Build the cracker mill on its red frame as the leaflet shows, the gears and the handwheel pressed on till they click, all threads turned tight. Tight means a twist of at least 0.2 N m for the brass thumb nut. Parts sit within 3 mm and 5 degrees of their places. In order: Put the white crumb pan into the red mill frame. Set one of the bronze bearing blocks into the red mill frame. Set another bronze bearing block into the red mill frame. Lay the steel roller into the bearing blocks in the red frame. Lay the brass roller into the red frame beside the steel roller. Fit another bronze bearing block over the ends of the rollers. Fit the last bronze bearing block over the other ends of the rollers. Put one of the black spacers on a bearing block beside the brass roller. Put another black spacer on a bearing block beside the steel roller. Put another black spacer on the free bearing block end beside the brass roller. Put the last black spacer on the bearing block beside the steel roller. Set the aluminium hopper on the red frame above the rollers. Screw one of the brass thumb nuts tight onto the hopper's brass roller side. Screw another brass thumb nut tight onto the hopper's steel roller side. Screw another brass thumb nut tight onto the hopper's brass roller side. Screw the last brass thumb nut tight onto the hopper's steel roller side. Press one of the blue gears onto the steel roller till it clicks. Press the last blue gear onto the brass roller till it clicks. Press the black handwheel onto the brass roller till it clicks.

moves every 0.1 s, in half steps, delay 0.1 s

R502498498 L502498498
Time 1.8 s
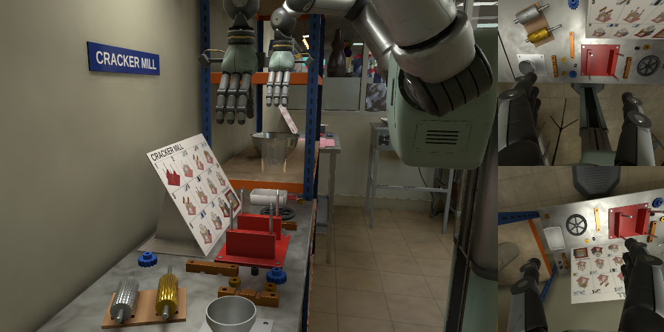C512 R525510542500600500472500404126t500425645i523574647m500574647r477574647e591433580 L496515459500600501528499596126t500576645i523426647m500426647r477426647e529430390

R502492498 L502492498
R504478500e498482498 L502480500e498482504
R504464500e496466500 L504464500e498466504
R504458498e496458498 L504456500e498458502
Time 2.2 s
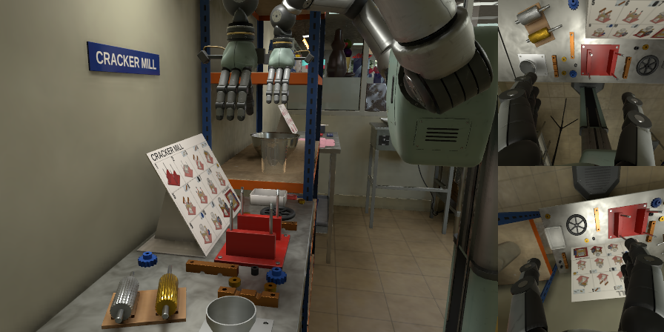C512 R525506542500600500472500404126t500425645i523574647m500574647r477574647e591429579 L496511459500600501528499596126t500576645i523426647m500426647r477426647e529426390

R504462498e494460499 L504460498e496462502
R502474498e494470501 L502474498e494472503
Re494488501
R502498500
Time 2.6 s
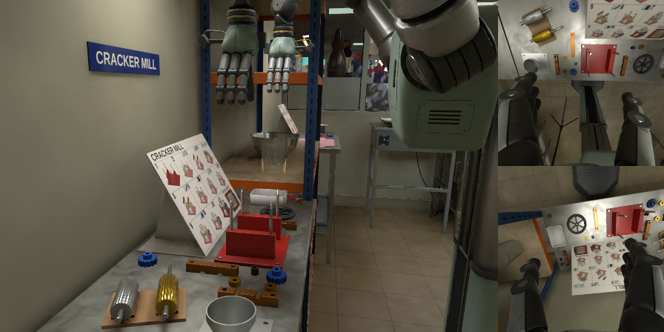C512 R525500542500600500472500404126t500425645i523574647m500574647r477574647e591423580 L496505459500600501528499596126t500576645i523426647m500426647r477426647e529420390

hold
hold
hold
B499502500
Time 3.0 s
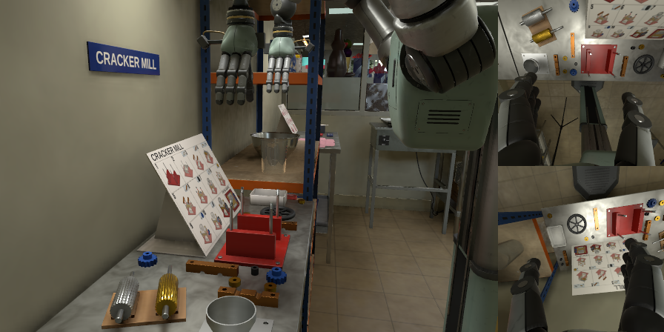C512 R525500542500600500472500404126t500425645i523574647m500574647r477574647e591423580 L496505459500600501528499596126t500576645i523426647m500426647r477426647e529420390

B497511502
B493524504
B489537506
B485547507
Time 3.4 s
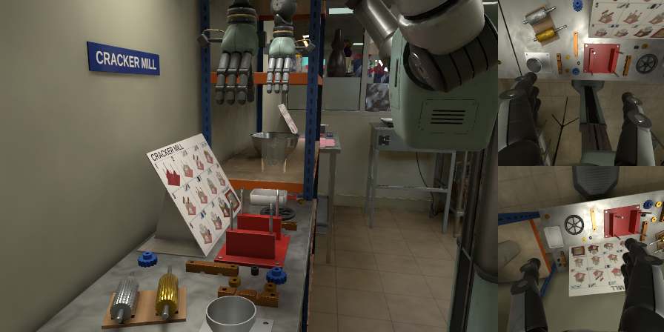C512 R524501534500600499473499404126t500425645i523574647m500574647r477574647e590423569 L496505450500600500527500596126t500576645i523426647m500426647r477426647e530421379

B483554508
B482557509
B483554509
B485549508
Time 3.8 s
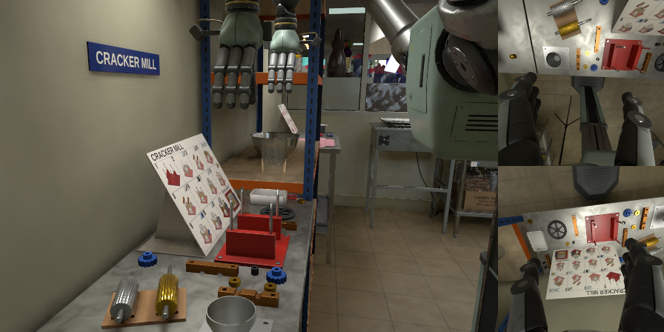C512 R524500502500600500476500403126t500425645i523574647m500574647r477574647e588423544 L497505418500600501524499597126t500576645i523426647m500426647r477426647e533420352

B488540506
B491529505
B495516503
hold
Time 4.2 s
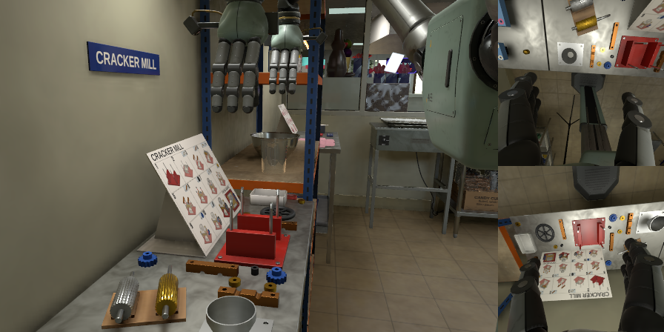C512 R523500487500600500477500403126t500425645i523574647m500574647r477574647e587423529 L498505402500600501523499597126t500576645i523426647m500426647r477426647e534420337

hold
hold
hold
hold
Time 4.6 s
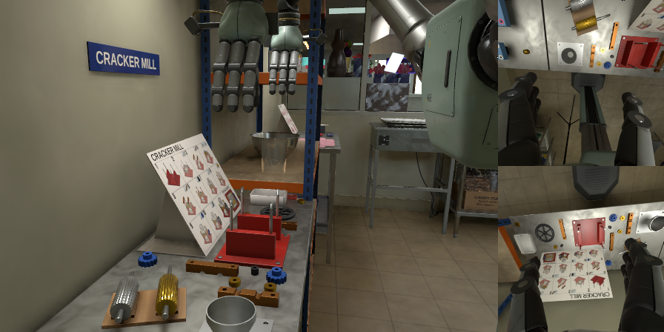C512 R523500490500600499477499403126t500425645i523574647m500574647r477574647e587423529 L498505405500600500523500597126t500576645i523426647m500426647r477426647e534421337

hold
hold
hold
hold
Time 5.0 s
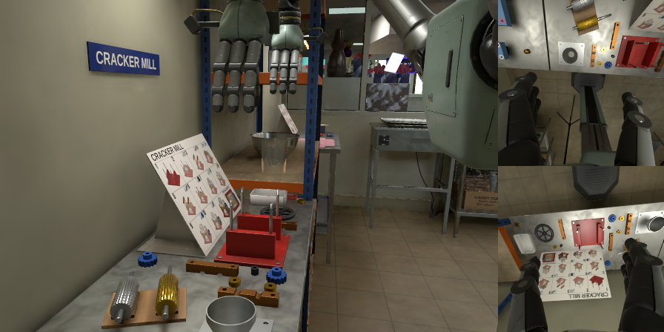C512 R523500488500600500477500403126t500425645i523574647m500574647r477574647e587423529 L498505403500600501523499597126t500576645i523426647m500426647r477426647e535420337

hold
hold
R502498502
R503496506500504502500
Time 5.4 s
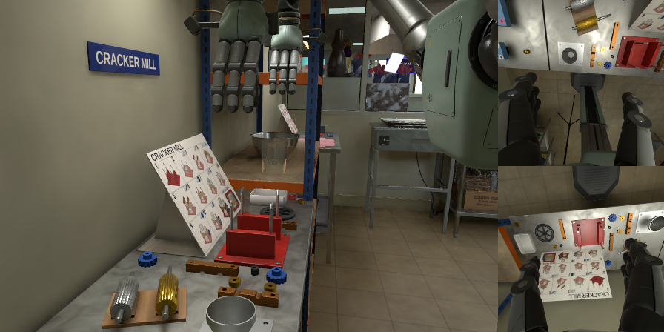C512 R523500489500600500477499403126t500425645i523574647m500574647r477574647e587423529 L498505404500600501523499597126t500576645i523426647m500426647r477426647e535420337

R501494514500506504500
R500494524500508504500e514496503
R499492532500510504500e520492502
R499490538501514506500e524496504
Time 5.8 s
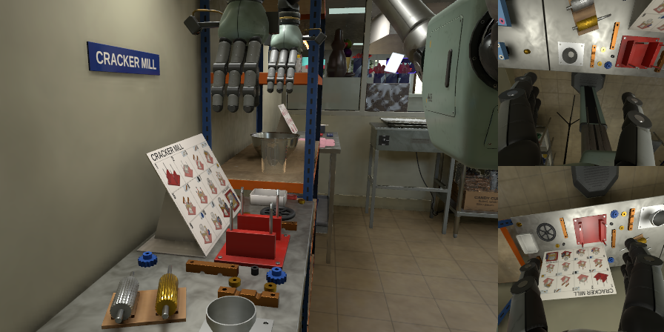C512 R522499495497600500470499405126t500425645i523574647m500574647r477574647e591423531 L498505404500600501523499597126t500576645i523426647m500426647r477426647e535420337

R500490542501516508500e529498507
R500490548499516508500e533498509
R503488556499518508500e537500511
R506488562499522510500e539502513
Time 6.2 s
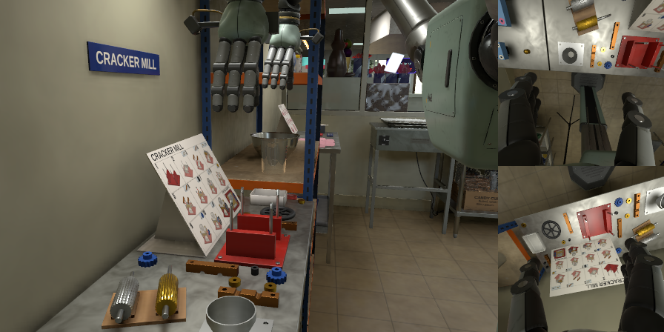C512 R522497505491600499460496409126t500425645i523574647m500574647r477574647e599423533 L498505404500600501523499597126t500576645i523426647m500426647r477426647e535421337

R506488568497524510500e545504514
R510490571497524510500e545504514
R513492577497526512500e552510515
R517496579495526512500e554514515
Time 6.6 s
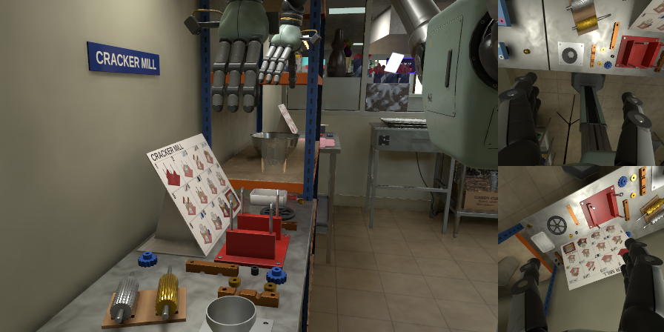C512 R523495521483599499444489418126t500425645i523574647m500574647r477574647e610424537 L498505404500600501523499597126t500576645i523426647m500426647r477426647e535420337

R521500580493526513500e554518517
R523502580491528513500e556520519
R527508580491530513500e554526519
R529514578489530513500e554532519
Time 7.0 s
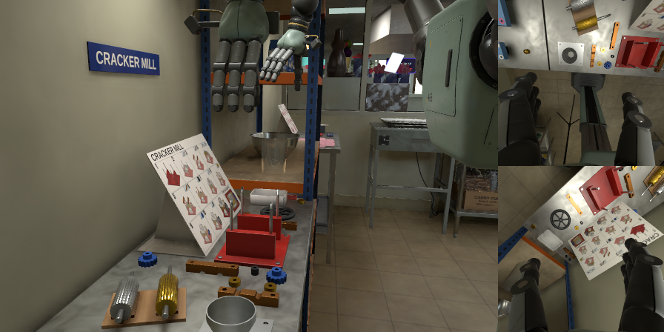C512 R527496540473596497429478433126t500425645i523574647m500574647r477574647e623429541 L498505404500600501523499597126t500576645i523426647m500426647r477426647e534420337

R531522574487528513500e552538519
R533530571487528513500e550542520
R532538567485530511500e544550522
R532550563481532510500e540558524
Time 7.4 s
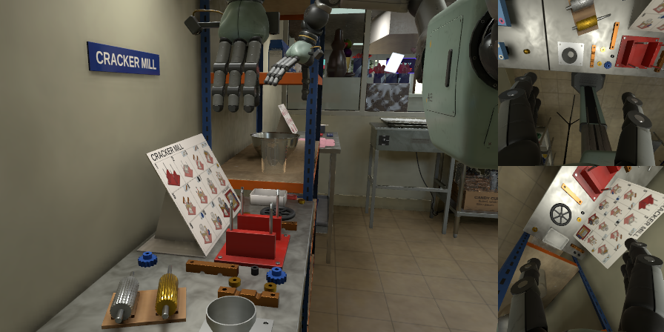C512 R534504558462592492418462457126t500425645i523574647m500574647r477574647e635440546 L498505404500600501523499597126t500576645i523426647m500426647r477426647e534420337

R529560554479532508500e532564525
R526572546476532504500e526570526
R523582532474530502500e516576527
R514588521474530498500e506578528
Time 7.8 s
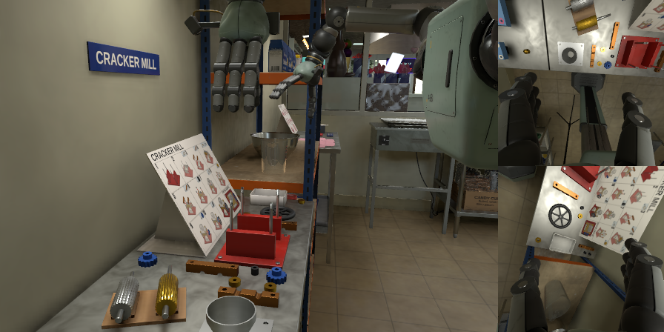C512 R539521568456588484413453485126t500425645i523574647m500574647r477574647e642455552 L498505404500600501523499597126t500576645i523426647m500426647r477426647e535421337

R505594508473528494500e493582529
R497600494473524492500e480584528
R488598479475520490500e470580525
R481592470477516488500e460572522
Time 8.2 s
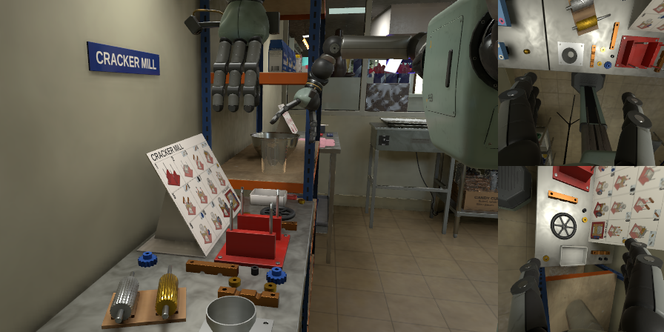C512 R538540567457587475410458508126t500425645i523574647m500574647r477574647e639472557 L498505404500600501523499597126t500576645i523426647m500426647r477426647e534421337

R475588462479512488500e452568520
R470580457485508485500e445556517
R468572453488506483500
R470566455490504483500e437542510
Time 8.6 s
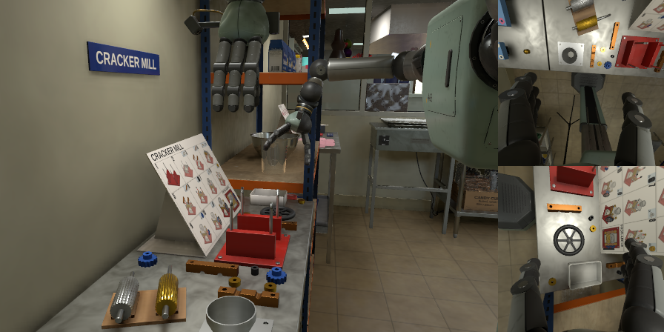C512 R531559558465587466407470519126t500425645i523574647m500574647r477574647e627485561 L498505404500600501523499597126t500576645i523426647m500426647r477426647e535421337

R470556457494502482500e434532508
R470546460499502484500e434516506
R469538465503500484500e428510502
R473532470507500483500e430498500
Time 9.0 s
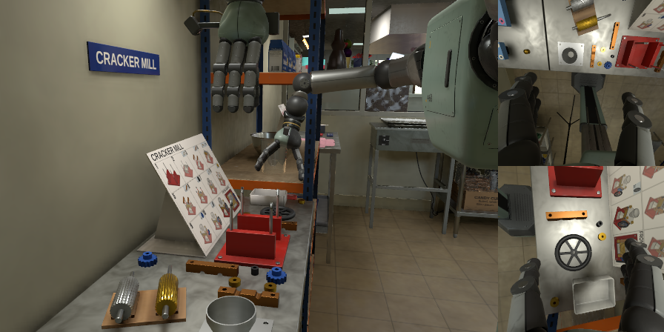C512 R524570550476590464404483521126t500425645i523574647m500574647r477574647e613489562 L498505404500600501523499597126t500576645i523426647m500426647r477426647e535421337

R478526480511500483500e433494496
R479516488513500485500e437490494
R483512493513500487500e441486495
R484506501515500487500e443480489
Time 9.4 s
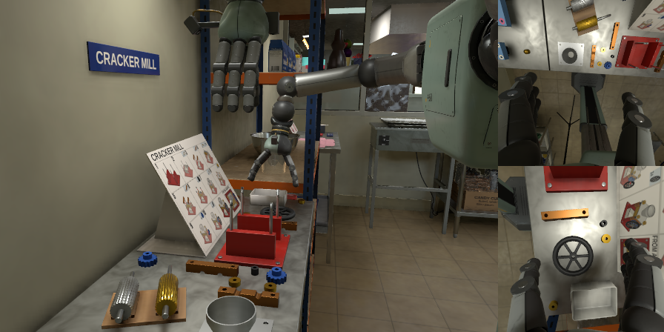C512 R520576547487595472402492520126t500425645i523574647m500574647r477574647e600487560 L498505404500600501523499597126t500576645i523426647m500426647r477426647e535420337

R487500507517500488500e447476493
R487494511517500490500e453472488
R489492515515502491500e459474492
R492490519515502493500e465478491
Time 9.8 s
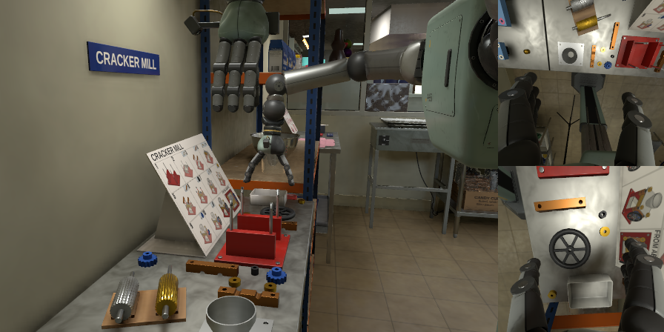C512 R517575551495598484402498520126t500425645i523574647m500574647r477574647e591482558 L498505404500600501523499597126t500576645i523426647m500426647r477426647e535421337

R494486519516502495500e469476489
R494486519516502495500e473476490
R496486518514502495500e475482490
R497486516512502497500e477482490
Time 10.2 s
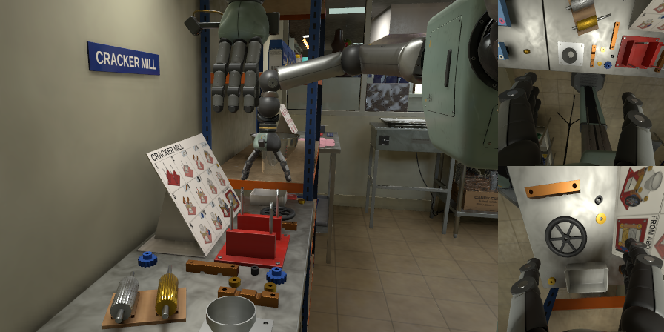C512 R515573556499600494402500521126t500425645i523574647m500574647r477574647e586477556 L498505404500600501523499597126t500576645i523426647m500426647r477426647e535420337

R499488512510502497500e481486492
R499488508e485490493
R500492504504500500500e490492495
hold
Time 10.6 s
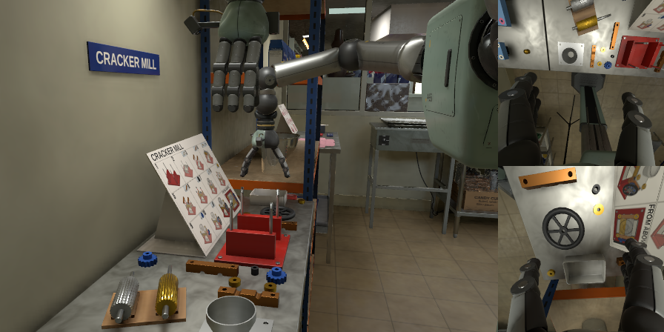C512 R514571559500600500402500522126t500425645i523574647m500574647r477574647e584474555 L498505404500600501523499597126t500576645i523426647m500426647r477426647e535420337

R502496498
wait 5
R504496496
R503496494
hold
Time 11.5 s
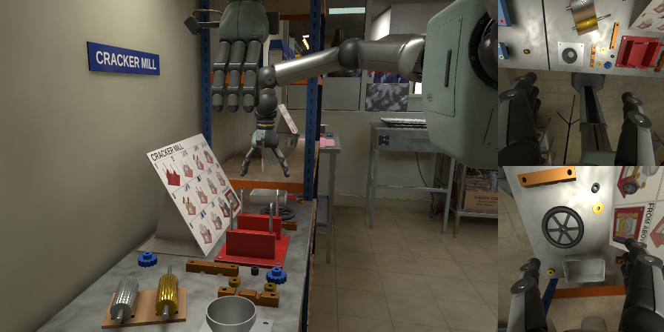C512 R515571558500600500402500522126t500425645i523574647m500574647r477574647e584474555 L498505404500600501523499597126t500576645i523426647m500426647r477426647e535420337

hold
hold
Rt500496498i500504498m500504498r500504498
Rt500488493i500512494m500512494r500512494
Rt500479486i500522488m500522488r500522488
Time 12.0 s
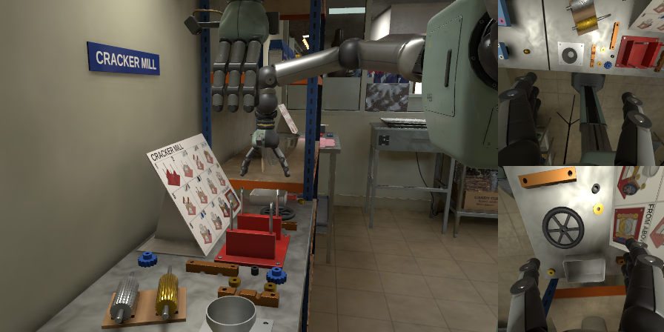C512 R515571558500600500402500522126t500421643i523578645m500578645r477578645e584474555 L498505404500600501523499597126t500576645i523426647m500426647r477426647e535420337

Rt500477482i500524484m500524484r500524484
Rt500482485i500517487m500517487r500517487
Ri500509492m500509492r500509492
hold
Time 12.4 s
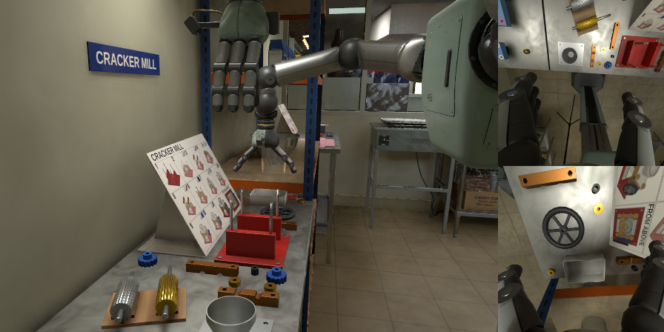C512 R515571558500600500402500522126t500400627i523601630m500601630r477601630e584474555 L498505404500600501523499597126t500576645i523426647m500426647r477426647e535420337

hold
R505506516t500501501i500499501m500499501r500499501 L502514500t500499500i500501500m500501500r500501500
R509518535t500505504i500495503m500495503r500495503 L502532504t500495500i500505500m500505500r500505500
R513530553t500505505i500494504m500494504r500494504 L503546508t500492500i500508500m500508500r500508500
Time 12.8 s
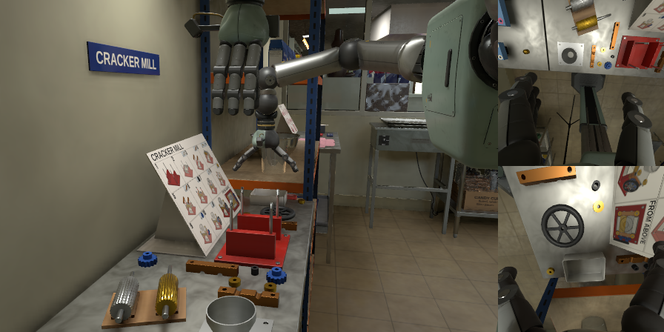C512 R516574563500600500402500522126t500400627i523598631m500598631r477598631e584475556 L498510405500600501523499597125t500573645i523430647m500430647r477430647e533422337

R512534563t500505504i500494503m500494503r500494503 L503552510t500490500i500510500m500510500r500510500
R514534565t500505504i500495503m500495503r500495503 L503560510t500490500i500510500m500510500r500510500
R513530557502500500500t500503502i500499500m500499500r500499500 L505566510t500491500i500510500m500510500r500510500
R512524547t500507505i500497502m500497502r500497502 L505572512t500493500i500510500m500510500r500510500
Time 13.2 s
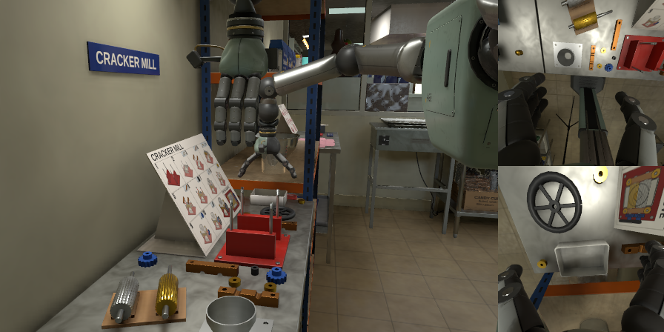C512 R518581576500600500402500522126t500405631i523594634m500594634r477594634e583479555 L499522408500600501523499597104t500562645i523441647m500441647r477441647e526427339

R509518537t500499500i500499501m500499501r500499501 L505578512500498502500t500494500i500511500m500511500r500511500e466532529
R506514528t500502502i500498502m500498502r500497502 L503580514t500494500i500511500m500511500r500511500
R506510520t500507505i500494503m500494503r500494503 L503578514t500493500i500511500m500511500r500511500
Rt500501501i500500499m500500499r500500499 L503580514500500500500t500492499i500511500m500511500r500511500
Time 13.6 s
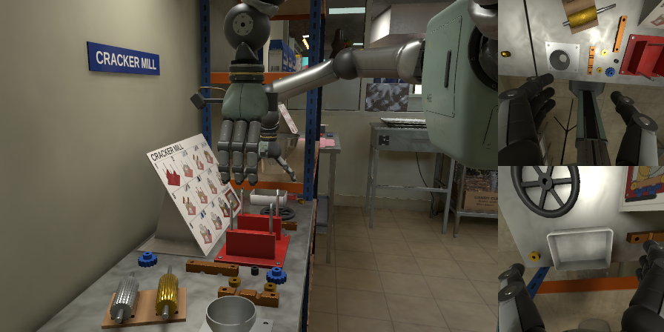C512 R519584583500600500402500522126t500408634i523591636m500591636r477590636e581482555 L499539411500600500522500598084t500556646i523454647m500454647r477454647e519435345

R502498500500500500500i500500499m500500499r500501500 L503580514t500491499i500511500m500511500r500511500
Rt500498499i500502499m500502499r500502499 L503578514t500491500i500505500m500505500r500505500
L503576514t500490500i500505500m500505500r500505500e471542539
L505576514t500490500i500504500m500504500r500504500
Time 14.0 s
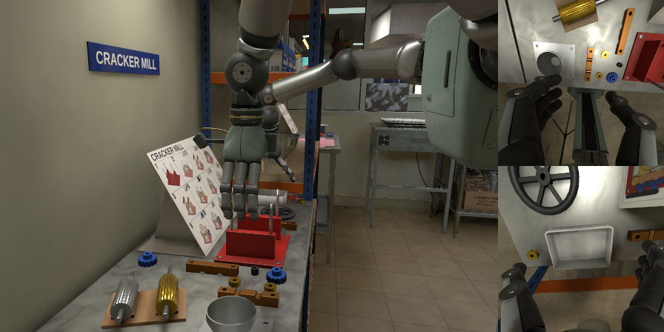C512 R519585584500600500402500522126t500407634i523591635m500591635r477591635e581482555 L499557415500600500522500598066t500546645i523463647m500463647r477463647e512444352

R504498498 L505576514t500490500
L503570512500500502500t500497499i500503499m500503499r500503499
L503566510t500485497i500509498m500509498r500509498
L503560510t500498500i500500499m500500499r500500499
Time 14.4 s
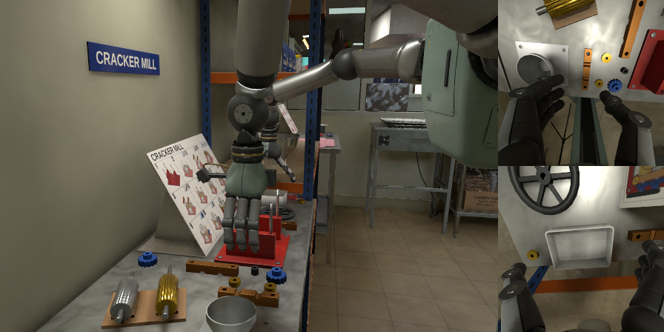C512 R519585584500600500402500522126t500407634i523591635m500591635r477591635e581482555 L500575419500600500521500598047t500534644i523470646m500470646r477470646e507455359

L505556510t500495500i500501500m500501500r500501500e481560516
L505548506t500503501i500496501m500496501r500496501e485556509
L502538502
L502532502
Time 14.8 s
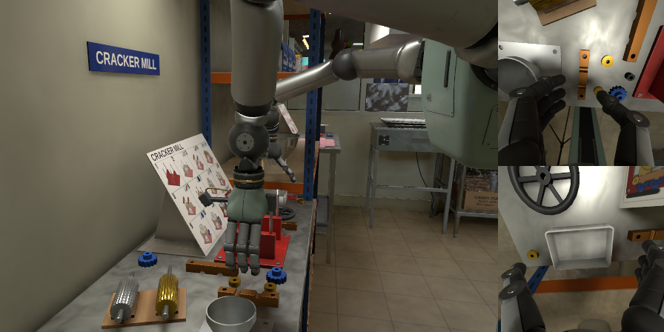C512 R519585584500600500402500522126t500407634i523591635m500591635r477591635e581482555 L500585420500600500521500598051t500535645i523467646m500467646r477467646e504465362

L502528502t500501500
L502522500
L502516498
L502510496
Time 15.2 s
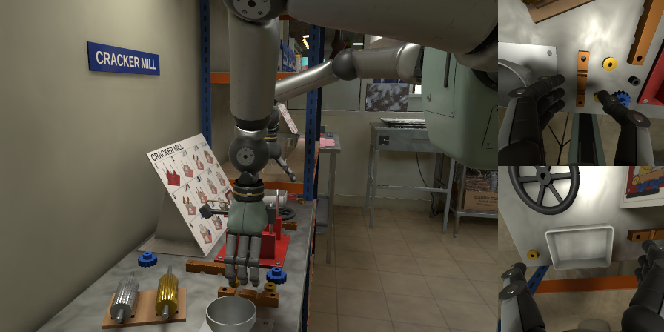C512 R519585584500600500402500522126t500407634i523591635m500591635r477591635e581482555 L500589421500600500521500598051t500536645i523466647m500466647r477466647e503469363

hold
hold
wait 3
L504496496
hold
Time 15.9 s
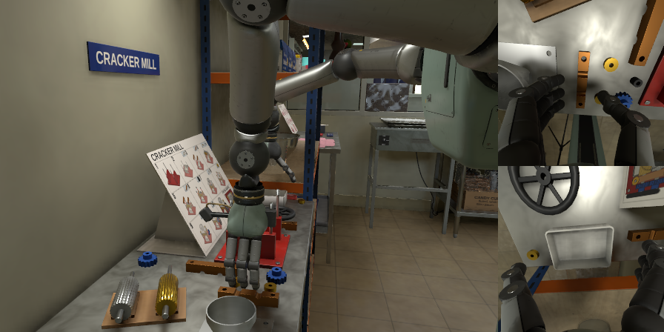C512 R519585584500600500402500522126t500407634i523591635m500591635r477591635e581482555 L500590421500600500521500598051t500536645i523466647m500466647r477466647e503469363

hold
hold
R504508500t500505504i500496503m500496503r500497503 L502510498500498500500t500497500i500503500m500503500r500503500
R504520504t500508506i500493505m500493505r500493505 L502520500t500493500i500507500m500507500r500507500
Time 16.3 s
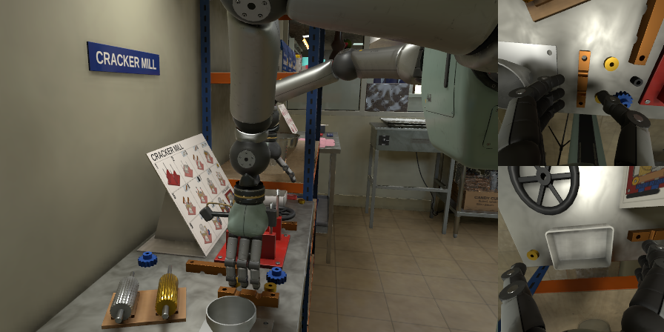C512 R519585584500600500402500522126t500408635i523591636m500591636r477591636e581482555 L501590421500600500520500598051t500535645i523467647m500467647r477467647e503470363

R504532504t500511508i500490507m500490507r500490507 L504530502t500490500i500510500m500510500r500510500e494536505
R502538502t500512507i500489507m500489507r500489507 L504536500500498500500t500488500i500511500m500511500r500511500e494550503
R502538498t500513506i500488507m500488507r500489507 L502538498t500488500i500512500m500512500r500512500e496546504
R502534496t500507504i500489505m500489505r500488505 L502534498500500500500t500497500i500502500m500502500r500502500e496542498
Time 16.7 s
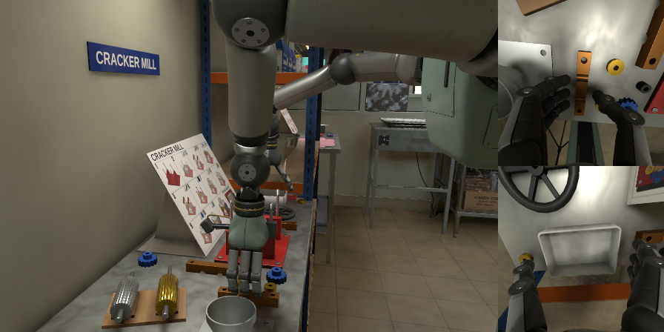C512 R519594585500600500402500522126t500421643i523578644m500578644r477579644e579487554 L501598421500600500519500598027t500524645i523479647m500479647r477479647e502478364

R504522498t500504502i500496502m500496502r500495502 L502522498t500485495i500508498m500508498r500508498e498536498
R504510498t500505501i500497501m500497501r500496501 L504514498t500498500i500502500m500502500r500502500e498528496
R504504496t500502500i500497500m500497500r500497500 Lt500496500i500504500m500504500r500504500
Rt500497499i500498501m500498501r500498501 Lt500490496i500505498m500505498r500505498
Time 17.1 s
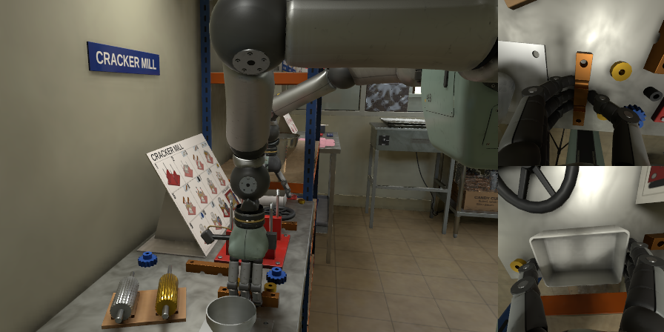C512 R520598585500600500402500522126t500425644i523573646m500573646r477572646e578488553 L501602421500600500519500598018t500519644i523483646m500483646r477483646e501484363

R502498498t500513504i500491503m500491503r500490503 Lt500477488i500512495m500512495r500512495
Rt500530508i500485505m500484505r500484505 Lt500472485i500514494m500514494r500514494
Rt500533507i500483504m500483504r500484504 Lt500475487i500512495m500512495r500512495
Rt500531507i500483503m500483503r500484503 Lt500475487i500513495m500513495r500513495
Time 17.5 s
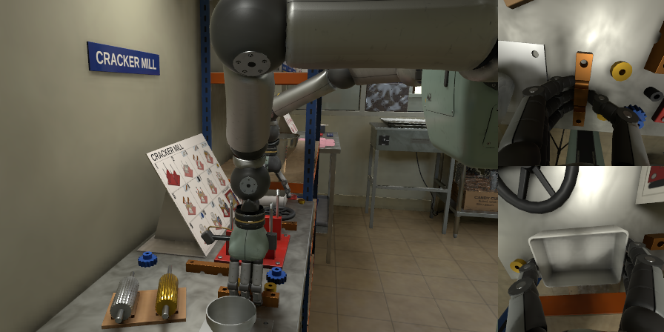C512 R520597585500600500402500522126t500426645i523570647m500570647r477570647e578488553 L501602421500600500519500598014t500516643i523484645m500484645r477484645e501484363

Rt500528507i500484503m500484503r500485503
Rt500526507i500486503m500486503r500486503
Rt500524507i500488503m500488503r500488503
Rt500522506i500489502m500489502r500490502 Lt500476488
R502494496t500519506i500491502m500491502r500491502
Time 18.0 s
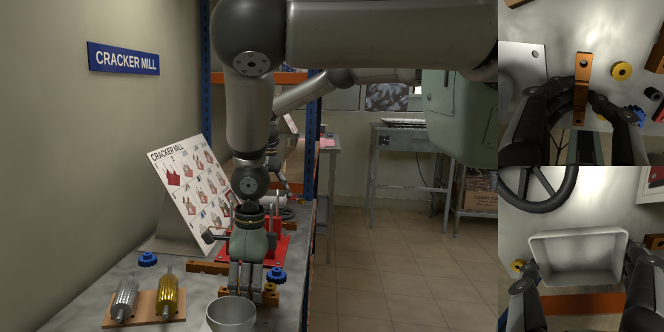C512 R520597585501600500402501522126t500425645i523569647m500569647r477569647e577488553 L501602421500600500519500598014t500516643i523484645m500484645r477484645e501484363

R502474496500498502500t500517506r500492502
R501450490500492502500t500516505i500492502m500492502r500493502 L502498496
R497436462500470500500t500515505
R492434432500444500500t500514505i500493502m500493502r500494502
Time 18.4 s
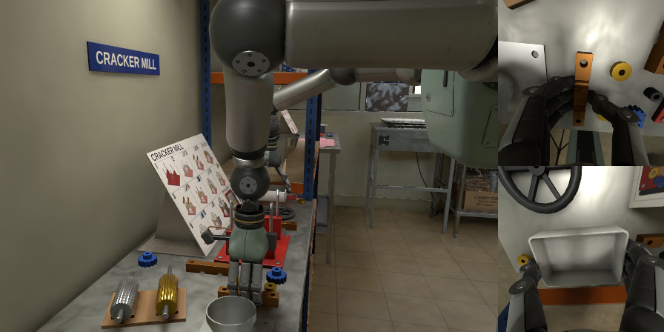C512 R519589582500600500401500512126t500425645i523570647m500570646r477570647e581483555 L501602421500600500519500598014t500516643i523484645m500484645r477484645e501484363

R488438413500428500500
R490448407500422500500t500513505
R490452409498422500500i500493502m500493502
R488452409498422500500
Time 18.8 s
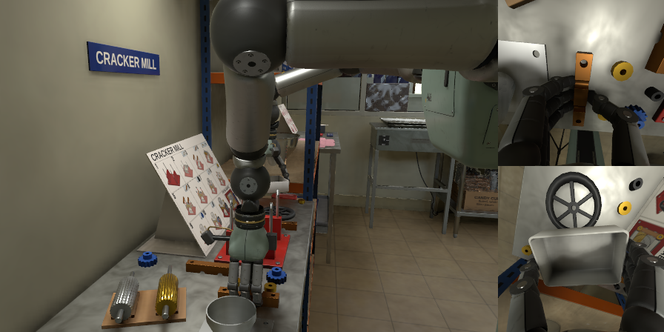C512 R516578562500600500410500456126t500424645i523570646m500570646r477570647e585476556 L501602421500600500519500598014t500516643i523484645m500484645r477484645e501484363

R488452407500420500500t500513504e481466488
R487452405500420500500
R488452407500420500500t500512504
R488452407500420500500
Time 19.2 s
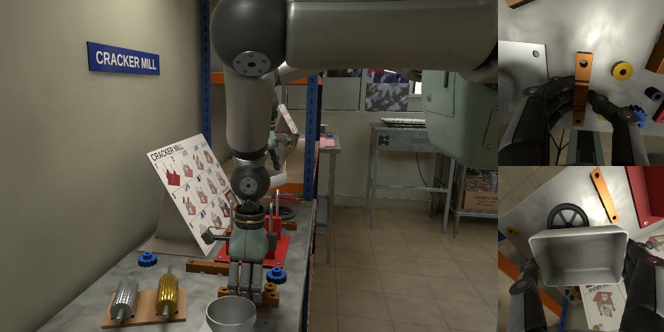C512 R513567540499600500459500409126t500424645i523570646m500570646r477570647e582469553 L501602421500600500519500598014t500516643i523484645m500484645r477484645e501484363

R488452407500422498500
R487454405500420498500e459462472
R488458407500422500500e459460468
R487462405498420500500e459468468
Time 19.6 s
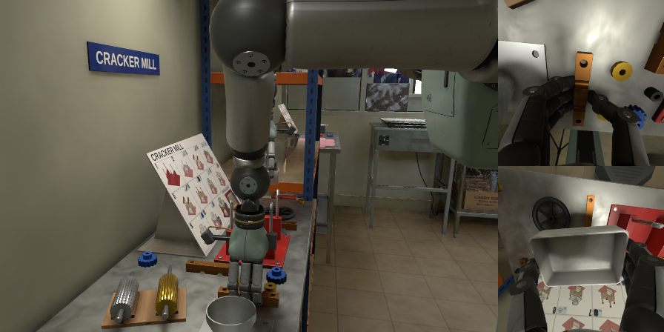C512 R510558522500600501512501401126t500424645i523570646m500570646r477570647e575461548 L501602421500600500519500598014t500516643i523484645m500484645r477484645e501484363

R487474405498420500500e455474464
R488484407500422500500e450476458
R490492409500422500500e448480454
R488496413500426500500e450484454
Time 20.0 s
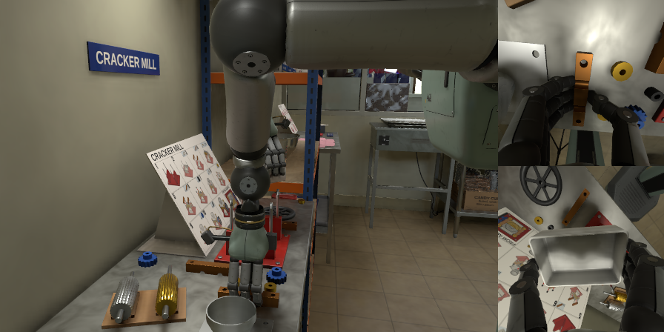C512 R507555502500600500567500425126t500424645i523570646m500570646r477570647e565455540 L501602421500600500519500598014t500516643i523484645m500484645r477484645e501484363

R489498421500432500500e454488456
R492498428498440500500e460490459
R495498440498452500500
R496498452500460502500
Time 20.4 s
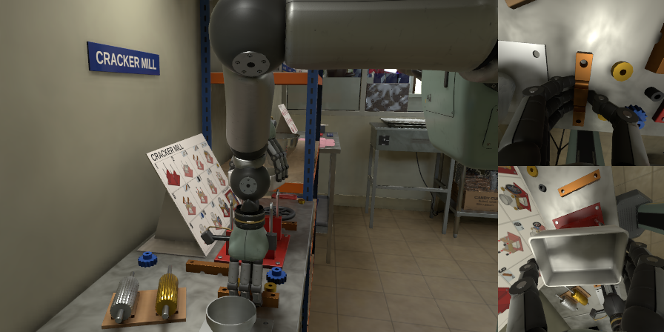C512 R505555486500600500593500463126t500424645i523570646m500570646r477570647e557453531 L501602421500600500519500598014t500516643i523484645m500484645r477484645e501484363

R497498464500470502500
R500498476498480500500
R501498488
R502498496500498500500
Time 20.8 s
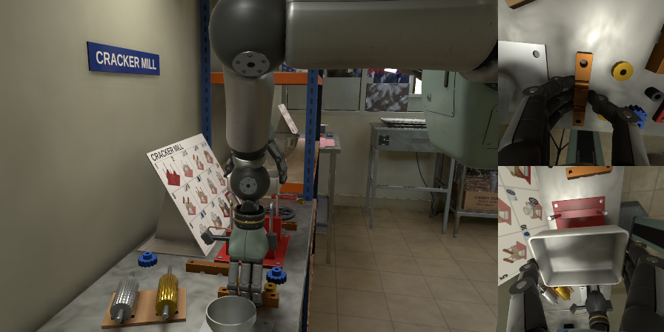C512 R504555481499600499598500478126t500424645i523570646m500570646r477570647e554452528 L501602421500600500519500598014t500516643i523484645m500484645r477484645e501484363

Rr500495501
hold
hold
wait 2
R502498500
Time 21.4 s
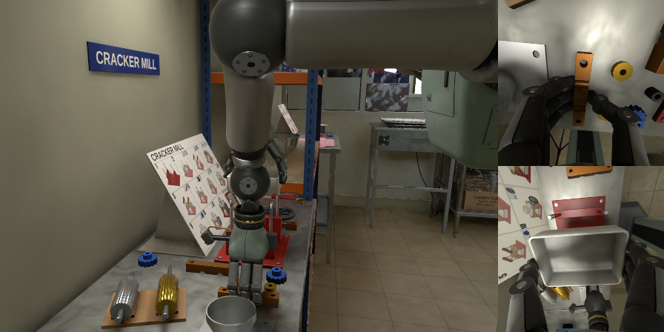C512 R504555481499600499598500478126t500424645i523570646m500570646r477570646e554452528 L501602421500600500519500598014t500516643i523484645m500484645r477484645e501484363

hold
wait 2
R504510502502500502500
R506526503504500502500
R506544501
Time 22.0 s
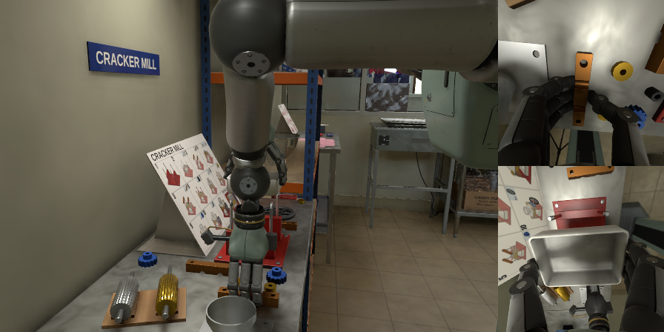C512 R504558482499600501598501478126t500424645i523570646m500570646r477570646e554453528 L501602421500600500519500598014t500516643i523484645m500484645r477484645e501484363

R504558500
R502564500
R502564498e479536492
R502554498e483530493
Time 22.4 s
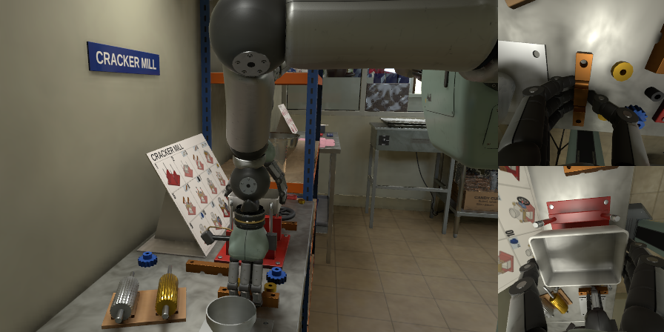C512 R505573482499600501598501478126t500424645i523570646m500570646r477570646e549461527 L501602421500600500519500598014t500516643i523484645m500484645r477484645e501484363

R504542498e488526495
R504534498e487524493
R502530498e490522495
R502536498e490526497
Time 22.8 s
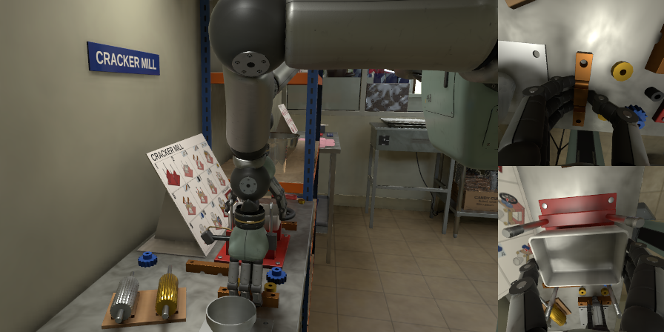C512 R505582482499600501598501478126t500424645i523570646m500570646r477570646e547466526 L501602421500600500519500598014t500516643i523484645m500484645r477484645e501484363

R502546500
R502550498e490548501
R502548498e492550501
R502538500e494538499
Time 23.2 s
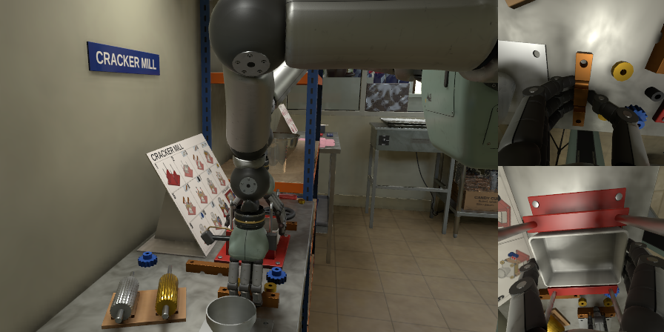C512 R505591482499600501598501478126t500424645i523570646m500570646r477570646e545475526 L501602421500600500519500598014t500516643i523484645m500484645r477484645e501484363

R504526498
R502510498
hold
hold
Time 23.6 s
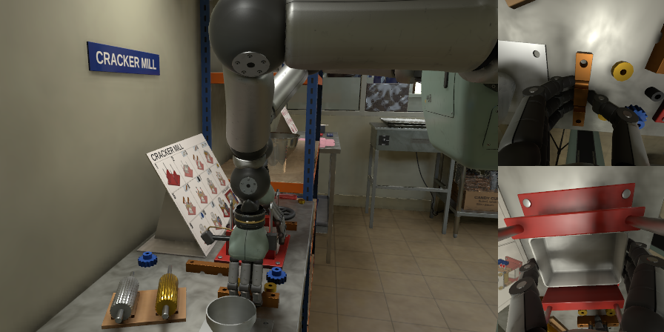C512 R505595482499600501598502478126t500424645i523570646m500570646r477570646e545478526 L501602421500600500519500598014t500516643i523484645m500484645r477484645e501484363

Rt500509503i500495501m500495501r500496501 Lt500478489i500512496m500512496r500512496
R502496498t500503501i500498500m500498500r500499500 Lt500479490i500511496m500511496r500511496
R502494498t500499500i500501500m500501500r500501500 Lt500481491
R502490498 L502496500t500481492i500510497m500510497r500510497
R502484500i500501501m500501501 L502476500t500482492
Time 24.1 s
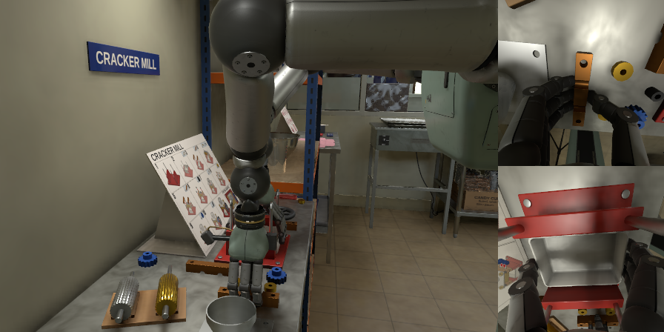C512 R505594482499600501598502478126t500423644i523571646m500571646r477571646e545478526 L501602421500600500519500598015t500516643i523484646m500484646r477484646e501484363

R502474500t500499499r500501500 L504454502
R504462500t500497498i500503500m500503500r500503500 L516434517
R504450500t500494496i500507497m500507497r500508497 L531418535t500483492
R502436500t500496498r500506498 L545412554500502500500t500483493
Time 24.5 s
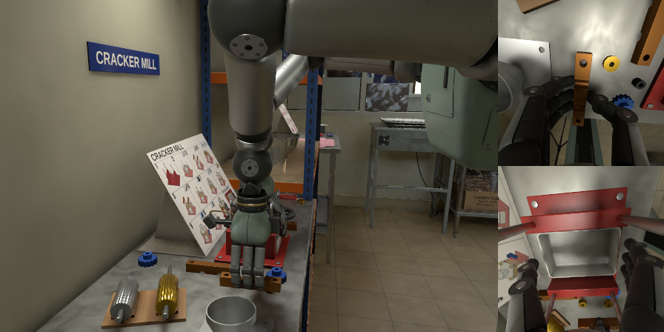C512 R505587482499600501598502478126t500421643i523575646m500575646r477575645e547473527 L504589425500600500519500598015t500516643i523484646m500484646r477484646e502476363

R502422502t500498499 L554416561
R503404506500504500500e523444512 L554422561
R502394518500514500500e529442513 L551426558
R502418548500538500500t500501500e539462527 L545434550
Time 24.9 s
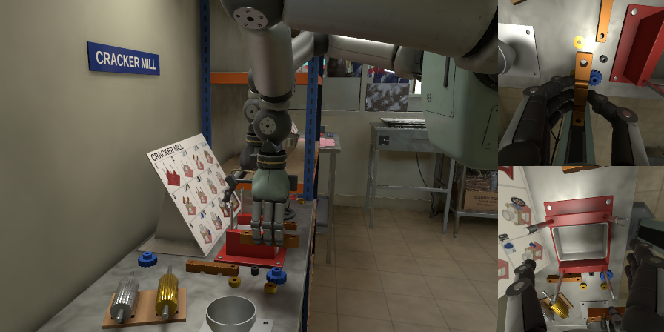C512 R504567484498600501596502474126t500419642i523579644m500579644r477579644e552462530 L515572438500600500520500598015t500516644i523484646m500484646r477484646e504467374

R503454578500562498500e544490540 L540444543500502500500
R502480594500574498500e544506544 L531454535
R501494598500578500500e542514540 L525460530
R501500598500576500500e539516537 L520470520
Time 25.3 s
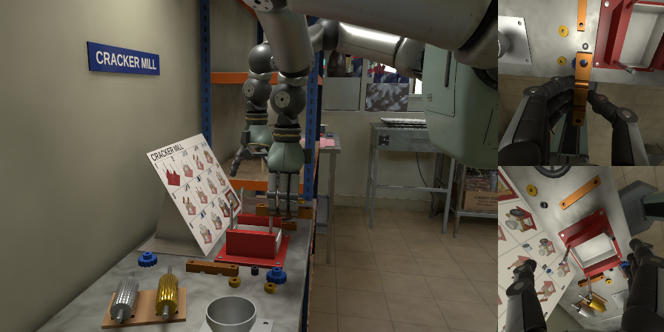C512 R505561503499600501570501429126t500420642i523579644m500579644r477579644e563461540 L522562446500600499521501598015t500516644i523484646m500484646r477484646e507461381

R502498594500574500500e535516531 L515478513
R502498588500572500500e530514525 L508486503
R502498586502572500500
R503498578502562500500
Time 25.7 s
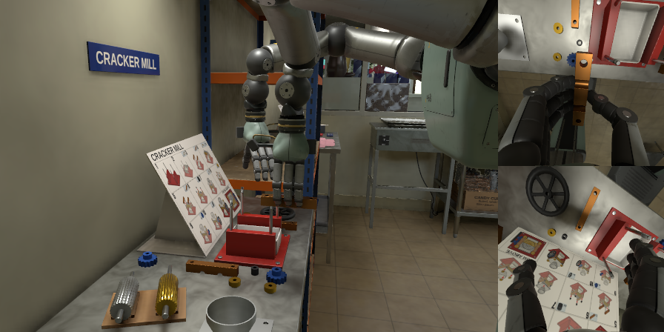C512 R504561524500600500521500402126t500419642i523579644m500579644r477579644e570465547 L524560449500600499521501598015t500516644i523484646m500484646r477484646e508460382

R502498568500554500500
R501498554500544500500
R502498542502536500500
R503498530502526500500
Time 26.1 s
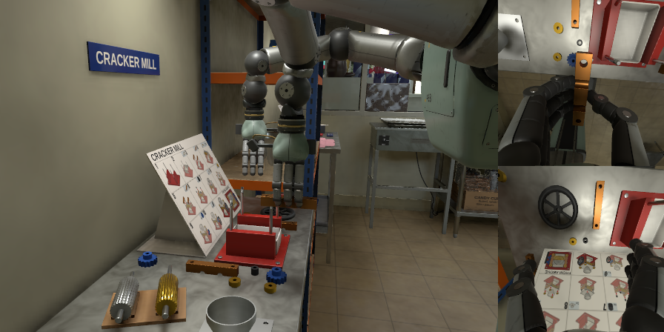C512 R504561539500600500483500401126t500419642i523579644m500579644r477579644e574467549 L523560449500600499521501598015t500516644i523484646m500484646r477484646e508460382

R502496522500518500500
R503496510500510500500
L502496498
hold
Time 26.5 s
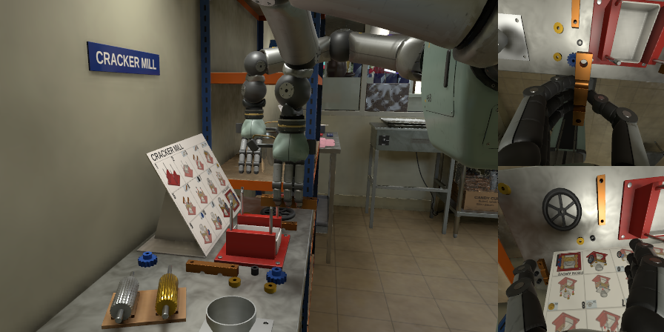C512 R505561541501600500477500403126t500419642i523579644m500579644r477579644e574468550 L523560449500600499521500598015t500516644i523484646m500484646r477484646e508460382

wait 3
R502496496
hold
hold
R502498496
hold
hold
B503498500
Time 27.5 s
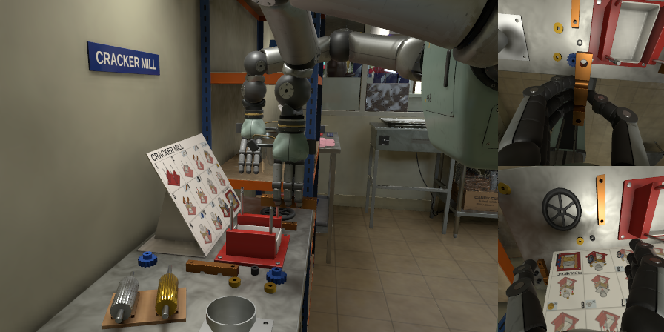C512 R504561541501600500477500403126t500419642i523579644m500579644r477579644e574468549 L523560449500600499521500598015t500516644i523484646m500484646r477484646e508460382

B512493501
B524486502
B533480502
B539476502
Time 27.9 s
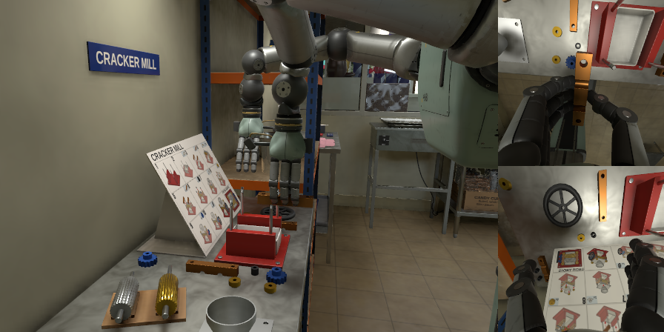C512 R499560545500600500478500403126t500419642i523579644m500579644r477579644e565468556 L519559453500600500521500598015t500516644i523484646m500484646r477484646e501460389

B540476502
B536479501
B526485501
B514492501
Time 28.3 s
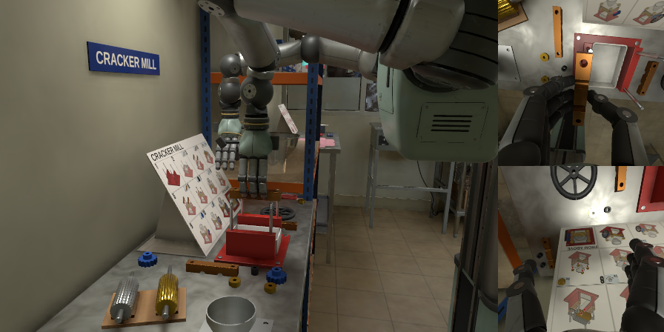C512 R481562561501600499478500402126t500419642i523579644m500579644r477579644e553468569 L501561469501600499520501598015t500516644i523484646m500484646r477484646e488460401

hold
hold
hold
hold
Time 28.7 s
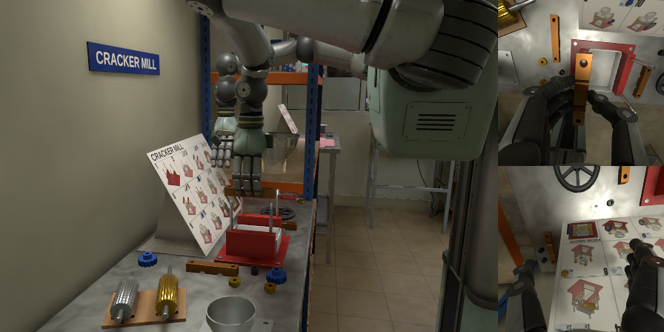C512 R483560559500600500478500402126t500419642i523579644m500579644r477579644e552467569 L503559467500600500520500598015t500516644i523484646m500484646r477484646e487460401

hold
hold
hold
hold
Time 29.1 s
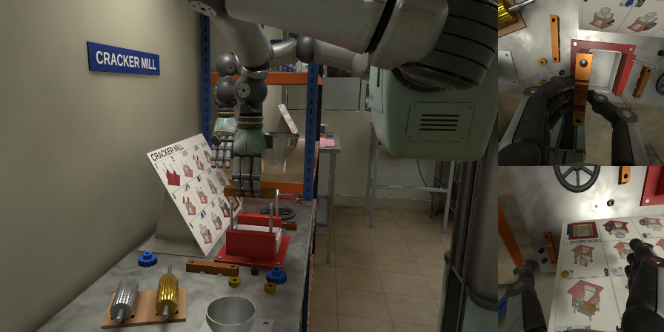C512 R481561560501600500478500402126t500419642i523579644m500579644r477579644e551468569 L501560468500600499520501598015t500516644i523484646m500484646r477484646e487460402

hold
hold
hold
hold
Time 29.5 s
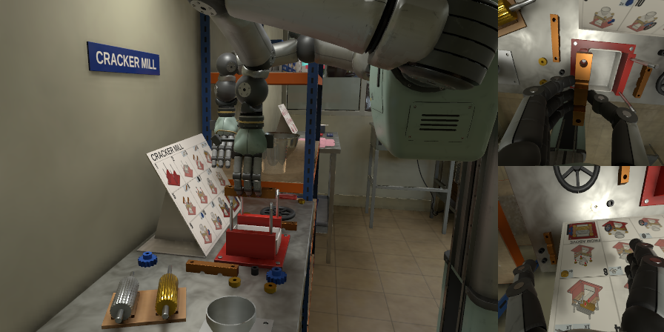C512 R482561560501600500478500402126t500419642i523579644m500579644r477579644e551468569 L502560468500600500520500598015t500516644i523484646m500484646r477484646e487460401

hold
hold
hold
hold
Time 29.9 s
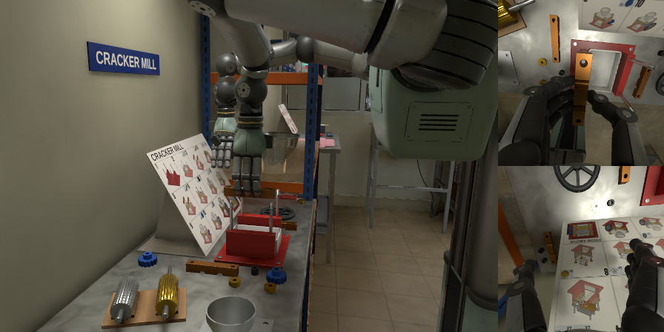C512 R482561560501600500478500402126t500419642i523579644m500579644r477579644e551468569 L502560468500600499520501598015t500516644i523484646m500484646r477484646e487460402

hold
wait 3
Rt500501501i500499501m500499501r500499501
Rt500503502i500497502m500497502r500497502
Rt500504503i500496503m500496503r500496503
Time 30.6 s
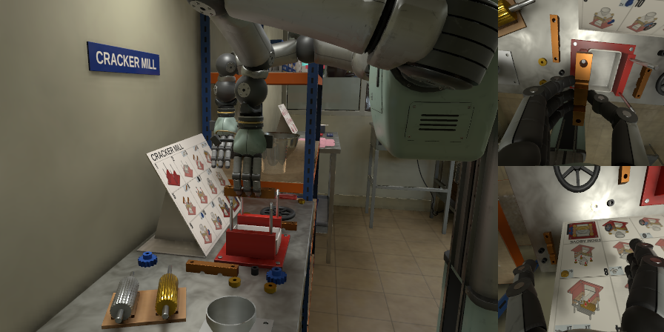C512 R482561560501600500478500402126t500420642i523578644m500578644r477578645e551468569 L502560468500600499520500598015t500516644i523484646m500484646r477484646e487460402

Rt500504502i500496502m500496502r500496502
Rt500503502
hold
hold
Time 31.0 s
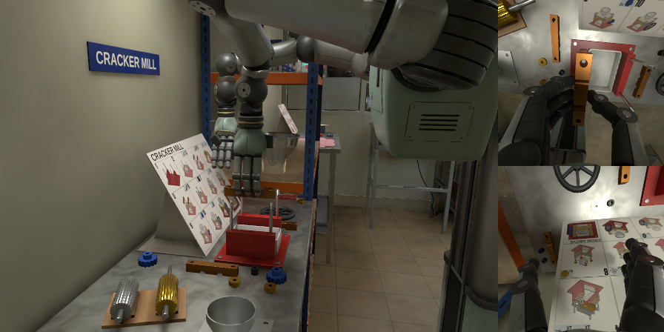C512 R482561560501600500478500402126t500424645i523574646m500574646r477574647e551468569 L502560468500600499520500598015t500516644i523484646m500484646r477484646e487460402

hold
Rt500504500i500496500m500496500r500497500 L506506497498500500500
Rt500507500i500493500m500493500r500493500 L508516497496502500500
Rt500510500i500490500m500490500r500490500 L506520497
R502496500t500511500i500490500m500490500r500490500 L504522498
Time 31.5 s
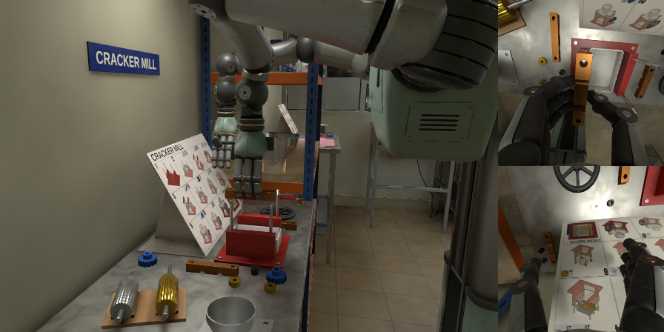C512 R482561560501600500478500402121t500429645i523568647m500568647r477569647e551468569 L503563468500600498521502598015t500516644i523484646m500484646r477484646e487462404

R501480508t500504501i500498500m500498500r500499500 L502530498
R502464522t500496500i500500499m500500499r500501500 L502540496
R503458552t500498499i500498500m500498500r500498500e504476496 L502546498
R501456580t500502499e497470490 L504550498
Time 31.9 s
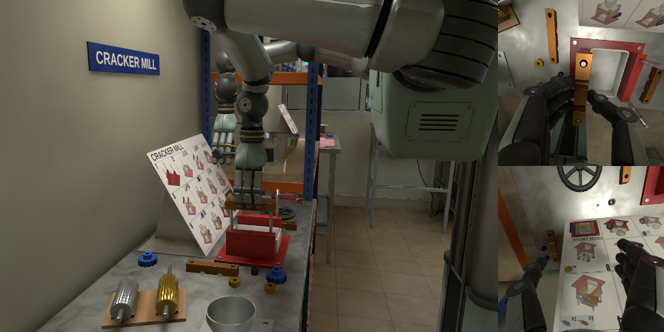C512 R482555566501600500478500402112t500432646i523562646m500562646r477564647e553465569 L503573468500600497521502598015t500516644i523484646m500484646r477484646e486468406

R499454599t500505499e489476487 L502546498
R499458604t500504500i500498500m500498500r500499500e478486484 L502538498
R499472604t500512502i500493501m500493501r500495501 L502528498
R498496595t500501500i500499500m500499500r500499500 L502518496
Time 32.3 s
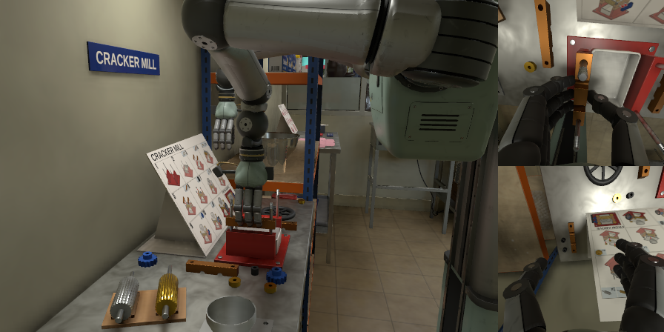C512 R481547586500600499478500402105t500437645i523560647m500560647r477561647e550461567 L503581468500600497521502598015t500516644i523484646m500484646r477484646e486474407

R499548558t500505500i500498500m500498500r500497500 L502506496
R500594526t500497498i500503499m500503499r500501499
R505614506t500498499
R504606498500500502500
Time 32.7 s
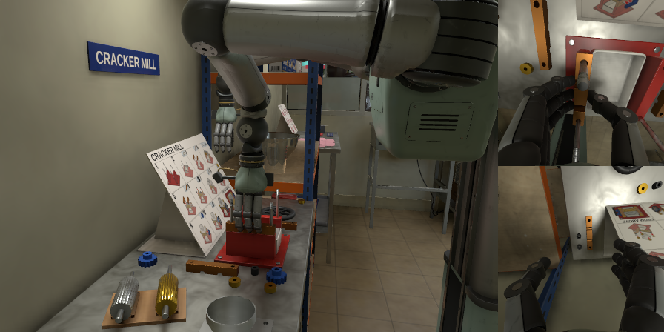C512 R480561598501600500479500402100t500441645i523558647m500558647r477558647e545471566 L503583468500600498521502598015t500516644i523484646m500484646r477484646e486475407

R503596494m500501500r500501500
R502582496t500499500i500501500e482560496
R501566494e483556493
R504554496e483546491
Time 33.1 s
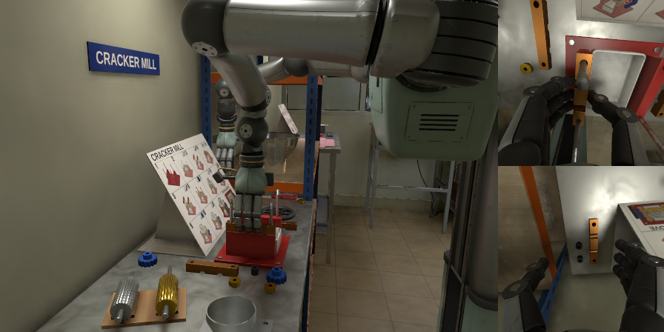C512 R480581598501600500479500402103t500439645i523560646m500560646r477560647e543483566 L503583468500600498521502598015t500516644i523484646m500484646r477484646e486475407

R504540496e485536491
R504526496
R504512498
hold
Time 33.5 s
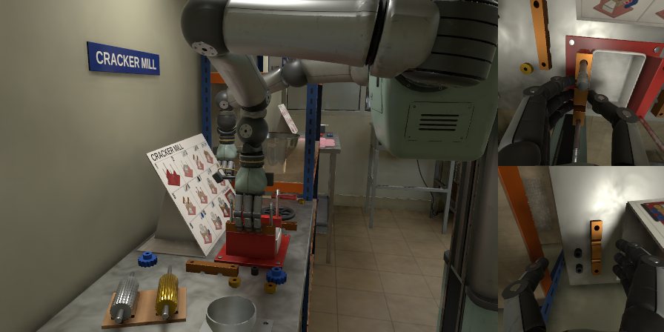C512 R481590598500600500479500402104t500438645i523560646m500560646r477560647e542488565 L503583468500600498521502598015t500516644i523484646m500484646r477484646e486475407

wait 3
L502498498
hold
R504494498
hold
hold
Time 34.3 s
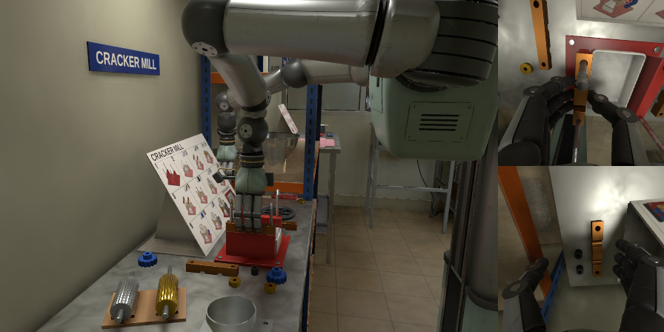C512 R481590598500600500479500402104t500438645i523560646m500560646r477560647e542488565 L503583468500600498521502598015t500516644i523484646m500484646r477484646e486475408

hold
R502508498 Lt500491496i500505498m500505498r500505498
R502520500500502500500 Lt500499500i500501500m500501500r500501500
R502530500 L502494498t500501500i500499500m500499500r500499500
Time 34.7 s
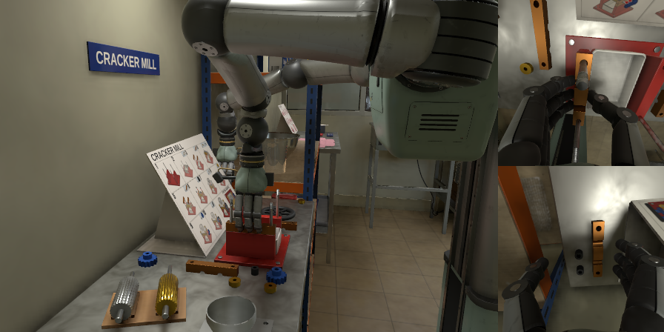C512 R480593599500600500478500402104t500438645i523560646m500560646r477560647e541490564 L503583468500600498521502598017t500517644i523483646m500483646r477483646e486475408

R502534498 L502492498
R504534498 L502484498t500500499i500499500m500499500r500499500
R504532498 L502474498t500501500i500499500m500499500r500499500
R504522496 L502462498t500505500i500495500m500495500r500495500
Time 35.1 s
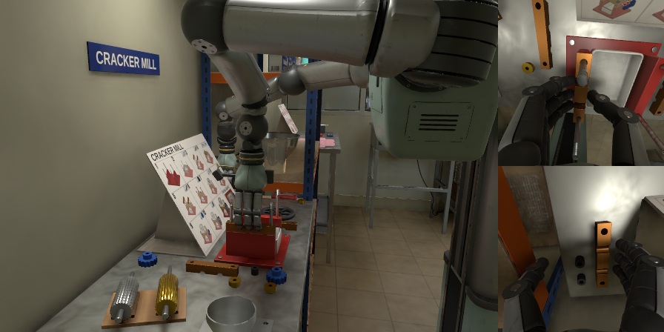C512 R480601599500600500478500402104t500438645i523560646m500560646r477560647e538495562 L503579468500600498521502598019t500519644i523482646m500482646r477482646e486473407

R504512496 L502452496t500509500i500491500m500491500r500491500
L502438496t500512501i500489500m500489500r500489500
L497430494500496500500t500513501i500488500m500488500r500488500
L476432474500476500500t500514501i500488500m500488500r500488500e503448464
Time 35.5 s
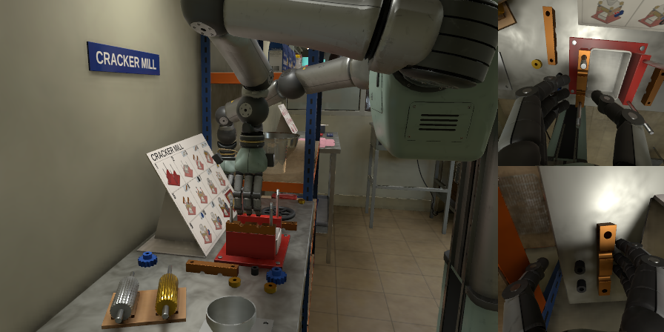C512 R480602599500600500478500402104t500438645i523560646m500560646r477560647e538497561 L502565467500600498518502598044t500531645i523469647m500469647r477469647e486465404

L452444452500452500500t500514500i500488500m500488500r500488500e501446444
L432476436502438502500t500513500i500488500m500488500r500488500e492478430
L423506427502430502500m500492500r500492500
L419526423500426502500
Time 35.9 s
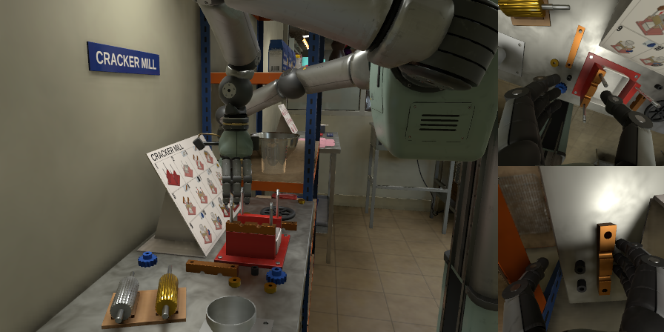C512 R480602599500600500478500402104t500438645i523560646m500560646r477560647e538497561 L489561455500600499477501597068t500543645i523458647m500458647r477458647e485459388

L419536425500428502500
L421542427500428502500
L425540428500428502500
L423540427500428502500
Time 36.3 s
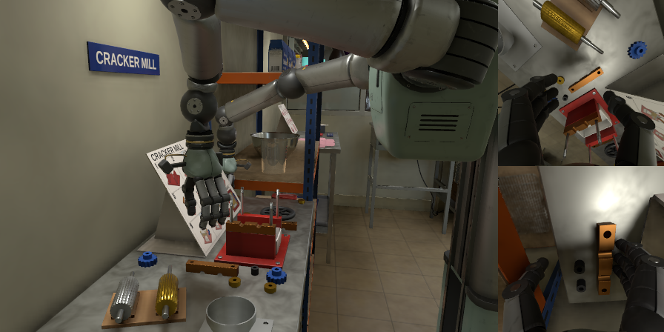C512 R480602599500600500478500402104t500438645i523560646m500560646r477560647e538497561 L468571438501600499424501565071t500545645i523456647m500456647r477457647e482468374

L423542427500430502500
L427540430500432502500e499532466
L432536434500436502500
L439532441500444502500
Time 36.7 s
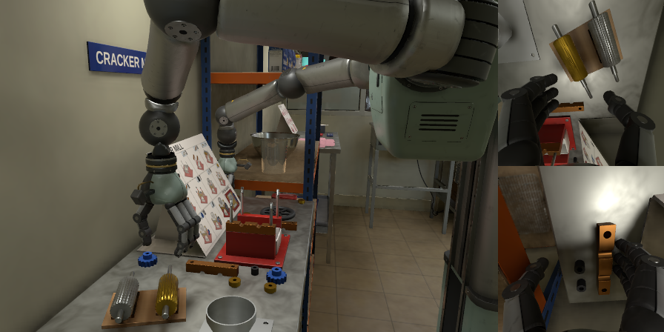C512 R480602599500600500478500402104t500438645i523560646m500560646r477560647e538497561 L452580423501600499402501520071t500545645i523456647m500456647r477457647e482475365

L447528451500450502500
L456522458500458504500
L465518465500466502500
L476512476500476502500
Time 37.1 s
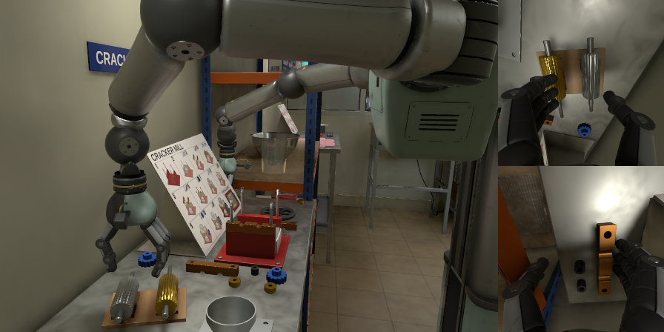C512 R480602599500600500478500402104t500438645i523560646m500560646r477560647e538497561 L442585414500600500401500490071t500545645i523456647m500456647r477457647e483480361

L484508481500484502500
L493502489500492500500
L500500496
hold
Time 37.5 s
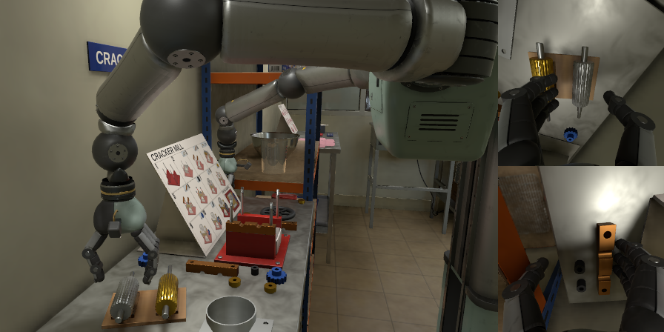C512 R480602599500600500478500402104t500438645i523560646m500560646r477560647e538497561 L441586413501600500401500484071t500545645i523456647m500456647r477457647e483482361

hold
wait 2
L502498500
hold
hold
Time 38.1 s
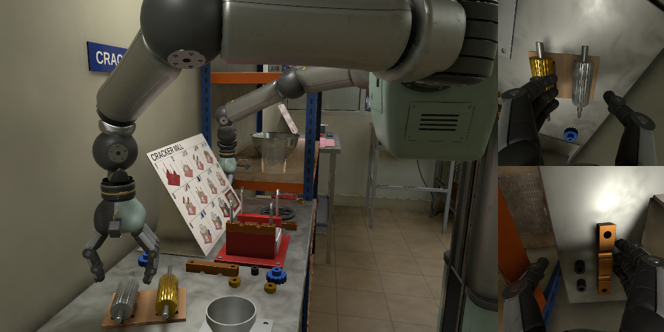C512 R480602599500600500478500402104t500438645i523560646m500560646r477560647e538497561 L441586413500600500401500485071t500545645i523456647m500456647r477457647e483482361

hold
Rt500504500i500496500m500496500r500497500 L500508500502500502500t500497500i500504500m500503500r500504500
Rt500508500i500492500m500492500r500493500 L500520500t500493500i500507500m500507500r500507500
Rt500511500i500489500m500489500r500490500 L500530500t500490500i500510500m500510500r500510500
Rt500510500i500488500m500489500r500489500 L500534500t500488500i500511500m500512500r500511500
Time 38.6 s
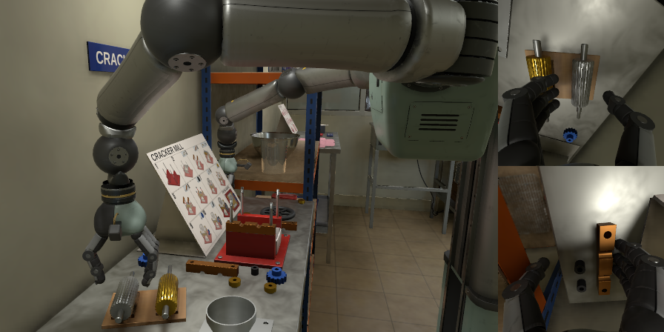C512 R480602599500600500478500402094t500443645i523555646m500555646r477555647e538497561 L440589413500600500401500485064t500542645i523461647m500460647r477461647e482484362

Rt500507500i500499500m500499500r500489500 L500534500t500488500i500512500m500512500r500512500
Rt500505500r500501500 L502534498t500488500i500512500m500512500r500512500
Rt500505500r500503500 L502524498t500494500i500503500m500503500r500503500
Rt500507500 L504514498t500493498i500503499m500503499r500503499
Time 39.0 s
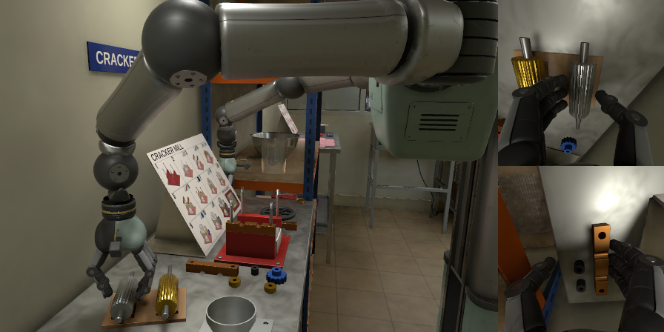C512 R480602599500600500478500402083t500451645i523551646m500551646r477549647e538497561 L440597414500600500401500484038t500529645i523474647m500474647r477474647e482489364

Rt500508500 Lt500487496i500506498m500507498r500506498
Rt500508500 L502502496t500480493i500511497m500512497r500511497
Rt500506500 Lt500480493i500511497r500511497
Lt500480493i500512497m500512497r500512497
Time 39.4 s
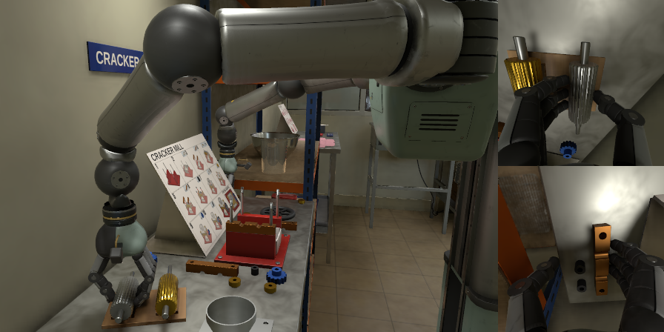C512 R480602599500600500478500402075t500459645i523552646m500552646r477551647e538497561 L440598414500600500401500485034t500526644i523474646m500475646r477475646e482489364

Rt500504500
Rt500507500
Rt500510500
Rt500511500
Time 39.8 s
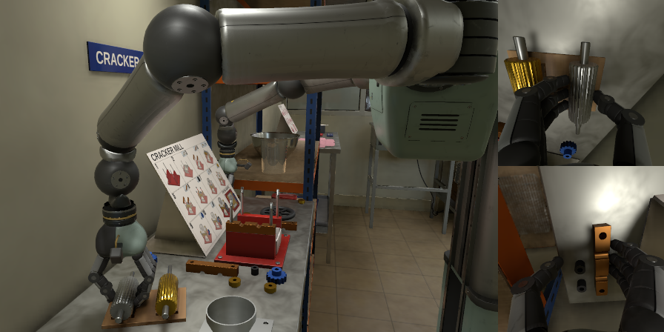C512 R480602599500600500478500402068t500466645i523552646m500552646r477551647e538497561 L440598414500600500401500485034t500526644i523475646m500475646r477475646e482489364

Rt500512500
Rt500512500
Rt500512499
Rt500512499
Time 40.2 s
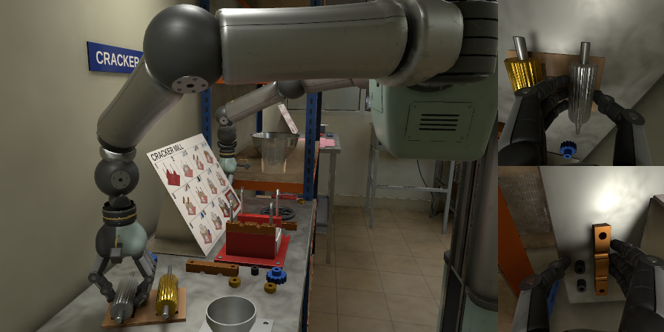C512 R480602599500600500478500402054t500480645i523552646m500552646r477551647e538497561 L440598414500600500401500485034t500526644i523475646m500475646r477475646e482489364

Rt500505498i500495500m500495500r500495500
Rt500501500i500498500m500498500r500499500
Rt500502500i500495500m500495500r500496500
Rt500503501i500493500m500493500r500494500
Ri500490500m500490500r500490500
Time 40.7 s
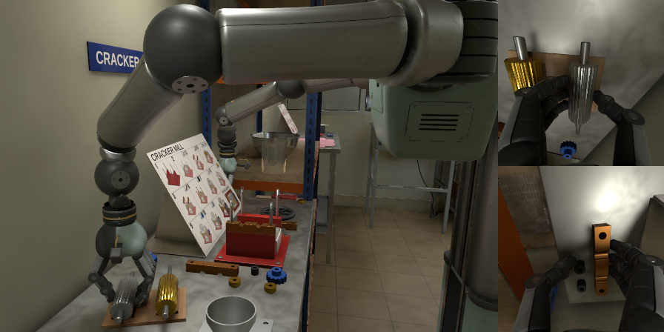C512 R480602599500600500478500402046t500484644i523548646m500548646r477549647e538497561 L440598414500600500401500485034t500526644i523475646m500475646r477475646e482489364

Ri500489500m500500501r500501500
Ri500488500m500503500r500503500
Rt500502499i500499500m500498500r500499500
Rt500510496i500497500m500492500r500492500
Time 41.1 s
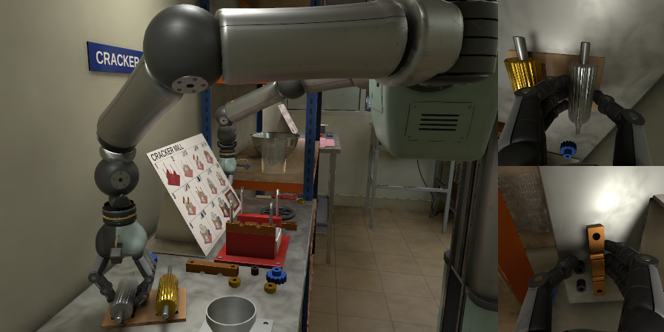C512 R480602599500600500478500402041t500487645i523538646m500546647r477547647e538497561 L440598414500600500401500485034t500526644i523475646m500475646r477475646e482489364

Rt500517492i500494499m500487499r500487499
Rt500519491i500490499m500487499r500487499
Rt500513493
Rt500510496i500491499m500491499r500490499
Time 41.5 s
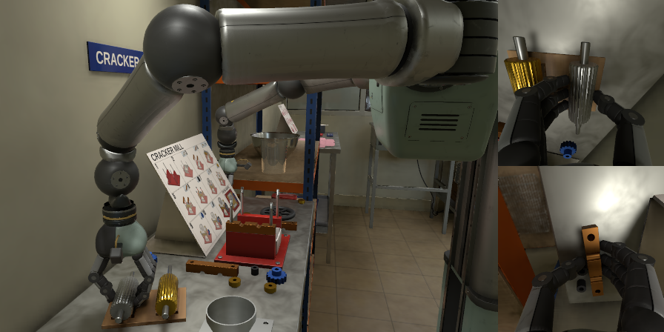C512 R480602599500600500478500402016t500500639i523533646m500534646r477536646e538497561 L440598414500600500401500485034t500526644i523475646m500475646r477475646e482489364

Rt500510496m500491499r500490499
hold
R504492496t500512494i500492499m500491499
R504472496t500513493i500491498r500491498
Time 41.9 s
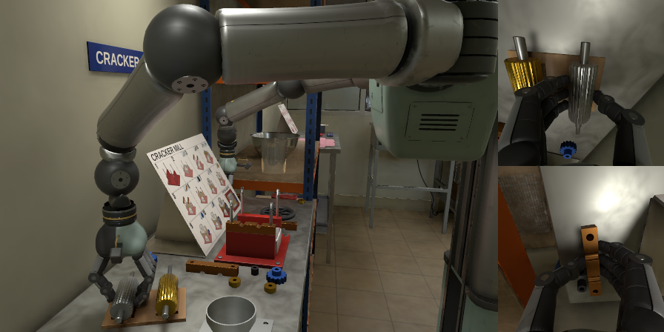C512 R481602599500600500478500402015t500500640i523532646m500533646r477535646e538497561 L440598414500600500401500485034t500526644i523475646m500475646r477475646e482489364

R501446494r500490498
R503414490502494502500i500490498m500490498
R505390484502490500500
R508374479500486500500
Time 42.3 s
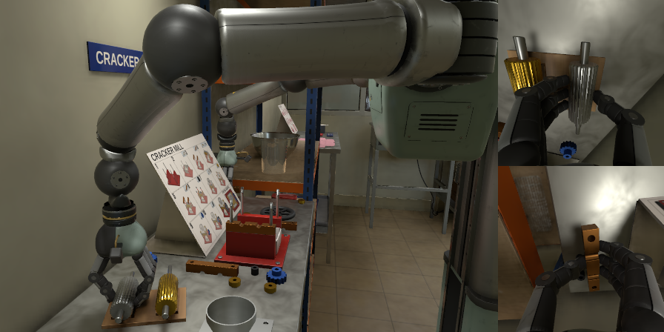C512 R481586598500600501482501402015t500501641i523532646m500533647r477534646e544486567 L440598414500600500401500485034t500526644i523475646m500475646r477475646e482489364

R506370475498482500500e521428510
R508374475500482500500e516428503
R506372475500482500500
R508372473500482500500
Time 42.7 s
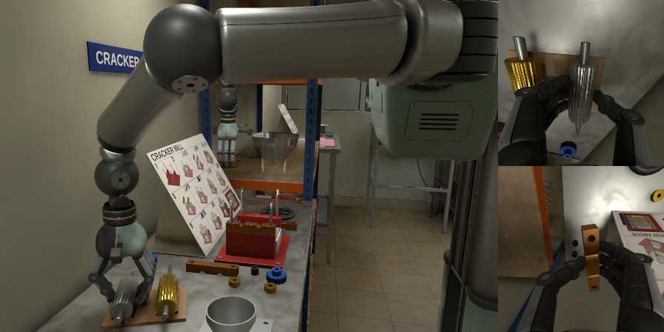C512 R482563594500600501493501400015t500501641i523532646m500533647r477534646e551470569 L440598414500600500401500485034t500526644i523475646m500475646r477475646e482489364

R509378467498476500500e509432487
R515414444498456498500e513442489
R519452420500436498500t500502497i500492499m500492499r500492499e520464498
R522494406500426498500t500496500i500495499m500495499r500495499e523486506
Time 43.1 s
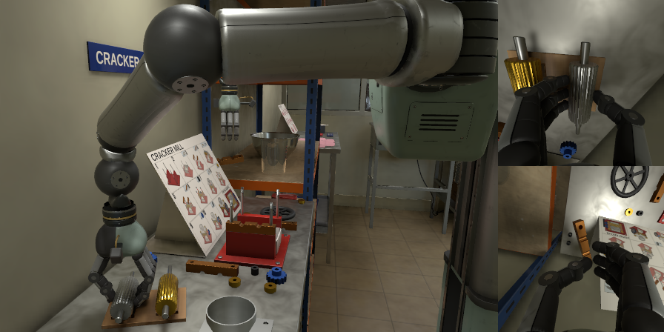C512 R485540582500600500527500404000t500511635i523523645m500524645r477525645e557458569 L440598414500600501401500485034t500526644i523475646m500475646r477475646e482489364

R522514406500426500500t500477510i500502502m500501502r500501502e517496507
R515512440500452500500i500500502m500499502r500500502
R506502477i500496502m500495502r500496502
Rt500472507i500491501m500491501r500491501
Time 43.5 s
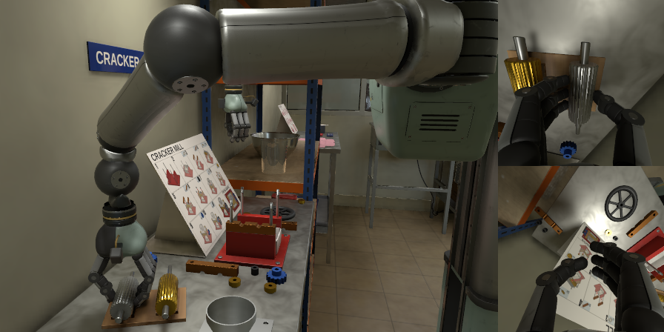C512 R487543569500600501559501419013t500491645i523521646m500522647r477523646e560457571 L440598414500600500401500485034t500526644i523475646m500475646r477475646e482489364

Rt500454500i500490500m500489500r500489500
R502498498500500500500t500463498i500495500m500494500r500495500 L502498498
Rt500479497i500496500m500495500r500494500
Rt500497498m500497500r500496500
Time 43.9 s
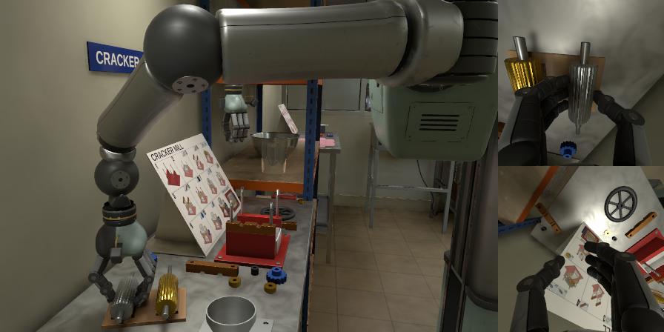C512 R487543569500600500559500419042t500453646i523513647m500513647r477515647e560458571 L440598414500600500401500485034t500526644i523475646m500475646r477475646e482489364

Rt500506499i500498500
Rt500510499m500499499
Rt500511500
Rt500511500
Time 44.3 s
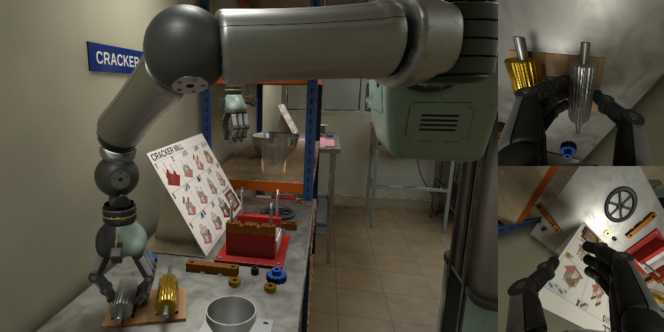C512 R487543569500600500559500419034t500459645i523511647m500511647r477511647e560458571 L440598414500600500401500485034t500526644i523475646m500475646r477475646e482489364

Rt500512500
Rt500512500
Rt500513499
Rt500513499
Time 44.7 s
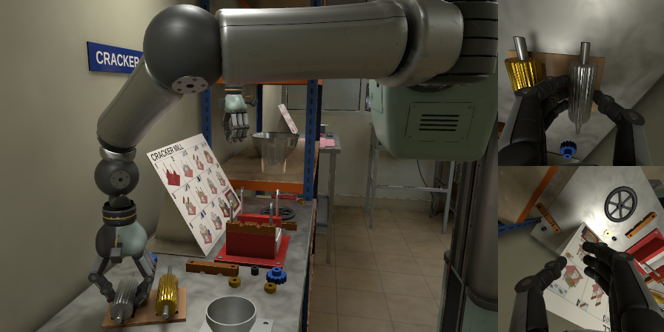C512 R487543569500600500559500419021t500472645i523511647m500511646r477511647e560458571 L440598414500600500401500485034t500526644i523475646m500475646r477475646e482489364

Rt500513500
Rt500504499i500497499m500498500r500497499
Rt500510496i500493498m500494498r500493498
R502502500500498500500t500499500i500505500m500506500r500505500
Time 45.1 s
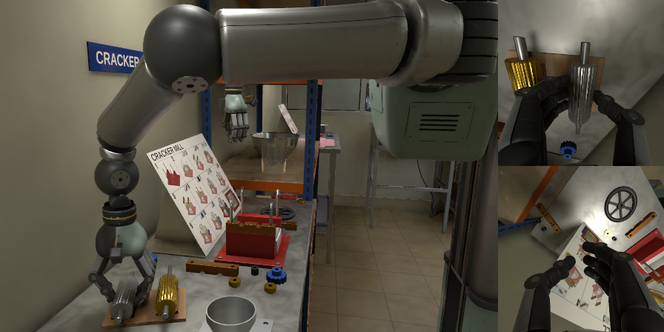C512 R487543569500600500559500419009t500483645i523510646m500510646r477510646e560458571 L440598414500600500401500485034t500526644i523475646m500475646r477475646e482489364

R499520510500494500500t500495501i500511501m500511501r500511501
R494540525500488500500t500489502i500515501m500515501r500515501
R489558537500482500500t500490501i500512500m500512500r500512500
R488574547500476500500m500507500
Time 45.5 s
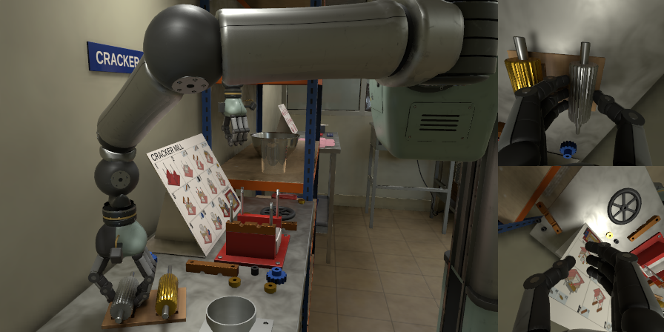C512 R486551575500600500566500425026t500478645i523521647m500521646r477521647e557461571 L440598414500600500401500485034t500526644i523475646m500475646r477475646e482489364

R487586553500474502500
R485590556500472502500t500498500
R487586553500472500500e457564490
R486580549500474502500e459570488
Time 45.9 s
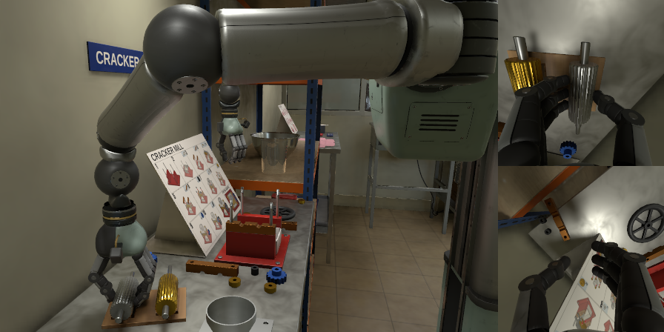C512 R482568586500600500579500438033t500474645i523525646m500525646r477525646e550472569 L440598414500600500401500485034t500526644i523475646m500475646r477475646e482489364

R490572545500478502500e460566483
R489560537502482502500e460558478
R493548529502486502500e464550477
R494540523500488502500e464546477
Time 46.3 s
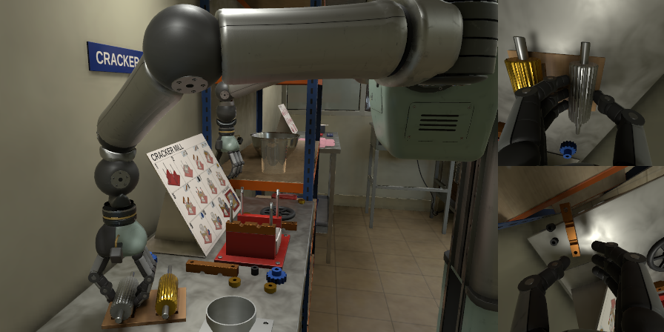C512 R479584596500600500587500451033t500474645i523525646m500525646r477525646e542484566 L440598414500600500401500485034t500526644i523475646m500475646r477475646e482489364

R497528516500490500500
R501518510
R498506502
R502500498
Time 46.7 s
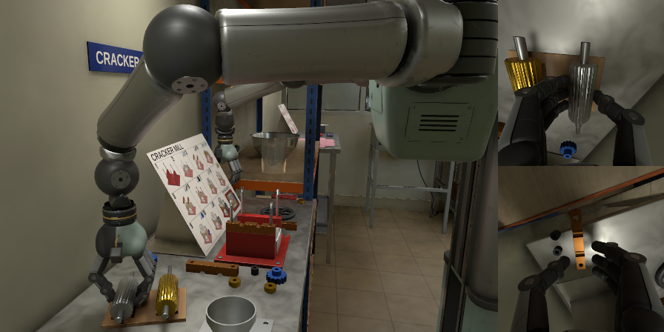C512 R478590600500600500590500457033t500474645i523525646m500525646r477525646e538489562 L440598414500600500401500485034t500526644i523475646m500475646r477475646e482489364

hold
hold
R504496496500498500500
hold
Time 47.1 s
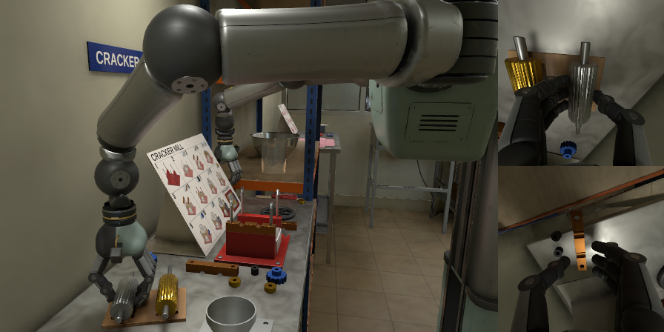C512 R478590600500600500590500457033t500474645i523525646m500525646r477525646e538489563 L440598414500600500401500485034t500526644i523475646m500475646r477475646e482489364

R504504498
R506516499
R506526499
R506532499500498502500
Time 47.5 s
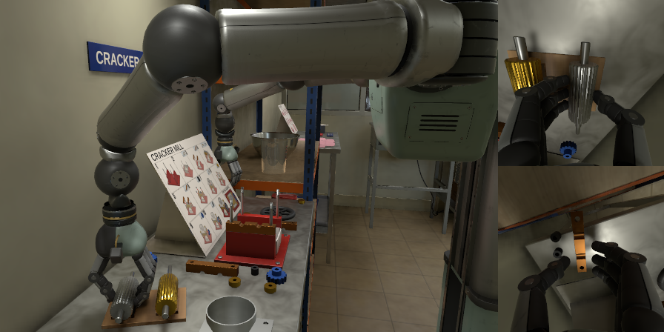C512 R479593600500600500591500457033t500474645i523525646m500525646r477525646e537492562 L440598414500600500401500485034t500526644i523475646m500475646r477475646e482489364

R504534498
R504534498
R504526496
R504516496
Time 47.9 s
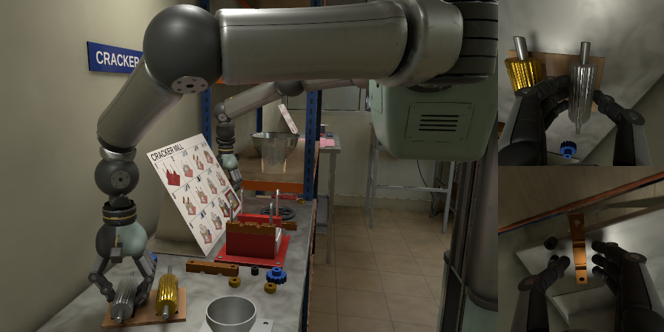C512 R479600600500600500591500458033t500474645i523525646m500525646r477525646e536497560 L440598414500600500401500485034t500526644i523475646m500475646r477475646e482489364

R504506496
hold
hold
hold
hold
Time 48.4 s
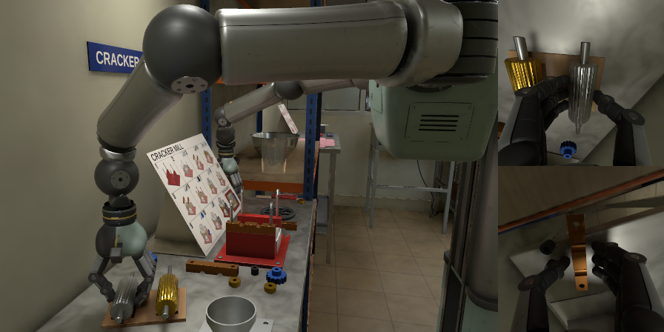C512 R479602600499600500591500458033t500474645i523525646m500525646r477525646e536498559 L440598414500600500401500485034t500526644i523475646m500475646r477475646e482489364

hold
hold
R506496495
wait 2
Rt500501500m500499500
Rt500504500i500496500m500496500r500496500
Rt500508500i500493500m500493500r500493500
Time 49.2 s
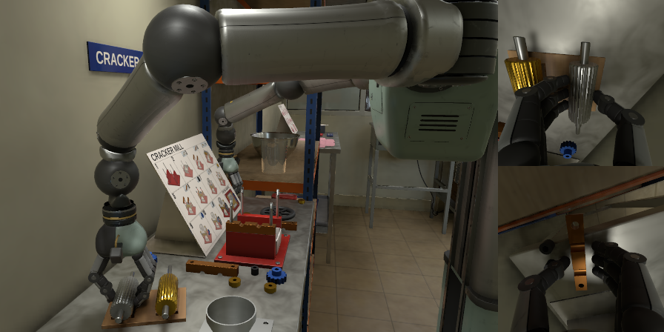C512 R479602600499600500591500458031t500475645i523524646m500524646r477524646e536497560 L440598414500600500401500485034t500526644i523475646m500475646r477475646e482489364

Rt500511500i500490500m500490500r500490500
Rt500511500i500489500m500490500r500489500 Lt500481494m500513496
Rt500503499i500500499m500500499r500500499
Rt500508495i500499498m500498498r500499498
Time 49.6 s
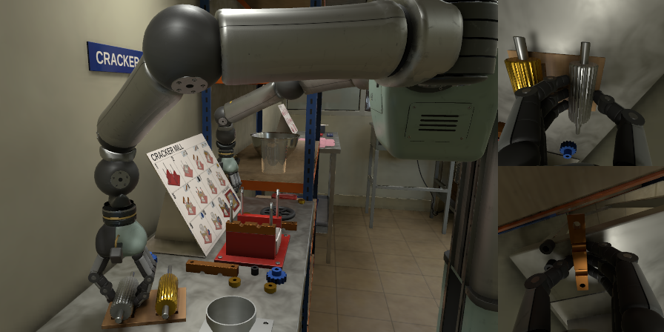C512 R479602600499600500591500458017t500481646i523516647m500516647r477516647e536497560 L440598414500600500401500485034t500526644i523475646m500475646r477475646e482489364

Rt500516492i500495497m500494497r500495497
Rt500518491i500493497m500492497r500492497
Rt500518492i500490497m500489496r500490497
R504496496
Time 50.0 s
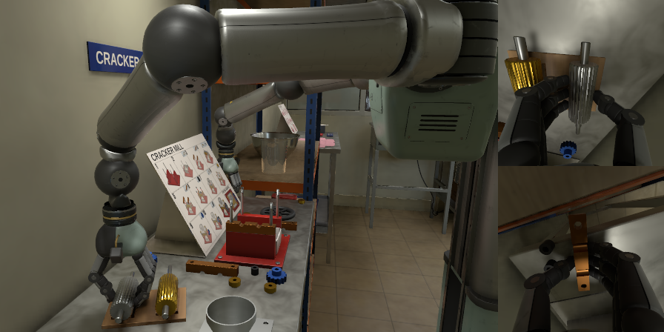C512 R479602600499600500591500458015t500484644i523517645m500517646r477517646e536498560 L440598414500600500401500485034t500526644i523475646m500475646r477475646e482489364

Rt500517493r500490497
hold
hold
R504478496
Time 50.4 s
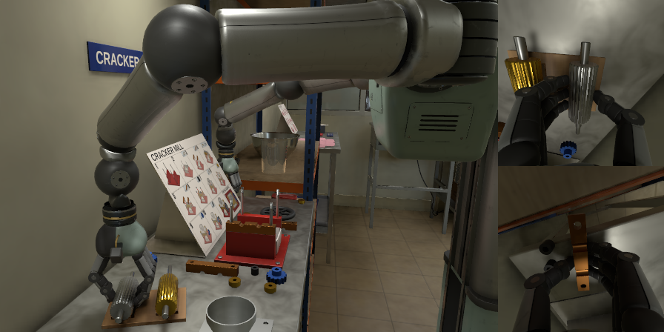C512 R479602600499600500591500458015t500484644i523516645m500516646r477516646e536498560 L440598414500600500401500485034t500526644i523475646m500475646r477475646e482489364

R504454496
R504422496502498500500
R505396490502496500500
R506380479500492500500
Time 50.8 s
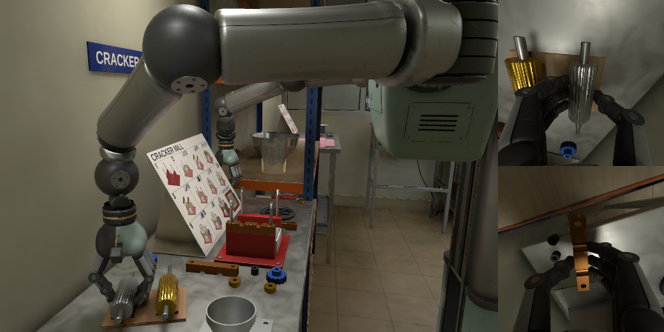C512 R479588600499600501591501460015t500484644i523516646m500516646r477516646e541487565 L440598414500600500401500485034t500526644i523475646m500475646r477475646e482489364

R509376471500488500500
R513378461500484500500
R516382452500478500500
R522410430500466498500
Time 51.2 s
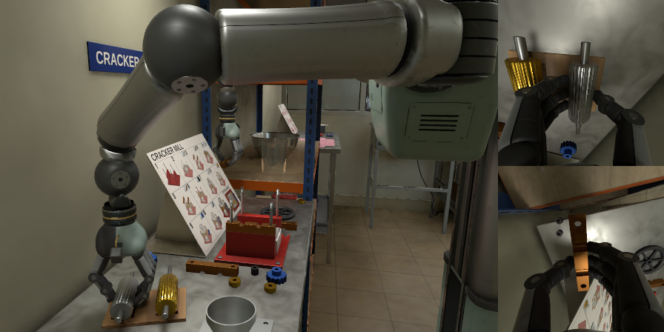C512 R482560590499600500597501474015t500484644i523516646m500516646r477516646e551472570 L440598414500600500401500485034t500526644i523475646m500475646r477475646e482489364

R529446403500452498500
R536478386500446500500e531480511
R535494380500444500500e525486508
R535500378498442500500e510494503
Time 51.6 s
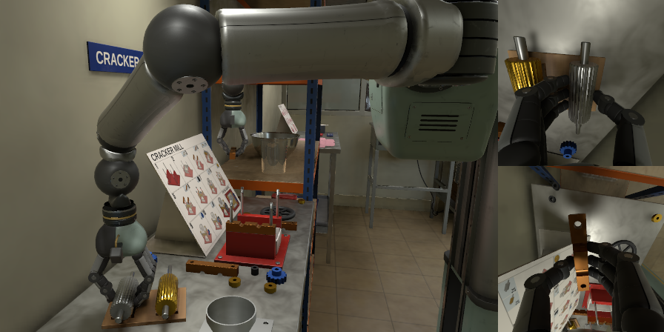C512 R488556569499600501600501510015t500484644i523516646m500516646r477516646e560467573 L440598414500600500401500485034t500526644i523475646m500475646r477475646e482489364

R535502380498440498500e498496498
R535502380500442498500e490494495
R535502378500442500500e481492490
R535502376498440500500e473492486
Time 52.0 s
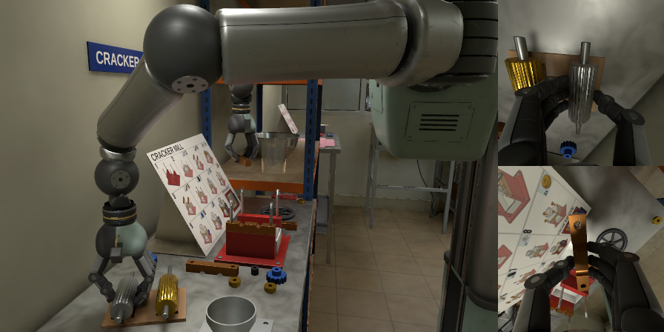C512 R496558543500600500585500552015t500484644i523516646m500516646r477516646e560465573 L440598414500600500401500485034t500526644i523475646m500475646r477475646e482489364

R535500378498442500500e462488479
R536500382498444498500e453486474
R534502385498444498500e445486465
R531502397498450500500
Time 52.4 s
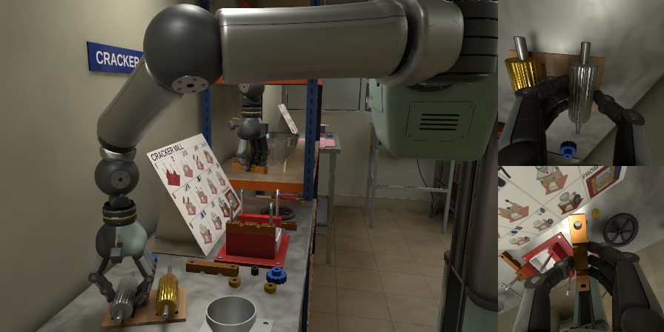C512 R503559518500600500555500583015t500484644i523516646m500516646r477516646e551462568 L440598414500600500401500485034t500526644i523475646m500475646r477475646e482489364

R528500407498454500500
R521500424500462500500
R518500436500470500500
R516498450498478500500
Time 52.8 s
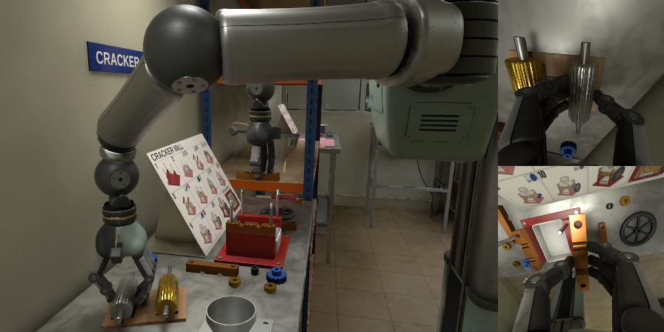C512 R508560500500600500528500596015t500484644i523516646m500516646r477516646e541461560 L440598414500600500401500485034t500526644i523475646m500475646r477475646e482489364

R513498465498484500500
R506496481500490500500
R503496494
hold
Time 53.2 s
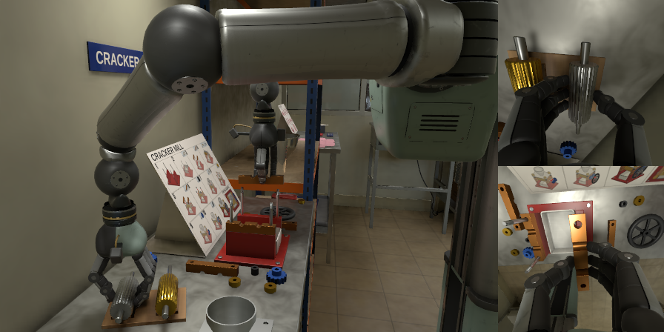C512 R510560495500600499520500598015t500484644i523516646m500516646r477516646e538460557 L440598414500600500401500485034t500526644i523475646m500475646r477475646e482489364

hold
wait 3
R500498500
hold
hold
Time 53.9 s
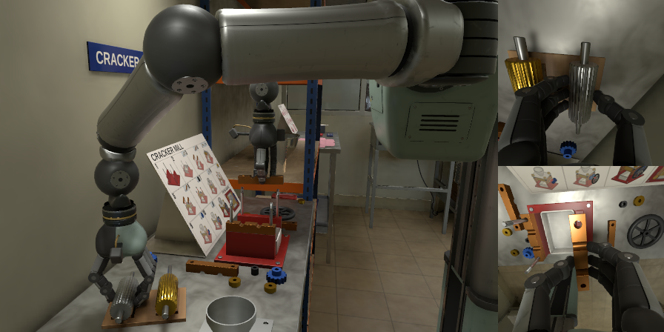C512 R510560496500600499520501598015t500484644i523516646m500516646r477516646e538461558 L440598414500600500401500485034t500526644i523475646m500475646r477475646e482489364

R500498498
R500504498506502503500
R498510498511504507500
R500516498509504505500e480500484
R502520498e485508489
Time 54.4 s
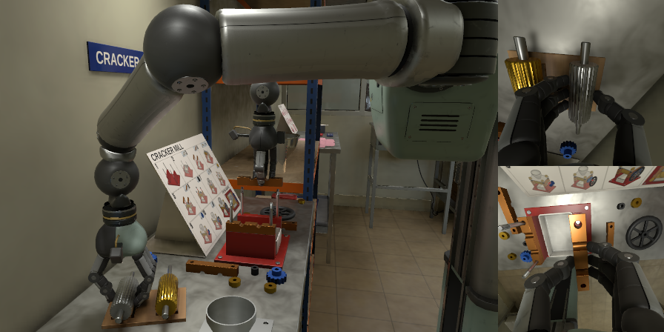C512 R509562496497600504522497597015t500484644i523516646m500516646r477516646e534461554 L440598414500600500401500485034t500526644i523475646m500475646r477475646e482489364

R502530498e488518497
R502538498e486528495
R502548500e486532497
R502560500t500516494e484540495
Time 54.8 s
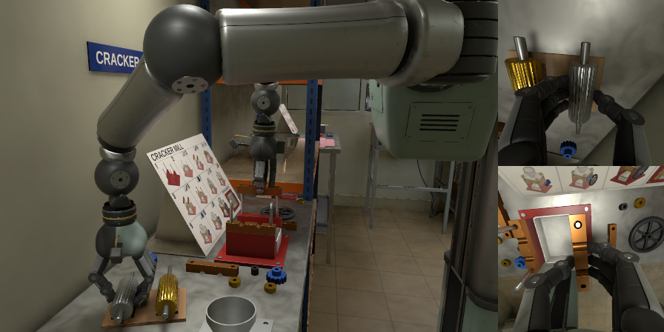C512 R509569496497600505523496597014t500484644i523516646m500516646r477516646e532465553 L440598414500600500401500485034t500526645i523475646m500475646r477475646e482489364

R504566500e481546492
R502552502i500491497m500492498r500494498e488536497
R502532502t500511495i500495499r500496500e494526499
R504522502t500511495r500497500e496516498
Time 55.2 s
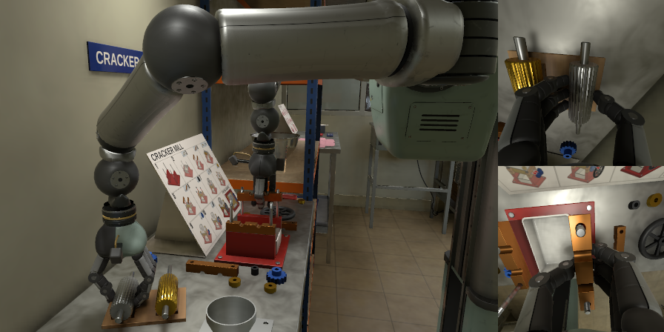C512 R509582495497600505523496597000t500494641i523508643m500508643r477506643e529473552 L440598414500600500401500485034t500526645i523475646m500475646r477475646e482489364

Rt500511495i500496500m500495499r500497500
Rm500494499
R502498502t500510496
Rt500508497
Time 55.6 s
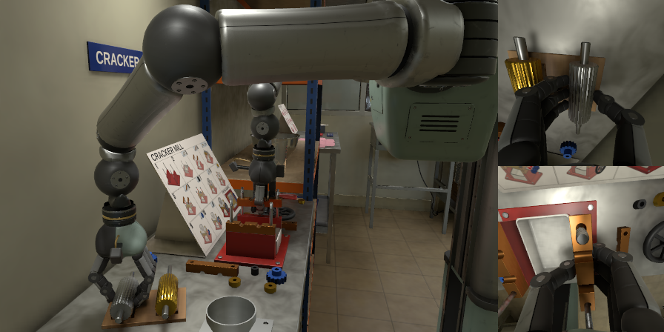C512 R509584495497600505523496597000t500495641i523507644m500508644r477504643e528474552 L440598414500600501401500485034t500526645i523475646m500475646r477475646e482489364

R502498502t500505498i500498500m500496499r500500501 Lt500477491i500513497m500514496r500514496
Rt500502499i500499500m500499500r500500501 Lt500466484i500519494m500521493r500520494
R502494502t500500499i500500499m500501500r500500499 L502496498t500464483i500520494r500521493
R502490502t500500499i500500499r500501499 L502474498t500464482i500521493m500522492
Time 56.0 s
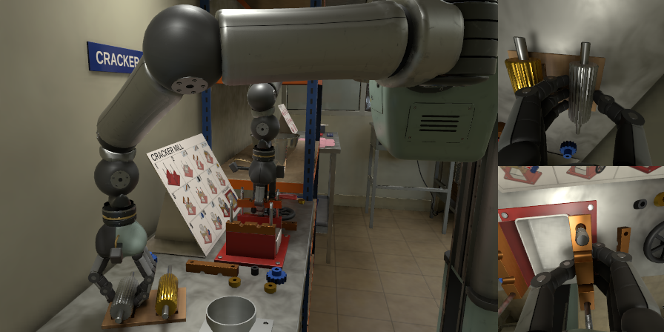C512 R509584496497600505523496597000t500493642i523507645m500508645r477504644e528474552 L440598414500600500401500485033t500526644i523475646m500475646r477475646e482489364

R502488502i500501499m500501499 L502446500
R504480500t500500499i500502500m500502500r500502500 L505412512
R506470499t500499499i500503500m500504500r500503500 L512386519
R506460501t500492500i500509501m500508501r500510501 L514386525e503440506
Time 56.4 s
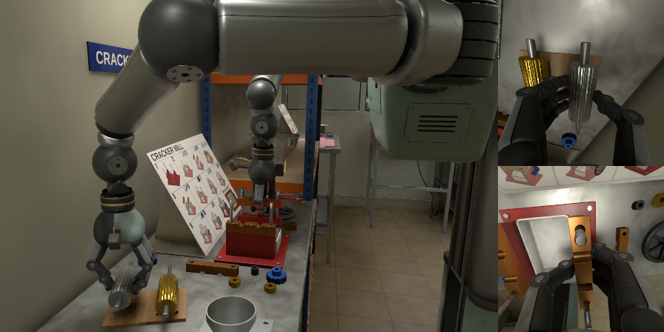C512 R508582496497600505523496597001t500491642i523510645m500510645r477507643e529472553 L440586415500600500401500485032t500526644i523476646m500476646r477476646e483481361

R504450502t500485501i500514501m500512501r500517502 L514398525e503434516
R502438500t500480501i500518501m500514501r500522502 L512416519e504444518
R500428498500498500500t500478500i500518500m500516501r500522501 L509430515e503458516
R494434499498490498500t500484501i500513501m500514501r500514501 L509450509e504464518
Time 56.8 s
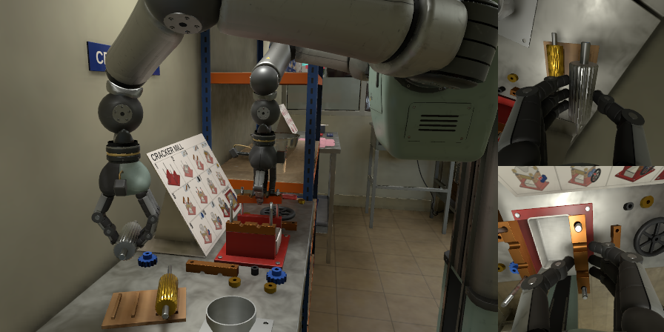C512 R509570496497600505522496597031t500475644i523526646m500523646r477526646e532464554 L442566419500600500401500485032t500526644i523476646m500476646r477476646e484469362

R486444497496482498500t500492501i500506501m500508501r500506501 L505462508e504466520
R478466496496474496500t500498501i500501500m500503500r500500501 L502476504e503476514
R476490496495472494500r500498500 Le501492508
R480502496496478496500t500501500
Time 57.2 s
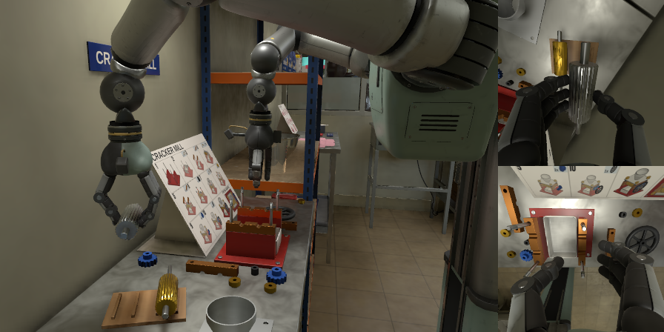C512 R504560495498600502507499600052t500464645i523535647m500533647r477535647e535460554 L443561421500600500401500485032t500526644i523476646m500476646r477476646e485464364

R488504497498484498500 L502492500
R496502498
Lt500465483i500520493m500521493
hold
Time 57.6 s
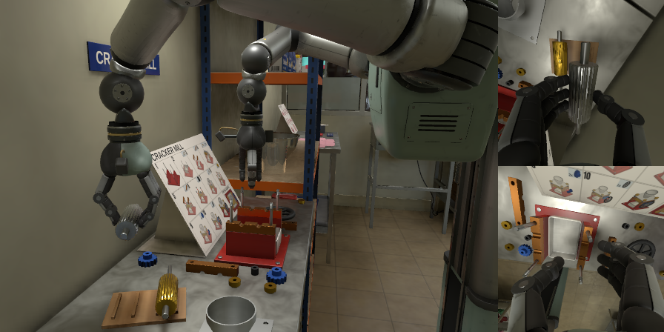C512 R501561495500600500497500600052t500464645i523534646m500534647r477534647e534460554 L443561421500600500401500485032t500526644i523476646m500476646r477476646e485464364

hold
hold
hold
R504500500
L506492501
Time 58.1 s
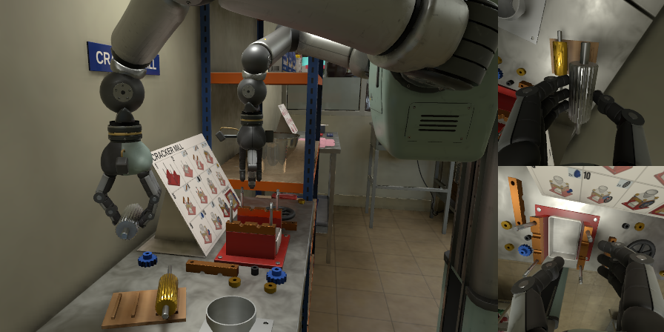C512 R501561495500600500498500600052t500464645i523534646m500534647r477534647e534460554 L443561421500600500401500485032t500526644i523476646m500476646r477476646e485464364

hold
hold
hold
B497498497
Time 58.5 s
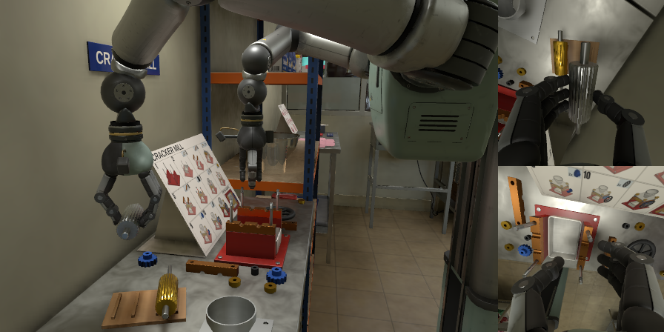C512 R502561495500600500498500600052t500464645i523534646m500534647r477534647e534460554 L443561421500600500401500485032t500526644i523476646m500476646r477476646e485464364

B487493490
B473486480
R514494505498500502500 B461480470
B453476464
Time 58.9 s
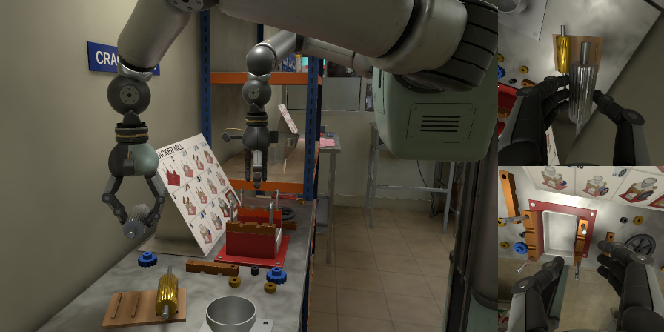C512 R515562502500600500503500600052t500464645i523534646m500534647r477534647e552460561 L452562432501600501400501490032t500526644i523476646m500476646r477476646e492464373

R515496507 B449473461
B452475463
B459479467
B469484474
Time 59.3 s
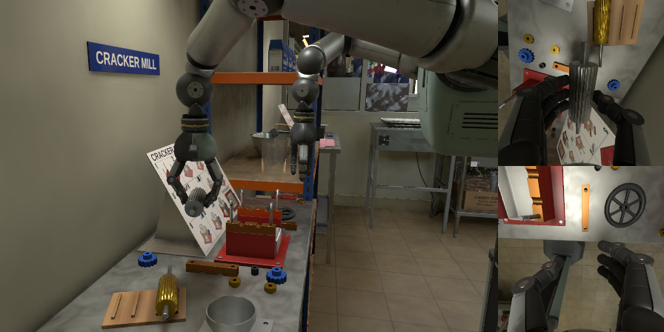C512 R546561517499600499513501599052t500464645i523534646m500534647r477534647e590460571 L477560453499600500400499501032t500526644i523476646m500476646r477476646e509464391

B482490485
hold
hold
hold
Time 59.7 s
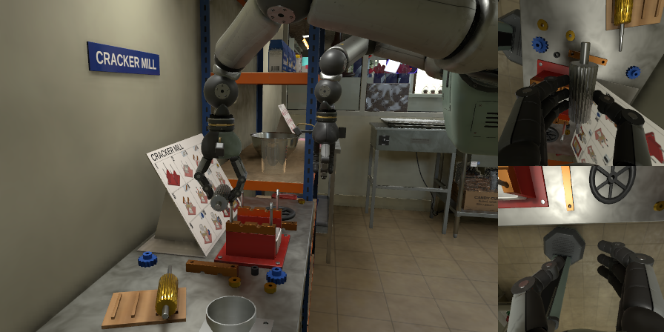C512 R555561520499600499517501599052t500464645i523534646m500534647r477534647e598460572 L484561459500600500400500504032t500526644i523476646m500476646r477476646e513464395

hold
hold
hold
hold
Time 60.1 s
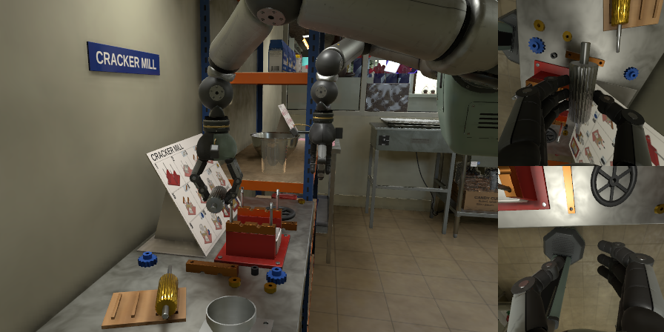C512 R555561520499600500517500599052t500464645i523534646m500534647r477534647e599460572 L483561459500600500400500504032t500526644i523476646m500476646r477476646e513464395

hold
hold
hold
L511480509500502500500
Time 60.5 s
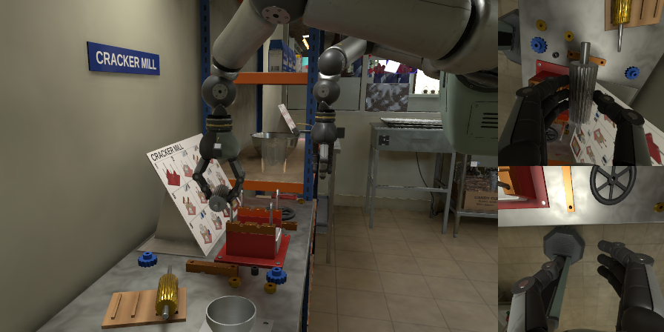C512 R555561520500600500517500599052t500464645i523534646m500534647r477534647e599460572 L483561459500600500400500504032t500526644i523476646m500476646r477476646e513464395

L522470524500504500500
L536474547500510502500
L546486562500512500500
L551490576500514500500
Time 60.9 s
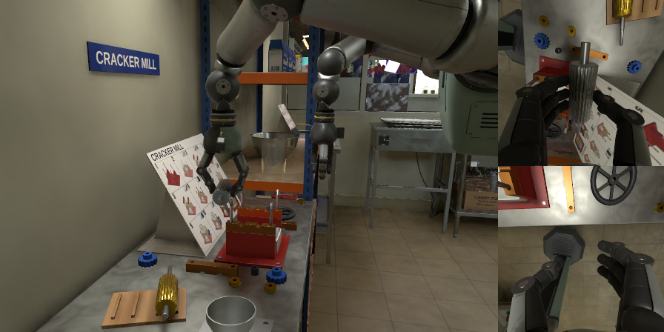C512 R555561520500600500517500599052t500464645i523534646m500534647r477534647e599460572 L488558466500600500400500510032t500526644i523476646m500476646r477476646e514462402

L549494574500514500500
L546502564500514500500
L537512549500510500500
L522524526502506500500t500466484
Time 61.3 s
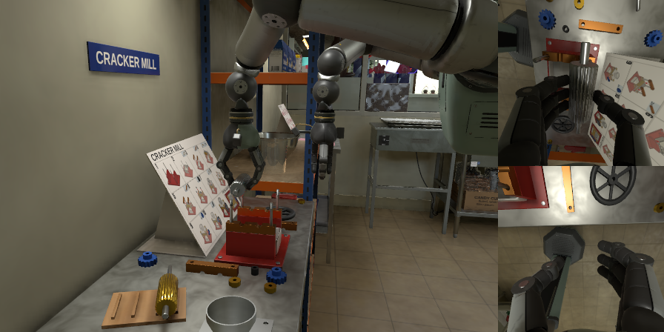C512 R555561520500600499517501599052t500464645i523534646m500534647r477534647e599460572 L499560483500600500402500520032t500526644i523476646m500476646r477476646e515464414

L511532507
L502528496
L502518496e501508510
L502504498
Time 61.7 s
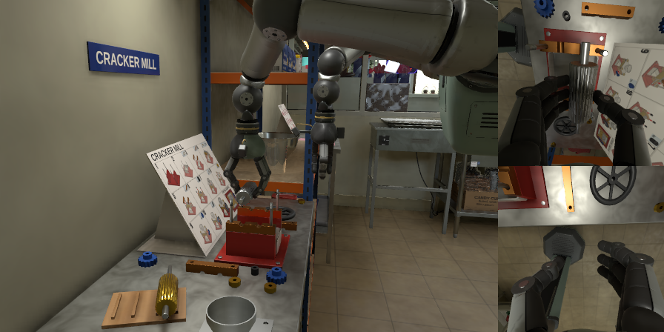C512 R555561520500600500517501599052t500464645i523534646m500534647r477534647e599460572 L500567484501600501402500521032t500526644i523476646m500476646r477476646e515468416

hold
hold
hold
hold
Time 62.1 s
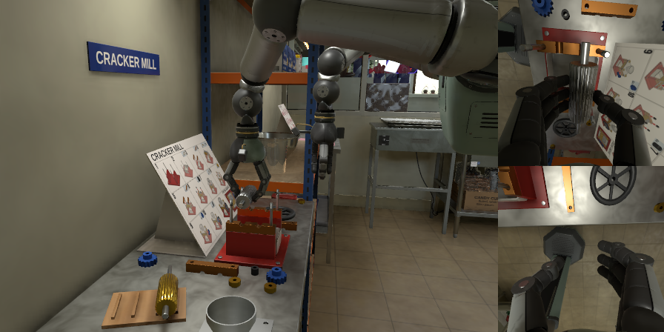C512 R555561520499600500517501599052t500464645i523534646m500534647r477534647e599460572 L500568484501600501402500521032t500526644i523476646m500476646r477476646e515468416

hold
L502492496
L501490494
L502490496
hold
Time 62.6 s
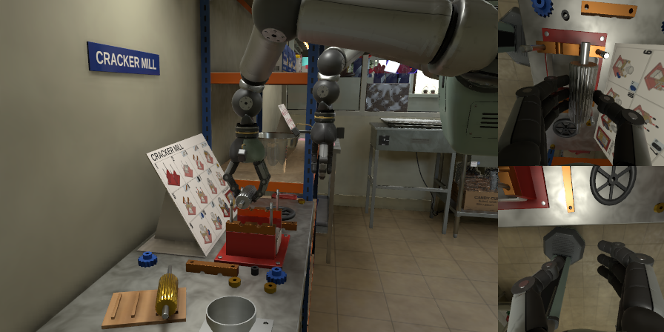C512 R555561520500600500517501599052t500464645i523534646m500534647r477534647e599460572 L499568484501600501402500521032t500526644i523476646m500476646r477476646e515468416

hold
hold
L506504497
L508518497498500502500
L508528495
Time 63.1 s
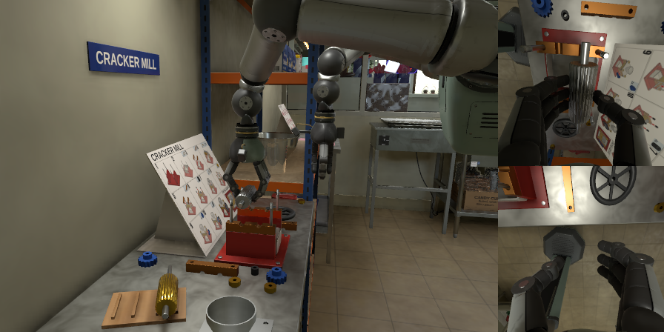C512 R555561520500600500517501599052t500464645i523534646m500534647r477534647e599460572 L500569484500600501402500521032t500526644i523476646m500476646r477476646e515469417

L504530498
L502526498
L504520498
L504516498
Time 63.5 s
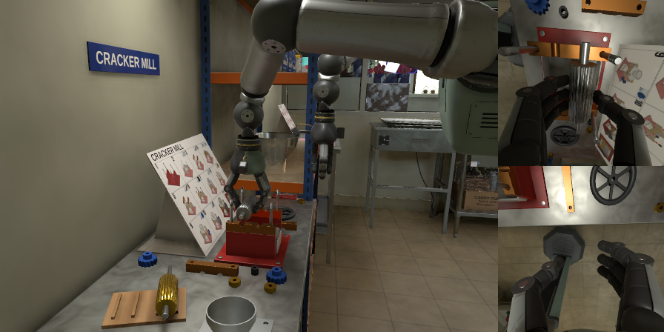C512 R555561520500600500517501599052t500464645i523534646m500534647r477534647e599460572 L500577484500600500402500521032t500526644i523476646m500476646r477476646e514474418

L502510498
L502504498
hold
hold
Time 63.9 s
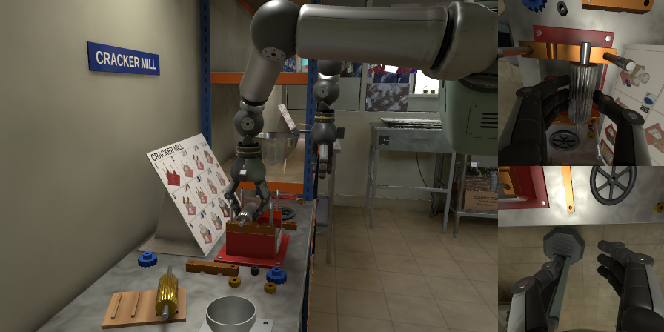C512 R555561520499600500517501599052t500464645i523534646m500534647r477534647e599460572 L500580484500600500402500521032t500526644i523476646m500476646r477476646e514476418

R486512497 L502498498t500482494i500510497m500511497r500511497
R468528497 L502496498t500499500i500501500m500501500r500501500
R451544496 L502494498t500501500i500499500m500499500r500499500
R439552495 L502490498
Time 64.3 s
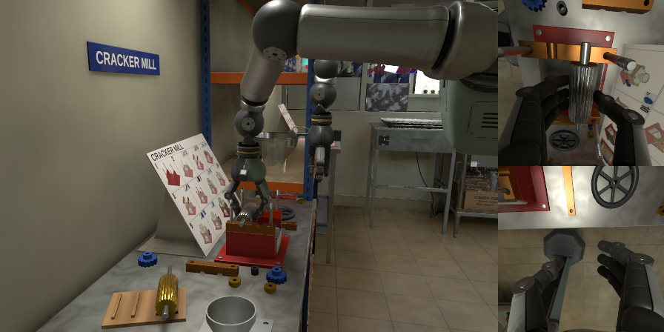C512 R550566520500600500517501599052t500464645i523534646m500534647r477534647e593464570 L500580484500600500402500521035t500528645i523475646m500475646r477475646e514475418

R431560494500502500500 L502482498t500500499i500499500m500499500r500499500
R433560496 L502476496t500501500i500499500m500499500r500499500
R439554495 L504464496t500505500i500495500m500495500r500495500
R447546497 L504452496t500508500i500491500m500491500r500491500
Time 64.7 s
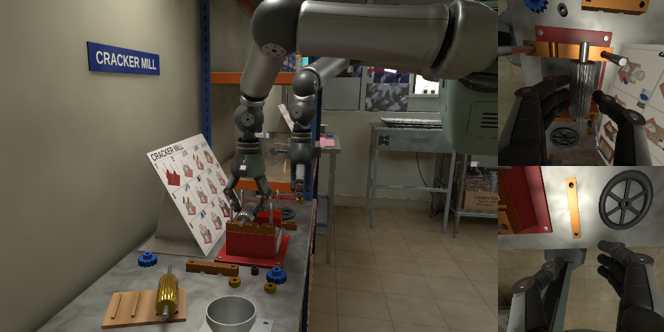C512 R535579520501600500518500598052t500464645i523534646m500534647r477534647e582473562 L500576484500600500402500521037t500528644i523474646m500474646r477474646e514472417

R457536496 L502434496500496500500t500511500i500489500m500489500r500489500
R468530497 L497426490500486500500t500513500i500488500m500488500r500488500
R476522498 L487444471500460500500t500512500i500489500m500489500r500490500e504460478
R482514498 L476472452500434500500i500493500m500493500r500493500e499474468
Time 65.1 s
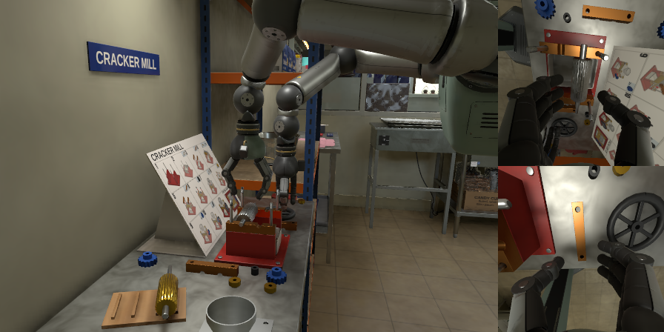C512 R526588519500600500518500598052t500464645i523534646m500534647r477534647e577478557 L499562482499600500401499513060t500539645i523461646m500461646r477461646e515464413

R492506497 L471488446500422500500e492498461
L469496445500418500500e493500463
L469500445500420500500e495500464
L471500446500422500500e495506462
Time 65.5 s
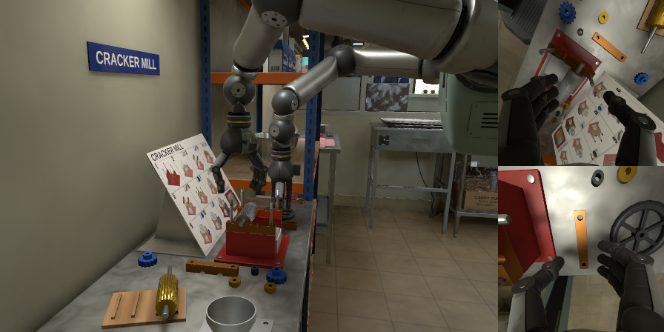C512 R524589519500600500518500598052t500464645i523534646m500534647r477534647e576479556 L491560469500600500414500449071t500545645i523457646m500457646r477457646e514463403

L473502446498420500500e495510464
L471502446498420500500e497504468
L471506446500420500500e497508468
L471512446500420502500e495518466
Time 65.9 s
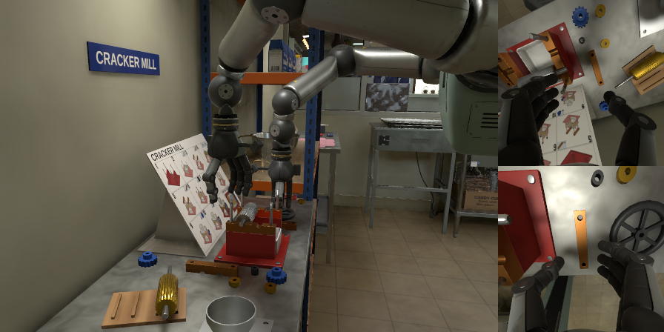C512 R524589519500600500518500598052t500464645i523534646m500534647r477534647e576479556 L485561458501600500459500409071t500546645i523457646m500457646r477457646e513464394

L471520444498420502500
L471526446500420500500
R502500500 L473530446500420500500
L473532446498420502500
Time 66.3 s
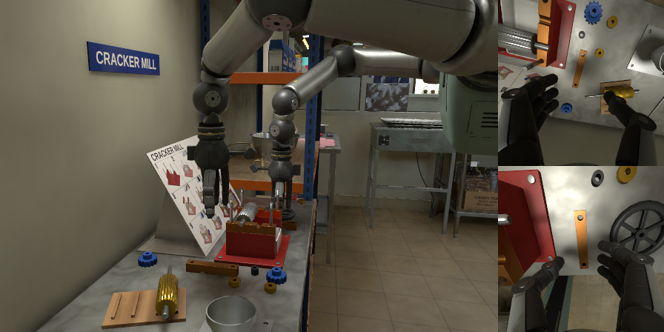C512 R524589519500600500518500598052t500464645i523534646m500534647r477534647e576479556 L479566447501600500511500401071t500546645i523457646m500457646r477457646e512471385

L471532446498420502500
L471532448500422500500e500528476
L473532448500420502500e500526482
L473530448498420502500
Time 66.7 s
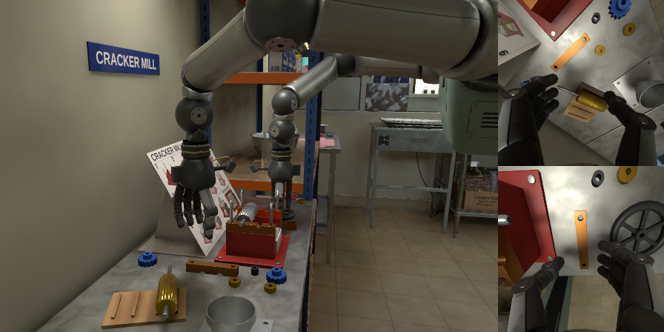C512 R524589519500600500518500598052t500464645i523534646m500534647r477534647e576479556 L471575434501600500572499431071t500546645i523457646m500457646r477457646e512477378

L473530448500422502500
L474530452500426502500
L476528456500432500500
L480522462498442500500
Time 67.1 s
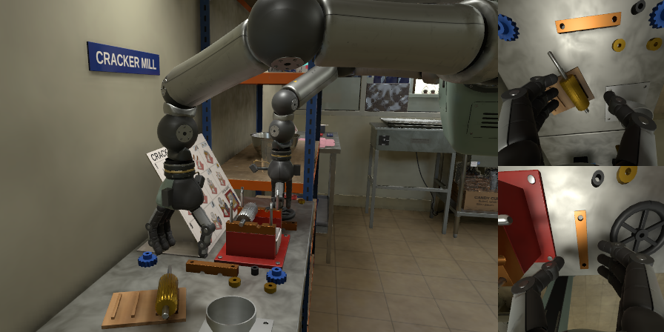C512 R524589519500600500518500598052t500464645i523534646m500534647r477534647e576479556 L465581424501600501597499474071t500546645i523457646m500457646r477457646e513484374

L485518469498452502500
L488514475500460502500
L492510481500470502500
L497506488500480500500
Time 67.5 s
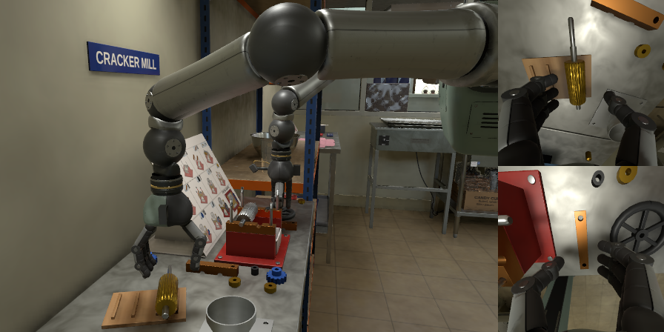C512 R524589519500600500518500598052t500464645i523534646m500534647r477534647e576479556 L461586417501600501599499511071t500546645i523457646m500457646r477457646e513487372

L499502494
Le495496512
L504496502500500502500
hold
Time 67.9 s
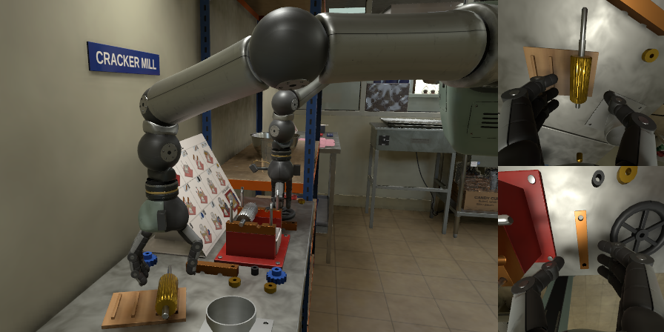C512 R524589519500600500518500598052t500464645i523534646m500534647r477534647e576479556 L460586416501600501599499515071t500546645i523457646m500457646r477457646e513487372

L504498500
hold
hold
L504498504
R504498504 L505498506
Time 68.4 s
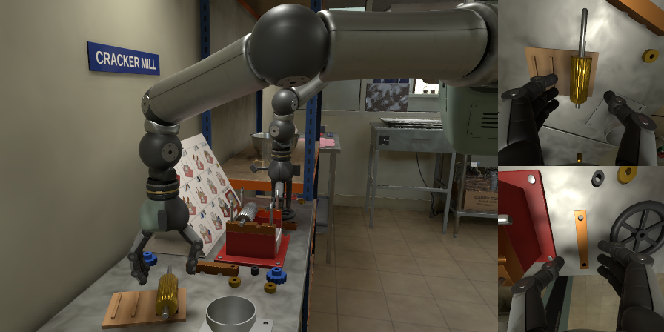C512 R524589519500600500518500598052t500464645i523534646m500534647r477534647e576479556 L460586416500600501599499515071t500546645i523457646m500457646r477457646e513487372

hold
hold
R502498500
L504498500
R502504500t500503500i500497500m500497500r500497500 L504502500t500496500i500503500m500503500r500503500
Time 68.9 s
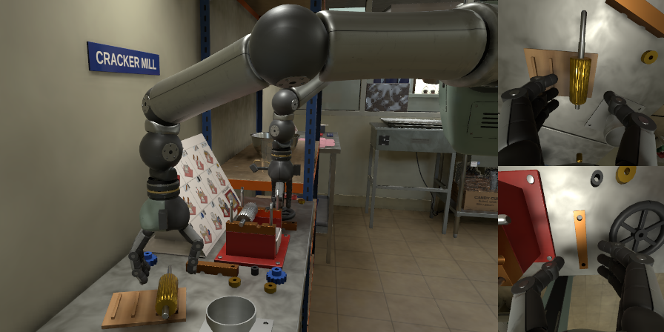C512 R524589519500600500518500598052t500464645i523534646m500534647r477534647e576479556 L460586417500600501599499515071t500546645i523457646m500457646r477457646e513487372

R504514502t500507500i500494500m500493500r500493500 L502512502498500500500t500493500i500507500m500507500r500507500
R504524504t500510500i500490500m500490500r500490500 L498524502t500490500i500510500m500510500r500510500
R505532506t500511500i500489500m500489500r500489500 L498530502t500488500i500511500m500511500r500511500
R504536504t500512500i500488500m500488500r500489500 L500532502t500488500i500512500m500512500r500512500
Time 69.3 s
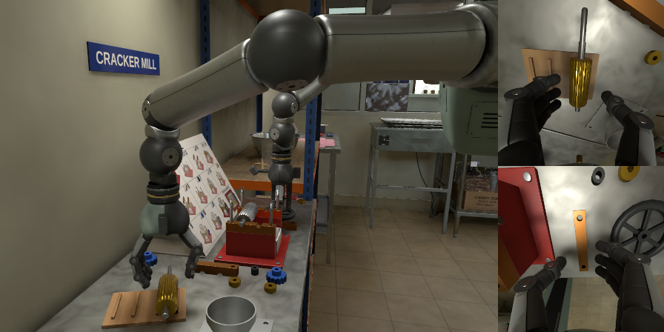C512 R524593520500600500518500598038t500471645i523527646m500526647r477527647e576482556 L460590417501600500599499515057t500539645i523464646m500464646r477464646e513490374

R504536500t500505500i500498500m500498500r500499500 L504534502t500488500i500512500m500512500r500512500
R502530500t500514495i500493498m500492498r500492498 L502528500i500507500m500507500r500507500
R502520500t500501500i500498500m500497500r500498500 L504518500t500491498i500504499m500504499r500504499
R502508500t500503500i500496500m500496500r500496500 L504508500t500480493i500510497m500510497r500510497
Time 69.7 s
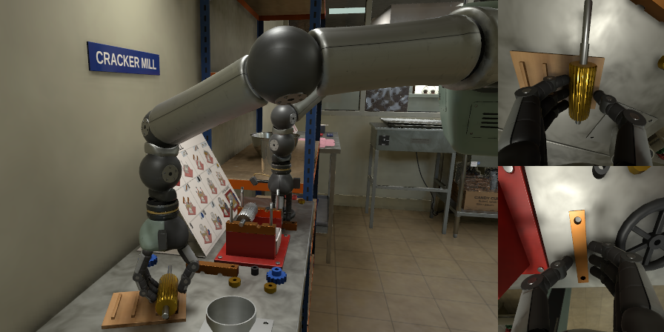C512 R524601520500600500518500598017t500482643i523518646m500518646r477518646e575486555 L460597417501600500599499515035t500528645i523475647m500475647r477475646e513493376

Rt500496502i500497501m500501501r500502501 Lt500467484i500518494m500517494r500517494
Rt500512496i500494498m500493497r500494498 L504504500t500464482i500520493m500520493r500520493
R502500500t500525488i500488495m500486494r500487495 Li500521493m500521493r500521493
Rt500529484i500485493m500483493r500484493
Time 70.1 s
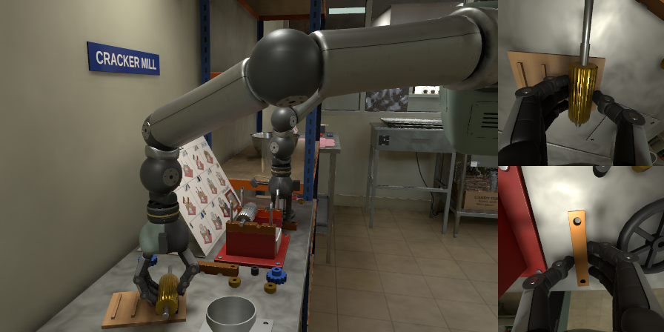C512 R524601520500600500518500598015t500484644i523516646m500516646r477516646e575487555 L460598417500600500599500515032t500525643i523475646m500475646r477475646e513494376

Rt500524487i500487495m500486495r500487495 Li500522493
Rt500524488i500487495m500485495r500486495
Rt500523489
Rt500522489i500488496m500486495r500487496
R502488502t500521490 L504492500
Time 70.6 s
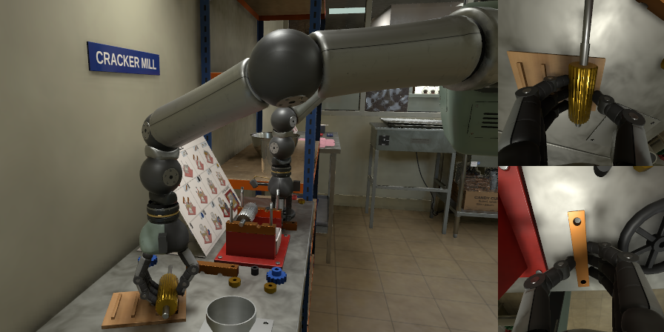C512 R524601520500600500518500598014t500484643i523516646m500516646r477516646e575487555 L460598417500600500599500515032t500525643i523475646m500475646r477475646e513494376

R502468502m500487495r500488496 L504470500498502500500
R501442508t500520491i500488496 L504450502498516500500
R502416524500502500500t500519491i500489496m500488496r500489496e513446513 L509438507500542502500e498460498
R504404544t500519492e524438520 L517440509502562502500e498458498
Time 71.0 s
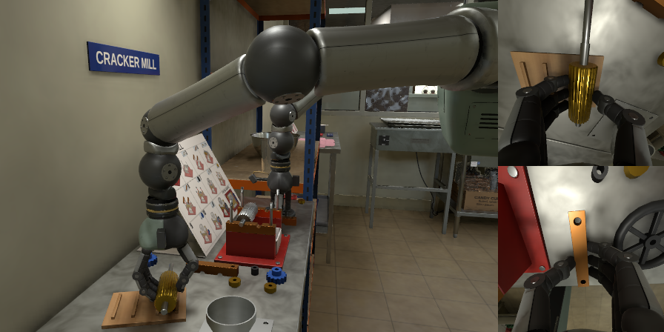C512 R523591522500600500519500598014t500484643i523516646m500516646r477516646e577479557 L460591417500600499600500500032t500525643i523475646m500475646r477476646e513489374

R501402556500502500500t500518492i500490496e528442522 L517452511502572500500e498470504
R498404562500504500500r500490496e528446520 L515464511500576498500e499476508
R494406563t500517492m500489496 L515472511500580498500e497472510
R495414555500502500500t500517493i500491496r500491497 L513472511500580500500e499470510
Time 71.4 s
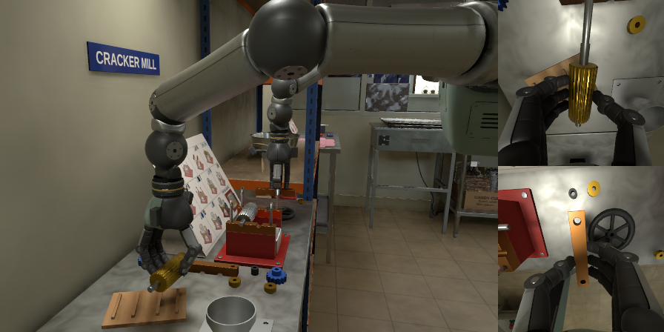C512 R522570535500600500520500598014t500484644i523516646m500516646r477516646e584466563 L463584419500600500584500446032t500525643i523475646m500475646r477476646e513482373

R498422548t500516493m500490496 L515472509500578500500
R502434542500502500500 L515472509500576500500
R501444534i500491497 L515472509502578498500
R502458526 L517472509502578498500
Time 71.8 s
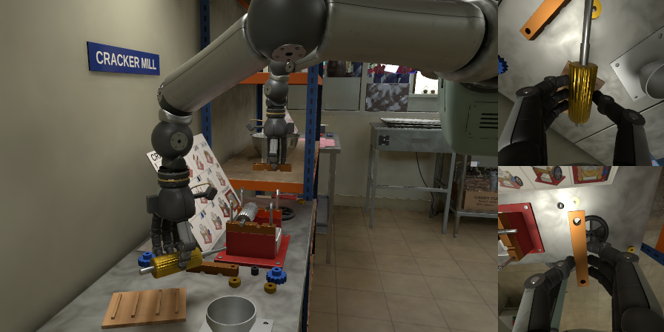C512 R521556544500600500522500598015t500484644i523516646m500516646r477516646e589459564 L465580421500600500539500408032t500525643i523475646m500475646r477476646e513477373

R502468520502502500500 L517472509500578500500e499476514
R503478514 L515472509500578500500e499472516
R503488506500500502500 L515472509500578500500e499484512
L515472509500580500500e500492504
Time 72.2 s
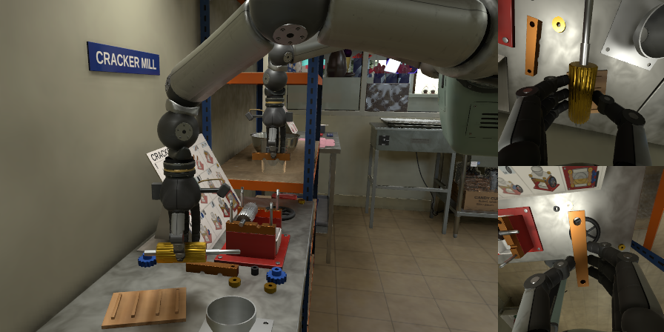C512 R521552547500600500522500597015t500484644i523516646m500516646r477516646e590457564 L468577423500600500488500401032t500525643i523475646m500475646r477476646e514472373

L517472511500578500500e501484508
L517472509500576498500
L517472509500578498500e499494508
L515472509500578500500e499496508
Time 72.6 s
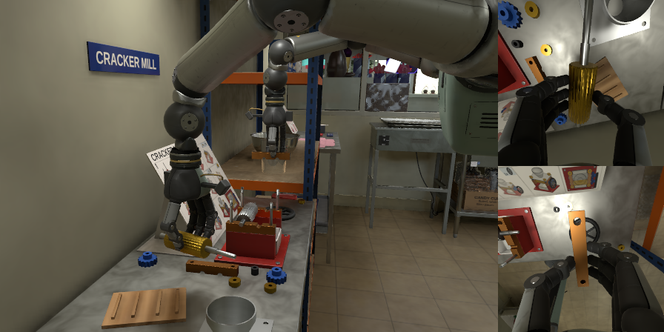C512 R521552547500600500522500598015t500484644i523516646m500516646r477516646e590457565 L470573425500600500434500425032t500525643i523475646m500475646r477476646e514469372

L515472509500578500500e501484510
L515472511502580498500e501476514
L517472511502578498500e501488508
L517472509500576500500
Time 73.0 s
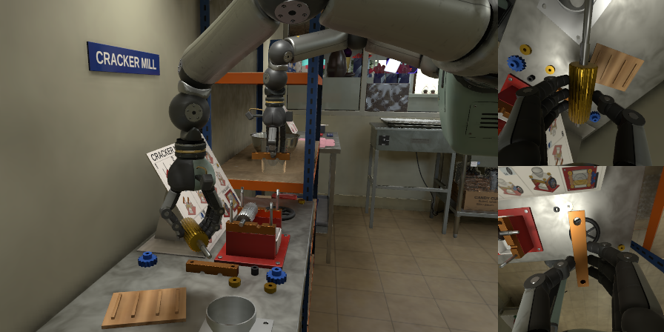C512 R521552547500600500522500598015t500484644i523516646m500516646r477516646e590457565 L473569427501600501403501475032t500525643i523475646m500475646r477476646e515466372

L515472509500578500500
L515472509500578500500
L517472509500580500500
L517472509500578500500e501492506
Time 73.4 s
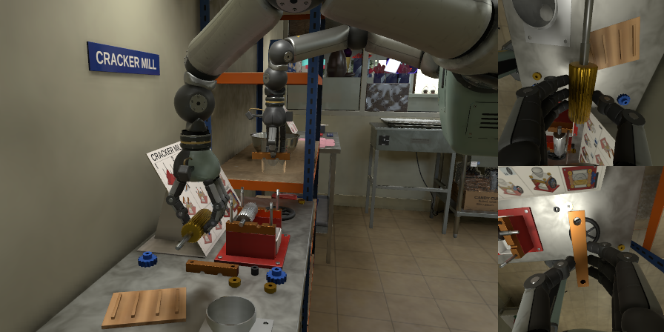C512 R521552547500600500522500598015t500484644i523516646m500516646r477516646e590457565 L475565429500600501406500533032t500525643i523475646m500475646r477476646e516462373

L515472509500576500500t500466484i500522492m500521493
L515476507500570498500
L513476507500562500500
L513478507500554500500
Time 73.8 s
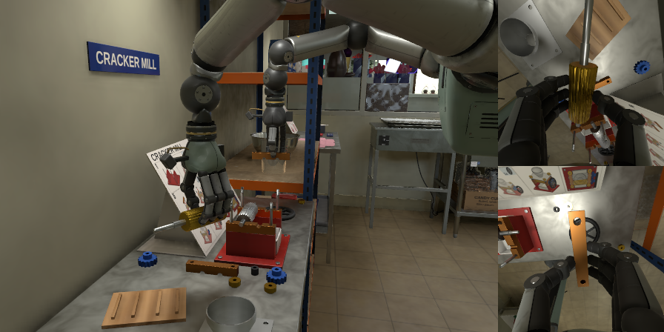C512 R521552547500600500522500598015t500484644i523516646m500516646r477516646e590457565 L478561430501600500437500578032t500525643i523476646m500476646r477476646e517460373

L510478505500544500500
L508482503500534500500
L506486503500524500500
L506488503500516500500
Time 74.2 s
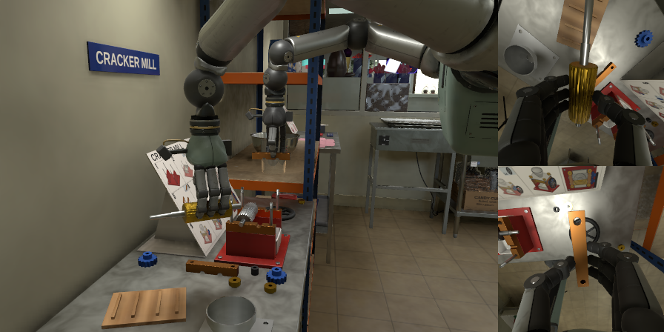C512 R521552547500600500522500598015t500484644i523516646m500516646r477516646e590457565 L479559432501600500465500594032t500525644i523476646m500476646r477476646e517458374

hold
hold
hold
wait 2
R506494499 L506490497
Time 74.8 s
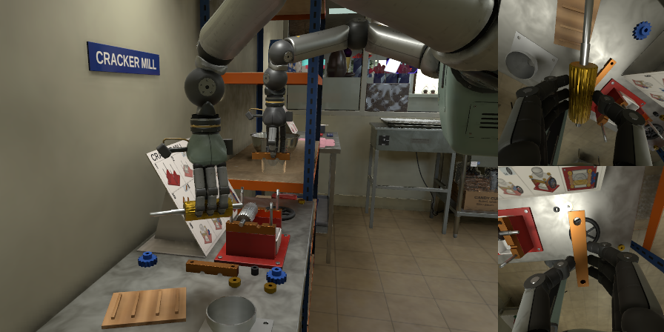C512 R521552547500600500522500598015t500484644i523516646m500516646r477516646e590457565 L479559432501600500469500595032t500525644i523476646m500476646r477476646e517457374

hold
R506494499
hold
hold
L513490513499516506500
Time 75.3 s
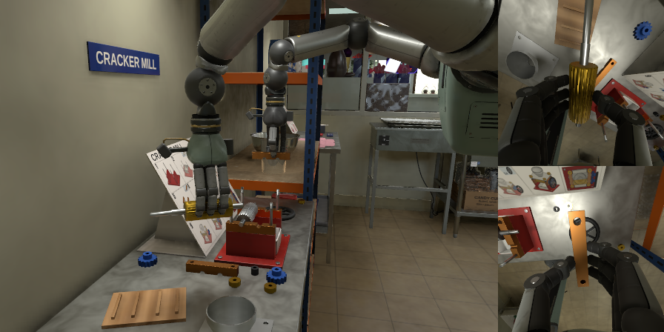C512 R521552547500600500522500597015t500484644i523516646m500516646r477516646e591457565 L479558432501600500469500595032t500525644i523476646m500476646r477476646e517457374

Rt500515494 L523490528497534510500
L534488543495548516500e494500525
L541486553494562521500e495496531
L547488558492570523500e498484540
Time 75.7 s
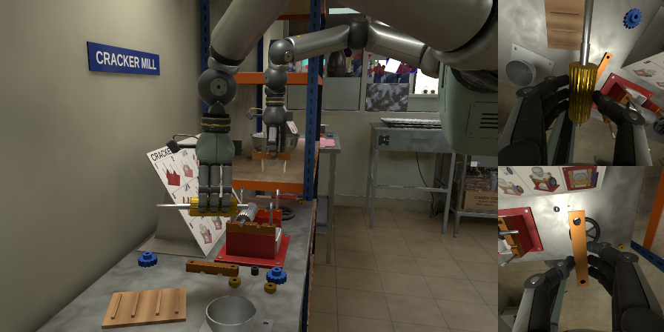C512 R521551547500600500522500597015t500483644i523516646m500516646r477516646e590457565 L484558438491600499497501600032t500525644i523476646m500476646r477476646e517456377

L548488560492574525500e502476548
L548488560490576525500e503478554
L548488560488574525500e504480562
L548488564482574526500e507476578
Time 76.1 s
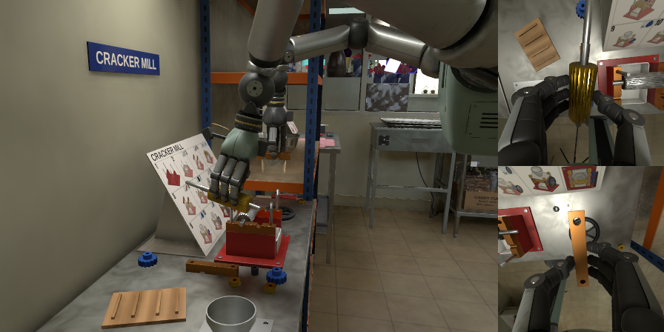C512 R521552547500600500522500597015t500483644i523516646m500516646r477516646e590457565 L494557454470595502555515582032t500525644i523476646m500476646r477476646e517451388

L548488562478572528500e512476593
L550488562474570528500e519478605
Rt500514494i500492497m500491497r500492497 L550488562470568529500e526484612
L548490560468564529500e534488613
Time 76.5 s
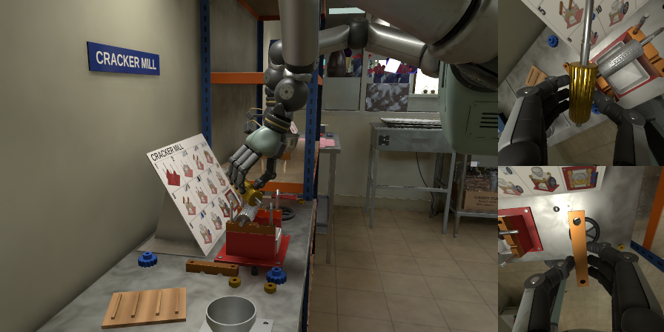C512 R521552547500600500522500598015t500483644i523516646m500516646r477516646e590457565 L503557466454589505581539544032t500526644i523476646m500476646r477476646e521446411

L543492556470562529500e540492607
L541500549474556526500e539500595
L536510539478546522500e531512578
L524528524485532515500e519528561
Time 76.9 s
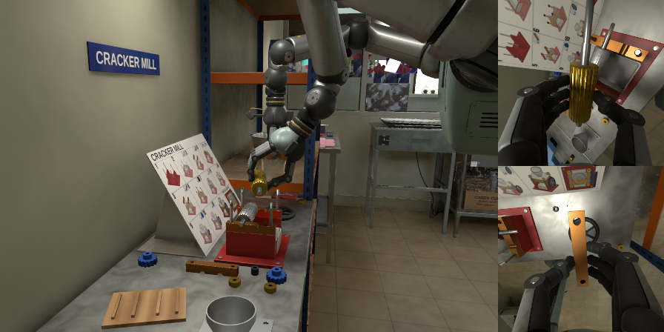C512 R521552548500600500522500598015t500483644i523516646m500516646r477516646e590457565 L512558480439578511578562491032t500526644i523477646m500477646r477477646e529446432

L511540509493516507500e506536540
L506538499498506502500t500466484i500520492m500519493r500518493e496534520
L504524496e497526512
L503508494e498512504
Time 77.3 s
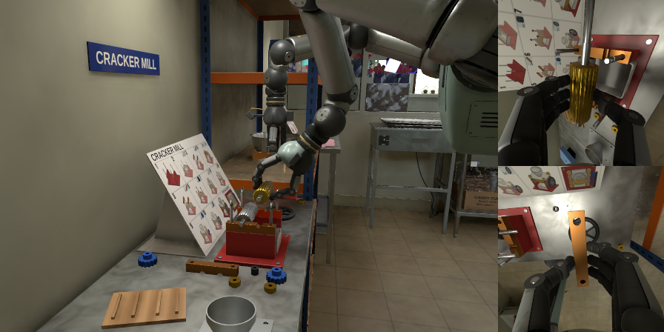C512 R521552548500600500522500598015t500483644i523516646m500516646r477516646e590457565 L513567481437577513575564483032t500526644i523477646m500477646r477477646e530453439

Le498504500
hold
hold
hold
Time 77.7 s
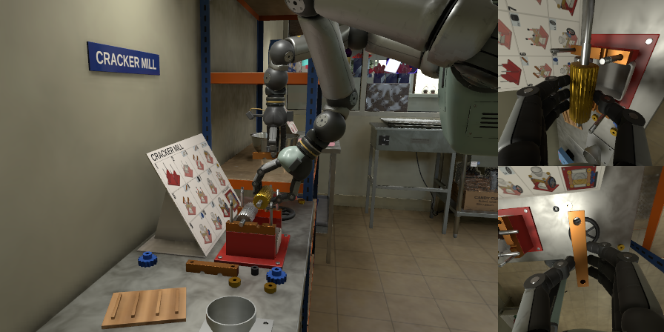C512 R521552547500600500522500597015t500483644i523516646m500516646r477516646e590457565 L513568481437577513575564484032t500526644i523477646m500477646r477477646e530453439

hold
L501492494
L499492494
hold
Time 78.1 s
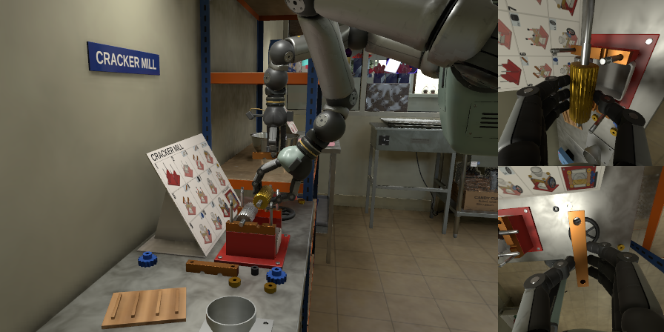C512 R521552548500600500522500597015t500483644i523516646m500516646r477516646e590457565 L512568481437577513575564484032t500526644i523477646m500477646r477477646e529453439

hold
hold
L508506495502500500500
L509520493504500498500
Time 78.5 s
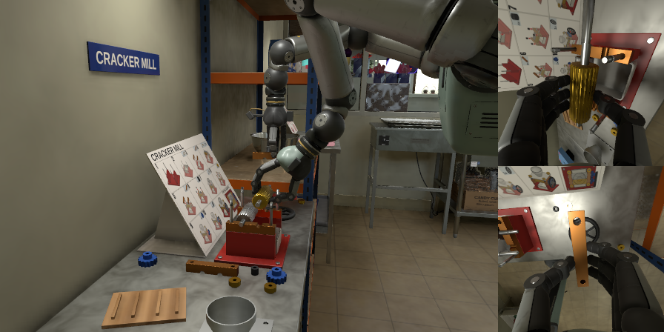C512 R521552547500600500522500598015t500483644i523516646m500516646r477516646e590457565 L512569481438577514575564484032t500526644i523477646m500477646r477477646e529454439

L507530493
L504532496
L504528498
L504520498e488536499
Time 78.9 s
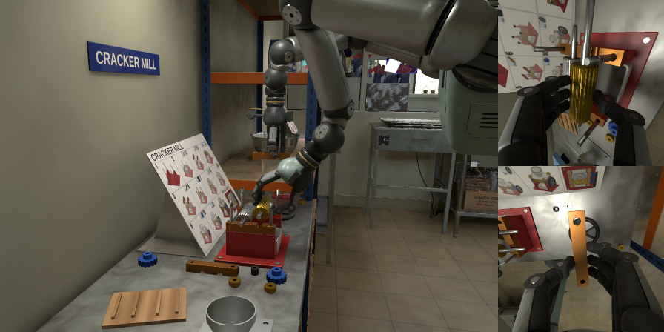C512 R521552547500600500522500597015t500483644i523516646m500516646r477516646e590457565 L513577481438577514576563485032t500526644i523477646m500477646r477477646e528460441

L504514498e483538491
L504512496e485532491
L503506494e494518497
L504496496
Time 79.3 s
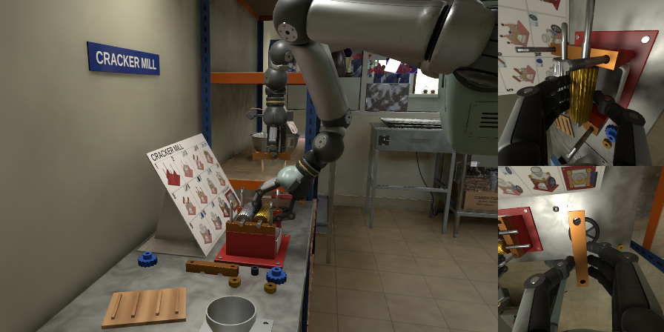C512 R521552547500600500522500597015t500483644i523516646m500516646r477516646e590457565 L513581481438577514576564485032t500526644i523477646m500477646r477477646e525467440

hold
hold
Rt500516493i500491497m500490497r500491497 L502498496t500473490i500515495m500514495r500513496
Rt500517492i500491496m500489496 L502496496t500491498i500505499m500505499r500505499
Rt500518492i500490496r500490496 L504494496500500498500t500501500i500499500m500499500r500499500
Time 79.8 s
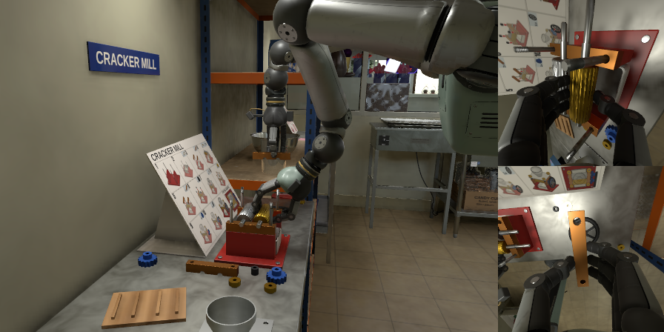C512 R521551547500600500522500597015t500483644i523516646m500516647r477516646e590457565 L513581481438577515576564485033t500527644i523477646m500477646r477477646e525467439

L504490498500500496500
R502496496 L502486496499500492500i500499500m500499500r500499500
L500480496497500486500t500500499i500499500m500499500r500499500
L500466496494500478500t500501499i500497500m500497500r500497500
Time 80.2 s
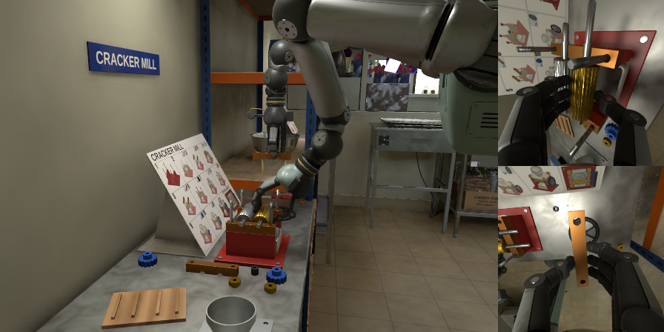C512 R521552547500600500522500598015t500483644i523516646m500516647r477516646e590457565 L513579481442580514578560484036t500530645i523476646m500476646r477476646e523463435

R501496494 L500450496493500470500t500506500i500492500m500492500r500492500
R496498476 L500438496493498465500t500508500i500490500m500490500r500491500
R492500455 L498432496493496463500t500506500r500492500
R488502433 L493436491499490472500t500503500
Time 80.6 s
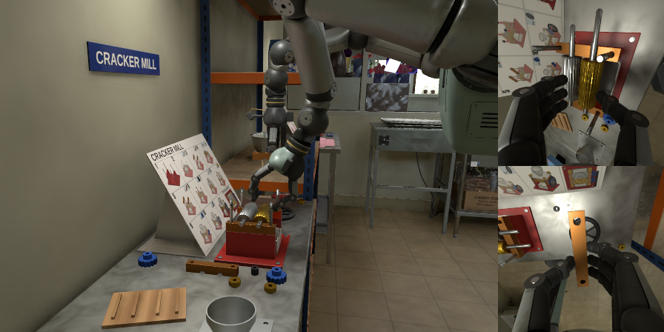C512 R520552544500600500522500597015t500483644i523516646m500516647r477516646e588458563 L513568481461592509590540482049t500535644i523468646m500468646r477468646e520453420

R483506417 L482446480505476484500
R479510403 L467468465511454487500
R479510395 L454490454515436483500t500500501
R479510395 L447504447514428481500
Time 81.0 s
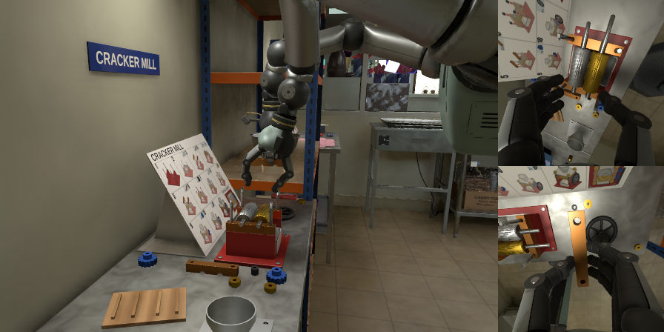C512 R516555523500600500522500598015t500483644i523516646m500516647r477516646e579460554 L506559474474596506596525515054t500537644i523465646m500465646r477465646e518452407

R479510405 L445506445512426481500
R483506417 L447506447510424481500e488522455
R488504431 L449504450509424483500e491522463
R493504444 L452506452507426483500
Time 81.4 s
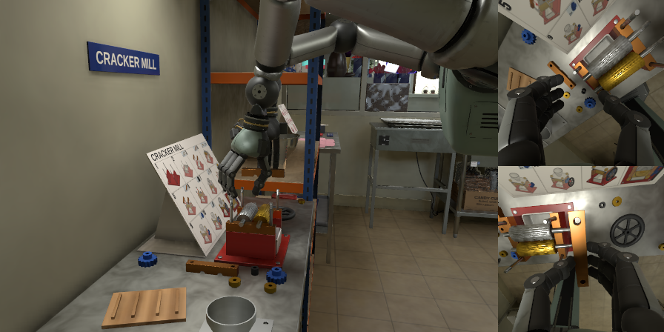C512 R511558504500600500522500597015t500483644i523516646m500516646r477516646e571462542 L493560462487599503574508566054t500536645i523465646m500465646r477465646e515457395

R494502454 L451514450505428484500
R493500466 L454540456501434486500
R496500476 L461570463499444488500
R501498488 L473582472499458492500
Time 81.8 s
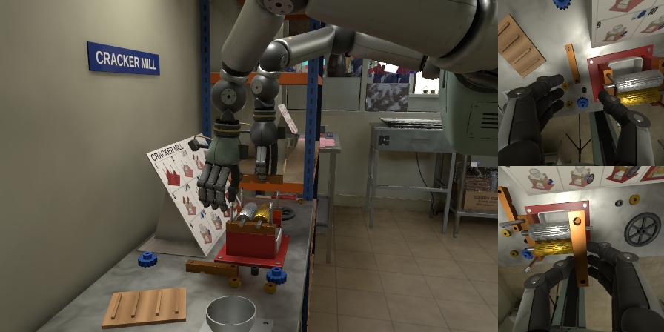C512 R509559496500600500522500597015t500483644i523516646m500516646r477516646e567463536 L484567453497600501538500593054t500536645i523465646m500465646r477465646e512466391

L484580483500472496500
L495568492498488500500
L502554498
L504540502500500502500
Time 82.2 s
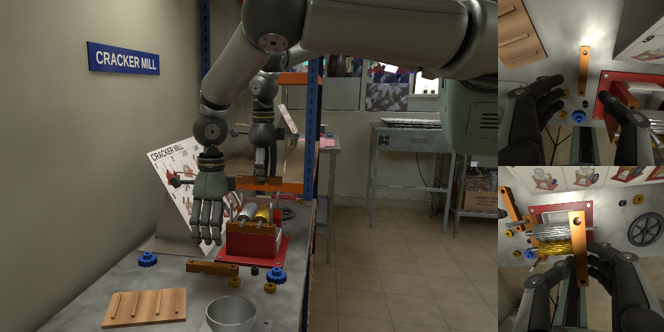C512 R509559495500600500522500597015t500483644i523516646m500516646r477516646e567463536 L480585450501600499521500598053t500536645i523465646m500465646r477465646e511477393

L504526502
L504512500
hold
hold
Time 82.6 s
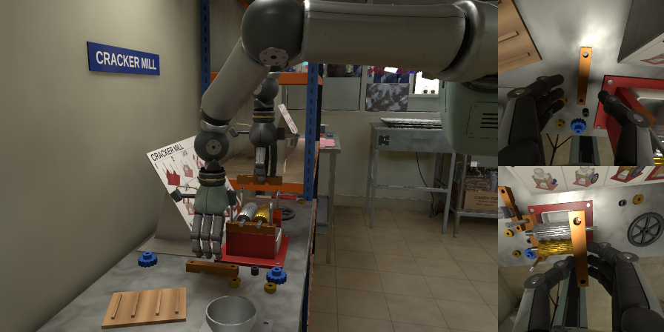C512 R509559495500600500522500597015t500483644i523516646m500516646r477516646e567463536 L480590450500600500521500598053t500536645i523465646m500465646r477465646e510479393

hold
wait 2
R502496502 L504498504
L505496506
R502496502
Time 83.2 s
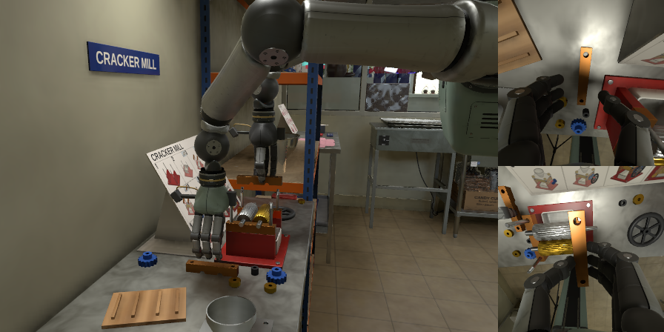C512 R509559496500600500522500598015t500483644i523516646m500516646r477516646e567464536 L480589450500600500521500598053t500536645i523465646m500465646r477465646e510479394

hold
L504498500
hold
R504500502502500502500 L502502500t500497500i500502501m500502501r500502501
R508508503504500504500 L500512502t500493500i500506501m500506501r500506501
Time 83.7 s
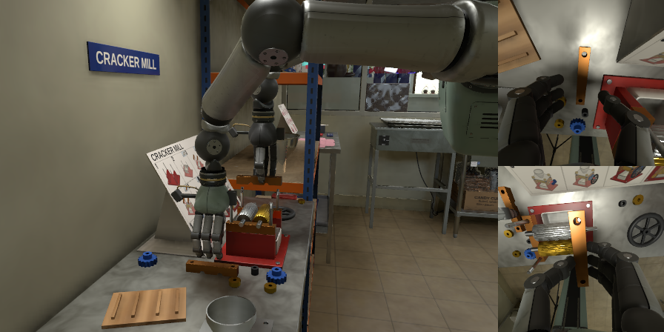C512 R509559496500600501522499597015t500483644i523516646m500516646r477516646e567464536 L480590451500600500521500598053t500536645i523465646m500465646r477465646e510479394

R510514503506500503500 L498522504t500490499i500509500m500509500r500509500
R506516503 L496528504t500489500i500511500m500511500r500511500
R504520500 L498532504t500488500i500512500m500512500r500511500
R504528500 L502534502t500488500i500512500m500512500r500512500
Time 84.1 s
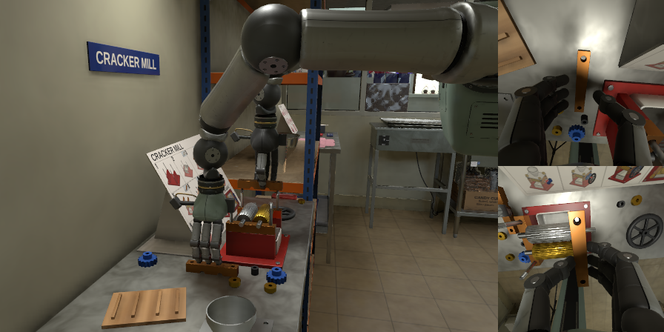C512 R510564496498600504522497597015t500483644i523516646m500516646r477516646e566466536 L479596451500600500521500598031t500525645i523477647m500477647r477477647e510483397

R504534502 L502528500t500488500i500512500m500512500r500512500
R504534502 L504520500t500496499i500503499m500503499r500502499
R504530500 L504510502t500490496i500505498m500505498r500504498
R504522500 Lt500483492i500508496m500508496r500508496
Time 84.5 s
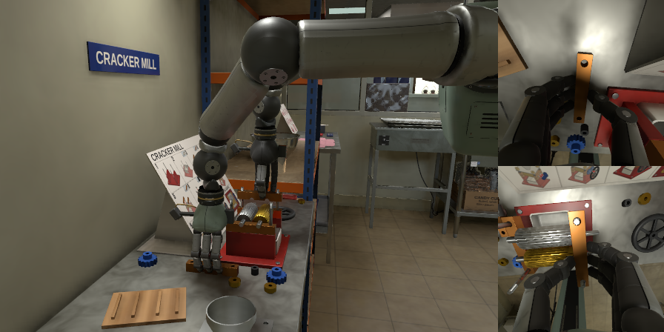C512 R510572496498600504522497597015t500483644i523516646m500516646r477516646e565471535 L479601451500600500521500598017t500518645i523484647m500484647r477483646e510486398

R502512500 Lt500481491i500510496m500510496r500510497
R502504500 Lt500481491i500511496m500511496r500510497
R504498500 L504500498
hold
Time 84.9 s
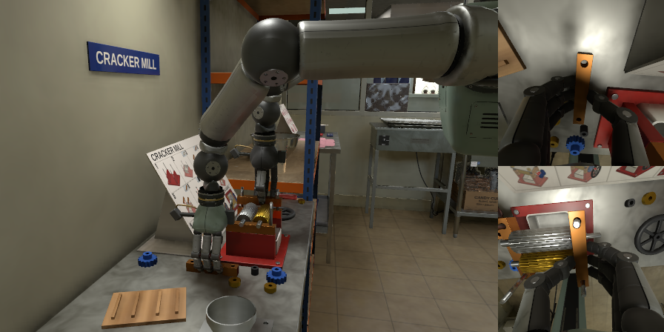C512 R510574496498600503522497597015t500484644i523516646m500516646r477516646e565472535 L479601452500600500521500598015t500517644i523485646m500485646r477484646e510487398

hold
Rm500488495r500490497
hold
hold
R504500500t500511496i500494498m500493498r500494498
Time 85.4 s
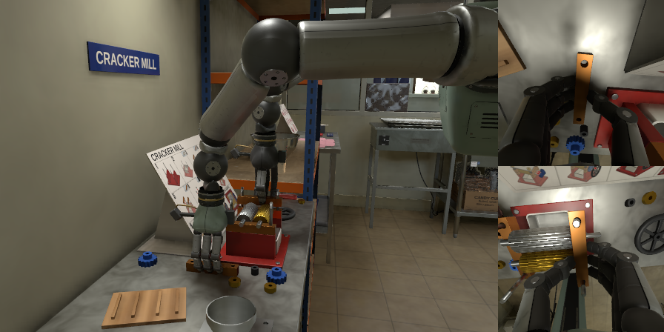C512 R510574496498600503522497597014t500484644i523516646m500516646r477516646e565472535 L479601452500600500521500598015t500517644i523485646m500485646r477484646e510487398

R504498500t500502500i500499500m500499500r500499500
R504496500t500499500i500501500m500501500r500501500e497494492
R504492500
R504484500t500499499i500501499m500500499r500501499
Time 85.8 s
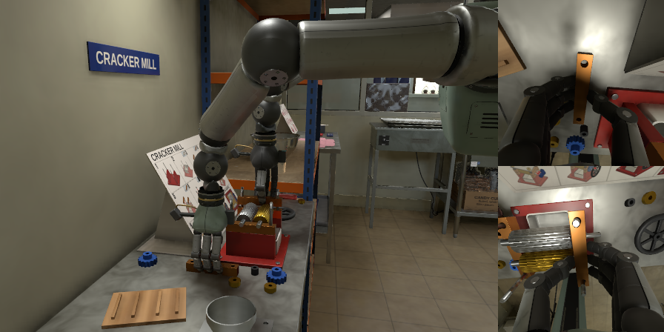C512 R510574496498600503522497597017t500482644i523517647m500517647r477517647e565471535 L479601452500600500521500598015t500517644i523485646m500485646r477484646e510486398

R502474502t500496500i500504500m500504500r500503500 L504496498
R502462502t500492501i500507500m500508500r500507500 L504478498
R502452502500504500500t500492501i500507500r500507500 L504452500
R505448506500514502500i500505500m500505500r500505500 L506420503
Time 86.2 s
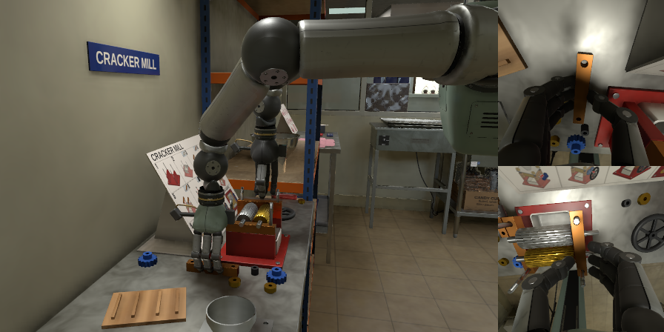C512 R510566496498600504523497597028t500477644i523522646m500523647r477522646e566466535 L479597451500600500521500598015t500517644i523485646m500484646r477484646e510484396

R509448511500530502500e510466503 L513400507
R512458521500550502500e510472505 L525390512
R513470529502568504500e513476509 L540390517500502500500e509436491
R513478531503576506500e513482513 L558400525500506500500e510440497
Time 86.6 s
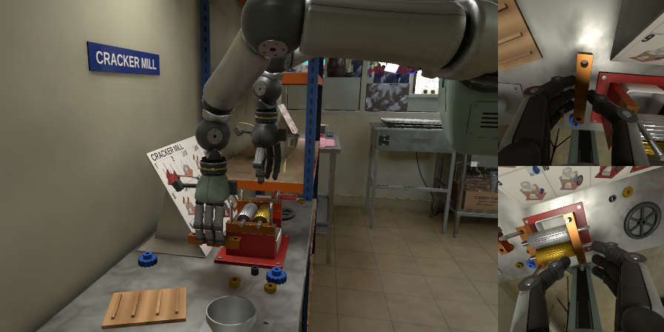C512 R511558499498600504550497587033t500474645i523525646m500525647r477524646e569459538 L483578453500600500521500598015t500517644i523485646m500484646r477484646e511471392

R513478531501576506500e513480513 L573410534500508500500e510450505
R515478529501576506500e513482513 L586428538500508498500e509462515
R515478529501576506500e513488515 L594444542500510500500e508468523
R513478531501576506500e513484511 L598458541500510500500e509472533
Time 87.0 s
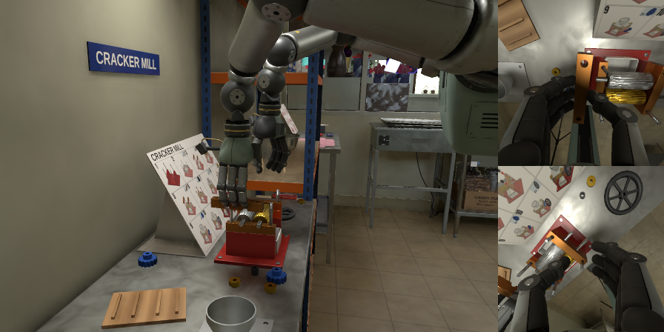C512 R513553506496600507589500545033t500474645i523525646m500525647r477525646e573455542 L499561460500600500527500596015t500517644i523485646m500484646r477484646e514461393

R513480531501578506500e513484511 L596466542500510500500e514462543
R513478529501578506500e515480509 L586472536500508500500e514464545
R513480529499576506500e513486511 L573478532500508498500e510478539
R513478529499576508500e515484511 L563482527500506498500
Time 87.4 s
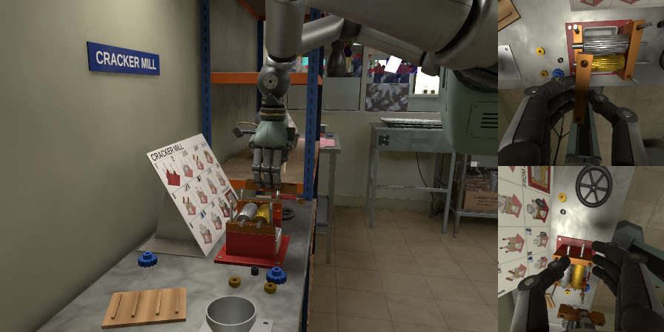C512 R515549512496600508599505489033t500474645i523525646m500525647r477525646e577451545 L518554468499600500534500594015t500517644i523485646m500484646r477484646e516454401

R512480527501576508500e515486511 L550484520500504500500
R510480527501572508500e513492511 L537486513500504500500
R510480525501568508500e513486507 L525488510
R510482521501562506500e510488505 L514494505
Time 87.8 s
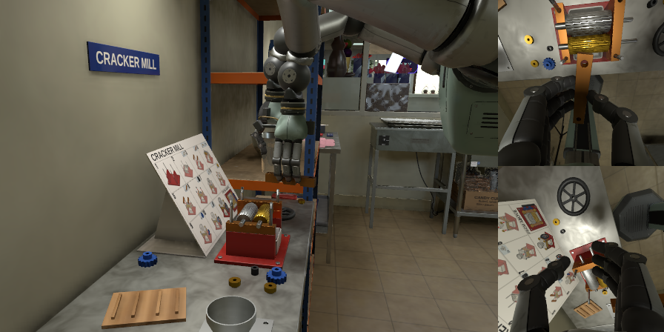C512 R517545519496599510577510438033t500474645i523525646m500525647r477525646e581447548 L528552473500600500537500593015t500517644i523485646m500484646r477484646e517452405

R510484519499556506500e509496509
R509488515499546506500
R507488513500536504500e504494502
R505492510500526502500e501490494
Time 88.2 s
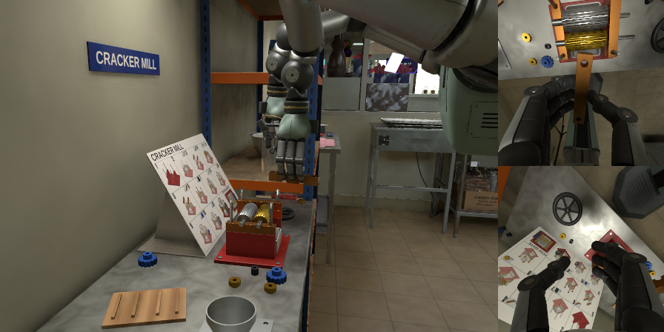C512 R519542523495599511547512413033t500474645i523525646m500525647r477525646e583446550 L529552473500600500537500593015t500517644i523485646m500484646r477484646e517452406

R505492506500518502500e501490492
R506496501500510502500
hold
hold
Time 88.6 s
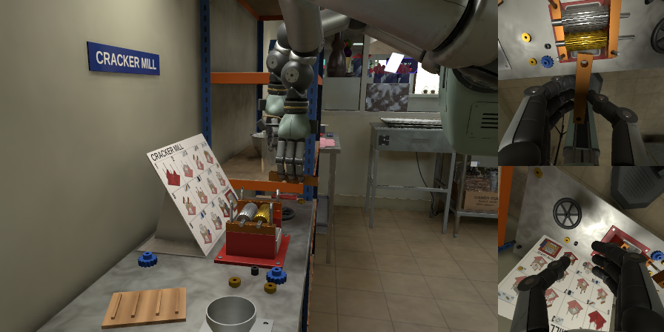C512 R519541524496599512536512408033t500474645i523525646m500525647r477525646e584444550 L529552473500600500537500593015t500517644i523485646m500484646r477484646e517452405

hold
R502498498
R502498496
R502498496
R502498496
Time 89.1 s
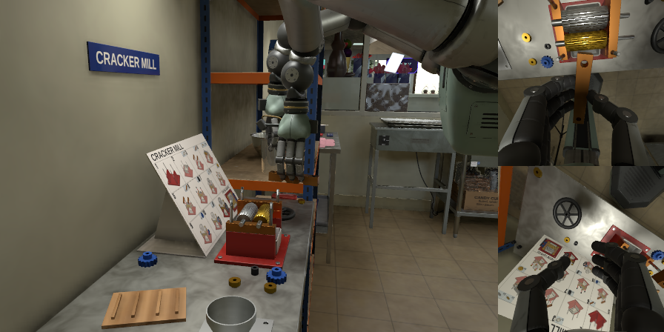C512 R519541524496599512536512408033t500474645i523525646m500525647r477525646e584444549 L529552473500600500537500593015t500517644i523485646m500484646r477484646e517452405

hold
Li500510497r500511496
hold
B502501501
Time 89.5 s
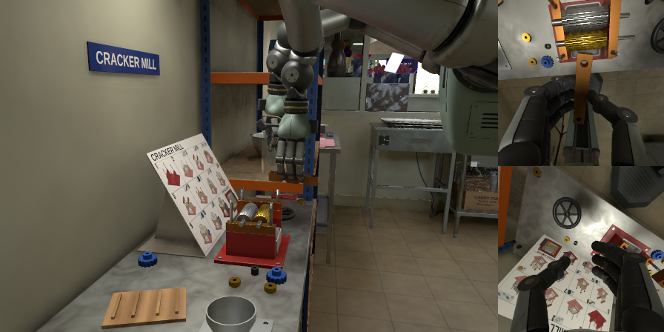C512 R519541524496599512536512408033t500474645i523525646m500525647r477525646e584444549 L529552473500600500537500593015t500517644i523485646m500484646r477484646e517452405

B509504506
B519509512
B529514518
L490502495 B536517522
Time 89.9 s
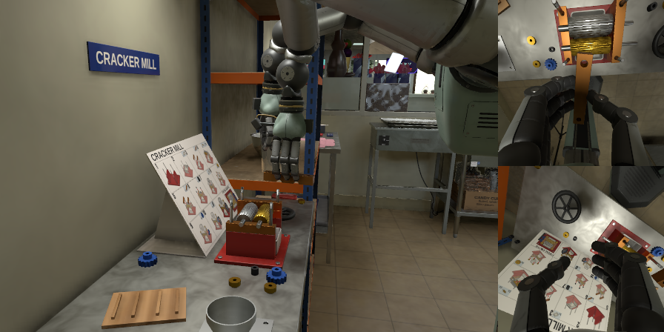C512 R509540520495599511539512409033t500474645i523525646m500525647r477525646e572444547 L521551470499600500534500594015t500517644i523485646m500484646r477484646e511452401

B542520526
B545522528
B545523529
B542521528
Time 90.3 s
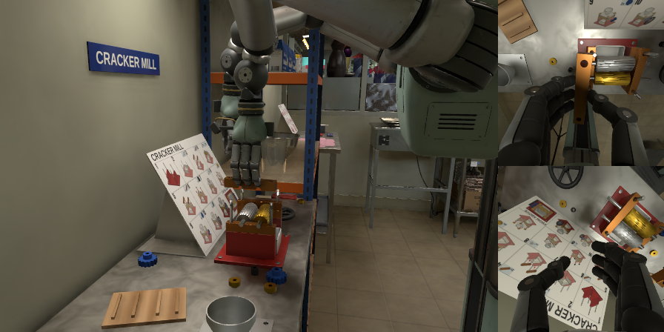C512 R476541506494599511548512413033t500474645i523525646m500525647r477525646e542444540 L493552456500600500525500597015t500517644i523485647m500484646r477484646e493452389

B538518525
R508496499500500500500 B533516521
B525512516
R506498503 B516507511
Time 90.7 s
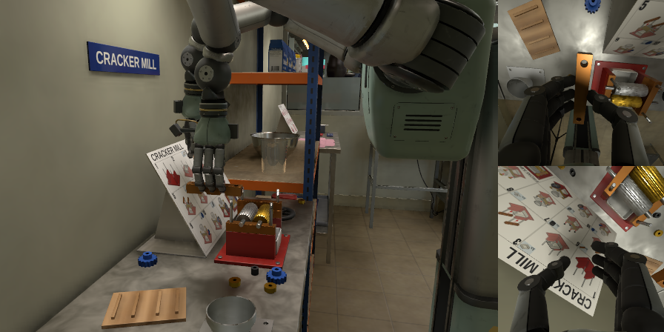C512 R459541495494599511553512416033t500474645i523525646m500525647r477525646e519444533 L478552447500600500519500598015t500517644i523485647m500484646r477484646e480452379

hold
hold
hold
hold
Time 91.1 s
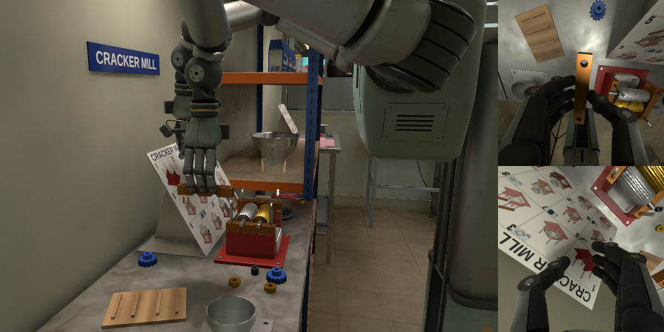C512 R459541495494599511553512416033t500474645i523525646m500525647r477525646e517444532 L478551447500600500519500598015t500517644i523485647m500484646r477484646e479452378

hold
hold
hold
hold
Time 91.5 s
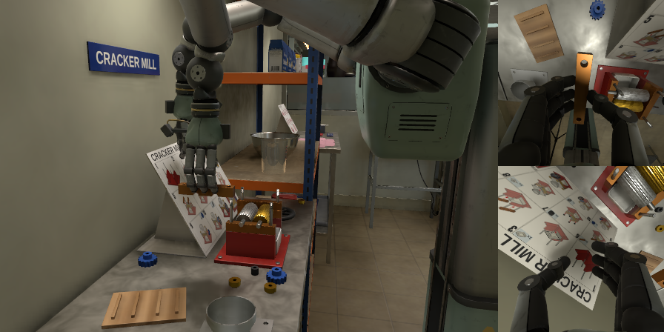C512 R457541495494599510553512416033t500474645i523525646m500525647r477525646e517444532 L477552447500600500519500598015t500517644i523485647m500484646r477484646e479452378

hold
hold
R506496524 L521500514
R507494552 L537506531
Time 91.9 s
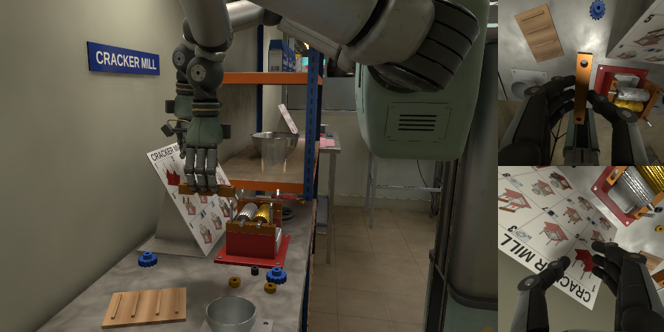C512 R458541496494599511553512416033t500474645i523525646m500525647r477525646e517444533 L479552448500600500519500598015t500517644i523485647m500484646r477484646e479453379

R511492579 L554510547
R515488601 L567512558
R518486613e543496556 L569512558
R519484619e547496554 L567510550
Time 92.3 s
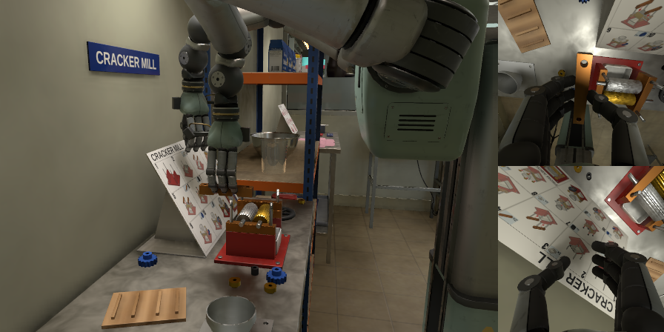C512 R460539517494599510553512416033t500474645i523525646m500525647r477525646e526443545 L492555459500600500519500598015t500517644i523485647m500484646r477484646e479455393

R517484617e547500550 L556508541
R516486615e542504544 L543506530
R517486617e540506541 L530504521
R515484617e537506535 L521502514
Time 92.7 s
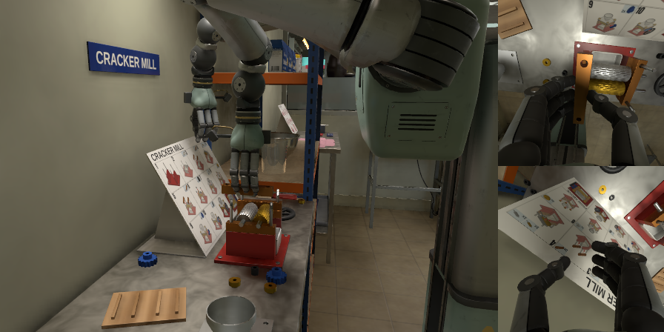C512 R464536547494599510553512416033t500474645i523525646m500525647r477525646e537444557 L502558467500600500519500598015t500517644i523485647m500484646r477484646e480456403

R517484619e533508529 L515500507
R517486617e526508522 L506496499
R516490615e518512518
R514496615e510522519
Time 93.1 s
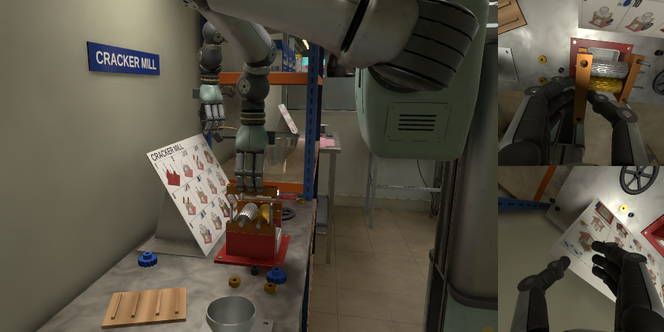C512 R466534571494599510553512416033t500474645i523525646m500525647r477525646e544445563 L503558468500600500518500598015t500517644i523485647m500484646r477484646e480457404

R513520603e502538522
R512544591e494552523
R510562569500500500500e492556521
R508568547e489552515
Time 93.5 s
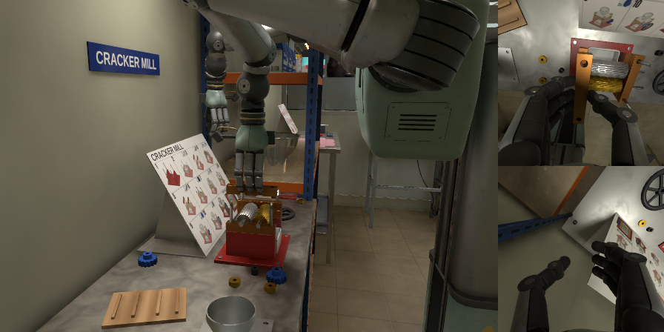C512 R469542592494599510553512416033t500474645i523525646m500525647r477525646e544455568 L503558468500600500519500598015t500517644i523485647m500484646r477484646e480457404

R507560532e491550513
R506548524
R505534516
R505524512
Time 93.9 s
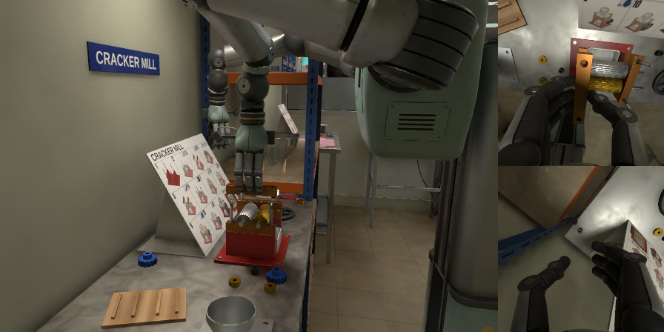C512 R470554598494599510554512416033t500474645i523525646m500525647r477525646e543463571 L503558468500600500519500598015t500517644i523485647m500484646r477484646e480457404

R503510506
hold
hold
hold
hold
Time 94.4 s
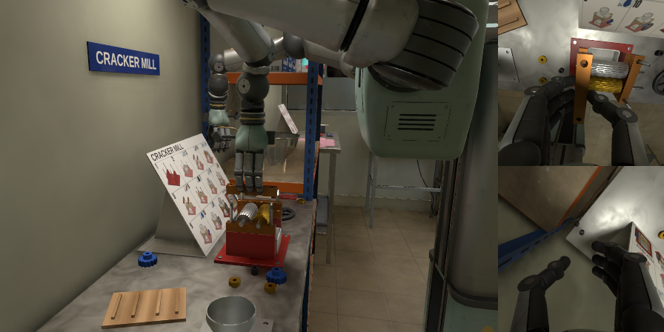C512 R469556599494599510553512416033t500474645i523525646m500525647r477525646e543464571 L503558468500600500519500598015t500517644i523485647m500484646r477484646e480457404

hold
R503496494 L502496496500500502500
Li500511496
L502496496
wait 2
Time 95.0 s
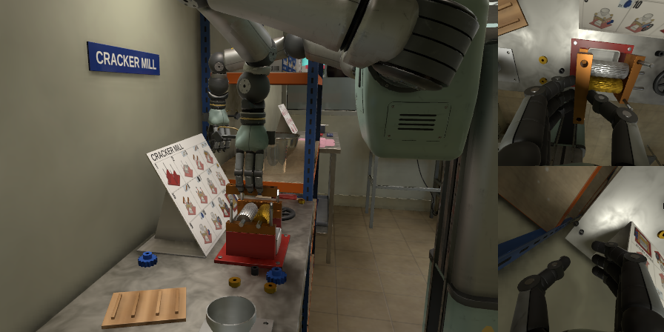C512 R470556599494599510553512416033t500474645i523525646m500525647r477525646e543464571 L503558468500600500519500598015t500517644i523485646m500484646r477484646e480457404

Rt500497501i500504502m500503501r500505502
Rt500485504i500520504m500514503r500520504
Rt500472505i500547500m500531504r500547500
Rt500461501i500559490m500541500r500559490
Rt500464497i500552483m500535496r500552483
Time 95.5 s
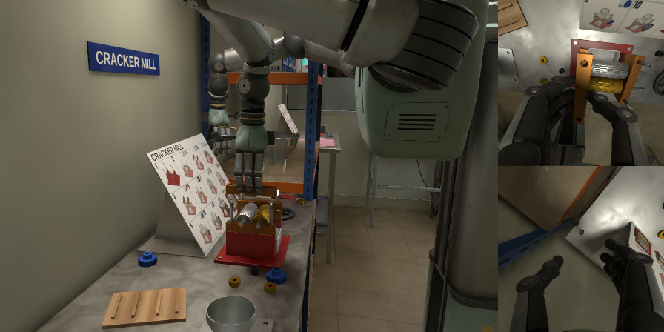C512 R470556599494599510553512416098t500444650i523576645m500560650r477576646e543464571 L503558468500600500519500598015t500517644i523485646m500484646r477484646e480457404

Rt500476496i500534482r500534482
Rt500485496r500518487
Ri500509493r500509493
hold
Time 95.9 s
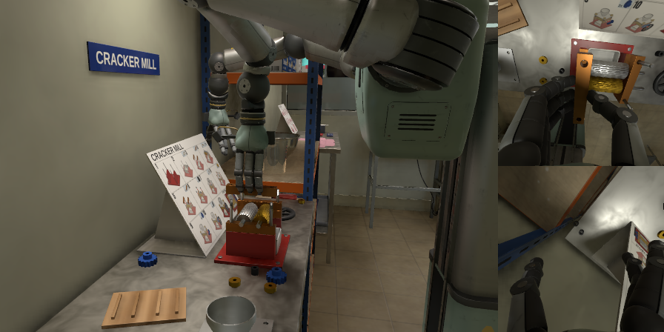C512 R470556599494599510553512416126t500427646i523600631m500573646r477601631e543464571 L503558468500600500519500598015t500517644i523485646m500484646r477484646e480457404

Rt500502499m500496500 L502502496500502498500
Rt500506499m500492500 L499514494498504498500
Rt500510500m500490500 L499522494498504498500
R502498498t500510500m500490500 L500522496
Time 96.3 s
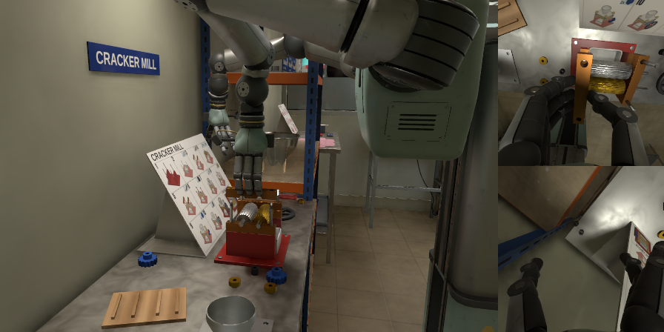C512 R470556599494599510553512416116t500432645i523603629m500565647r477603629e543464571 L502561467501600498521501598015t500517644i523485646m500484646r477484646e480459405

R502494498t500510500m500490500 L502526496
R502486498t500508500m500489500 L502534498
R502480498t500506500m500489500 L502540498
R504478496t500506499m500489500 L502542496500500500500
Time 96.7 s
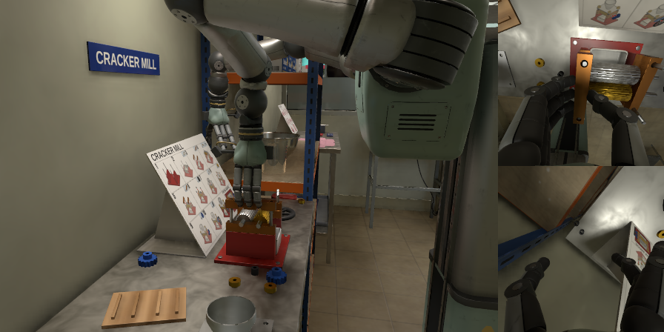C512 R469553599494599510553512416091t500442646i523603629m500551647r477603629e543463570 L502571467501600498521501598015t500517644i523485646m500484646r477484646e479464407

R504480498t500507499m500489500 L502536496
R504482500t500507499m500488500 L502526496
R502496502t500508500m500488500 L502514496
R503514506t500509500m500488500
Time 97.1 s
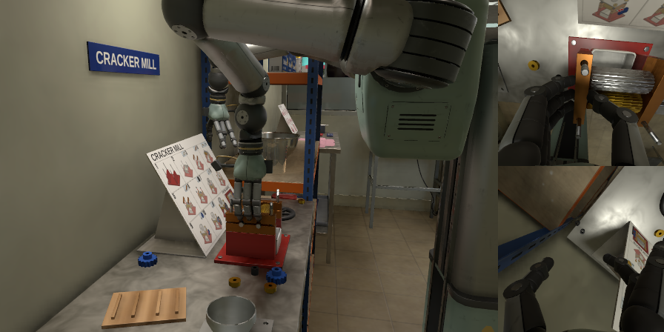C512 R470551600494599510553512416072t500449645i523603629m500539647r477603629e544462570 L502576467501600498521501598015t500517644i523485647m500484646r477485646e478468408

R503528510t500509500m500488500 L502500496
R503530512t500509500m500488500e488530501
R503530512t500509500m500495500e492532503
R505530512t500510500m500495500e492532503
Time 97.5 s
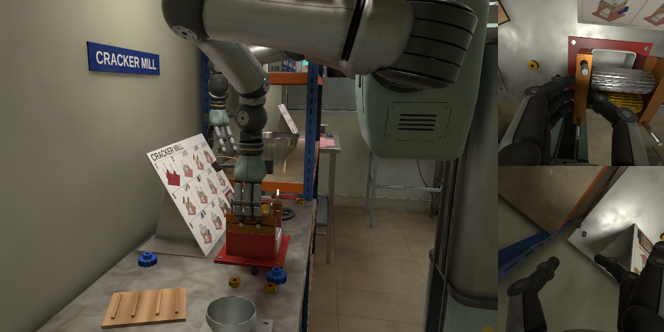C512 R470558603494599510553512416050t500458645i523603629m500526647r477603629e542467571 L502576467501600499521501598015t500517644i523485646m500484646r477484646e478469408

R505532510t500511500m500497500
R505534508t500512500
R502532504t500505500
R502532504t500505499i500499501m500490498r500499501e490532499
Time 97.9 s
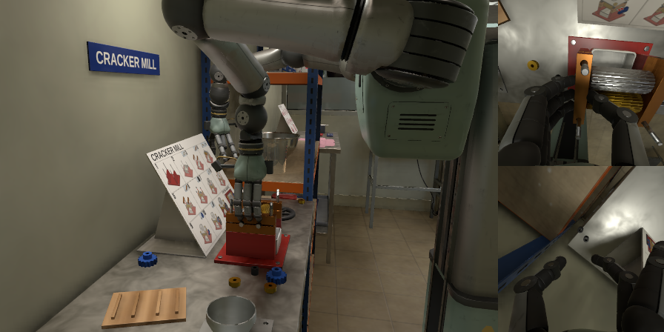C512 R470567605494599510554512416036t500470645i523603629m500523647r477603629e541472571 L502576467501600499521501598015t500517644i523485646m500484646r477485646e478468408

R503532506500500502500t500501500i500499500m500499500r500499500
R505534506t500505500m500501500
R502528504t500504499m500499499
R502526504t500510497i500500499m500487495r500499500
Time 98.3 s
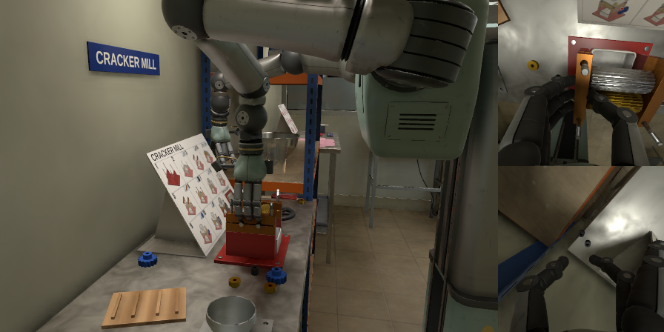C512 R470574607493599510553512416030t500473645i523598633m500521646r477598633e541478572 L502576467501600499521501598015t500517644i523485646m500484646r477485646e478468408

R502524504t500502500i500504496m500502500r500504496
R504524502m500506502
R504522502e490526495
R502520504e487530493
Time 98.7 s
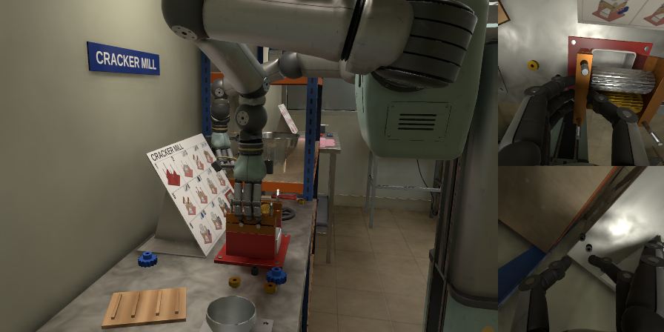C512 R471580609493599510553512416029t500475645i523598634m500522646r477598634e539482571 L502576467501600499521501598015t500517644i523485646m500484646r477485646e478469408

R504518504e487520493
R502516500
R504516500
R504516502
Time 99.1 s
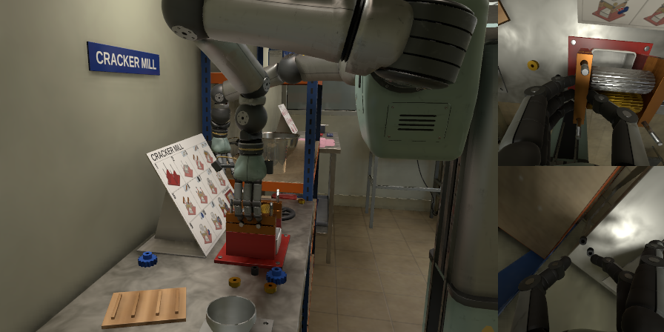C512 R471585610493599510553512416030t500475645i523598633m500523647r477598633e538485571 L502576467501600499521501598015t500517644i523485646m500485646r477485646e478469408

R502512502
R502510500
R502510500
R502510500
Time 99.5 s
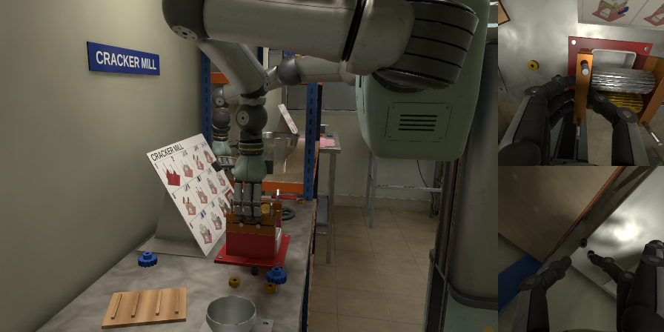C512 R471587610493599511554513417029t500476645i523598633m500523647r477598633e538487570 L502576467501600499521501598015t500517644i523485646m500485646r477485646e478469408

R502506500
R502506500
R504506500
Rt500498501
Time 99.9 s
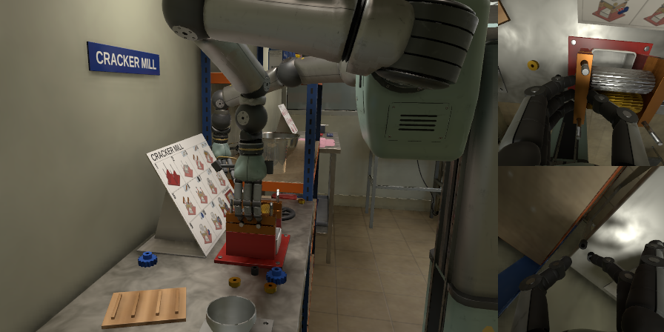C512 R471589610493599511554513417029t500476645i523598633m500523647r477598633e538488570 L502576467501600499521501598015t500517644i523485646m500485646r477485646e478469408

hold
Lt500482493i500512495m500510497
hold
R504502500500494496500t500496500m500502500
R504508500501482492500
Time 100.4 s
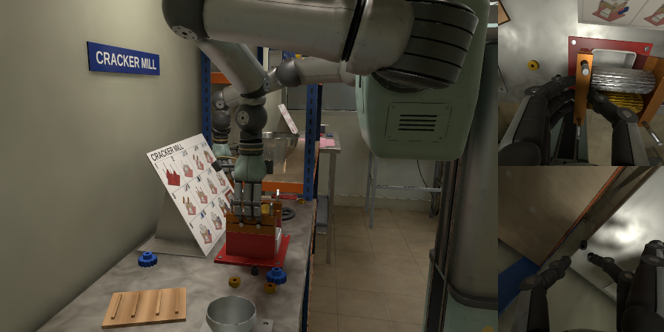C512 R471589610493599511555513418030t500475645i523598633m500523647r477598633e537488570 L502575467501600499521501598015t500517644i523485646m500485646r477485646e478469408

R502514500503474488500m500502500
R502514500505470486500
R504514498505468486500e461528467
R506514495505470488500t500500499e473532470
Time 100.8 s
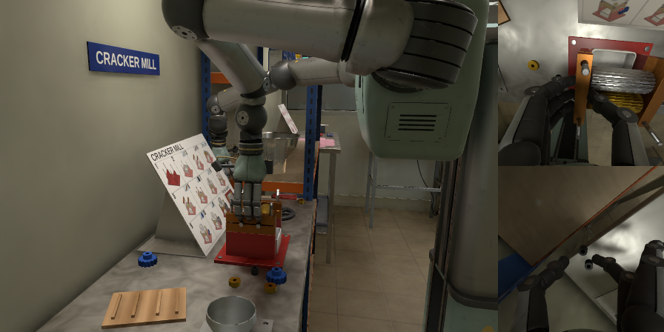C512 R471593611500599514573510432035t500472645i523598633m500525647r477598633e531491565 L502576467501600499521501598015t500517644i523485646m500485647r477485646e478469408

R506512495505472490500t500501500e474528474
R506510495505476491500
R506506495503486494500t500501500
R504500496502494496500
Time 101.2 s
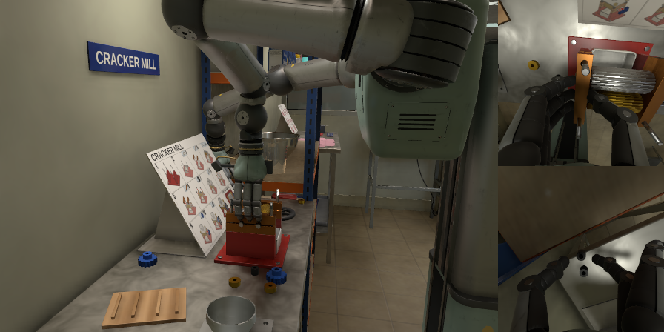C512 R472596611504598518584506446035t500472645i523598633m500525647r477598633e527494562 L502575467501600499521501598015t500517644i523485646m500485647r477485646e478468408

hold
hold
hold
hold
R505506493500500502500
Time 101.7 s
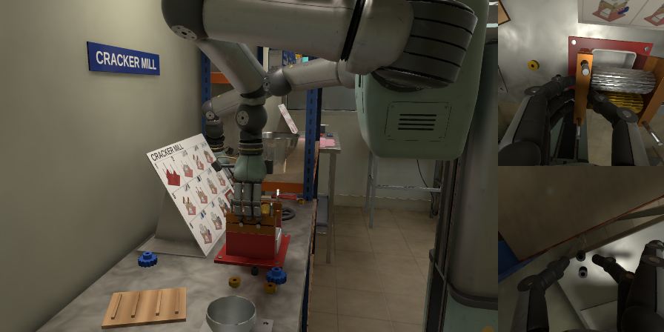C512 R471596611505598518584506446035t500473645i523598633m500525647r477598633e527495561 L502575467501600499521501598015t500517644i523485646m500485647r477485646e478468408

R505514491502498504500
R505518493
R504516496500500502500
R504512496
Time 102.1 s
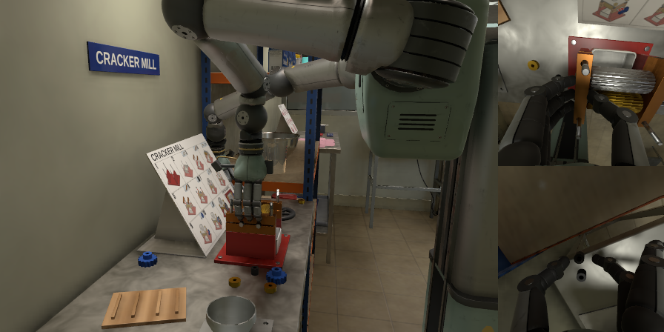C512 R472600610503598519584508447035t500473645i523598633m500525647r477598633e528496562 L502576467501600499521501598015t500517644i523485646m500485647r477485646e478468408

R504510496
R502506496
hold
R504498496
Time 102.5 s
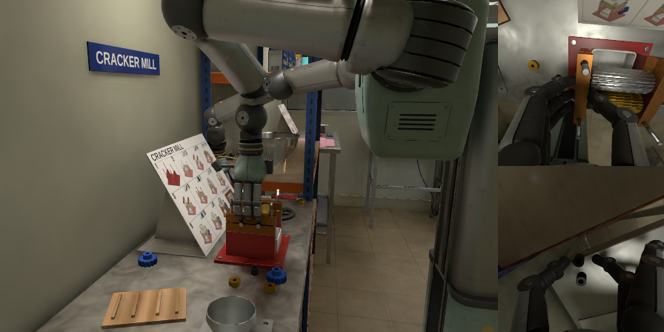C512 R472602610503598519584508447034t500473645i523598633m500525647r477598633e528498561 L502576467501600499521501598015t500517644i523485646m500485647r477485646e478468408

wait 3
Rt500502500m500498500
Rt500505500m500495500
Rt500505500
Rt500505500m500495500
Rt500505500m500495500
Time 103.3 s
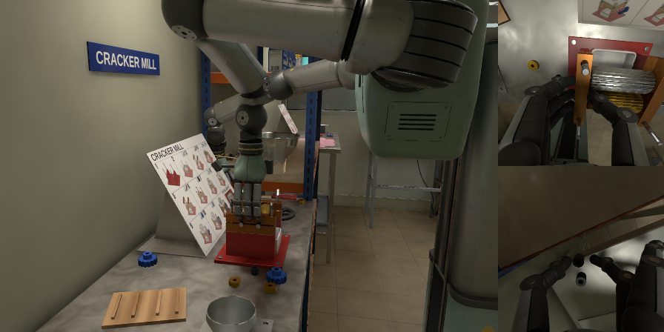C512 R472602610503598519584508447024t500478645i523598633m500519647r477598633e528498561 L502576467501600499521501598015t500517644i523485646m500485647r477485646e478468408

Rt500505500m500495500
Rt500505500m500495500
Rt500505500m500495500
Rt500505500m500495500
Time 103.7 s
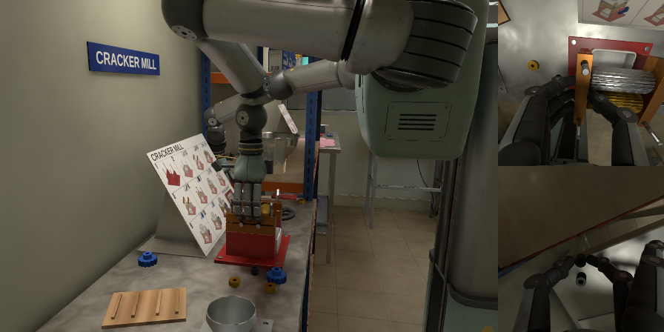C512 R472602610503598519584508447015t500482645i523598633m500515647r477598633e528498561 L502576467501600499521501598015t500517644i523485646m500485647r477485646e478468408

Rt500502499m500497499
Rt500505497i500503497m500491496r500503497
Rt500509496i500499500m500485493r500499500
Rt500510496i500497503m500484493r500497503
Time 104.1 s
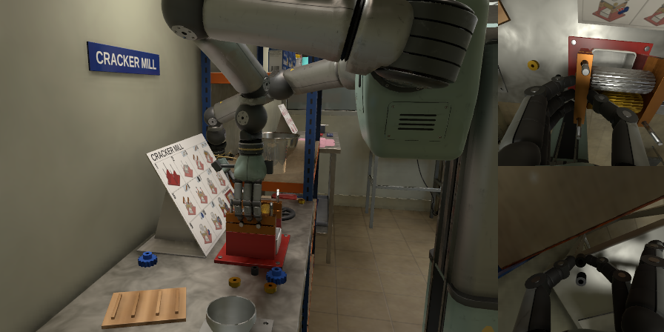C512 R472602610503598519584508447012t500484644i523596635m500513646r477596635e528498561 L502576467501600499521501598015t500517644i523485646m500485647r477485646e478468408

Rt500510496i500496503r500496503
Ri500496502r500496502
Ri500496502r500496502
Ri500494504r500494504
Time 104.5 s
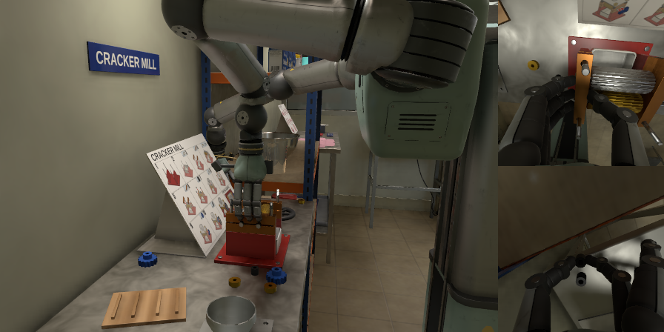C512 R472602610503598519584508447011t500484644i523590639m500513646r477590639e528498561 L502576467501600499521501598015t500517644i523485646m500485647r477485646e478468408

R504492496i500493504r500493504 L502502498t500486494i500508497m500508497r500508497
R504472496 Lt500495498i500503499m500503499r500503499
R503444492500498500500 L502500498t500501500i500499500m500499500r500499500
R504416478500492500500i500496502r500496502 L502498498
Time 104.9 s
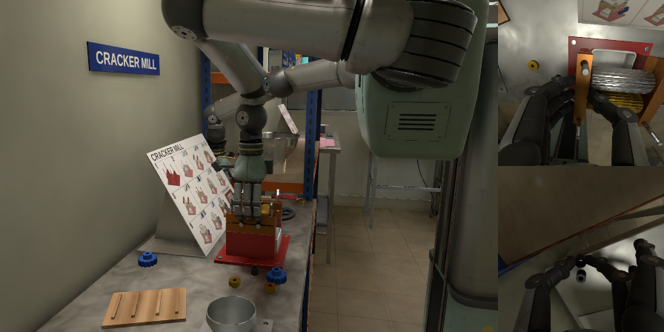C512 R472596610503598519585508447011t500484644i523583643m500513646r477583643e530493564 L502576467501600499521501598016t500518644i523484646m500484647r477484646e478468408

R509400461498484498500i500496502r500495502 L502494498t500501500i500499500m500499500r500499500
R511392447498480498500 L502484496t500501500m500499500r500499500
R510386437498476498500 L502474498t500503500i500497500m500497500r500497500
R510388433498474496500i500497501r500498501 L502462498t500507500i500493500m500493500r500493500
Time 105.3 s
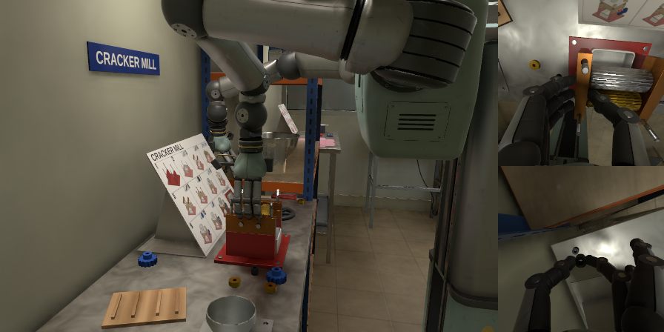C512 R473574599501598517592506460011t500484644i523580644m500513646r477578645e541478572 L502573467501600498521501598020t500520644i523483647m500482647r477482646e478467407

R510388431498472496500e524438504 L502452496500498500500i500493500m500493500r500493500
R510390429498472498500e520430496 L499446488500488500500e504464482
R509396425496472498500e515424489 L498446476500474502500i500497500
R514424410496466496500e511442489 L496462456500452502500
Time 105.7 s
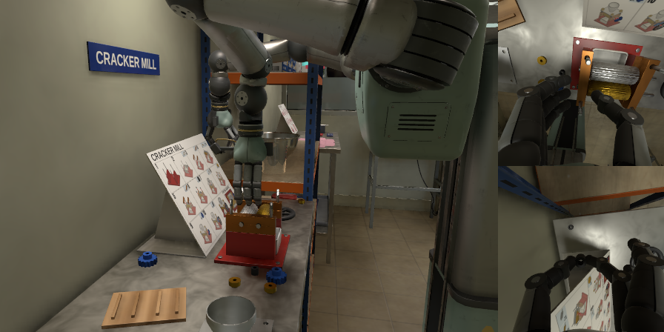C512 R475548582498599515599505484011t500484644i523577645m500513646r477577645e547462572 L502561464501600498507502600033t500526644i523476647m500476647r477476646e479459403

R515458394498458496500e507464491 L495482440500432502500e495478446
R515490380498452498500e501470488 L492494434500424502500e497480442
R515508374498448498500e493478487 L492496432500422502500e492494436
R517516374498448498500e483488487 L494496432500420502500e492506432
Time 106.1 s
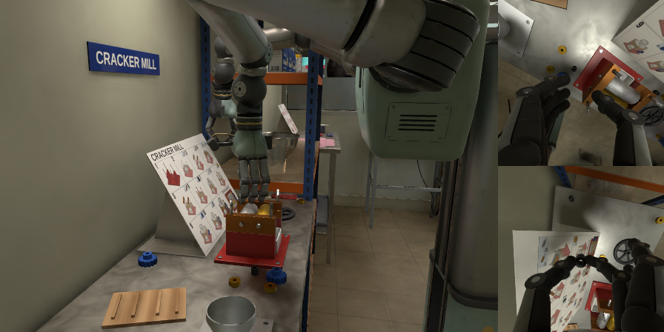C512 R478547556494599513598503521011t500484644i523577645m500513646r477577645e549455570 L500559450501600499451501587033t500526644i523475647m500475647r477475646e478456389

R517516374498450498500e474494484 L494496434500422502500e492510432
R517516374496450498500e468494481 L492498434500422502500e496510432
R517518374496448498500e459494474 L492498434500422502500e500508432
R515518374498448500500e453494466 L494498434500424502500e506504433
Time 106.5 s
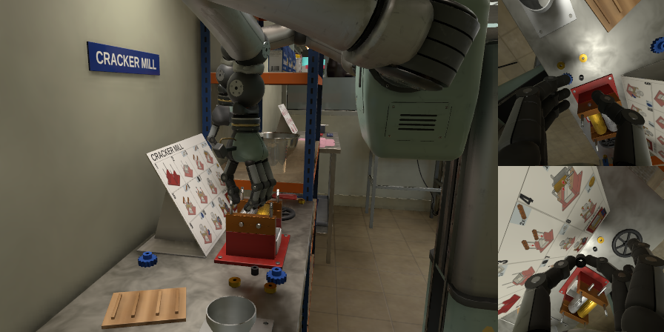C512 R481551532491599509585502553011t500484644i523577645m500513646r477577645e542453566 L499559438501600500414501551033t500526644i523475647m500475647r477475646e477458374

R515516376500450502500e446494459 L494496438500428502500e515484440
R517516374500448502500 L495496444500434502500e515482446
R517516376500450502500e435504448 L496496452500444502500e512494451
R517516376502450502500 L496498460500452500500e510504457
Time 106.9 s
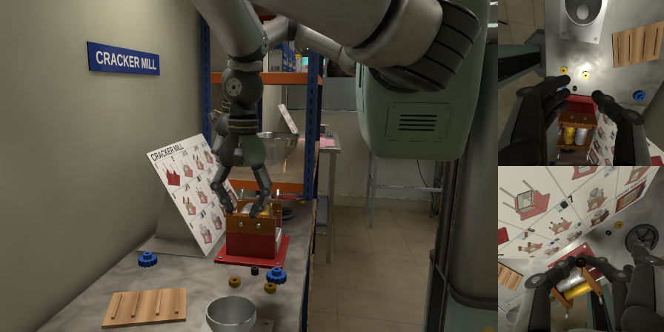C512 R485555501487599506555502583001t500488643i523577645m500506644r477577645e530452556 L497558425500600500400500499033t500526644i523475647m500475647r477475646e481455362

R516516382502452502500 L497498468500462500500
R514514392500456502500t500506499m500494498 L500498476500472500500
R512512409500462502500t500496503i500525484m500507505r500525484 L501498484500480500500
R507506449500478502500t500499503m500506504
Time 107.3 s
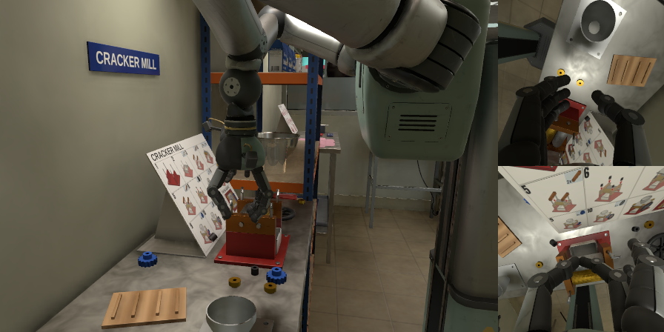C512 R487558481484599503529502596000t500489643i523582643m500505644r477582643e517452540 L496558420500600500402500480033t500526644i523475647m500475647r477475646e482456355

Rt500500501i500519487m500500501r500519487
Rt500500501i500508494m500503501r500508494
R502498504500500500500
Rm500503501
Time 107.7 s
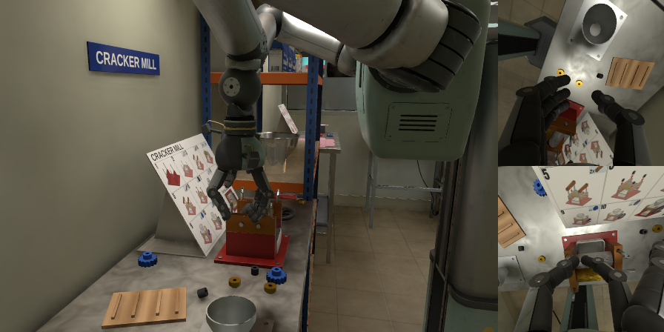C512 R488558479484599503526501597003t500488645i523603629m500509646r477603629e516452539 L496558420500600500402500480033t500526644i523475647m500475647r477475646e482456355

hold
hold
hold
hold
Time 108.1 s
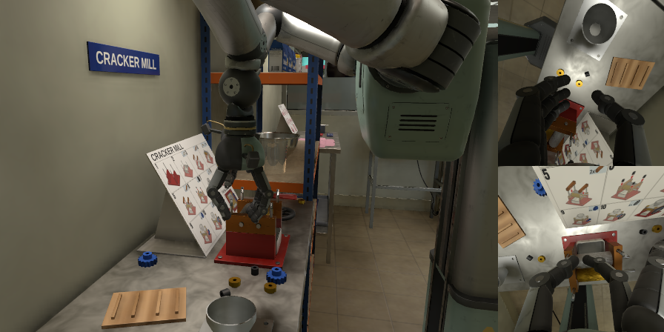C512 R487558478484599503526501597004t500488645i523603629m500510647r477603629e516452539 L496558420500600500402500480033t500526644i523475647m500475647r477475646e482456355

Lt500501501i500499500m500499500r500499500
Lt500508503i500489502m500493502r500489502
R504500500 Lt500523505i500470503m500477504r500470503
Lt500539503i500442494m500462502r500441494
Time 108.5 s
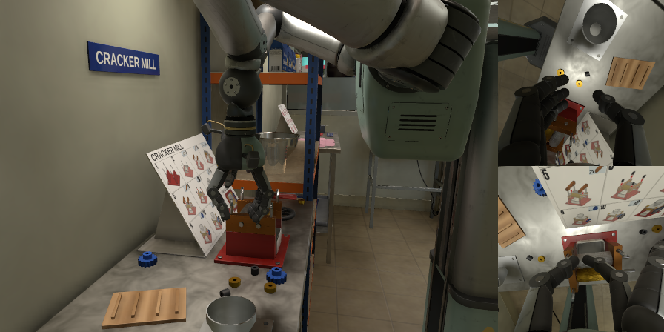C512 R488558479484599503526501597004t500488645i523603629m500510647r477603629e516452539 L496558420500600500402500480049t500533647i523463649m500467649r477464649e482456355

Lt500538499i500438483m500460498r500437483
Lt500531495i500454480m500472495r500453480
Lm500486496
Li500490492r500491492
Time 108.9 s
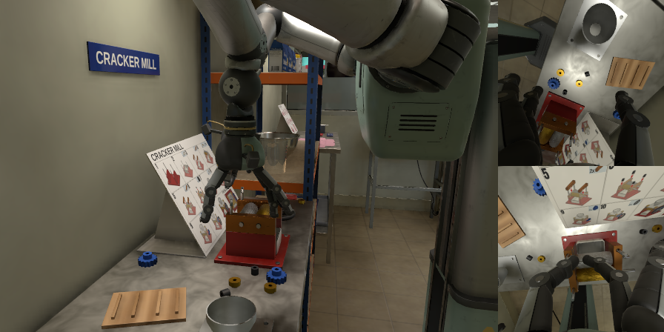C512 R488558479484599503526501597004t500488645i523603629m500510647r477603629e516452539 L496558420500600500402500480126t500571646i523402633m500428647r477401632e482456355

hold
R500498504500502500500t500499500m500502500 Lt500500499m500501500r500498498
R498492524498512500500t500495500m500505500 L502504500498506502500t500496500m500505500
R495486551496524500500t500492500m500508500 L500510502496512504500t500492500i500499500m500509500
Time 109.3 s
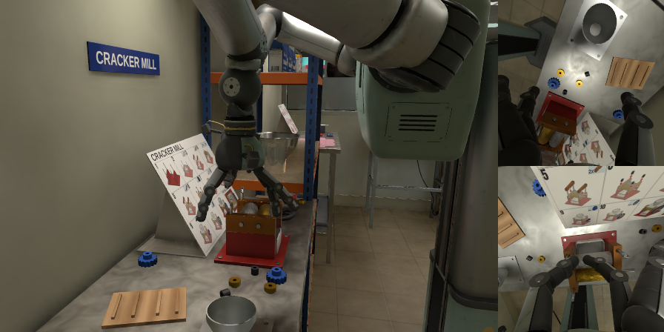C512 R487558481484599503529502596007t500487645i523603629m500512647r477603629e517452541 L496559420500600500402500482126t500573645i523398629m500429647r477397629e482457356

R491480579492538501500t500489500m500510500 L501512506494514505500t500490500m500510500
R487474602492548501500t500490500m500510500 L501512506494514505500t500490500m500510500
R484470614492554501500 L501516506492518505500t500492500m500510500
R483468620490558499500e577506571 L498520504493522507500t500493499m500511499
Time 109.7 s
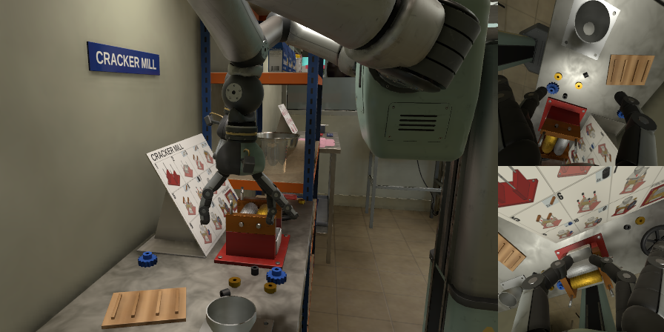C512 R484553501485599502559507580028t500476645i523603629m500522647r477603629e530454557 L496562421496600495400496493102t500562646i523397629m500442647r477397629e480457362

R483468622490560499500e576506563 L498522504491524507500t500494499m500511499
R483468620490560501500e569510552 L498522504491526507500t500494500m500511500
R483468620492558501500 L496524504491528507500t500493500m500511501
R482470618492558499500 L496526504489528507500t500492500m500511501e495496561
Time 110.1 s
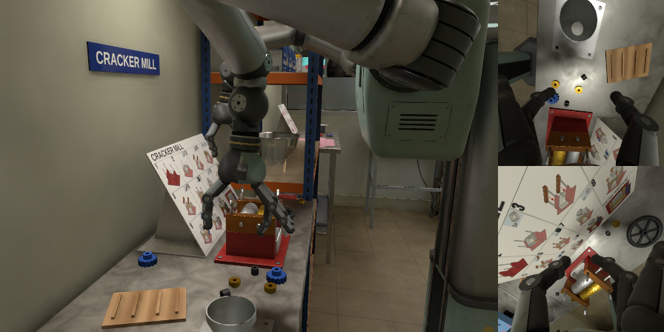C512 R479545532486599500591512540032t500475645i523603629m500524647r477603629e547456570 L494568422489599489402491516080t500554645i523397629m500457647r477397629e477459372

R480470616492558499500 L496528504489528509500t500491500m500512500e500486572
R482468618494558499500 L497528506489530509500t500491500m500512500e500496568
R482468618494560499500 L496526504487530507500t500491500m500510500
R480468618492560499500 L498526502486528505500t500491500m500505500
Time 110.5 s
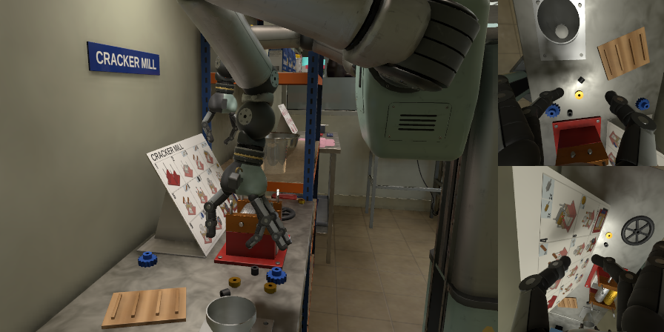C512 R475540555488599500599512501032t500475645i523603629m500524647r477603629e554458574 L493574423481597484408488536060t500546645i523397629m500468647r477397629e477459387

R480478614492558499500 L496526502486526505500t500491500m500504500
R482494614494558499500e479500492 L498526502486526505500t500491500
R485534600496550498500 L496524502488524503500t500490500
R486570586496544498500 L498522502488524503500t500497499m500505498r500501501
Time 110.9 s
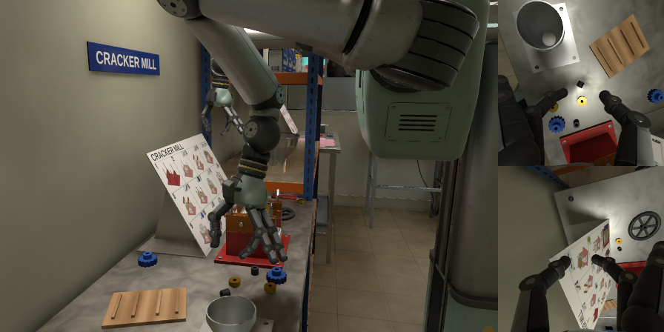C512 R470542583489599498589509455032t500475645i523603629m500524647r477603629e551460573 L492580424474594478418490557045t500535645i523397629m500472647r477397629e477463398

R488596571496538498500 L498520502488522503500t500491498i500502502m500515496r500504504
R490604565498534500500 L498518502488520503500t500497500i500501500m500499500r500500501e513504551
R493606557498528500500 L498518502490518503500t500497500m500499501e521492558
R494606549498524500500 L500516502490516503500i500499499m500492502e519498551
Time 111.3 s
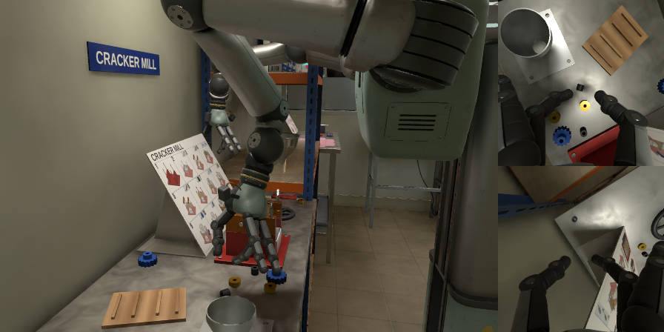C512 R468565597490599498576506435032t500475645i523603629m500524647r477603629e543471572 L491585425468591474428494569037t500531645i523401632m500476646r477399630e480464409

R495600535500518500500 L500514500492514503500i500498498
R496588520500514500500e462568481 L498512500492514503500r500498498
R499574510500510500500 L498512498492512503500i500496496
R501562508500506502500 L502510500494510501500i500496496
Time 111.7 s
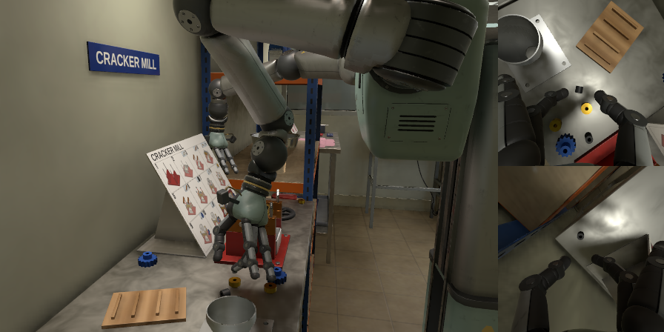C512 R467583602491600498569505428032t500475645i523603629m500524647r477603629e536485569 L490587426464589472435497576040t500530645i523401633m500473647r477399631e482467416

R501542508500504502500 L502508500496508500500
R502528504500504500500 L502506500496508502500
R502512500 L500504498496506502500
L500504498496506500500
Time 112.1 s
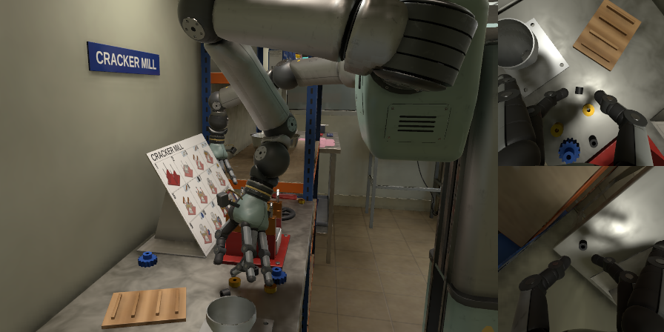C512 R466590604490600498567505426032t500475645i523603629m500524647r477603629e533490567 L490589426461588471439499580040t500530645i523401633m500472647r477399631e483469419

L502504498498504500500
hold
L502498498
hold
R504500496 L502502498t500499500m500502500r500498498
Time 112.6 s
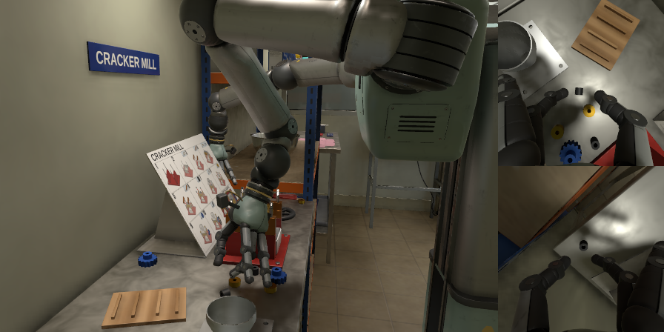C512 R466590604490599498567505426032t500475645i523603629m500524647r477603629e533490567 L490590426461588471440500580040t500530645i523401633m500472647r477399631e483469420

R503508494 L504520496t500495500m500504500
R505518491 L503536494500502500500t500495499i500497497m500508498r500499499
R503526494 L501544494t500499500i500496496m500501500r500498498
R503532494 L501546494500502500500t500498500i500496496m500500501
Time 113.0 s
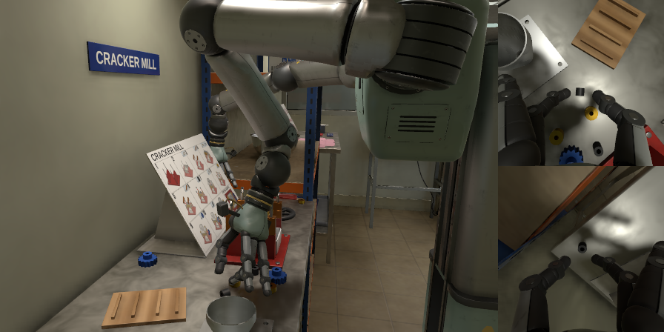C512 R466594604490600498567505426032t500475645i523603629m500524647r477603629e533492567 L490596425461587471441500581031t500527644i523402633m500478646r477400631e483476421

R503534494 L502536496t500494499i500497497m500509498r500499499
R504530496 L504526498t500500501i500495496m500499500r500497498
R504522496 L504512498t500500501m500498500r500496497
R504512496 Li500497498r500497497
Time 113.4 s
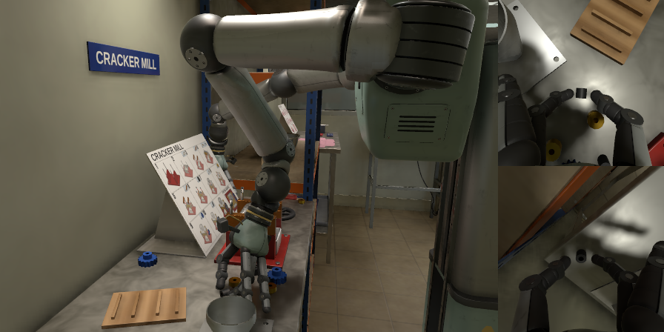C512 R466601603490600498567505426032t500475645i523603629m500524647r477603629e531497565 L491603425461587471441500581029t500525645i523400632m500478646r477398630e483481423

Li500497497r500499499
Lr500499499
hold
hold
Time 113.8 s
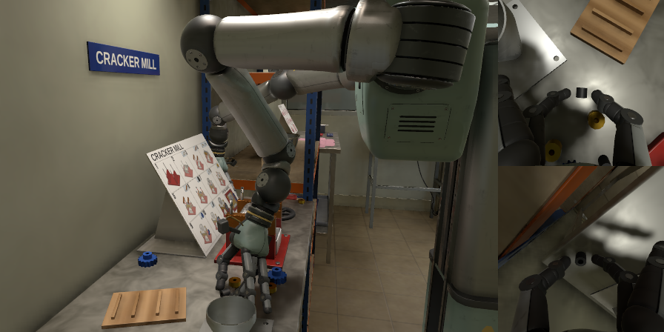C512 R466602603490600498567505426032t500475645i523603629m500524647r477603629e531498565 L491603425461587472441500581032t500526645i523397629m500476646r477398630e483481423

hold
hold
R504496498 L502500498
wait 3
Rt500504500m500496500 L502500498t500496499m500503500r500499499
Rt500506500m500495500 Lt500494499m500505500e495510492
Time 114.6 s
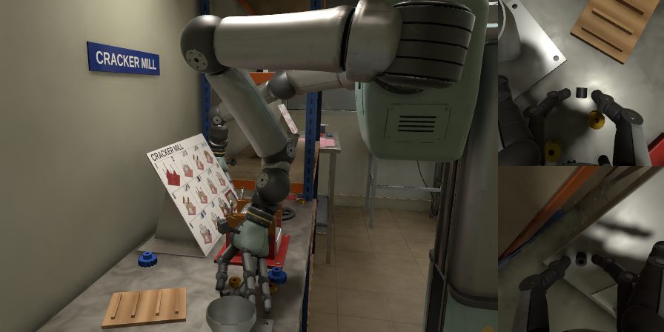C512 R467602603490600498567505426029t500476645i523603629m500522647r477603629e531498565 L491603425461587472441500581029t500524645i523397629m500478646r477399630e483481423

Rm500495500 Lt500494500
Rt500506500m500495500 Lt500495500m500505500
Rt500506500m500495500 L502500498t500496500m500505500
Rt500506500m500495500 Lt500495500m500505500
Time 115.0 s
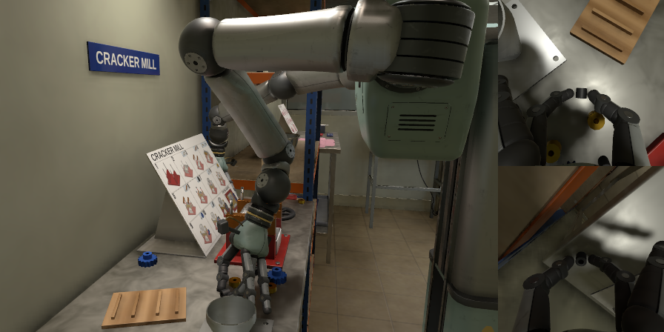C512 R467602603490600498567505426016t500483645i523603629m500517647r477603629e531498564 L490603425461587472441500581018t500519645i523397629m500484646r477399631e482482422

Rt500506500m500495500 Lt500495500m500505500
Rt500503499m500496499 Lt500495500m500505500
Rt500506497i500498502m500490496r500498502 Lt500498499m500503499
Rt500509495i500494505m500484493r500494505 Lt500495498i500504503m500509496r500501500
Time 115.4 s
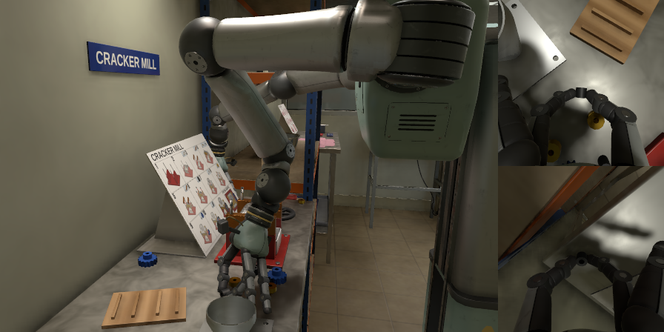C512 R467602603490600498567505426014t500484645i523602630m500516647r477602629e531498564 L490603425461587472441500581014t500517645i523397629m500485647r477399631e482482422

Rt500510495i500492506m500483492r500493506 Lt500491496i500506505m500515493r500504503
Rt500511496i500493506m500483493r500494505 Lt500493497i500506505m500511495r500507505
Ri500494505r500494505 L502498496t500496498i500506505m500505498r500505504
Ri500493505r500494505 L500490496504498498500i500506505
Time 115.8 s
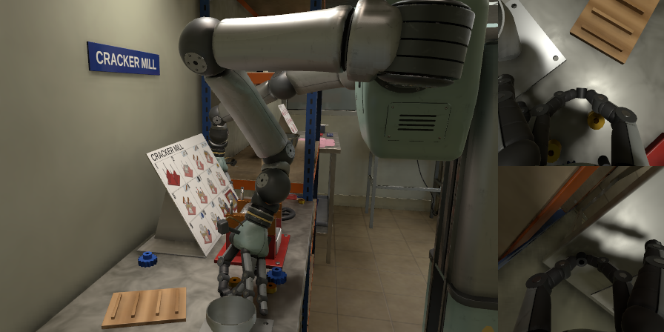C512 R467602603490600498567505426012t500485645i523593637m500515646r477594636e531498564 L491603425461588472441500581013t500516645i523405635m500486646r477409639e482482421

Rr500494504 L498480498510496495500i500507505m500507498
L496480498519492488500i500507504m500506498
Rt500510496i500496502 L494486497527488484500i500505503e462480387
R504496496 L490490497534484479500i500505503m500507497e457504335
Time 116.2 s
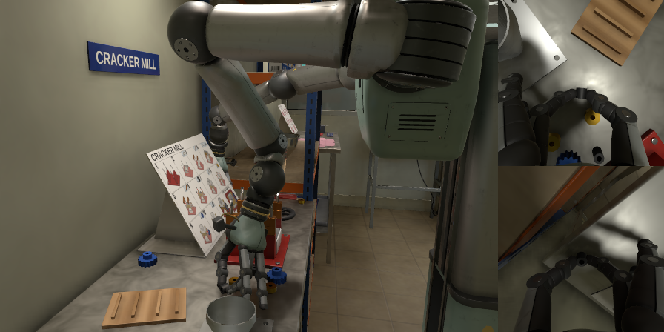C512 R467602604490599498567505426012t500485645i523588641m500515646r477586642e531498564 L490599426469593481436494577013t500516644i523412640m500486646r477408638e476477406

R504496496i500496502r500503498 L490492497538484475500i500505503e469524308
Ri500495502 L490494497540482472500e492534302
L490496499540480472500e515538314
Ri500495502 L488498501538480471500t500495498i500503501m500508497r500501501
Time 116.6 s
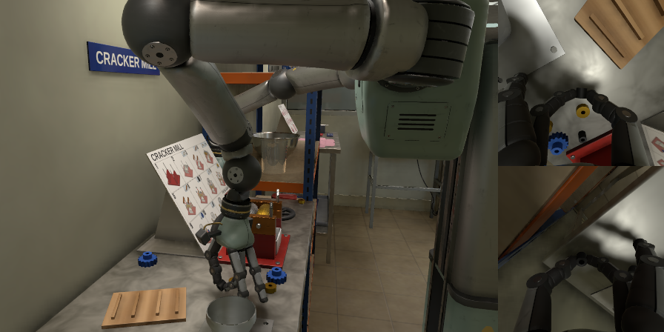C512 R466601603490600498567505426012t500485645i523581643m500515646r477585642e531498564 L487598427491599510423487562013t500516644i523416642m500486646r477408638e474483365

L488502501537482469500t500494498i500504502m500510496r500502501
L488506501535482467500t500492498i500504502m500512496
L488506501531484467500t500491497m500513495r500502501
L492506501526486472500t500493498i500502501m500511496r500505503
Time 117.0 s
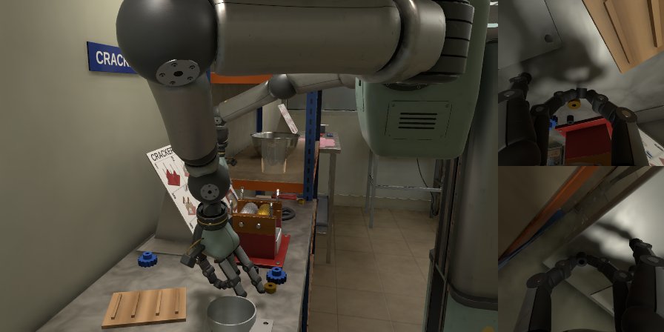C512 R467602603490600498567505426012t500485645i523579644m500515646r477585642e531498564 L484599428512593534413493549012t500516644i523421644m500487646r477411640e482488343

L494506501522486476500t500492497i500502501m500513495r500505503
L494506501520488480500t500495498m500508497r500505503
L496508498516492482500t500497499i500499500m500506498r500502501
L498508498511494489500i500497498
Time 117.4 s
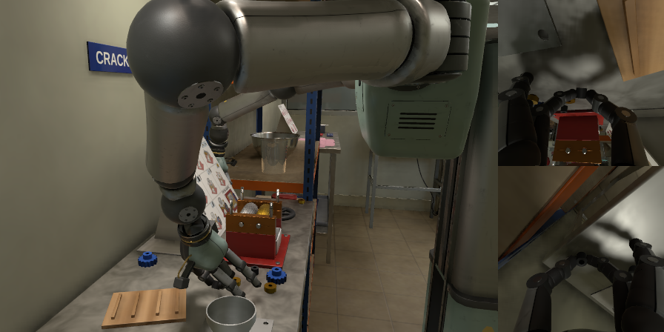C512 R467602603490600498567505426012t500485645i523579644m500515646r477585642e531498564 L482600429521586546409499543012t500516645i523421645m500486646r477416642e486493336

L500508500507496493500i500496498m500506498
L502510500t500495498
L502512498t500494498i500499500m500508497r500501500
L504510498t500493497i500503501m500510496r500502501
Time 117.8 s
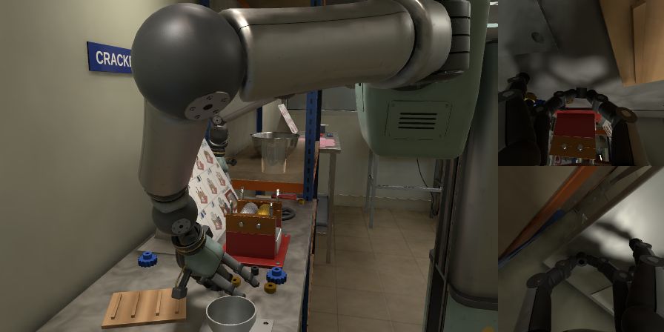C512 R467602603490600498567505426012t500485645i523579644m500515646r477586642e531498564 L482601429523584549409501541013t500516645i523416642m500486646r477416643e487495336

Lt500492497m500512495r500503501
Lt500492497i500505502m500513495r500504502
Lt500491497i500506503m500515494
L502498498500500500500i500505503r500503501
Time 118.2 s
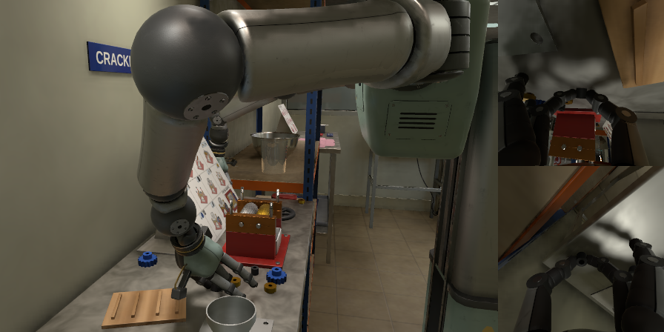C512 R467602603490600498567505426012t500485645i523579644m500515646r477586642e531498564 L482601429524584549409502541012t500516644i523417642m500487646r477420644e486495337

hold
Li500504502m500514494
hold
hold
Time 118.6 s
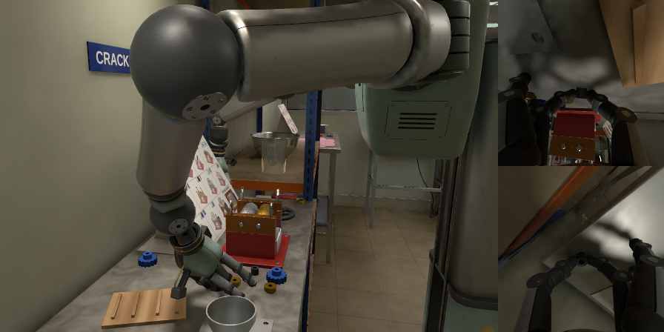C512 R467602603490600498567505426012t500485645i523579644m500515646r477586642e531498564 L482601429524584549409503541012t500516644i523419644m500487646r477422645e486495337

L502498498500500500500
hold
hold
hold
Lt500493497m500511496
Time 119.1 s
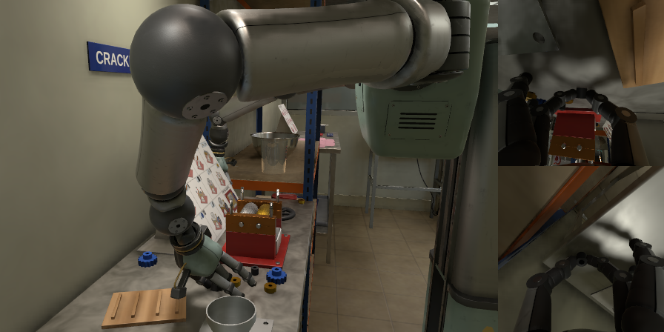C512 R467602603490600498567505426012t500485645i523579644m500515646r477586642e531498564 L482601429525584548409503541012t500516644i523421644m500487646r477422645e486494337

Lt500498499i500501500m500504499
Lt500501500i500499500m500499500
Li500499500
Lt500501500i500501500
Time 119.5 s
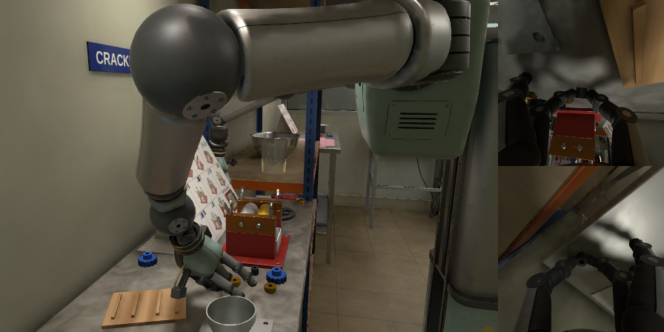C512 R467602603490600498567505426012t500485645i523579644m500515646r477586642e531498564 L482601429524584549409503541015t500517645i523420644m500485646r477422645e486494337

Lt500501500i500501500m500500499
Lt500503500m500497500
Lt500508500i500495497m500492500r500492496
Lt500510500i500488494m500489500r500486493
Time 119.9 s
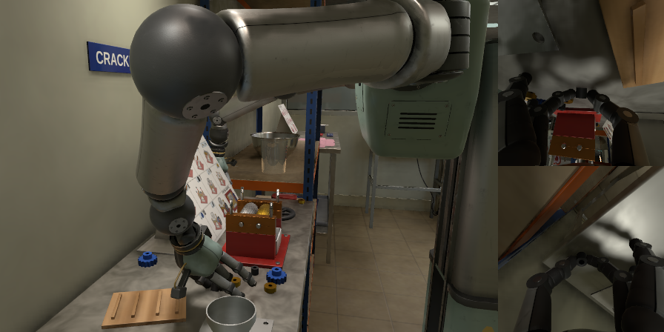C512 R467602603490600498567505426012t500485645i523579644m500515646r477586642e531498564 L482601429524584549409503541021t500520645i523419643m500482646r477421644e486494337

Li500484490m500491500r500486492
Li500484489r500487491
Li500489492r500488491
Li500493495
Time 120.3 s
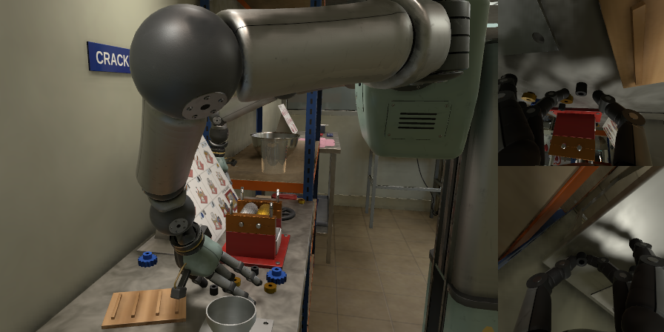C512 R467602603490600498567505426012t500485645i523579644m500515646r477586642e531498564 L482601429524584549409503541037t500528645i523399631m500473646r477401632e486495337

Li500497497r500494496
hold
Li500499499
Li500498498r500499499
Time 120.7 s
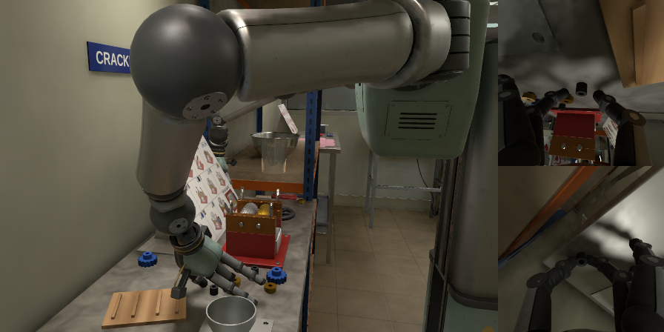C512 R467602603490600498567505426012t500485645i523579644m500515646r477586642e531498564 L482601429524584549409503541038t500528645i523401632m500473646r477399631e486495337

L502500500500500502500
L504504500493500509500i500496496
L506506497485500513500i500496496
L506502499475500514500
L504500500467498517500
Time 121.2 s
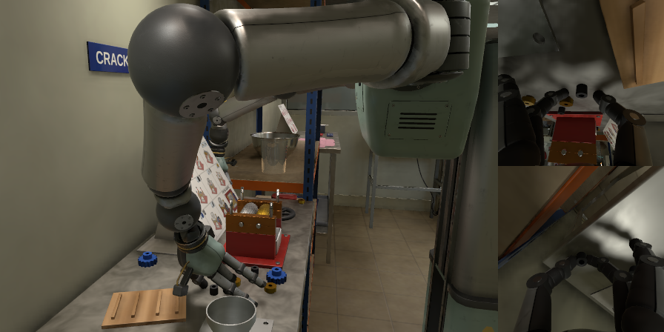C512 R467602603490600498567505426012t500485645i523579644m500515646r477586642e531497564 L482602429519589542409500541038t500528645i523401632m500473646r477399630e484493340

L502500500465498517500
L502500500465498517500
L502498498469498515500
L502498498475498512500
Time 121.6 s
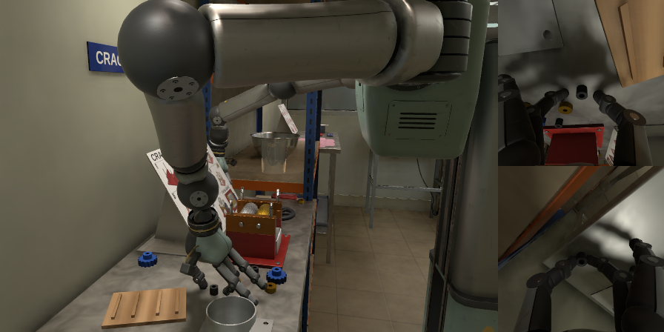C512 R467602604490600498567505426012t500485645i523579644m500515646r477586642e531498564 L482602429506599516408499539038t500528645i523401632m500473646r477399630e477490355

L502498500479500510500m500499501
L502498500483500510500
L502498500487500507500
L504498498490500505500m500501500
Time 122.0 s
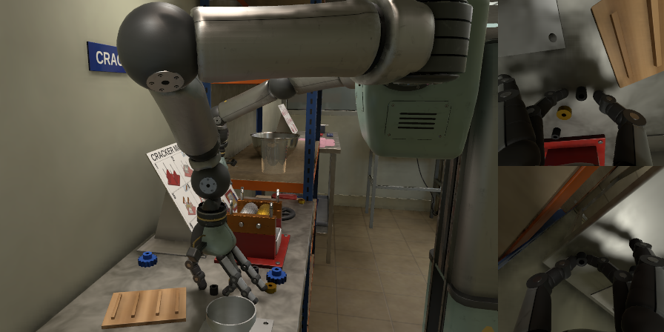C512 R467602604490600498567505426012t500485645i523579644m500515646r477586642e531497564 L482602429500600504408498539038t500528645i523401632m500472647r477399630e474488366

L502498498e496492518
hold
hold
hold
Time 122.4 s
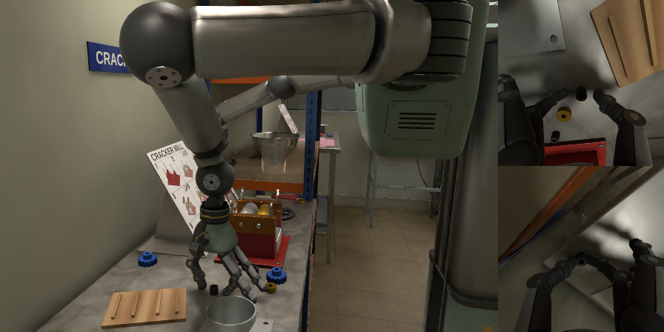C512 R467602603490600498567505426012t500485645i523579644m500515646r477586642e531497564 L482602429498600501408498539038t500528645i523401632m500473647r477399630e474487368

L502500500500498498500t500497501i500497497m500504500r500499499
L500500500498496496500t500496501m500505500
Lt500495500m500505500
L500498498500498500500t500494500m500506500
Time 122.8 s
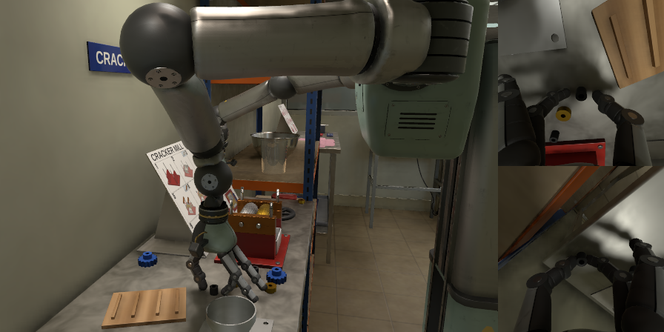C512 R467602604490600498567505426012t500485645i523579644m500515646r477586642e531497564 L482602429500600500407500538029t500525645i523401633m500478647r477399631e474488369

Lt500494500m500505500r500498498
Lt500494500m500506500
Lt500494500m500506500
Lt500494500m500506500
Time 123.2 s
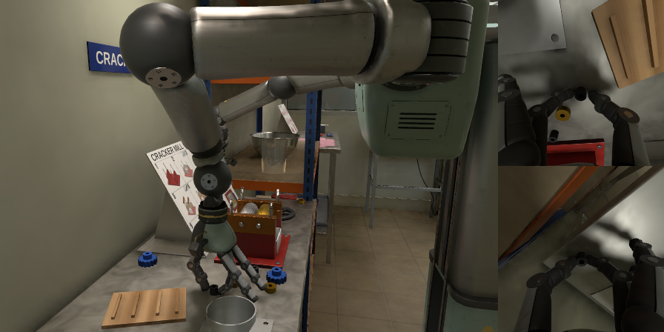C512 R467602604490600498567505426012t500485645i523579644m500515646r477586642e531497564 L482602429500600500407500537016t500518645i523402633m500485647r477400631e474488369

Lt500494500m500506500
Lt500498499m500502499
Lt500495497i500497497m500508496r500499499
Lt500492496i500501500m500514493r500502502
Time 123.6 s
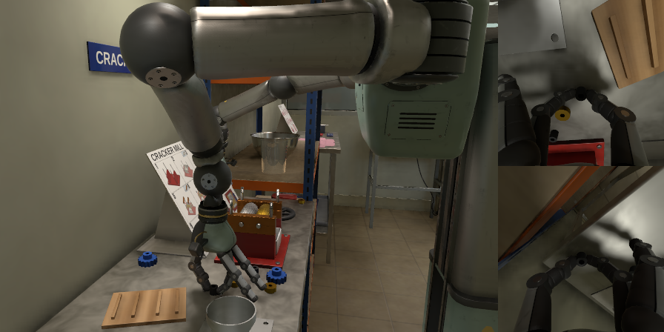C512 R467602604490600498567505426012t500485645i523579644m500515646r477586642e531497564 L482602429500600500407500537013t500516645i523402633m500486647r477400632e474488369

Lt500490496i500504503m500517493r500505504
Li500505504r500507505
R504492496 L502496498i500503502r500507505
R504472496 L502474500t500490496i500502501r500507505
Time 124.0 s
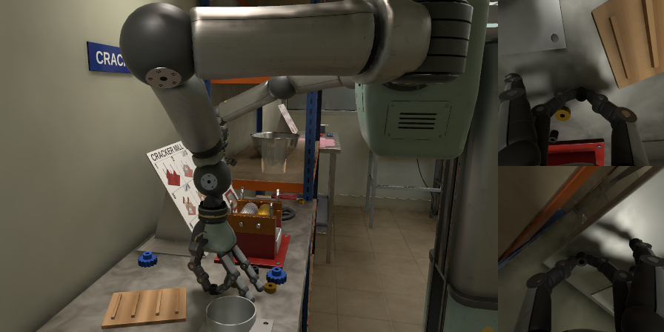C512 R467601603490600498567505426012t500485645i523579644m500515646r477586642e531497564 L482602429500600500407500537012t500516645i523409639m500487646r477407637e474487369

R504446496 L498448502i500502501r500507504
R505416491 L484426520500502500500i500504503r500507504
R507394485500498500500 L469412537500504500500i500506503r500505503
R504382480500496500500 L458406552498504498500i500504502r500506503
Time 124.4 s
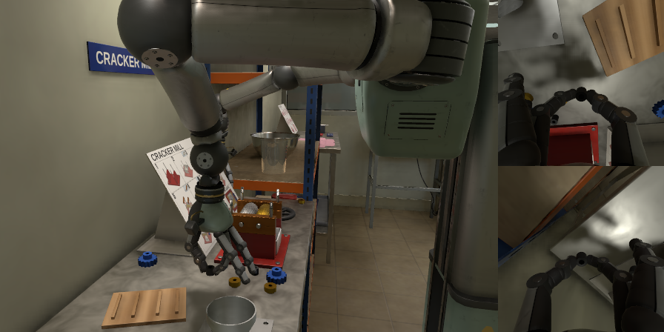C512 R467585602490599498568506427012t500485645i523579644m500515646r477586642e537486570 L478587433500600500408500539011t500516645i523413641m500487646r477415642e474478370

R504378476500494500500 L453410556498504498500e503440552
R503378468500492498500 L455418554498504498500i500503502
R506380459500490498500 L460428546500504500500i500504502r500503501
R507384443500488498500 L467440537500504500500
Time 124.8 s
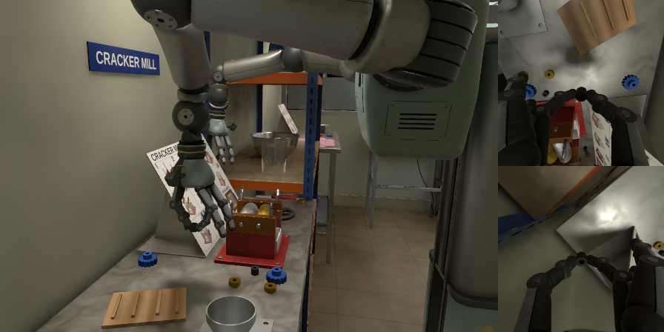C512 R467559596490599498572506431012t500485645i523579644m500515646r477587642e543472573 L468569445501600498409501542011t500516644i523417643m500487646r477420644e475467379

R510392429500484498500e511436493 L474452528
R509398421500482498500e507426483 L484464520500502500500i500502501r500501501e507472532
R508412415500480496500e502432480 L489476513e510468527
R511452399500476496500e501462486 L495486507e506480520
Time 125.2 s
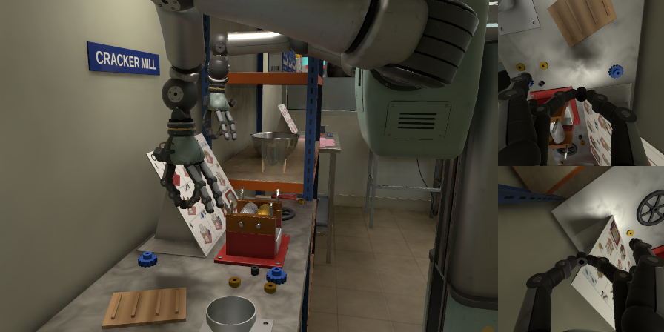C512 R469537579492600497581505441012t500485645i523579644m500515646r477587642e548457571 L464561451501600498410502544011t500516644i523420645m500487646r477421645e476460385

R512498386500474498500e497488494 L498494500
R511526381498472498500
R509532381498472498500
R511536379498470498500
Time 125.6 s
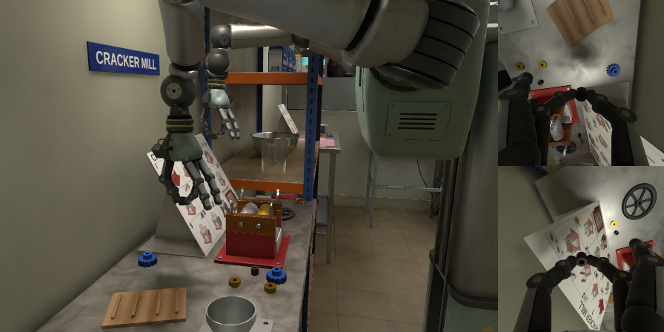C512 R471541554494600495591503459012t500485645i523579644m500515646r477587642e547456570 L463561451501600498410502544011t500516644i523421645m500487646r477422645e477459386

R511536381498470498500
R513536380498472498500e458504478
R511536381498472498500e451506472
R512536382498472498500e449510470
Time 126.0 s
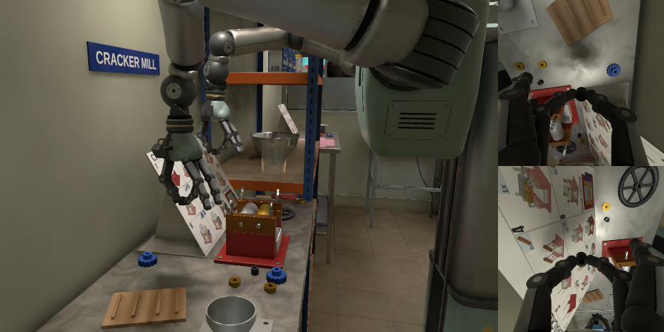C512 R474550525497600493598501482012t500485645i523579644m500515646r477587642e539458566 L463561451501600498410502544011t500516644i523421645m500487646r477422645e477459386

R510534389496474500500e446508463
R509530399498476500500
R510524413498480498500
R510520427498484498500
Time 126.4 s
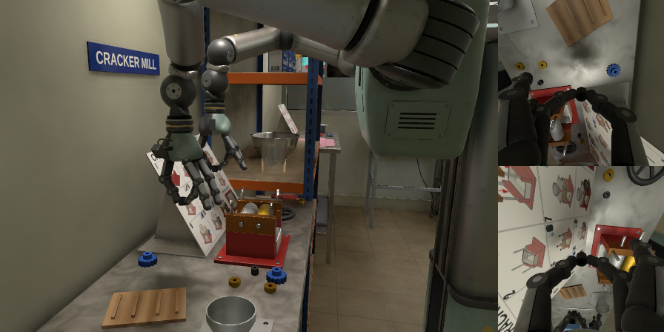C512 R476556506499600492600500498012t500485645i523579644m500515646r477587642e528459558 L463561451501600498410502544011t500516644i523421645m500487646r477422645e477459386

R507518441498486500500
R504512455498490500500
R505508469498492500500
R505502484
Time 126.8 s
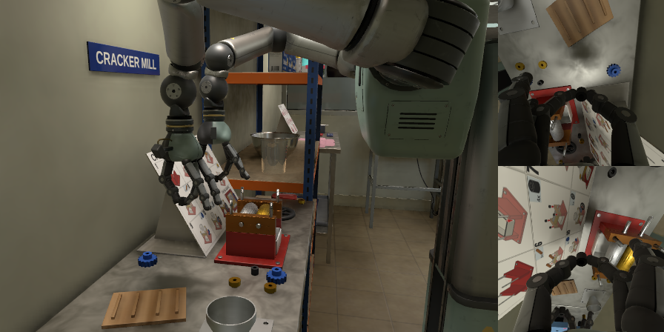C512 R477560496501600491600500506012t500485645i523579644m500515646r477587642e523461553 L463561451501600498410502544011t500516644i523421645m500487646r477422645e477459386

R503500494
hold
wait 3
R502500500
R500500502
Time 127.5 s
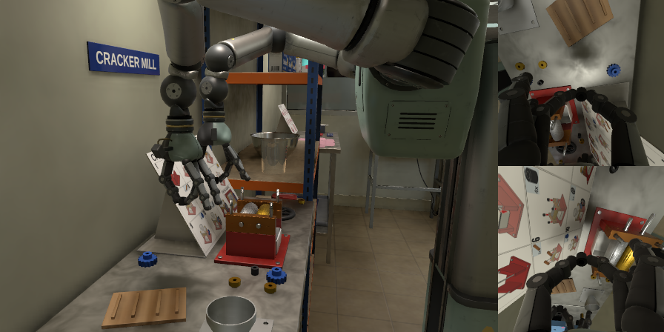C512 R477560495500600490600500507012t500485645i523579644m500515646r477587642e523461553 L463561451501600498410502544011t500516644i523421645m500487646r477422645e477459386

hold
hold
hold
B496501497
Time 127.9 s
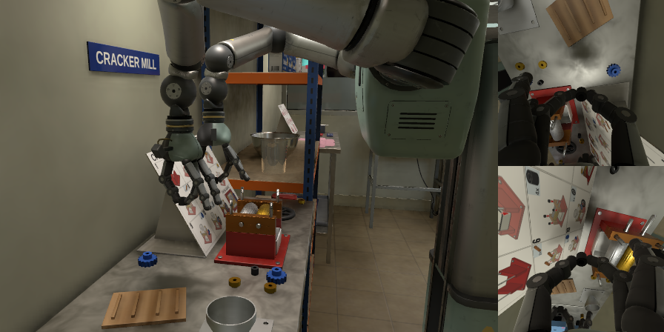C512 R476560495500600490600500507012t500485645i523579644m500515646r477587642e523461553 L463561451501600498410502544011t500516644i523421645m500487646r477422645e477459386

B486504490
B471509479
B458513470
B449515464
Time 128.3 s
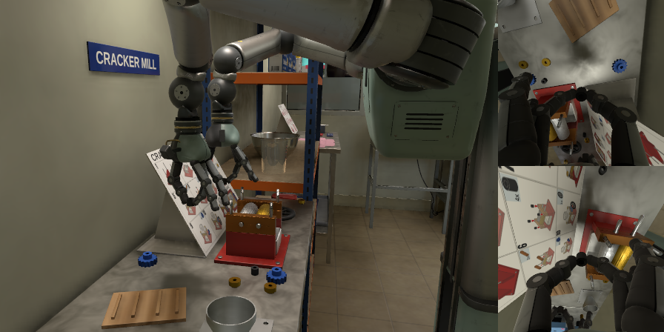C512 R489561497501599490600500501012t500485645i523579644m500515646r477587642e540461551 L473561453502600498413502549011t500516644i523421645m500487646r477422645e484459386

B447516462
B451516464
B458513469
B469509477
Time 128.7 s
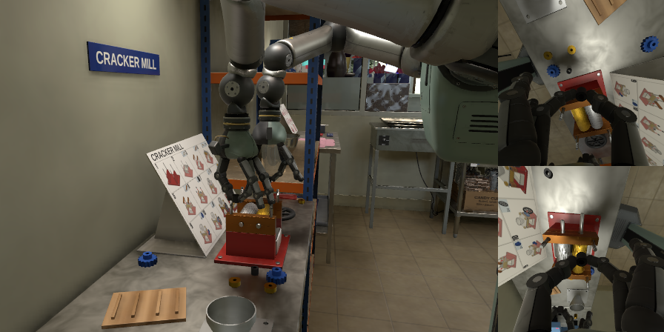C512 R518559494498600490600501490012t500485645i523579644m500515646r477587642e572461544 L498560453500600498418501558011t500516644i523421645m500487646r477422645e499459387

B485505489
hold
hold
R500500500
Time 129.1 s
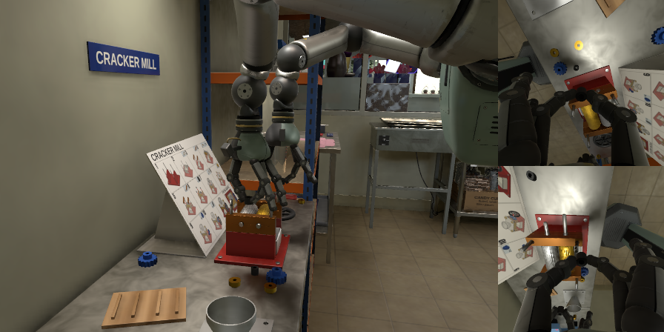C512 R521560494499600490599500488012t500485645i523579644m500515646r477587642e577461542 L499561453501600498420502559011t500516644i523421645m500487646r477422645e501459387

hold
hold
hold
hold
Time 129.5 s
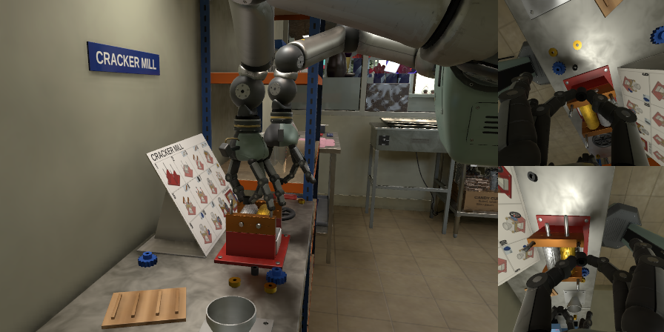C512 R522560494498600490599500488012t500485645i523579644m500515646r477587642e578461543 L500560453500600498420501559011t500516644i523421645m500487646r477422645e501459386

hold
L498502500
hold
hold
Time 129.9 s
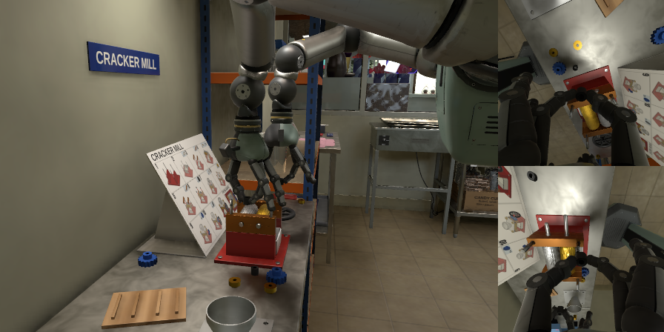C512 R521560494499600490599500488012t500485645i523579644m500515646r477587642e577461542 L500561453501600498420502559011t500516644i523421645m500487646r477422645e501459386

hold
hold
hold
hold
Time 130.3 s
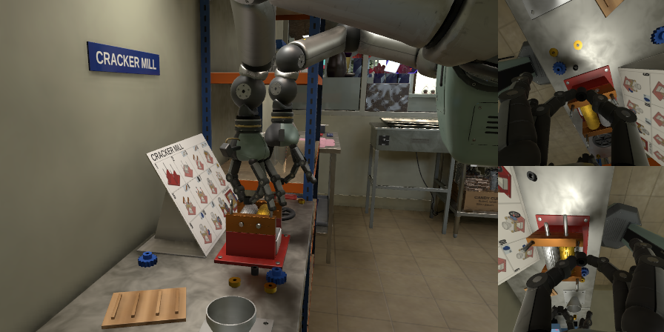C512 R521560494499600490599500488012t500485645i523579644m500515646r477587642e578461542 L500561453501600498420502559011t500516644i523421645m500487646r477422645e501459386

L502498498
hold
hold
L500498500
L491498515
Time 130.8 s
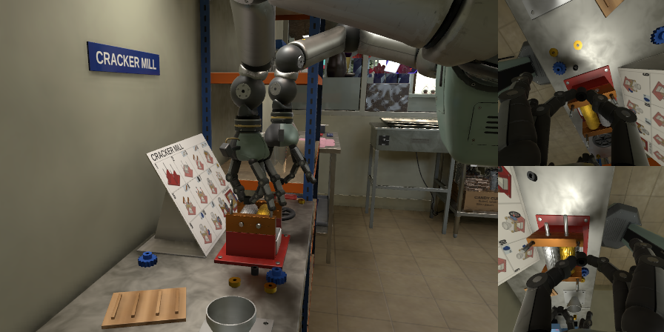C512 R521560494499600490599500488012t500485645i523579644m500515646r477587642e577461542 L500561453501600498420502559011t500516644i523421645m500487646r477422645e501459386

L483498534
L474496548
L471496555
L474496550500502500500
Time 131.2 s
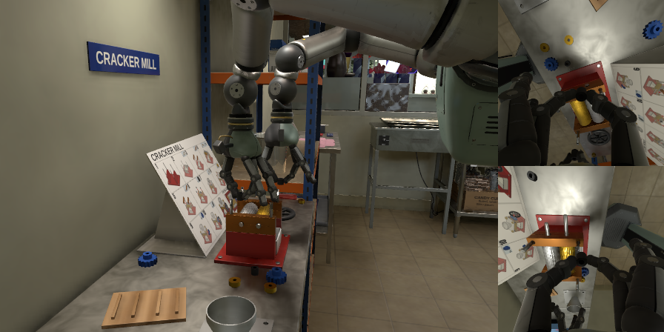C512 R521560494499600490599500488012t500485645i523579644m500515646r477587642e577461542 L493560464501600498420502560011t500516644i523421645m500487646r477422645e504460396

L481496540
L486496527
L489498517
L495498507
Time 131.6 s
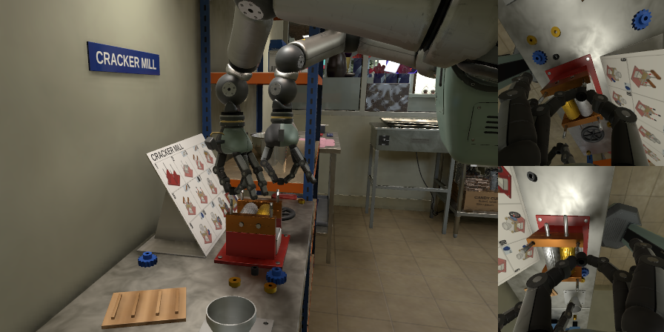C512 R521560494499600490599500488012t500485645i523579644m500515646r477587642e578461542 L490560470501600497420502560011t500516644i523421645m500487646r477422645e506462404

hold
hold
R494508497 L500510498502500500500
R490518497 L500522498502500498500
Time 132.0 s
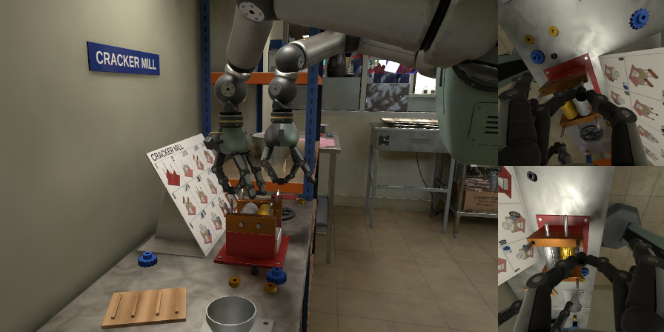C512 R520561494499600490599500489012t500485645i523579644m500515646r477587642e577462542 L490562471501600498420502560011t500516644i523421645m500487646r477422645e506462404

R492524497 L500528496
R496524498 L500528496
R502532498 L502532498
R504536498 L502536498
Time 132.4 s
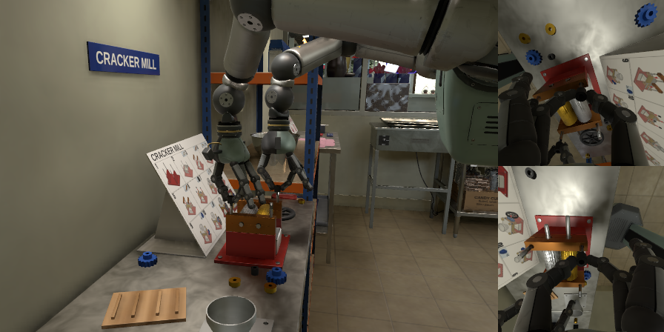C512 R519567494499600490599500488012t500485645i523579644m500515646r477587642e575465542 L490568470502600498420503560011t500516644i523421645m500487646r477422645e505467404

R502532498 L502532498
R502524498 L502524498
R500512498 L502510498
R502502496
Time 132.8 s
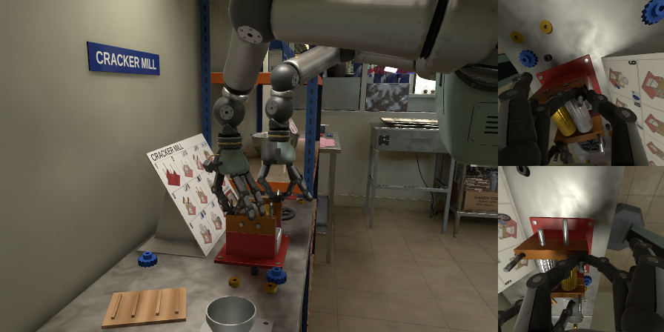C512 R519573494499600490599500488012t500485645i523579644m500515646r477587642e574469541 L490573470502600498420503560011t500516644i523421645m500487646r477422645e505470405

hold
hold
hold
hold
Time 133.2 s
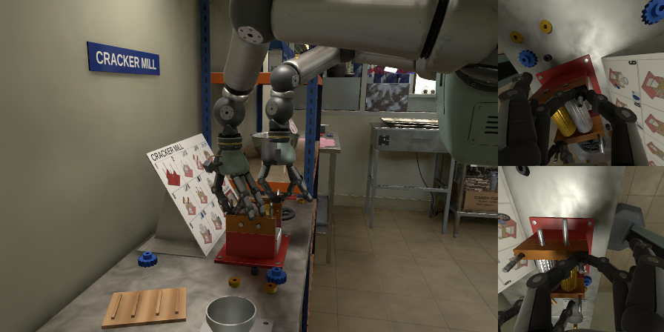C512 R519573494499600490599500488012t500485645i523579644m500515646r477586642e574469541 L490573470502600498420503560011t500516644i523421645m500487646r477422645e505470405

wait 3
R502498496t500505499m500491497r500501499 Lt500495499m500508497
R502496496t500501500m500499500r500501500 L502496498t500501500m500501500
R502494496t500499500m500501500 L502494498m500499500
R502492498r500501499 L502492496
R502484498t500499499m500501499 L502484496t500501500m500500499
R502474498t500498500i500502499 L502474496m500499500
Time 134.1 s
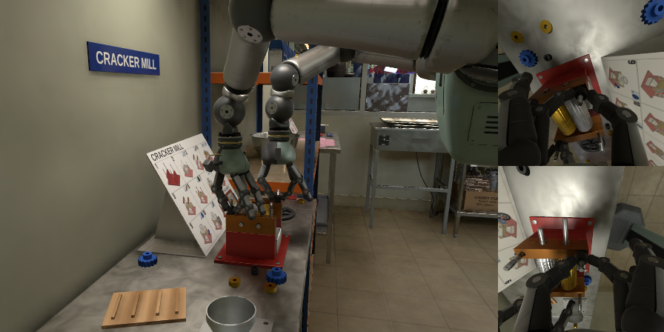C512 R520572494499600490599500488015t500484645i523579644m500517647r477586642e574468542 L490572470502600498420503560015t500517645i523421645m500485647r477422645e505469405

R502462498t500494500i500503499m500505500 L502462498t500505500i500498499m500495500r500498499
R500454502502502500500t500491500i500512494m500508500r500509494 L504456496500498500500t500509500i500488493m500490500r500487493
R492460521502514498500t500489500i500516490m500511501r500512491 L511460485502486498500t500507500i500483490m500492500r500486492
R480474544502526498500t500488500i500514491m500511500r500511492e506484499 L519474468506468495500i500483489m500496500r500486492
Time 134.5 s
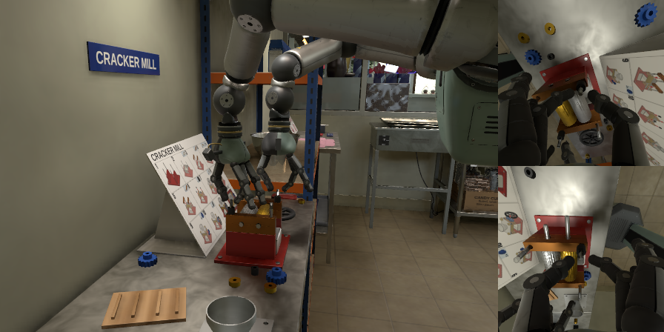C512 R519563495498600491599500487027t500478645i523586641m500522646r477590639e576464542 L490564470502600499419502559027t500523645i523414642m500478647r477415642e505464402

R466494569504542498500t500489500i500512491m500509500r500509493e500498500 L528494451510450495500i500489492r500489492e471504424
R458512588506554495500i500508494r500506495 L535510441511436493500i500494495r500490492
R456532592506556495500i500505496 L540518434511428491500i500496496r500492493
R458546592508554495500 L542524436513428491500i500497497
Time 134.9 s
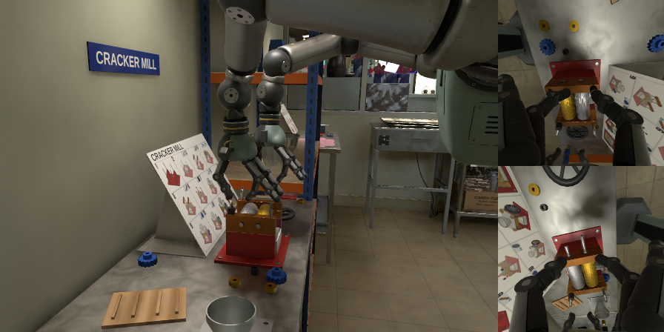C512 R510565514499600494586498450049t500466645i523602630m500532647r477601631e575466542 L498564458506599509401504514032t500525645i523400632m500476647r477400632e498468382

R463556584508550497500i500501499r500502498 L537538444511440491500i500496497
R469560575506544499500r500503497 L528552457507452493500
R473560563504538500500 L518566476504472496500
R478556550504530500500 L507572491i500499499
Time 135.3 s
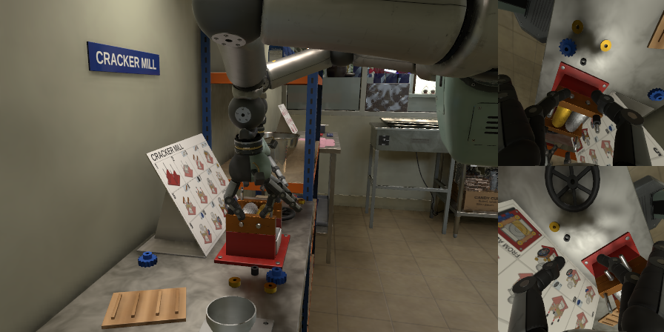C512 R502578531500600498564498423050t500465645i523602629m500533647r477600631e570476540 L504575449506598517403510479032t500525645i523398629m500476647r477398629e495479368

R485552535504520502500r500504497 L502568498e497536510
R492546523502514502500 L502554498
R497534512502510500500r500502498 L502538498
R499522506502506500500 L504526498
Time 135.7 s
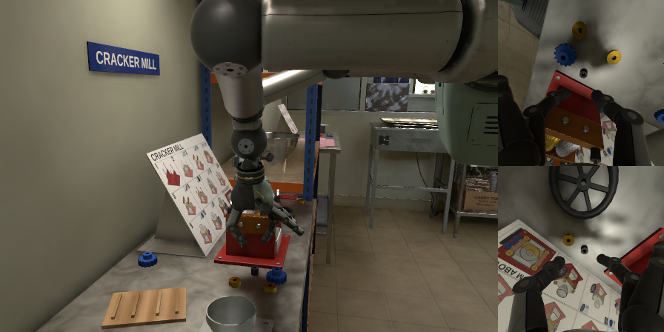C512 R499588538500600500555499416050t500465645i523602629m500533647r477603629e567483537 L504586449506598517403510479032t500525645i523397629m500476647r477398629e495485369

R500510502 L502512498
hold
L502498500
hold
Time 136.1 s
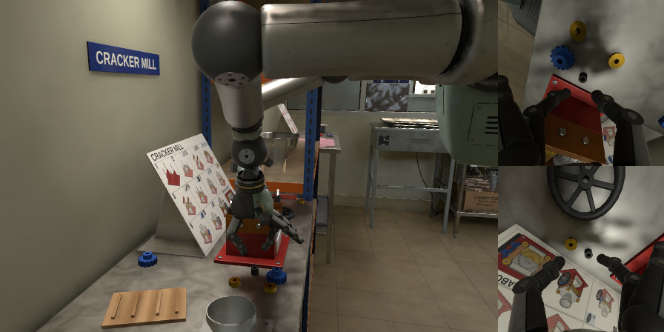C512 R499590538500600500553500415050t500465645i523602629m500533647r477603629e566484536 L504589449506598517403510479032t500525645i523397629m500476647r477398629e495487370

hold
hold
hold
L504498500
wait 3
R499508494t500504500m500497500 L502510498
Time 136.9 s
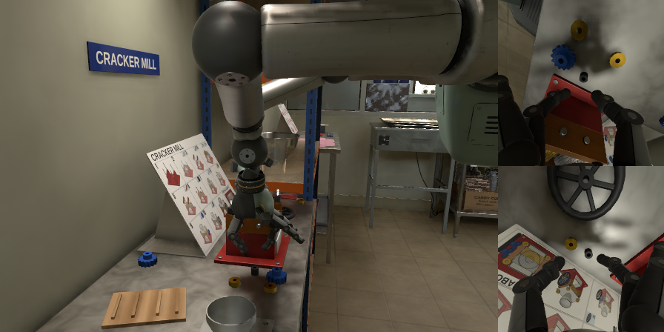C512 R499590538500600500553500415050t500465645i523602629m500533647r477603629e566484536 L504589450506598517403510479032t500525645i523397629m500476647r477398629e495487370

R499520486500500502500t500505500m500495500 L502522498
R498530478t500505500 L502530500
R496532476t500505500m500495500 L502534500
R496532480t500506500m500495500 L504536498
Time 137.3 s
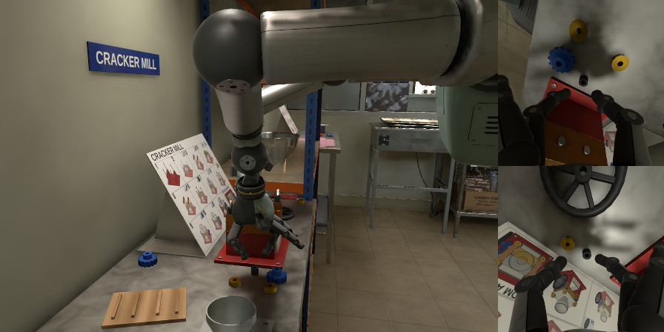C512 R498595535500600500554500416042t500469645i523602629m500529647r477603629e564488534 L504594450506598517403510479032t500525645i523397629m500476647r477398629e496491371

R499530486t500506500m500495500 L502534498
R503524492t500506500m500495500 L502524498
R504516496t500506500m500495500 L504512498
R504508498t500506500m500495500 L502504500
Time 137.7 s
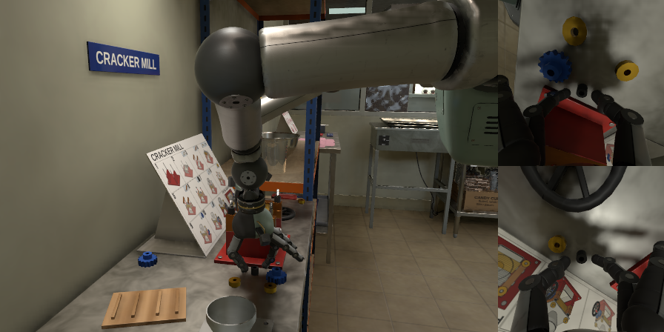C512 R497601533500600500553500416029t500476645i523602629m500523647r477603629e563492533 L504601449506598517403510479032t500525645i523398629m500476647r477398629e496494372

R502502500t500506500m500495500
Rt500506500m500495500
Rt500506500m500495500
Rt500506500m500495500
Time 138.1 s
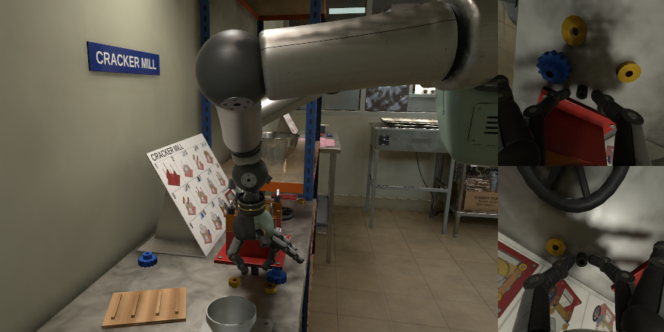C512 R497602533500600500553501415016t500483645i523602629m500517647r477603629e563492532 L504601450506598517403510479032t500525645i523398629m500476647r477398629e496494372

Rt500501500m500499500
Rt500504498i500499501m500493497r500498501
Rt500508496i500495504m500487494r500494505
Rt500511495i500494505m500484493r500494505 Lt500499500m500502500
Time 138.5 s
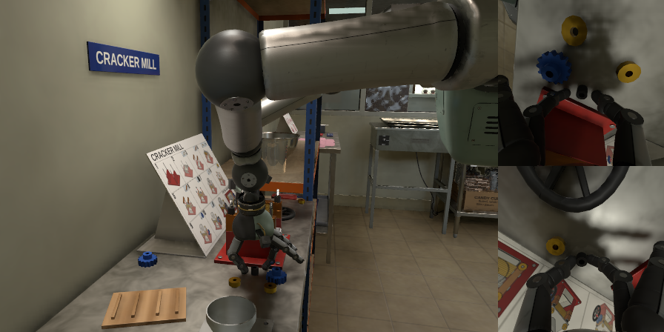C512 R497602533500600500554501416013t500484645i523602630m500515646r477601630e563492533 L504601450506598517403510479032t500525645i523398629m500476647r477398629e496494372

Ri500494505r500494505 Lt500495500m500505500
Ri500494505m500484494r500494505 Lm500505500
Ri500494505r500493505 Lt500495500m500505500
Ri500493505r500493504 Lt500495500m500505500
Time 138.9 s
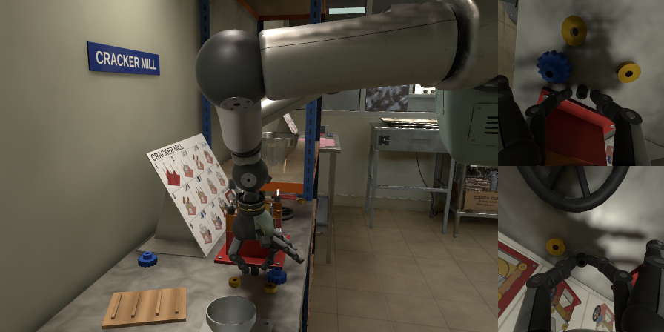C512 R497602533500600500554501416012t500485644i523595636m500515646r477594636e563492533 L504601450506598517403510479024t500522645i523398629m500480647r477398629e496494372

Rr500493504 Lt500495500m500505500
Rr500493504 Lt500495500m500505500
Ri500497502r500493504 Lt500495500m500506500
Ri500497502r500493504 Lt500499500m500502499
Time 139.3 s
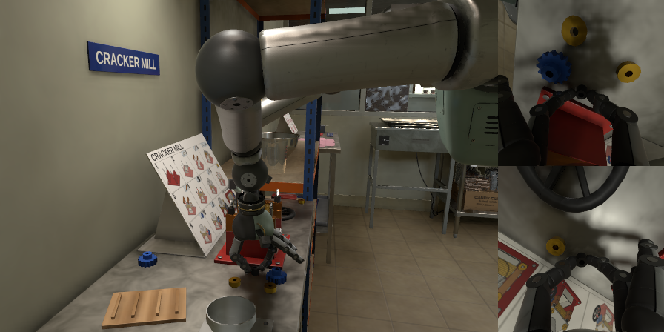C512 R497602533500600500554501416012t500485644i523589640m500515646r477586641e563492533 L504601450506598517403510479014t500517645i523398629m500485647r477398629e496494372

Ri500497502r500493503 Lt500496498i500502502m500508496r500502502
Lt500492497i500506505m500514494r500505504
Lt500490496m500516493r500506505
Lt500490496i500506505r500506505
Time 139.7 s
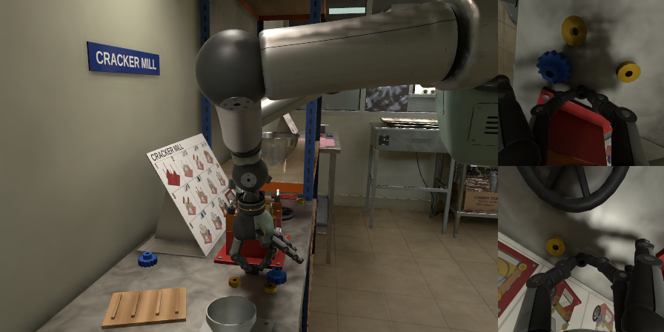C512 R497602533500600500554501416012t500485644i523586642m500515646r477578645e563492533 L504601450506598517403510479012t500517645i523401632m500487646r477401632e496494372

Lt500489496i500506505m500515494r500506505
Li500506505r500507505
Li500507505r500507504
Lr500507504
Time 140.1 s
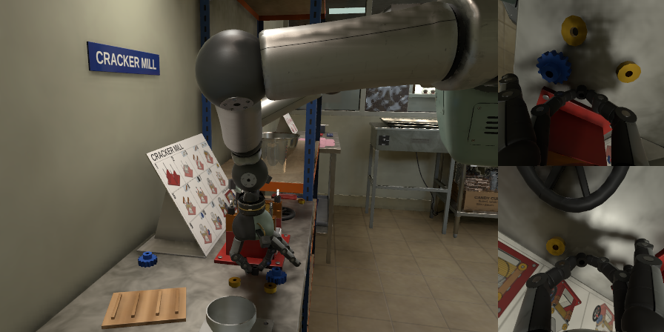C512 R497602533500600500554501416012t500485644i523586642m500515646r477577645e563492533 L504601450506598517403510479011t500516645i523408638m500487646r477408638e496494372

L502494498r500507504
L502474498i500502501r500507504
L502446500i500502501r500507504e497468494
L502416500i500502501r500507503e497444490
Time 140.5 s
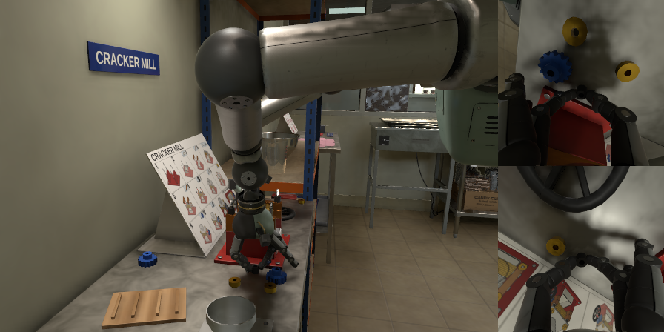C512 R497602533500600500553501416012t500485644i523586642m500515646r477577645e563492532 L504598450506598517403510479011t500516645i523412641m500487646r477417642e496491371

L502396500i500503502
R504498498 L507384505500502498500
L511382515500508498500
L521402532498516500500
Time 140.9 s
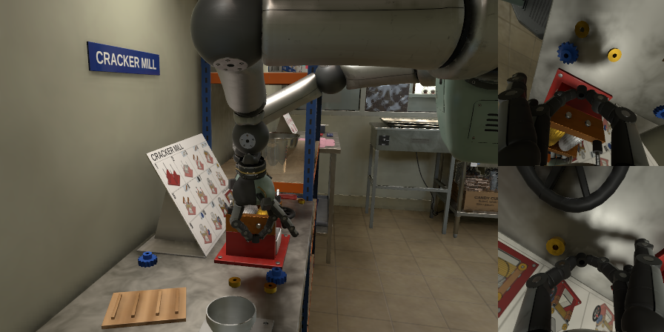C512 R497602533500600500554501416012t500485644i523586642m500515646r477577645e563492532 L505572451507598518402510482011t500516645i523415642m500487646r477423645e496477369

L530426547498522500500
L533452551500524500500i500499499e511466555
L530468545500522500500
L525482536500518500500
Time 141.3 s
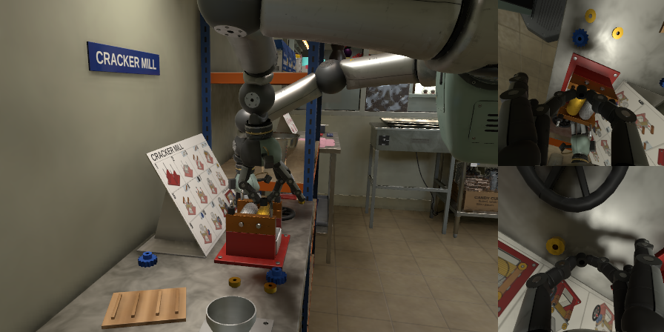C512 R497602533500600500554500416012t500485644i523586642m500515646r477577645e563493532 L512560461510598516401510498011t500516645i523415642m500487646r477423645e498469379

L518494524500514500500i500502501
L511500511
hold
Li500503501
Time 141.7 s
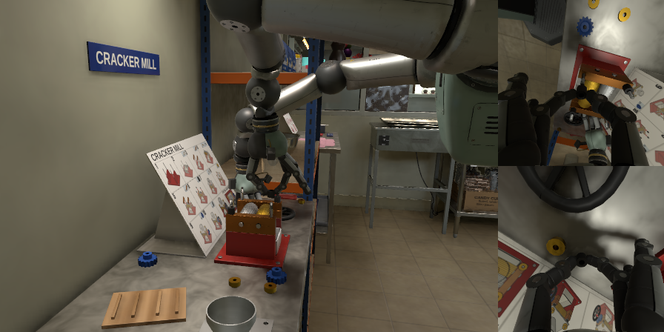C512 R497602533500600500554501416012t500485644i523586642m500515646r477577645e563492533 L514559465511598515401510505011t500516645i523416643m500487646r477423645e498468384

hold
L502500498
L504510496502500504500i500503501
L504520496503500506500
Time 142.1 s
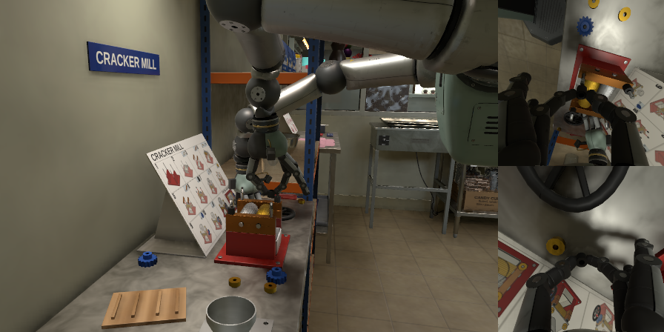C512 R497602533500600500554501416012t500485644i523586642m500515646r477577645e563492533 L514560465509598516400509505011t500516645i523420644m500487646r477423645e498469383

L504524496500500504500
L504526498
L502532498500500502500
L502536498
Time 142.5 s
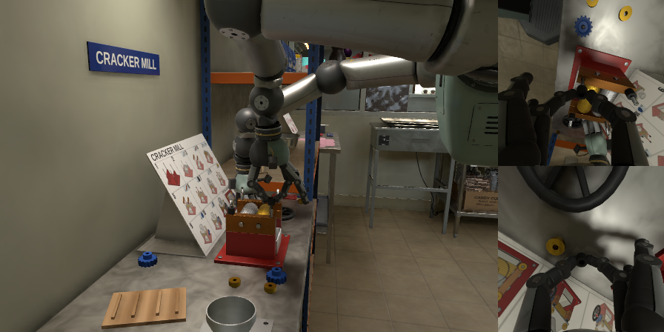C512 R497602533500600500554501416012t500485644i523586642m500515646r477577645e563492533 L514566465508598516400507505011t500516645i523421645m500487646r477423645e498473384

L502530498
L502522498
L502510498
hold
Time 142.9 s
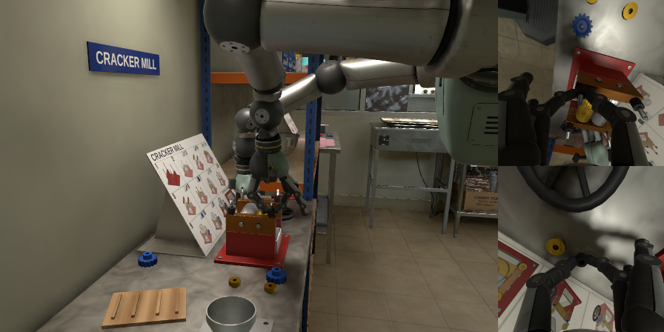C512 R497602533500600500554501416012t500485644i523586642m500515646r477577645e563492533 L514572465507599516400507504011t500516645i523421645m500487646r477423645e497476385

hold
R502492498 Lt500492497m500512496
R502486498 L502498498t500497499m500504499
R504478500 L502494498t500501500m500499500
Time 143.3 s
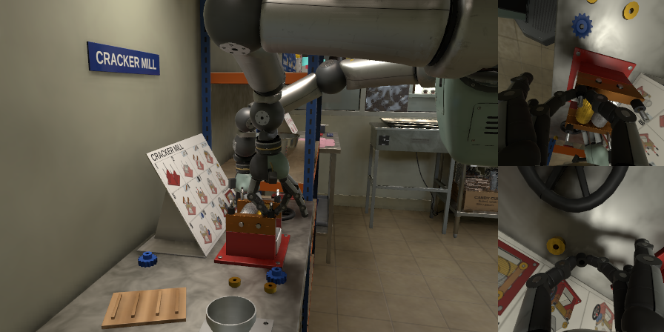C512 R497601533500600500554501416012t500485644i523586642m500515646r477577645e563492533 L514572465507599516400507504012t500516645i523421645m500486647r477423645e497476385

R504472504 L502492498
R505468512 L502484498t500501500
R508466517e500478504 L502474498t500501500m500500499
R508462523 L502462498t500503500i500497499m500497500r500497499
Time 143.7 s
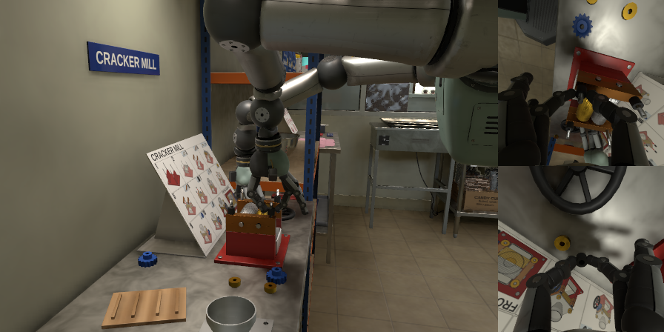C512 R498594536499600500554501416012t500485644i523586642m500515646r477577645e565487535 L514568465507598516400507504016t500518645i523421645m500484646r477423645e498474385

R508458521500498500500 L501456494t500508500i500490495m500492500r500490495
R506448499500488500500 L496464482500502500500t500510500i500484491m500490500r500486492
R499438472500472500500 L493478468498502500500t500512500i500485491m500489500r500486492
R497430446500454500500 L490490455496502500500t500512500i500487491m500489500r500488493
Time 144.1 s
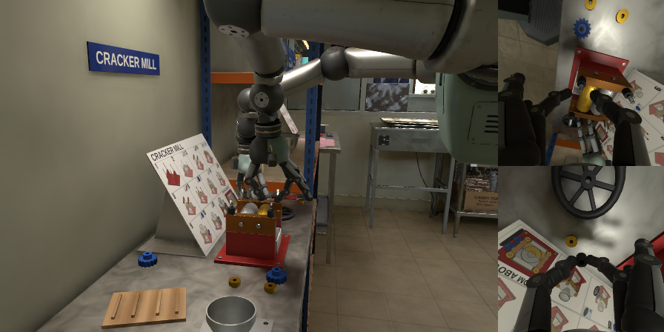C512 R498582535499600500565501424012t500485644i523586642m500515646r477577645e567479537 L513561461507599515400506505037t500528645i523405635m500474647r477408637e497470381

R495428426500440500500 L487498447498504502500t500512500i500492493m500488500r500491494e497492462
R495430418500432500500 L484506437498504502500t500512500i500495495m500488500r500493494e498494456
R495438420500432498500 L482512431496504502500t500512500i500496497m500488500r500495496
R495446424500434500500e479454464 L481516427494504503500t500513500i500498498m500488500
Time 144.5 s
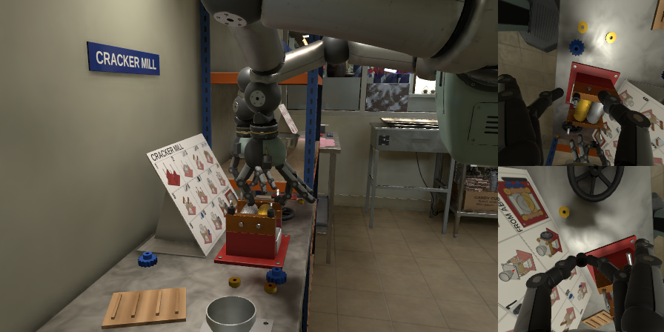C512 R497569520499600500591501460012t500485644i523586642m500515646r477577645e565468533 L510563449506599513400505508061t500540645i523401633m500461647r477402633e497468370

R494450428500438500500 L481518427496506502500t500513500i500496496m500488500
R497460440500446500500 L481518427496506502500t500513500m500488500r500496496
R497470448498454500500 L483518427496504502500t500513500i500498498m500488500r500497497
R498482456498462500500 L483516427494504503500t500513500m500489500
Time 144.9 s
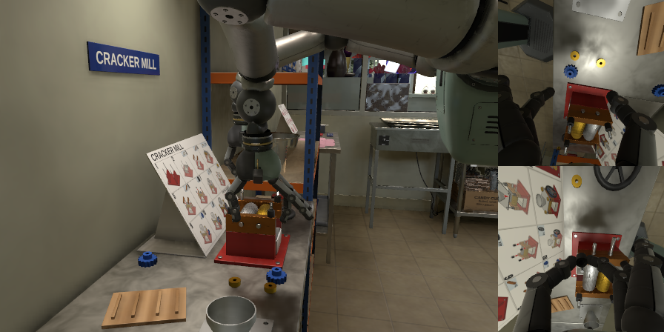C512 R495560505499600499600501505012t500485644i523586642m500515646r477577645e563460527 L505568431504599509401503512093t500556646i523398629m500445647r477400631e497470357

R499492464500470500500 L482516429494504503500t500513500m500489500r500498498
R502498474500476500500 L482516429496504502500m500491499r500497497
R500498482498484500500 L484518431496504502500t500506499e512502451
R501498490498492500500 L484516431494506503500
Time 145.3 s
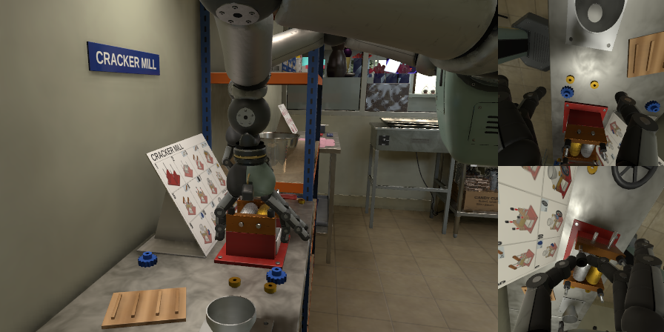C512 R495560499500600499598501521012t500485644i523586642m500515646r477577645e561458524 L501572415503600506401502515113t500566645i523398629m500435646r477400632e499471345

L484514435m500499500
L485514441496504502500
L487514445496504502500t500501500
L489510449496504502500
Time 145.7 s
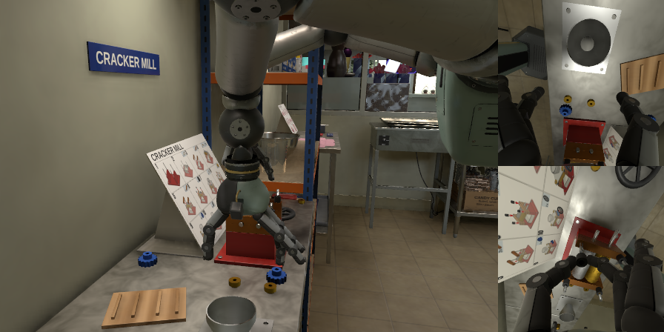C512 R495560499500600499598501521012t500485644i523586642m500515646r477577645e561458524 L497575404502600504402501518115t500567645i523398629m500435646r477400631e503473334

L490510453
L492508461496502500500
L493508466
L494506474498502502500
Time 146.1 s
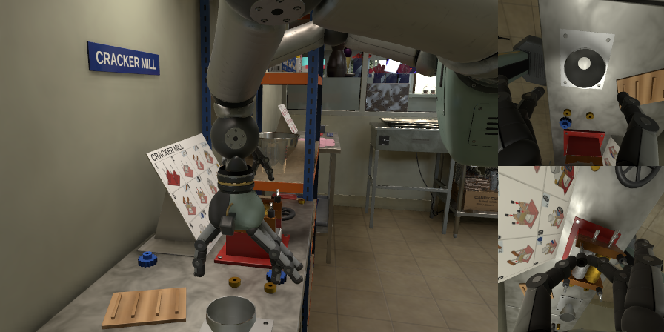C512 R495560499500600499598501521012t500485644i523586642m500515646r477577645e561458524 L495577394501600501402501520115t500567645i523398629m500435646r477400632e506475328

L496504478
L498502480
L499502484498502502500e502496498
L499500492
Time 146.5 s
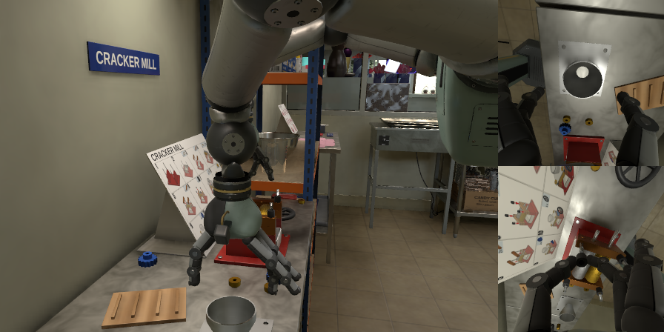C512 R495560499500600499598501521012t500485644i523586642m500515646r477577645e561458524 L493578389500600501402500521115t500567645i523398629m500435646r477400632e508475324

L502498500500500500500
hold
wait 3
R504498502
L504498504
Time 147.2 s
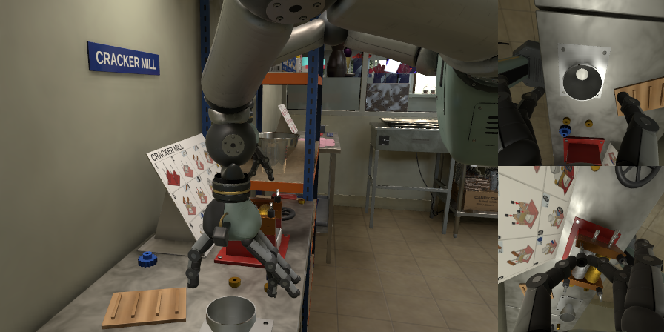C512 R495560499500600499598501521012t500485644i523586642m500515646r477577645e561458524 L493578389500600501402500521115t500567645i523398629m500435646r477400632e508475324

R504498504
hold
hold
hold
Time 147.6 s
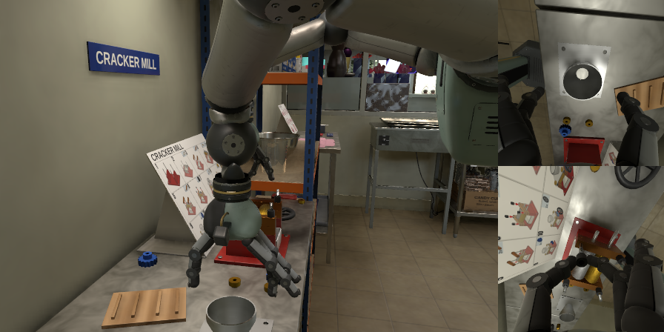C512 R495560500500600499598501521012t500485644i523586642m500515646r477577645e561458524 L493578390500600501402500521115t500567645i523398629m500435646r477400632e507475324

R502510500504500496500 L500508502t500496500m500504500r500497498
R502524500505500493500 L498520504t500492500m500507500
R500528500 L498530504498500502500t500489500m500510500
R502528502500500498500 L500536504t500490500m500511500
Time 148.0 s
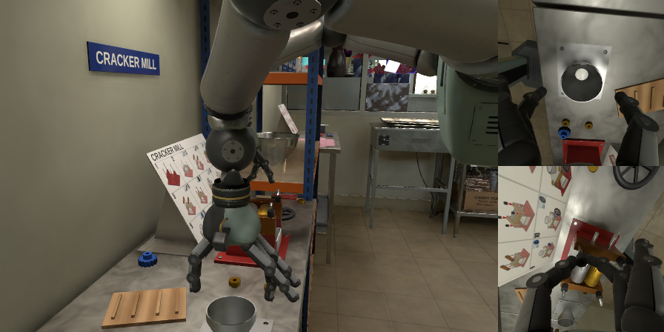C512 R495564499503600501598497521012t500485644i523586642m500515646r477577645e558461521 L493584390500600500402500521099t500559645i523398629m500443646r477398629e506477326

R504532502 L502536504t500493500m500511500
R504536502 L504532502t500494500m500511500
R504532502 L504522502t500494500m500505500
R504524500 L502514500t500493500m500501500
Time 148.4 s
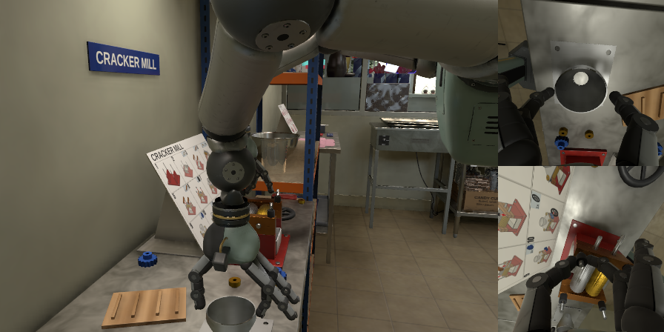C512 R495571500503600501598497521011t500485644i523586642m500515646r477577645e557465521 L493590391499600500402500521084t500553645i523398629m500452646r477398629e505480328

Lt500492500m500499500
Lt500502500m500506500
R504500502t500509497i500501499m500483493 Lt500499501i500503503m500514500r500504503
Lt500494501i500506505m500521499r500506505
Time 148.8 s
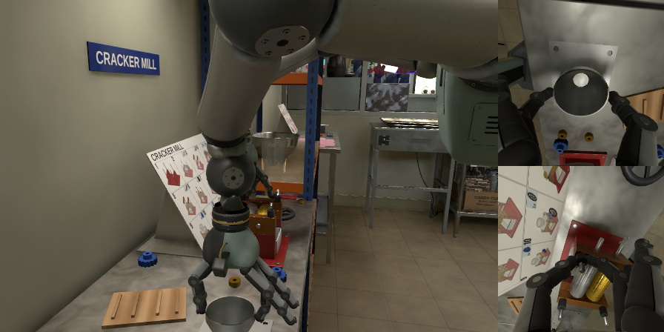C512 R495573500503600501598497521011t500485644i523586642m500515646r477577645e556466521 L493591390499600500402499521082t500553645i523398629m500453646r477398630e505481328

Lt500491500i500506505r500506505
Ri500498501m500484493 Lt500486499i500506505m500519498r500506505
Lt500485499i500506505r500506505
Ri500496502 Lt500486500i500507505r500507505
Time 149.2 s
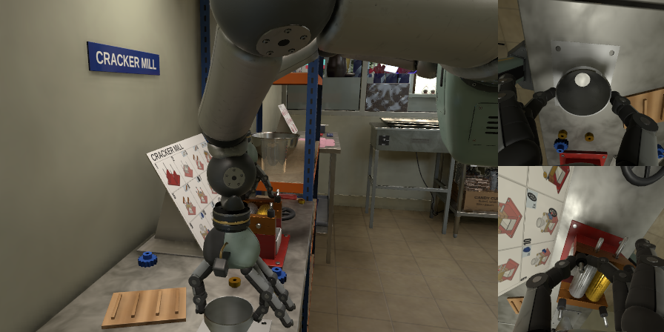C512 R495573500503600501598497521011t500485645i523585642m500514646r477577645e556466521 L493591390499600500402499521080t500552645i523405635m500455647r477406636e505481328

Rt500507497i500498501m500488495 Lt500484500i500507505m500522497r500507504
R502498500t500502499i500501500m500496498 Lt500481499i500507504m500527496r500507504
R502496500t500499500i500502499m500501500 L502494502i500507504r500507504
R502494500 L502474502m500528495r500507504
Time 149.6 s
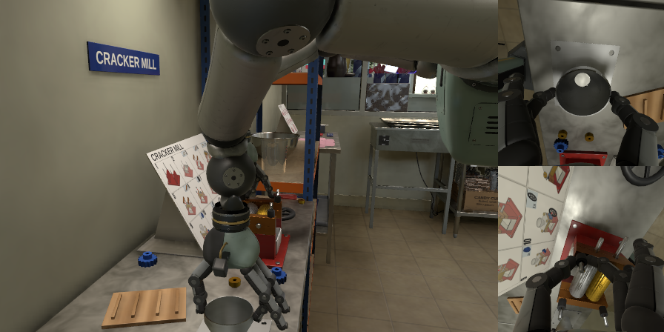C512 R495573500503600501598497521014t500484645i523585642m500516646r477577645e556466521 L493590390500600500402500521079t500552645i523415642m500455647r477415642e505481328

R504492502t500499500 L505452508i500506503r500507503
R504484502t500499500m500501500 L509436533e492466523
R504474502t500496500i500502499m500503500r500502499 L514428563i500504502r500504502e481460552
R504462502t500492500i500507496m500507500r500509495 L514426587i500504502e475460575
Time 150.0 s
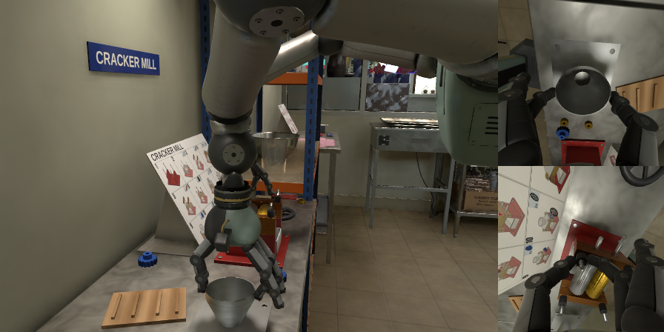C512 R495568499503600501598497521019t500481645i523586642m500518646r477578644e557464521 L494576400499600500402499521079t500552645i523420644m500455647r477421645e503474332

R507456507t500490500i500511493m500510500r500514493 L517432599e474466591
R516460523500510500500t500488500m500511500r500518490 L517436605e479458598
R530472542500524500500t500488500i500505496m500512500 L517436603e489444601
R550496566502540502500t500488500i500504496m500512500r500510492 L519434603e497446601
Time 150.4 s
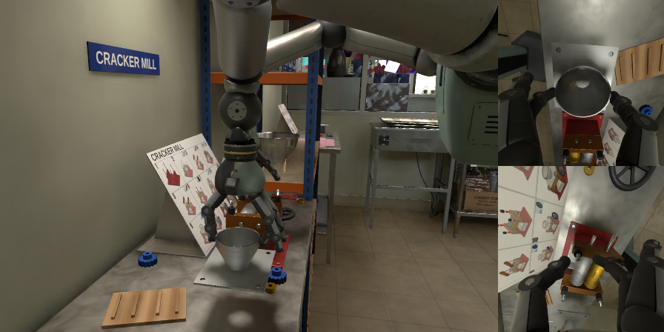C512 R499561506503600501600497508044t500469645i523595636m500531646r477597634e562460525 L497563422500600500402500521079t500552645i523422645m500455647r477423645e499464352

R564522587502552502500t500491500i500504496m500508500r500506495 L521436605e503454596
R571534596502558502500e558522569 L520438607e515446601
R569536598502560502500e562524565 L518440609e521450603
R569534596500560502500i500505496r500502498e564528561 L520454609500500502500e521472605
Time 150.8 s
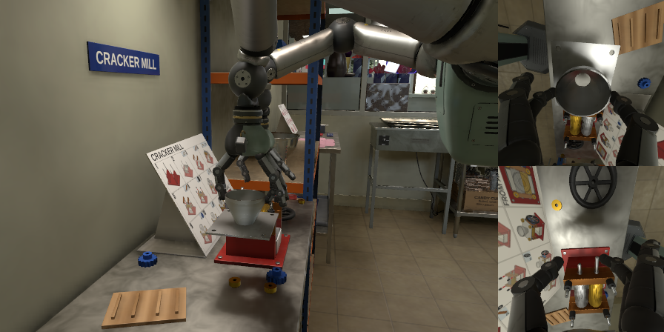C512 R512568525502600501595499470056t500462645i523594636m500537646r477601631e575463541 L500551443500600499402500521079t500552645i523422645m500455647r477423645e502453374

R567534592500558500500 L520472609e522490606
R567534592502556500500r500501499 L520486609e524504606
R567534592502558500500i500504497r500503497 L520494607e529510604
R567534592502558502500i500504496 L517498595e532512593
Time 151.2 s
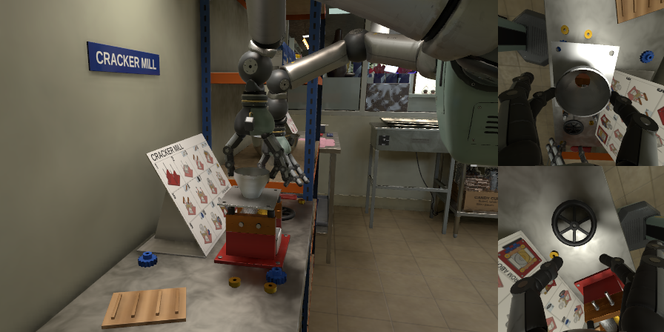C512 R526576546502600500573499432057t500462645i523598633m500537646r477600631e590469553 L504548467500600499402500521079t500552645i523422645m500455647r477423645e507452397

R566532590502556502500i500504496e563540532 L515498581e533512579
R566532588502556500500e561546529 L514498565e532512567
R562530583502554500500 L508496549e529508552
R555526575502550502500 L505496536
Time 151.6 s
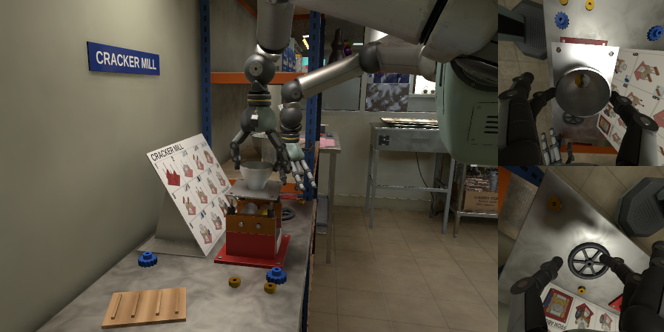C512 R542585568501600500533500406057t500462645i523602630m500537646r477600631e604477559 L507548484499600499402500521079t500552645i523422645m500455647r477423645e514454412

R546522566502542502500i500501499 L504496524502500502500
R539518553500534500500 L505498510
R532514541500528500500
R525510530502520500500
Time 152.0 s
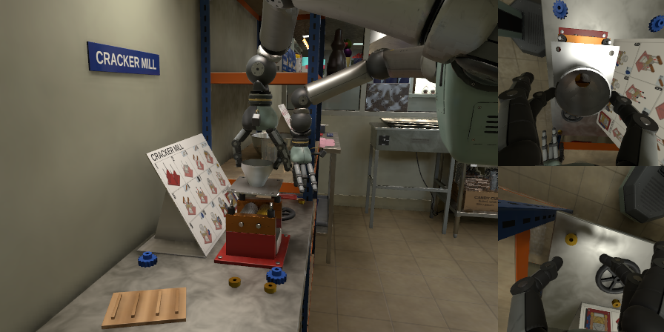C512 R549589579501600500511500401057t500462645i523602629m500537646r477600631e611481561 L507548487499600500402499521079t500552645i523422645m500455647r477423645e516455415

R518506518502514500500 L502496496
R509502509
R504498502500502502500
hold
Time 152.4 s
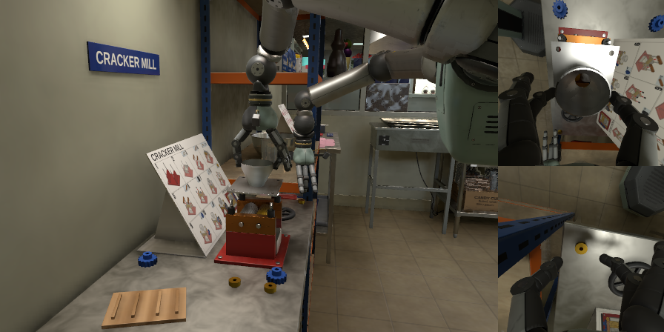C512 R551590583501600500504500400057t500462645i523603629m500537646r477600631e613482562 L507548487499600500402499521079t500552645i523422645m500455647r477423645e516455415

hold
hold
R500498496
L501498494
L499498492
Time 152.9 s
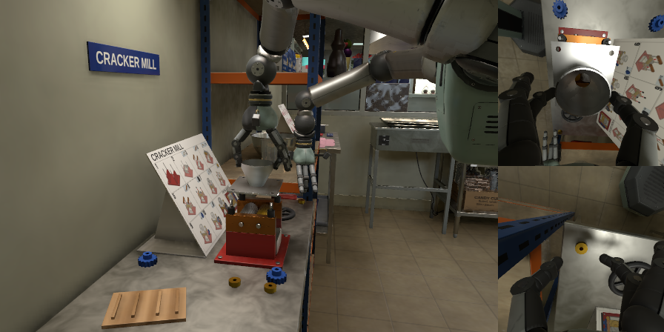C512 R551590583500600500504500400057t500462645i523603629m500537646r477600631e613482562 L507548487499600500402499521079t500552645i523422645m500455647r477423645e516455415

hold
hold
hold
R502508496t500502500m500498500r500502498 L499500484498500498500
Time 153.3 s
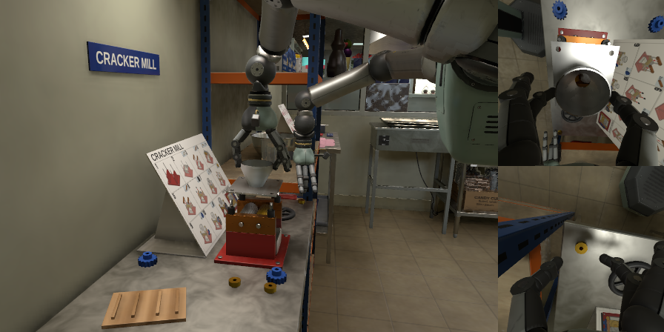C512 R551590583500600500504500400057t500462645i523603629m500537646r477600631e613482562 L507548487499600500402499521079t500552645i523422645m500455647r477423645e515455415

R502520496t500506500m500494500 L496506474498500496500
R502528496t500509500m500491500 L496514476498500496500
R500532498t500512500m500489500 L499520484
R500534498t500512500m500488500 L501524492
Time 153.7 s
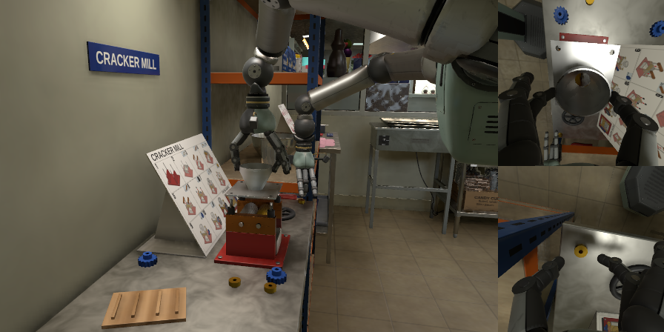C512 R551596582501600500504500400042t500469645i523603629m500529646r477600632e611485561 L506552483501600498402502522079t500552645i523422645m500455647r477423645e513456413

R502532498t500512500m500488500 L502524496
R502524498t500512500m500489500 L504522498
R502512496t500505498i500499501m500494498r500502498 L504518498
Rt500508497i500497503m500487495r500499500 L502508496
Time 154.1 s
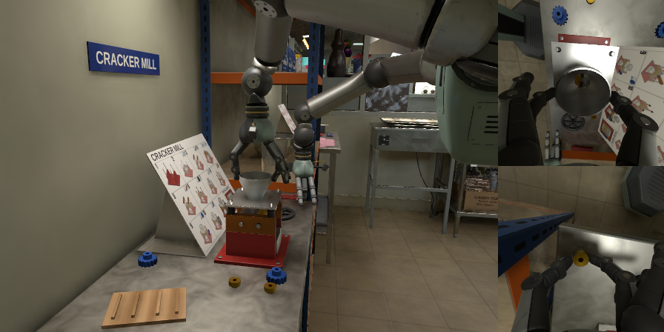C512 R551602583501600500504500400023t500479646i523603629m500520647r477600632e609488561 L506557483501600498402502521079t500552645i523422645m500455647r477423645e513460414

Rt500513494i500494505m500478490r500497503
R502500498t500515494i500494505m500477490r500495504
Rt500516494i500494505m500477490r500495504
Ri500494505m500477491r500495504
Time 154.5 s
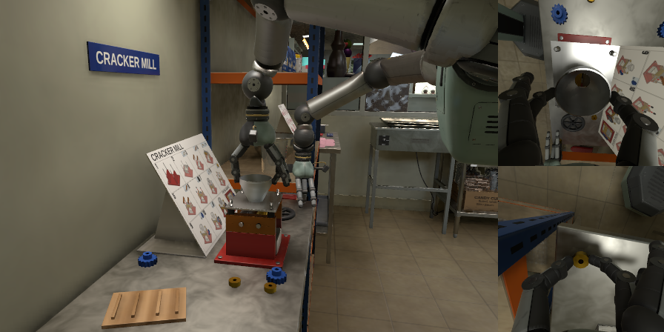C512 R551602582500600500504500400021t500480644i523597634m500518646r477595636e609488561 L506557483501600498402502522079t500552645i523422645m500455646r477423645e513460414

Ri500493505r500496503
Ri500493504r500497502
Ri500493504
Ri500493504 L502500496t500486500m500521497
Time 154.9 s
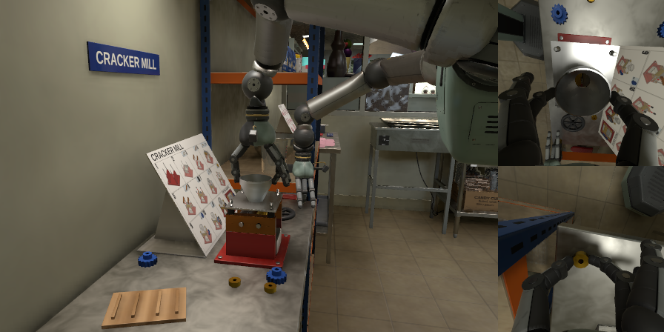C512 R551602582500600500504500400020t500480644i523589639m500518646r477590640e609488561 L506557483501600498402502522079t500552645i523422645m500455646r477423645e513460414

Ri500493504r500498501 Lt500495500m500507500
Ri500493504 L502498496t500501500m500499500
Ri500494503r500498501 L502496496
Rr500497502 L502492496t500501500
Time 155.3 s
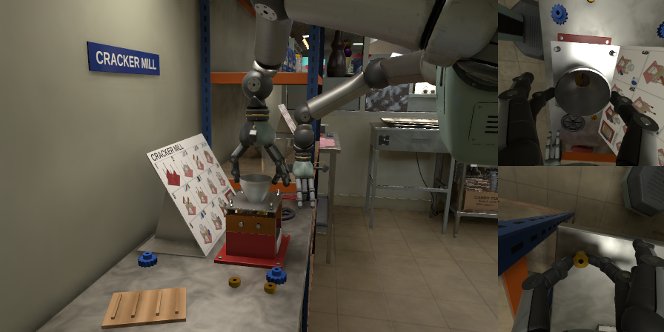C512 R551602582500600500504500400020t500480644i523581644m500518646r477587641e609488561 L506557483501600498402502522082t500553645i523422645m500453646r477423645e513460414

L502482498m500499500
L502474498t500503500m500498500
L502462498t500504501m500496500
Ri500499500r500501499 L499458492500502500500t500505501i500493496m500495500r500493496e512470501
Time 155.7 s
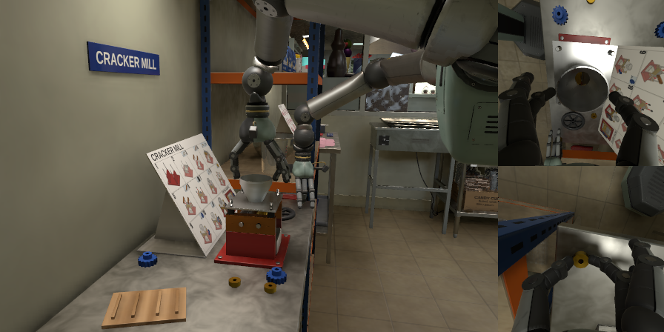C512 R551602582500600500505500400020t500480644i523578645m500518646r477585642e609488561 L506553483501600498402501522085t500555645i523422645m500452647r477423645e513457413

L493482470500506500500t500505500i500486492m500493500r500486492e498476482
Rr500500499 L487514447500512500500i500484491m500494500r500486492
Rr500498501 L485534441500514498500i500485490r500487491
Rr500496502 L485542445500512498500t500501500i500489491r500489492
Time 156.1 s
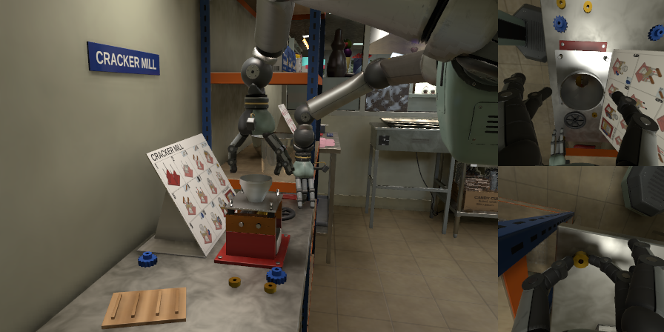C512 R551602582500600500505500400020t500480644i523577645m500518646r477585642e609488561 L504552476501600498404501528097t500560645i523407637m500445647r477410638e510454406

Rr500495502 L491542463500508500500t500499500i500495496r500491493
L496540474500506500500t500498500r500493495
Rr500497501 L499532486
L501524494i500496496r500498498
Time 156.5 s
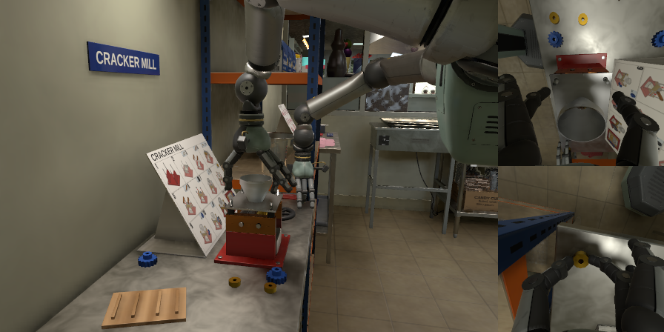C512 R551602582500600500505500400020t500480644i523577645m500518646r477580644e609488561 L502561469501600498406502533098t500559645i523401633m500444647r477399630e507458402

hold
L502502498i500497497
hold
hold
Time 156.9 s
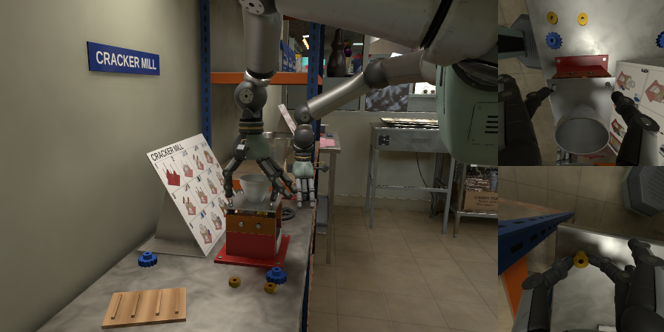C512 R551602582500600500504500400020t500480644i523577645m500518646r477579644e609488561 L502564468502600498406502533097t500558645i523401632m500444647r477398629e506460402

hold
L496486482500508500500t500498500i500497497m500502500
L491478463502520500500t500495500m500505500
L484496435502534500500t500492500m500509500
L478524414502546500500t500489500m500510500e482490437
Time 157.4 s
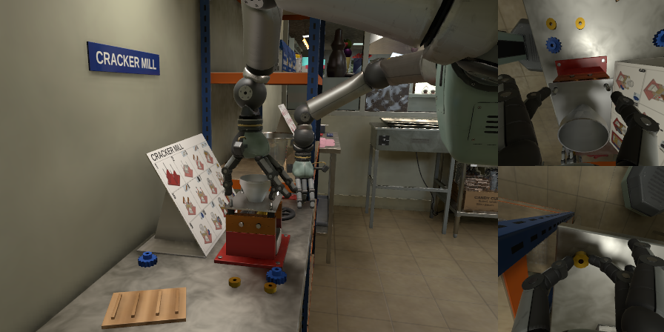C512 R551602583500600500504500400020t500480644i523577645m500518646r477579644e609488561 L500562461501600498412502547088t500555645i523401633m500449647r477398629e504456395

L476556414502548500500m500511500
L479580424502544500500t500493500m500511500
L484582437500536500500t500494500m500505500e477548466
L487572447500530500500t500494500m500505500e477558466
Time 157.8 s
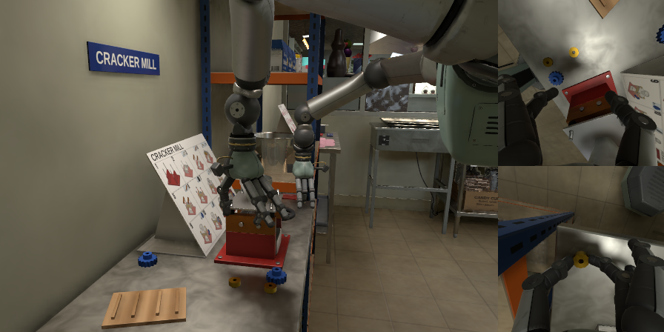C512 R551602582501600500504500400020t500480644i523577645m500518646r477579644e609488561 L496575446500600499429501571069t500547645i523401633m500460647r477398629e500462384

L490560455500524500500t500493500e483550471
Re488498497 L492550459502520500500t500499500m500508500r500500501e487548471
L495534470502516500500m500501500e490540475
L496524478500510500500t500498500e495522488
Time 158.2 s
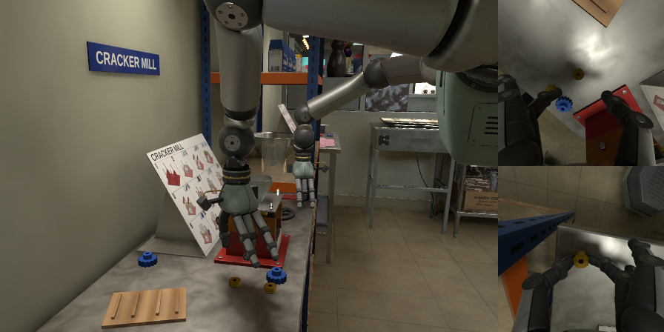C512 R551602582501600500505500400020t500480644i523577645m500518646r477579644e609487561 L494587437501600500443500582059t500542645i523401633m500465647r477397629e497472376

Lt500497500i500497498
hold
L502498500i500496496
Li500498498
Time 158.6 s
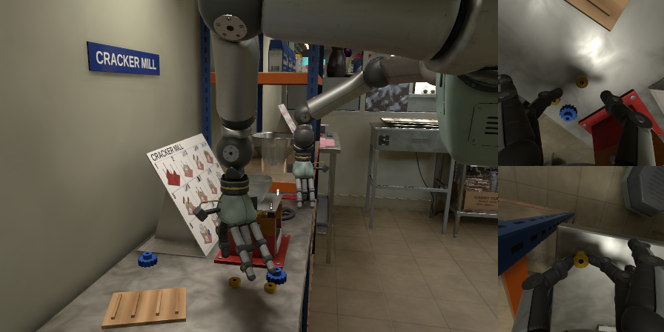C512 R551602583500600500505500400020t500480644i523577645m500518646r477579644e609488561 L493590436500600500445500584059t500540645i523399631m500463647r477398630e497472376

Lr500500499
hold
Lr500499499
hold
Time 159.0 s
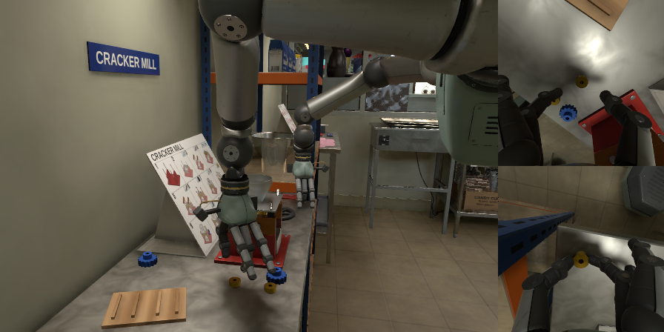C512 R551602582500600500504500400020t500480644i523577645m500518646r477579644e609488561 L493590436500600500445500584059t500539645i523398629m500463647r477398629e497472376

hold
L500510500500502500500t500496500m500503500
L500522500t500493500m500507500
L500530500502502502500t500490500m500510500
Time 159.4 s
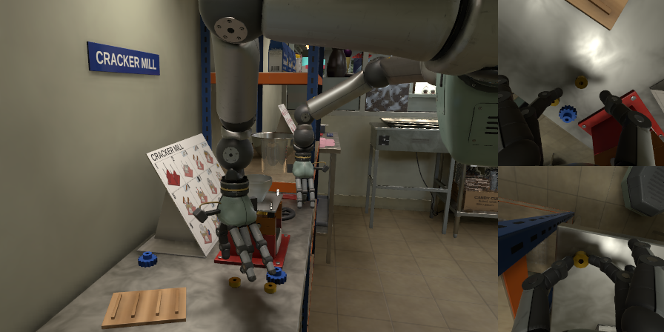C512 R551602582500600500504500400020t500480644i523577645m500518646r477579644e609488561 L493592436500600500446501584054t500537645i523398629m500466647r477397629e496474377

L502534500t500488500m500512500e496538500
L502536498t500488500m500512500e496544498
L502534496t500487499m500512500e498538502
L500524498500500500500m500507500e498526504
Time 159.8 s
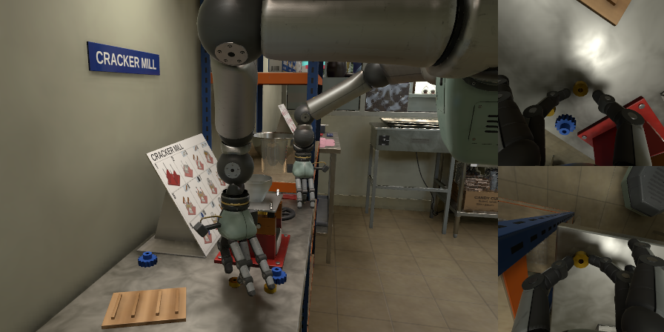C512 R551602582500600500504500400020t500480644i523577645m500518646r477579644e609487561 L493601436500600500446500584024t500522645i523398629m500481647r477397629e496482377

L502514498t500495498i500501501m500505498r500502501e501512508
Lt500494498i500505504m500510496r500506505e501504506
Lt500491497i500506505m500516494r500506505
Li500506505m500515494r500506505
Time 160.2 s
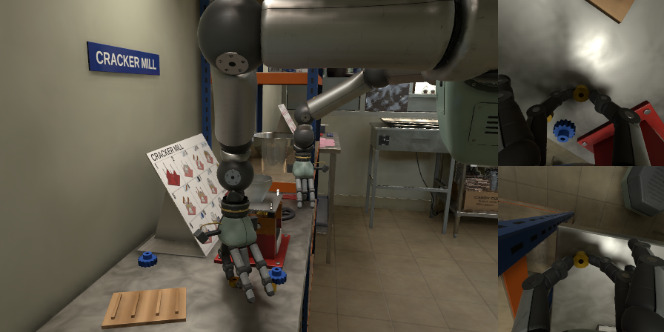C512 R551602582500600500505500400020t500480644i523577645m500518646r477579644e609487561 L493602436500600500446500584021t500520644i523402633m500482646r477402632e496483378

L500500498t500490497i500506505m500515495r500506505
Li500507505r500507505
Li500507505r500507504
Li500507504r500507504
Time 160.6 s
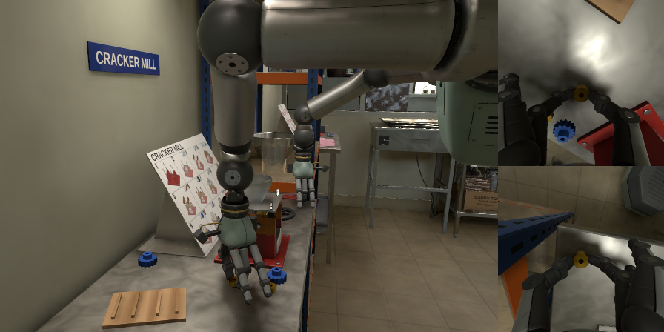C512 R551602582500600500504500400020t500480644i523577645m500518646r477579644e609487561 L493602436500600500446500584020t500520644i523409638m500482646r477410638e496483378

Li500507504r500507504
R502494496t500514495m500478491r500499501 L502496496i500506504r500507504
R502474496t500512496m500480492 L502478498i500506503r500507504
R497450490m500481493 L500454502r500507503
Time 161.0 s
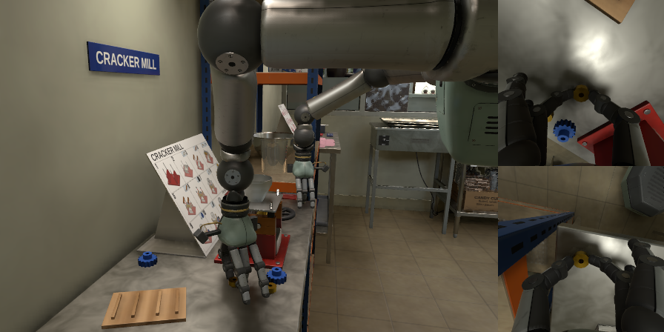C512 R550599582501600500505500400021t500480644i523577645m500518646r477578645e610487561 L493599437500600500446500584020t500520644i523418644m500482646r477418643e496482377

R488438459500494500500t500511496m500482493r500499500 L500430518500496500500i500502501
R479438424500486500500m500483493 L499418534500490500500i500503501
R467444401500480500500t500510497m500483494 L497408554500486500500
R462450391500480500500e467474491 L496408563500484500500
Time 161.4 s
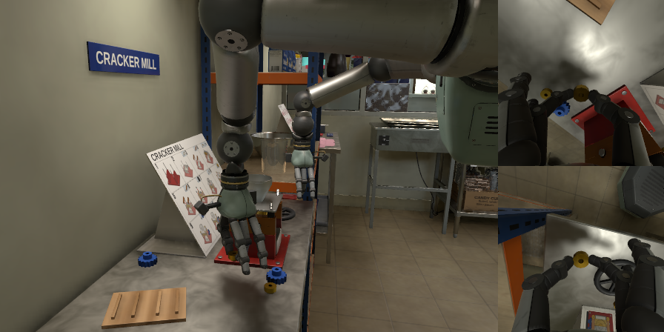C512 R546588568500600500513500401020t500480644i523577645m500518646r477577645e611481561 L493584444500600500441500581020t500520644i523421645m500482646r477423645e497473380

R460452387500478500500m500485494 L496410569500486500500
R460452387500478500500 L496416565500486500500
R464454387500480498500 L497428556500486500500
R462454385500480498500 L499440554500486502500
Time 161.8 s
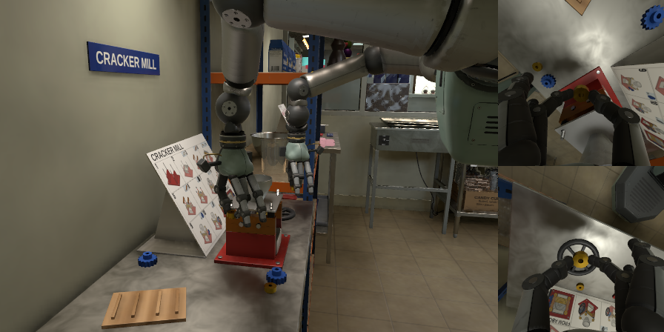C512 R537578544500600501529501404020t500480645i523577645m500518646r477577645e602476559 L491565459500600500433500574020t500520644i523422645m500482646r477423645e500465390

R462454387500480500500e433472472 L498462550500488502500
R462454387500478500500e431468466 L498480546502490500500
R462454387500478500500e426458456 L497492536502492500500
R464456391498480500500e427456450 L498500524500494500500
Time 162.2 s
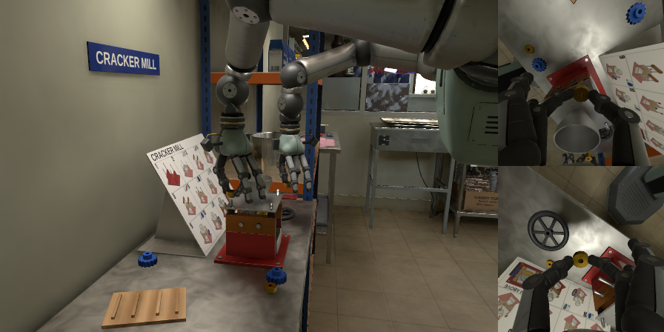C512 R529568520500600501544501410020t500480645i523577645m500518646r477578645e588469551 L490560469500600500427500569020t500520644i523422645m500482646r477423645e504464399

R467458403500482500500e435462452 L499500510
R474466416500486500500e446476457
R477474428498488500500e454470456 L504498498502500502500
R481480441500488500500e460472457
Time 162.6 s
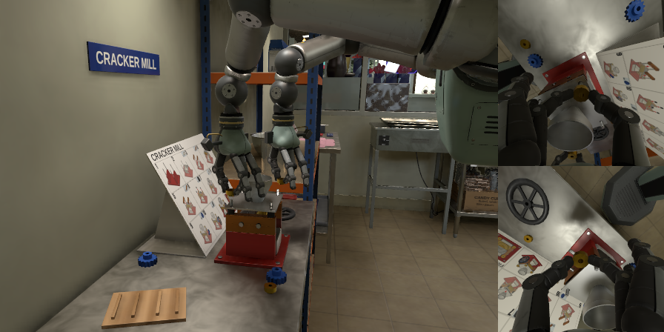C512 R522561501500600501554501416020t500480645i523577645m500518646r477578645e576461541 L490561471499600500426499568020t500520644i523422645m500482646r477423645e505464401

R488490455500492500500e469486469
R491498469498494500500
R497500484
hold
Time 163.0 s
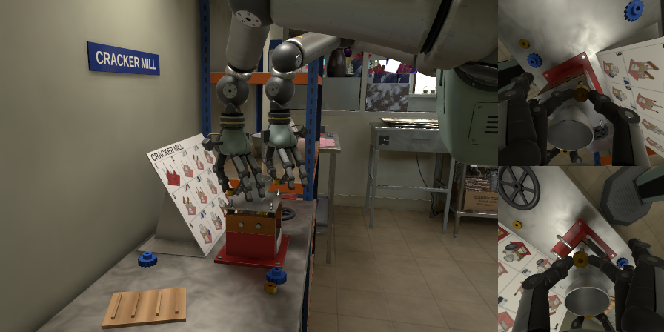C512 R520560494500600500558500419020t500480645i523577645m500518646r477578645e572459537 L490561471499600501426499568020t500520644i523422645m500482646r477423645e505464401

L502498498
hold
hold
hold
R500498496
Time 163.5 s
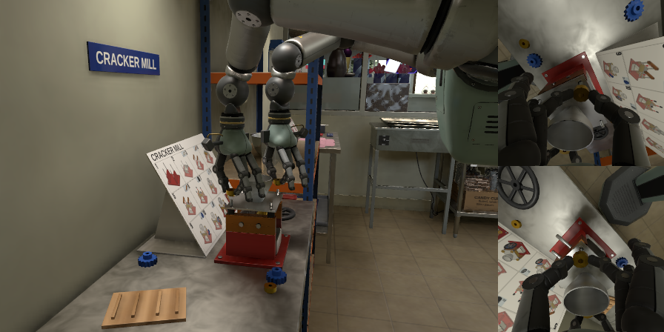C512 R520560494500600500558500419020t500480645i523577645m500518646r477578645e572459537 L490561471499600501426499568020t500520644i523422645m500482646r477423645e504464401

hold
hold
hold
R502508498 L502506496498500498500
R504516498498500500500 L502514496498500496500
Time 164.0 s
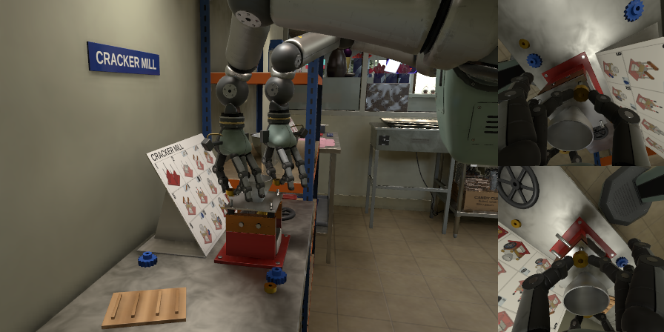C512 R520561494500600500558500419020t500480645i523577645m500518646r477578645e571459537 L490561471500600500426500568020t500520644i523422645m500482646r477423645e505465402

R504520498 L502518496
R502518498 L502516498500500498500
R502516498 L502514498
R502512498 L502512498
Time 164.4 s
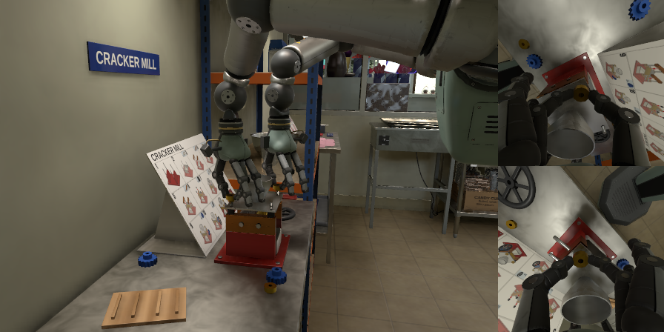C512 R520565494500600499558499419020t500480645i523577645m500518646r477578645e571462537 L490565470501600499426501568020t500520644i523422645m500482646r477423645e504467403

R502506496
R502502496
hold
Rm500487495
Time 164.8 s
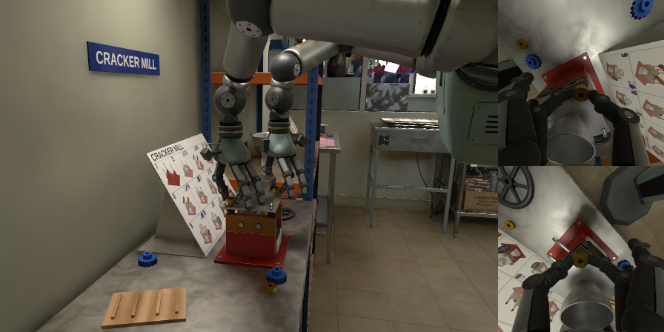C512 R520566494500600499558499419020t500480645i523577645m500517646r477578645e571463537 L490566471501600499426501568020t500520644i523422645m500482646r477423645e504468403

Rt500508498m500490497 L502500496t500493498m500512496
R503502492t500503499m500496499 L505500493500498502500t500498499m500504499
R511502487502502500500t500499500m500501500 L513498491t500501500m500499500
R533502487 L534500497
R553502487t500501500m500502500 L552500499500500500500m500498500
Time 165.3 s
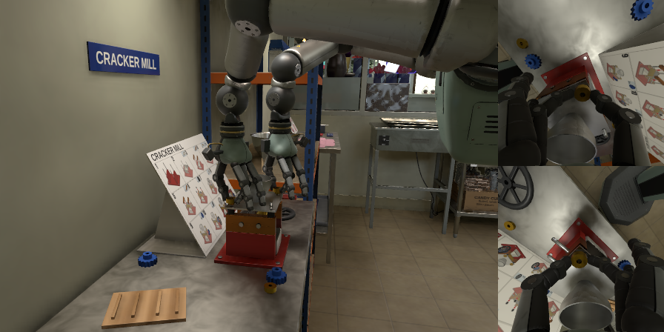C512 R523566493500600501557501418028t500472646i523577645m500518646r477578645e571462538 L493566471500600500426500567026t500526646i523422645m500482646r477423645e504467402

R550500471t500503499m500502500 L553498481t500497499m500498500e497494490
R528498451500498500500t500504498m500504500 L536496459t500498499i500497499m500496500r500497499
R491496445t500503498m500504500 L499498444t500500499i500490495m500494500r500490495
R458498452e460498459 L465500447t500502499i500486492r500486493
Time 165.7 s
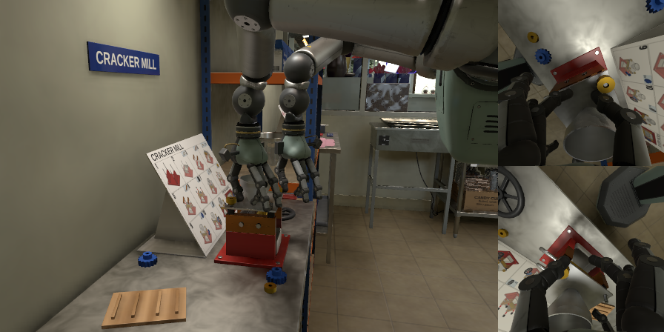C512 R528566487500600501558501418027t500476644i523577645m500521646r477578645e569463536 L500566465500600500426500567028t500523645i523418643m500478646r477419643e502466396

R442500481 L447502471t500503500i500484490r500486492
R451502514t500497500 L450502502t500505501i500487491r500488492
R489500539t500497501i500512494m500501501r500512494 L483500536t500503501i500490492r500489492
R524498548i500514492m500502501r500514492 L517496551i500494495r500492493
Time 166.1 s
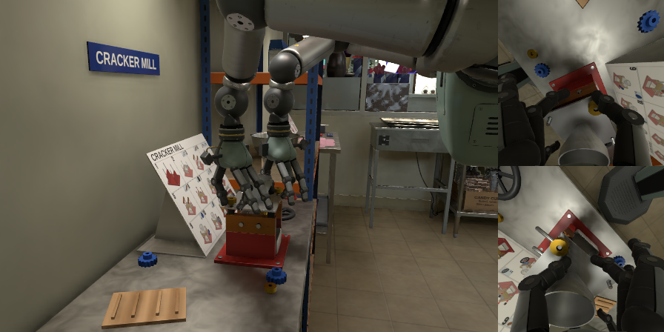C512 R518567487501600501558500419030t500475644i523580644m500523646r477580644e567463533 L490567464501600500425501567034t500526645i523402633m500475646r477403634e502467397

R549496534i500517490r500514492 L542494542
R564498514i500511492r500512492 L558496525t500498500i500498498
R551498481t500505499i500508495 L551496491t500495499i500499499r500496496
R522496456t500507499i500504497r500505496 L527498461t500494499r500496496
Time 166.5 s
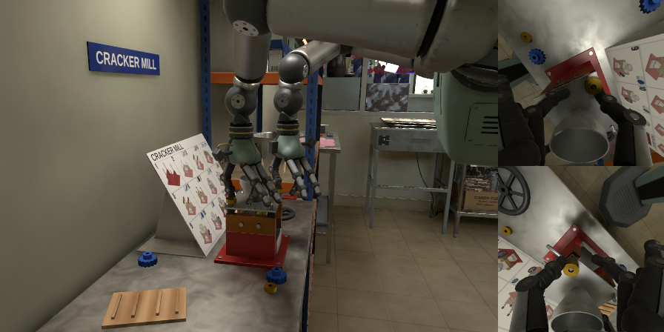C512 R528567491500600500558500419036t500470645i523597634m500524647r477596634e573463539 L499566470500600499426501567036t500529645i523398630m500475646r477402633e504467401

R483498449t500505499 L487498449t500498499
R454500456t500504499e460500461 L461502451t500499500
R442502483i500501499e469498467 L447502473
R453502514i500501499 L452502502t500504501
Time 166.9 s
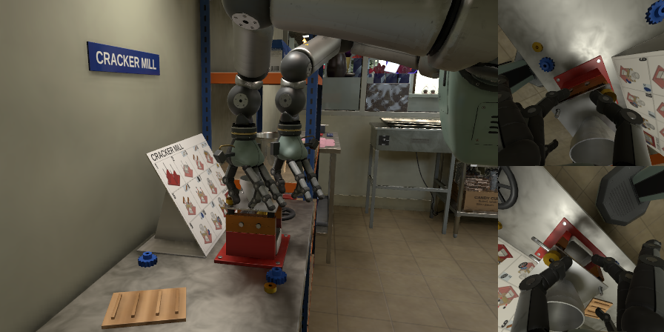C512 R520567484501600501558501419030t500476644i523595636m500524647r477598632e566462532 L492566461500600500426500567032t500524644i523398629m500475646r477402633e501467393

R489500537t500497501r500502499 L481500534t500504501r500496496
R522498546i500502498m500501500r500503498 L514496549
R547496534t500497501i500504497r500503498 L542494542
R564498514 L559496527t500499500r500494494
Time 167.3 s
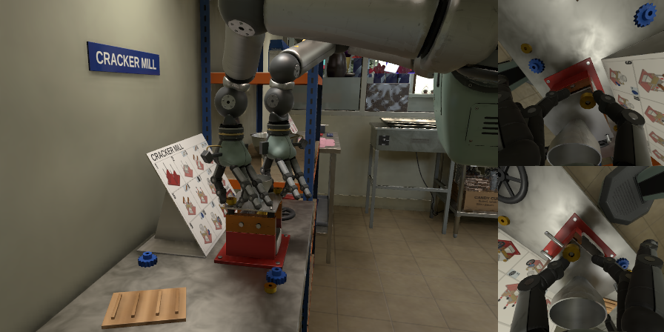C512 R521567491500600501558501419038t500469646i523593637m500525647r477601630e570462537 L492566469500600500425501566038t500531646i523398629m500475646r477402633e503467400

R553498483 L551498491t500495499
R524498458t500507499i500504497 L529498461t500494499e490496473
R483498447t500506499i500504497 L491498449t500497499r500496496e486492461
R454500454t500506499i500504497 L461502451
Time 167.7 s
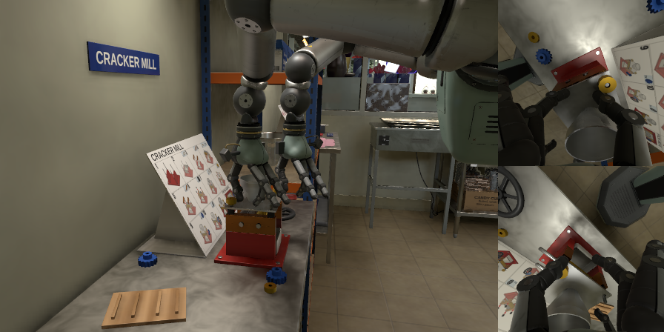C512 R529567487501600501558500418033t500475645i523598633m500525647r477602630e569462536 L500566465500600500426500567032t500525645i523398629m500475646r477401632e502466396

R442500481t500502499i500504497 L448502475
R453502514t500498500 L452504502t500504501
R487500537t500497500i500502498 L481500534
R524498546t500497501 L514496549r500496496
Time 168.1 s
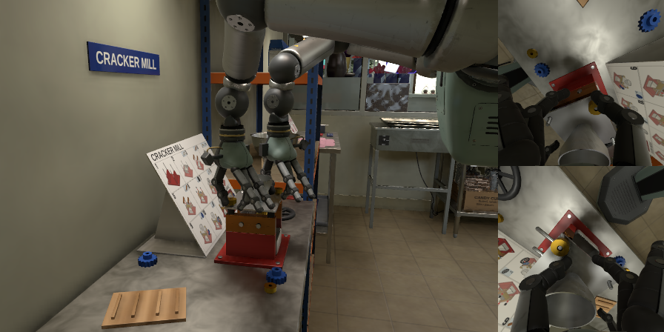C512 R518567487501600501558500419031t500476644i523601630m500525647r477602630e567463533 L490567464501600500425501567033t500526644i523398629m500475646r477402633e502467397

R549496534e533494531 L542494540
R564498514e526494522 L559496527
R551498481 L552498493t500495499r500496496
R524496456t500506499 L529498461t500494499
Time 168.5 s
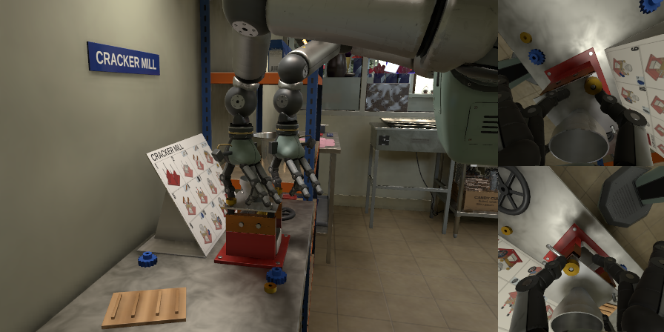C512 R528567492500600500558500419037t500470646i523602629m500525647r477602630e572462539 L499567470500600499426501567036t500529645i523398629m500475646r477402633e503467401

R483498449t500505499 L489498449t500497500
R454500456t500505499 L461502451
R442500481 L447502473r500496496
R455504512t500498500 L452502502t500504501
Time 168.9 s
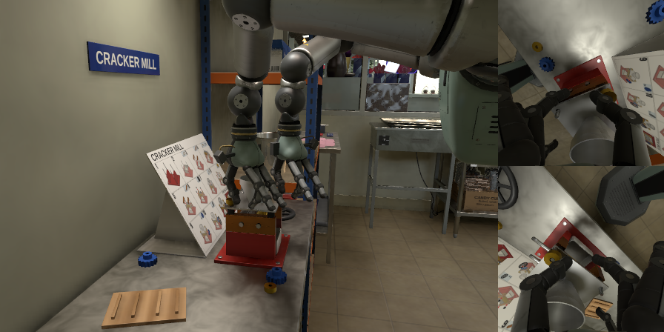C512 R522567483500600501558501419030t500477644i523602629m500525647r477602630e566463532 L494566461500600500426500567031t500523644i523398629m500475646r477402633e501467393

R489502537t500497500 L483500534t500504501
R522496546r500501499 L514496549t500502500
R547494534 L542494542r500496496
R564498514t500500501e528494526 L559496527
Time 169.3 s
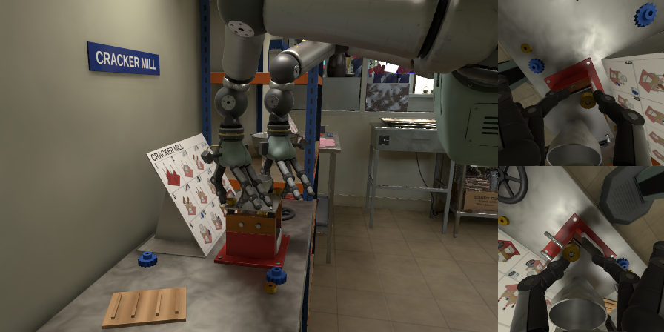C512 R521567491500600501558501419039t500469645i523602629m500525647r477602629e570463537 L492567469500600500425501566038t500531646i523398629m500475646r477402633e503468400

R553498483t500505500 L551498491t500495499
R524496458t500507499 L529498461t500494499
R483498447t500506499 L489500449t500497499r500496496e487494463
R454500454 L461502451t500499500
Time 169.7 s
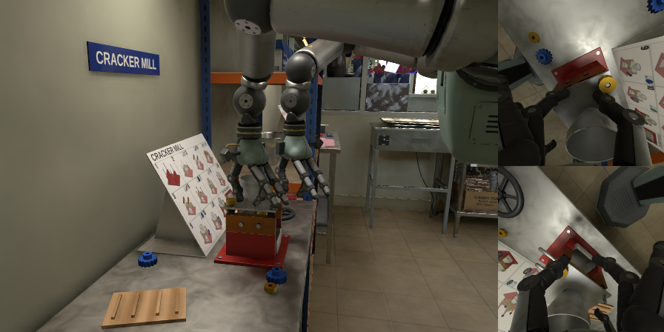C512 R529567487500600501558501418032t500475645i523602629m500525647r477603629e569462536 L500566465500600500426500567032t500525644i523398629m500475646r477403634e502467396

R440500481 L447502473
R453504514t500498500 L452502504t500504501
R489500539t500497500 L483500534
R524496546 L514496549r500496497
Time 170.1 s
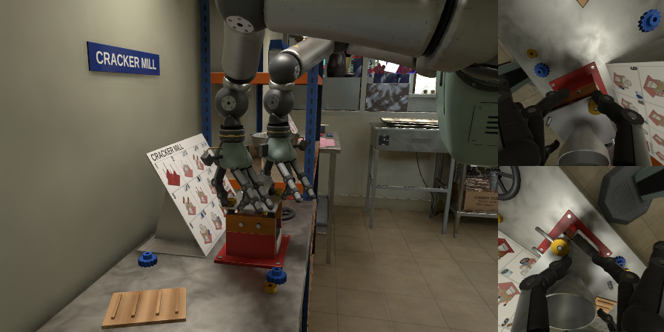C512 R518568487501600501558500419032t500476645i523602629m500525647r477603629e566463533 L490567464501600500425501567034t500526645i523398629m500475646r477403634e502467396

R549496534 L542494542
R564498514 L559496527t500499500
R553498481 L552498493t500495499r500496496
R524498456t500507499e485498485 L529498461t500494499
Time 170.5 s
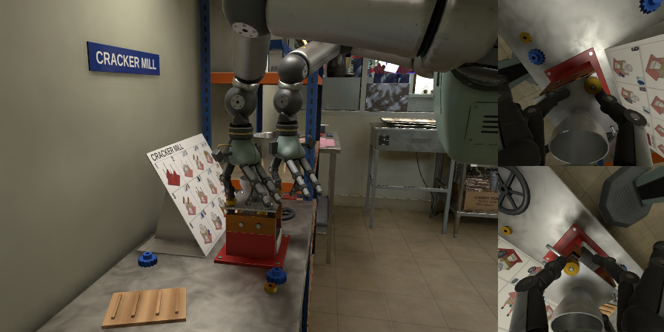C512 R529567490500600500558500418036t500471645i523602629m500525647r477603629e572463539 L500567469500600499426500567036t500528645i523398629m500475646r477400632e503468401

R485500447e465498465 L491498447t500497500r500496497
R456500454t500505500 L463502449t500499500r500497498
R442500483 L447502473r500497497
R451502516t500499501 L450502506t500504501
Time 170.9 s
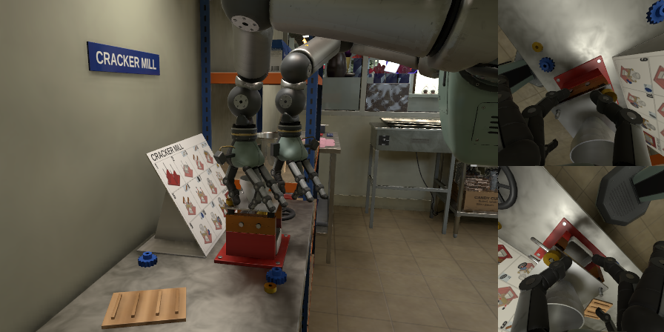C512 R522567483500600501558501419031t500476645i523602629m500525647r477603629e566463532 L494566461500600500426500567032t500524644i523398629m500475646r477398630e501467393

R486500541t500498500 L479500536r500498498
R520498548t500497500 L511496551
R549496534 L542494542
R563498512 L558496521
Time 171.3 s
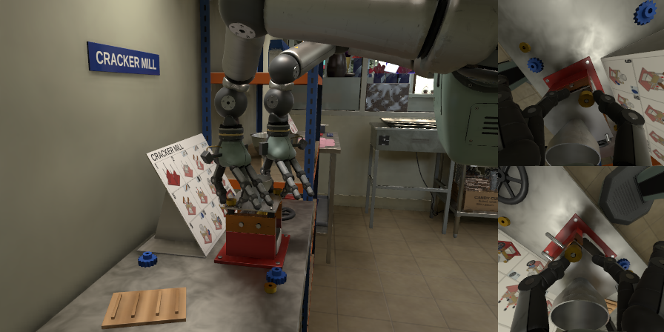C512 R521567492500600500558501419037t500470646i523602629m500525647r477603629e570463537 L492567470500600499425501566037t500530646i523398629m500475646r477399631e503468401

R552498477 L551498487t500497499e497498492
R524496452t500505499 L528498459t500495499e489494471
R485498447t500504499 L491500447t500498499e487494463
R454500456t500504499 L463502449t500498500
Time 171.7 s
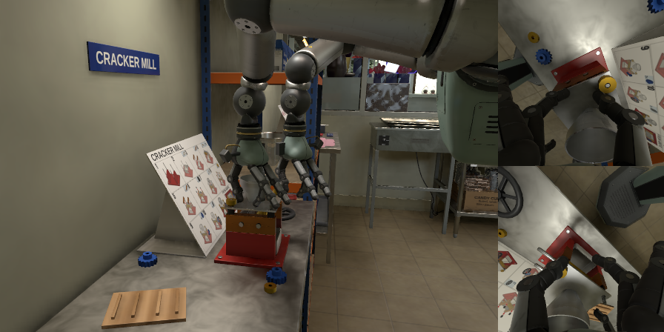C512 R528567486500600501558501418033t500474645i523602629m500525647r477603629e569463536 L500566465500600500426500567033t500525644i523398629m500475646r477399631e502467396

R442500485 L448502475
R451502518e489498487 L450502506t500503501
R486500541t500498501 L481500538
R516496549 L507496552
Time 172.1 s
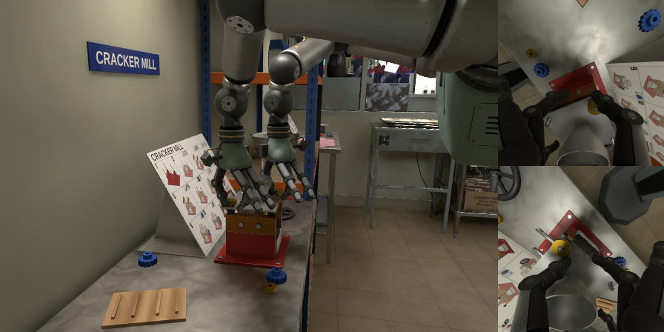C512 R518568487501600501558500419032t500475644i523602629m500525647r477603629e567462533 L490567464501600500425501567033t500526645i523398629m500475646r477399631e502467397

R520498538t500498501 L512496539
R508502523 L502498522
R499500506 L497500506
L496500496
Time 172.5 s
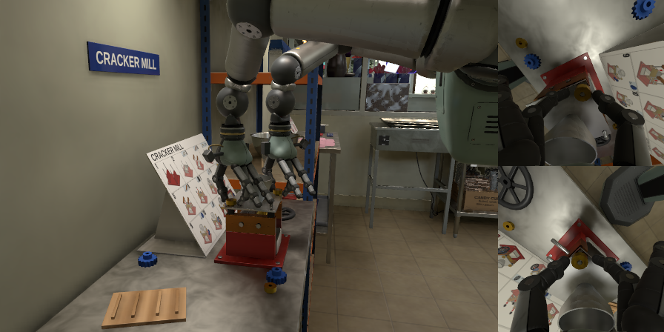C512 R520568494500600500558500419034t500473645i523602629m500525647r477603629e570463536 L491567471500600499426501567034t500527645i523398629m500475646r477399631e504468403

hold
hold
R494498472 L497498470502500502500
R492496457 L500496452502498502500
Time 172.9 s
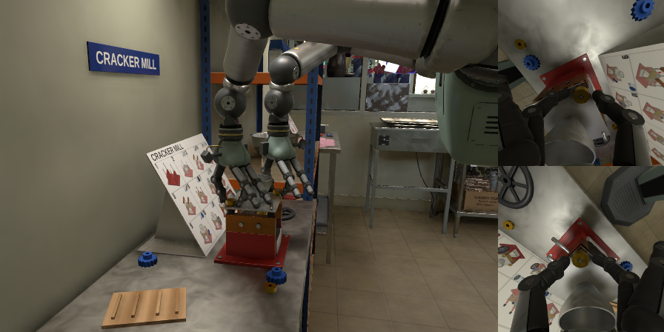C512 R519568492500600500558500419034t500473645i523602629m500525647r477603629e568463535 L490567468500600500426500567034t500527645i523398629m500475646r477399631e503468400

R523494484500498500500 L523496486
R553496529 L544496540
R538500561 L524498568
R500500562t500507498e515498513 L489498559t500495499
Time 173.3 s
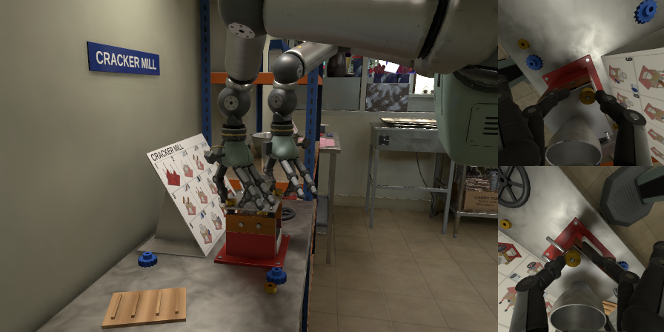C512 R523567495500600501559500419037t500470646i523602629m500525647r477603629e573463539 L492567472500600501425500566036t500529645i523398629m500475646r477399631e504469404

R453498518 L452496504
R432498462t500502499 L441498447t500499500
R459498427 L473500422
R506498431m500490498 L516502436m500508499
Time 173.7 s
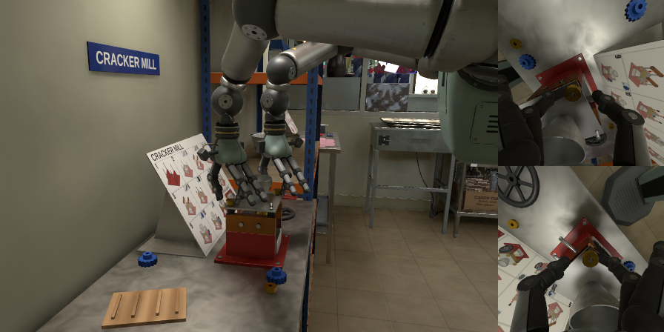C512 R515567492500600500559500419037t500474644i523602629m500528647r477603629e566463533 L486567468500600500425500566037t500527645i523398629m500472647r477399631e503469399

R557500483m500496499 L558500497m500503500
R576496543m500499500 L567494554e521498550
R540496571 L529496574
R504502568t500506499 L489498561
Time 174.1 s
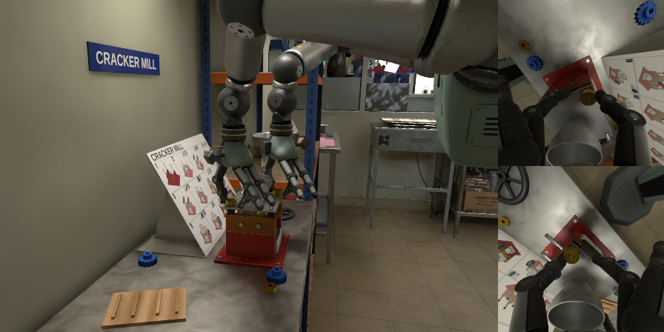C512 R523567495500600500559500420037t500470645i523602629m500525646r477603629e573463539 L492567472500600500425500566037t500529646i523398629m500475647r477399630e505468404

R451498512e472500474 L450496500
R430498460e443502447 L437498441
R457498444e460500461 L473502420
R477496448e489504491 L514502434m500508499
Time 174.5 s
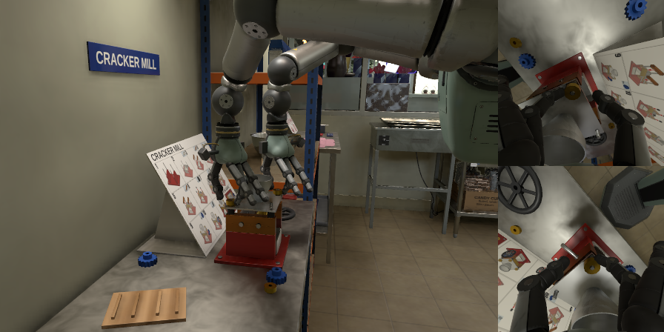C512 R516567493500600500559500420037t500473645i523602629m500528647r477603629e568463534 L487567466500600500425499566036t500527645i523398629m500473647r477399630e503468400

R517504486m500494499e511504513 L552502493
R533500513500496502500m500498500 L563496555m500501500
R530498521498470502500 L531494576
R519498512498442500500 L489496561t500496499
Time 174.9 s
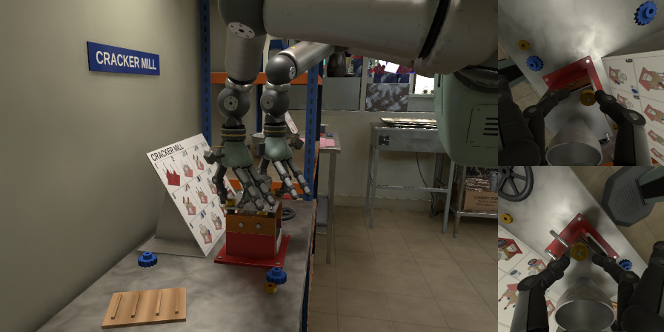C512 R519568494500600500571500430034t500473645i523602629m500525647r477603629e569462536 L493567474500600500425500566035t500528645i523398629m500475647r477399630e505468404

R506498501500430500500 L448498499
R495498492500432500500 L439500443
R493498487500458500500e497490494 L473500422
L521498440m500509498
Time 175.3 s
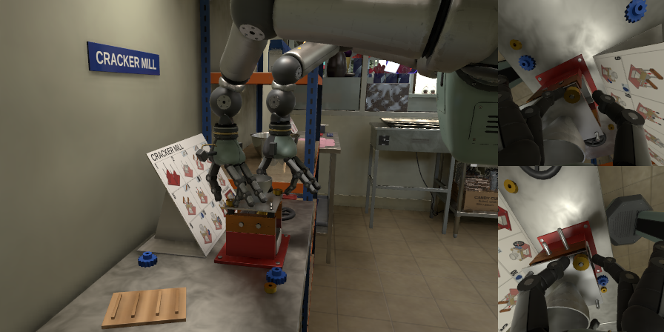C512 R519568493500600500593500462034t500473645i523602629m500525647r477603629e570460535 L486567465500600500425500566036t500527645i523398629m500474647r477399630e503468399

R502500498500498500500 L560498497m500503499
R509498505500500500500 L565498550
R509498507 L524498570
L487498561
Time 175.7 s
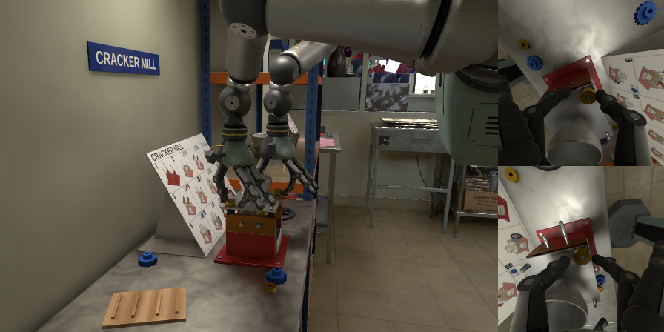C512 R519568493500600500593500463034t500473645i523602629m500525647r477603629e569460535 L493567472500600500425500566037t500530645i523398629m500475646r477399630e505469404

L446496499
L441498449
L466500437
L494500454m500509499
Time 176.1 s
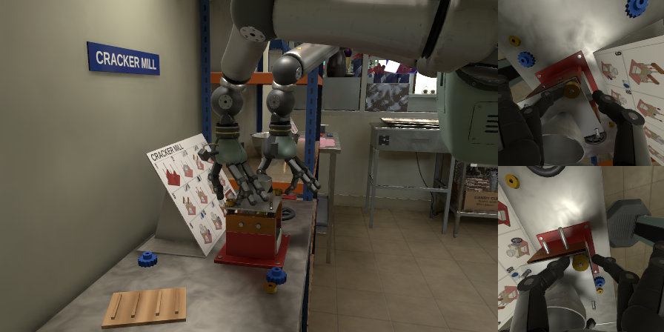C512 R520568494500600500593500462034t500473645i523602629m500525647r477603629e570460535 L485567469500600500425500566038t500527645i523398629m500471647r477399630e503469401

L526502494
L529500515e507498515
L524498518e507498515
Le505498510
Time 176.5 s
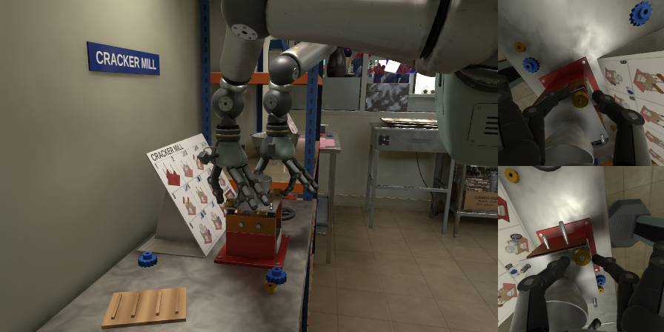C512 R519568494500600500593500462034t500473645i523602629m500525647r477603629e569460535 L490567470500600500425499566034t500527645i523398629m500476647r477399630e504468401

hold
Lm500499500
hold
hold
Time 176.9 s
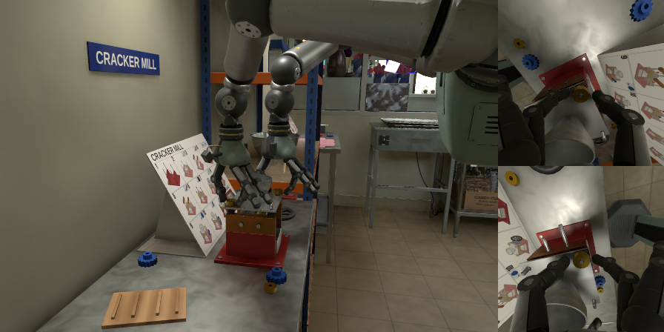C512 R519568494500600500593500462034t500473645i523602629m500525647r477603629e570460535 L489567470500600500425500566034t500527645i523398629m500475647r477399630e504468402

R502498498 L502500498
R502498498 L502500498
L502498496
L502498496
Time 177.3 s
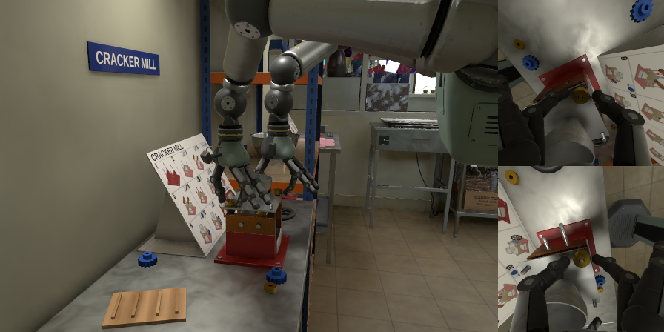C512 R519568494500600500593500462034t500473645i523602629m500525647r477603629e569460535 L489567470500600500425500566035t500527645i523398629m500475647r477399630e504468402

hold
hold
R504498500t500503500m500496500 L504498500t500497500m500504500r500499499
R506498501t500507500m500495500 L506498501t500493500m500507500
R506498501500502500500t500510500m500495500 L506500501500502500500t500490500
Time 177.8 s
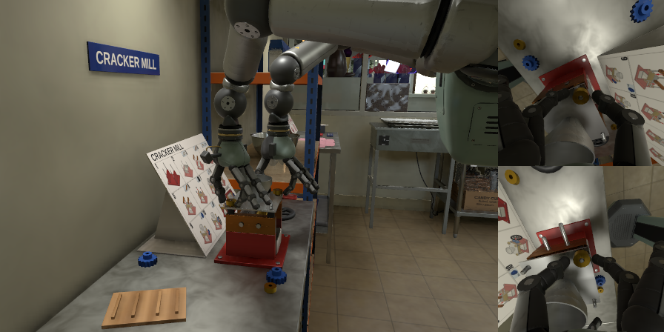C512 R519568494500600500593500462031t500474645i523602629m500523647r477603629e570460535 L489567470500600500425500566032t500526645i523398629m500476647r477399631e504468402

R504498498500504500500t500505500m500494500 L504500500500504500500t500495500m500505500
R502498498500506500500t500499500m500494500 L502498498500508500500m500505500r500498498
R502500498500510500500t500508497i500498502m500486495r500498502 L504498496500510500500t500492497i500502502m500514495r500499499
R502498498500520500500t500518493i500494505m500474488r500495504 L504498496500518500500t500483493i500506505m500527488r500502502
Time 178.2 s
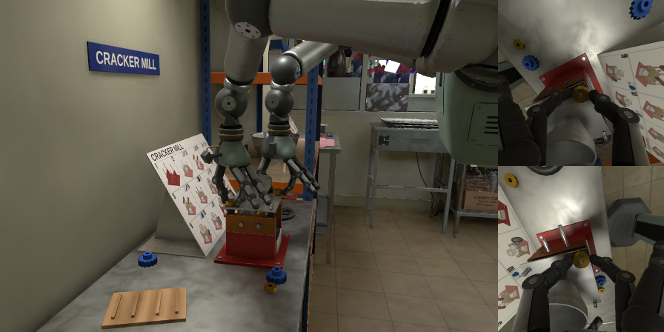C512 R520568494500600500591500458023t500478645i523602630m500519647r477603629e570460535 L490568470500600500429500570021t500521645i523398629m500482647r477400631e504468402

R502498498500528500500t500520492m500473487r500494505 L502498498500530500500t500475488m500535480r500505504
R502498498500534500500t500512496i500494505m500483493r500494505 L502498498500536498500i500506505m500533481r500507505
R502498498502536500500t500510496i500494505m500485494r500494505 L502498498500536498500t500475488i500506505m500534481r500507505
R502498498502538502500t500513495i500493505m500481492r500494505 L502496498500538500500i500507505r500507505
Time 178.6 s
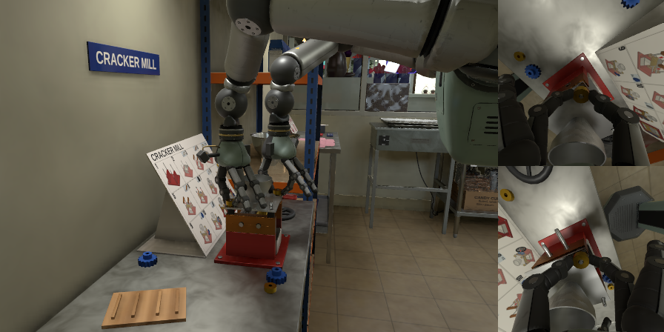C512 R520568494500600500578500437020t500480644i523595635m500518646r477596635e570462536 L490568470501600500447500585019t500519644i523405635m500483646r477407637e505467403

R502498498500538502500t500515494i500493505m500478490r500493505 L502496498500540500500i500507505m500535481r500507504
R502498498500538500500t500517493m500474488 L502498498502538500500t500476489i500506504r500507504
R502498498500536500500t500520491i500496503m500471485e496502496 L502496498502536500500i500506504r500505503
R502498496500526500500t500522490m500468483r500497502 L502496498500526500500r500506503
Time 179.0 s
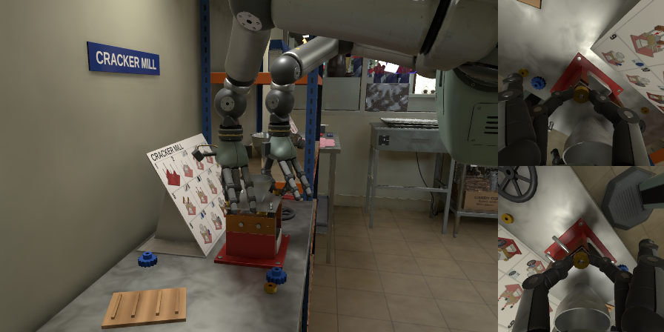C512 R520568494500600500558500418019t500481644i523589640m500518646r477589640e570463537 L490568470501600500472500596019t500519644i523412641m500483646r477415642e505465403

R502496498500514500500t500523490i500499500m500467482r500497502 L502496498500516500500
R502498498500496500500i500501499 L502498496500496500500
Lr500504502
hold
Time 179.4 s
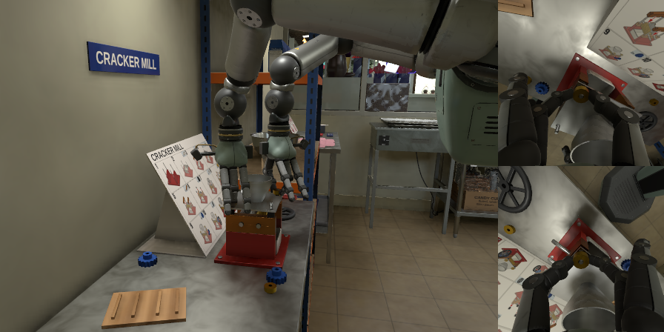C512 R520568494500600500557500418019t500481644i523585643m500518646r477586642e570463537 L490568470501600500474500596019t500519644i523415642m500483646r477420644e505465403

hold
hold
L502498498502498500500t500485494m500523490
L504496498502492500500t500497499m500504499r500499500
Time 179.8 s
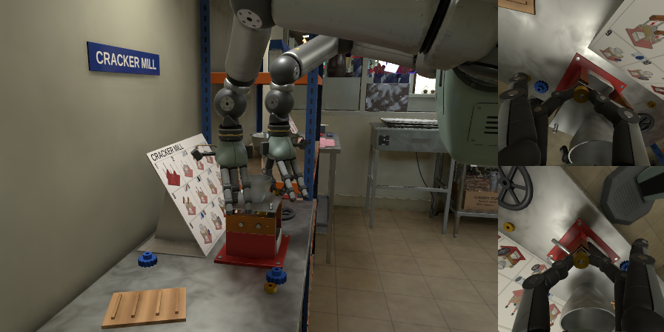C512 R520568494500600500557500418019t500481644i523584643m500518646r477586642e570463537 L490568470501600500473500596019t500519644i523415643m500483646r477422645e505465403

L504496496500482502500t500501500m500500501
L504498498500470502500m500499500
L502498498500456500500t500500499
L502498496500448500500t500500499m500499499
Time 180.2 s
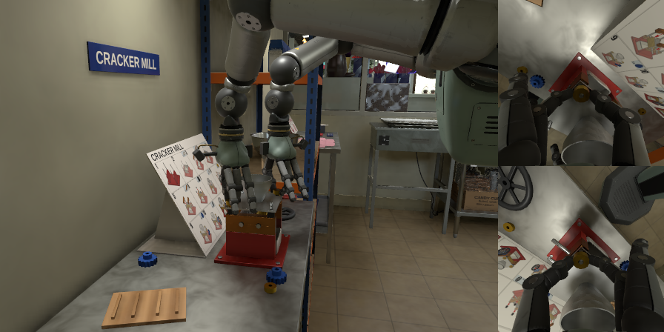C512 R520568494500600500557500418019t500481644i523584643m500518646r477586642e570463537 L490567470501600500447500585024t500522645i523415643m500481647r477421645e505466402

L504498496500446500500t500504499m500497499
L502498496500452500500t500506500i500492495m500493499r500490494
L502498498500470500500t500506500i500490494m500495500r500488493
Lt500503501r500487492
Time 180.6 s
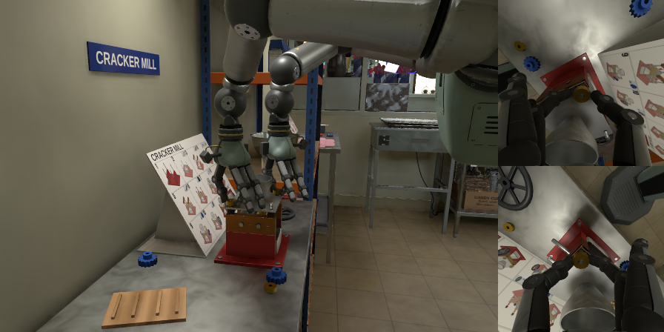C512 R520568494500600500557500418019t500481644i523584643m500518646r477586642e570463537 L490567470501600500426500567033t500526644i523409639m500476646r477414641e504469402

Lt500500501i500495496r500487491
Li500496497r500489492
Lt500499500i500490492r500491493
hold
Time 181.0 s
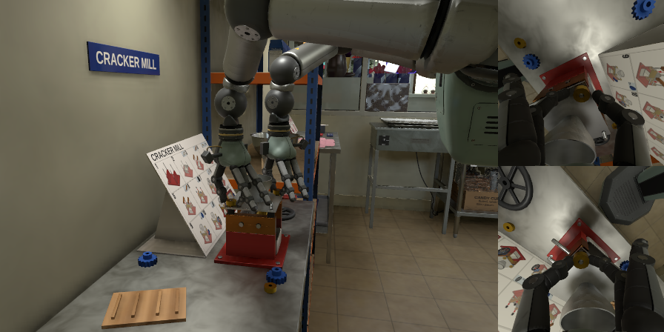C512 R520568494500600500557500418019t500481644i523584643m500518646r477586642e570463537 L490567470501600500425500567034t500527645i523402634m500475646r477399631e504469402

hold
L504498500
Lr500499499
L502498498
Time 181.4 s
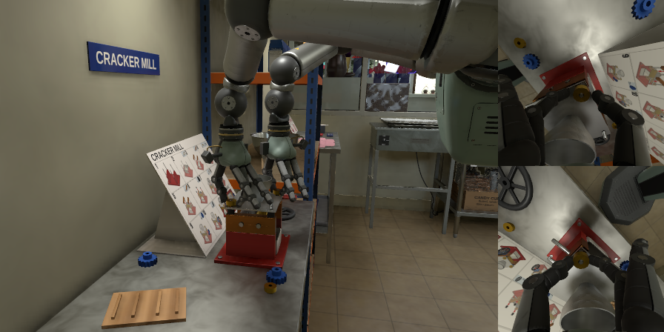C512 R520568494500600500557500418019t500481644i523584643m500518646r477586642e570463537 L490567471501600500426500567034t500526645i523399630m500475646r477398630e504469402

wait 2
L502498496500500502500t500497500m500503500
L500500496t500493500m500507500
L500500496500502502500t500490500m500510500
L502500498500504500500t500495500m500505500
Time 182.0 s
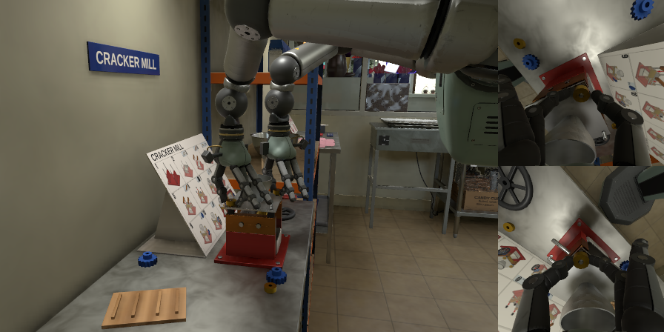C512 R520568494500600500557500418019t500481644i523584643m500518646r477586642e570463537 L490568470500600500426499567024t500522645i523399630m500480647r477399630e504469402

L504498498500506500500t500499500m500501500
L504498498500510500500t500491496i500501500m500515494r500501500
L502498498500520500500t500482492i500503503m500528487r500503503
L502498498500528500500t500475488i500506505m500536480r500506505
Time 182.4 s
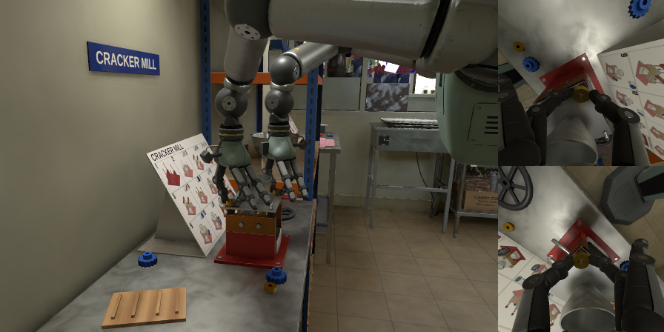C512 R520568494500600500557500418019t500481644i523584643m500518646r477586642e570463537 L490568470500600500430500572022t500521645i523400632m500481646r477401632e504468402

L504498498500534500500t500477489i500506505m500534481r500506505
L504498498500536500500t500476489i500507505m500535481r500507505
L504496498500538500500i500506504m500534482
L502496498500538500500i500504503r500504502
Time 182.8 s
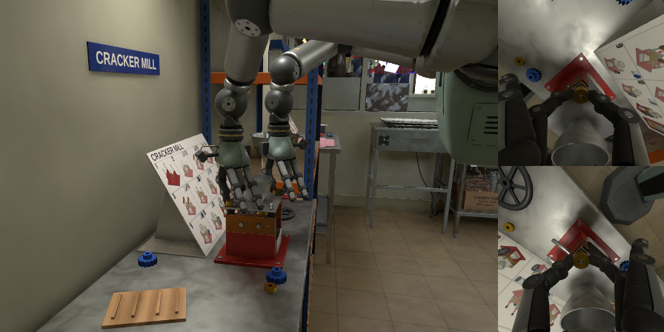C512 R520568494500600500557500418019t500481644i523584643m500518646r477586642e570463537 L490568470500600500451500587019t500519644i523408638m500483646r477409639e505467403

L502496498500538500500i500505503
L502496498500536500500
L502498498500532500500
L502498498500524500500i500503501r500496497
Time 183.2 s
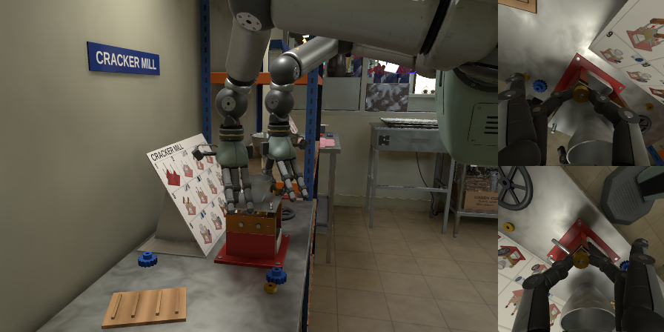C512 R520568494500600500557500418019t500481644i523584643m500518646r477586642e570463537 L490568470500600500476500597019t500519644i523414641m500483646r477415643e505465403

L502496498500516500500i500503502
L502498496502510500500i500504502
L502498496502508500500
hold
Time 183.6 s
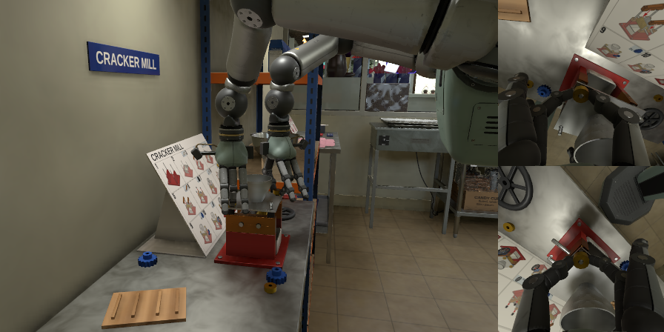C512 R520568494500600500557500418019t500481644i523584643m500518646r477586642e570463537 L490568470500600501486499599019t500519644i523417643m500483646r477416643e505464403

Li500502501
hold
Rt500518493i500503498m500474488 Lt500482493m500527488r500496498
Rt500506498i500501499m500491497 L502496498t500494498i500500499m500510497r500499499
R502496498t500499500i500501500m500500501 L502494498t500501500i500499499m500500501r500501500
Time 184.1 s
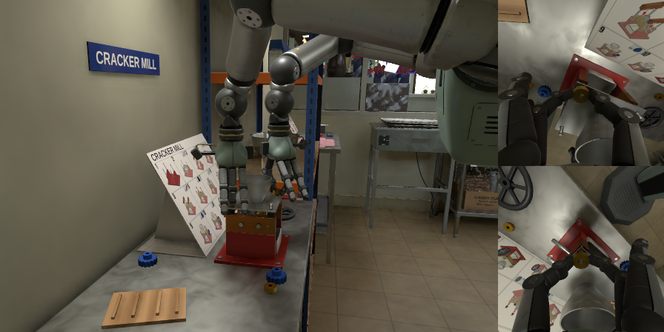C512 R520568494500600500557500418020t500480644i523584643m500518646r477586642e570463537 L490568470500600500487500599020t500520644i523420644m500482646r477415642e505464403

R502492498m500501500 L502494498m500499500r500501501
R502490498t500499500i500502499 L502490498i500499500
R502484498m500500499 L502482496t500500499m500500499e507486505
R502474498t500497499i500504498m500502499r500503498 L502474496t500503500i500496498m500498499r500498499e506482503
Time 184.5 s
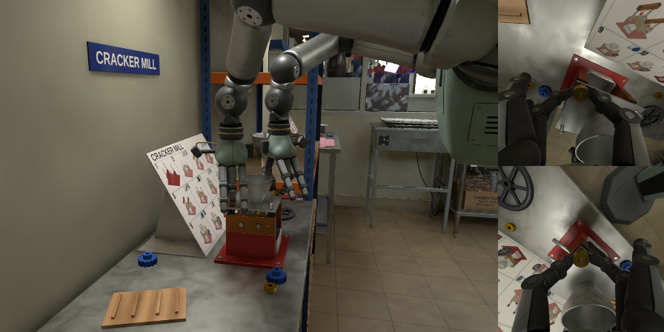C512 R520565494500600500556500417024t500478645i523585643m500520647r477586642e571462537 L490565470500600500488500599023t500521644i523419644m500480646r477415643e506462403

R504462498t500493500i500508495m500507500r500507495 L504462498t500507500i500490495m500493499r500492495
R502454502t500490500i500506496m500510500r500509494 L505458493500498500500t500511500i500486492m500490500r500488491
R492456523500508500500t500488500i500511492m500511500r500509493 L515468471500486500500t500513501i500488492m500488501r500491494
R478462550500518500500t500488500i500507495m500511500r500509493 L529488447500474500500t500512501i500491492m500489501r500489491
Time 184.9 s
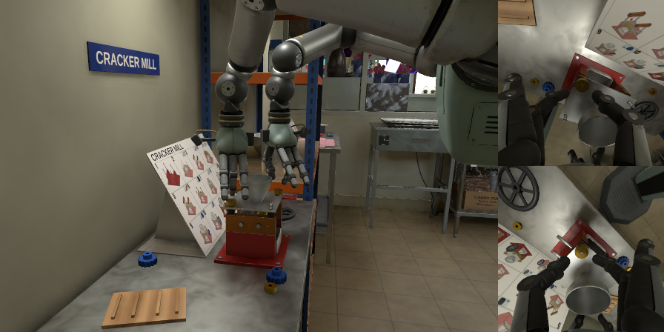C512 R519557496500600500554500416041t500470645i523591639m500529646r477595636e574457538 L491558468500600500483499599041t500530645i523406637m500471646r477408638e506457399

R468470573500524500500i500511491m500508500r500507494 L540514426500464500500i500493494
R462476588502530500500r500505495 L545536416500458500500t500505500i500493494
R460504594502532500500 L545556416500460500500i500493494r500496497
R460536592500532500500r500504496e488528501 L541566422500464500500i500496496
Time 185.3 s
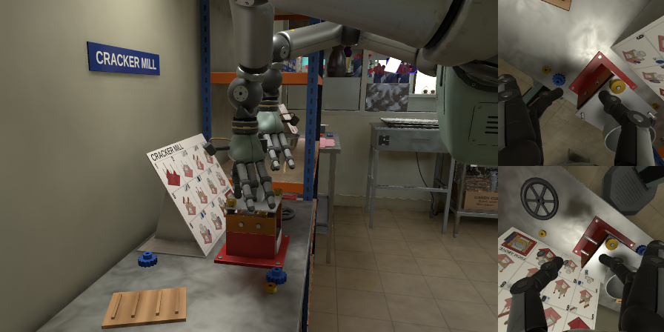C512 R511554515500600500535500406056t500462644i523599632m500536646r477599633e576458540 L500565451499600501456499590056t500538645i523400631m500464647r477398630e500461384

R465562585500528500500i500504497r500502498e480540498 L538572430498466500500i500498498m500499500
R470574573502524502500 L535568441500470500500
R475582562502520502500i500502498 L531562447500474500500r500499499
R480582550500518502500r500502498 L528552451500476500500
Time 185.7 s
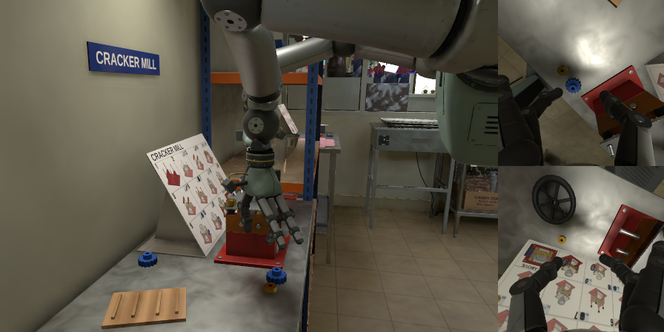C512 R503569532500600500516500401057t500462644i523602629m500537646r477597634e572468540 L508580438499600500436499577058t500539645i523398630m500463647r477399631e497471375

R483574540500514500500 L522542460500482500500r500498498e497526486
R487566533500512500500r500502498 L519536466500486500500
R490554527502510502500r500503497 L514524475500488500500
R492544523502508502500 L511518483500492500500
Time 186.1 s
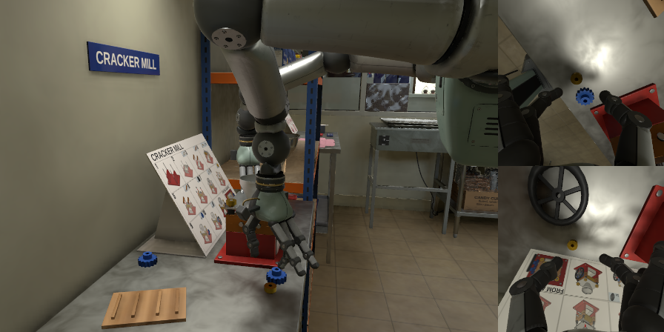C512 R500584540501600500507500400057t500462644i523602629m500537646r477595635e567479537 L512588431500600500427500568058t500539645i523398629m500463647r477399631e496476371

R495532514500506502500r500505496 L507508491
R497522510500504502500
R500510504r500504497
Rr500504496
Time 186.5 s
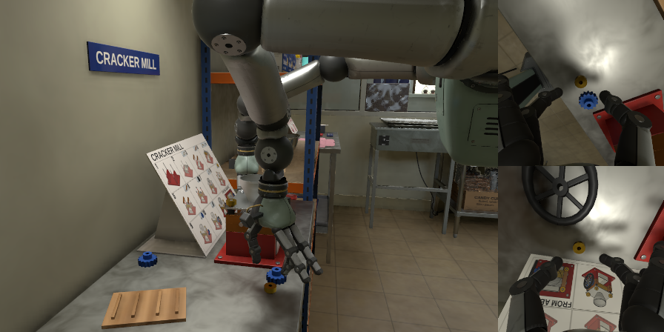C512 R499590543500600500504500400057t500462644i523602629m500537646r477599632e566483536 L512589430500600500426500567058t500539645i523398629m500463647r477399631e496477371

Rr500504497
hold
hold
hold
R502498500
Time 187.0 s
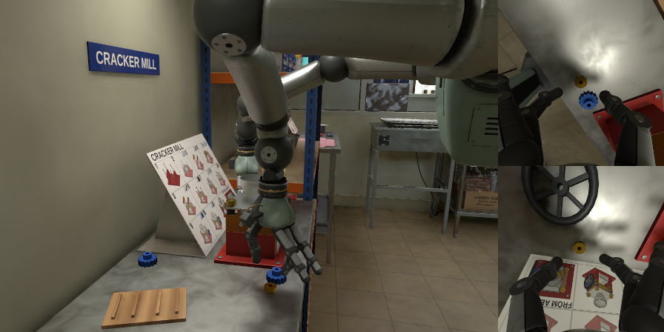C512 R499590543500600500504500400057t500462644i523602629m500537646r477602629e566483536 L512589430500600500426500567058t500539645i523398629m500463647r477399631e496477371

R504496502 L500500500
hold
hold
R502498498
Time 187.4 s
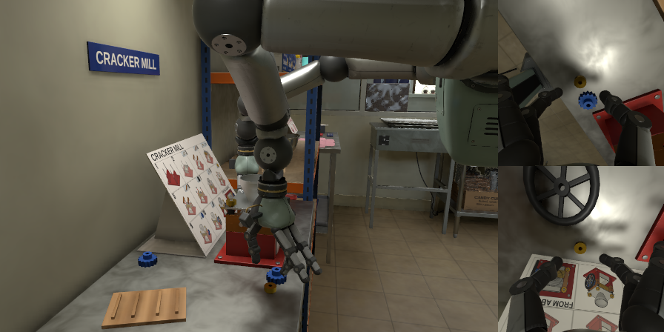C512 R499590543500600500504500400057t500462644i523602629m500537646r477602629e566483536 L512590430500600500426500567058t500539645i523398629m500463647r477399631e496477371

hold
R502504498t500503500m500497500 L504504498t500496500m500504500r500498498
R502514500t500507500m500493500 L504514498500498500500t500493500m500507500
R500526500t500510500m500490500 L504526500t500490500m500510500
R500534500t500512500m500489500 L504534500t500488500m500511500
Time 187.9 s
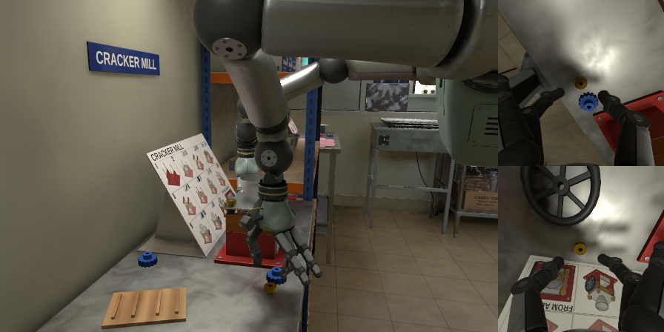C512 R498593544500600500504500400047t500467645i523602629m500531647r477602629e565486535 L513593430500600500426500567047t500533645i523398629m500469647r477400631e495480371

R502536500500500498500t500511500m500488500 L502538498t500488500m500512500
R504536500t500511500m500488500 L502538498t500487500m500512500
R502528498t500511500m500490500 L502530498t500498499m500503499
R504518498t500503499i500499501m500495498r500499501 L504518498t500494498i500502502m500508497r500499499
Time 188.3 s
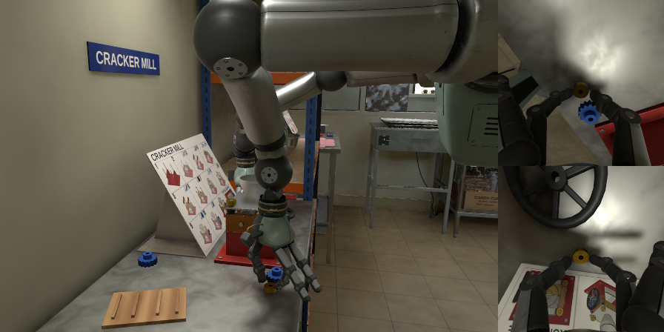C512 R498601544501600500504500400021t500479645i523602629m500518647r477602629e563491533 L513601430500600500426500567023t500521645i523398629m500481647r477400631e495485373

R504508498t500504499i500495504m500492497r500495504 L502508500t500498499i500499500m500504499r500498498
Rt500504498i500494505m500490496r500494505 Lt500493499i500502502m500509498r500499499
Rt500508498i500494505m500489497r500494505 Lt500490497i500504504m500515495r500502502
Ri500494505m500488496r500494505 Lt500488496i500508506m500517494r500505504
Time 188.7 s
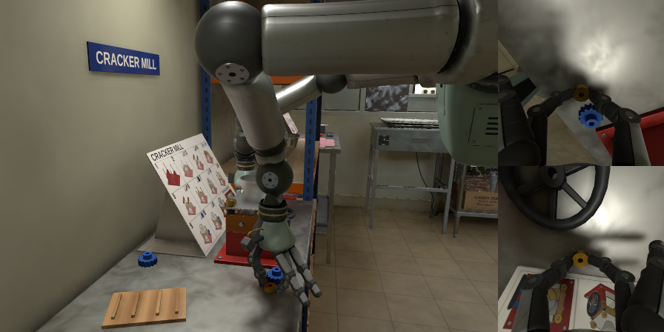C512 R498602544500600500504500400020t500479644i523597634m500517646r477597634e563492532 L513602430500600500425500567020t500520645i523400631m500482646r477401633e495486373

Rt500509498i500494505m500487496r500494505 Li500508506r500507505
Rt500510497i500493505m500485495r500493505 Li500506505r500507505
Li500507504r500507505
Li500507504r500507504
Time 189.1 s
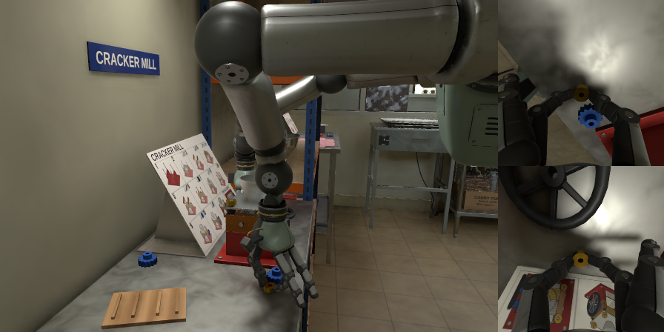C512 R498602544500600500504500400020t500480644i523590639m500517646r477590639e563492533 L513602430500600500425500567020t500520644i523408638m500483646r477409639e495486373

Ri500497502m500484495r500497502 Li500506504
R504490498i500496502r500496502 L504488498i500507504r500504502
R504468498 L504468498i500507504r500505503
R503440490500490500500 L503444510500488500500i500504502r500505503
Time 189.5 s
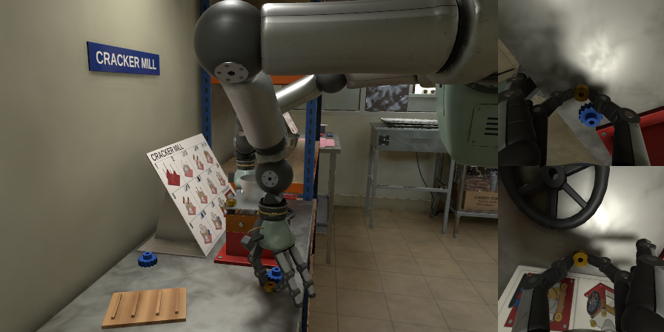C512 R498599544501600500504500400020t500480645i523585642m500517646r477585642e563490533 L513599430500600500425500567020t500520644i523417643m500483646r477416642e495484372

R502414476500472502500t500511496i500496502r500496502 L503424528500466500500t500489497i500503501e503458516
R502408460500452500500 L506418546500446502500
R499416448500436500500 L507418560500434502500i500503501
R499432442500426500500i500497501r500497501 L506420564500428500500
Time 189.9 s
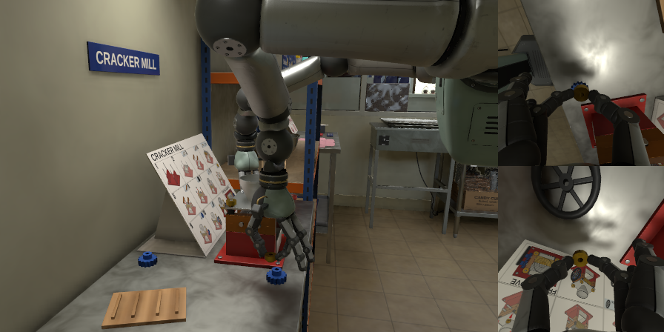C512 R498579534500600501543501410020t500480645i523582644m500517646r477582644e566476535 L514580441500600500405500530020t500520645i523421644m500482646r477419644e496476377

R497448440500426500500e493466485 L504422564500426500500e515450551
R496456438500424500500i500497501r500497501e491478485 L504424562500426502500e519440553
R498460438500424498500 L505428560500430502500e525440554
R499460440500426500500 L507440554500436500500e522456546
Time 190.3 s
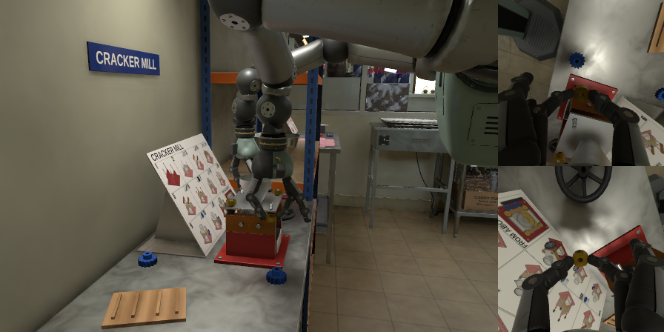C512 R497571523500600501581500442020t500480645i523579645m500517646r477579645e565468533 L514566453500600499402500482020t500520645i523422645m500482646r477419644e500464388

R498460438500426500500 L506456546500444500500e518476539
R499462440500426500500 L505474538502452502500e517480535
R497464442500430498500 L503486530502462502500e517486535
R497468446498436498500 L502496524500470500500e510498525
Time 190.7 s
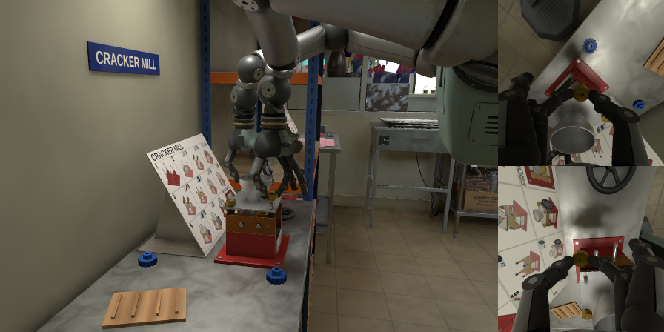C512 R496562509500600501600500500020t500480645i523578645m500517646r477578645e563459527 L515559463500600499416499445020t500520645i523422645m500482646r477419644e504459396

R500474454498444500500 L501502516500478500500
R501482462500452500500 L503502510502488500500
R501492466500460500500 L502500504502496500500
R499500472500468500500e489508489
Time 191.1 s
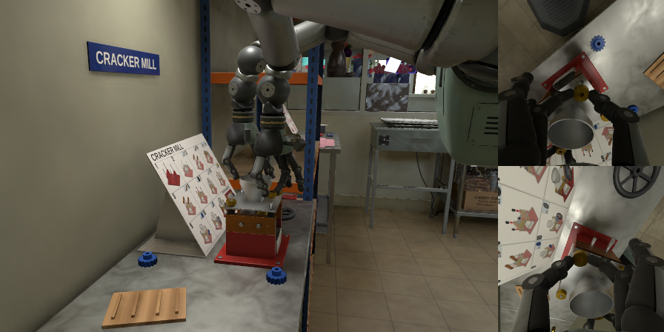C512 R496559501500600500594500534020t500480645i523578645m500517646r477578645e561455522 L514560466500600500421500439020t500520645i523422645m500482646r477419644e505460398

R500502480500478500500e490518497
R501502488500488500500
hold
hold
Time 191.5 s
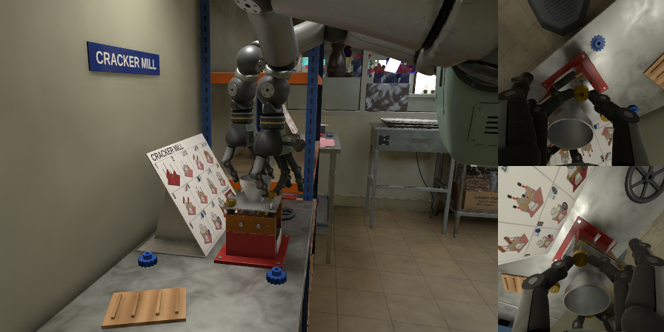C512 R495560499500600500591500542020t500480645i523578645m500517646r477578645e560457522 L514560465500600500421500439020t500520645i523422645m500482646r477419644e505460398

hold
hold
R504508500500498502500 L504506496500500498500
R504518502502498502500 L504514496
R504522502 L502518498502500498500
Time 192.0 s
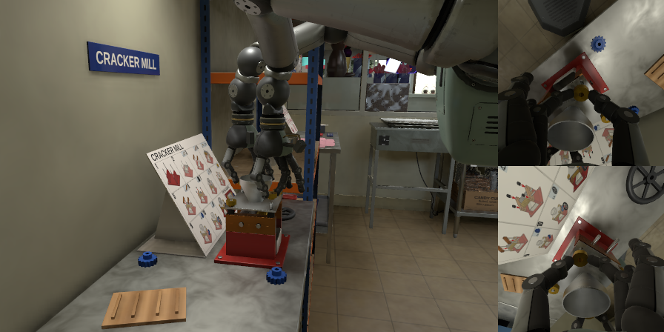C512 R496563499499600501590500543020t500480645i523578645m500517646r477578645e560458522 L515562465501600500421501439020t500520645i523422645m500482646r477419644e504461398

R502520500 L500518498
R502512498 L502516496
L504512498
hold
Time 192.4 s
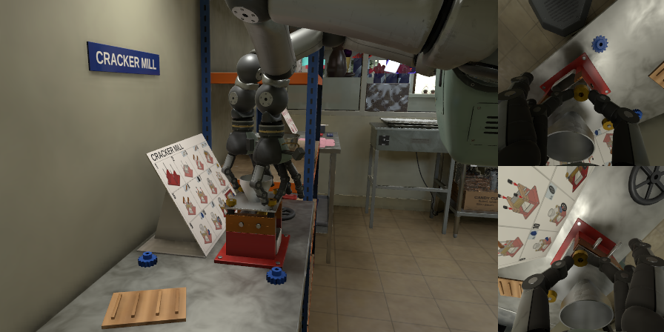C512 R495565499499600501591500543019t500480644i523578645m500517646r477578645e560459522 L515565465502600500421502439020t500520645i523422645m500482646r477419644e503464398

L502500498
hold
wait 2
R508502501498500500500t500508498m500488496 L508500501498500502500t500492497m500512496
R511504509t500503499m500496499 L513500509499500506500t500497499m500504499
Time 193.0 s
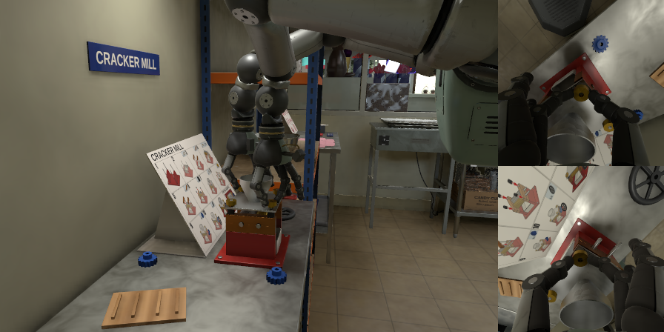C512 R496565500499600500590501543020t500479645i523578645m500517646r477578645e560459523 L515566465501600500421500439020t500521645i523422645m500483646r477419644e504464399

R515504531t500500499m500501500 L513500531t500500499m500499500
R521504550t500500499e517514529 L513500551t500499500
R538504545500500498500t500502499m500502500e523518538 L529500550t500497499m500497500
R554504521t500504499m500503500e525512536 L549500530t500496499m500497500
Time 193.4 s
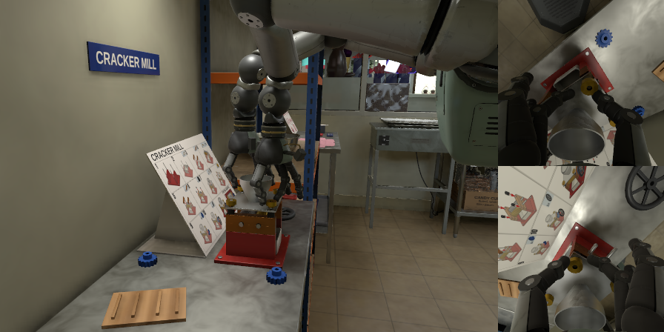C512 R498566506499600500590501543028t500472645i523578645m500517646r477578645e564461529 L516566472499600500421499439027t500527646i523422645m500482646r477419644e507464406

R555500481t500504499m500504500e514502517 L555500491t500497499m500496500
R538494448t500500499i500508496m500507500r500508496 L546496456t500501499i500492496m500494500r500493496
R504494437t500497500i500514492r500516491 L515496442t500503499i500486492r500488492
R476498452t500496500i500514492r500516490 L484500451t500503500i500486492r500484489
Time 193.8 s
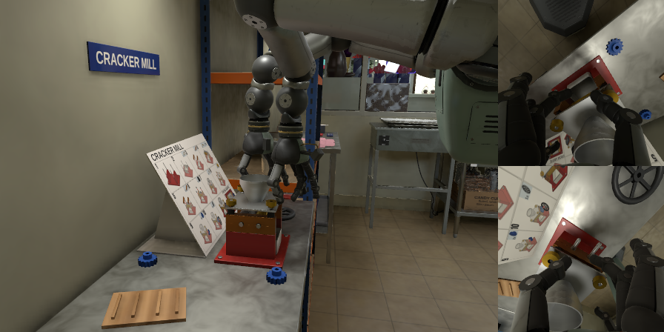C512 R506566500499600500591501543030t500475644i523585642m500523646r477585641e565461531 L526566468499600500421499439031t500525645i523415642m500477646r477414641e505464403

R459502490t500497501i500513491r500515490 L461502485i500487491r500487491
R458502528t500499500i500510492r500510493 L455502518i500490492r500490493
R478500550i500509493r500507495 L472498545i500491493r500493495
R501500560t500501500i500505496 L491496559i500495496
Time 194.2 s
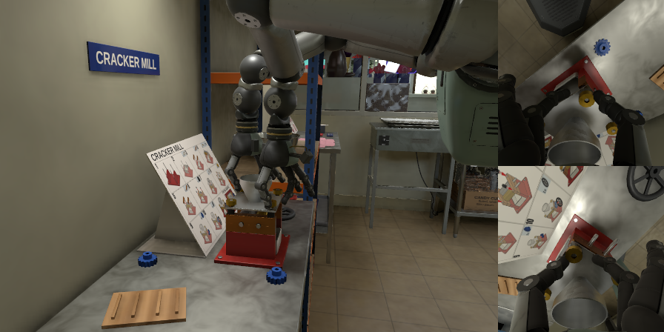C512 R497566501500600500590500543037t500471645i523599632m500525646r477601631e561462526 L516566467500600500421499438037t500530646i523401632m500476646r477399631e505465402

R530500543i500503498r500502498 L520498546t500496499i500497498e520500538
R547498512t500505500i500502499 L544498520t500495499i500498499
R546494474 L549496482t500496499r500498498
R533494447t500504500 L542496454t500496499
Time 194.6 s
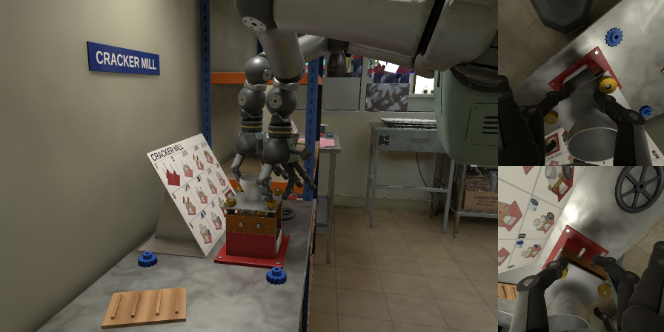C512 R504567507499600500591501542033t500474645i523603629m500525646r477602629e567461532 L522566474499600499421499439033t500526645i523397629m500475646r477399631e507464407

R504496437 L515498440t500498500
R477498450 L485500449t500501500
R461500487 L464502483t500502501
R458502524t500497500 L457502518t500502501
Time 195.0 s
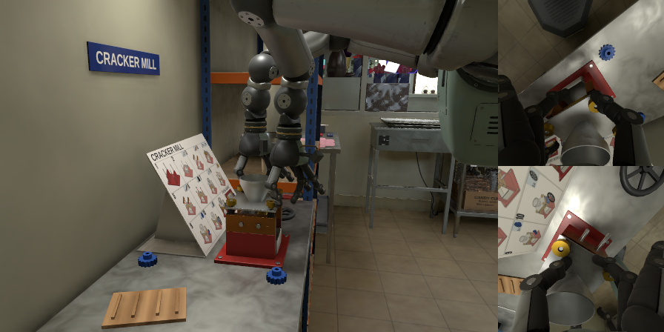C512 R500566497500600500590500543031t500476645i523602630m500525646r477603629e562462527 L520566464500600500421500439032t500525645i523398630m500475646r477399631e504464400

R478502550t500497500 L470498545t500502501
R502502562t500498500 L489498561
R530500547 L520498548t500497499
R548498516t500504499e524488524 L544498522t500496499
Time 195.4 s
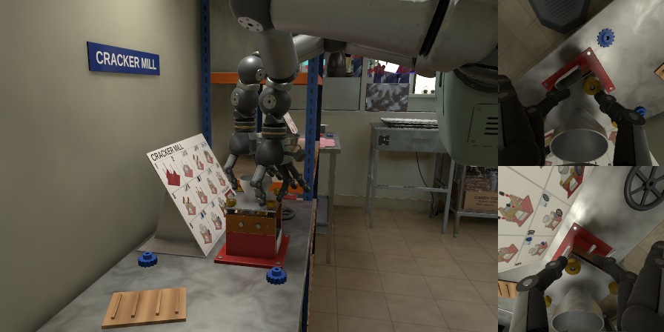C512 R499567507500600500590500543037t500470645i523602630m500525646r477603629e564463530 L517567473500600499421499439036t500529646i523398630m500475646r477399631e507465407

R548494474t500504499 L551496483t500496499e500496498
R533494445t500504499 L544496452e492492481
R504496435t500502500 L515498440
R475498450 L486500451t500501500
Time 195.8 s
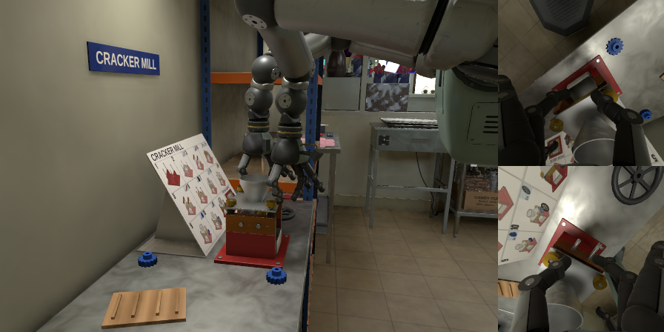C512 R505566499499600500590501543031t500476644i523602630m500525646r477603629e565461530 L525566466499600500421499439031t500525645i523398630m500475646r477399631e505464403

R461502487t500498501 L462500483t500502500
R460502526 L455500518
R478500550t500498500 L470500545
R502500562t500499500 L491498559
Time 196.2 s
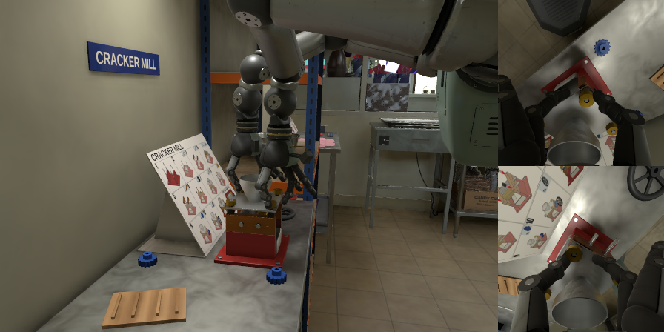C512 R497566502500600500590500543037t500470645i523602630m500525646r477603629e561462526 L516567469500600500421500438037t500530645i523398630m500475646r477399631e505465402

R530500545 L522498546t500497500
R547498514t500504499 L544498522t500496500
R546496474t500504499 L549496484t500496500
R533496447t500504499 L542496454
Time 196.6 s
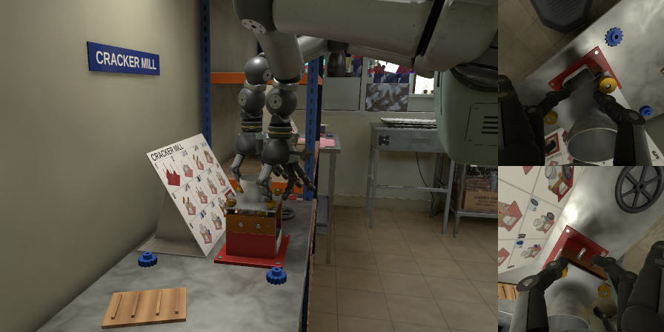C512 R504567507499600500591501542034t500473645i523602630m500525646r477603629e566461532 L522566474499600499421499439033t500526645i523398630m500475646r477399631e507465407

R504496435t500502500 L517498440
R477498450 L487500449t500501500
R461500485t500498501 L464502481t500502500e495496486
R458502524t500497501 L455502516
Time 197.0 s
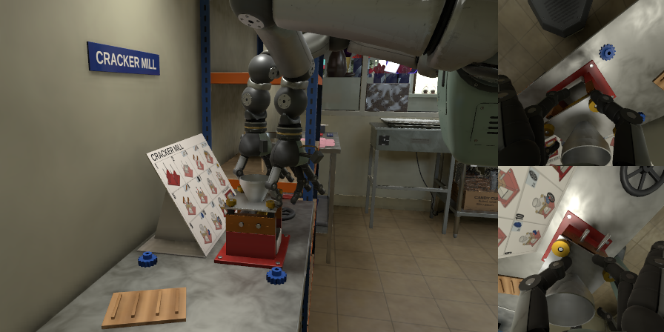C512 R501566497500600500590500543031t500476644i523602630m500525646r477603629e562462527 L521566464500600500421500439031t500524645i523398630m500475646r477399631e504465400

R478502550t500497501 L470498545t500503500
R502502564t500498500 L489498561
R530500547 L520498548
R548498516t500504499 L544498522t500495499
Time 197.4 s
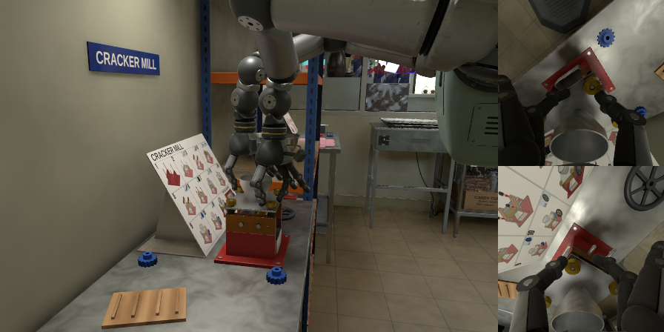C512 R499567507500600500590500543037t500470645i523602630m500525646r477603629e564462530 L517567473500600499421500439036t500529645i523398630m500475646r477399631e507465407

R546496474 L549496482
R533494445t500504499 L544498452
R504494435t500502500 L515500442t500499500
R477498450 L485500449
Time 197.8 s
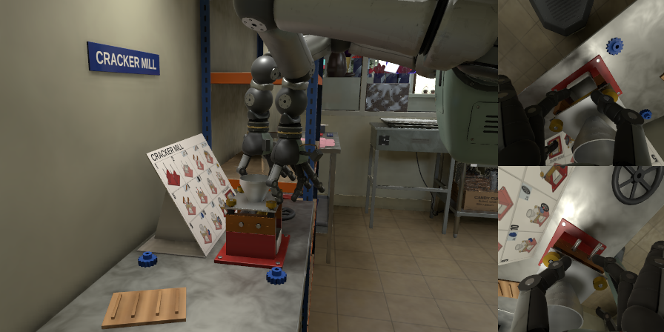C512 R506566500499600500591501542031t500476644i523602630m500525646r477603629e565462531 L525566468499600500421499439032t500525644i523398630m500475646r477399631e505465403

R459502488t500498501e473504468 L462500481t500502501
R458502524t500498501 L455500516
R476500550t500497500 L470500545e515498531
R504502562 L491498559
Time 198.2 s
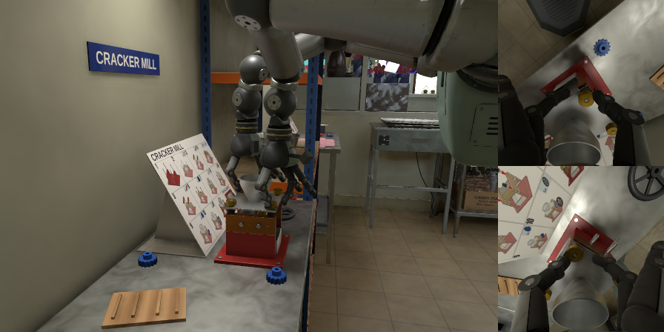C512 R497567503500600500590500543037t500471645i523602630m500525646r477603629e561462526 L516567469500600500421499438037t500530646i523398630m500475646r477399631e505465402

R532500545 L522498548
R549498514t500504499 L546498522t500496499
R548494476 L551496483
R535494447t500504500 L544496454t500496499
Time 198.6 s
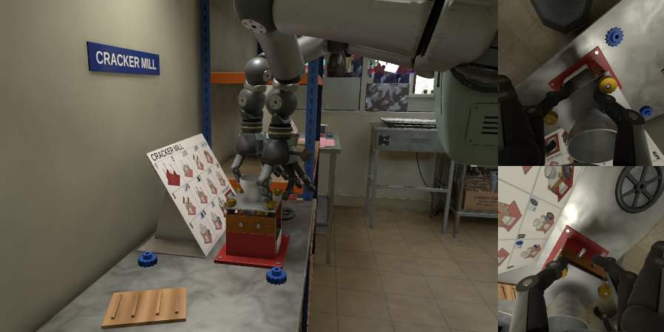C512 R504567507499600500591501542034t500473645i523602630m500525646r477603629e567461532 L522567474499600499421499439034t500527645i523398630m500475646r477399631e507465407

R504496435t500502500 L515498440
R473498450 L483500449
R455500488t500499501 L458500480t500502500
R456502524t500498500 L453500514
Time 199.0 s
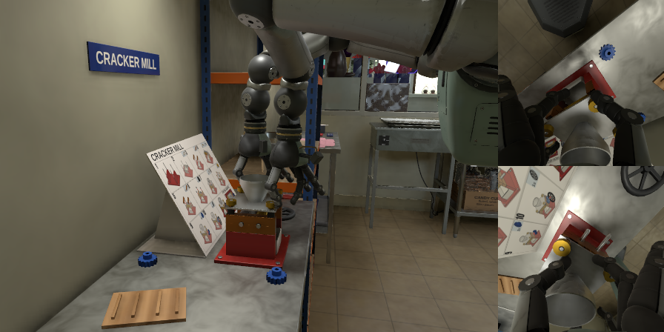C512 R501566497500600500590500543032t500475645i523602630m500525646r477603629e562462527 L521567464499600500421500439032t500525645i523398630m500475646r477399631e504465400

R478502548t500498500 L470500543
R505500560t500499500 L493498559
R534498545 L524498548
R552498515 L548496524t500497500e515498529
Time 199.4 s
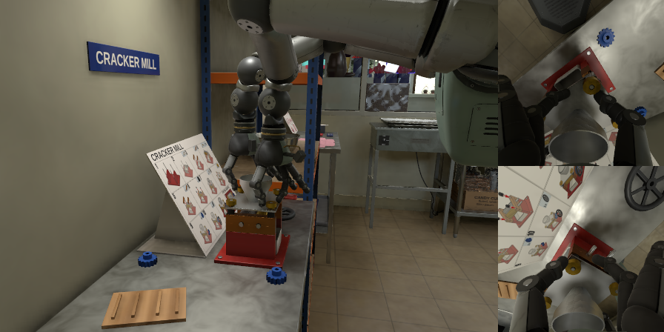C512 R499567507500600500590500543037t500471645i523602630m500525646r477603629e564463530 L517567473500600499421499439036t500529645i523398630m500475646r477399631e506466406

R550496475t500503500 L553496485t500497500
R535496447 L542498454
R504496437t500501500 L513500441t500499500
R473498448e469502463 L483500447
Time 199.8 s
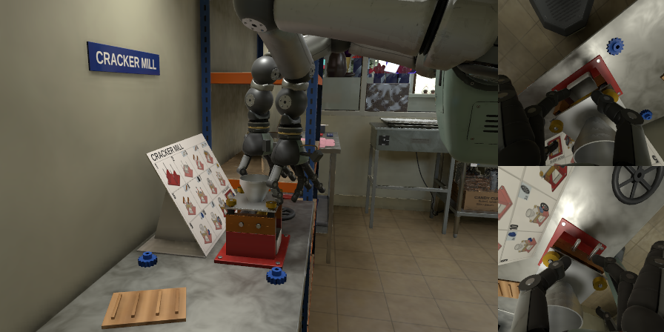C512 R505567499499600500590501543031t500476645i523602630m500525646r477603629e565462531 L525567466499600500421499439032t500525645i523398630m500475646r477399631e505465403

R455500486 L460500479t500502500
R453502518t500498500 L453500508
R468502521 L465500513
R485502507t500499500 L482500504t500501500
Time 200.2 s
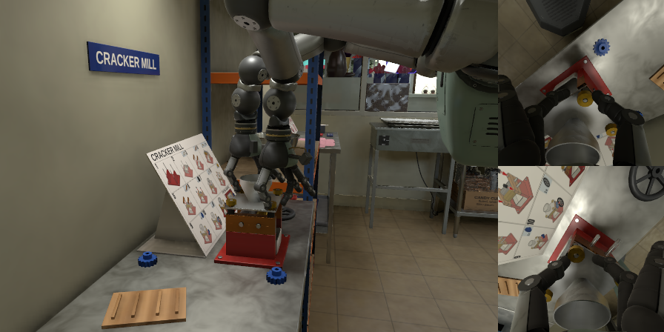C512 R495567500500600500590500543034t500474645i523602630m500525646r477603629e560463524 L515567466500600500421500439034t500527645i523398630m500475646r477399631e504466400

R496500496
L501498494
hold
hold
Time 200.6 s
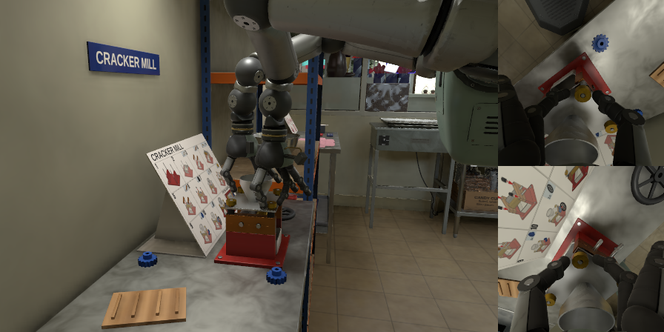C512 R495567499500600500590500543034t500474645i523602630m500525646r477603629e559463524 L515567465499600500421499439034t500527645i523398630m500475646r477399631e503466399

hold
hold
hold
R502498500
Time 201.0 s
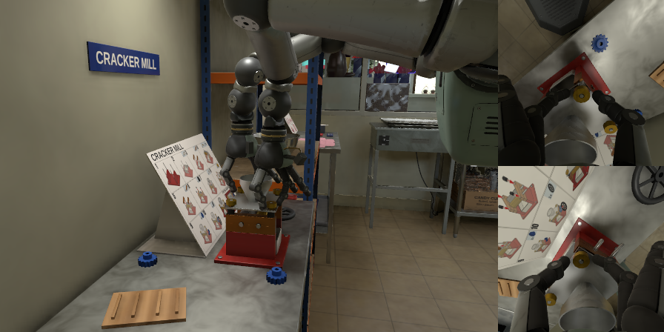C512 R495568500500600500590500543034t500474645i523602630m500525646r477603629e559463524 L515567465499600500421499439034t500527645i523398630m500475646r477399631e503466399

R502498500
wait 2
R525496486 L527496490
R543494482 L543496488500502500500e502494502
R520494520 L512496521
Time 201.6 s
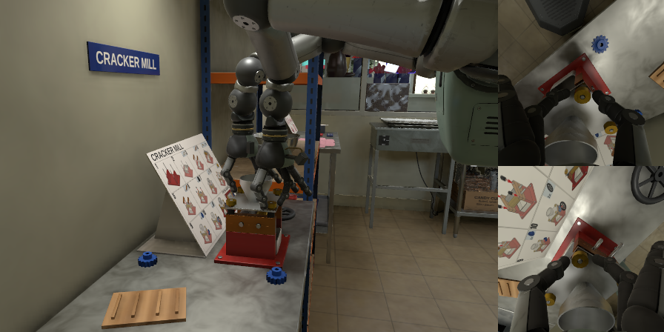C512 R498567498500600500590501543034t500473645i523602630m500525646r477603629e561462526 L518567464500600500421499439034t500527645i523398630m500475646r477399631e503465399

R481498558 L468496551t500499500
R450502545 L443498531
R444504501t500507499 L447502487t500493499
R479500448t500503499 L489502443t500497500
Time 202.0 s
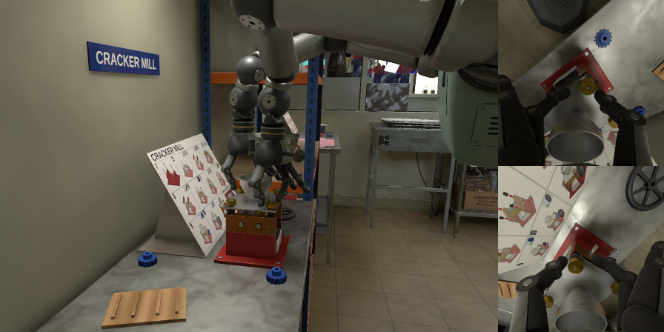C512 R491567504500600499590501543035t500472645i523602630m500525646r477603629e558465522 L510567468500600499420499440034t500527645i523398630m500475646r477399631e504465400

R525496419t500501500 L538496426t500499500
R558492451 L565494460500500500500m500502500e497496490
R562492496m500493499 L559496513m500507499e513498535
R525498554 L515498559
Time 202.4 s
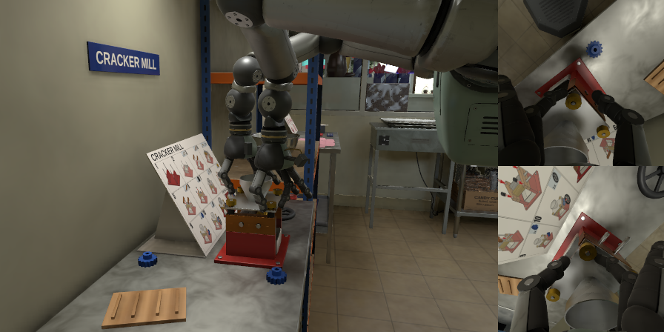C512 R498567495499600500590500543036t500473645i523602630m500526647r477603629e561463526 L518567460500600500420500439035t500526645i523398630m500474647r477399631e503464397

R479504580m500499500 L464502573m500501500
R446506549500502498500 L437502536
R444510499t500504499 L444502485t500494499
R477498444 L488500439
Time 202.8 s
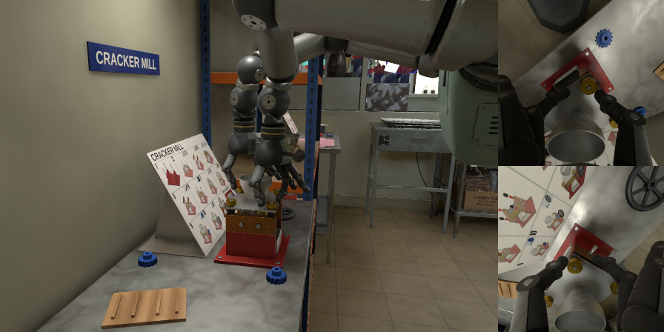C512 R492568505500600499590501543035t500472645i523602630m500525647r477603629e558465522 L511567469500600499421499439036t500528645i523398630m500475646r477399631e504465400

R523492418t500501500e490490481 L539494424t500499500
R542490448e504490504 L569494460
R535494487m500491498 L561496511m500508499
R512500527m500496499 L513500555
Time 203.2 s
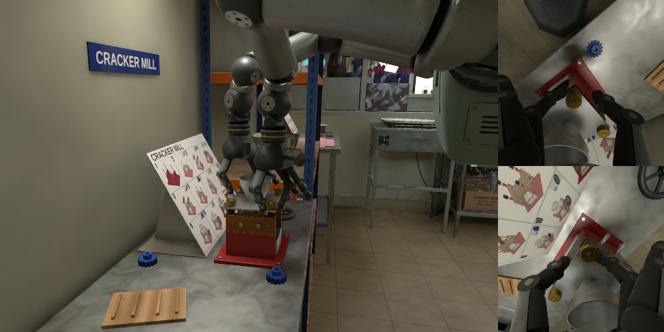C512 R495567495500600500590500543036t500473645i523602630m500527647r477603629e559463523 L519567461500600500420500439036t500527645i523398630m500474647r477399631e503465397

R495506537500496500500m500499500 L462502572m500501500
R492506525500470500500 L439502536e507498515
R497502508500442500500 L446500485t500494499
R504494496500428500500 L490496439t500497499
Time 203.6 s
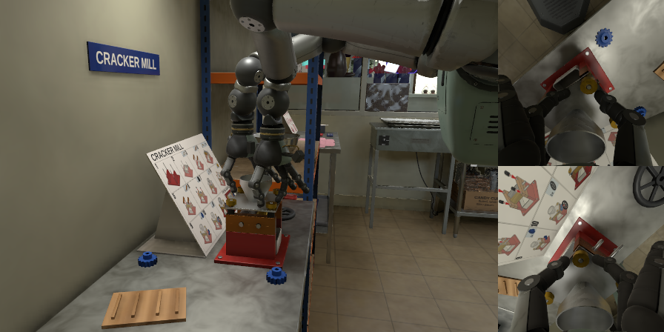C512 R495568500500600500583500556034t500473645i523602630m500525646r477603629e559462523 L511567469500600499420500439035t500528645i523398630m500476647r477399631e504465401

R507492489500432500500e497498494 L542494426
R507494491500458500500e496510498 L567498460
R504498496500484500500 L558498515m500507498
L511500559m500502499
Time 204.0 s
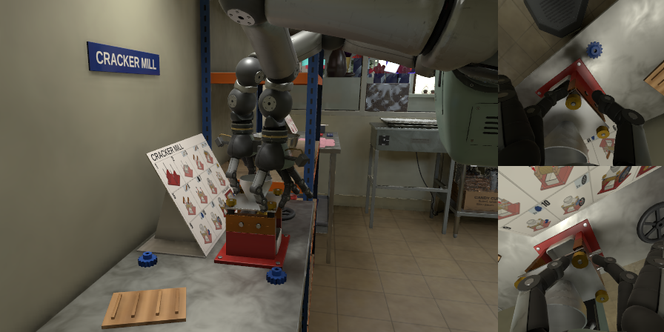C512 R495567499500600500554500584034t500473645i523602630m500525647r477603629e559462523 L519567460500600500420500439035t500526645i523398630m500474647r477399631e503465397

L464500569
L439498538t500499500
L448498483t500494499
L490498439e481490447
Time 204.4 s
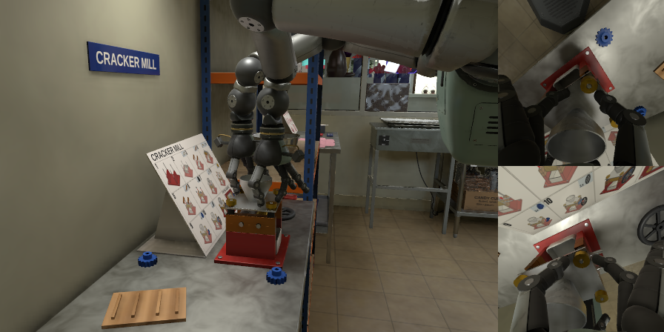C512 R495568500500600499554501584034t500473645i523602630m500525647r477603629e559462523 L510567468500600499420500439035t500528645i523398630m500475646r477399630e504466400

L536496427t500499500e483490449
L548500456m500503500e495498484
L528498503m500508499
L505500530m500503500
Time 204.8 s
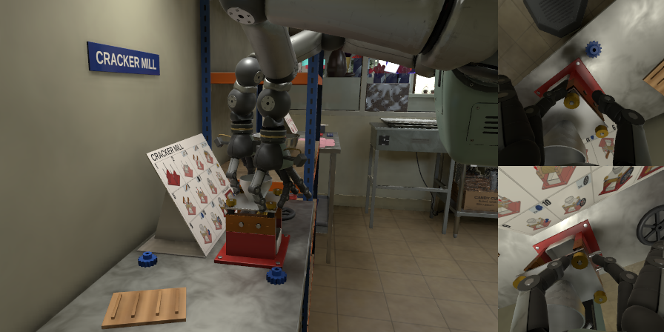C512 R495567499500600500554500584034t500473645i523602630m500525647r477603629e559462523 L516567460500600500420500439036t500527645i523398630m500474647r477399630e502464396

L491502533m500501500
L492502519
hold
hold
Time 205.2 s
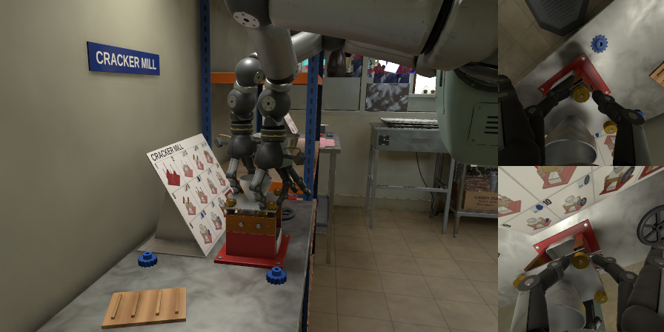C512 R495568500500600500554500584034t500473645i523602630m500525647r477603629e559462523 L515567465500600499420500439034t500527645i523398630m500475647r477399630e504465399

hold
hold
R502498500
Rt500504500m500497500 Lt500497500m500504500
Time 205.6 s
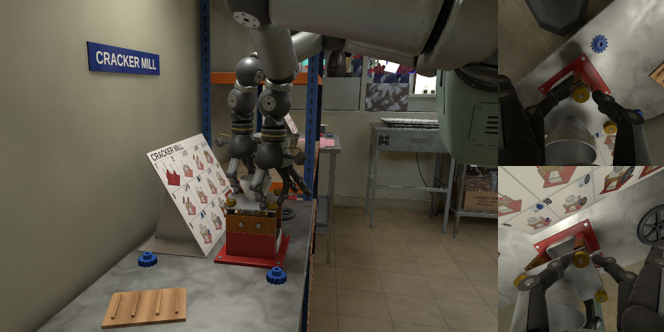C512 R495567500500600500554500584034t500473645i523602630m500525647r477603629e559462523 L515567465500600500420500440034t500527645i523398630m500475647r477399630e503465399

R502498498t500507500m500493500 L502500498t500493500m500507500
R504498496500502500500t500505500m500490500 Lt500490500m500505500
R504498496500504500500t500505500m500495500 L502498496500502500500t500495500m500505500
R504498498500506500500t500505500 L502498498500506500500t500499500m500502500
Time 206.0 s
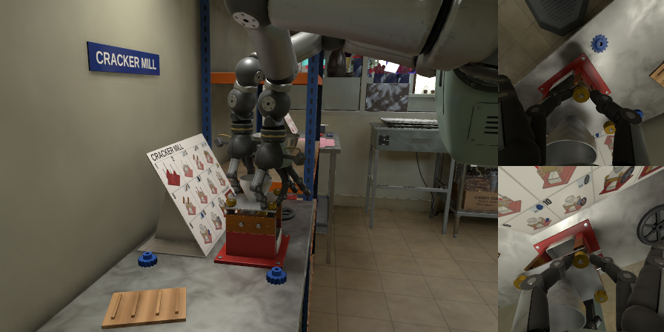C512 R495567500500600500555500584023t500478645i523602630m500519647r477603629e559462523 L515567465500600500420500440024t500521645i523398630m500480647r477399630e503465399

R502498498500508500500t500505498m500492497r500499501 L504500498500508500500t500492497i500501501m500516494r500501500
R502498498500514500500t500513495i500498502m500478491r500495504 L504500498500514500500t500482492i500504503m500529486r500503503
R502498498502524500500t500521490i500495504m500466482r500494505 L502498498500524500500t500476488i500507506m500536480r500506505
R502498498502532502500t500523489i500492507m500464480r500494505 L502498498500532500500t500477489i500507505m500534482r500506505
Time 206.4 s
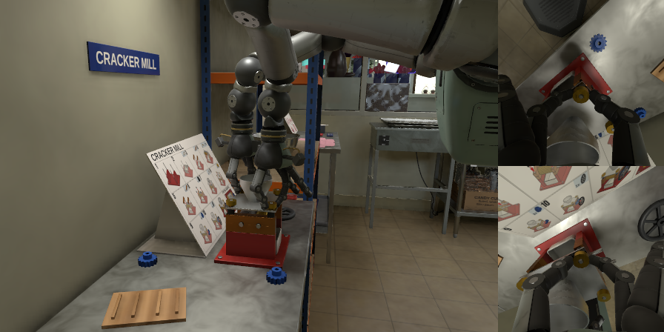C512 R495567500500600500565500576019t500481645i523600632m500517646r477599632e559463523 L515568465500600500414500450019t500520644i523402633m500483646r477403634e504464399

R502496498500536502500t500524489m500464480r500494505 L502496498502536500500t500476489i500506505m500534481r500506505
R502496498500538500500i500494505r500494505 L502496498500538500500i500507505r500506504
R502496500500540500500i500493505r500493505 L502496498500538500500i500507504
R502496498500534500500i500495503r500493504 L502496500500532500500t500477490i500504503r500503502
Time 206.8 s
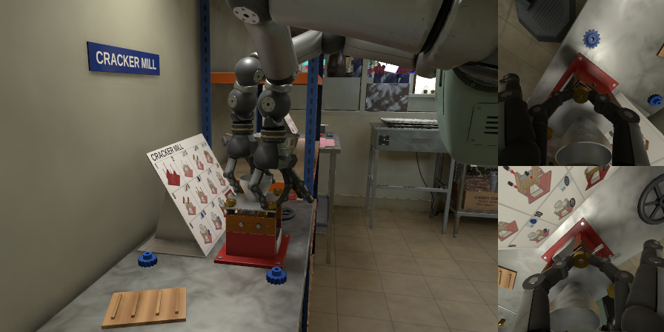C512 R495568500500600500583500556019t500481644i523592638m500517646r477592638e559465524 L515568465500600500403500475018t500519644i523411640m500483646r477410639e504463399

R502496498500522500500 L502498498500522500500i500504503r500505503
R502496498500516500500r500495503 L502498498500516500500i500505503
R502498498500500500500r500493504 L502498498500498500500i500501500
hold
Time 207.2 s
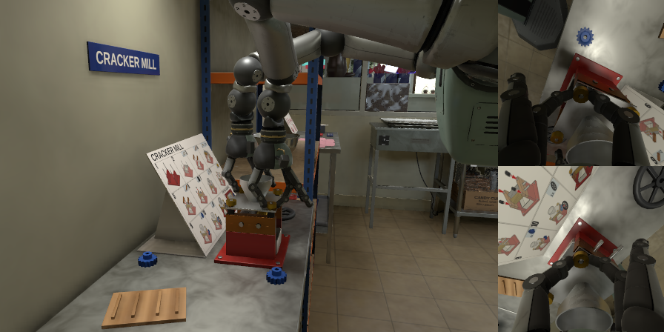C512 R495568500500600500589500546019t500481644i523584643m500517646r477586641e559466525 L515568465500600500401500486019t500519644i523415643m500483646r477414642e504462399

Li500501500r500502501
Li500504502r500502501
hold
L502498498500502500500i500505502r500502501
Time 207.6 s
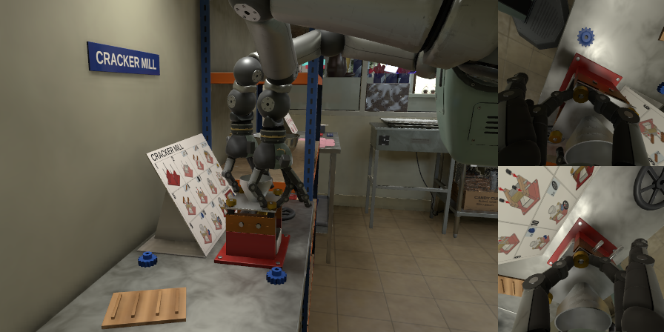C512 R495568500500600500587500549019t500481644i523584643m500517646r477581644e559466524 L515568465500600500402500482018t500519644i523417643m500483646r477416643e504462399

L502498498500512500500
L502498498500526500500i500504501r500502501
L502498498500532500500
L502498498500532500500
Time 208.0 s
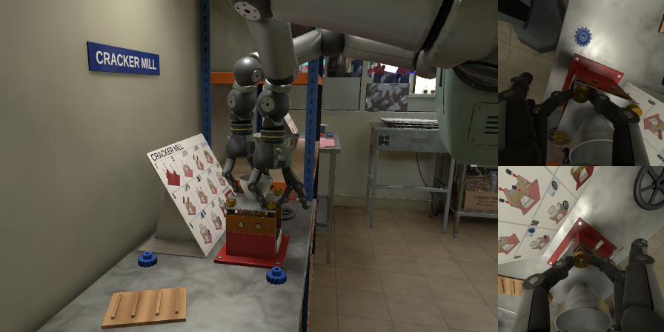C512 R495568500500600500587500549019t500481644i523584643m500517646r477581644e559466524 L515568465500600500400500500019t500519644i523422645m500483646r477418644e505461399

R502498498500500500500 L502498498500500500500
hold
hold
hold
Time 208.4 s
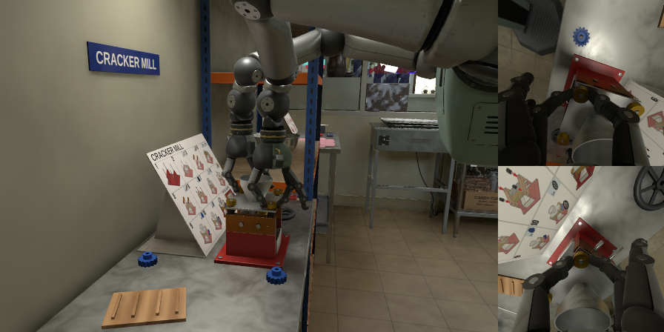C512 R495568500500600500587500550019t500481644i523584643m500517646r477581644e559466524 L515568465501600500400501497019t500519644i523422645m500483646r477418644e504462399

hold
Lt500478490m500533483r500501500
L504498498500498500500t500489496m500517494
L506496497500492500500t500501500m500501500r500499500
L506496497500480500500m500499500r500499500
L504498498500466502500
L504498496500454502500t500499499
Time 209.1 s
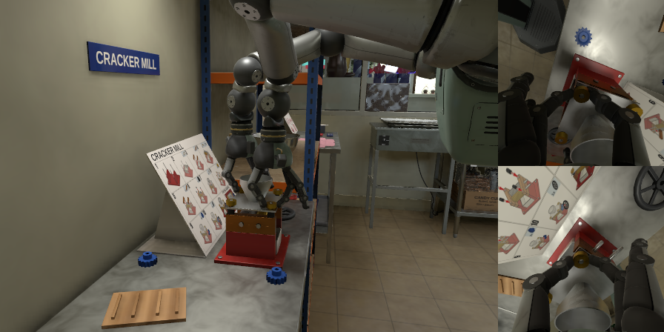C512 R495568500500600500587500550019t500481644i523584643m500517646r477581644e559466524 L515567465500600500401500486023t500522645i523422645m500482646r477418644e504463399

L504498496500444500500t500501500i500497499m500498500r500498499
L504500496500442500500t500504500i500494497m500495500r500495497
L502498498500448500500t500504500i500488494m500495500r500489493e498510500
L502498498500468500500t500504500i500486492m500496500r500485490
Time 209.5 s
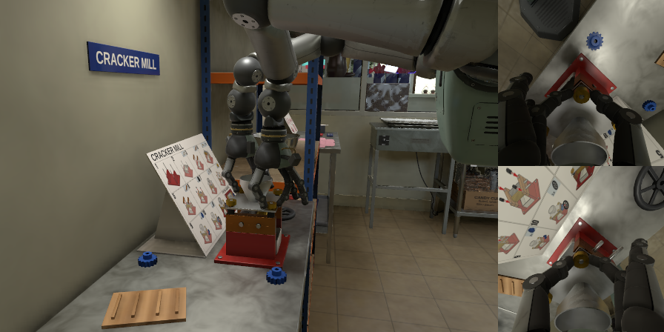C512 R495568499500600500587500550019t500481644i523584643m500517646r477581644e559466524 L515567465501600500415500447028t500524645i523419643m500479646r477415642e503466398

Lt500502500i500484490r500486490
Li500487491r500491493
Lm500499500r500495495
Lt500498500i500495496m500501500r500497497
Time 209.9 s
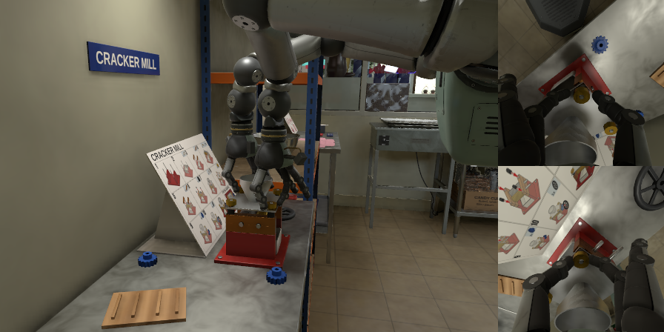C512 R495568500500600500587500550019t500481644i523584643m500517646r477581644e559466524 L515567465501600500420500440034t500527645i523400632m500476646r477400632e503466398

L500500500500500502500t500495500m500505500
L498502502500502502500t500492500m500508500
L500500500500504502500t500495500m500504500
L502498498500504500500t500495500m500505500
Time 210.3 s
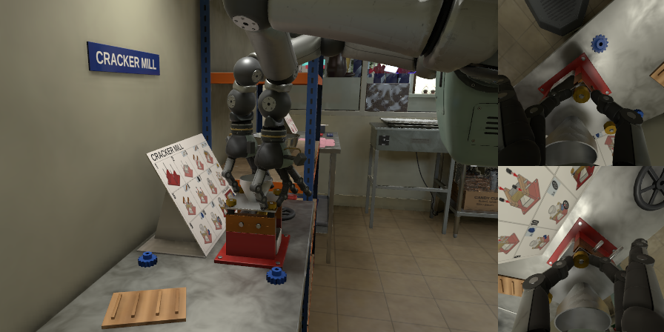C512 R495568500500600500587500550019t500481644i523584643m500517646r477581644e559466524 L515568465500600500419499441024t500522645i523398630m500480647r477401632e503466399

L502498498500506500500t500496499m500507498
L502500498500510500500t500486495i500502502m500521492r500499499
L502500498500520500500t500478490i500506505m500533483r500502502
L502498498500528500500t500476489i500508507m500535481r500505504
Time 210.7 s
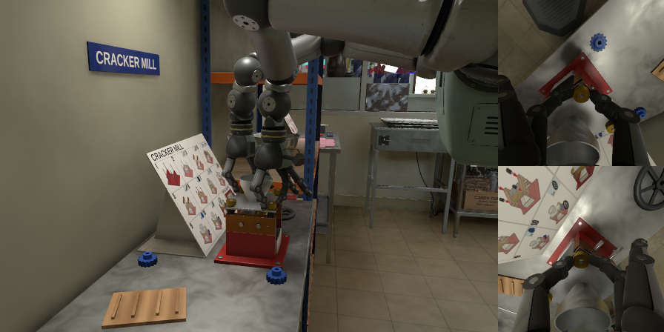C512 R495568499500600500587500550018t500481644i523584643m500517646r477581644e559466524 L515568465500600500416500446021t500521645i523399631m500482646r477402633e503465399

L500498498500534500500t500475489i500507506m500535481r500506504
L500498500500536500500i500506505r500506504
L500496502502538500500i500506504r500506504
L500496502502538500500m500535481r500507504
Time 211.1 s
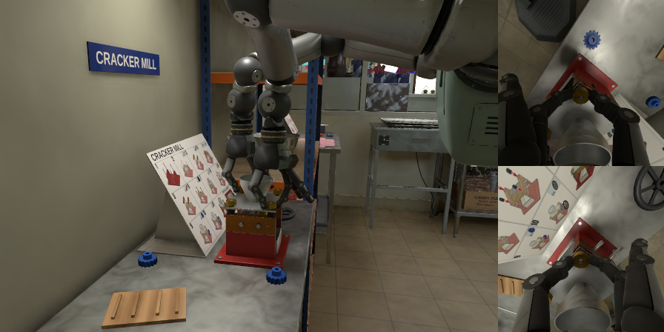C512 R495568499500600500587500550019t500481644i523584643m500517646r477581644e559466524 L515568465500600500405500469019t500520644i523407637m500483646r477409638e504464399

L502498500500538500500i500503502r500507504
L502498500500538500500i500504503
L502498498500530500500i500504503r500505503e504488504
L502498498500524500500i500502501r500505502
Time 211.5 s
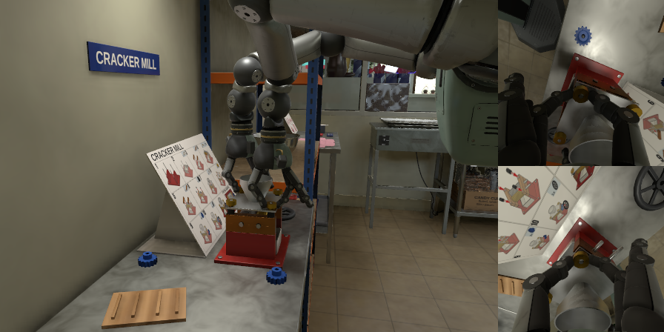C512 R495568500500600500587500550018t500481644i523584643m500517646r477581644e559466524 L515568465500600500400500496019t500519644i523412641m500483646r477416642e504462399

L502498498500518500500i500499499
L502498498500510500500
Lr500502501
L502498498500504502500
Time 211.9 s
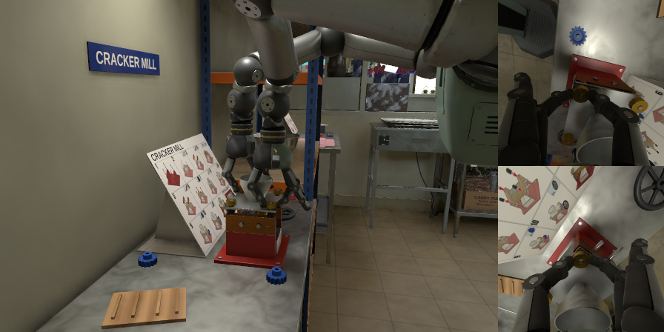C512 R495568500500600500587500550018t500481644i523584643m500517646r477581644e559466524 L515568465500600500400500506019t500519644i523416643m500483646r477421644e505461400

hold
L502498498500502500500
hold
Rt500518493i500504498m500472487r500499500 Lt500483493i500496498m500527487
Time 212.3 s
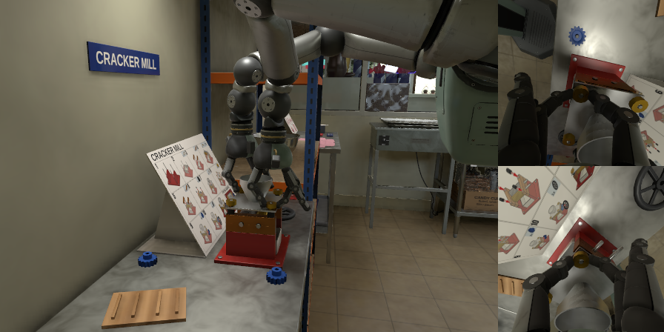C512 R495568500500600500587500550018t500481644i523584643m500517646r477581644e559466524 L515568465500600500400500507019t500519644i523416643m500483646r477422645e505461400

R502496498t500506498i500501499m500490497 L502496498t500494498i500499499m500510497
Rt500499500i500499500m500500501r500501500 L502494498t500501500i500501500m500500501
R502494498i500499501m500501500r500501500 L502492498i500501501m500499500
R502490498 L502490498
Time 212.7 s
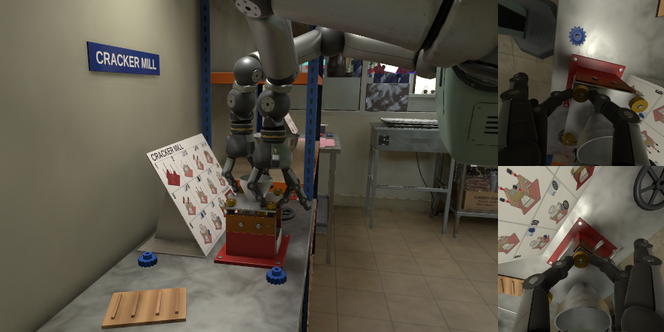C512 R495567500500600500587500550022t500480645i523584643m500519647r477581644e559465524 L515567465500600500400500507022t500521645i523416643m500481647r477422645e505461400

R504482498t500499500m500500499 L502484498t500500499m500500499
R504474498t500497500i500502499m500502499r500504498 L504474498t500503500i500497499m500498499r500495498
R504464498t500493500i500508495m500506499r500510494 L504462498t500507500i500492495m500493499r500489494
R502454498500504500500t500490500i500512491m500510500r500512493 L501456492t500508500i500488492m500492500r500486492
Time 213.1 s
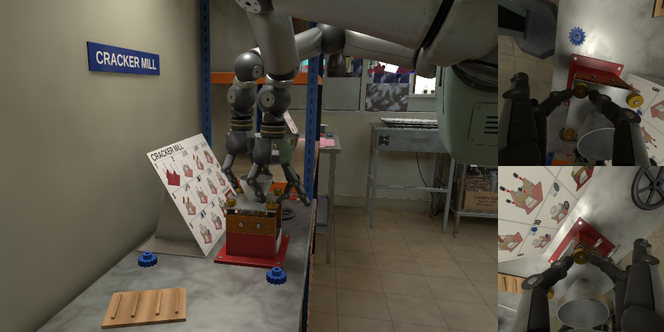C512 R495563499500600500587500549025t500478645i523586642m500521646r477583643e560462525 L515563465500600500400500507025t500522644i523414642m500479646r477420644e505457398

R500458496502524502500t500488500i500508494m500511500r500511492 L497466464t500506500i500492494r500484490
R499468494504546502500t500487500i500511491m500512500r500509493 L494480432i500489491r500487491
R495466492504564502500i500511491m500509500r500508493e494484482 L491486404r500491493e482482415
R493462491504576502500i500509493r500510492e494474476 L490484384r500495496e485480397
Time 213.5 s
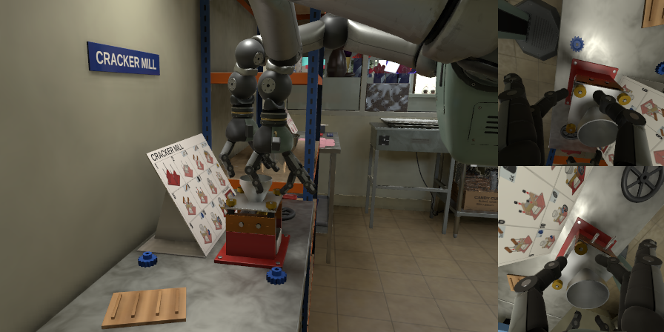C512 R495555499499600502596500527050t500465645i523594636m500533646r477593637e561459524 L514557456500600500400500508039t500529645i523405636m500473646r477401633e503453385

R495464488506580503500i500507494e494474474 L489482378i500493494r500496496e490486388
R497470490507582505500r500506495e494476474 L491482380i500496496r500497497e498490386
R497474492505582506500i500502498e492482477 L491482382i500496496e506494385
R497476494503582506500e492486477 L492482384i500498498e513498380
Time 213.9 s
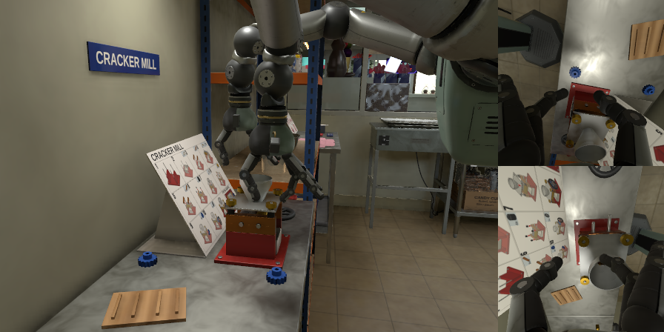C512 R493548497498600506594504467058t500461645i523602629m500537646r477601630e560453519 L511553429499600501400499508039t500529645i523399631m500472646r477398630e503450359

R495480494503580506500e492490479 L490482384e523504379
R495482494505576508500e492488477 L490482384e531510381
R497482494505570508500e494488478 L492482386e540516382
R499484494503560508500e495494484 L495484394e545522394
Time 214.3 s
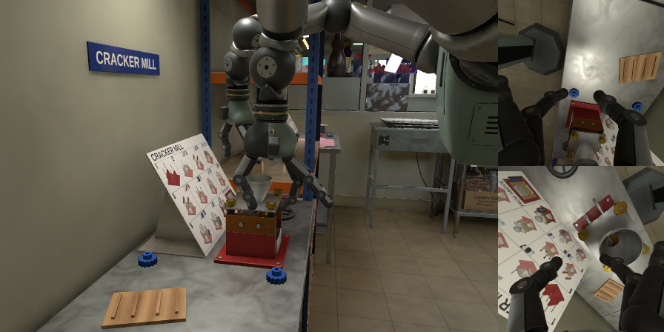C512 R491543496498599510554509416058t500461645i523603629m500537646r477603629e559449515 L508549401499600501400499508039t500529645i523397629m500472646r477398629e511452331

R500486496503550506500e494492482 L494484406e544526408
R502490500502540504500e494492482 L495486420e541526424
R502494502500530504500e495496488 L496490434498500498500
R500494502500520502500 L497490448
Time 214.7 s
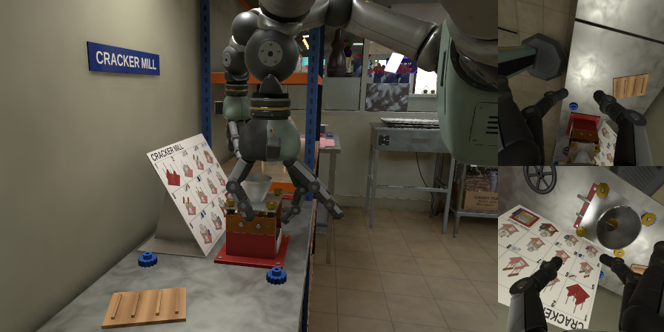C512 R491541495498599512525512404058t500461645i523603629m500537646r477603629e559448513 L507547382500600501400500508039t500529645i523397629m500472646r477398629e521459312

R502496502500510502500 L499492462
R502498500 L501494472
L503496484
R504498502500500500500
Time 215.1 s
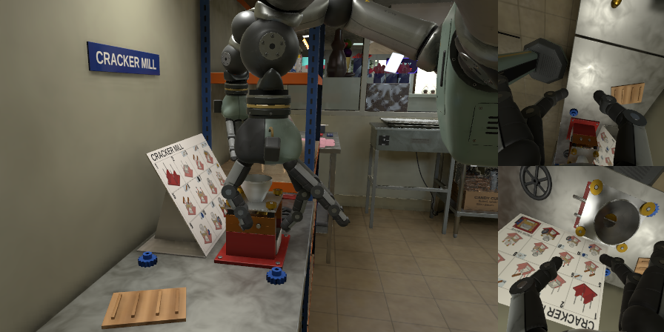C512 R490541495497599512520512403058t500461645i523603629m500537646r477603629e559447513 L506546375500600501400500508039t500529645i523397629m500472646r477398629e525463306

L502498502
hold
hold
hold
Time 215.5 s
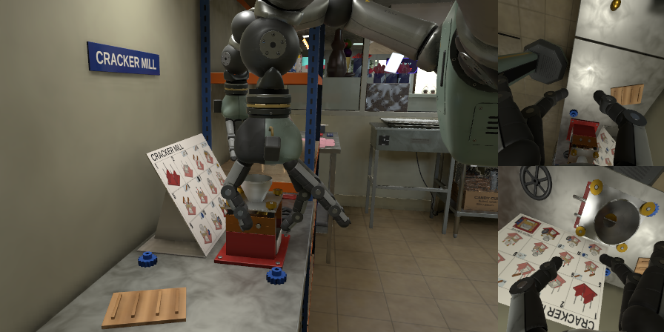C512 R491541495498599512520512403058t500461645i523603629m500537646r477603629e559448513 L506546375500600501400500508039t500529645i523397629m500472646r477398629e525462306

L504498502
R506496501
L504496504
R504498502
L504498502
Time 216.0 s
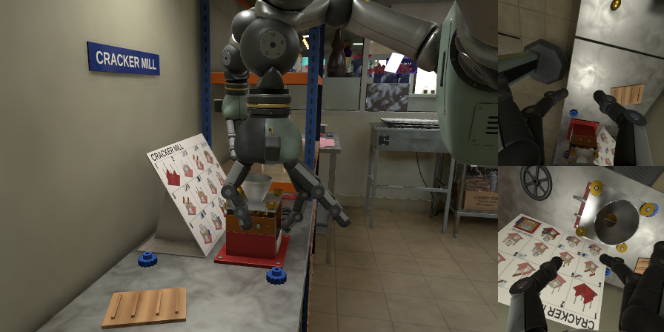C512 R491540495498599512520512403058t500461645i523603629m500537646r477603629e559447513 L506546376500600501400500508039t500529645i523397629m500472646r477398629e525462306

hold
B503502501
B512509506
B524517512
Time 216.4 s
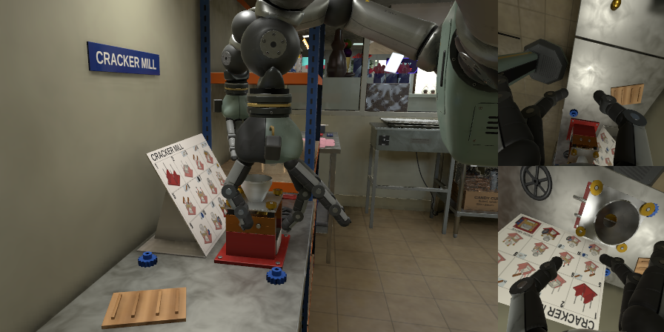C512 R489540494497599512521512403058t500461645i523603629m500537646r477603629e556447512 L506545375499600500400499507039t500529645i523397629m500472646r477398629e523462305

B535525517
B540529519
B542531521
B537527519
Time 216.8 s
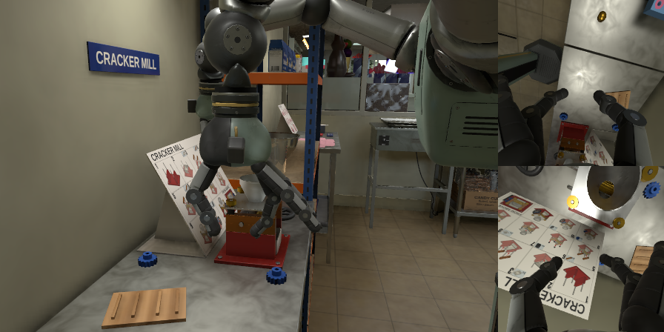C512 R467541483497599512526512404058t500461645i523603629m500537646r477603629e531448503 L489546365500600500400500502039t500529645i523397629m500472646r477398629e509462295

B529521515
B518513509
hold
hold
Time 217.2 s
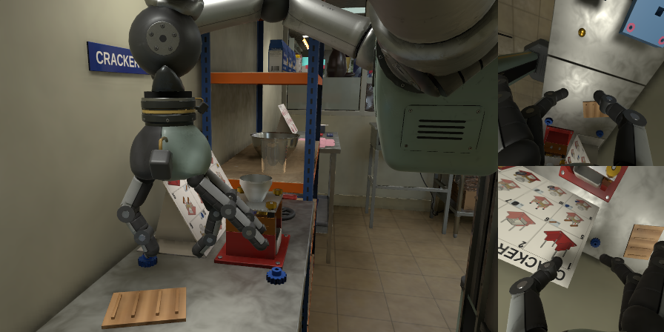C512 R450541473497599512530513405058t500461645i523603629m500537646r477603629e518447499 L477546356500600501400500498039t500529645i523397629m500472646r477398629e503462289

hold
hold
hold
hold
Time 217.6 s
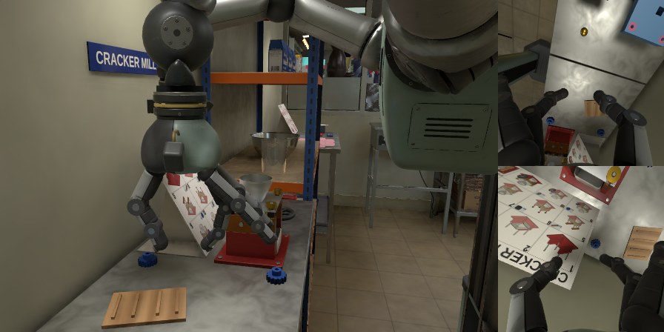C512 R453540475496599512529512405058t500461645i523603629m500537646r477603629e518447498 L479545357499600500400499498039t500529645i523397629m500472646r477398629e503462289

hold
hold
hold
hold
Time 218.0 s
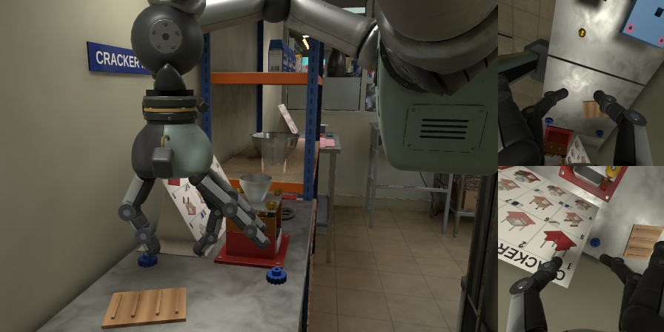C512 R451541474497599512529512405058t500461645i523603629m500537646r477603629e518447498 L478546356500600501400500498039t500529645i523397629m500472646r477398629e503462289

R491486487
R473476468
R459474449e477496424
R453486442e473504406
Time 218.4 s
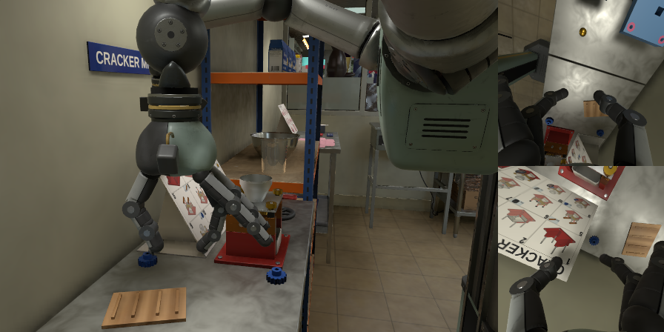C512 R446537468497599512529512405058t500461645i523603629m500537646r477603629e515447489 L478546357500600500400500498039t500529645i523397629m500472646r477398629e503462289

R459532451e469532426
R475584470e465568463
R487610487e469578485
R493616495
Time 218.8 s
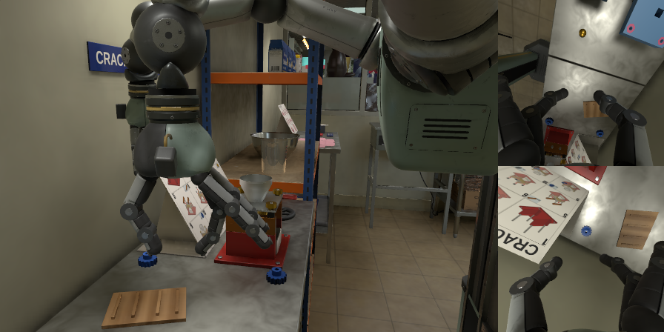C512 R439548460497599512529513405058t500461645i523603629m500537646r477603629e509458479 L478546356500600501400500498039t500529645i523397629m500472646r477398629e503462289

R495610492
R497600490
R499588490e487574485
R499578494e489578487
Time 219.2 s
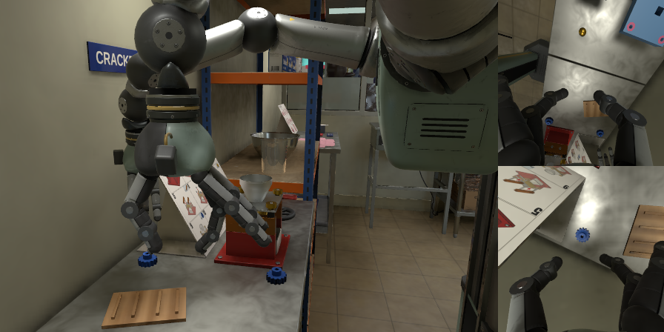C512 R437574458497599512529513405058t500461645i523603629m500537646r477603629e505473476 L478546357500600501400500498039t500529645i523397629m500472646r477398629e503462289

R500566498
R502554500
R502538500e499540484
R502524500e499538486
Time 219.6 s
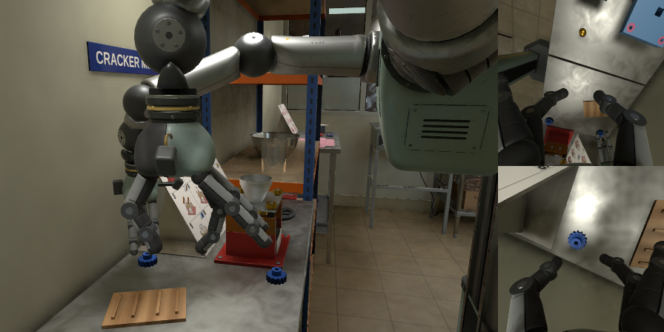C512 R437587457497599512530513405058t500461645i523603629m500537646r477603629e504485473 L478546357500600501400500498039t500529645i523397629m500472646r477398629e503462289

R504512500
R504502500
hold
hold
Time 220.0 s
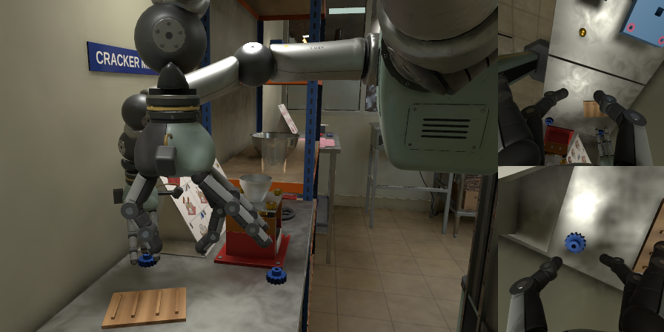C512 R437588457496599512529513405058t500461645i523603629m500537646r477603629e504487472 L478546357500600501400500498039t500529645i523397629m500472646r477398629e503462289

R503510508498500500500
R501522512
R504530518
R506534522
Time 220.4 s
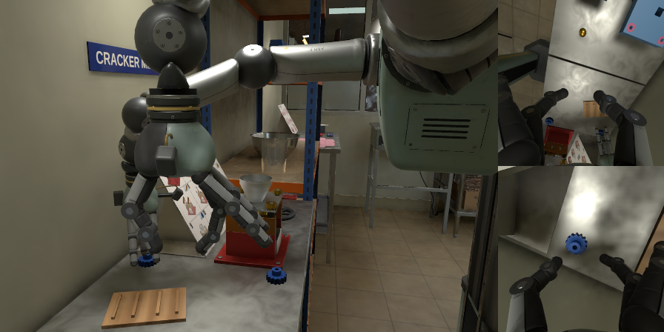C512 R436592458496599511530512405058t500461645i523603629m500537646r477603629e504490473 L478546357500600501400500498039t500529645i523397629m500472646r477398629e503462289

R508532521
R507530513e506534495
R505522508
R506516503
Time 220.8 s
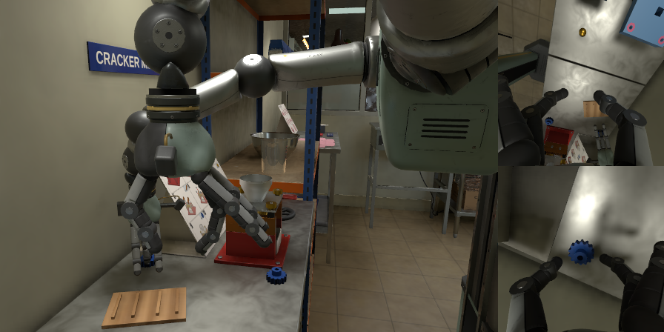C512 R437599462497599511529512405058t500461645i523603629m500537646r477603629e505496473 L478546357500600501400500498039t500529645i523397629m500472646r477398629e503462289

R504506502
hold
hold
Rt500502500m500498500
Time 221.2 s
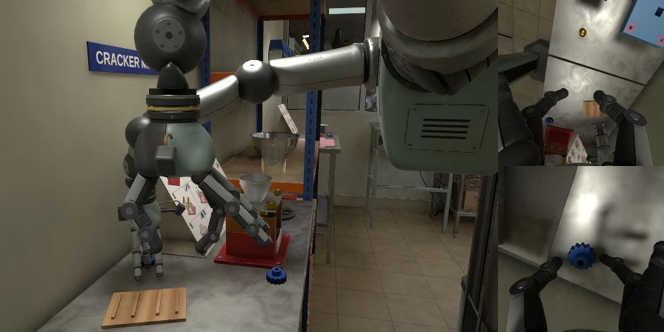C512 R437601462496599511530512405058t500461645i523603629m500537646r477603629e505497473 L478546357500600501400500498039t500529645i523397629m500472646r477398629e503462289

Rt500505500m500495500
Rt500508500m500492500
Rt500511500m500489500
Rt500512500m500488500
Rt500503499m500495499
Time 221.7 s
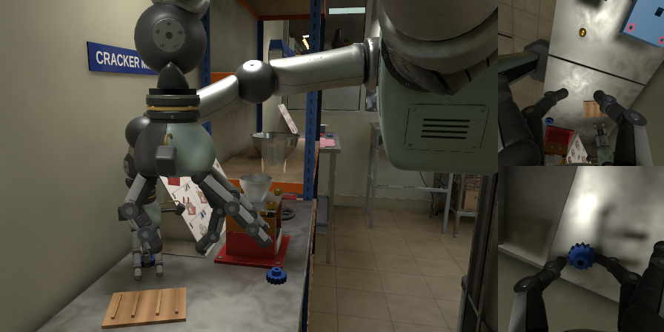C512 R437601462496599511529512405037t500471645i523603629m500526647r477603629e505497473 L478546357500600501400500498039t500529645i523397629m500472646r477398629e503462289

Rt500515496i500496503m500478493r500498502
Rt500527489i500494505m500461480r500495504
Rt500531486i500494505m500457475r500493506
Rt500529486i500494505r500493505
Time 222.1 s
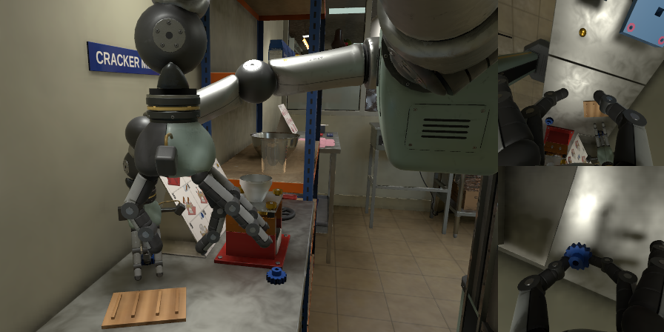C512 R437601462496599512529512405025t500476644i523598633m500519644r477598633e505497473 L478546357500600501400500498039t500529645i523397629m500472646r477398629e503462289

Rt500532485i500494505m500457474r500494505
Ri500493505r500493505
Rt500530486i500493504m500458475r500493504
Rt500528488i500494504m500459476r500495503
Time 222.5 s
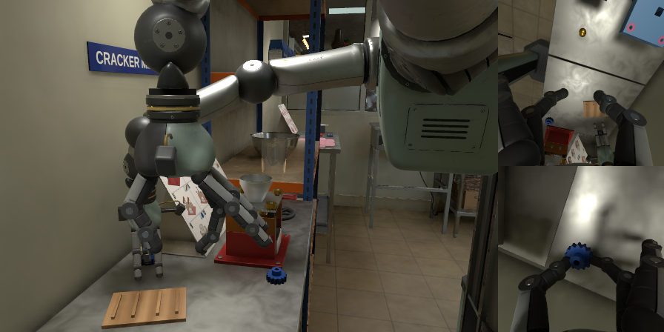C512 R437601462496599512529512405025t500478643i523589640m500520645r477588640e505497473 L478546357500600501400500498039t500529645i523397629m500472646r477398629e503462289

R504494502t500527488i500493504m500460477r500495503
R504486502t500526489i500493504m500461478r500493504
R504478500t500525489i500495502m500462479r500494503
R504472496t500525490i500496502
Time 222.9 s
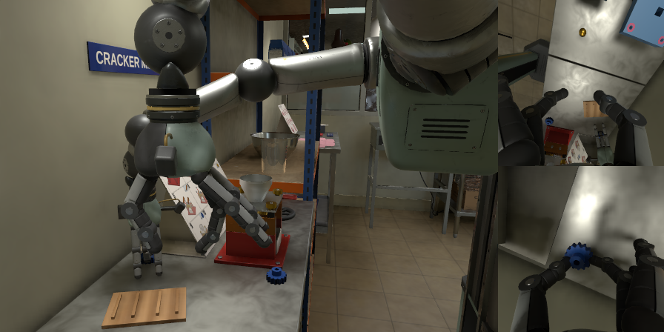C512 R437598462496599511530512405025t500477643i523582643m500520645r477582643e504495473 L478546357500600501400500498039t500529645i523397629m500472646r477398629e503462289

R503468490i500497501m500463480r500497501
R500466482i500496502r500497501
R498462476
R502458476496502500500t500524490m500464481r500498501
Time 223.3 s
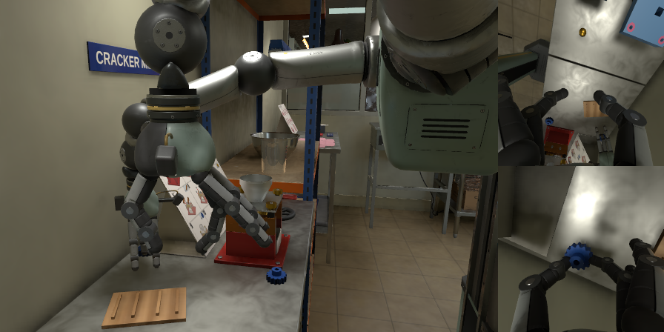C512 R436590457496599511529512405025t500477644i523578645m500520645r477579645e504491472 L478546357500600501400500498039t500529645i523397629m500472646r477398629e503462289

R522456480482508502500m500465482
R543450488466514505500t500523491
R558440493454518506500
R567430490446522507500m500466483
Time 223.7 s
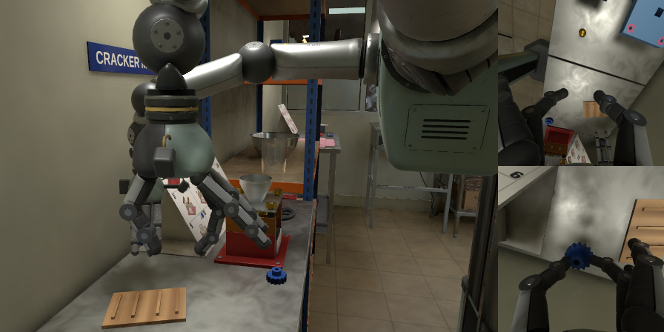C512 R445579453493599486519487403025t500477644i523577645m500520645r477578645e508484496 L478546357500600501400500498039t500529645i523397629m500472646r477398629e503462289

R574428497442522507500
R582430517438522506500e611544665
R582436541440520501500e627554643
R582444565444518497500e639544620
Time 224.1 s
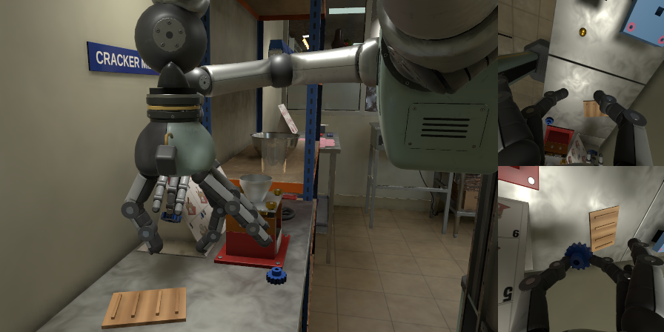C512 R459566456485586451506452413025t500477644i523577645m500520645r477578645e532491532 L478546357500600501400500498039t500529645i523397629m500472646r477398629e503462289

R583452577447516495500
R584454581447514495500
R582458583449512495500
R574464590457510494500
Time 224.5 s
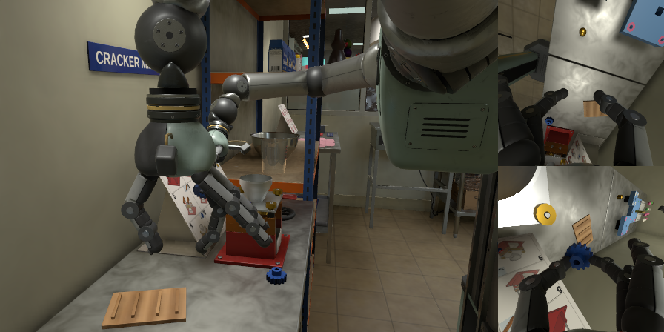C512 R478554475481560422494420440025t500477644i523577645m500520645r477578645e562497550 L478546357500600501400500498039t500529645i523397629m500472646r477398629e503462289

R569470594461508493500
R563476597465504493500
R561490599467504493500
R559518595469504495500
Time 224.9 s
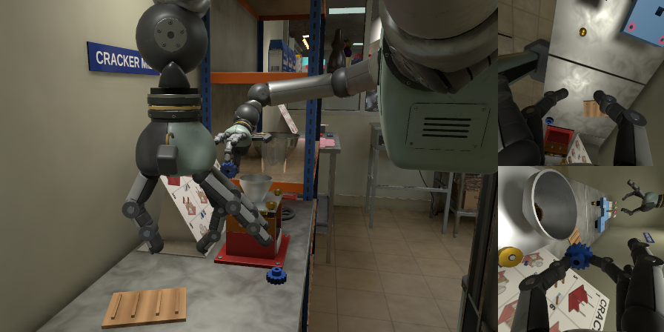C512 R492551497479540411488408462025t500477644i523577645m500520645r477578645e582496554 L478546357500600501400500498039t500529645i523397629m500472646r477398629e503462289

R554546586471502495500
R549568578475502494500
R542580568477502494500e463518495
R540584563479500494500e443518491
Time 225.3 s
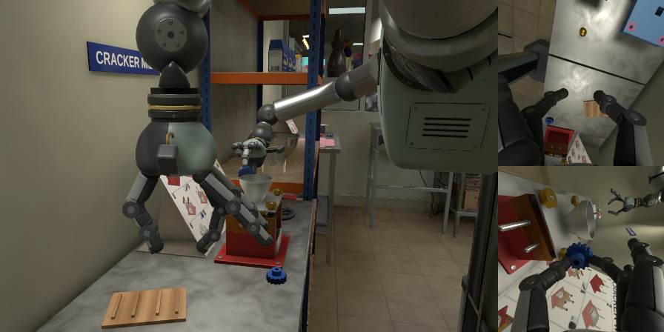C512 R501564512479525405484404478025t500477644i523577645m500520645r477578645e581500553 L478546357500600500400500498039t500529645i523397629m500472646r477398629e503462289

R535578555482500496500
R532572547484500495500
R525556528488500497500
R514536495492500499500
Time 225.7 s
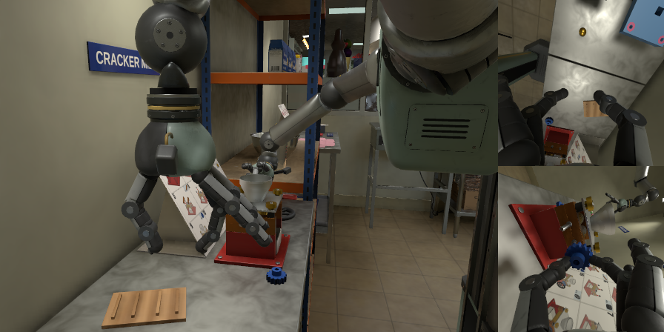C512 R508580523480513403481402491025t500477644i523577645m500520645r477578645e569506550 L478546357500600500400500498039t500529645i523397629m500472646r477398629e503462289

R506522473496500498500
R499508470
R498500478
R499496488
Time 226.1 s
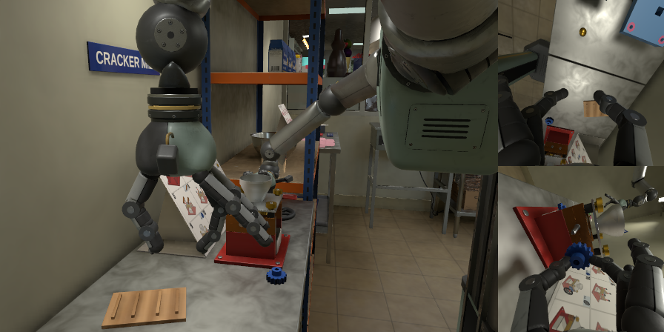C512 R508582518480512403481402492025t500477644i523577645m500520645r477578645e570510549 L478546357500600501400500498039t500529645i523397629m500472646r477398629e503462289

R500498496
hold
hold
hold
Rt500522491
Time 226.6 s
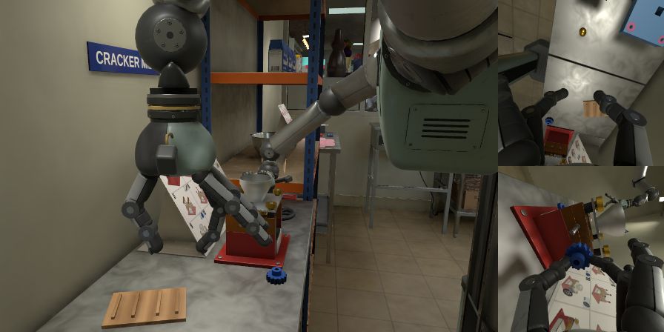C512 R507582517480512403480402492025t500477644i523577645m500520645r477578645e570510549 L478546357500600500400500498039t500529645i523397629m500472646r477398629e503462289

R499498494
hold
hold
hold
R497498492506496499500
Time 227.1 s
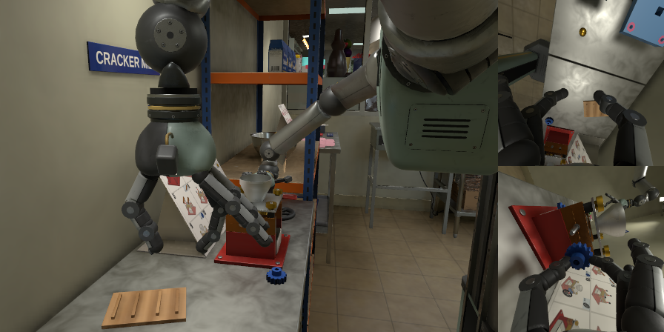C512 R507582517480512403480402492025t500477644i523577645m500520645r477578645e570510549 L478546357500600500400500498039t500529645i523397629m500472646r477398629e503462289

R493498485512492497500
R490498477
R494498472504496500500
R495498468
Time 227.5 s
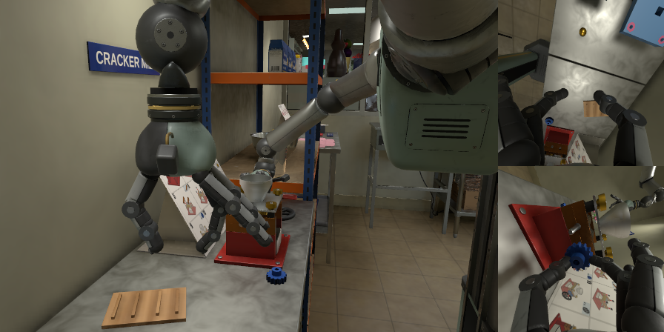C512 R505582513484517403480403486025t500477644i523577645m500520645r477578645e568508549 L478546357500600500400500498039t500529645i523397629m500472646r477398629e503462289

R495496464500500500500
R495498464
R495498468
R495498470
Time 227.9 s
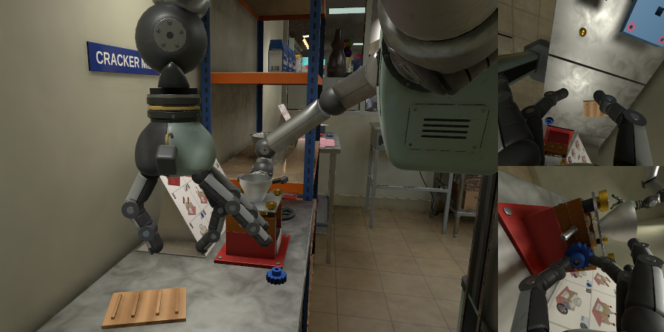C512 R504582507484518403479403486025t500477644i523577645m500520645r477578645e571510549 L478546357500600500400500498039t500529645i523397629m500472646r477398629e503462289

R492498461
R492496453
R491496447t500524490m500465482
R491496447t500527489m500461479
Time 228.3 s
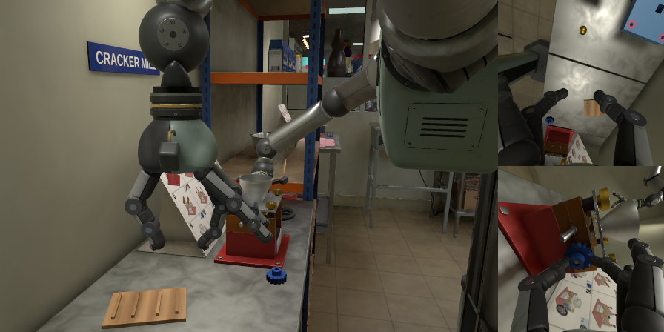C512 R504582506483518403479403485025t500477643i523577645m500520644r477578645e574510550 L479545359500600500400500499039t500529645i523397629m500472646r477398629e503463289

R492498451t500531486m500457474 L499502488
R495498462t500532485m500455472
R498498476t500533484m500454471
R501498484
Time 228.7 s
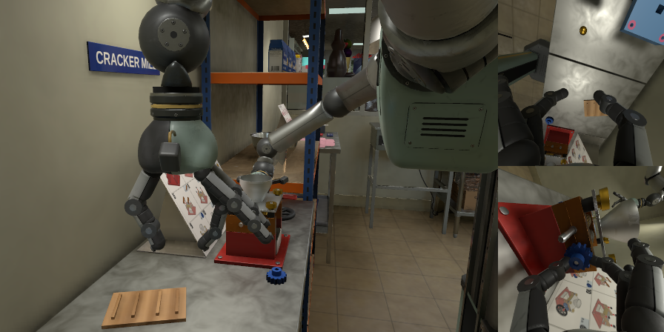C512 R504582506483519403479403485025t500477643i523577645m500520644r477578645e572510549 L479546357500600500400500498039t500529645i523397629m500472646r477398629e504463289

R501498490
R499498490
hold
hold
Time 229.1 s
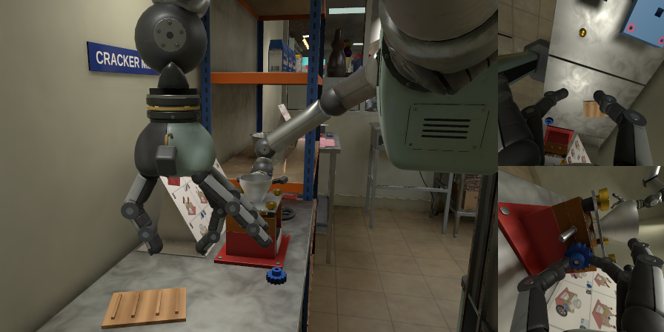C512 R504582507484518403479403485025t500477643i523577645m500519644r477578645e571510549 L478546357500600500400500498039t500529645i523397629m500472646r477398629e503462289

hold
R501498494t500525490m500463481
R502498498t500509497m500486495
R502498502t500499500m500500501
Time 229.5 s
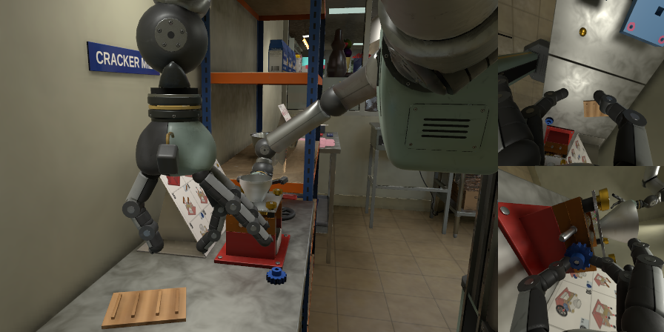C512 R504582507484517403479403486025t500477643i523577645m500520645r477578645e571510549 L478546357500600500400500498039t500529645i523397629m500472646r477398629e503462289

R505498508m500501500
R505498516
R508498523t500500499m500500499
R509498531t500498500m500502500
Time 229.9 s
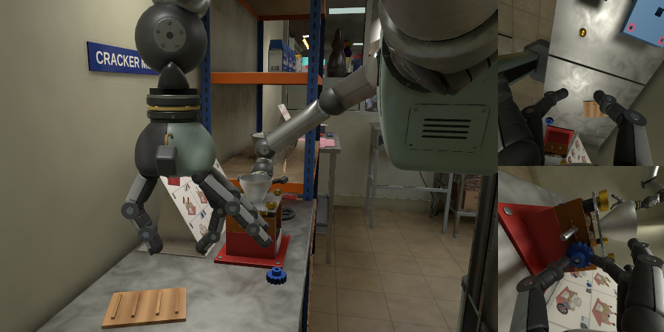C512 R504582509484517403480403486028t500475643i523577645m500521645r477578645e569509549 L478546357500600501400500498039t500529645i523397629m500472646r477398629e503462289

R511498535t500492501i500508496m500508501r500508496
R512498543t500488502i500514492m500513502r500515491
R512494543502500502500t500485502i500519488m500515501r500519488
R511468509513498507500t500485501i500515490m500515501r500516490
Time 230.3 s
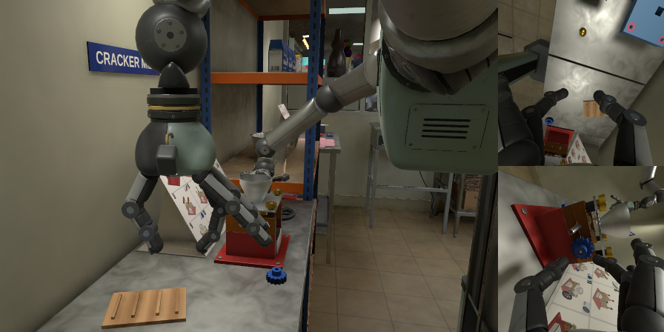C512 R507581519484518403480403485050t500465644i523590639m500533646r477591638e566506549 L478546357500600500400500498039t500529645i523397629m500472646r477398629e503462289

R509438467523494514500t500485500i500511492m500514500r500511492
R512412437534490519500t500489500i500507495m500511500
R513398425542488522500i500504496r500503497
R513396419546486524500
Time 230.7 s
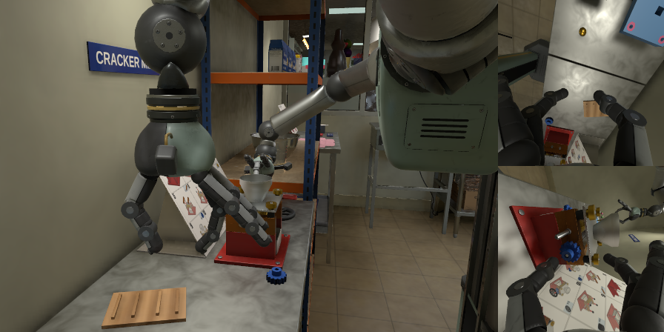C512 R508568511486535407492406466076t500453645i523601631m500546647r477601631e586494555 L478546357500600500400500498039t500529645i523397629m500472646r477398629e503462289

R510398413548482526500
R510408407552478523500i500502499r500501499
R511424399554472523500i500501500
R512458386558464521500
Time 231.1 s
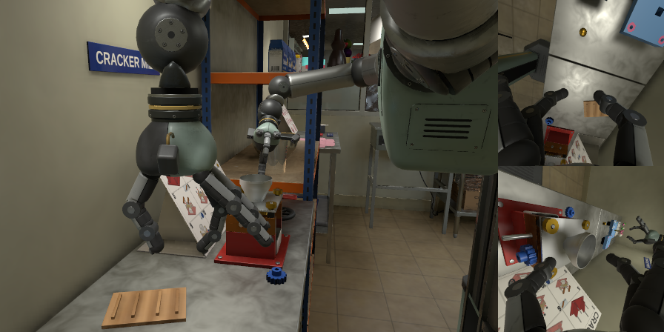C512 R510546489489568428519430431079t500451645i523603628m500548647r477602629e593485555 L478546357500600500400500498039t500529645i523397629m500472646r477398629e503462289

R514494382560460519500
R510510391556462517500
R509514401551464513500e336452463
R512528409547466510500e323450434
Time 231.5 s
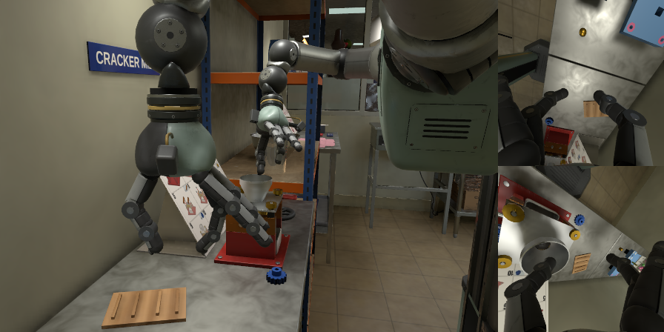C512 R513547468495590457545463418080t500451645i523602629m500548647r477602629e563478550 L478546357500600500400500498039t500529645i523397629m500472646r477398629e503462289

R511558421541468506500e330478413
R509586425534470503500e338500394
R508600437528476499500e363492388
R508604451522480498500e391498387
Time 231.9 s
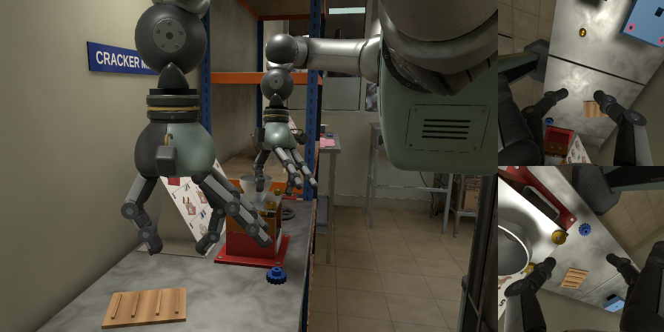C512 R514562451498599484564489424080t500451645i523602629m500548647r477602629e528474528 L478546357500600500400500498039t500529645i523397629m500472646r477398629e503462289

R507596467516486499500e426528416
R508584477510490501500e452550440
R507570483508492501500
R505554488506494499500
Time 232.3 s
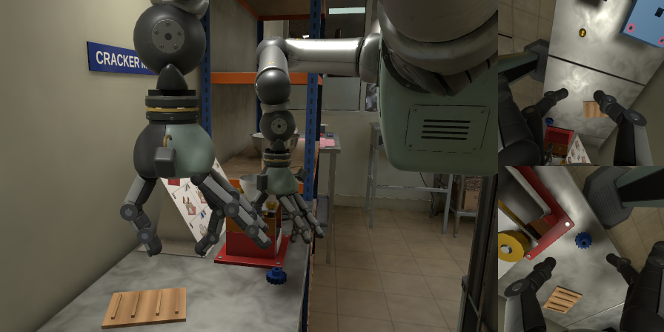C512 R515582444500600496572498430080t500451645i523602629m500548647r477602629e516482512 L478546356500600501400500498039t500529645i523397629m500472646r477398629e503463289

R505540490504496500500
R503526492504496500500
R504512498
hold
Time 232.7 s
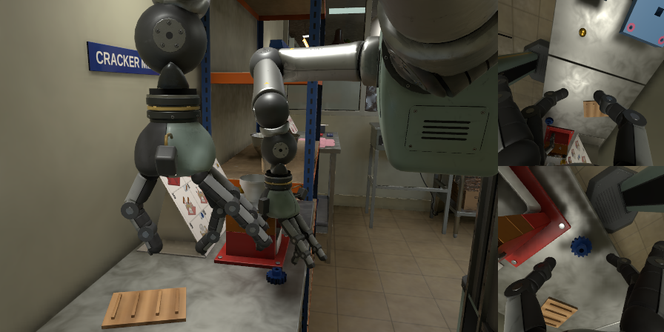C512 R516591442501600500574500433080t500451645i523602629m500548647r477602629e513487507 L478546357500600501400500498039t500529645i523397629m500472646r477398629e503463289

R502498502
hold
hold
hold
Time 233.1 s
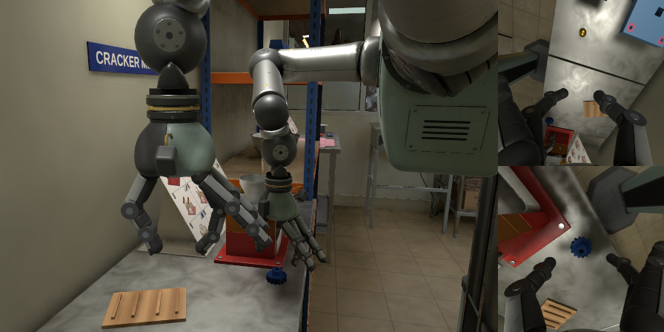C512 R515591442501600500574500433080t500451645i523602629m500548647r477602629e513487507 L478546357500600501400500498039t500529645i523397629m500472646r477398629e503463289

R502498504
hold
hold
hold
R502510500t500502500m500497500
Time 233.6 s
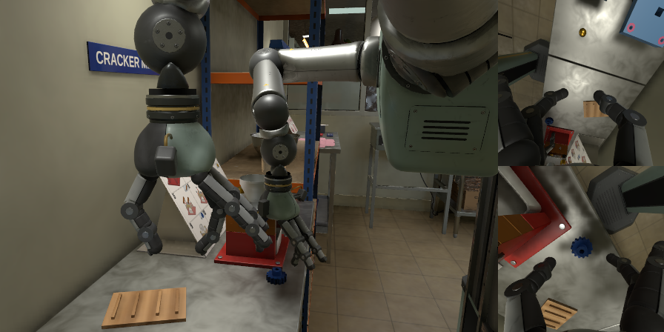C512 R516591443501600500574500433080t500451645i523602629m500548647r477602629e513487508 L478546357500600501400500498039t500529645i523397629m500472646r477398629e503463289

R502522500t500506500m500494500
R504530498500502502500t500509500m500491500
R504532498t500510500m500489500
R504534500t500508500m500489500
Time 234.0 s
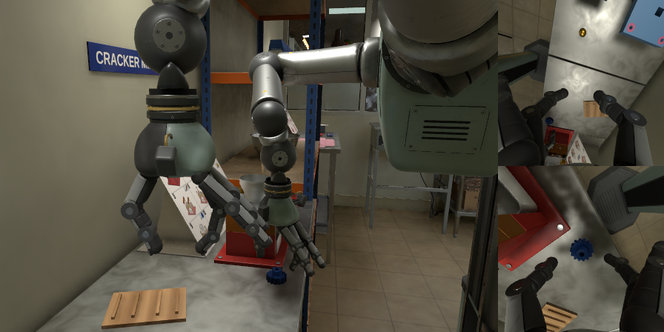C512 R515597442500600500573500432064t500458645i523602629m500539647r477602629e513492507 L478546357500600501400500498039t500529645i523397629m500472646r477398629e503463289

R504534502t500509500m500488500
R502524502t500510500m500488500
R502514502t500511500m500488500
Rt500512500m500495500
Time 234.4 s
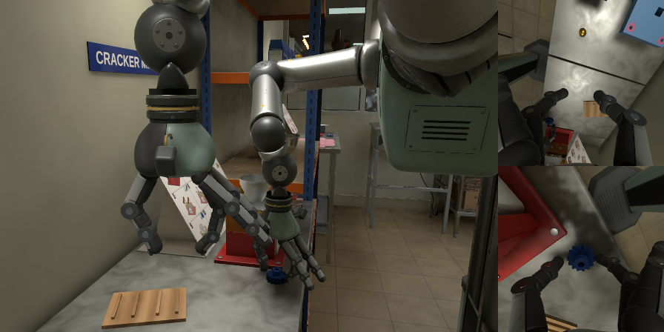C512 R516602442500600500573500432043t500466645i523602629m500527647r477602629e513496506 L478546357500600501400500498039t500529645i523397629m500472646r477398629e503463289

R502500500498500500500t500510500m500495500
Rt500508498i500499501m500485495r500499502
Rt500520492i500497503m500463482r500497503
Rt500532484i500494505m500449467r500494505
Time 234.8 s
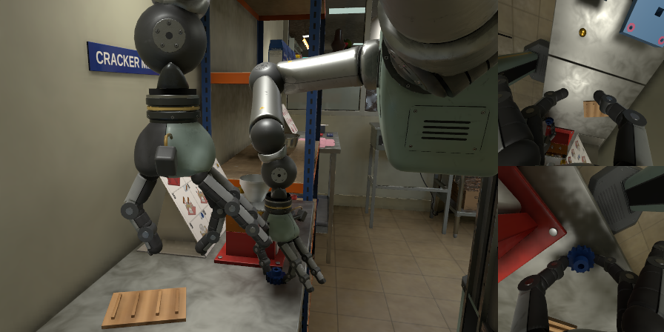C512 R516603442500600500573500432034t500472645i523602630m500524647r477602629e513496507 L478546357500600501400500498039t500529645i523397629m500472646r477398629e503463289

Ri500492506m500452469r500494505
Rt500535483i500494505m500450468r500494505
Ri500494505m500450467r500494505
Ri500493504r500493505
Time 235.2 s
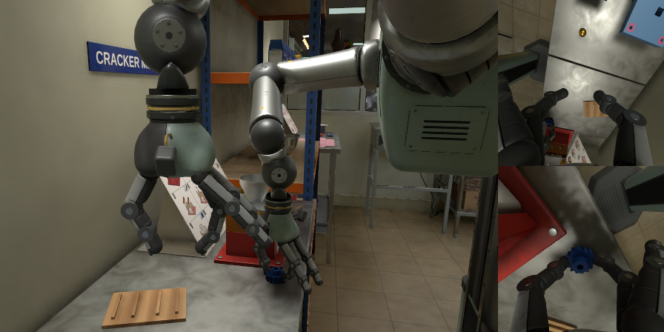C512 R516603442500600500573500432032t500473644i523594636m500523646r477595636e514496507 L478546357500600501400500498039t500529645i523397629m500472646r477398629e503463289

Ri500495504r500493504
Ri500495503r500494504
Ri500494503r500493504
R502494502i500496502r500493504
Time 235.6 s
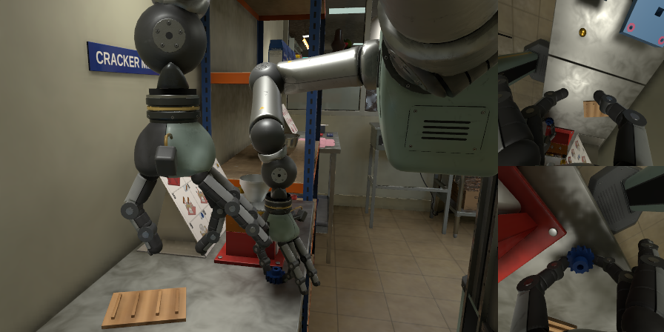C512 R516603442500600500573500432032t500473644i523588641m500523646r477588640e514496507 L478546357500600501400500498039t500529645i523397629m500472646r477398629e503463289

R502476502i500496502r500496502
R502452504i500496502r500497501e499458506
R503426512496504502500r500497501
R504408522490508503500
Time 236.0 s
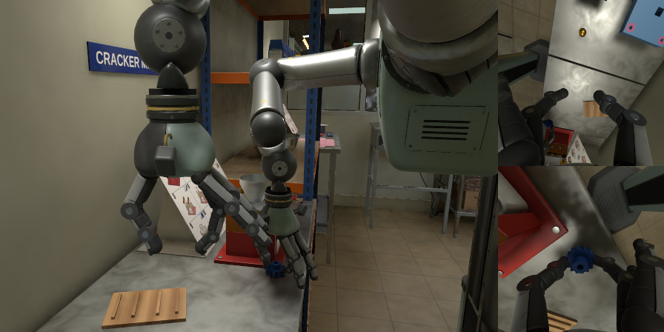C512 R515593443499600498572499431032t500473644i523581644m500523646r477581644e514488510 L478546356500600501400500498039t500529645i523397629m500472646r477398629e503462289

R507396534484510503500i500497501r500497501
R506388542480514504500
R506390548478516502500
R507396554474518500500e626448603
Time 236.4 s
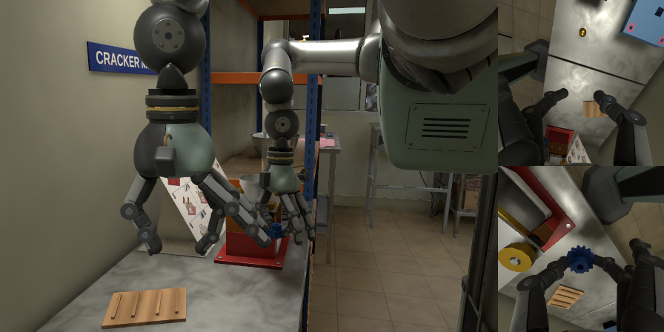C512 R516569451496599484565491425032t500473644i523578645m500523646r477578645e531475530 L478546357500600501400500498039t500529645i523397629m500472646r477398629e503462289

R507414560470520501500e652466605
R508430564466524499500e669496593
R506444572462526497500
R507460580457526496500
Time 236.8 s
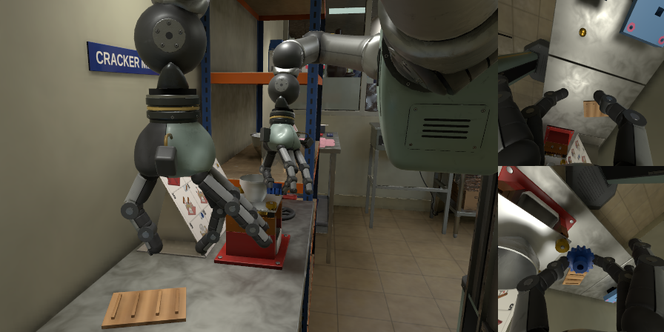C512 R517554462492593464553473420032t500473644i523578645m500523646r477578645e567473551 L478546357500600501400500498039t500529645i523397629m500472646r477398629e503462289

R508472584453526494500
R508484594447530491500
R508498608439534487500
R508526608438530483500
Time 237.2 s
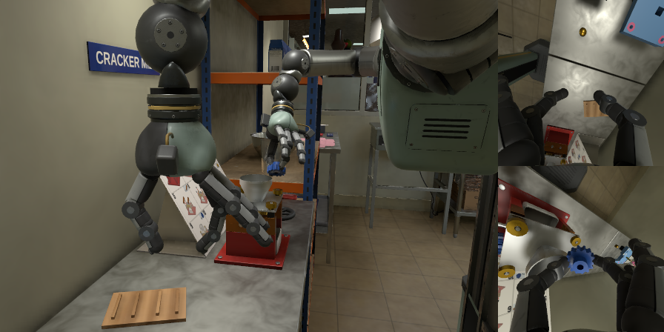C512 R518548482486574434534441427032t500473644i523578645m500523646r477578645e602484554 L478546357500600501400500498039t500529645i523397629m500472646r477398629e503462289

R507556600442522481500
R504576594444516479500
R502584588446512479500
R503584582450512480500
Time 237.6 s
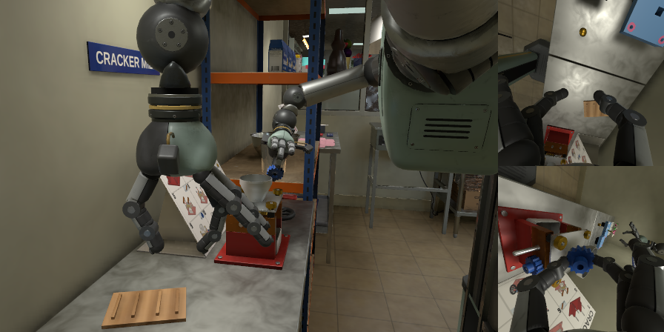C512 R519563506482537409511409461032t500473644i523578645m500523646r477578645e598489555 L478546357500600501400500498039t500529645i523397629m500472646r477398629e503462289

R505578576454512482500
R506570568456510484500
R505562558463506485500e444588481
R503550532471506487500e460584476
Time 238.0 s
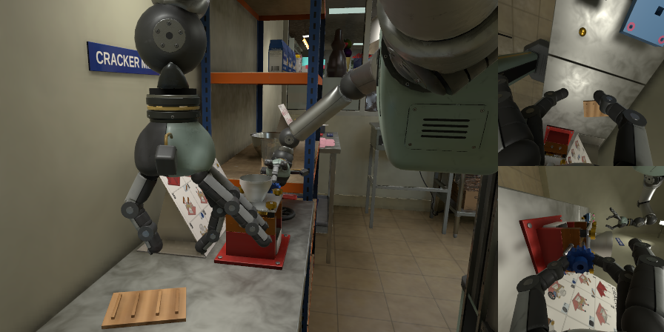C512 R520578522479509403497400492032t500473644i523578645m500523646r477578645e583504553 L478546357500600500400500498039t500529645i523397629m500472646r477398629e503462289

R498532496479506492500e478562480
R490516473488504495500e491538487
R491504469
R494498476
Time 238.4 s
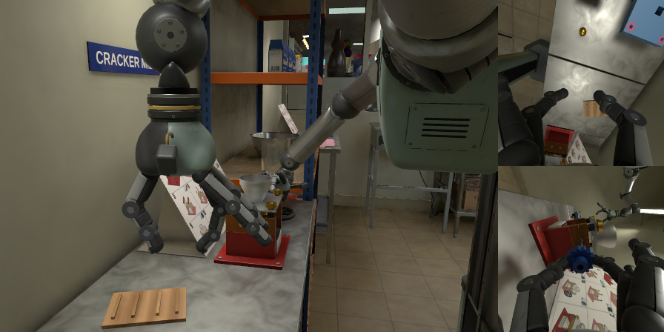C512 R519584520477500403492400502032t500473644i523578645m500523646r477578645e581513550 L478546357500600500400500498039t500529645i523397629m500472646r477398629e503462289

R499496490
hold
hold
hold
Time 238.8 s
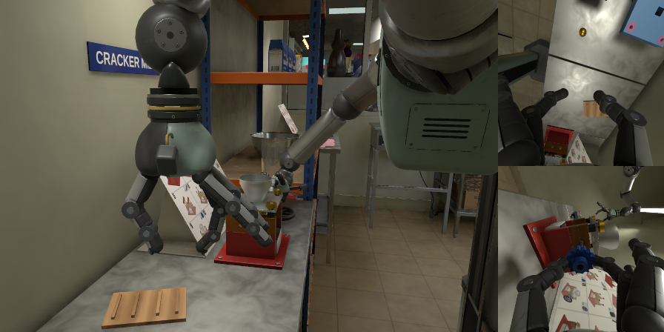C512 R518583518477500403492400502032t500473644i523578645m500523646r477578645e581513550 L478546357500600500400500498039t500529645i523397629m500472646r477398629e503462289

hold
hold
R502498496
hold
hold
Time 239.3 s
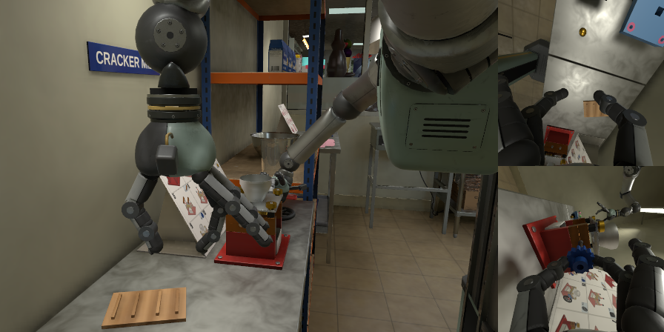C512 R518583518477500403492400502032t500473644i523578645m500523646r477578645e581513550 L478546357500600500400500498039t500529645i523397629m500472646r477398629e503462289

hold
R499498486502498504500
R498496474503498506500
R497496472
R497498472500500502500
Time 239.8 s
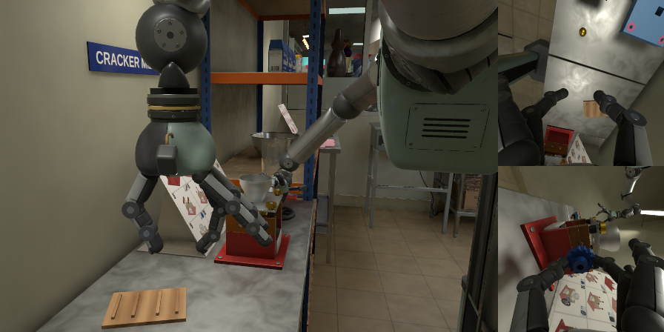C512 R518583514478500402495400501032t500473644i523578645m500523646r477578645e582513550 L478546357500600500400500498039t500529645i523397629m500472646r477398629e503462289

R493498465
R492498461
R492498459
R494498460
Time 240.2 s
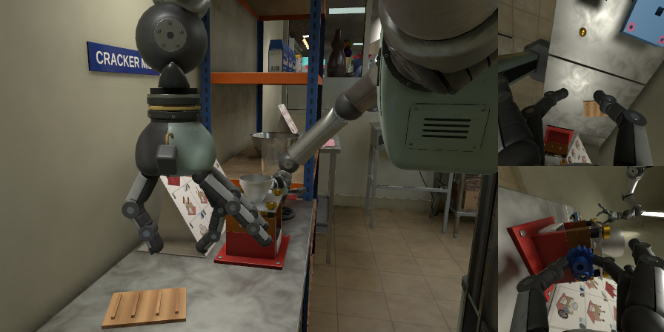C512 R516583506478500402495400501032t500473644i523578645m500523646r477578645e584514550 L478546357500600500400500498039t500529645i523397629m500472646r477398629e503462289

R495498466
R496498472
R495498466
R492498459500498500500
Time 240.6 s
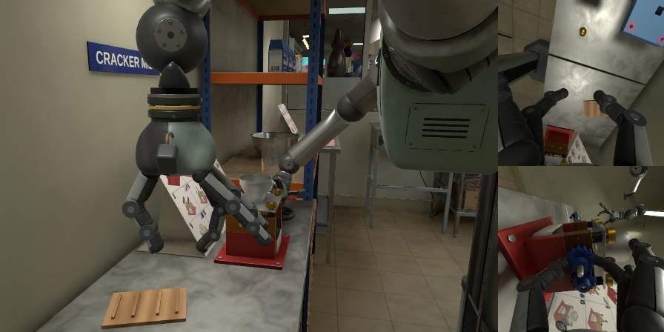C512 R515583503477500403495400501031t500474644i523578645m500523646r477578645e585515550 L479545358500600500400500498039t500529645i523397629m500472646r477398629e503462290

R492496453
R491496447
R491496447
R492496453
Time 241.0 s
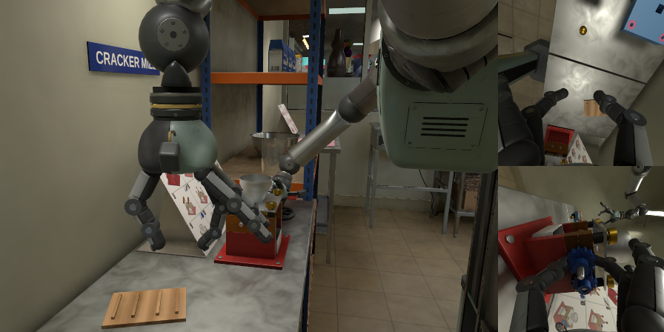C512 R515583502477501403495400500031t500475643i523578645m500524644r477578645e586515550 L479545359500600500400500498039t500529645i523397629m500472646r477398629e503463289

R495494464i500499500m500449470
R498496478
R499496486
R499496492
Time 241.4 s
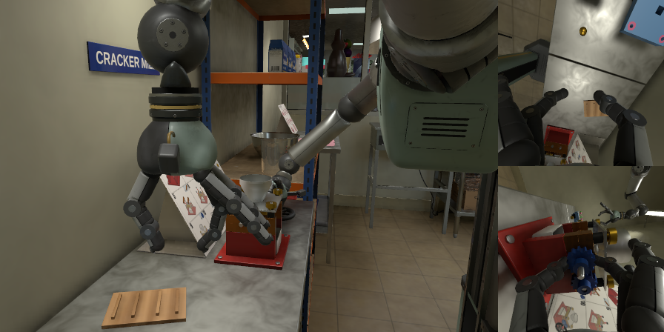C512 R515583502478501402495400500031t500474643i523577645m500523644r477578645e585515550 L478546357500600500400500498039t500529645i523397629m500472646r477398629e504463289

R499496492
hold
hold
hold
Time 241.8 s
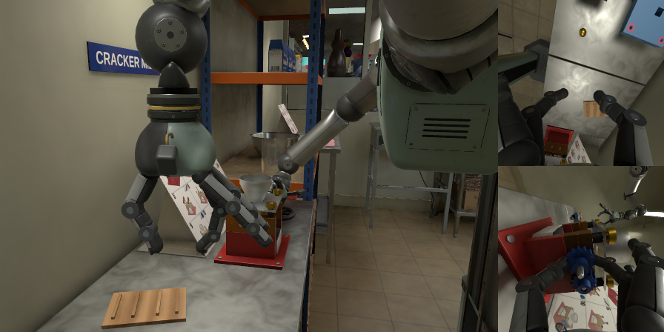C512 R515583502478500402495400501031t500474643i523577645m500523645r477578645e584515549 L478546357500600500400500498039t500529645i523397629m500472646r477398629e503462289

R499498494t500526490m500459480
R502498498t500509498m500485496
R502498502t500499500m500499500
R503498508m500500499
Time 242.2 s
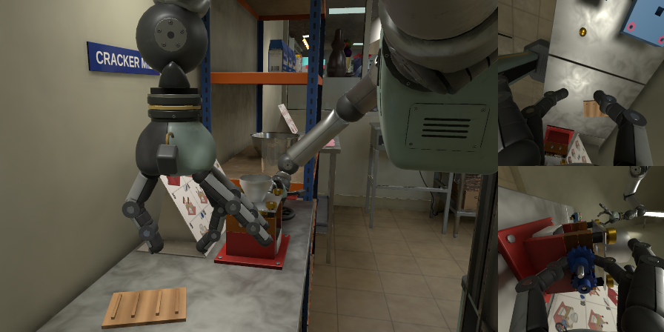C512 R515583503478500402495400501033t500473644i523577645m500524645r477578645e584515550 L478546357500600500400500498039t500529645i523397629m500472646r477398629e503462289

R505498516t500500499m500500499
R508498523t500500499m500500499
R509498531t500498500i500503499m500503500r500503499
R509498537t500493501i500510495m500508501r500510495
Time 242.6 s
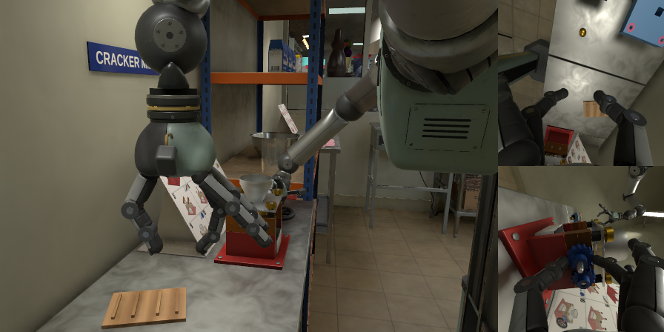C512 R516583507478500402495400501036t500472643i523577645m500525645r477578645e583514550 L478546357500600500400500498039t500529645i523397629m500472646r477398629e503462289

R512498545t500489502i500514492m500512502r500514492
R512494545t500486501i500514492m500514501r500514492
R508474527t500486501i500512493m500514501r500513492
R505450510502500500500t500486500i500509494m500513500r500510492
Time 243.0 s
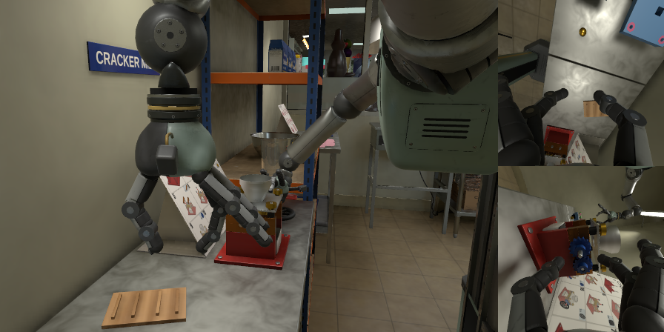C512 R518582516478500402495400501060t500460645i523592637m500538646r477593637e582511551 L478546357500600500400500498039t500529645i523397629m500472646r477398629e503462289

R505434508510500497500t500487500i500508494m500512500r500507494
R505434514519500492500t500487500m500512500
R506452520527502490500t500487500m500512500r500503498
R508474523535502487500t500487500i500502498m500512500r500504496
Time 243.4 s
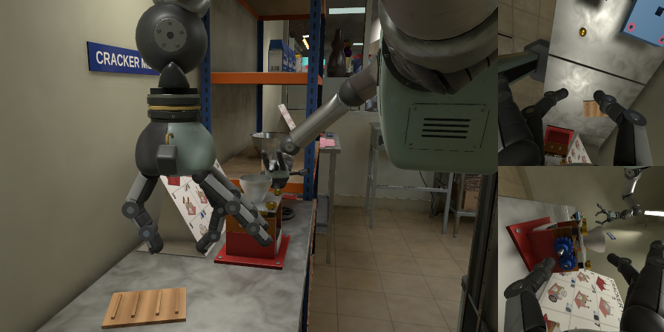C512 R519569520477514404490401488094t500444645i523602630m500555647r477600632e589497554 L479546357500600500400500498039t500529645i523397629m500472646r477398629e503462289

R511496531543502484500t500488500m500512500r500503497e509454507
R511512537551502481500t500487500m500511500e510468501
R514524539555500481500m500511500
R512528539557500481500t500493500m500508500
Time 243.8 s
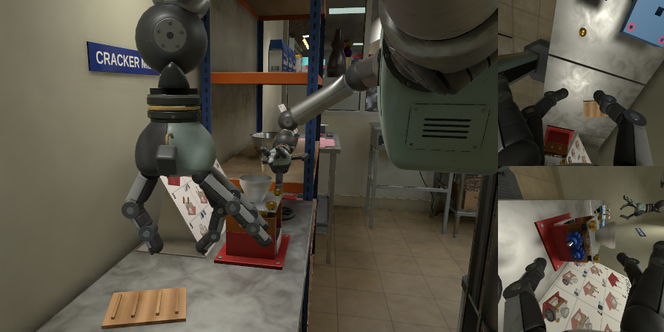C512 R521571527479545413479411459120t500431645i523603629m500568647r477602629e593488555 L478546357500600500400500498039t500529645i523397629m500472646r477398629e503462289

R512530539557504481500t500495500m500504500
R510532539557506481500
R509532537557504481500
R509532535555504483500
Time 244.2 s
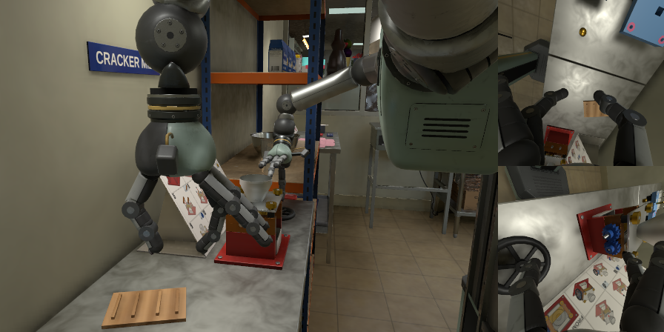C512 R523580537487583445465445425126t500424645i523603629m500574647r477603629e597486555 L479546357500600500400500498039t500529645i523397629m500472646r477398629e503462289

R507528532549506488500
R509526529545506488500
R508524525541504488500
R508522521535504491500
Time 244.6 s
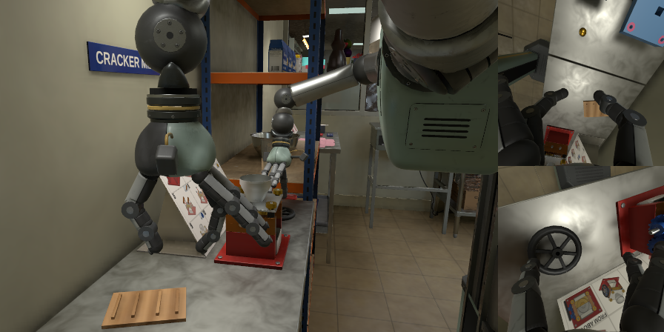C512 R525586544493596473458473413126t500424645i523603629m500574647r477603629e596485555 L478546357500600500400500498039t500529645i523397629m500472646r477398629e503462289

R506518518529504491500
R505514516526504494500e474492500 Le498500502
R503510512522502496500
R503506508516502497500
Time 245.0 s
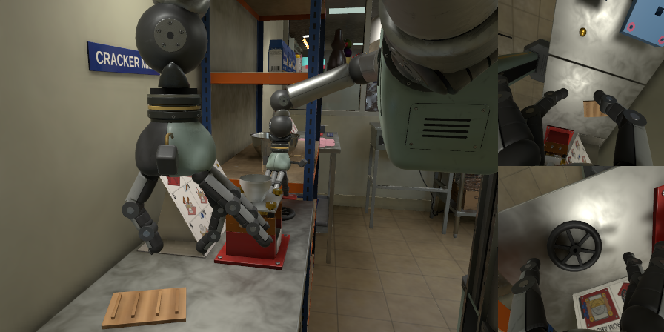C512 R526590549499600495454495411126t500424645i523603629m500574647r477603629e592484555 L478546357500600500400500498039t500529645i523397629m500472646r477398629e503462289

R504504504
hold
R502500500502500500500
hold
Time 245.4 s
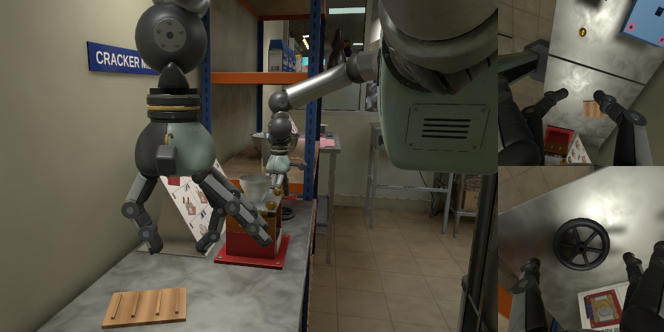C512 R526591550500600500454500411126t500424645i523603629m500574647r477603629e590484555 L478546357500600500400500498039t500529645i523397629m500472646r477398629e503462289

R502498498500500500500
hold
R502506500
R502518498
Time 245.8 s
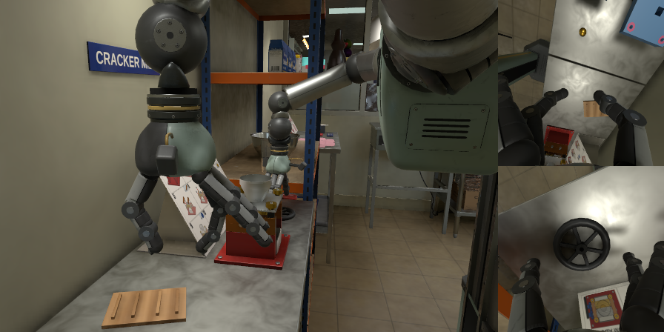C512 R526592550500600500454500411126t500424645i523603629m500574647r477603629e590485555 L478546357500600500400500498039t500529645i523397629m500472646r477398629e503462289

R500526498
R498530498
R500534498498500500500
R502534498
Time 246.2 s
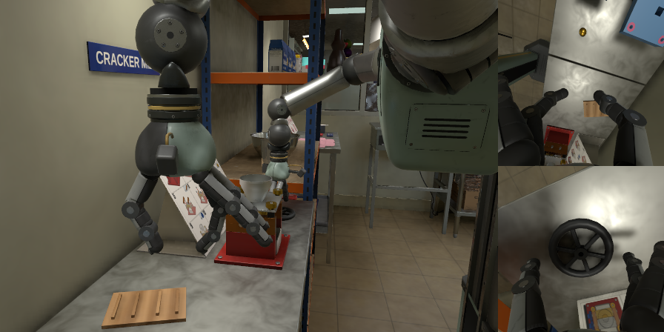C512 R525598550500600499454500411126t500424645i523603629m500574647r477603629e587486555 L478546357500600500400500498039t500529645i523397629m500472646r477398629e503462289

R502526498
R502516500
R502506500
hold
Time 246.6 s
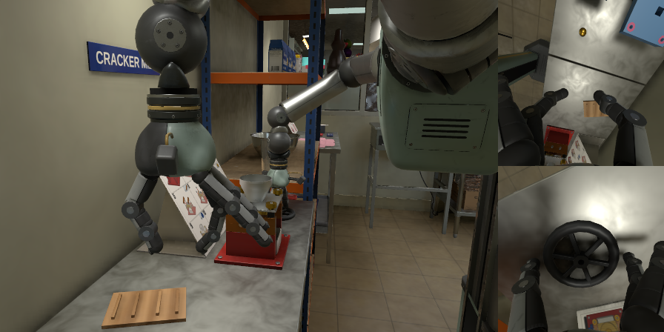C512 R525603550500600499454499411126t500424645i523603629m500574647r477603629e585488555 L478546357500600500400500498039t500529645i523397629m500472646r477398629e503462289

R502498498
hold
Rt500501500m500499500
Rt500504500m500496500
Rt500508500m500492500
Rt500510500m500490500
Rt500508500m500495500
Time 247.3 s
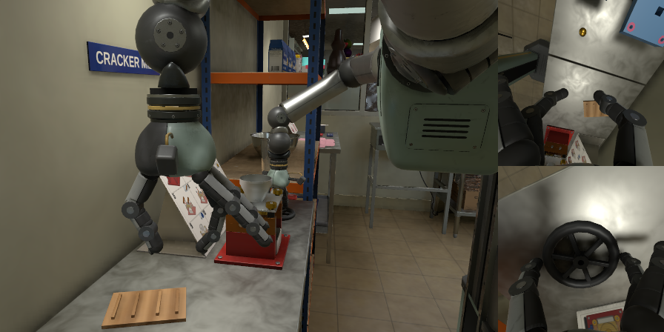C512 R526603550500600499454499411117t500431646i523603629m500567647r477603629e586488555 L478546357500600500400500498039t500529645i523397629m500472646r477398629e503462289

Rt500511503i500497503m500479504r500497502
Rt500527505i500494505m500453502r500494505
Rt500542503i500494505m500433493r500494505
Rt500543502i500494505r500494505
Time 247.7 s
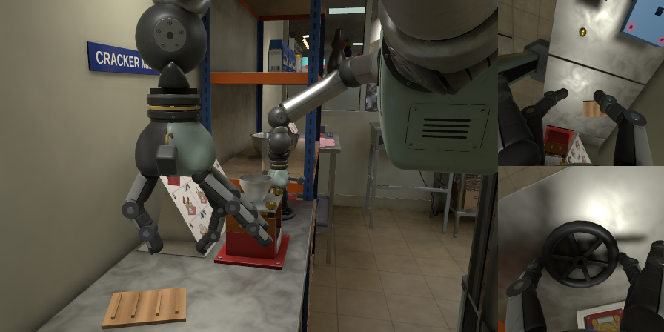C512 R525603550500600499454499411113t500433646i523597633m500563648r477597634e586488555 L478546357500600500400500498039t500529645i523397629m500472646r477398629e503462289

Rt500545500i500494505m500435490r500494505
Ri500494505r500493505
Ri500493505m500434490r500493504
Ri500496503r500493504
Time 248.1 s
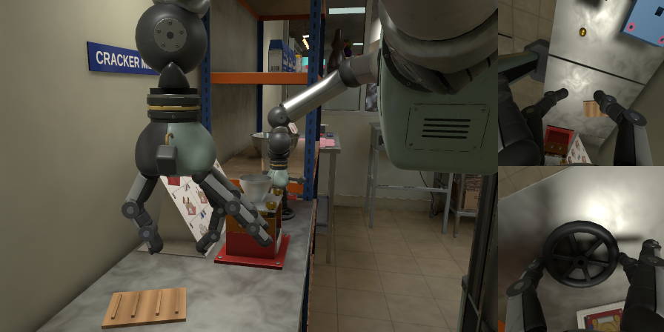C512 R526603550500600499454499411113t500434646i523590639m500564648r477589639e586488555 L478546357500600500400500498039t500529645i523397629m500472646r477398629e503462289

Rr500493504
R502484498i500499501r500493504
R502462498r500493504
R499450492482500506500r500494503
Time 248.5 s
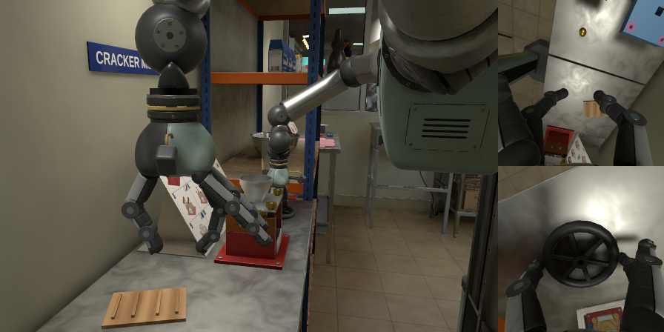C512 R525598549500600498454498411112t500434646i523589640m500564648r477581644e587487555 L478546357500600500400500498039t500529645i523397629m500472646r477398629e503462289

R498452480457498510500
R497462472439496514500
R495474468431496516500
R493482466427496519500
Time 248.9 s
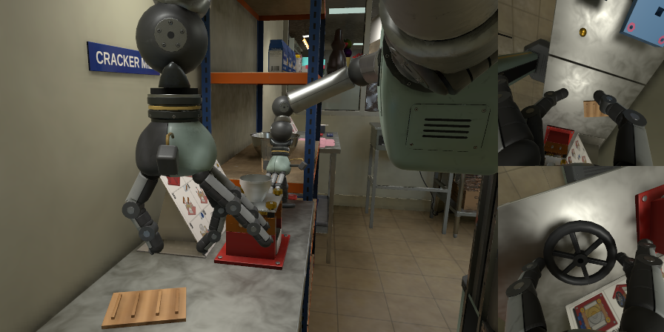C512 R524591543492591459458460419040t500459648i523589640m500517646r477578645e593487555 L479546357500600501400500498039t500529645i523397629m500472646r477398629e503462289

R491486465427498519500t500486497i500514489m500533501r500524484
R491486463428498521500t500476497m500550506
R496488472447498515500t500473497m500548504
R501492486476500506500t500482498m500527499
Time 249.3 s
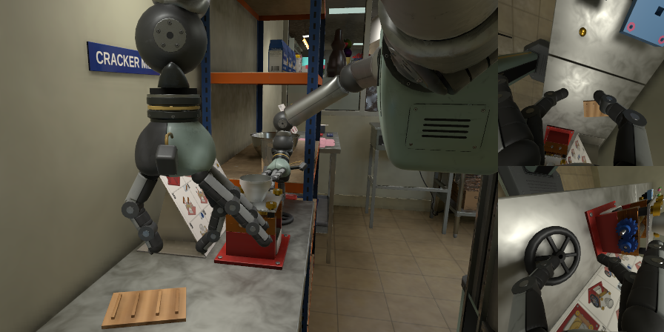C512 R522588536483560422467422447081t500449646i523601631m500547648r477600631e585493555 L478546357500600500400500498039t500529645i523397629m500472646r477398629e503462289

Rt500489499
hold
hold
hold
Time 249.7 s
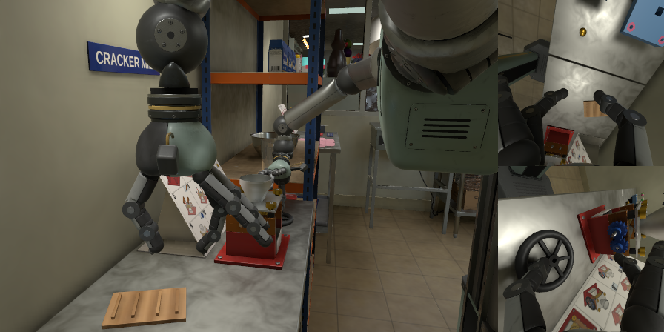C512 R523587535482558420467420450103t500439645i523602629m500560647r477602629e585493555 L479546357500600501400500498039t500529645i523397629m500472646r477398629e503462289

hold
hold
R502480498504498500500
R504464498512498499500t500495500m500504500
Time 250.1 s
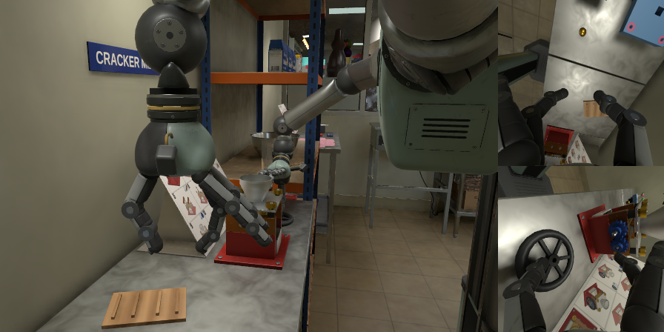C512 R522585535483560421467421447104t500438645i523602629m500560647r477602629e585492555 L478546357500600500400500498039t500529645i523397629m500472646r477398629e503462289

R502468498530494497500t500492500m500508500
R502482498548490494500t500489500m500510500
R500488498560486493500t500490500m500510500
R500494498568486492500
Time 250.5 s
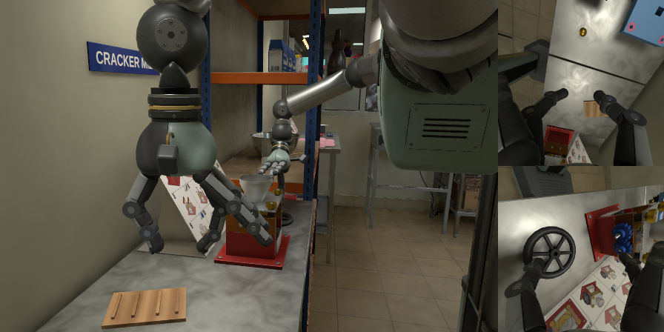C512 R523582536490581443469443424126t500428645i523602629m500571647r477602629e593487555 L479546357500600500400500498039t500529645i523397629m500472646r477398629e503462289

R498498498566488492500
R500502500560488493500
R500506500552488495500
R500512500544490496500
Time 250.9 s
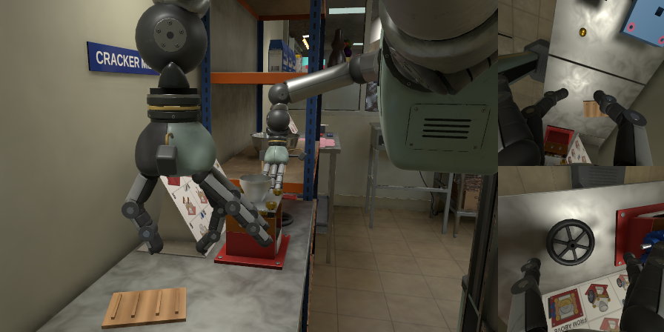C512 R522583536498599487476487404126t500425645i523602629m500574647r477602629e592485555 L478546357500600500400500498039t500529645i523397629m500472646r477398629e503462289

R500522500532494497500e460494500 Le498500502
R502532498520496498500
R502530498
R502524500502500500500
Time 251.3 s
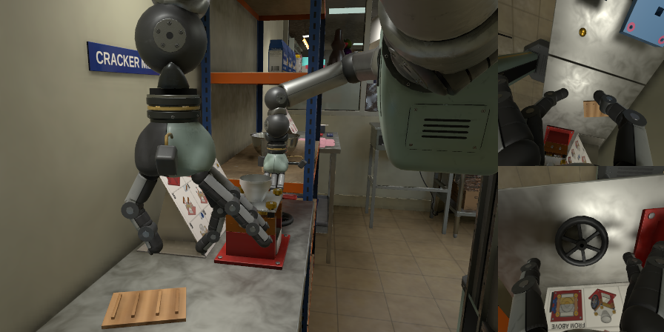C512 R522590537500600500478500402126t500425645i523602629m500574647r477602629e585485555 L478546357500600500400500498039t500529645i523397629m500472646r477398629e503462289

R502512500
hold
hold
hold
hold
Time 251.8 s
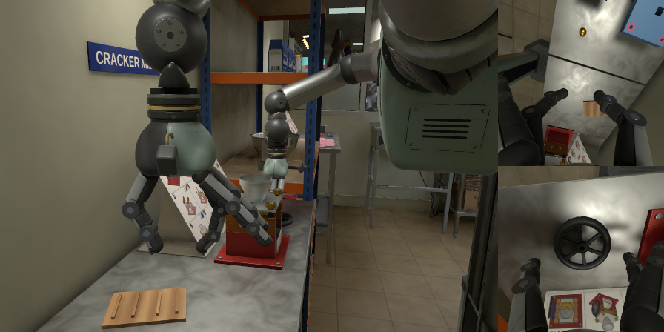C512 R522591537500600500478500402126t500425645i523602629m500574647r477602629e585485555 L478546357500600500400500498039t500529645i523397629m500472646r477398629e503462289

hold
R502500502
hold
R504498500
hold
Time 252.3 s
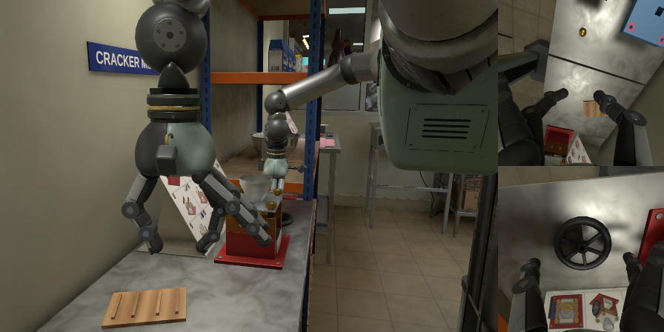C512 R522591537500600500478500402126t500425645i523602629m500574647r477602629e585485555 L478546357500600500400500498039t500529645i523397629m500472646r477398629e503462289

hold
R502508496
R501520494
R502530496
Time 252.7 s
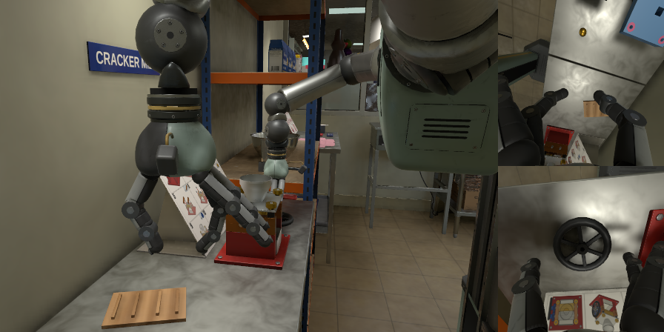C512 R522593536500600500478500402126t500425645i523602629m500574647r477602629e584486555 L478546357500600500400500498039t500529645i523397629m500472646r477398629e503462289

R502532496
R502534496
R502532498500498500500
R502524500
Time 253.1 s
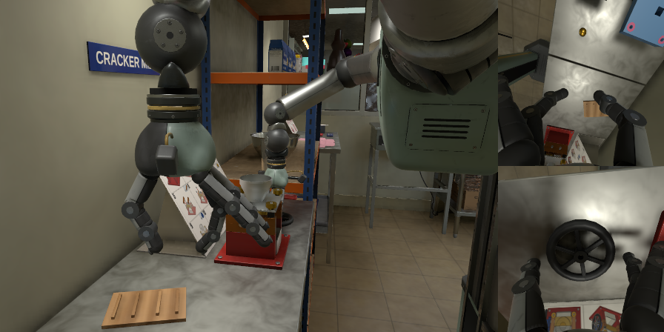C512 R522601536500600500479500402126t500425645i523602629m500574647r477602629e581488555 L478546357500600500400500498039t500529645i523397629m500472646r477398629e503462289

R502514498
hold
hold
R502498500
hold
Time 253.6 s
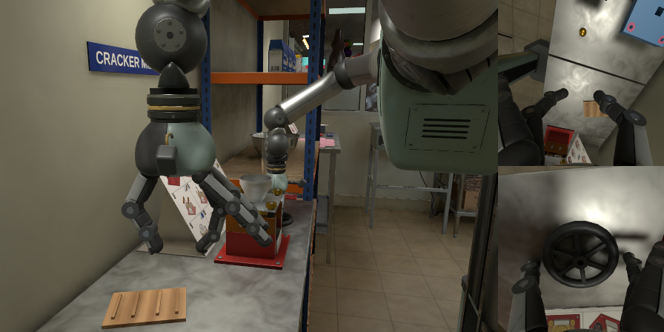C512 R522603536500600500479500402126t500425645i523602629m500574647r477602629e581489555 L478546357500600500400500498039t500529645i523397629m500472646r477398629e503462289

Rt500501500m500498500
Rt500505500m500495500
Rt500508500m500492500
Rt500510499m500490499
Rt500506501m500495502
Rt500516504i500498502m500471504r500497502
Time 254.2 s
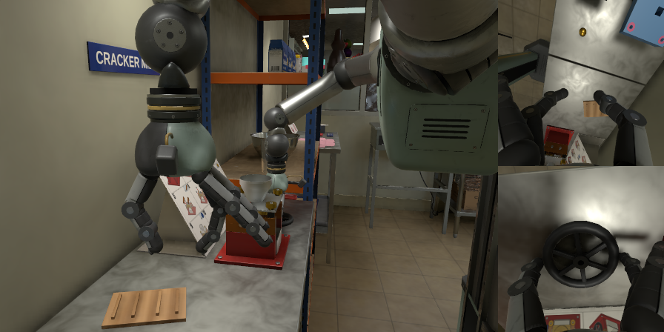C512 R522603536500600500479500402118t500432645i523602629m500567646r477602629e581489555 L478546357500600500400500498039t500529645i523397629m500472646r477398629e503462289

Rt500532505i500495504m500445500r500495504
Rt500542503i500492506m500433493r500494505
Rt500543502i500493505r500494505
Rt500545500i500494505m500434490r500494505
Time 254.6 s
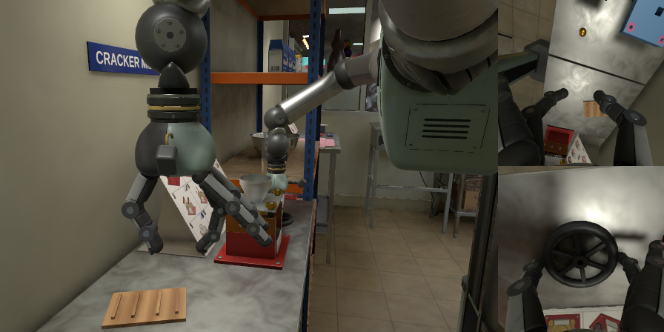C512 R522603536500600500479500402114t500432646i523596635m500564648r477597633e581489555 L478546357500600500400500498039t500529645i523397629m500472646r477398629e503462289

Ri500493504r500493504
Ri500493504r500493504
Ri500493504r500493504
R502496500i500493504r500495503
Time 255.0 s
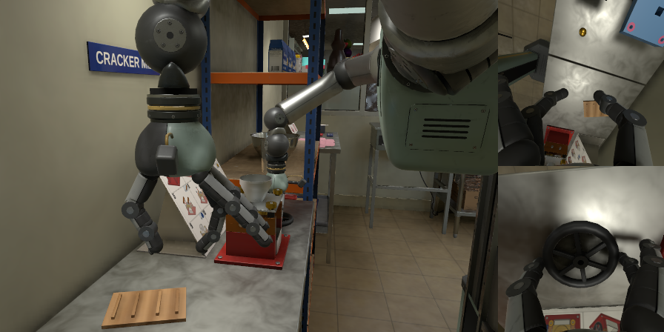C512 R522603536500600500479500402113t500433646i523587640m500564648r477588639e581489555 L478546357500600500400500498039t500529645i523397629m500472646r477398629e503462289

R502480500i500493504r500495503
R500460498i500493504r500495503
R502444498496502500500
R502434498492502501500i500496501r500495503
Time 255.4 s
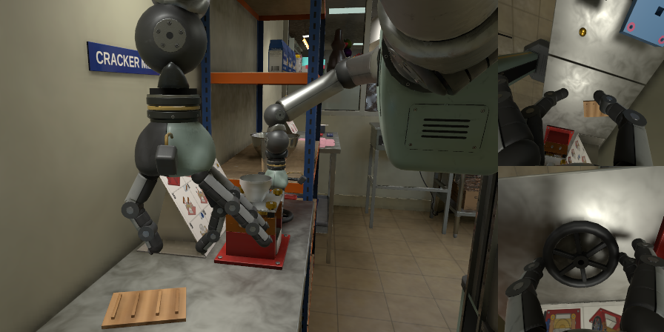C512 R522597536500600499479499402113t500434646i523580644m500564648r477583642e584487555 L478546357500600500400500498039t500529645i523397629m500472646r477398629e503462289

R502434496482502504500
R502440496472504504500i500499500r500496502
R501460494458504506500
R499476490447506509500
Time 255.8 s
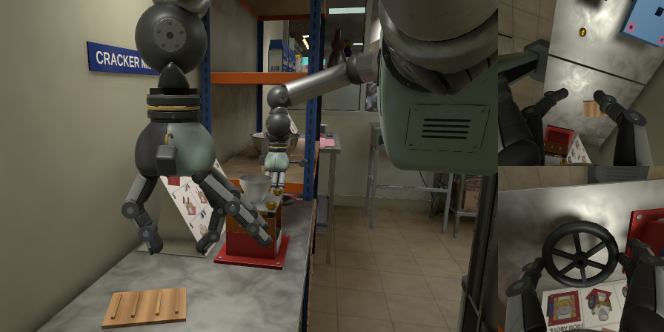C512 R522584535497598483477483404113t500433646i523577645m500564648r477579645e593485555 L478546357500600501400500498039t500529645i523397629m500472646r477398629e503462289

R499492490441506511500e516504501
R497498490441506511500
R497502490441506509500
R499504488441506509500
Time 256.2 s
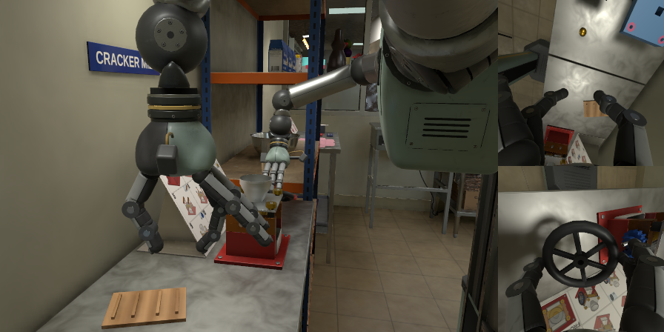C512 R521582532489581443476442422113t500433646i523578645m500564648r477578645e593487555 L478546357500600500400500498039t500529645i523397629m500472646r477398629e503462289

R499502486443506509500
R499502484441504509500
R499504484440504507500
R497504484444504507500
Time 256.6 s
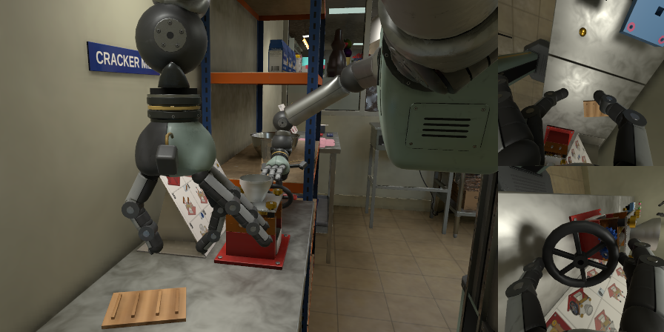C512 R521583529482548414478413456113t500433646i523577645m500564648r477578645e582495554 L478546357500600500400500498039t500529645i523397629m500472646r477398629e503462289

R499502484450502506500
R498500480456502506500e464558483
R498500474464502505500
R497500470472502503500
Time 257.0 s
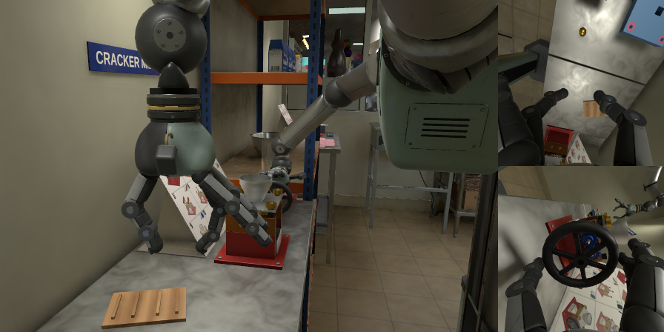C512 R520583525480511403482402493113t500433646i523577645m500564648r477578645e574508550 L478546357500600500400500498039t500529645i523397629m500472646r477398629e503463289

R495498470480502502500
R493500468488502501500
R496498472494502503500
R498498478
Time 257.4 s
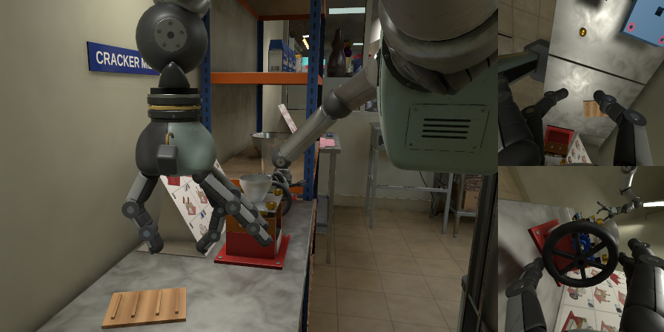C512 R518583519478500402483402503113t500433646i523577645m500564648r477578645e574513549 L478546357500600500400500498039t500529645i523397629m500472646r477398629e503462289

R499496488500500500500
hold
hold
hold
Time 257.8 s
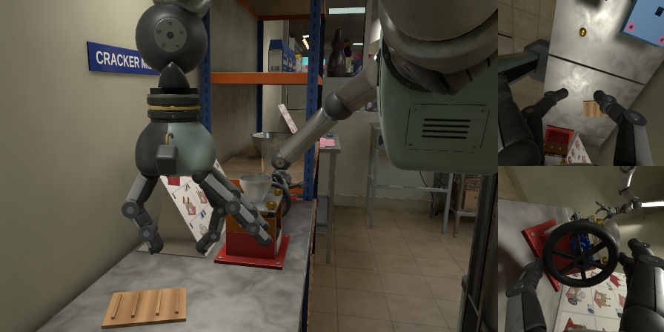C512 R518583517478500402483401504113t500433646i523577645m500564648r477578645e574513549 L478546357500600500400500498039t500529645i523397629m500472646r477398629e503462289

R501498486
R498498474
R495496470
R495498468
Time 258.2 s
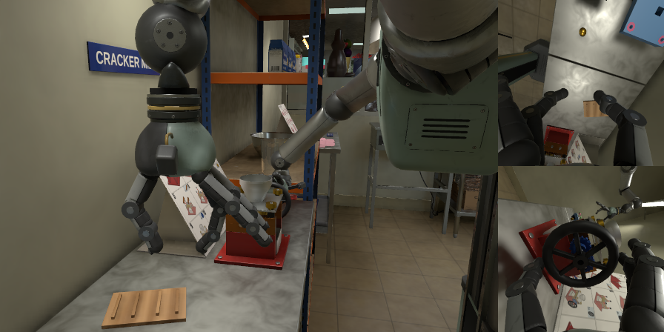C512 R517583513478500402483401504113t500433646i523577645m500564648r477578645e576514549 L478546357500600500400500498039t500529645i523397629m500472646r477398629e503462289

R495498468
R495498468
R495498470
R492496461
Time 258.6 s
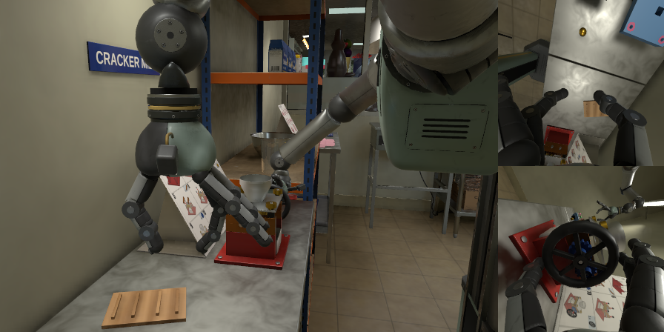C512 R516583510478500403483401504113t500433646i523577645m500565648r477578645e579516549 L478545358500600500400500498039t500529645i523397629m500472646r477398629e503462289

R492496453
R489494447
R489494447
R490494453
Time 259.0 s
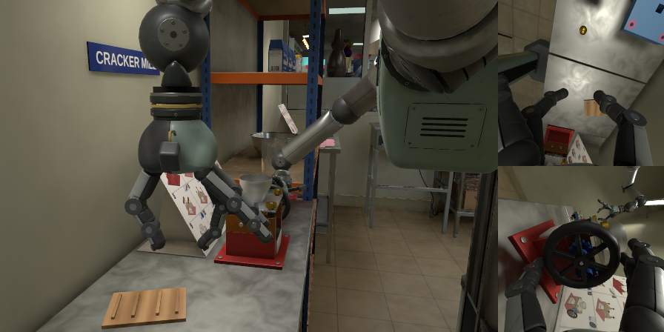C512 R516583508477501403483402503113t500434646i523577645m500565647r477578645e581517549 L479545359500600500400500498039t500529645i523397629m500472646r477398629e504463289

R495496470
R499496484
R499496492
R500496498
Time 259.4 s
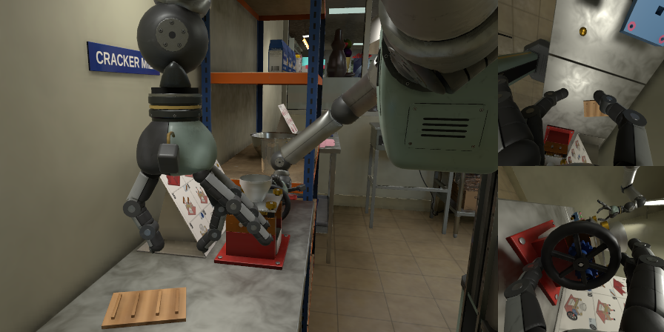C512 R516583508478500403483402504113t500434645i523577645m500565647r477578645e578516549 L478546357500600500400500498039t500529645i523397629m500472646r477398629e504463288

hold
R500496496
hold
hold
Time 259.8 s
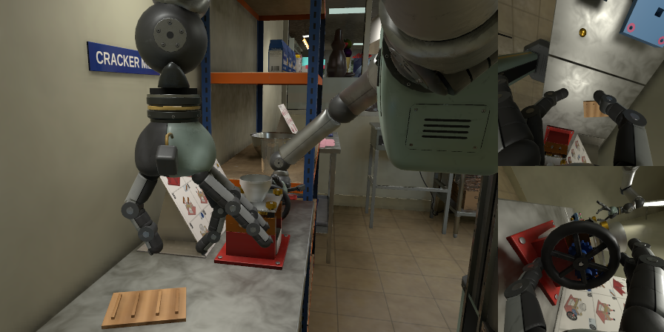C512 R516583509478500402483402504113t500433645i523577645m500564647r477578645e578516548 L478546357500600500400500498039t500529645i523397629m500472646r477398629e503462289

R500496498t500533503m500449498
R502496502t500511503m500482503
R503498506t500499500m500501500
R503498510
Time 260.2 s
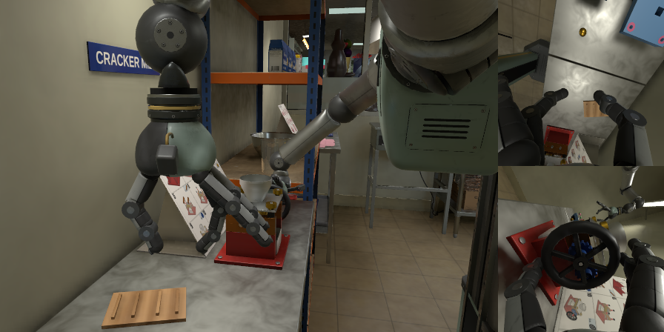C512 R516583509478500402483402504116t500431645i523577645m500565647r477578645e577515548 L478546357500600500400500498039t500529645i523397629m500472646r477398629e503462289

R506498518m500501500
R508498525t500501500m500501500
R509500531t500499501m500503501
R509500537t500494500i500508496m500506500r500508496
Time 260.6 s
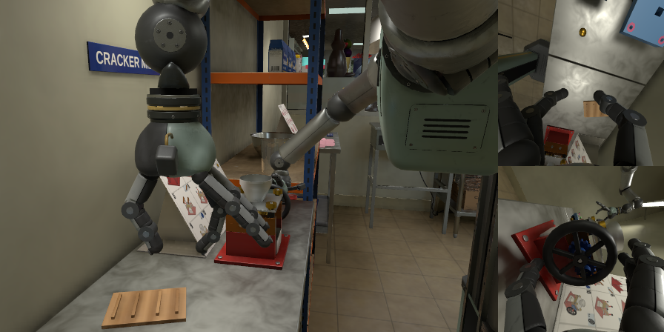C512 R517583513478500402483401504119t500430645i523577645m500567647r477578645e575514549 L478546357500600500400500498039t500529645i523397629m500472646r477398629e503462289

R512500543i500514492r500516491
R514498549i500514492m500503499r500517490
R515498557i500513492m500502499r500515490
R515498557i500510494r500510492
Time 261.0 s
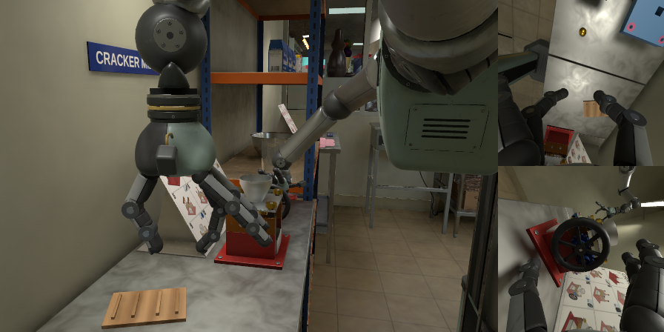C512 R519583524478500402483401504126t500424645i523591638m500573647r477593637e572513548 L478546357500600500400500498039t500529645i523397629m500472646r477398629e503462289

R514498547i500508494m500501500r500507494
R511498537i500506495
R506500522e497512494
R505500510e504508498
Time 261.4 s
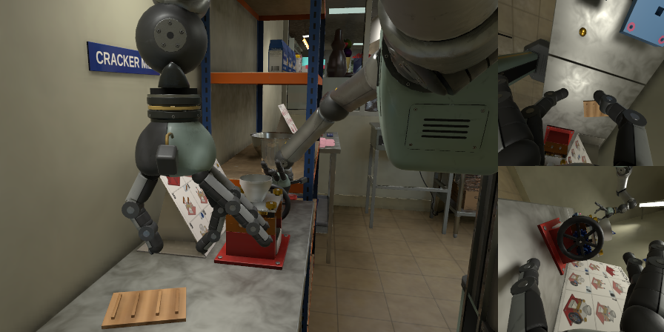C512 R522583534479500402483401504126t500424645i523601630m500574647r477602630e570515547 L478546357500600500400500498039t500529645i523397629m500472646r477398629e503462289

R504498504
Ri500501499
hold
hold
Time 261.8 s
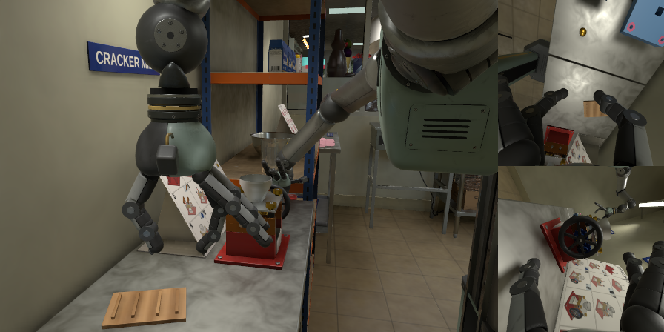C512 R522583535479500402483401504126t500424645i523602629m500574647r477602629e570515547 L478546357500600500400500498039t500529645i523397629m500472646r477398629e503462289

hold
hold
hold
hold
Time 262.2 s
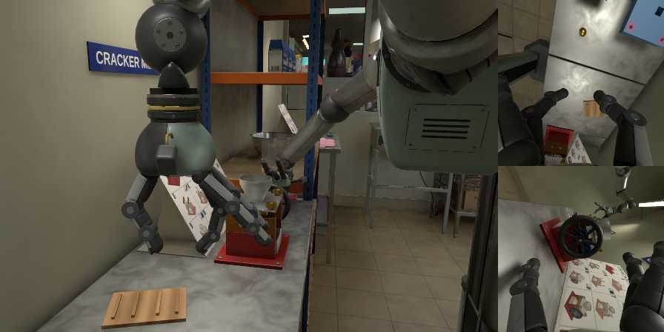C512 R522583535479500402483401504126t500424645i523602629m500574647r477602629e570515547 L478546357500600500400500498039t500529645i523397629m500472646r477398629e503462289

hold
hold
hold
hold
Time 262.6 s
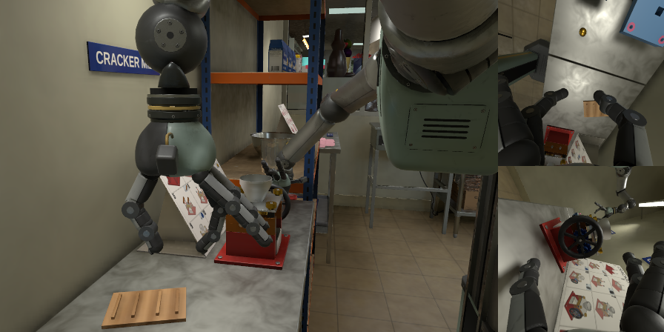C512 R522583535479500402483401504126t500424645i523602629m500574647r477602629e570515547 L478546357500600500400500498039t500529645i523397629m500472646r477398629e503462289

done
